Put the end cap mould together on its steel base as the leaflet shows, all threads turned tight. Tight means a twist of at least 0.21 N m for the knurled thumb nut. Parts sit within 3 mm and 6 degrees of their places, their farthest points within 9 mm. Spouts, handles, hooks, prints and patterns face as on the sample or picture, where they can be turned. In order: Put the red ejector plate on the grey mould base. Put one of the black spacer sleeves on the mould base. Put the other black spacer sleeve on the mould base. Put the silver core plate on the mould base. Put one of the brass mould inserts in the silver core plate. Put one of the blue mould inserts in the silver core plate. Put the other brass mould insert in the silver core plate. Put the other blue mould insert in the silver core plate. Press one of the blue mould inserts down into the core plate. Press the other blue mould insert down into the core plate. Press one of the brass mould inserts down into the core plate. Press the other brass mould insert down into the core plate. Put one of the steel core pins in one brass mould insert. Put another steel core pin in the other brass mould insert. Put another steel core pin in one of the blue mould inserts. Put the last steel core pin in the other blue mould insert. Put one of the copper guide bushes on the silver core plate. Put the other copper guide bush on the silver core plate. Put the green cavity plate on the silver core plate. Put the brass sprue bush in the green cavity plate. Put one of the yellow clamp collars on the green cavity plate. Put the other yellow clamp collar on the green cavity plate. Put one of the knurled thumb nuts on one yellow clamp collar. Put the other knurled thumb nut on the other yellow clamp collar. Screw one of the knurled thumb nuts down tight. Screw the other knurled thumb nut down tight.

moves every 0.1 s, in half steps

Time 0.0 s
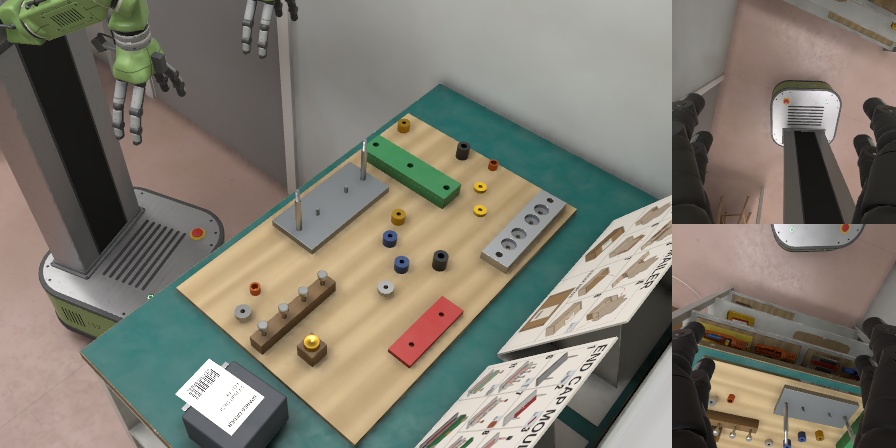C549 R416709495500600500538500592126t518426647i518574647m482574647r482426647e347673516 L466709560500600500461500408126t518574647i518426647m482426647r482574647e404672597

R498498501 L498498501
R509502498500502500500 L498500501500492500500
R526506493499506498500 L498500501500482500500
R551514485497510497500 L498502501500464500500
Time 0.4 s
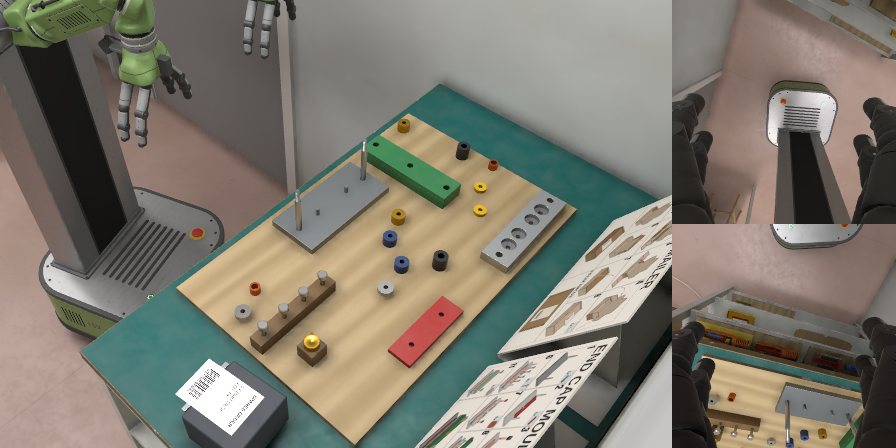C549 R420710493500600499541500591126t518426647i518574647m482574647r482426647e349674515 L466709560500600500470500405126t518574647i518426647m482426647r482574647e404672597

R577520479499514496500 L500502503500442500500
R580518479499514496500e570516480 L500504503500424500500
R561512485499512496500e548504485 L500504503500412500500e502510499
R533506492e525502492 L497504505500408503500
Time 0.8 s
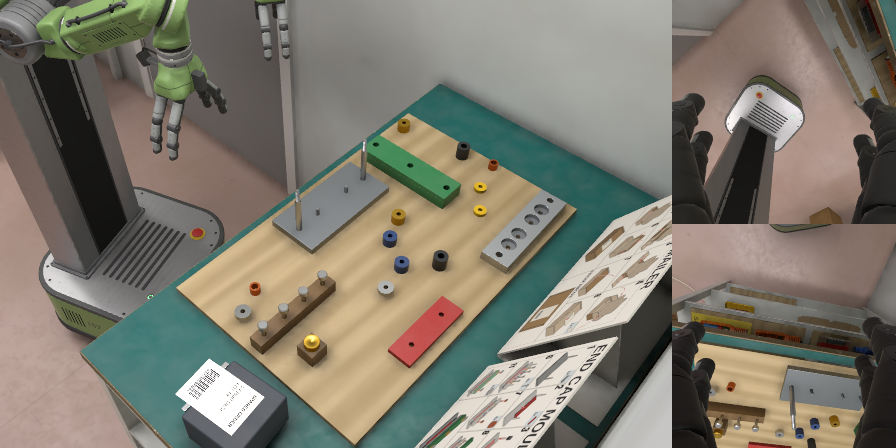C549 R435714489502600499549500587126t518426647i518574647m482574647r482426647e363677511 L467711561499600500528500404126t518574647i518426647m482426647r482574647e404675597

L494502505498406501500
L495502504500406500500
L497504505500404500500
L498504504498404501500
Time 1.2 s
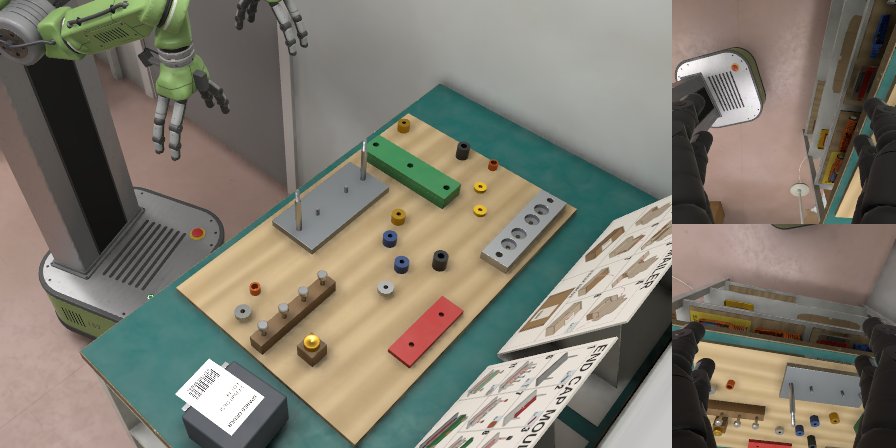C549 R435714489503600499549500587126t518426647i518574647m482574647r482426647e364678511 L466711562500600499584500446126t518574647i518426647m482426647r482574647e404677597

L500504503498406501500
L500506503500406500500
L498504504500404500500
L498504504500404500500
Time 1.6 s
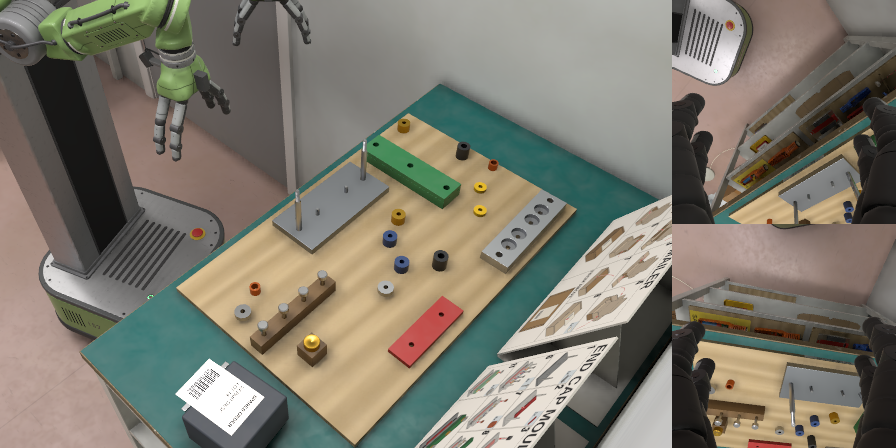C549 R435714489503600499549500587126t518426647i518574647m482574647r482426647e364678511 L466713562500600498599500515126t518574647i518426647m482426647r482574647e404679598

L498502504499406498500
L497504503499406498500
L497504503499404498500
L498504504498410501500
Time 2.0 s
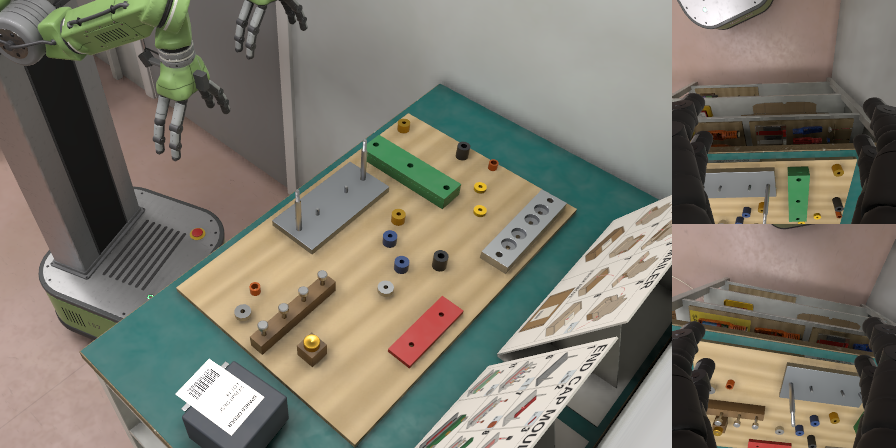C549 R435714489503600499549500587126t518426647i518574647m482574647r482426647e364678511 L466714563503600498565500576126t518574647i518426647m482426647r482574647e403681598

L498504504498420501500
L497504503500438500500
L498502501500456500500
L498498501499476498500
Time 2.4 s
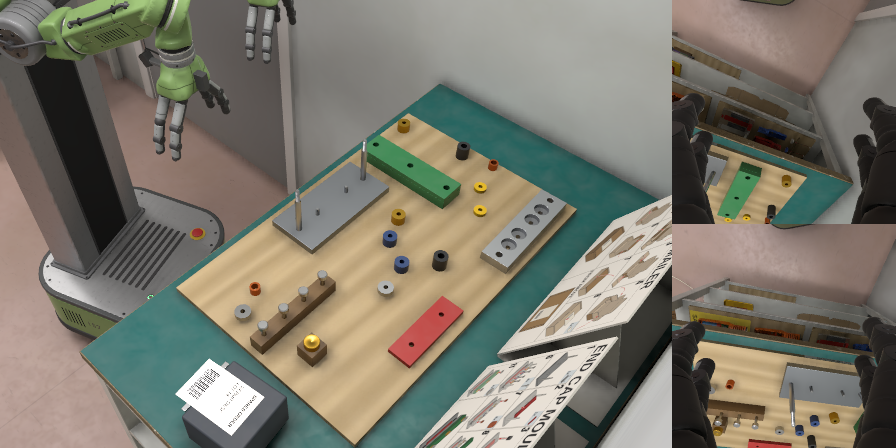C549 R435714489503600499549500587126t518426647i518574647m482574647r482426647e364678511 L466714563503600499529500596126t518574647i518426647m482426647r482574647e403682598

hold
hold
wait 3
L496500501
R496498501
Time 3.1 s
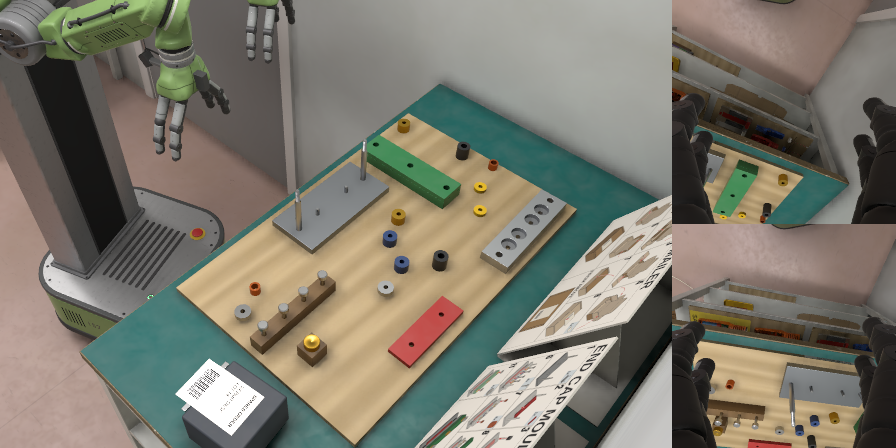C549 R435714489503600499549500587126t518426647i518574647m482574647r482426647e364678511 L466714563503600499528500596126t518574647i518426647m482426647r482574647e402682598

hold
L498498501
R498500501
B501500500
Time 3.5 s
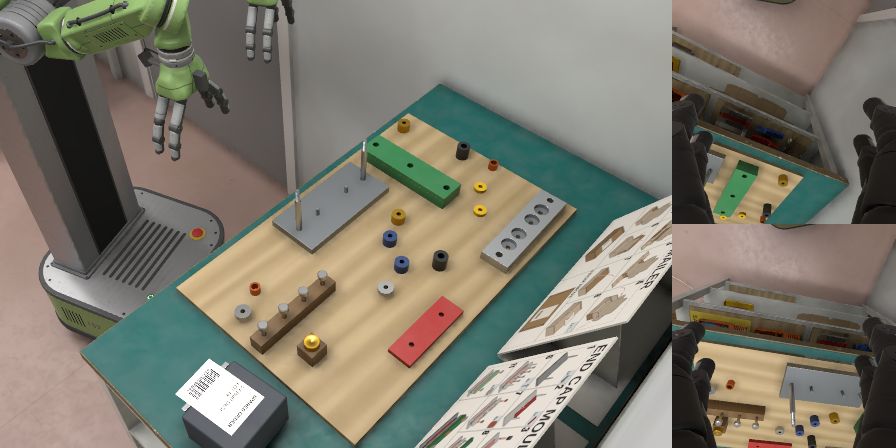C549 R435714489503600499550500587126t518426647i518574647m482574647r482426647e364678511 L466714563503600499528500596126t518574647i518426647m482426647r482574647e402682599

B506501497
B516502491
B527504485
L507502496501500501500 B536505481
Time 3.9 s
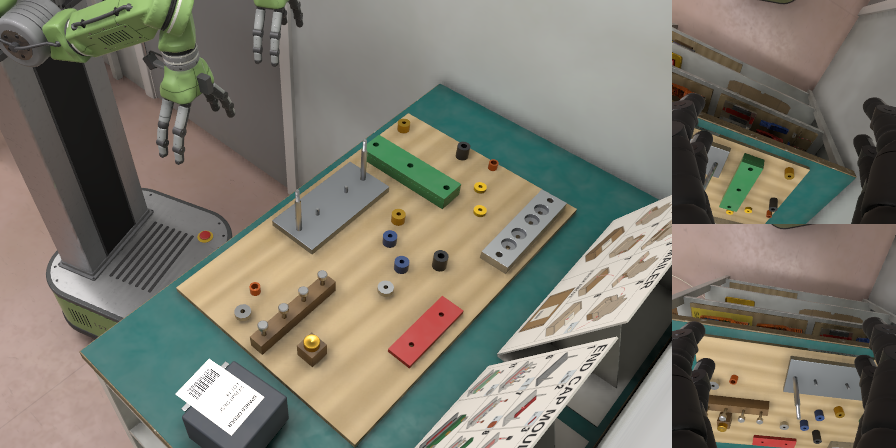C549 R439714485503600498552500585126t518426647i518574647m482574647r482426647e368678509 L473714558504600498531500595126t518574647i518426647m482426647r482574647e409682596

L510504496 B544506477
B550507474
B553507471
B553507471
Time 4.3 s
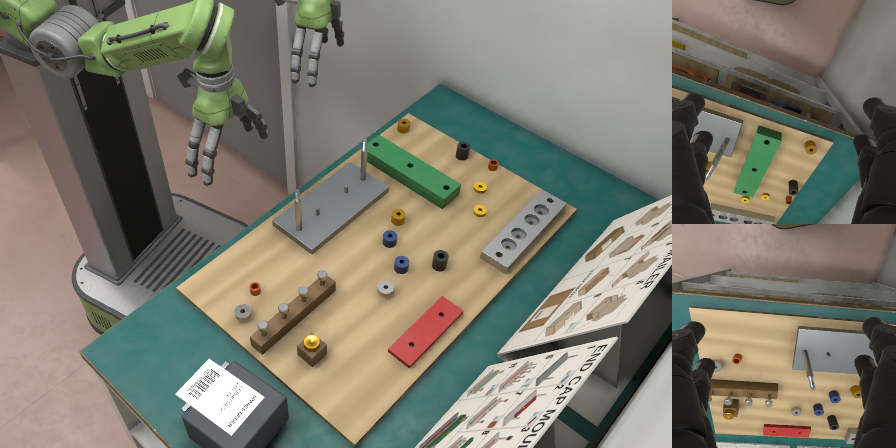C549 R455715472502600498559500581126t518426647i518574647m482574647r482426647e384678502 L494715541503600499538500592126t518574647i518426647m482426647r482574647e431682585

B552506472
B549506474
B543506477
B535505481
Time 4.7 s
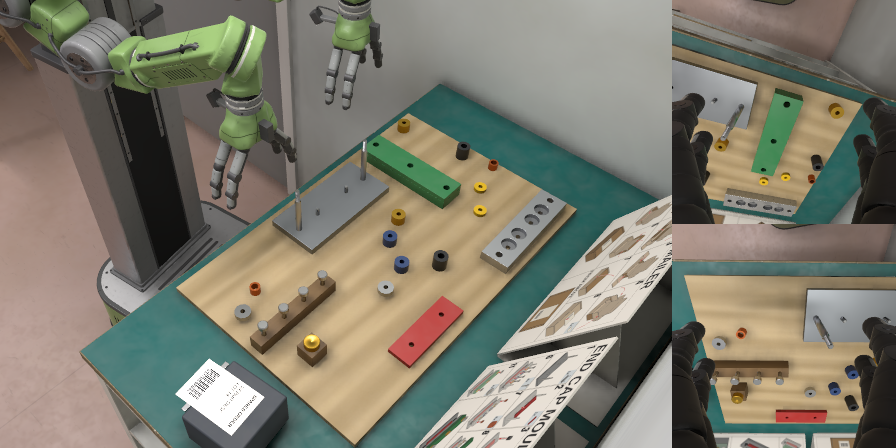C549 R466715459502600498564500577126t518426647i518574647m482574647r482426647e399678494 L510715526503600499544500590126t518574647i518426647m482426647r482574647e453682573

B527503485
B516502491
B506501497
hold
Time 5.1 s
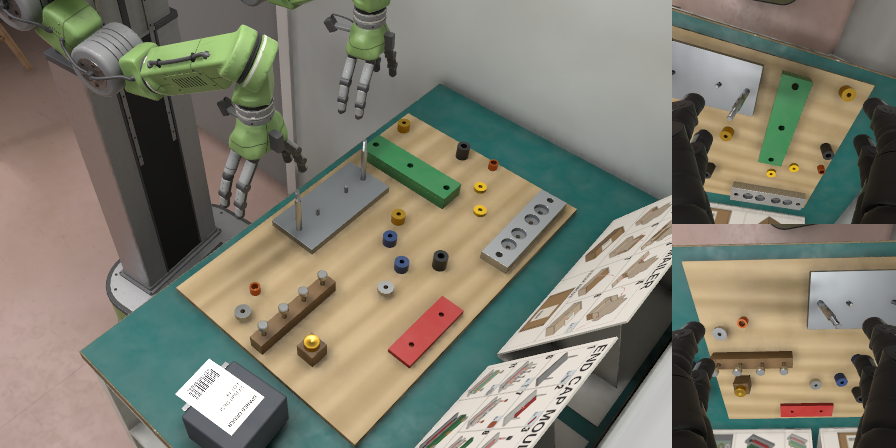C549 R470715454502600498567500575126t518426647i518574647m482574647r482426647e404678490 L516714520503600499547500588126t518574647i518426647m482426647r482574647e460682568

B501500500
B502501498
B504501498
B505501498
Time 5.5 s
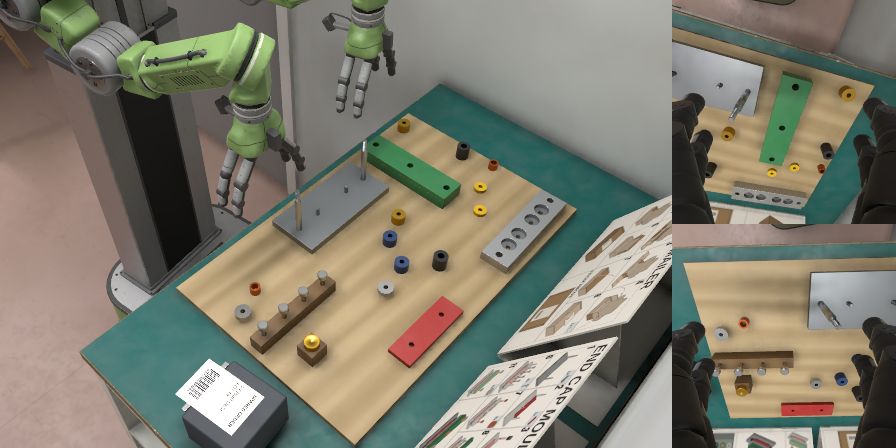C549 R470714454503600498567500574126t518426647i518574647m482574647r482426647e405678490 L516714519503600499547500588126t518574647i518426647m482426647r482574647e462682567

B506501497
B506501496
B506501497
B507501497
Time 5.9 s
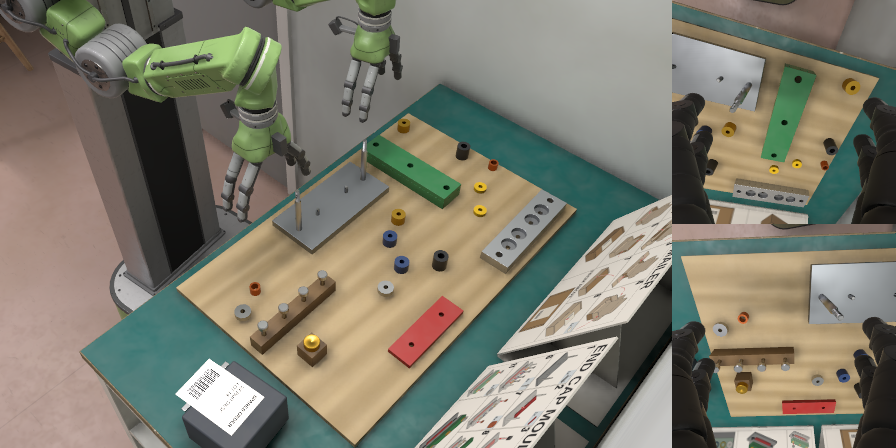C549 R472714452502600498568500574126t518426647i518574647m482574647r482426647e407678489 L519714517503600499548500588126t518574647i518426647m482426647r482574647e464682565

B508501496
B508501495
B509501495
B510502495
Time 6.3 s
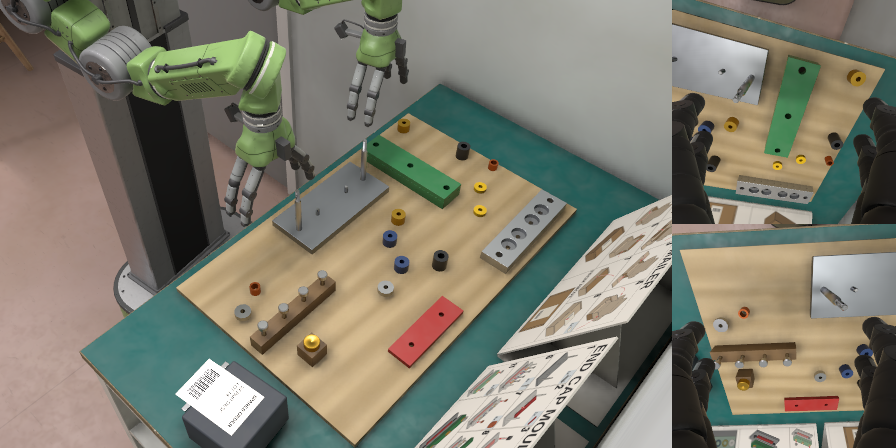C549 R474714449502600498569500573126t518426647i518574647m482574647r482426647e409678487 L522714513503600498550500587126t518574647i518426647m482426647r482574647e468682563

B510502494
B510501494
B510501495
B511502495
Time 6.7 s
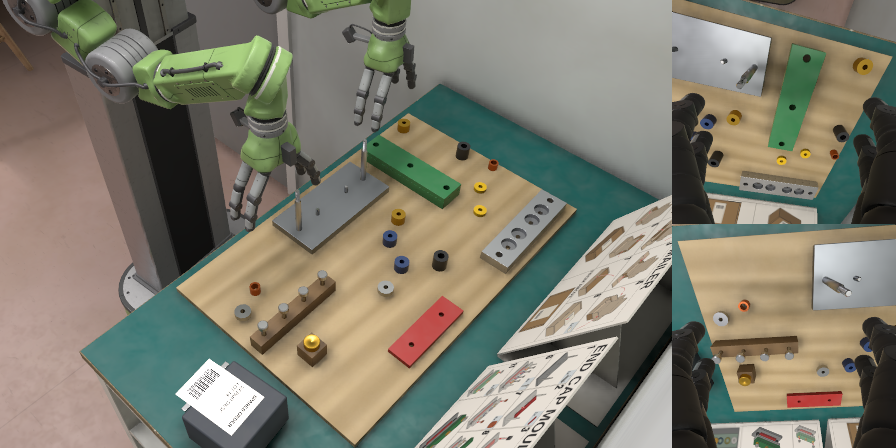C549 R476714446502600498570500572126t518426647i518574647m482574647r482426647e412678485 L525714509503600498551500586126t518574647i518426647m482426647r482574647e472682560

B511502494
B511501494
B510501494
B510502494
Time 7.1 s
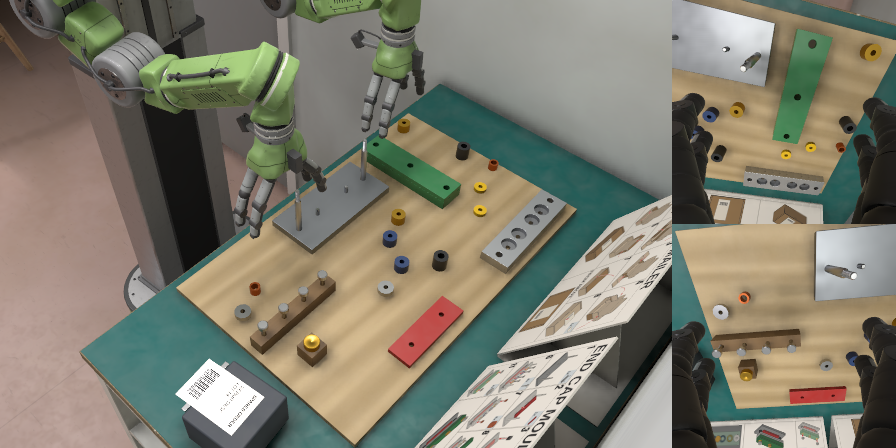C549 R479714443502600498571500570126t518426647i518574647m482574647r482426647e415678483 L528714505503600498552500585126t518574647i518426647m482426647r482574647e476682556

B510502495
B510502495
B509501495
B509501495
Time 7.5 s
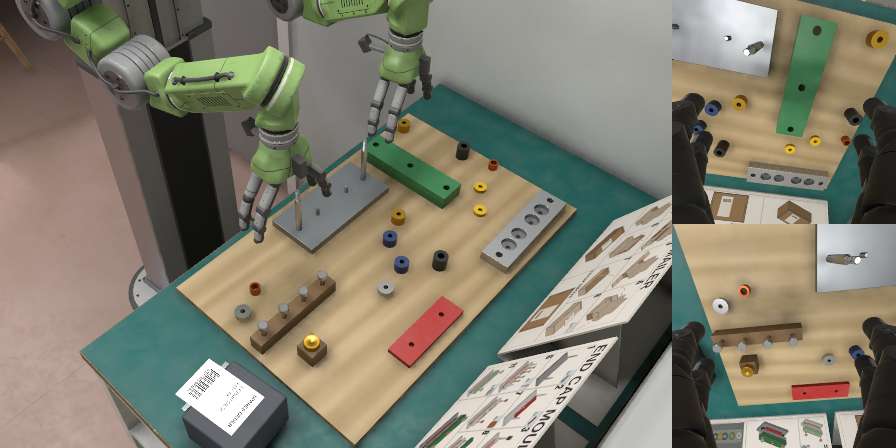C549 R481714440502600498572500569126t518426647i518574647m482574647r482426647e418678481 L532714501503600498554500584126t518574647i518426647m482426647r482574647e480682554

B509501496
B508501496
B507501496
B506501496
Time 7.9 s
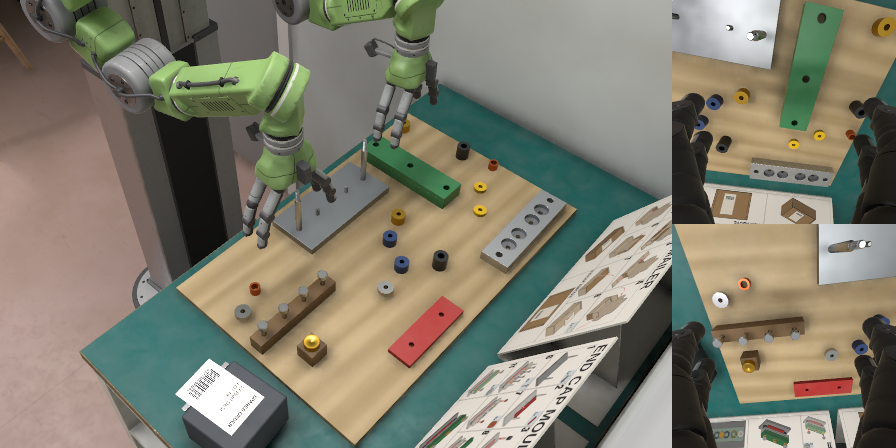C549 R482714437502600498573500568126t518426647i518574647m482574647r482426647e420678479 L534714498503600498555500584126t518574647i518426647m482426647r482574647e483682551

B505501497
B504501498
B504501498
B503501498
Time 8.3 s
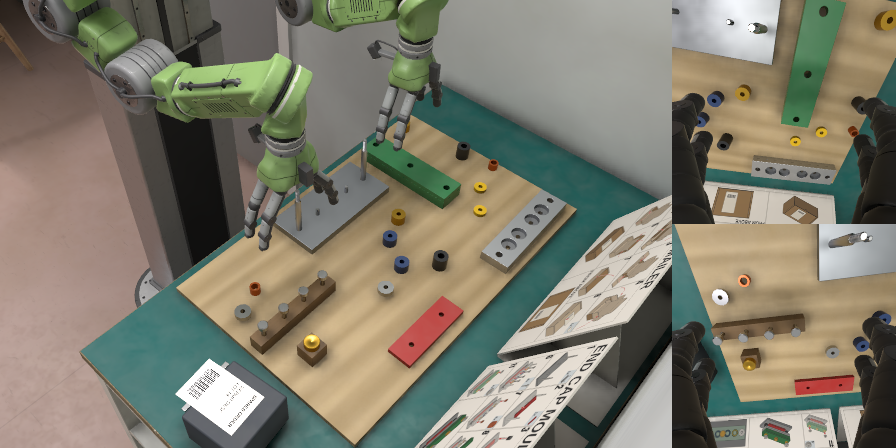C549 R483714436502600498574500568126t518426647i518574647m482574647r482426647e422678478 L535714496503600498556500583126t518574647i518426647m482426647r482574647e485682550

B502500499
hold
hold
hold
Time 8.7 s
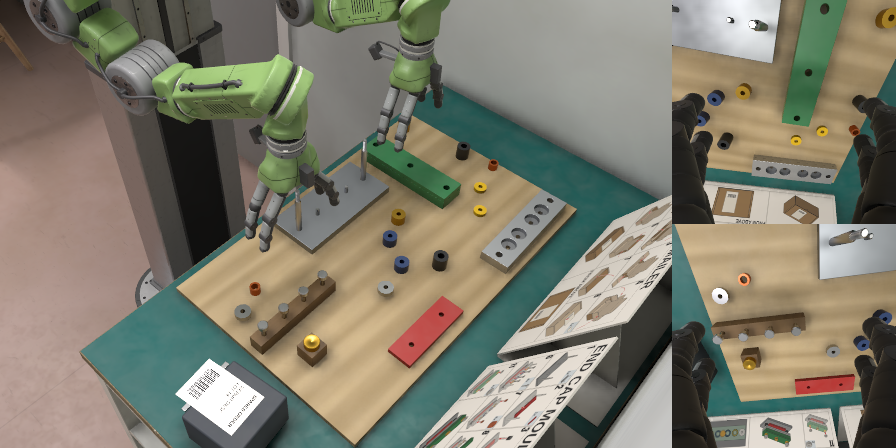C549 R484714435502600498574500568126t518426647i518574647m482574647r482426647e422678478 L536714496503600498556500583126t518574647i518426647m482426647r482574647e486682549

hold
hold
hold
hold
hold
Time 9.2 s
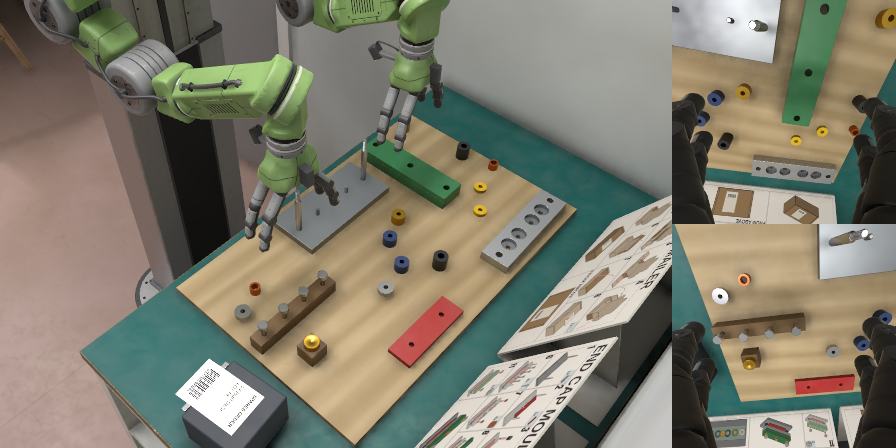C549 R484714435502600498574500568126t518426647i518574647m482574647r482426647e422678478 L536714496503600498556500583126t518574647i518426647m482426647r482574647e486682549

hold
hold
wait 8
E508503
E530510
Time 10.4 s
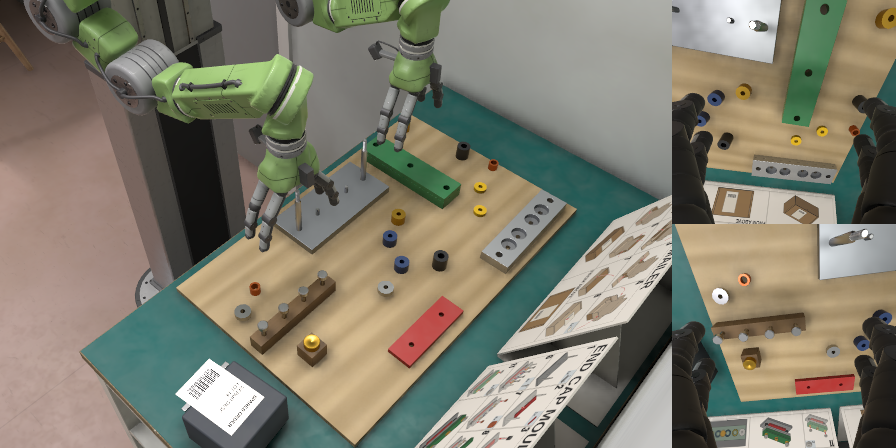C549 R483714435502600498574500568126t518426647i518574647m482574647r482426647e422678478 L536714496503600498556500583126t518574647i518426647m482426647r482574647e486682549

E555519
E569524
E560521
hold
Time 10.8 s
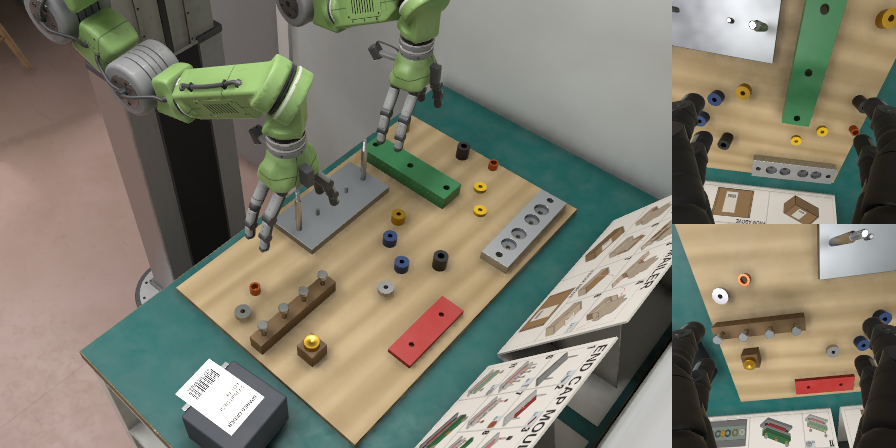C549 R483714435502600498574500568126t518426647i518574647m482574647r482426647e422678478 L536714496503600498556500583126t518574647i518426647m482426647r482574647e486682549

hold
hold
hold
hold
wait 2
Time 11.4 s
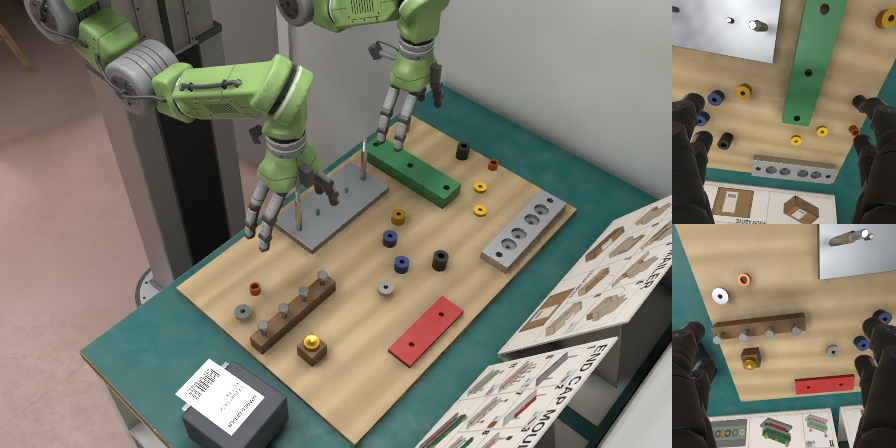C549 R483714435502600498574500568126t518426647i518574647m482574647r482426647e422678478 L536714496503600498556500583126t518574647i518426647m482426647r482574647e486682549

R510504496499500498500t500505500i500495500m500495500r500505500
R525510489496500495500t500510500i500490500m500490500r500510500
R546522476491498492500t500512500i500489500m500489500r500511500
R568532465487496488500t500510500i500489500m500489500r500511500
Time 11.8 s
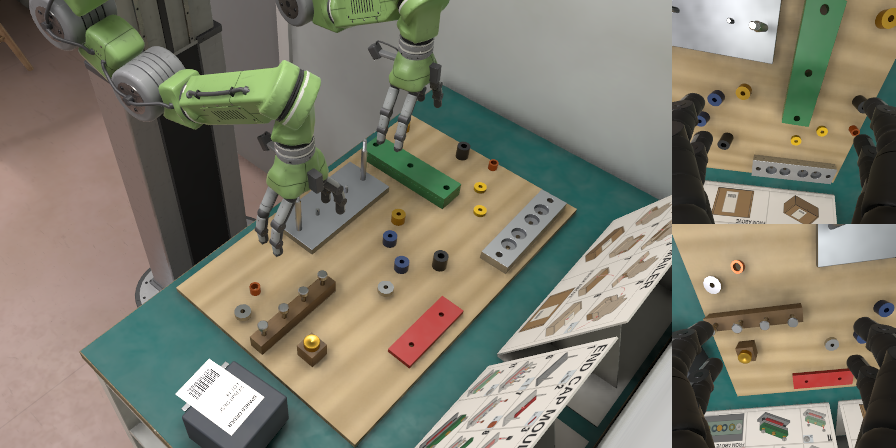C549 R489717432505600495573500568113t518435647i518565647m482565647r482435647e426681476 L536714496503600498556500583126t518574647i518426647m482426647r482574647e486682549

R585538458484496485500t500507500i500489500m500489500r500511500
R594540453483496483500t500505500i500489500m500489500r500511500
R596542452481496482500t500505500i500489500m500489500r500511500
R596542452481496482500t500506500i500489500m500489500r500511500
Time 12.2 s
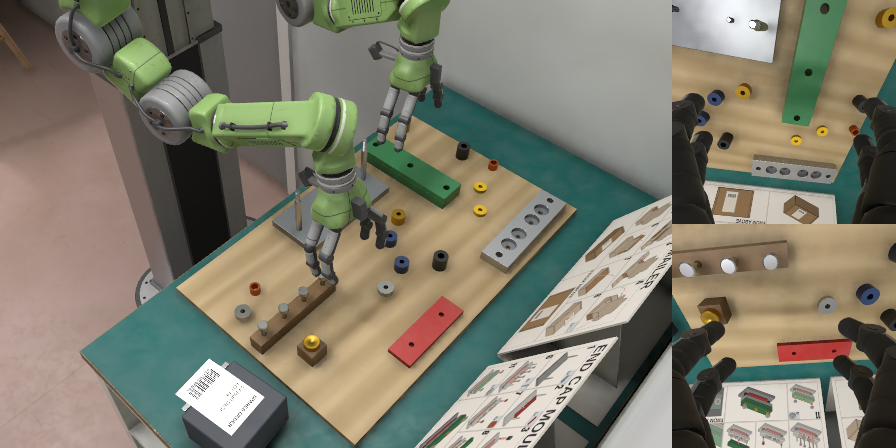C549 R509726422516597484571500570092t518444647i518552647m482552647r482448647e436688470 L536714496503600498556500583126t518574647i518426647m482426647r482574647e486682549

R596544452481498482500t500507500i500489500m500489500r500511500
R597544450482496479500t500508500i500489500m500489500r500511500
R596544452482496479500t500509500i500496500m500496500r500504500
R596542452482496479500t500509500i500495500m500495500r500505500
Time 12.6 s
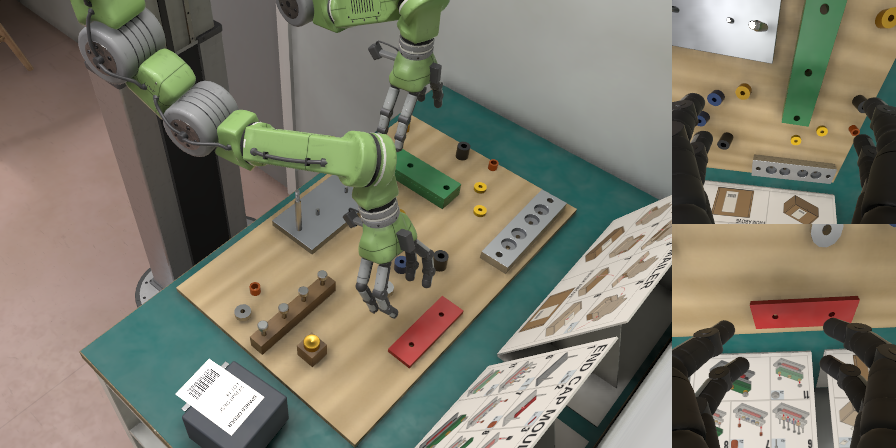C549 R531736411528592472569500572071t518453647i518540647m482540647r482460647e446689465 L536714496503600498556500583126t518574647i518426647m482426647r482574647e485682549

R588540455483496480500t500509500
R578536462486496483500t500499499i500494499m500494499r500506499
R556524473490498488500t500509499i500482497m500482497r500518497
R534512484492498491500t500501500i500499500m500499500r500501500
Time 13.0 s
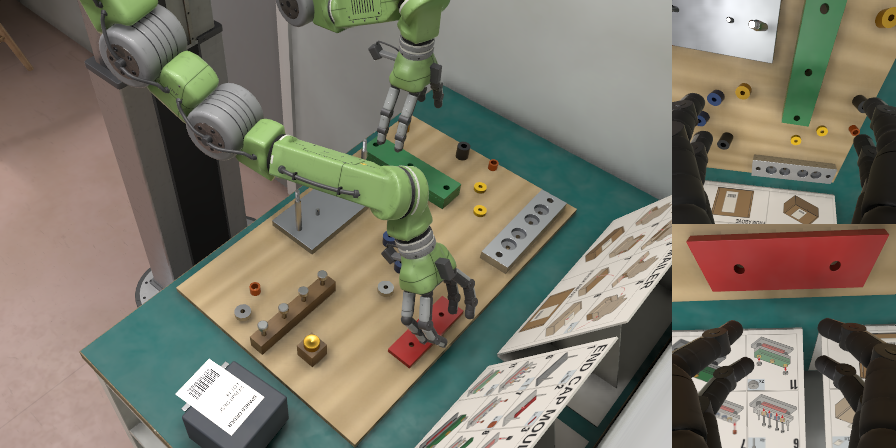C549 R548744402538586465568500573058t518459646i518534646m482534646r482466646e456686461 L536714496503600498556500583126t518574647i518426647m482426647r482574647e485682549

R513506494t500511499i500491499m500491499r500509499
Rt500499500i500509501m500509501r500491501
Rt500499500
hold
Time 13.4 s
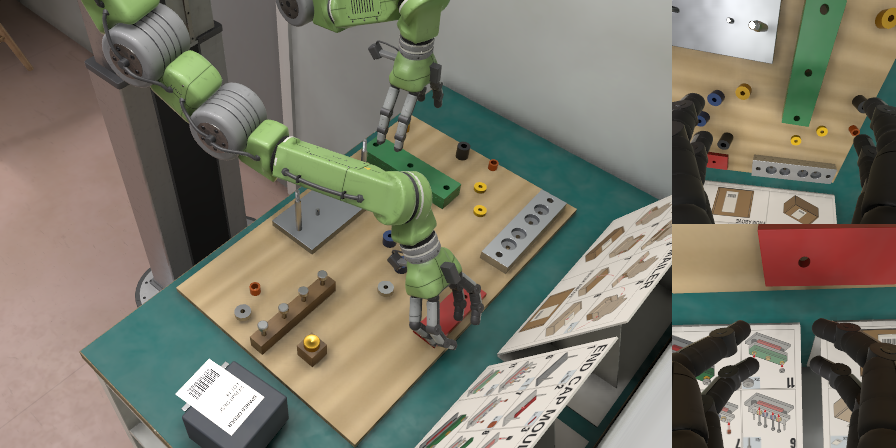C549 R550745401540584463567500574054t518464646i518534646m482534646r482466646e457686461 L536714496503600498556500583126t518574647i518426647m482426647r482574647e485682549

hold
R498492501501492502500
R498484507505478506500
R498472513508460512500
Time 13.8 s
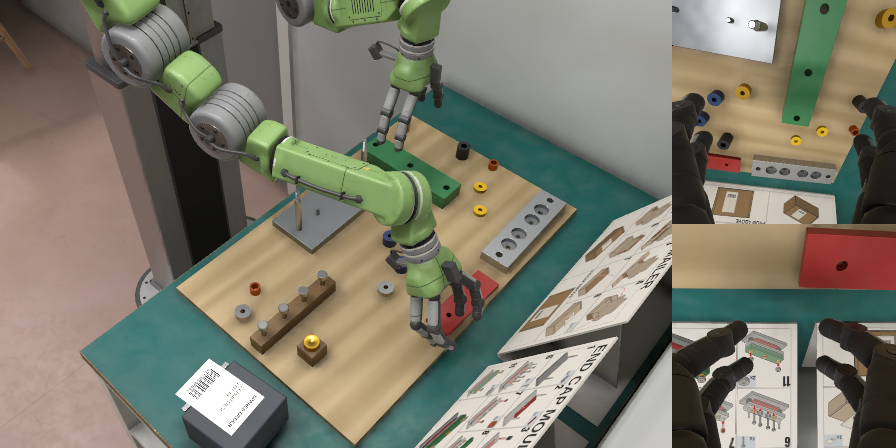C549 R550743402541585468562500579058t518463646i518537646m482537646r482463646e457685460 L536714496503600498556500583126t518574647i518426647m482426647r482574647e485682549

R497464518511442519500
R500454521512430524500
R502452524509424526500
R502450524504422529500
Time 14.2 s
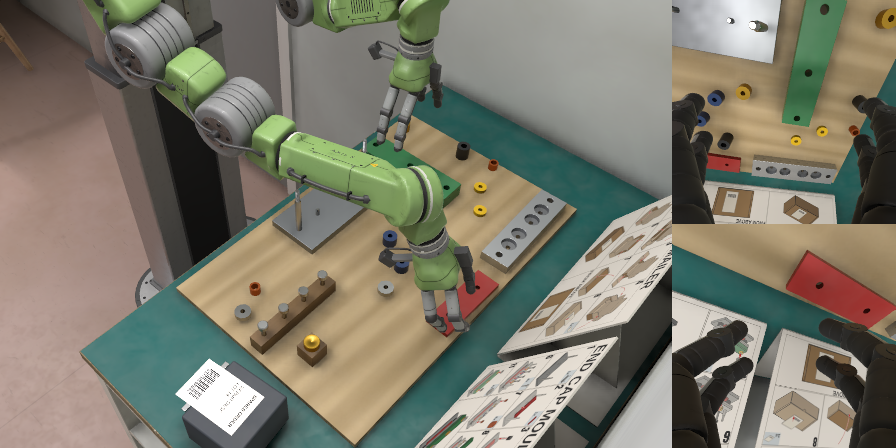C549 R550735407536593493517501599058t518463646i518537646m482537646r482463646e463676453 L536714496503600498556500583126t518574647i518426647m482426647r482574647e485682549

R502450527502422530500e563404466
R502448530498420531500
R502448530492422528500
R501452528490426525500e554424501
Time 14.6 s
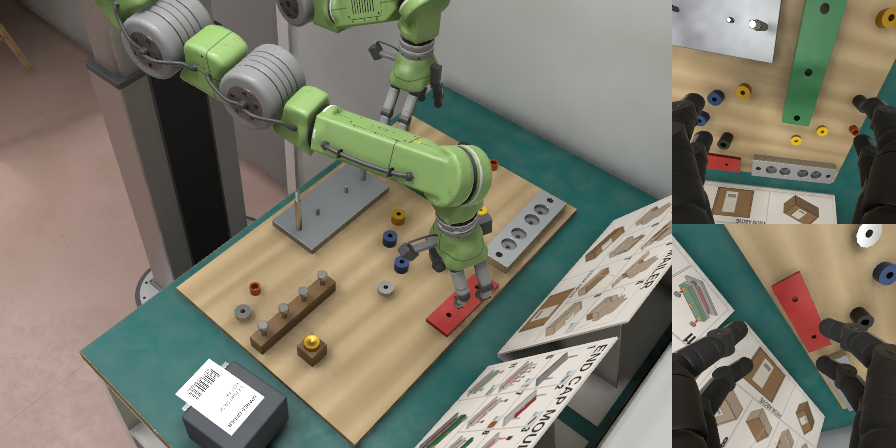C549 R551725413514599506459500591058t518463646i518537646m482537646r482463646e475657448 L536714496503600498556500583126t518574647i518426647m482426647r482574647e485682549

R499458527487434522500e543446510
R497470521489452515500e529472512
R498480513492470509500e515482511
R497488505495486504500e510490502
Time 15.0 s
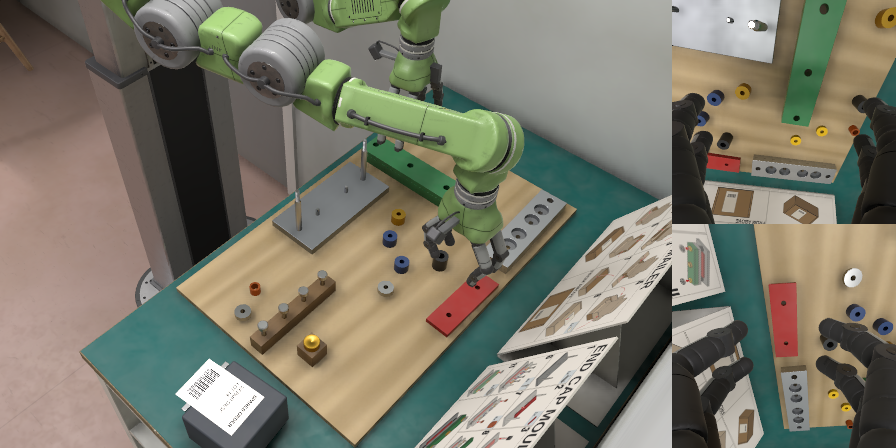C549 R551718417501600501429500570058t518463646i518537646m482537646r482463646e481649450 L536714496503600498556500583126t518574647i518426647m482426647r482574647e485682549

hold
R496498501500500500500
hold
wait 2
R496498501
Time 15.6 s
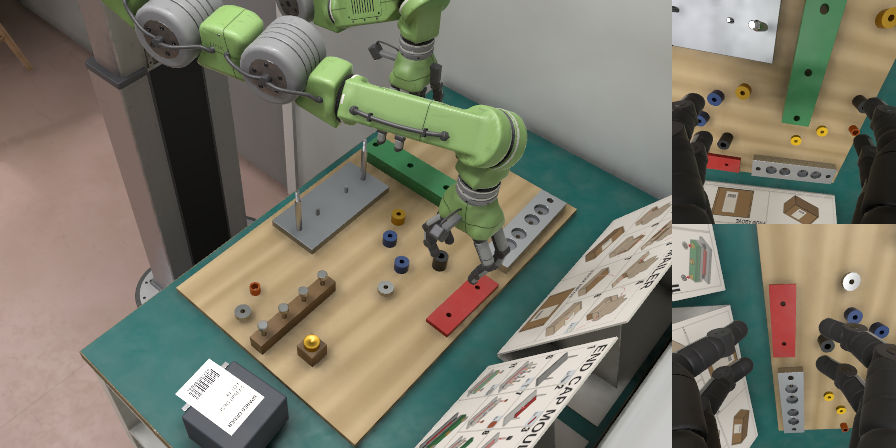C549 R551718417500600500428500569058t518463646i518537646m482537646r482463646e481649451 L536714496503600498556500583126t518574647i518426647m482426647r482574647e485682549

R493498501
hold
R496498501
hold
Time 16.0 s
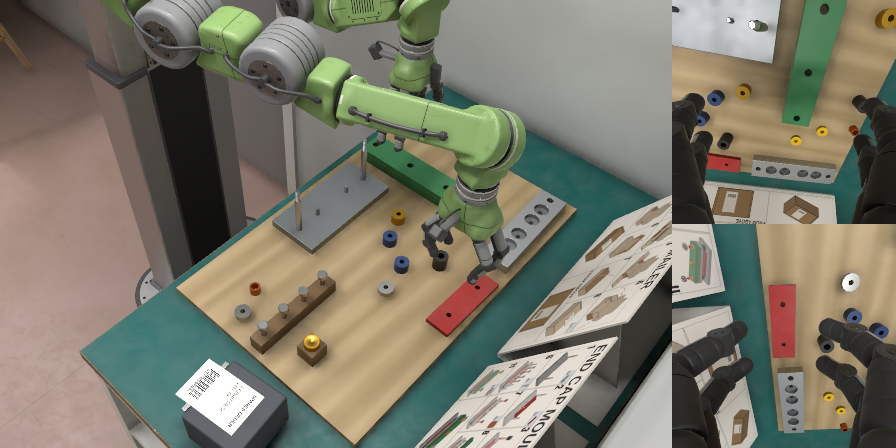C549 R551718417500600500428500569058t518463646i518537646m482537646r482463646e481649451 L536714496503600498556500583126t518574647i518426647m482426647r482574647e485682549

hold
R497502503 L498502501
R496512501e502512499 L498512501e503514497
R496526501e502528499 L497528500e503530497
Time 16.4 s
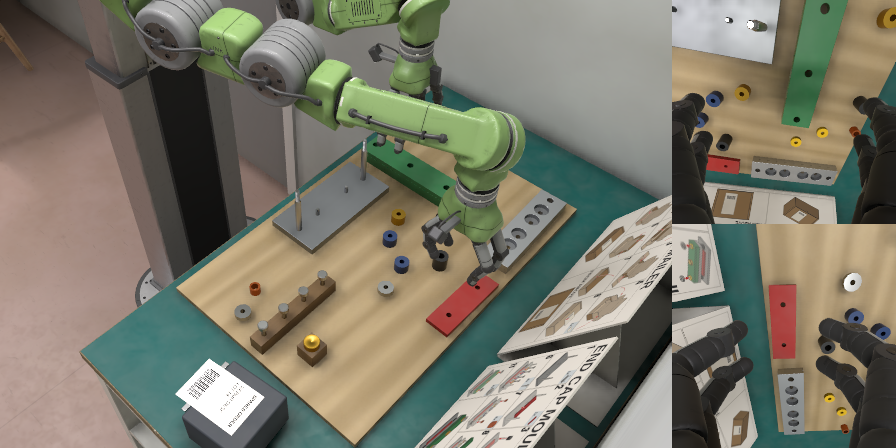C549 R551720417500600500428500569058t518463646i518537646m482537646r482463646e481650451 L536717496503600498556500583126t518574647i518426647m482426647r482574647e485683549

R496542501e502540499 L497542500e503542497
R496552501e503544497 L498550501e502550499
R496552501e503546497 L498552501e502552499
R497546503e503546497 L497548500e503550497
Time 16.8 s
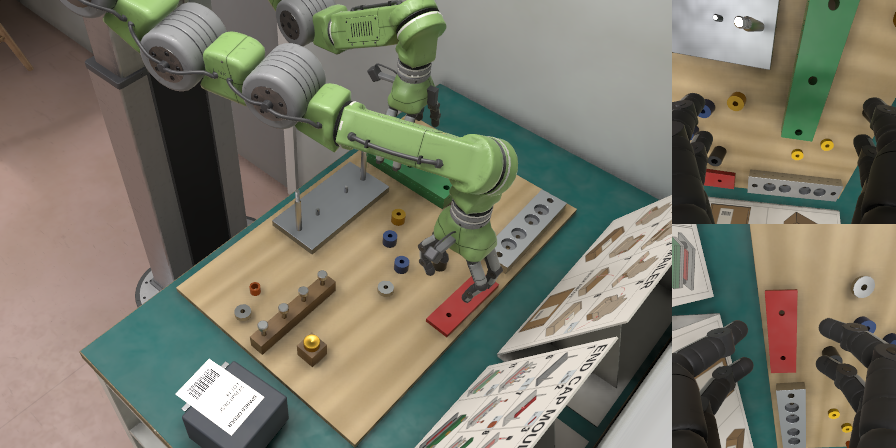C549 R550731417500600500428500569058t518463646i518537646m482537646r482463646e481660451 L536728496503600498556500583126t518574647i518426647m482426647r482574647e485694549

R498540501e503544497 L497542500e503546497
R496542501e503542497 L498544501e503546497
R496542501e502540499 L497542503e502544499
R496542501e502540499 L498540501e502542499
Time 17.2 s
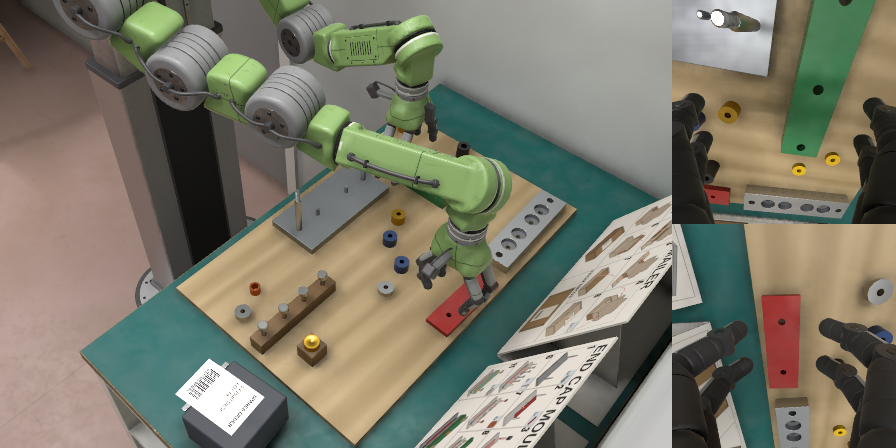C549 R550741417500600500428500569058t518463646i518537646m482537646r482463646e481670451 L536737496503600498556500583126t518574647i518426647m482426647r482574647e485704549

R498538501e503538497 L497538500e503540497
R498528501e502536499 L497530500e503534497
R497514503e502524499 L498516501e500520497
hold
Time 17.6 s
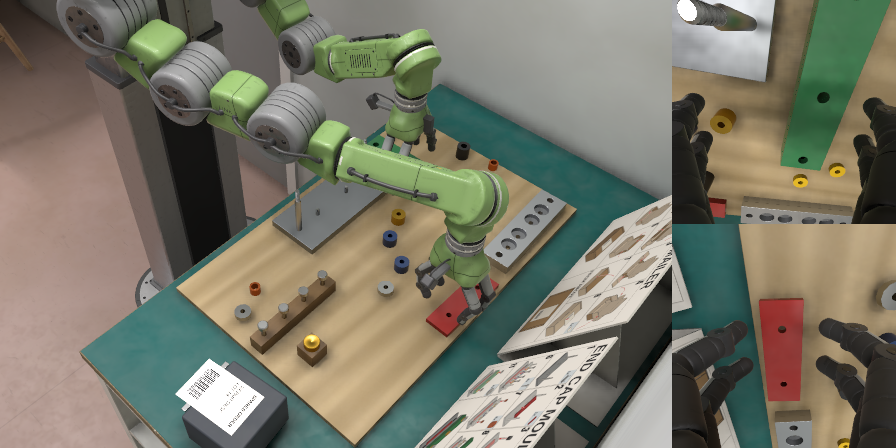C549 R551746417500600500428500569058t518463646i518537646m482537646r482463646e481678451 L536743496503600498556500583126t518574647i518426647m482426647r482574647e485710549

hold
R496498501e503498497 Le502502499
hold
hold
R497500500502504499500 L501498502500506500500
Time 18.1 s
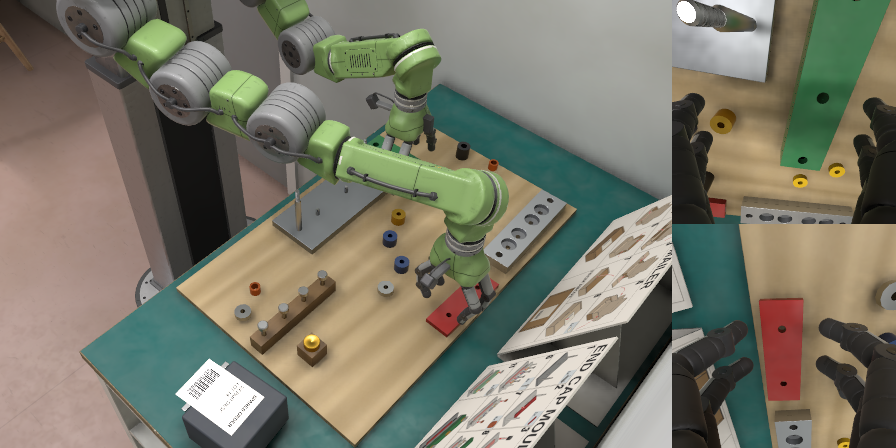C549 R551746417500600500428500569058t518463646i518537646m482537646r482463646e481678451 L536743496503600498556500583126t518574647i518426647m482426647r482574647e485710549

R500498500505512496500 L508494503499514498500
R503496497508526491500 L521488506497530497500
R507496496511542485500 L536482508496546495500
R509498495513554478500 L549476511495562494500
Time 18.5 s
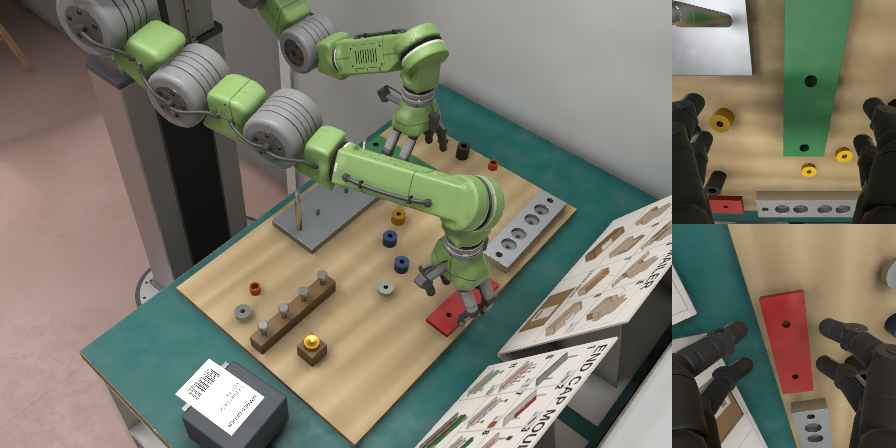C549 R552746417507600505442500582058t518463646i518537646m482537646r482463646e479681449 L541740497504600496572500569126t518574647i518426647m482426647r482574647e487709549

R510498494513562473500 L557474511493572495500
R512498495511568470500 L560472511490576495500
R515496495508570469500 L560470514490576495500
R516496497504568468500 L557472514492572497500
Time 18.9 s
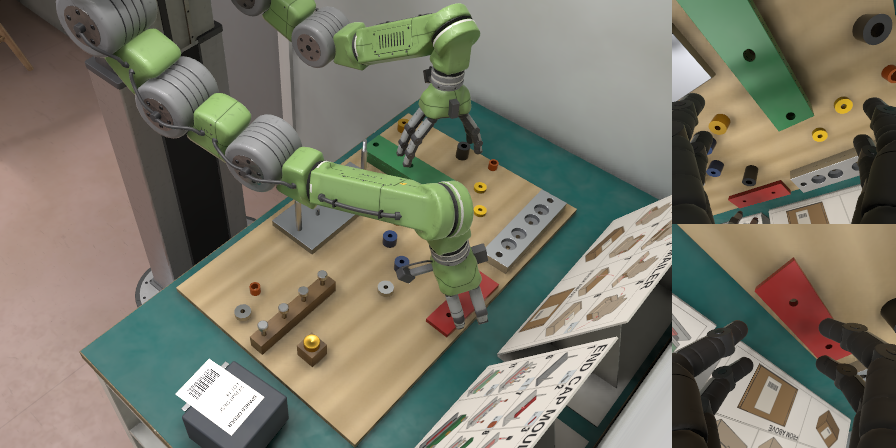C549 R556745415531595503488500599058t518463646i518537646m482537646r482463646e470695451 L554735499502599488598501520126t518574647i518426647m482426647r482574647e494703547

R514496498499568469500 L553476512493566498500
R516498500495570470500 L542480509493552498500
R517500498492570470500 L526486506496532498500
R516500500488564471500 L511492504499516498500
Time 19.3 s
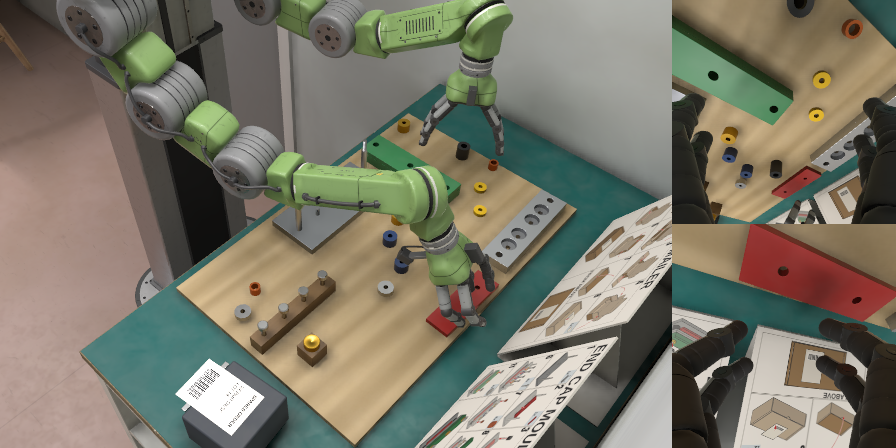C549 R561745414548586480539500592058t518463646i518537646m482537646r482463646e463708460 L563731501496599484598501482126t518574647i518426647m482426647r482574647e502696546

R514498498485558476500 L501496502499506498500
R513496500487546482500
R508498501492530488500
R503498500495516494500
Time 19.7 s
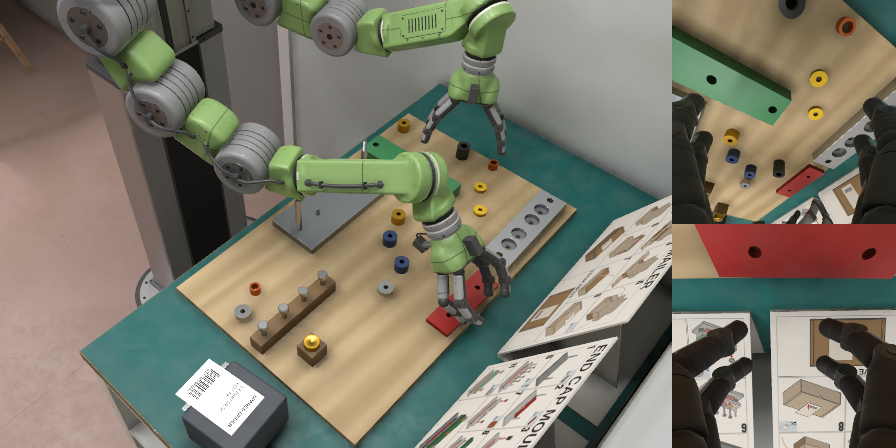C549 R564744413548577458566500575058t518463646i518537646m482537646r482463646e462712466 L564731501496598483598500479126t518574647i518426647m482426647r482574647e502696546

hold
L497498500
hold
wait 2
R497500500
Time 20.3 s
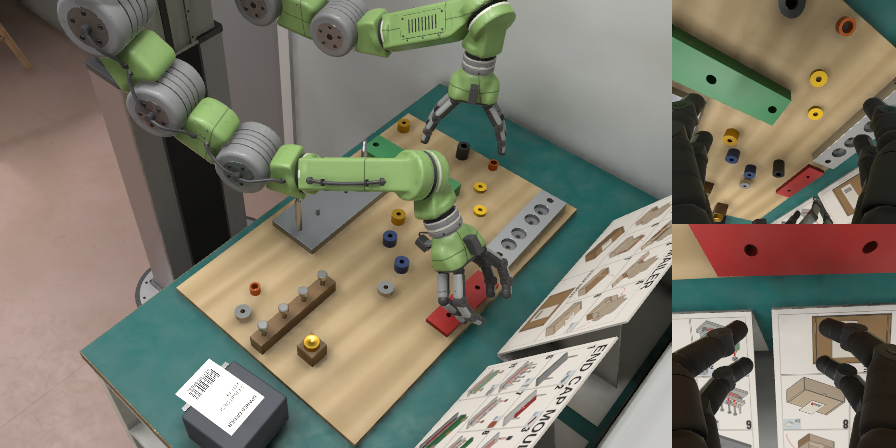C549 R564744413547575454569500572058t518463646i518537646m482537646r482463646e463712467 L564731501496598483598500479126t518574647i518426647m482426647r482574647e502696546

R499500498
hold
hold
R497500500
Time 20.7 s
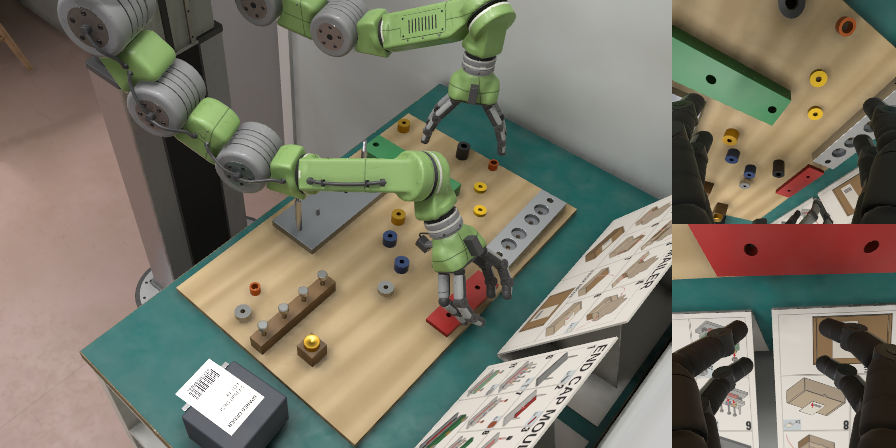C549 R564744413547575454569500572058t518463646i518537646m482537646r482463646e463712467 L564731501496598483598500479126t518574647i518426647m482426647r482574647e502696546

R497510500500502500500
R498524501
R498538501
R498546501502500499500
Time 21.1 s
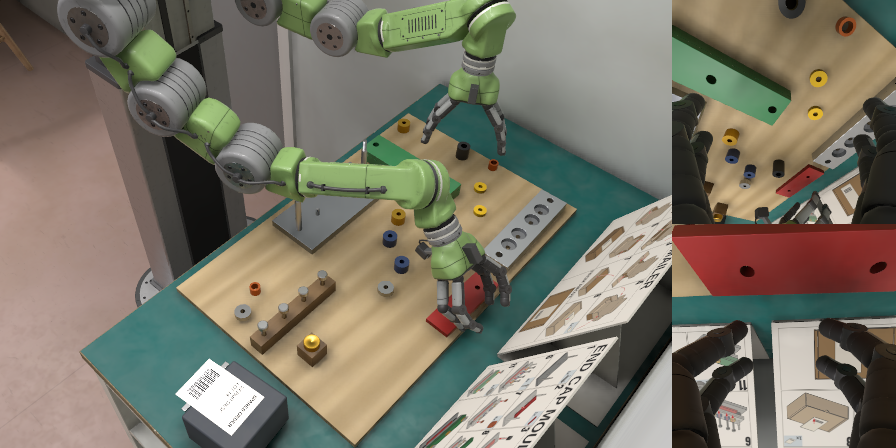C549 R564751413547575454570500572058t518463646i518537646m482537646r482463646e462712467 L564731501496598483598500479126t518574647i518426647m482426647r482574647e502696546

R496538501
R496522501
hold
R495502504
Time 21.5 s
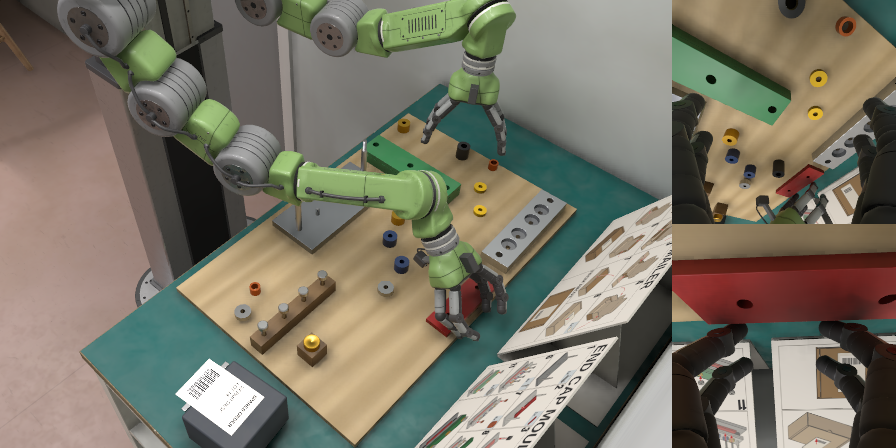C549 R564755413547576454570500572058t518463646i518537646m482537646r482463646e462714467 L564731501496598483598500479126t518574647i518426647m482426647r482574647e502696546

R492498507
R486498512
R479498518
R473500524
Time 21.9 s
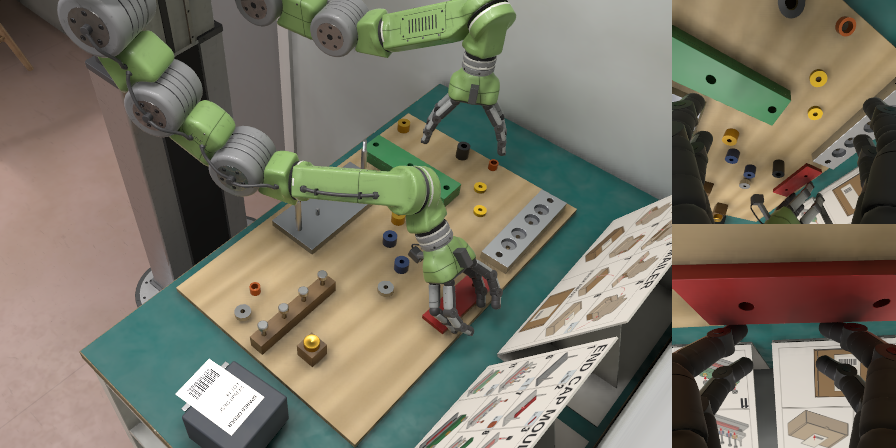C549 R561755416547575454570500572059t518463647i518537647m482537646r482463646e459716469 L564731501496598483598500479126t518574647i518426647m482426647r482574647e502696546

R476500521
R482500516
hold
R497498500
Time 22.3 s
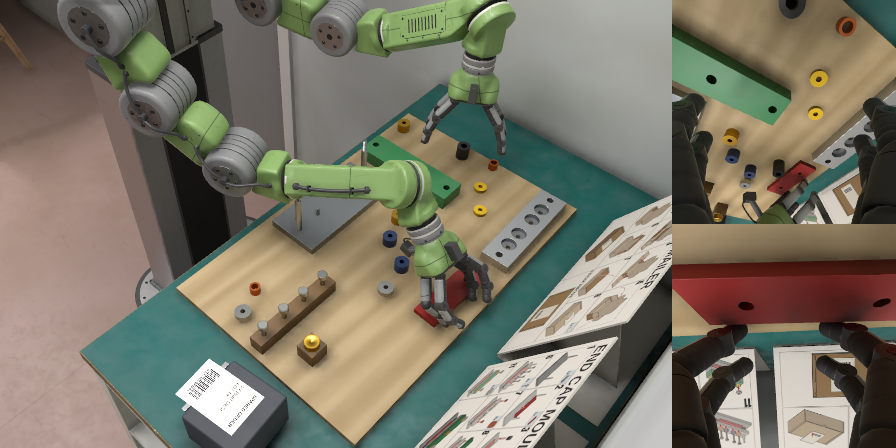C549 R558755418547575454570500572058t518463647i518537646m482537646r482463646e456718471 L564731501496598483598500479126t518574647i518426647m482426647r482574647e502696546

R502492496i500501500
R503486495
R502476499
R495472504501496502500
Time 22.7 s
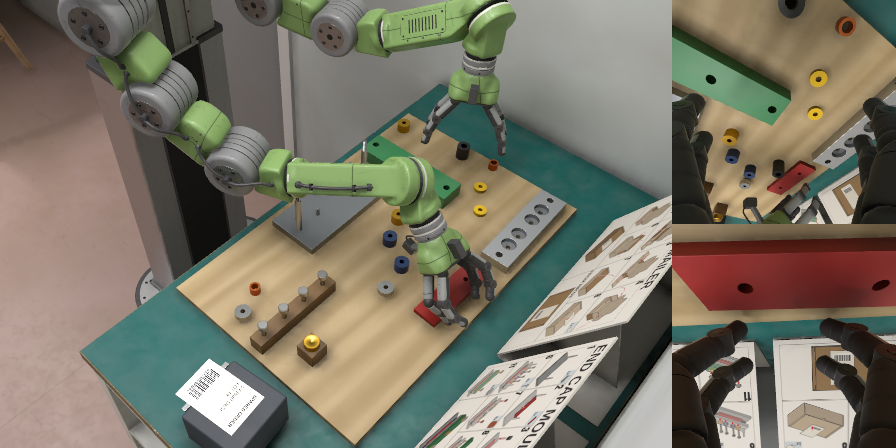C549 R559752418547576455569500572059t518463647i518538646m482537646r482463646e457717470 L564731501496598483598500479126t518574647i518426647m482426647r482574647e502696546

R494476505507476508500
R491484502512456516500
R491488502515440524500
R493490504514432528500
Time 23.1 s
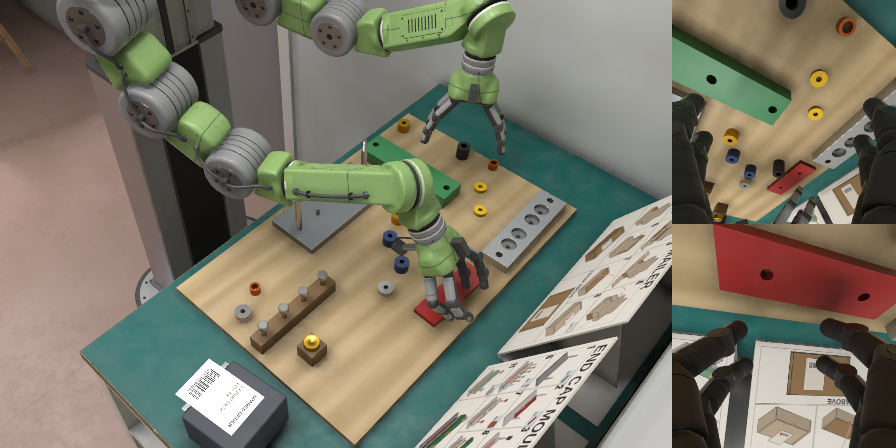C549 R558749419548585478541501591059t518463647i518538646m482537646r482463646e458714465 L564731501496598483598500479126t518574647i518426647m482426647r482574647e502696546

R492490507511428531500
R492490509508428533500
R492490512502428533500
R491492513499428533500
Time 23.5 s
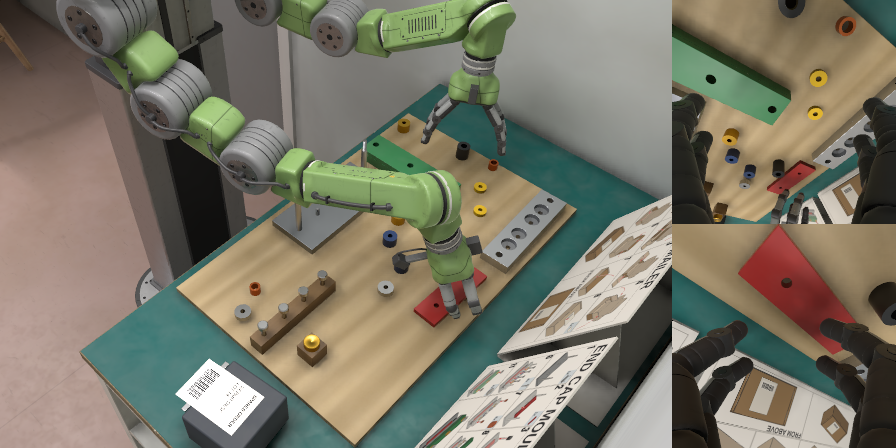C549 R556748422533594501495501600059t518463647i518538646m482537646r482463646e467701456 L564731501496598483598500479126t518574647i518426647m482426647r482574647e502696546

R491492513493430532500
R492492512489430530500
R493492514487434527500
R493492514486442523500
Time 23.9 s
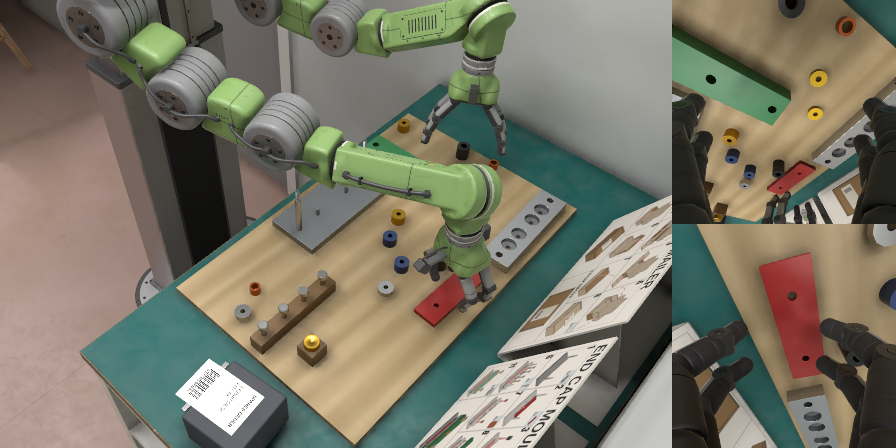C549 R554747425506600505441500581059t518463647i518538646m482537646r482463646e479685454 L564731501496598483598500479126t518574647i518426647m482426647r482574647e502696546

R492496509489460515500
R492496507491476508500
R494498502495488504500
hold
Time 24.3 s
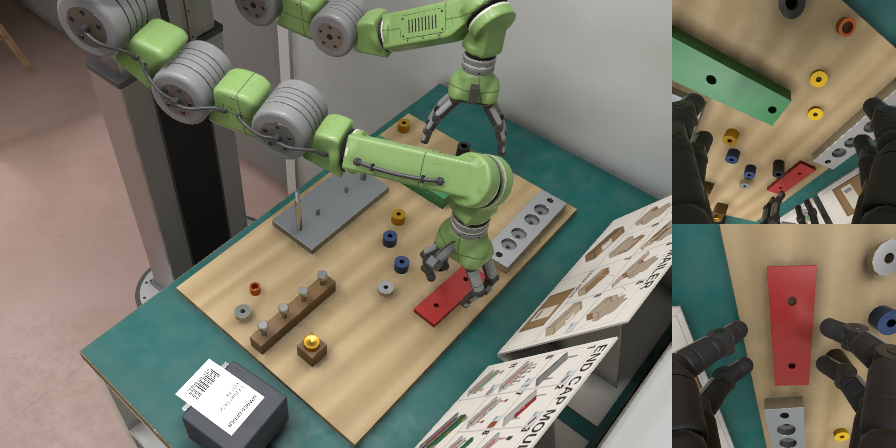C549 R554747426500600500429500570059t518463647i518538646m482537646r482463646e482680456 L564731501496598483598500479126t518574647i518426647m482426647r482574647e502696546

hold
hold
R491510505499500498500
R487524509
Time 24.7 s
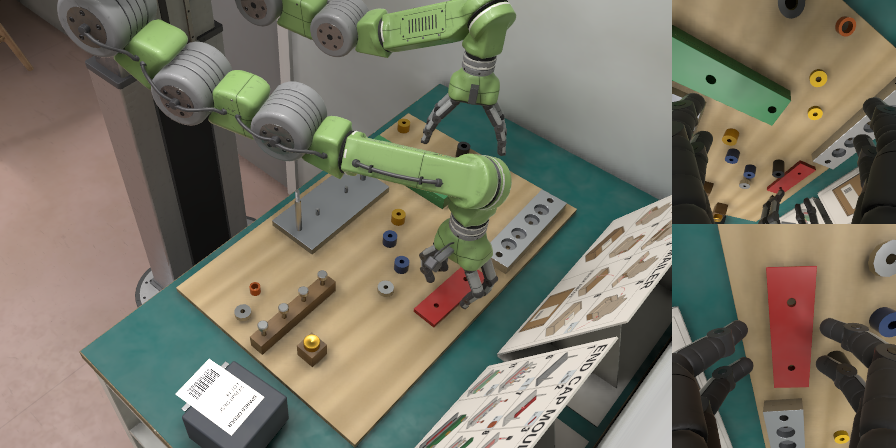C549 R553749426500600500429500570059t518463647i518538646m482537646r482463646e482681456 L564731501496598483598500479126t518574647i518426647m482426647r482574647e502696546

R487538509
R490542506500502497500
R491538505
R494526502
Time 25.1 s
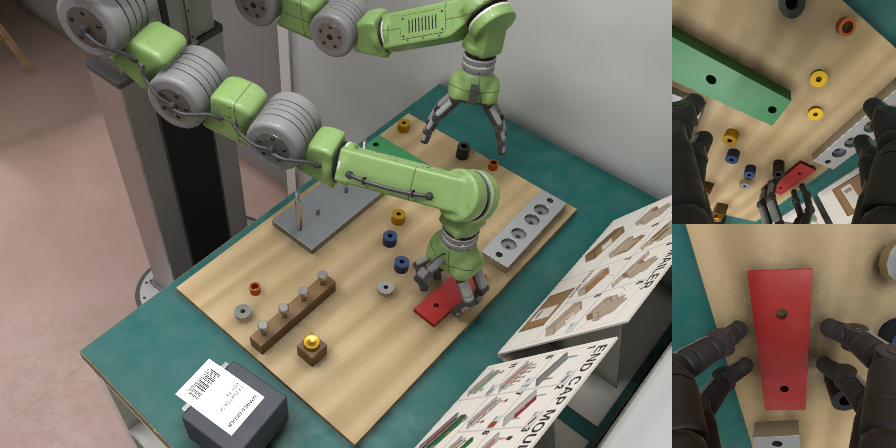C549 R551757428501600500429501571059t518463647i518538646m482537646r482463646e479687457 L564731501496598483598500479126t518574647i518426647m482426647r482574647e502696546

R498510501500500500500
hold
hold
hold
Rt500506500i500494500m500494500r500506500
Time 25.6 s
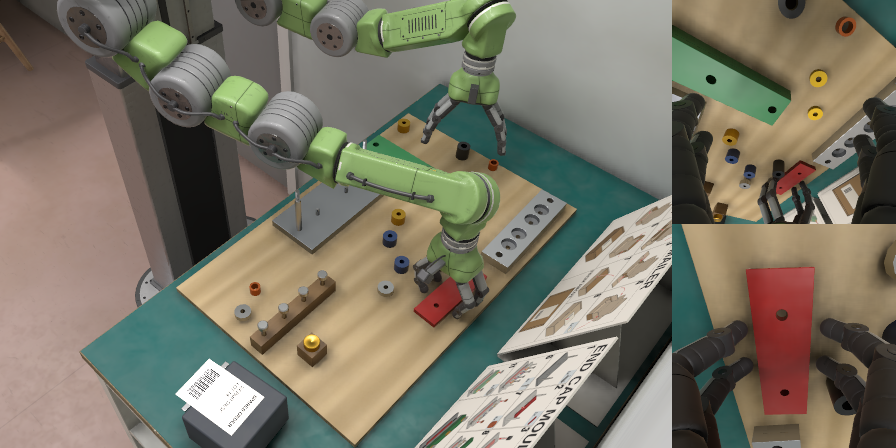C549 R552758428501600500429500571059t518463647i518538646m482537646r482463646e480687457 L564731501496598483598500479126t518574647i518426647m482426647r482574647e502696546

Rt500511500i500489500m500489500r500511500
Rt500512500i500488500m500488500r500512500
Rt500502500i500496500m500496500r500503500
Rt500509497i500486496m500484496r500515496
Rt500519493i500472490m500471489r500528489
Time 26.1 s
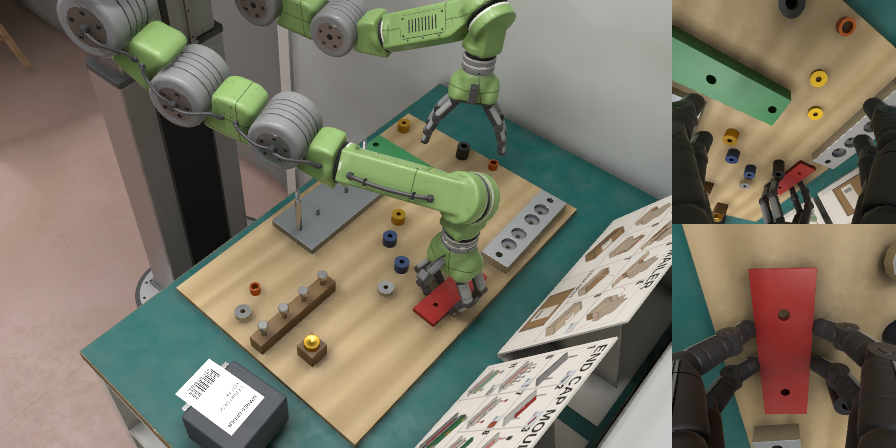C549 R552758428501600500429500571044t518470647i518531647m482530647r482470647e480687457 L564731501496598483598500479126t518574647i518426647m482426647r482574647e502696546

Rt500525491i500466486m500464485r500535485
R497494500m500465486r500534486
R497480500t500523492i500467487
R494462502m500466486
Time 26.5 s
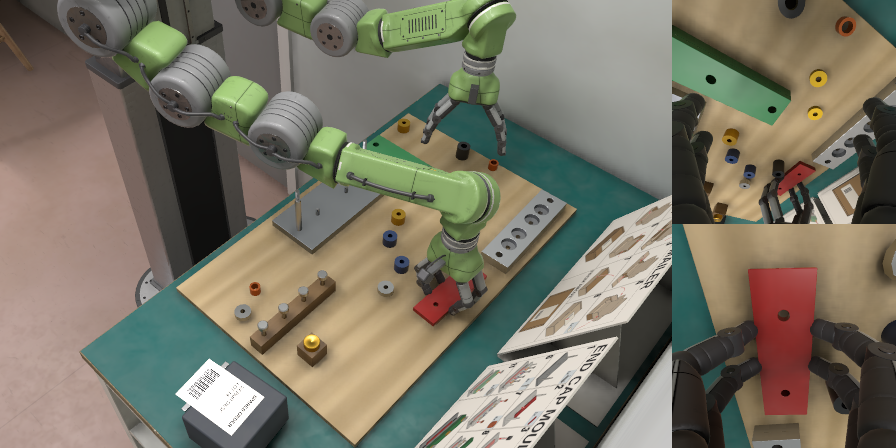C549 R552757428500600500429500571042t518472646i518529646m482529646r482471646e480687457 L564731501496598483598500479126t518574647i518426647m482426647r482574647e502696546

R481434514
R464416531
R439436558500498500500
R416468580
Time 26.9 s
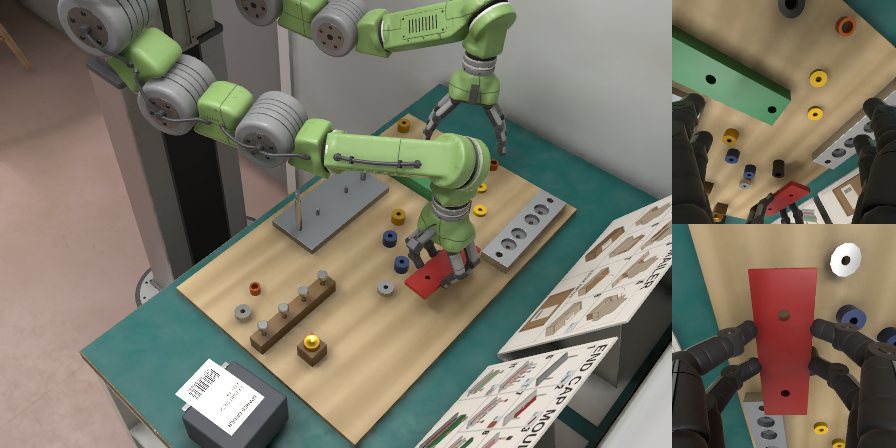C549 R547744432501600499429502571042t518472646i518529646m482529646r482471646e472691462 L564731501496598483598500479126t518574647i518426647m482426647r482574647e502696546

R405492592501498502500
R404502594501498502500
R404508591
R403508592501496504500
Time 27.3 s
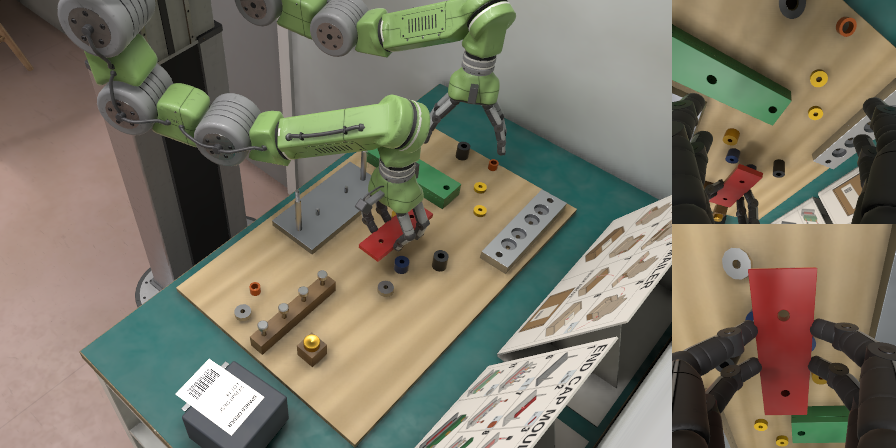C549 R524742454502600499428502570042t518472646i518529646m482529646r482471646e452702474 L564731501496598483598500479126t518574647i518426647m482426647r482574647e502696546

R404508594
R405508592503498503500
R409508587503498503500
R419508578
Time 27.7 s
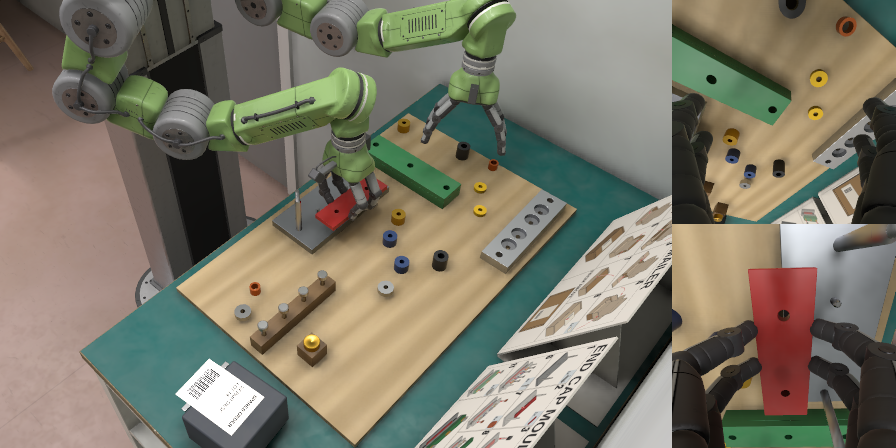C549 R505744473502600499427502568042t518472646i518529646m482529646r482471646e431707482 L564731501496598483598500479126t518574647i518426647m482426647r482574647e502696546

R445516553501498502500
R471524528
R489518509
hold
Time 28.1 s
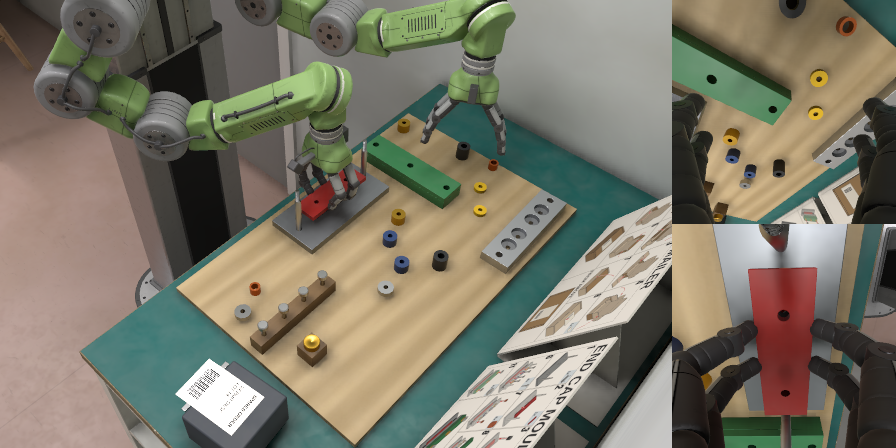C549 R497748480501600499426501567042t518472646i518529646m482529646r482471646e423710484 L564731501496598483598500479126t518574647i518426647m482426647r482574647e502696546

R497498500501500502500
Re494486500
hold
hold
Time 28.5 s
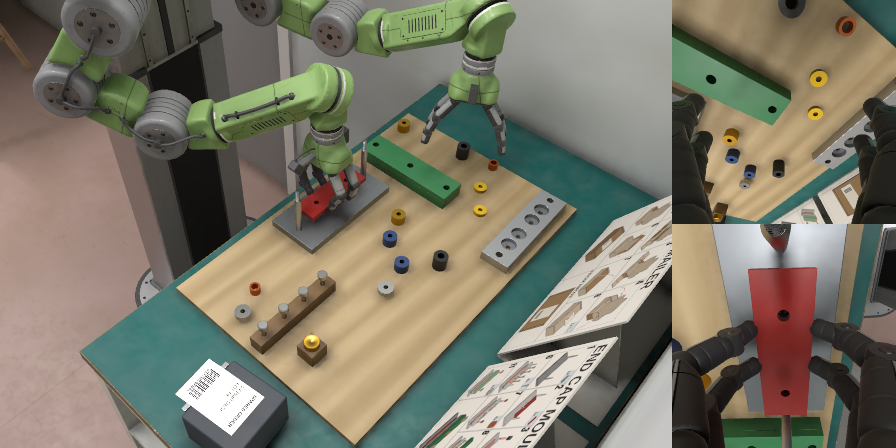C549 R497748480500600500426500567042t518472646i518529646m482529646r482471646e423709484 L564731501496598483598500479126t518574647i518426647m482426647r482574647e502696546

R498502501
R501506502500498500500
R501508502
R498510501
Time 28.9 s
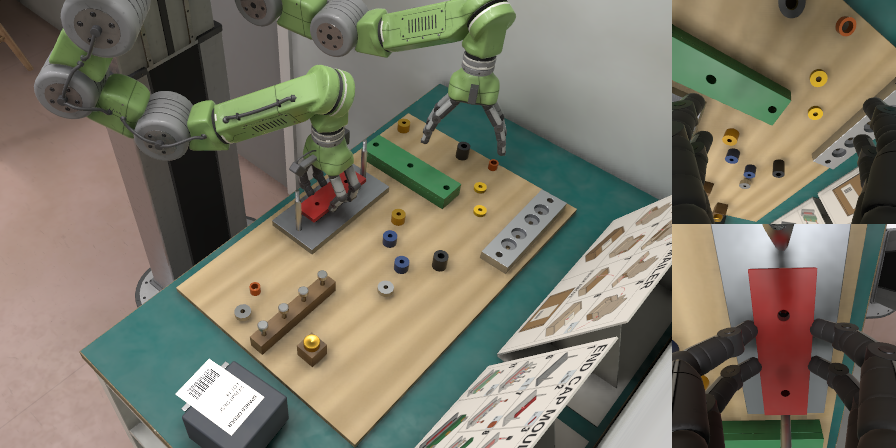C549 R497749480500600500425500567042t518472646i518529646m482529646r482471646e424710484 L564731501496598483598500479126t518574647i518426647m482426647r482574647e502696546

R497512500e494504500
R497514500e494506500
R497516500e496510501
R498514501e497510500
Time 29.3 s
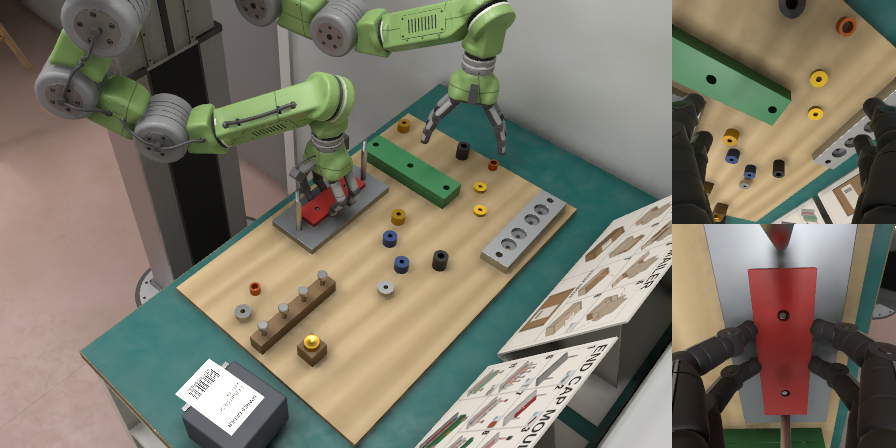C549 R497753480500600500425500567042t518472646i518529646m482529646r482471646e423711484 L564731501496598483598500479126t518574647i518426647m482426647r482574647e502696546

R498508501e497504500
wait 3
R497500500t500512497i500483496m500482495r500518495
Rt500499500i500499500m500499500r500501500
Ri500501500m500501500r500499500
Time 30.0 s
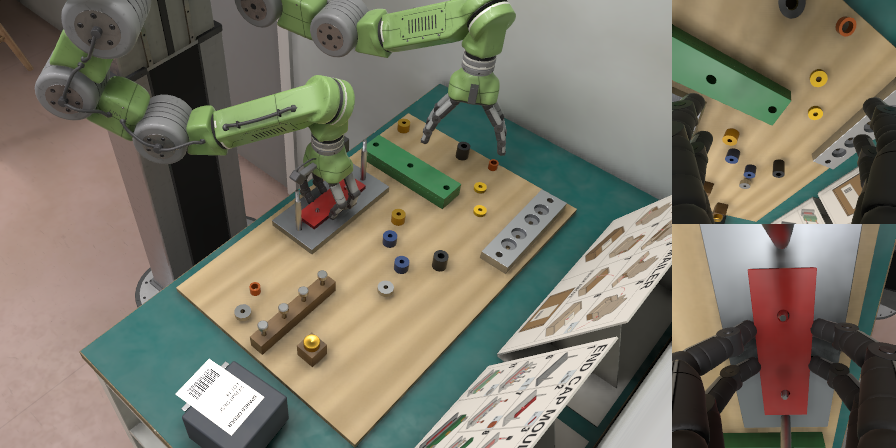C549 R497754480500600500425500567044t518470646i518530646m482530646r482470646e423712484 L564731501496598483598500479126t518574647i518426647m482426647r482574647e502696546

R498498501t500499500i500501500m500501500r500499500
R498488501t500499500i500502500m500502500r500499500
R500474494t500498500i500502500m500502500r500498500
R508462472503508495500t500494500i500506500m500506500r500495500
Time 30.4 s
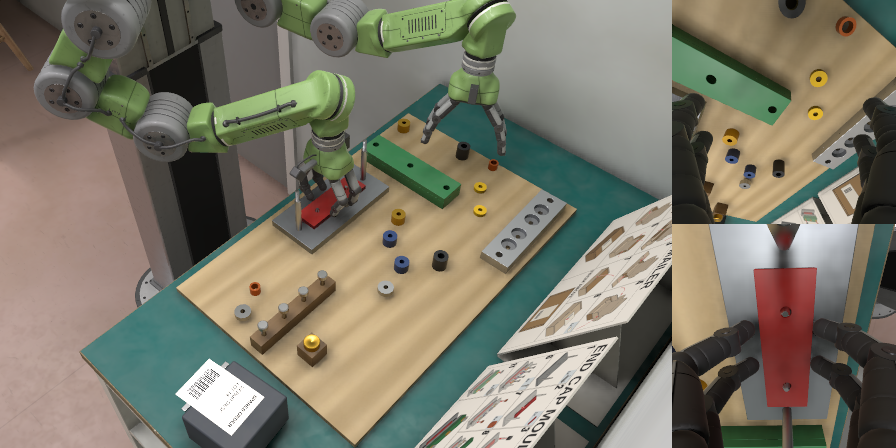C549 R498750479501600500426500567048t518468646i518532646m482532646r482468646e423710484 L564731501496598483598500479126t518574647i518426647m482426647r482574647e502696546

R515458444506518492500i500505500m500505500r500495500
R523460419511528488500
R526462401513534484500
R508458396513538481500
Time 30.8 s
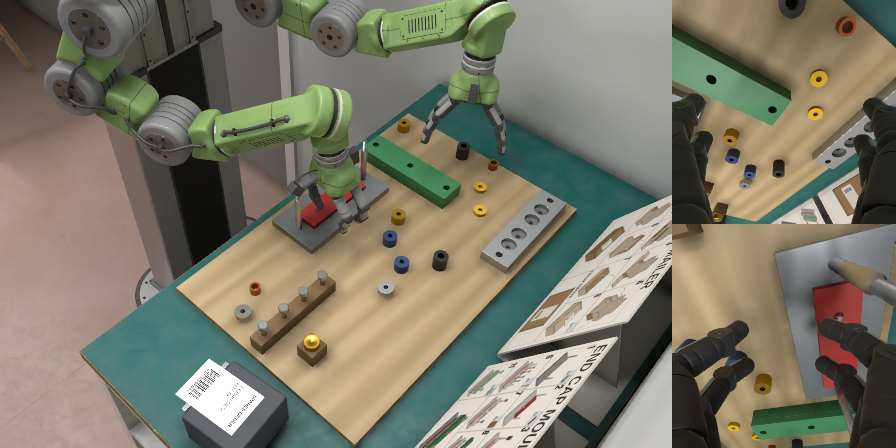C549 R503742461512599508442500582057t518463646i518537646m482536646r482464646e427709480 L564731501496598483598500479126t518574647i518426647m482426647r482574647e502696546

R484452402511540480500
R459452425510538481500
R443456449507534483500
R450468472504524489500r500499500
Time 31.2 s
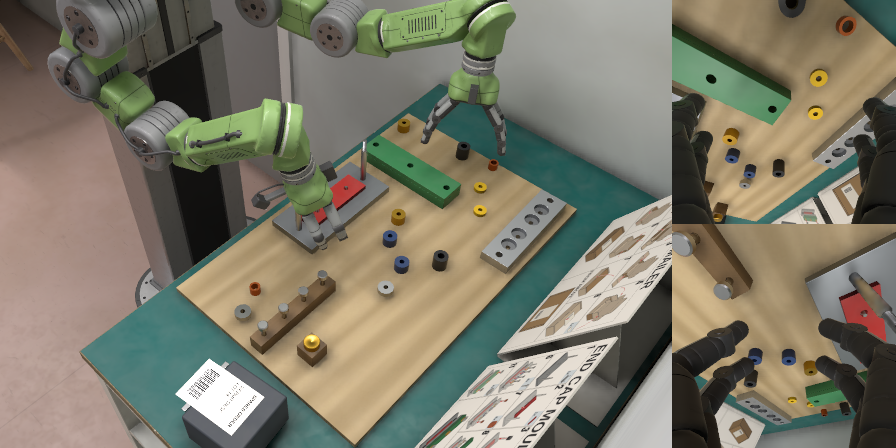C549 R495732446528596510466500594057t518463646i518537646m482536646r482464646e422709478 L564730501496598483598500479126t518574647i518426647m482426647r482574647e502696546

R467482489502512493500
R485492495
hold
hold
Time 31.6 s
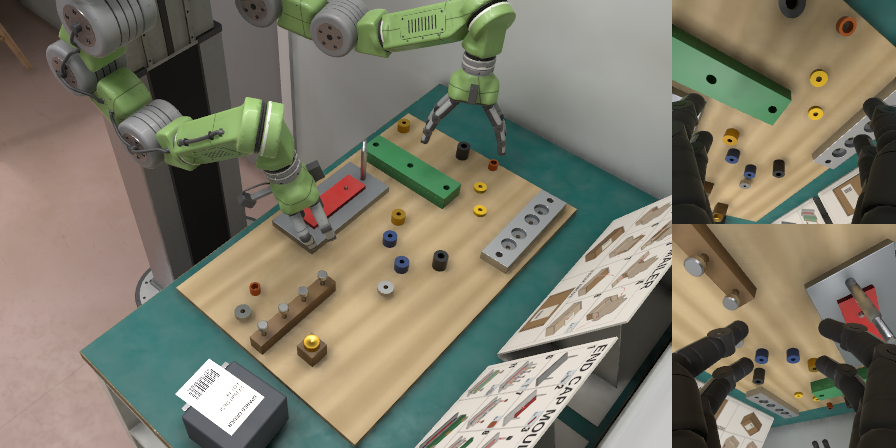C549 R492731445530595509469500595057t518463646i518537646m482537646r482463646e419709479 L564731501496598483598500479126t518574647i518426647m482426647r482574647e502696546

hold
R497498503
R497490503e498488501 L497490503e500492500
R498476501500502500500e500476500 L498476501e500478500
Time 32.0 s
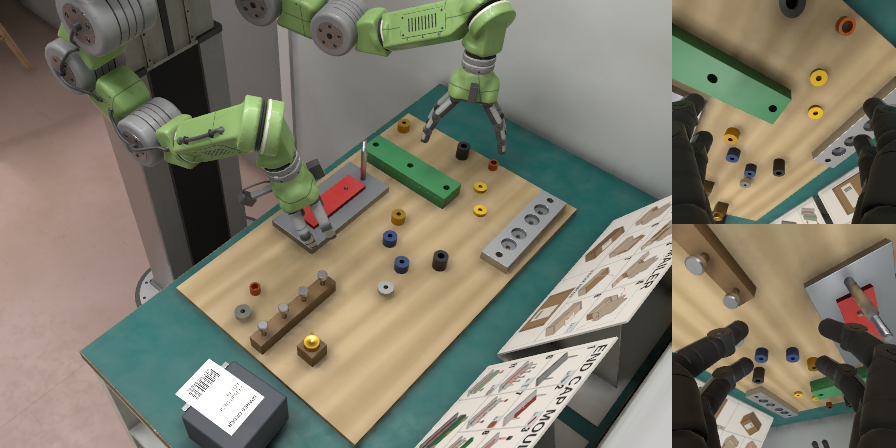C549 R492729445530595509469500595057t518463646i518537646m482537646r482463646e419708479 L564729501496598483598500479126t518574647i518426647m482426647r482574647e502696546

R498464501e500464500 L498462501e502464499
R498452501500500500500e502454499 L498452501e502454499
R497442500e503446497 L498442501e502446499
R497446500e502450499 L498446501e502450499
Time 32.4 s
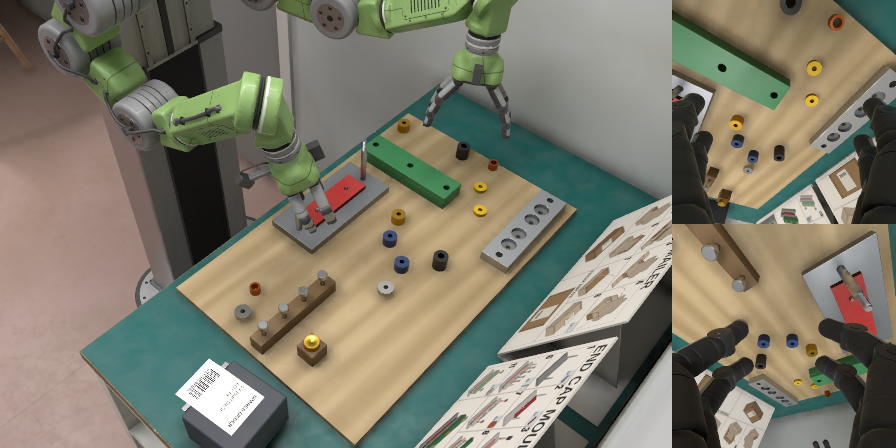C549 R492718445530595509470500595057t518463646i518537646m482537646r482463646e420699479 L564718501496598483598500479126t518574647i518426647m482426647r482574647e502686546

R498454501e502454499 L498452501e502454499
R498456501e500456500 L498454501e502456499
R498456501e500456500 L497456500e500456500
R498456501e500456500 L497456500e500456500
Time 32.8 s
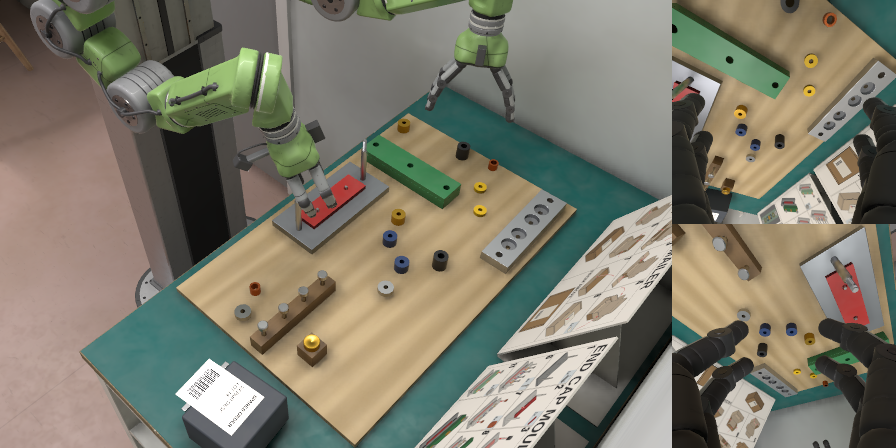C549 R492708445530595509470500595057t518463646i518537646m482537646r482463646e420689479 L564709501496598483598500479126t518574647i518426647m482426647r482574647e502676546

R498454501e500456500 L498454501e502456499
R496462501e500462500 L498462501e500462500
R497476500e498474501 L498476501e497472500
Le500490500
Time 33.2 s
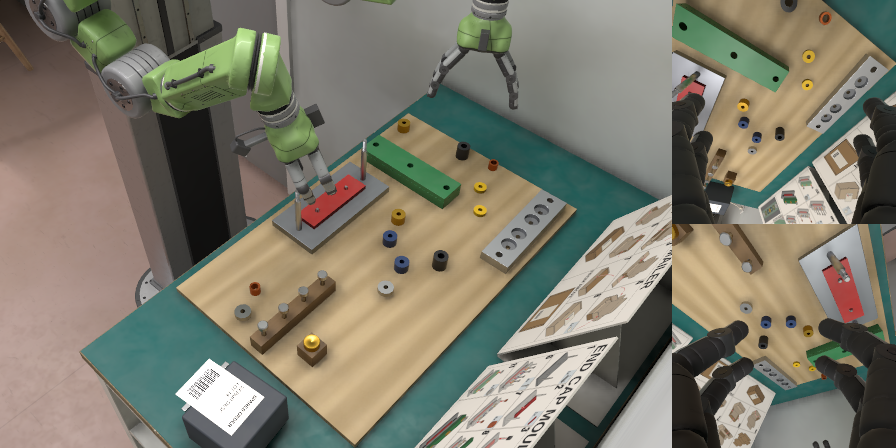C549 R492702445530595509470500595057t518463646i518537646m482537646r482463646e419681479 L564702501496598483598500479126t518574647i518426647m482426647r482574647e502668546

R498498501e500498500 Le500498500
hold
hold
hold
L498510507t500496500i500504500m500504500r500496500
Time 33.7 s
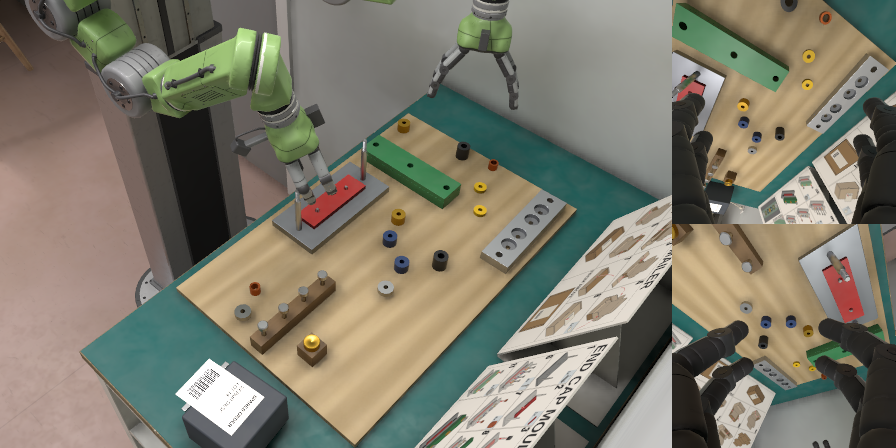C549 R492702445530595509470500595057t518463646i518537646m482537646r482463646e419680479 L564702501496598483598500479126t518574647i518426647m482426647r482574647e502667546

L502528514497500500500t500490500i500510500m500510500r500490500
L505558527496500501500t500488500i500512500m500512500r500488500
L509584537496500501500t500490500i500511500m500511500r500489500
L512600545493500501500t500493500i500511500m500511500r500489500
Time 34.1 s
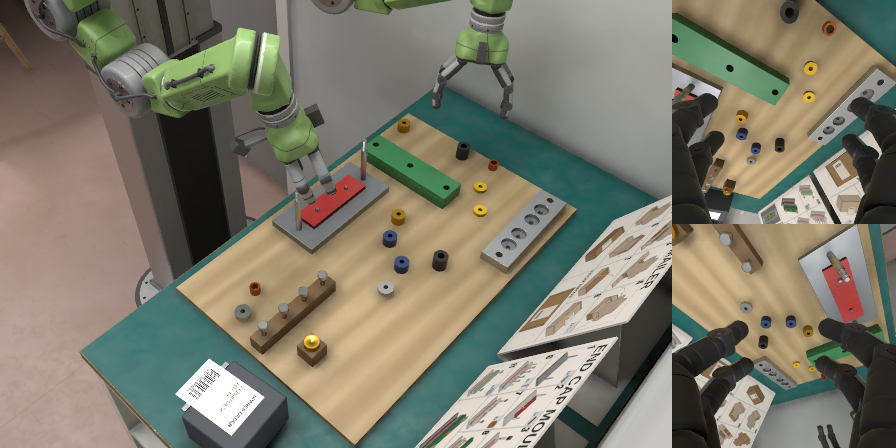C549 R492702445530595509470500595057t518463646i518537646m482537646r482463646e419680479 L565714506496598481598500479108t518562647i518438647m482438647r482562647e501675549

L512608548493500501500t500494500i500511500m500511500r500489500
L511604546494500500500t500495500i500511500m500511500r500489500
L510592542494500500500t500494500i500511500m500511500r500489500
L506566532t500493500i500511500m500511500r500489500
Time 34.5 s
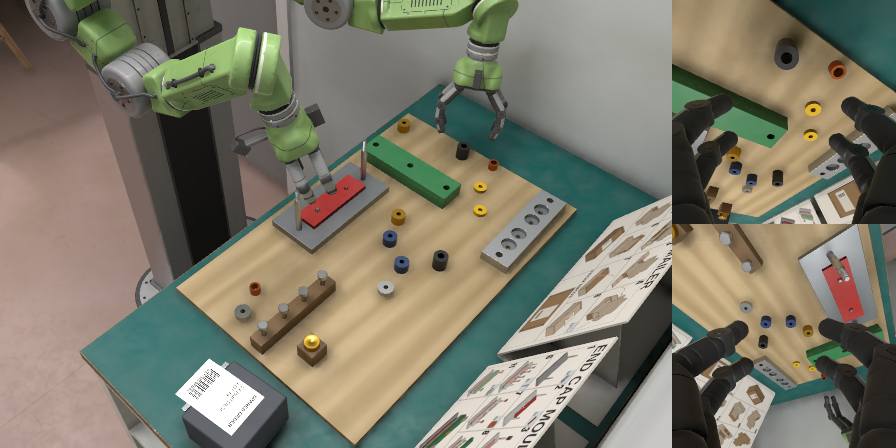C549 R492702445530595509470500595057t518463646i518537646m482537646r482463646e419680479 L568737516494597476598501479088t518555647i518451647m482451647r482549647e498686553

L503540519497500500500t500492500i500511500m500511500r500489500
L499518508t500492500i500512500m500512500r500488500
Lt500491500i500512500m500512500r500488500
Lt500491500i500505500m500505500r500495500
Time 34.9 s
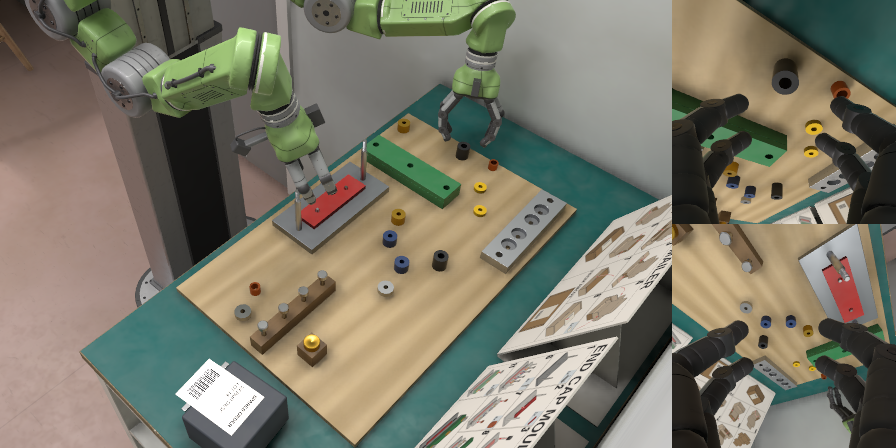C549 R492702445530595509470500595057t518463646i518537646m482537646r482463646e419680479 L569742518494597475598500479064t518545647i518464647m482464647r482536647e498688554

Lt500491500i500505500m500505500r500495500
Lt500489500i500503500m500503500r500497500
Lt500497500i500507499m500507499r500493499
Lt500489497i500520495m500520495r500480495
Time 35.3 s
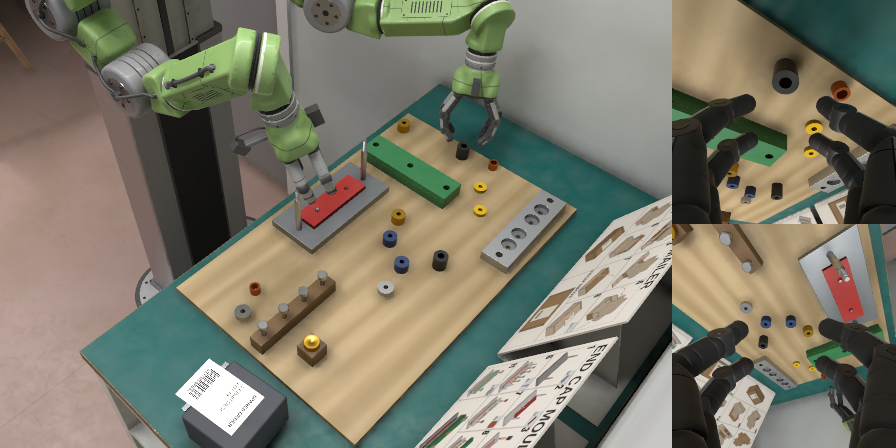C549 R492702445530595509470500595057t518463646i518537646m482537646r482463646e419680479 L569742518494597475598500479048t518534647i518469647m482469647r482531647e498688554

Lt500496500i500501500m500501500r500499500
L497506500t500491498i500507498m500507498r500493498
L499518498t500501501i500490502m500490502r500510502
L499532498
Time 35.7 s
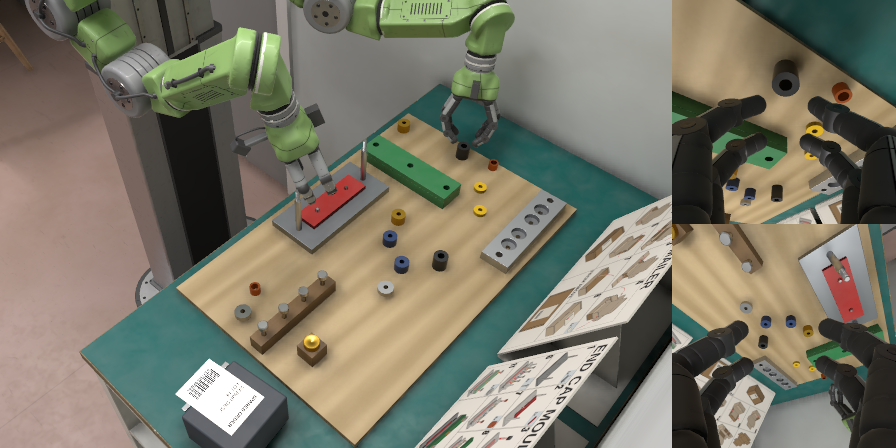C549 R492702445530595509470500595057t518463646i518537646m482537646r482463646e419680479 L569744518494597475598500478033t518527646i518477645m482477645r482523645e498688554

L499542498500500497500
L497542500
L498530501
L498516501
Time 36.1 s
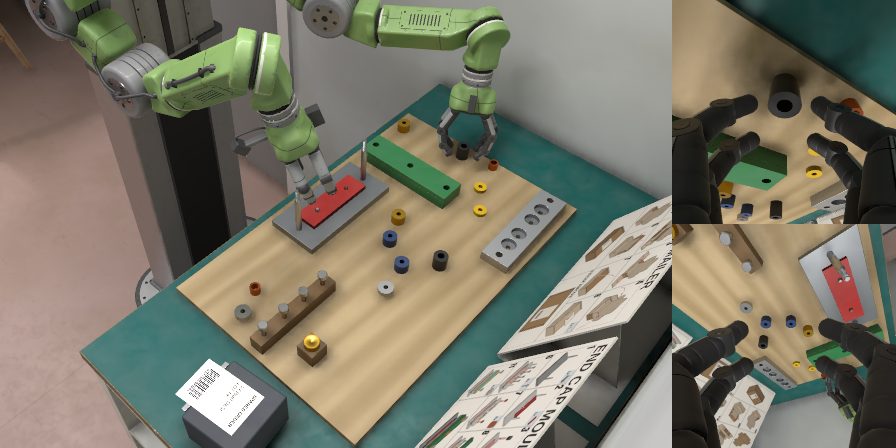C549 R492702445530595509470500595057t518463646i518537646m482537646r482463646e419680479 L569753518495597475598500478043t518529646i518470646m482470646r482530646e497691554

hold
hold
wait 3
Lt500495500i500505500m500505500r500495500
Lt500489500i500511500m500511500r500489500
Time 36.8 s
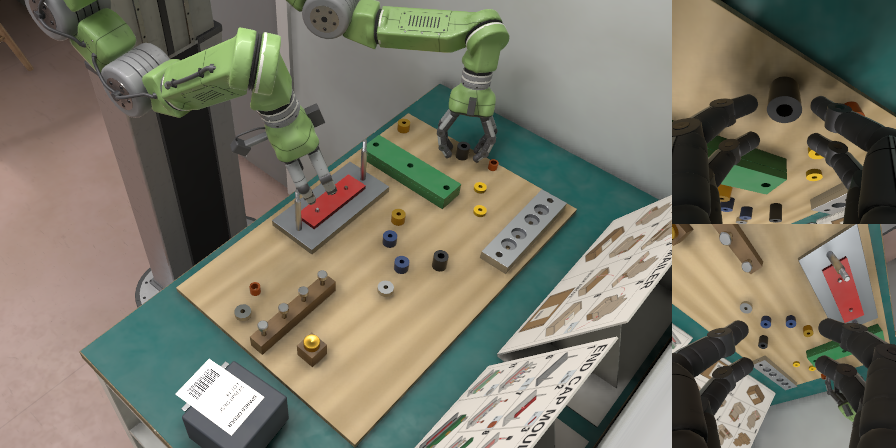C549 R492702445530595509470500595057t518463646i518537646m482537646r482463646e419680479 L569753518495597475598499478042t518529646i518471646m482471646r482529646e497691554

Lt500488500i500512500m500512500r500488500
Lt500488500i500512500m500512500r500488500
Lt500495500i500506500m500506500r500494500
Lt500492496i500512495m500511495r500489495
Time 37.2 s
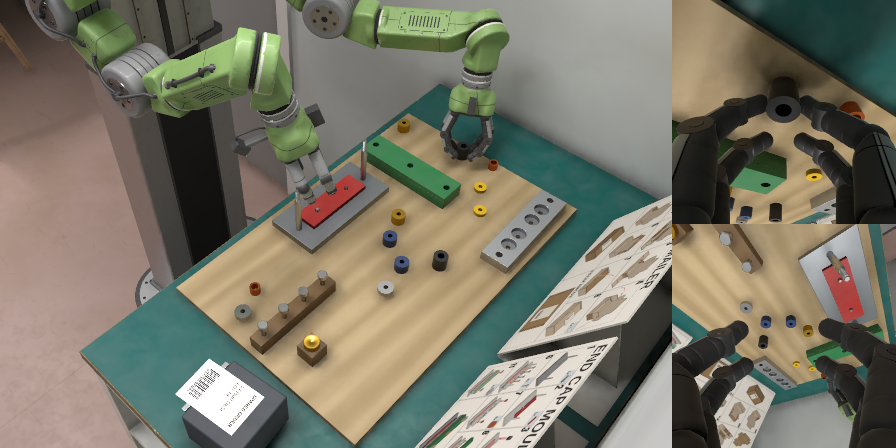C549 R492702445530595509470500595057t518463646i518537646m482537646r482463646e419680479 L569753518495597475598499478022t518518647i518480648m482484647r482516647e497691554

Lt500484491i500526487m500521489r500479489
L497496500t500477488i500534481m500528484r500472484
L498484501i500532483m500520489r500480489
L503472497t500475488i500534482m500519489r500481489
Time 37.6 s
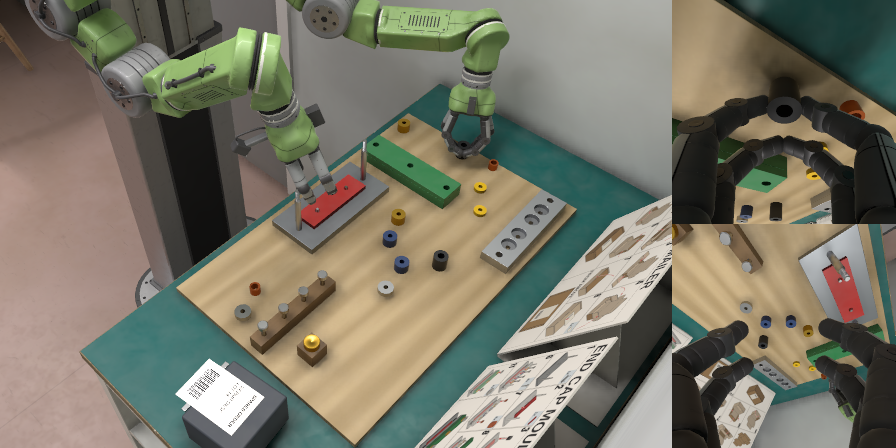C549 R492702445530595509470500595057t518463646i518537646m482537646r482463646e419680479 L569752518495597475598499478019t518518646i518482646m482495641r482505641e497691554

L524468476m500519490r500481490
L543468452
L539466426500506500500
L517462409500512500500
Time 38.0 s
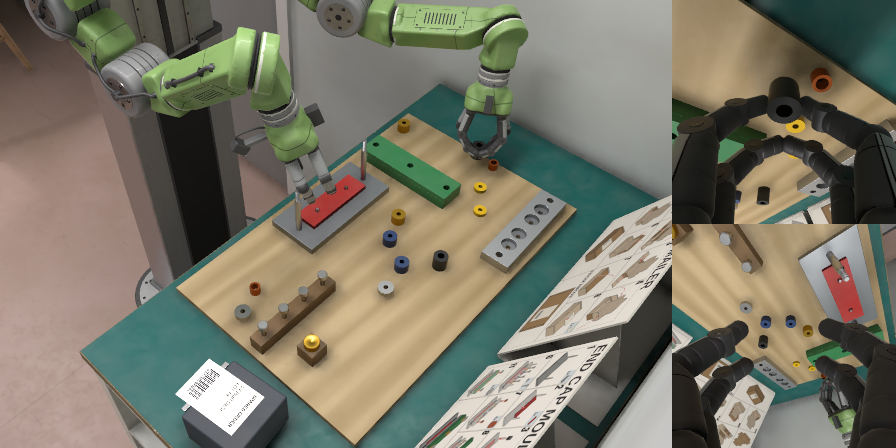C549 R492702445530595509470500595057t518463646i518537646m482537646r482463646e419680479 L576746508494597475597500477019t518517646i518482646m482495641r482505641e506687549

L477452409500518500500
L442442418500522500500
L425438422499524498500
L423438424497524500500
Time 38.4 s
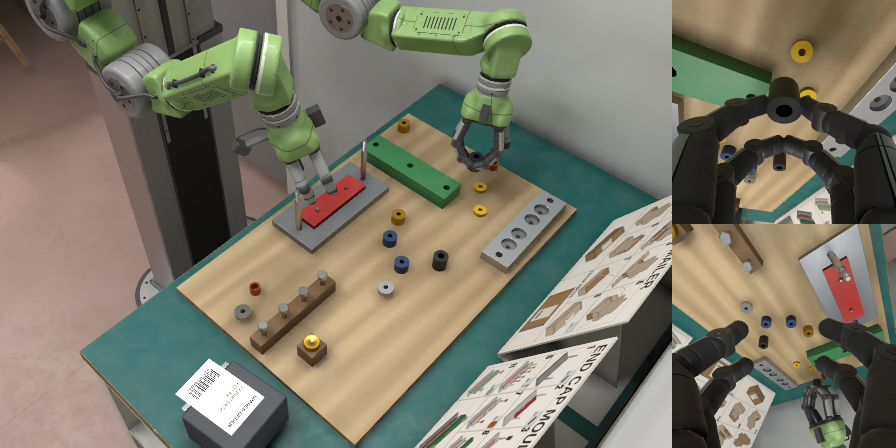C549 R492702445530595509470500595057t518463646i518537646m482537646r482463646e419680479 L567735489491597476593499462019t518517646i518482646m482495641r482505641e506684543

L426440424498526501500
L427442425501524502500e489472469
Re500500500 L416446443501524502500e476474481
L404452469498522501500
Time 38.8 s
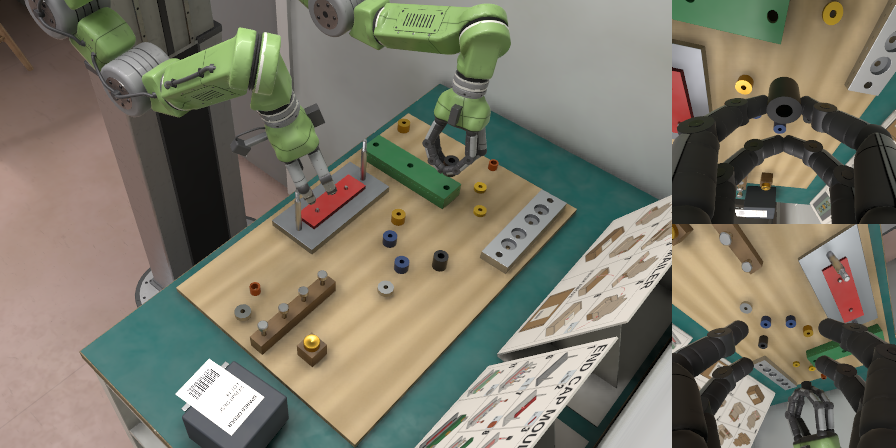C549 R492702445530595509470500595057t518463646i518537646m482537646r482463646e419680479 L550722474487597479584500446019t518517646i518482646m482495641r482505641e501679537

L398468514498514501500
L398482554
L401492578
L407498583
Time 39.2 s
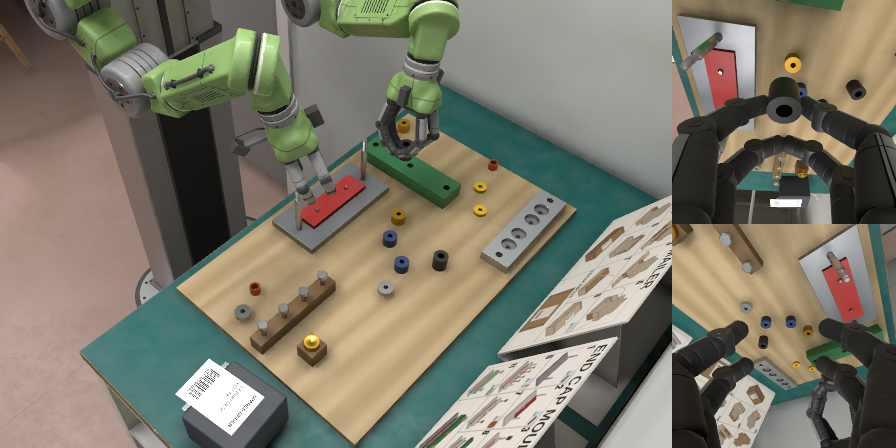C549 R492702445530595509470500595057t518463646i518537646m482537646r482463646e419680479 L528718482486597479581499441019t518517646i518482646m482495641r482505641e486680549

L418500579
L430504566
L453514543
L477520522
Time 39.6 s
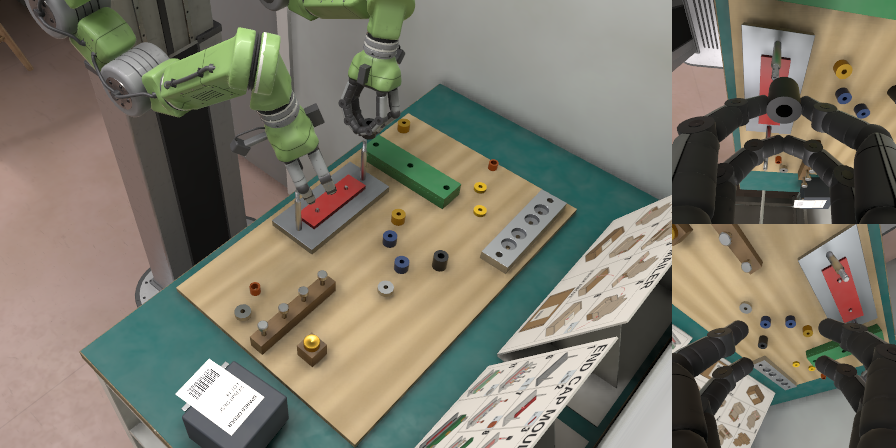C549 R492702445530595509470500595057t518463646i518537646m482537646r482463646e419680479 L513719495486597479581499441019t518517646i518482646m482495641r482505641e473682563

L492514509
hold
hold
hold
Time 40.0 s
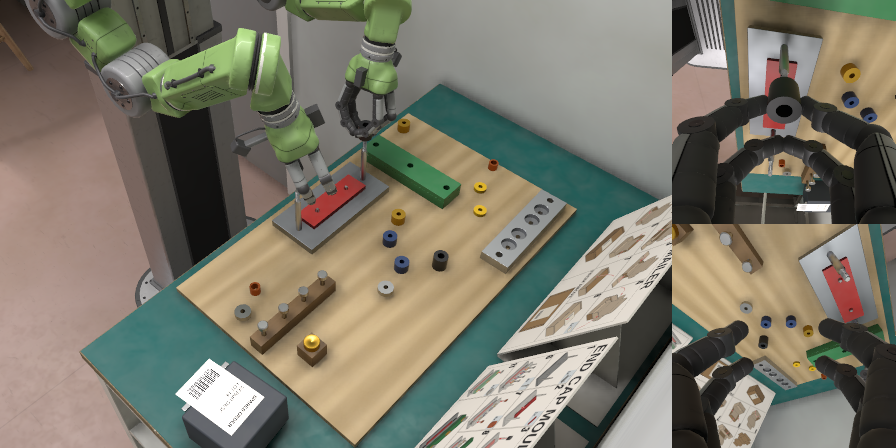C549 R492702445530595509470500595057t518463646i518537646m482537646r482463646e419680479 L513721496485597479581500441019t518517646i518482646m482495641r482505641e472683564

L497502503
L497506503
L498510501
L498512501
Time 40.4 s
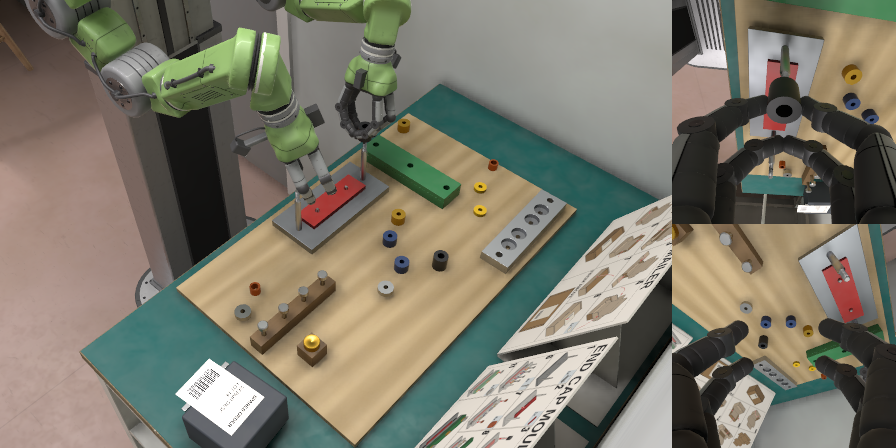C549 R492702445530595509470500595057t518463646i518537646m482537646r482463646e419680479 L513722497485597479581500441019t518517646i518482646m482495641r482505641e472683564

L498514501
L498516501
L498532501
L498550501
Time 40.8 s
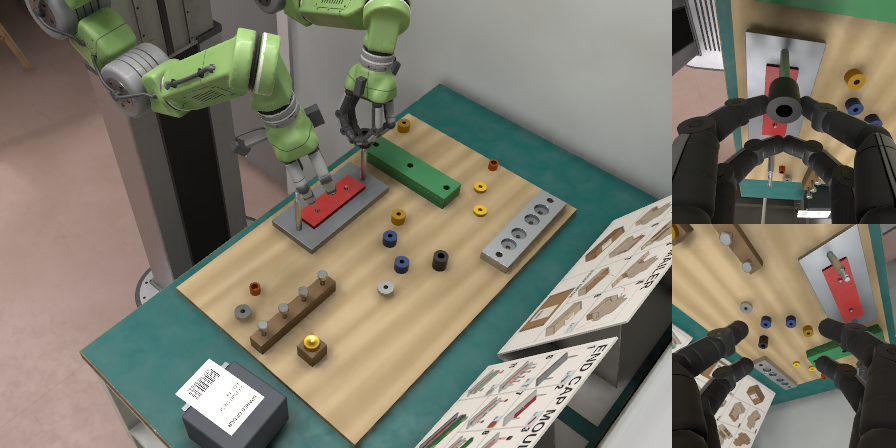C549 R492702445530595509470500595057t518463646i518537646m482537646r482463646e419680479 L513727497485597479581500441019t518517646i518482646m482495641r482505641e471685564

L498562501
L498566501
L498568501
L498564501
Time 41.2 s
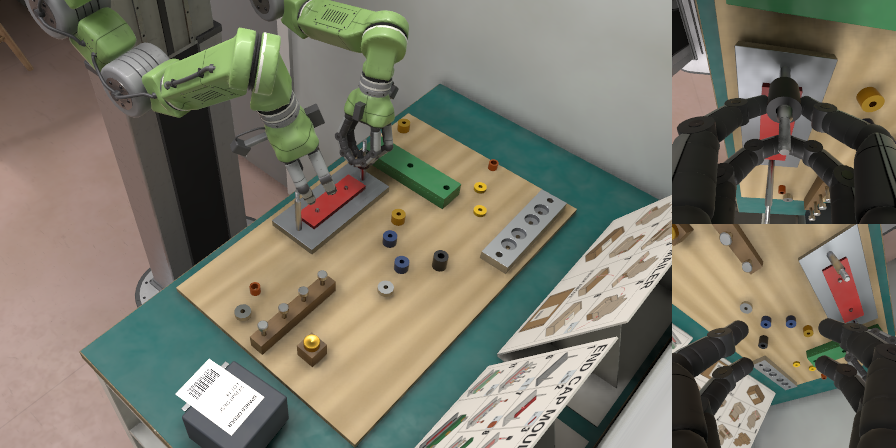C549 R492702445530595509470500595057t518463646i518537646m482537646r482463646e419680479 L513742496485597479581500441019t518517646i518482646m482495641r482505641e470690566

L500550503
L500532503
L497516503
hold
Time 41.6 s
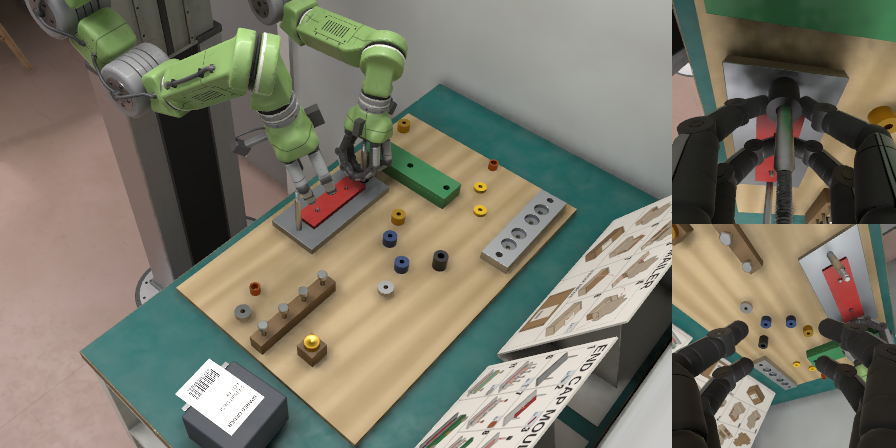C549 R492702445530595509470500595057t518463646i518537646m482537646r482463646e419680479 L513750497485597479581500441019t518517646i518482646m482495641r482505641e470692566

hold
hold
Rt500505500i500495500m500495500r500505500 Lt500487495i500518493m500510495r500490495
L498500501t500501500i500501500m500501500r500499500
Li500499500m500499500r500501500
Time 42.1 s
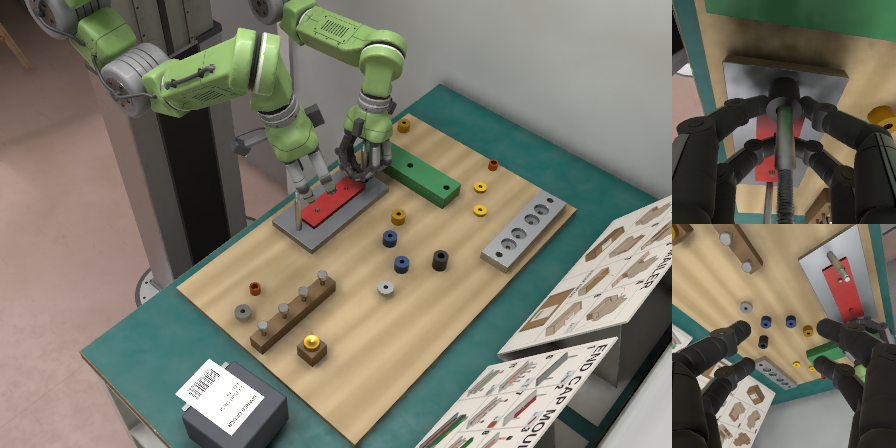C549 R492702445530595509470500595051t518467646i518534646m482534646r482466646e419680479 L513750497485597479581500441021t518518646i518481646m482494642r482506642e470692566

Rt500501500i500499500m500499500r500501500 L498498501t500501500i500499500m500499500r500501500
Rt500507499i500490499m500490499r500510499 L498486501t500501500i500499500m500498500r500502500
Rt500502500i500498500m500498500r500502500 L500468500t500502500i500498500m500498500r500502500
Rt500505499i500492499m500492499r500508499 L500438500t500508500i500492500m500487502r500513502
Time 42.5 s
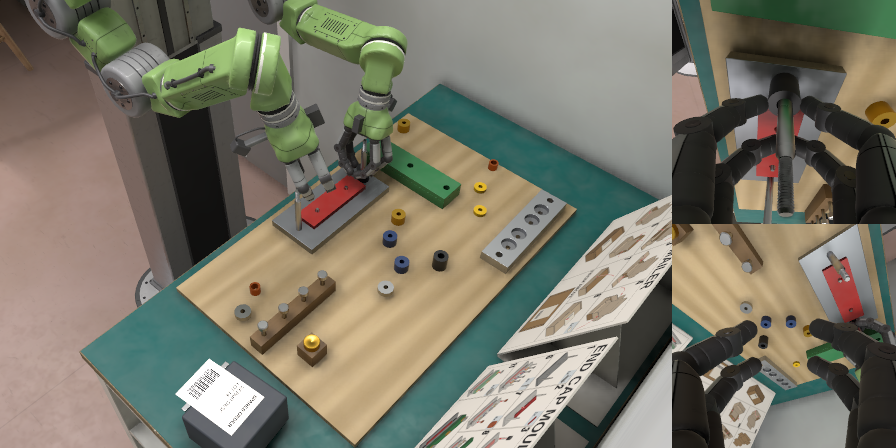C549 R492702445530595509470500595040t518472646i518528646m482527646r482472646e419680479 L513747497485597479581500441025t518521646i518479646m482492642r482508642e470692566

Rt500498501i500502501m500503501r500498501 L498412501m500485503r500515503
L503392500t500504500i500495500m500485503r500515503
Rt500498501 L512386495500498500500t500501500m500490502r500510502
L529402488498486501500
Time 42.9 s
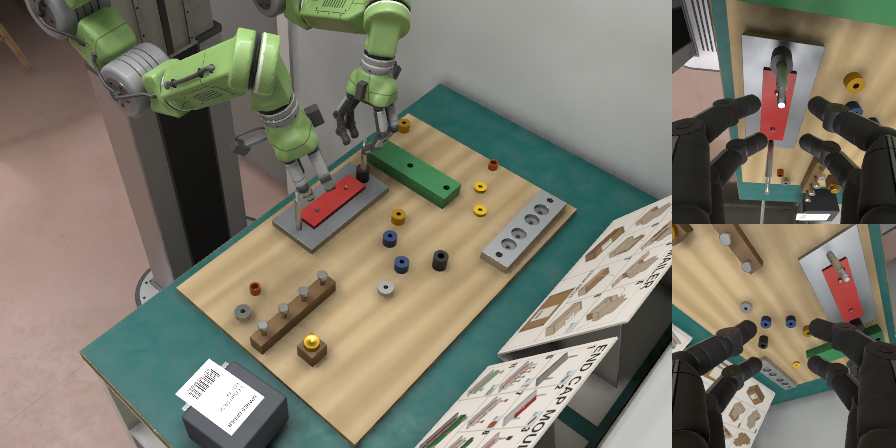C549 R492702445530595509470500595043t518470647i518529647m482530647r482471647e419680479 L514725496486597479581499442038t518527646i518473646m482476645r482524645e472686564

Ri500501500 L545428482497468503500m500497501r500503501
Re500502500 L552460481497446503500e523490478
R501500502 L554484483497430503500r500501501
R513506502500504500500 L557504480494422502500
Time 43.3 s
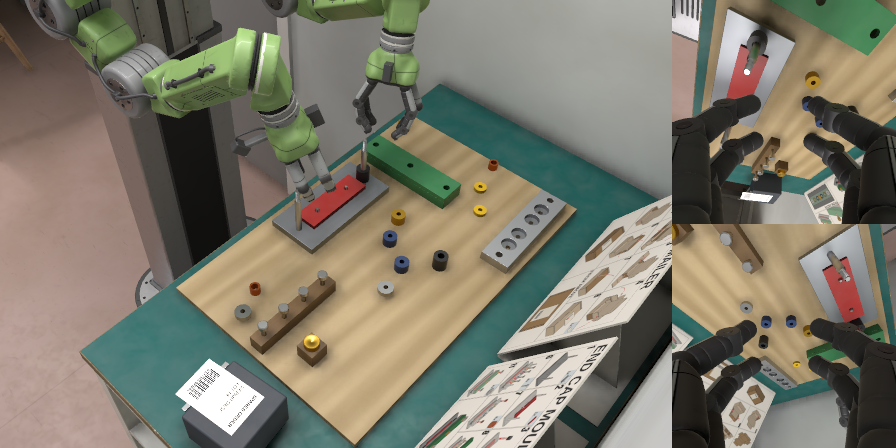C549 R492702445530595509470500595044t518470647i518530647m482530647r482471647e419680479 L525715492493596473597500475038t518527646i518473646m482474646r482527646e477684558

R528518502500508500500 L563516478492420499500
R555536503498516501500 L570524474493420498500
R578552501500524503500 L574528473493420498500
R596562501500528503500 L575530470492422497500
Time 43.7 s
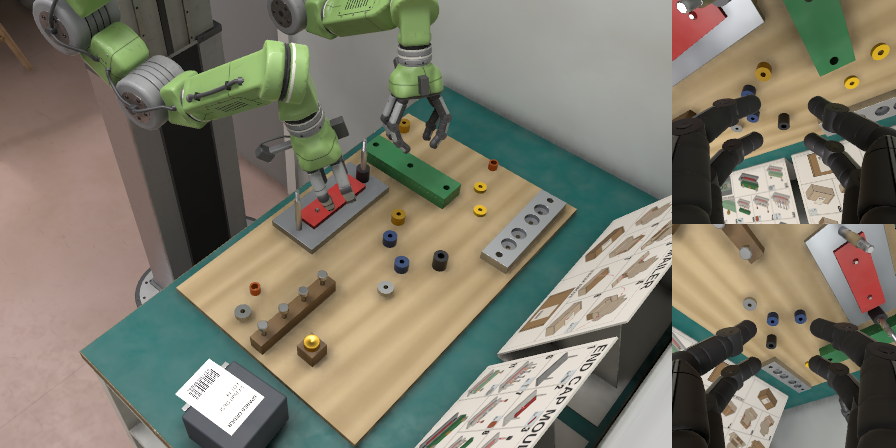C549 R503709445529596506481500598044t518470647i518530647m482530647r482471647e427686476 L540720486511594469594500534038t518527646i518473646m482473646r482527647e482691554

R605568502498532501500 L575532470493424495500
R607568505498532501500 L579534469496438495500
R607568505500532500500 L586536468496454495500
R608568502500532500500 L595538466497476497500
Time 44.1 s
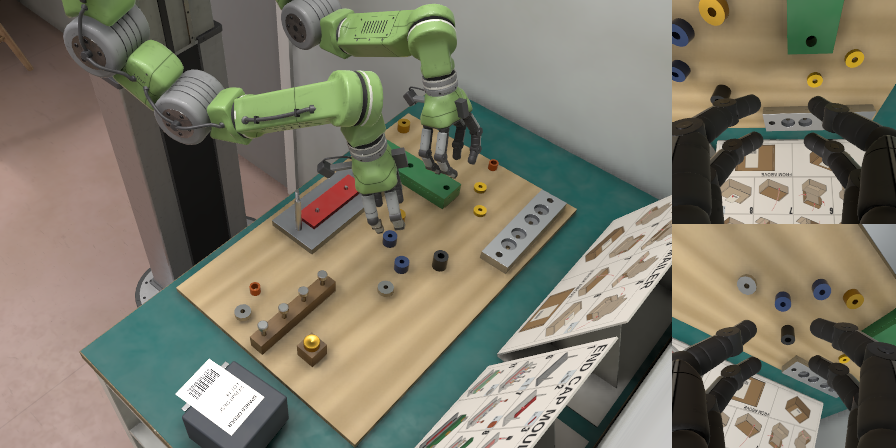C549 R527725445527596499504500600044t518470647i518530647m482530647r482471647e442689473 L559727479526593475569500572038t518527646i518473646m482473646r482527647e490694546

R608568502500532500500 L603542464
R600564503499530498500 L606542461
R589558502499528498500 L605542462
R565540502499520498500 L596538464
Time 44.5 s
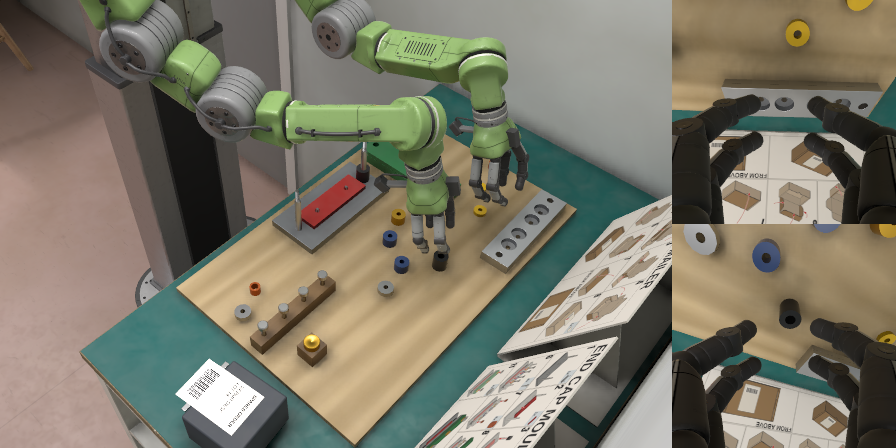C549 R549739445524597493526500597044t518470647i518530647m482530647r482471647e459685471 L582737471527593476566500575038t518527646i518473646m482473646r482527647e506690535

R538522501500512497500 L584532469
R514510501500506497500 L558522479
L531512487
R496496501 L512504495
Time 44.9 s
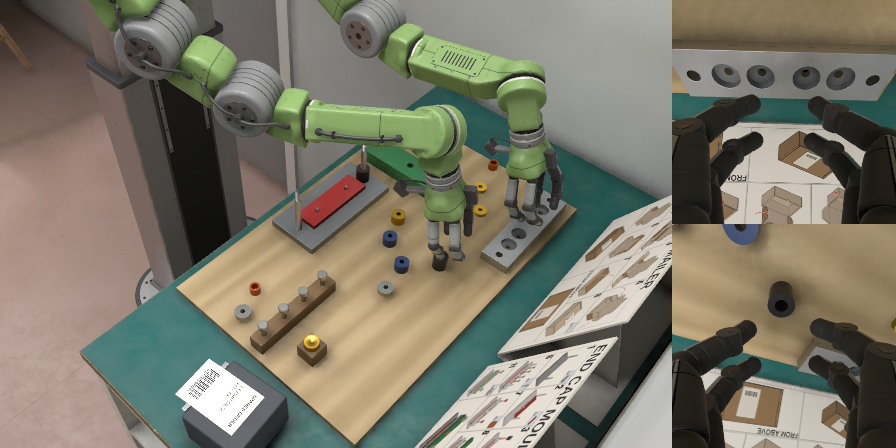C549 R554743446524597492531500595044t518470647i518530647m482530647r482471647e464683471 L596743465527593475566500575038t518527646i518473646m482473646r482527647e517684528

hold
R497498500
L497500500
hold
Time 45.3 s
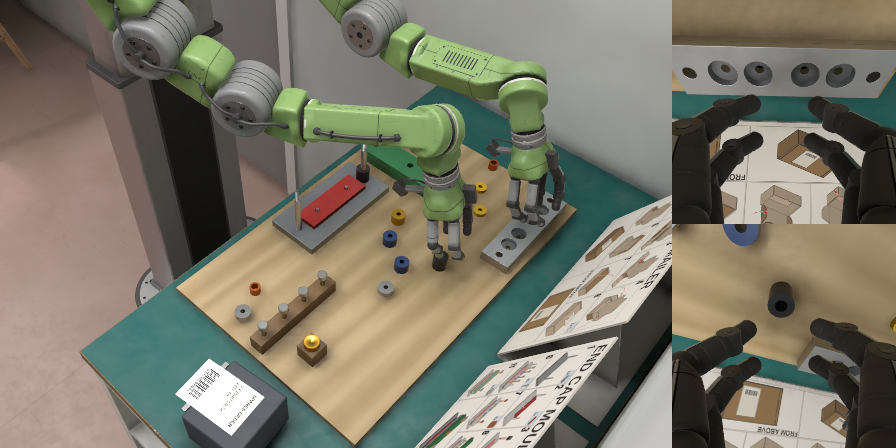C549 R554742446525597492531500595044t518470647i518530647m482530647r482471647e464683471 L597743465528593475567500575038t518527646i518473646m482473646r482527647e517684528

hold
hold
L496496498
hold
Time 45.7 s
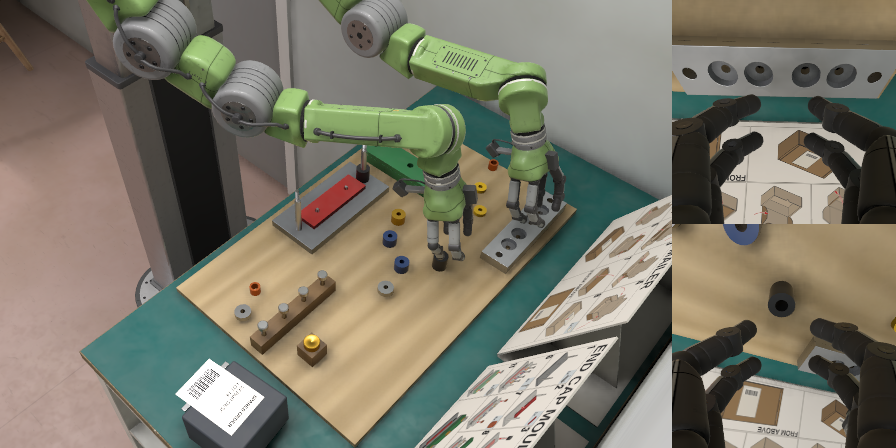C549 R554742446524597492531500595044t518470647i518530647m482530647r482471647e464683471 L597743465528593475567500575038t518527646i518473646m482473646r482527647e517684528

hold
hold
R497512500
R496526498
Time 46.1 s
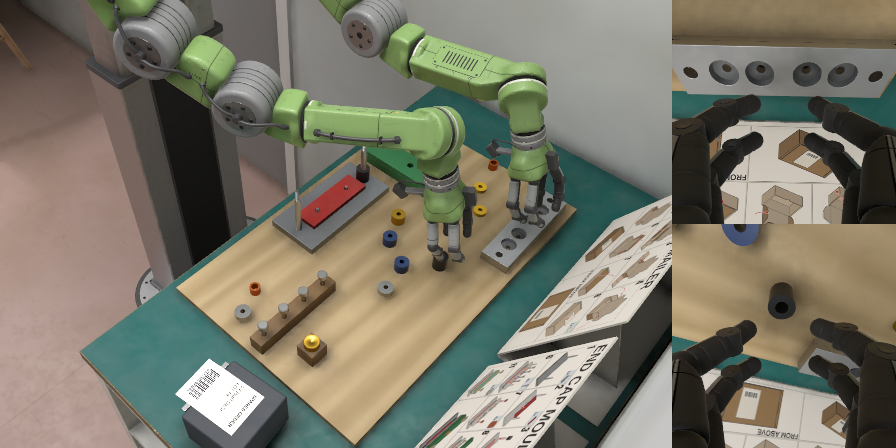C549 R554744446524597492531500595044t518470647i518530647m482530647r482471647e464683471 L597743465528593475567500575038t518527646i518473646m482473646r482527647e517684528

R496538498
R497544500
R497538500
R496524501
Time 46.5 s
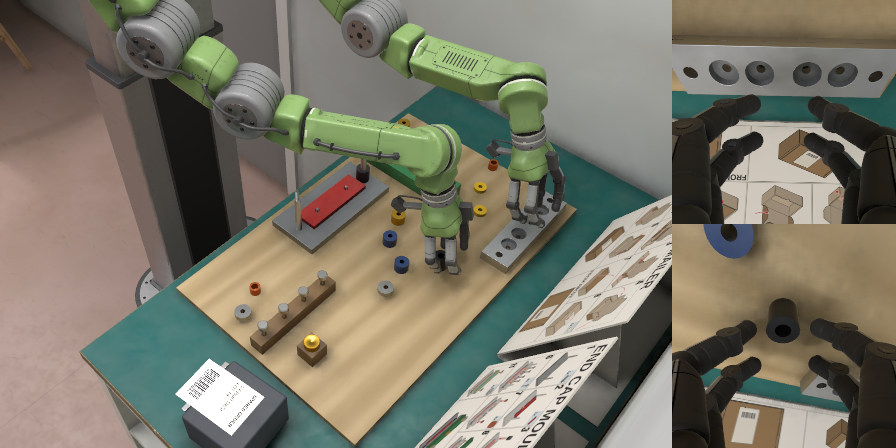C549 R554753445524597492531500595044t518470647i518530647m482530647r482471647e464684471 L597743465528593475567500575038t518527646i518473646m482473646r482527647e517684528

R497508500
hold
hold
hold
Rt500506500i500494500m500494500r500506500
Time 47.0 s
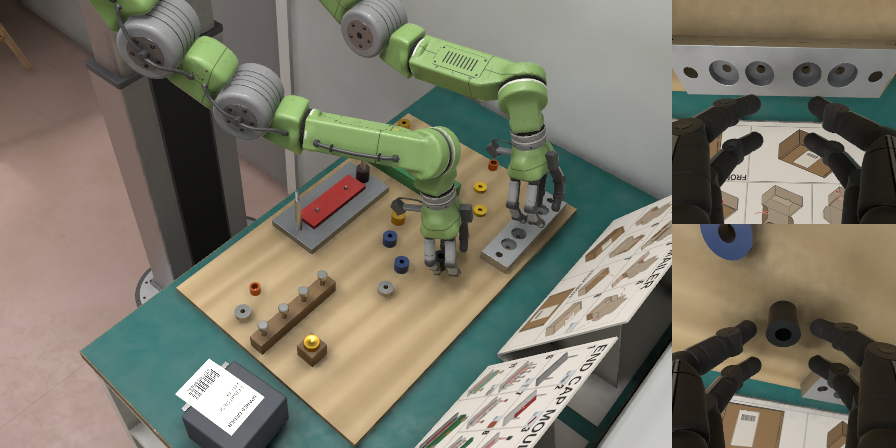C549 R554754445525597492531500595044t518470647i518530647m482530647r482471647e464684471 L597743465528593475567500575038t518527646i518473646m482473646r482527647e517684528

Rt500511500i500489500m500488500r500512500
Rt500512500i500488500m500487500r500512500
Rt500512500i500488500m500487500r500513500
Rt500502499i500496499m500496499r500504499
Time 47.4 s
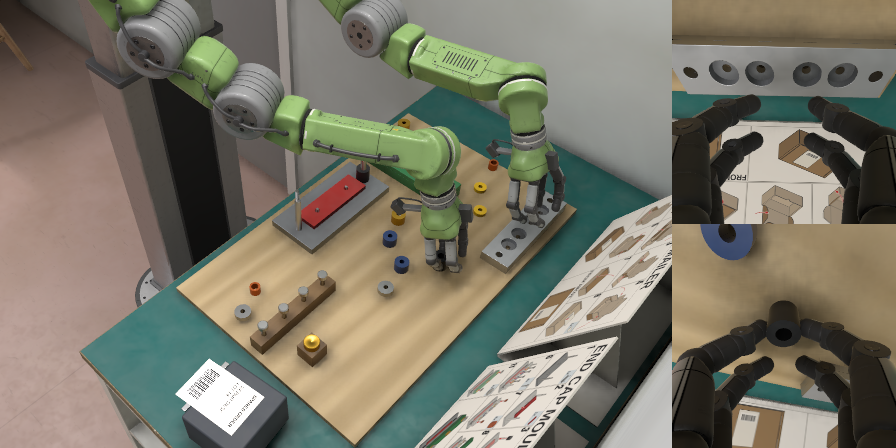C549 R554753445525597492531500595022t518481648i518520648m482516647r482484647e464684471 L597743465528593475567500575038t518527646i518473646m482473646r482527647e517684528

Rt500510496i500485494m500486494r500514494
Rt500519490i500472485m500476486r500524486
R498494501t500525488i500467482m500471483r500529483
R497482500t500524488m500480488r500520488
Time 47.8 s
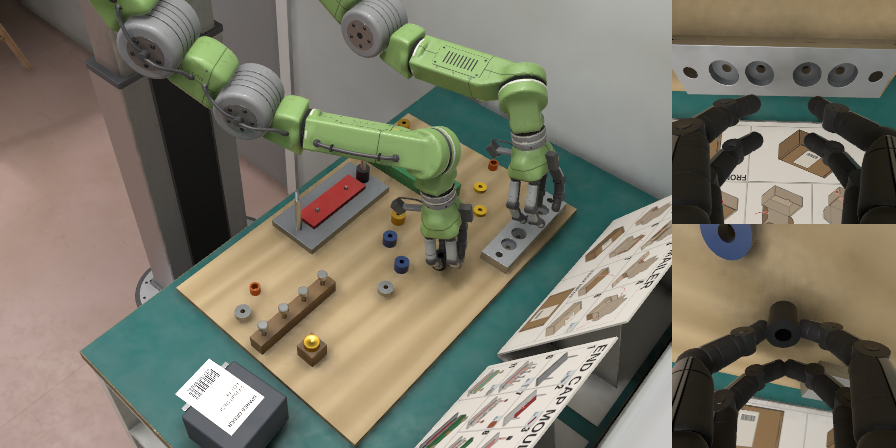C549 R554753445524597492531500595019t518482646i518518646m482505641r482495641e464684471 L597743465528593475567500575038t518527646i518473646m482473646r482527647e517684528

R493466501500498500500t500526488i500466482m500479489r500521489
R477442507500490500500t500525488
R452424515500480500500
R420430524500468500500
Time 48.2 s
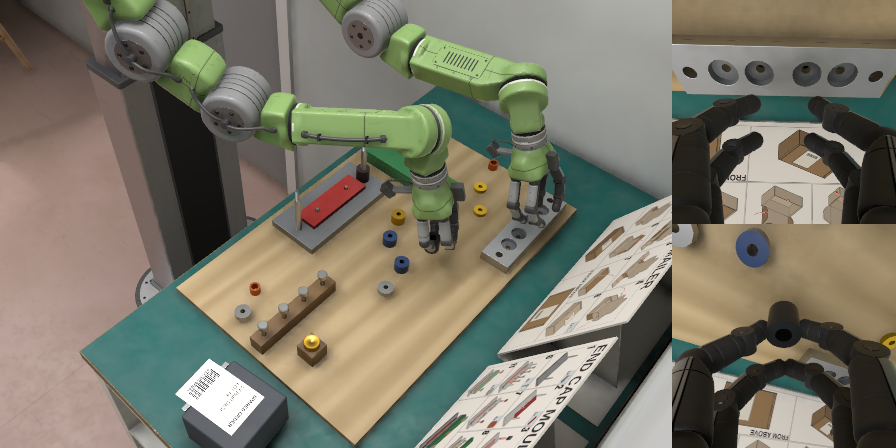C549 R547740447526596494521500598019t518483646i518518646m482505642r482495642e459686472 L597743465528593475567500575038t518527646i518473646m482473646r482527647e517684528

R394446533500456500500
R382458538501448502500
R384458537501448502500
R384460537501448502500
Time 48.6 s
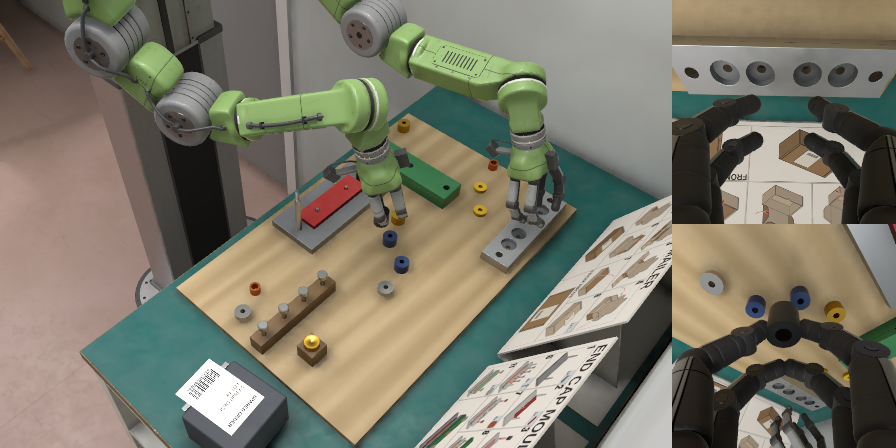C549 R523731456527596504485500599019t518483646i518518646m482505642r482495642e439693476 L596743465528593475567500575038t518527646i518473646m482473646r482527647e517684528

R384460537500448503500
R384460537500448503500
R385460538501448502500
R392462538501450502500
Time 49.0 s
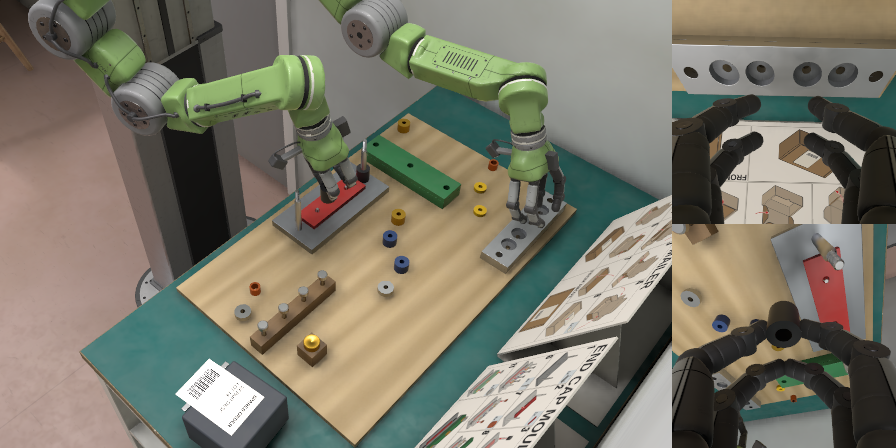C549 R498722464523596513449501586019t518483646i518518646m482505642r482495642e420692482 L597743465528593475567500575038t518527646i518473646m482473646r482527647e518683528

R404468533500456503500
R435490522500470503500
R465510512500484503500
R485512505e488492505 Le502502499
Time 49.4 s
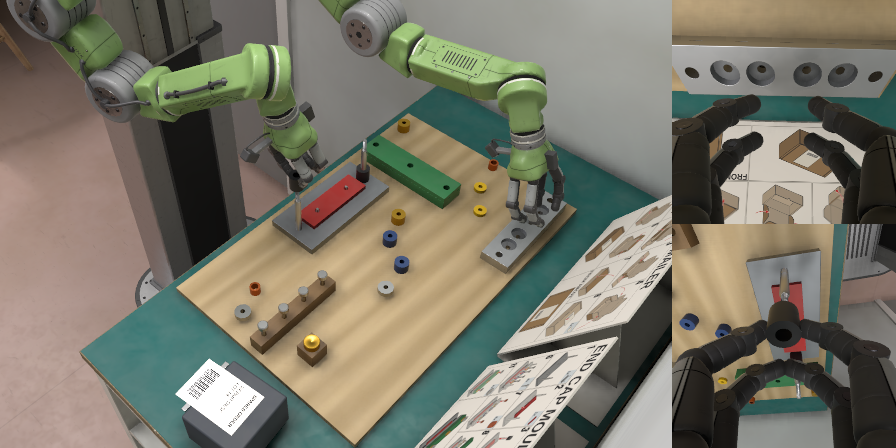C549 R486721468520597517434501575019t518483646i518518646m482505642r482495642e409689486 L596743465528593475567500575038t518527646i518473646m482473646r482527647e518683528

R496504501501498502500
R498500501
L497498503
hold
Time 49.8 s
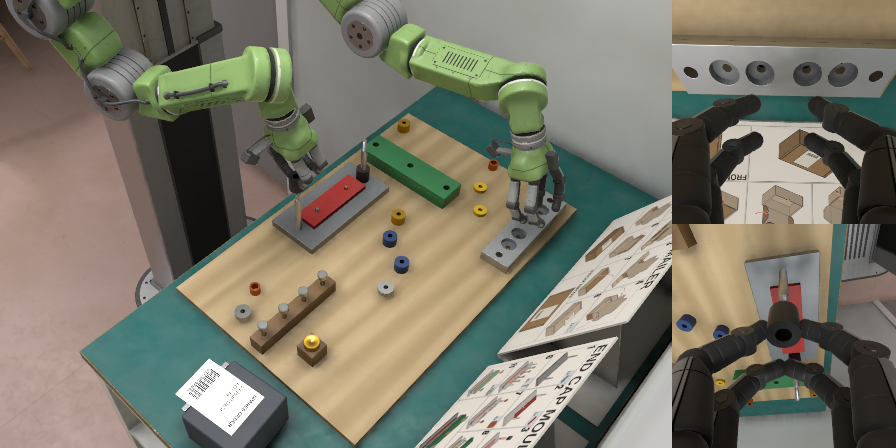C549 R486721468519597517433500575019t518483646i518518646m482505642r482495642e408688486 L597743465528593475567500575038t518527646i518473646m482473646r482527647e518684528

R497502503
R500506503
R501508502
R498510501
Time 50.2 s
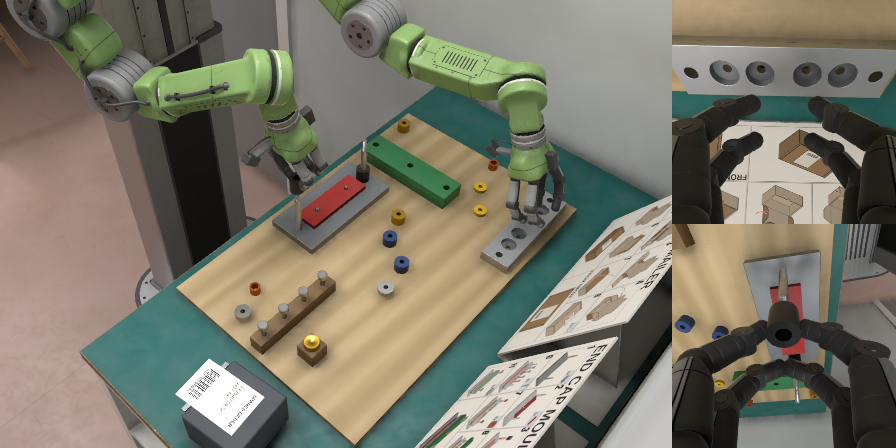C549 R487723468519597517433500575019t518483646i518518646m482505642r482495642e408689486 L596743465528593475567500575038t518527646i518473646m482473646r482527647e518684528

R498514501
R498518501
R496532501
R497548500
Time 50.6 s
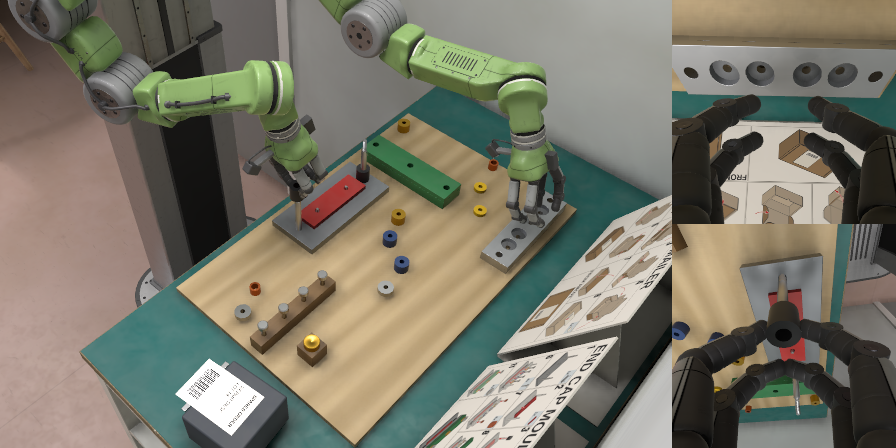C549 R486729468519597517433500575019t518483646i518518646m482505642r482495642e407691487 L596743465528593475567500575038t518527646i518473646m482473646r482527647e518684528

R498560501
R498566501
R497568500
R497566500
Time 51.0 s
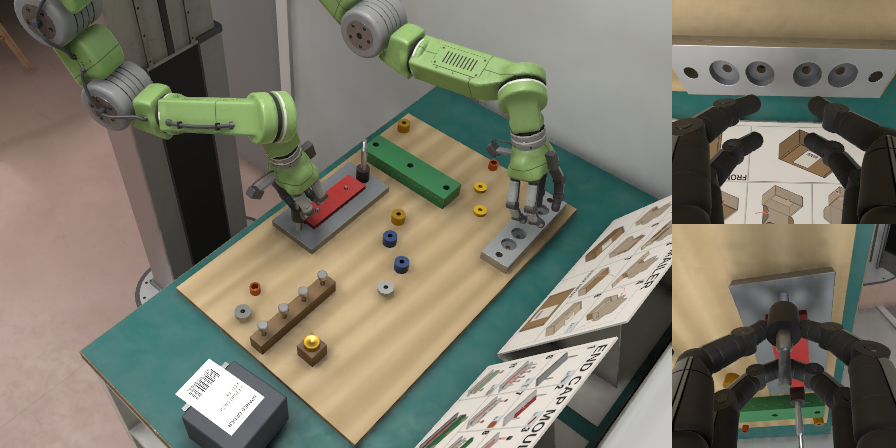C549 R487744468519597518433499575019t518483646i518518646m482505642r482495642e405695488 L596743465528593475567500575038t518527646i518473646m482473646r482527647e518684528

R498552501
R498532501
R497516503
hold
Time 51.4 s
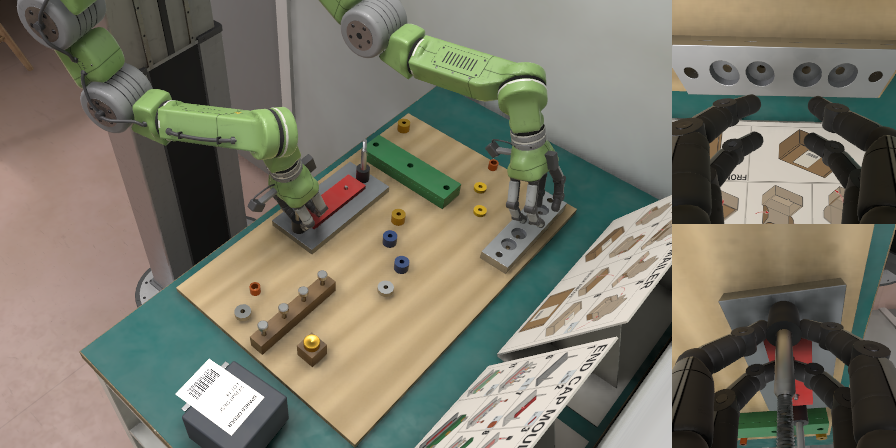C549 R487750468519597517433500575019t518483646i518518646m482505642r482495642e404697488 L596743465528593475567500575038t518527646i518473646m482473646r482527647e518684528

R497500500
hold
Rt500519492i500473488m500484491r500516491 Lt500498500i500502500m500502500r500497500
Rt500507498i500490497m500494498r500506498 Lt500496500i500504500m500504500r500496500
Rt500499500i500501500m500501500r500499500 L498500501500498500500i500504500
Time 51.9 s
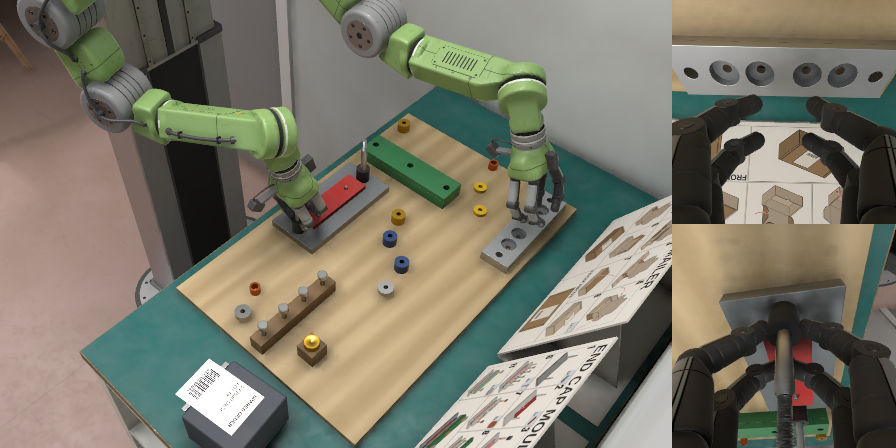C549 R487750468519597517433500575021t518482646i518519646m482506643r482495643e404697488 L596743465528593475566500575034t518525646i518475646m482476646r482524647e518684528

Rt500499500m500501500r500499500 L498510501i500505499m500505499r500494498
R498498501t500498500i500501500m500501500r500499500 L499524498t500490497i500515496m500515496r500484495
R498488501t500498500i500501500m500502500r500498500 L499538498t500498499i500503499m500503499r500496499
R498470501t500494500i500505500m500508501r500492501 L497544500t500493498i500509498m500509498r500491498
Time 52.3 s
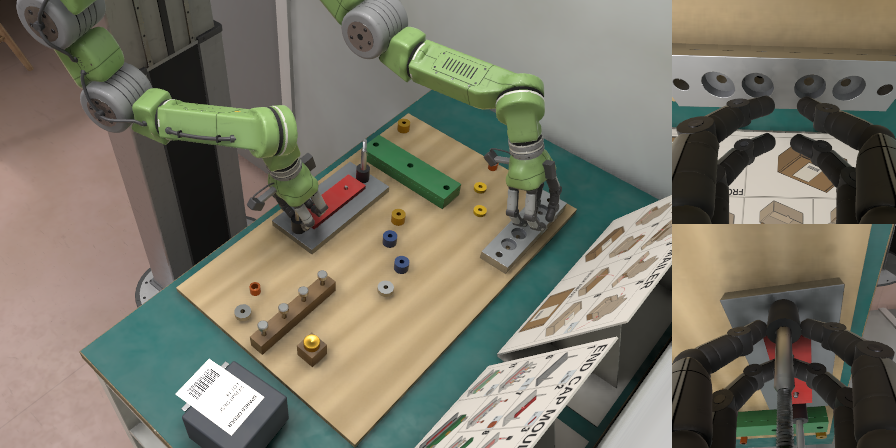C549 R486748468519597517434500575026t518479646i518521646m482508643r482492643e404696488 L597750465528593475566500575019t518519645i518484644m482484644r482515644e518684527

R498440501t500492500i500509500m500515502r500485502 L497536500t500505502i500493503m500492503r500509503
R500414500t500494500i500507500m500515503r500484503 L497522500t500504502i500494502m500493502
R505398490t500498500i500503500m500512502r500487502 L497508503
R512394474m500507502r500492502 L494502505
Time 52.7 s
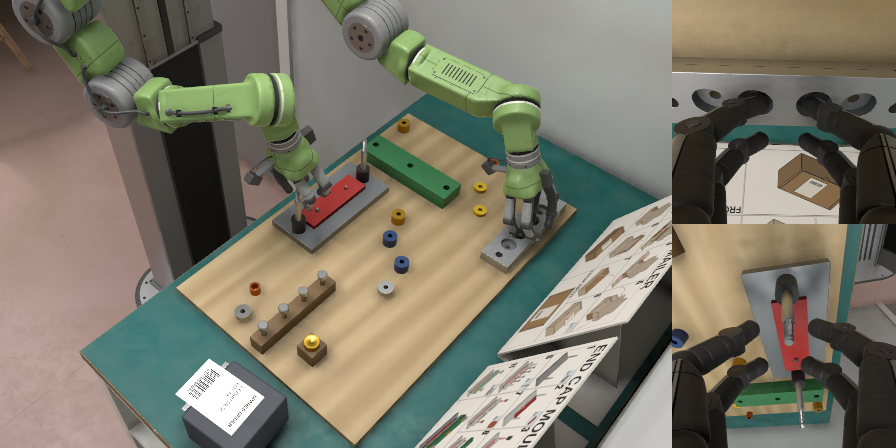C549 R487729466520597517434500575039t518473646i518528646m482524646r482476646e407693487 L596754465528593475566500575027t518522647i518479646m482478646r482522647e518685527

R528418444498510504500m500504501 L491502508i500497501r500501500
R544450417495518507500 L489498509
R551482400494520508500 L480500517
R550506399494520508500 L471502525
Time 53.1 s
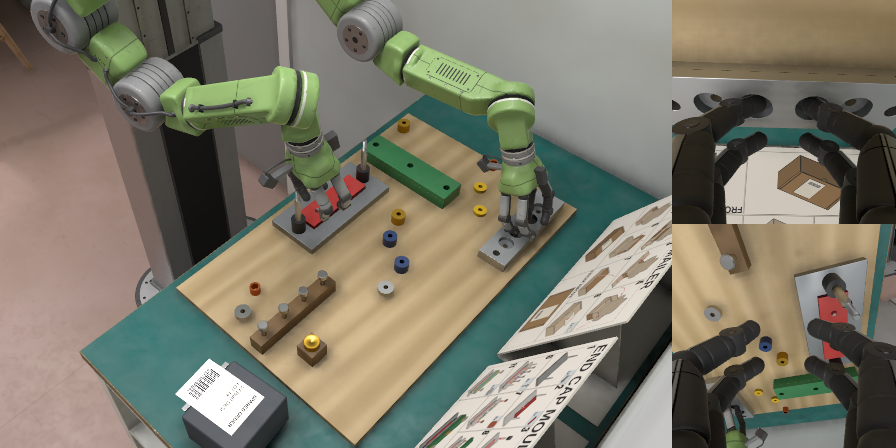C549 R497721448516598512443499582038t518473646i518527646m482526646r482474647e422687479 L594754467529592475566500575029t518522647i518477647m482477646r482522647e516687529

R542526414494518505500 L471502525
R532538433494514502500 L476502521
R517540462496508501500
R504532486 L494500505
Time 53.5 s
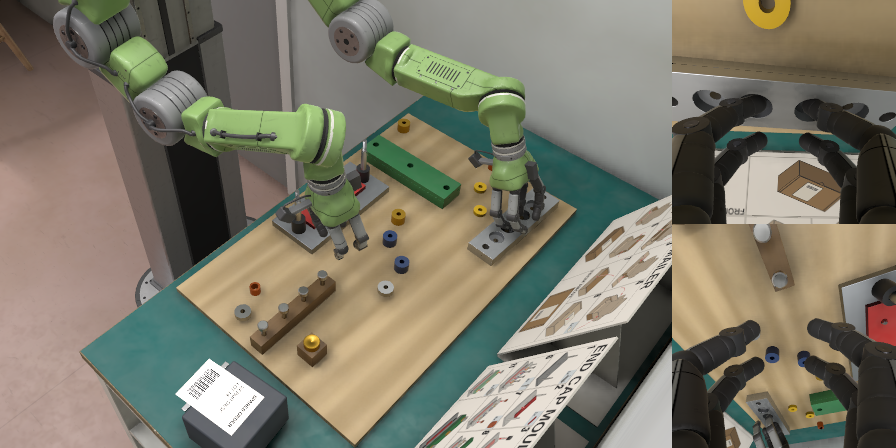C549 R503728435514599509450499587038t518473646i518527646m482526646r482474647e432688471 L591753469529592475566500575029t518523647i518477647m482477646r482522647e512690532

R499518498 L498496501
R498506501 L502488499
L500476497
L496470498501506502500
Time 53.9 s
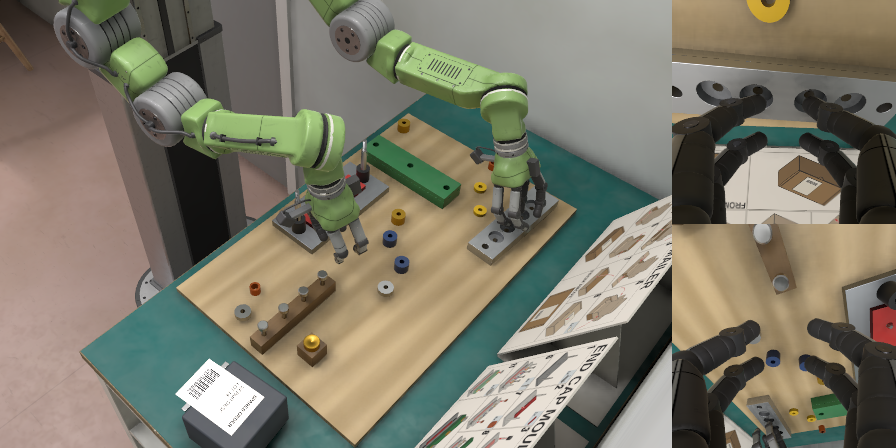C549 R503730435515599508450500587038t518473646i518527646m482526646r482474647e432689471 L591750469528593475566500575029t518523647i518477647m482477646r482522647e512689532

L494476500507532505500
L496486501512558508500
L497492500513572509500
L497492500516580510500
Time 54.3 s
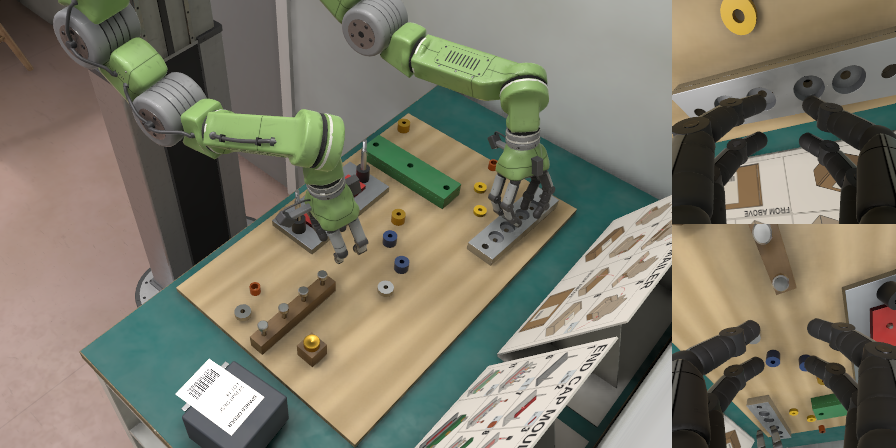C549 R503730435515599508450500587038t518473646i518527646m482526646r482474647e432689471 L590748469511596475592500540029t518523647i518477647m482477646r482522647e518684530

L494492500521584506500
L494492500521584503500
L490492498521584500500
L489492499520582496500
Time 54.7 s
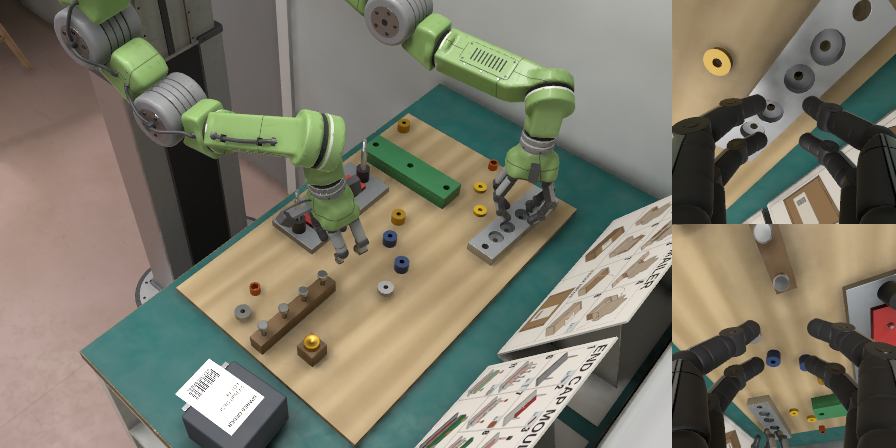C549 R503730435515599508450500587038t518473646i518527646m482526646r482474647e432689471 L588747469498599488598500478029t518523647i518477647m482477646r482522647e528673522

L489494499518576493500
L490494501515568493500
L493496501510552494500
L494496502507534496500
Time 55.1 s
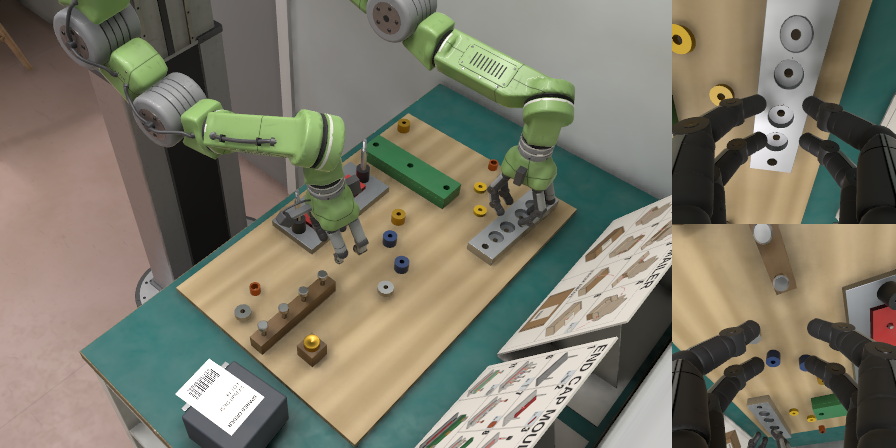C549 R503730435515599508450500587038t518473646i518527646m482526646r482474647e432689471 L587747469499600499578500438029t518523647i518477647m482477646r482522647e528668518

L496496501503516497500
hold
hold
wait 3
L498498504
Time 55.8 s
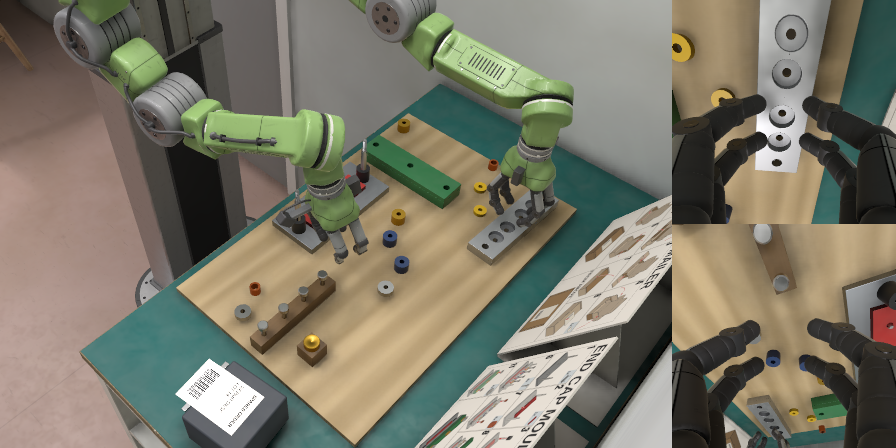C549 R503730435515599508450500587038t518473646i518527646m482526646r482474647e432689471 L587746469500600499576500435029t518523647i518477647m482477646r482522647e528668517

hold
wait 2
Lt500506500i500495500m500495500r500506500
Lt500511500i500489500m500489500r500511500
Lt500516500i500484500m500484500r500516500
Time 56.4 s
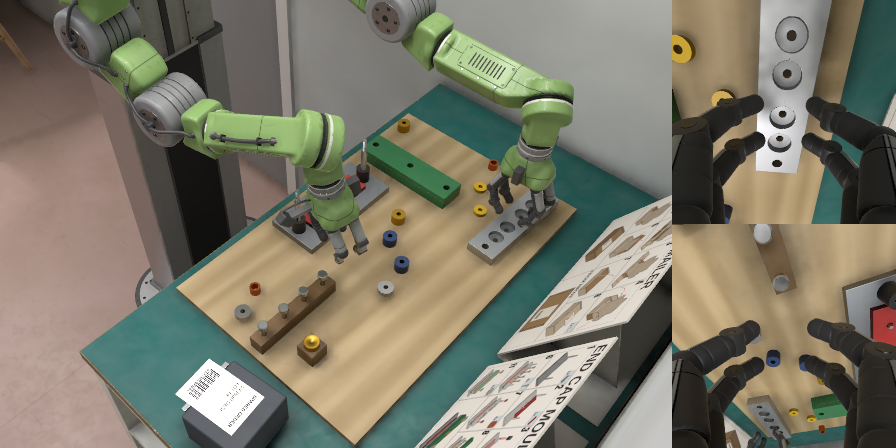C549 R503730435515599508450500587038t518473646i518527646m482526646r482474647e432689471 L587746469500600499576500435038t518528647i518473647m482473646r482527647e528668517

Lt500515500i500484500m500484500r500516500
hold
hold
hold
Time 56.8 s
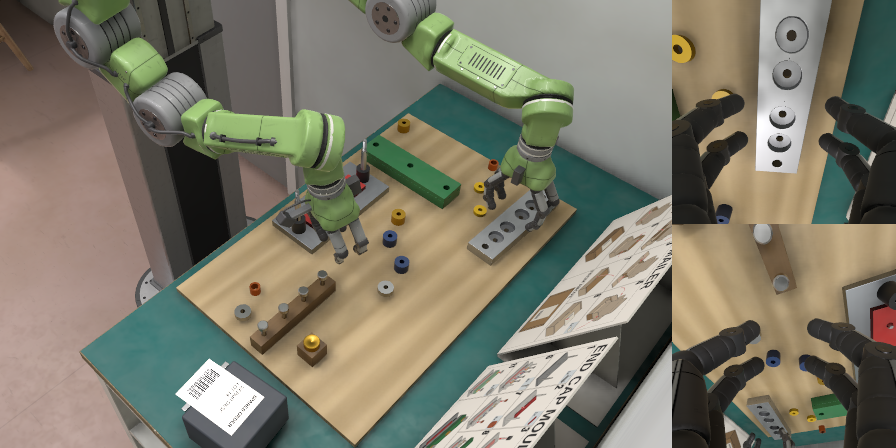C549 R503730435515599508450500587038t518473646i518527646m482526646r482474647e432689471 L587746469500600499576500435068t518542647i518458647m482458647r482542647e528668517

L496500501502502499500
L496510501502506499500
L496524501500510500500
L496536501500510500500
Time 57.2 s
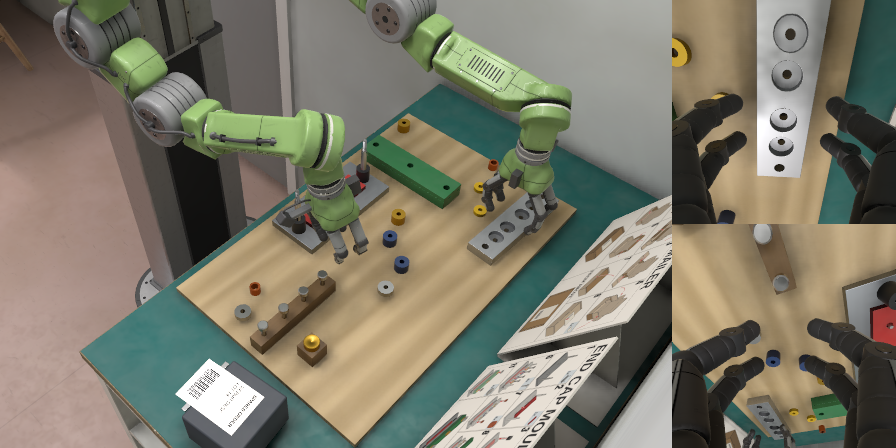C549 R503730435515599508450500587038t518473646i518527646m482526646r482474647e432689471 L587749469500600500573500431069t518542647i518458647m482458646r482542647e528668517

L497542500500508500500
L497536500
L496522501
hold
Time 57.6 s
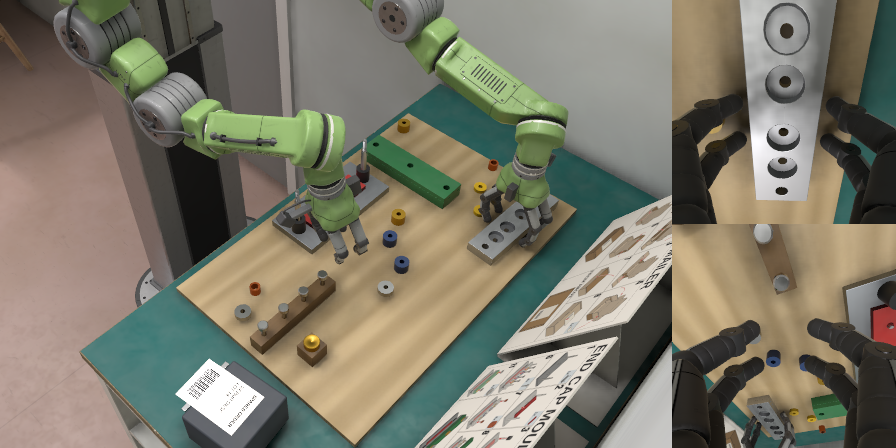C549 R503730435515599508450500587038t518473646i518527646m482526646r482474647e432689471 L587757469500600500570500429069t518542647i518458647m482458646r482542647e531666515

L495500504
hold
L497498503
hold
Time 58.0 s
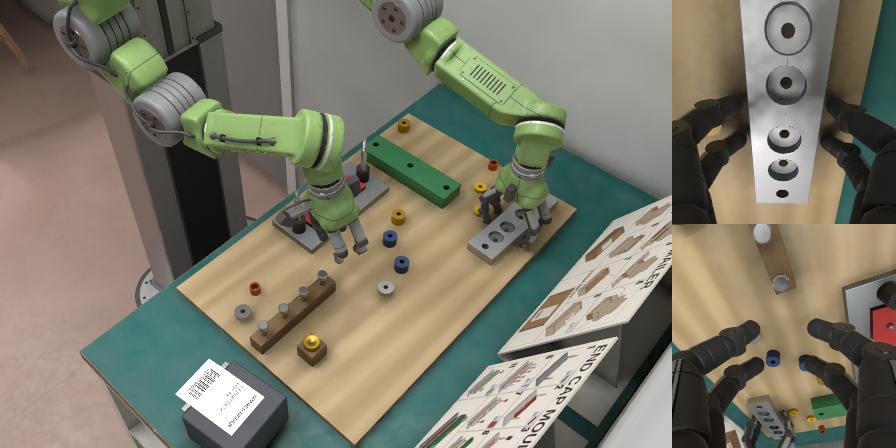C549 R503730435515599508450500587038t518473646i518527646m482526646r482474647e432689471 L587757469500600500570500429069t518542647i518458647m482458646r482542647e531666515

hold
R509498492 Lt500497500i500503500m500503500r500497500
R523498478 Lt500492500i500508500m500509500r500492500
R541500462 Lt500488500i500512500m500512500r500488500
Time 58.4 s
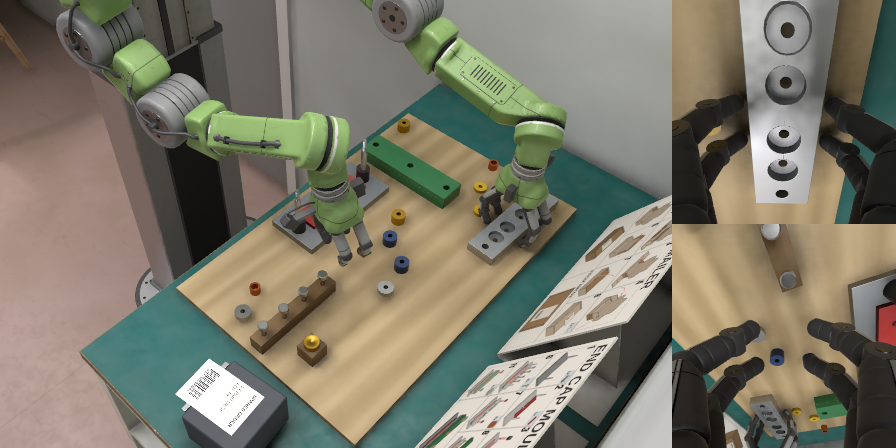C549 R506730433515599508450500587038t518473646i518527646m482526646r482474647e434688469 L587757469500600500570500429063t518540647i518460647m482460647r482540647e531666514

R555498450 Lt500488500i500512500m500512500r500488500
R547498457 Lt500494499i500509499m500508499r500491499
R530498471 Lt500485496i500522494m500523494r500478494
R512498487 Lt500476492i500536487m500537487r500466488
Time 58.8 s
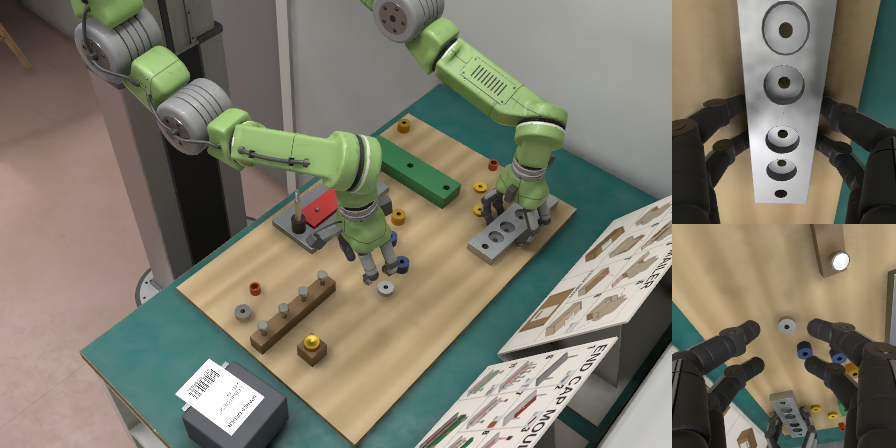C549 R515731424514599509450500587038t518473646i518527646m482526646r482474647e444685462 L587757469500600500570500429054t518534647i518464647m482464647r482534647e531666514

R502496496 L495496504t500476492i500537486m500537486r500466487
L495484504i500536487m500536487r500466488
L491470502
L470454505
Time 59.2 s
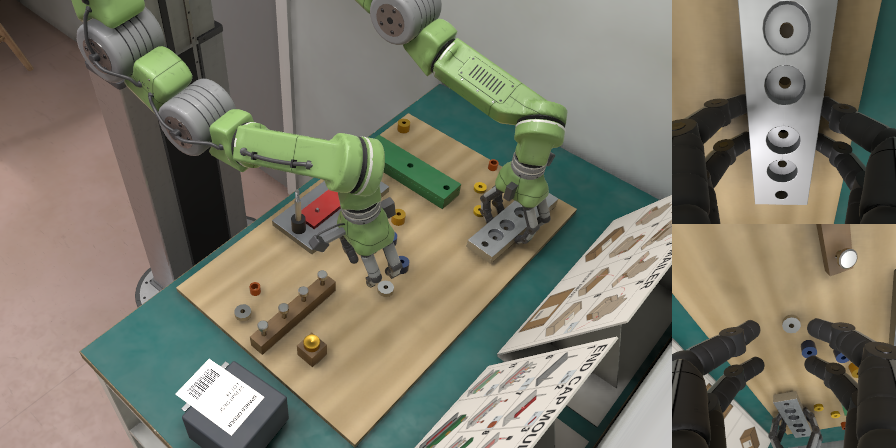C549 R516731423515599508450500587038t518473646i518527646m482526646r482474647e444684462 L586756469500600500570500429051t518534646i518466646m482466646r482533646e529668516

L440442510
L410442515
L394446512502498499500
L386454514
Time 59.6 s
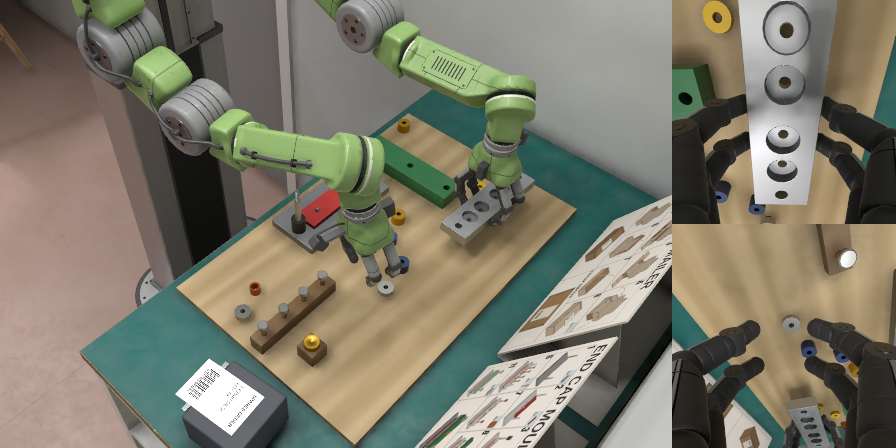C549 R516730423515599508450500587038t518473646i518527646m482526646r482474647e444684462 L569744471501600500571499429051t518534646i518466646m482466646r482533646e512679525

L387454513
L387456513501498502500
L388454515
L388456515501498502500
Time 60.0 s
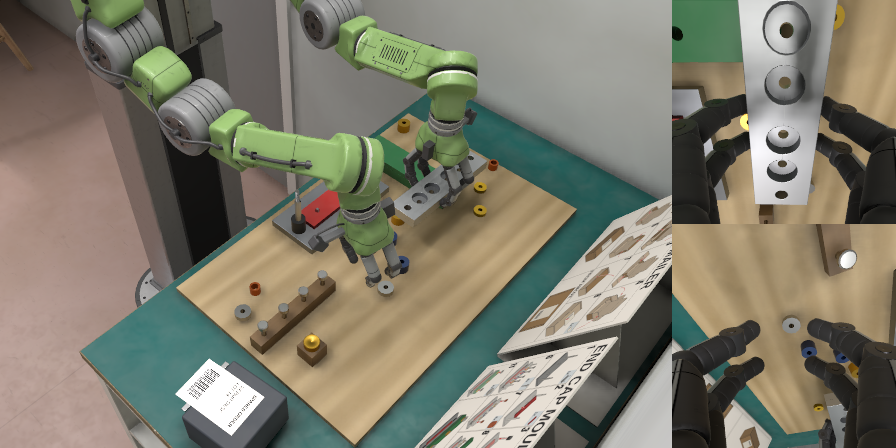C549 R516730423515599508450500587038t518473646i518527646m482526646r482474647e445684461 L545735474501600500572499430051t518534646i518466646m482466646r482533646e496684534

L387456513
L387456513501498502500
L387454513
L388456515
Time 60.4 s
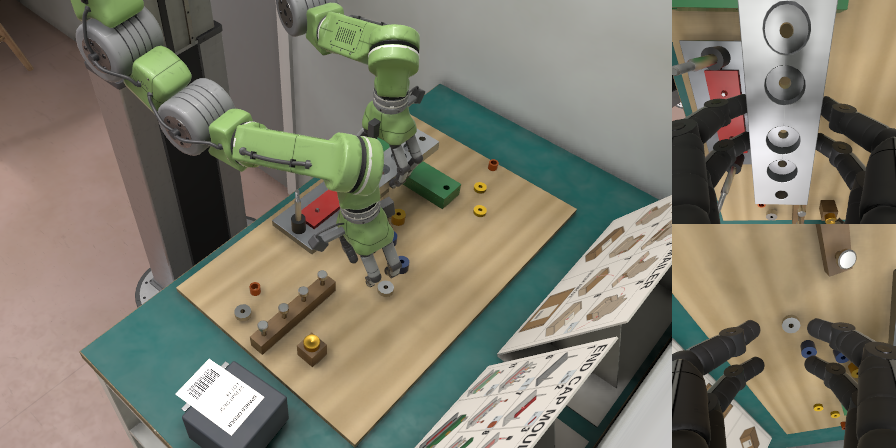C549 R516730423515599508450500587038t518473646i518527646m482526646r482474647e445684461 L524727477501600499573499431051t518534646i518466646m482466646r482533646e485683543

L388458515503498503500
L400476513
L414494511501498502500
L446512507
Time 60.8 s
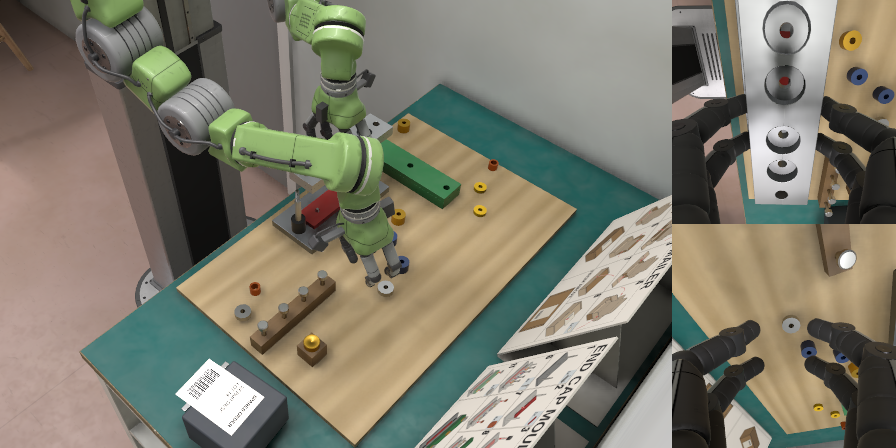C549 R516730423515599508450500587038t518473646i518527646m482526646r482474647e445684461 L500721480501600500574499433051t518534646i518466646m482466646r482533646e478682550

L476524502
L494518500
L500504500
hold
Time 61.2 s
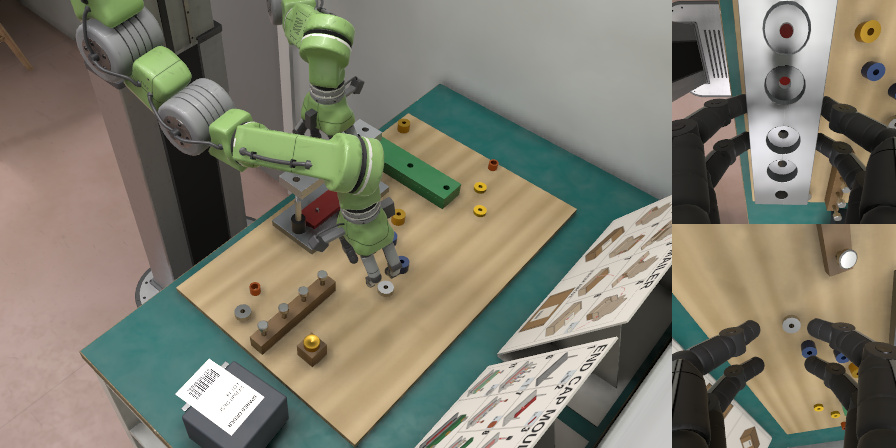C549 R516730423515599508450500587038t518473646i518527646m482526646r482474647e445684461 L497725480500600500574500433051t518534646i518466646m482466646r482533646e478684551

hold
hold
hold
L498498501
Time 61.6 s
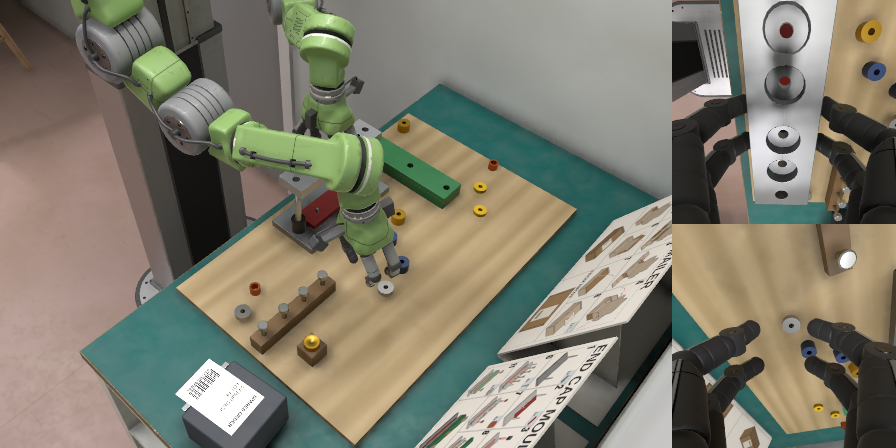C549 R516730423515599508450500587038t518473646i518527646m482526646r482474647e445684461 L497725480500600500574500433051t518534646i518466646m482466646r482533646e478684551

R500498503
hold
L500496503
hold
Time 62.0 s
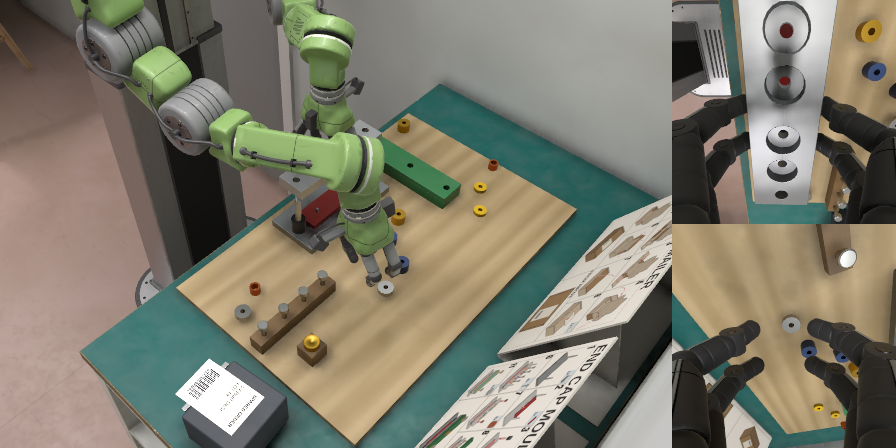C549 R516730423515599508450500587038t518473646i518527646m482526646r482474647e445684462 L497725480500600500574500433051t518534646i518466646m482466646r482533646e478685551

hold
L498500501
L498502501
L498502501
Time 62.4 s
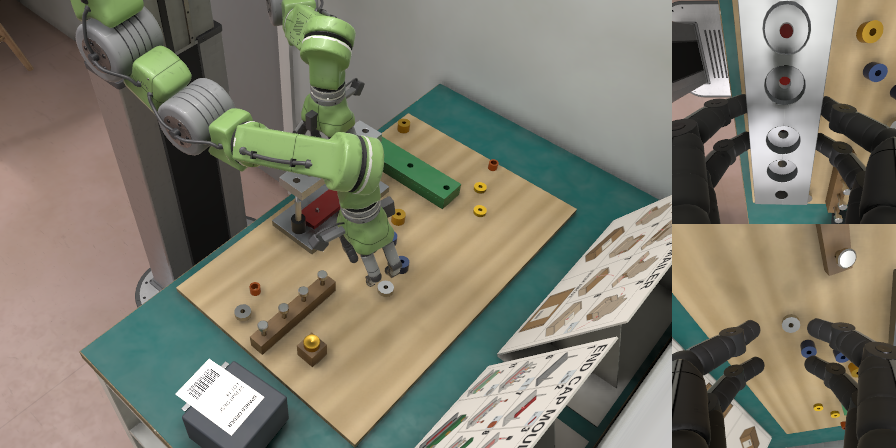C549 R516730423515599508450500587038t518473646i518527646m482526646r482474647e445684462 L497726480500600500574500433051t518534646i518466646m482466646r482533646e478685551

L498504501
L500508503
L500514503
L498530501
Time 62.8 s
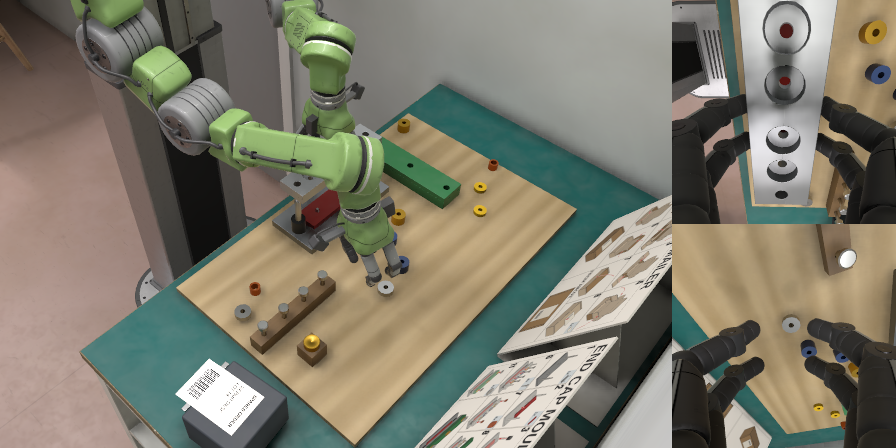C549 R516730423515599508450500587038t518473646i518527646m482526646r482474647e445684462 L497728480500600500574500433051t518534646i518466646m482466646r482533646e478686552

L498548501
L498562501
L498562501
L498550501
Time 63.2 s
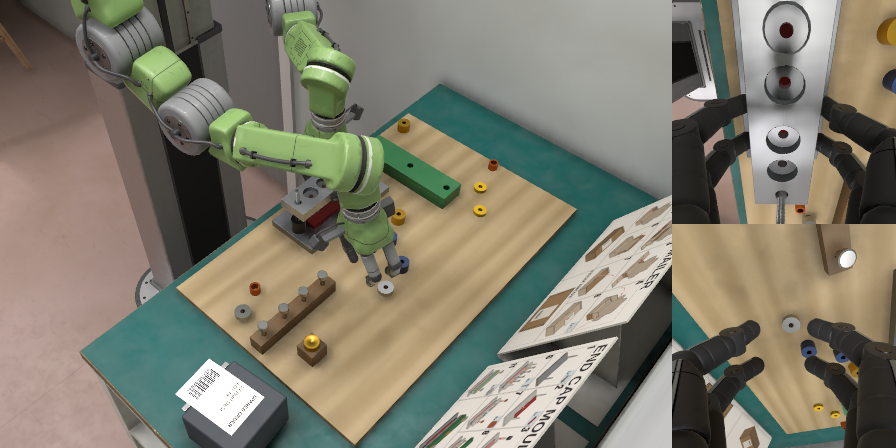C549 R516730423515599508450500587038t518473646i518527646m482526646r482474647e445684462 L497741480500600501574501433051t518534646i518466646m482466646r482533646e477692553

L498532501
L498512501
hold
L498498504
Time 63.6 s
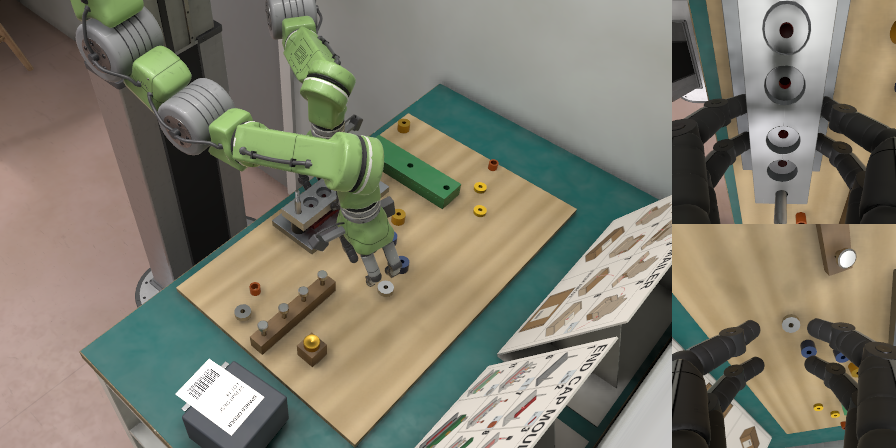C549 R516730423515599508450500587038t518473646i518527646m482526646r482474647e445684462 L497746480500600500574500433051t518534646i518466646m482466646r482533646e477694554

hold
Rt500497500i500503500m500504500r500497500 L500500503t500482495i500527492m500528492r500474492
Lt500494499i500510499m500510499r500491499
Ri500502500m500503500r500497500 L498500501t500501500i500499500m500499500r500501500
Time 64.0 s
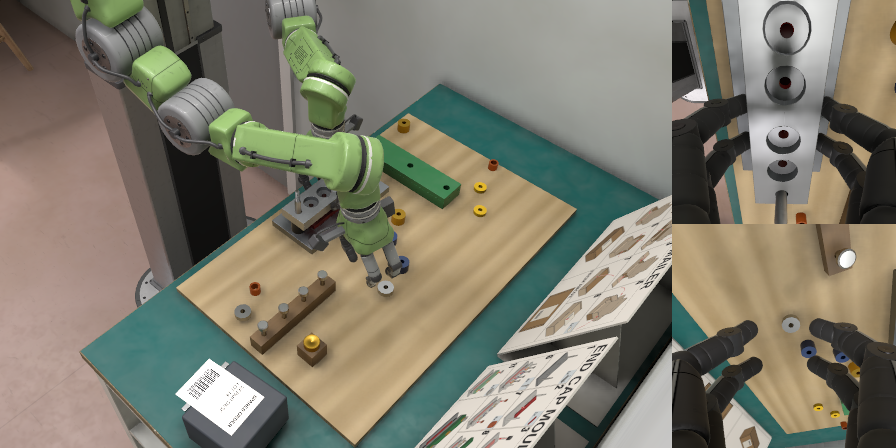C549 R516730423515599508450500587043t518471646i518530646m482529646r482471647e445684461 L497746480500600500574500433053t518535646i518466647m482465646r482534647e477694554

Lt500501500r500501500
L498498501t500501500i500498500m500498500r500501500
L498486501t500502500i500498500m500498500r500501500
L502468499t500505500i500495500m500495500r500505500
L517444486t500506500i500495500m500494500r500506500
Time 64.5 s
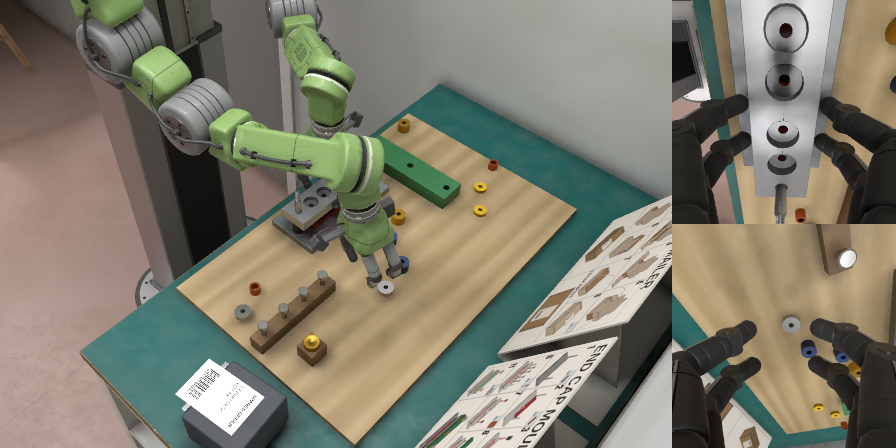C549 R516730423515599508450500587043t518470646i518530646m482530646r482470647e445684461 L497743480500600500574500433060t518538646i518462647m482462646r482537647e477693553

L536432469m500496500
L562452444t500502500
R500500503 L584482422
R505504515 L596496415
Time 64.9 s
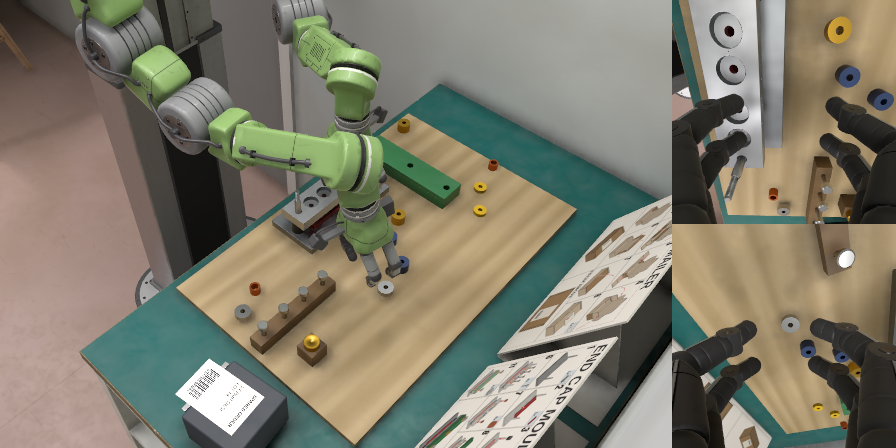C549 R516730424515599508450500587043t518470646i518530646m482530646r482470647e445684462 L510734469500600501574501433067t518542646i518459647m482458646r482542647e484688538

R511508531502500499500 L598498421499498498500
R520514562503500497500 L607502452494492502500
R527520590502500496500 L615504493487486506500
R536524609502500496500 L610508542481478511500
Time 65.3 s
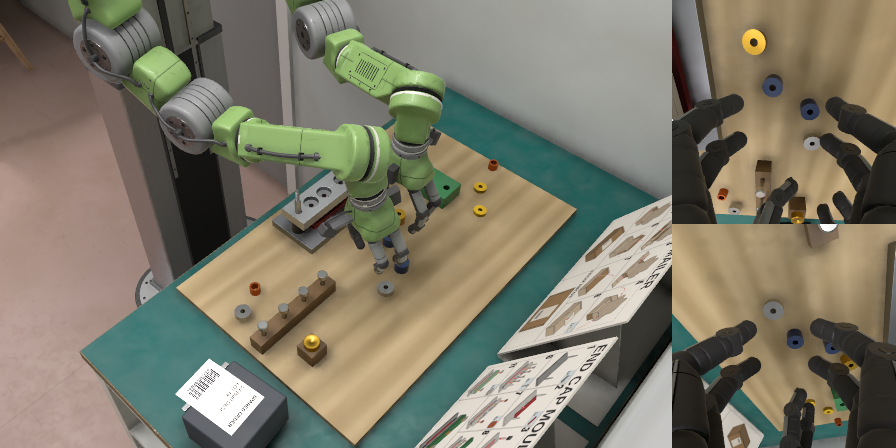C549 R520734435517598509450500587044t518470646i518530646m482530646r482470647e444687467 L533734457497600498577501437067t518542646i518458647m482458646r482542647e496684525

R541526618502500496500 L599510581476474512500
R541526621503500495500 L591514599475472514500
R540528616503500495500 L586514600476472512500
R538526605503500495500 L585514598477472510500
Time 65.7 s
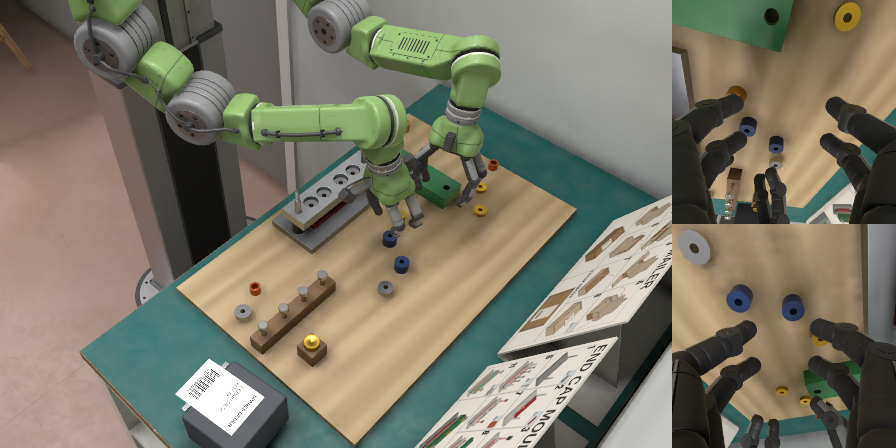C549 R530740461519598511451500587044t518470646i518530646m482530646r482470647e444691475 L554737476488597478588500453067t518542646i518458647m482458646r482542647e502688538

R533524593503500495500 L582512595477472510500
R522516565 L569512589478474508500
R511508538503500497500 L554510580480478507500
R504504520e501498502 L534508582483480504500e500524540
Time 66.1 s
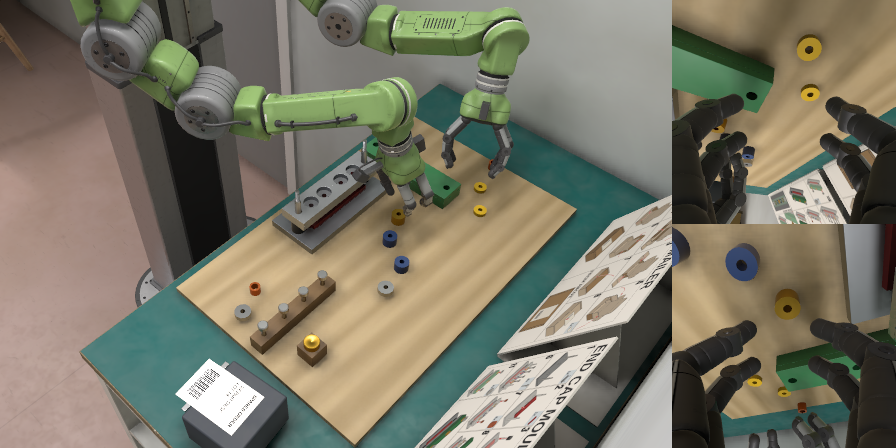C549 R535744476521597512451500587044t518470646i518530646m482530646r482470647e446692480 L569739495487591460596501471067t518542646i518458647m482458646r482542647e506691548

R501500510e501498502 L496506596487486500500e469530543
L457504606493492501500e437526544
L425500599e418518537
L407500591
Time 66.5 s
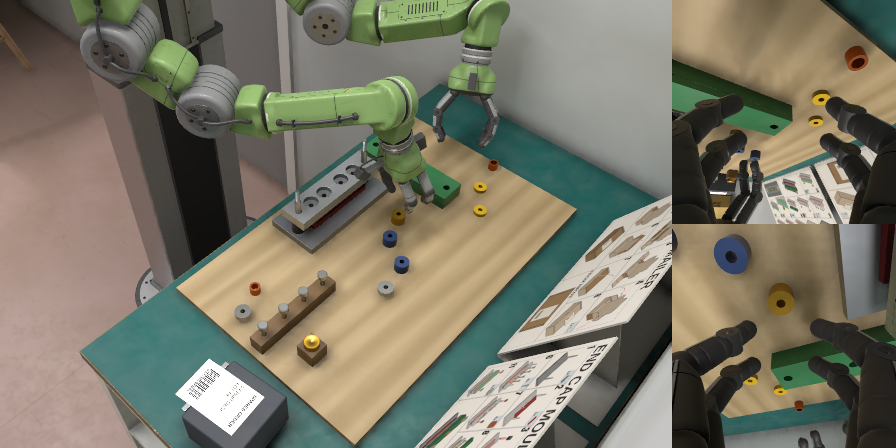C549 R536744477522597513451500587044t518470646i518530646m482530646r482470647e446692480 L563740516490587452598500479067t518542646i518458647m482458646r482542647e494697557

L400500586
L402500582501500502500
L408500577
L423504567
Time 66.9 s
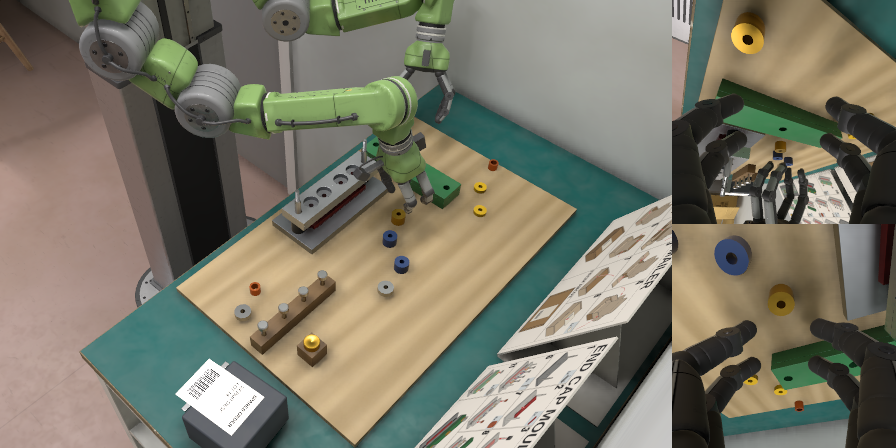C549 R536744477522597513451500587044t518470646i518530646m482530646r482470647e446692480 L543740534491587452598499480067t518542646i518458647m482458646r482542647e472696560

L450514540
L476520518
L490514506
hold
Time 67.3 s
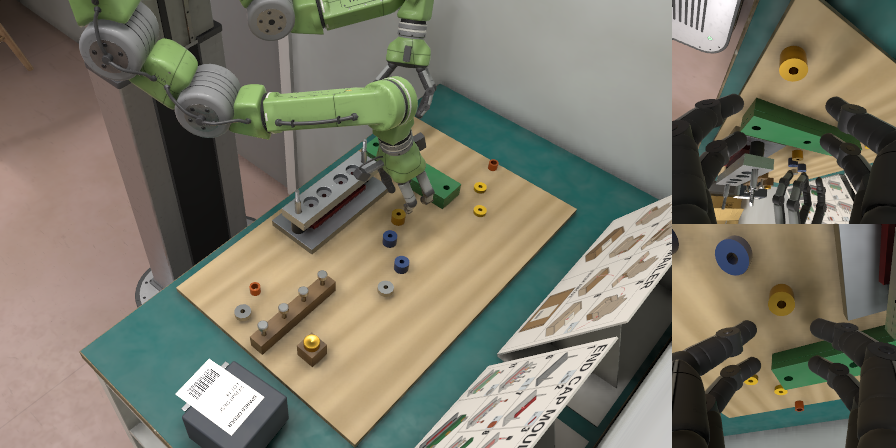C549 R536744477522597513451500587044t518470646i518530646m482530646r482470647e446692480 L536743540490587452598500479067t518542646i518458647m482458646r482542647e466696558

hold
hold
hold
hold
hold
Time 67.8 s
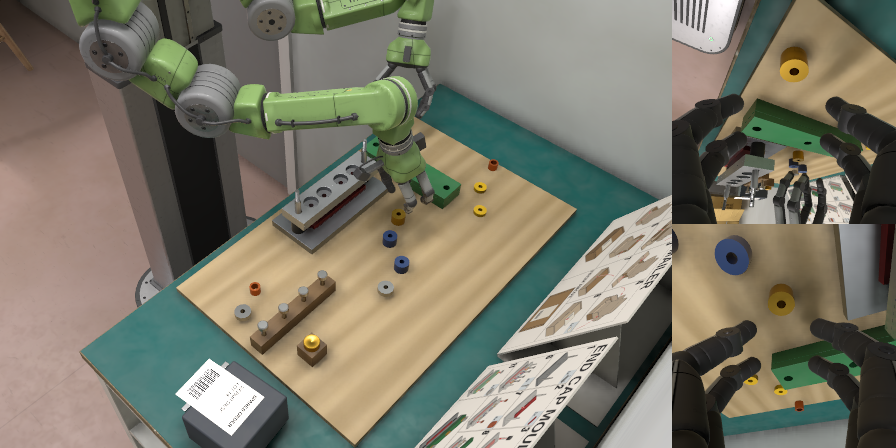C549 R536744477522597513451500587044t518470646i518530646m482530646r482470647e446692480 L536743540490588453598500479067t518542646i518458647m482458646r482542647e466696558

R497500497 L499498498
hold
L497498500
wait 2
R498508501
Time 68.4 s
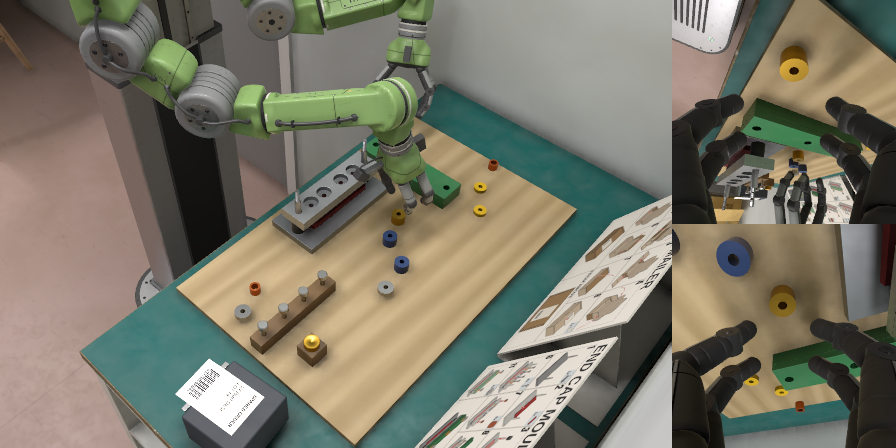C549 R536744477522597513451500587044t518470646i518530646m482530646r482470647e446692480 L536743540490588453598500479067t518542646i518458647m482458646r482542647e466696558

R498520501500500497500
R497534500
R497544500
R497540500
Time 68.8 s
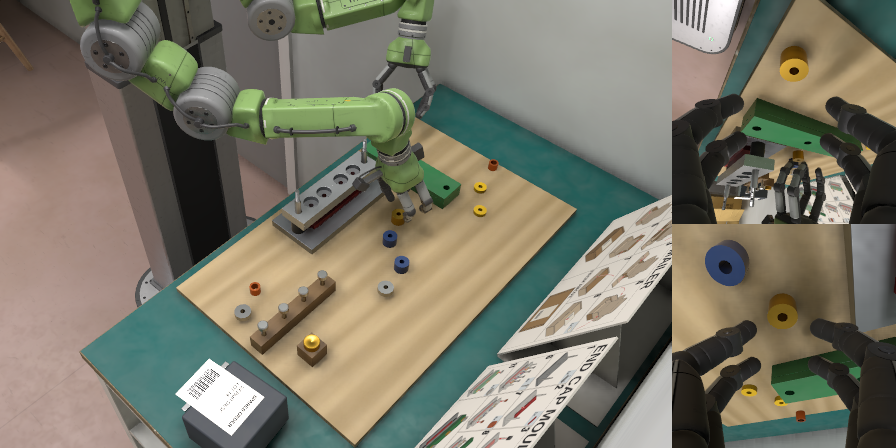C549 R536751477523597513451500587044t518470646i518530646m482530646r482470647e445693480 L536743540490588453598500479067t518542646i518458647m482458646r482542647e466696558

R496528501
R497512500
hold
hold
Rt500501500i500499500m500499500r500501500
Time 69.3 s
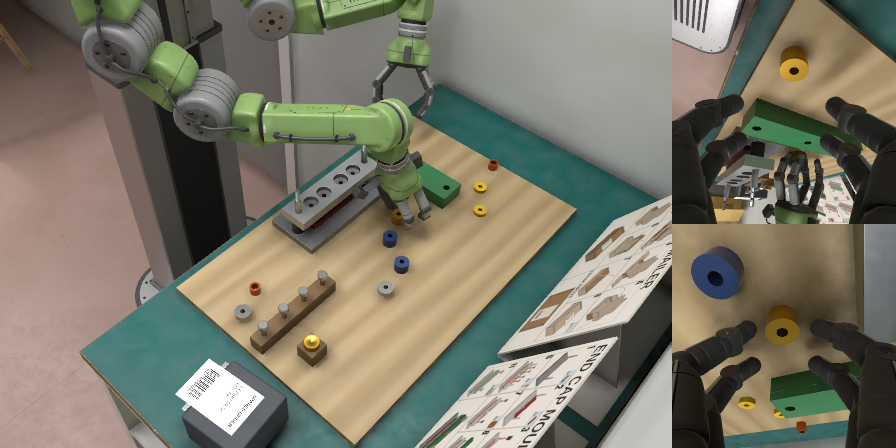C549 R536755477523597513451500587043t518470646i518530646m482530646r482470647e445694480 L536743540490588453598500479067t518542646i518458647m482458646r482542647e466696558

Rt500506500i500494500m500494500r500507500
R498500501t500512500i500488500m500488500r500512500
Rt500512500i500488500m500488500r500512500
Rt500512500i500488500m500488500r500512500
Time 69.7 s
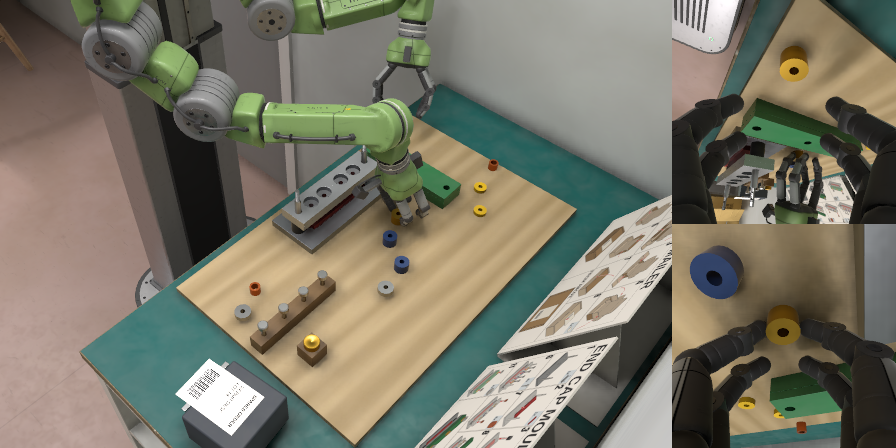C549 R536755477523597513451500587023t518481647i518520647m482519647r482481647e445694480 L536743540490588453598500479067t518542646i518458647m482458646r482542647e466696558

R497498500t500501499i500498499m500498499r500503499
R497496500t500509495i500485493m500488494r500513494
R497494500t500518491i500472486m500477488r500523487
R499482498t500524488i500467482m500472484r500528483
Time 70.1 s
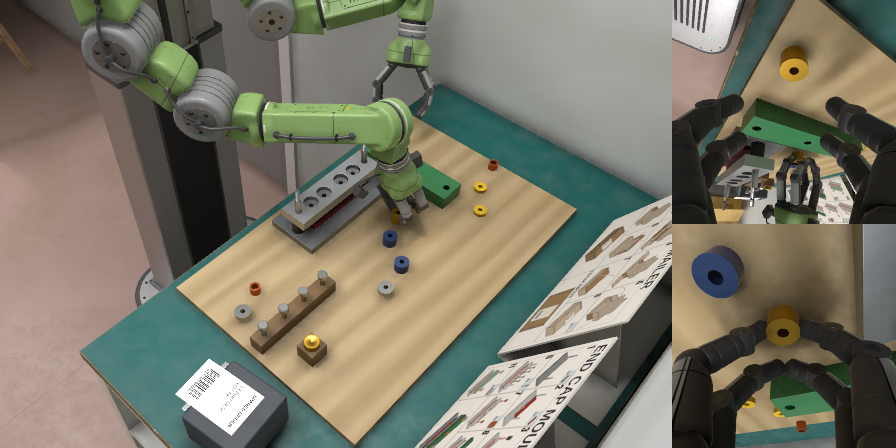C549 R536754477523597513451500587020t518482646i518518645m482506641r482495641e445694480 L536743540490588453598500479067t518542646i518458647m482458646r482542647e466696558

R496468498t500523489i500469484m500480489r500519489
R483440499t500525489i500467483m500481490r500519490
R465418499
R432424495500508500500
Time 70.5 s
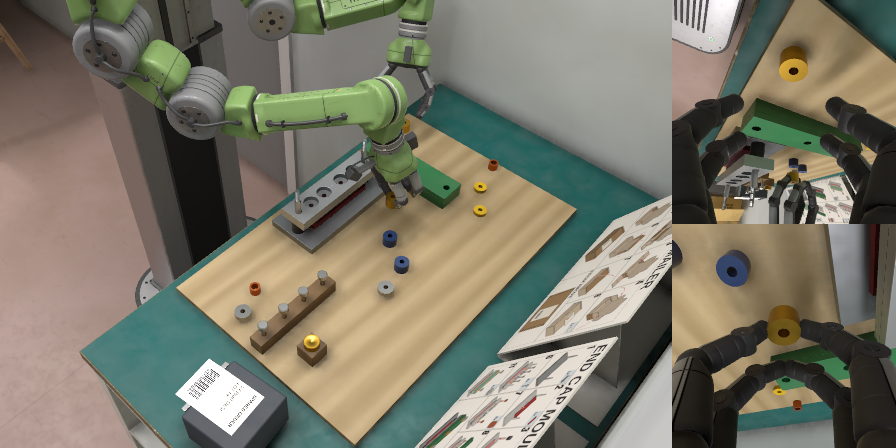C549 R531741476524596512451501587019t518483646i518518646m482506641r482495641e442693480 L536743540490588453598500479067t518542646i518458647m482458646r482542647e466696558

R397446491500516500500
R377468490500518500500
R375482489501518502500
R380490490500518503500
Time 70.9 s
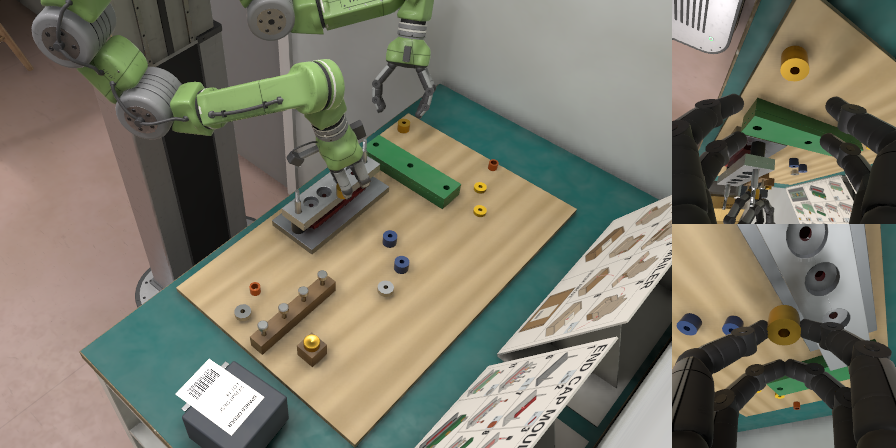C549 R509735474526596510462501592019t518483646i518518646m482506641r482495641e420696483 L536743540490588453598500479067t518542646i518458647m482458646r482542647e466696558

R396496490500514503500
R429508495500510503500
R463518497
R486514499
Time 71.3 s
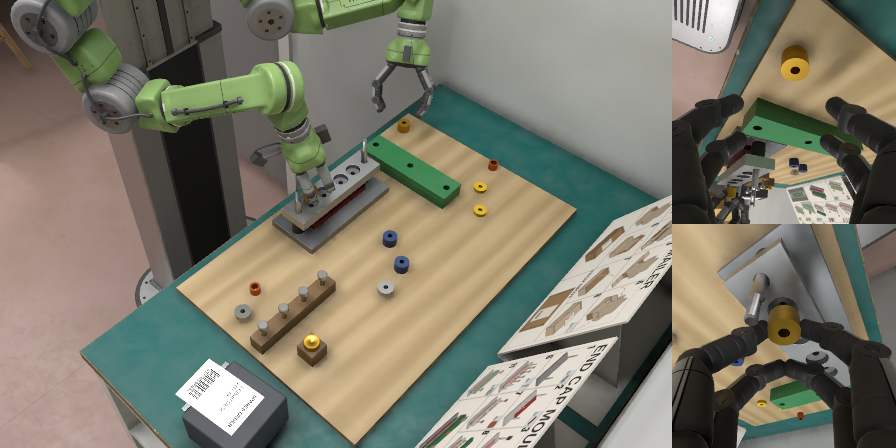C549 R493736473525596508469501595019t518483646i518518646m482506641r482495641e405696487 L536743540490588453598500479067t518542646i518458647m482458646r482542647e467696558

hold
hold
hold
R500504500
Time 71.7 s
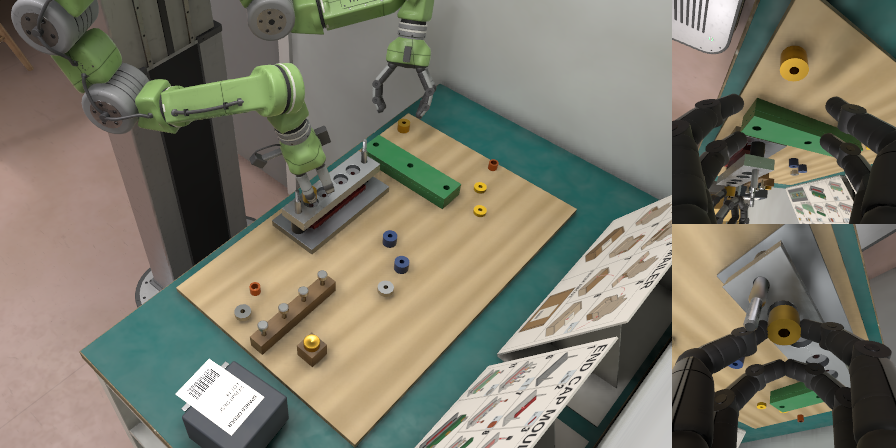C549 R493737473525597508469501595019t518483646i518518646m482506641r482495641e405696487 L536743540490588453598500479067t518542646i518458647m482458646r482542647e466696558

R503508500
R503510500
R500510500
R499508498
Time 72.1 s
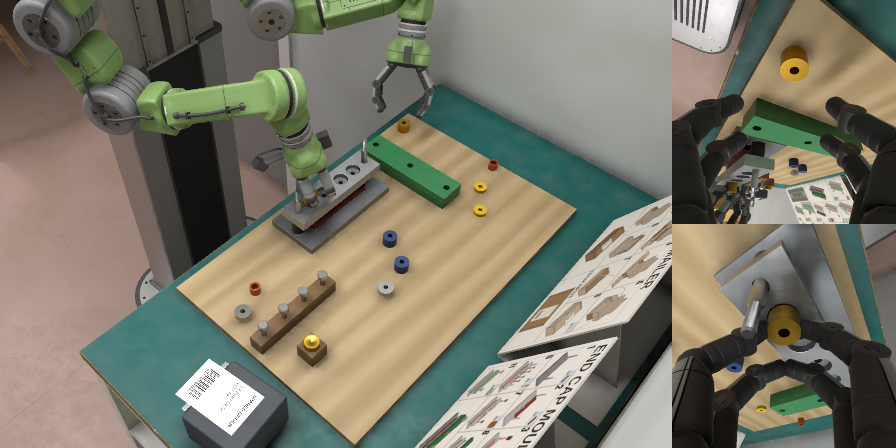C549 R493739473525597508469500595019t518483646i518518646m482506641r482495641e405697487 L536743540490588453598500479067t518542646i518458647m482458646r482542647e466696558

R497506500
R498506501
R498506501
hold
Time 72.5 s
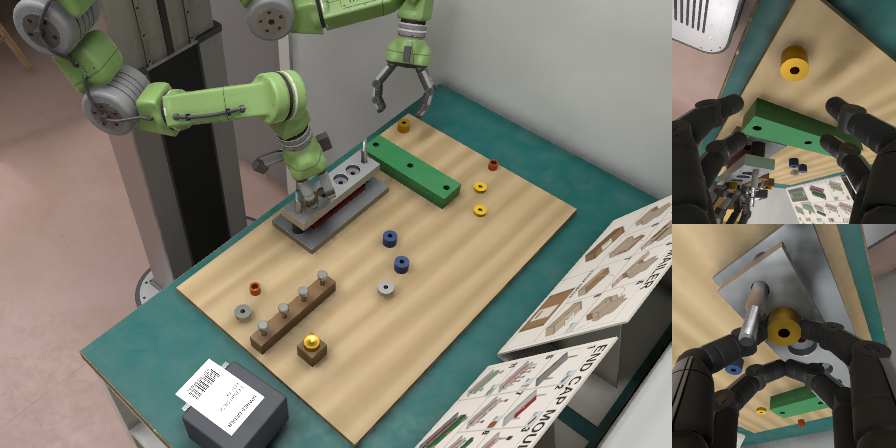C549 R493740473525597508469501595019t518483646i518518646m482506641r482495641e405697487 L536743540490588453598500479067t518542646i518458647m482458646r482542647e466696558

hold
R500498500
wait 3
R498502501t500520491i500470486m500483491r500516491
Rt500509497i500487496m500493497r500507497
Rt500499500i500500501m500501500r500499500
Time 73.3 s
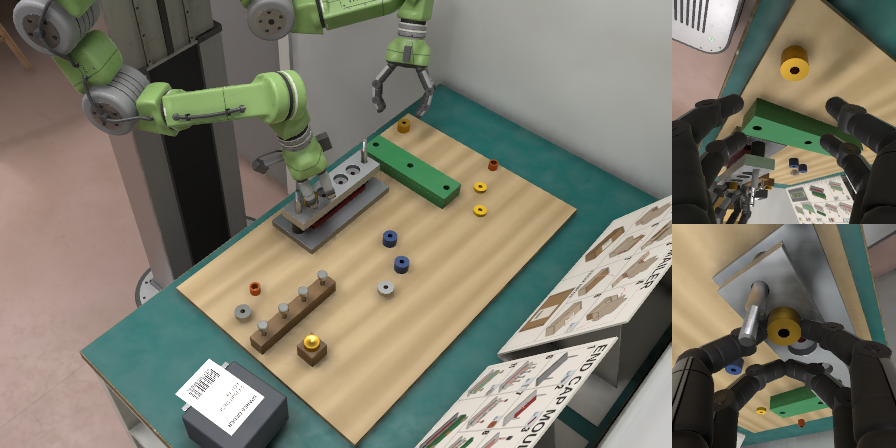C549 R493740473525597508469501595020t518482646i518519646m482506642r482495642e405697487 L536743540490588453598500479067t518542646i518458647m482458646r482542647e466696558

Rt500499500i500501500m500502500r500498500
R499488498t500499500i500502500m500503500r500497500
R506474498500496500500t500499500
R535474491500476500500t500496500i500504500m500505501r500495501
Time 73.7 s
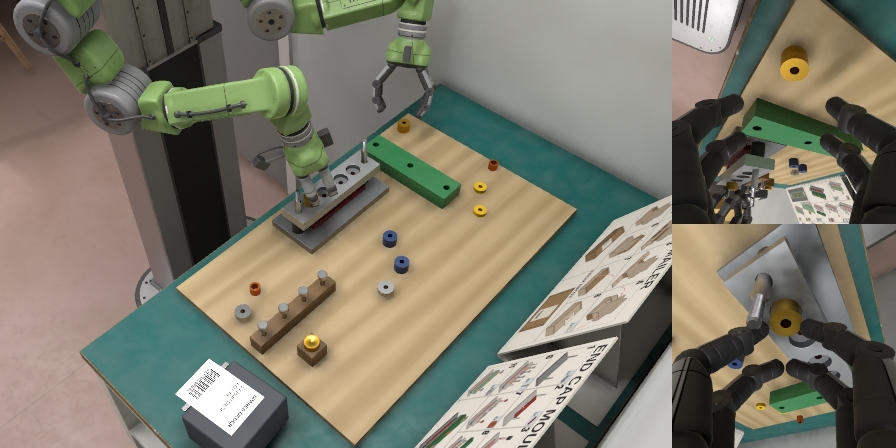C549 R495737472525597508466501594025t518480646i518521646m482509642r482492642e406696486 L536743540490588453598500479067t518542646i518458647m482458646r482542647e466696558

R571486484500454500500t500490500i500510500m500516503r500483503
R601504476500434500500i500509500m500517504r500482504
R617518470500422500500i500506500m500515503r500484503
R616524469500424500500m500509502r500491502
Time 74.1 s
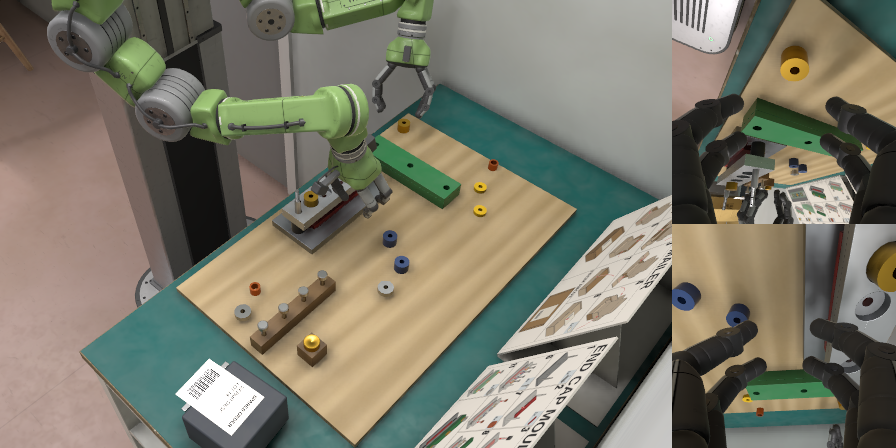C549 R517739467517597519425500566043t518471646i518530646m482526646r482474646e430693479 L536743540490588453598500479067t518542646i518458647m482458646r482542647e466696558

R604524474500432500500m500505501r500495501
R565524483500454497500r500497501
R526522493500480497500
R504514499499494498500m500501500
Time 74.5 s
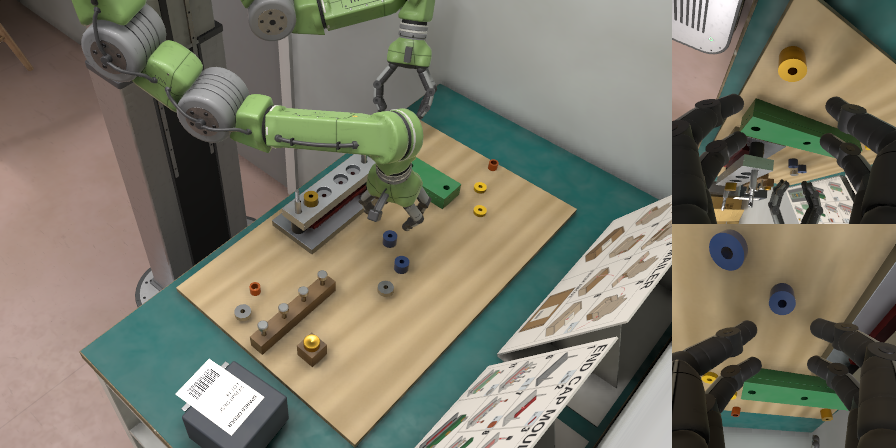C549 R529744464510597524409499542043t518470646i518530646m482529646r482471647e449688473 L536743540490588453598500479067t518542646i518458647m482458646r482542647e466696558

R498504501
hold
hold
hold
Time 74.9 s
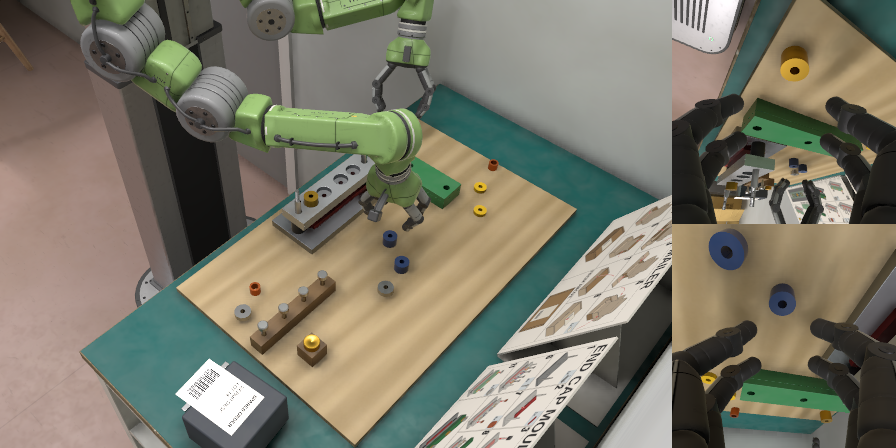C549 R529744464510597524409500542043t518470646i518530646m482530646r482471647e449688473 L536743540490588453598500479067t518542646i518458647m482458646r482542647e466696558

hold
hold
R497500500
hold
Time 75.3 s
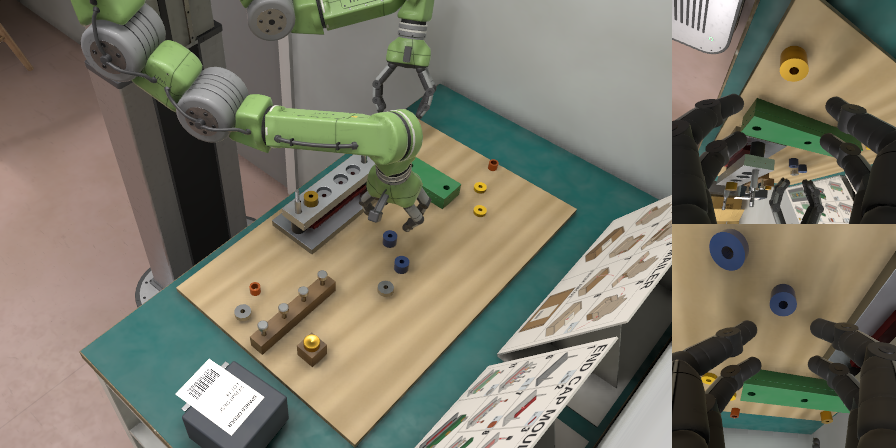C549 R529745464510597524409500542043t518470646i518530646m482530646r482471647e449688473 L536743540490588453598500479067t518542646i518458647m482458646r482542647e466696558

hold
R500498500
hold
R497504500
R497518500
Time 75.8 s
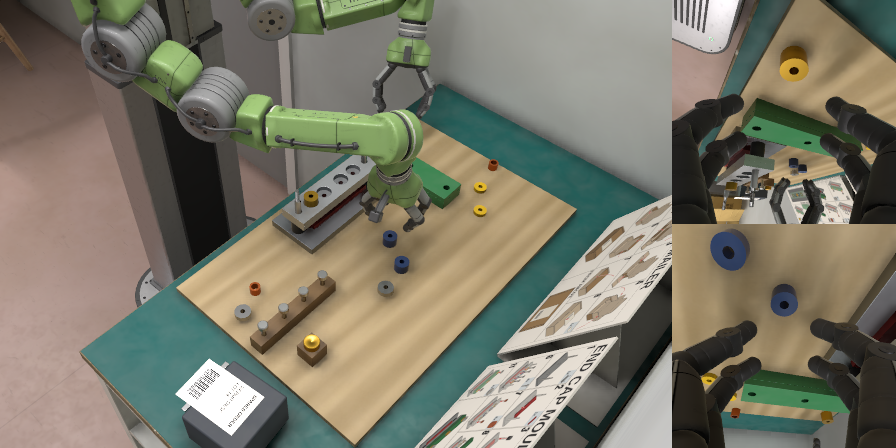C549 R529745464510597524409500542043t518470646i518530646m482530646r482471647e449688473 L536743540490588453598500479067t518542646i518458647m482458646r482542647e466696558

R497530500
R497540500500500497500
R497540500
R497530500
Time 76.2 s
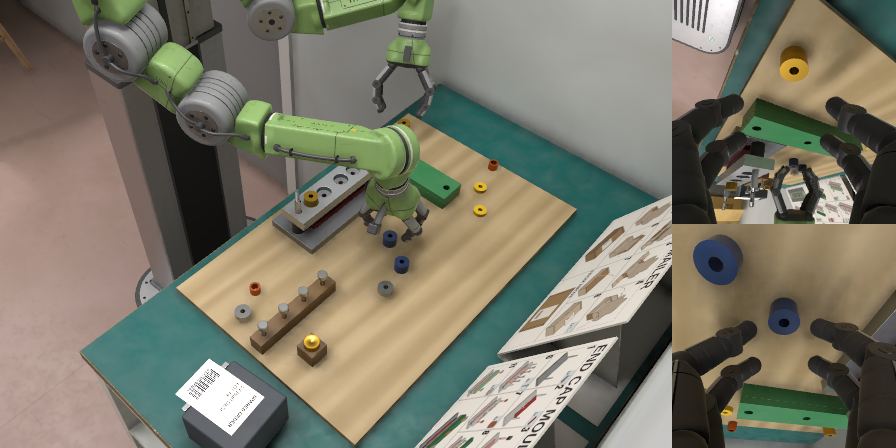C549 R529753464511596524409500542043t518470646i518530646m482530646r482471647e449690473 L536743540490588453598500479067t518542646i518458647m482458646r482542647e466696558

R497516500
R498506501500500500500
hold
R497498500
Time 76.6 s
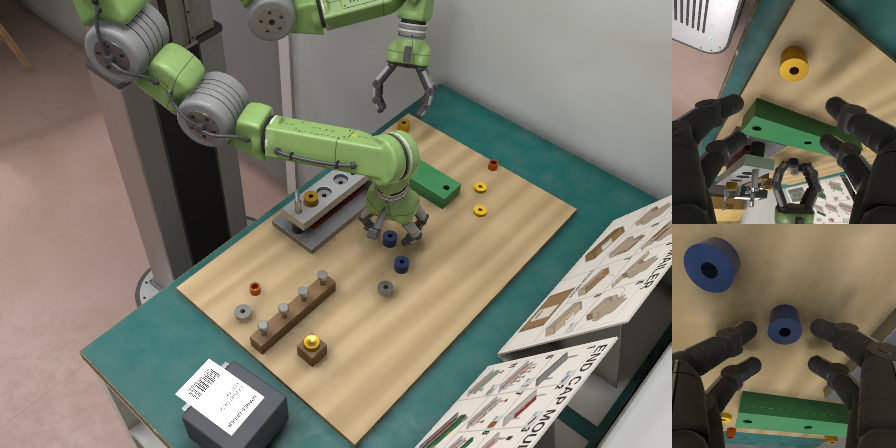C549 R529755464511596524409500542043t518470646i518530646m482530646r482471647e449690473 L536743540490588453598500479067t518542646i518458647m482458646r482542647e466696558

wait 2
Rt500502500i500497500m500497500r500503500
Rt500508500i500492500m500492500r500508500
Rt500511500i500488500m500488500r500512500
Rt500511500i500488500m500488500r500512500
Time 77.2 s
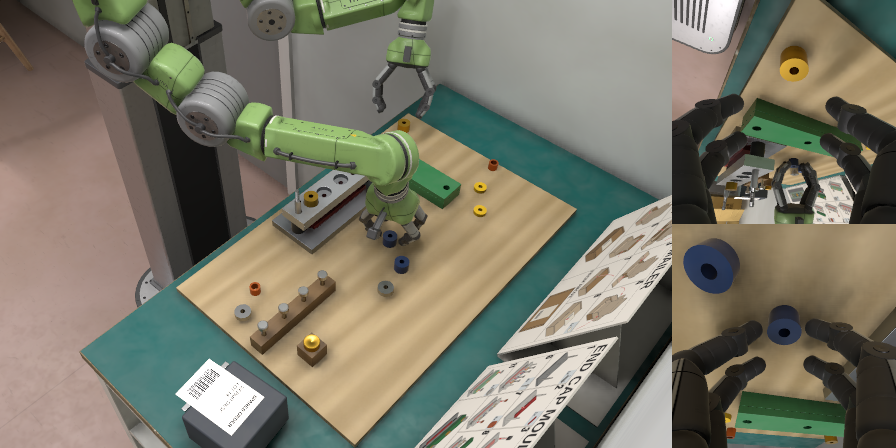C549 R529755464511596524409500542031t518477646i518524647m482523647r482477647e449690473 L536743540490588453598500479067t518542646i518458647m482458646r482542647e466696558

Rt500511500i500488500m500488500r500512500
Rt500503499i500494498m500495498r500506498
R498498501t500512494i500481491m500484492r500516492
R498496501t500520489i500468483m500475485r500525485
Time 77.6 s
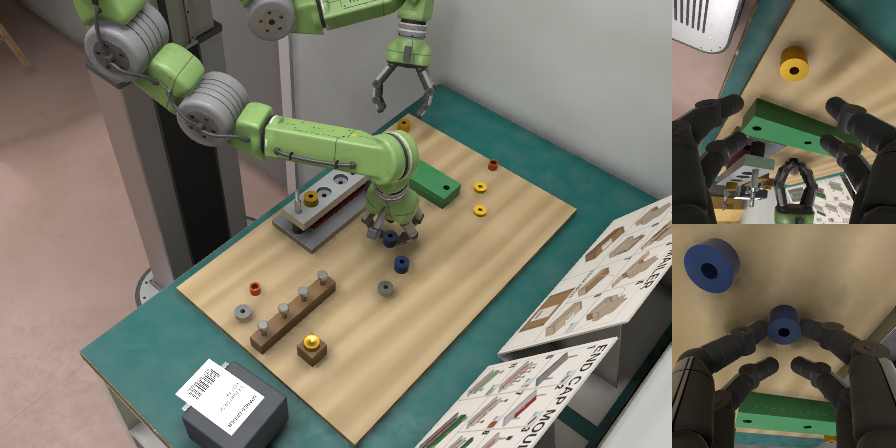C549 R529755464511597524409500542022t518481647i518519647m482512644r482489644e449690473 L536743540490588453598500479067t518542646i518458647m482458646r482542647e466696558

R497486500t500523488i500467482m500475485r500525485
R494474502t500525488i500466482m500479488r500521488
R478458511500504500500m500480489r500520489
R457444524500508500500t500524489
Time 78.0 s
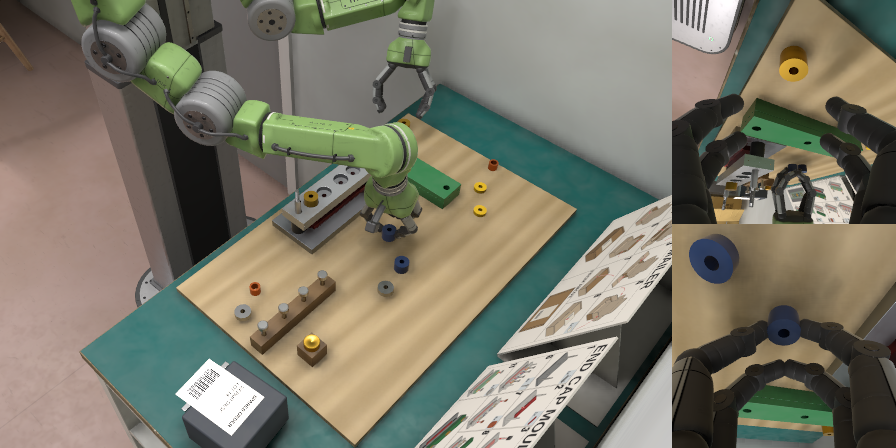C549 R528750465511597524410500543019t518483645i518518646m482505641r482495641e447690474 L536743540490588453598500479067t518542646i518458647m482458646r482542647e466696558

R434440536500512500500
R417442545500514500500
R410446549500516500500
R410448549501516502500
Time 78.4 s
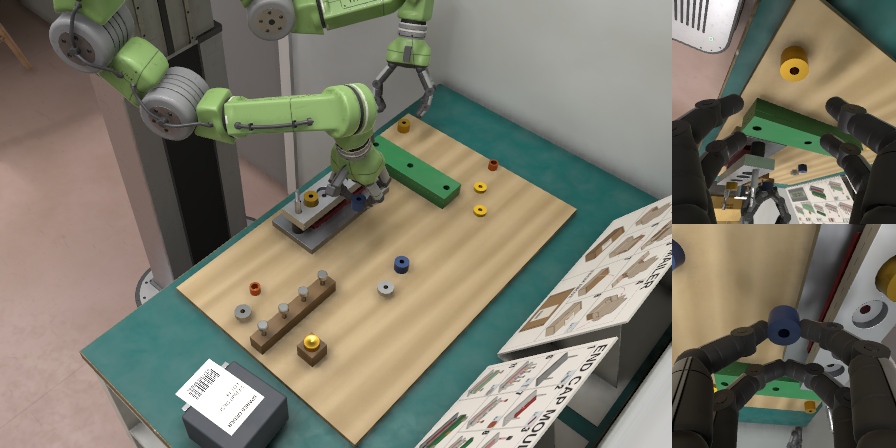C549 R512738474515596522415502552019t518483646i518518646m482505641r482495641e429693480 L536743540490588453598500479067t518542646i518458647m482458646r482542647e466696558

R419468544501514502500
R434492536501512502500
R461512523501508502500
R485522507
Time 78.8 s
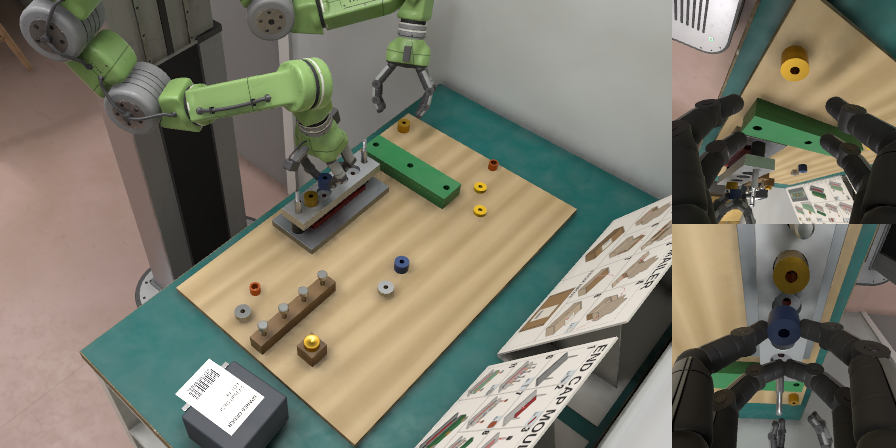C549 R498735481517596520420501560019t518483646i518518646m482505641r482495641e415694484 L536743540490588453598500479067t518542646i518458647m482458646r482542647e467696559

R497516503
hold
hold
R497500500
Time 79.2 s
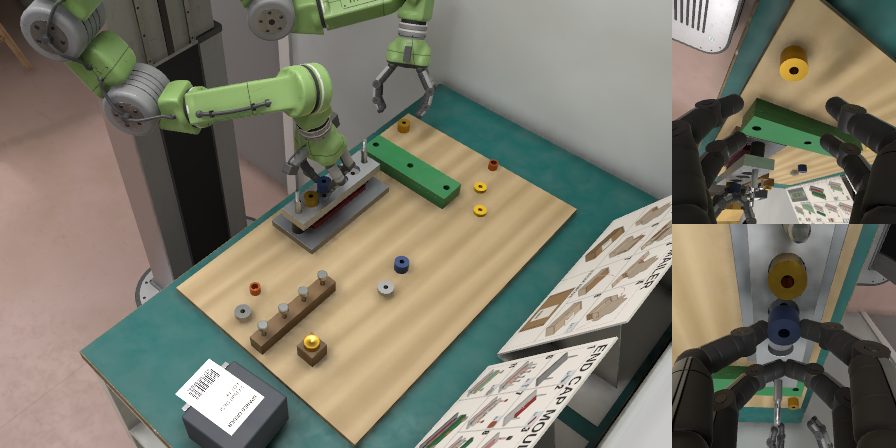C549 R498737481516596521420501560019t518483646i518518646m482505641r482495641e414695484 L536743540490588453598500479067t518542646i518458647m482458646r482542647e466696558

Lt500497500i500503500m500503500r500497500
R497502500 Lt500491500i500508500m500508500r500492500
R497506500 Lt500495500i500503500m500504500r500496500
R497508500 Lt500493500i500511499m500511499r500489499
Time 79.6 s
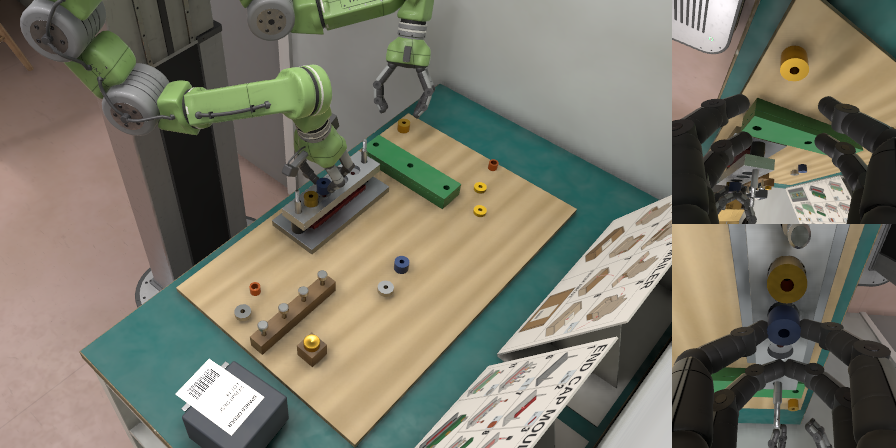C549 R498738481516596521420501560019t518483646i518518646m482505641r482495641e414695484 L536743540490588453598500479056t518536646i518463647m482463646r482537647e466696558

R497508500 Lt500499500i500502500m500502500r500498500
R500508500 Lt500495500i500505500m500505500r500495500
R500506500 L500500500t500494499i500508499m500508499r500492499
R497506500 L503512500t500484496i500522494m500522494r500478494
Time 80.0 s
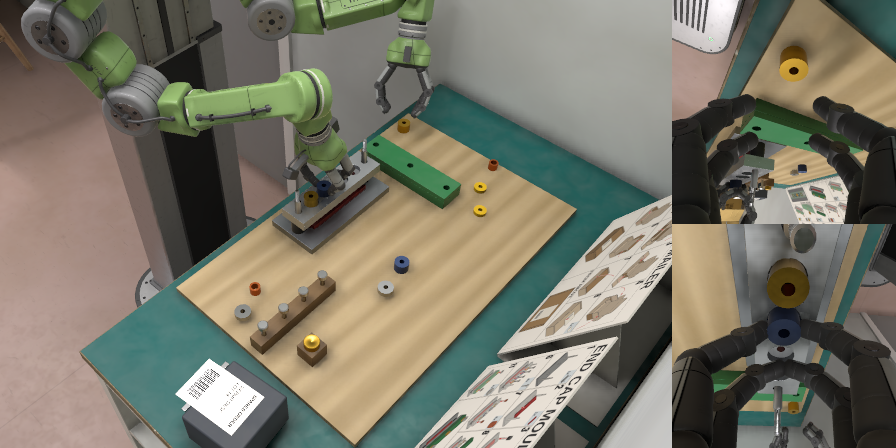C549 R498740481516596521420501559019t518483646i518518646m482505641r482495641e414695484 L536744540490588453598500479043t518530646i518471646m482471646r482529646e467696559

R497506500 L507524502t500498500i500503500m500502500r500498500
L508536501t500503501i500495501m500495501
L508546501i500489503m500489503
L503538500r500505501
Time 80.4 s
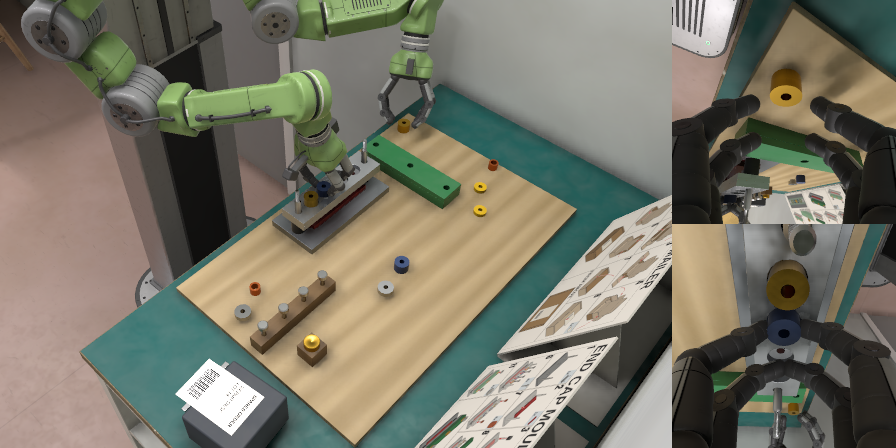C549 R498740481516596521420501560019t518483645i518518646m482505641r482495641e414695484 L538752540489587453598500479042t518529646i518471646m482471646r482528646e468698559

L500524500m500498501
L498510501
L497502500
hold
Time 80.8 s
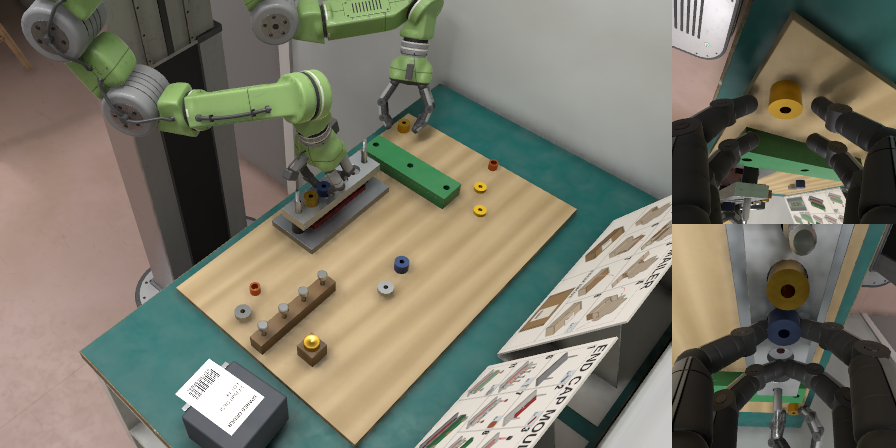C549 R498740481516596521420501560019t518483645i518518646m482505641r482495641e414695484 L538755540490588453598500479044t518530646i518470647m482470647r482529646e468698559

hold
Rt500518492i500473488m500485492r500516492 Lt500498500i500503500m500503500r500498500
Rt500506498i500490497m500495498r500506498 Lt500492500i500508500m500509500r500492500
Rt500499500i500501500m500501500r500499500 Lt500489500i500512500m500512500r500489500
R497500500t500499500i500501500m500501500 Lt500489500i500512500m500512500r500489500
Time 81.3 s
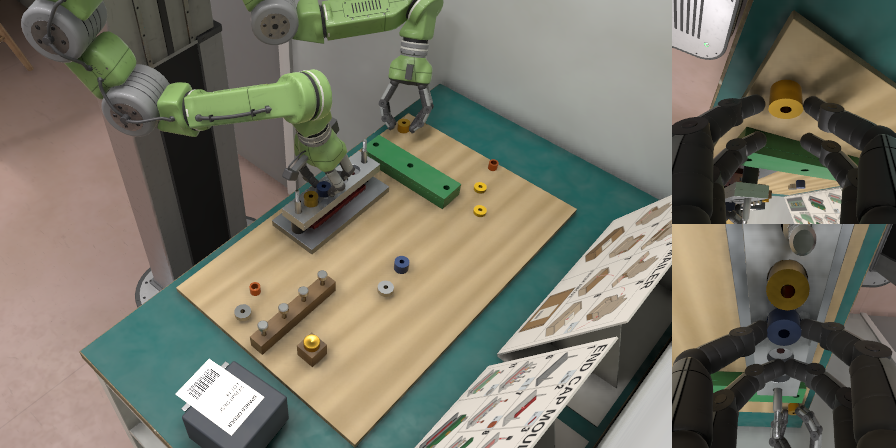C549 R498740481516596521420501560022t518481646i518519646m482507642r482494642e414695484 L538754540490588453598500479031t518523646i518476647m482476647r482523646e468698559

R497488500t500498500i500501500m500501500r500498500 Lt500489500i500512500m500512500r500489500
R499470498t500498500i500502500m500502500r500498500 Lt500499499i500503499m500503499r500498499
R496442490t500495500i500505500m500508501r500492501 L498498501t500491496i500516493m500513494r500487495
R490422479501504502500t500494500i500506500m500513503r500486503 L498496501t500482490i500529484m500523486r500477487
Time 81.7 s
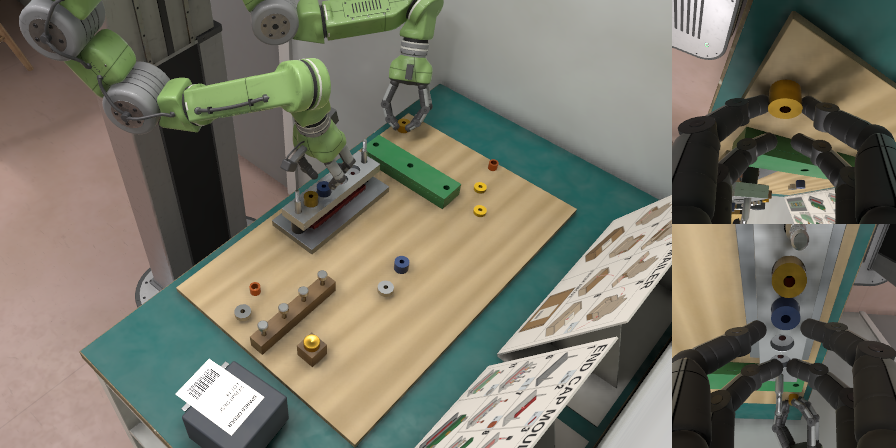C549 R497731480516596521420501560030t518477646i518523646m482511642r482489643e415694484 L538754540490588453598500479021t518519646i518482646m482490644r482511644e468698559

R485434468501530502500t500496500i500504500m500514503r500486503 L500482500t500476489i500532482m500528484r500472485
R482458458500558500500m500511503r500489503 L500466497t500477489m500519489r500481489
R477478449500574500500t500500501m500507502r500493502 L509440489t500475488i500533482m500520489r500480489
R473492441500578500500 L523420478i500533483
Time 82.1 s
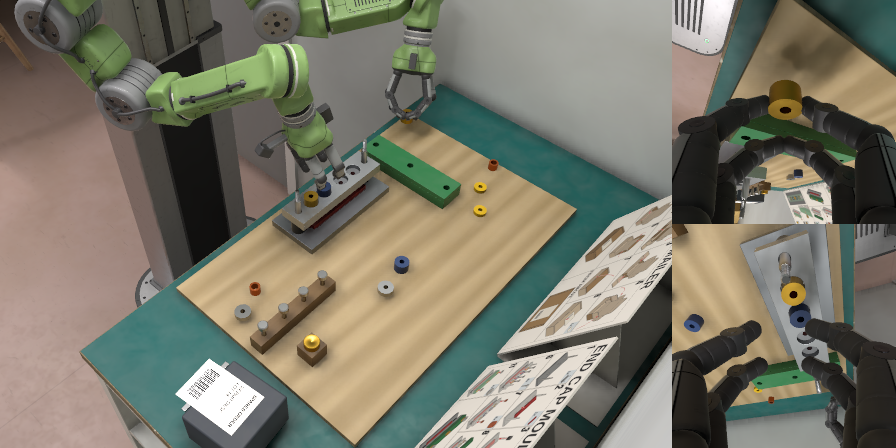C549 R493723470524596513453500588035t518474646i518526646m482524646r482476646e412692485 L540745538490588453598500479019t518518646i518483646m482495641r482506641e469697559

R473498436500578500500m500502501 L552430453
R474502433500578500500 L576456429
R475504432500580500500m500501500r500499500 L591480419
R475506432500580500500 L596494415
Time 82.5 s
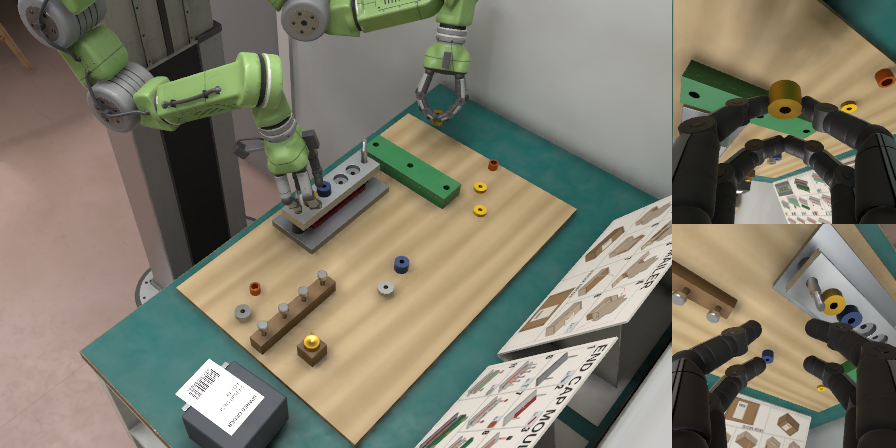C549 R488724454527596498511500599035t518474647i518526646m482525647r482475646e408695486 L556737523489588453598501478019t518518646i518483646m482496641r482506641e485697559

R475504432499580498500 L594498410
R474504433499578498500 L586496410499502498500
R472504431499578498500 L556488399497514497500
R472502431498580501500 L518480389497526497500
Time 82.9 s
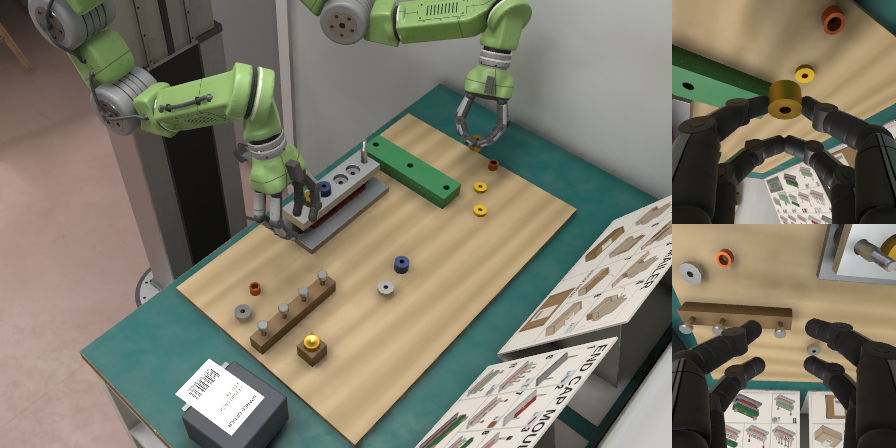C549 R483725439522596482564499577035t518474647i518526646m482526646r482474646e409697487 L572735502485587454596501471019t518518646i518483646m482496641r482506641e506693553

R474502433498580501500 L472474392499540498500
R474502433497578500500 L438468400499550498500
R472504431497578500500 L420468405499554498500
R474502430499578498500 L416468409499554498500
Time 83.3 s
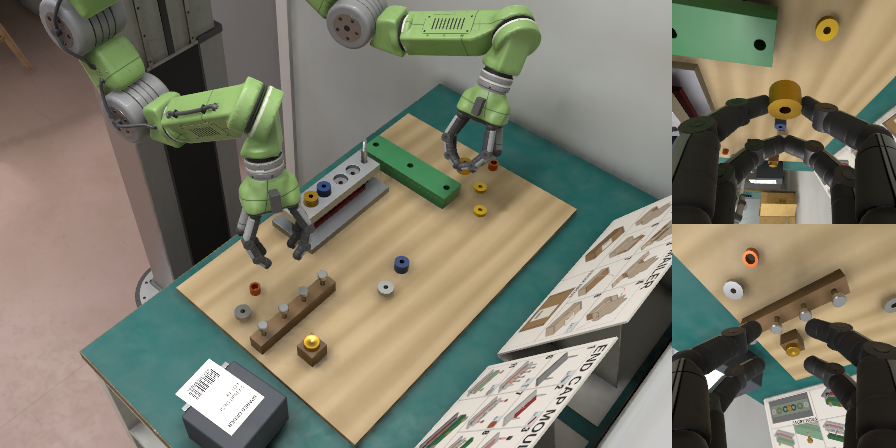C549 R477725423508596472596500527035t518474647i518526646m482526646r482474646e414698483 L558729480470588462579500438019t518518646i518483646m482496641r482506641e510689542

R475502432499580498500 L413466411500554500500
R477504430498580501500 L408468421500554500500
R477504430498578501500 L398474459498542501500
R477504433497576500500 L388480505498528501500
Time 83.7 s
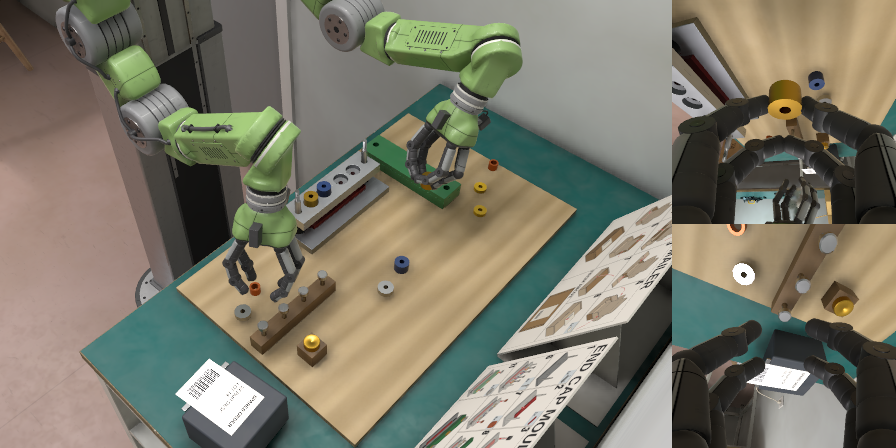C549 R472727408491596472595500468035t518474647i518526646m482526646r482474646e423697474 L537723468459588474553500415019t518518646i518483646m482496641r482506641e507684533

R478514447497564500500 L390488550498514501500
R483526462498550501500 L396494579
R490532479498528501500 L401502591e410506583
R496530493 L409512587e413504580
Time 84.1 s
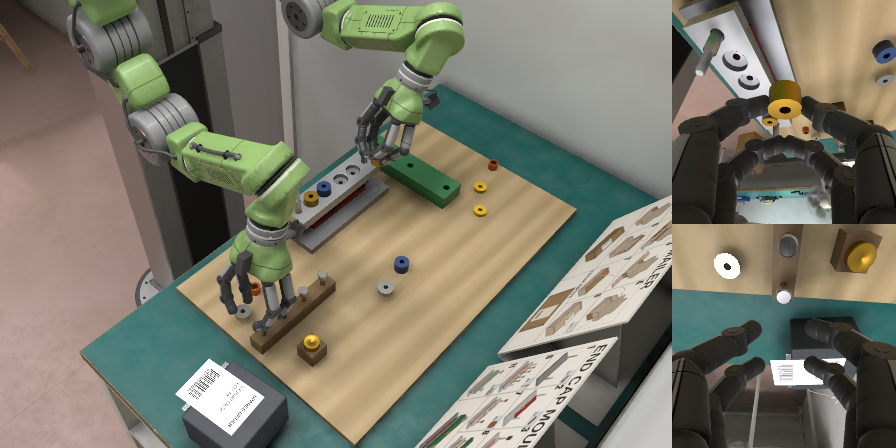C549 R469733400482595476580501441035t518474647i518526646m482526646r482474646e429696468 L515722483459588475550499413019t518518646i518483646m482496641r482506641e489687548

R499518498 L430540569e431516564
Re497500503 L451566547
R501500502499500498500 L476562524501500502500
R501498502 L492544509
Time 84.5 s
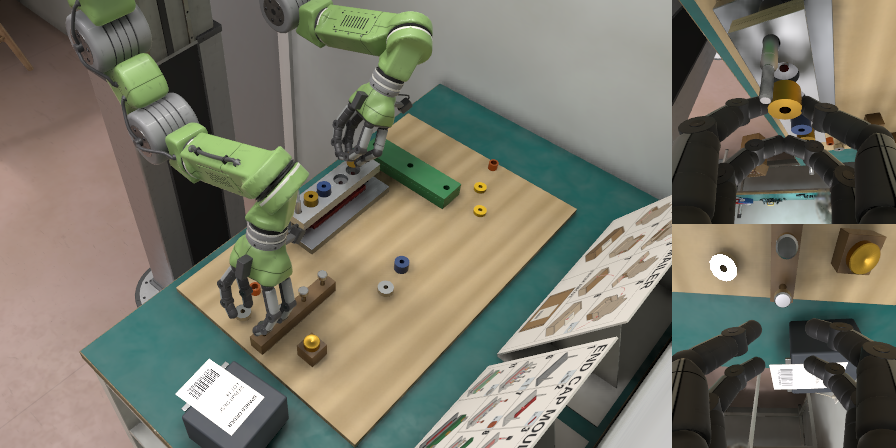C549 R469734400482595475580500441035t518474647i518526646m482526646r482474646e428697468 L506734492458587476549499413019t518518646i518483646m482496641r482506641e477692559

L498524504
hold
hold
hold
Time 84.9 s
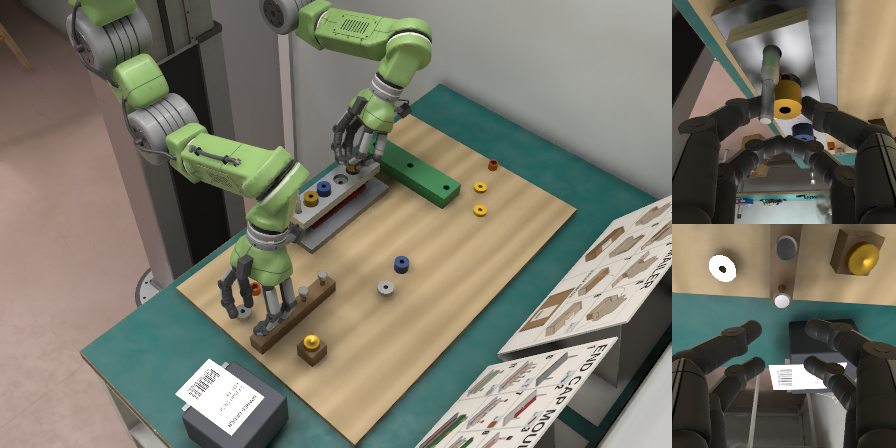C549 R469734400482595475581500441035t518474647i518526646m482526646r482474646e428697468 L506736492458587476550500413019t518518646i518483646m482496641r482506641e477693559

hold
hold
hold
L501500502
hold
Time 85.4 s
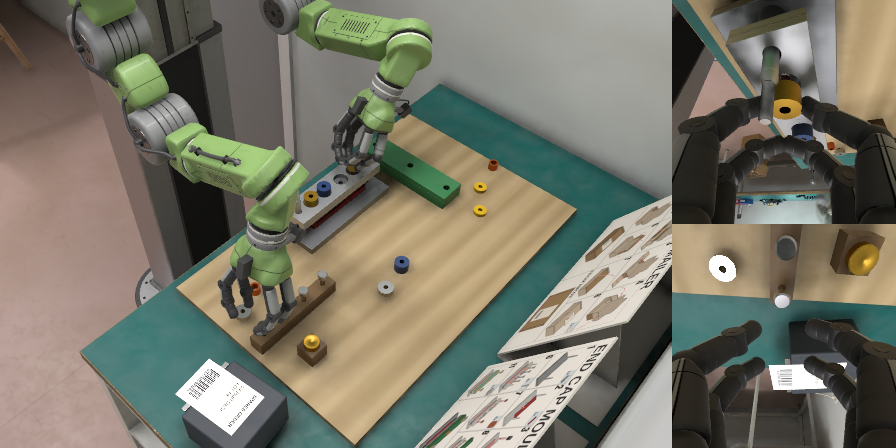C549 R469734400482595475581500441035t518474647i518526646m482526646r482474646e428697468 L507736492458587476550500413019t518518646i518483646m482496641r482506641e477693559

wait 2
L496500501
L496504501
L497506500
L498506501
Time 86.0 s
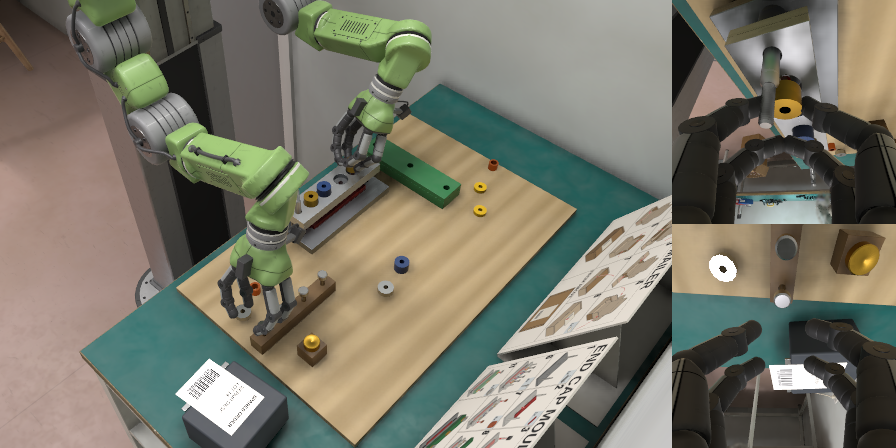C549 R469734400482595475581499441035t518474647i518526646m482526646r482474646e428697468 L506737492458587476550500413019t518518646i518483646m482496641r482506641e477693559

L498506501
L498506501
L498506501
L500506503
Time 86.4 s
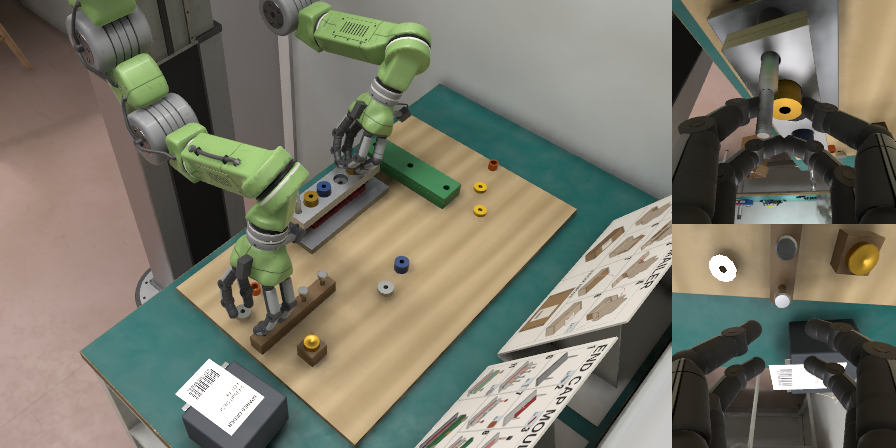C549 R469734400482595475581499441035t518474647i518526646m482526646r482474646e428697468 L506739492458587476550500413019t518518646i518483646m482496641r482506641e476694559

hold
L497504503
hold
hold
L497494503
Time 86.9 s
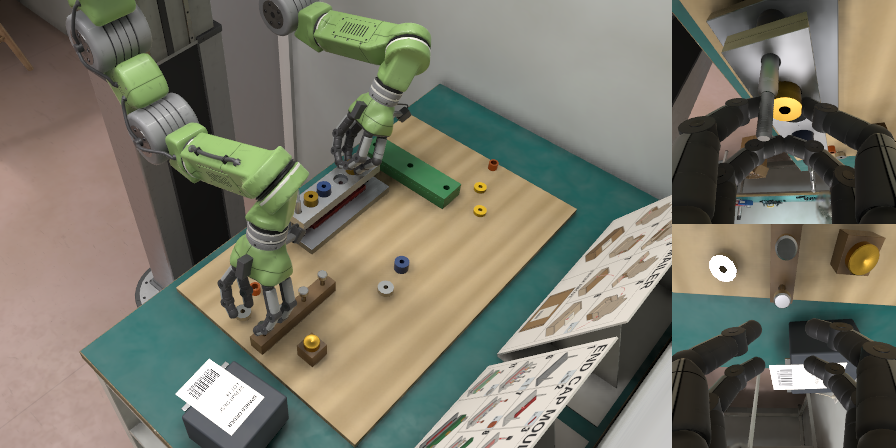C549 R469734400482595475581500441035t518474647i518526646m482526646r482474646e428697468 L506739492458587475550499413019t518518645i518483646m482496641r482506641e476694559

L497486503
L498486501
L498492501
hold
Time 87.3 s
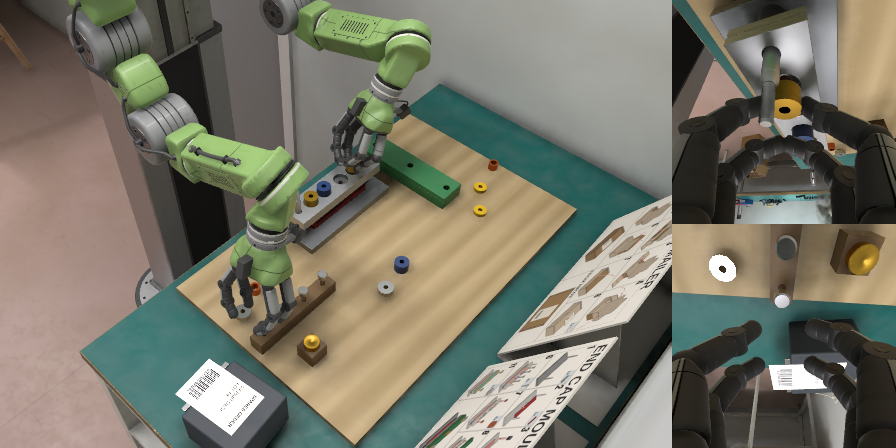C549 R469734400482595475581499441035t518474647i518526646m482526646r482474646e428697468 L506737492458587476550500413019t518518645i518483646m482496641r482506641e476693559

hold
L500500500
L498502501
L498504501
L498504501
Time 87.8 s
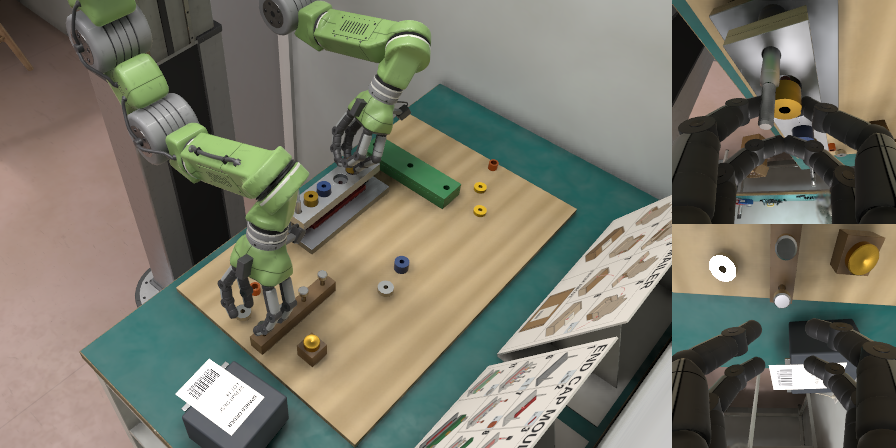C549 R469734400482595475581500441035t518474647i518526646m482526646r482474646e428697468 L506737492458587476550500413019t518518645i518483646m482496641r482506641e476693559

L500506503
L500506503
L498506501
L498506501
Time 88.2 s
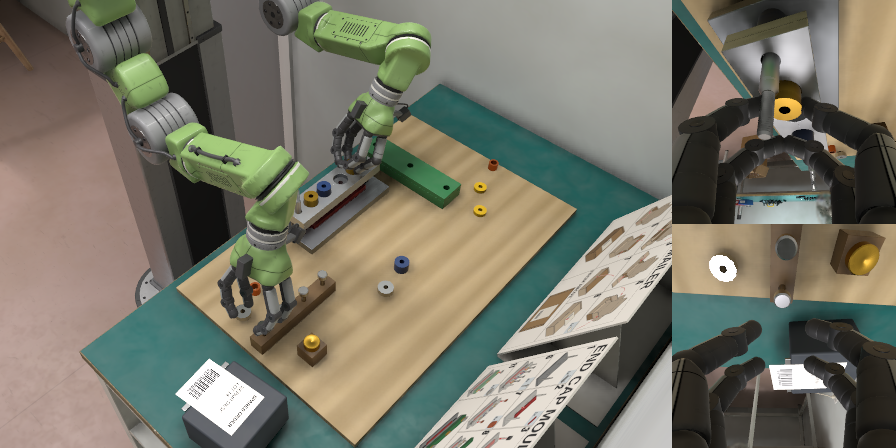C549 R469734400482595475581499441035t518474647i518526646m482526646r482474646e428697468 L506739492458587476550500413019t518518645i518482646m482496641r482506641e476694559

hold
hold
L497494500
L496486501
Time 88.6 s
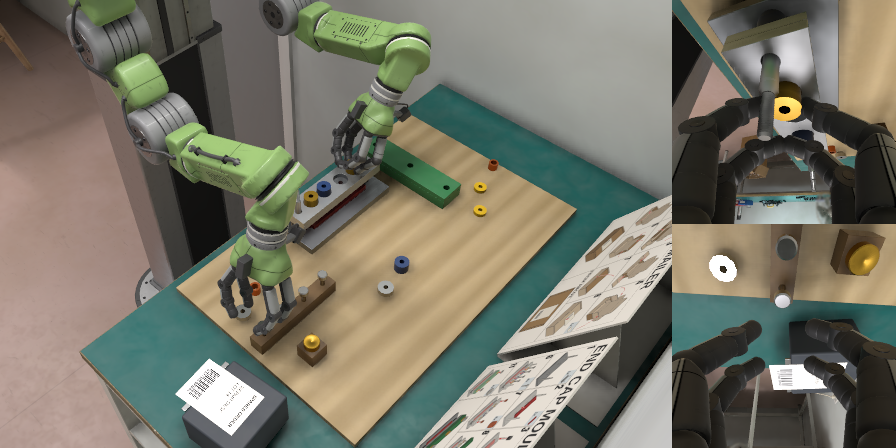C549 R469734400482595475581499441035t518474647i518526646m482526646r482474646e428697468 L506739492458588476550500413019t518518645i518482646m482496641r482506641e476694559

L498486501
hold
hold
hold
L498500501
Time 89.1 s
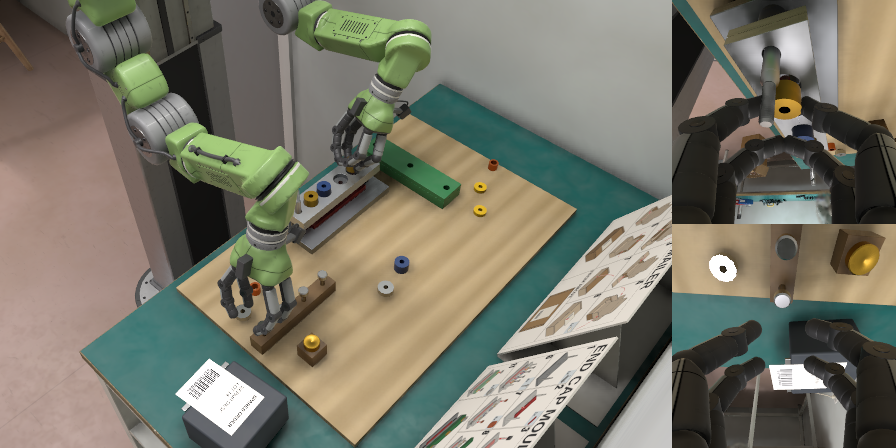C549 R469734400482595475581499441035t518474647i518526646m482526646r482474646e428697468 L506737492458587476550500413019t518518645i518482646m482496641r482506641e477693559

L497504503
L497504503
L498504501
L498504501
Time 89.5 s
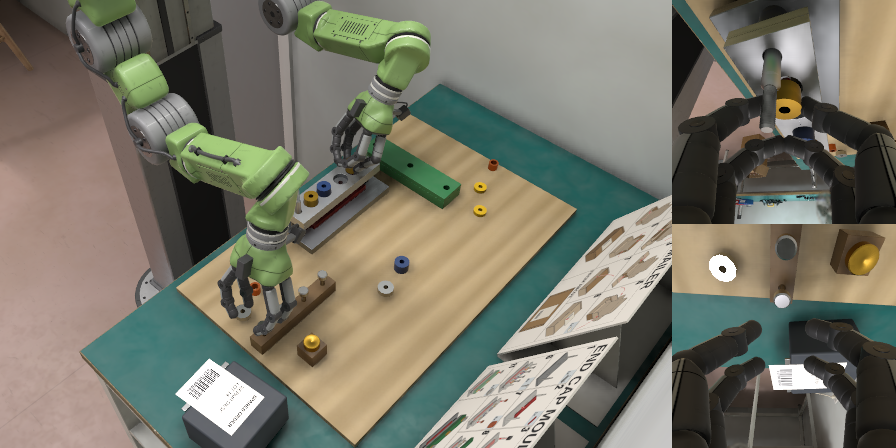C549 R469734400482595475581500441035t518474647i518526646m482526646r482474646e428697468 L506738492458587476550500413019t518518645i518482646m482496641r482506641e476694559

L498506501
L498506501
L498508501
hold
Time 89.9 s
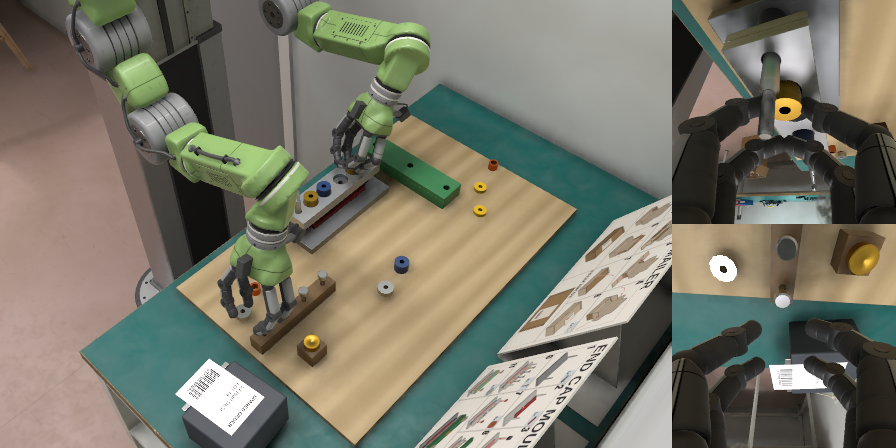C549 R469734400482595475581499441035t518474647i518526646m482526646r482474646e428697468 L506739492458587476550500413019t518518645i518483646m482496641r482506641e476694559

hold
hold
L497494503
R498498501 L496486501
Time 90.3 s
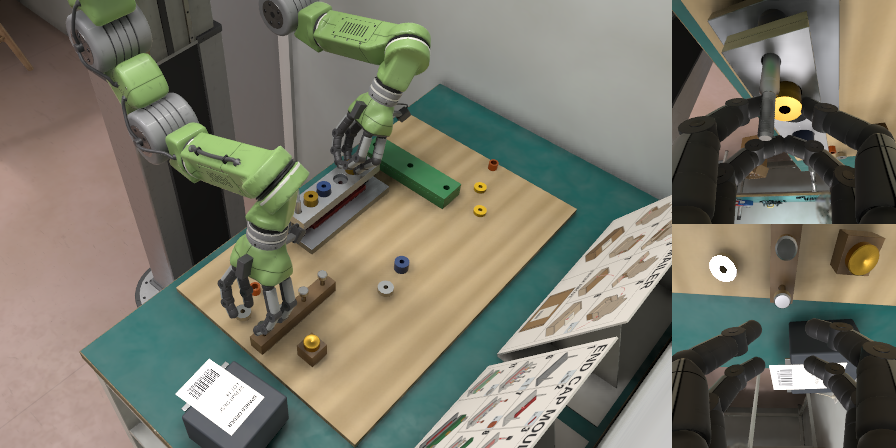C549 R469734400482595475581500441035t518474647i518526646m482526646r482474646e428697468 L506739492458588476550500413019t518518645i518482646m482496641r482506641e476694559

L497486500
hold
hold
hold
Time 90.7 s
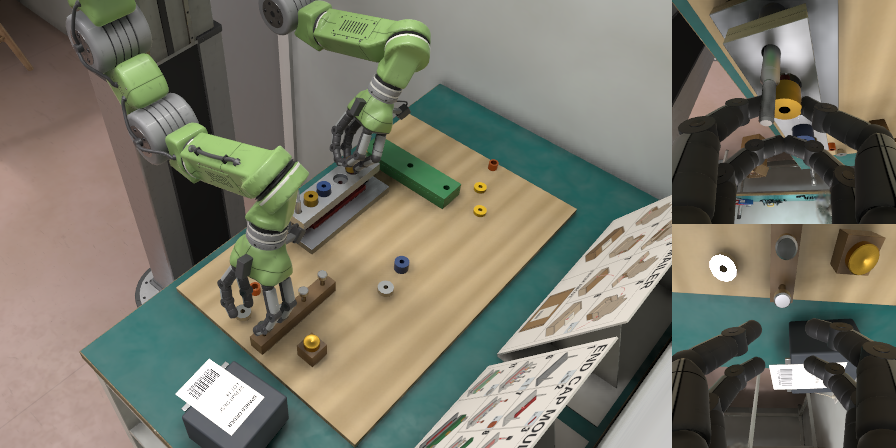C549 R469734400482595475581499441035t518474647i518526646m482526646r482474646e428697468 L506737492458587476550500413019t518518645i518482646m482496641r482506641e476693559

L500502503502500499500
L500504503503500497500
L498504501
L498504501
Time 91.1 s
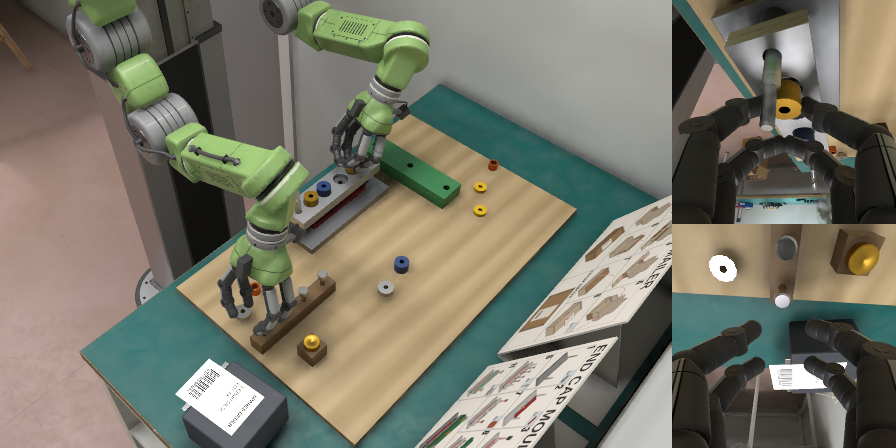C549 R469734400482595475581500441035t518474647i518526646m482526646r482474646e428697468 L506738492459588477550500413019t518518645i518482646m482496641r482506641e476693559

L498504501
L498504501
L498506501
L498506501
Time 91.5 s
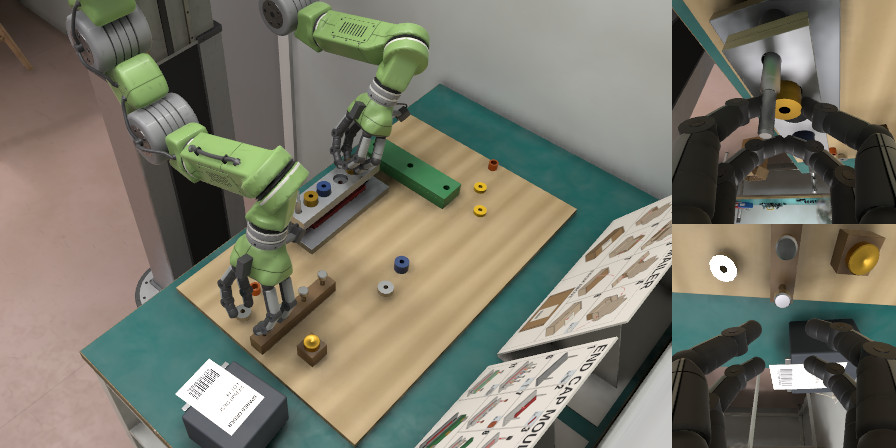C549 R469734400482595475581499441035t518474647i518526646m482526646r482474646e428697468 L506739492459588477550500413019t518518645i518482646m482496641r482506641e476694559

hold
hold
L498502501t500482493i500527488m500515492r500485492
Lt500494498i500510497m500505498r500494498
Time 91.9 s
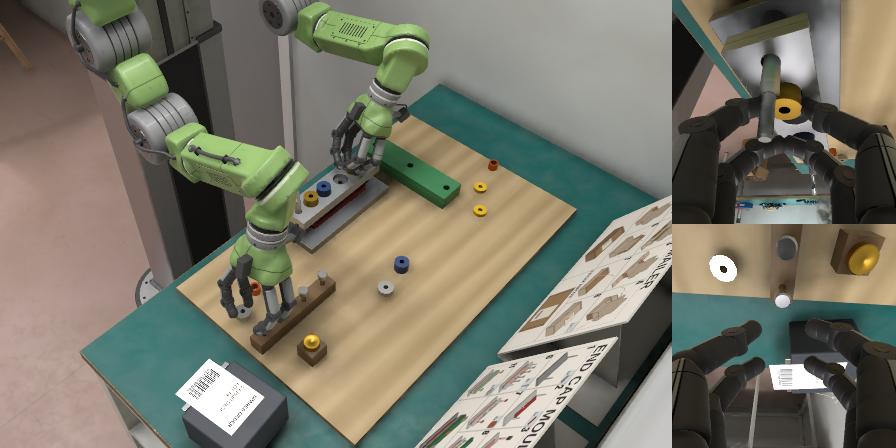C549 R469734400482595475581499441035t518474647i518526646m482526646r482474646e428697468 L506739492459588477550500413019t518518645i518482646m482496641r482506641e476694559

Lt500501500i500499500m500499500r500501500
L498500501t500501500m500499500r500501500
L498488501t500501500i500498500m500499500r500502500
L500472500t500502500i500498500m500498500r500502500
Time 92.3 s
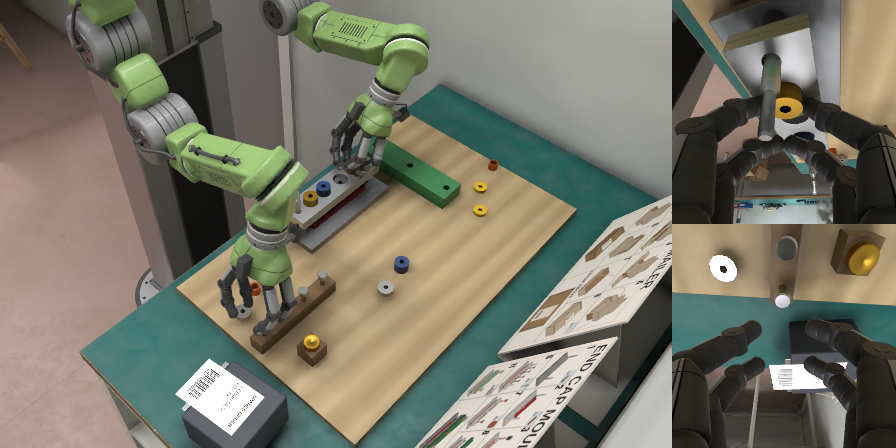C549 R469734400482595475581500441035t518474647i518526646m482526646r482474646e428697468 L506739492459588477550500413024t518521646i518480646m482493642r482508642e476694559

L505452488500490500500t500505500i500494500m500492501r500508501
L515444471500476500500t500510500i500490500m500482503r500517503
L528464447500454500500t500508501m500481504r500517504
L539494426500432500500t500504500m500485503r500514503
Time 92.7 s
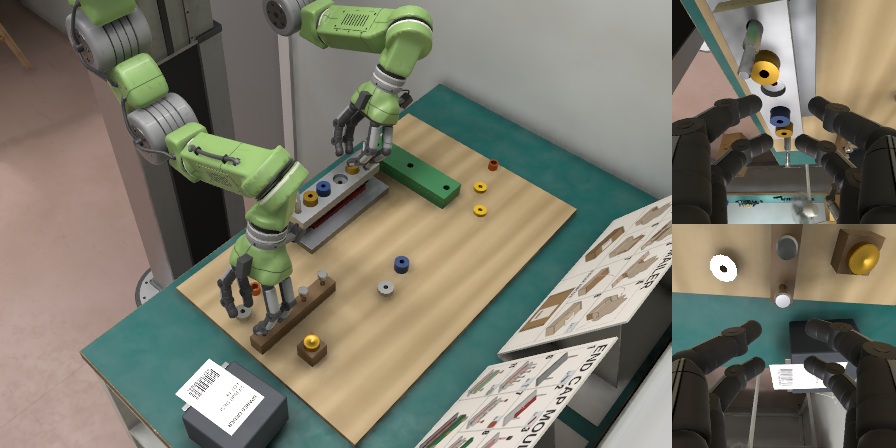C549 R469734400482595475581499441035t518474647i518526646m482526646r482474646e428697468 L510729485464588470565501424040t518529646i518472646m482480644r482521645e479693556

L546510413497422500500t500501500m500491502
L548512408497420500500r500504501
L548512408497420500500r500503500
L546514407497418500500r500502500
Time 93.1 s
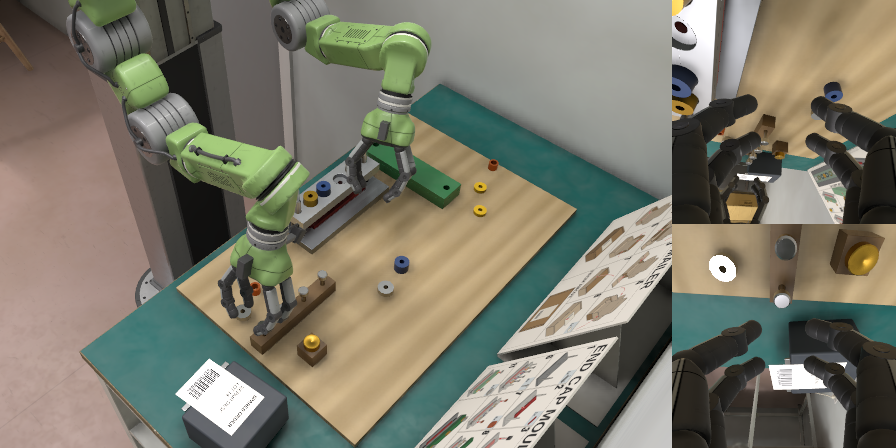C549 R469734400482595475581500441035t518474647i518526646m482526646r482474646e428697468 L521732465486588455596501472044t518530646i518470646m482471646r482529647e483698551

L546514407496418498500m500499500
L546516410497422497500
L540526423497432497500
L528536441496448498500
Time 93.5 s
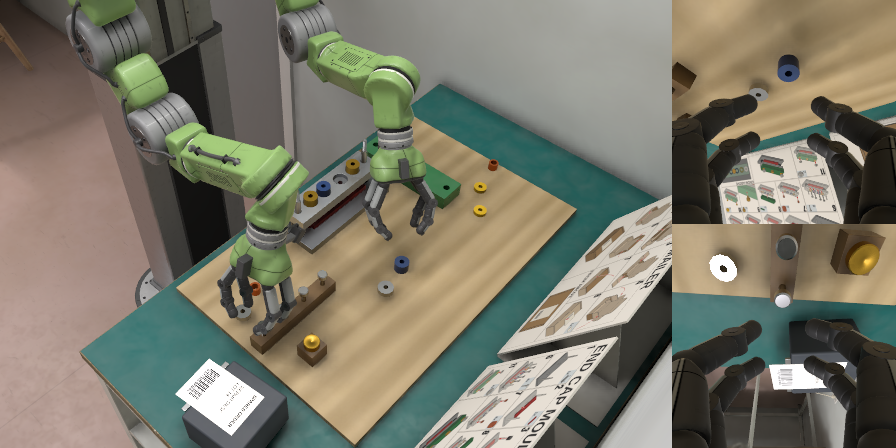C549 R469734400482595475581499441035t518474647i518526646m482526646r482474646e428697468 L531736446513588454596500527044t518530646i518470646m482470646r482530646e486698541

L515538468497470500500
L505534490
L500520503
L500506503499500498500
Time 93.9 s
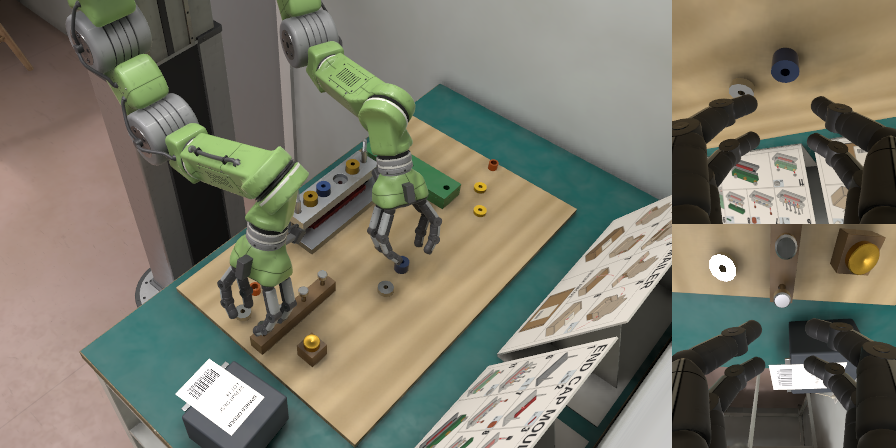C549 R469734400482595475581500441035t518474647i518526646m482526646r482474646e428697468 L533743442519588456592501540044t518530646i518470646m482470646r482530646e487699538

L500500503
hold
L498502501
L498512501
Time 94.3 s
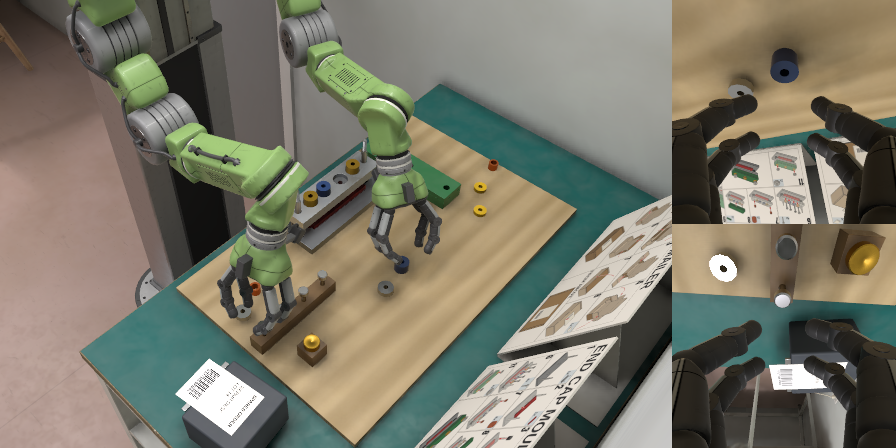C549 R469734400482595475581499441035t518474647i518526646m482526646r482474646e428697468 L534743442519587455592500540044t518530646i518470646m482470646r482530646e487699538

L498524501
L498536501
L500542503
L500538503
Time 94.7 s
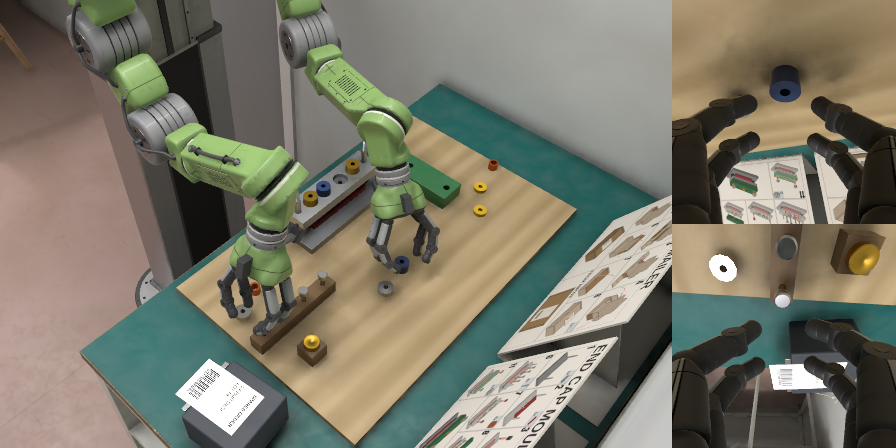C549 R469734400482595475581499441035t518474647i518526646m482526646r482474646e428697468 L533751442519588456592500540044t518530646i518470646m482470646r482530646e487700538

L500524503
L498510501
L498502501
hold
hold
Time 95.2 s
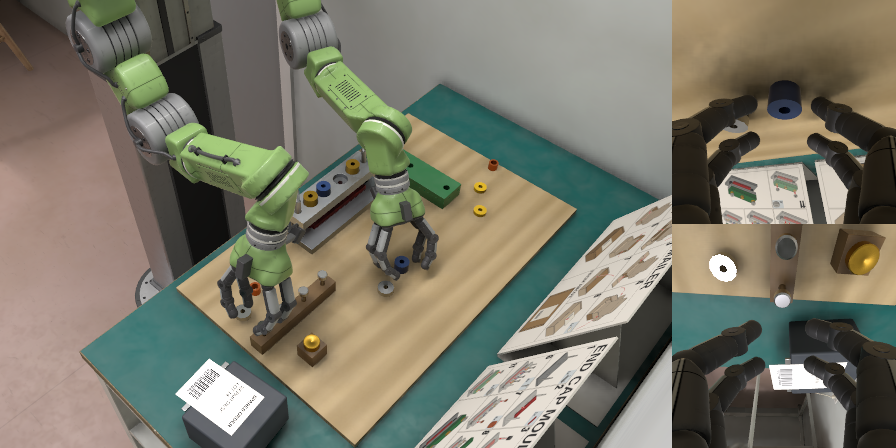C549 R469734400482595475581499441035t518474647i518526646m482526646r482474646e428697468 L533755442519587455592500540044t518530646i518470646m482470646r482530646e486700539

Lt500498500i500502500m500502500r500498500
Lt500492500i500508500m500508500r500492500
Lt500489500i500511500m500512500r500488500
Lt500489500i500511500m500512500r500488500
Lt500489500i500511500m500512500r500488500
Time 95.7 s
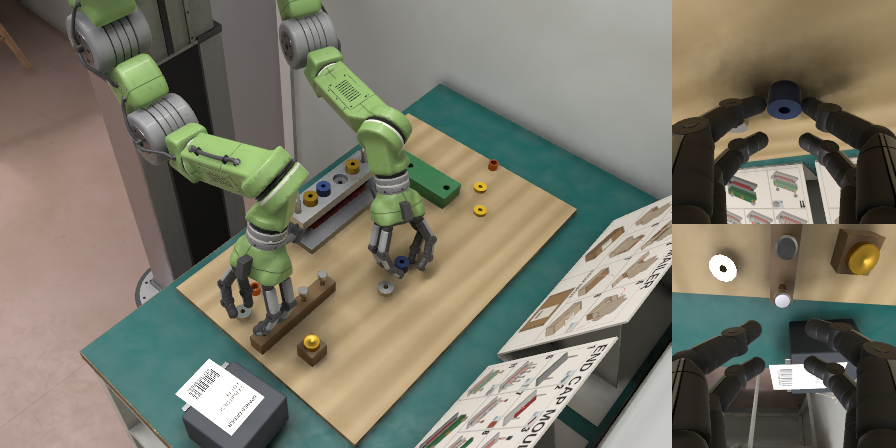C549 R469734400482595475581500441035t518474647i518526646m482526646r482474646e428697468 L533755442519587455592500540028t518521646i518477646m482478647r482522646e486700539

Lt500499500i500503500m500501500r500499500
L498496501t500492496i500514494m500511495r500489495
L498494501t500483491i500527486m500521488r500479488
L500484500t500476488i500534482m500529483r500471483
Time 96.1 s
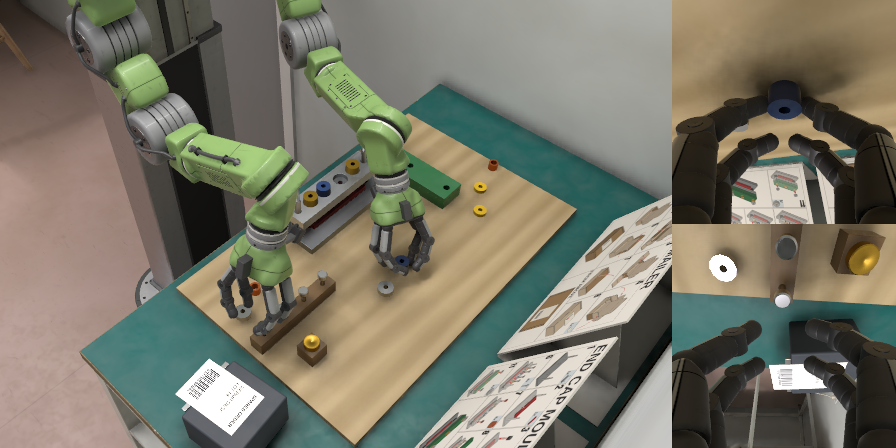C549 R469734400482595475581500441035t518474647i518526646m482526646r482474646e428697468 L533754442519587455592500540021t518519646i518482646m482492642r482508642e486700539

L498470504i500531484m500521488r500479488
L487446519t500474488i500532484m500520490r500480490
L472430538
L453438562
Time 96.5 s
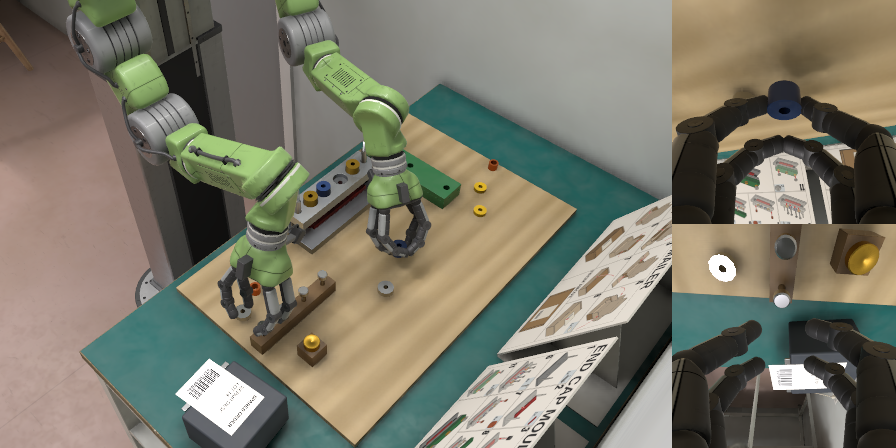C549 R469734400482595475581500441035t518474647i518526646m482526646r482474646e428697468 L531744445519587455592500540020t518518646i518482645m482495642r482505641e484700542

L437456583
L432468590502508499500
L437472583502520499500
L451480566501546502500
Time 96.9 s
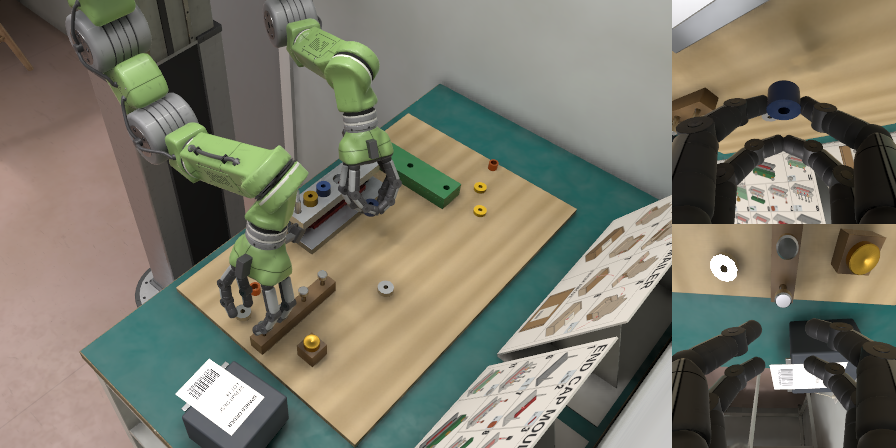C549 R469734400482595475581499441035t518474647i518526646m482526646r482474646e428697468 L517736463517587454594499534020t518517646i518482645m482495642r482505642e476701559

L465484551501568502500
L473486542500578500500
L473486539500580500500
L470488542501582502500e508498485
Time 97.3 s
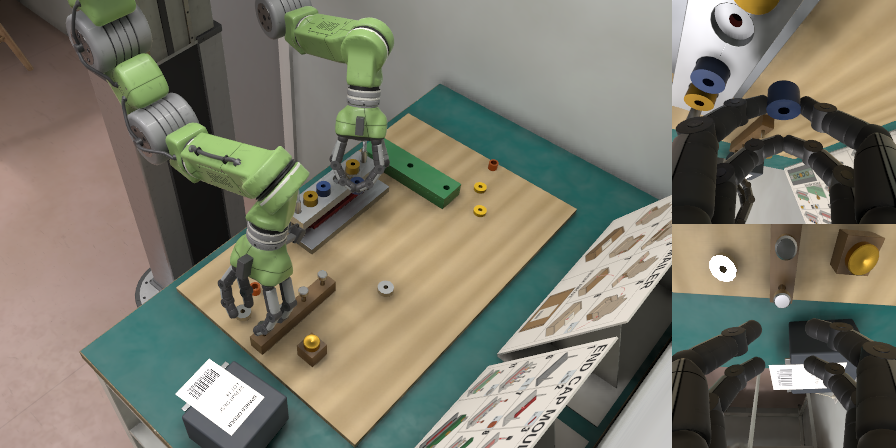C549 R469734400482595475581500441035t518474647i518526646m482526646r482474646e428697468 L510733473491587452598499480020t518517646i518482645m482495642r482505642e473699563

L470486542500582500500e514498477
L473486539500580500500
L473492536501578502500
L475504532501570502500
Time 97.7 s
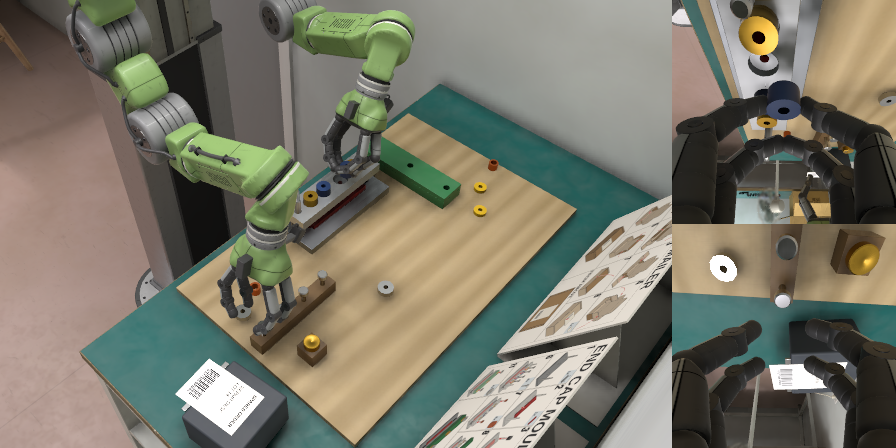C549 R469734400482595475581499441035t518474647i518526646m482526646r482474646e428697468 L504731480469587463575499434020t518517646i518482645m482495642r482505642e476698559

L480516525500554500500
L486526517500530500500
L492528509
L498518504502502499500
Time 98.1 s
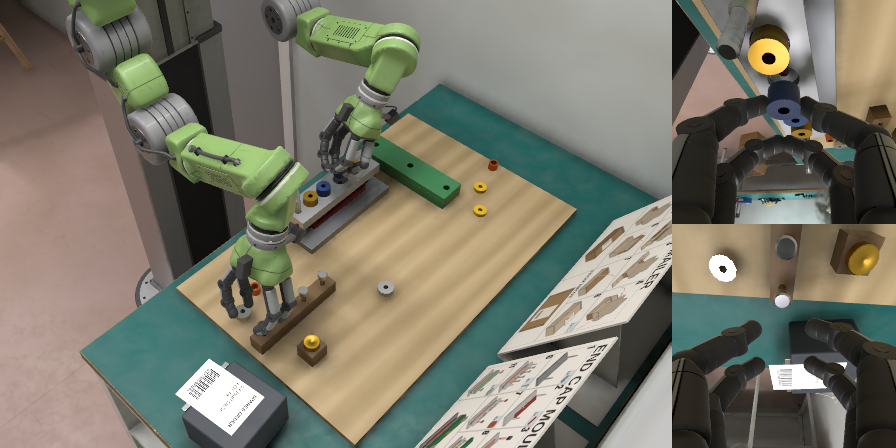C549 R469734400482595475581500441035t518474647i518526646m482526646r482474646e428697468 L500735485458587475550499413020t518517646i518482645m482495642r482505642e477697558

hold
hold
L498498501
hold
L497502500
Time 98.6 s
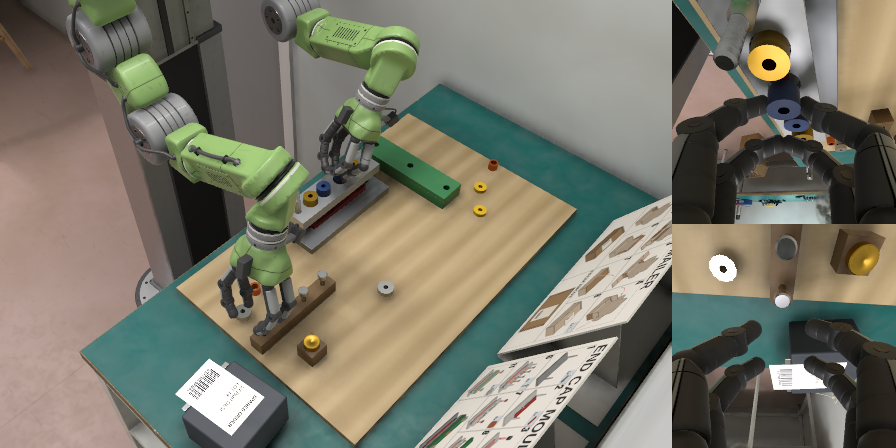C549 R469734400482595475581500441035t518474647i518526646m482526646r482474646e428697468 L500736485458588476550500413020t518517646i518482645m482495642r482505642e477697558

L499506498
L500508500
L498508501
L498506501
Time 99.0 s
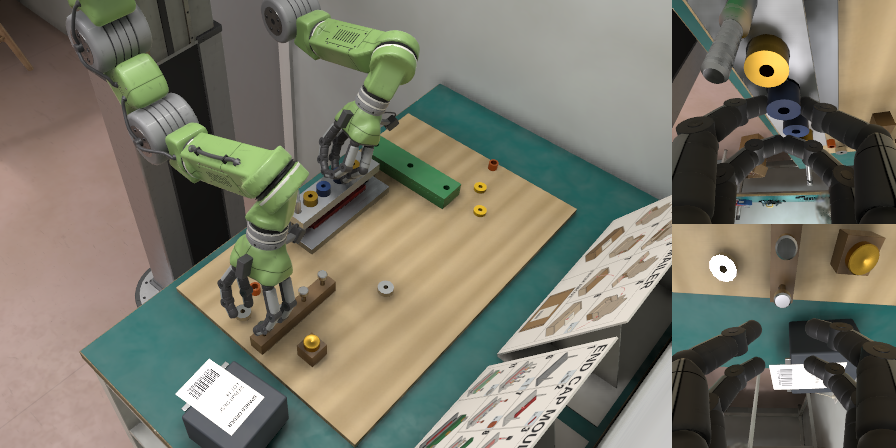C549 R469734400482595475581500441035t518474647i518526646m482526646r482474646e428697468 L500738485458588476550500413020t518517646i518482645m482495642r482505642e477697558

L498506501
L500506503
L498506501
L498506501
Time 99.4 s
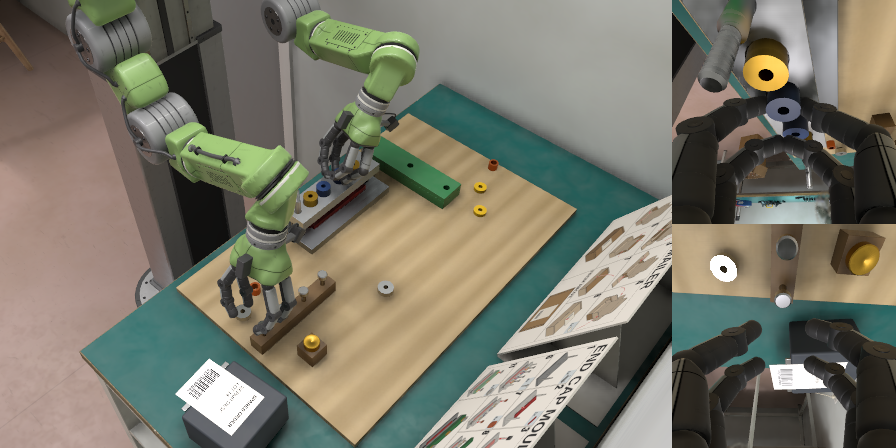C549 R469734400482595475581499441035t518474647i518526646m482526646r482474646e428697468 L500739485458588476550500413020t518517646i518481645m482495642r482505642e477698558

hold
hold
L497494503
L496484501
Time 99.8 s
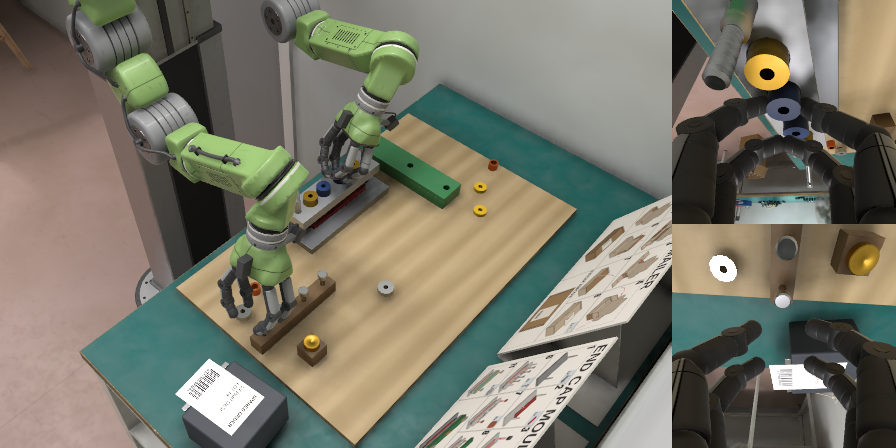C549 R469734400482595475581500441035t518474647i518526646m482526646r482474646e428697468 L500738485458588476550500413020t518517646i518481646m482495642r482505642e477698558

L497486500
hold
hold
L498500504500500497500
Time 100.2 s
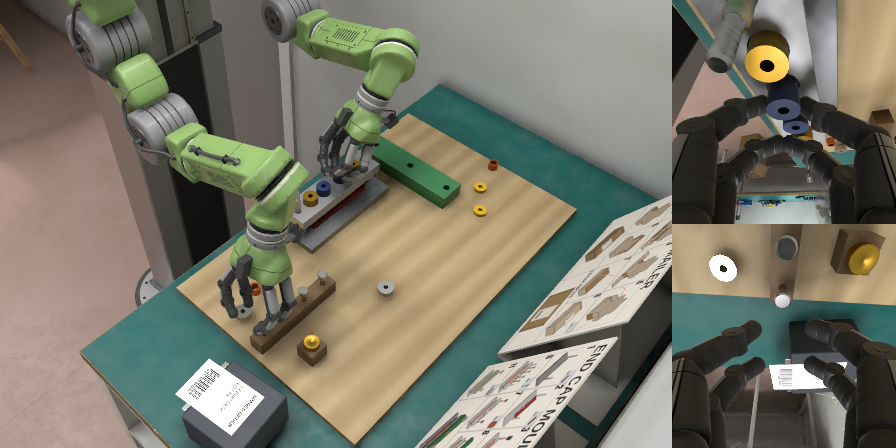C549 R469734400482595475581499441035t518474647i518526646m482526646r482474646e428697468 L500737485458588476550500413020t518517646i518481646m482495642r482505642e477697558

L500502506
L498504504500500497500
L500504503
L498506501
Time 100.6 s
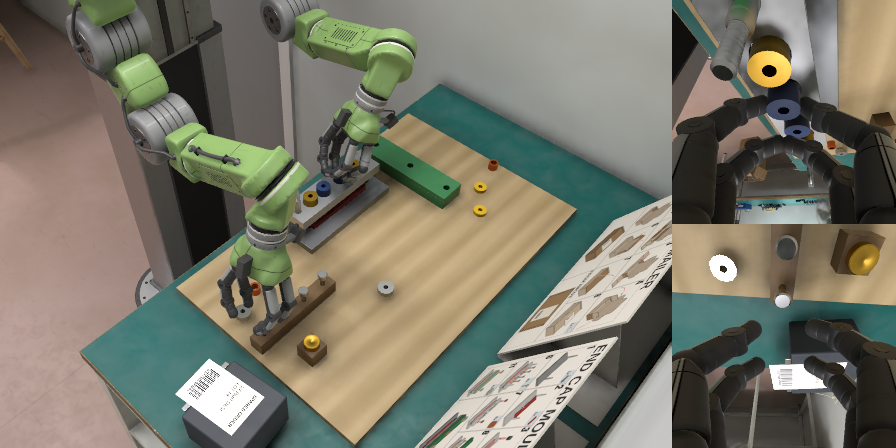C549 R469734400482595475581500441035t518474647i518526646m482526646r482474646e428697468 L500738485460588476550499413020t518517646i518481646m482495642r482505642e477697559

L498506501
L498506501
L500504503
hold
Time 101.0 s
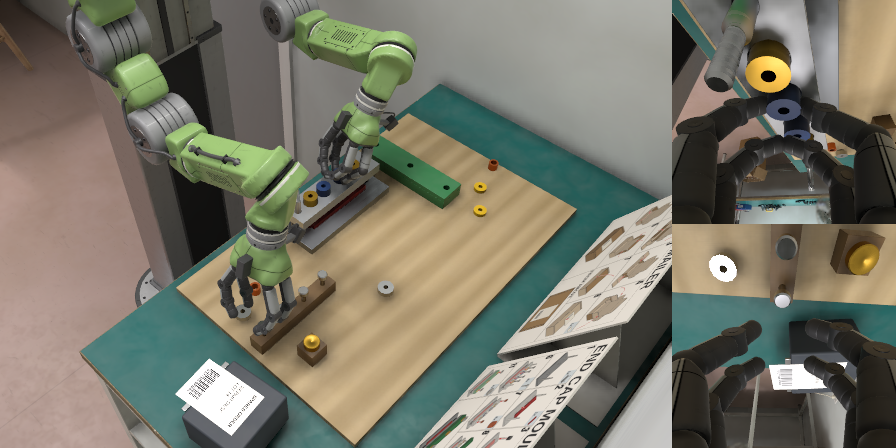C549 R469734400482595475581499441035t518474647i518526646m482526646r482474646e428697468 L500739485460588476550499413020t518517646i518482646m482495642r482505642e477698559

L498502501
hold
Li499534483m500520488r500480488
Lt500481492i499526489m500515492r500485492
Lt500493498i500509498m500506498r500495498
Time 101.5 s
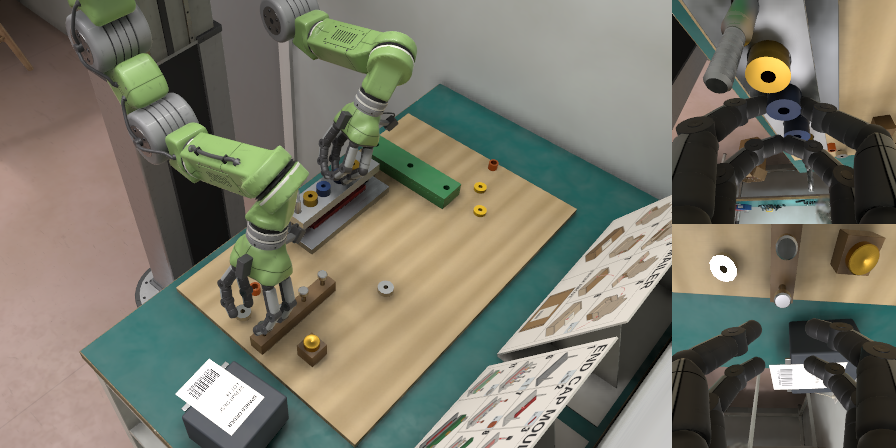C549 R469734400482595475581499441035t518474647i518526646m482526646r482474646e428697468 L500739485460589476550499413020t518518646i518481646m482495642r482505642e477698559

Lt500501500i500499500m500499500r500501500
Lt500501500m500499500r500501500
L498498501t500501500i500498500m500498500r500501500
L498486501t500501499i500498500m500498499r500502499
L496470498t500505499i500494500m500492501r500508501
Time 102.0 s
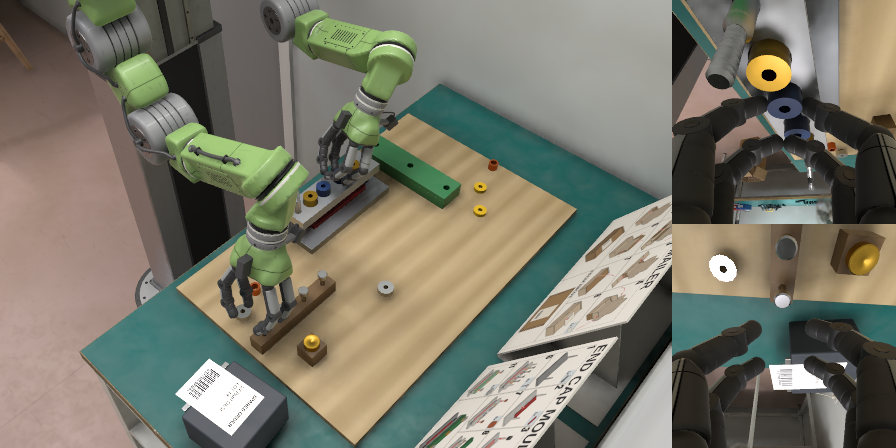C549 R469734400482595475581500441035t518474647i518526646m482526646r482474646e428697468 L500738485460589476550499413025t518521646i518479646m482492643r482508642e477697559

L477462480502500496500t500508500i500493501m500486503r500514503
L459462462505500493500t500505501i500495501m500485504r500514504
L459472459505502493500i500499501m500489503r500511503
L470486468505500496500m500493501r500507501
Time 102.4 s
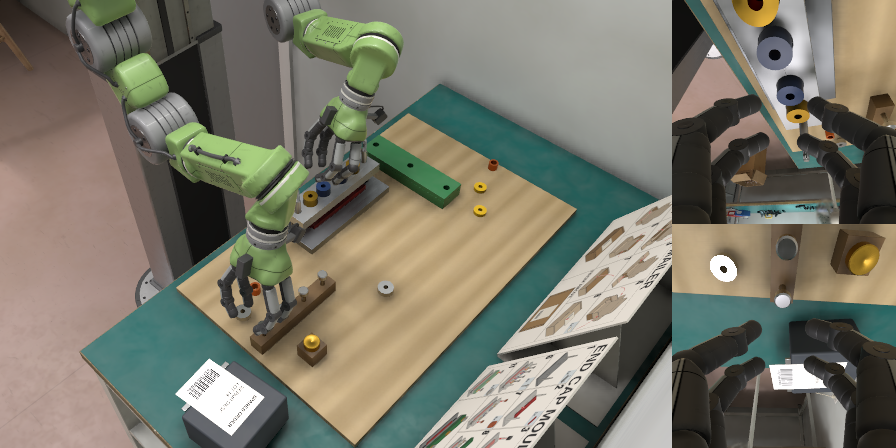C549 R469734400482595475581499441035t518474647i518526646m482526646r482474646e428697468 L494731479464591479549499413037t518527647i518473647m482478646r482522646e478696555

L484494485502500499500i500501500m500496501r500504501
hold
hold
L500500503500500500500
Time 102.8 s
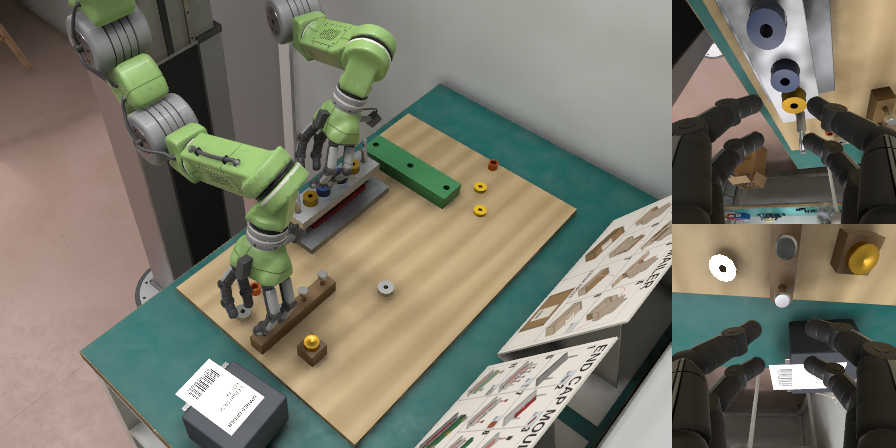C549 R469734400482595475581500441035t518474647i518526646m482526646r482474646e428697468 L492731477464591480549500413036t518526647i518474647m482474647r482526647e479696554

hold
Lt500497500i500503500m500503500r500497500
L498498501t500495500i500505500m500505500r500495500
Lt500495500i500505500m500505500r500495500
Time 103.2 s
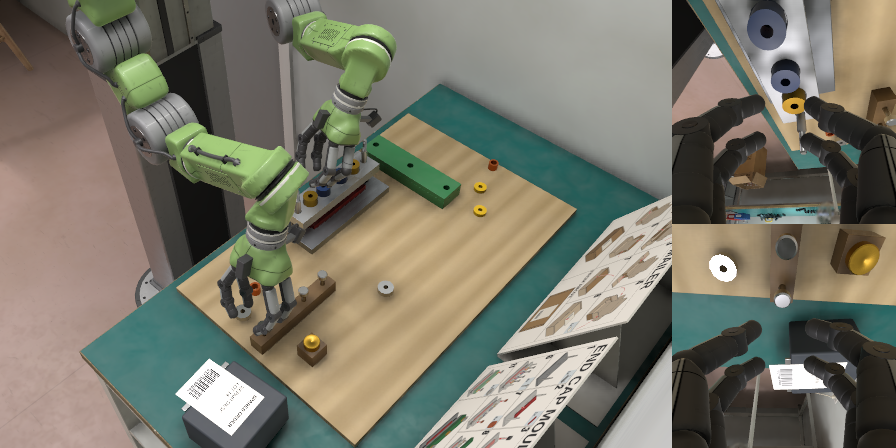C549 R469734400482595475581500441035t518474647i518526646m482526646r482474646e428697468 L492731477464591480549500413030t518523647i518477647m482477647r482523647e479696554

Lt500495500i500505500m500505500r500495500
Lt500495500i500505500m500505500r500495500
Lt500495500i500505500m500505500r500495500
Lt500495500i500505500m500505500r500495500
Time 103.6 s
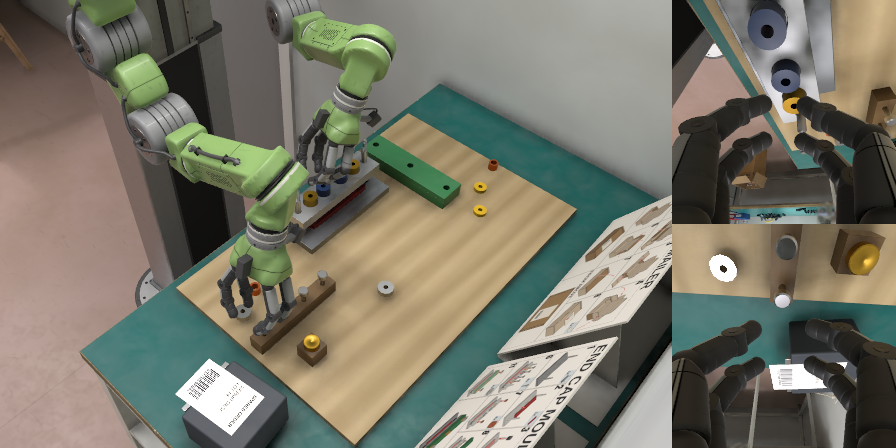C549 R469734400482595475581499441035t518474647i518526646m482526646r482474646e428697468 L492731477464591480549500413018t518517647i518483647m482483647r482517647e479696554

Lt501495500i500505500m500506500r500495500
Lt501495500i500505500m500506500r500495500
Lt500495500i500505500m500506500r500495500
Lt500495500i500505500m500506500r500495500
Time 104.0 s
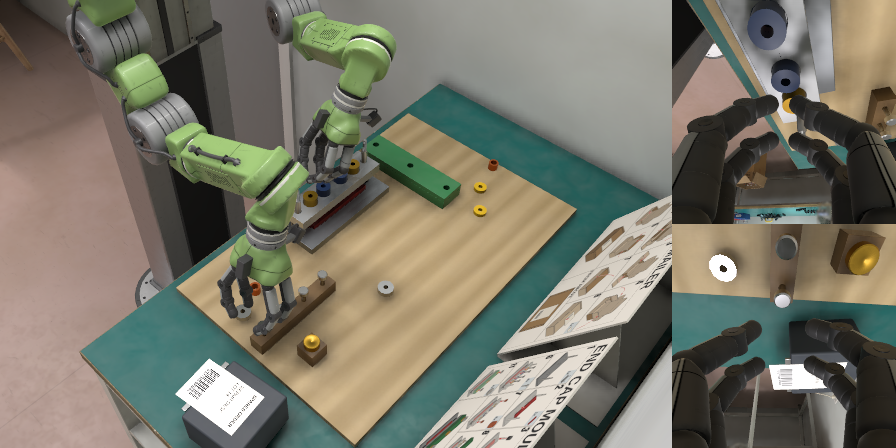C549 R469734400482595475581500441035t518474647i518526646m482526646r482474646e428697468 L492731477464591480549500413007t519511647i518488647m482489647r482512647e479696554

Lt500495500i500506500m500506500r500495500
L498502501t500495500i500506500m500506500r500495500
L498510501t500496500i500506500r500494500
L498520501t500494497i500509496m500509496r500491496
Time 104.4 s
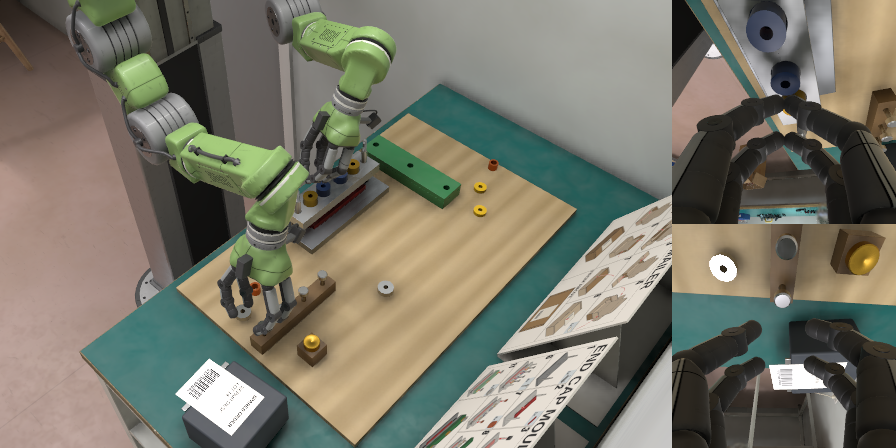C549 R469734400482595475581499441035t518474647i518526646m482526646r482474646e428697468 L492732477464591480549500413000t519506647i518493648m482494648r482507647e479696554

L498526501t500485492i500521488m500522488r500478488
L498528501t500490495i500513493m500514493r500487493
L500526503t500496499i500506498m500507498r500494498
L500524503t500492497i500511496m500512495r500489496
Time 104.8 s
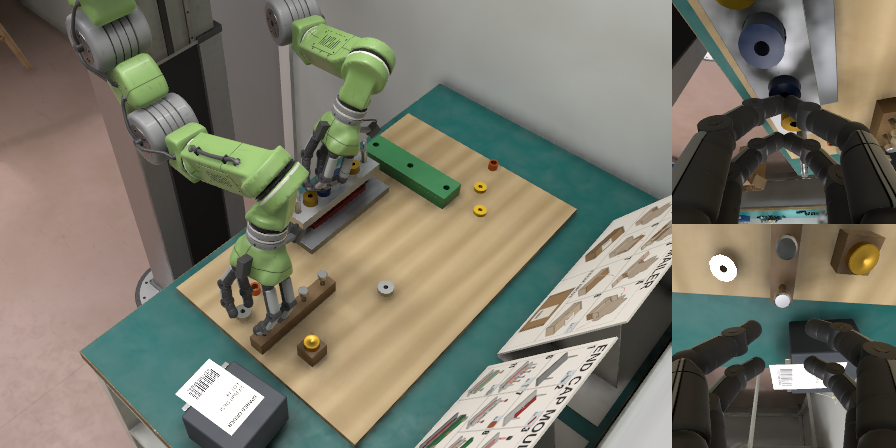C549 R469734400482595475581499441035t518474647i518526646m482526646r482474646e428697468 L492737476464591480549500413000t518505646i518494646m482494647r482506647e478698555

L498526504t500483492i500523487m500524486r500477487
L498532504t500476486i500534478m500535476r500465477
L498540504503500500500i500534477r500466476
L497544505t501478487r500466477
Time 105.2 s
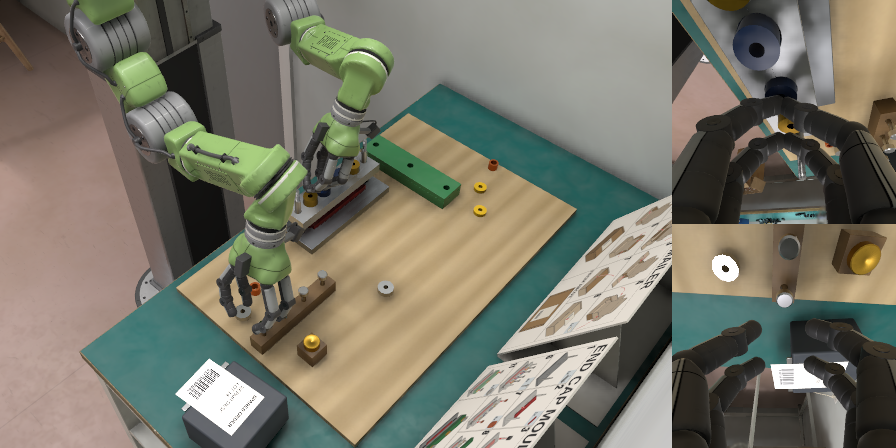C549 R468734401482595475581499441035t518474647i518526646m482526646r482474646e428697468 L492738476466592479549498413000t517502644i518493645m482496647r482505646e478698555

L497546508
Li500535479
hold
hold
L498530510
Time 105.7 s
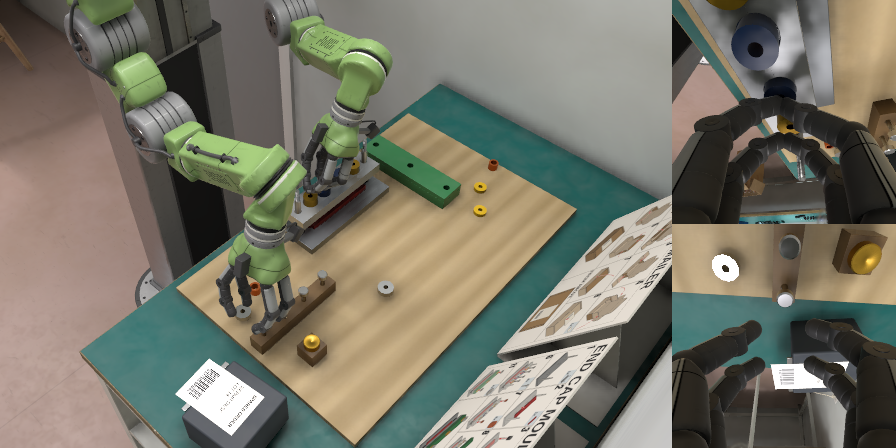C549 R468734401483595475581499441035t518474647i518526646m482526646r482474646e428697468 L492738476467592479549498413000t517502644i518493645m482496647r482505646e478698554

L499516511504498505500
L508494522504490499500
L522476534508480491500
L534478542511472485500
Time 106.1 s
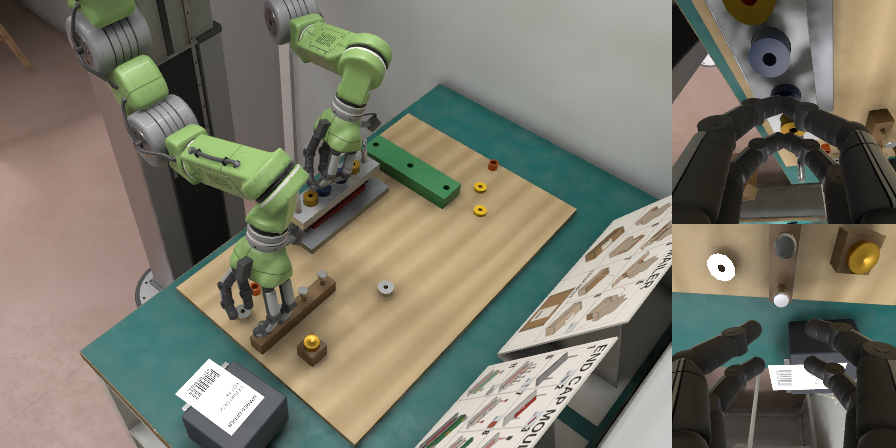C549 R469735400482595475581500441035t518474647i518526646m482526646r482474646e428697468 L494737478470593480554500416000t518503645i518494646m482496647r482505646e477698557

L534490542511472485500i500534477
L521508527508482491500
L508520509
L503524500
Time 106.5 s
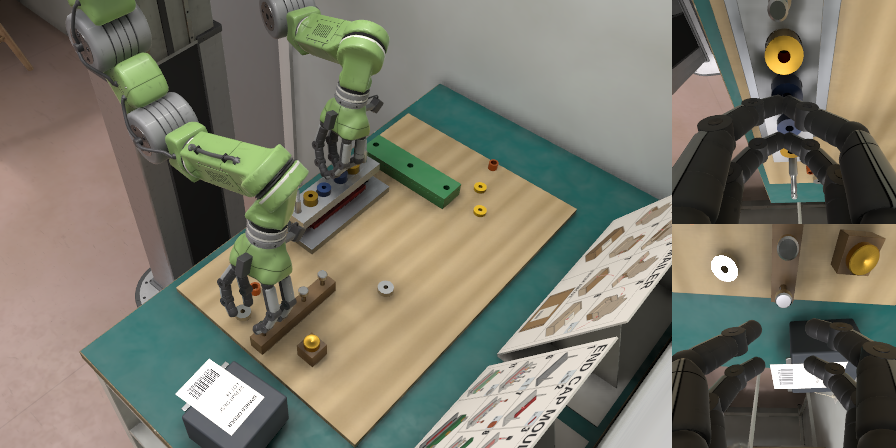C549 R469734400482595475581499441035t518474647i518526646m482526646r482474646e428697468 L500737485481597482566500425000t518503646i518494646m482496647r482505646e476697560

L500524500
L498526501
L498530504
L498538504
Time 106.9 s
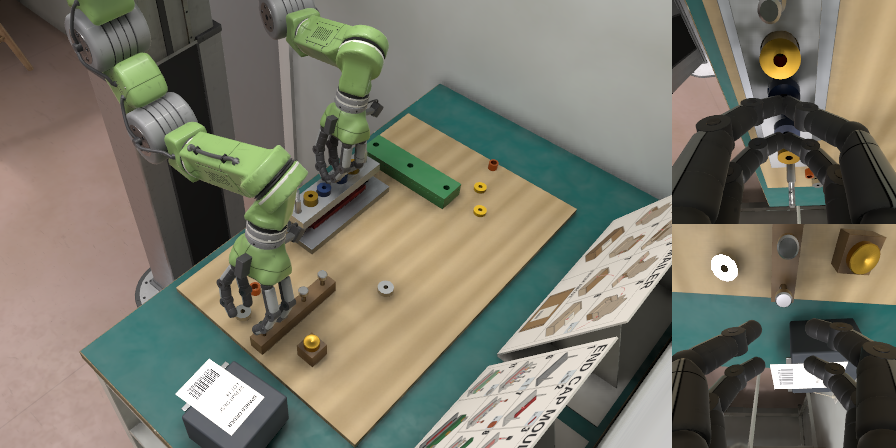C549 R468734400482595475581499441035t518474647i518526646m482526646r482474646e428697468 L500738484482597482567499425000t518503645i518494645m482496647r482505646e476698560

L498544504i500534479
Li500534480
hold
hold
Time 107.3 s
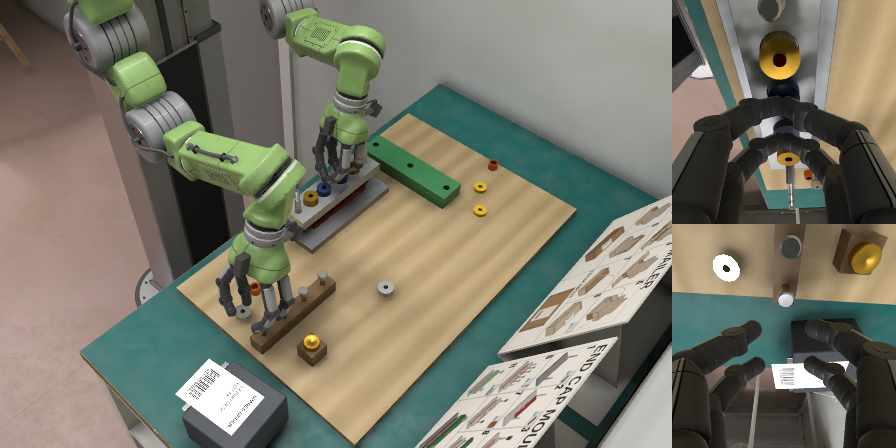C549 R468734401483595475581499441035t518474647i518526646m482526646r482474646e428697468 L500739484483597482567498426000t518502644i518493644m482496647r482505646e476698560

hold
L498528507
L499512508500500506500
L506490510500486506500
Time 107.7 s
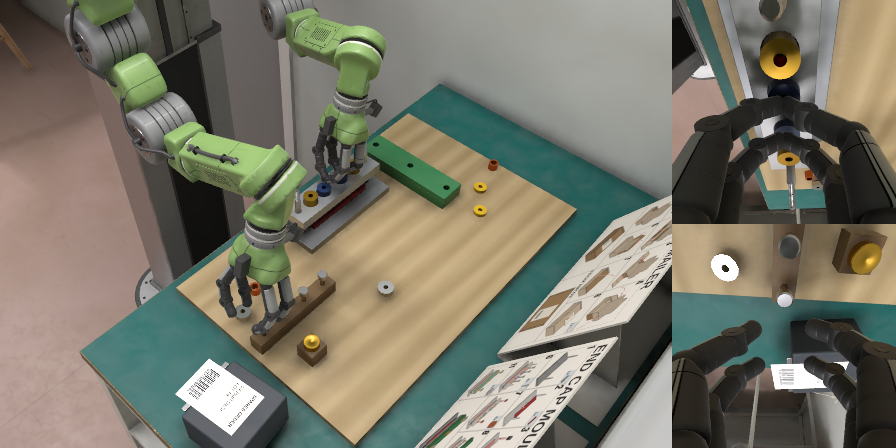C549 R468734400482595475581499441035t518474647i518526646m482526646r482474646e428697468 L500738484483597483567499426000t518503645i518494645m482496647r482505646e476698560

L513472515498470504500
L521472521498448501500i500534478
L525486526498432501500
L525498523498434501500
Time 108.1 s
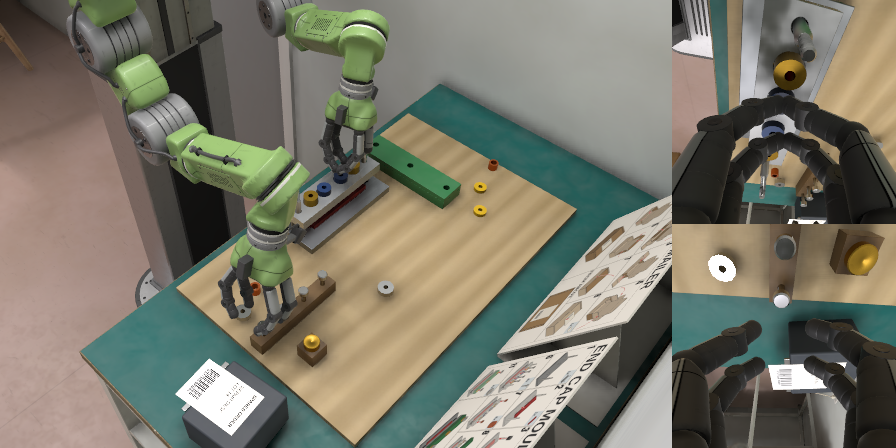C549 R469734400482595475581500441035t518474647i518526646m482526646r482474646e428697468 L505734488488597477589500454000t518503646i518494646m482496647r482505646e473698564

L520502517500448500500
L512512508500470500500
L505520503500488500500
L501524502t500480488i500531481m500530480r500470481
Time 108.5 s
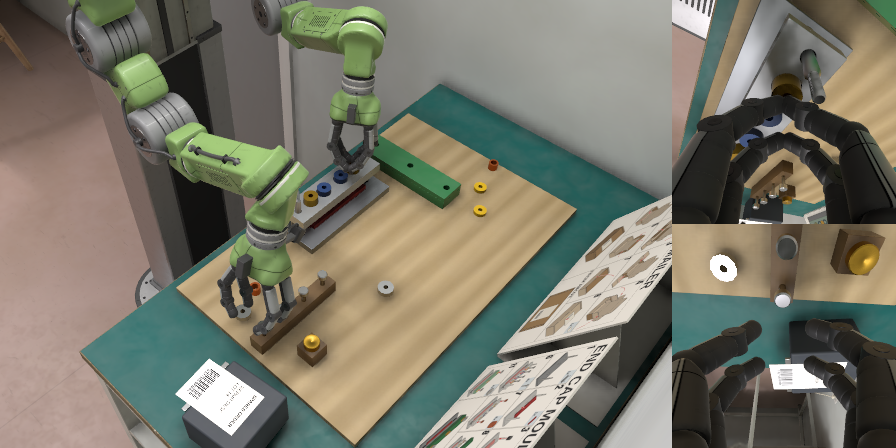C549 R469734400482595475581500441035t518474647i518526646m482526646r482474646e428697468 L508737490494597475598500478000t518503646i518494646m482496647r482505646e471700567

L498524501t500487493i500522488m500521487r500479488
L497526503i500521489m500521488r500480488
L498530504t500479487i500531480m500532478r500469479
L498538504t500478486i500533479m500534476r500467477
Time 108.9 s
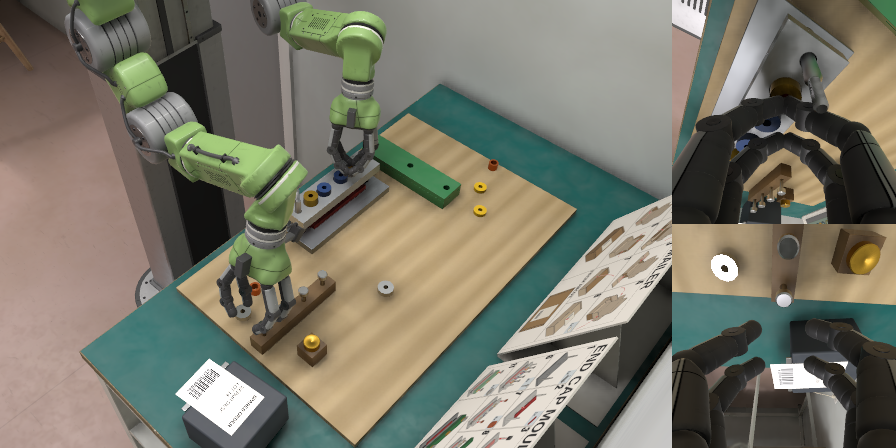C549 R468734400482595475581499441035t518474647i518526646m482526646r482474646e428697468 L508738490495596474598499479000t518504645i518495645m482495646r482505646e471700567

L498544504
Lt500478488
Lt500478488i500533481m500534477
hold
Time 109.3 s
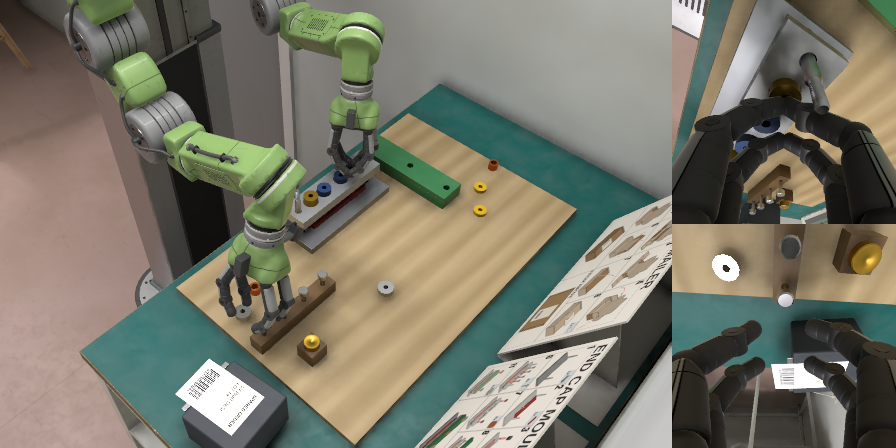C549 R468734401483595475581499441035t518474647i518526646m482526646r482474646e428697468 L508739490496597475598499479000t518503644i518495644m482496646r482505646e471700567

hold
L500528506
L498512504500500503500
L494492500500488503500
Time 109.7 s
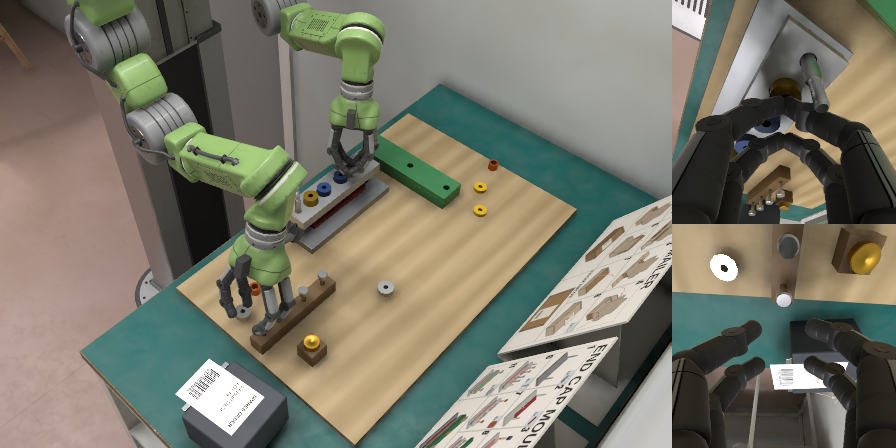C549 R468734400482595475581499441035t518474647i518526646m482526646r482474646e428697468 L508738490496597476598499481000t518504645i518495645m482496646r482505646e471700567

L489472496498472501500
L484472487497450500500i500533479
L477484483497430500500t500477486i500533478
L475494480498422501500
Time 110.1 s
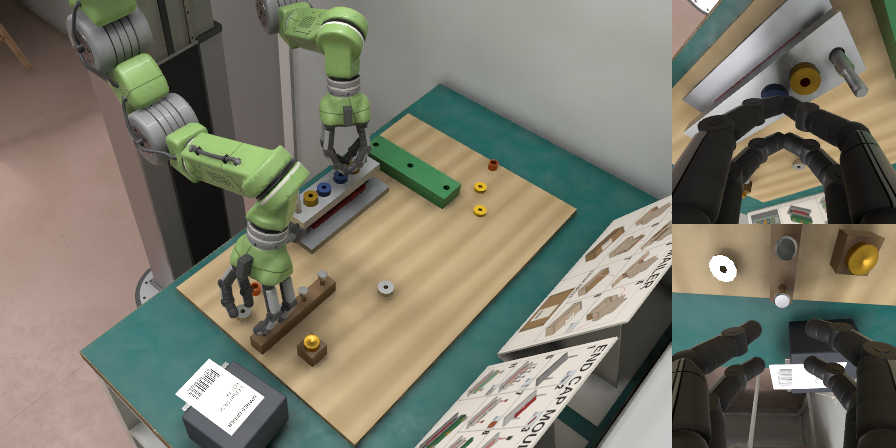C549 R469734400482595475581500441035t518474647i518526646m482526646r482474646e428697468 L506734487504597475599500514000t518504646i518495646m482496646r482505646e472700568

L476498478498420501500
L478500477500420500500
L478500477500418500500
L478500477498418501500t500480488i500530481m500530480r500471481
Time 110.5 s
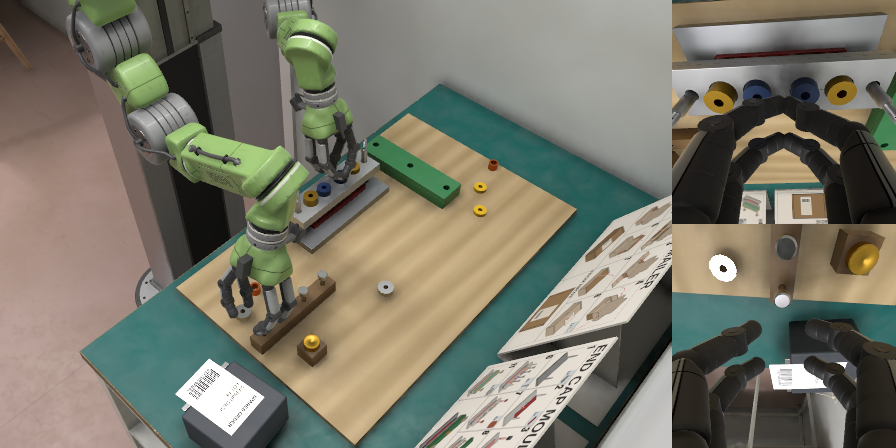C549 R469734400482595475581500441035t518474647i518526646m482526646r482474646e428697468 L501734482518597482573499568000t518504646i518495646m482496646r482505646e475701564

L476500478498420501500t500486492i500521488m500521487r500480488
L475500477500420500500t500494497i500511495m500511494r500489495
L478500477500420500500t500499499i500502499m500503498r500498498
L479498476500422500500t500499499m500503498
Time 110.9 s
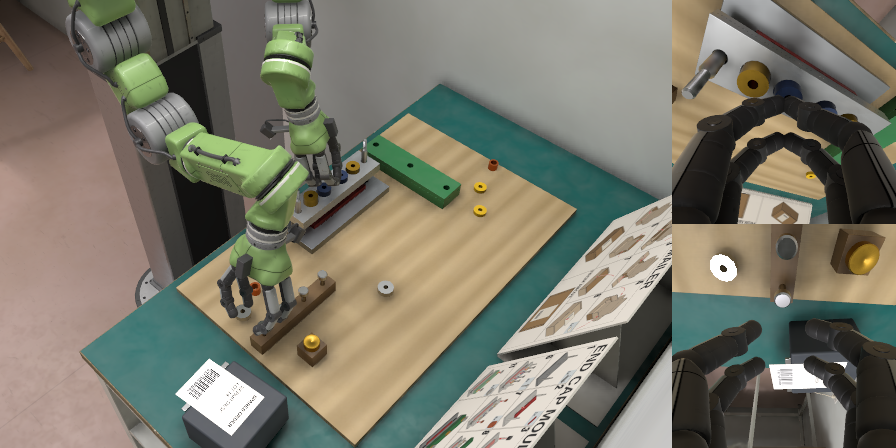C549 R469734400482595475581499441035t518474647i518526646m482526646r482474646e428697468 L496734477526597497514500599000t518506646i518494646m482494646r482507646e476701553

L480498477498424501500t500499499m500503498r500498498
L483500483498436501500
L488504489500452500500
L493512495500474500500
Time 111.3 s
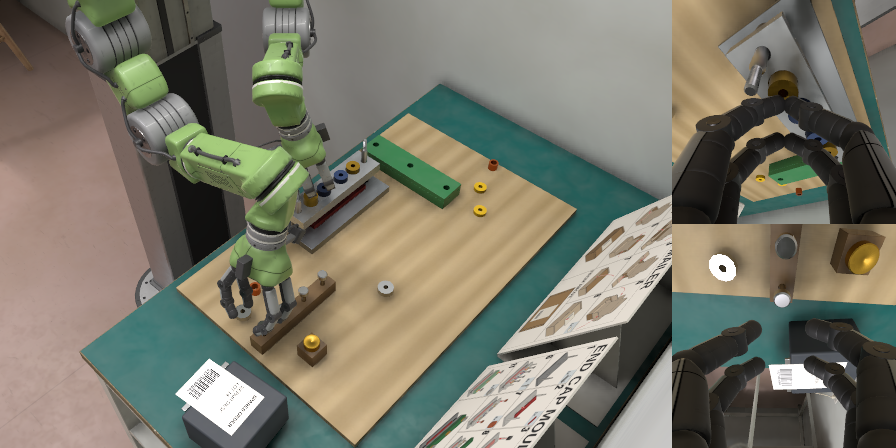C549 R469734400482595475581500441035t518474647i518526646m482526646r482474646e428697468 L493735473525597508471500596000t518507646i518494646m482494646r482507646e476698542

L497518500
L498522501498500501500
L500524503t500494497i500509496m500509496r500491496
L501526504500500500500t501484492i500521488m500522487r500478488
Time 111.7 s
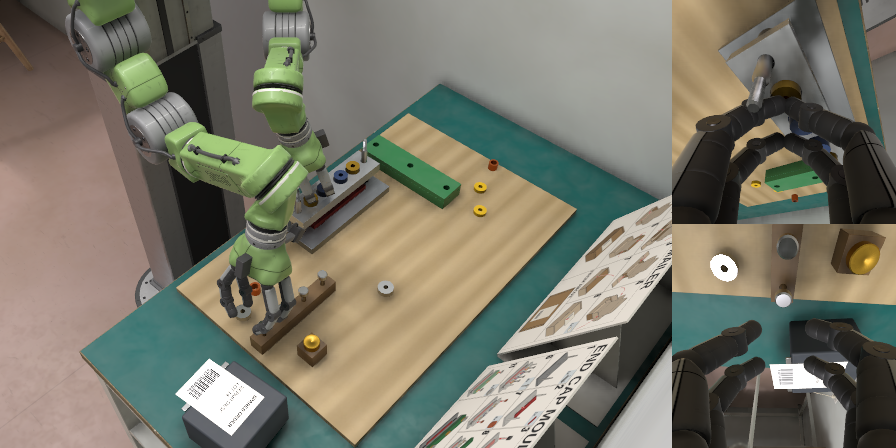C549 R468734400482595475581499441035t518474647i518526646m482526646r482474646e428697468 L493738472524597507470501595000t517506645i518495645m482495646r482507645e476700541

L500530506t501476486i500531479m500533477r500467478
L500538506i500531480
L501542504m500532478r500468479
L501544504t502477488m500532479
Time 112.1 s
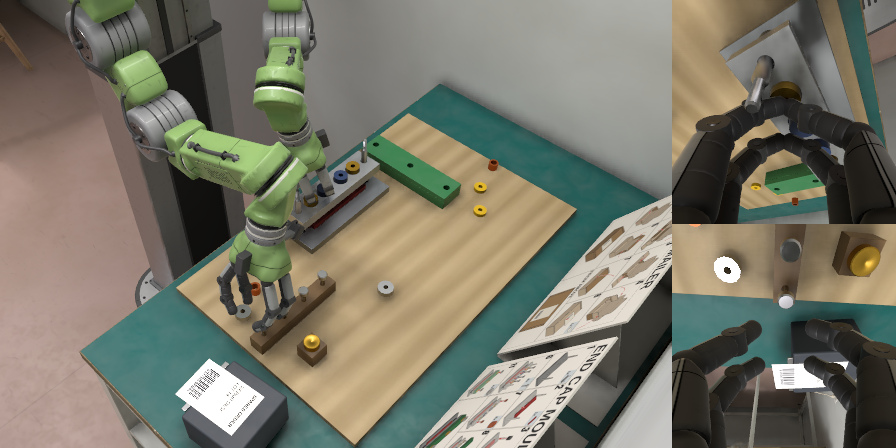C549 R468733401482595475581499441035t518474647i518526646m482526646r482474646e428697468 L493739473523597505469502595000t517505644i518496644m482496645r482505645e476701541

Li500531481
L502502493500500500500m500533479
Lt502476488i500532480r500467479
hold
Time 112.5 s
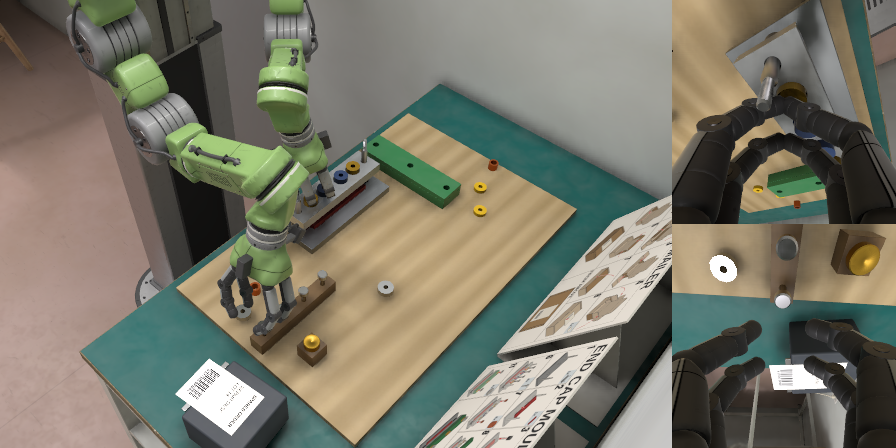C549 R469734400482595475581500441035t518474647i518526646m482526646r482474646e428697468 L493738471522598505470502595000t518504645i518495645m482496646r482506645e476701541

R498498501 Lm500533478
hold
R500502506t500502500i500499500m500499500r500501500 L500500506t500478488i500531480m500532479r500469480
R501516504t500506498i500493498m500493498r500507498 L501486504502500499500t500489494i500519490m500519489r500481490
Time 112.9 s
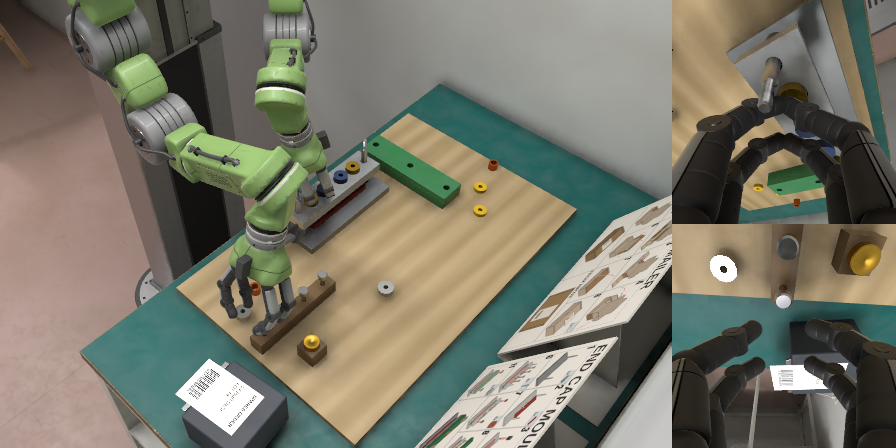C549 R469735400482595475580499441034t518475647i518525646m482525646r482475646e428697468 L493738471523597505469502595000t518504646i518494645m482496646r482505645e476701541

R500530503t500502500i500499500m500499500r500501500e497506503 L514470507502508499500t500504499i500500498m500499498r500500498e503478503
R500540503 L543460510502530499500t501511501i500490501m500489501r500510501
R501540504t500498501i500502501m500502501r500498501 L577466516500552497500
R500532506 L606480522500568497500
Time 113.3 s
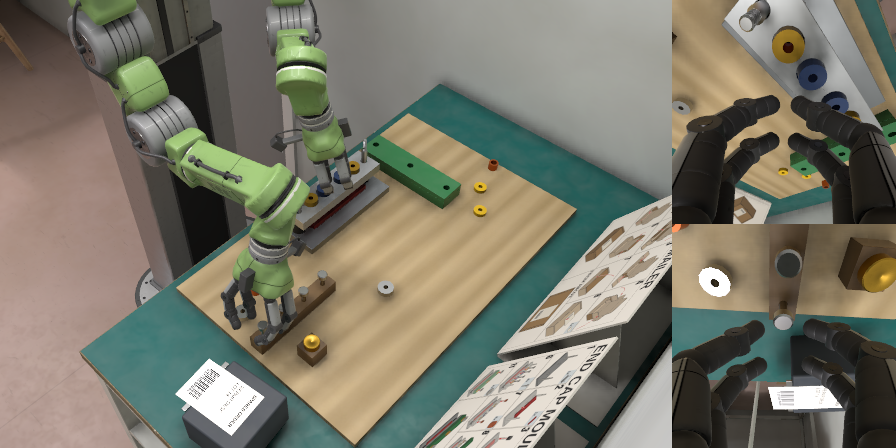C549 R469743400482595475580500441031t518477647i518524646m482524646r482476646e427699469 L505731473524597499496502600011t519514646i518487646m482487646r482513646e478698544

R498518504 L623492526500578494500
R500508503 L630496528500584494500
L628496529499586496500
L625496537498584494500
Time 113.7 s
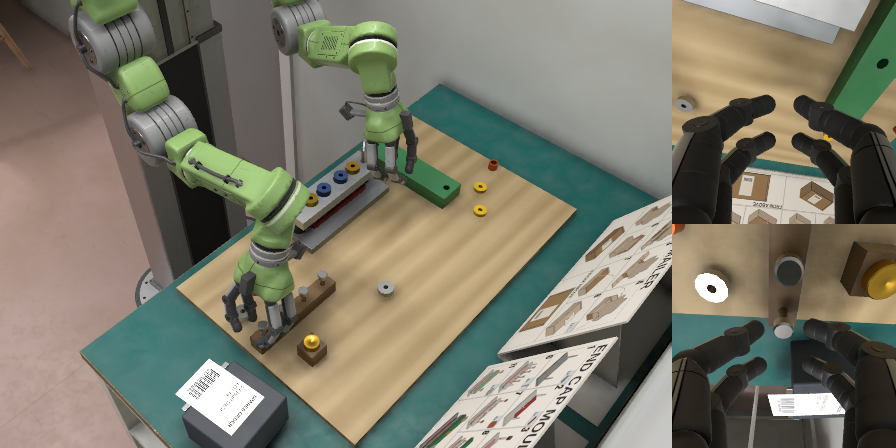C549 R469745401482595475581499441032t518476647i518524646m482524646r482476646e426699470 L532730479521597484556502583014t519515647i518485646m482485647r482515646e482699549

L617496550498584494500
L610494566498586494500
L602494578496584495500
L596494589496584495500
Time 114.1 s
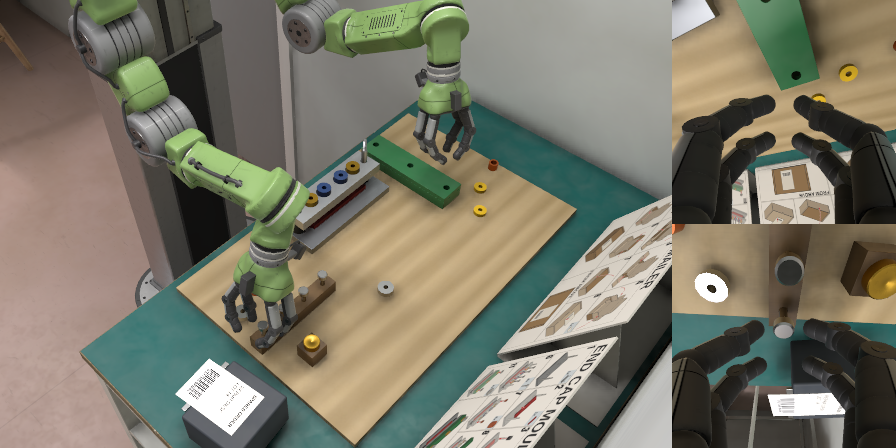C549 R469745401482595475581499441032t518476647i518524646m482524646r482476646e426699470 L556729493509595471594501534014t519515647i518485646m482485647r482515646e489698550

L588496596497582497500
R498500501 L581496594497578497500
L565500578497566497500
L538512547500540497500
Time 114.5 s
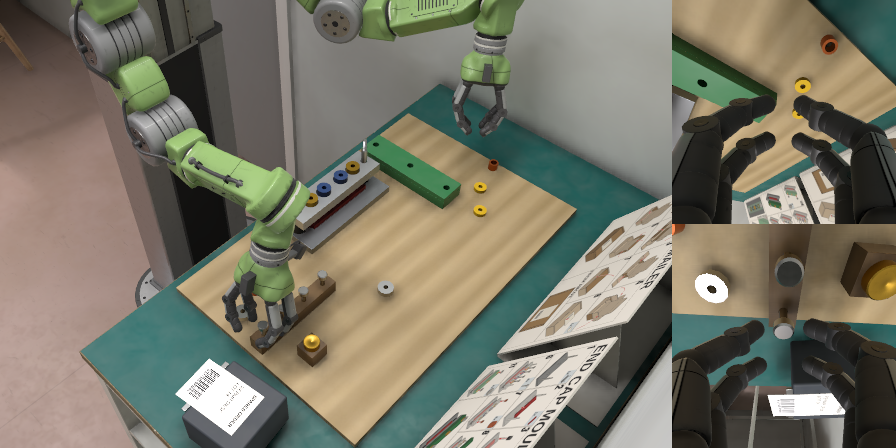C549 R469745401482595475581499441032t518476647i518524646m482524646r482476646e426699470 L571729511494594468599501483014t519515647i518485646m482485647r482515646e503692551

L514516519500516497500
L500510506
L496500501502502499500
hold
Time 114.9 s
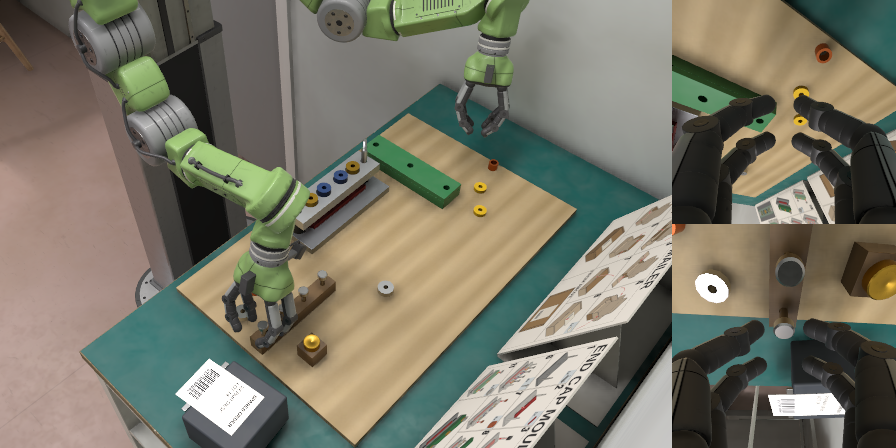C549 R469745401482595475581499441032t518476647i518524646m482524646r482476646e426699470 L572731512493595468598500479014t519515647i518485646m482485647r482515646e505692552

L500500500502500499500
L500500500
hold
Rt500505500i500496500m500496500r500504500 L498500501500496500500t500505500i500496500m500495500r500504500
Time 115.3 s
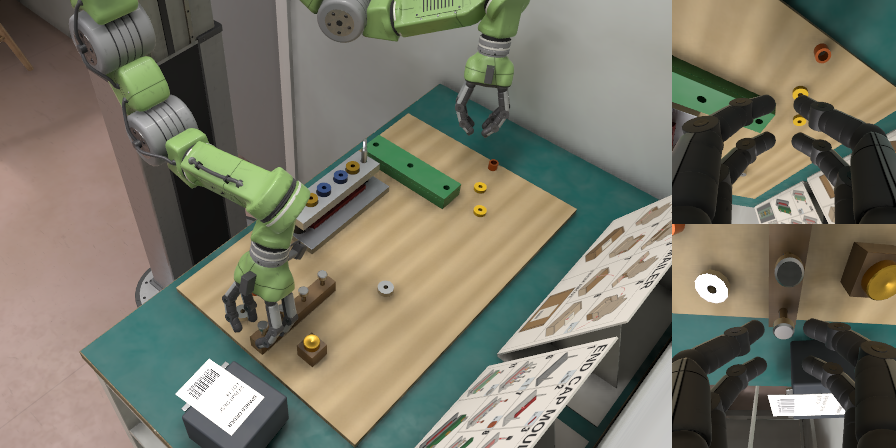C549 R469745401482595475581499441031t518477647i518524646m482524646r482476646e426699470 L572731512493595469598500479014t519515647i518485646m482485647r482515646e505692552

Rt500511500i500490500m500490500r500510500 L504506502500486500500t500510500i500490500m500490500r500510500
Rt500512500i500488500m500489500r500512500 L513512500502470499500
Rt500506500i500490500m500490500r500510500 L523522499502450499500
Rt500501500i500499500m500495500r500505500 L531532499503432500500
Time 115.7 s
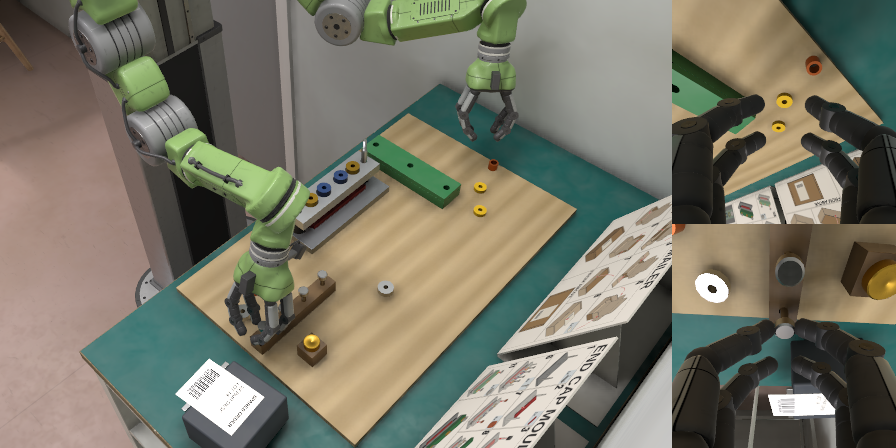C549 R469745401482595475581499441014t518485648i518516648m482513647r482487647e426699470 L577735512502595469600500507033t519525647i518475646m482476647r482525647e503694552

Rt500504498i500495498m500498499r500502499 L536538498504422502500
Rt500511496i500488495m500492496r500508496 L540536497504420499500
R497498500t500515494i500481492m500485493r500515493 L537536497503422500500
R497492500t500516493i500479490m500485492r500516492 L531530497503432500500
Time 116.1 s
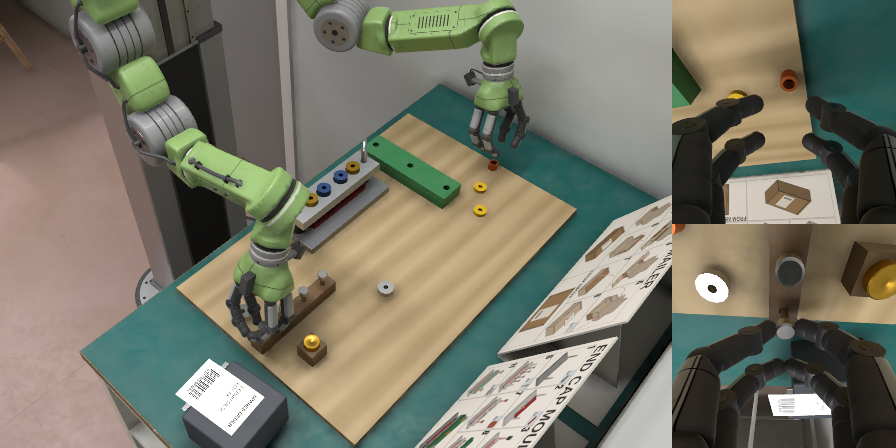C549 R469745401482595475581500441012t518488647i518516647m482506643r482494643e426699470 L585744511516596478580500561034t519525647i518475646m482475647r482525647e503696551

R498480501i500477490m500488494 L520520499503452500500
R500460503m500489495r500511495 L511510501500472500500
R501430504 L503504500500488500500
R506410516500498500500i500478491
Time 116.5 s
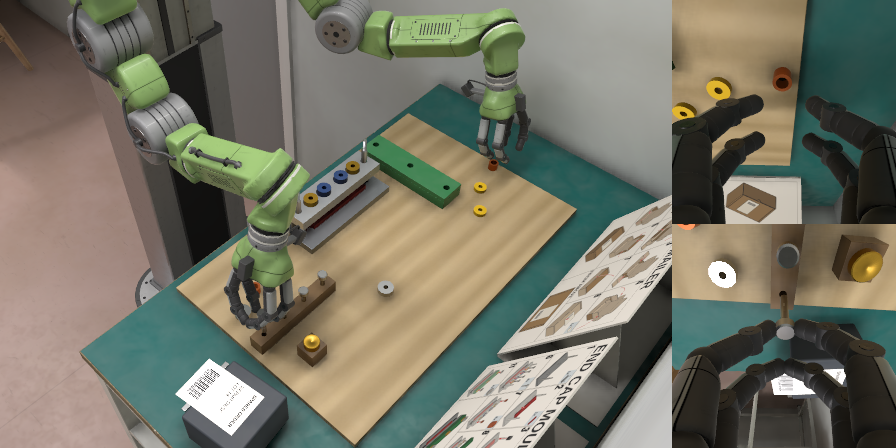C549 R469736401482595475581499441012t518488647i518516647m482506643r482494643e427698469 L588746511520596482567500574034t519525647i518475646m482475647r482525647e504696549

R517410544501494502500 L498498501
R530424572501492502500e503456521 Le502502499
R540454595500488500500
R544478610500486500500
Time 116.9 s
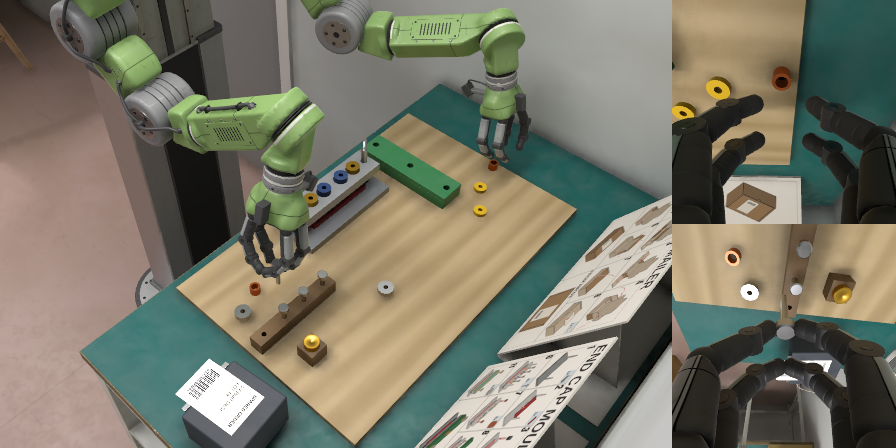C549 R476721418484595473585499447012t518488647i518516647m482506643r482494643e427691473 L588746511520596482567500574034t519525647i518475646m482475647r482525647e504697549

R547492615501484502500t500514494i500479491m500490495r500510495
R548494614501484502500
R547496613501486502500
R546496614503486500500
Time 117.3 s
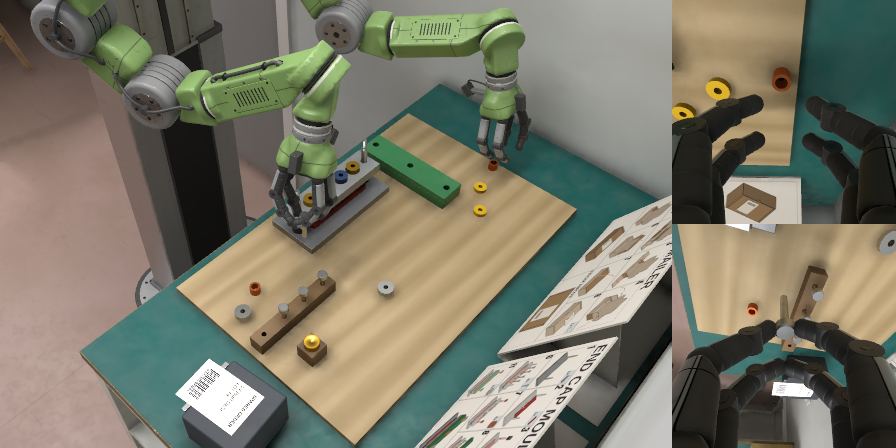C549 R487719442486595471590500457012t518488647i518516647m482506643r482494643e426687480 L588746511520596482567500574034t519525647i518475646m482475647r482525647e504697549

R547494615502484499500
R547494615502484499500
R547494615503484500500i500480491m500491496
R547494615503486500500
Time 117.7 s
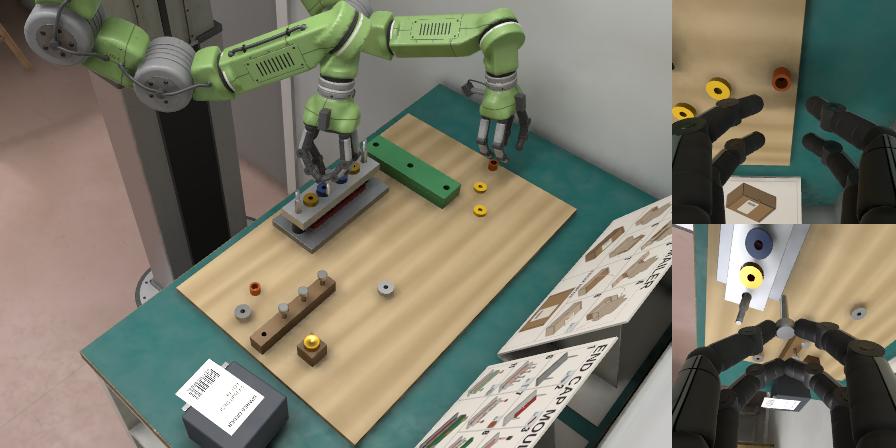C549 R498718466490595470595500468012t518488647i518516647m482506643r482494643e429681484 L588746511520596482567500574034t519525647i518475646m482475647r482525647e504697549

R547494615502486499500
R544500610502486499500
R538514596502486499500e531466526 Le502502499
R529526573502490499500
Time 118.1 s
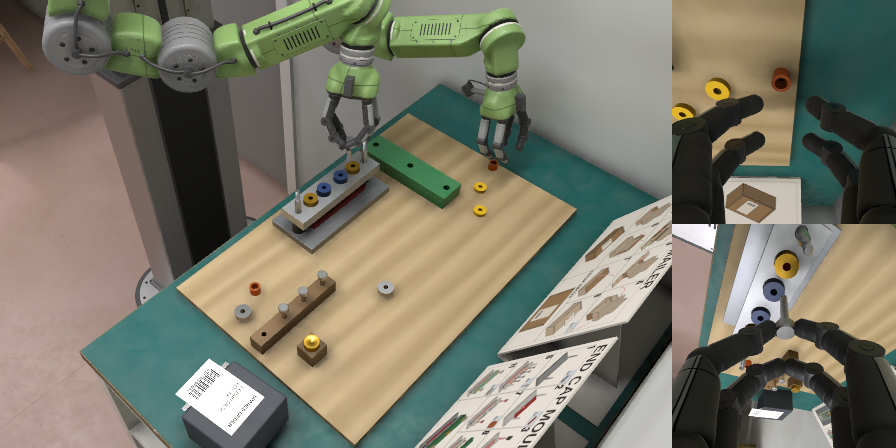C549 R507720488492595469597500477012t518488647i518516647m482506643r482494643e437675490 L588746511520596482567500574034t519525647i518475646m482475647r482525647e504697549

R514532541503494497500
R502528514
R497514500
hold
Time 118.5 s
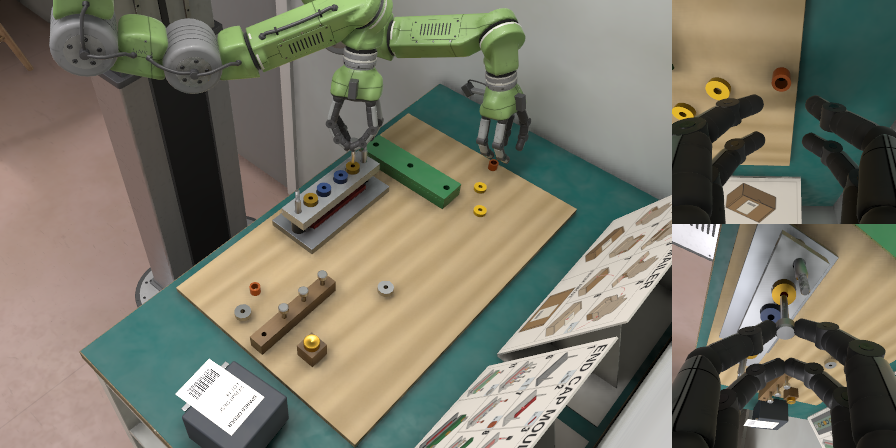C549 R508724491494595469598500479012t518488647i518516647m482506643r482494643e438677492 L588746511520596482567500574034t519525647i518475646m482475647r482525647e504697549

R497500500
hold
R497500500
R497502497
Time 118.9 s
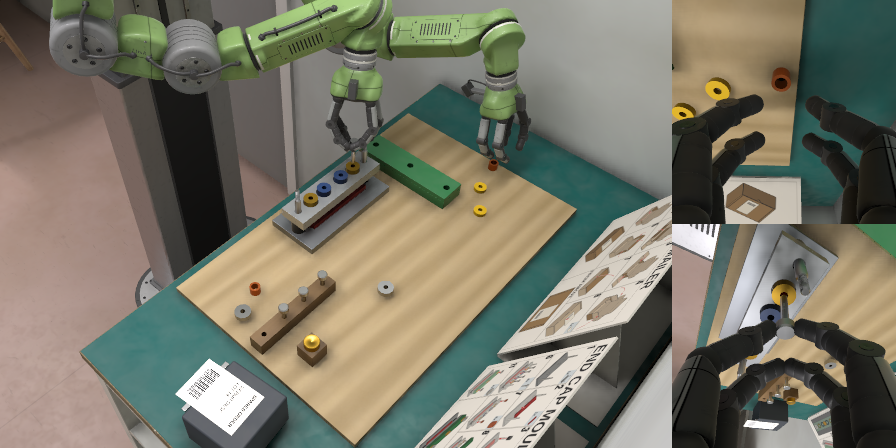C549 R508724491494595469598500479012t518488647i518516647m482506643r482494643e438678492 L588746511520596482567500574034t519525647i518475646m482475647r482525647e504697549

R498506494
R496508495
R496512498
R497514500
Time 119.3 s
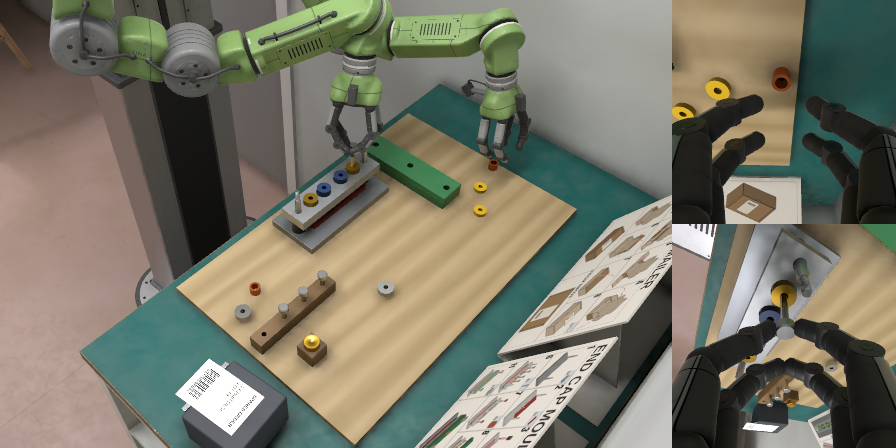C549 R508727490494595470598500479012t518488647i518516647m482506643r482494643e438679492 L588746511520596482567500574034t519525647i518475646m482475647r482525647e504697549

R498520501
R498536501
R497546500
R496540498
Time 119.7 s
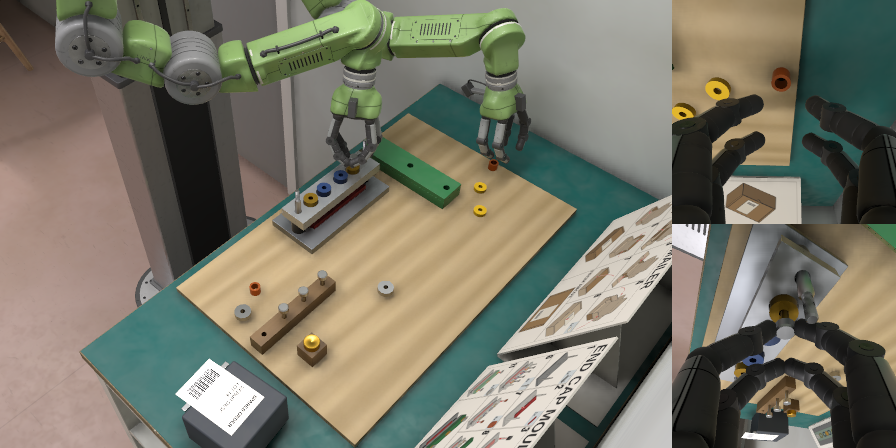C549 R509735490493595469598500479012t518488647i518516647m482506643r482494643e438683491 L588746511520596482567500574034t519525647i518475646m482475647r482525647e504697549

R497524500
R497512500
R497502500
hold
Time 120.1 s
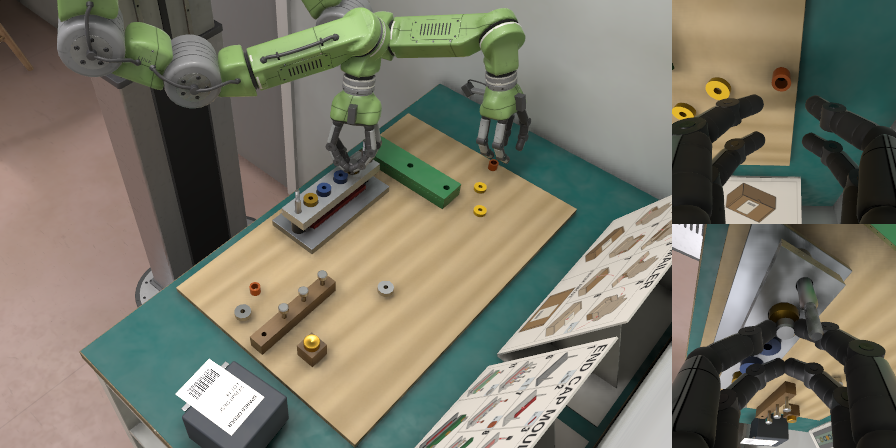C549 R508737490494595470598500479012t518488647i518516647m482506643r482494643e438685491 L588746511520596482567500574034t519525647i518475646m482475647r482525647e504697549

hold
Rt500508497i500487496m500494498r500506498
Rt500501500i500498500m500499500r500501500
Rt500499500i500501500m500501500r500499500
R497496500t500499500i500501500m500501500r500499500
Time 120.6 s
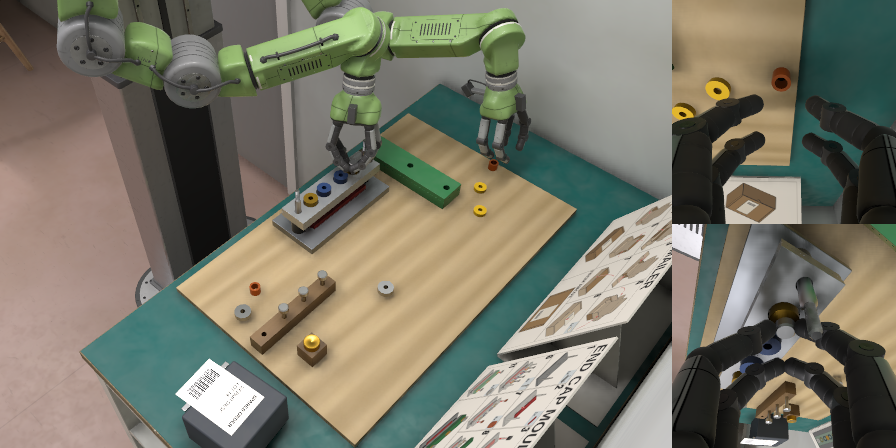C549 R508737490494595470598500479015t518486647i518517648m482507644r482493644e437685491 L588746511520596482567500574034t519525647i518475646m482475647r482525647e504697549

R497484500t500498499i500502499m500502499r500498499
R495470497t500498499i500502499m500503499r500498499
R488452476500502500500t500493500i500507500m500509501r500491501
R479442452500504500500t500491500i500507500m500513502r500487502
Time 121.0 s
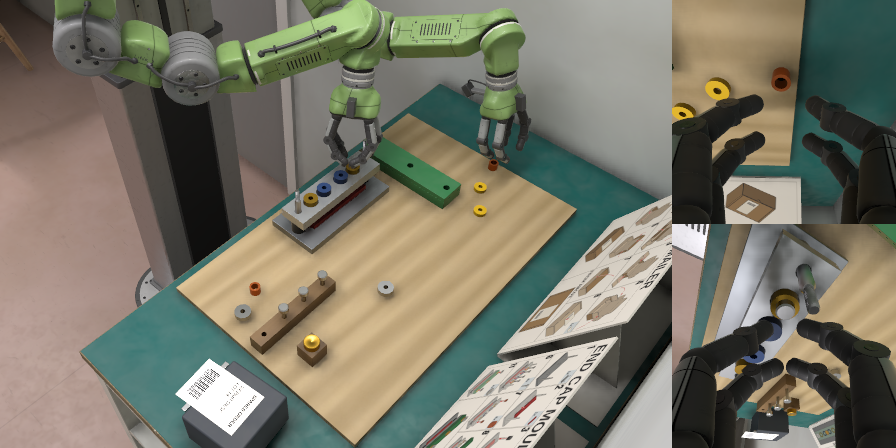C549 R508731488494595470598499479020t518483647i518520647m482510643r482490644e437682491 L588746511520596482567500574034t519525647i518475646m482475647r482525647e504697549

R468462420500506500500i500505500m500512503r500487503
R458490393501508502500i500502500m500509502r500491502
R453506382500510503500r500495501e461504473
R453508382498510501500e465504478
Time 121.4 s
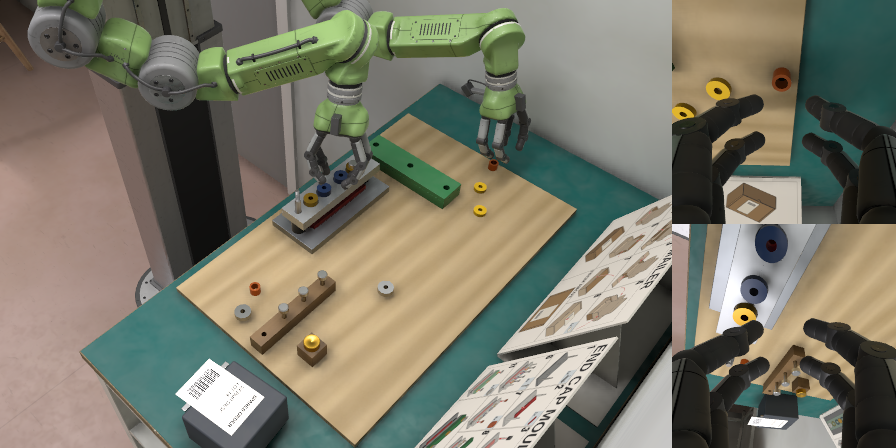C549 R500727468492595471596500473032t518476647i518524647m482522646r482478646e429681485 L588746511520596482567500574034t519525647i518475646m482475647r482525647e504697549

R453508382497508500500r500498500e469508482
R453508385497508500500e476508484
R452508383498510501500
R453508382498510501500
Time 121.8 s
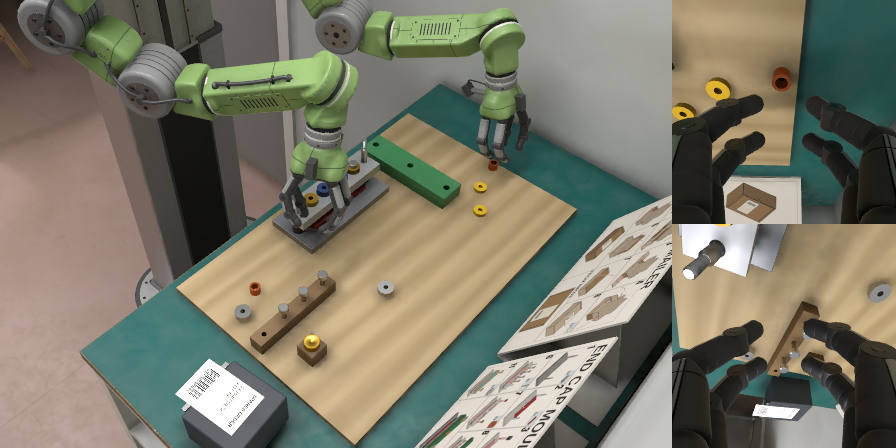C549 R490729443490595472594500467033t518476647i518524647m482523646r482476646e424683481 L588746511520596482567500574034t519525647i518475646m482475647r482525647e504697549

R453510382498508501500
R455508383497508500500
R456508390497508500500
R462508404497506500500
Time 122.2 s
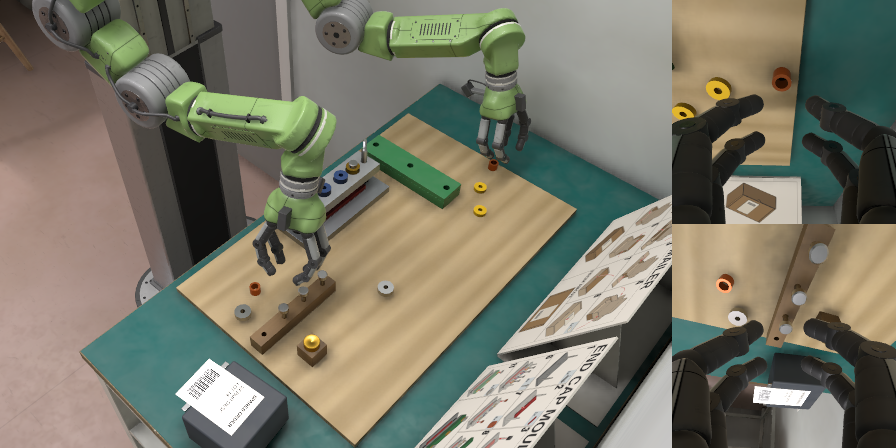C549 R481731418488595473592500461033t518476647i518524647m482523646r482476646e424684476 L588746511520596482567500574034t519525647i518475646m482475647r482525647e504697549

R475516437498504501500
R487522469
R495514491
hold
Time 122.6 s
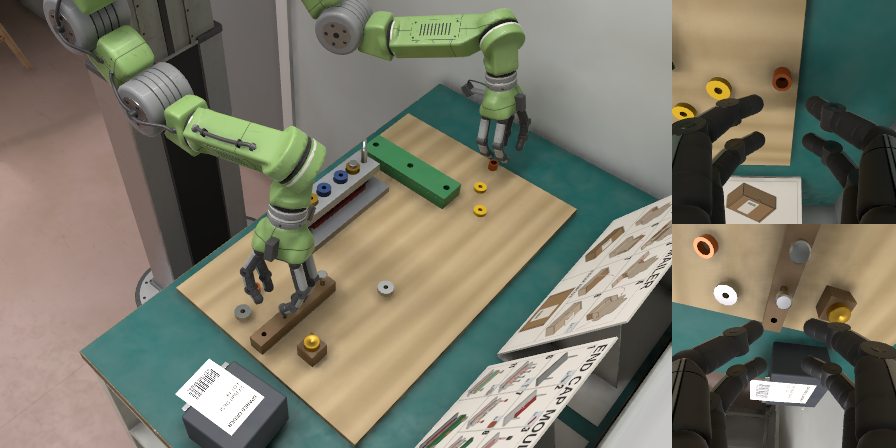C549 R478734409487595473591501459033t518476647i518524647m482523646r482476646e426685473 L588746511520596482567500574034t519525647i518475646m482475647r482525647e504697549

R498500501
hold
R497502500e502512499 Le502514499
R497512500
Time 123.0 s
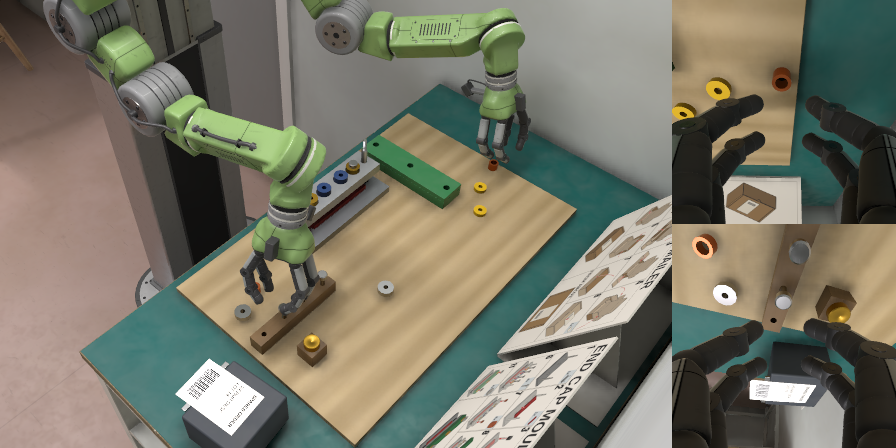C549 R478734409487595472591500459033t518476647i518524647m482523646r482476646e426686474 L588746511520596482567500574034t519525647i518475646m482475647r482525647e504698549

R497526500499502498500
R500536500
R498544501
R497536500
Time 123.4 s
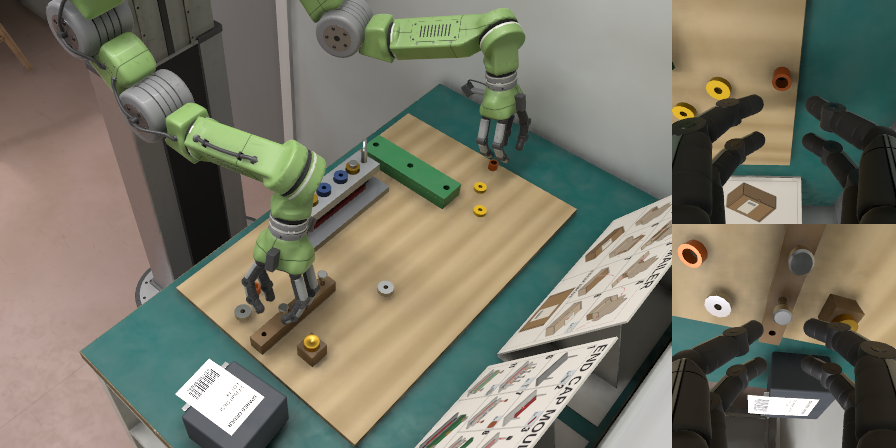C549 R478742409487595472591500458033t518476647i518524647m482523646r482476646e425690474 L588746511520596482567500574034t519525647i518475646m482475647r482525647e504699549

R497526500
R498512501
hold
hold
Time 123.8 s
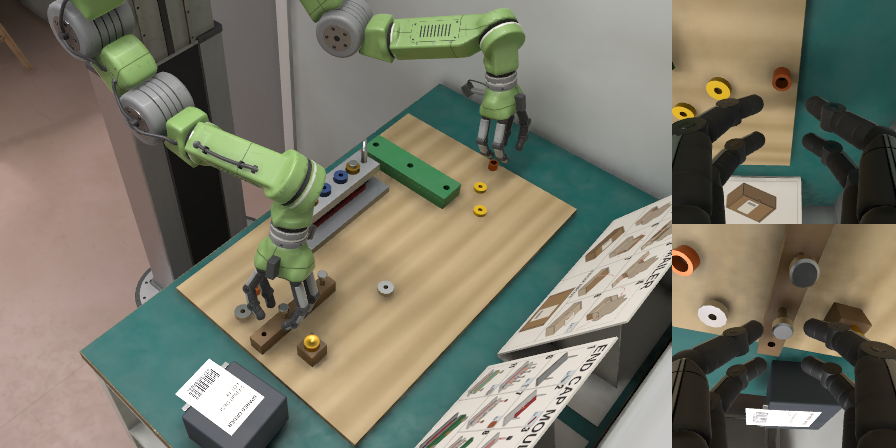C549 R478746409487595472591500458033t518476647i518524647m482523646r482476646e425691474 L588746511520596482567500574034t519525647i518475646m482475647r482525647e504699549

hold
Rt500506500i500494500m500495500r500505500
Rt500511500i500488500m500490500r500511500
Rt500512500i500487500m500489500r500511500
Rt500502500i500496499m500498500r500502500
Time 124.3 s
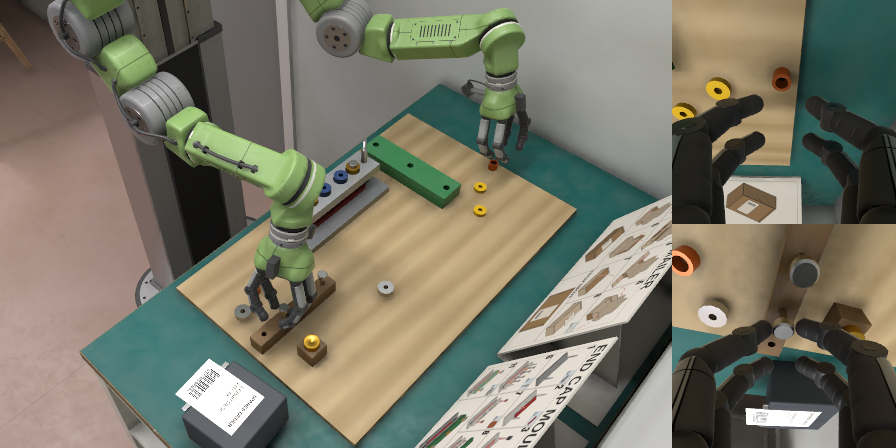C549 R478746409487595472591500458016t518485647i518516647m482516646r482484647e425691474 L588746511520596482567500574034t519525647i518475646m482475647r482525647e504699549

Rt500506497i500491496m500492497r500508497
Rt500511495i500484492m500486494r500513494
R497498500t500514494i500481491m500482492r500518492
R497494500i500482492m500487494r500513494
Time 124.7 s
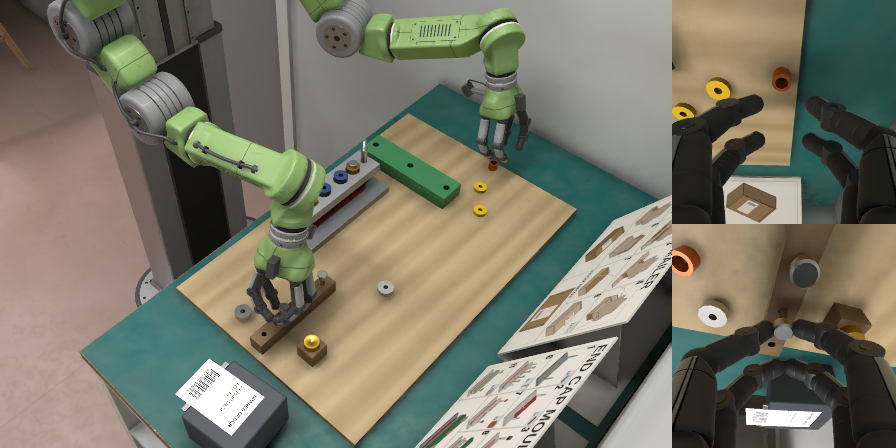C549 R478746409487595472591500458013t518486646i518514646m482506643r482493643e425691474 L588746511520596482567500574034t519525647i518475646m482475647r482525647e504699549

R498484501t500514494i500481492
R498470501m500491496
R501442504
R506420510500494500500
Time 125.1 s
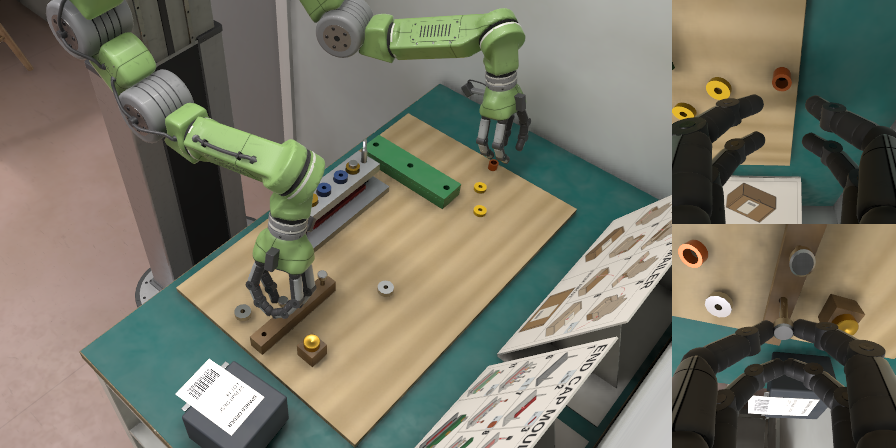C549 R478739409488595472591499458012t518486646i518514646m482505643r482494642e425689474 L588746511520596482567500574034t519525647i518475646m482475647r482525647e504699549

R521426524500472500500
R537448540500446500500
R547470552500430500500
R551486559501424502500
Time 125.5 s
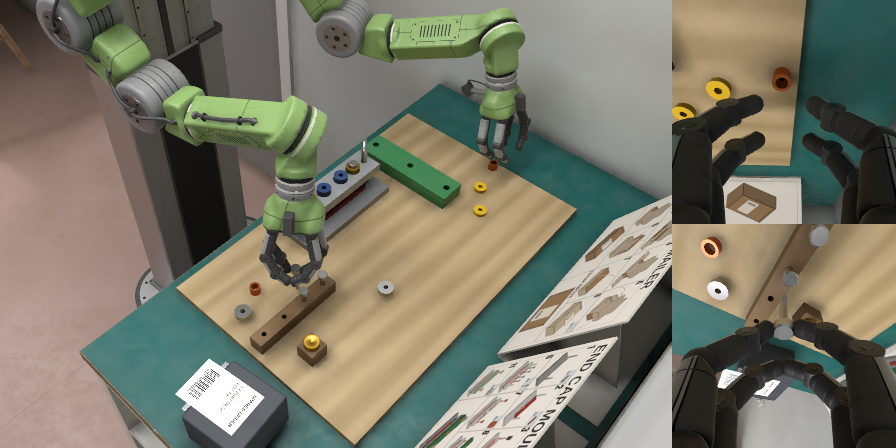C549 R484727415496595469599499485012t518486646i518514646m482505643r482494642e424686477 L588746511520596482567500574034t519525647i518475646m482475647r482525647e504699549

R548492562500422500500e482494519 Le502502499
R541492565502422499500
R529492570502420499500
R517492572500420500500
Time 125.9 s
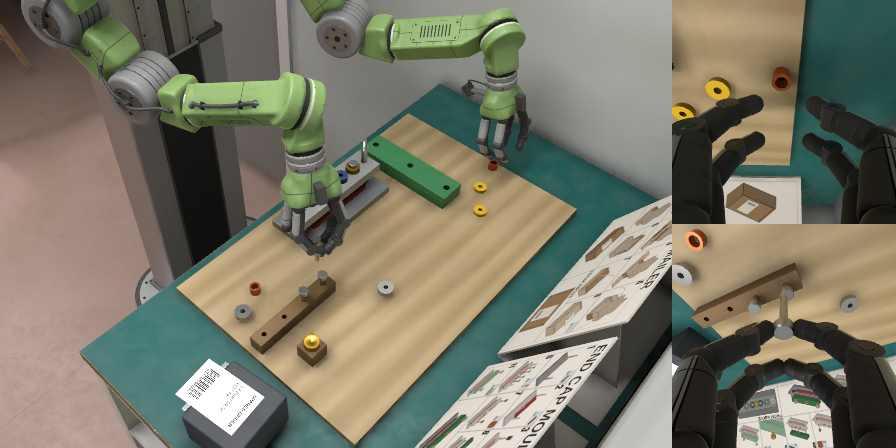C549 R495725431515595473587500550012t518486646i518514646m482505643r482494642e419685481 L588746511520596482567500574034t519525647i518475646m482475647r482525647e505699549

R504492575500422500500
R496492580502422499500
R490494583502422499500
R488494584502420499500
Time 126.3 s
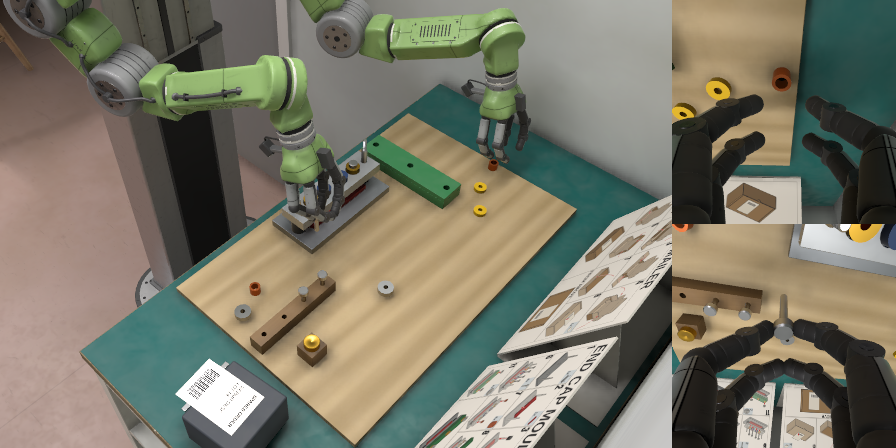C549 R496724446527595484551500586012t518486646i518514646m482505643r482494642e409685486 L588746511520596482567500574034t519525647i518475646m482475647r482525647e505699549

R487494583501420502500
R488494581501422502500
R490496574502428499500e486498502
R491498563502438499500e494512500 Le502500499
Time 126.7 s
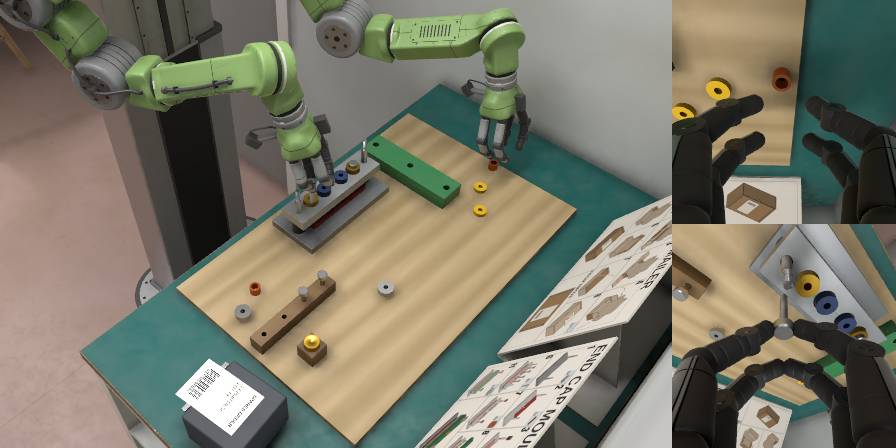C549 R494723467531595503488500599012t518486646i518514646m482505643r482494642e404683487 L588746511520596482567500574034t519525647i518475646m482475647r482525647e505699549

R493508541501460502500e499512498
R494516521501482502500e499506498
R497514508e497504500
Re500502500
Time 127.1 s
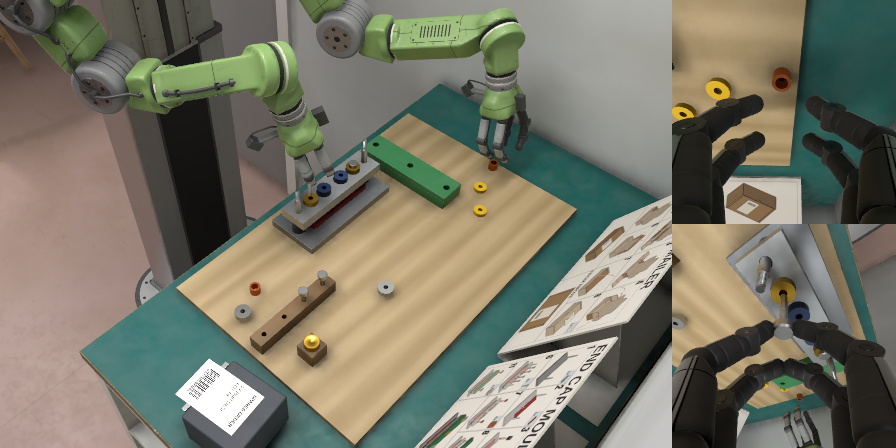C549 R493725473529595510470500595012t518486646i518514646m482505643r482494642e403685487 L588746511520596482567500574034t519525647i518475646m482475647r482525647e505699549

R497498500502500499500
hold
hold
R499502498
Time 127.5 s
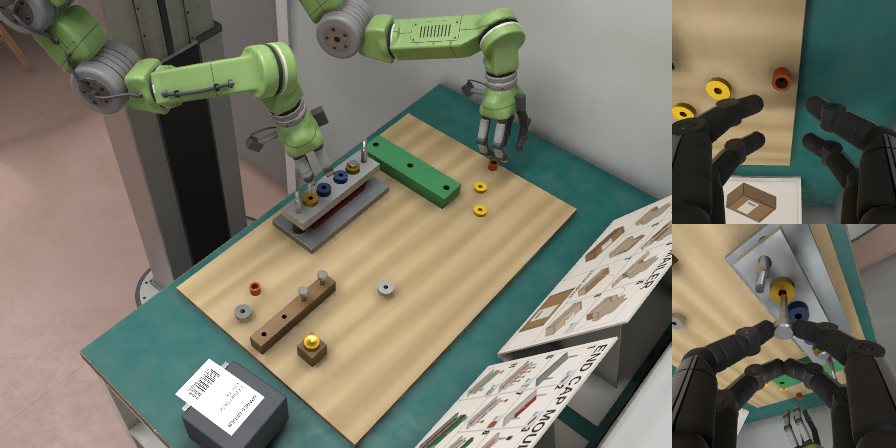C549 R493725473529595510470499595012t518486646i518514646m482505643r482494642e403685487 L588746511520596482567500574034t519525647i518475646m482475647r482525647e505699549

R499506498
R499506498
R499506498
R497510500
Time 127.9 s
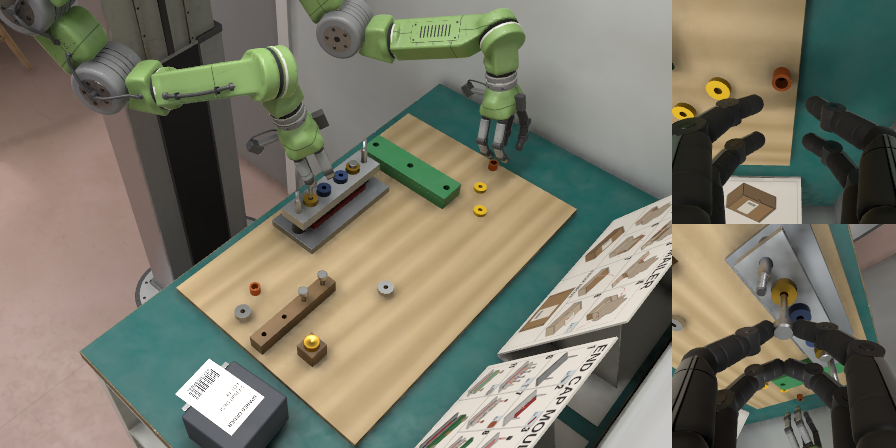C549 R493727472529595510470499595012t518486646i518514646m482505643r482494642e403686487 L588746511520596482567500574034t519525647i518475646m482475647r482525647e505699549

R497518500
R497532500
R498544501
R497542500
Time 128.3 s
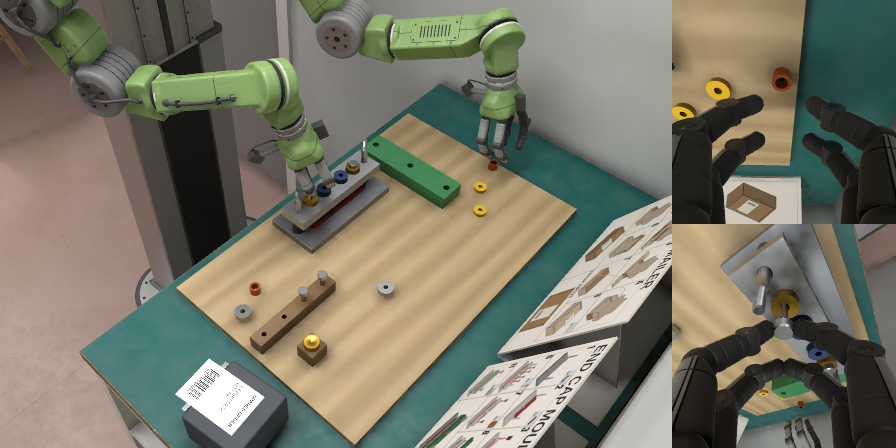C549 R493733472529595510470499595012t518486646i518514646m482505643r482494642e402688488 L588746511520596482567500574034t519525647i518475646m482475647r482525647e505699549

R497530500
R497516500
hold
hold
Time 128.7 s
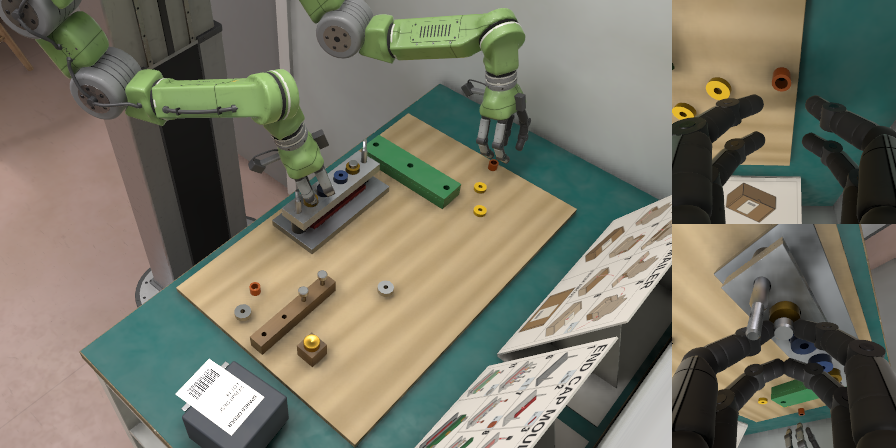C549 R493738472529595510470499595012t518486646i518514646m482505643r482494642e402689488 L588746511520596482567500574034t519525647i518475646m482475647r482525647e505699549

Rt500511496i500486495m500493497r500507497
Rt500504499i500495499m500498499r500502499
Rt500499500i500501500m500501500r500499500
R498498501t500499500i500501500m500501500r500499500
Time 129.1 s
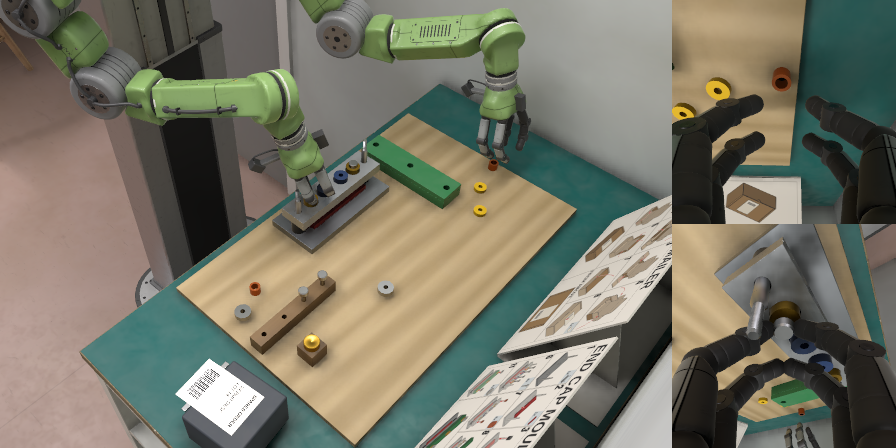C549 R493737472529595510470499595014t518485647i518515646m482506643r482493643e402689488 L588746511520596482567500574034t519525647i518475646m482475647r482525647e505699549

R498486501t500498500i500502500m500502500r500498500
R499466498t500498500i500502500m500502500r500498500
R495440485t500494500i500505500m500508501r500493501
R494426471498508501500t500493500i500506500m500512502r500488502
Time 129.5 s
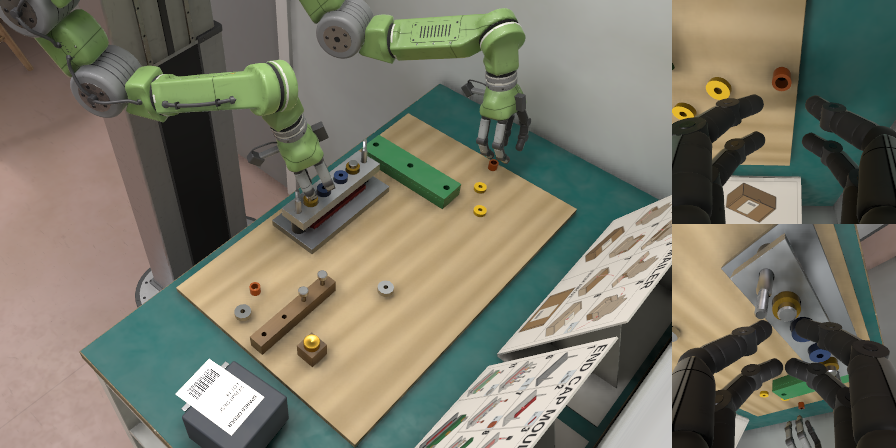C549 R493731471529595510470499595020t518482647i518518646m482509643r482490643e402687488 L588746511520596482567500574034t519525647i518475646m482475647r482525647e505699549

R494442460498536501500i500505500m500513503r500488503
R492472451500566500500m500510502r500491502
R492498438500580500500i500502500m500506502r500494502
R491512428498582501500
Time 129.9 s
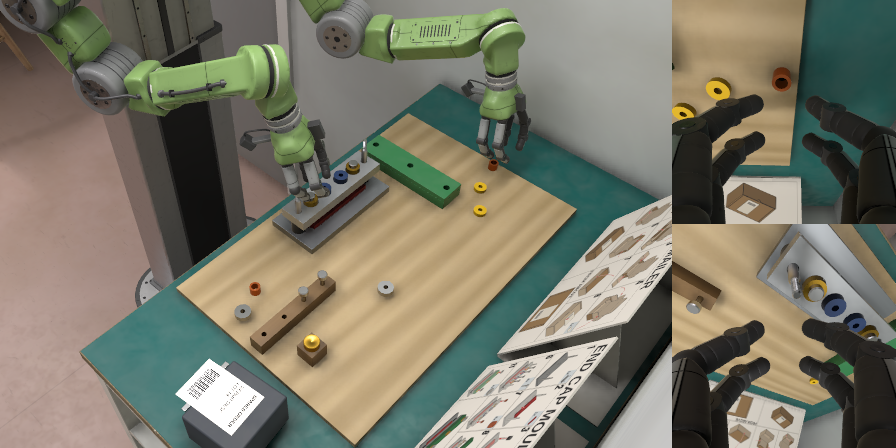C549 R492723460531595497511499599030t518477647i518523647m482522646r482478646e404687488 L588746511520596482567500574034t519525647i518475646m482475647r482525647e505699549

R491518423497582500500
R492520420497582500500m500501500
R492520420500580500500
R490520421500580500500
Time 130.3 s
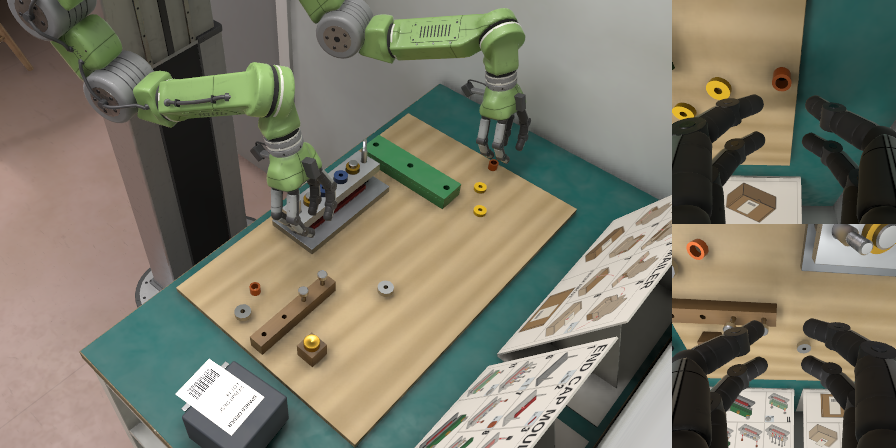C549 R490728442523595480566499575031t518477647i518524647m482523647r482477647e409690486 L588746511520596482567500574034t519525647i518475646m482475647r482525647e505699549

R491522423498582501500e541502480
R493520421498580501500
R493518427498574501500
R493516434497566500500
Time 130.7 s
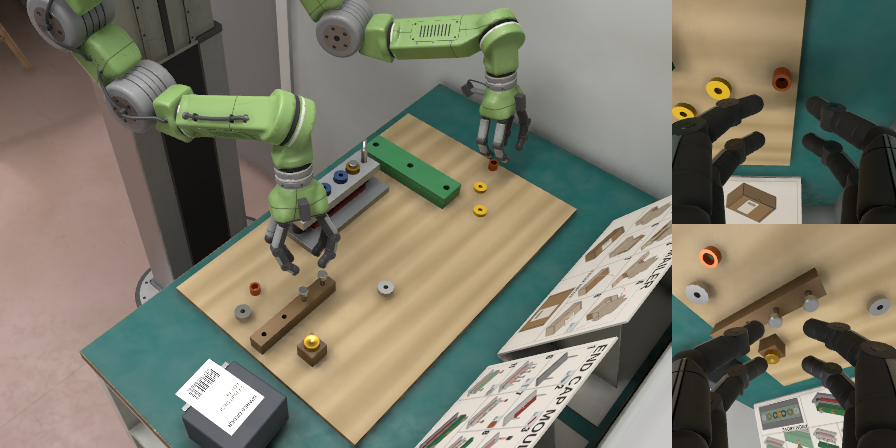C549 R488732425507595471597500526031t518477647i518524647m482524646r482477647e419691481 L588746511520596482567500574034t519525647i518475646m482475647r482525647e504699549

R495512451497550500500
R496506471500530500500
R496502490500514500500
R496500498
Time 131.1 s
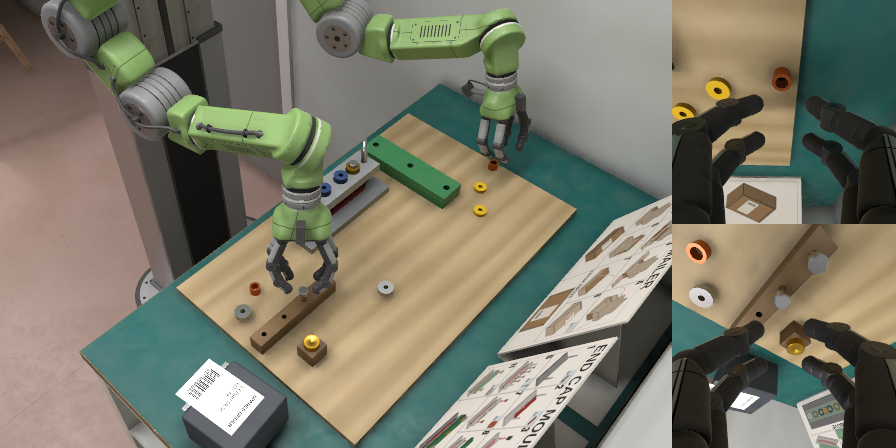C549 R488734417499595470600501499031t518477647i518524647m482524646r482477647e424691477 L588746511520596482567500574034t519525647i518475646m482475647r482525647e504699549

hold
hold
R498512501
R500526500499498498500
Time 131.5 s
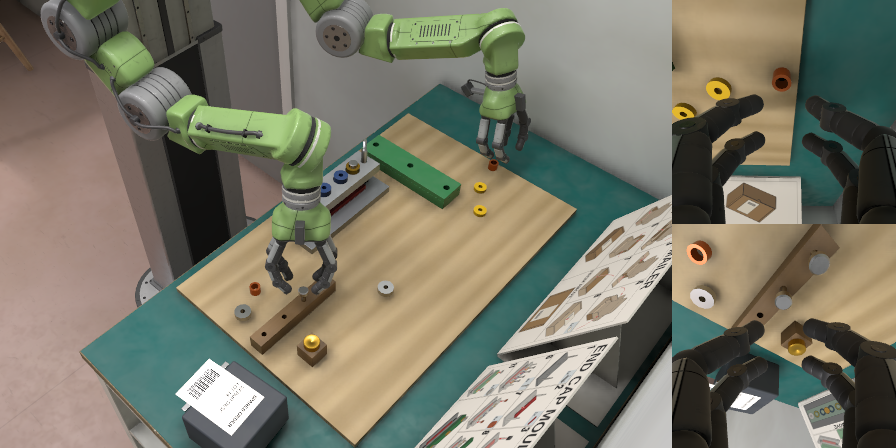C549 R487735417499595469600501499031t518477647i518524647m482524646r482477647e424691477 L588746511520596482567500574034t519525647i518475646m482475647r482525647e504699549

R500538500
R497542500
R496536501
R497524500
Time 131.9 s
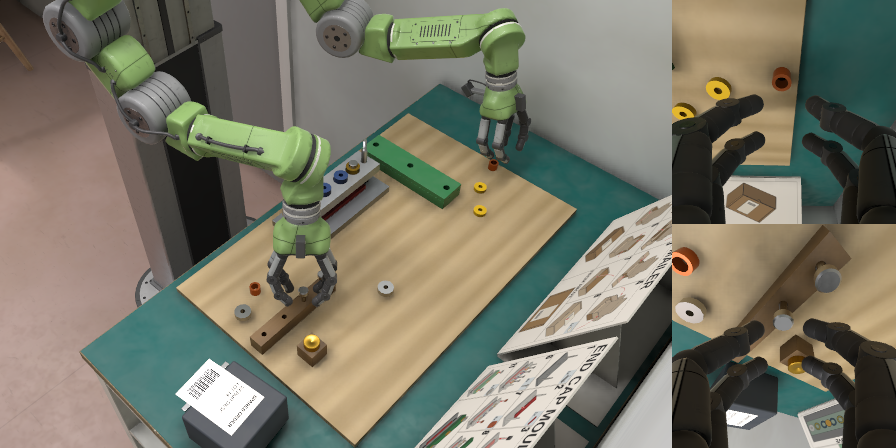C549 R487744417500595469600500500031t518477647i518524647m482524646r482477647e423694478 L588746511520596482567500574034t519525647i518475646m482475647r482525647e504699549

R498510501
hold
hold
hold
Rt500506500i500495500m500495500r500506500
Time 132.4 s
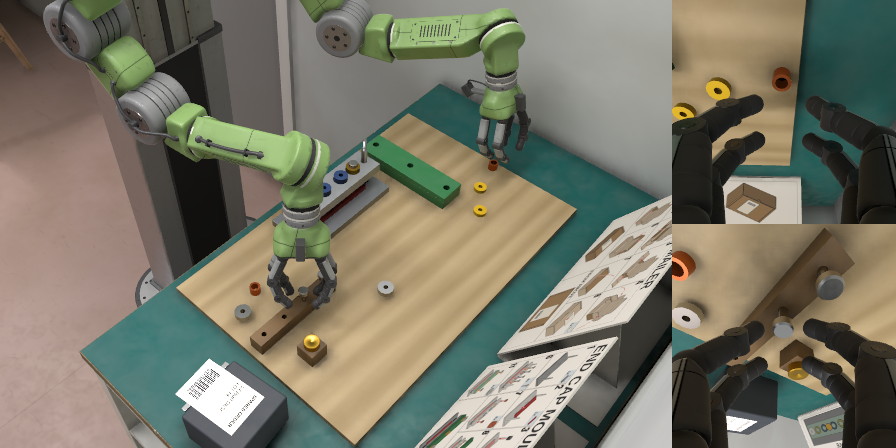C549 R487745417500595469600500500031t518477647i518524647m482524646r482477647e422694478 L588746511520596482567500574034t519525647i518475646m482475647r482525647e504699549

Rt500511500i500489500m500489500r500511500
Rt500512500i500488500m500488500r500512500
Rt500502499i500496499m500496499r500504499
Rt501506497i500491496m500491496r500509496
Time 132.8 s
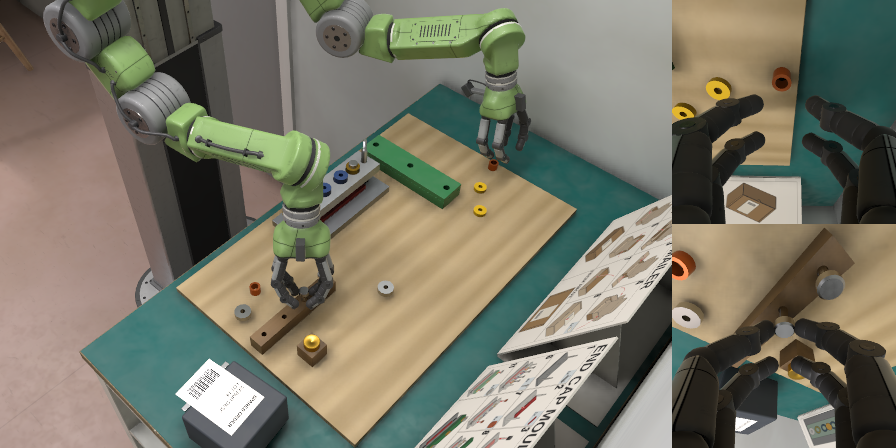C549 R487745417500595469600500500016t518485647i518516647m482514646r482487646e422694478 L588746511520596482567500574034t519525647i518475646m482475647r482525647e504699549

Rt501511494i500483492m500486493r500514493
Rt500514494i500482492m500484493r500516492
R498494501i500482493r500512495
R498482501
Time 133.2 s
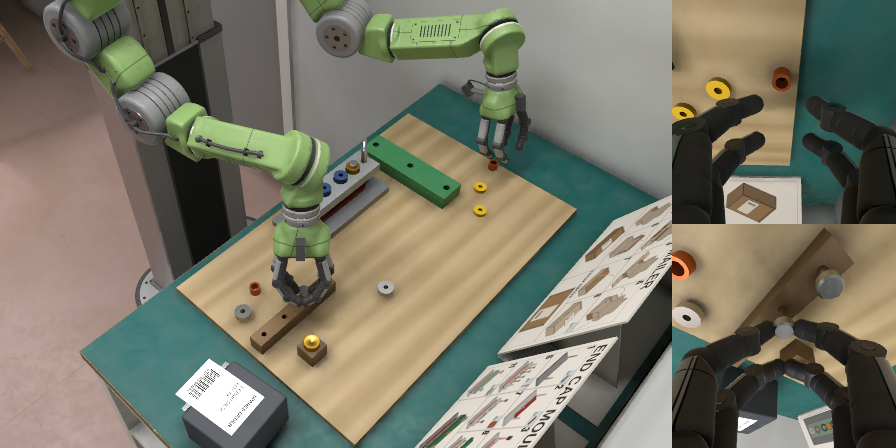C549 R487744417500595469600500500012t518486646i518515646m482506642r482494642e422694478 L588746511520596482567500574034t519525647i518475646m482475647r482525647e504699549

R498466501
R498434504
R502408514
R511408546500504500500
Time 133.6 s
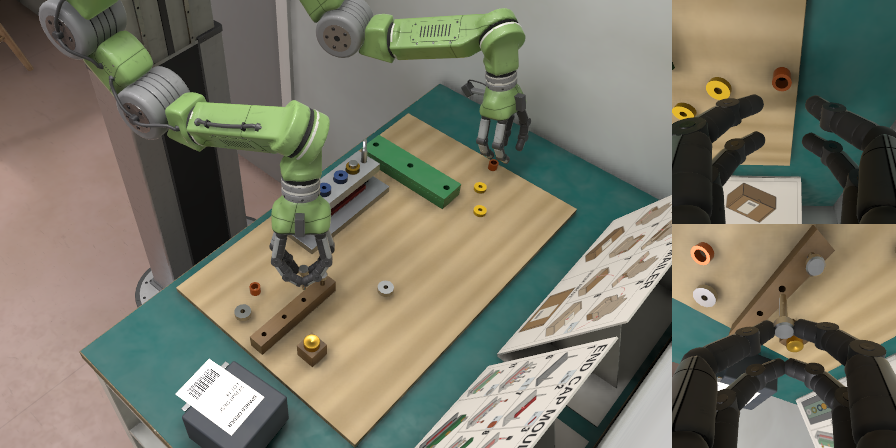C549 R488729420500595469600500500012t518486646i518515646m482506643r482495643e423691478 L588746511520596482567500574034t519525647i518475646m482475647r482525647e504699549

R520424581500508500500
R525456608501510502500
R527484622501512502500e501482520 Le503500497
R528498627500512500500
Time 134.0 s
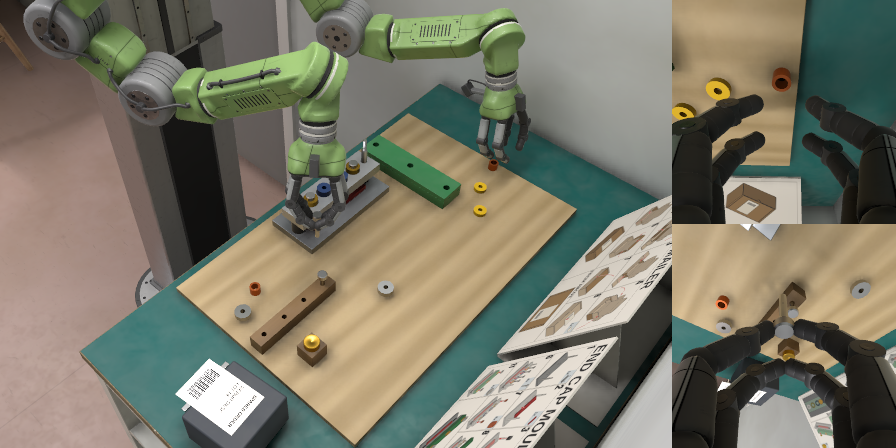C549 R493721440498595468600500493012t518486646i518515646m482506643r482495643e424686481 L588746511520596482567500574034t519525647i518475646m482475647r482525647e504699549

R529500628502512499500
R527500630503512500500
R528500627503512500500e528474520 Le500502500
R527500620503512500500e530464522 Le502504499
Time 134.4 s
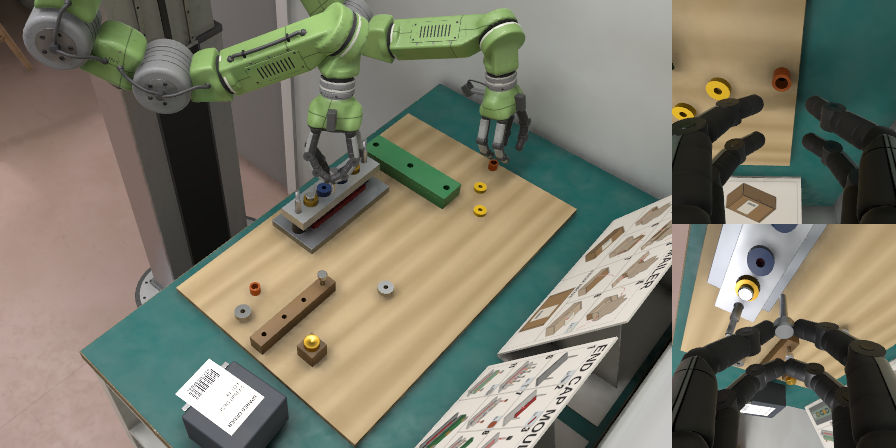C549 R500722470495595469599500484012t518486646i518515646m482506643r482495643e428683485 L588746511520596482567500574034t519525647i518475646m482475647r482525647e504699549

R521502606503510500500e530466522 Le503502497
R512510572502506499500e520484517
R506518537502504499500
R500516513
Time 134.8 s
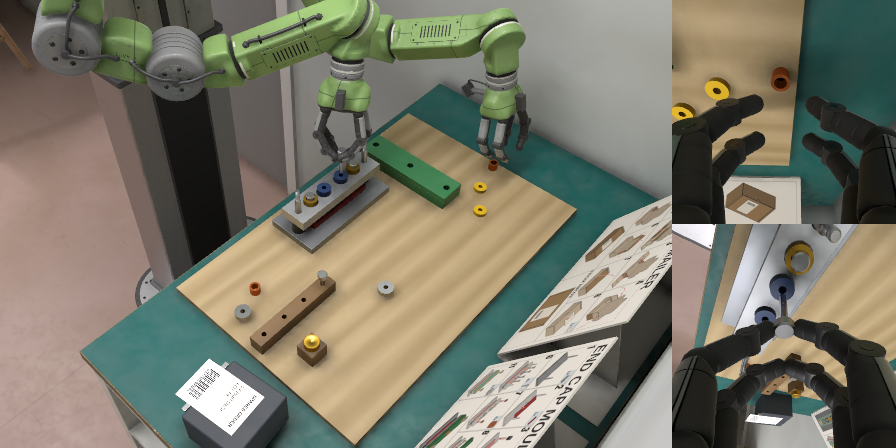C549 R503724483493595469598500479012t518486646i518515646m482506643r482495643e432679489 L588746511520596482567500574034t519525647i518475646m482475647r482525647e505699549

hold
hold
hold
R493502501502500499500
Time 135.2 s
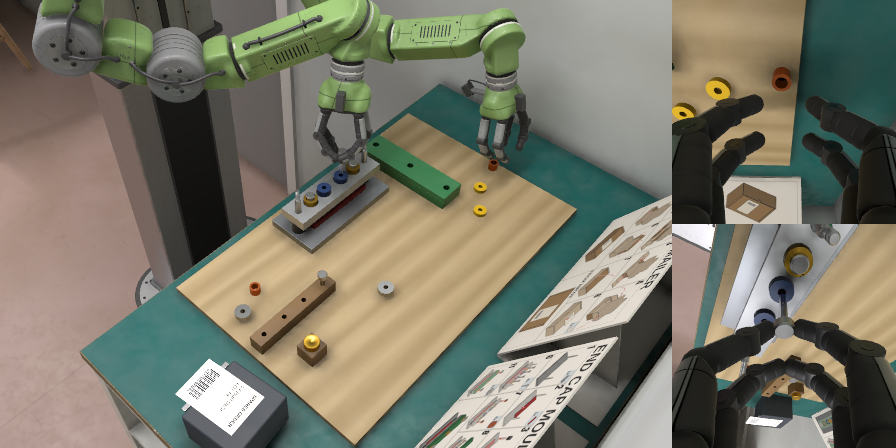C549 R503725483494595470598500479012t518486646i518515646m482506643r482495643e432680489 L588746511520596482567500574034t519525647i518475646m482475647r482525647e505699549

R492506499502500496500
R493508498502500496500
R496508498
R497512500t500512495i501481492
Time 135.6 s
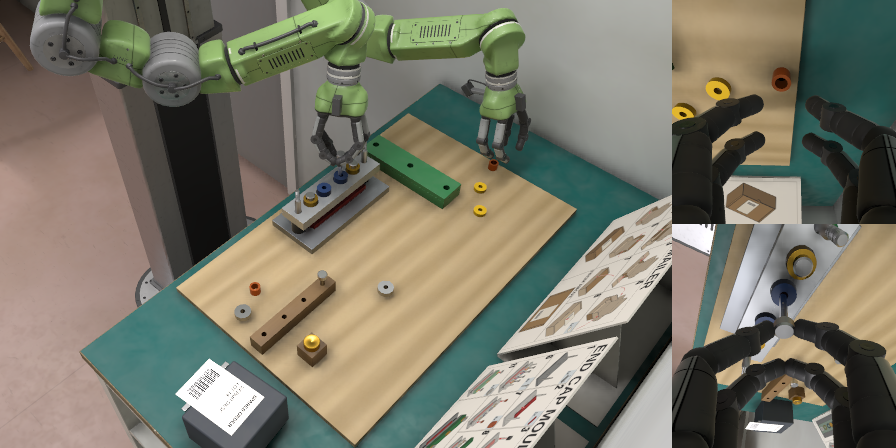C549 R502727483495595471598498479012t518486646i518515646m482506643r482495643e430682488 L588746511520596482567500574034t519525647i518475646m482475647r482525647e505699549

R498518501
R498532501
R497544500
R497542500
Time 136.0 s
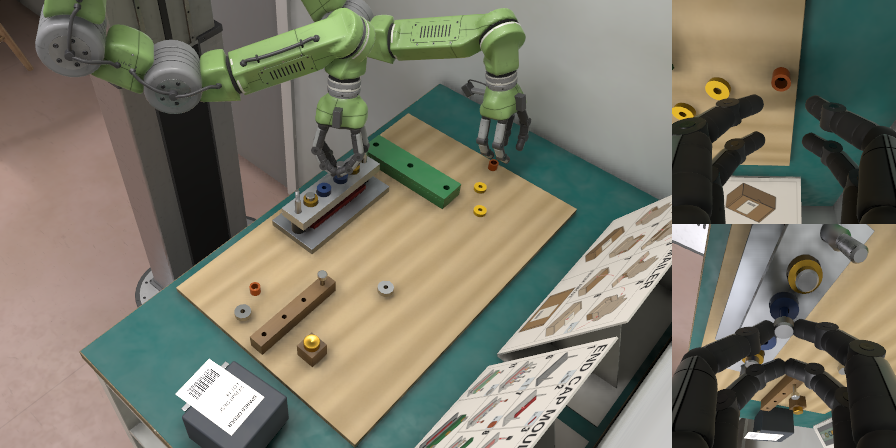C549 R502735483495595470598499479012t518486646i518515646m482506643r482495643e430685488 L588746511520596482567500574034t519525647i518475646m482475647r482525647e505699549

R497530500
R497514500
R497504500
hold
hold
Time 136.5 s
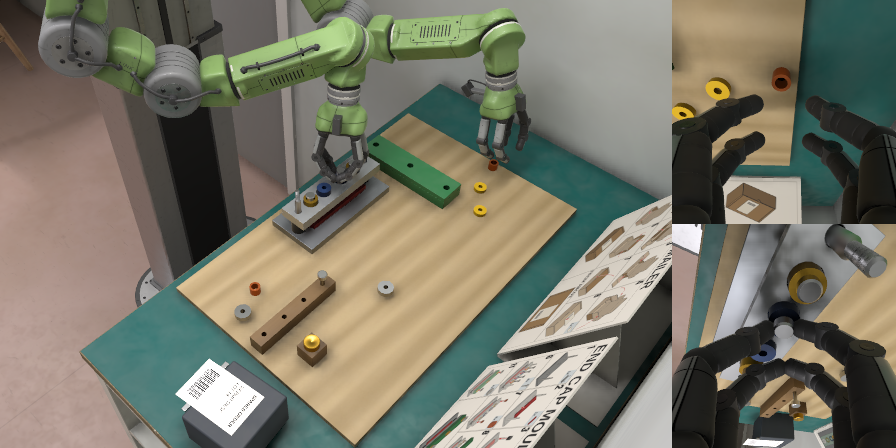C549 R502738483495595471598498479012t518486646i518515646m482506643r482495643e430688488 L588746511520596482567500574034t519525647i518475646m482475647r482525647e505699549

Rt500510497i501486495m500493497r500507497
Rt500503499i500495498m500498499r500502499
Rt500499500i500501500m500501500r500499500
R497496500m500501500r500499500
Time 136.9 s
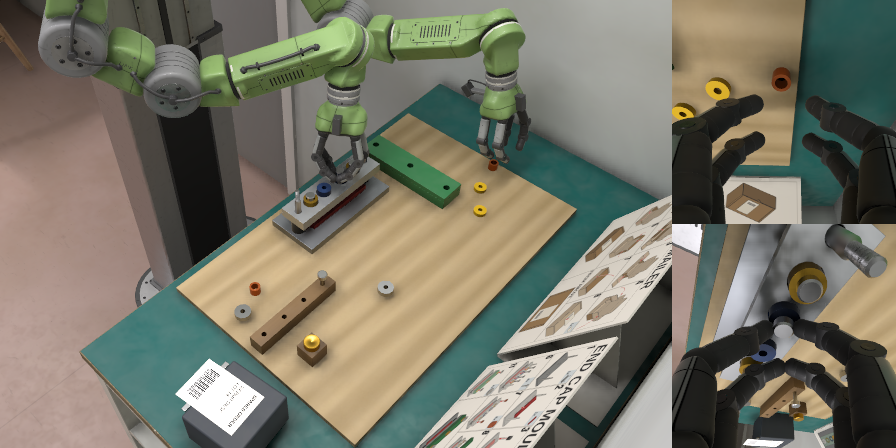C549 R502738483495595471598498479014t518485646i518515646m482507643r482494643e430688488 L588746511520596482567500574034t519525647i518475646m482475647r482525647e505699549

R497482500t500499499i500502500m500502500r500498500
R496470493500496500500t500498500i500502500m500502500r500498500
R493470458496478501500t500494500i500506500m500508501r500492501
R489478420493456501500t500493500i500507500m500512502r500487502
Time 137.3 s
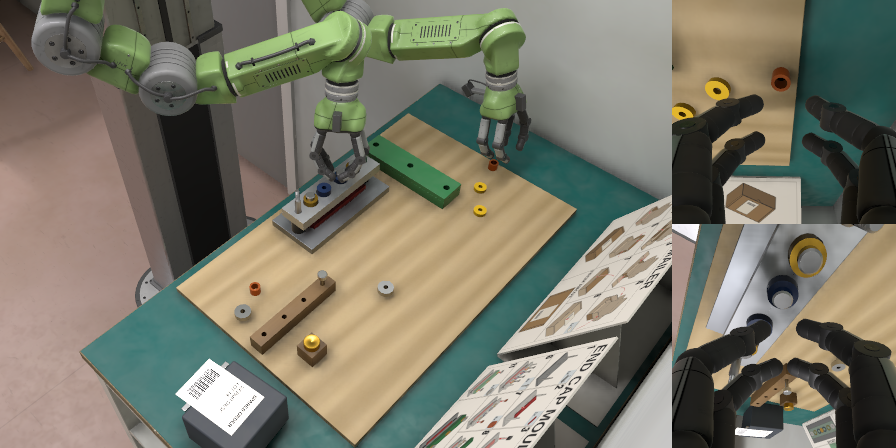C549 R502732477499595469600498490023t518481646i518519646m482512644r482489644e428686488 L588746511520596482567500574034t519525647i518475646m482475647r482525647e505699549

R485490391493440501500m500512503r500487503
R485500376492432499500t500497500m500509502r500490502
R484506368489430499500e444510490
R485508370489430499500t500499501m500503501e453506498
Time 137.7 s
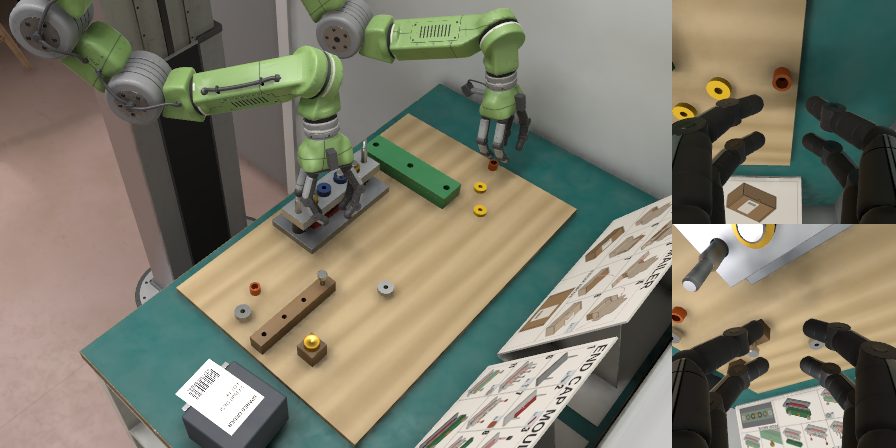C549 R500732450515593467592499540031t518477646i518524646m482522646r482478646e417688484 L588746511520596482567500574034t519525647i518475646m482475647r482525647e505699549

R485508376489432496500r500498501e467504502
R487506387490440495500
R490502418493456495500
R494502450495472497500
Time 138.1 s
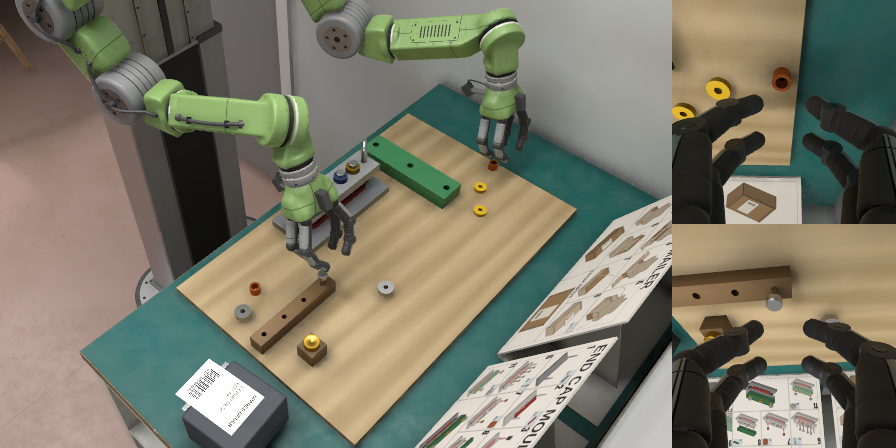C549 R498734430530591471570500572032t518476647i518524646m482524647r482476647e412689484 L588746511520596482567500574034t519525647i518475646m482475647r482525647e505699549

R496500477496486498500
hold
hold
R498500501
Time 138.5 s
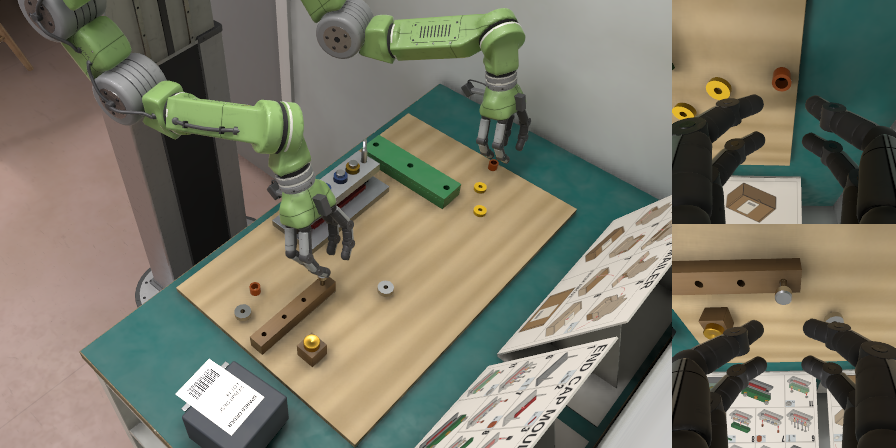C549 R498734428531591471567500574032t518476647i518524646m482524647r482476647e412689484 L588746511520596482567500574034t519525647i518475646m482475647r482525647e505699549

hold
hold
R499512498
R499526498502502499500
R500540500
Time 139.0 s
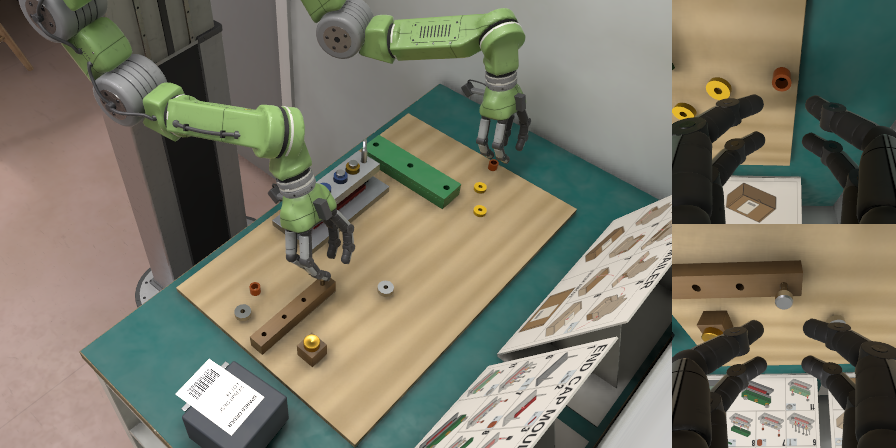C549 R498737428531591472567500574032t518476647i518524646m482524647r482476647e412690484 L588746511520596482567500574034t519525647i518475646m482475647r482525647e505699549

R500544500
R498536501
R497524503
R497512503
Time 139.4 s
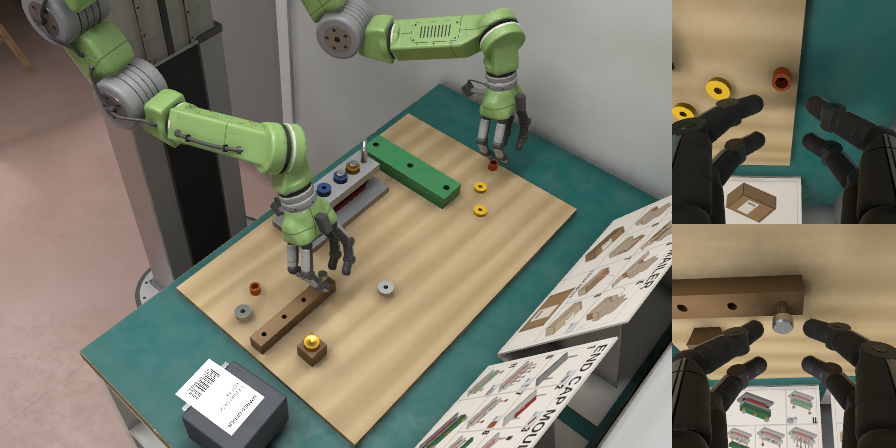C549 R498745428531591472568500574032t518476647i518524646m482524647r482476647e412692485 L588746511520596482567500574034t519525647i518475646m482475647r482525647e505699549

hold
hold
Rt500503500i500498501m500497500r500504500
Rt500509500i500493501m500492500r500509500
Rt500513500i500489500m500488500r500513500
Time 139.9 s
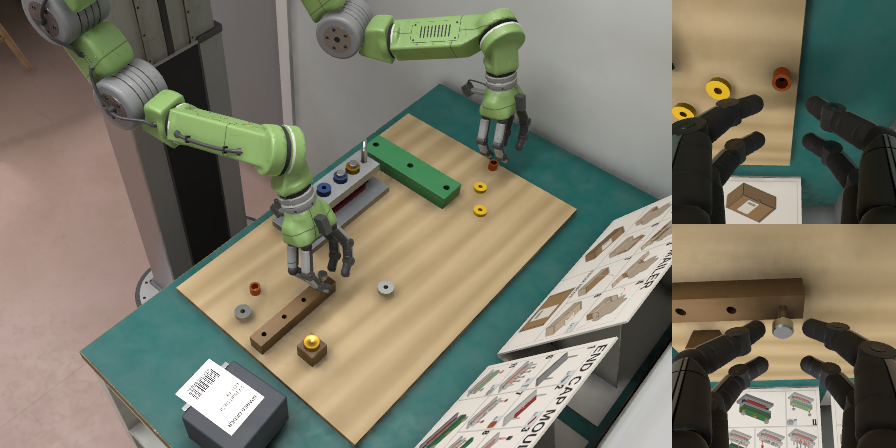C549 R498745428531591472568500574027t518479647i518522647m482521647r482479647e412692485 L588746511520596482567500574034t519525647i518475646m482475647r482525647e505699549

Rt500504499i500496499m500498499r500503499
Rt500505498i500491497m500492497r500509497
Rt500509495i500486494m500487494r500513494
R497498500t500514494i500480492m500480492r500520492
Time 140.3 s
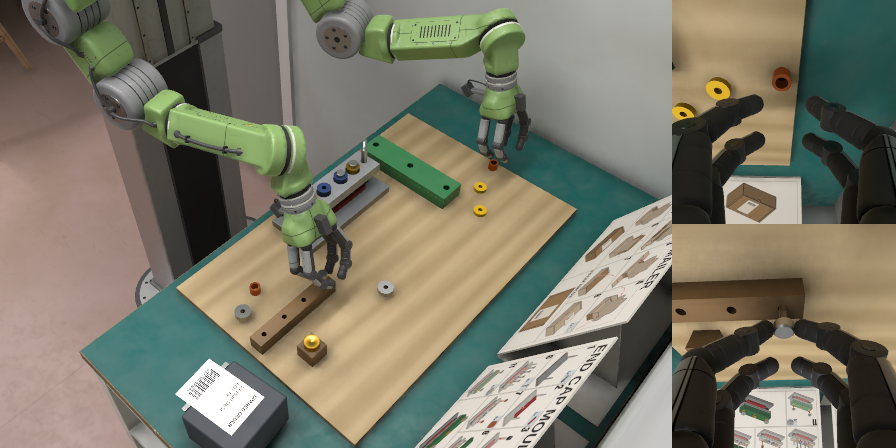C549 R498745428531591472568500574014t518485646i518515646m482511644r482490645e412692485 L588746511520596482567500574034t519525647i518475646m482475647r482525647e505699549

R499494498i500482493m500485494
R500484500r500510495
R498470501t500509497i500488496m500496499r500504498
R497442505t500505499i500493498m500501501r500499501
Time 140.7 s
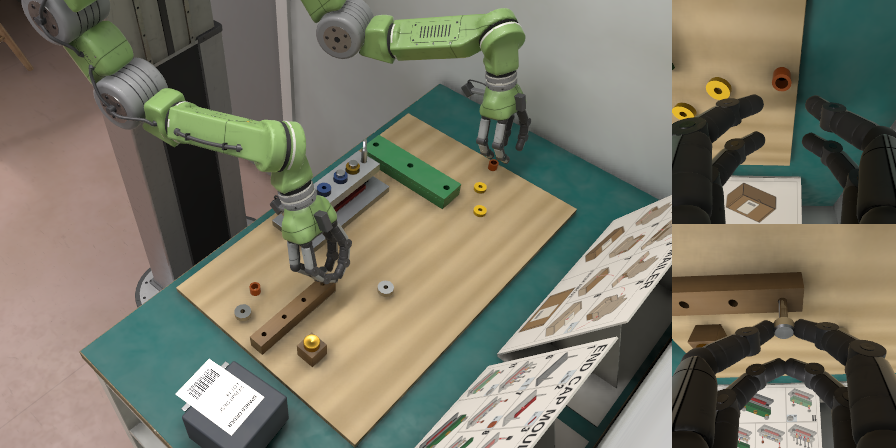C549 R498742428532590471568500574013t518486646i518515646m482506643r482495643e412691485 L588746511520596482567500574034t519525647i518475646m482475647r482525647e505699549

R497420515501496502500
R499424548501476502500t500506498i500492497m500499500r500501500
R498444586500456500500t500508496i500489496m500496498r500504498
R498466608500446500500t500510496i500487495m500494497r500506497
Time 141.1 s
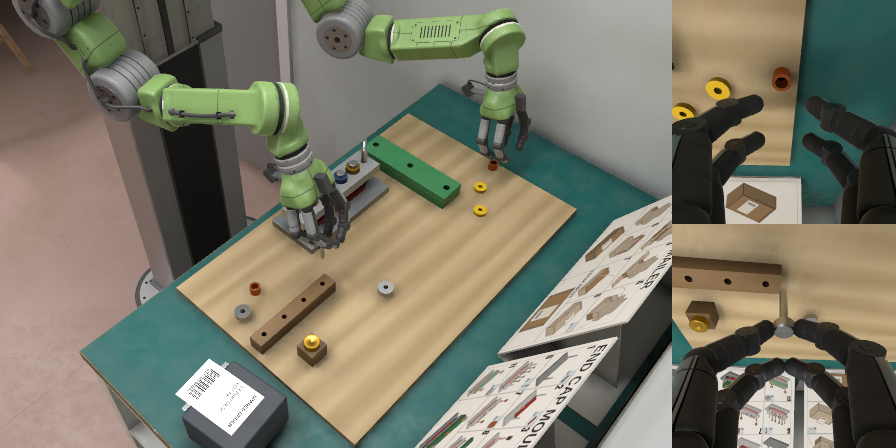C549 R498727438535591477554500584013t518486646i518515646m482507644r482493644e409688486 L588746511520596482567500574034t519525647i518475646m482475647r482525647e505699549

R499478618500442500500t500511495i500485494m500493496r500508496
R501484621502442499500t500512495i500483493m500491496r500509495
R501486618503442500500t500513495i500481492m500490496r500510495
R499488609501446502500
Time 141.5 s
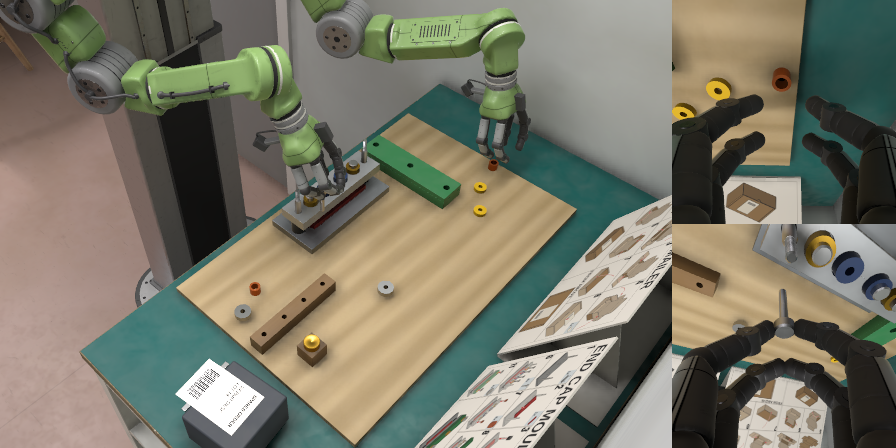C549 R499723463542591493515500599012t518487646i518515646m482506643r482495643e401686488 L588746511520596482567500574034t519525647i518475646m482475647r482525647e505699549

R499492596502452499500e492512494 Le500498500
R500504564502468499500m500490495e498518494
R499516533503484500500e500510497
R498514513t500510496i500484494m500493497r500507497e500504500
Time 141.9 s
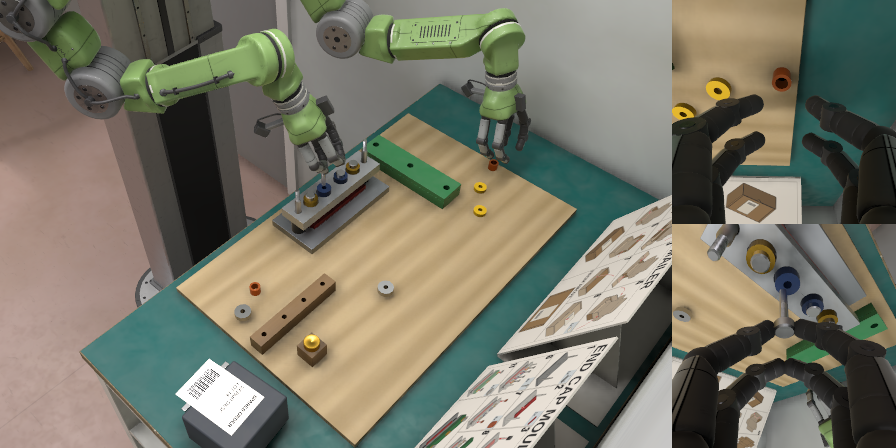C549 R499724478542591504491500600012t518487646i518515646m482506643r482494643e399688487 L588746511520596482567500574034t519525647i518475646m482475647r482525647e505699549

Rt500506498i500490497m500499500r500501500e500502500
Rt500505498i500492497m500501500r500499500
hold
R497500500i500492497r500501500
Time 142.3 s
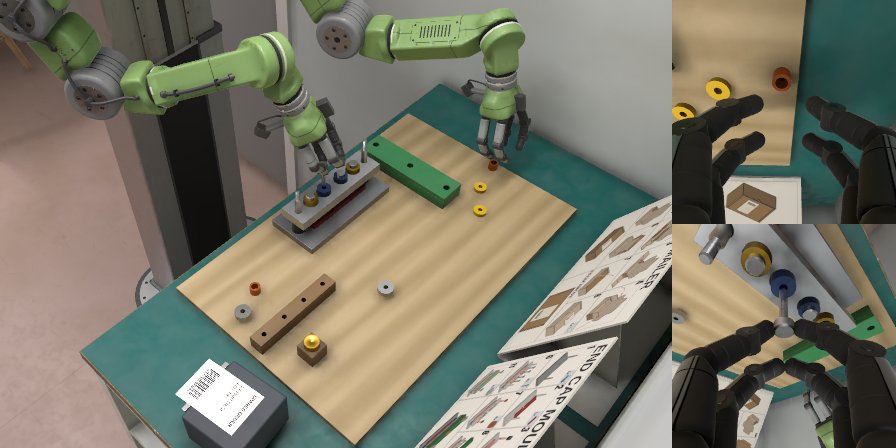C549 R499724478542591505491499600013t518486647i518515646m482507643r482493644e399688487 L588746511520596482567500574034t519525647i518475646m482475647r482525647e505699549

R500502500498500501500
R503506500498500504500
R501506502
R498508501
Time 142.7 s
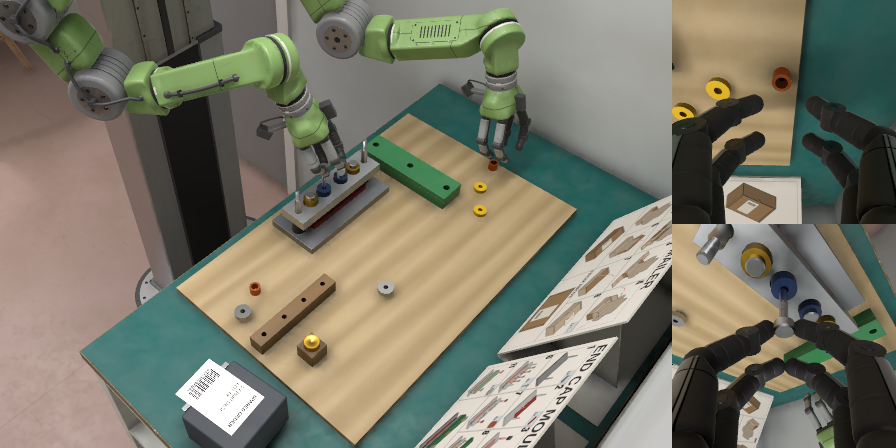C549 R499726478540592504491500600013t518486646i518515646m482508643r482493644e401688487 L588746511520596482567500574034t519525647i518475646m482475647r482525647e505699549

R498510501
R498516501 L497500500
R497532500 L496510498
R497546500 L496522495
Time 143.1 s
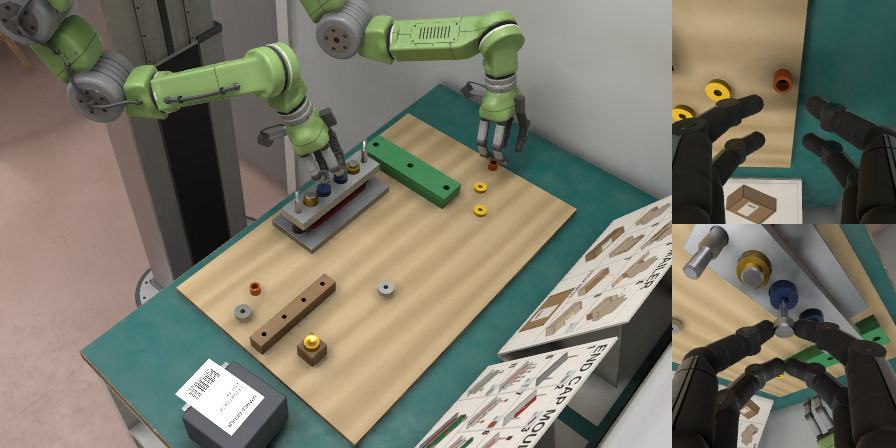C549 R499731478540592504490500600013t518486646i518515646m482508643r482493644e400689487 L588748511520596482567500574034t519525647i518475646m482475647r482525647e504700549

R497542500500500500500 L499534496
R497530500 L499540496
R497516500m500499500r500501499 L497534500500498500500
L497522500
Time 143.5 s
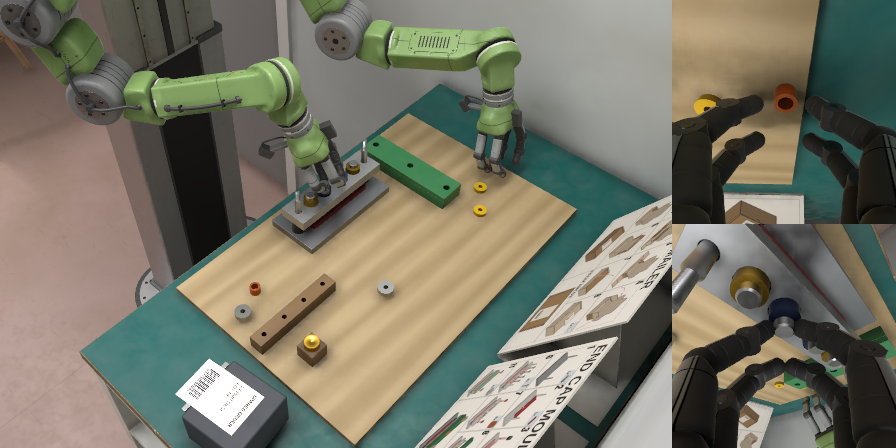C549 R499737478540592504490499600013t518486646i518515646m482508644r482493644e399691487 L588755510520596482567500574034t519525647i518475646m482475647r482525647e504700549

Rt500507497i500491497m500498499r500502499 L498510501500500500500
R498500501t500506498i500493498m500499500r500501500
hold
hold
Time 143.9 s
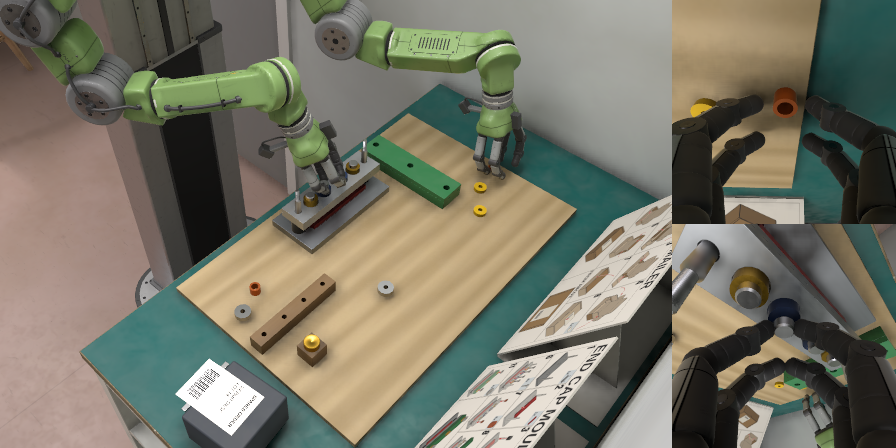C549 R499737479540592504490499600013t518486647i518515646m482508644r482493644e399691487 L588756510519597482567500574034t519525647i518475646m482475647r482525647e504700549

Rt500505498i500494498 Lt500497500i500503500m500503500r500497500
Rt500502500i500498500r500500499 Lt500492500i500508500m500509500r500492500
Rt500499500i500501500m500501500r500499500 Lt500488500i500512500m500512500r500488500
R497498500t500499500i500502500r500498500 Lt500489500i500512500m500511500r500488500
R497484500t500498499i500503500m500503500r500498500 Lt500494498i500509497m500509497r500491497
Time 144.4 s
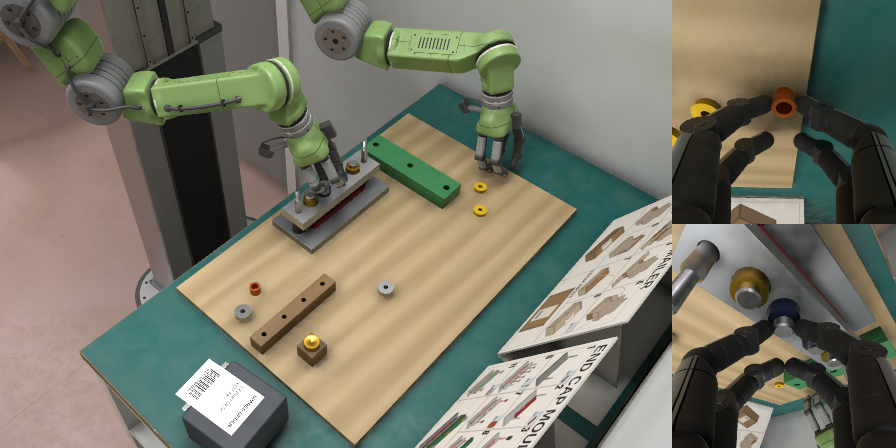C549 R499737479540592504490499600016t518484647i518517646m482508644r482492644e399691487 L588756510519596482567500574016t519515647i518484647m482485647r482515647e504700549

R499470496500504500500t500498499i500502500m500503500r500497500 Lt500487494i500520491m500520491r500481491
R494472468499526498500t500494500i500506500m500508501r500491501 L498496501t500478488i500531482m500528483r500473484
R490484437500550497500t500492500i500508500m500513502r500486502 L498494501t500477488i500531483m500525485r500476486
R485502412499570496500i500506500m500512502r500487502 L497484500t500477488i500532482r500478487
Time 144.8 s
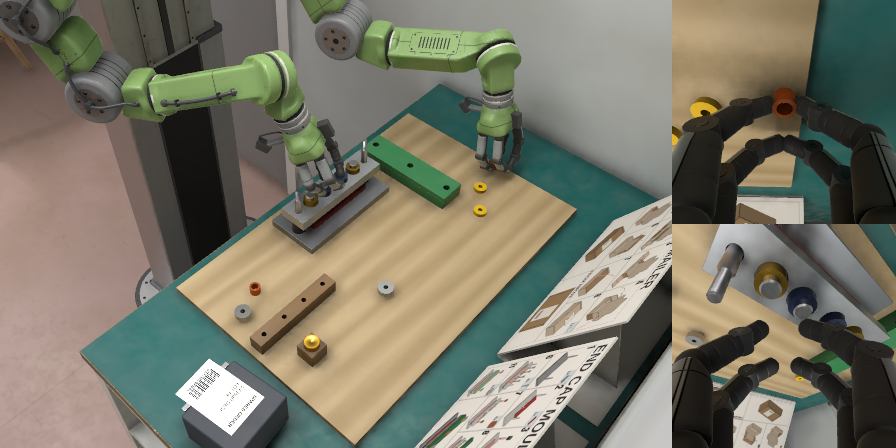C549 R498732471541591497509499600027t518479647i518522646m482515645r482485645e399690487 L588756510519596482567500574012t519514646i518486646m482495642r482506642e504700549

R483514398497580497500m500509501r500491501 L493474498500498500500t500476488i500533482m500523486r500477487
R476518399497584497500m500505501r500495501 L476462497500482500500
R467520404496588495500 L455454494500462500500
R455522414495588497500 L431454491500444500500
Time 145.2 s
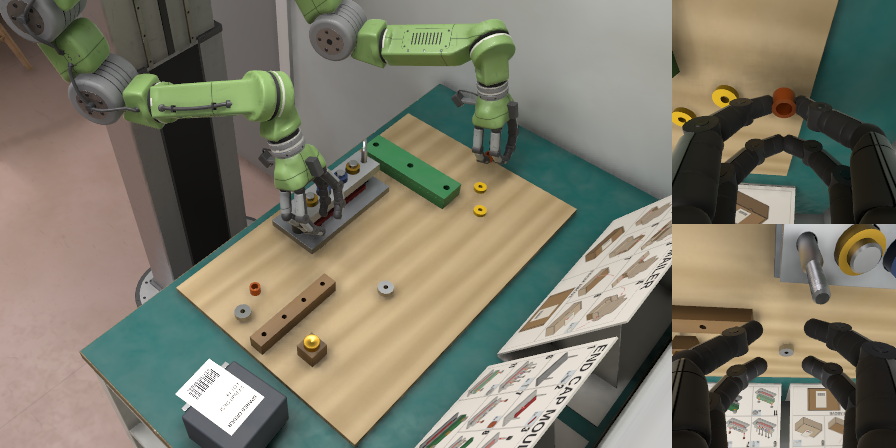C549 R494736449533590472565499576033t518475646i518525646m482524646r482476646e400693488 L583749509522596485556500583012t519514646i518486646m482495642r482505642e500701549

R442522423493586498500 L416458488500430500500
R428520435494586500500 L410462488501424502500
R418522444494586500500 L409462486501422502500
R414522453494582500500 L410464485500422500500
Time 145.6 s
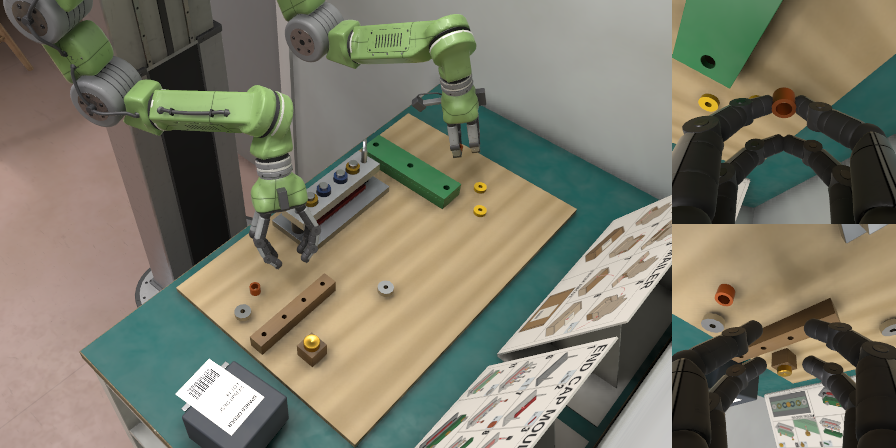C549 R479741434510589455598500522033t518475646i518525646m482524646r482476646e400694489 L565740507527596499505500600012t519514646i518486646m482495642r482505642e489703551

R418520460496574501500 L409464486500426500500
R440512473497554503500e506504500 L402460487500454503500e472488508
R460508484497534503500 L393456487500482503500
R479504494497516503500 L392456488
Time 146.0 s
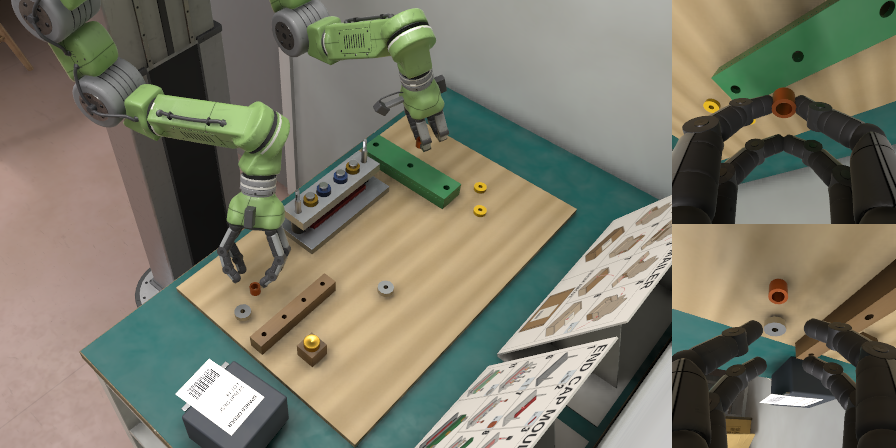C549 R465744427491588453598500481033t518475646i518525646m482524646r482476646e401695490 L544731504526596508470500595012t519514646i518486646m482495642r482505642e482701553

L390456489
L397458488
L414468489
L442488494
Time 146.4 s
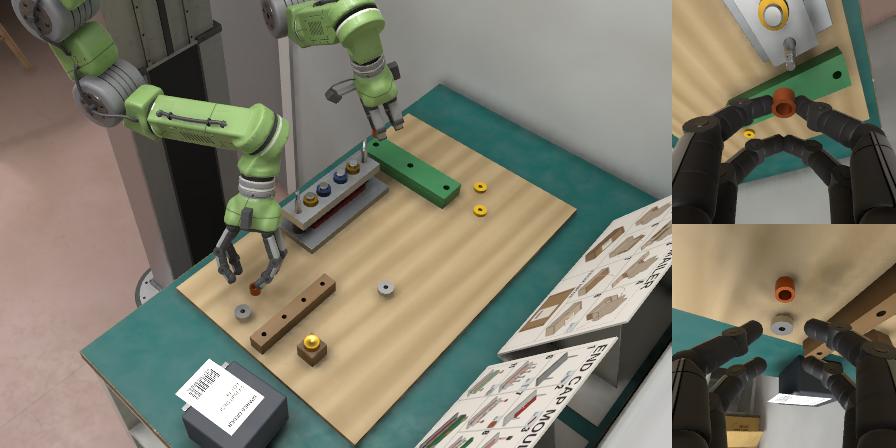C549 R464744427489587452598501479033t518475646i518525646m482524646r482476646e401695490 L523723502526596508470500595012t519514646i518486646m482495642r482505642e476695559

L469508498
hold
hold
hold
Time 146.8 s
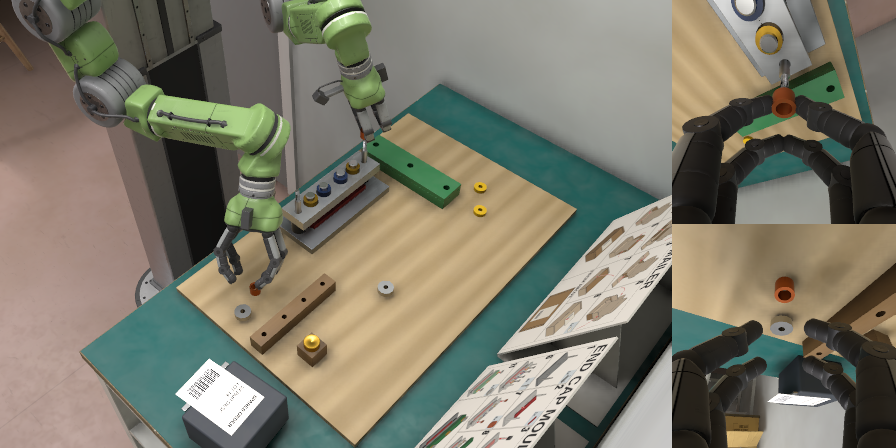C549 R464744427489587452598501479033t518475646i518525646m482524646r482476646e401695490 L519724501525596508470500595012t519513646i518486646m482495642r482505642e475695561

L498500501
R498500501
R500512500500500497500 L498504501
R501526502 L500506503
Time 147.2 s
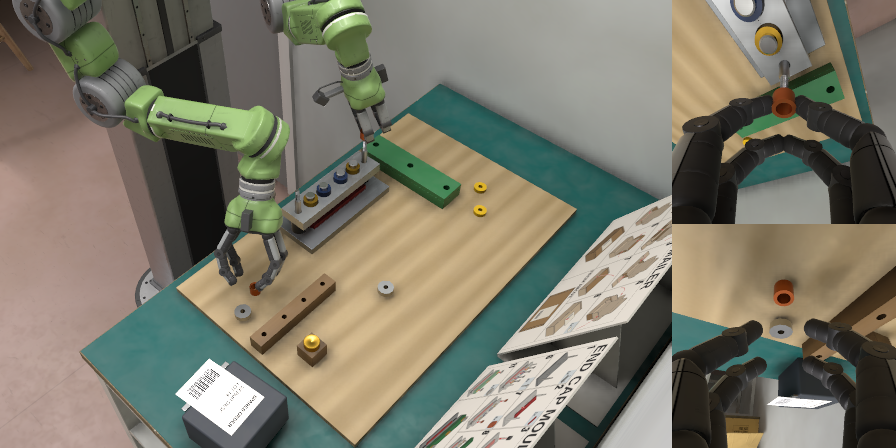C549 R464746427490587453598500479033t518475646i518525646m482524646r482476646e401695490 L519724501525597508470500595012t519513646i518486646m482495642r482505642e475695561

R501538502 L500510503e497500505
R501542502500502500500 L498512501e495498507
R498536501 L498516501
R498524501 L498520501
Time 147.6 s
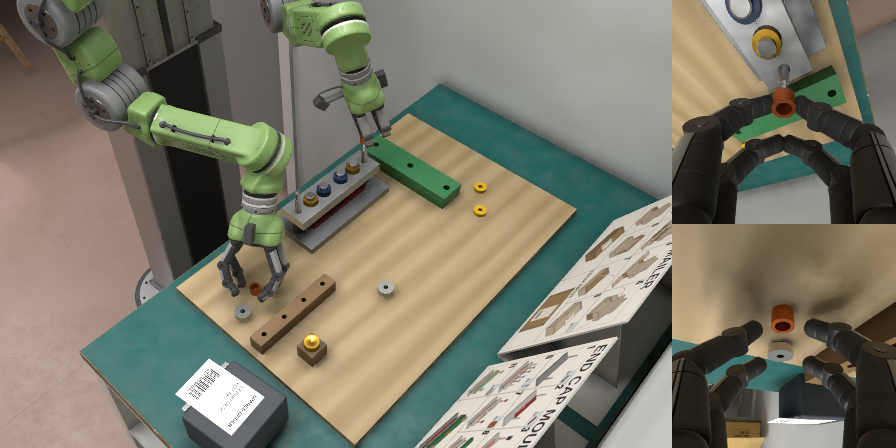C549 R464754427489587453597500478033t518475646i518525646m482524646r482476646e402697490 L519728501525597508470500595012t519513646i518486646m482495642r482505642e475695562

R498510501 L498540501e494514511
L498558501
L498556501
L498538501
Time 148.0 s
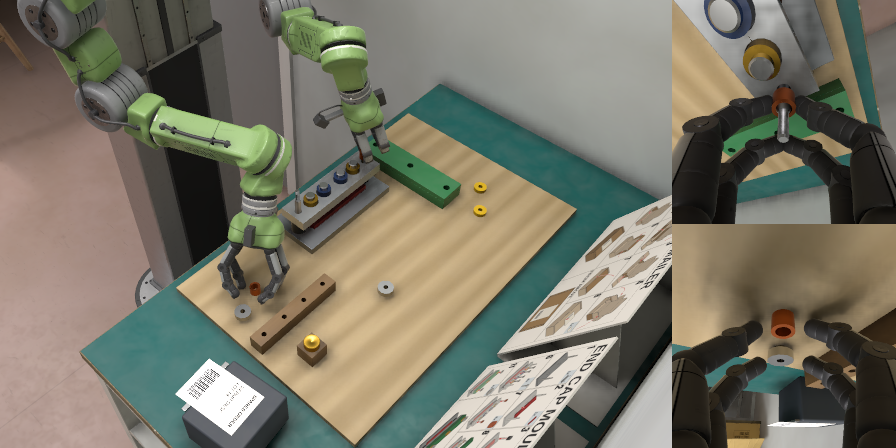C549 R464755427489587453597500478033t518475646i518525646m482524646r482476646e401698490 L519739501525597508470499595012t519513646i518486646m482495642r482505642e474699564

L498520501
R498500501
hold
hold
Rt500502500i500498500m500498500r500502500 Lt500482491i500526487m500518490r500482490
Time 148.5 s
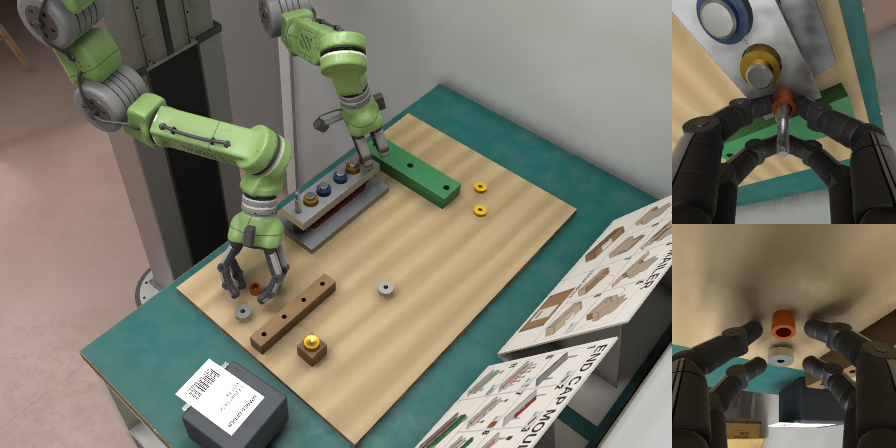C549 R464755427489587453597500478033t518475646i518525646m482524646r482476646e401698490 L519740501525597508470500595012t519513646i518485646m482495642r482505642e474700564

Rt500508500i500492500m500492500r500508500 Lt500494498i500509497m500507497r500494497
Rt500511500i500489500m500488500r500511500 Lt500501500i500499500m500499500r500501500
Rt500511500i500489500m500488500r500512500 L498498501t500501500i500499500m500499500r500501500
Rt500503499i500495499m500495499r500505499 L498486501t500502500i500499500m500498500r500501500
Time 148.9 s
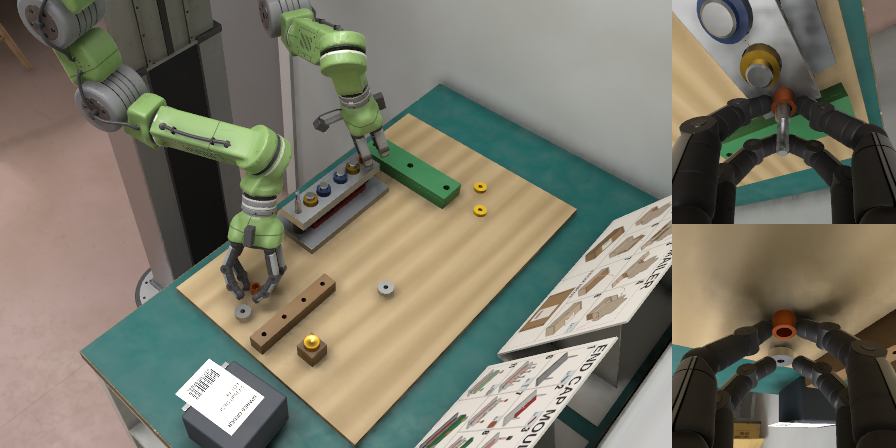C549 R464755427489587453597500478016t518484647i518517647m482515647r482485647e401698490 L519740501525597508470500595016t519515646i518483646m482493643r482507643e474700564

Rt500510496i500485494m500486494r500514494 L501472502500502500500t500502500i500499500m500498500r500502500
R498498501t500518490i500472485m500476486r500524486 L513466502500516503500t500506500i500495500m500492501r500508501
R498494501t500524488i500467482m500472483r500528483 L527470503498532507500t500511500i500488500m500484502r500516502
R501482502i500469482m500478486r500522486 L544494505499552514500t500516500i500484500m500478503r500522503
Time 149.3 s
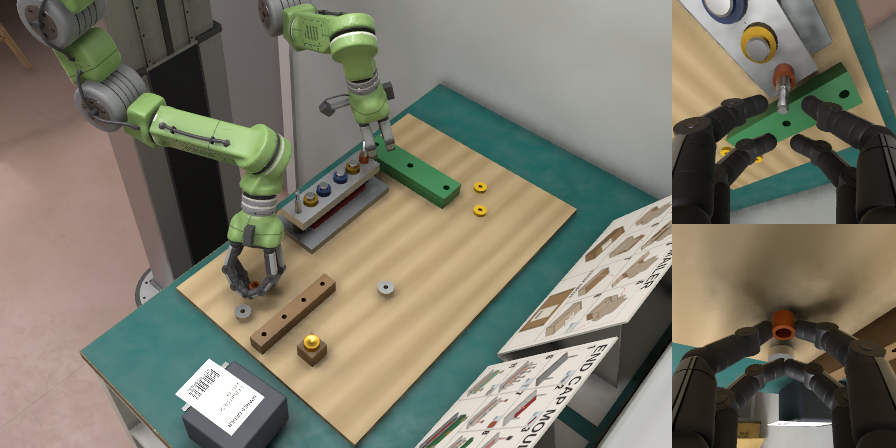C549 R464754427489587453597500478012t518486646i518514645m482505642r482495642e401698490 L523734502522598503487500599032t519524646i518476646m482483645r482517644e474698563

R501468504t501524488i500468482m500477487r500523487 L556520504500568518500t500518500i500481500m500476502r500524502
R505438512 L562532505501576520500t500516500i500483500m500479501r500521502
R512412524 L562534505503576519500i500489500r500514501
R528408550500500500500t500523488 L558530503505572515500m500492500
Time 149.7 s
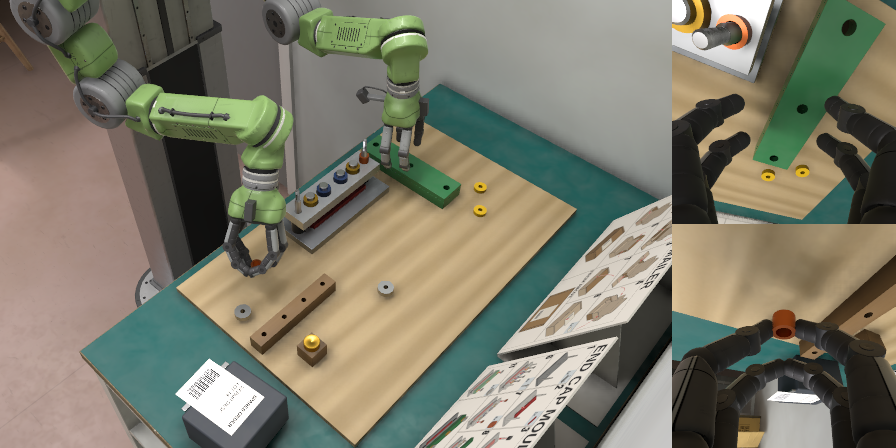C549 R466740431490587453598499478012t519486646i518514645m482505642r482495642e401695489 L536741502506600497541500591067t519542646i518458647m482460646r482540647e478698557

R541416575 L551526504508564512500r500504500
R551430593500498500500e531468481 L537516503507546508500r500502500e524496482
R555442600e521480490 L523510502504528505500e521494485
R552450597 L508504501501514502500
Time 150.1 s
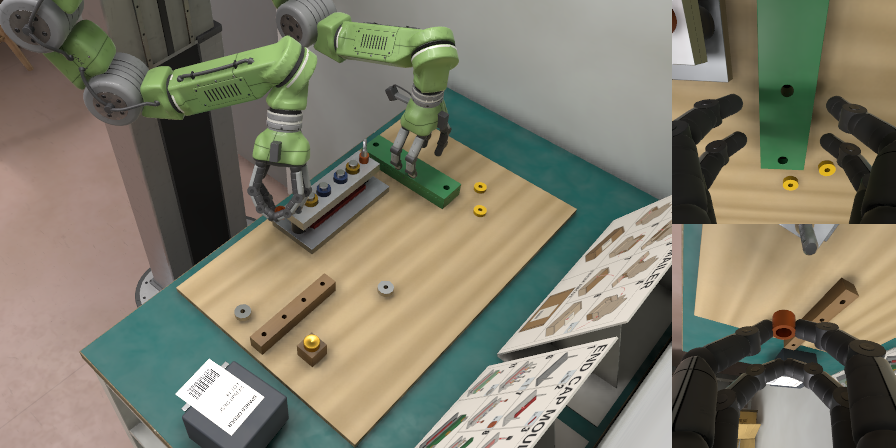C549 R477725450491587452598499479012t519486646i518514645m482505643r482495642e407690485 L543745502499600500566500575069t519543646i518458647m482458646r482542647e485696552

R547458589
R532480562
R515502532
R503508513
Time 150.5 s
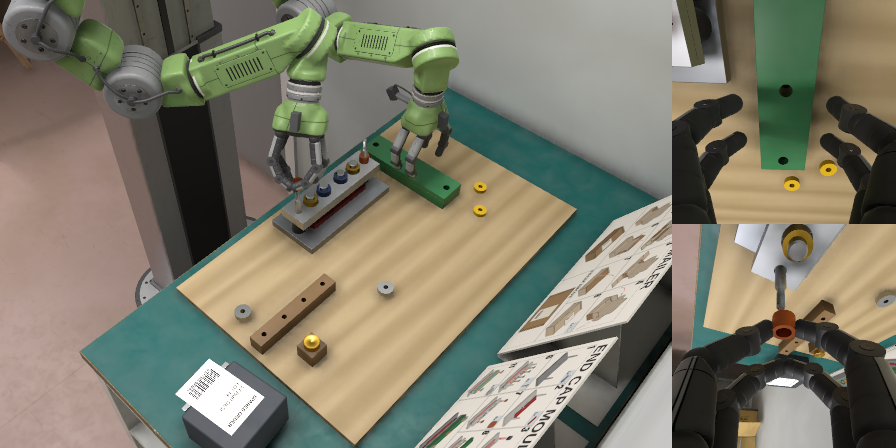C549 R483722462490587452598500479012t519486646i518514645m482505643r482495642e415686485 L543745503500600500567500574069t519543646i518458647m482458646r482542647e485696552

hold
R498500501
hold
hold
hold
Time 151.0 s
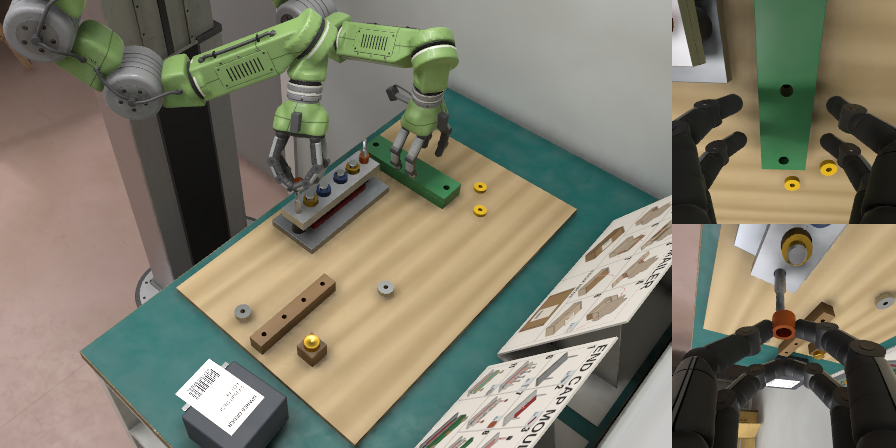C549 R483723462490587452598500479012t519486646i518514645m482505643r482495642e415686485 L543745502500600500567500574069t519543646i518458647m482458646r482542647e485696552

R497502500501500502500 L500512503e502516499
R494506500501500504500 L500526503
R494508500 L500538503
R498508501498500501500e497498500 L500540500
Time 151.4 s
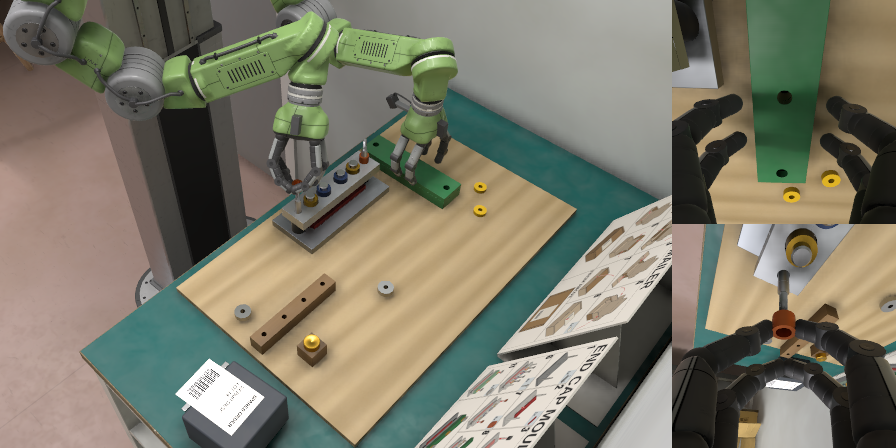C549 R483724462488587453598502479012t519486646i518514645m482505643r482495642e415687485 L543751503500600500567500574069t519543646i518458647m482458646r482542647e485699552

R498514501e497498500 L498536501
R497522503e494502500 L498522501
R496540501e494516500 L498510501e498504501
R497558500i501468482m500477486e494526500 Le498494501
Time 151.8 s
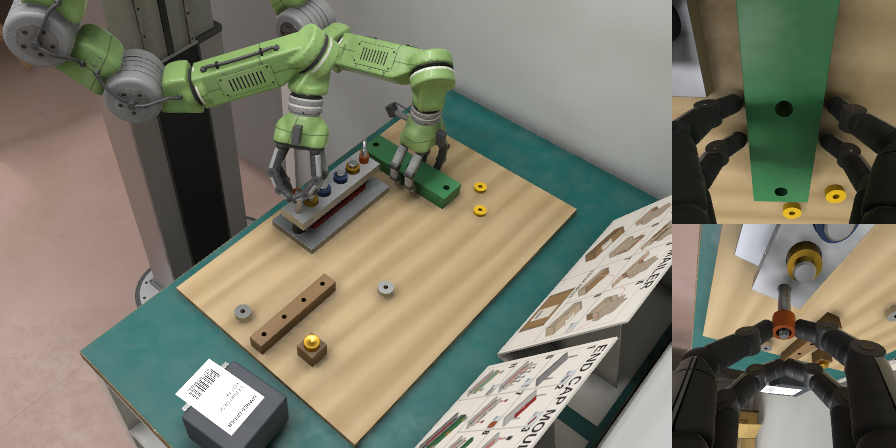C549 R483730462488587452598502479012t519486646i518514645m482505643r482495642e414688485 L544756503500600500567500574069t519543646i518458647m482458646r482542647e485701552

R498556501i501468482
R498540501i501468482
R498522501i501468482
Ri501468482
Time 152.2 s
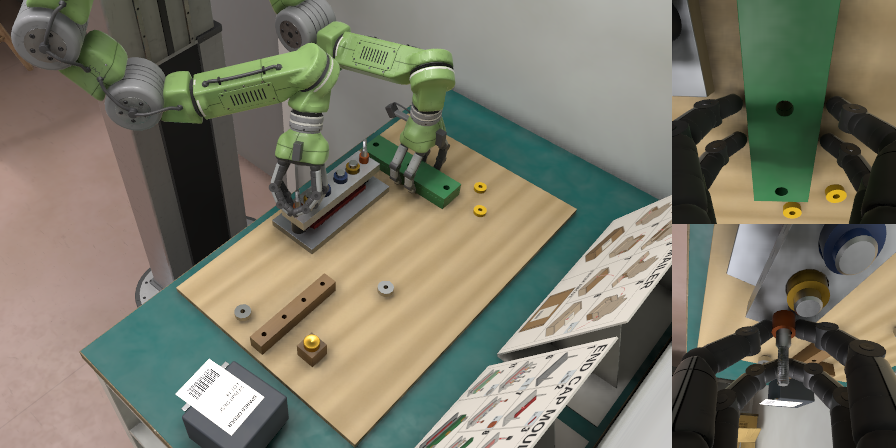C549 R483739462488587452598502479012t519486646i518514645m482505643r482495642e414692485 L544755503500600500567500574069t519543646i518458647m482458646r482542647e485700552

Ri501468482
Ri502468482
Rt500518492i501475488m500482490r500518490 Lt500497500i500503500m500503500r500497500
Rt500506498i500491497m500494497r500506497 Lt500491500i500508500m500508500r500492500
Rt500499500i500501500m500501500r500499500 Lt500488500i500512500m500512500r500488500
Rt500499500i500501500m500501500r500499500 Lt500488500i500512500m500512500r500488500
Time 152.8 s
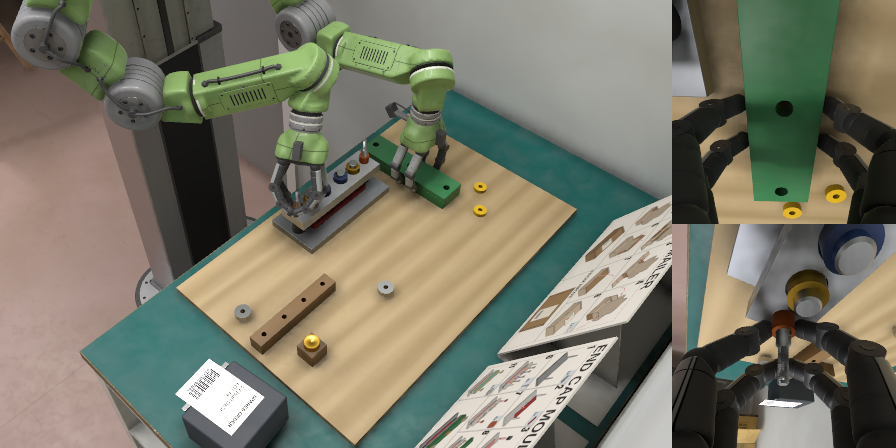C549 R483739462488587452598502479014t519485646i518515646m482506643r482494643e414692485 L544756503500600500567500574056t519536647i518464647m482464646r482536647e485700552

R497498500t500499500i500502500m500501500r500499500 Lt500494499i500509499m500509499r500491499
R497484500t500498500i500502500m500502500r500498500 Lt500485496i500522494m500523494r500478494
R499468496500498500500t500494500i500505500m500508501r500492501 Lt499476492i500536487m500536487r500465487
R504462468504494499500t500488500i500511500m500517502r500484502 Lt499475492i500536487m500537487r500465487
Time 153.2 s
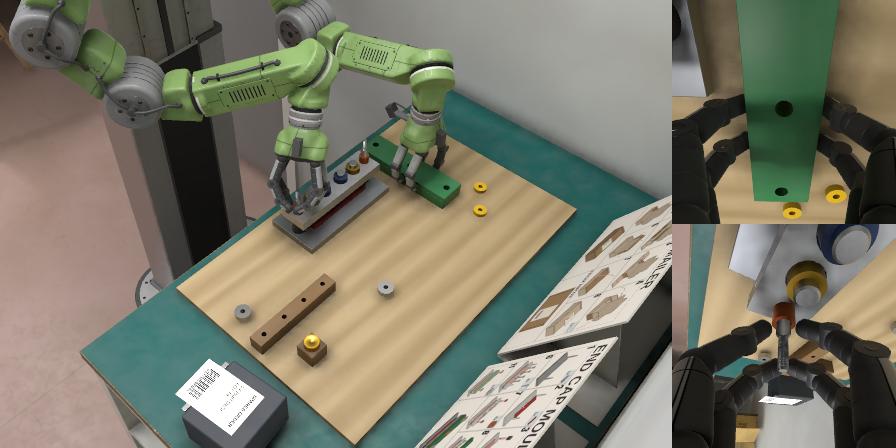C549 R483737462488587453598502479019t519483646i518518646m482508643r482492643e414691485 L544756503500600500567500574052t519534646i518465647m482465646r482534647e485700552

R508466433507488499500t500488501i500512501m500519503r500481503 L498496501
R510484399509482498500t500492500m500515502r500485502 L498484501
R513502378511478498500m500509501 L497464500
R517510369513476497500r500495501 L499432498
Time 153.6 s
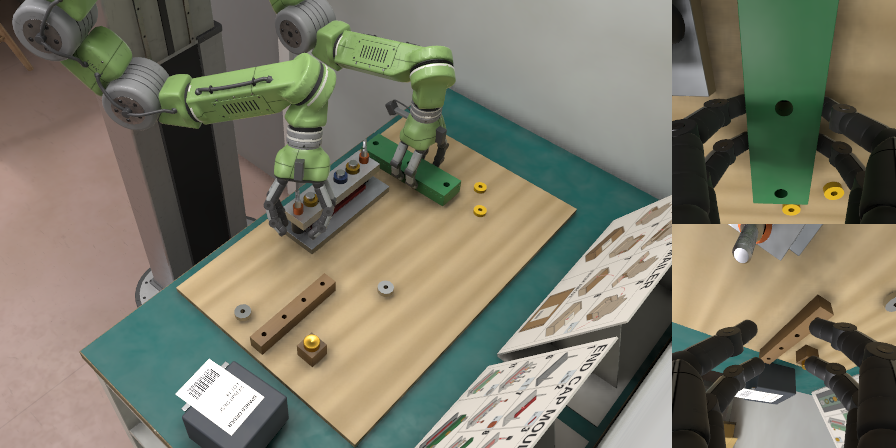C549 R486732441494591459600502492043t519471646i518529647m482527646r482473646e416692484 L543753503500600500567500574051t518533646i518466646m482466646r482533646e485700552

R517512369513476497500 L499404498
R515514368513476497500 L495378497
R517512369511476498500 L485370492501502502500
R515512376511478498500 L469384482501510502500
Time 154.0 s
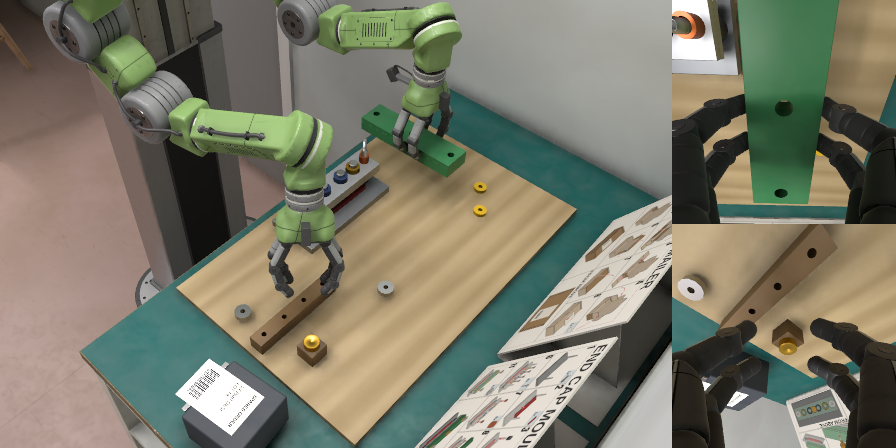C549 R490736413502595468600501509044t519470646i518530647m482529646r482470647e426692475 L542730503500600500567500574051t518533646i518466646m482466646r482533646e486692551

R512510389510480499500e530496461 L451404474500522500500e489424499
R509506418507484499500 L444434472500546500500
R505502448506490500500 L440458473501568502500
R502502477 L435480471501580502500
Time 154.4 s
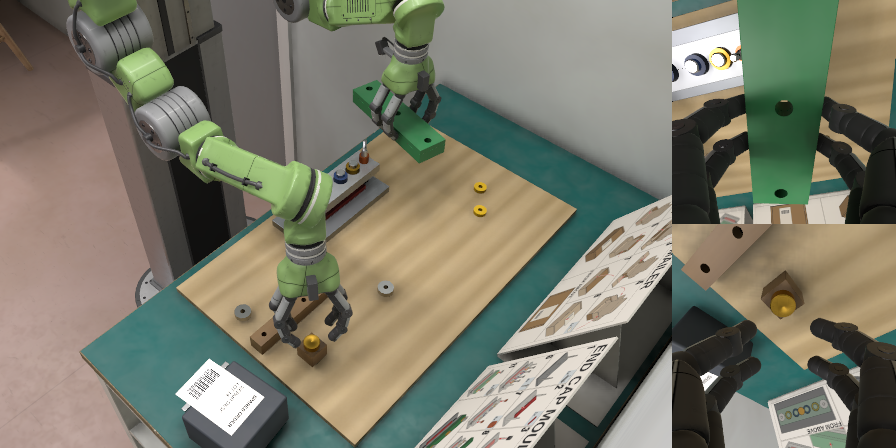C549 R492737395505597475598500520044t519470646i518530647m482529646r482470647e434689463 L533717497501600499584500555051t518533646i518466646m482466646r482533646e483680552

L430488468501580502500
L422500465501578502500
L416506461500580500500
L415508460500580500500
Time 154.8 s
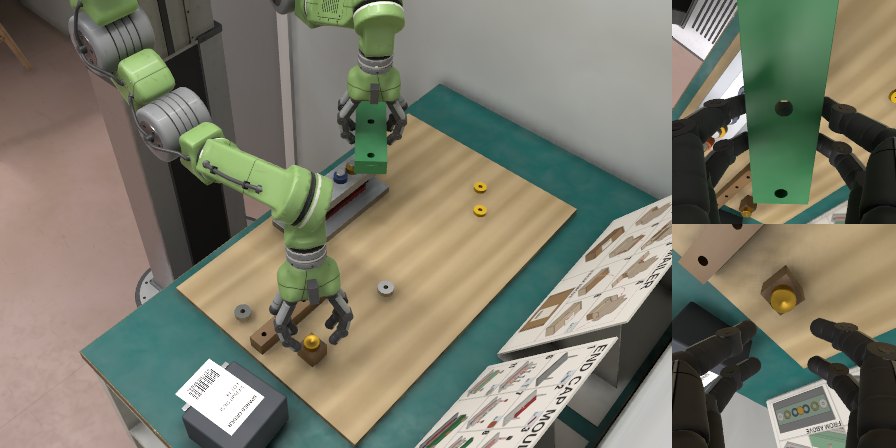C549 R493738394505597475598500521044t519470646i518530647m482529646r482470647e434689462 L515717489501600500599499490051t518533646i518466646m482466646r482533646e479678553

L417508458498578501500
L422508462500572503500
L431510469501564502500
Re502502499 L457514481500540500500e496494495
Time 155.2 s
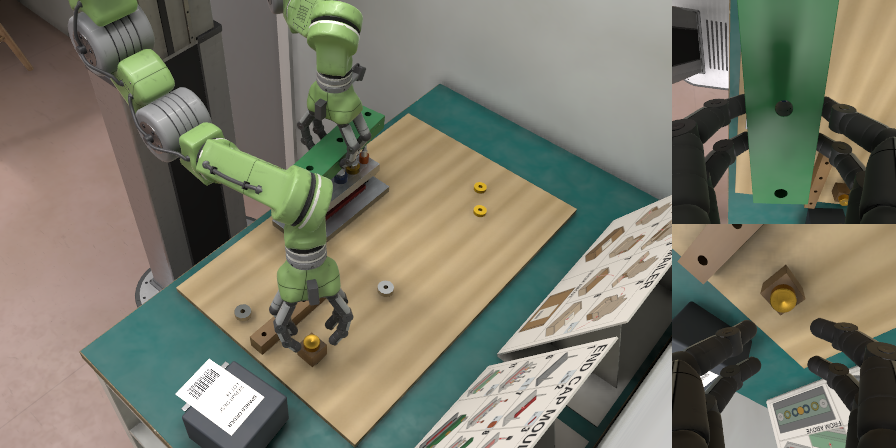C549 R493738394505597475598500521044t519470646i518530647m482529646r482470647e434689462 L498720480500600500579500439051t518533646i518466646m482466646r482533646e478678552

L479516491500516500500e497500500
L493508501e500502500
L498498501
hold
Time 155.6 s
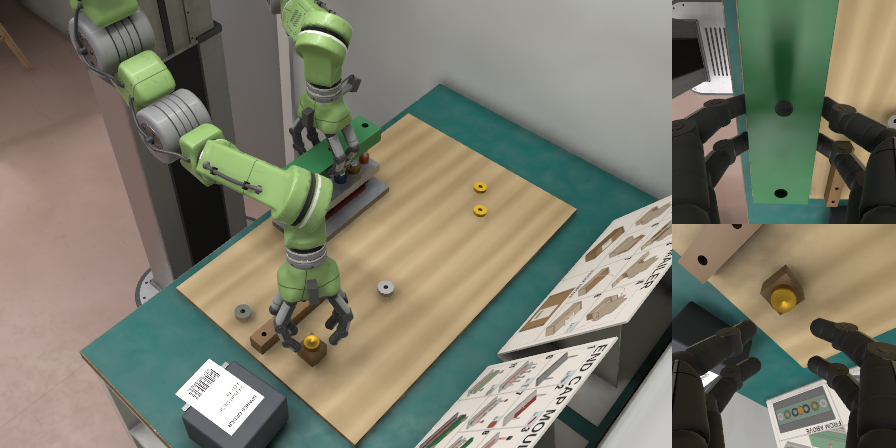C549 R493738394505597475598500521044t519470646i518530647m482529646r482470647e434690462 L496723479500600500575500433051t518533646i518466646m482466646r482533646e478679552

L500494503500500500500
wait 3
Lt501476492i499535487m499536487r499466488
R500498503 Li499535487m499536487r499466488
L500496503i499535487m499536487r499466488
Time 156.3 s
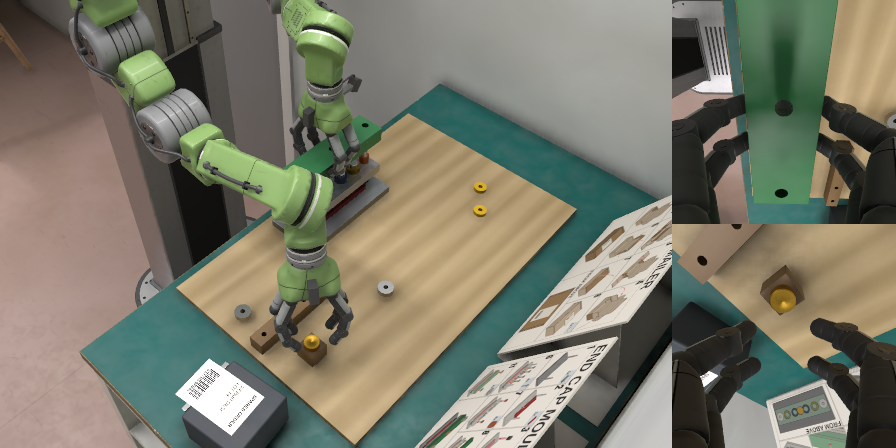C549 R493738394505597475598500521044t519470646i518530647m482529646r482470647e434690462 L496723479500600500575500433051t519533646i518466646m482466646r482533646e478679552

Li499535488m499536488r499466489
Re498486504 Li499535488m499536488r499466489
Li499536487m499536487r499466488
Li499536487m499536487r499466488
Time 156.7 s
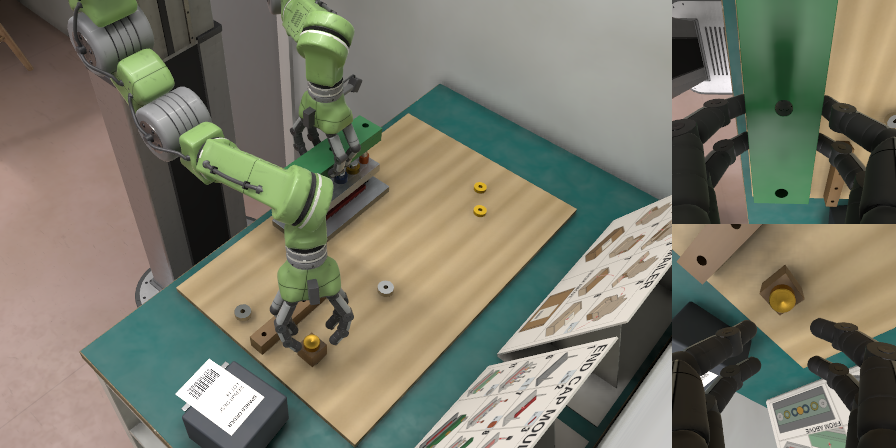C549 R493738394505597475598500521044t519470646i518530647m482529646r482470647e434689463 L496723479500600500575500433051t519533646i518466646m482466646r482533646e478679552

R498506504 L497496503503500497500i499536487m499536487r499466488
R498518504 L497498500505502496500i499535488m499536488r499466489
R498530504499500498500 L497500500505502496500i499535488m499536488r499466489
R497542503 L497502500i499535487m499536487r499466488
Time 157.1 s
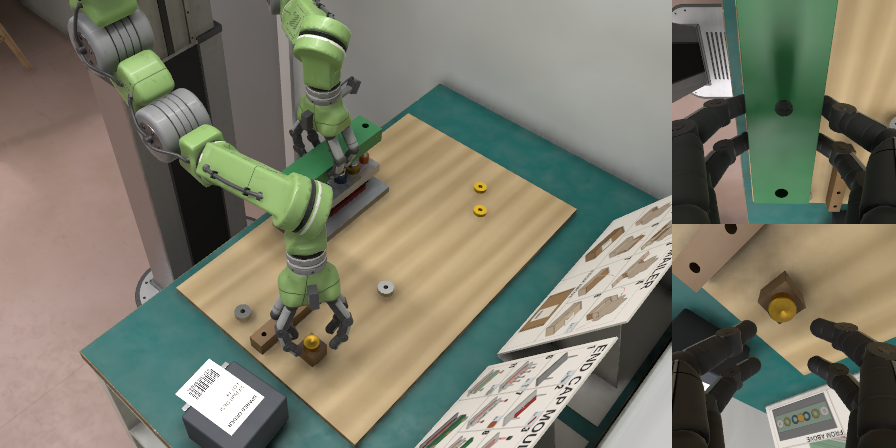C549 R493743394506597475598500521044t519470646i518530647m482529646r482470647e434690463 L496724479501600502574501433051t519533646i518466646m482466646r482533646e478679551

R497540503 L498506501i499536487m499536487r499466488
R497528503 L500512503
R500516503 L500520503
L498530501
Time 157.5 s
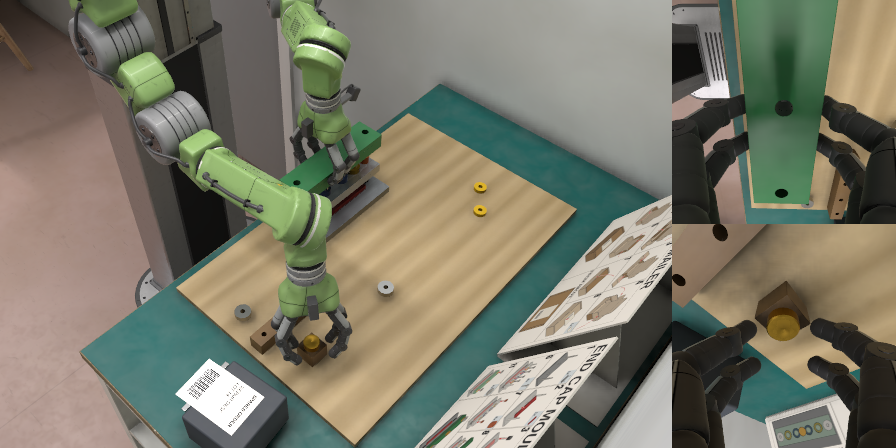C549 R493749394506597475598499521044t519470646i518530647m482529646r482470647e433692464 L496729479501600503574501433051t519533646i518466646m482466646r482533646e478681551

L497532503
L497526503
R497498503 L500516503
L500508503
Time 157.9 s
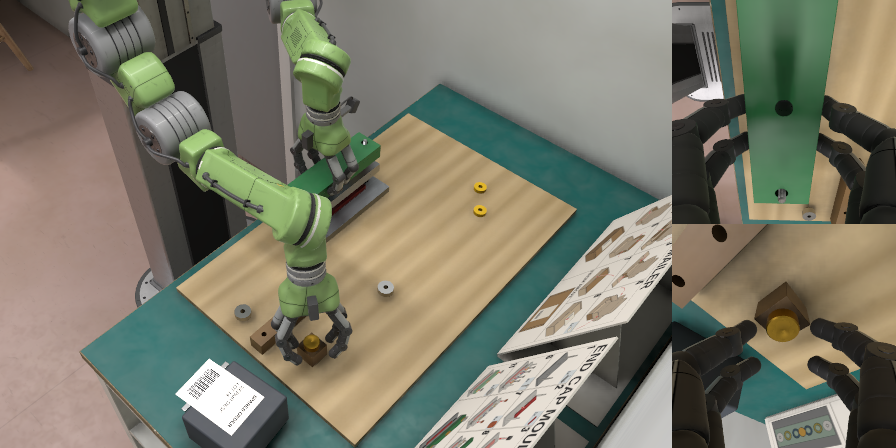C549 R492749394506597475598499521044t519470646i518530647m482529646r482470647e433692464 L496735479501600503574501433051t519533646i518466646m482466646r482533646e478684552

L498502504
L500498503
L500500503
L497502503
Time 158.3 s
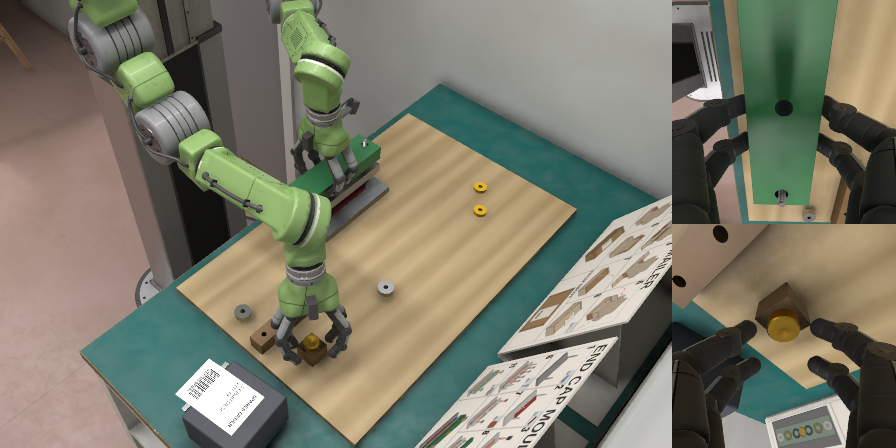C549 R492749394506597475598499521044t519470646i518530647m482529646r482470647e433692464 L496735479501600502574500433051t519533646i518466646m482466646r482533646e477684552

L496502501
L497504500
L498506501502500499500
L500502503
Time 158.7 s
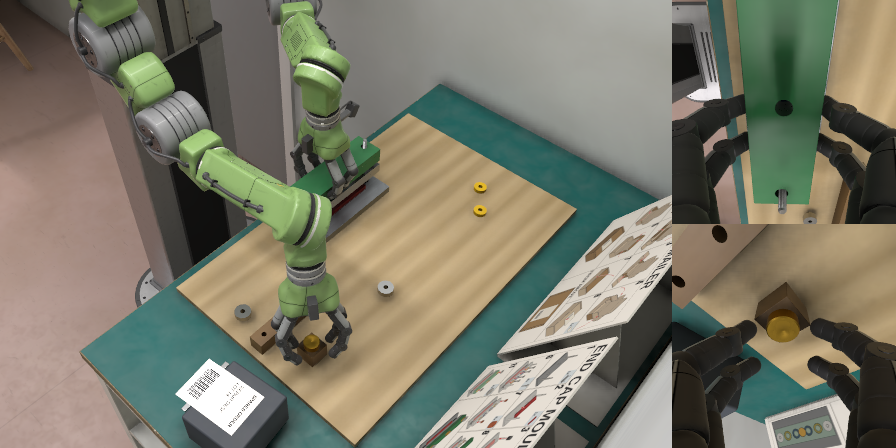C549 R493749394506597475598499521044t519470646i518530647m482529646r482470647e433692464 L496737479502600502574501433051t519533646i518466646m482466646r482533646e477685552

L500498503
L498498504
L497502503
L498506501
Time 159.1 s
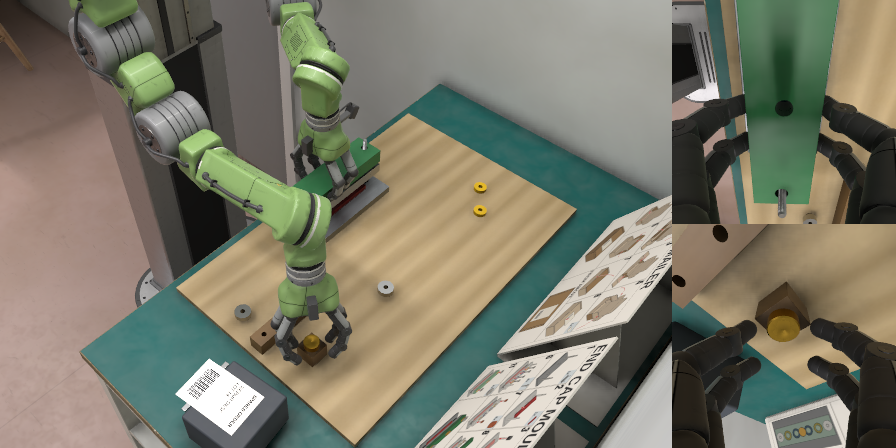C549 R492749394506597475598499521044t519470646i518530647m482529646r482470647e433692464 L496738479502600502574500433051t519533646i518466646m482466646r482533646e477686552

L500506503
hold
hold
Rt500502501i500497500m500498501r500503500 L498502501500500500500t500482495i499527492m499528492r499474493
Rt500508501i500491500m500493501r500509500 Lt500494499i500510499m500510499r500491499
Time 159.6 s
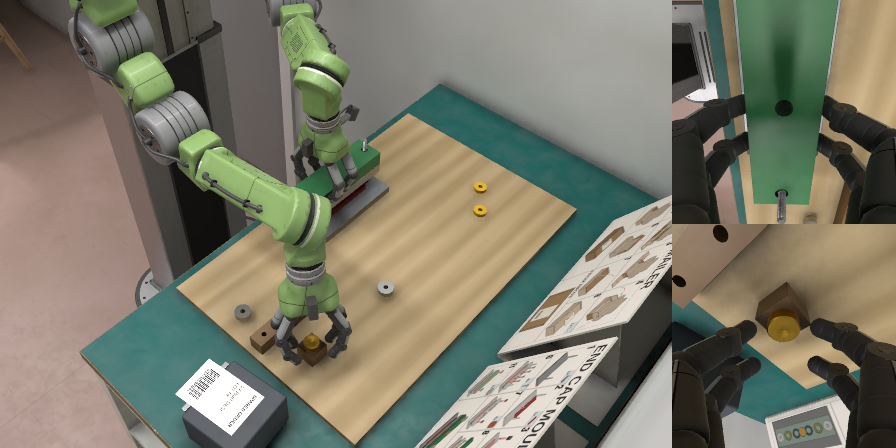C549 R492749394506597475598499521043t519471646i518530647m482529646r482471647e433692464 L496739479501600502574500433052t519533646i518466646m482466646r482533646e477686552

Rt500512500i500487500m500489500r500512500 L498500504t500501500i500499500m500499500r500501500
Rt500513500i500487500m500488500r500512500 L498498504t500501500r500501500
Rt500512500i500488500m500487500r500512500 L500486503t500501500i500498500m500498500r500501500
Rt500505498i500492497m500494498r500506498 L501466502t500501500i500498500m500498500r500501500
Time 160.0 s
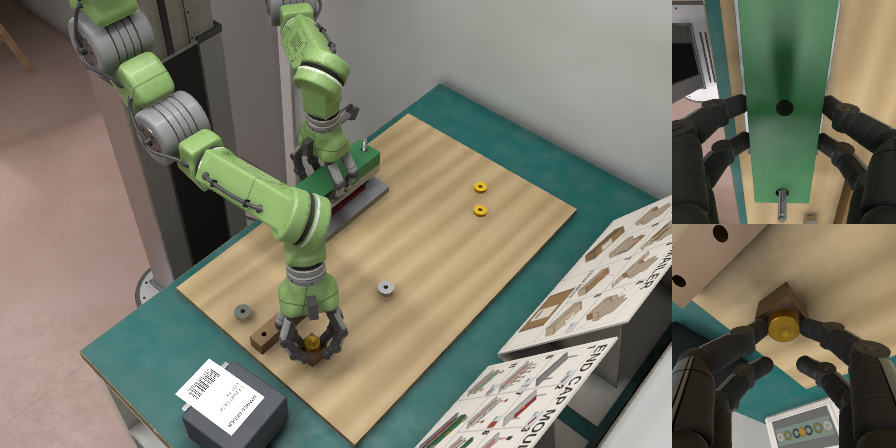C549 R492749394506597475598499521023t519481648i518520648m482517647r482484647e433692464 L496738479502600502574500433056t519536646i518464647m482464646r482536646e477686552

R498498501t500514493i500479490m500484492r500516492 L512434505t500505500i500495500m500495500r500505500
R498496501t500522487i500467481m500475484r500525484 L528416508500492500500t500506500i500494500m500494500r500506500
R501484502t500524487i500466480m500476485r500524485 L545440512500464500500t499505500i500496500m500496500
R500468503t500527487i500464481m500480489r500521489 L561478516500432500500
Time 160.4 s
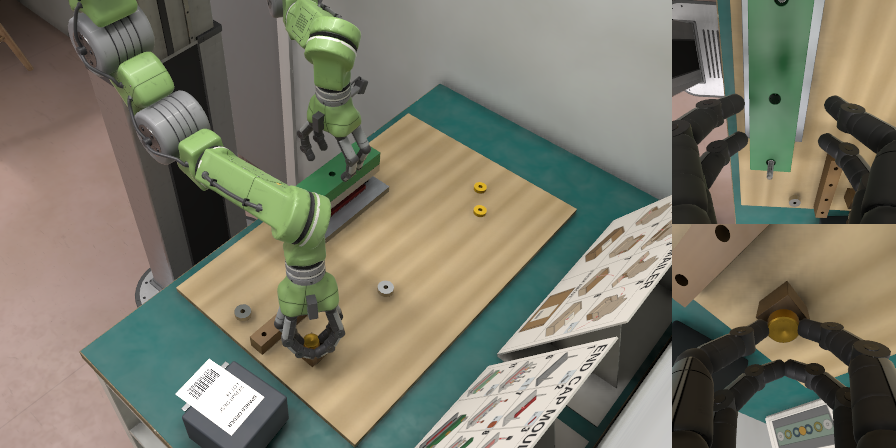C549 R492748394506597475598499521021t519481646i518518646m482505641r482495641e433692464 L502724480501600502581500442067t519541646i518459647m482459646r482541647e478680551

R501440507r500520490 L578508520500416500500r500501500
R501416520498498501500 L589524524500414500500
R503414550498490501500t500526488 L593534525500416500500
R507426581500482500500e495494515 L595536524500416497500e527520485
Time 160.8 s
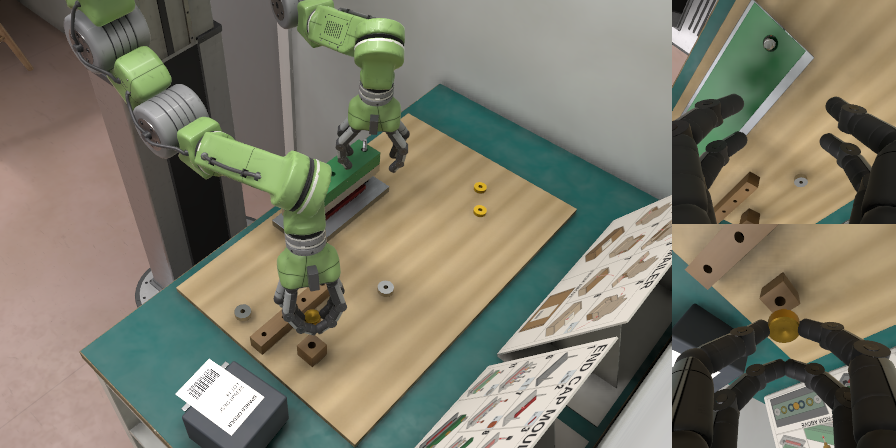C549 R493733399507596474597500524021t519482646i518519646m482506641r482496642e433689466 L520729484499600502600501501068t518542646i518458647m482458646r482542647e483684548

R511450604501478502500 L595534524500416497500
R513472619500476500500 L595534524500414497500
R512484624500474500500 L595534524500414497500
R511488623501474502500 L593536522499416496500
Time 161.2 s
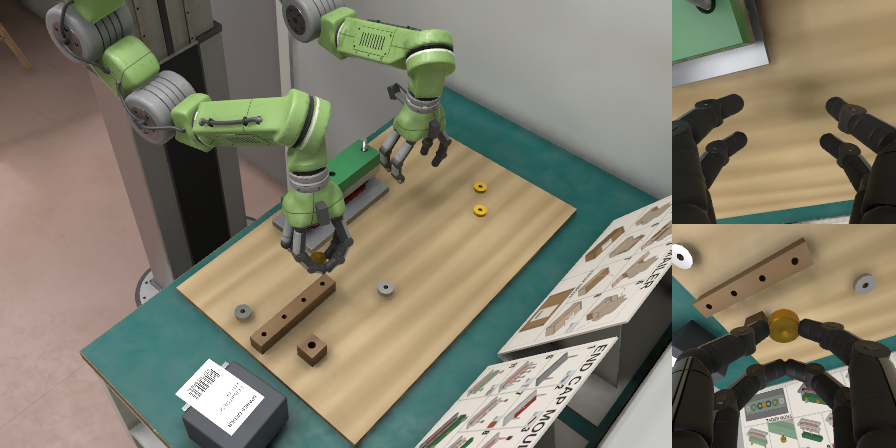C549 R496725423511596475591500541021t519482646i518519646m482506641r482496642e426691476 L541737489498600502579500561068t518542646i518458647m482458646r482542647e490688544

R511488620501476502500 L595536524499416496500
R512486621503476500500 L595534524500416497500
R511486623503474500500 L593534522500416497500
R511486623503474500500e473470521 L592534521499416496500e529506491
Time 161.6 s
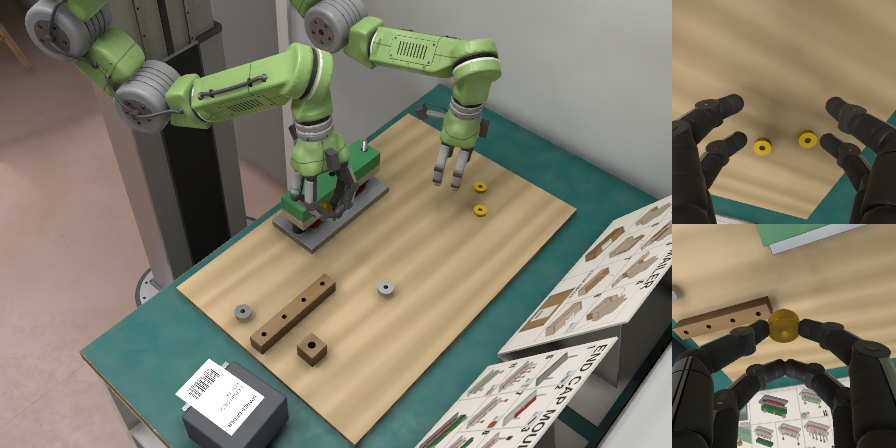C549 R499722449515596478582500557021t519482646i518519646m482506641r482496642e420691482 L562745494498600501527499596068t518542646i518458647m482458646r482542647e502691540

R511486623503474500500 L586532520499420496500
R510488621503474500500 L579528519499428498500
R509504606500478500500 L557522514499448498500
R508520586500482500500 L535512507500468497500
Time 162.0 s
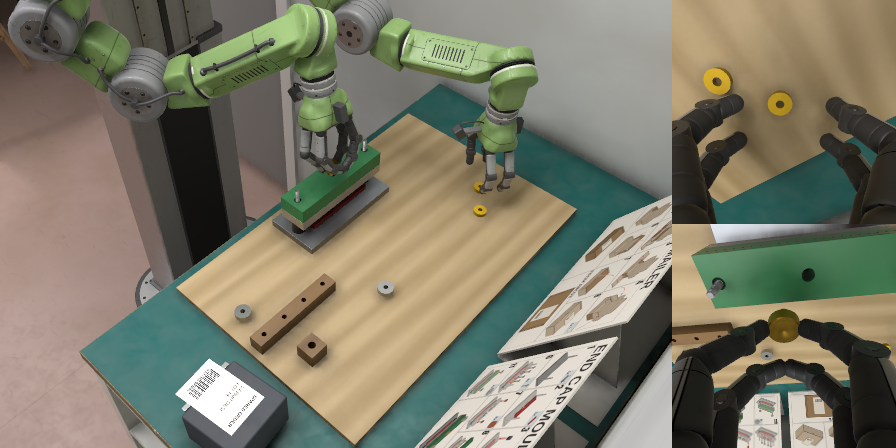C549 R501721474519596481571500571021t519482646i518519646m482506641r482496642e417687485 L578751498498600500476499597068t518542646i518458647m482458646r482542647e513689538

R502528551503488500500 L514504501500486497500
R497528521
R497518505 L497498500
hold
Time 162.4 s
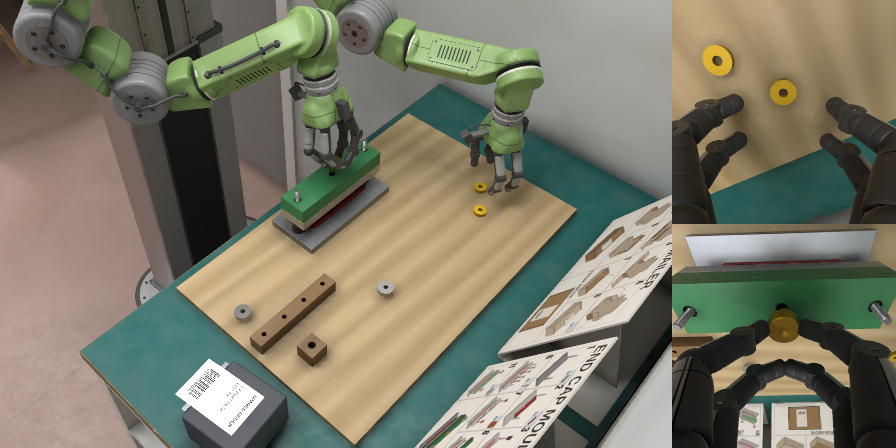C549 R502726481519597482567500574021t519482646i518519646m482506641r482496642e417690485 L581752499499600500470499595068t518542646i518458647m482458646r482542647e514689537

L497498500500500500500
hold
hold
hold
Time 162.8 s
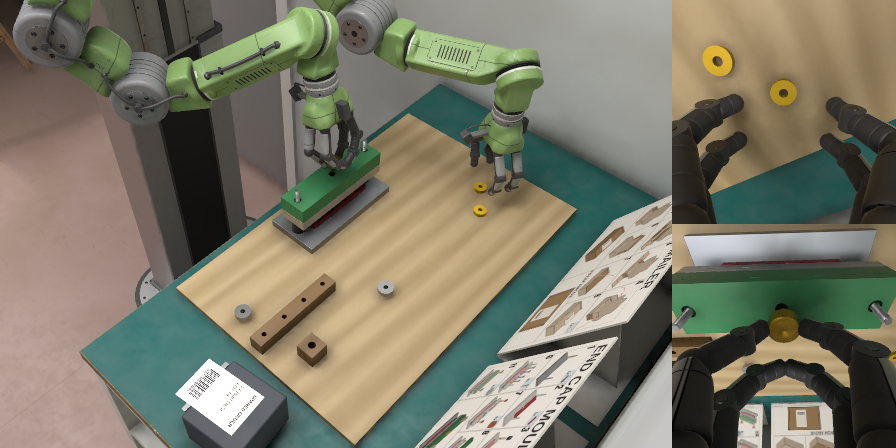C549 R502726481519597483567500574021t519482646i518519646m482506641r482496642e417690485 L581752499499600500470499595068t518542646i518458647m482458646r482542647e514689537

R496498498
L496498498
hold
R497500500
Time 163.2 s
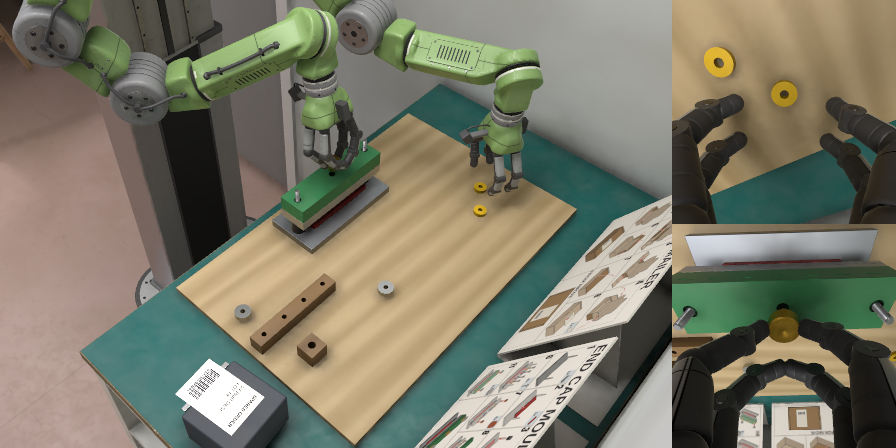C549 R502726480520597483567500574021t519482646i518519646m482506641r482496642e416690485 L580752498499600500470499595068t518542646i518458647m482458646r482542647e514689537

L498498501
hold
Lt500502501i500498501m500498501r500502501
Lt500509502i500490502m500490502r500510502
Lt500520502i500479502m500479502r500521502
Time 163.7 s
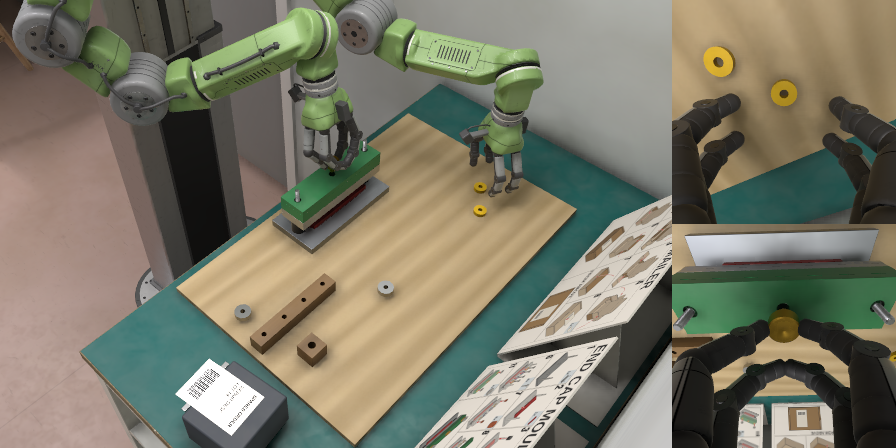C549 R502726480520597483567500574021t519482646i518519646m482506641r482496642e416690485 L580752498499600500470499595078t518548648i518453648m482453648r482547648e514689537

Lt500524501i500476500m500474500r500524500
Lt500523498i500477498m500477498r500523498
Lt500512499
Rm500481489r500519489 Lt500507498
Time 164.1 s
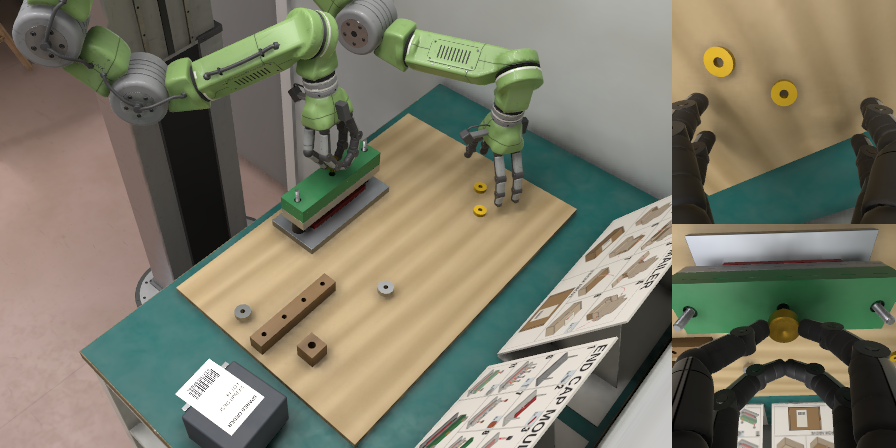C549 R502726480520597483567500574021t519482646i518519646m482506641r482496642e416690485 L580752498499600500470499595126t518573647i518428647m482427647r482573647e514689537

Rm500482489r500518489 Lt500503499
Rr500518488
R497500500m500481489 Lt500490500i500505500m500506500r500495500
R499504498 Lt500486500i500511500m500512500r500489500
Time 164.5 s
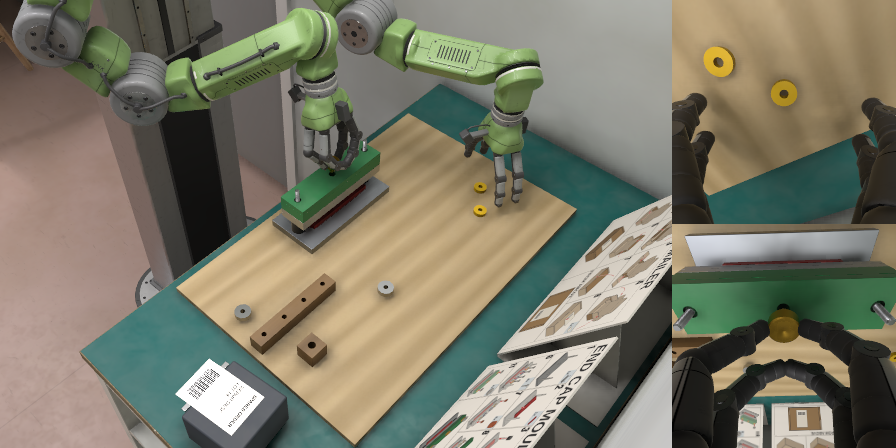C549 R502727480519597483567500574021t519482646i518519646m482506641r482496641e416690485 L580752498499600500470499595124t518569647i518429647m482430647r482571647e514689537

R499506498 Li500511500m500512500r500489500
R497508500r500519489 Lt500492499i500510499m500511499r500490499
R497510500 Lt500494500i500510500m500511500r500489500
R498514501 Lt500495500i500511500m500512500r500489500
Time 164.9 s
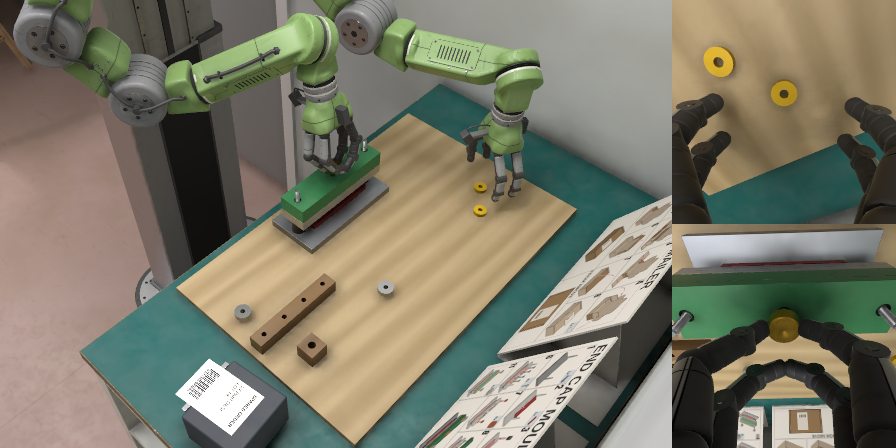C549 R502729480520597483567500574021t519482646i518519646m482506641r482496641e416691485 L580752498499600500470499595098t518557646i518443647m482445646r482557647e514689537

R498516501 Lt500495500i500511500m500513500r500488500
R497518500 Lt500494500i500511499m500512496r500489499
R497522500 Lt500493500i500511495m500512491r500489495
R497524500 Lt500492500i500512490m500513485r500488489
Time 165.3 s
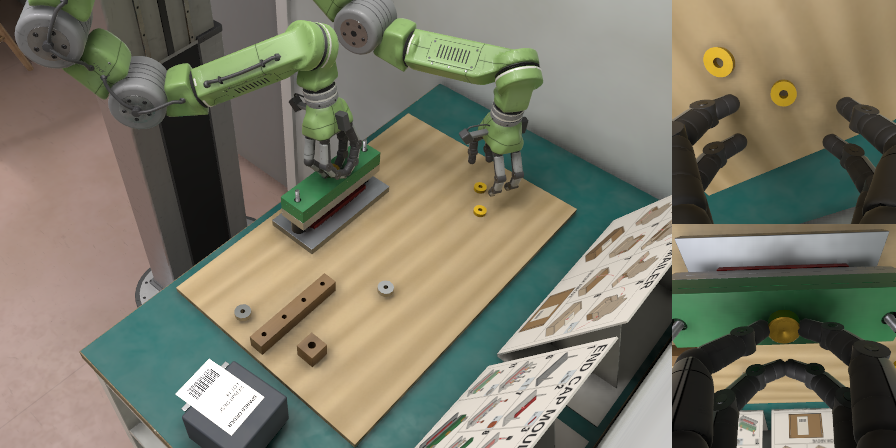C549 R502732480520597483567499574021t519482646i518519646m482506641r482496641e416692485 L580752498499600500470500595076t518550647i518457644m482461641r482542644e514689537

R497522500 Lt500492498i500513485m500512487r500487485
R497524500 Lt500491494i500511488m500511492r500489488
R497526500 Lt500491491i500510493m500503497r500490493
Lt500490488i500503498m500504500r500497498
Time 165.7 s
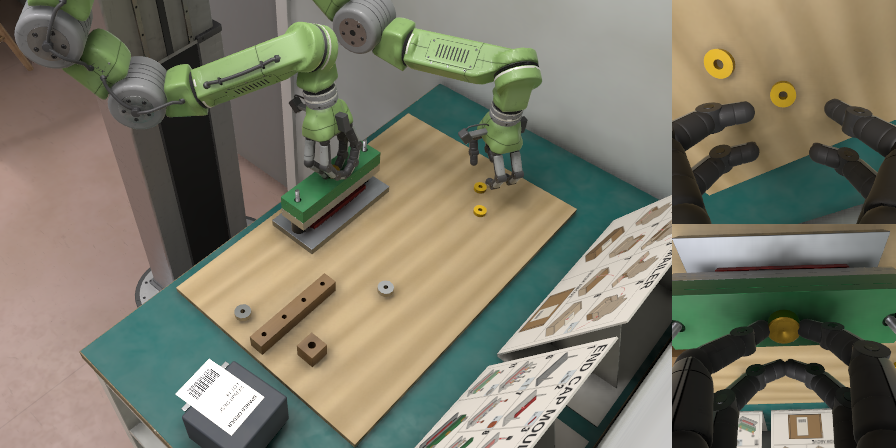C549 R502733480520597483567499574021t519482646i518519646m482506641r482496641e416692485 L580751498499600500470500595051t518538640i518471631m482472630r482528631e514689537

R496520498 Lt500489489i500504499m500502500r500496500
R496510498 Lt500490493r500498500
R497504500 Lt500494499i500503499m500502499
Lt500499503i500510496m500510496r500490496
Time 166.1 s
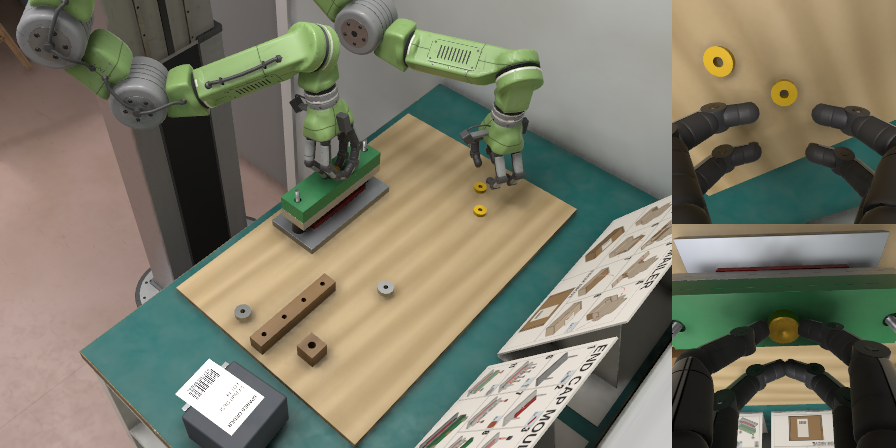C549 R502733480519597483567500574021t519482646i518519646m482506641r482496641e416692485 L581752498499600500470499595037t518528632i518474630m482474630r482526631e514689537

Lt500504501i500500501m500501500r500499500
Lt500498498i500498501m500498501r500501501
hold
R498498501500500500500
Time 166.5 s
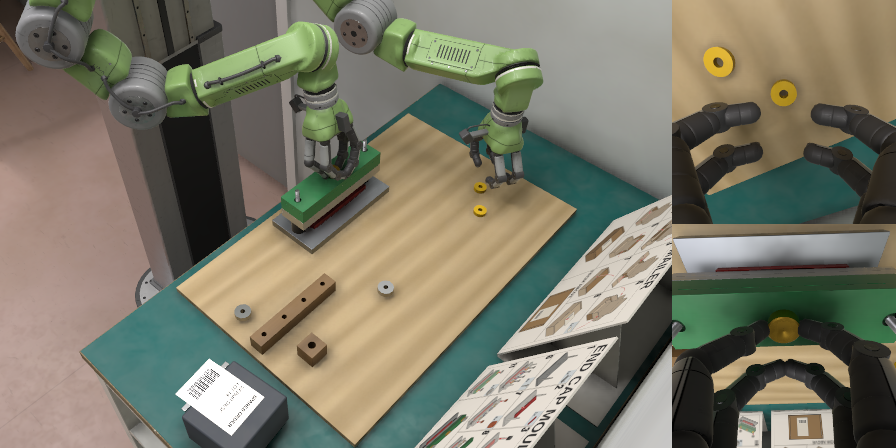C549 R502732480519597483567499574021t519482646i518519646m482506641r482496641e416692485 L580752498499600500470499595036t518527631i518474630m482475630r482525631e514689537

hold
Lr500501500
hold
R497500500t500524489i500467483m500482490r500518490
R497502500t500511496i500484494m500491496r500508496 L497508500
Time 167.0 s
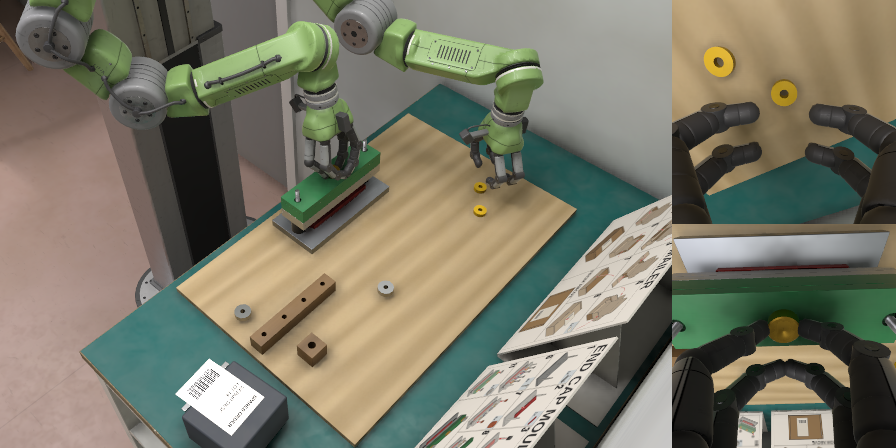C549 R502732480519597483567499574021t519482646i518519646m482506641r482496641e416692485 L580752498499600500470499595036t518526631i518474630m482474630r482526631e514689537

R497504500t500499500i500500501m500501500r500499500 L497520500499498498500
Rt500499500i500501500m500502500r500498500 L498534501
Rt500498500i500501500m500503500r500498500 L498544501
R497494500t500498500i500502500m500503500r500498500 L498540501
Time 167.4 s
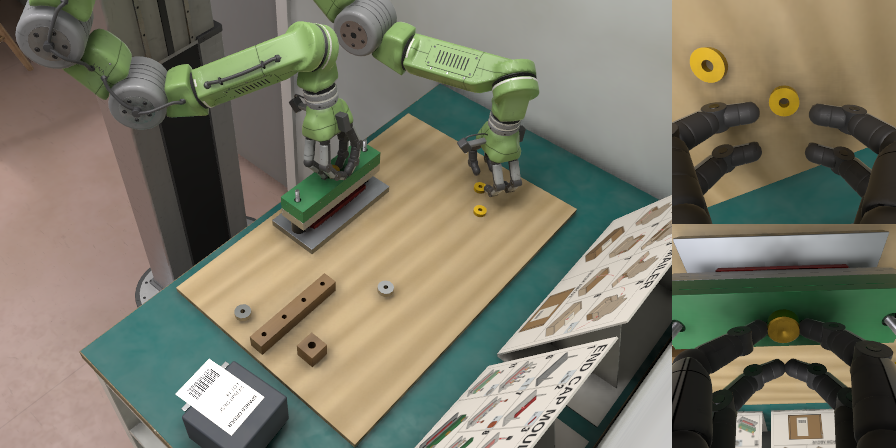C549 R502732480520597483567499574025t519480646i518520646m482508642r482493642e416692485 L580759498500600500469500595036t518526631i518474630m482474630r482526631e514690537

R497480500497500500500t500496500i500504500m500504500r500496500 L497528500
R491454492499498498500t500491500i500510500m500515503r500483503 L497514500
R481432482500494500500m500517504r500481504
R480442477500470500500i500506500m500516504r500483504
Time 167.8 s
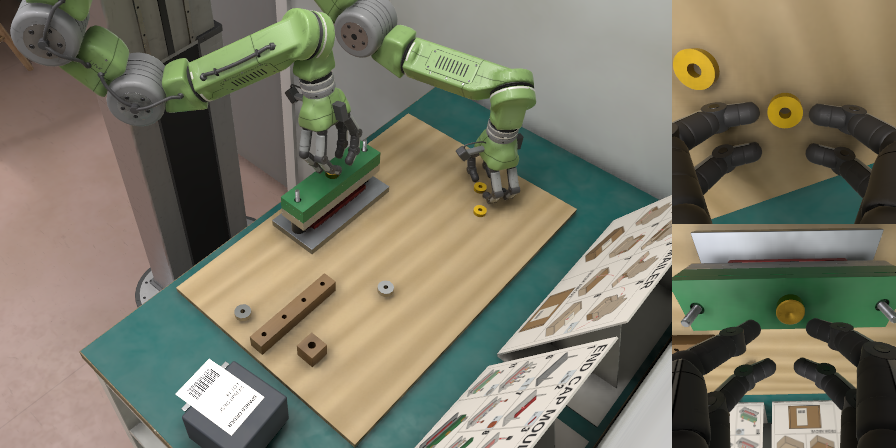C549 R501726479520596483566499575037t519473646i518526647m482516643r482485643e415689485 L581762498500600500469500595036t518526630i518474630m482474630r482526630e514690537

R483470478500440500500r500490502
R483490478500424500500m500505501
R482496476500420500500
R481500474498418501500m500502500r500498500
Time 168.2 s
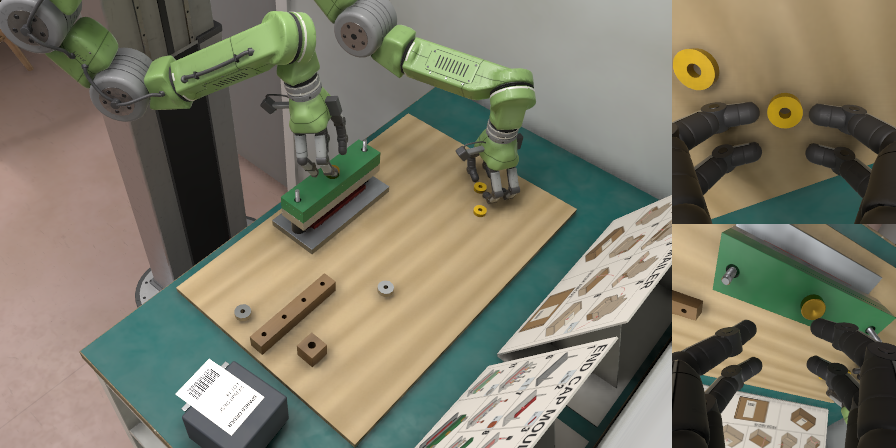C549 R497719474526596496520499598044t519470646i518530647m482529646r482471646e410687485 L581762498500600500469500595036t518526630i518474630m482474630r482526630e514690537

R481504474497420500500 Lr500499501
R481508472499420498500 Li500500501
R478510469500418500500 Lt500501501
R477512470500418500500
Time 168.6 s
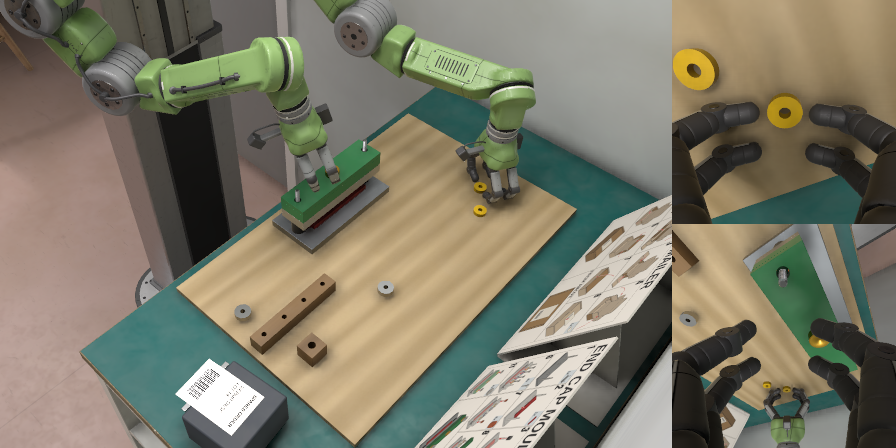C549 R493721468524596511460499592044t519470646i518530647m482530646r482470646e409685486 L581762498500600500469500595036t518526631i518474631m482474630r482526630e514690537

R478514469499418498500e516472494 Lt500501500e500502500
R478514469497418500500
R477512470497420500500
R478512469500420500500e530484482 Lt500499500
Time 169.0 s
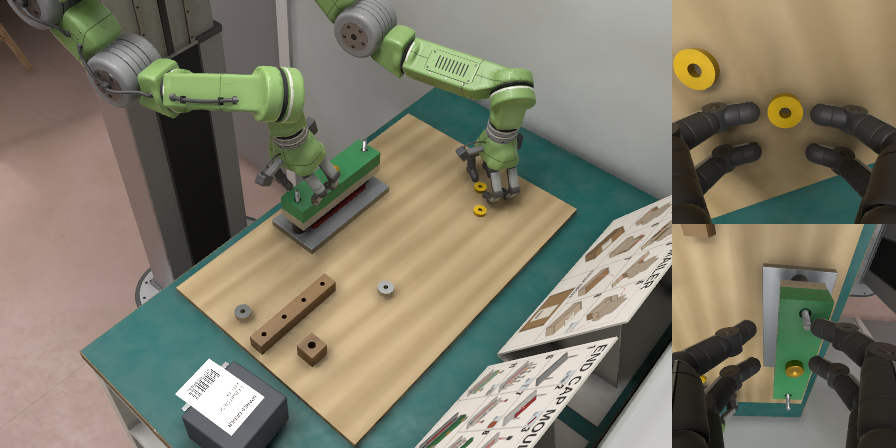C549 R488724461514596522415500553044t519470646i518530647m482530646r482470646e413679484 L581762498500600500469500595036t518527631i518474631m482474630r482526631e514690537

R478512469500418500500e533490480 Lt500499500
R479512470499418498500e530486479 Le500498500
R479512470499418498500e527484482 Le500502500
R475514468499422498500e524488482 Le500504500
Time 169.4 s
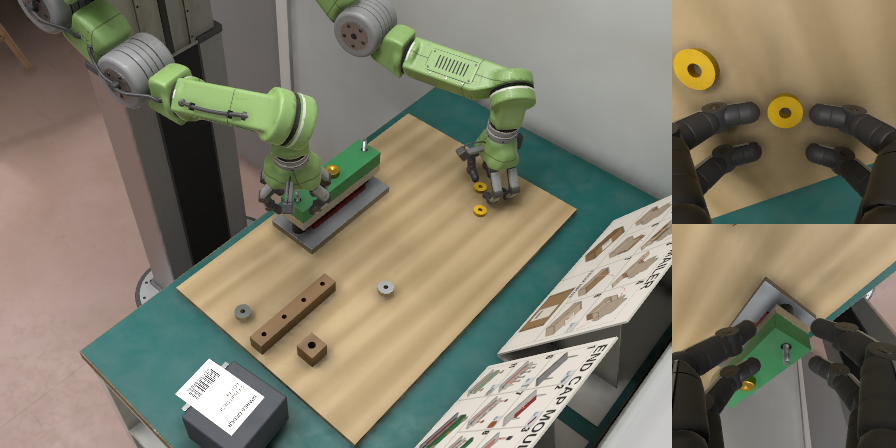C549 R484727456501596527400500502044t519470646i518530647m482530646r482470646e419676480 L581762498500600500469500595036t518526631i518474631m482474630r482526631e514690537

R473516463499430498500e518492484 Le500504500
R457524444498452501500e509504487
R440534422498478501500
R430540410
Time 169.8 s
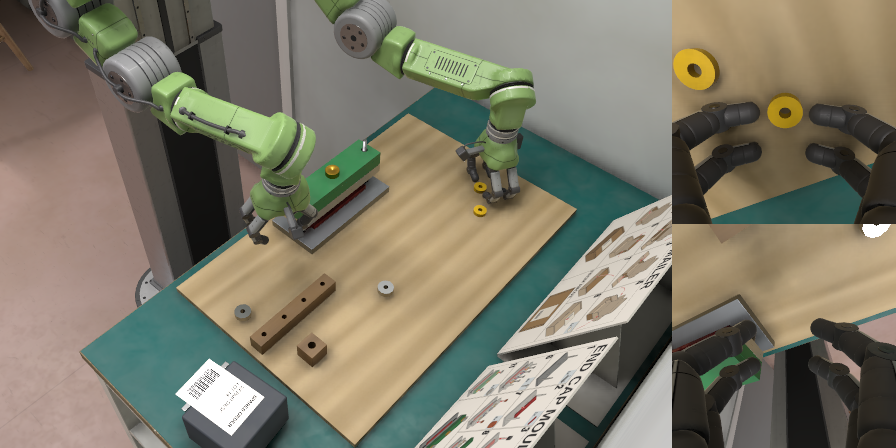C549 R474732442489596525408500460044t519470646i518530647m482530646r482470646e421676476 L581762498500600500469500595036t518526631i518474631m482474630r482526631e514691537

R427540407
R435546416
R447556429
R466554455
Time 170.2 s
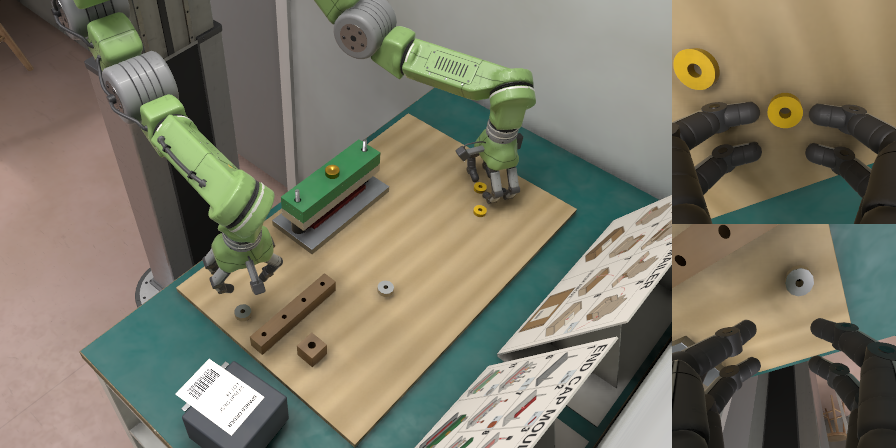C549 R460743424489596525409501459044t519470646i518530647m482530646r482470646e421679471 L581762498500600500469500595036t518526631i518474631m482474630r482526631e514691537

R484542482
R496524498 Li500499500
Lr500498500
R501500502
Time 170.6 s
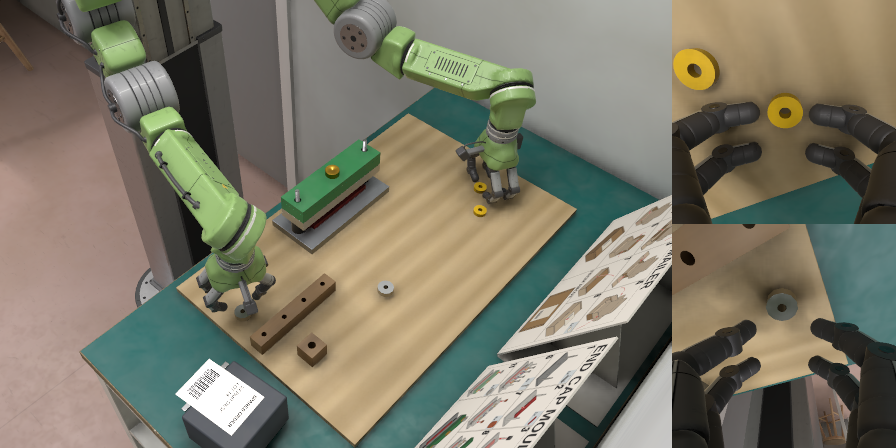C549 R458749422489596524409500459044t519470646i518530647m482530646r482470646e421682470 L581762498500600500469500595036t518526631i518474630m482474630r482526630e514691537

hold
hold
hold
Lt500501500r500499501
R500498500
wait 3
Rt500496501i500503501m500504501r500496501 Li500500501
Rt500485504i500515504m500516504r500484504
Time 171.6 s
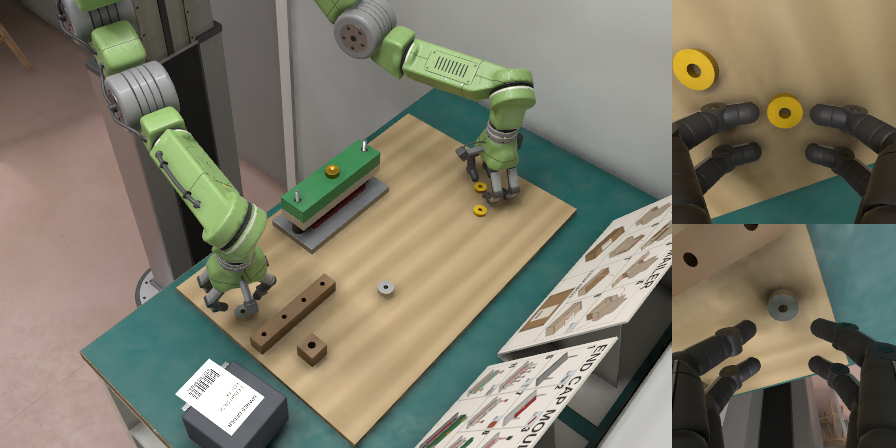C549 R459749422489596524409500460045t519469646i518531647m482530646r482469646e422682470 L581762498500600500469500595036t518526631i518474630m482474630r482526630e514691537

Rt500471504i500531503m500528503r500472503
Rt500463499i500537499m500533500r500467500
Rt500472497i500530496m500530497r500470497
Rt500484496
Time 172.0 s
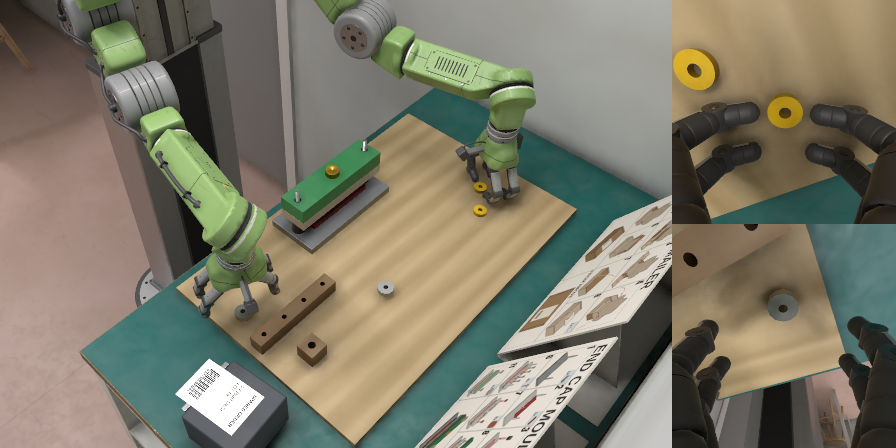C549 R459749422489596524409500460109t519437649i518562650m482560650r482440649e422682470 L581762498500600500469500595036t518526631i518474631m482474630r482526631e514691537

Rt500493498
hold
hold
Rt500502501i500499500m500500499r500501500 Lt500499500i500501500m500501500r500498500
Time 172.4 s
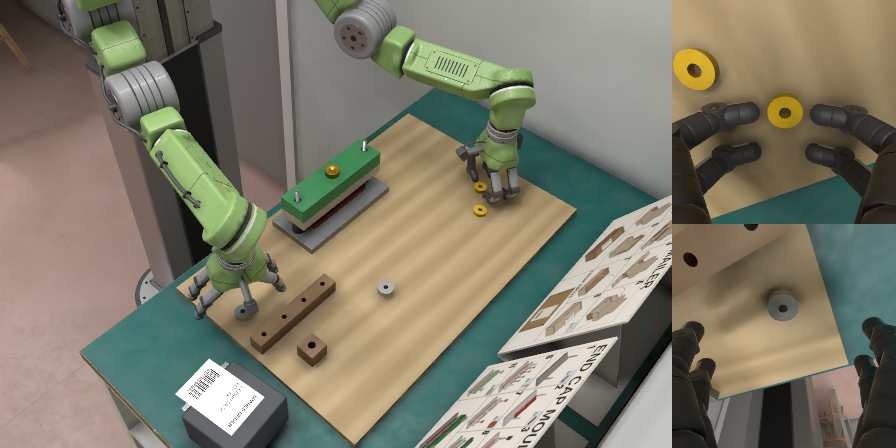C549 R459749422489596524409500460126t519425646i518573647m482573647r482427647e422682470 L581762498500600500469500595036t518526631i518474631m482474630r482526631e514691537

Rt500512500i500493500m500494499r500506499 Lt500493500i500507500m500507500r500493500
Rt500513500i500488500m500489500r500511500 Lt500488500i500512500m500512500r500488500
Ri500489500m500489500r500511500 Lt500489500i500512500m500512500r500488500
Rt500507500i500489500m500489500r500511500 Lt500492500i500510500m500510500r500489500
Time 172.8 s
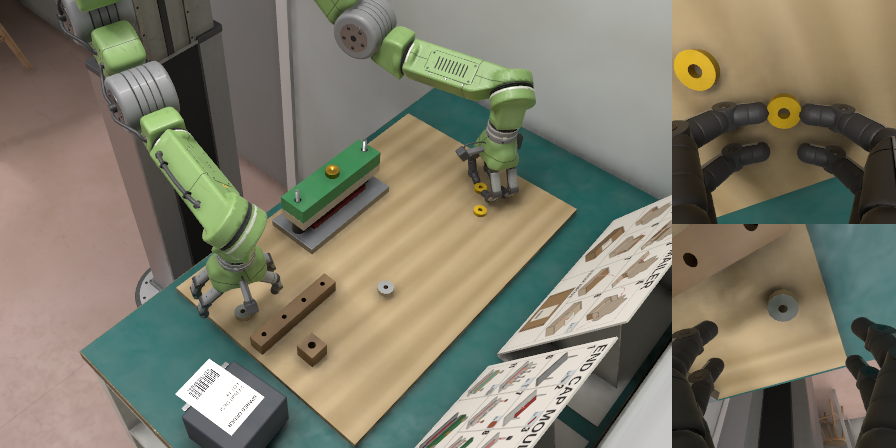C549 R459749422489596524409500460108t519438647i518562647m482563647r482437647e422682470 L580762498500600500469500595020t518518631i518481631m482483631r482517631e514691537

Rt500506500i500489500m500489500r500511500 L497504503t500506500i500499500m500505500r500495500
Rt500505500i500489500m500489500r500511500 Lt500504498i500503498m500501499r500499499
Rt500505500i500489500m500489500r500511500 Lt500501497i500507496m500503497r500497497
Rt500506500i500489497m500489498r500511498 L495496504t500496497i500511495m500507495r500493495
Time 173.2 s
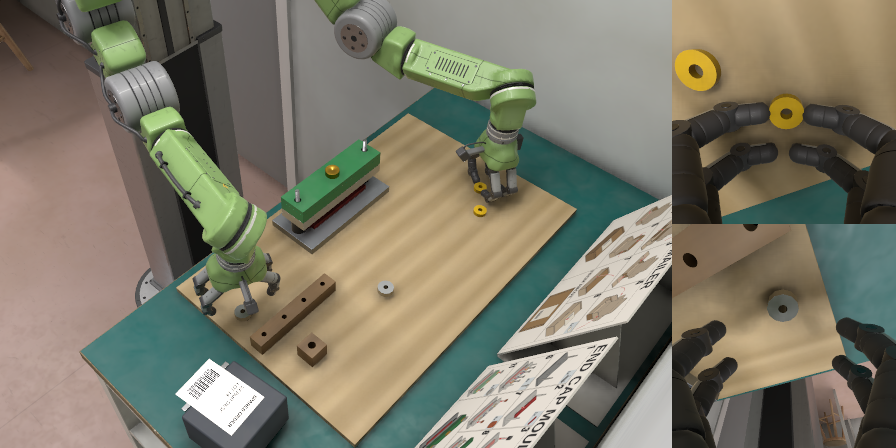C549 R459749422489596524409500460089t519445647i518550647m482551647r482449647e421682470 L581763498500600500469500595022t518521630i518483630m482488630r482512630e514691537

Rt500507500i500489493m500489494r500511494 L494484502t500494498i500511496m500508496
Rt500508500i500488488m500488489r500512489 L487466498502504499500t500492498i500511496m500508497r500492497
Rt500509498i500488487m500487486r500512486 L471454491500506500500t500491498
R498500501t500509494i500496493r500509489 L435454477500512500500t500491497i500511496
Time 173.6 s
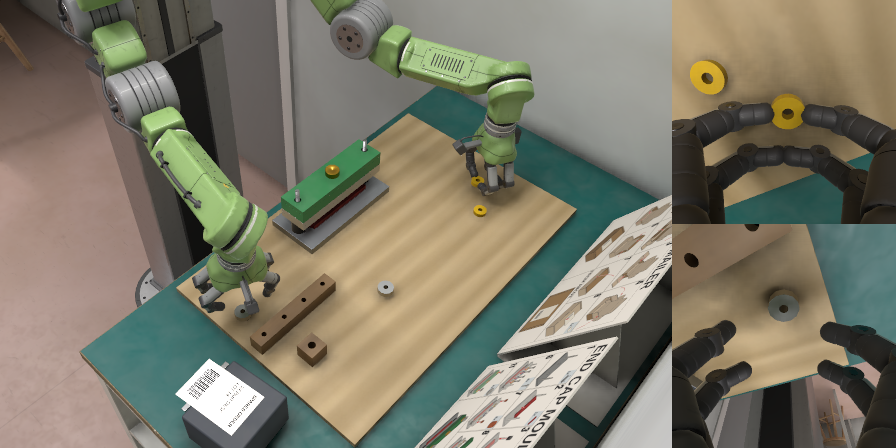C549 R459749422489596524409500460064t519454647i518534636m482535637r482465637e421682470 L578757497500600500471500596019t518519630i518485630m482494627r482507627e511692538

Rt500509491i500497495m500497494r500503494 L401458464500518500500i500512495
Rt500509488i500498498m500499498r500502498 L382462459500522500500i500513494m500505498
Rt500510492i500498498m500499499r500501499 L380462456501524502500
Rt500505500i500494497m500494498r500506498 L380462456501524502500
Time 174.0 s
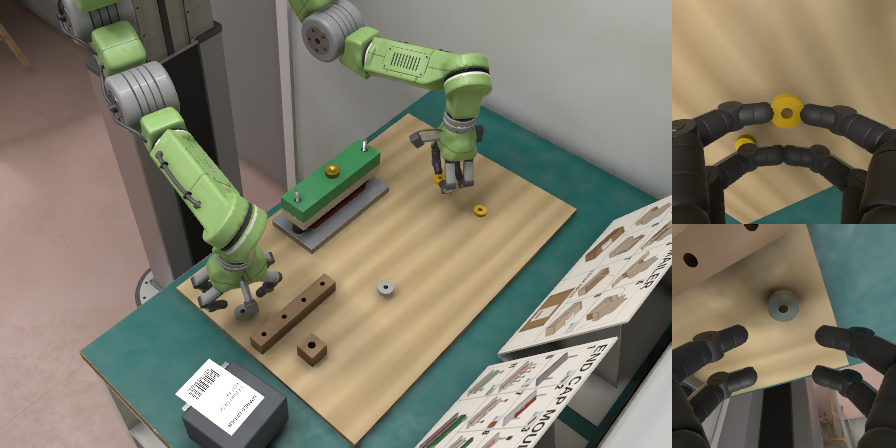C549 R459749422489596524409500460048t519467635i518531631m482531631r482469631e422682470 L554748489501600500486500599019t518519631i518484631m482494627r482506627e497696540

Rt500498501i500499500m500499500r500501500 L380462456500524503500
Rt500500496 L380462456500524503500
Rt500502494i500502501 L380462456500524503500
Rt500502498i500497499m500497499r500503499 L381462457500524503500
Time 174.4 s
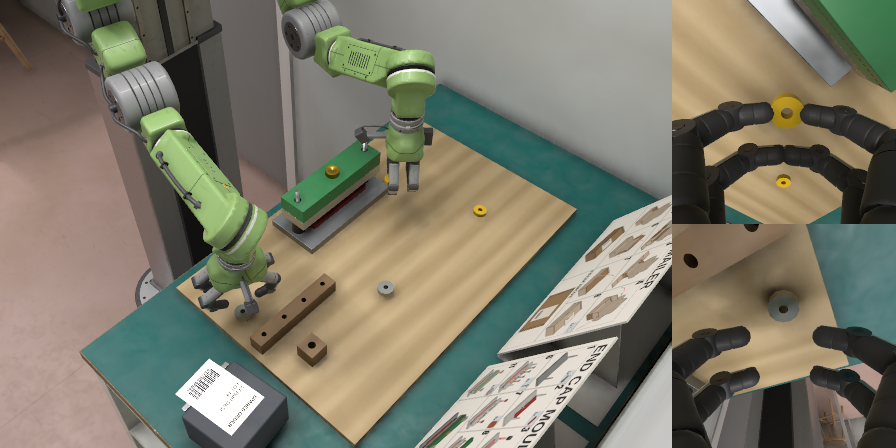C549 R459749422489596524409500460046t519467633i518529631m482529631r482471631e422682470 L532741480501600500501500600019t518519631i518484631m482494628r482507627e487696542

Rt500499500i500501500m500501500r500499500 L381462457501522502500
Rt500501499i500501500 L380462456501522502500
L381464457500524503500
Ri500501500 L387464461500522503500
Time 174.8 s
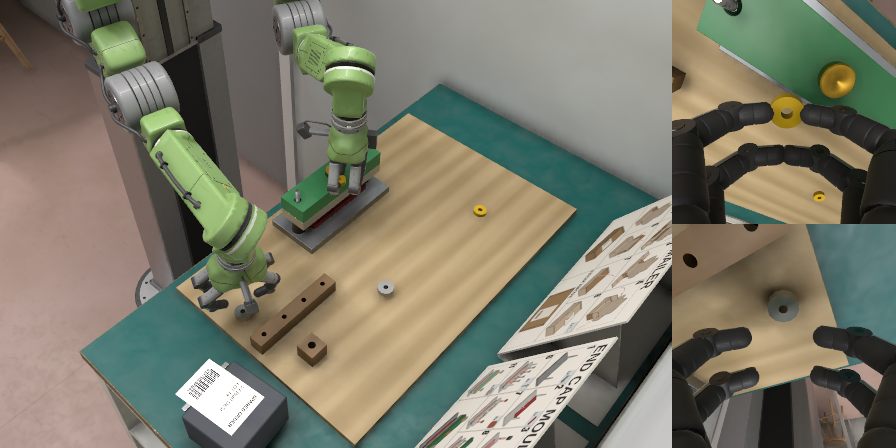C549 R459749422489596524409500460044t519469631i518530631m482530631r482471630e422682470 L504732470501600500521500598019t518519631i518484631m482494628r482507627e482693540

L399470466500520503500
L431490475498514501500
L463508487498508501500
L486510496
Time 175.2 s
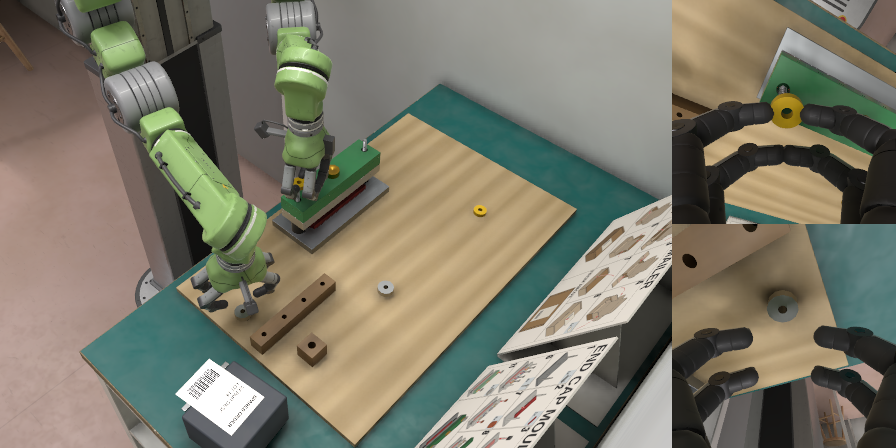C549 R458749422489596524409500460044t519470630i518530631m482530631r482470631e422682470 L488729464501600500531500595019t518519631i518484631m482494628r482507627e479692536

hold
hold
hold
hold
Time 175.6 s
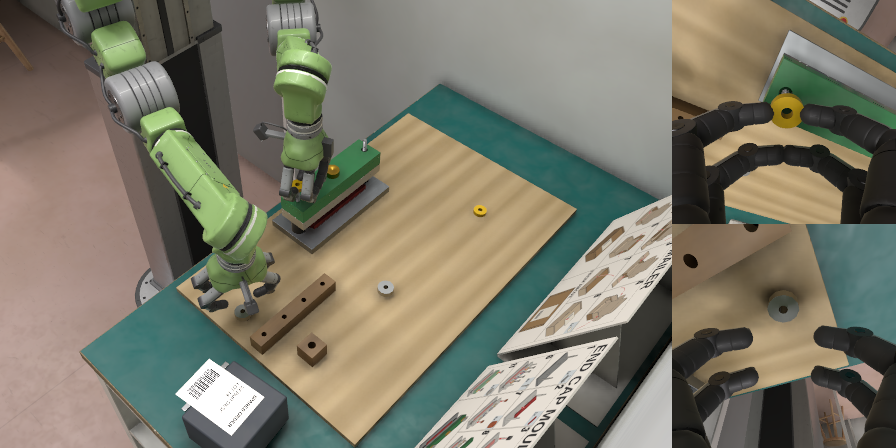C549 R459749422489596524409500460044t519470630i518530631m482530631r482470631e422682470 L488730464500600500531500595019t518519631i518484631m482494628r482507627e479692536

hold
hold
R500498503 L500500503
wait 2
L500498503
hold
L498502501
L498504501
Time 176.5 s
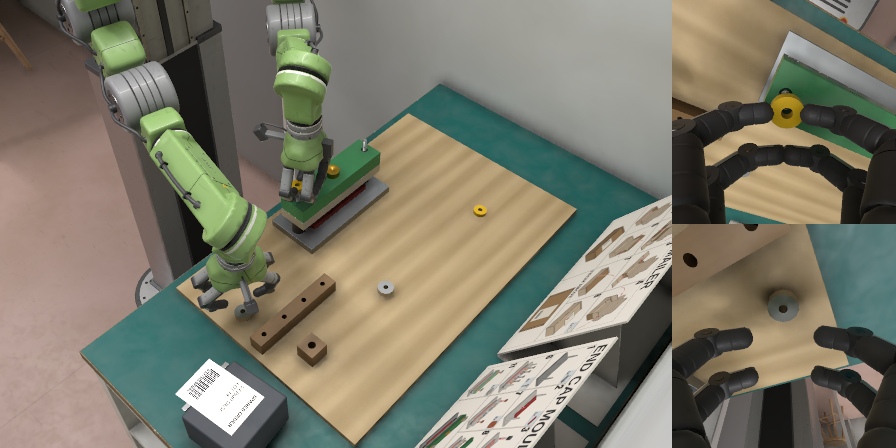C549 R459749422489596524409500460044t519470630i518530631m482530631r482470631e422682470 L488730464500600500531500595019t518519631i518484631m482494628r482507627e479693536

L498504501
L500506503e501498502
L500514503e501500502
L500520503e498504504
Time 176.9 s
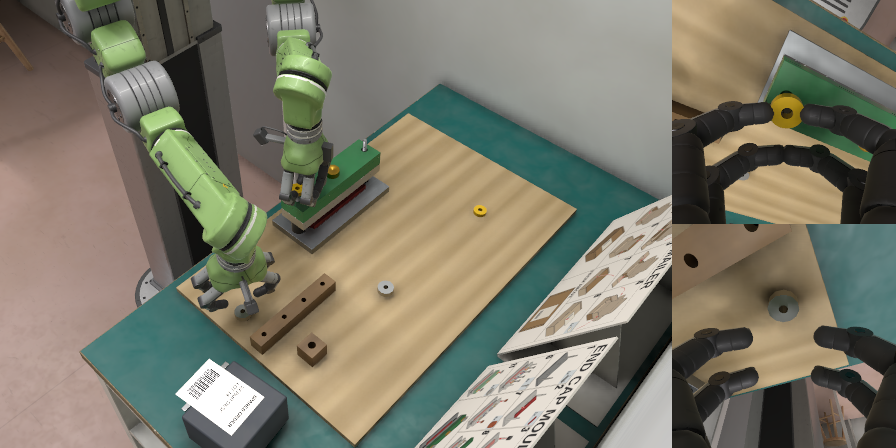C549 R459749422489596524409500460044t519470630i518530631m482530631r482470631e422681470 L488733464500600500531500595019t518519631i518484631m482494628r482507627e479693537

L500528503
L500530503
L498520501
hold
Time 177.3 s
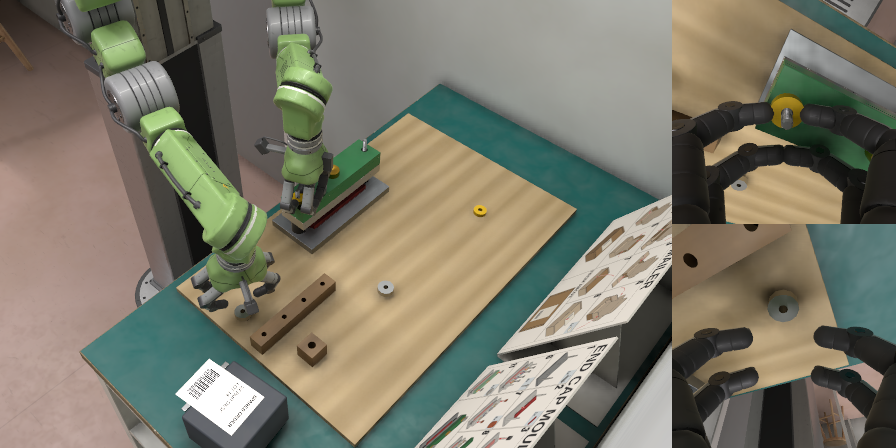C549 R459749422489596524409500460044t519470630i518530631m482530631r482470631e422682470 L488738463500600500531500595019t518519631i518484631m482494628r482507627e478695538

hold
hold
Lt500496498i500507497m500502499r500497499
Lt500499500i500501500m500501500r500499500
Lt500501500i500499500m500499500r500501500
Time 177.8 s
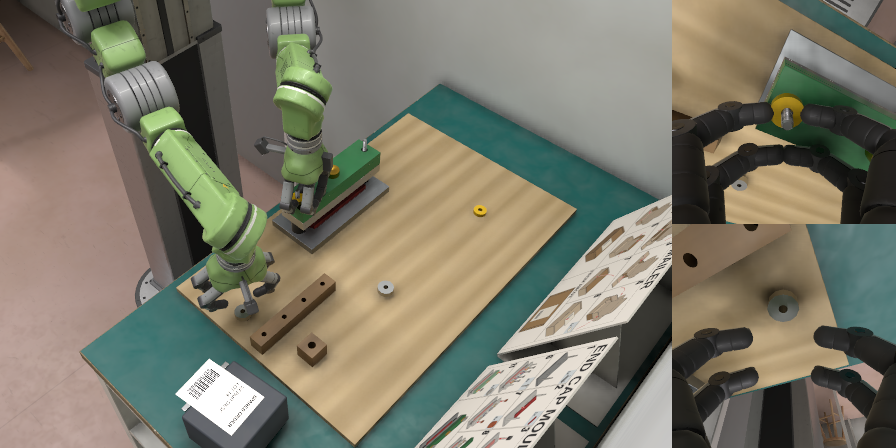C549 R459749422489596524409500460044t519470630i518530631m482530631r482470631e422682470 L488738463500600500531500595019t518520631i518484631m482494628r482507628e478695538

L500496503t500502500i500498500m500498500r500502500
L500484503t500502500m500497500r500503500
L507472505t500503500i500498500m500497500r500503500
L539476509500502500500t500507500i500492499m500486501r500513501
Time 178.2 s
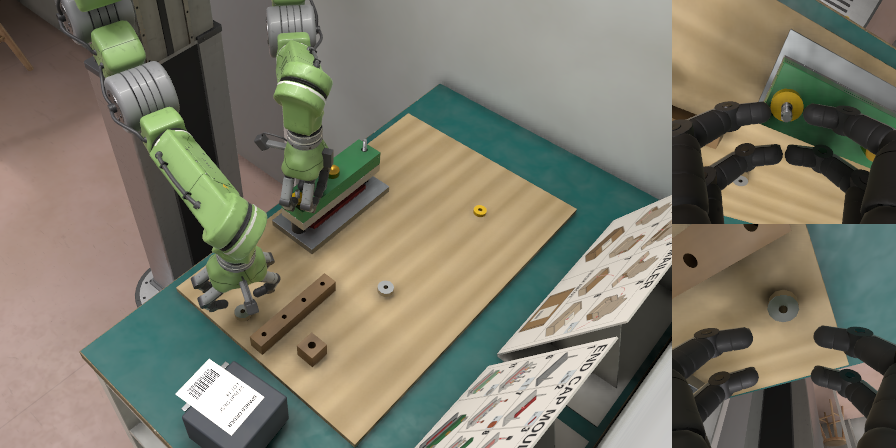C549 R459749422489596524409500460044t519470630i518530631m482530631r482470631e422682470 L488736463500600500531500595023t518522631i518482631m482492628r482509628e479694537

L577488516500506500500i500492499m500484502r500515502
R500498503 L604504519500508500500t500503499m500486502r500514502
L619518521500508500500t501500500
L622522522502508499500t500499500m500496501r500504501
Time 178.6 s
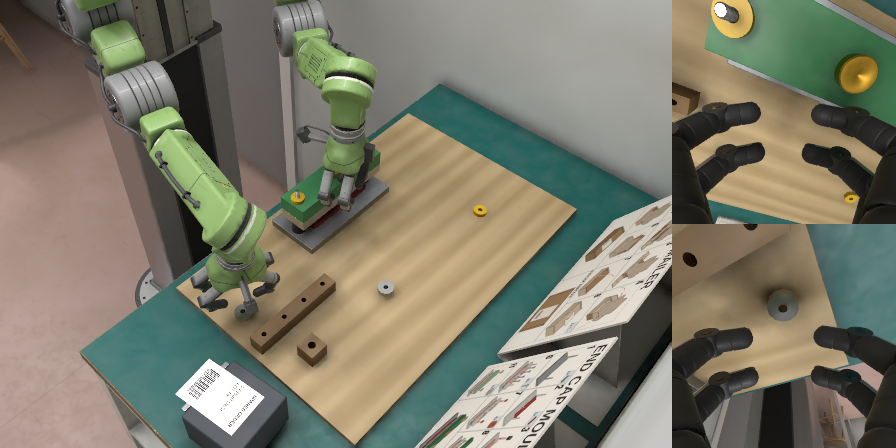C549 R458749422489596524409500460044t519470630i518530631m482530631r482470631e422682470 L509735467499600500536500593037t518527631i518474631m482476630r482524630e484693537

L622522522500508497500t500499500
L622522522499508498500
L622522522499508498500
L623522523500508497500
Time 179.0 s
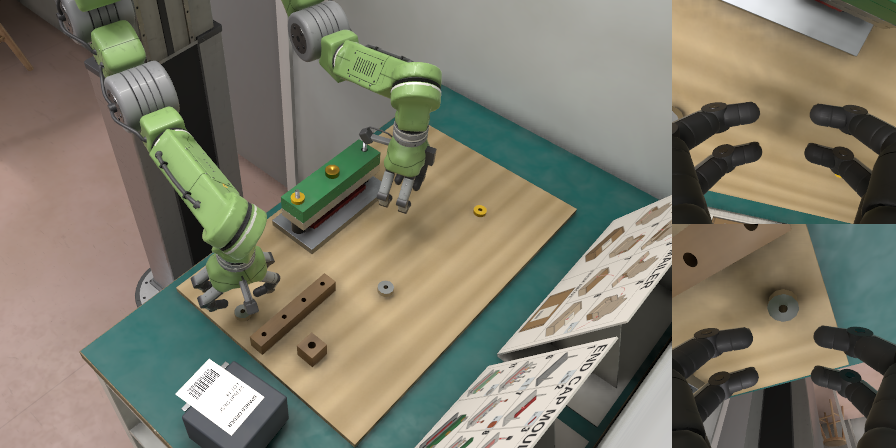C549 R459749422489596524409500460044t519470630i518530631m482530631r482470631e421682470 L536740471499600500541500591036t518526631i518474631m482474631r482525630e493692534

L623522523500508497500
L623522520500508497500
L623520520499508498500
L612518520499508498500
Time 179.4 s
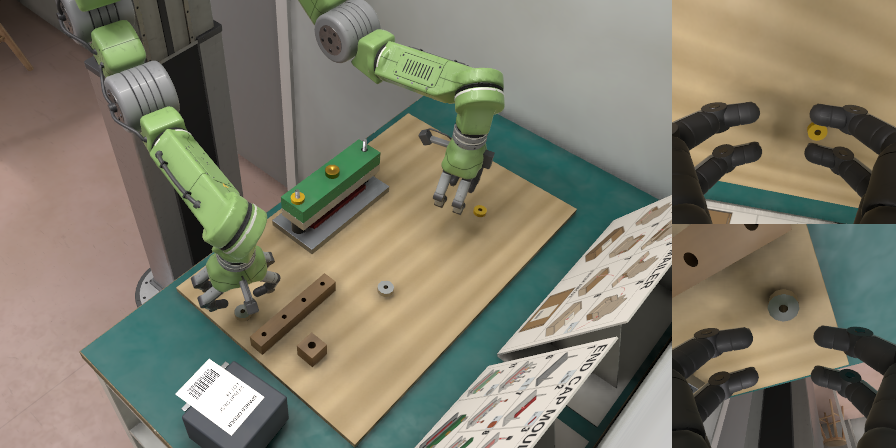C549 R459749422489596524409500460044t519470630i518530631m482530631r482470631e421682470 L562746476499600500547500588036t518526631i518474631m482474631r482525630e508688529

L599520517500508497500
L564522510
L531522505
L507514502
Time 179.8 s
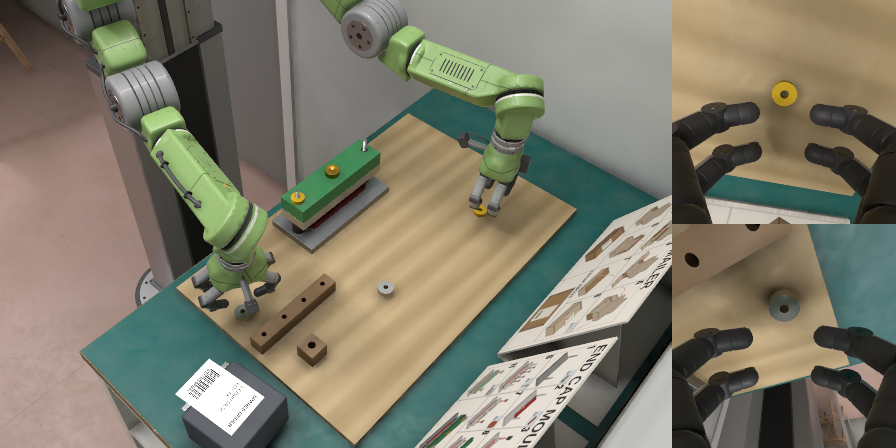C549 R459749422489596524409500460044t519470630i518530631m482530631r482470631e421682470 L578751479499600501550500587036t518526631i518474631m482474631r482526630e518683526

hold
L497498500
hold
hold
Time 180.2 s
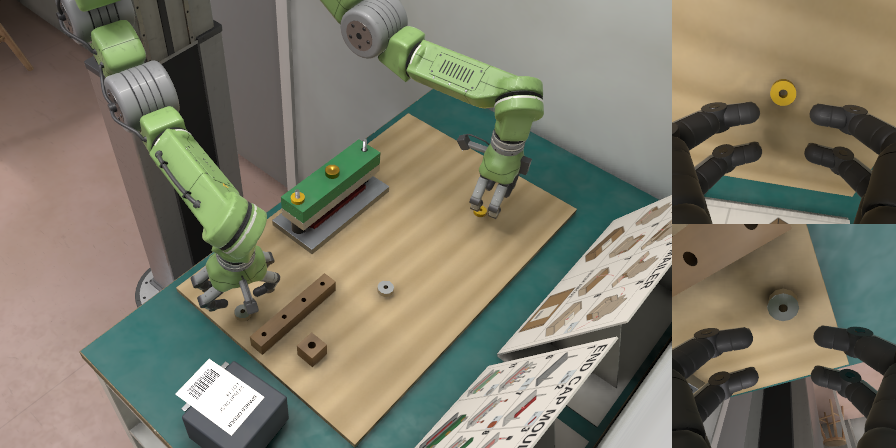C549 R459749422489596524409500460044t519470630i518530631m482530631r482470631e421682470 L578751479500600501550499587036t518526631i518474631m482474631r482526630e518683526

hold
hold
L497498500
hold
hold
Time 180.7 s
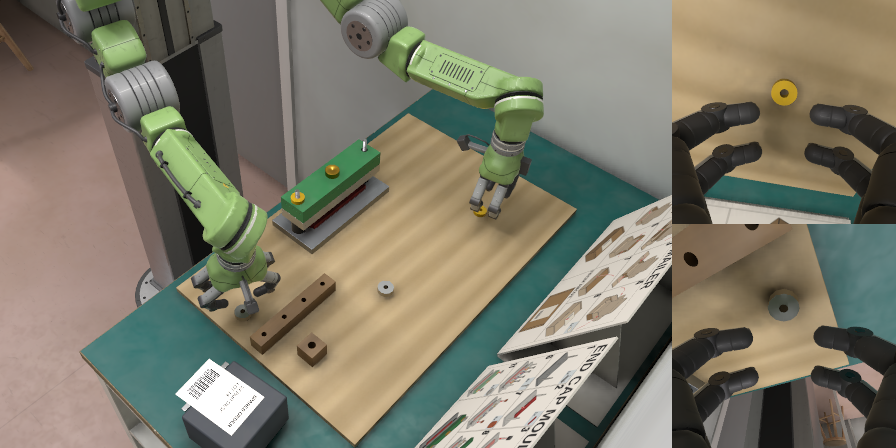C549 R459749422489596524409500460044t519470630i518530631m482530631r482470631e421682470 L578751478500600501550499587036t518526631i518474631m482474631r482526630e518683526

hold
L498512501497502500500e500514500
L498528501
L497540503
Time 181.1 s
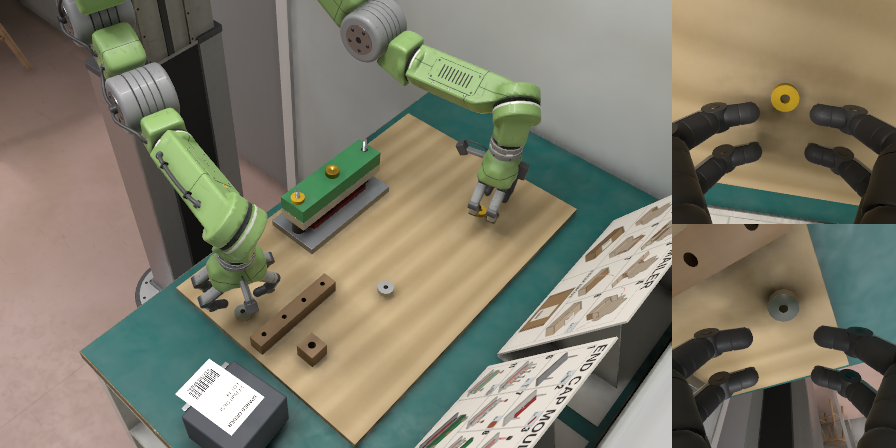C549 R459749422489597524409500460044t519470630i518530631m482530631r482470631e421682470 L578756478500600500551500586036t518526631i518474631m482474631r482526630e517685527

L498542501
L498538501
L498524501
L498510501
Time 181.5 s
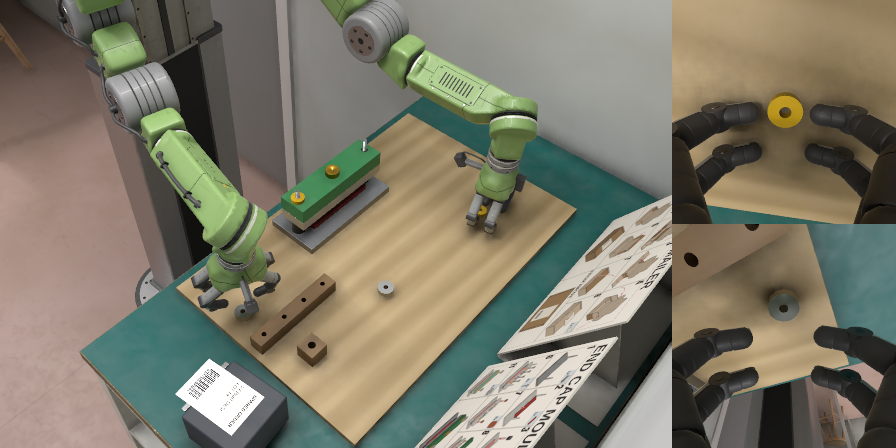C549 R459749422489596524409500460044t519470630i518530631m482530631r482470631e421682470 L578762478500600500551500586036t518526630i518474630m482474630r482526630e518685526

hold
hold
hold
Lt500494500i500505500m500505500r500495500
Lt500488500i500511500m500511500r500489500
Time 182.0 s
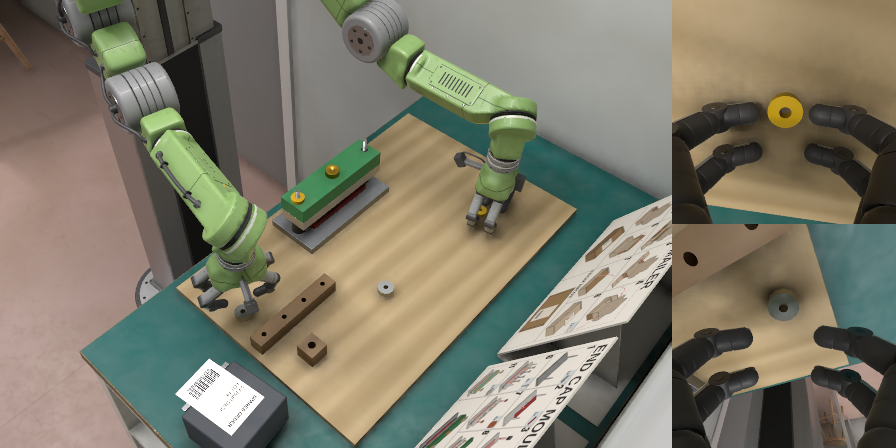C549 R459749422489596524409500460044t519470630i518530631m482530631r482470631e421682470 L578762478500600499551500586032t518524630i518476630m482476630r482524630e518685526

Lt500488500i500512500m500512500r500488500
Lt500491500i500511500m500511500r500489500
Lt500504499i500502499m500500499r500500499
Lt500502498i500506497m500501498r500499498
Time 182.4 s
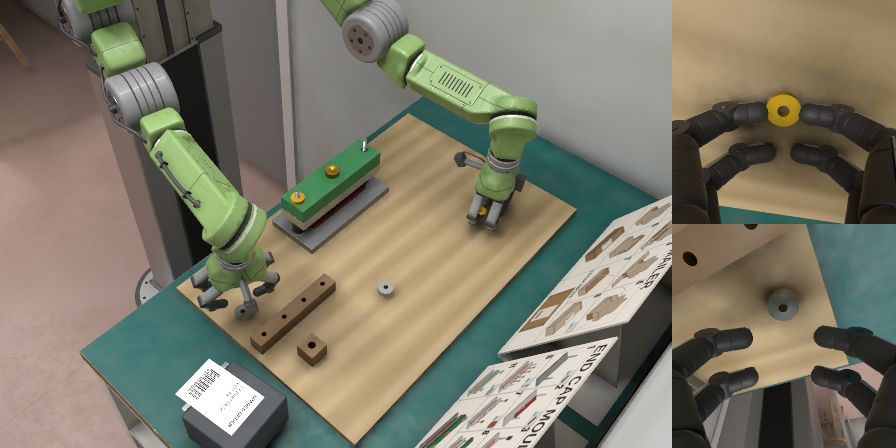C549 R458749422489596524409500460044t519470630i518530631m482530631r482470631e421682470 L578762478500600499551501586022t518519631i518481631m482486630r482514630e518685526

Lt500499496i500509494m500504496r500497496
L498500504t500496497m500506496r500494496
L498494504t500492498i500511497m500508497r500492497
L498482504t500493499i500509498m500504499r500496499
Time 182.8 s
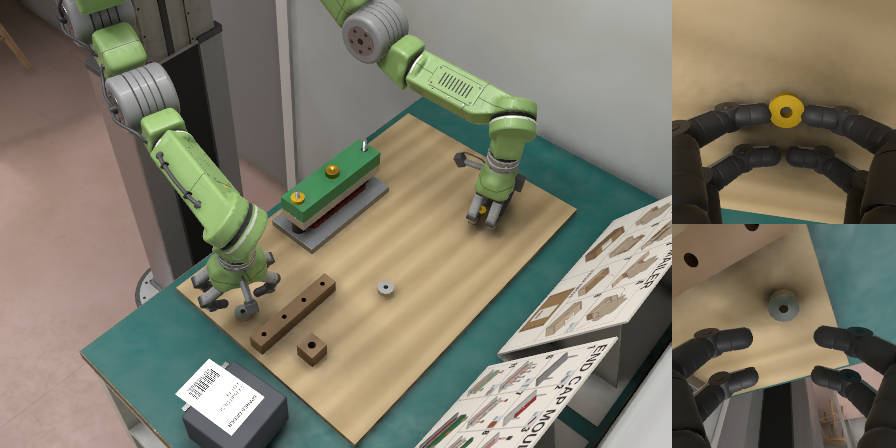C549 R459749422489596524409500460044t519470630i518530631m482530631r482470631e421682470 L578762478500600499551500586020t518519629i518483630m482492626r482509626e518686526

L497462503t500496500i500506499m500499502r500501502
L491446505i500505498m500496503r500504503
L461436513500496500500i500506497m500497502r500503502
L426434524500492500500t500496498i500507497m500499500r500500501
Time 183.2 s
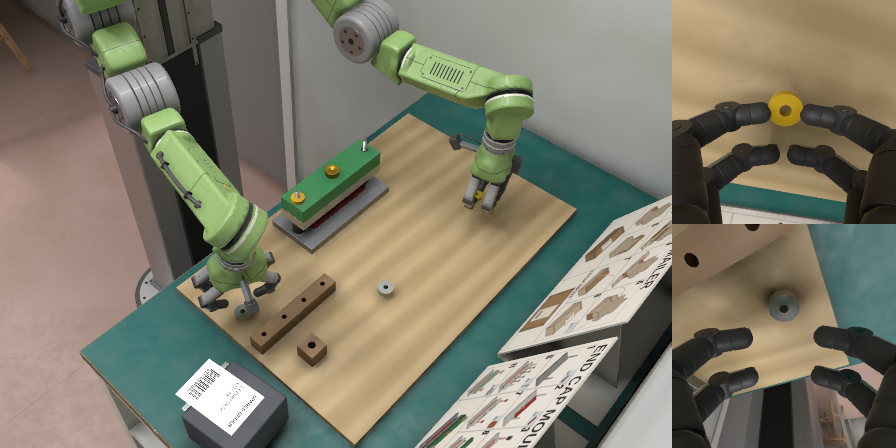C549 R459749422489596524409500460044t519470630i518530631m482530631r482470631e421682470 L572750480501600499549501587021t518519630i518482631m482489628r482511628e514688529

L401440535501490502500t500495498i500508496m500502499r500498499
L391448542501490502500t500494497i500509495m500503498r500497498
L388454541501488502500i500510495m500504498r500497498
L386454540501488502500t500493496i500511494r500497498
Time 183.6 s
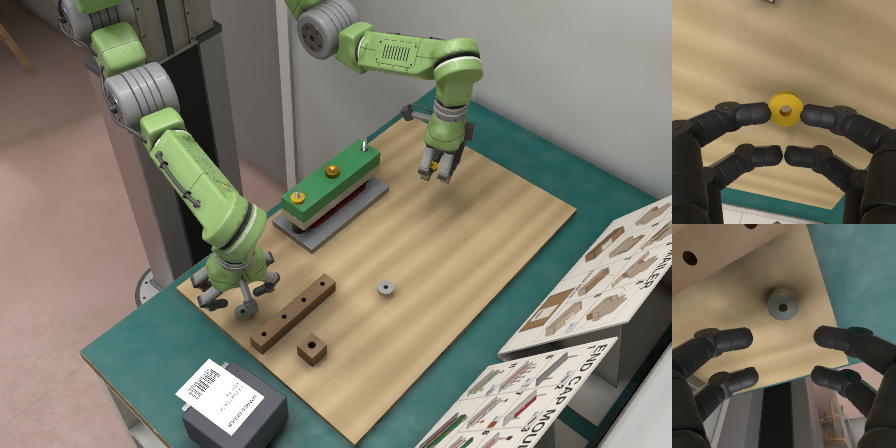C549 R458749422489596524409500460044t519470630i518530631m482530631r482470631e421682470 L549739488502600499542501591020t518519630i518483630m482492626r482508627e497694540

L386454540503488503500t500493497i500511495
L388454539503488503500t500491497i500514494m500504499r500496499
L395458538501490504500
L407466533500490503500
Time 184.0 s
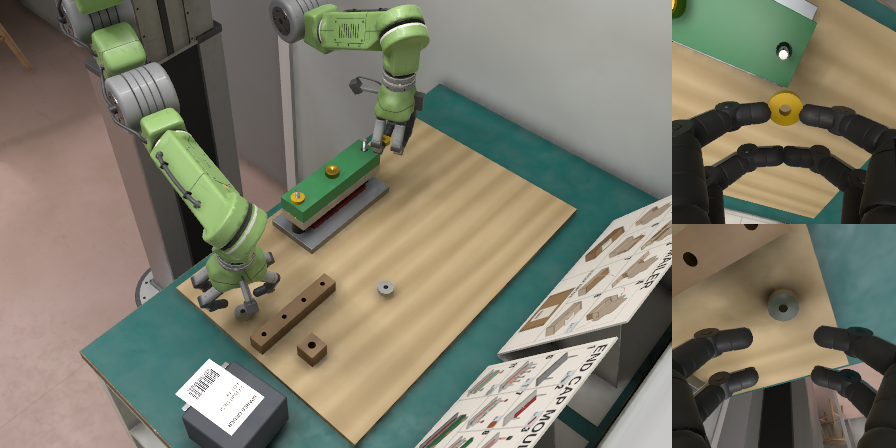C549 R459749422489596524409500460044t519470630i518530631m482530631r482470631e422682470 L526729496501600499534501594020t518518631i518483631m482494627r482507627e482694552

L436486524
L466506513503496503500
L487512506
Lt501494497i500511495m500500501r500500501
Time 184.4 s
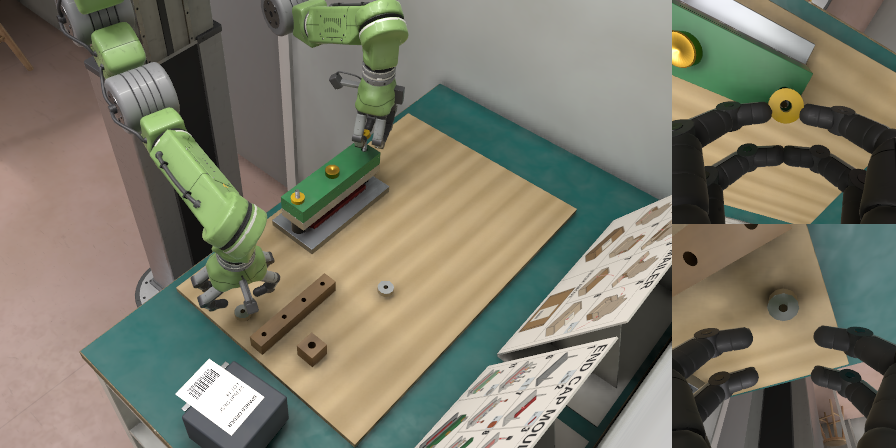C549 R459749422489596524409500460044t519470630i518530631m482530631r482470631e422682470 L520730499500600500532500595019t518518631i518483631m482494627r482507627e477693558

hold
Lt501493496
Lm500501499r500499499
hold
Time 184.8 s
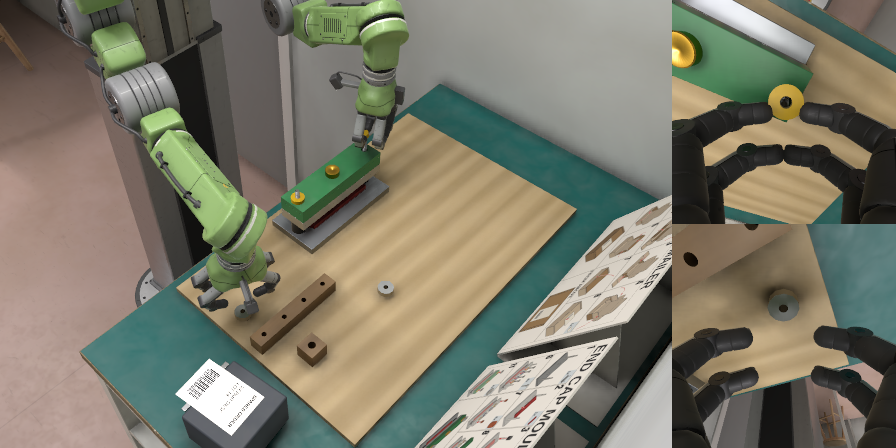C549 R459749422489596524409500460044t519470630i518530631m482530631r482470631e422682470 L520730499500600500532500595018t519518631i518484631m482493628r482507628e477693558

hold
L498502501
hold
hold
hold
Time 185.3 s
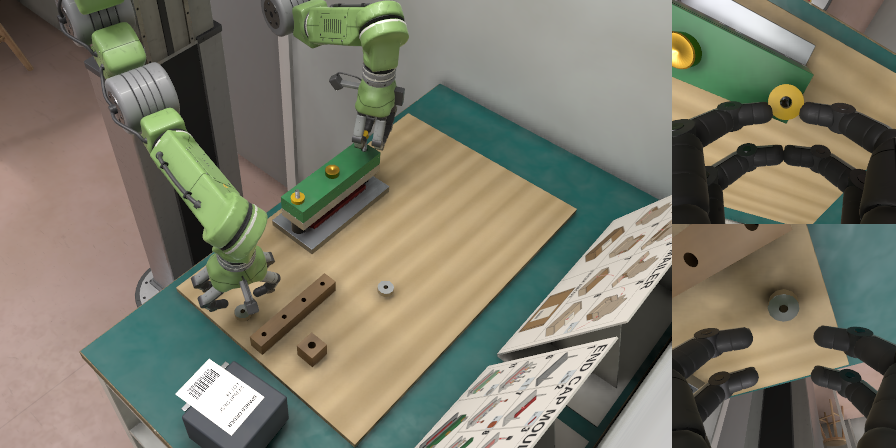C549 R459749422489596524409500460044t519470630i518530631m482530631r482470631e422682470 L519730499500600500532500595018t519518631i518484631m482493627r482507627e477694558

L501500502502500506500
L503500500505500515500
L506502498506500529500
L507504496507500536500
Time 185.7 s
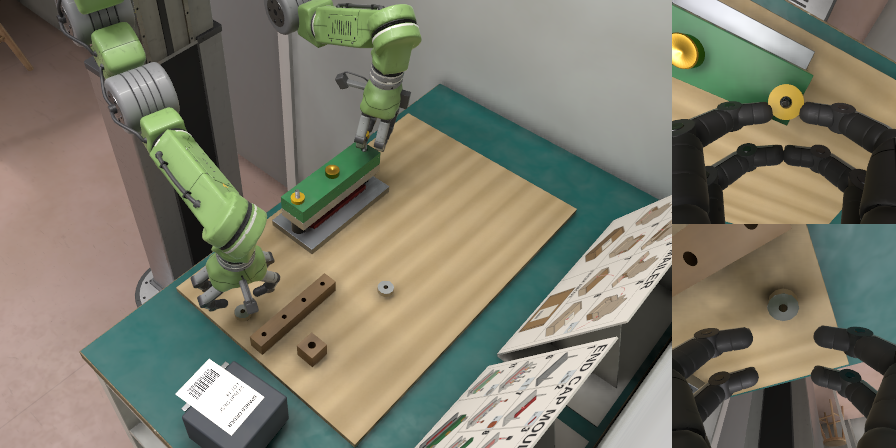C549 R458749422489596524409500460044t519470630i518530631m482530631r482470631e422682470 L520730498492600502532501595018t519518631i518484631m482493627r482507627e481689554

L507504499508500530500
L503502500504500520500
L500500503501500510500
hold
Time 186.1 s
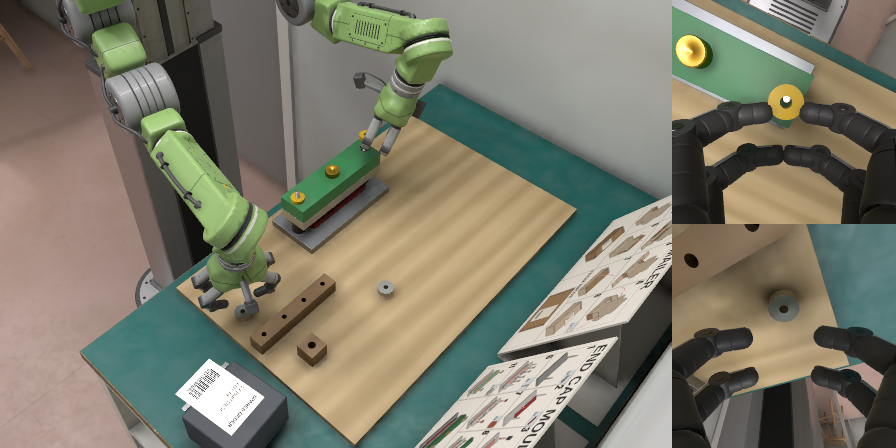C549 R459749422489596524409500460044t519470630i518530631m482530631r482470631e421682470 L521731498472596506531503595018t519518631i518484631m482493627r482507627e486681549

L497500503
hold
L498500501
L498502501
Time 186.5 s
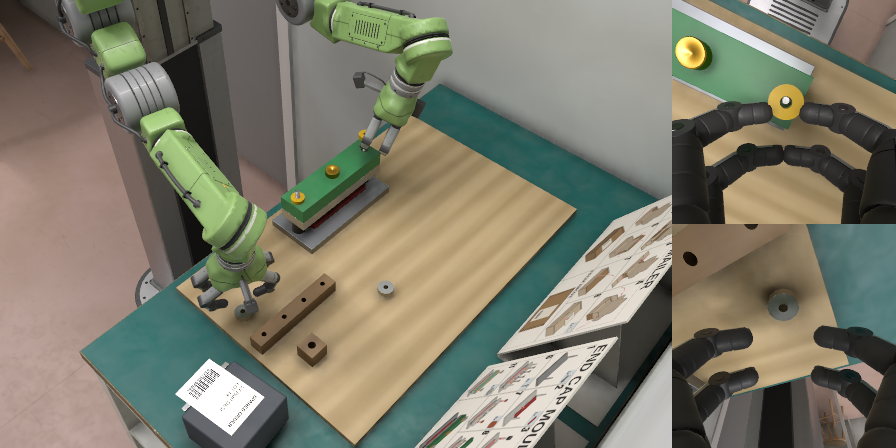C549 R459749422489596524409500460044t519470630i518530631m482530631r482470631e422682470 L521731498472596506531503595018t519518631i518484631m482493627r482507627e486681549

L497506503
L497508503e500498500
L498508501e500496500
L498514501500500500500e502502499
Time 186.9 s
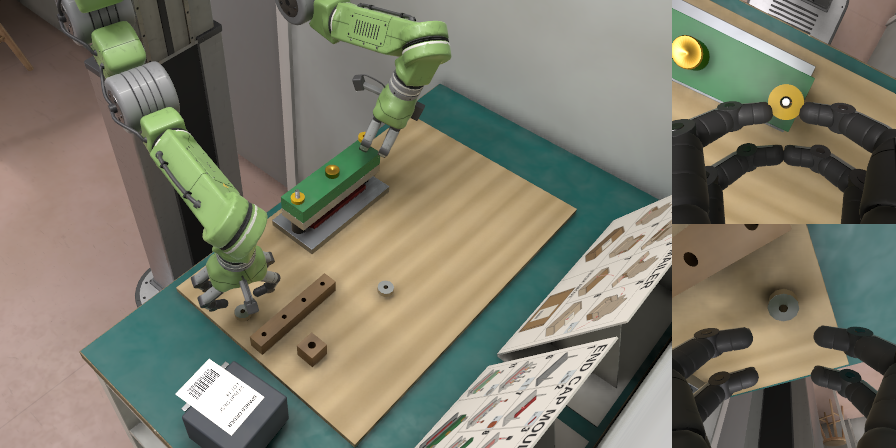C549 R459749422489596524409500460044t519470630i518530631m482530631r482470631e422682470 L520732498472596506531503595018t519518631i518484631m482493627r482507627e485681550

L498520501i501509496e500508500
L498526501i501509496e500508500
L498530501i501510496e498508501
L498520501i501510496
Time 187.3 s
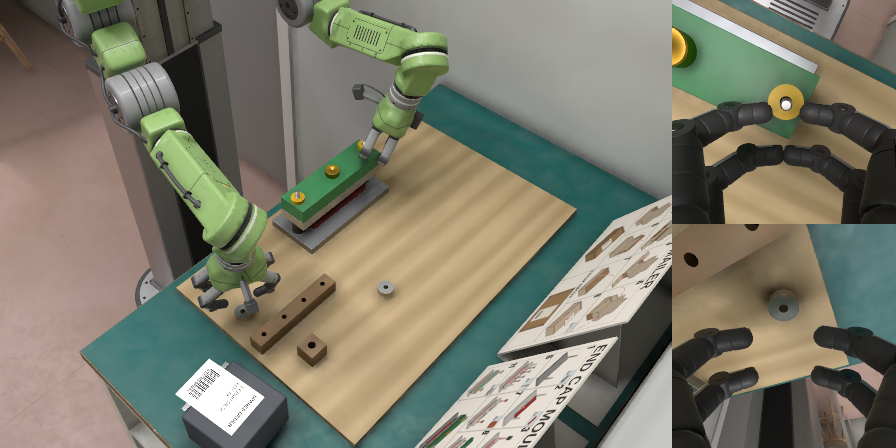C549 R459749422489596524409500460044t519470630i518530631m482530631r482470631e422682470 L520738498472596507531503595018t519518631i518484631m482493627r482507627e485683550

Li501510496
Li502511494
Lt499493497i502512494m500502499r500498499
Lt500494497i501509495
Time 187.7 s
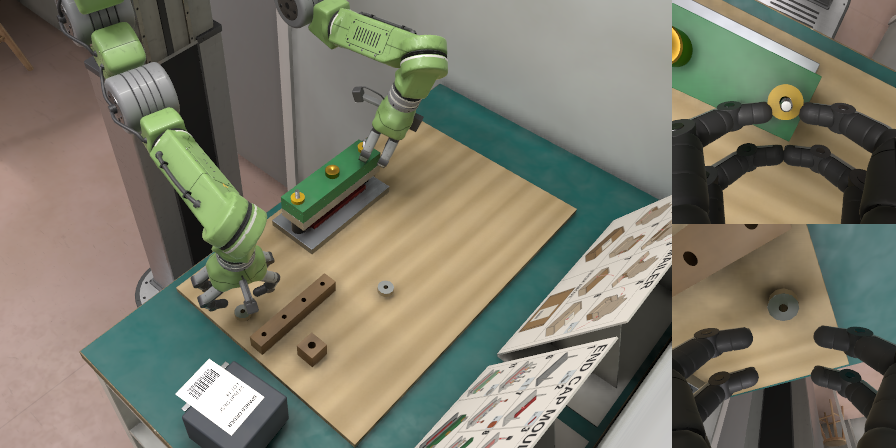C549 R459749422489596524409500460044t519470630i518530631m482530631r482470631e422682470 L520739498472596507531503595018t519518631i518484631m482493627r482507627e485683550

Lt500498499i500503499m500501500r500499500
Lt500501500i500499500m500499500r500501500
Lt500502500m500498500r500502500
L498500504t500502500i500498500m500497500r500503500
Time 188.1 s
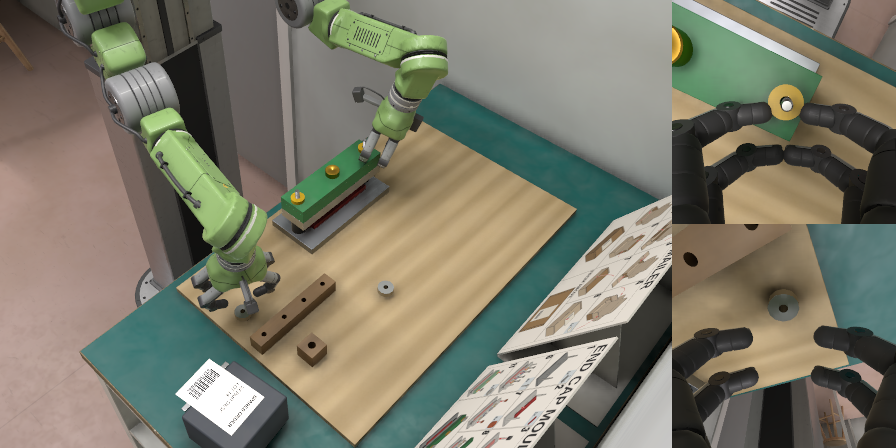C549 R459749422489596524409500460044t519470630i518530631m482530631r482470631e422682470 L520739498472596507531503595020t519519630i518483631m482493628r482508628e485683550

L498488504t500503500i500497500m500497500r500503500
L497476497499502498500t500506501i500493501m500492501r500508501
L501476467499510493500t500509500i500490500m500485502r500515502e508482482
L503486436497522487500t500505500i500493499m500486502r500514502e515488466
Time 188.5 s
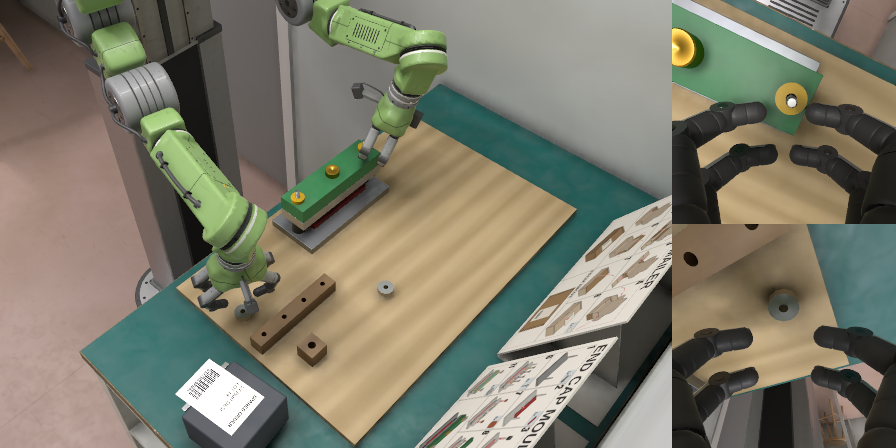C549 R459749422489596524409500460044t519470630i518530631m482530631r482470631e422682470 L520736495474596507534502594031t519525631i518477632m482485628r482515628e486681548

L504502410491532481500m500489502r500510502e518500450
L506518394489536478500r500505501
L505522387486536478500t500499500
L506524384483538478500
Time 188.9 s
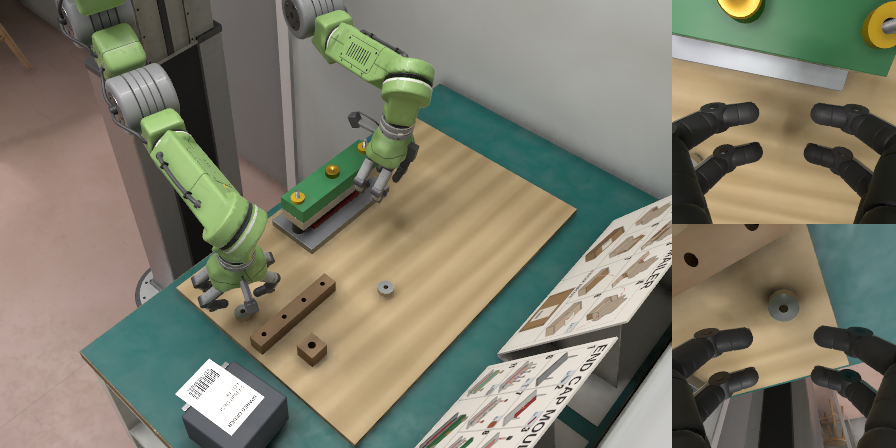C549 R459749422489596524409500460044t519470630i518530631m482530631r482470631e422683470 L522739473490599506557501582037t519527630i518474630m482475630r482525630e490682536

L507524388482538479500
L507524388480538480500
L507524388477538480500
L507524391476538481500
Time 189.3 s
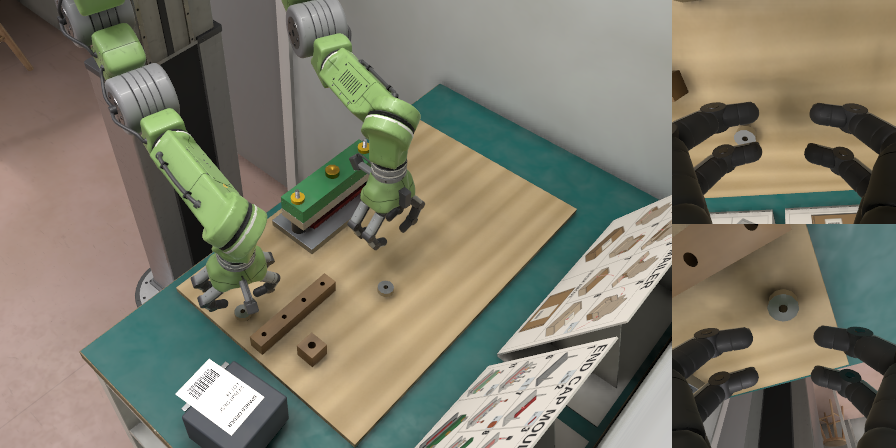C549 R459749422489596524409500460044t519470630i518530631m482530631r482470631e421683470 L524744448505600494578500562037t519526630i518473630m482474630r482525630e491684523

L507522398478536484500
L508518411480532489500
L506512437482524492500
L504508465488514495500
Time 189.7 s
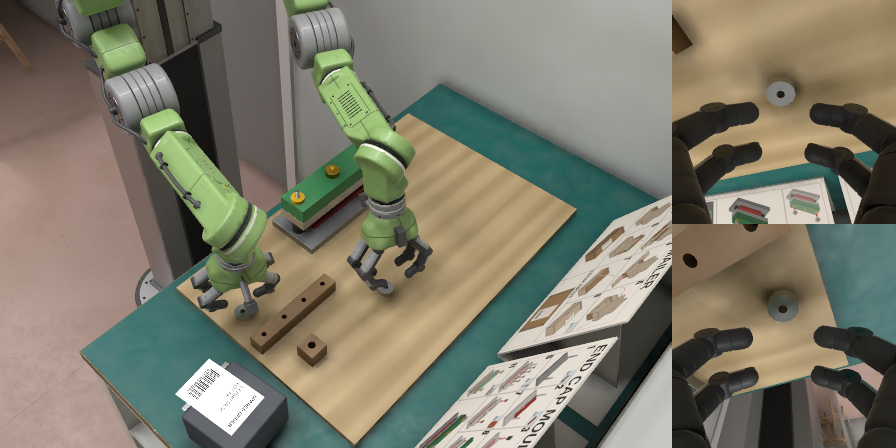C549 R459749422489596524409500460044t519470630i518530631m482530631r482470631e421683470 L526748428510597479590500543037t519526630i518473630m482474630r482525630e493683514

L501504486
hold
hold
hold
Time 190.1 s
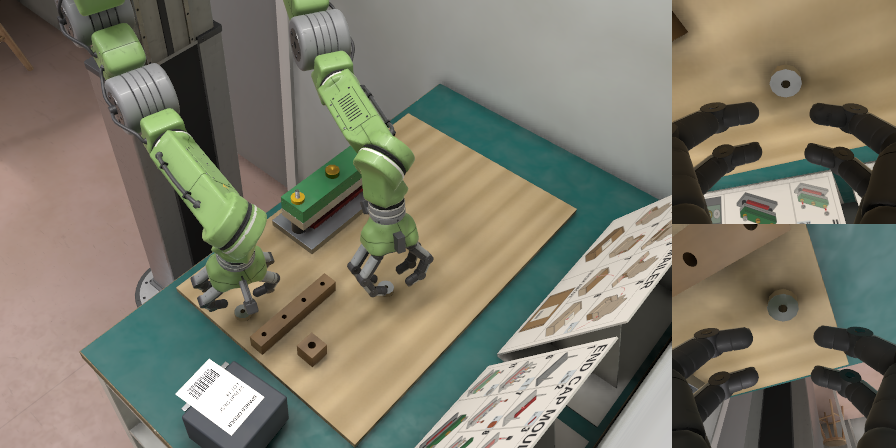C549 R458749422489596524409500460044t519470630i518530631m482530631r482470631e421683470 L526749426511597477591500540037t519526630i518473630m482474630r482525630e493683513

hold
hold
L501498504
L503498503
hold
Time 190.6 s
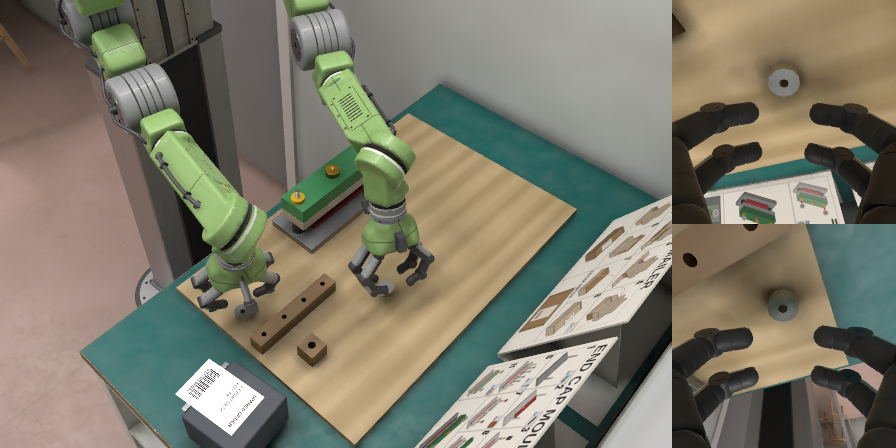C549 R458749422489596524409500460044t519470630i518530631m482530631r482470631e421683470 L526749426511597476591500541037t519526630i518473630m482474630r482525630e493683513

L500498503
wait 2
L497504503500508500500t500504500i500497500m500496500r500505500
L497510503500516500500
L496520501500526500500i500497500m500496500
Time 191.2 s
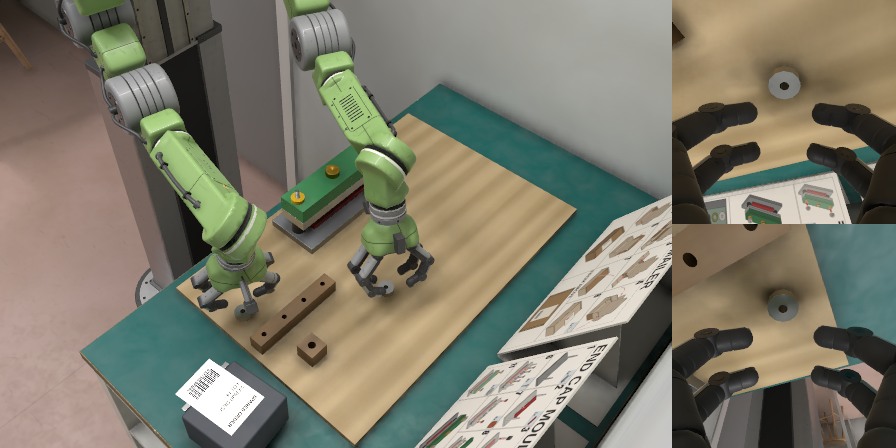C549 R458749422489596524409500460044t519470630i518530631m482530631r482470631e421683470 L526750426509597476594500535041t519529630i518472630m482472630r482528630e493683513

L496528501500534500500
L494534502499526498500
L495534504
L497528503498502501500
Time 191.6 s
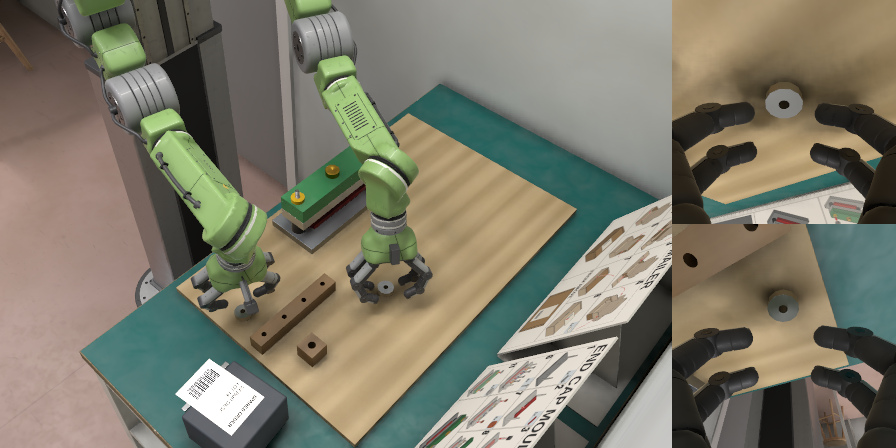C549 R459749422489596524409500460044t519470630i518530631m482530631r482470631e421683470 L525757426506597475598499519044t519530630i518470630m482470630r482530630e494684513

L498518501
L500508503
hold
hold
Lt500495500i500503500m500503500r500498500
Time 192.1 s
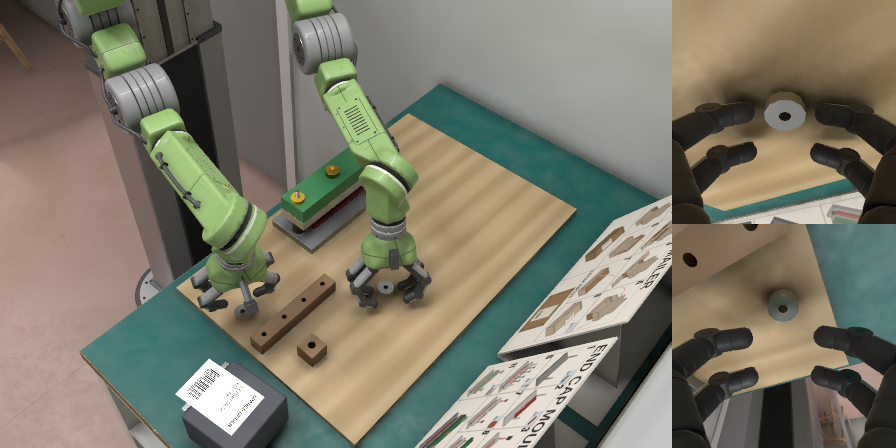C549 R458749422489596524409500460044t519470630i518530631m482530631r482470631e421683470 L525760426505597474598500518044t519530630i518470630m482470630r482530630e494684513

Lt500489500i500508500m500508500r500492500
Lt500486500i500512500m500512500r500488500
Li500512500m500512500r500488500
Lt500502500i500512500m500512500r500488500
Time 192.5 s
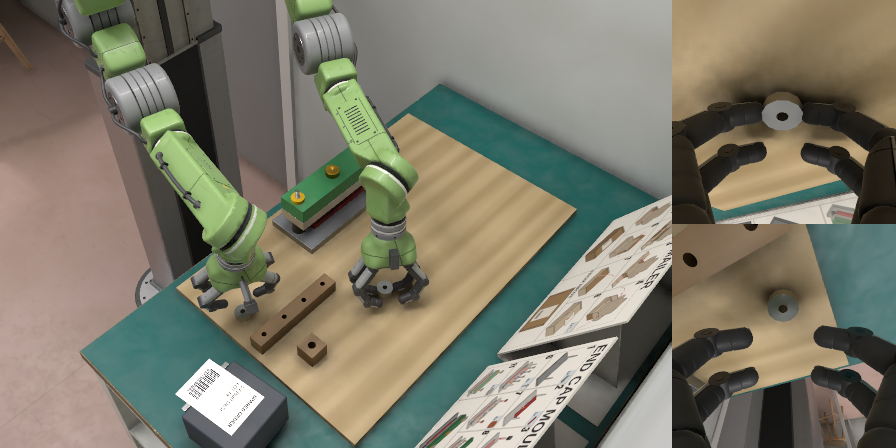C549 R459749422489596524409500460044t519470630i518530631m482530631r482470631e421683470 L525760426505597474598500518024t519518631i518478631m482480631r482520630e494684513

Lt500507499i500502498m500500499r500500499
Lt500502498i500505496m500501498r500499498
L500496503t500496496i500506495m500503496r500497496
L501484502t500493497m500506496r500494496
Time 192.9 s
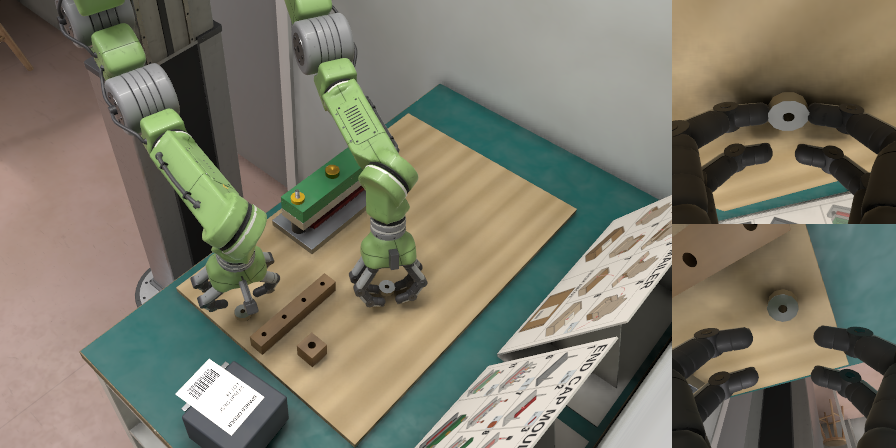C549 R458749422489596524409500460044t519470630i518530631m482530631r482470631e421683470 L525760426505597474598500519025t519523630i518482629m482484629r482517629e494684513

L501470507t500491497i500509497m500509497r500491497
L496454535500492500500i500510498
L492444567500482500500t499492498i500511497r500495500
L490446596500476500500i500512495m500503500
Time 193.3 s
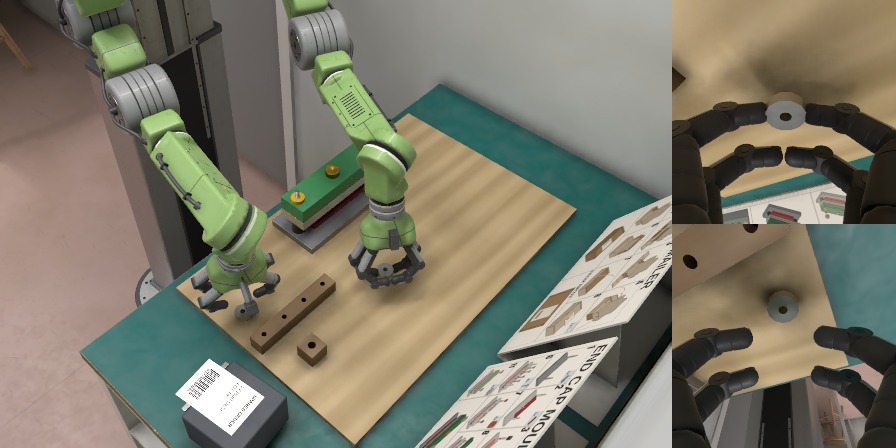C549 R459749422489596524409500460044t519470630i518530631m482530631r482470631e421683470 L524751433506596474597500524023t519520630i518482631m482492626r482508626e491687521

L490450611500472500500
L490452617502470499500
L490452617503468500500
L489452615501468502500
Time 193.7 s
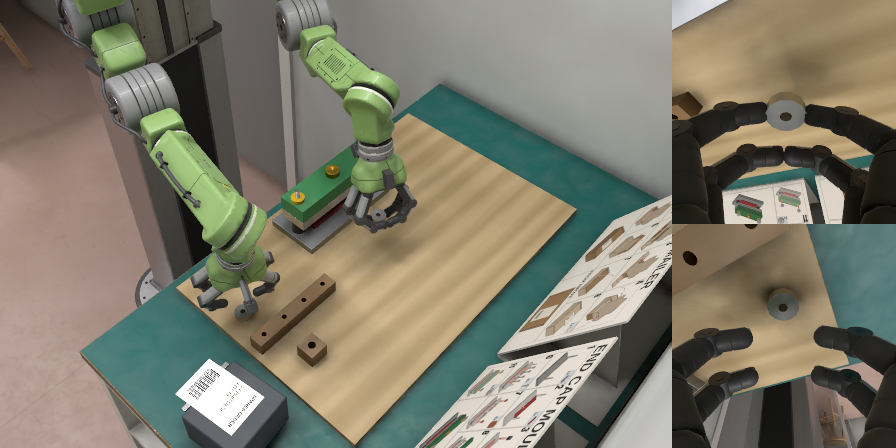C549 R458749422489596524409500460044t519470630i518530631m482530631r482470631e421683470 L522740457512596476589500545023t518520630i518482631m482493626r482508626e484691542

L489454615501470502500
L490452617503470500500
L490452617503470500500
L488456608503472500500
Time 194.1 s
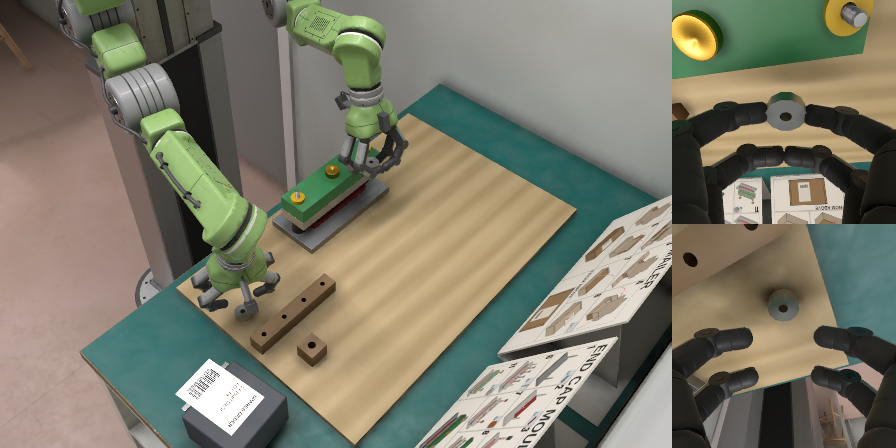C549 R459749422489596524409500460044t519470630i518530631m482530631r482470631e422683470 L520730482517596479577500563023t518520630i518482631m482493626r482508626e475690561

L490464596503474500500
L494488563503482500500
L498508534503490500500
L499510514
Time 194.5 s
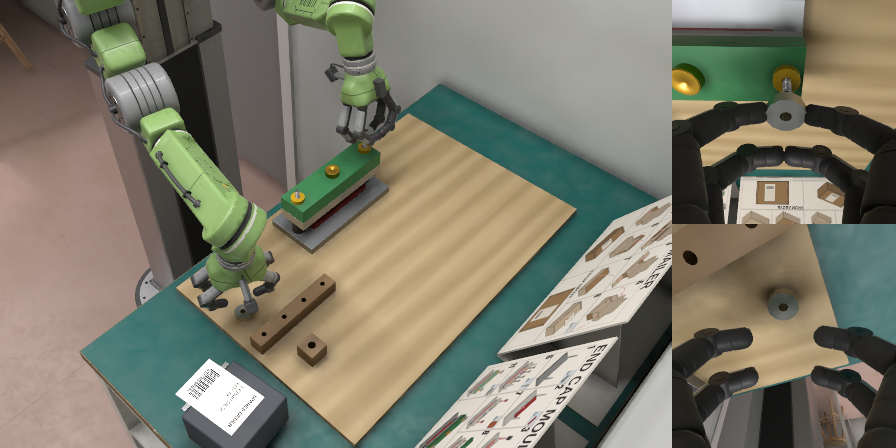C549 R458749422489596524409500460044t519470630i518530631m482530631r482470631e422683470 L519726496519596482569500573023t518520630i518482631m482493626r482508626e469688571

hold
L498500501
hold
Li499513494
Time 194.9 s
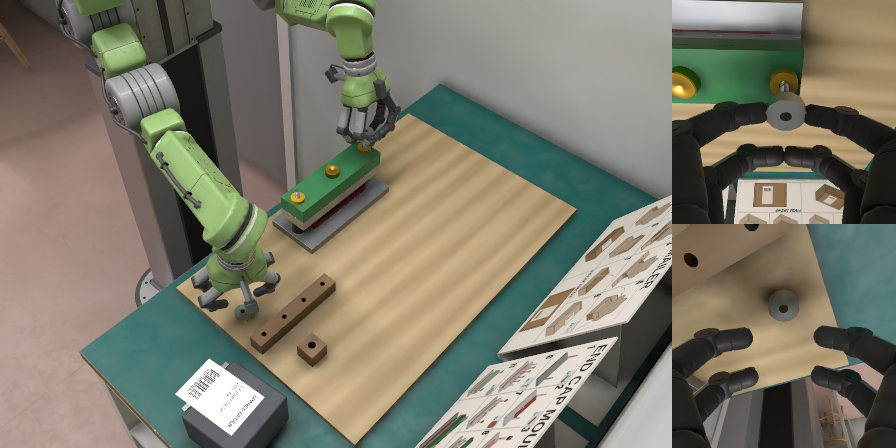C549 R459749422489596524409500460044t519470630i518530631m482530631r482470631e422683470 L519727497519597483568499574023t518520630i518482631m482493626r482508626e469688571

hold
Li499513494
L498500501i499513494
Li499513494
Li499513494
Li498513494
Li498513494
L497500503i498513494
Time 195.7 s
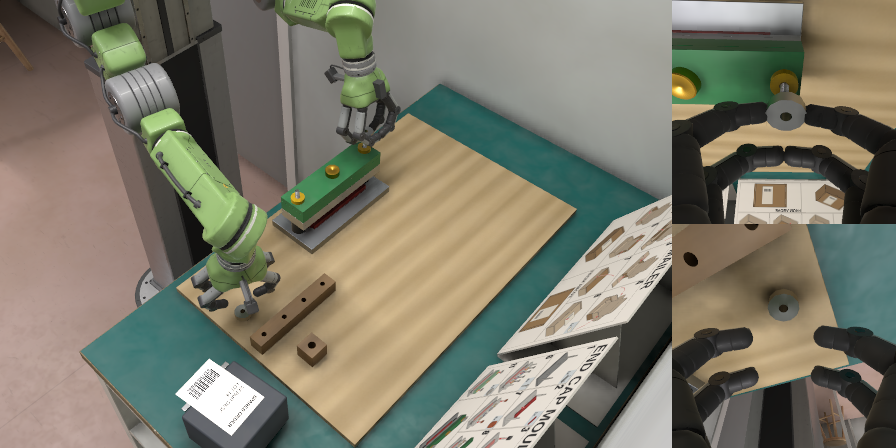C549 R459749422489596524409500460044t519470630i518530631m482530631r482470631e422683470 L519727497519597483568499574022t518520630i518482631m482493626r482508626e469688571

L496502501i498513494
L496506501i498513494
L497508500i498513494
L498508501i498513494
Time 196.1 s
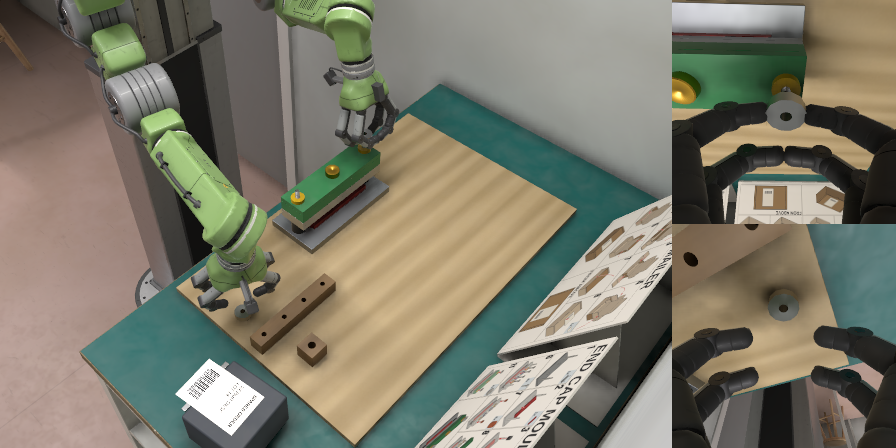C549 R459749422489596524409500460044t519470630i518530631m482530631r482470631e422683470 L518729496519597483568499573022t518520630i518482631m482493626r482508626e469688572

L498510501i498513494
R498504501500494500500 L498512501t501494498i498513494
R496514501500482500500 L498514501i498513494
R494528500499474498500 L498512501i498513494
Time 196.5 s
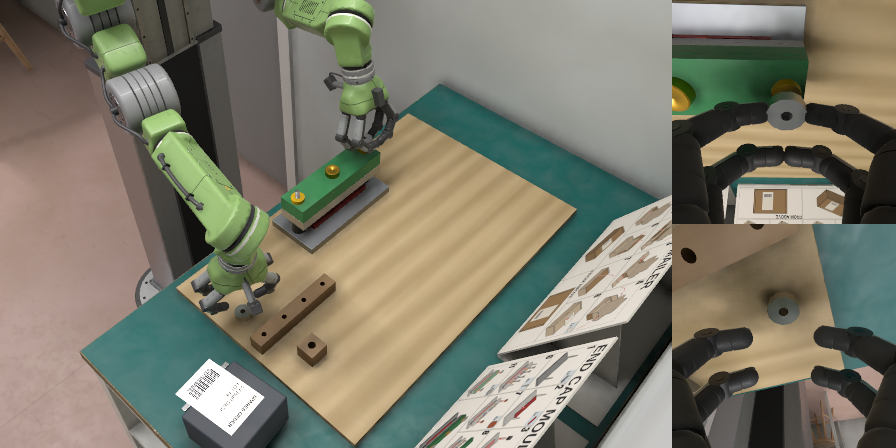C549 R458750422488596523411500454044t519470630i518530631m482530631r482470631e422683470 L518732496519597483568499573023t519521631i518482631m482493626r482508626e469689572

R493542501499472498500 Lt500493497i498512494
R496544501499478498500 Li498512494
R496536501 Li498512494
R498520501 Li498512494
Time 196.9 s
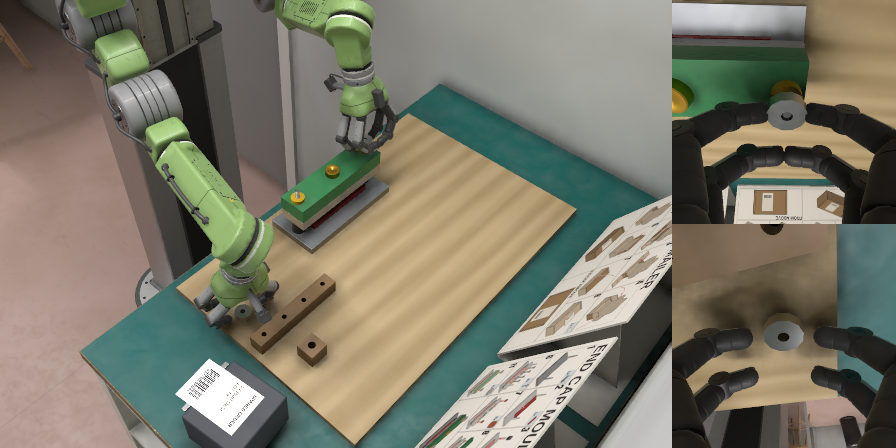C549 R457760421485597521419500441044t519470630i518530631m482530631r482470631e422686470 L518732496519597483568499573022t519521631i518482631m482493626r482508626e469689572

R498508501500500500500 Li498512494
R498500501 Li498512494
L497500503i498512494
Li497512494
Rt500506500i500494500m500494500r500506500 Lt500496498i499506497
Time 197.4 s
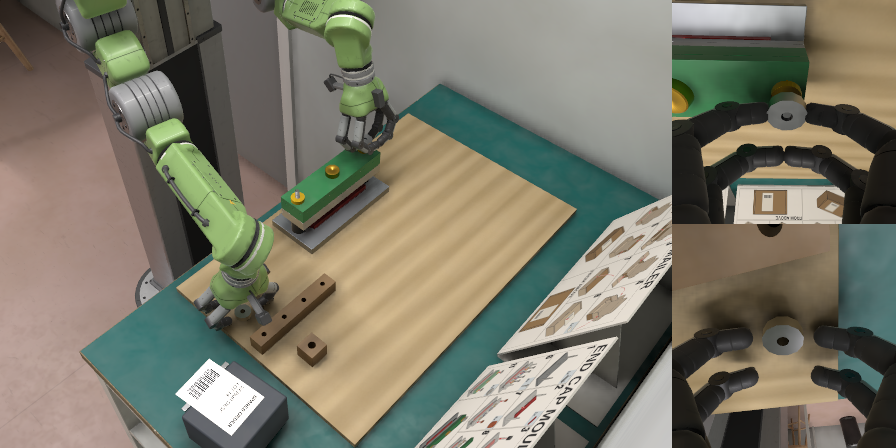C549 R457760421485597521419500441044t519470630i518530631m482530631r482470631e422686470 L518732496519597483568499573023t519521631i518482631m482493626r482508626e469689572

Rt500512500i500489500m500489500r500511500 Lt501500500i500501500m500501500
Rt500512500i500488500m500488500r500512500 L495502507505500506500t500501500i500499500m500499500r500501500
Rt500509500i500488500m500488500r500512500 L491506511514500517500t500502500i500498500m500498500r500502500
Rt500494500i500497500m500497500r500503500 L488506513520500523500t500502500i500498500m500497500r500503500
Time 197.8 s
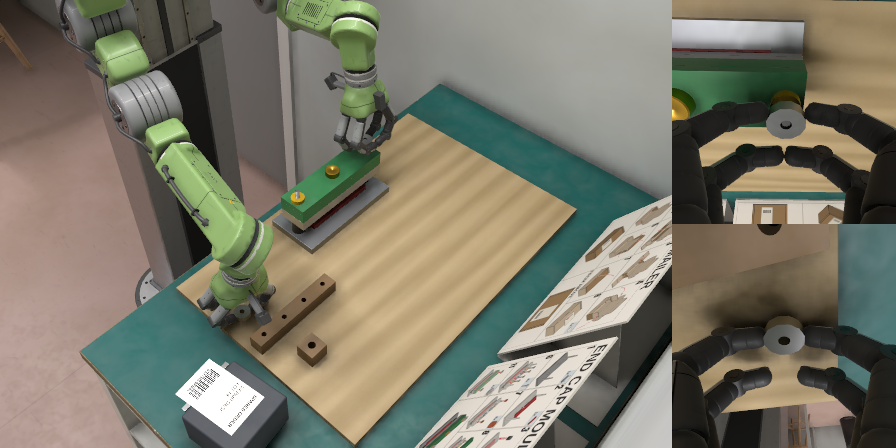C549 R457760421485597521419500441024t519480631i518520632m482517631r482483631e422686470 L517733498511599490568500573026t519523631i518480631m482492626r482509626e470689570

Rt500496498i500496497m500499498r500501498 L488506513522500526500t500503499i500497499m500496500r500504500
Rt500500497i500493495m500497496r500503496 L491504511517500520500t500507500i500493499m500486502r500513502
R498496501t500504497i500492494m500494495r500506495 L495500507508500509500t500504500m500485503r500514503
R498488501i500493496m500495497r500505497 Lt500501500i500496500m500487503r500512503
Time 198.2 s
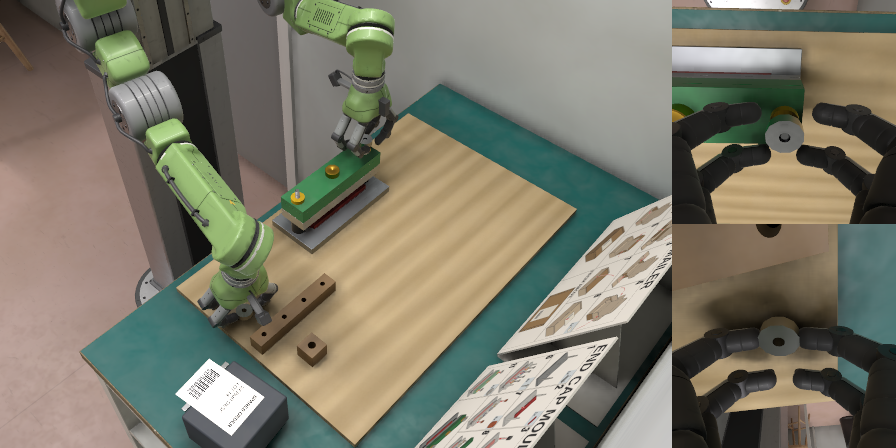C549 R457760421485597521419500441024t519477629i518517628m482513627r482487627e422686470 L515734500500600500568500573038t519528631i518474631m482480629r482521629e473686564

R500476503t500508498i500490497m500493498r500507498 Lr500507502
R505456512500504500500 L498498501500500500500m500496501
R514430528500512500500t500509498i500490498m500495500r500505500 Lt500499500m500498501r500502501
R527424553500526500500i500489496
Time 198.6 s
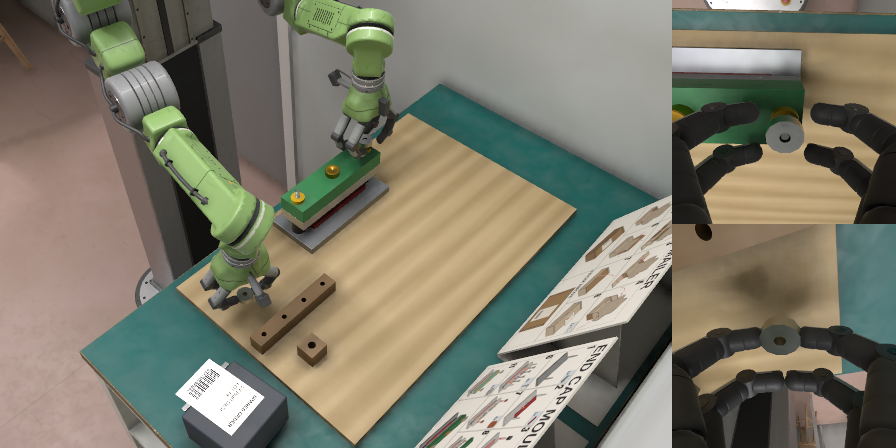C549 R460749425487597521416500447023t519479630i518517630m482508626r482493626e421683472 L515734500500600500568500573037t519527631i518474631m482475630r482525630e473686563

R542434580500540500500
R552444597501548502500i500488494
R555448603503550500500
R556448605502552499500
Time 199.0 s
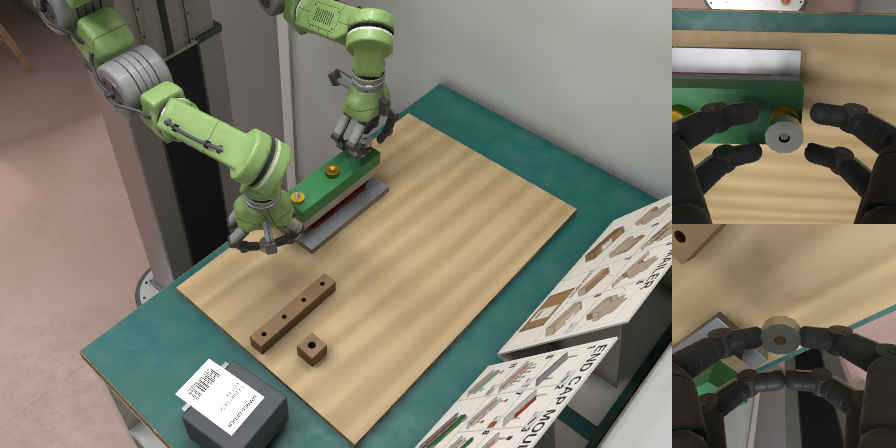C549 R471737446495597524402500479022t519479631i518517631m482507626r482493626e417682480 L515734500500600500568500573036t519526631i518474631m482474630r482526630e473686563

R556450605502552499500
R552452600503548500500
R549454593503546500500
R539470572503536500500e494504505
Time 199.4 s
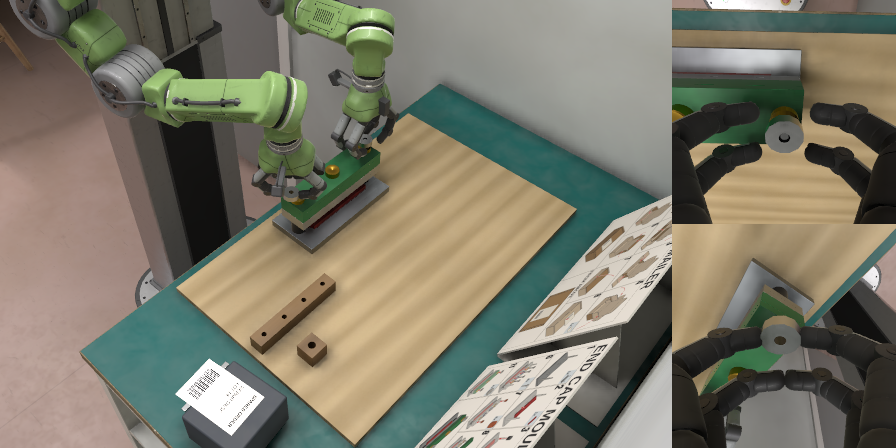C549 R482727466504597524401500514022t519479631i518517631m482507626r482493626e413684484 L515734500500600500568500573036t519526631i518474631m482474630r482526630e473686563

R522496544504522499500e495504504
R511510522503510497500
R502506509502504499500
hold
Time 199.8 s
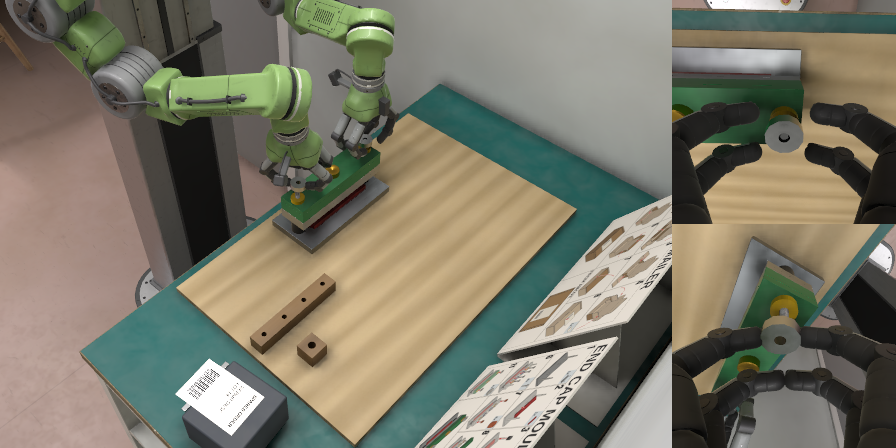C549 R485728470506597525402500521022t519479631i518517631m482507626r482493626e413686484 L515734500500600500568500573036t519526631i518474631m482474630r482526630e473686563

hold
L498500501
hold
R500500500
R499502498
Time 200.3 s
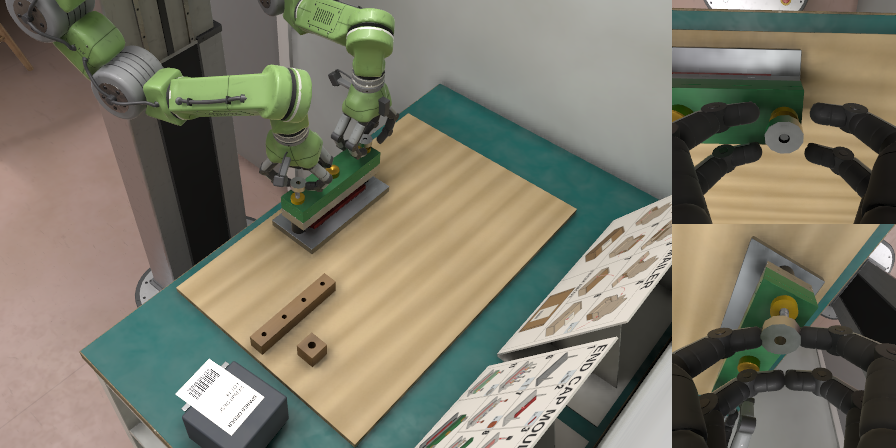C549 R485728470506597525402500521022t519479631i518517631m482507626r482493626e413686484 L515734500500600500568500573036t519526631i518474631m482474630r482526630e473686563

hold
hold
hold
R495500504497500497500
R494502505496500493500
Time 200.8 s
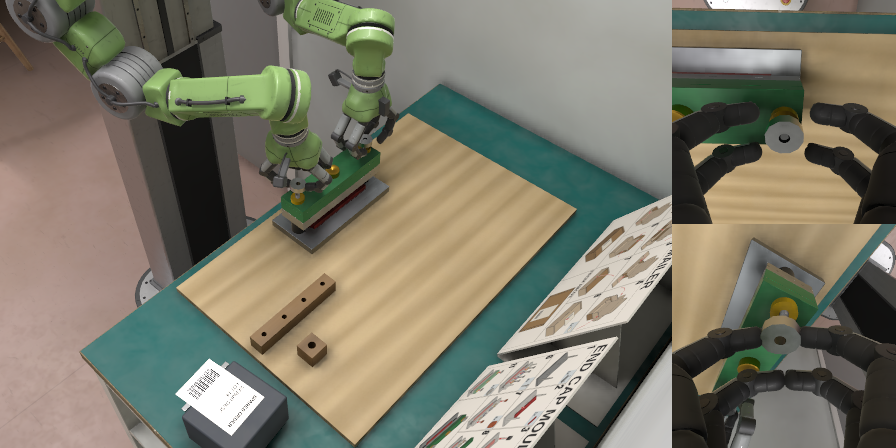C549 R485728470506597525402501521022t519479631i518517631m482507626r482493626e412686485 L515734500500600500568500573036t519526631i518474631m482474630r482526630e473686563

R495504504
R497506503499500496500
R498510501
R498514501500500500500
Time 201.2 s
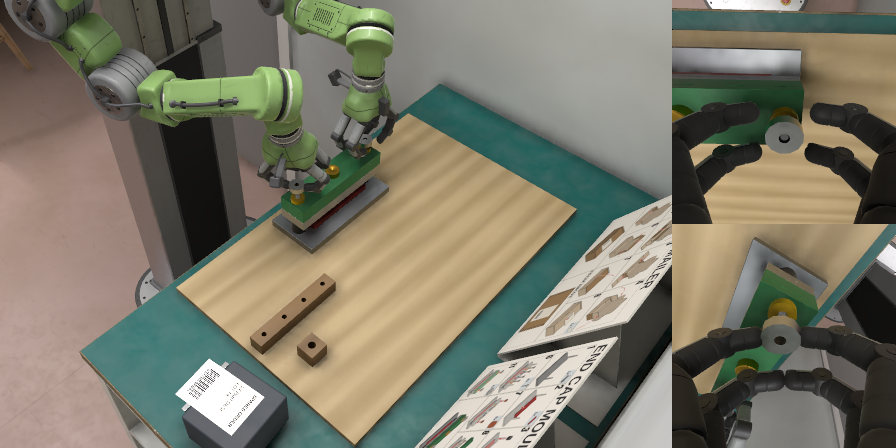C549 R484730470510597524402505521022t519479631i518517631m482507626r482493626e409688486 L515734500500600500568500573036t519526631i518474631m482474630r482526630e473686563

R500514500
R500514500
R498508501
Rt500508496i500489496
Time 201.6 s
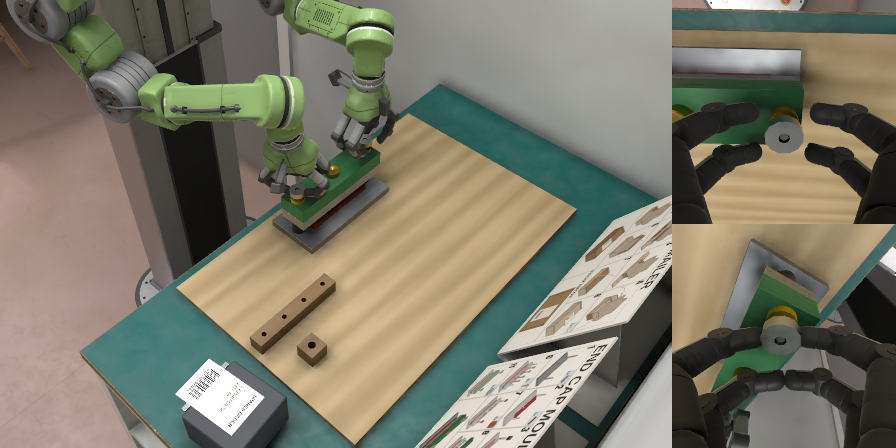C549 R484733470510597524402505521022t519479631i518517631m482507626r482493626e409689486 L515734500500600500568500573036t519526631i518474631m482474630r482526630e473686563

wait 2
Rt500504498i500494498
R499500498498500501500t499500500i500499500m500499500r500501500
R498502491487500506500t500499500i500501500m500501500r500499500
R497506484474500509500t500498500i500501499m500502500r500498500
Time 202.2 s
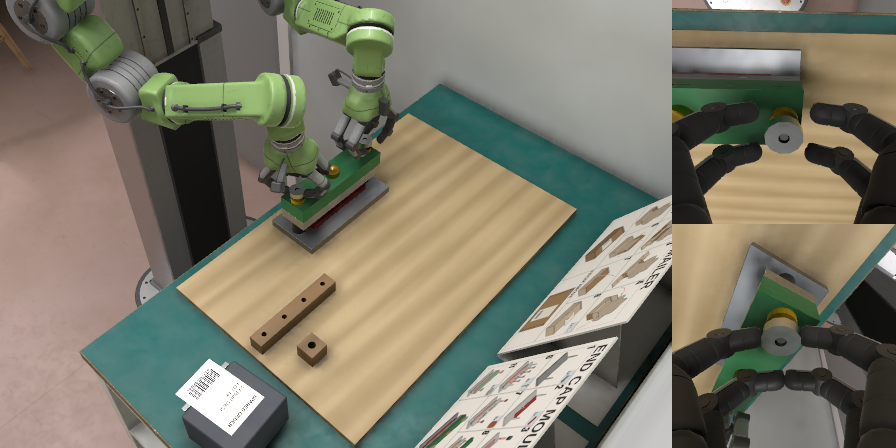C549 R484733470508598520402503521025t518478631i518519632m482507626r482493626e410689486 L515734500500600500568500573036t519526631i518474631m482474630r482526630e473686563

R497508481468498512500t500498500i500502499m500503500r500497500
R498506483469498513500t500497499i500502499m500504500r500496500
R499502490480500507500t500493501i500508500m500514502r500486502
Rt500496500i500506500m500514503r500485503
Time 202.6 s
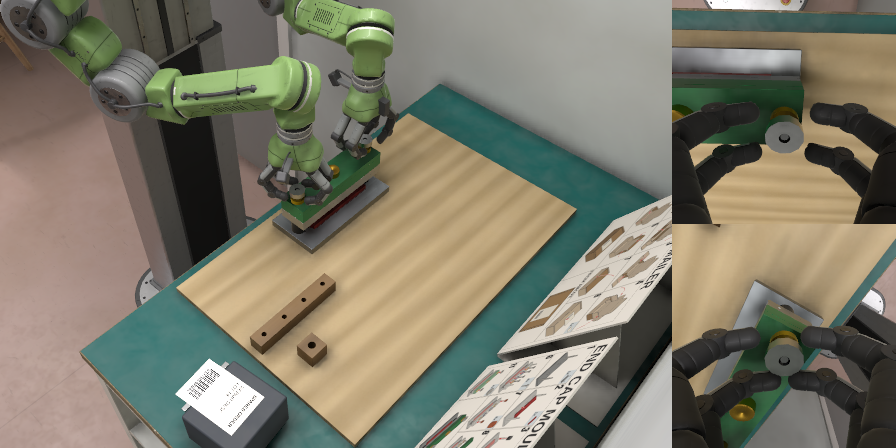C549 R484734466500600501402500519029t519475631i518521631m482511626r482490626e411688485 L515734500500600500568500573036t519526631i518474631m482474630r482526630e473686563

Rt500499500m500513503r500485503
Rm500507502r500492502
Rt500502500
Rm500502501r500499501
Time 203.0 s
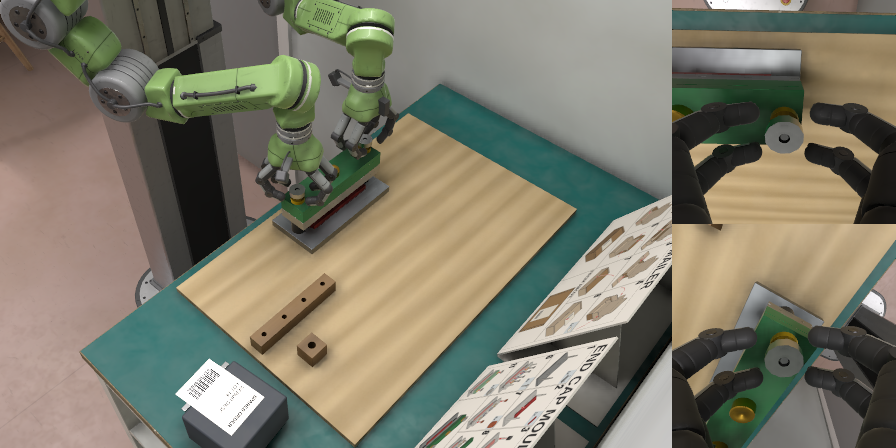C549 R483734465500600499402500520037t519473631i518526631m482525630r482474630e411688485 L515734500500600500568500573036t519526631i518474631m482474630r482526630e473686563

R498500501500492500500t500507500i500497500m500498501r500502501 L498500501500492500500t499496500i500503500m500503500r500497500
R498498501500458500500i500491500m500492501r500508501 L500500500500454500500t499494500i500509500m500508500r500492500e502500499
R497498503500420500500i500495499m500490500r500510500 L500498500500416500500i500510500m500510500r500493500
R498500501500402500500i500495500m500495500r500505500 L498498501500398500500t500497500i500505500m500505500
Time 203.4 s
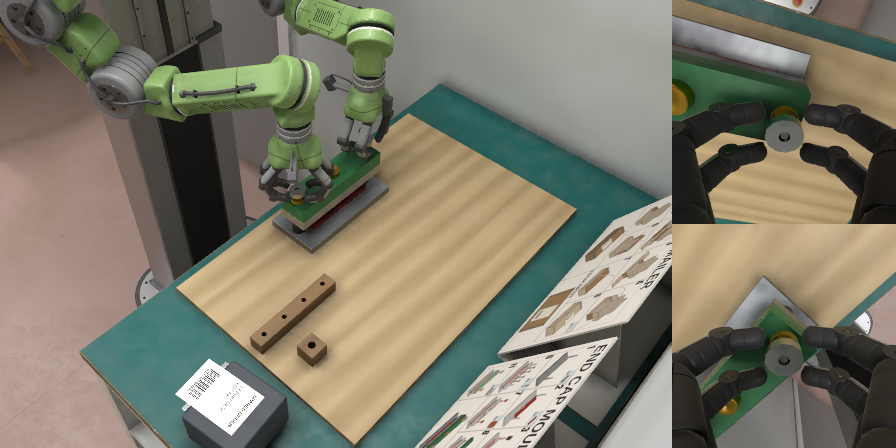C549 R483734465500600499401500489025t519480631i518520631m482520631r482480631e410686485 L515734500500600500540500591025t518521631i518480631m482480630r482520631e474686563

R497500500500398500500t500501500i500495500m500496500r500505500 L498500501500394500500t500498500i500504500m500504500r500495500
R497498500500398500500t500502500 L500500500500394500500
R498500501500398500500t500503500 L500500500500392500500t500497500
R500500500500400500500t500501500i500499500r500501500 L498498501500394500500t500496500r500499500
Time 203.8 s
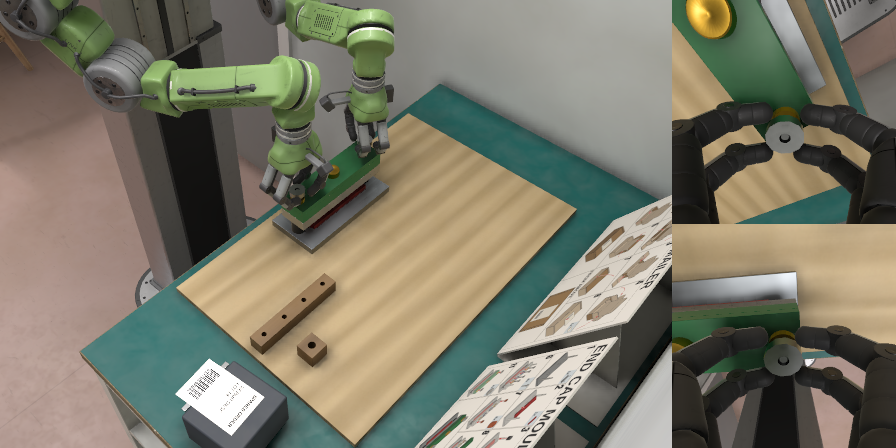C549 R483734465500600500436500423018t519482631i518516631m482516631r482484631e410682485 L515734500500600500463500593019t518519631i518484631m482484630r482516630e474691562

R498498501502398499500t500502499i500496498m500496498r500504498 L498498501500394500500t500498499i500504499m500503499r500497499
R498498501502398499500t500502500i500500499m500499500r500501500 L498500501500394500500t500499500i500501500m500501500r500500501
R498498501499406498500t500502499i500497499m500497499r500503499e498496501 L498500501500400500500t500499500r500501500e503510497
R498500501499442498500t500501501i500502501m500502501r500498501 L498500501500438500500i500499500r500501500
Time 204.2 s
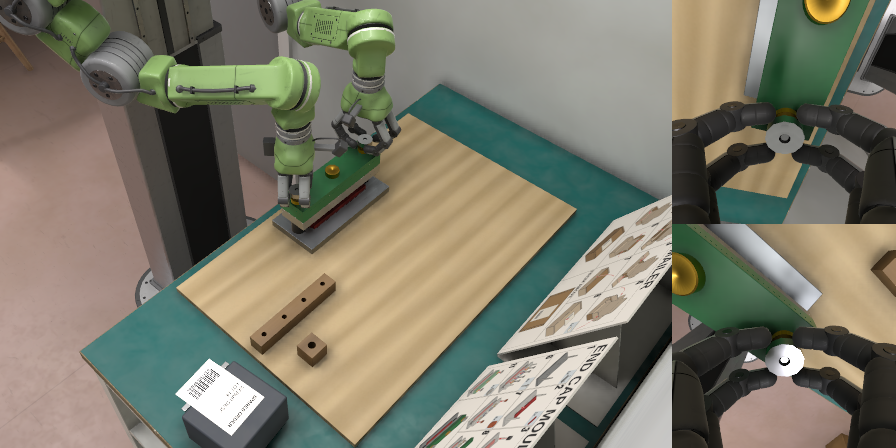C549 R483734465500600500505500400014t519484630i518514630m482514630r482486630e409680486 L515734500500600500408500539015t518517631i518486631m482485630r482515631e475694561

R498500501500480500500t500501500i500501501 L498498501500478500500i500499500m500499500
hold
R500498500500500500500m500501500r500499500
L498500501
Rt500503500i500497500m500497500r500503500 Lt500497500i500503500m500502500r500498500
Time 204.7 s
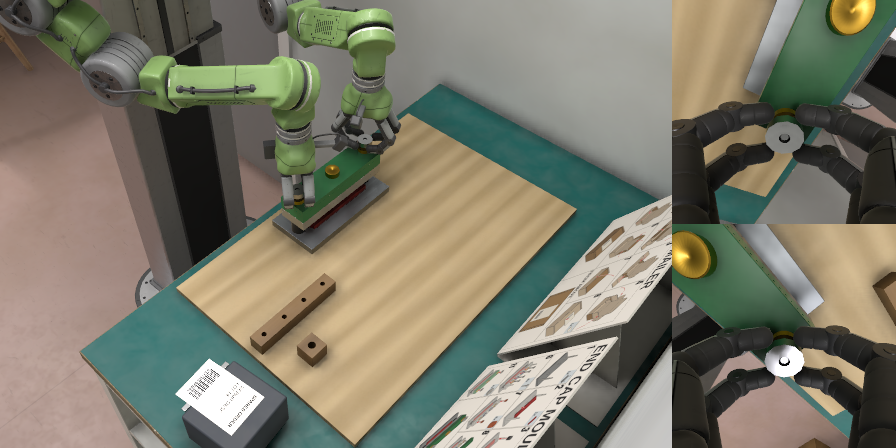C549 R483734465500600500514500401014t519485630i518515631m482516631r482484631e409680486 L515734500500600500405500530015t518516631i518485631m482485630r482515630e475695561

Rt500505500i500495500m500495500r500505500 Lt500495500i500505500m500505500r500495500
R498500501500502500500i500495500m500495500 L498500501500502500500t500495500i500505500
R498500501500506500500t500504500i500495500m500495500r500505500 L498500501500506500500t500496500i500505500m500505500r500495500
R498498501500518500500t500503500i500495500m500495500r500505500 L498498501500518500500t500496500i500505500m500505500r500501500
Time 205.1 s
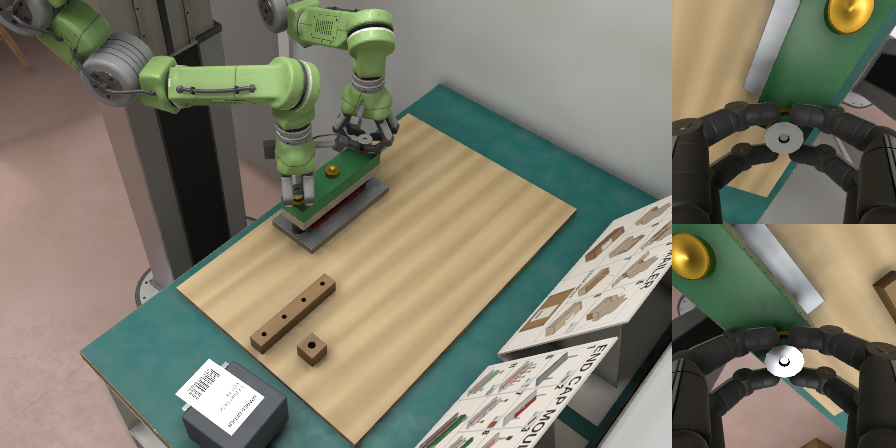C549 R483734465500600500512500401005t519489631i518511631m482511631r482489631e409680486 L515734500500600500405500532005t518511631i518489631m482489630r482512631e475694561

R498498501500554500500t500503500i500495500m500495500r500505500 L498498501500554500500i500505500m500505500
R498500501500590500500t500504500i500494500m500494500r500505500 L498500501500588500500t500496500i500506500m500505500
R498500501500608500500t500504499i500495499r500505499 L498500501500606500500t500496499m500505500
R498500501500610500500t500500499i500498499m500498499r500502499 L498500501500610500500t500499499i500503498m500503499r500496499
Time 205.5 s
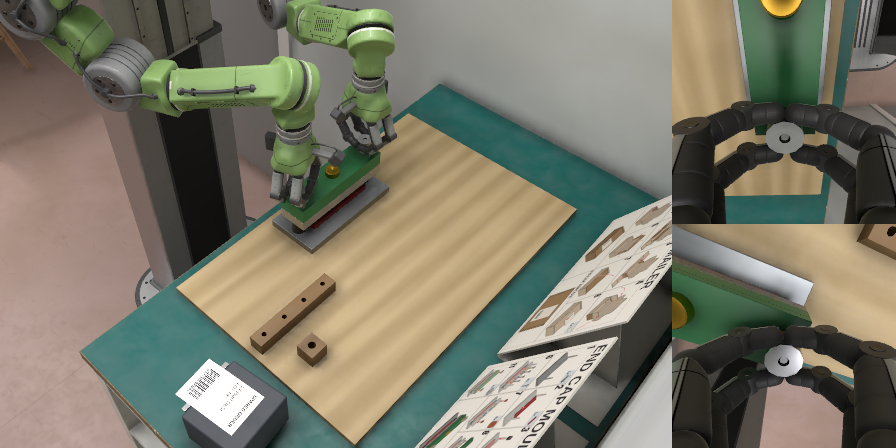C549 R483734465500600500456500410000t519492631i518508632m482508632r482492632e410683485 L515734500500600500438500578000t518508632i518493632m482493631r482513631e474692562

R498500501500612500500t500503497i500493496m500494496r500507496 L500500503500610500500t500496497i500508495m500507496r500491497
R498500501498612501500t500506496i500489493m500490493r500510494 L500500503500610500500t500493495i500512492m500510493r500488494e495480507
R498500501498612501500t500508495i500488492m500488492r500513492 L500500503500610500500m500510493
R498498501500612500500i500489493r500512493 L500498503500610500500m500510494r500491495
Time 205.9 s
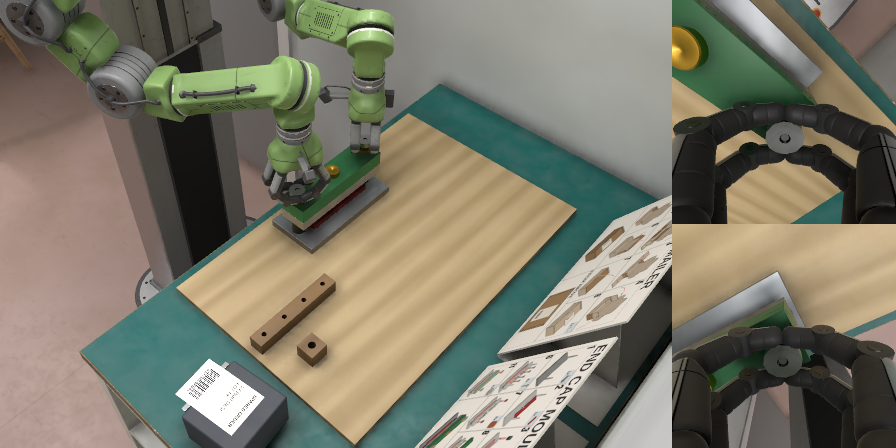C549 R483734465500600500404500472000t519493630i518505631m482506631r482493631e410687485 L515735500500600500515500599000t518507630i518494631m482495630r482508629e474688563

R498498501500610500500i500490494m500489494 L500498503499610498500
R500498500500610500500 L500498503499610498500
R500498500500610500500 L500496503500608500500
R500498500500612500500 L501498502500610500500
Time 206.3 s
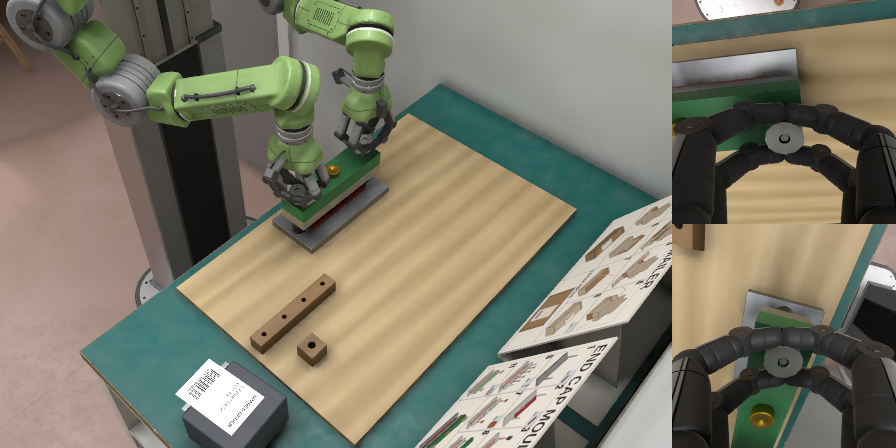C549 R483734465500600500415500552000t519493630i518505630m482506631r482494631e411691485 L515734500500600500583500556000t518507630i518494631m482495630r482508629e473685563

R498498501498612501500 L501498502500610500500
R498498501498612501500 L500496500500610500500
R500498500500610500500 L500496500499610498500
R497498500500610500500 L500496500497610500500
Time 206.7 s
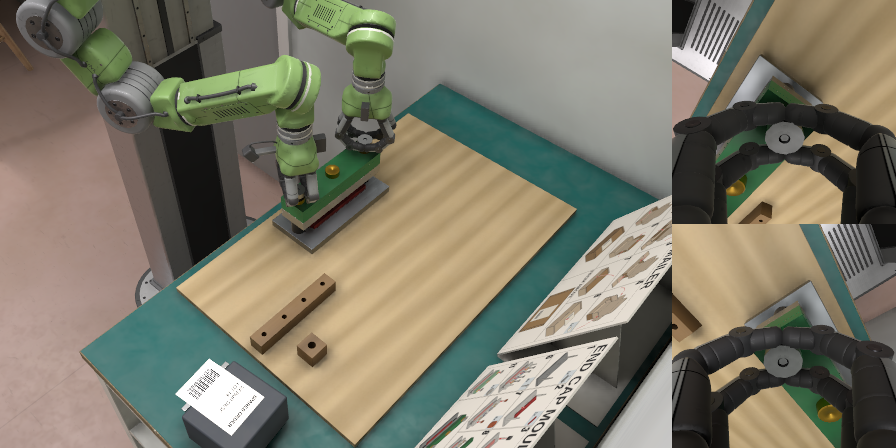C549 R483735465499600500471500596000t519493630i518505630m482506631r482494631e413694485 L515735500500600501599501487000t518507630i518494631m482495630r482508629e473681564

R497498500500612500500 L500496500500610500500e500494500
R497498500500612500500 L500496500500610500500
R497498500500610500500e504508499 L500496500500610500500e500500500
R497498500500610500500e500496500 L500496500499610498500e500504500
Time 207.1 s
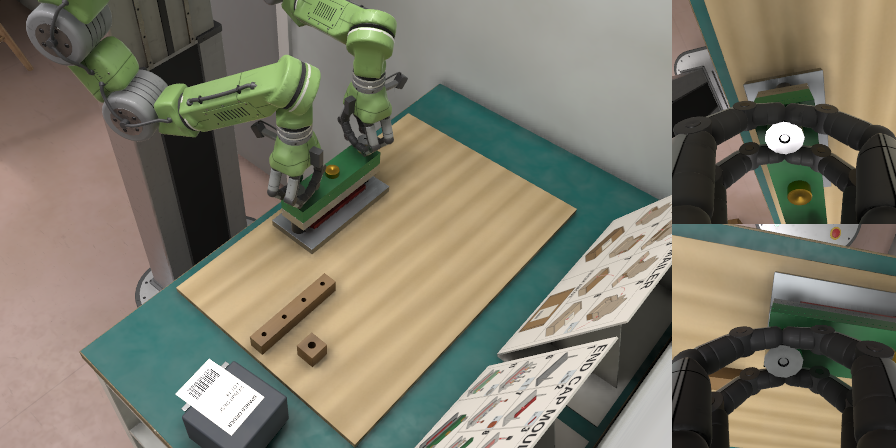C549 R483735465500600500560500580000t519493630i518505631m482506631r482494631e414698484 L515735500499600501549501413000t518507630i518494631m482495630r482508629e473680564

R497498500500610500500 L500496500499610498500
R497498500500612500500e502502499 L500496500500610500500e502500499
R498498501500612500500 L500496500500610500500
R498498501500610500500e503504500 L499496498500608500500e500502500
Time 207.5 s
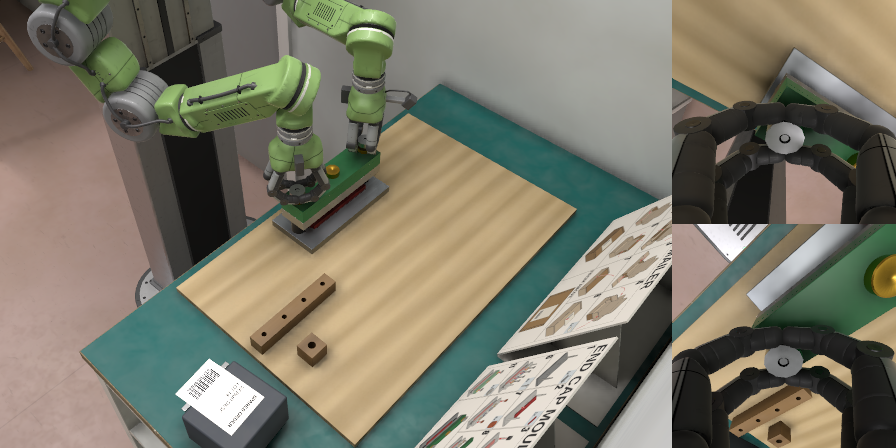C549 R483735465499600500598501519000t519493630i518505631m482506631r482494631e414699484 L515735500500600501480501402000t518507630i518494631m482495630r482508629e473680564

R496496501502610499500 L497496500500610500500
R496498501500612500500 L497496500498610501500
R498498501500612500500e500498500 L497496500498610501500e500500500
R497496503500604500500 L497496500500604500500
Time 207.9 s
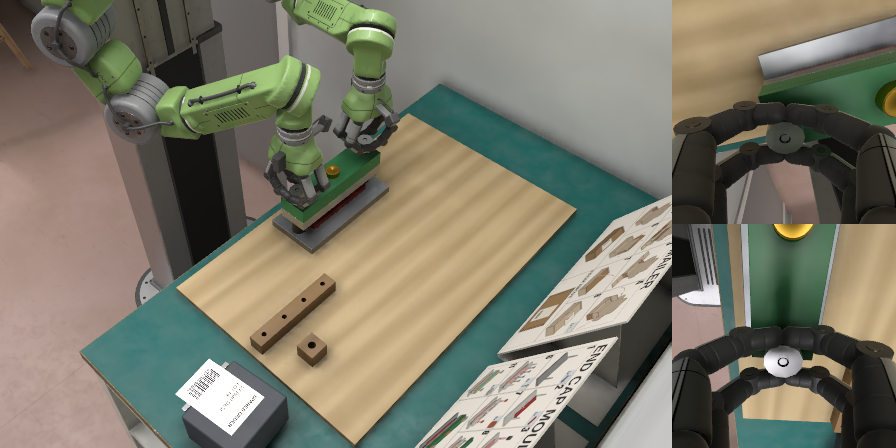C549 R483735465500600500573500432000t519493630i518505631m482506631r482494631e414699484 L515735500500600500410500457000t518507630i518494631m482495630r482508629e473679564

R497496503500564500500 L497496500500564500500
R498498501499522498500 L498496501500522500500
hold
Li500510494m500508495r500493496
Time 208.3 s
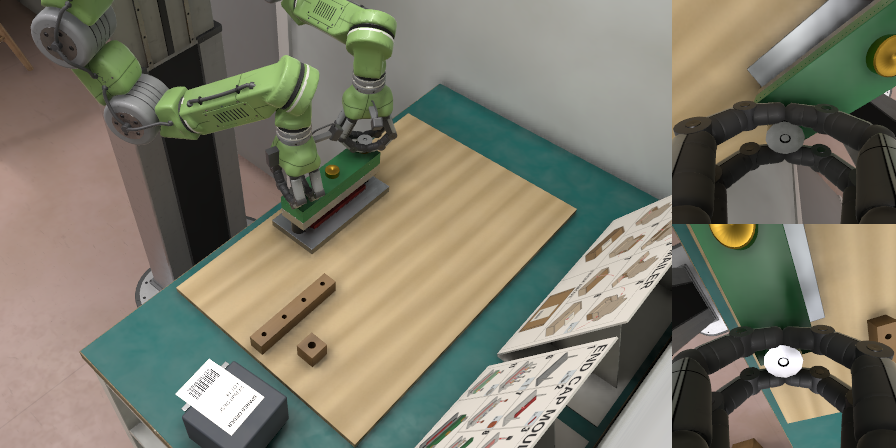C549 R483735465500600500551500414000t519493630i518505631m482506631r482494631e414700484 L515735500500600500401500485000t518507630i518494631m482495630r482508629e473679564

R498496501500500500500 Lt500495497i500508495m500507496r500495497
hold
L497494500
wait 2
Rt499505497i500491494m500490494r500509494 Lt500496497i500507495m500506496r500495497
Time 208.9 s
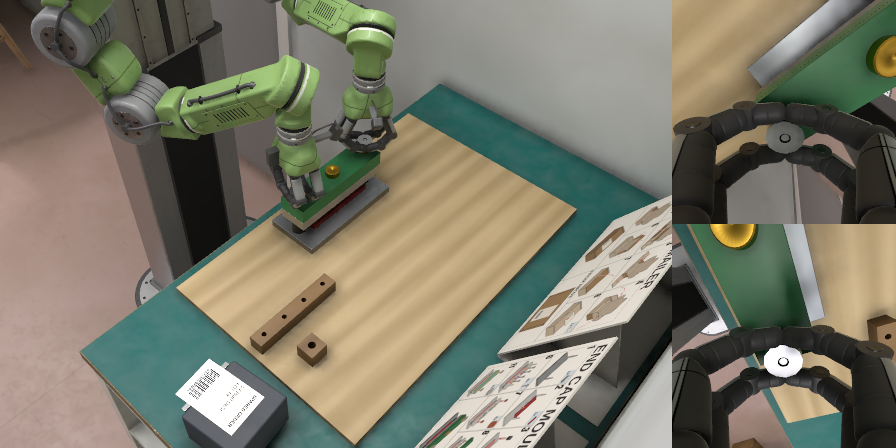C549 R483735465500600500551500414000t519493630i518505631m482506631r482494631e414700484 L515734500500600500401500484000t518507631i518494631m482495630r482508630e473679564

R497498503500498500500t500500499i500499497m500498497r500502497 Lt500501498i500501497m500499498r500500499
R497498503500494500500t500493501i500507499m500506499r500493499 L497494500500494500500t500507500i500493499m500492499r500505500e502508499
R497498503500484500500t500491501i500510500m500509499r500491500e496490501 L497494500500482500500t500508501i500491500m500490500r500507501e502518499
R498496501500448500500t499491501i500510500m500509500r500490500 L498494501500448500500t500508501i500490500m500490500r500507501
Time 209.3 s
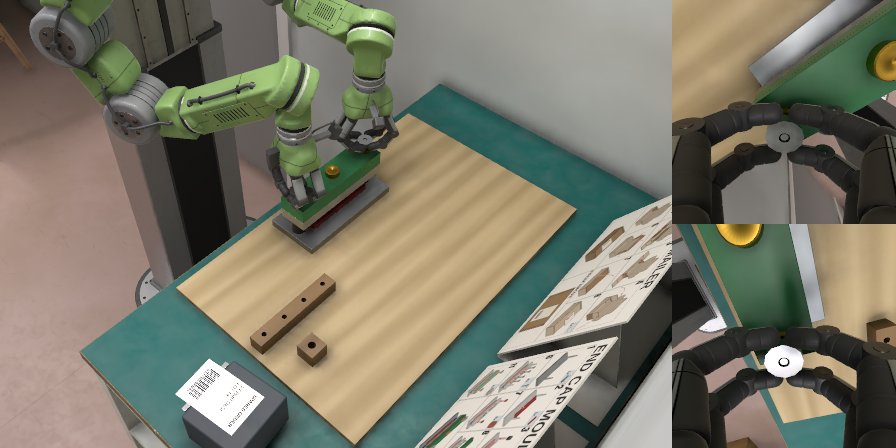C549 R483734465500600500556500417006t519488631i518510630m482510630r482490630e414699484 L515734500500600500402500478007t518512630i518489630m482489630r482512630e473681564

R497498500500412500500t500496500i500508501m500508501r500492501 L498498501500410500500t500504500m500493501r500506501
R497502500500396500500i500503500m500503500r500497500 L498502501500392500500i500498500m500497500r500503500
R498500501500394500500i500500501r500501500 L498500501502390499500m500500501r500500501
R498500501500394500500t500501500i500498500m500499500r500502500 L498500501500390500500t500499500m500502500r500499500e502512499
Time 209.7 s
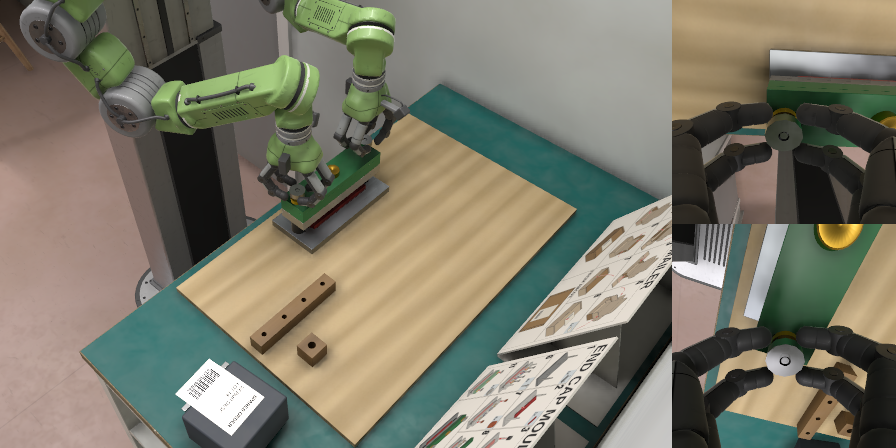C549 R483734465500600500597500475017t519484631i518517631m482517630r482483631e413696485 L515734500500600500442500418017t518516630i518484630m482483630r482517631e474685563

R498498501500394500500m500499500r500501500 L498500501500390500500
R498498501500394500500 L498500501500390500500m500501500
R498500501500394500500m500499500 L497500503500390500500
R498500501502394499500 L498498501500390500500r500499500
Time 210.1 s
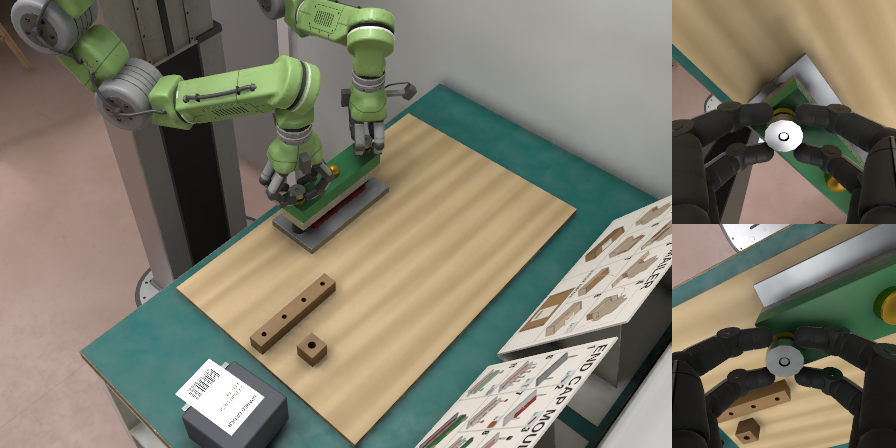C549 R483734465499600500585500552015t519485631i518515631m482516630r482484631e412692485 L515734500500600500521500402015t518515631i518484630m482484631r482516631e474688563

R498498501502394499500 L500498500500390500500
R497498500500394500500 L498500501500390500500
R500498500500392500500 L498500501500390500500
R498500501499392498500 L498500501501388502500
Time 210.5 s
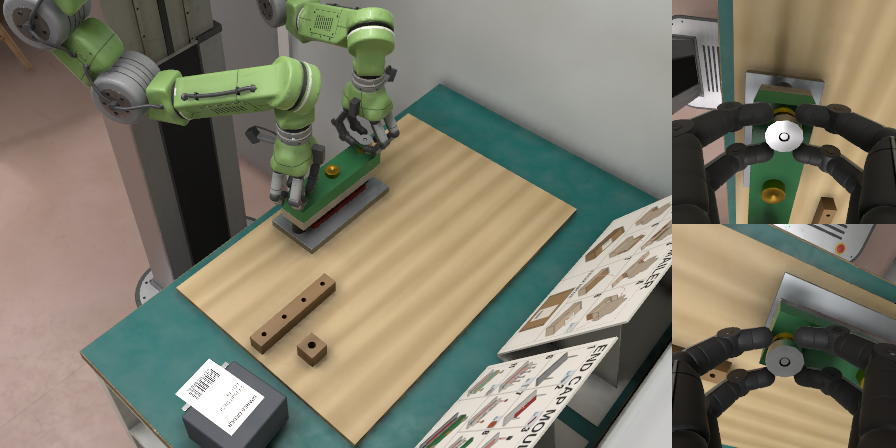C549 R483734465499600501522500598015t519485631i518515631m482516630r482484631e411688485 L515734500500600500586500449015t518515631i518484630m482484631r482515631e474692562

R498500501499394498500 L497498500501390502500
R498498501500394500500 L497498500500390500500
R498498501500394500500 L498500501500390500500
R498500501500394500500 L498500501500390500500
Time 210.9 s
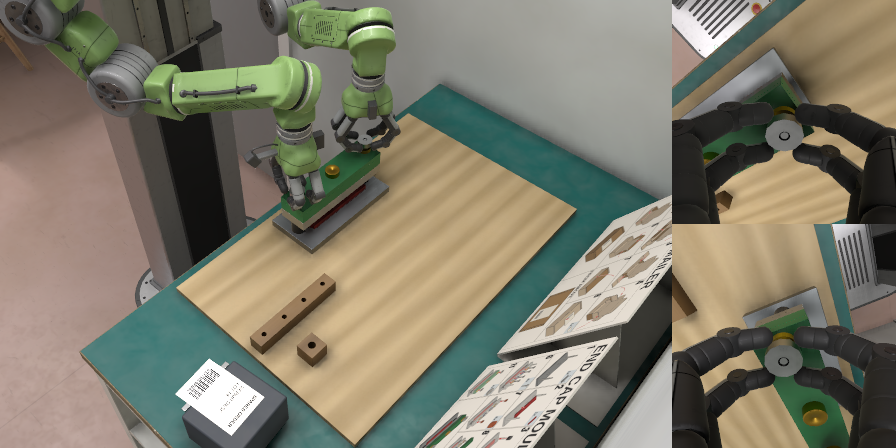C549 R483734465499600500445500584015t519485631i518515631m482516630r482484631e410685485 L515734500500600500595500530015t518515631i518484630m482484631r482515631e475696561

R498498501499394498500 L498498501500390500500
R498498501499394498500 L498500501500390500500
R498500501500394500500 L500500500500390500500
R498500501500392500500 L500500500500390500500
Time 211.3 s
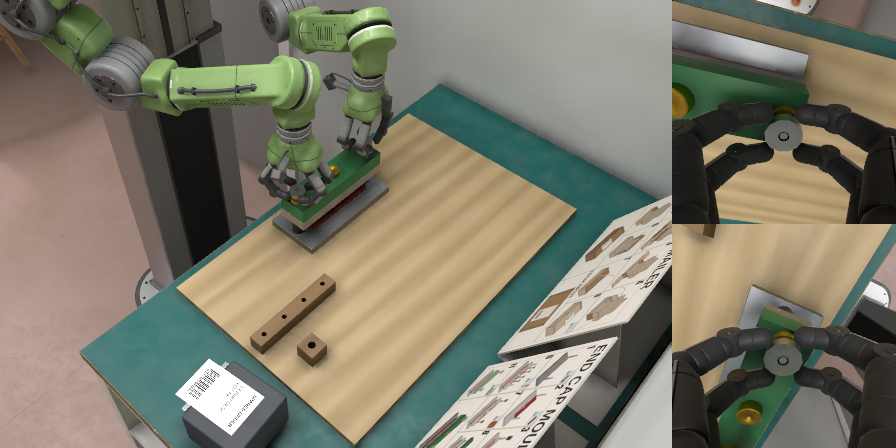C549 R483734465500600499402500519015t519485631i518515631m482516630r482484631e410681485 L515734500500600500542500591015t518515631i518484630m482484631r482515631e476700560

R497498500500394500500e498500501 L498498501500392500500
R499498498500394500500 L498498501500390500500
R500498500500394500500e500502500 L498500501500390500500
R498500501502392499500 L498500501500390500500
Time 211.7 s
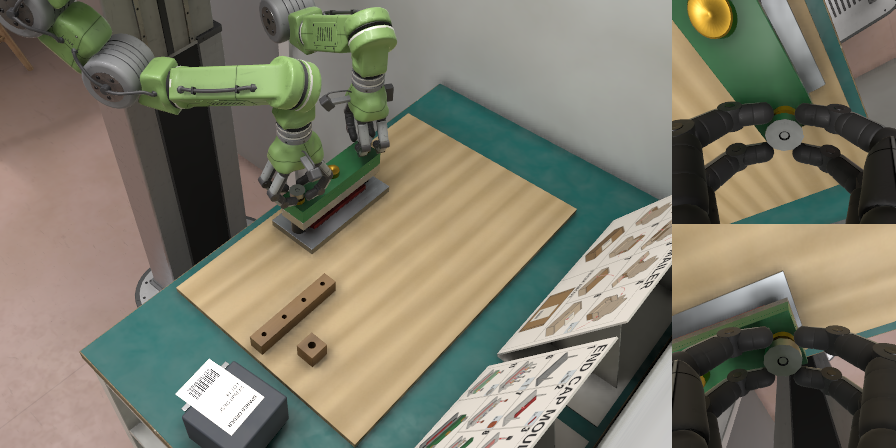C549 R483734465500600500418500443015t519485631i518515631m482516630r482484631e410681485 L515734500500600500462500593015t518515631i518484630m482484631r482515631e476699560

R498500501502392499500e498504501 L498498501500388500500
R498498501500392500500 L498498501500388500500
R498498501499400498500e500504500 L498500501500398500500
R498500501500438500500 L498498501499436498500
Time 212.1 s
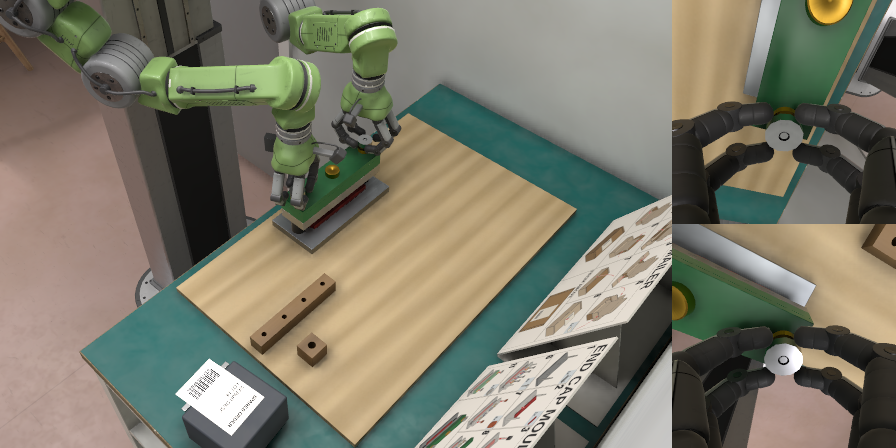C549 R483734465500600500482500402015t519485631i518515631m482516630r482484631e409681486 L515734500500600501407500537015t518515631i518484630m482484631r482515631e476699560

R498500501500478500500 L498498501499476498500
hold
hold
hold
hold
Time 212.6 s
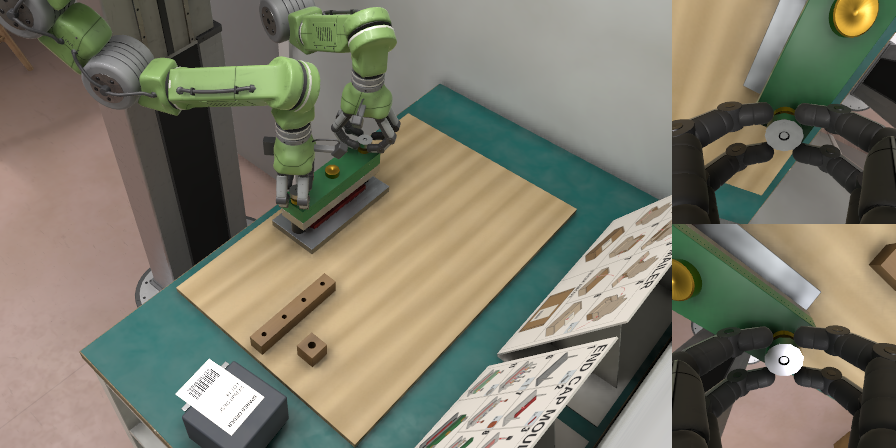C549 R483734465500600500492500400015t519485631i518515631m482516630r482484631e409681486 L515734500500600500404500527015t518515631i518484630m482484631r482515631e476699560

L498502501
hold
hold
hold
Rt500505500i500495500m500495500r500505500 L498502501t500495500i500505500m500505500r500495500
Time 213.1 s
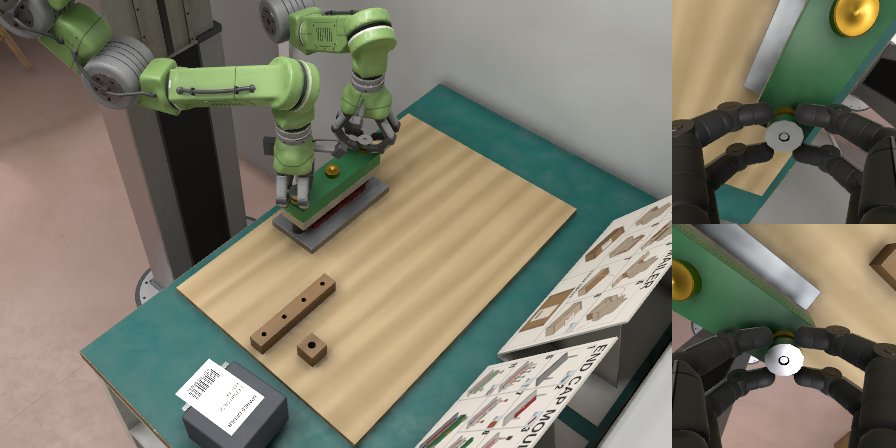C549 R483734465500600500492500400015t519485631i518515631m482516630r482484631e409681486 L515734500501600500404500527015t518515631i518484630m482484631r482515631e476700560

R500500500500502500500 L498502501500502500500
R500500500500506500500i500495500m500495500r500505500 L498500501500506500500i500505500m500505500r500495500
R498500501500516500500t500504500i500495500m500495500r500505500 L498500501500516500500t500497500i500505500m500505500r500499500
R498500501500552500500i500495500m500495500r500505500 L498500501500552500500t500497500i500500499m500505500
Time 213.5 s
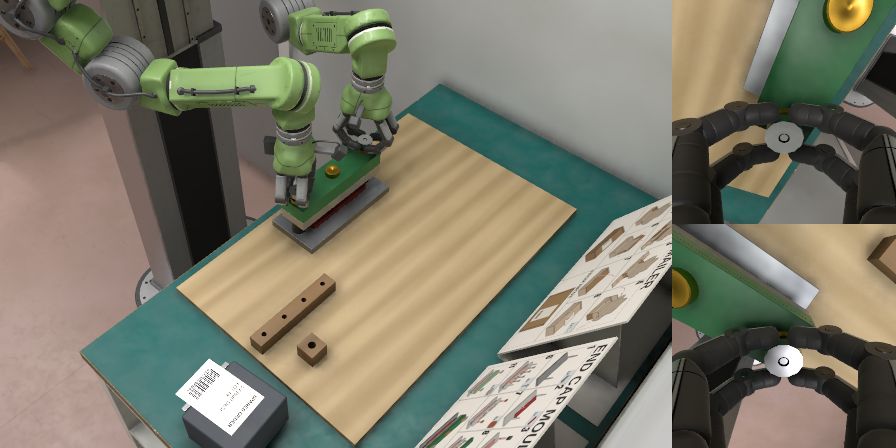C549 R483735465500600500481500402004t519490631i518510631m482510631r482490631e410682485 L515735500500600500407500537005t518510631i518489631m482490631r482512631e476700560

R498500501500588500500t500504500i500495500m500495500r500505500 L498500501500588500500t500501500i500501500m500501500r500499499
R498498501500604500500t500505500i500495500m500495500r500505500 L500498500500602500500t500499498i500505497m500504497r500494497
R498500501500606500500t500501499i500498499m500498499r500502499 L498498501500606500500t500496497i500510496m500507495r500489495
R498500501500606500500t500503497i500494496m500494496r500506496 L498498501500606500500t500494496i500512494m500510494r500488494
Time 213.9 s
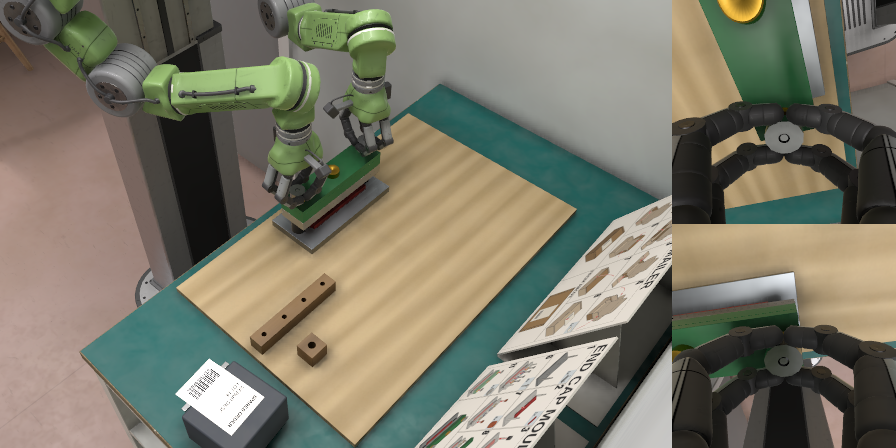C549 R483735465500600500418500442000t519492632i518508632m482508632r482492632e410685485 L515735500500600500459500591000t518508629i518492629m482493629r482507629e475697561

R498500501498608501500t500507495i500488493m500489493r500511493 L498498501500606500500
R498500501498608501500t500509495i500488493m500487493r500513493 L498498501500606500500t500495497r500491495
R498498501500606500500r500512494 L498498501500606500500m500508496
R498498501500608500500r500511494 L498496501500608500500
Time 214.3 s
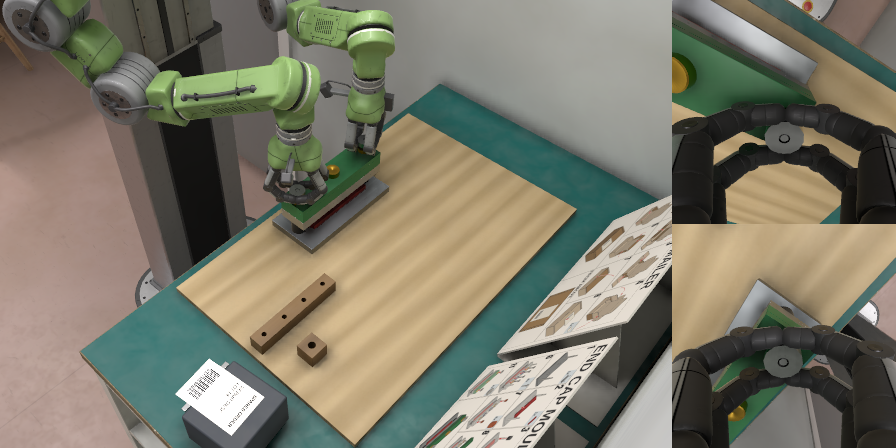C549 R483735465500600500402500519000t519493631i518506630m482506631r482494631e411689485 L515735500500600500537500593000t519507629i518493629m482495629r482506629e474694562

R500498500500608500500 L498496501500608500500i500509496
R500498500500606500500m500489493 L498498501500606500500t500495497r500491495
R498498501500606500500 L498498501500606500500
R498498501498608501500 L500498503498606501500
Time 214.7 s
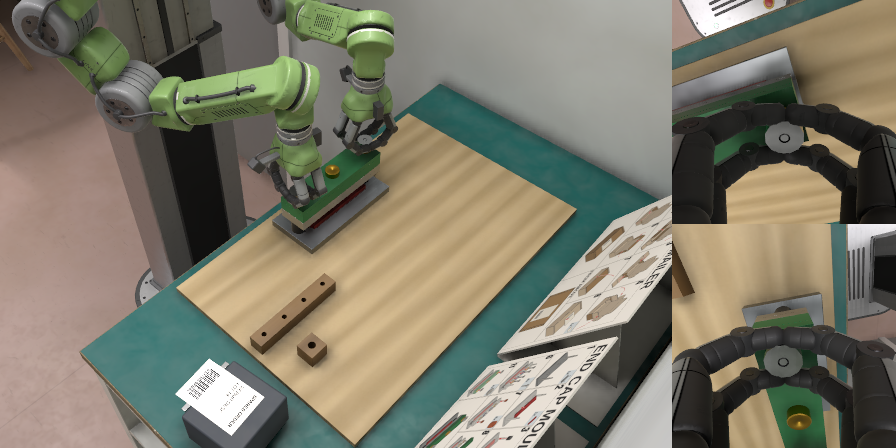C549 R483735465500600500445500584000t519494631i518506630m482506631r482495631e412693485 L515735500500600500592500538000t519507629i518494630m482495629r482506629e474690562

R500498500498608501500 L500498503498606501500
R497498500500608500500 L498498501499606498500
R497498500500608500500 L500498500499608498500t500495497i500509495m500509495r500490495
R497498500500608500500 L501498502500608500500
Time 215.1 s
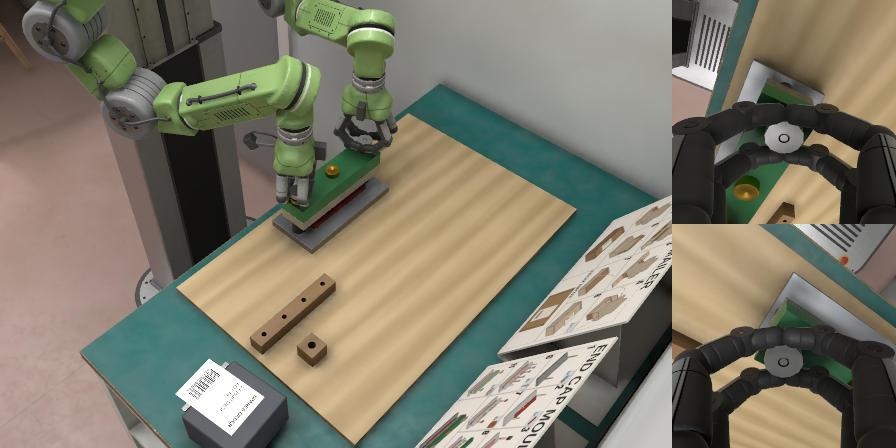C549 R483735465499600500523500597000t519494631i518506631m482506631r482495631e413697484 L515735500499600500592501460000t519506629i518494630m482494630r482506630e474686563

R497498500500606500500 L500498500500606500500
R497498500500606500500 L500498500499606498500e497468505
R498498501500608500500 L498498501499608498500
R498498501500608500500 L498498501500606500500e500490500
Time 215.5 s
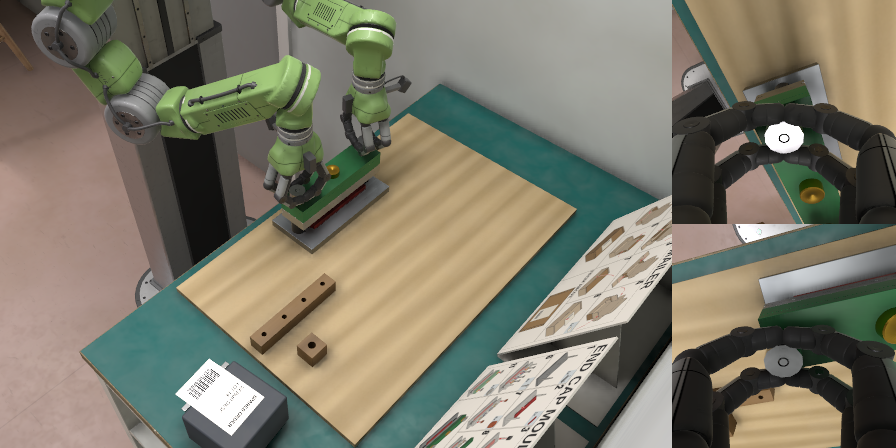C549 R483735465499600500586500551000t519494631i518506631m482506631r482495631e414700484 L515735500500600500535500406000t519506629i518494630m482494630r482506630e473681564

R497498500500608500500 L500498500500606500500e502506499
R497498500502606499500 L500498500500606500500
R498498501500606500500 L500496500499608498500e500500500
R498498501500608500500 L500498500499608498500e500506500
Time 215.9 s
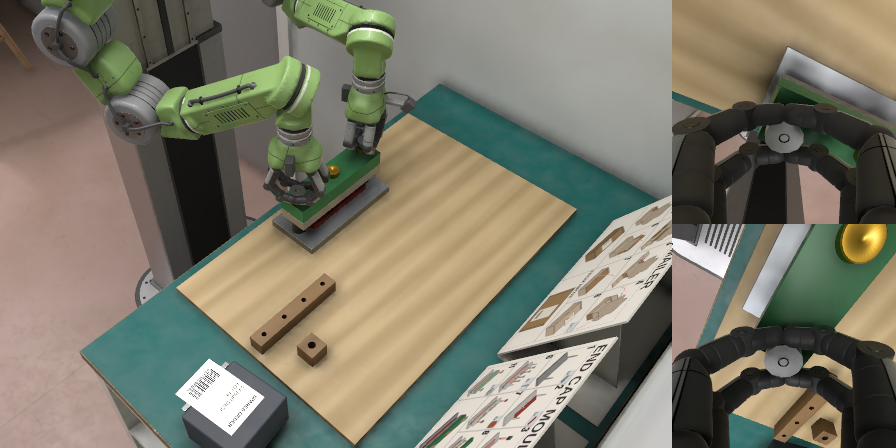C549 R483735465499600500596501474000t519494631i518506631m482506631r482495631e414700484 L515735500500600500458500409000t519506629i518494630m482494630r482506630e473681564

R498496501500608500500 L500498500500608500500
R498496501500608500500 L500496500500606500500e502498499
R498498501500600500500 L500498500500600500500
R498496501499562498500 L498496501500564500500
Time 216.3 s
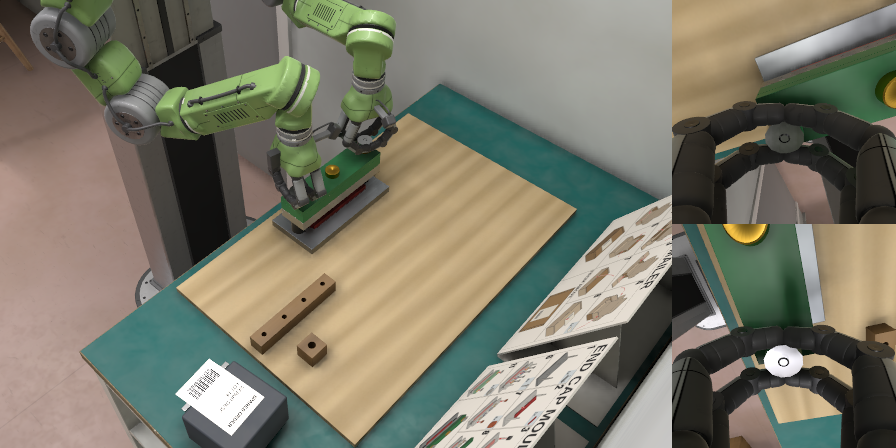C549 R483735465500600500553500415000t519494631i518506631m482506631r482495631e414700484 L515735500500600501408500461000t519506629i518494630m482495630r482506630e473681564

R498496501499524498500
hold
hold
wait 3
R498494501
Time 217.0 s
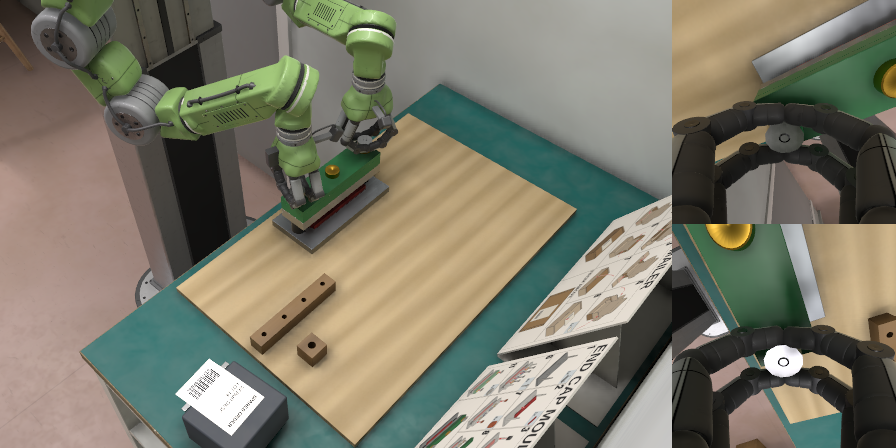C549 R483735465500600500549500413000t519494631i518506631m482506631r482495631e414700484 L515735500500600501406500465000t519506629i518494630m482495630r482506630e473680564

L498494501
hold
hold
R497494503500498500500i500489493m500489493 Lt500495497i500509494m500510494
Rt499503496i500493495m500494495r500506495 L498496501499498498500t500498498i500505496m500505496r500494496
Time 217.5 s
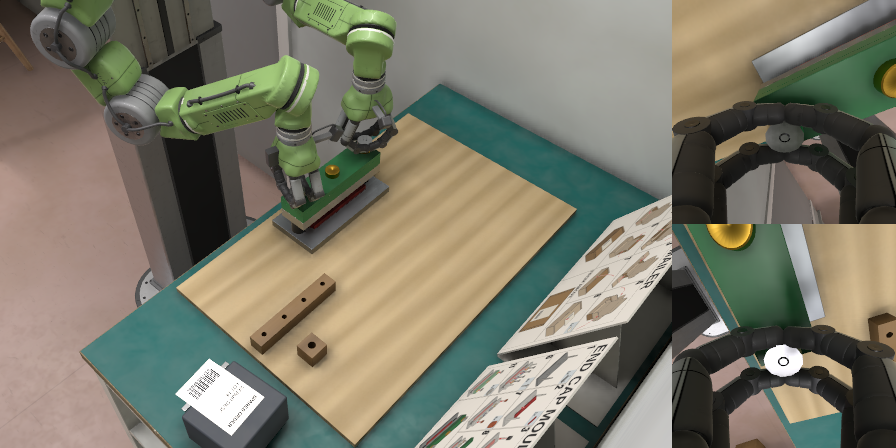C549 R483735465500600500550500413000t519494631i518506631m482506631r482495631e414700484 L515735500500600501406500465000t519506629i518494630m482495630r482506630e473680564

R498496501500494500500t499496499i500502498m500503498r500497498 L498496501499494498500t500505500i500497499m500497499r500503499e502510499
R498496501500484500500t500492500i500509500m500509500r500491500e497488500 L497496500500484500500t500509501i500491500m500491500r500509500e502518496
R497494503500448500500t500492500i500510500m500510500r500490500 L497496500500450500500t500509502i500490501m500490501r500510501
R497496503500412500500t500492500i500509500m500509500r500491500 L498496501500414500500t500508502i500490501m500490501r500509501
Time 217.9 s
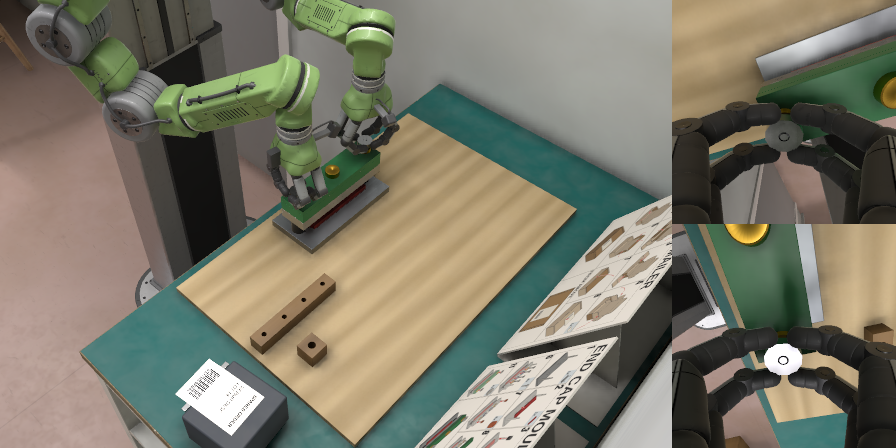C549 R483734465500600500565500424009t519487631i518512631m482512630r482488630e414698484 L515734500500600500414500448010t519514630i518488630m482488630r482513630e473683564

R497502503500396500500t500497499m500506500 L498500501500396500500t500503501i500493501r500506501
R498502501500394500500i500501500m500501500r500499500e496496501 L498500501500392500500t499500500i500498500m500499500r500501500e502512499
R500500500500394500500t500501500 L498500501500394500500i500501500r500499500
R500500500500394500500 L498500501500394500500
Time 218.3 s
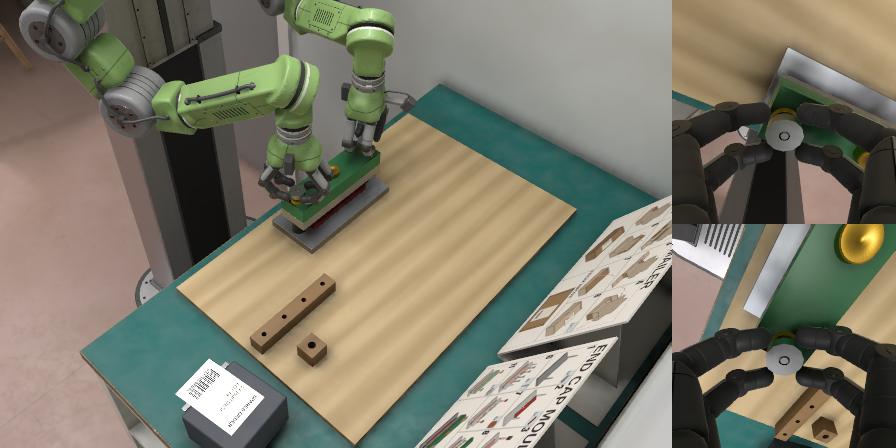C549 R483734465500600500599500483017t518484630i518517630m482517630r482483630e413696485 L515734500500600500467500406018t518516631i518482631m482483631r482517631e474686563

R497498500500394500500i500499500 L498500501500394500500i500502500
R496498501500392500500 L498500501500392500500
R498498501500394500500 L498500501500394500500
R498500501500394500500 L498498501500394500500
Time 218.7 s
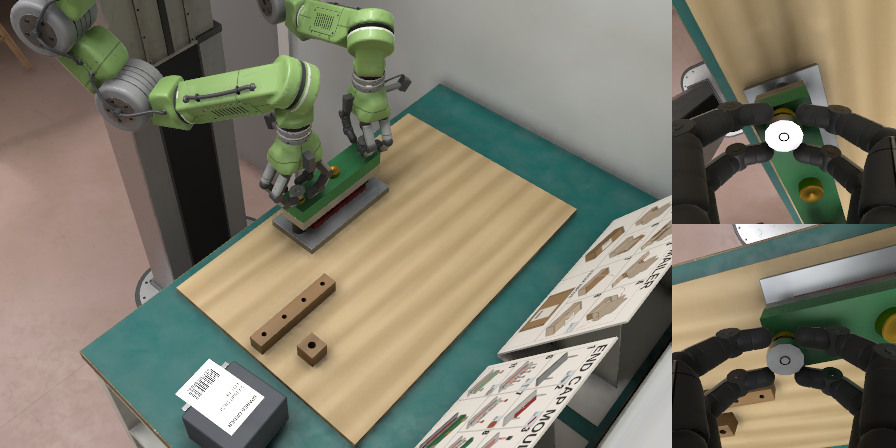C549 R483734465500600500575500567015t518484631i518516630m482516630r482484630e412692485 L515734500500600500553500415015t518516631i518484631m482484631r482516631e474691562

R498500501500392500500 L498498501500392500500
R498498501500392500500 L498500501500392500500
R498498501500394500500 L497500500501394502500
R498500501500394500500e497492500 L499498498500394500500e502502496
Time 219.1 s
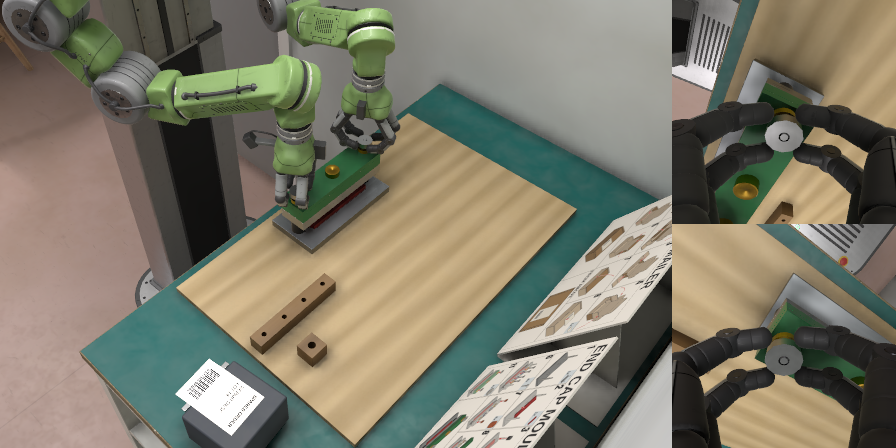C549 R483734465499600500503500600015t518484631i518516630m482516630r482484630e411688485 L515734500500600500598500480015t518516631i518484631m482484631r482516631e475694561

R498500501502394499500e500502500 L500498500500394500500e500494500
R498498501502394499500 L498500501500394500500
R498498501499392498500e498496501 L498500501500392500500e500502500
R498498501499392498500e497502500 L498498501500392500500e498496501
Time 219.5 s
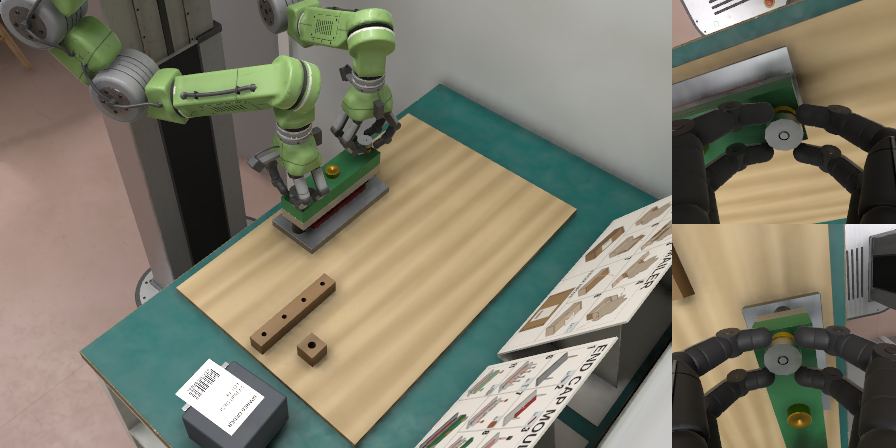C549 R483734465500600500430500572015t518484631i518516630m482516630r482484630e411688485 L515734500500600500582500557015t518516631i518484631m482484631r482516631e475694561

R500498500500392500500 L498498501500394500500
R499500498500394500500e502494499 L498500501500394500500e498502501
R498500501500394500500e498502501 L498500501500394500500e498496501
R498498501499392498500e500506500 L498500501500392500500e498496501
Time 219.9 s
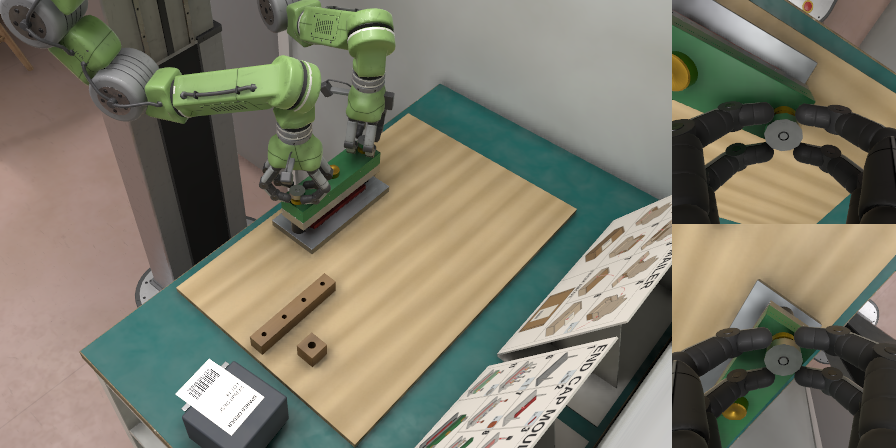C549 R483734465500600500400500500015t518484631i518516630m482516630r482484630e411688485 L515734500500600500516500599015t518516631i518484631m482484631r482516631e475694561

R498500501500394500500 L498498501499394498500
R498498501500394500500 L498498501499394498500
R498498501502392499500 L500498500500394500500
R498500501502392499500 L498500501500392500500
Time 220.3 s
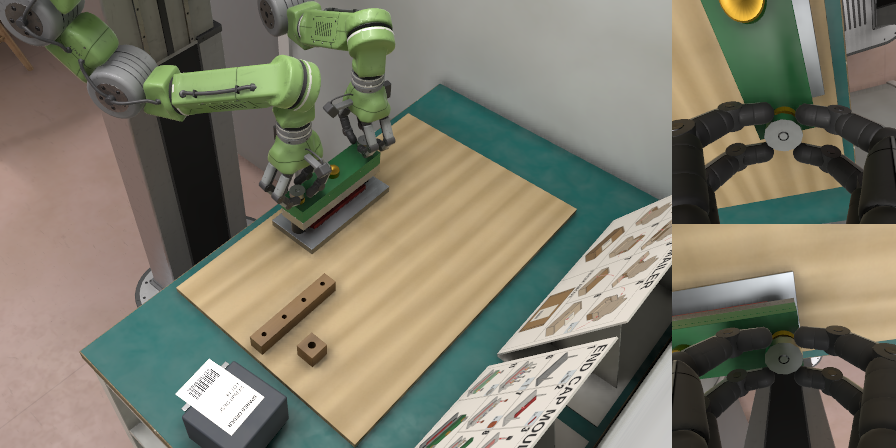C549 R483734465500600500424500435015t518484631i518516630m482516630r482484630e410685485 L515734500501600500449500586015t518516631i518484631m482484631r482516631e475697561

R498500501500394500500 L498500501500392500500
R498498501500400500500 L498500501500400500500
R498498501500436500500 L500498500500438500500
L498498501500478500500
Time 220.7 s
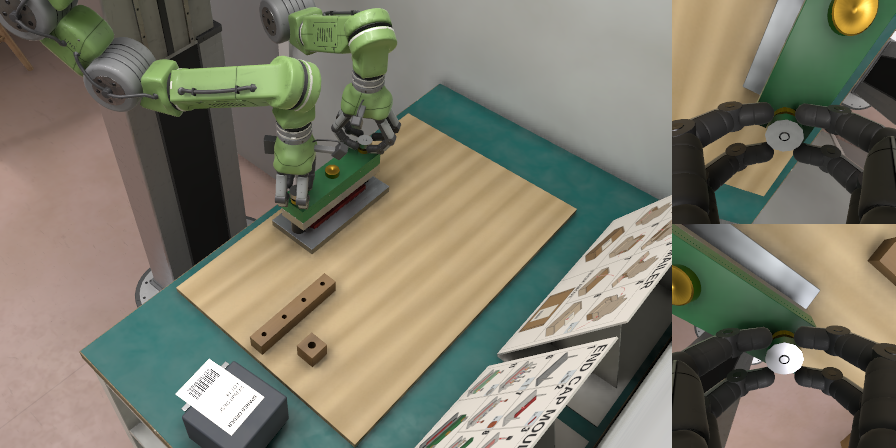C549 R483734465500600500491500400015t518484631i518516630m482516630r482484630e410682485 L515734500500600500404500526015t518516631i518484631m482484631r482516631e476699560

hold
hold
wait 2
R497500500 L500500500
R497502500 L500502500
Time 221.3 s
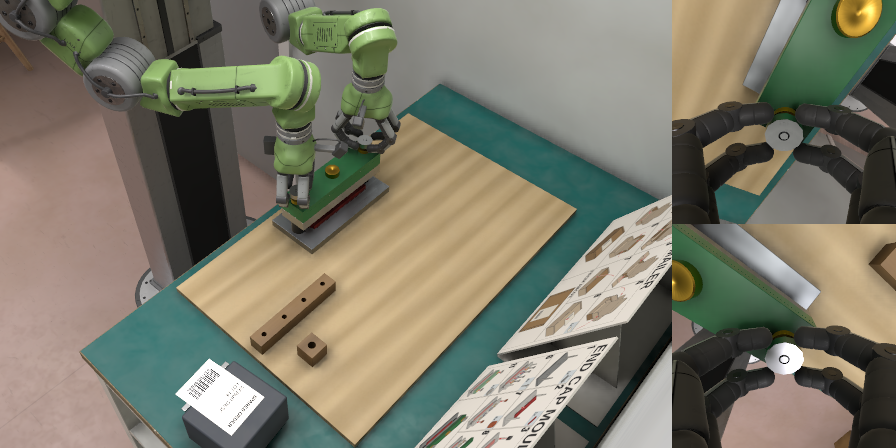C549 R483734465500600500492500400015t518484631i518516630m482516630r482484630e410682485 L515734500500600501403500525015t518516631i518484631m482484631r482516631e476699560

R498502501
hold
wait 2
Rt500505500i500495500m500495500r500505500 L498500501t501495500i500505500m500505500r500495500
R500500500499502498500 L498502501500502500500
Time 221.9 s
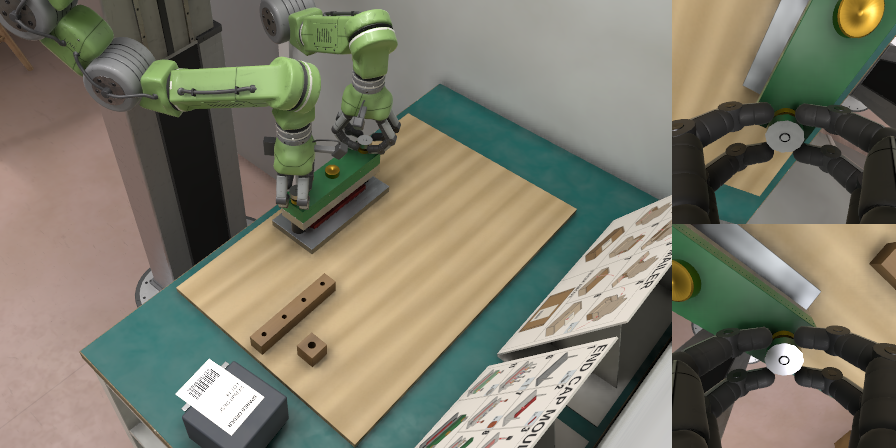C549 R483735465500600500492500400014t518485631i518515630m482515630r482485630e410682485 L515735500500600501403500525014t518515631i518485631m482485631r482515631e476700560

R500502500499506498500i500495500 L498500501500506500500i500505500m500505500r500495500
R498500501500516500500t500498500i500495500m500495500r500505500 L498498501500516500500t500496500i500505500m500505500r500495500e498492504
R498498501500552500500i500495500m500495500r500505500 L498500501500552500500i500505500m500505500r500494500
R498500501500588500500i500495500m500495500 L498500501500588500500t500496500i500506500m500505500
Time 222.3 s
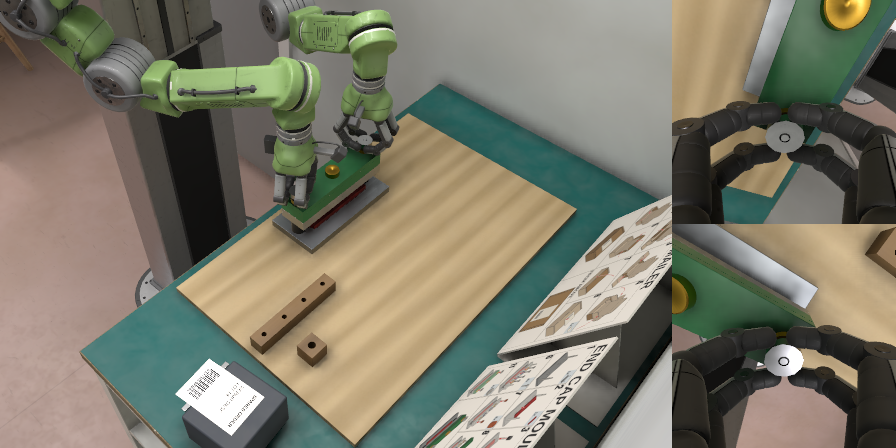C549 R483735465500600500481500402007t518487631i518510631m482510631r482490631e410683485 L515735500500600501407500536004t519510631i518490631m482490631r482510631e476698560

R498500501500604500500i500495500m500495500r500505500 L497500503500604500500t500496499i500505499m500505500r500494499
R498498501500608500500t500502499i500498499m500498499r500502499 L497500503498606501500t500495499
R498500501500608500500t500505497i500495496m500495496r500506496 L498500501498606501500t500498498i500506497m500505497r500494497
R498500501500608500500t500508496i500491493m500491493r500509493 L498500501500606500500t500495496i500510494m500509494r500490494
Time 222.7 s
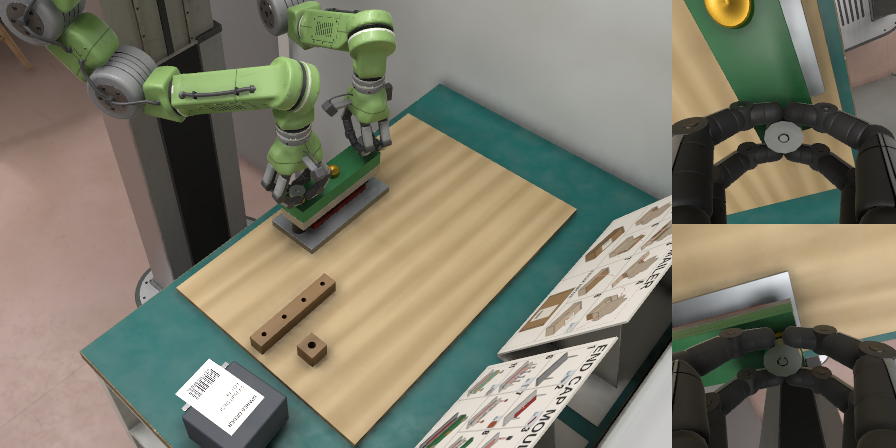C549 R483735465500600500412500452003t518487630i518507631m482508631r482492631e410687485 L515735500500600500467500594000t519507631i518492632m482493632r482508632e475696561

R498500501500606500500r500510494 L498500501499608498500t500493495i500513492m500512492r500487492
R498498501500608500500t500505498i500491494m500490494r500510494 L498498501500608500500i500513492
R501496502498608501500i500491495m500491495r500510495 L498498501500606500500
R500496500498608501500 L498496501500608500500m500510494
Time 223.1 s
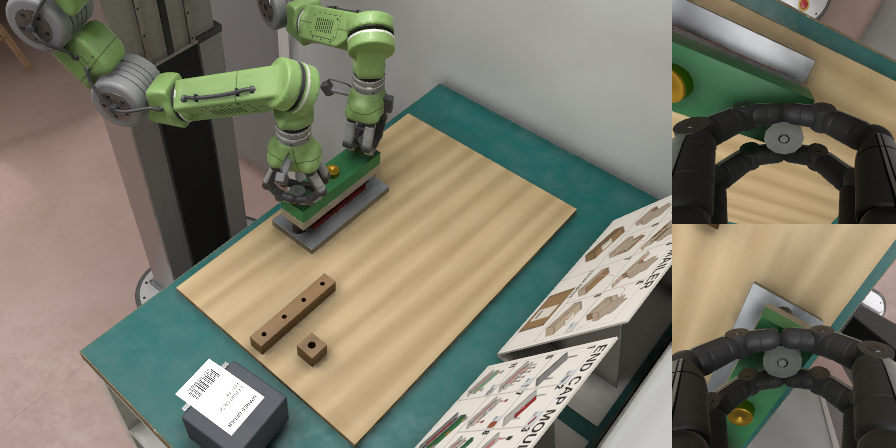C549 R483735465500600500404500529000t518491628i518505629m482506629r482494629e411691485 L515735500500600500544500590000t519505630i518494631m482495630r482506631e474692562

R500496500500608500500t500504499i500491496m500490495 L498496501500608500500
R500498500500608500500i500491495r500510495 L498498501499606498500
R500498500500608500500t500505498 L498496501499606498500
R499498498500606500500 L498496501500606500500
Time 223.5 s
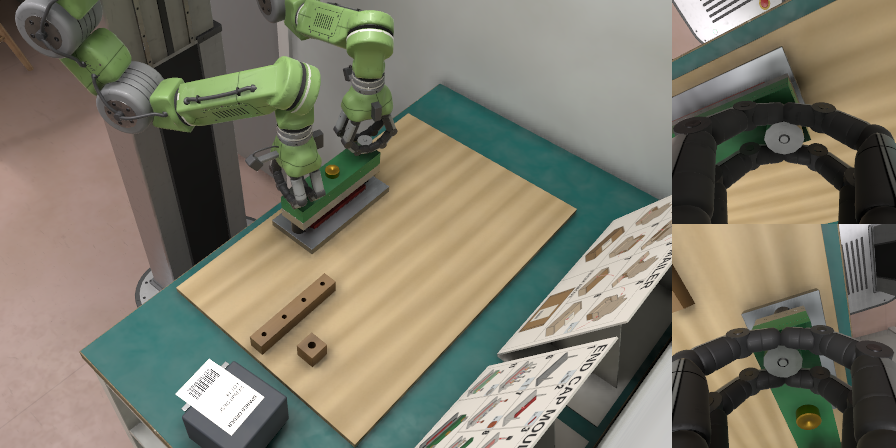C549 R483735465500600500456500590000t518491629i518505630m482506630r482494630e412694485 L515735500500600500595500530000t519505630i518494631m482495630r482506631e474689563

R499498498500606500500 L500496503500606500500
R497498500500608500500 L500496503500608500500
R497498500500608500500 L498496501500608500500
R497498500500608500500 L498496501500606500500
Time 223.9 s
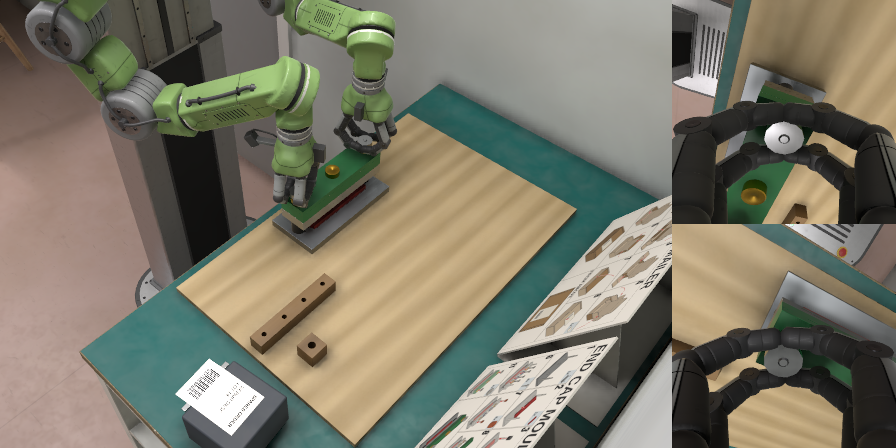C549 R483735465500600500534500594000t518492629i518505630m482507630r482494630e413698484 L515735500499600501588501452000t519505630i518494631m482495630r482506631e473685563

R497498500500608500500 L500496503499606498500
R497498500501608502500 L498496501499608498500
R497498500501608502500 L498496501500608500500
R497498500500606500500 L498496501500606500500
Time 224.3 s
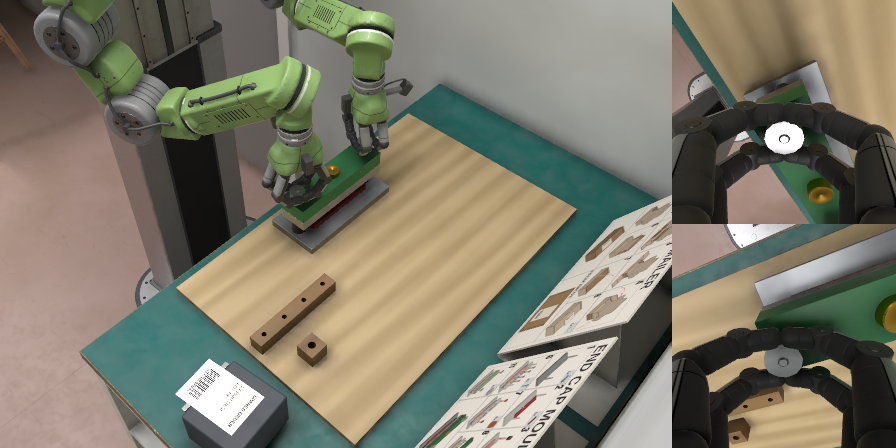C549 R483735465499600501591500540000t518492629i518505630m482507630r482494630e414700484 L515735500500600501526501404000t519505630i518494631m482495630r482506631e473682564

R497498500500606500500 L498496501498606501500e500496500
R496498501500608500500i500490494m500488493r500511494 L498496501500608500500
R496498501500608500500 L498496501499608498500e500500500
R497498503500608500500 L498496501499606498500e500504500
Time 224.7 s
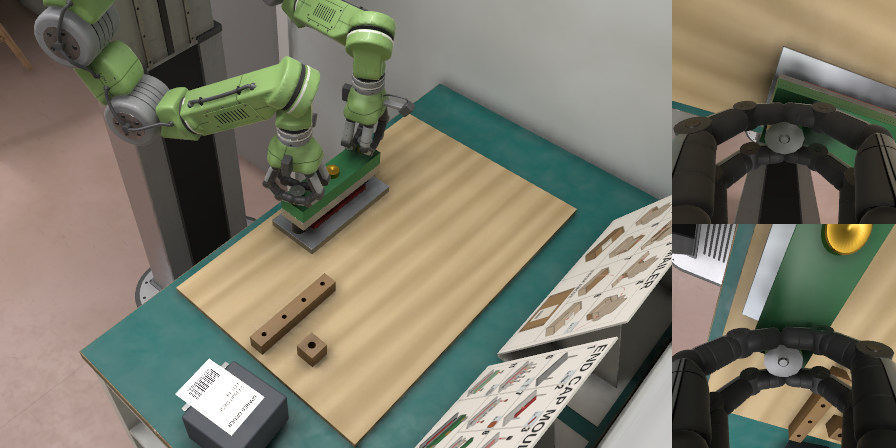C549 R483735465500600500593500462000t518492629i518505630m482506630r482494630e414700484 L515735500500600501449500414000t519505630i518494631m482495630r482506631e473681564

R497498503500608500500 L498496501500606500500
R497498503500600500500 L498496501500600500500
R497496503500562500500 L498496501500564500500
R497496503500522500500
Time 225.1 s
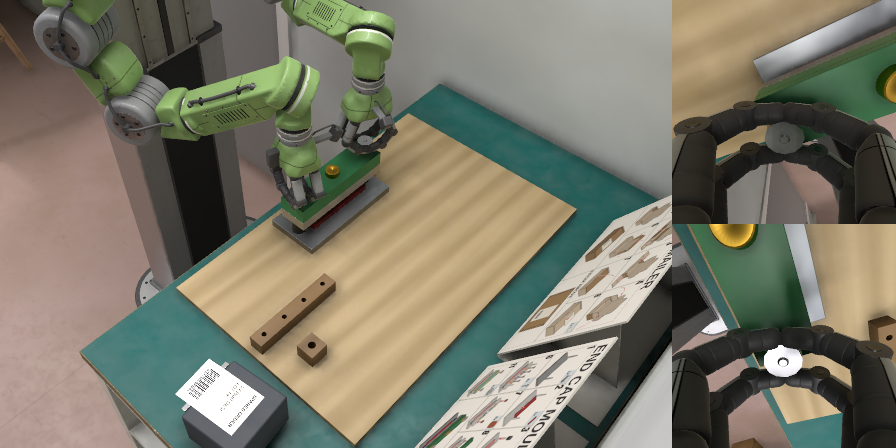C549 R483735465500600500549500413000t518492629i518505630m482506630r482494630e414700484 L515735500500600500407500464000t519505630i518494631m482495630r482506631e473679564

Re489478502
Re489480502
Re489480502
Re489480502
Re489480502 L498494501
Re489480502 L498492501
Re489480502
hold
Re490480504
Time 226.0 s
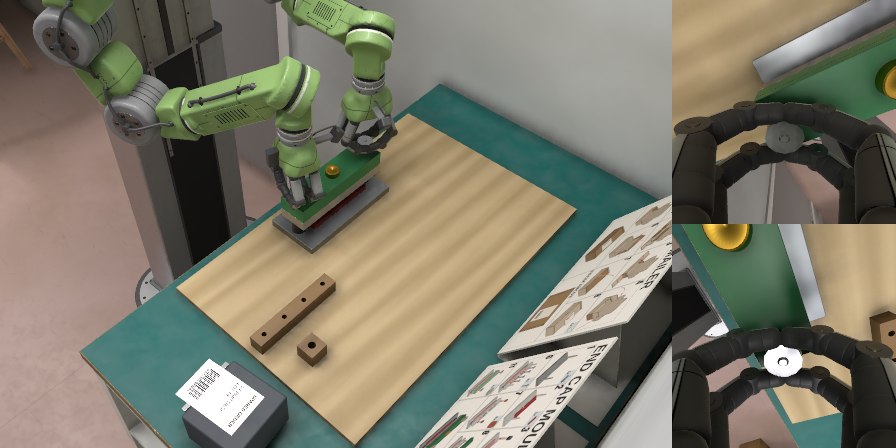C549 R483735465500600500548501412000t518492629i518505630m482506630r482494630e414700484 L515735500500600501406501465000t519505630i518495631m482495630r482506631e473679564

Re490480504
hold
hold
L497498503
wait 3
Rt500503498i500494497m500493496r500507496 L498496501t499496496i500510493m500509494r500490493
R497498503499498498500t500501500i500499500m500499500r500501500 L498494501500498500500t500502498i500503496m500502497r500497496
R497498503499492498500t500499500i500501500m500501500r500499500 L498492501500494500500t500509501i500493499m500492500r500507499e502508499
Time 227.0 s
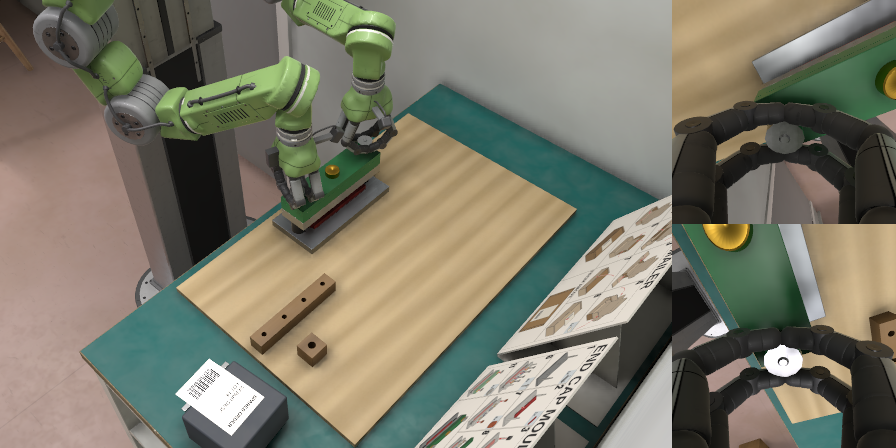C549 R483735465500600500548500412000t519491630i518505631m482507631r482494631e414700484 L515735500500600501407501464000t519506630i518495631m482495630r482506631e473679564

R497498503500482500500t500498500m500501500r500499500 L498494501498484501500t500512502i500488500m500488500r500511500e502514499
R498498501500448500500t500497499i500501499m500502499r500498499 L497494500498450501500t500511502i500488501m500488501r500511500
R498500501500414500500t500497500i500501499m500502499r500498499 L498498501500414500500t499506500i500491500m500491500r500508500
R498500501500396500500t500493501i500508498m500508499r500492499 L497500503502398499500t500501499i500497500m500497500r500503500
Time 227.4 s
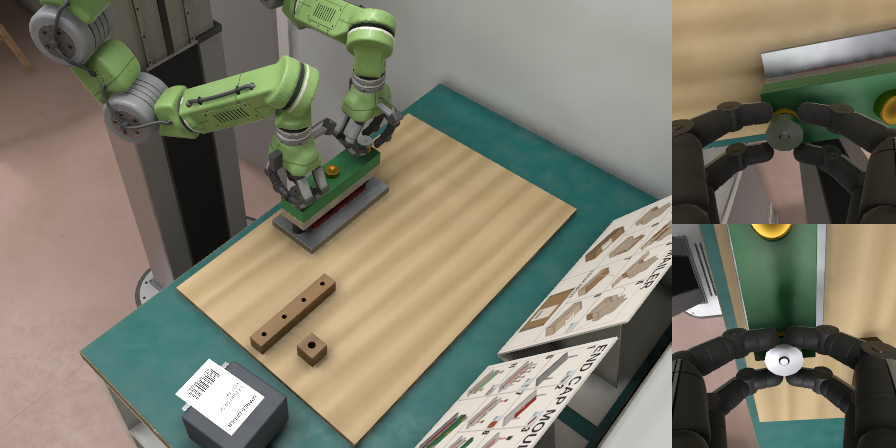C549 R483735465500600500577500436004t518489629i518509631m482509630r482491631e414699484 L515734500500600500425500433019t519518631i518483631m482483631r482517630e473683564

R498498501500392500500t500493501i500509499m500509500r500491499 L498498501500394500500t500499499i500501500m500501500r500499500
R498498501500392500500t500494501i500508499m500509500 L498500501500392500500t500498500
R498500501500392500500t500499500i500503500m500504500r500498500 L498500501500392500500
R498500501500394500500t500502500m500500501 L498500501500394500500i500501500m500501500r500499500
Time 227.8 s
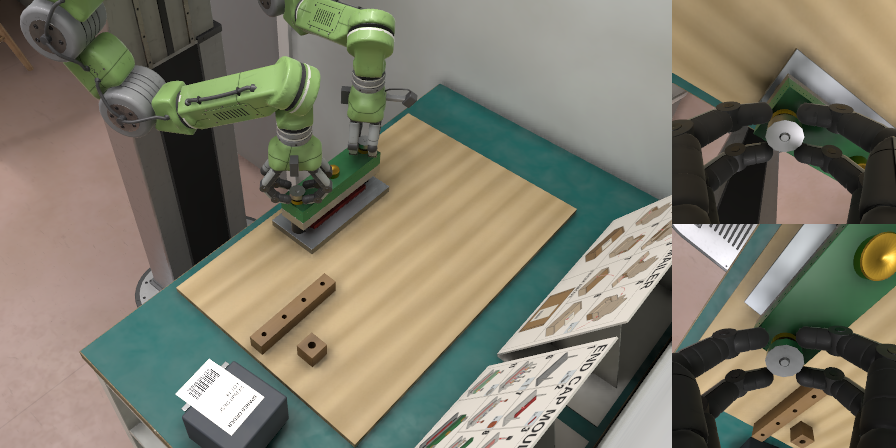C549 R483735465499600500599500511019t518482630i518517630m482518630r482483630e413696485 L515734500500600500496500400017t518516631i518483631m482484631r482516630e474687563

R498498501500392500500i500498500m500498500 L498498501500394500500t500499500i500501500r500499500
R498498501500392500500 L498498501500394500500
R497500500502394499500i500499501 L498500501500394500500
R497500500502394499500m500499500 L497500500501394502500
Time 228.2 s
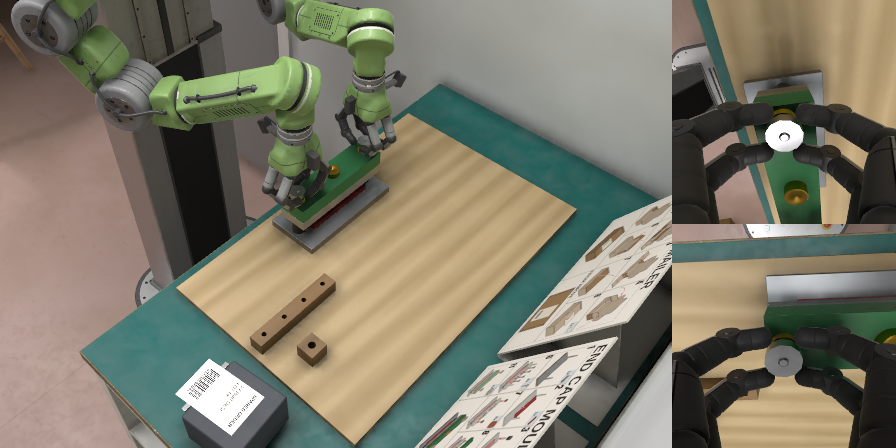C549 R483735465499600500560500580015t519484630i518516630m482516630r482484630e412692485 L515734500500600500569500428015t518516631i518484631m482484630r482516630e474691563

R498498501499394498500 L497498500501394502500
R498498501499392498500 L498498501500394500500
R498498501500392500500 L498500501500394500500
R500498500500392500500 L498500501500394500500e502506499
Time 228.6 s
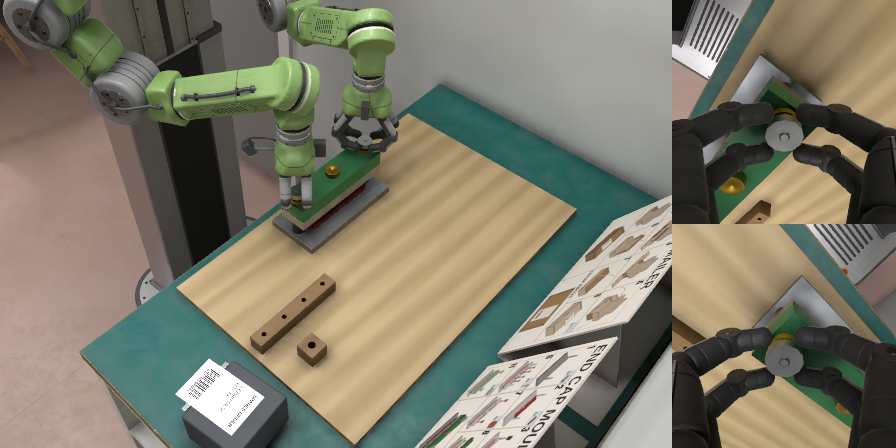C549 R483735465500600500485500599015t519484630i518516631m482516630r482484630e411689485 L515734500500600500600500499015t518516631i518484631m482484630r482516630e475695562

R498500501500392500500e498488501 L498500501500394500500e500496500
R498500501500394500500 L498500501500394500500
R498500501499394498500 L498500501500394500500
R498498501499394498500 L500498500500394500500
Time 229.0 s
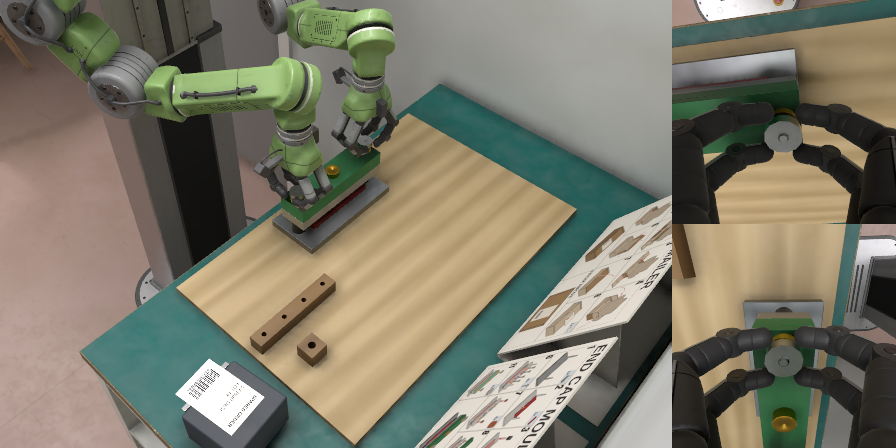C549 R483735465500600500418500558015t519484630i518516631m482516630r482484630e410686485 L515734500500600500571500570015t518516631i518484631m482484630r482516630e475696561

R498498501500392500500 L498498501500392500500
R498498501500392500500 L498498501500394500500
R498500501500392500500 L498500501500394500500
R498498501500392500500 L498500501500394500500
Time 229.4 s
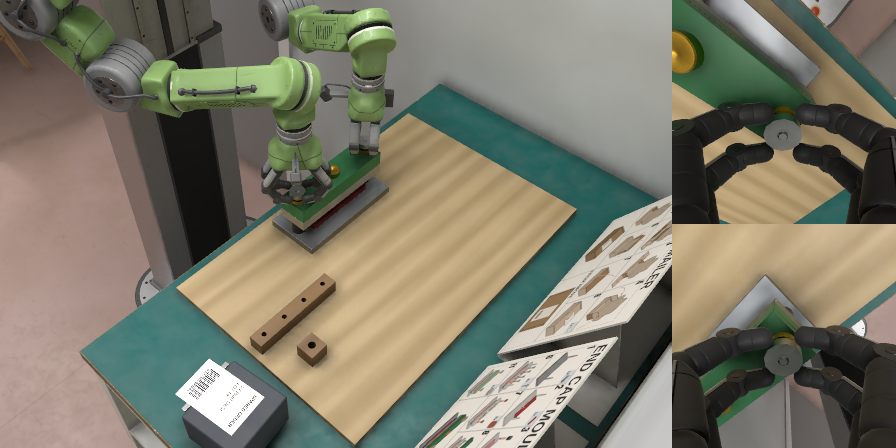C549 R483735465500600499400500490015t519484630i518516631m482516630r482484630e410682485 L515734500500600500509500600015t518516631i518484631m482484630r482516630e475699560

R498498501502394499500 L498498501500394500500
R497498500502394499500e497494500 L500498500500394500500
R497500500500392500500 L498500501500394500500
R500498500499392498500e500504500 L498500501500394500500
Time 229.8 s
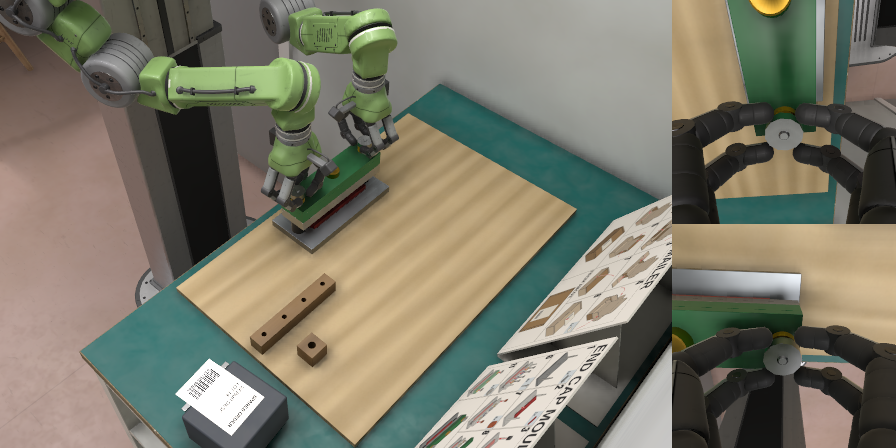C549 R483735465500600500446500416015t519484630i518516631m482516630r482484630e409680486 L515734500500600501428500569015t518516631i518484631m482484630r482516630e476700560

R498500501500400500500 L498498501500400500500
R498500501500438500500 L498498501499438498500
hold
R498498501500496500500
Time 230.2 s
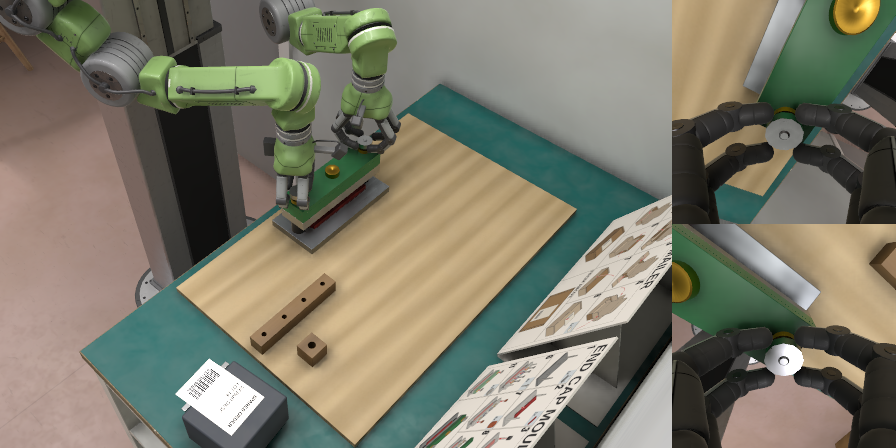C549 R483735465500600500491500400015t519484630i518516631m482516630r482484630e409680486 L515734500501600500404500528015t518516631i518484631m482484630r482516630e476700560

L498500501500500500500
hold
Rt500502500i500497499m500497500r500502500 Lt500498500i500503500m500503500r500497500
R498500501500502500500t500505500i500495499m500495500r500504500 Lt500495500i500505500m500505500r500495500
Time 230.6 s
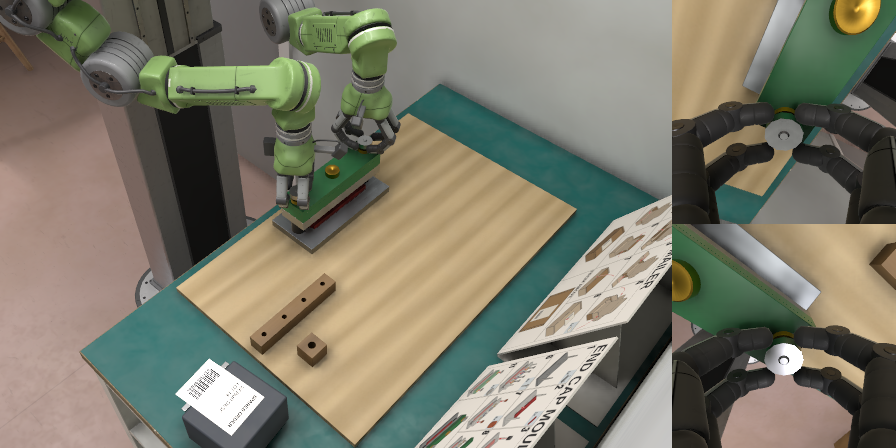C549 R483735465500600500492500400013t519485630i518515631m482514630r482485630e409680486 L515735500500600500404500528013t518515631i518485631m482485631r482514630e476700560

R498502501i500495500r500504500 L497500500500502500500i500505500
R498502501500506500500t500504500i500495500m500495500r500504500 L497500500500508500500t500496500i500501500m500505500r500495500e500494500
R498500501500518500500t500503500i500501500m500495500r500504500 L498500501500518500500t500496500i500499500m500505500r500495500
R498500501500552500500t500498500m500495500r500504500 L500500503500550500500m500505500r500495500
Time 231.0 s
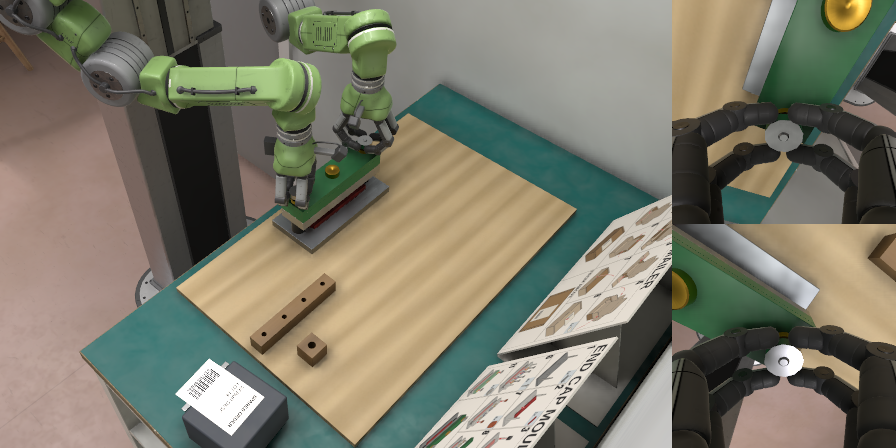C549 R483735465500600500480500402006t519489631i518512631m482509631r482489630e409680486 L515735500500600500408500539006t518509631i518487631m482491631r482509631e475699560

R498500501499586498500t500500499i500498499m500499499r500501499 L498500501500586500500t500496500m500505500r500495500
R498498501499602498500t500502498i500493497m500495497r500504498 L498500501500602500500t500496500m500505500r500495500
R500498500500606500500t500507496i500489495m500492494r500506496 L498500501500606500500t500500499i500502499m500502499r500498499
R500500500500608500500t500508496i500490495m500492495r500508496 L500500500500606500500t500498498i500506497m500505496r500494496
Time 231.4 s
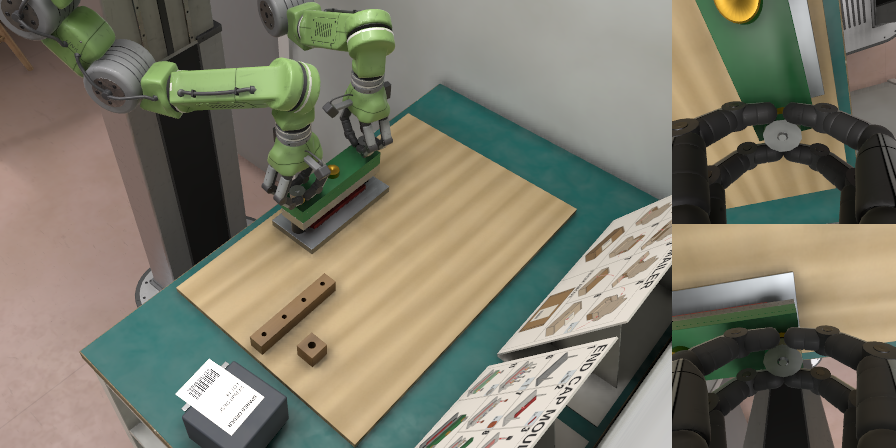C549 R483735465500600500418500443000t519491629i518507629m482506629r482492629e410683485 L515735500501600500460500591004t519507631i518487631m482493631r482507632e475697561

R498498501500606500500t500506497i500491495m500492495r500508496 L500500500500606500500t500496496i500510495m500509494r500491494
R498498501500606500500t500505498i500492496m500492496 L498498501500606500500t500494496i500510495m500511493r500489493
R498498501500608500500 L498498501500608500500
R498498501500608500500t500505498i500492496m500492496 L498498501500606500500i500508496
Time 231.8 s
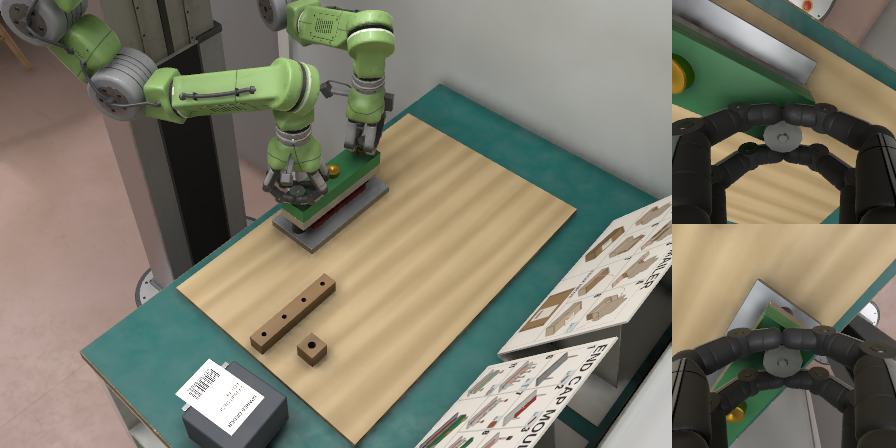C549 R483735465500600500402500519000t519492629i518506629m482505629r482493629e410687485 L515735500500600500537500593000t519506629i518491629m482494630r482506630e474694562

R500498500500608500500r500508496 L498496501500606500500
R500498500500606500500 L498496501500606500500
R500498500500606500500 L498498501500606500500
R498498501500606500500t500505498i500491496m500491496 L498498501500606500500
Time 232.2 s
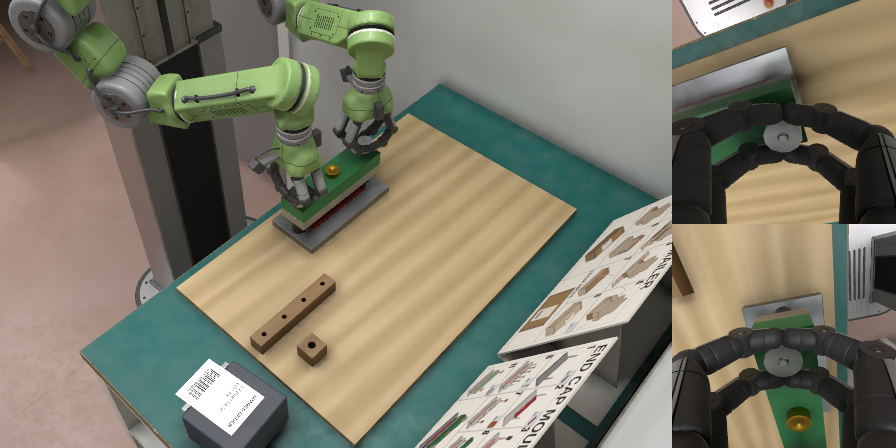C549 R483735465500600500445500584000t519493629i518506629m482506629r482494629e411691485 L515735500500600500592500538000t519505629i518491629m482494630r482506630e474690562

R497498500500606500500 L497496503500606500500
R497498500501608502500 L497496503500608500500
R497498500501608502500t500505497m500490495r500509495 L497496503500608500500
R497498500500608500500 L497496503500606500500
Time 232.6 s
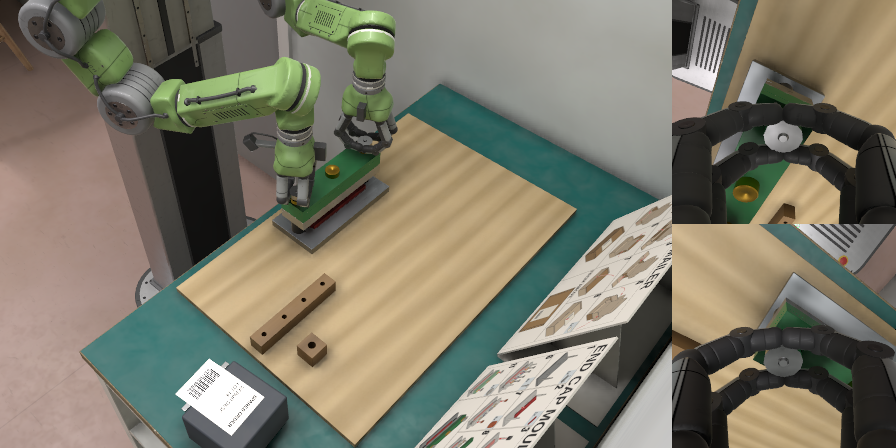C549 R483735465500600500522500598000t519494629i518505630m482505630r482494629e412695485 L515735500499600501592501460000t519505629i518492630m482494630r482506630e474687563

R497498500500606500500 L497496503499606498500
R497498500500606500500 L498496504497606500500
R497498500500606500500 L500496503500606500500
R497498500500606500500 L500496503500606500500e498468501
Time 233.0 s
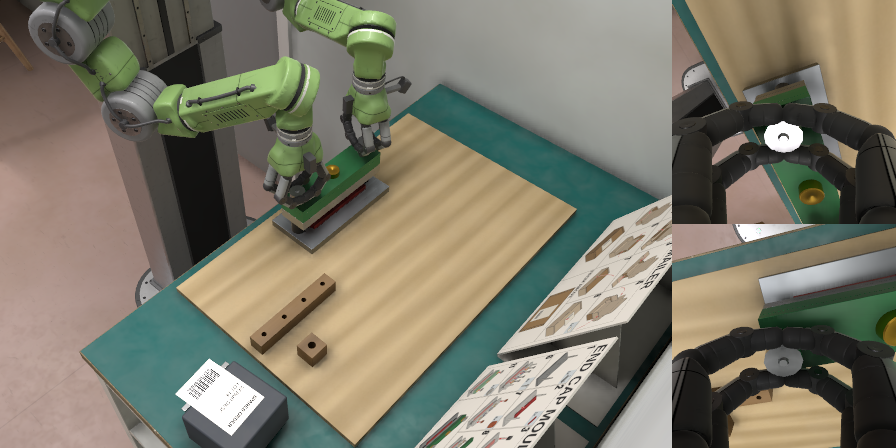C549 R483735465500600500579500561000t519494629i518505630m482505630r482494629e413698484 L515735500499600500545501411000t519505629i518492629m482494630r482506630e473683563

R497498500500608500500 L500496503499608498500
R496498501500606500500 L500496503499606498500e498490501
R496498501500606500500 L500496503500606500500e500506500
R497498503501606502500 L500496503500606500500
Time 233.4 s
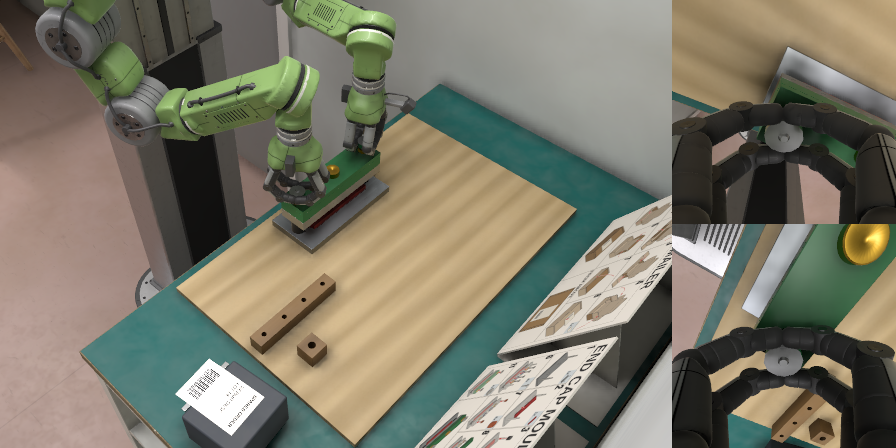C549 R483735465500600500597500475000t519494630i518505630m482505630r482494630e414701484 L515735500500600501458500409000t519505629i518492629m482494630r482506630e473680564

R497498503501608502500 L498496501499606498500e500500500
R497498503500606500500 L498496501499606498500
R497498503499598498500 L500496503500600500500e500498500
R497498503500562500500 L500496503500562500500
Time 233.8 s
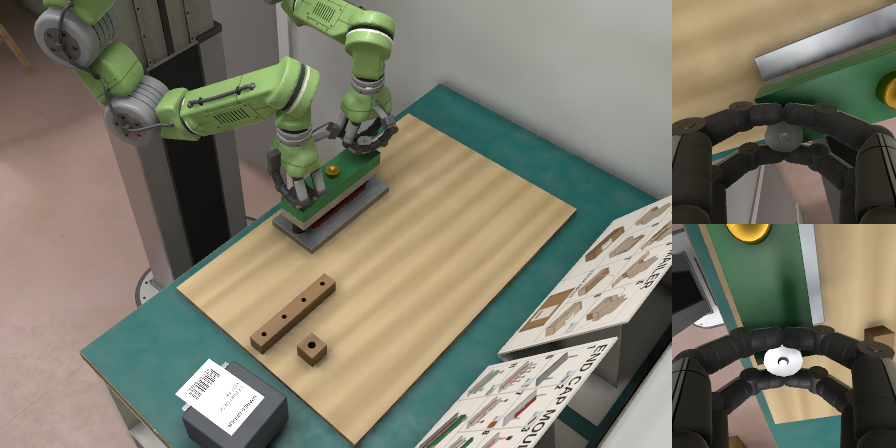C549 R483735465500600500555500417000t519494630i518505630m482505630r482494630e414701484 L515735500500600501408500461000t519505629i518492629m482494630r482506630e473680564

R497498503500524500500 L498496501500522500500
hold
Li500506497m500508496r500491495
Rt500506497i500491495m500490494 Lt500498499i500504498m500507497r500493496
Rt500502498i500495496m500495496r500504497 Lt500501499i500501498m500503498r500496497
R497498503500496500500t500496500i500504499m500504499r500496499 L500496503500498500500t500506501i500496500m500496499r500504499
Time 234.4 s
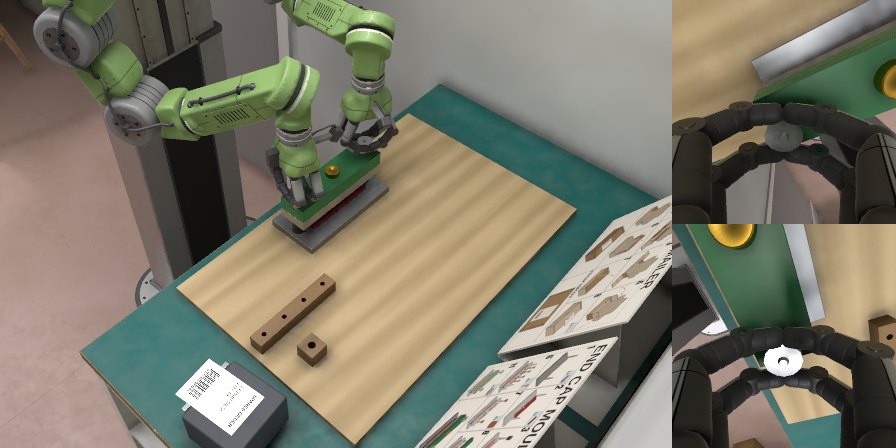C549 R483735465500600500551500414000t519494630i518505630m482505630r482494630e414700484 L515735500500600501406500465000t519506630i518492630m482494631r482507631e473680564

R497498503500492500500t500491502i500509501m500510501r500491501 L498496501500494500500t500509502i500493501m500491500r500508500
R497498503500482500500t500491502i500510501m500510501r500490501e497492500 L498496501500484500500t500509502i500493501m500490500r500509500
R498498501500448500500t499492501i500510501m500510501r500491501 L498498501500448500500t499507501m500491501r500508500
R498500501500412500500t499497500r500495501 L498500501500412500500t499503499r500504500
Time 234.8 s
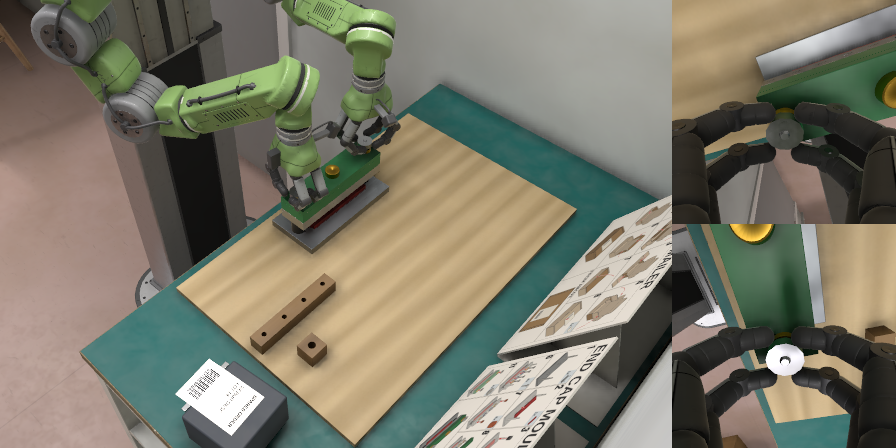C549 R483735465500600500566500425014t519484631i518515631m482515631r482485630e414699484 L515734500500600501415500448015t519516631i518485631m482485630r482515631e473680564

R500500500502396499500t500500499i500502500m500501500r500499500 L498500501500396500500t500500499m500499500r500501500
R500498500502392499500i500499500r500501500 L498500501500394500500m500501500r500499500
R498500501500392500500i500498500 L498500501500394500500
R497500503499394498500 L498500501500394500500
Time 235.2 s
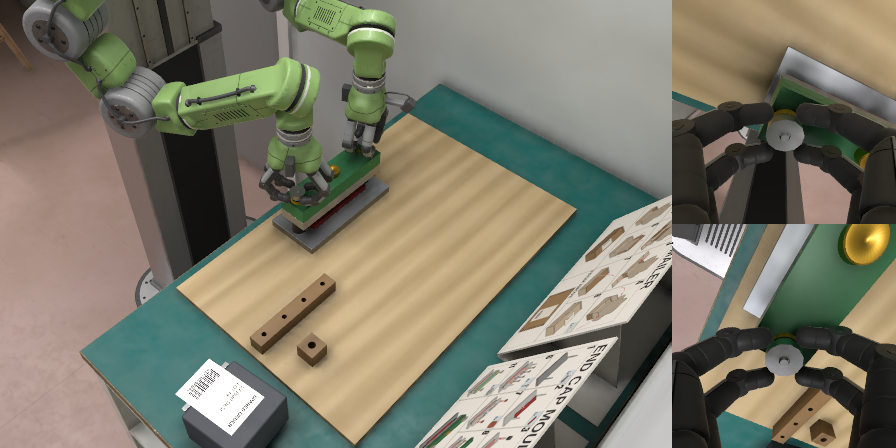C549 R483735465499600501600501495016t519484630i518516630m482516631r482484630e413696485 L515735500500600500477500403016t519516630i518484631m482484631r482516630e473684563

R498498501499394498500 L498500501500394500500
R498498501500394500500 L498498501502394499500
R498500501500394500500 L497498500500394500500
R497500500500394500500 L497500500500394500500
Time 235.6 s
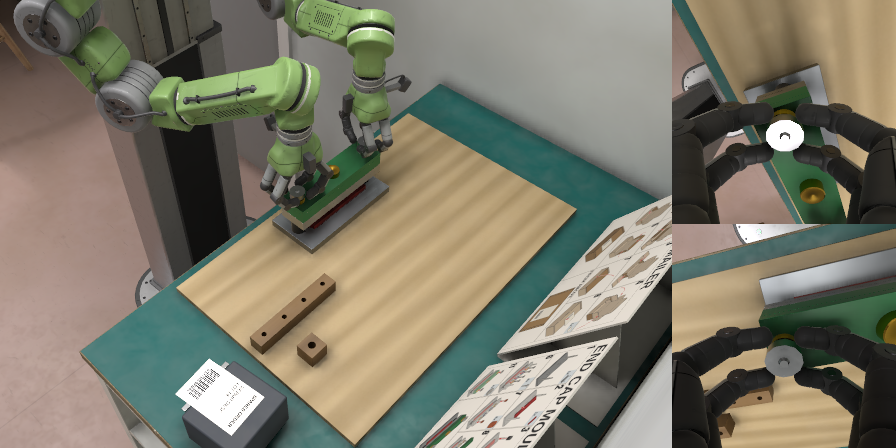C549 R483735465500600500580500560015t519484630i518516630m482516631r482484630e412693485 L515735500500600500545500411016t519516630i518484631m482484631r482516630e474688563

R499498498500394500500 L498500501500394500500
R498498501500394500500 L500498500500394500500
R498500501500394500500 L500498500500394500500
R498500501500392500500 L498500501500392500500
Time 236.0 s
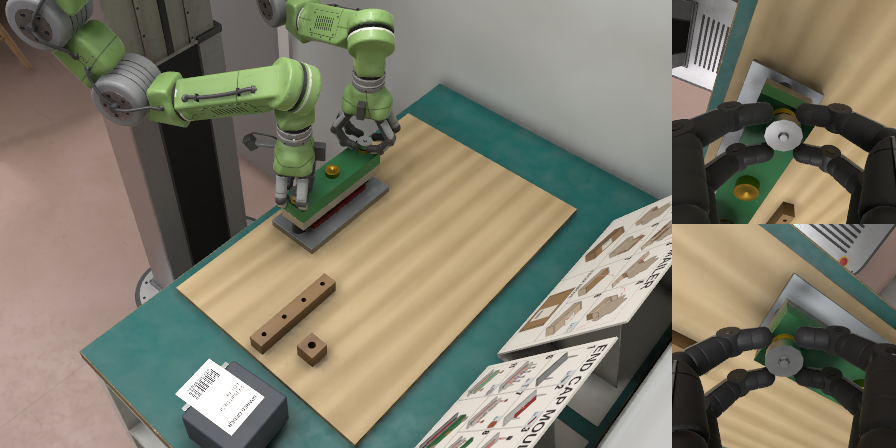C549 R483735465499600500502500600015t519484630i518516630m482516631r482484630e411689485 L515735500500600500598500479015t519516630i518484631m482484631r482516630e474692562

R498498501500394500500 L498500501500394500500
R498498501499394498500 L498498501500394500500
R498500501502394499500 L498498501501394502500
R498500501500394500500 L498500501501394502500
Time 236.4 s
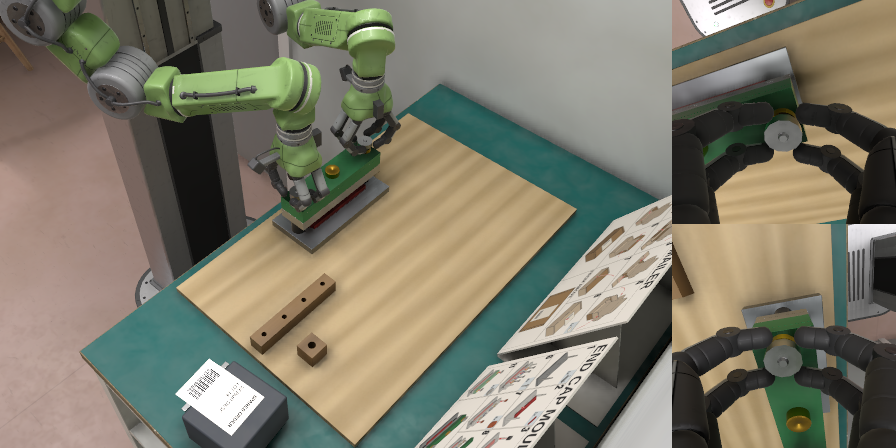C549 R483735465499600500430500571015t519484630i518516630m482516631r482484630e410686485 L515735500500600500583500556015t519516630i518484631m482484631r482516630e475696561

R500498500499394498500 L497500500500394500500
R498498501500394500500 L497500500500394500500
R498498501500394500500e496472501 L498500501500394500500
R498500501500392500500 L500498500500394500500
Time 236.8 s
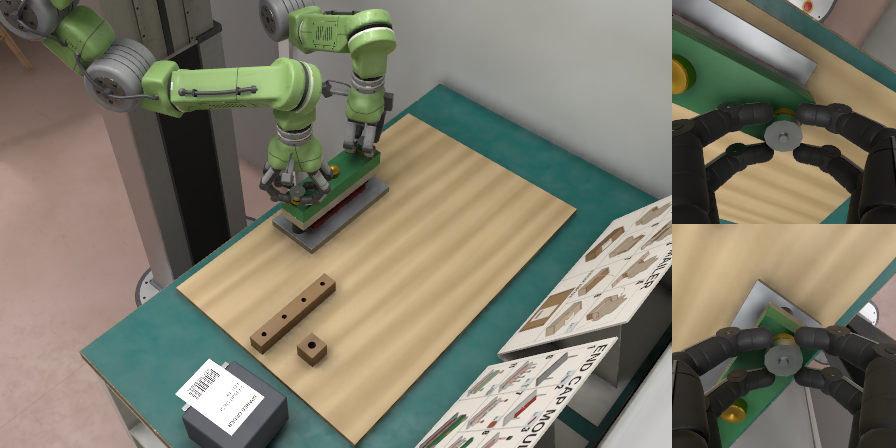C549 R483735465500600500400500509015t519484630i518516630m482516631r482484630e410682485 L515735500500600500527500596016t519516630i518484631m482484630r482516630e475699560

R498500501502394499500e496490501 L498498501500394500500
R498498501502394499500e497504500 L498500501500394500500
R497498500499394498500 L498500501500394500500
R498498501499394498500e498502501 L498498501500394500500
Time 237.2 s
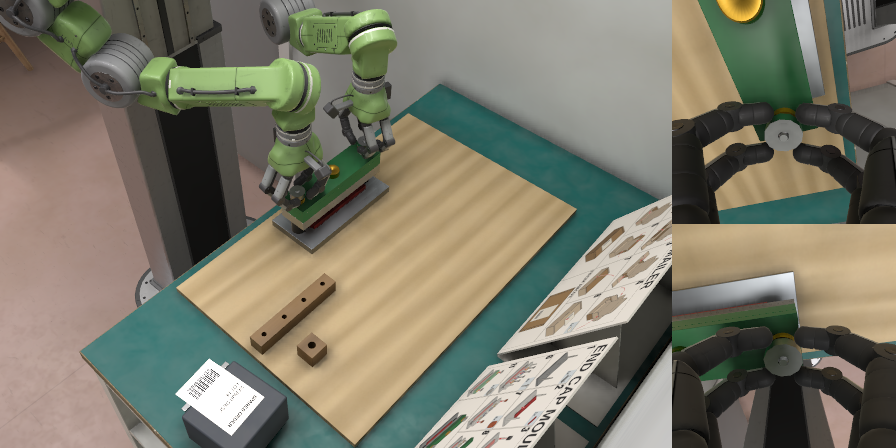C549 R483735465500600500424500435015t519484630i518516630m482516631r482484630e409680486 L515735500500600500450500587016t519516630i518484631m482484630r482516630e476700560

R498500501500394500500 L498498501500394500500
R498500501500400500500e502500499 L498500501500400500500
R498500501500438500500 L498500501500438500500
R500498500500478500500
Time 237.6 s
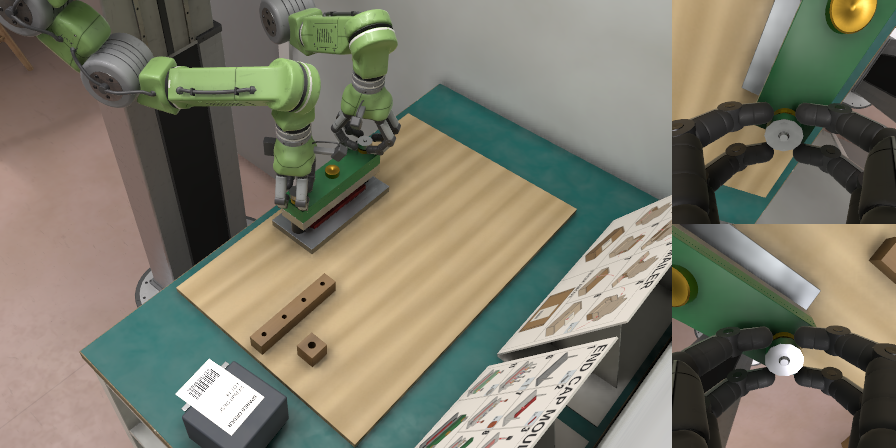C549 R483735465500600500487500401015t519484630i518516630m482516631r482484630e409680486 L515735500500600500405500530016t519516630i518484631m482484631r482516630e476700560

hold
L498498501499500498500
hold
hold
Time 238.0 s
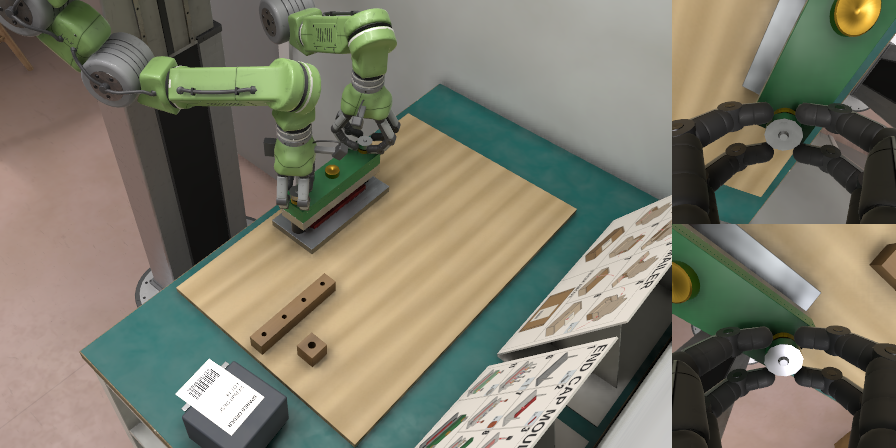C549 R483735465500600500492500400015t519484630i518516630m482516631r482484630e409680486 L515735500500600500404500527016t519516630i518484631m482484631r482516630e476700560

hold
hold
L500502500
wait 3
R498500501t500504500i500495500m500495500r500505500 L498500501t500495500i500505500m500505500r500495500
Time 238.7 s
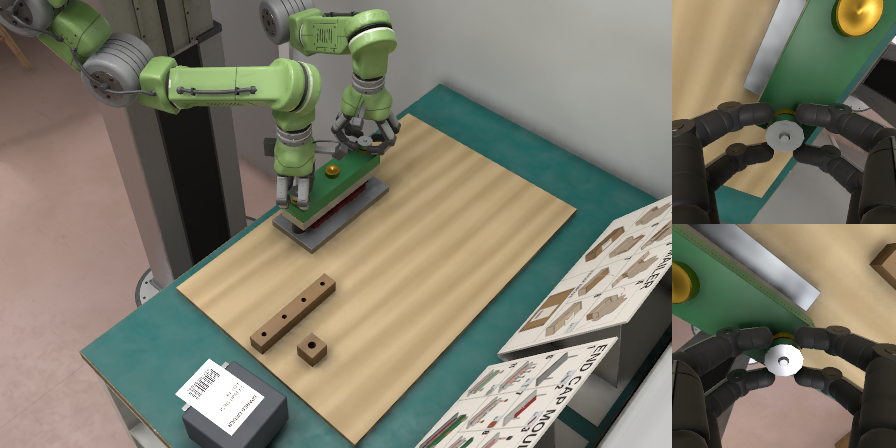C549 R483735465500600500491500400015t519484630i518516630m482516631r482484630e409680486 L515735500500600500404500527016t519516630i518484631m482484630r482516630e476700560

R498502501500502500500 L498502501500502500500
R498502501500506500500i500495500m500495500r500505500 L498502501500506500500i500505500m500505500r500495500
R498500501500516500500t500503500i500495500m500495500r500505500e500504500 L498500501500516500500t500497500i500505500m500505500r500495500e497490503
R498498501500550500500t500503500i500495500m500495500r500505500 L498498501500552500500t500497500i500505500m500505500r500495500
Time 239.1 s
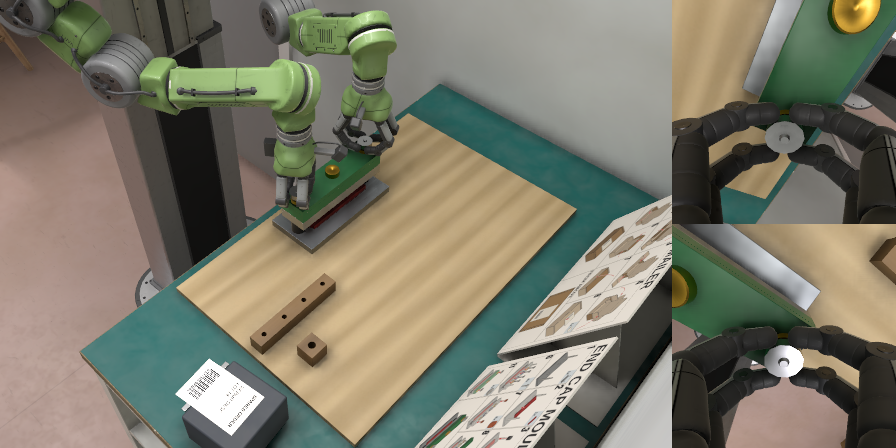C549 R483735465500600500486500401006t519488631i518511631m482511631r482490631e409681486 L515735500500600500405500533006t519511631i518489631m482489631r482511631e475700560

R498498501500586500500t500504500i500495500m500495500r500505500 L498498501500588500500t500497500i500505500m500505500r500495500
R498500501500604500500t500504500i500495500m500495500r500505500 L498500501500604500500t500496500i500506500m500505500r500495500
R498500501500608500500t500504500 L498500501500606500500t500495500i500501499r500499499
R498500501500606500500t500505500m500496499 L498500501500606500500
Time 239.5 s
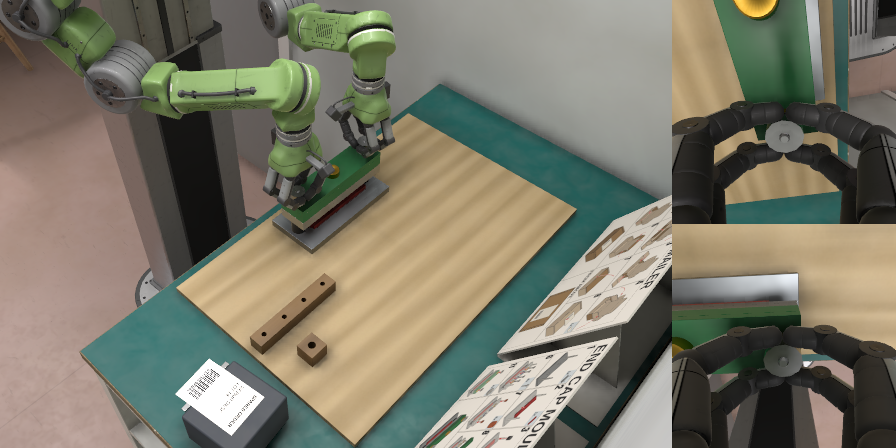C549 R483735465500600500424500435000t519492631i518507632m482508632r482493632e410684485 L515735500500600500450500587000t519508631i518492632m482493632r482508632e475697561

R498500501500606500500t499502498i500496497m500495497r500505497 L500500503500606500500t500498498i500506496m500505497r500495497
R498500501498608501500t499505496i500491494m500491494r500509494 L498500501500606500500t500497496i500511494m500508494r500490494
R498500501498608501500t500507494i500487492m500487492r500513492 L498500501500608500500t500495495i500514492m500511492r500487493
R498500501500606500500 L498500501500608500500
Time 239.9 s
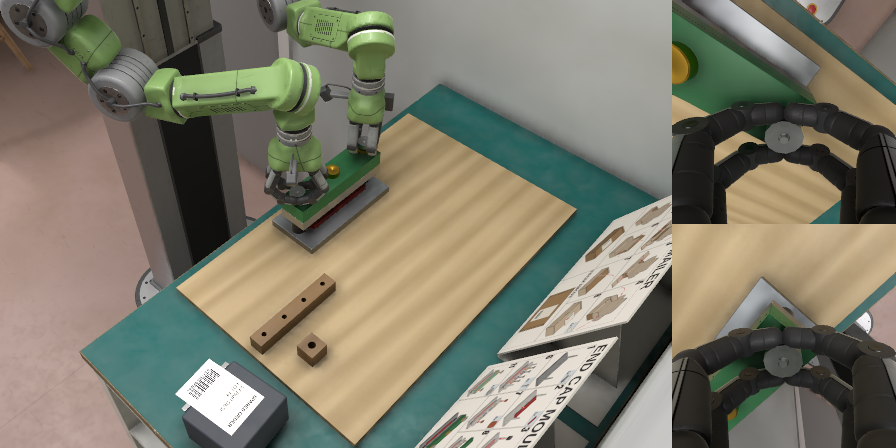C549 R483735465500600500400500509000t518492631i518506630m482507631r482494631e410688485 L515735500500600500528500596000t519507630i518493631m482494630r482507630e474694562

R498498501500606500500 L500498503499606498500m500511494
R498498501500608500500 L500498503499606498500
R498498501500606500500 L500498503500606500500
R500498500500606500500 L500498503500608500500
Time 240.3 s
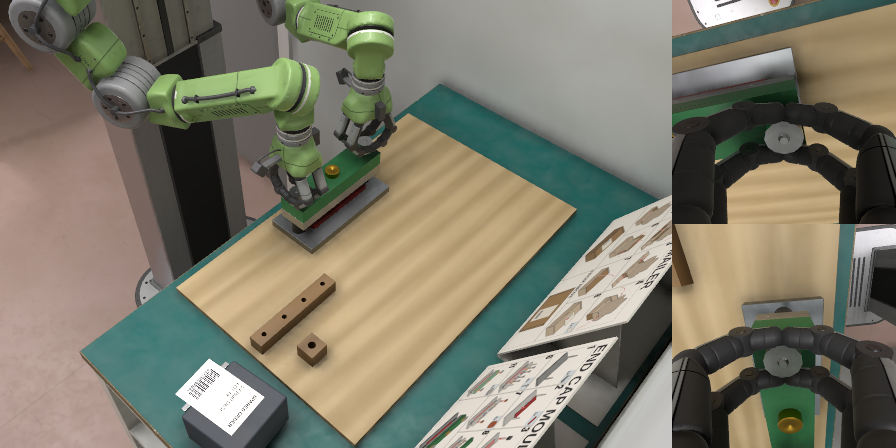C549 R483735465500600500437500578000t519493630i518505630m482506631r482494631e411692485 L515736500500600500588500547000t519506630i518494631m482495630r482506630e474690563

R499498498500608500500 L500498503500608500500
R497498500500608500500 L500498503500606500500
R497498500500606500500 L500498503500606500500
R497498500500606500500 L500496503499606498500
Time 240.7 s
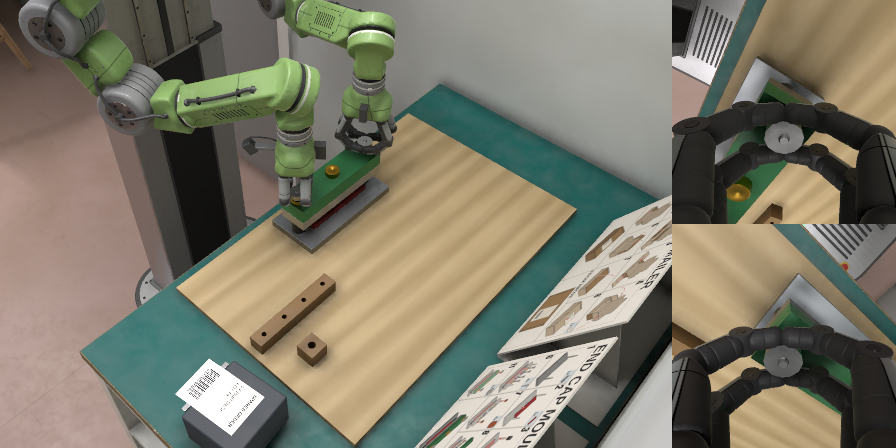C549 R483736465500600500512500599000t519493630i518505630m482506631r482495630e412695485 L515736500499600500595501470000t519506630i518494631m482495630r482506630e474687563

R497498500500608500500 L500496503499608498500
R497498500500606500500 L501498502500606500500
R497498500501606502500 L501496502500606500500
R497498500501608502500 L501496502499606498500
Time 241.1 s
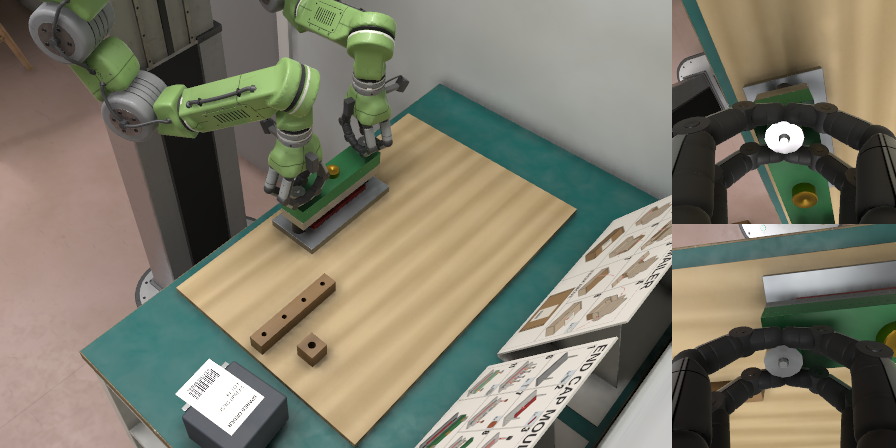C549 R483736465500600500579500561000t519493630i518505630m482506631r482495630e414699484 L515736500499600501544501410000t519506630i518494631m482495630r482506630e473683563

R497498500500608500500 L501496502499608498500
R496498501500606500500 L500496500499608498500
R496498501500606500500 L500496500500606500500e500492500
R497498503500608500500 L500496500500608500500
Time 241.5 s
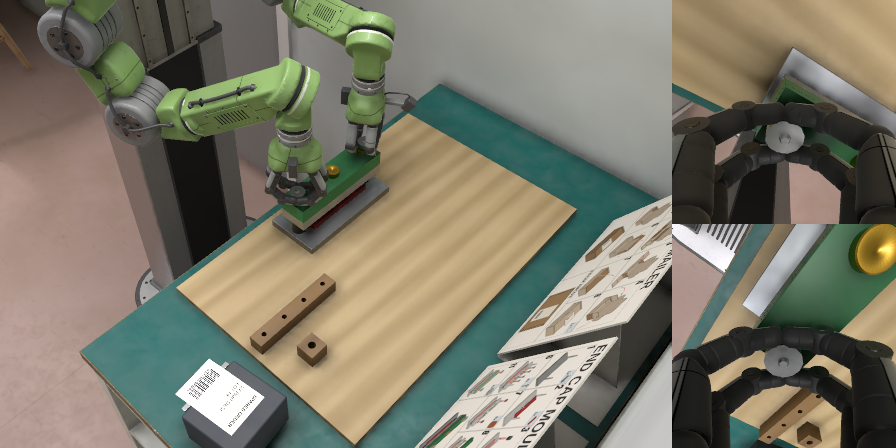C549 R483736465500600501599500485000t519493630i518505630m482506631r482496630e414701484 L515736500500600501467501406000t519506629i518493631m482496630r482507631e473681564

R497496503500608500500 L500496500500608500500e500502500
R497496503500606500500 L500496500499608498500
R497498503500600500500 L500496500498602501500
R497498503500562500500t499507496r500509494 L498496501500564500500
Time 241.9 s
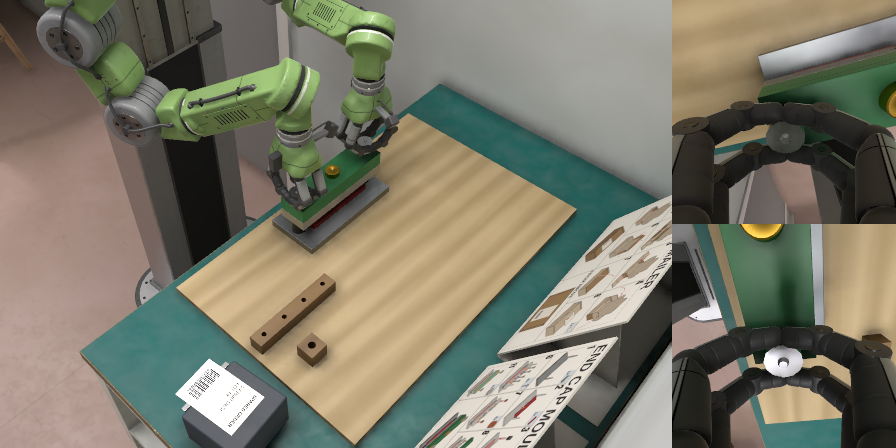C549 R483736465500600500560500420000t519492630i518504630m482507631r482496630e414701484 L515736500500600501410500456000t519505629i518493631m482498630r482509631e473680564

R497496503500524500500
L497496500500506500500
Rt500508495
Ri500491494
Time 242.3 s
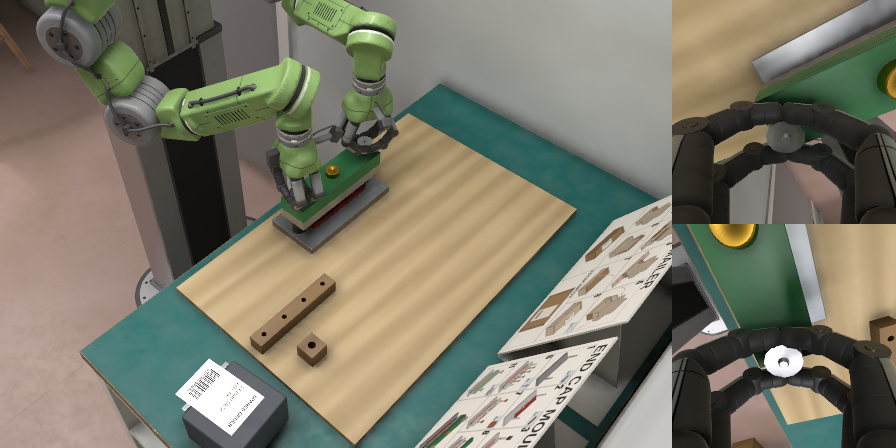C549 R483736465500600500552501414000t518492631i518504630m482508632r482496630e414701484 L515736500500600501406500465000t519504629i518492631m482498630r482509631e473679564

Rt500506496i500493496m500489494r500506496 Li500513493r500486493
Rt500502499i500497499m500496498r500502499 Lt499500499i500508495m500502496r500491495
R498498501499498498500t500499500i500501500m500499500r500499500 L497496500499500498500t499506501i500499498m500493499r500500498
R498498501499494498500t500499500m500501500r500499500 L497496500499496498500t500511501i500493499m500487500r500506499
R498498501500484500500t500498499i500502499m500501499r500498499 L498496501500486500500t500511501i500492499m500486501r500506499
R497498503500450500500t500498499i500503499m500502499r500497499 L498496501500452500500t500512502i500493500m500486502r500506500
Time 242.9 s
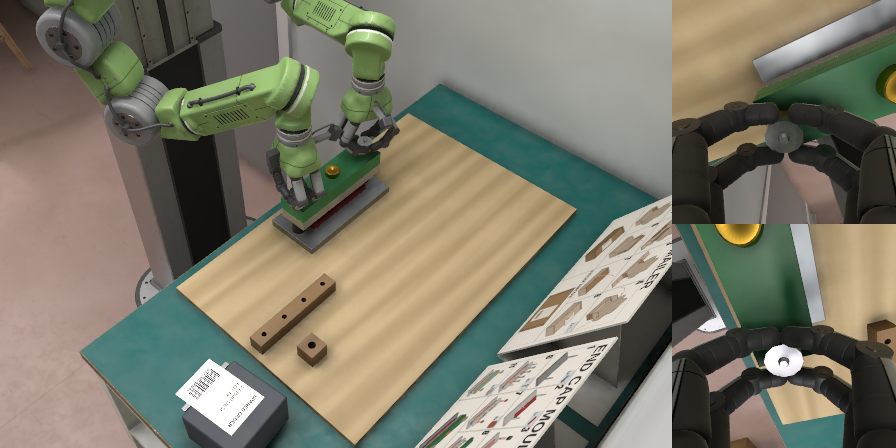C549 R483735465500600500557500418000t518490631i518506631m482510632r482495631e414700484 L515735500500600500409500460010t519513630i518487630m482490629r482513630e473679564

R497498500500416500500t500494500i500508499m500505499r500492499 L498500501500418500500t499506501m500490501
R497498500500400500500t500492500i500510499m500508499r500488499 L498500501500400500500t499501501i500499501m500498501r500501501
R498498501500398500500t500493501i500509499m500508499r500489499 L498500501500396500500t500498500m500501500
R498500501500396500500t500497500m500504500r500494501 L498500501500396500500i500501500m500503500r500499500
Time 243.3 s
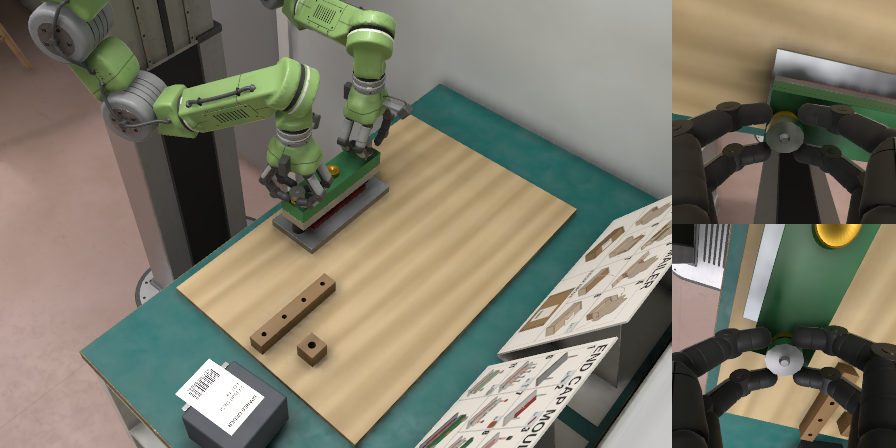C549 R483735465500600500596500473017t518482631i518515630m482516630r482485630e413698484 L515735500500600500455500411018t518517631i518483631m482482631r482516631e473683564

R498500501500396500500t500502500i500501500m500500501r500499501 L497500503500398500500
R498498501500396500500m500498500r500502500 L498500501500396500500
R498498501500396500500r500502500 L500498500500396500500
R498500501500398500500i500498501 L498498501500398500500
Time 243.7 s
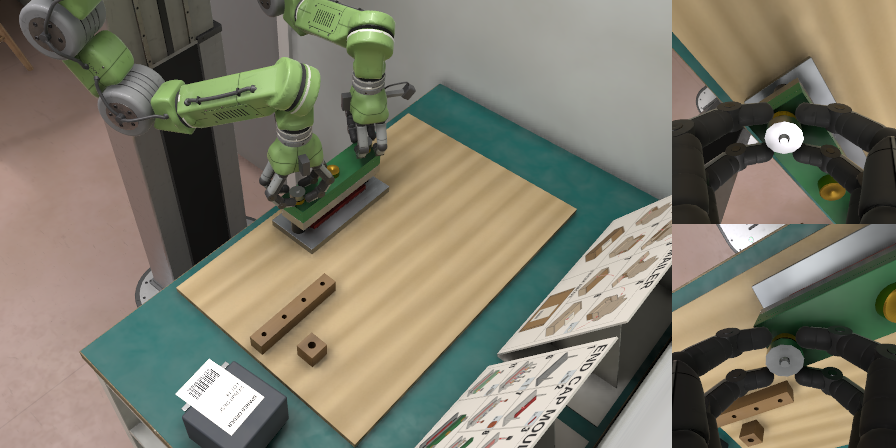C549 R483735465499600500587501549016t518484631i518517630m482516631r482484630e412695485 L515735500500600500531500405016t519516631i518484630m482484630r482515631e473687563

R498500501502398499500 L498500501500398500500
R498500501500396500500i500499500 L497500500500396500500
R497498500500396500500 L497498500500396500500
R498498501500396500500 L498498501501396502500
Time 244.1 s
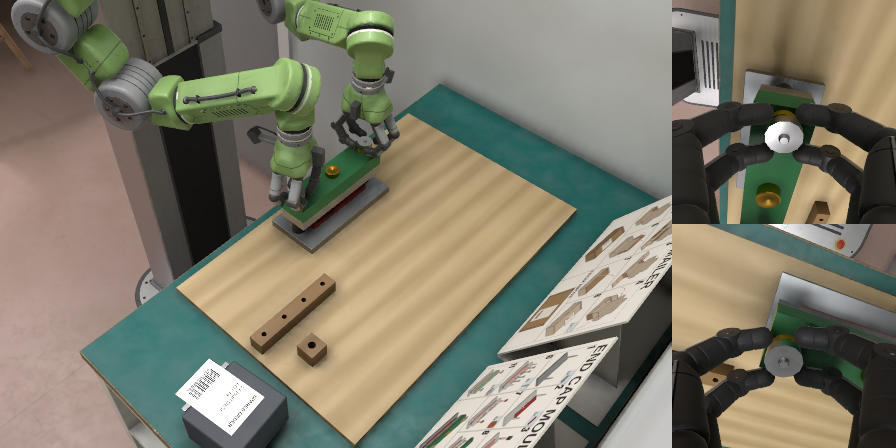C549 R483735465499600500528500596015t518484631i518515631m482516631r482484631e412692485 L515735500500600500589500454016t519516631i518484630m482484630r482515631e474691563

R498500501500404500500 L498500501501404502500
R498500501500440500500 L498500501500440500500
hold
R498498501499498498500
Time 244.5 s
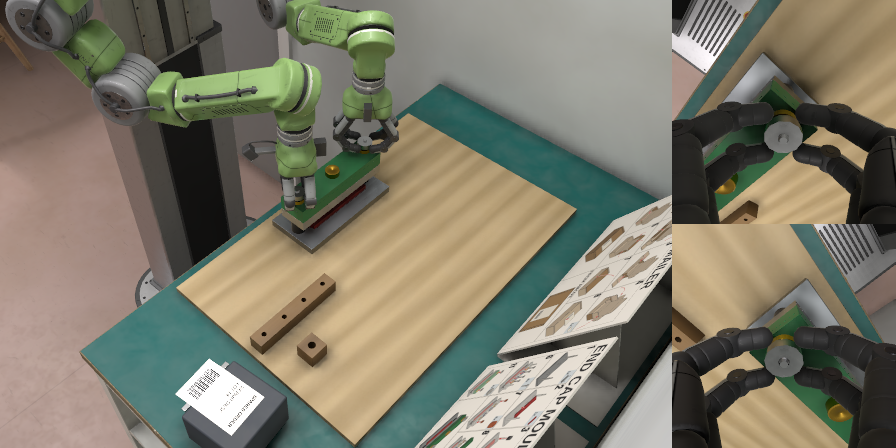C549 R483735465499600500482500598015t518484631i518515630m482516631r482484631e411690485 L515735500500600500600500498016t519516631i518484630m482484630r482515631e474693562

hold
hold
R498500501t500503500i500498500m500497500r500503500 Lt500498500i500503500m500503500r500497500
R500502500500502500500t500505500i500495500m500495500r500505500 L499502498500502500500t500496500i500505500m500505500r500495500
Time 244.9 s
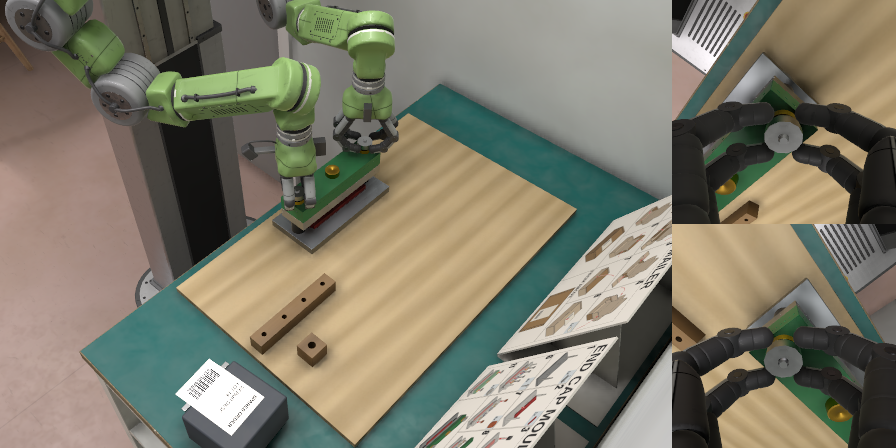C549 R483735465500600499483500598013t518486631i518515630m482515631r482485631e411690485 L515735500500600500600500498014t519515631i518485630m482485631r482514631e474693562

R500500500500506500500r500505500 L499502498500506500500t500496500r500495500
R498500501500516500500t500504500i500495500m500495500r500505500 L498500501500516500500t500496500i500505500m500505500r500495500
R498498501500550500500t500504500i500495500m500495500r500505500 L498498501500552500500t500496500i500505500m500505500r500495500
R498498501500580500500i500495500m500495500r500505500 L498498501500582500500i500505500m500505500r500495500
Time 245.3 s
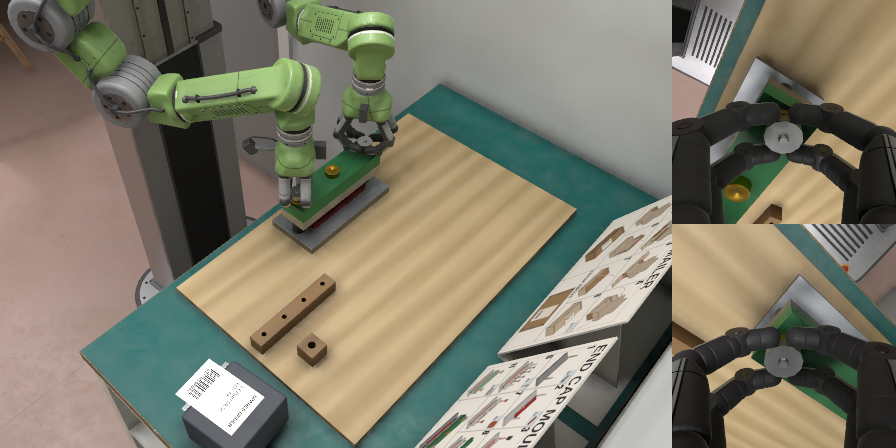C549 R483736465499600500509500600002t518491631i518509631m482510631r482491631e411691485 L515736500500600500596500471004t519510631i518490631m482491631r482509631e474692562

R498500501500572500500t500504499i500495500m500495500r500505500 L498498501500574500500t500496500i500501500m500505500r500499500
R498500501500548500500t500501498i500499499m500497498r500502499 L498498501500552500500t500501500i500502499m500502500r500499499
R498500501500538500500t500505495i500495496m500492494r500505496 L500500503499538498500t500497497i500508495m500503497r500494496
R498500501500536500500t500508493i500491493m500487490r500509493 L500500503499536498500t500495495i500515491m500507494r500488493
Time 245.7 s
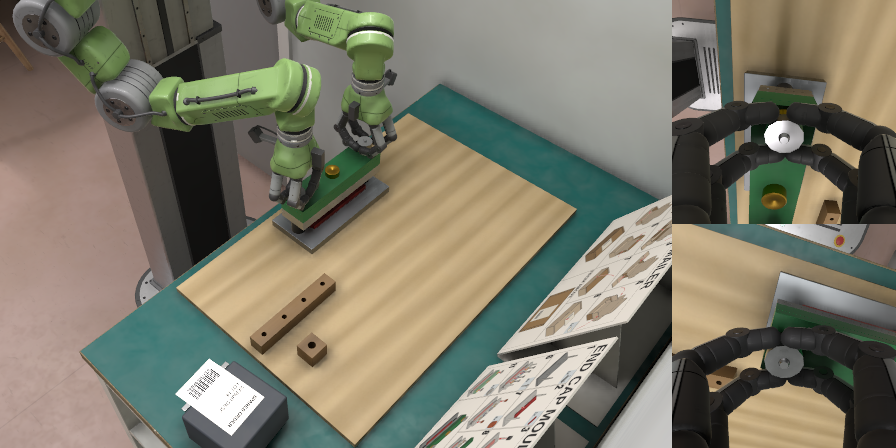C549 R483736465499600500545500589000t518491630i518506629m482509631r482495630e412693485 L515736500500600500578500437003t519509630i518490631m482494630r482508630e474690562

R498498501500534500500t500509494i500490493m500485490r500510493 L501498502500536500500t500492494i500517489m500511492r500486491
R498496501500534500500t500509495 L500498500500536500500t500494496i500512493m500510494r500488493
R498496501500536500500i500490494m500486492r500510494 L498496501500534500500t499496498i500509496m500508496r500490495
R498496501499536498500 L498496501498534501500t499496498i500510495m500509495r500489494
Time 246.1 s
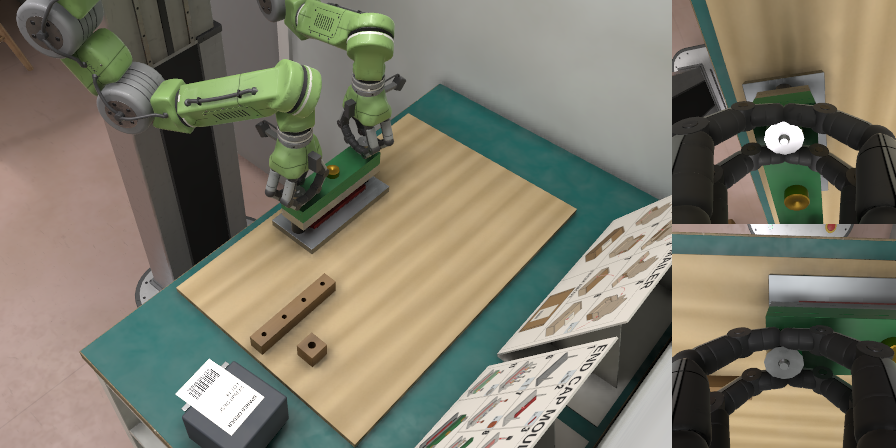C549 R483736465499600500565500576000t519492630i518504629m482508630r482496629e412694485 L515736500500600501558501419000t519505629i518493630m482497629r482506630e474689563

R498496501499536498500 L500496500497536500500t499495497i500512494m500510494r500487493
R498496501500536500500 L498496501499538498500t500494497i500514493m500511493r500486492
R498496501500536500500 L498496501502538499500
R498496501500536500500t500509495 L498498501500536500500i500514492m500510492
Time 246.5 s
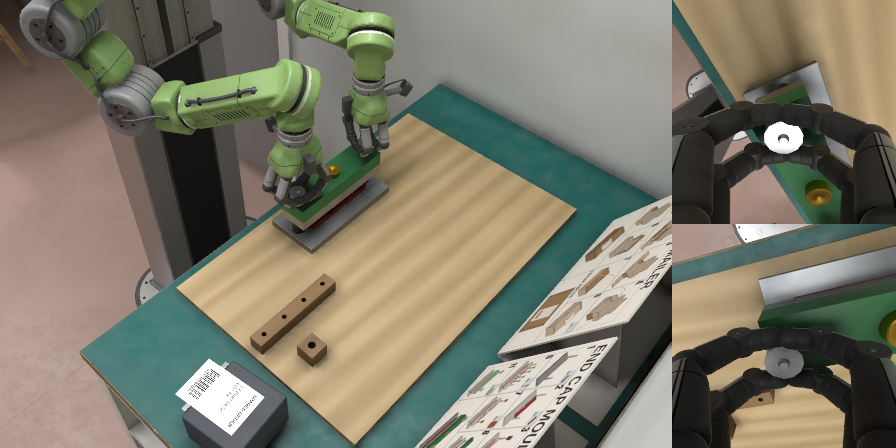C549 R483736465499600500582501557000t519492630i518503629m482508630r482497629e413695485 L515736500500600500535501406000t519503629i518492631m482498630r482508631e474688563

R498496501500538500500r500509494 L498498501500536500500
R498496501500538500500 L498498501500538500500
R498496501500536500500i500490494m500485492 L498498501499538498500
R498496501500536500500r500510493e497498500 L498498501499538498500
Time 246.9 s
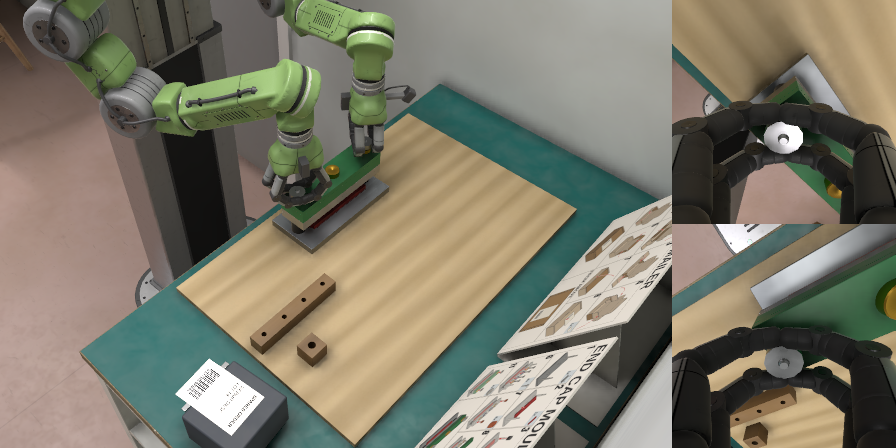C549 R483736465499600501594501534000t519492630i518503629m482508630r482497629e413696485 L515736500500600500509500400000t519502629i518491631m482499630r482508631e473687563

R498496501499536498500i500490493 L498498501500538500500
R498500501500492500500t500509495 L498498501500490500500r500484491
hold
hold
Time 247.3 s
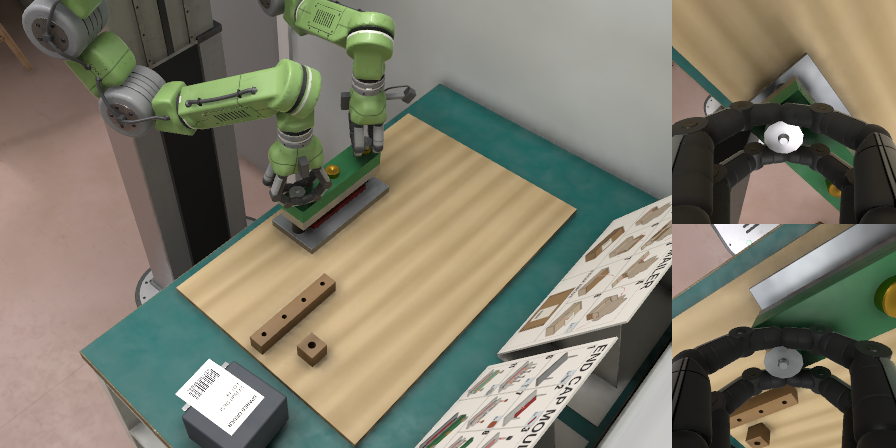C549 R483736465499600501594501535000t519493630i518504629m482507630r482496629e413696485 L515736500500600500511500401000t519503629i518492631m482498630r482507631e473686563

Ri500489493
hold
L498500501500514500500
L498500501500550500500
L498498501500582500500
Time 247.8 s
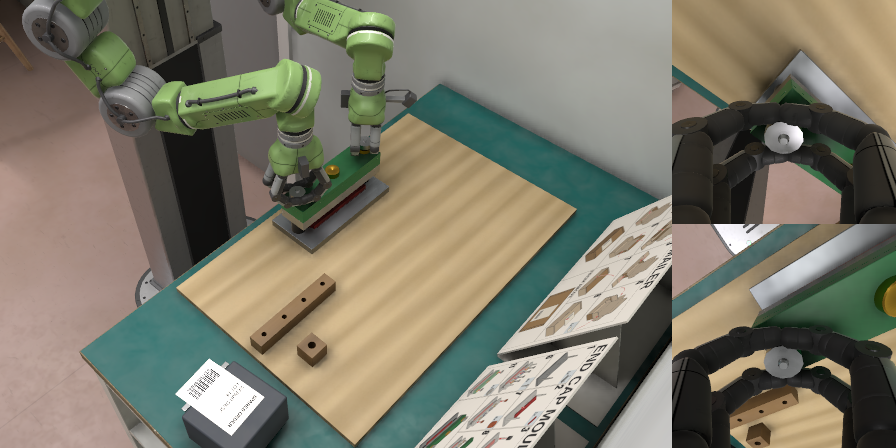C549 R483736465499600501594501535000t519493630i518504629m482507630r482496629e413696485 L515736500500600500487500401000t519502629i518491631m482499630r482508631e473685563

L498498501499594498500
L498498501497590500500
L498498501500568500500t499496497i500517492r500483492
L498498501500546500500i500516492m500508493r500484493
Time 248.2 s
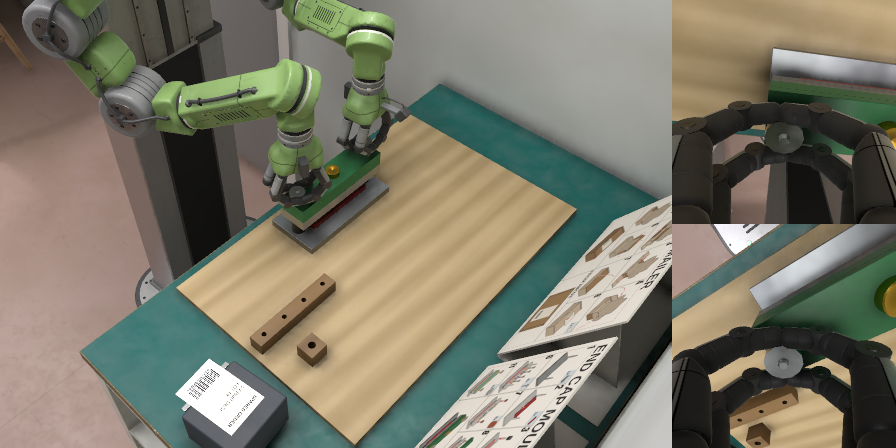C549 R483736465499600501594501535000t519493630i518504629m482507630r482496629e413696485 L515736500500600500437500422000t519502629i518491631m482499630r482509631e473683564

L498498501500536500500
L498500501500534500500t500498497i500515493m500507494r500486493
R498500501500500500500 L498498501500498500500t500498498i500513494m500505495r500487494
Rt499509495
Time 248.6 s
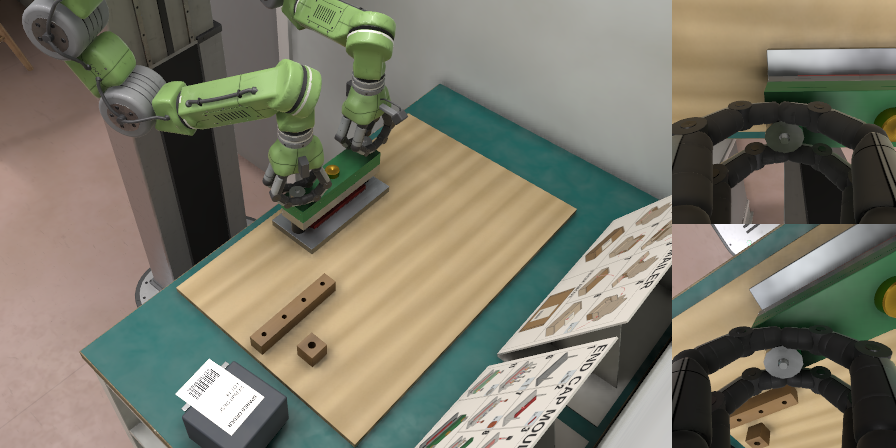C549 R483736465499600501594501535000t519493630i518504629m482507630r482496629e413696485 L515736500500600500432500427000t520502630i518491632m482499631r482509631e473682564

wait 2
Rr500511493
Li500513494
Rt500504496i500495495m500492494r500505495 Lt499502499i500508496m500500497r500492496
Rt500492500i500509500m500506499r500491500 Lt499514501i500494498m500487499r500506498
Rt500483501i500520501m500518500r500480501 Lt499524501i500483499m500477500r500517499
R498496501t500481501i500525502m500521501r500478502 Lt500524503i500481499r500518500
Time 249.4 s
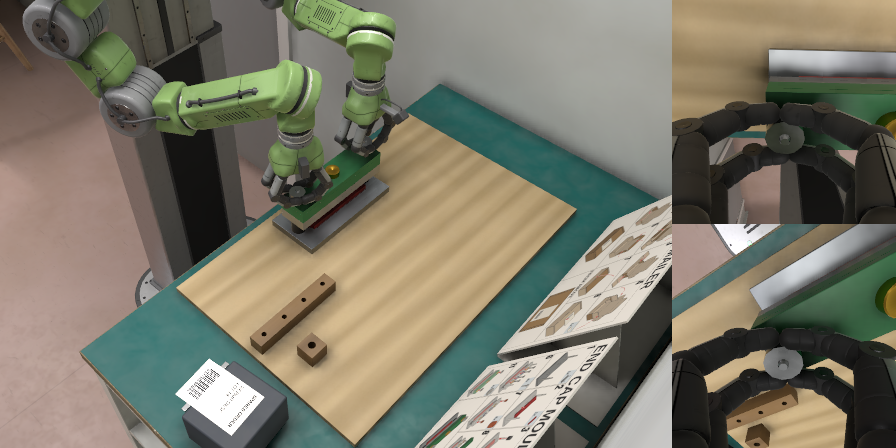C549 R484736465499600501594501535006t519486630i518508628m482512629r482493628e413696485 L515736500499600500432499427008t519511630i518486630m482495628r482514630e473682564

R498482501t500483501i500525502m500519501r500474503 L501482502t500522501i500482500m500473502r500515501
R497468500t500493500i500512501m500509501r500487501 L500468503t500508500i500492500m500487500r500507500
R494452487i500503500m500502500r500496500 L511452506t499502499i500498500m500494500
R489442469 L527444513m500500501
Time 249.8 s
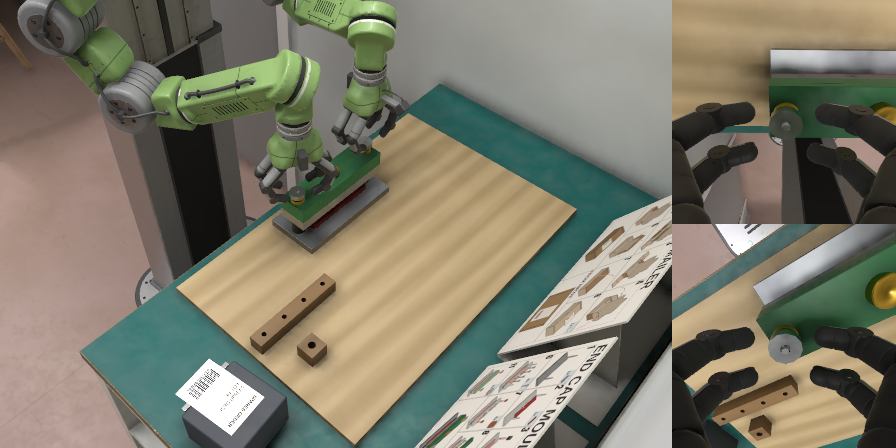C549 R483730464499600501594501535043t519471631i518530631m482529631r482470631e414692484 L516729501500600500431500427043t519530631i518471631m482471630r482528631e473680563

R482448442i500498500r500502500e504476499 L556448525e513482481
R472460416 L581460536t500499500m500501500
R475472422 L574474531e523496475
R481482445e506486495 L551482522e520500483
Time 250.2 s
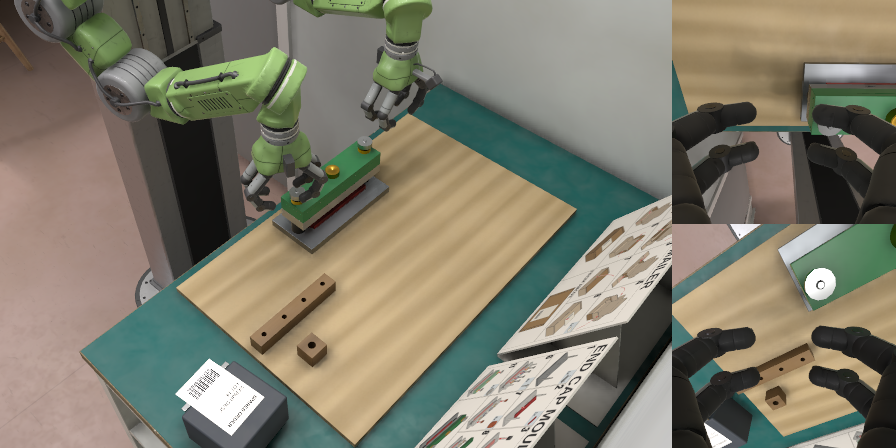C549 R478721449499600501594500535041t519472631i518528631m482528631r482472631e415685483 L530721507499600500431499427040t518528631i518472630m482472631r482528631e477677558

R489492472 L526490512
L508496506
hold
hold
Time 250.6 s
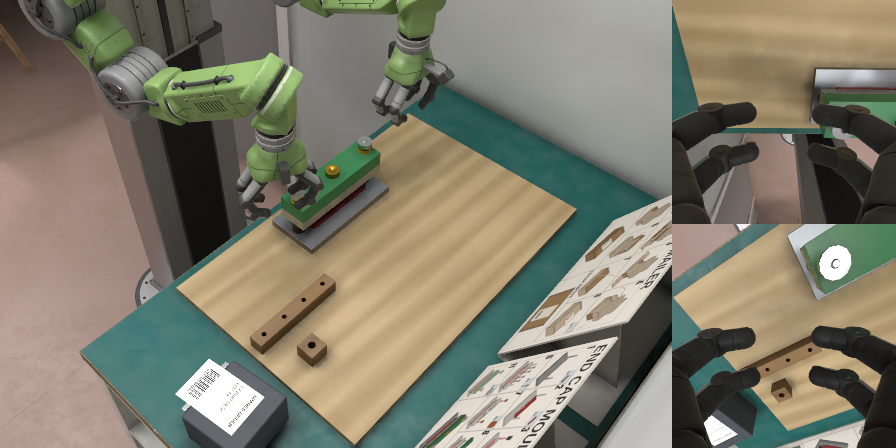C549 R477720446499600501594501535040t519472631i518528631m482528631r482472631e416684482 L534719508499600500431500427040t518528631i518472630m482472630r482528631e479676557

hold
hold
hold
hold
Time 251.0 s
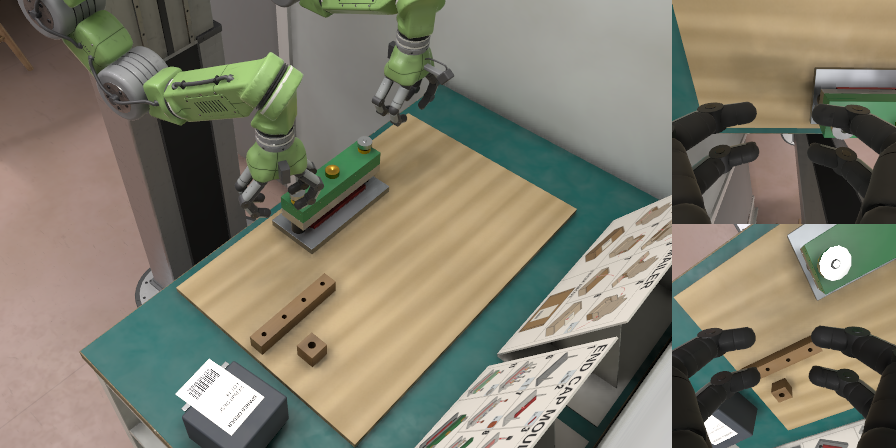C549 R477720446499600501594501535040t519472631i518528631m482528631r482472631e416684482 L534719508500600500431500427040t518528631i518472630m482472630r482528631e479676557

R498498501
hold
hold
hold
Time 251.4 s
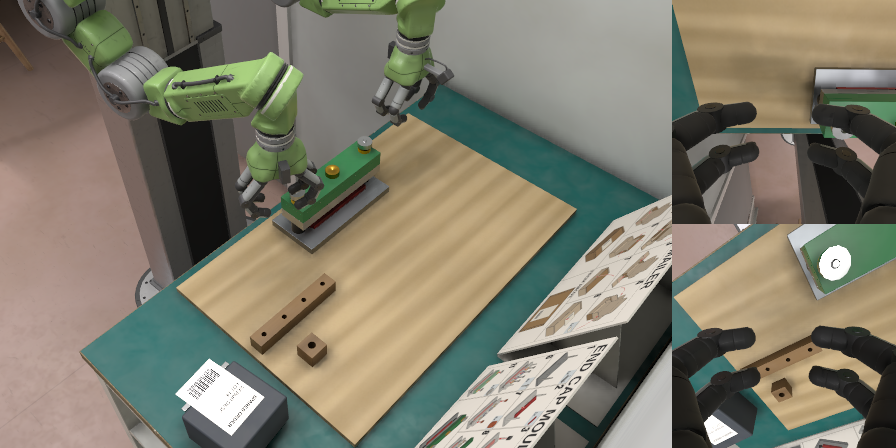C549 R477720446499600501594501535040t519472631i518528631m482528631r482472631e416684482 L534719508500600500431500427040t518528631i518472630m482472630r482528631e479676557

hold
hold
hold
hold
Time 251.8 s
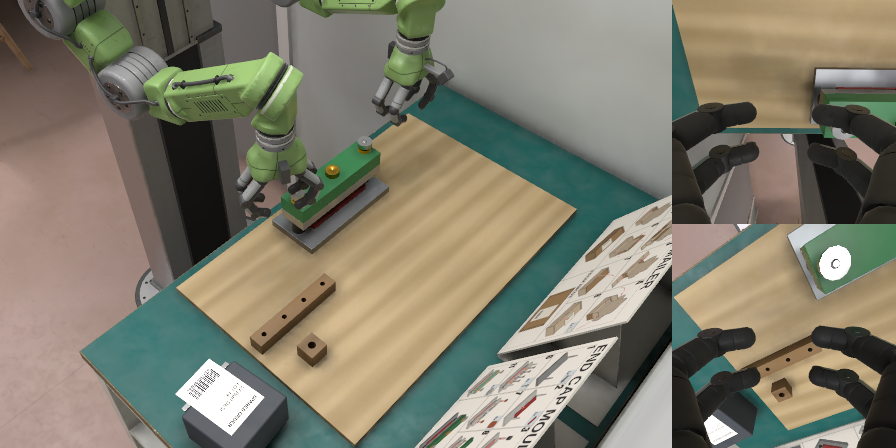C549 R477720446499600501594501535040t519472631i518528631m482528631r482472631e416684482 L534719508500600500431500427040t518528631i518472630m482472630r482528631e479676557

done
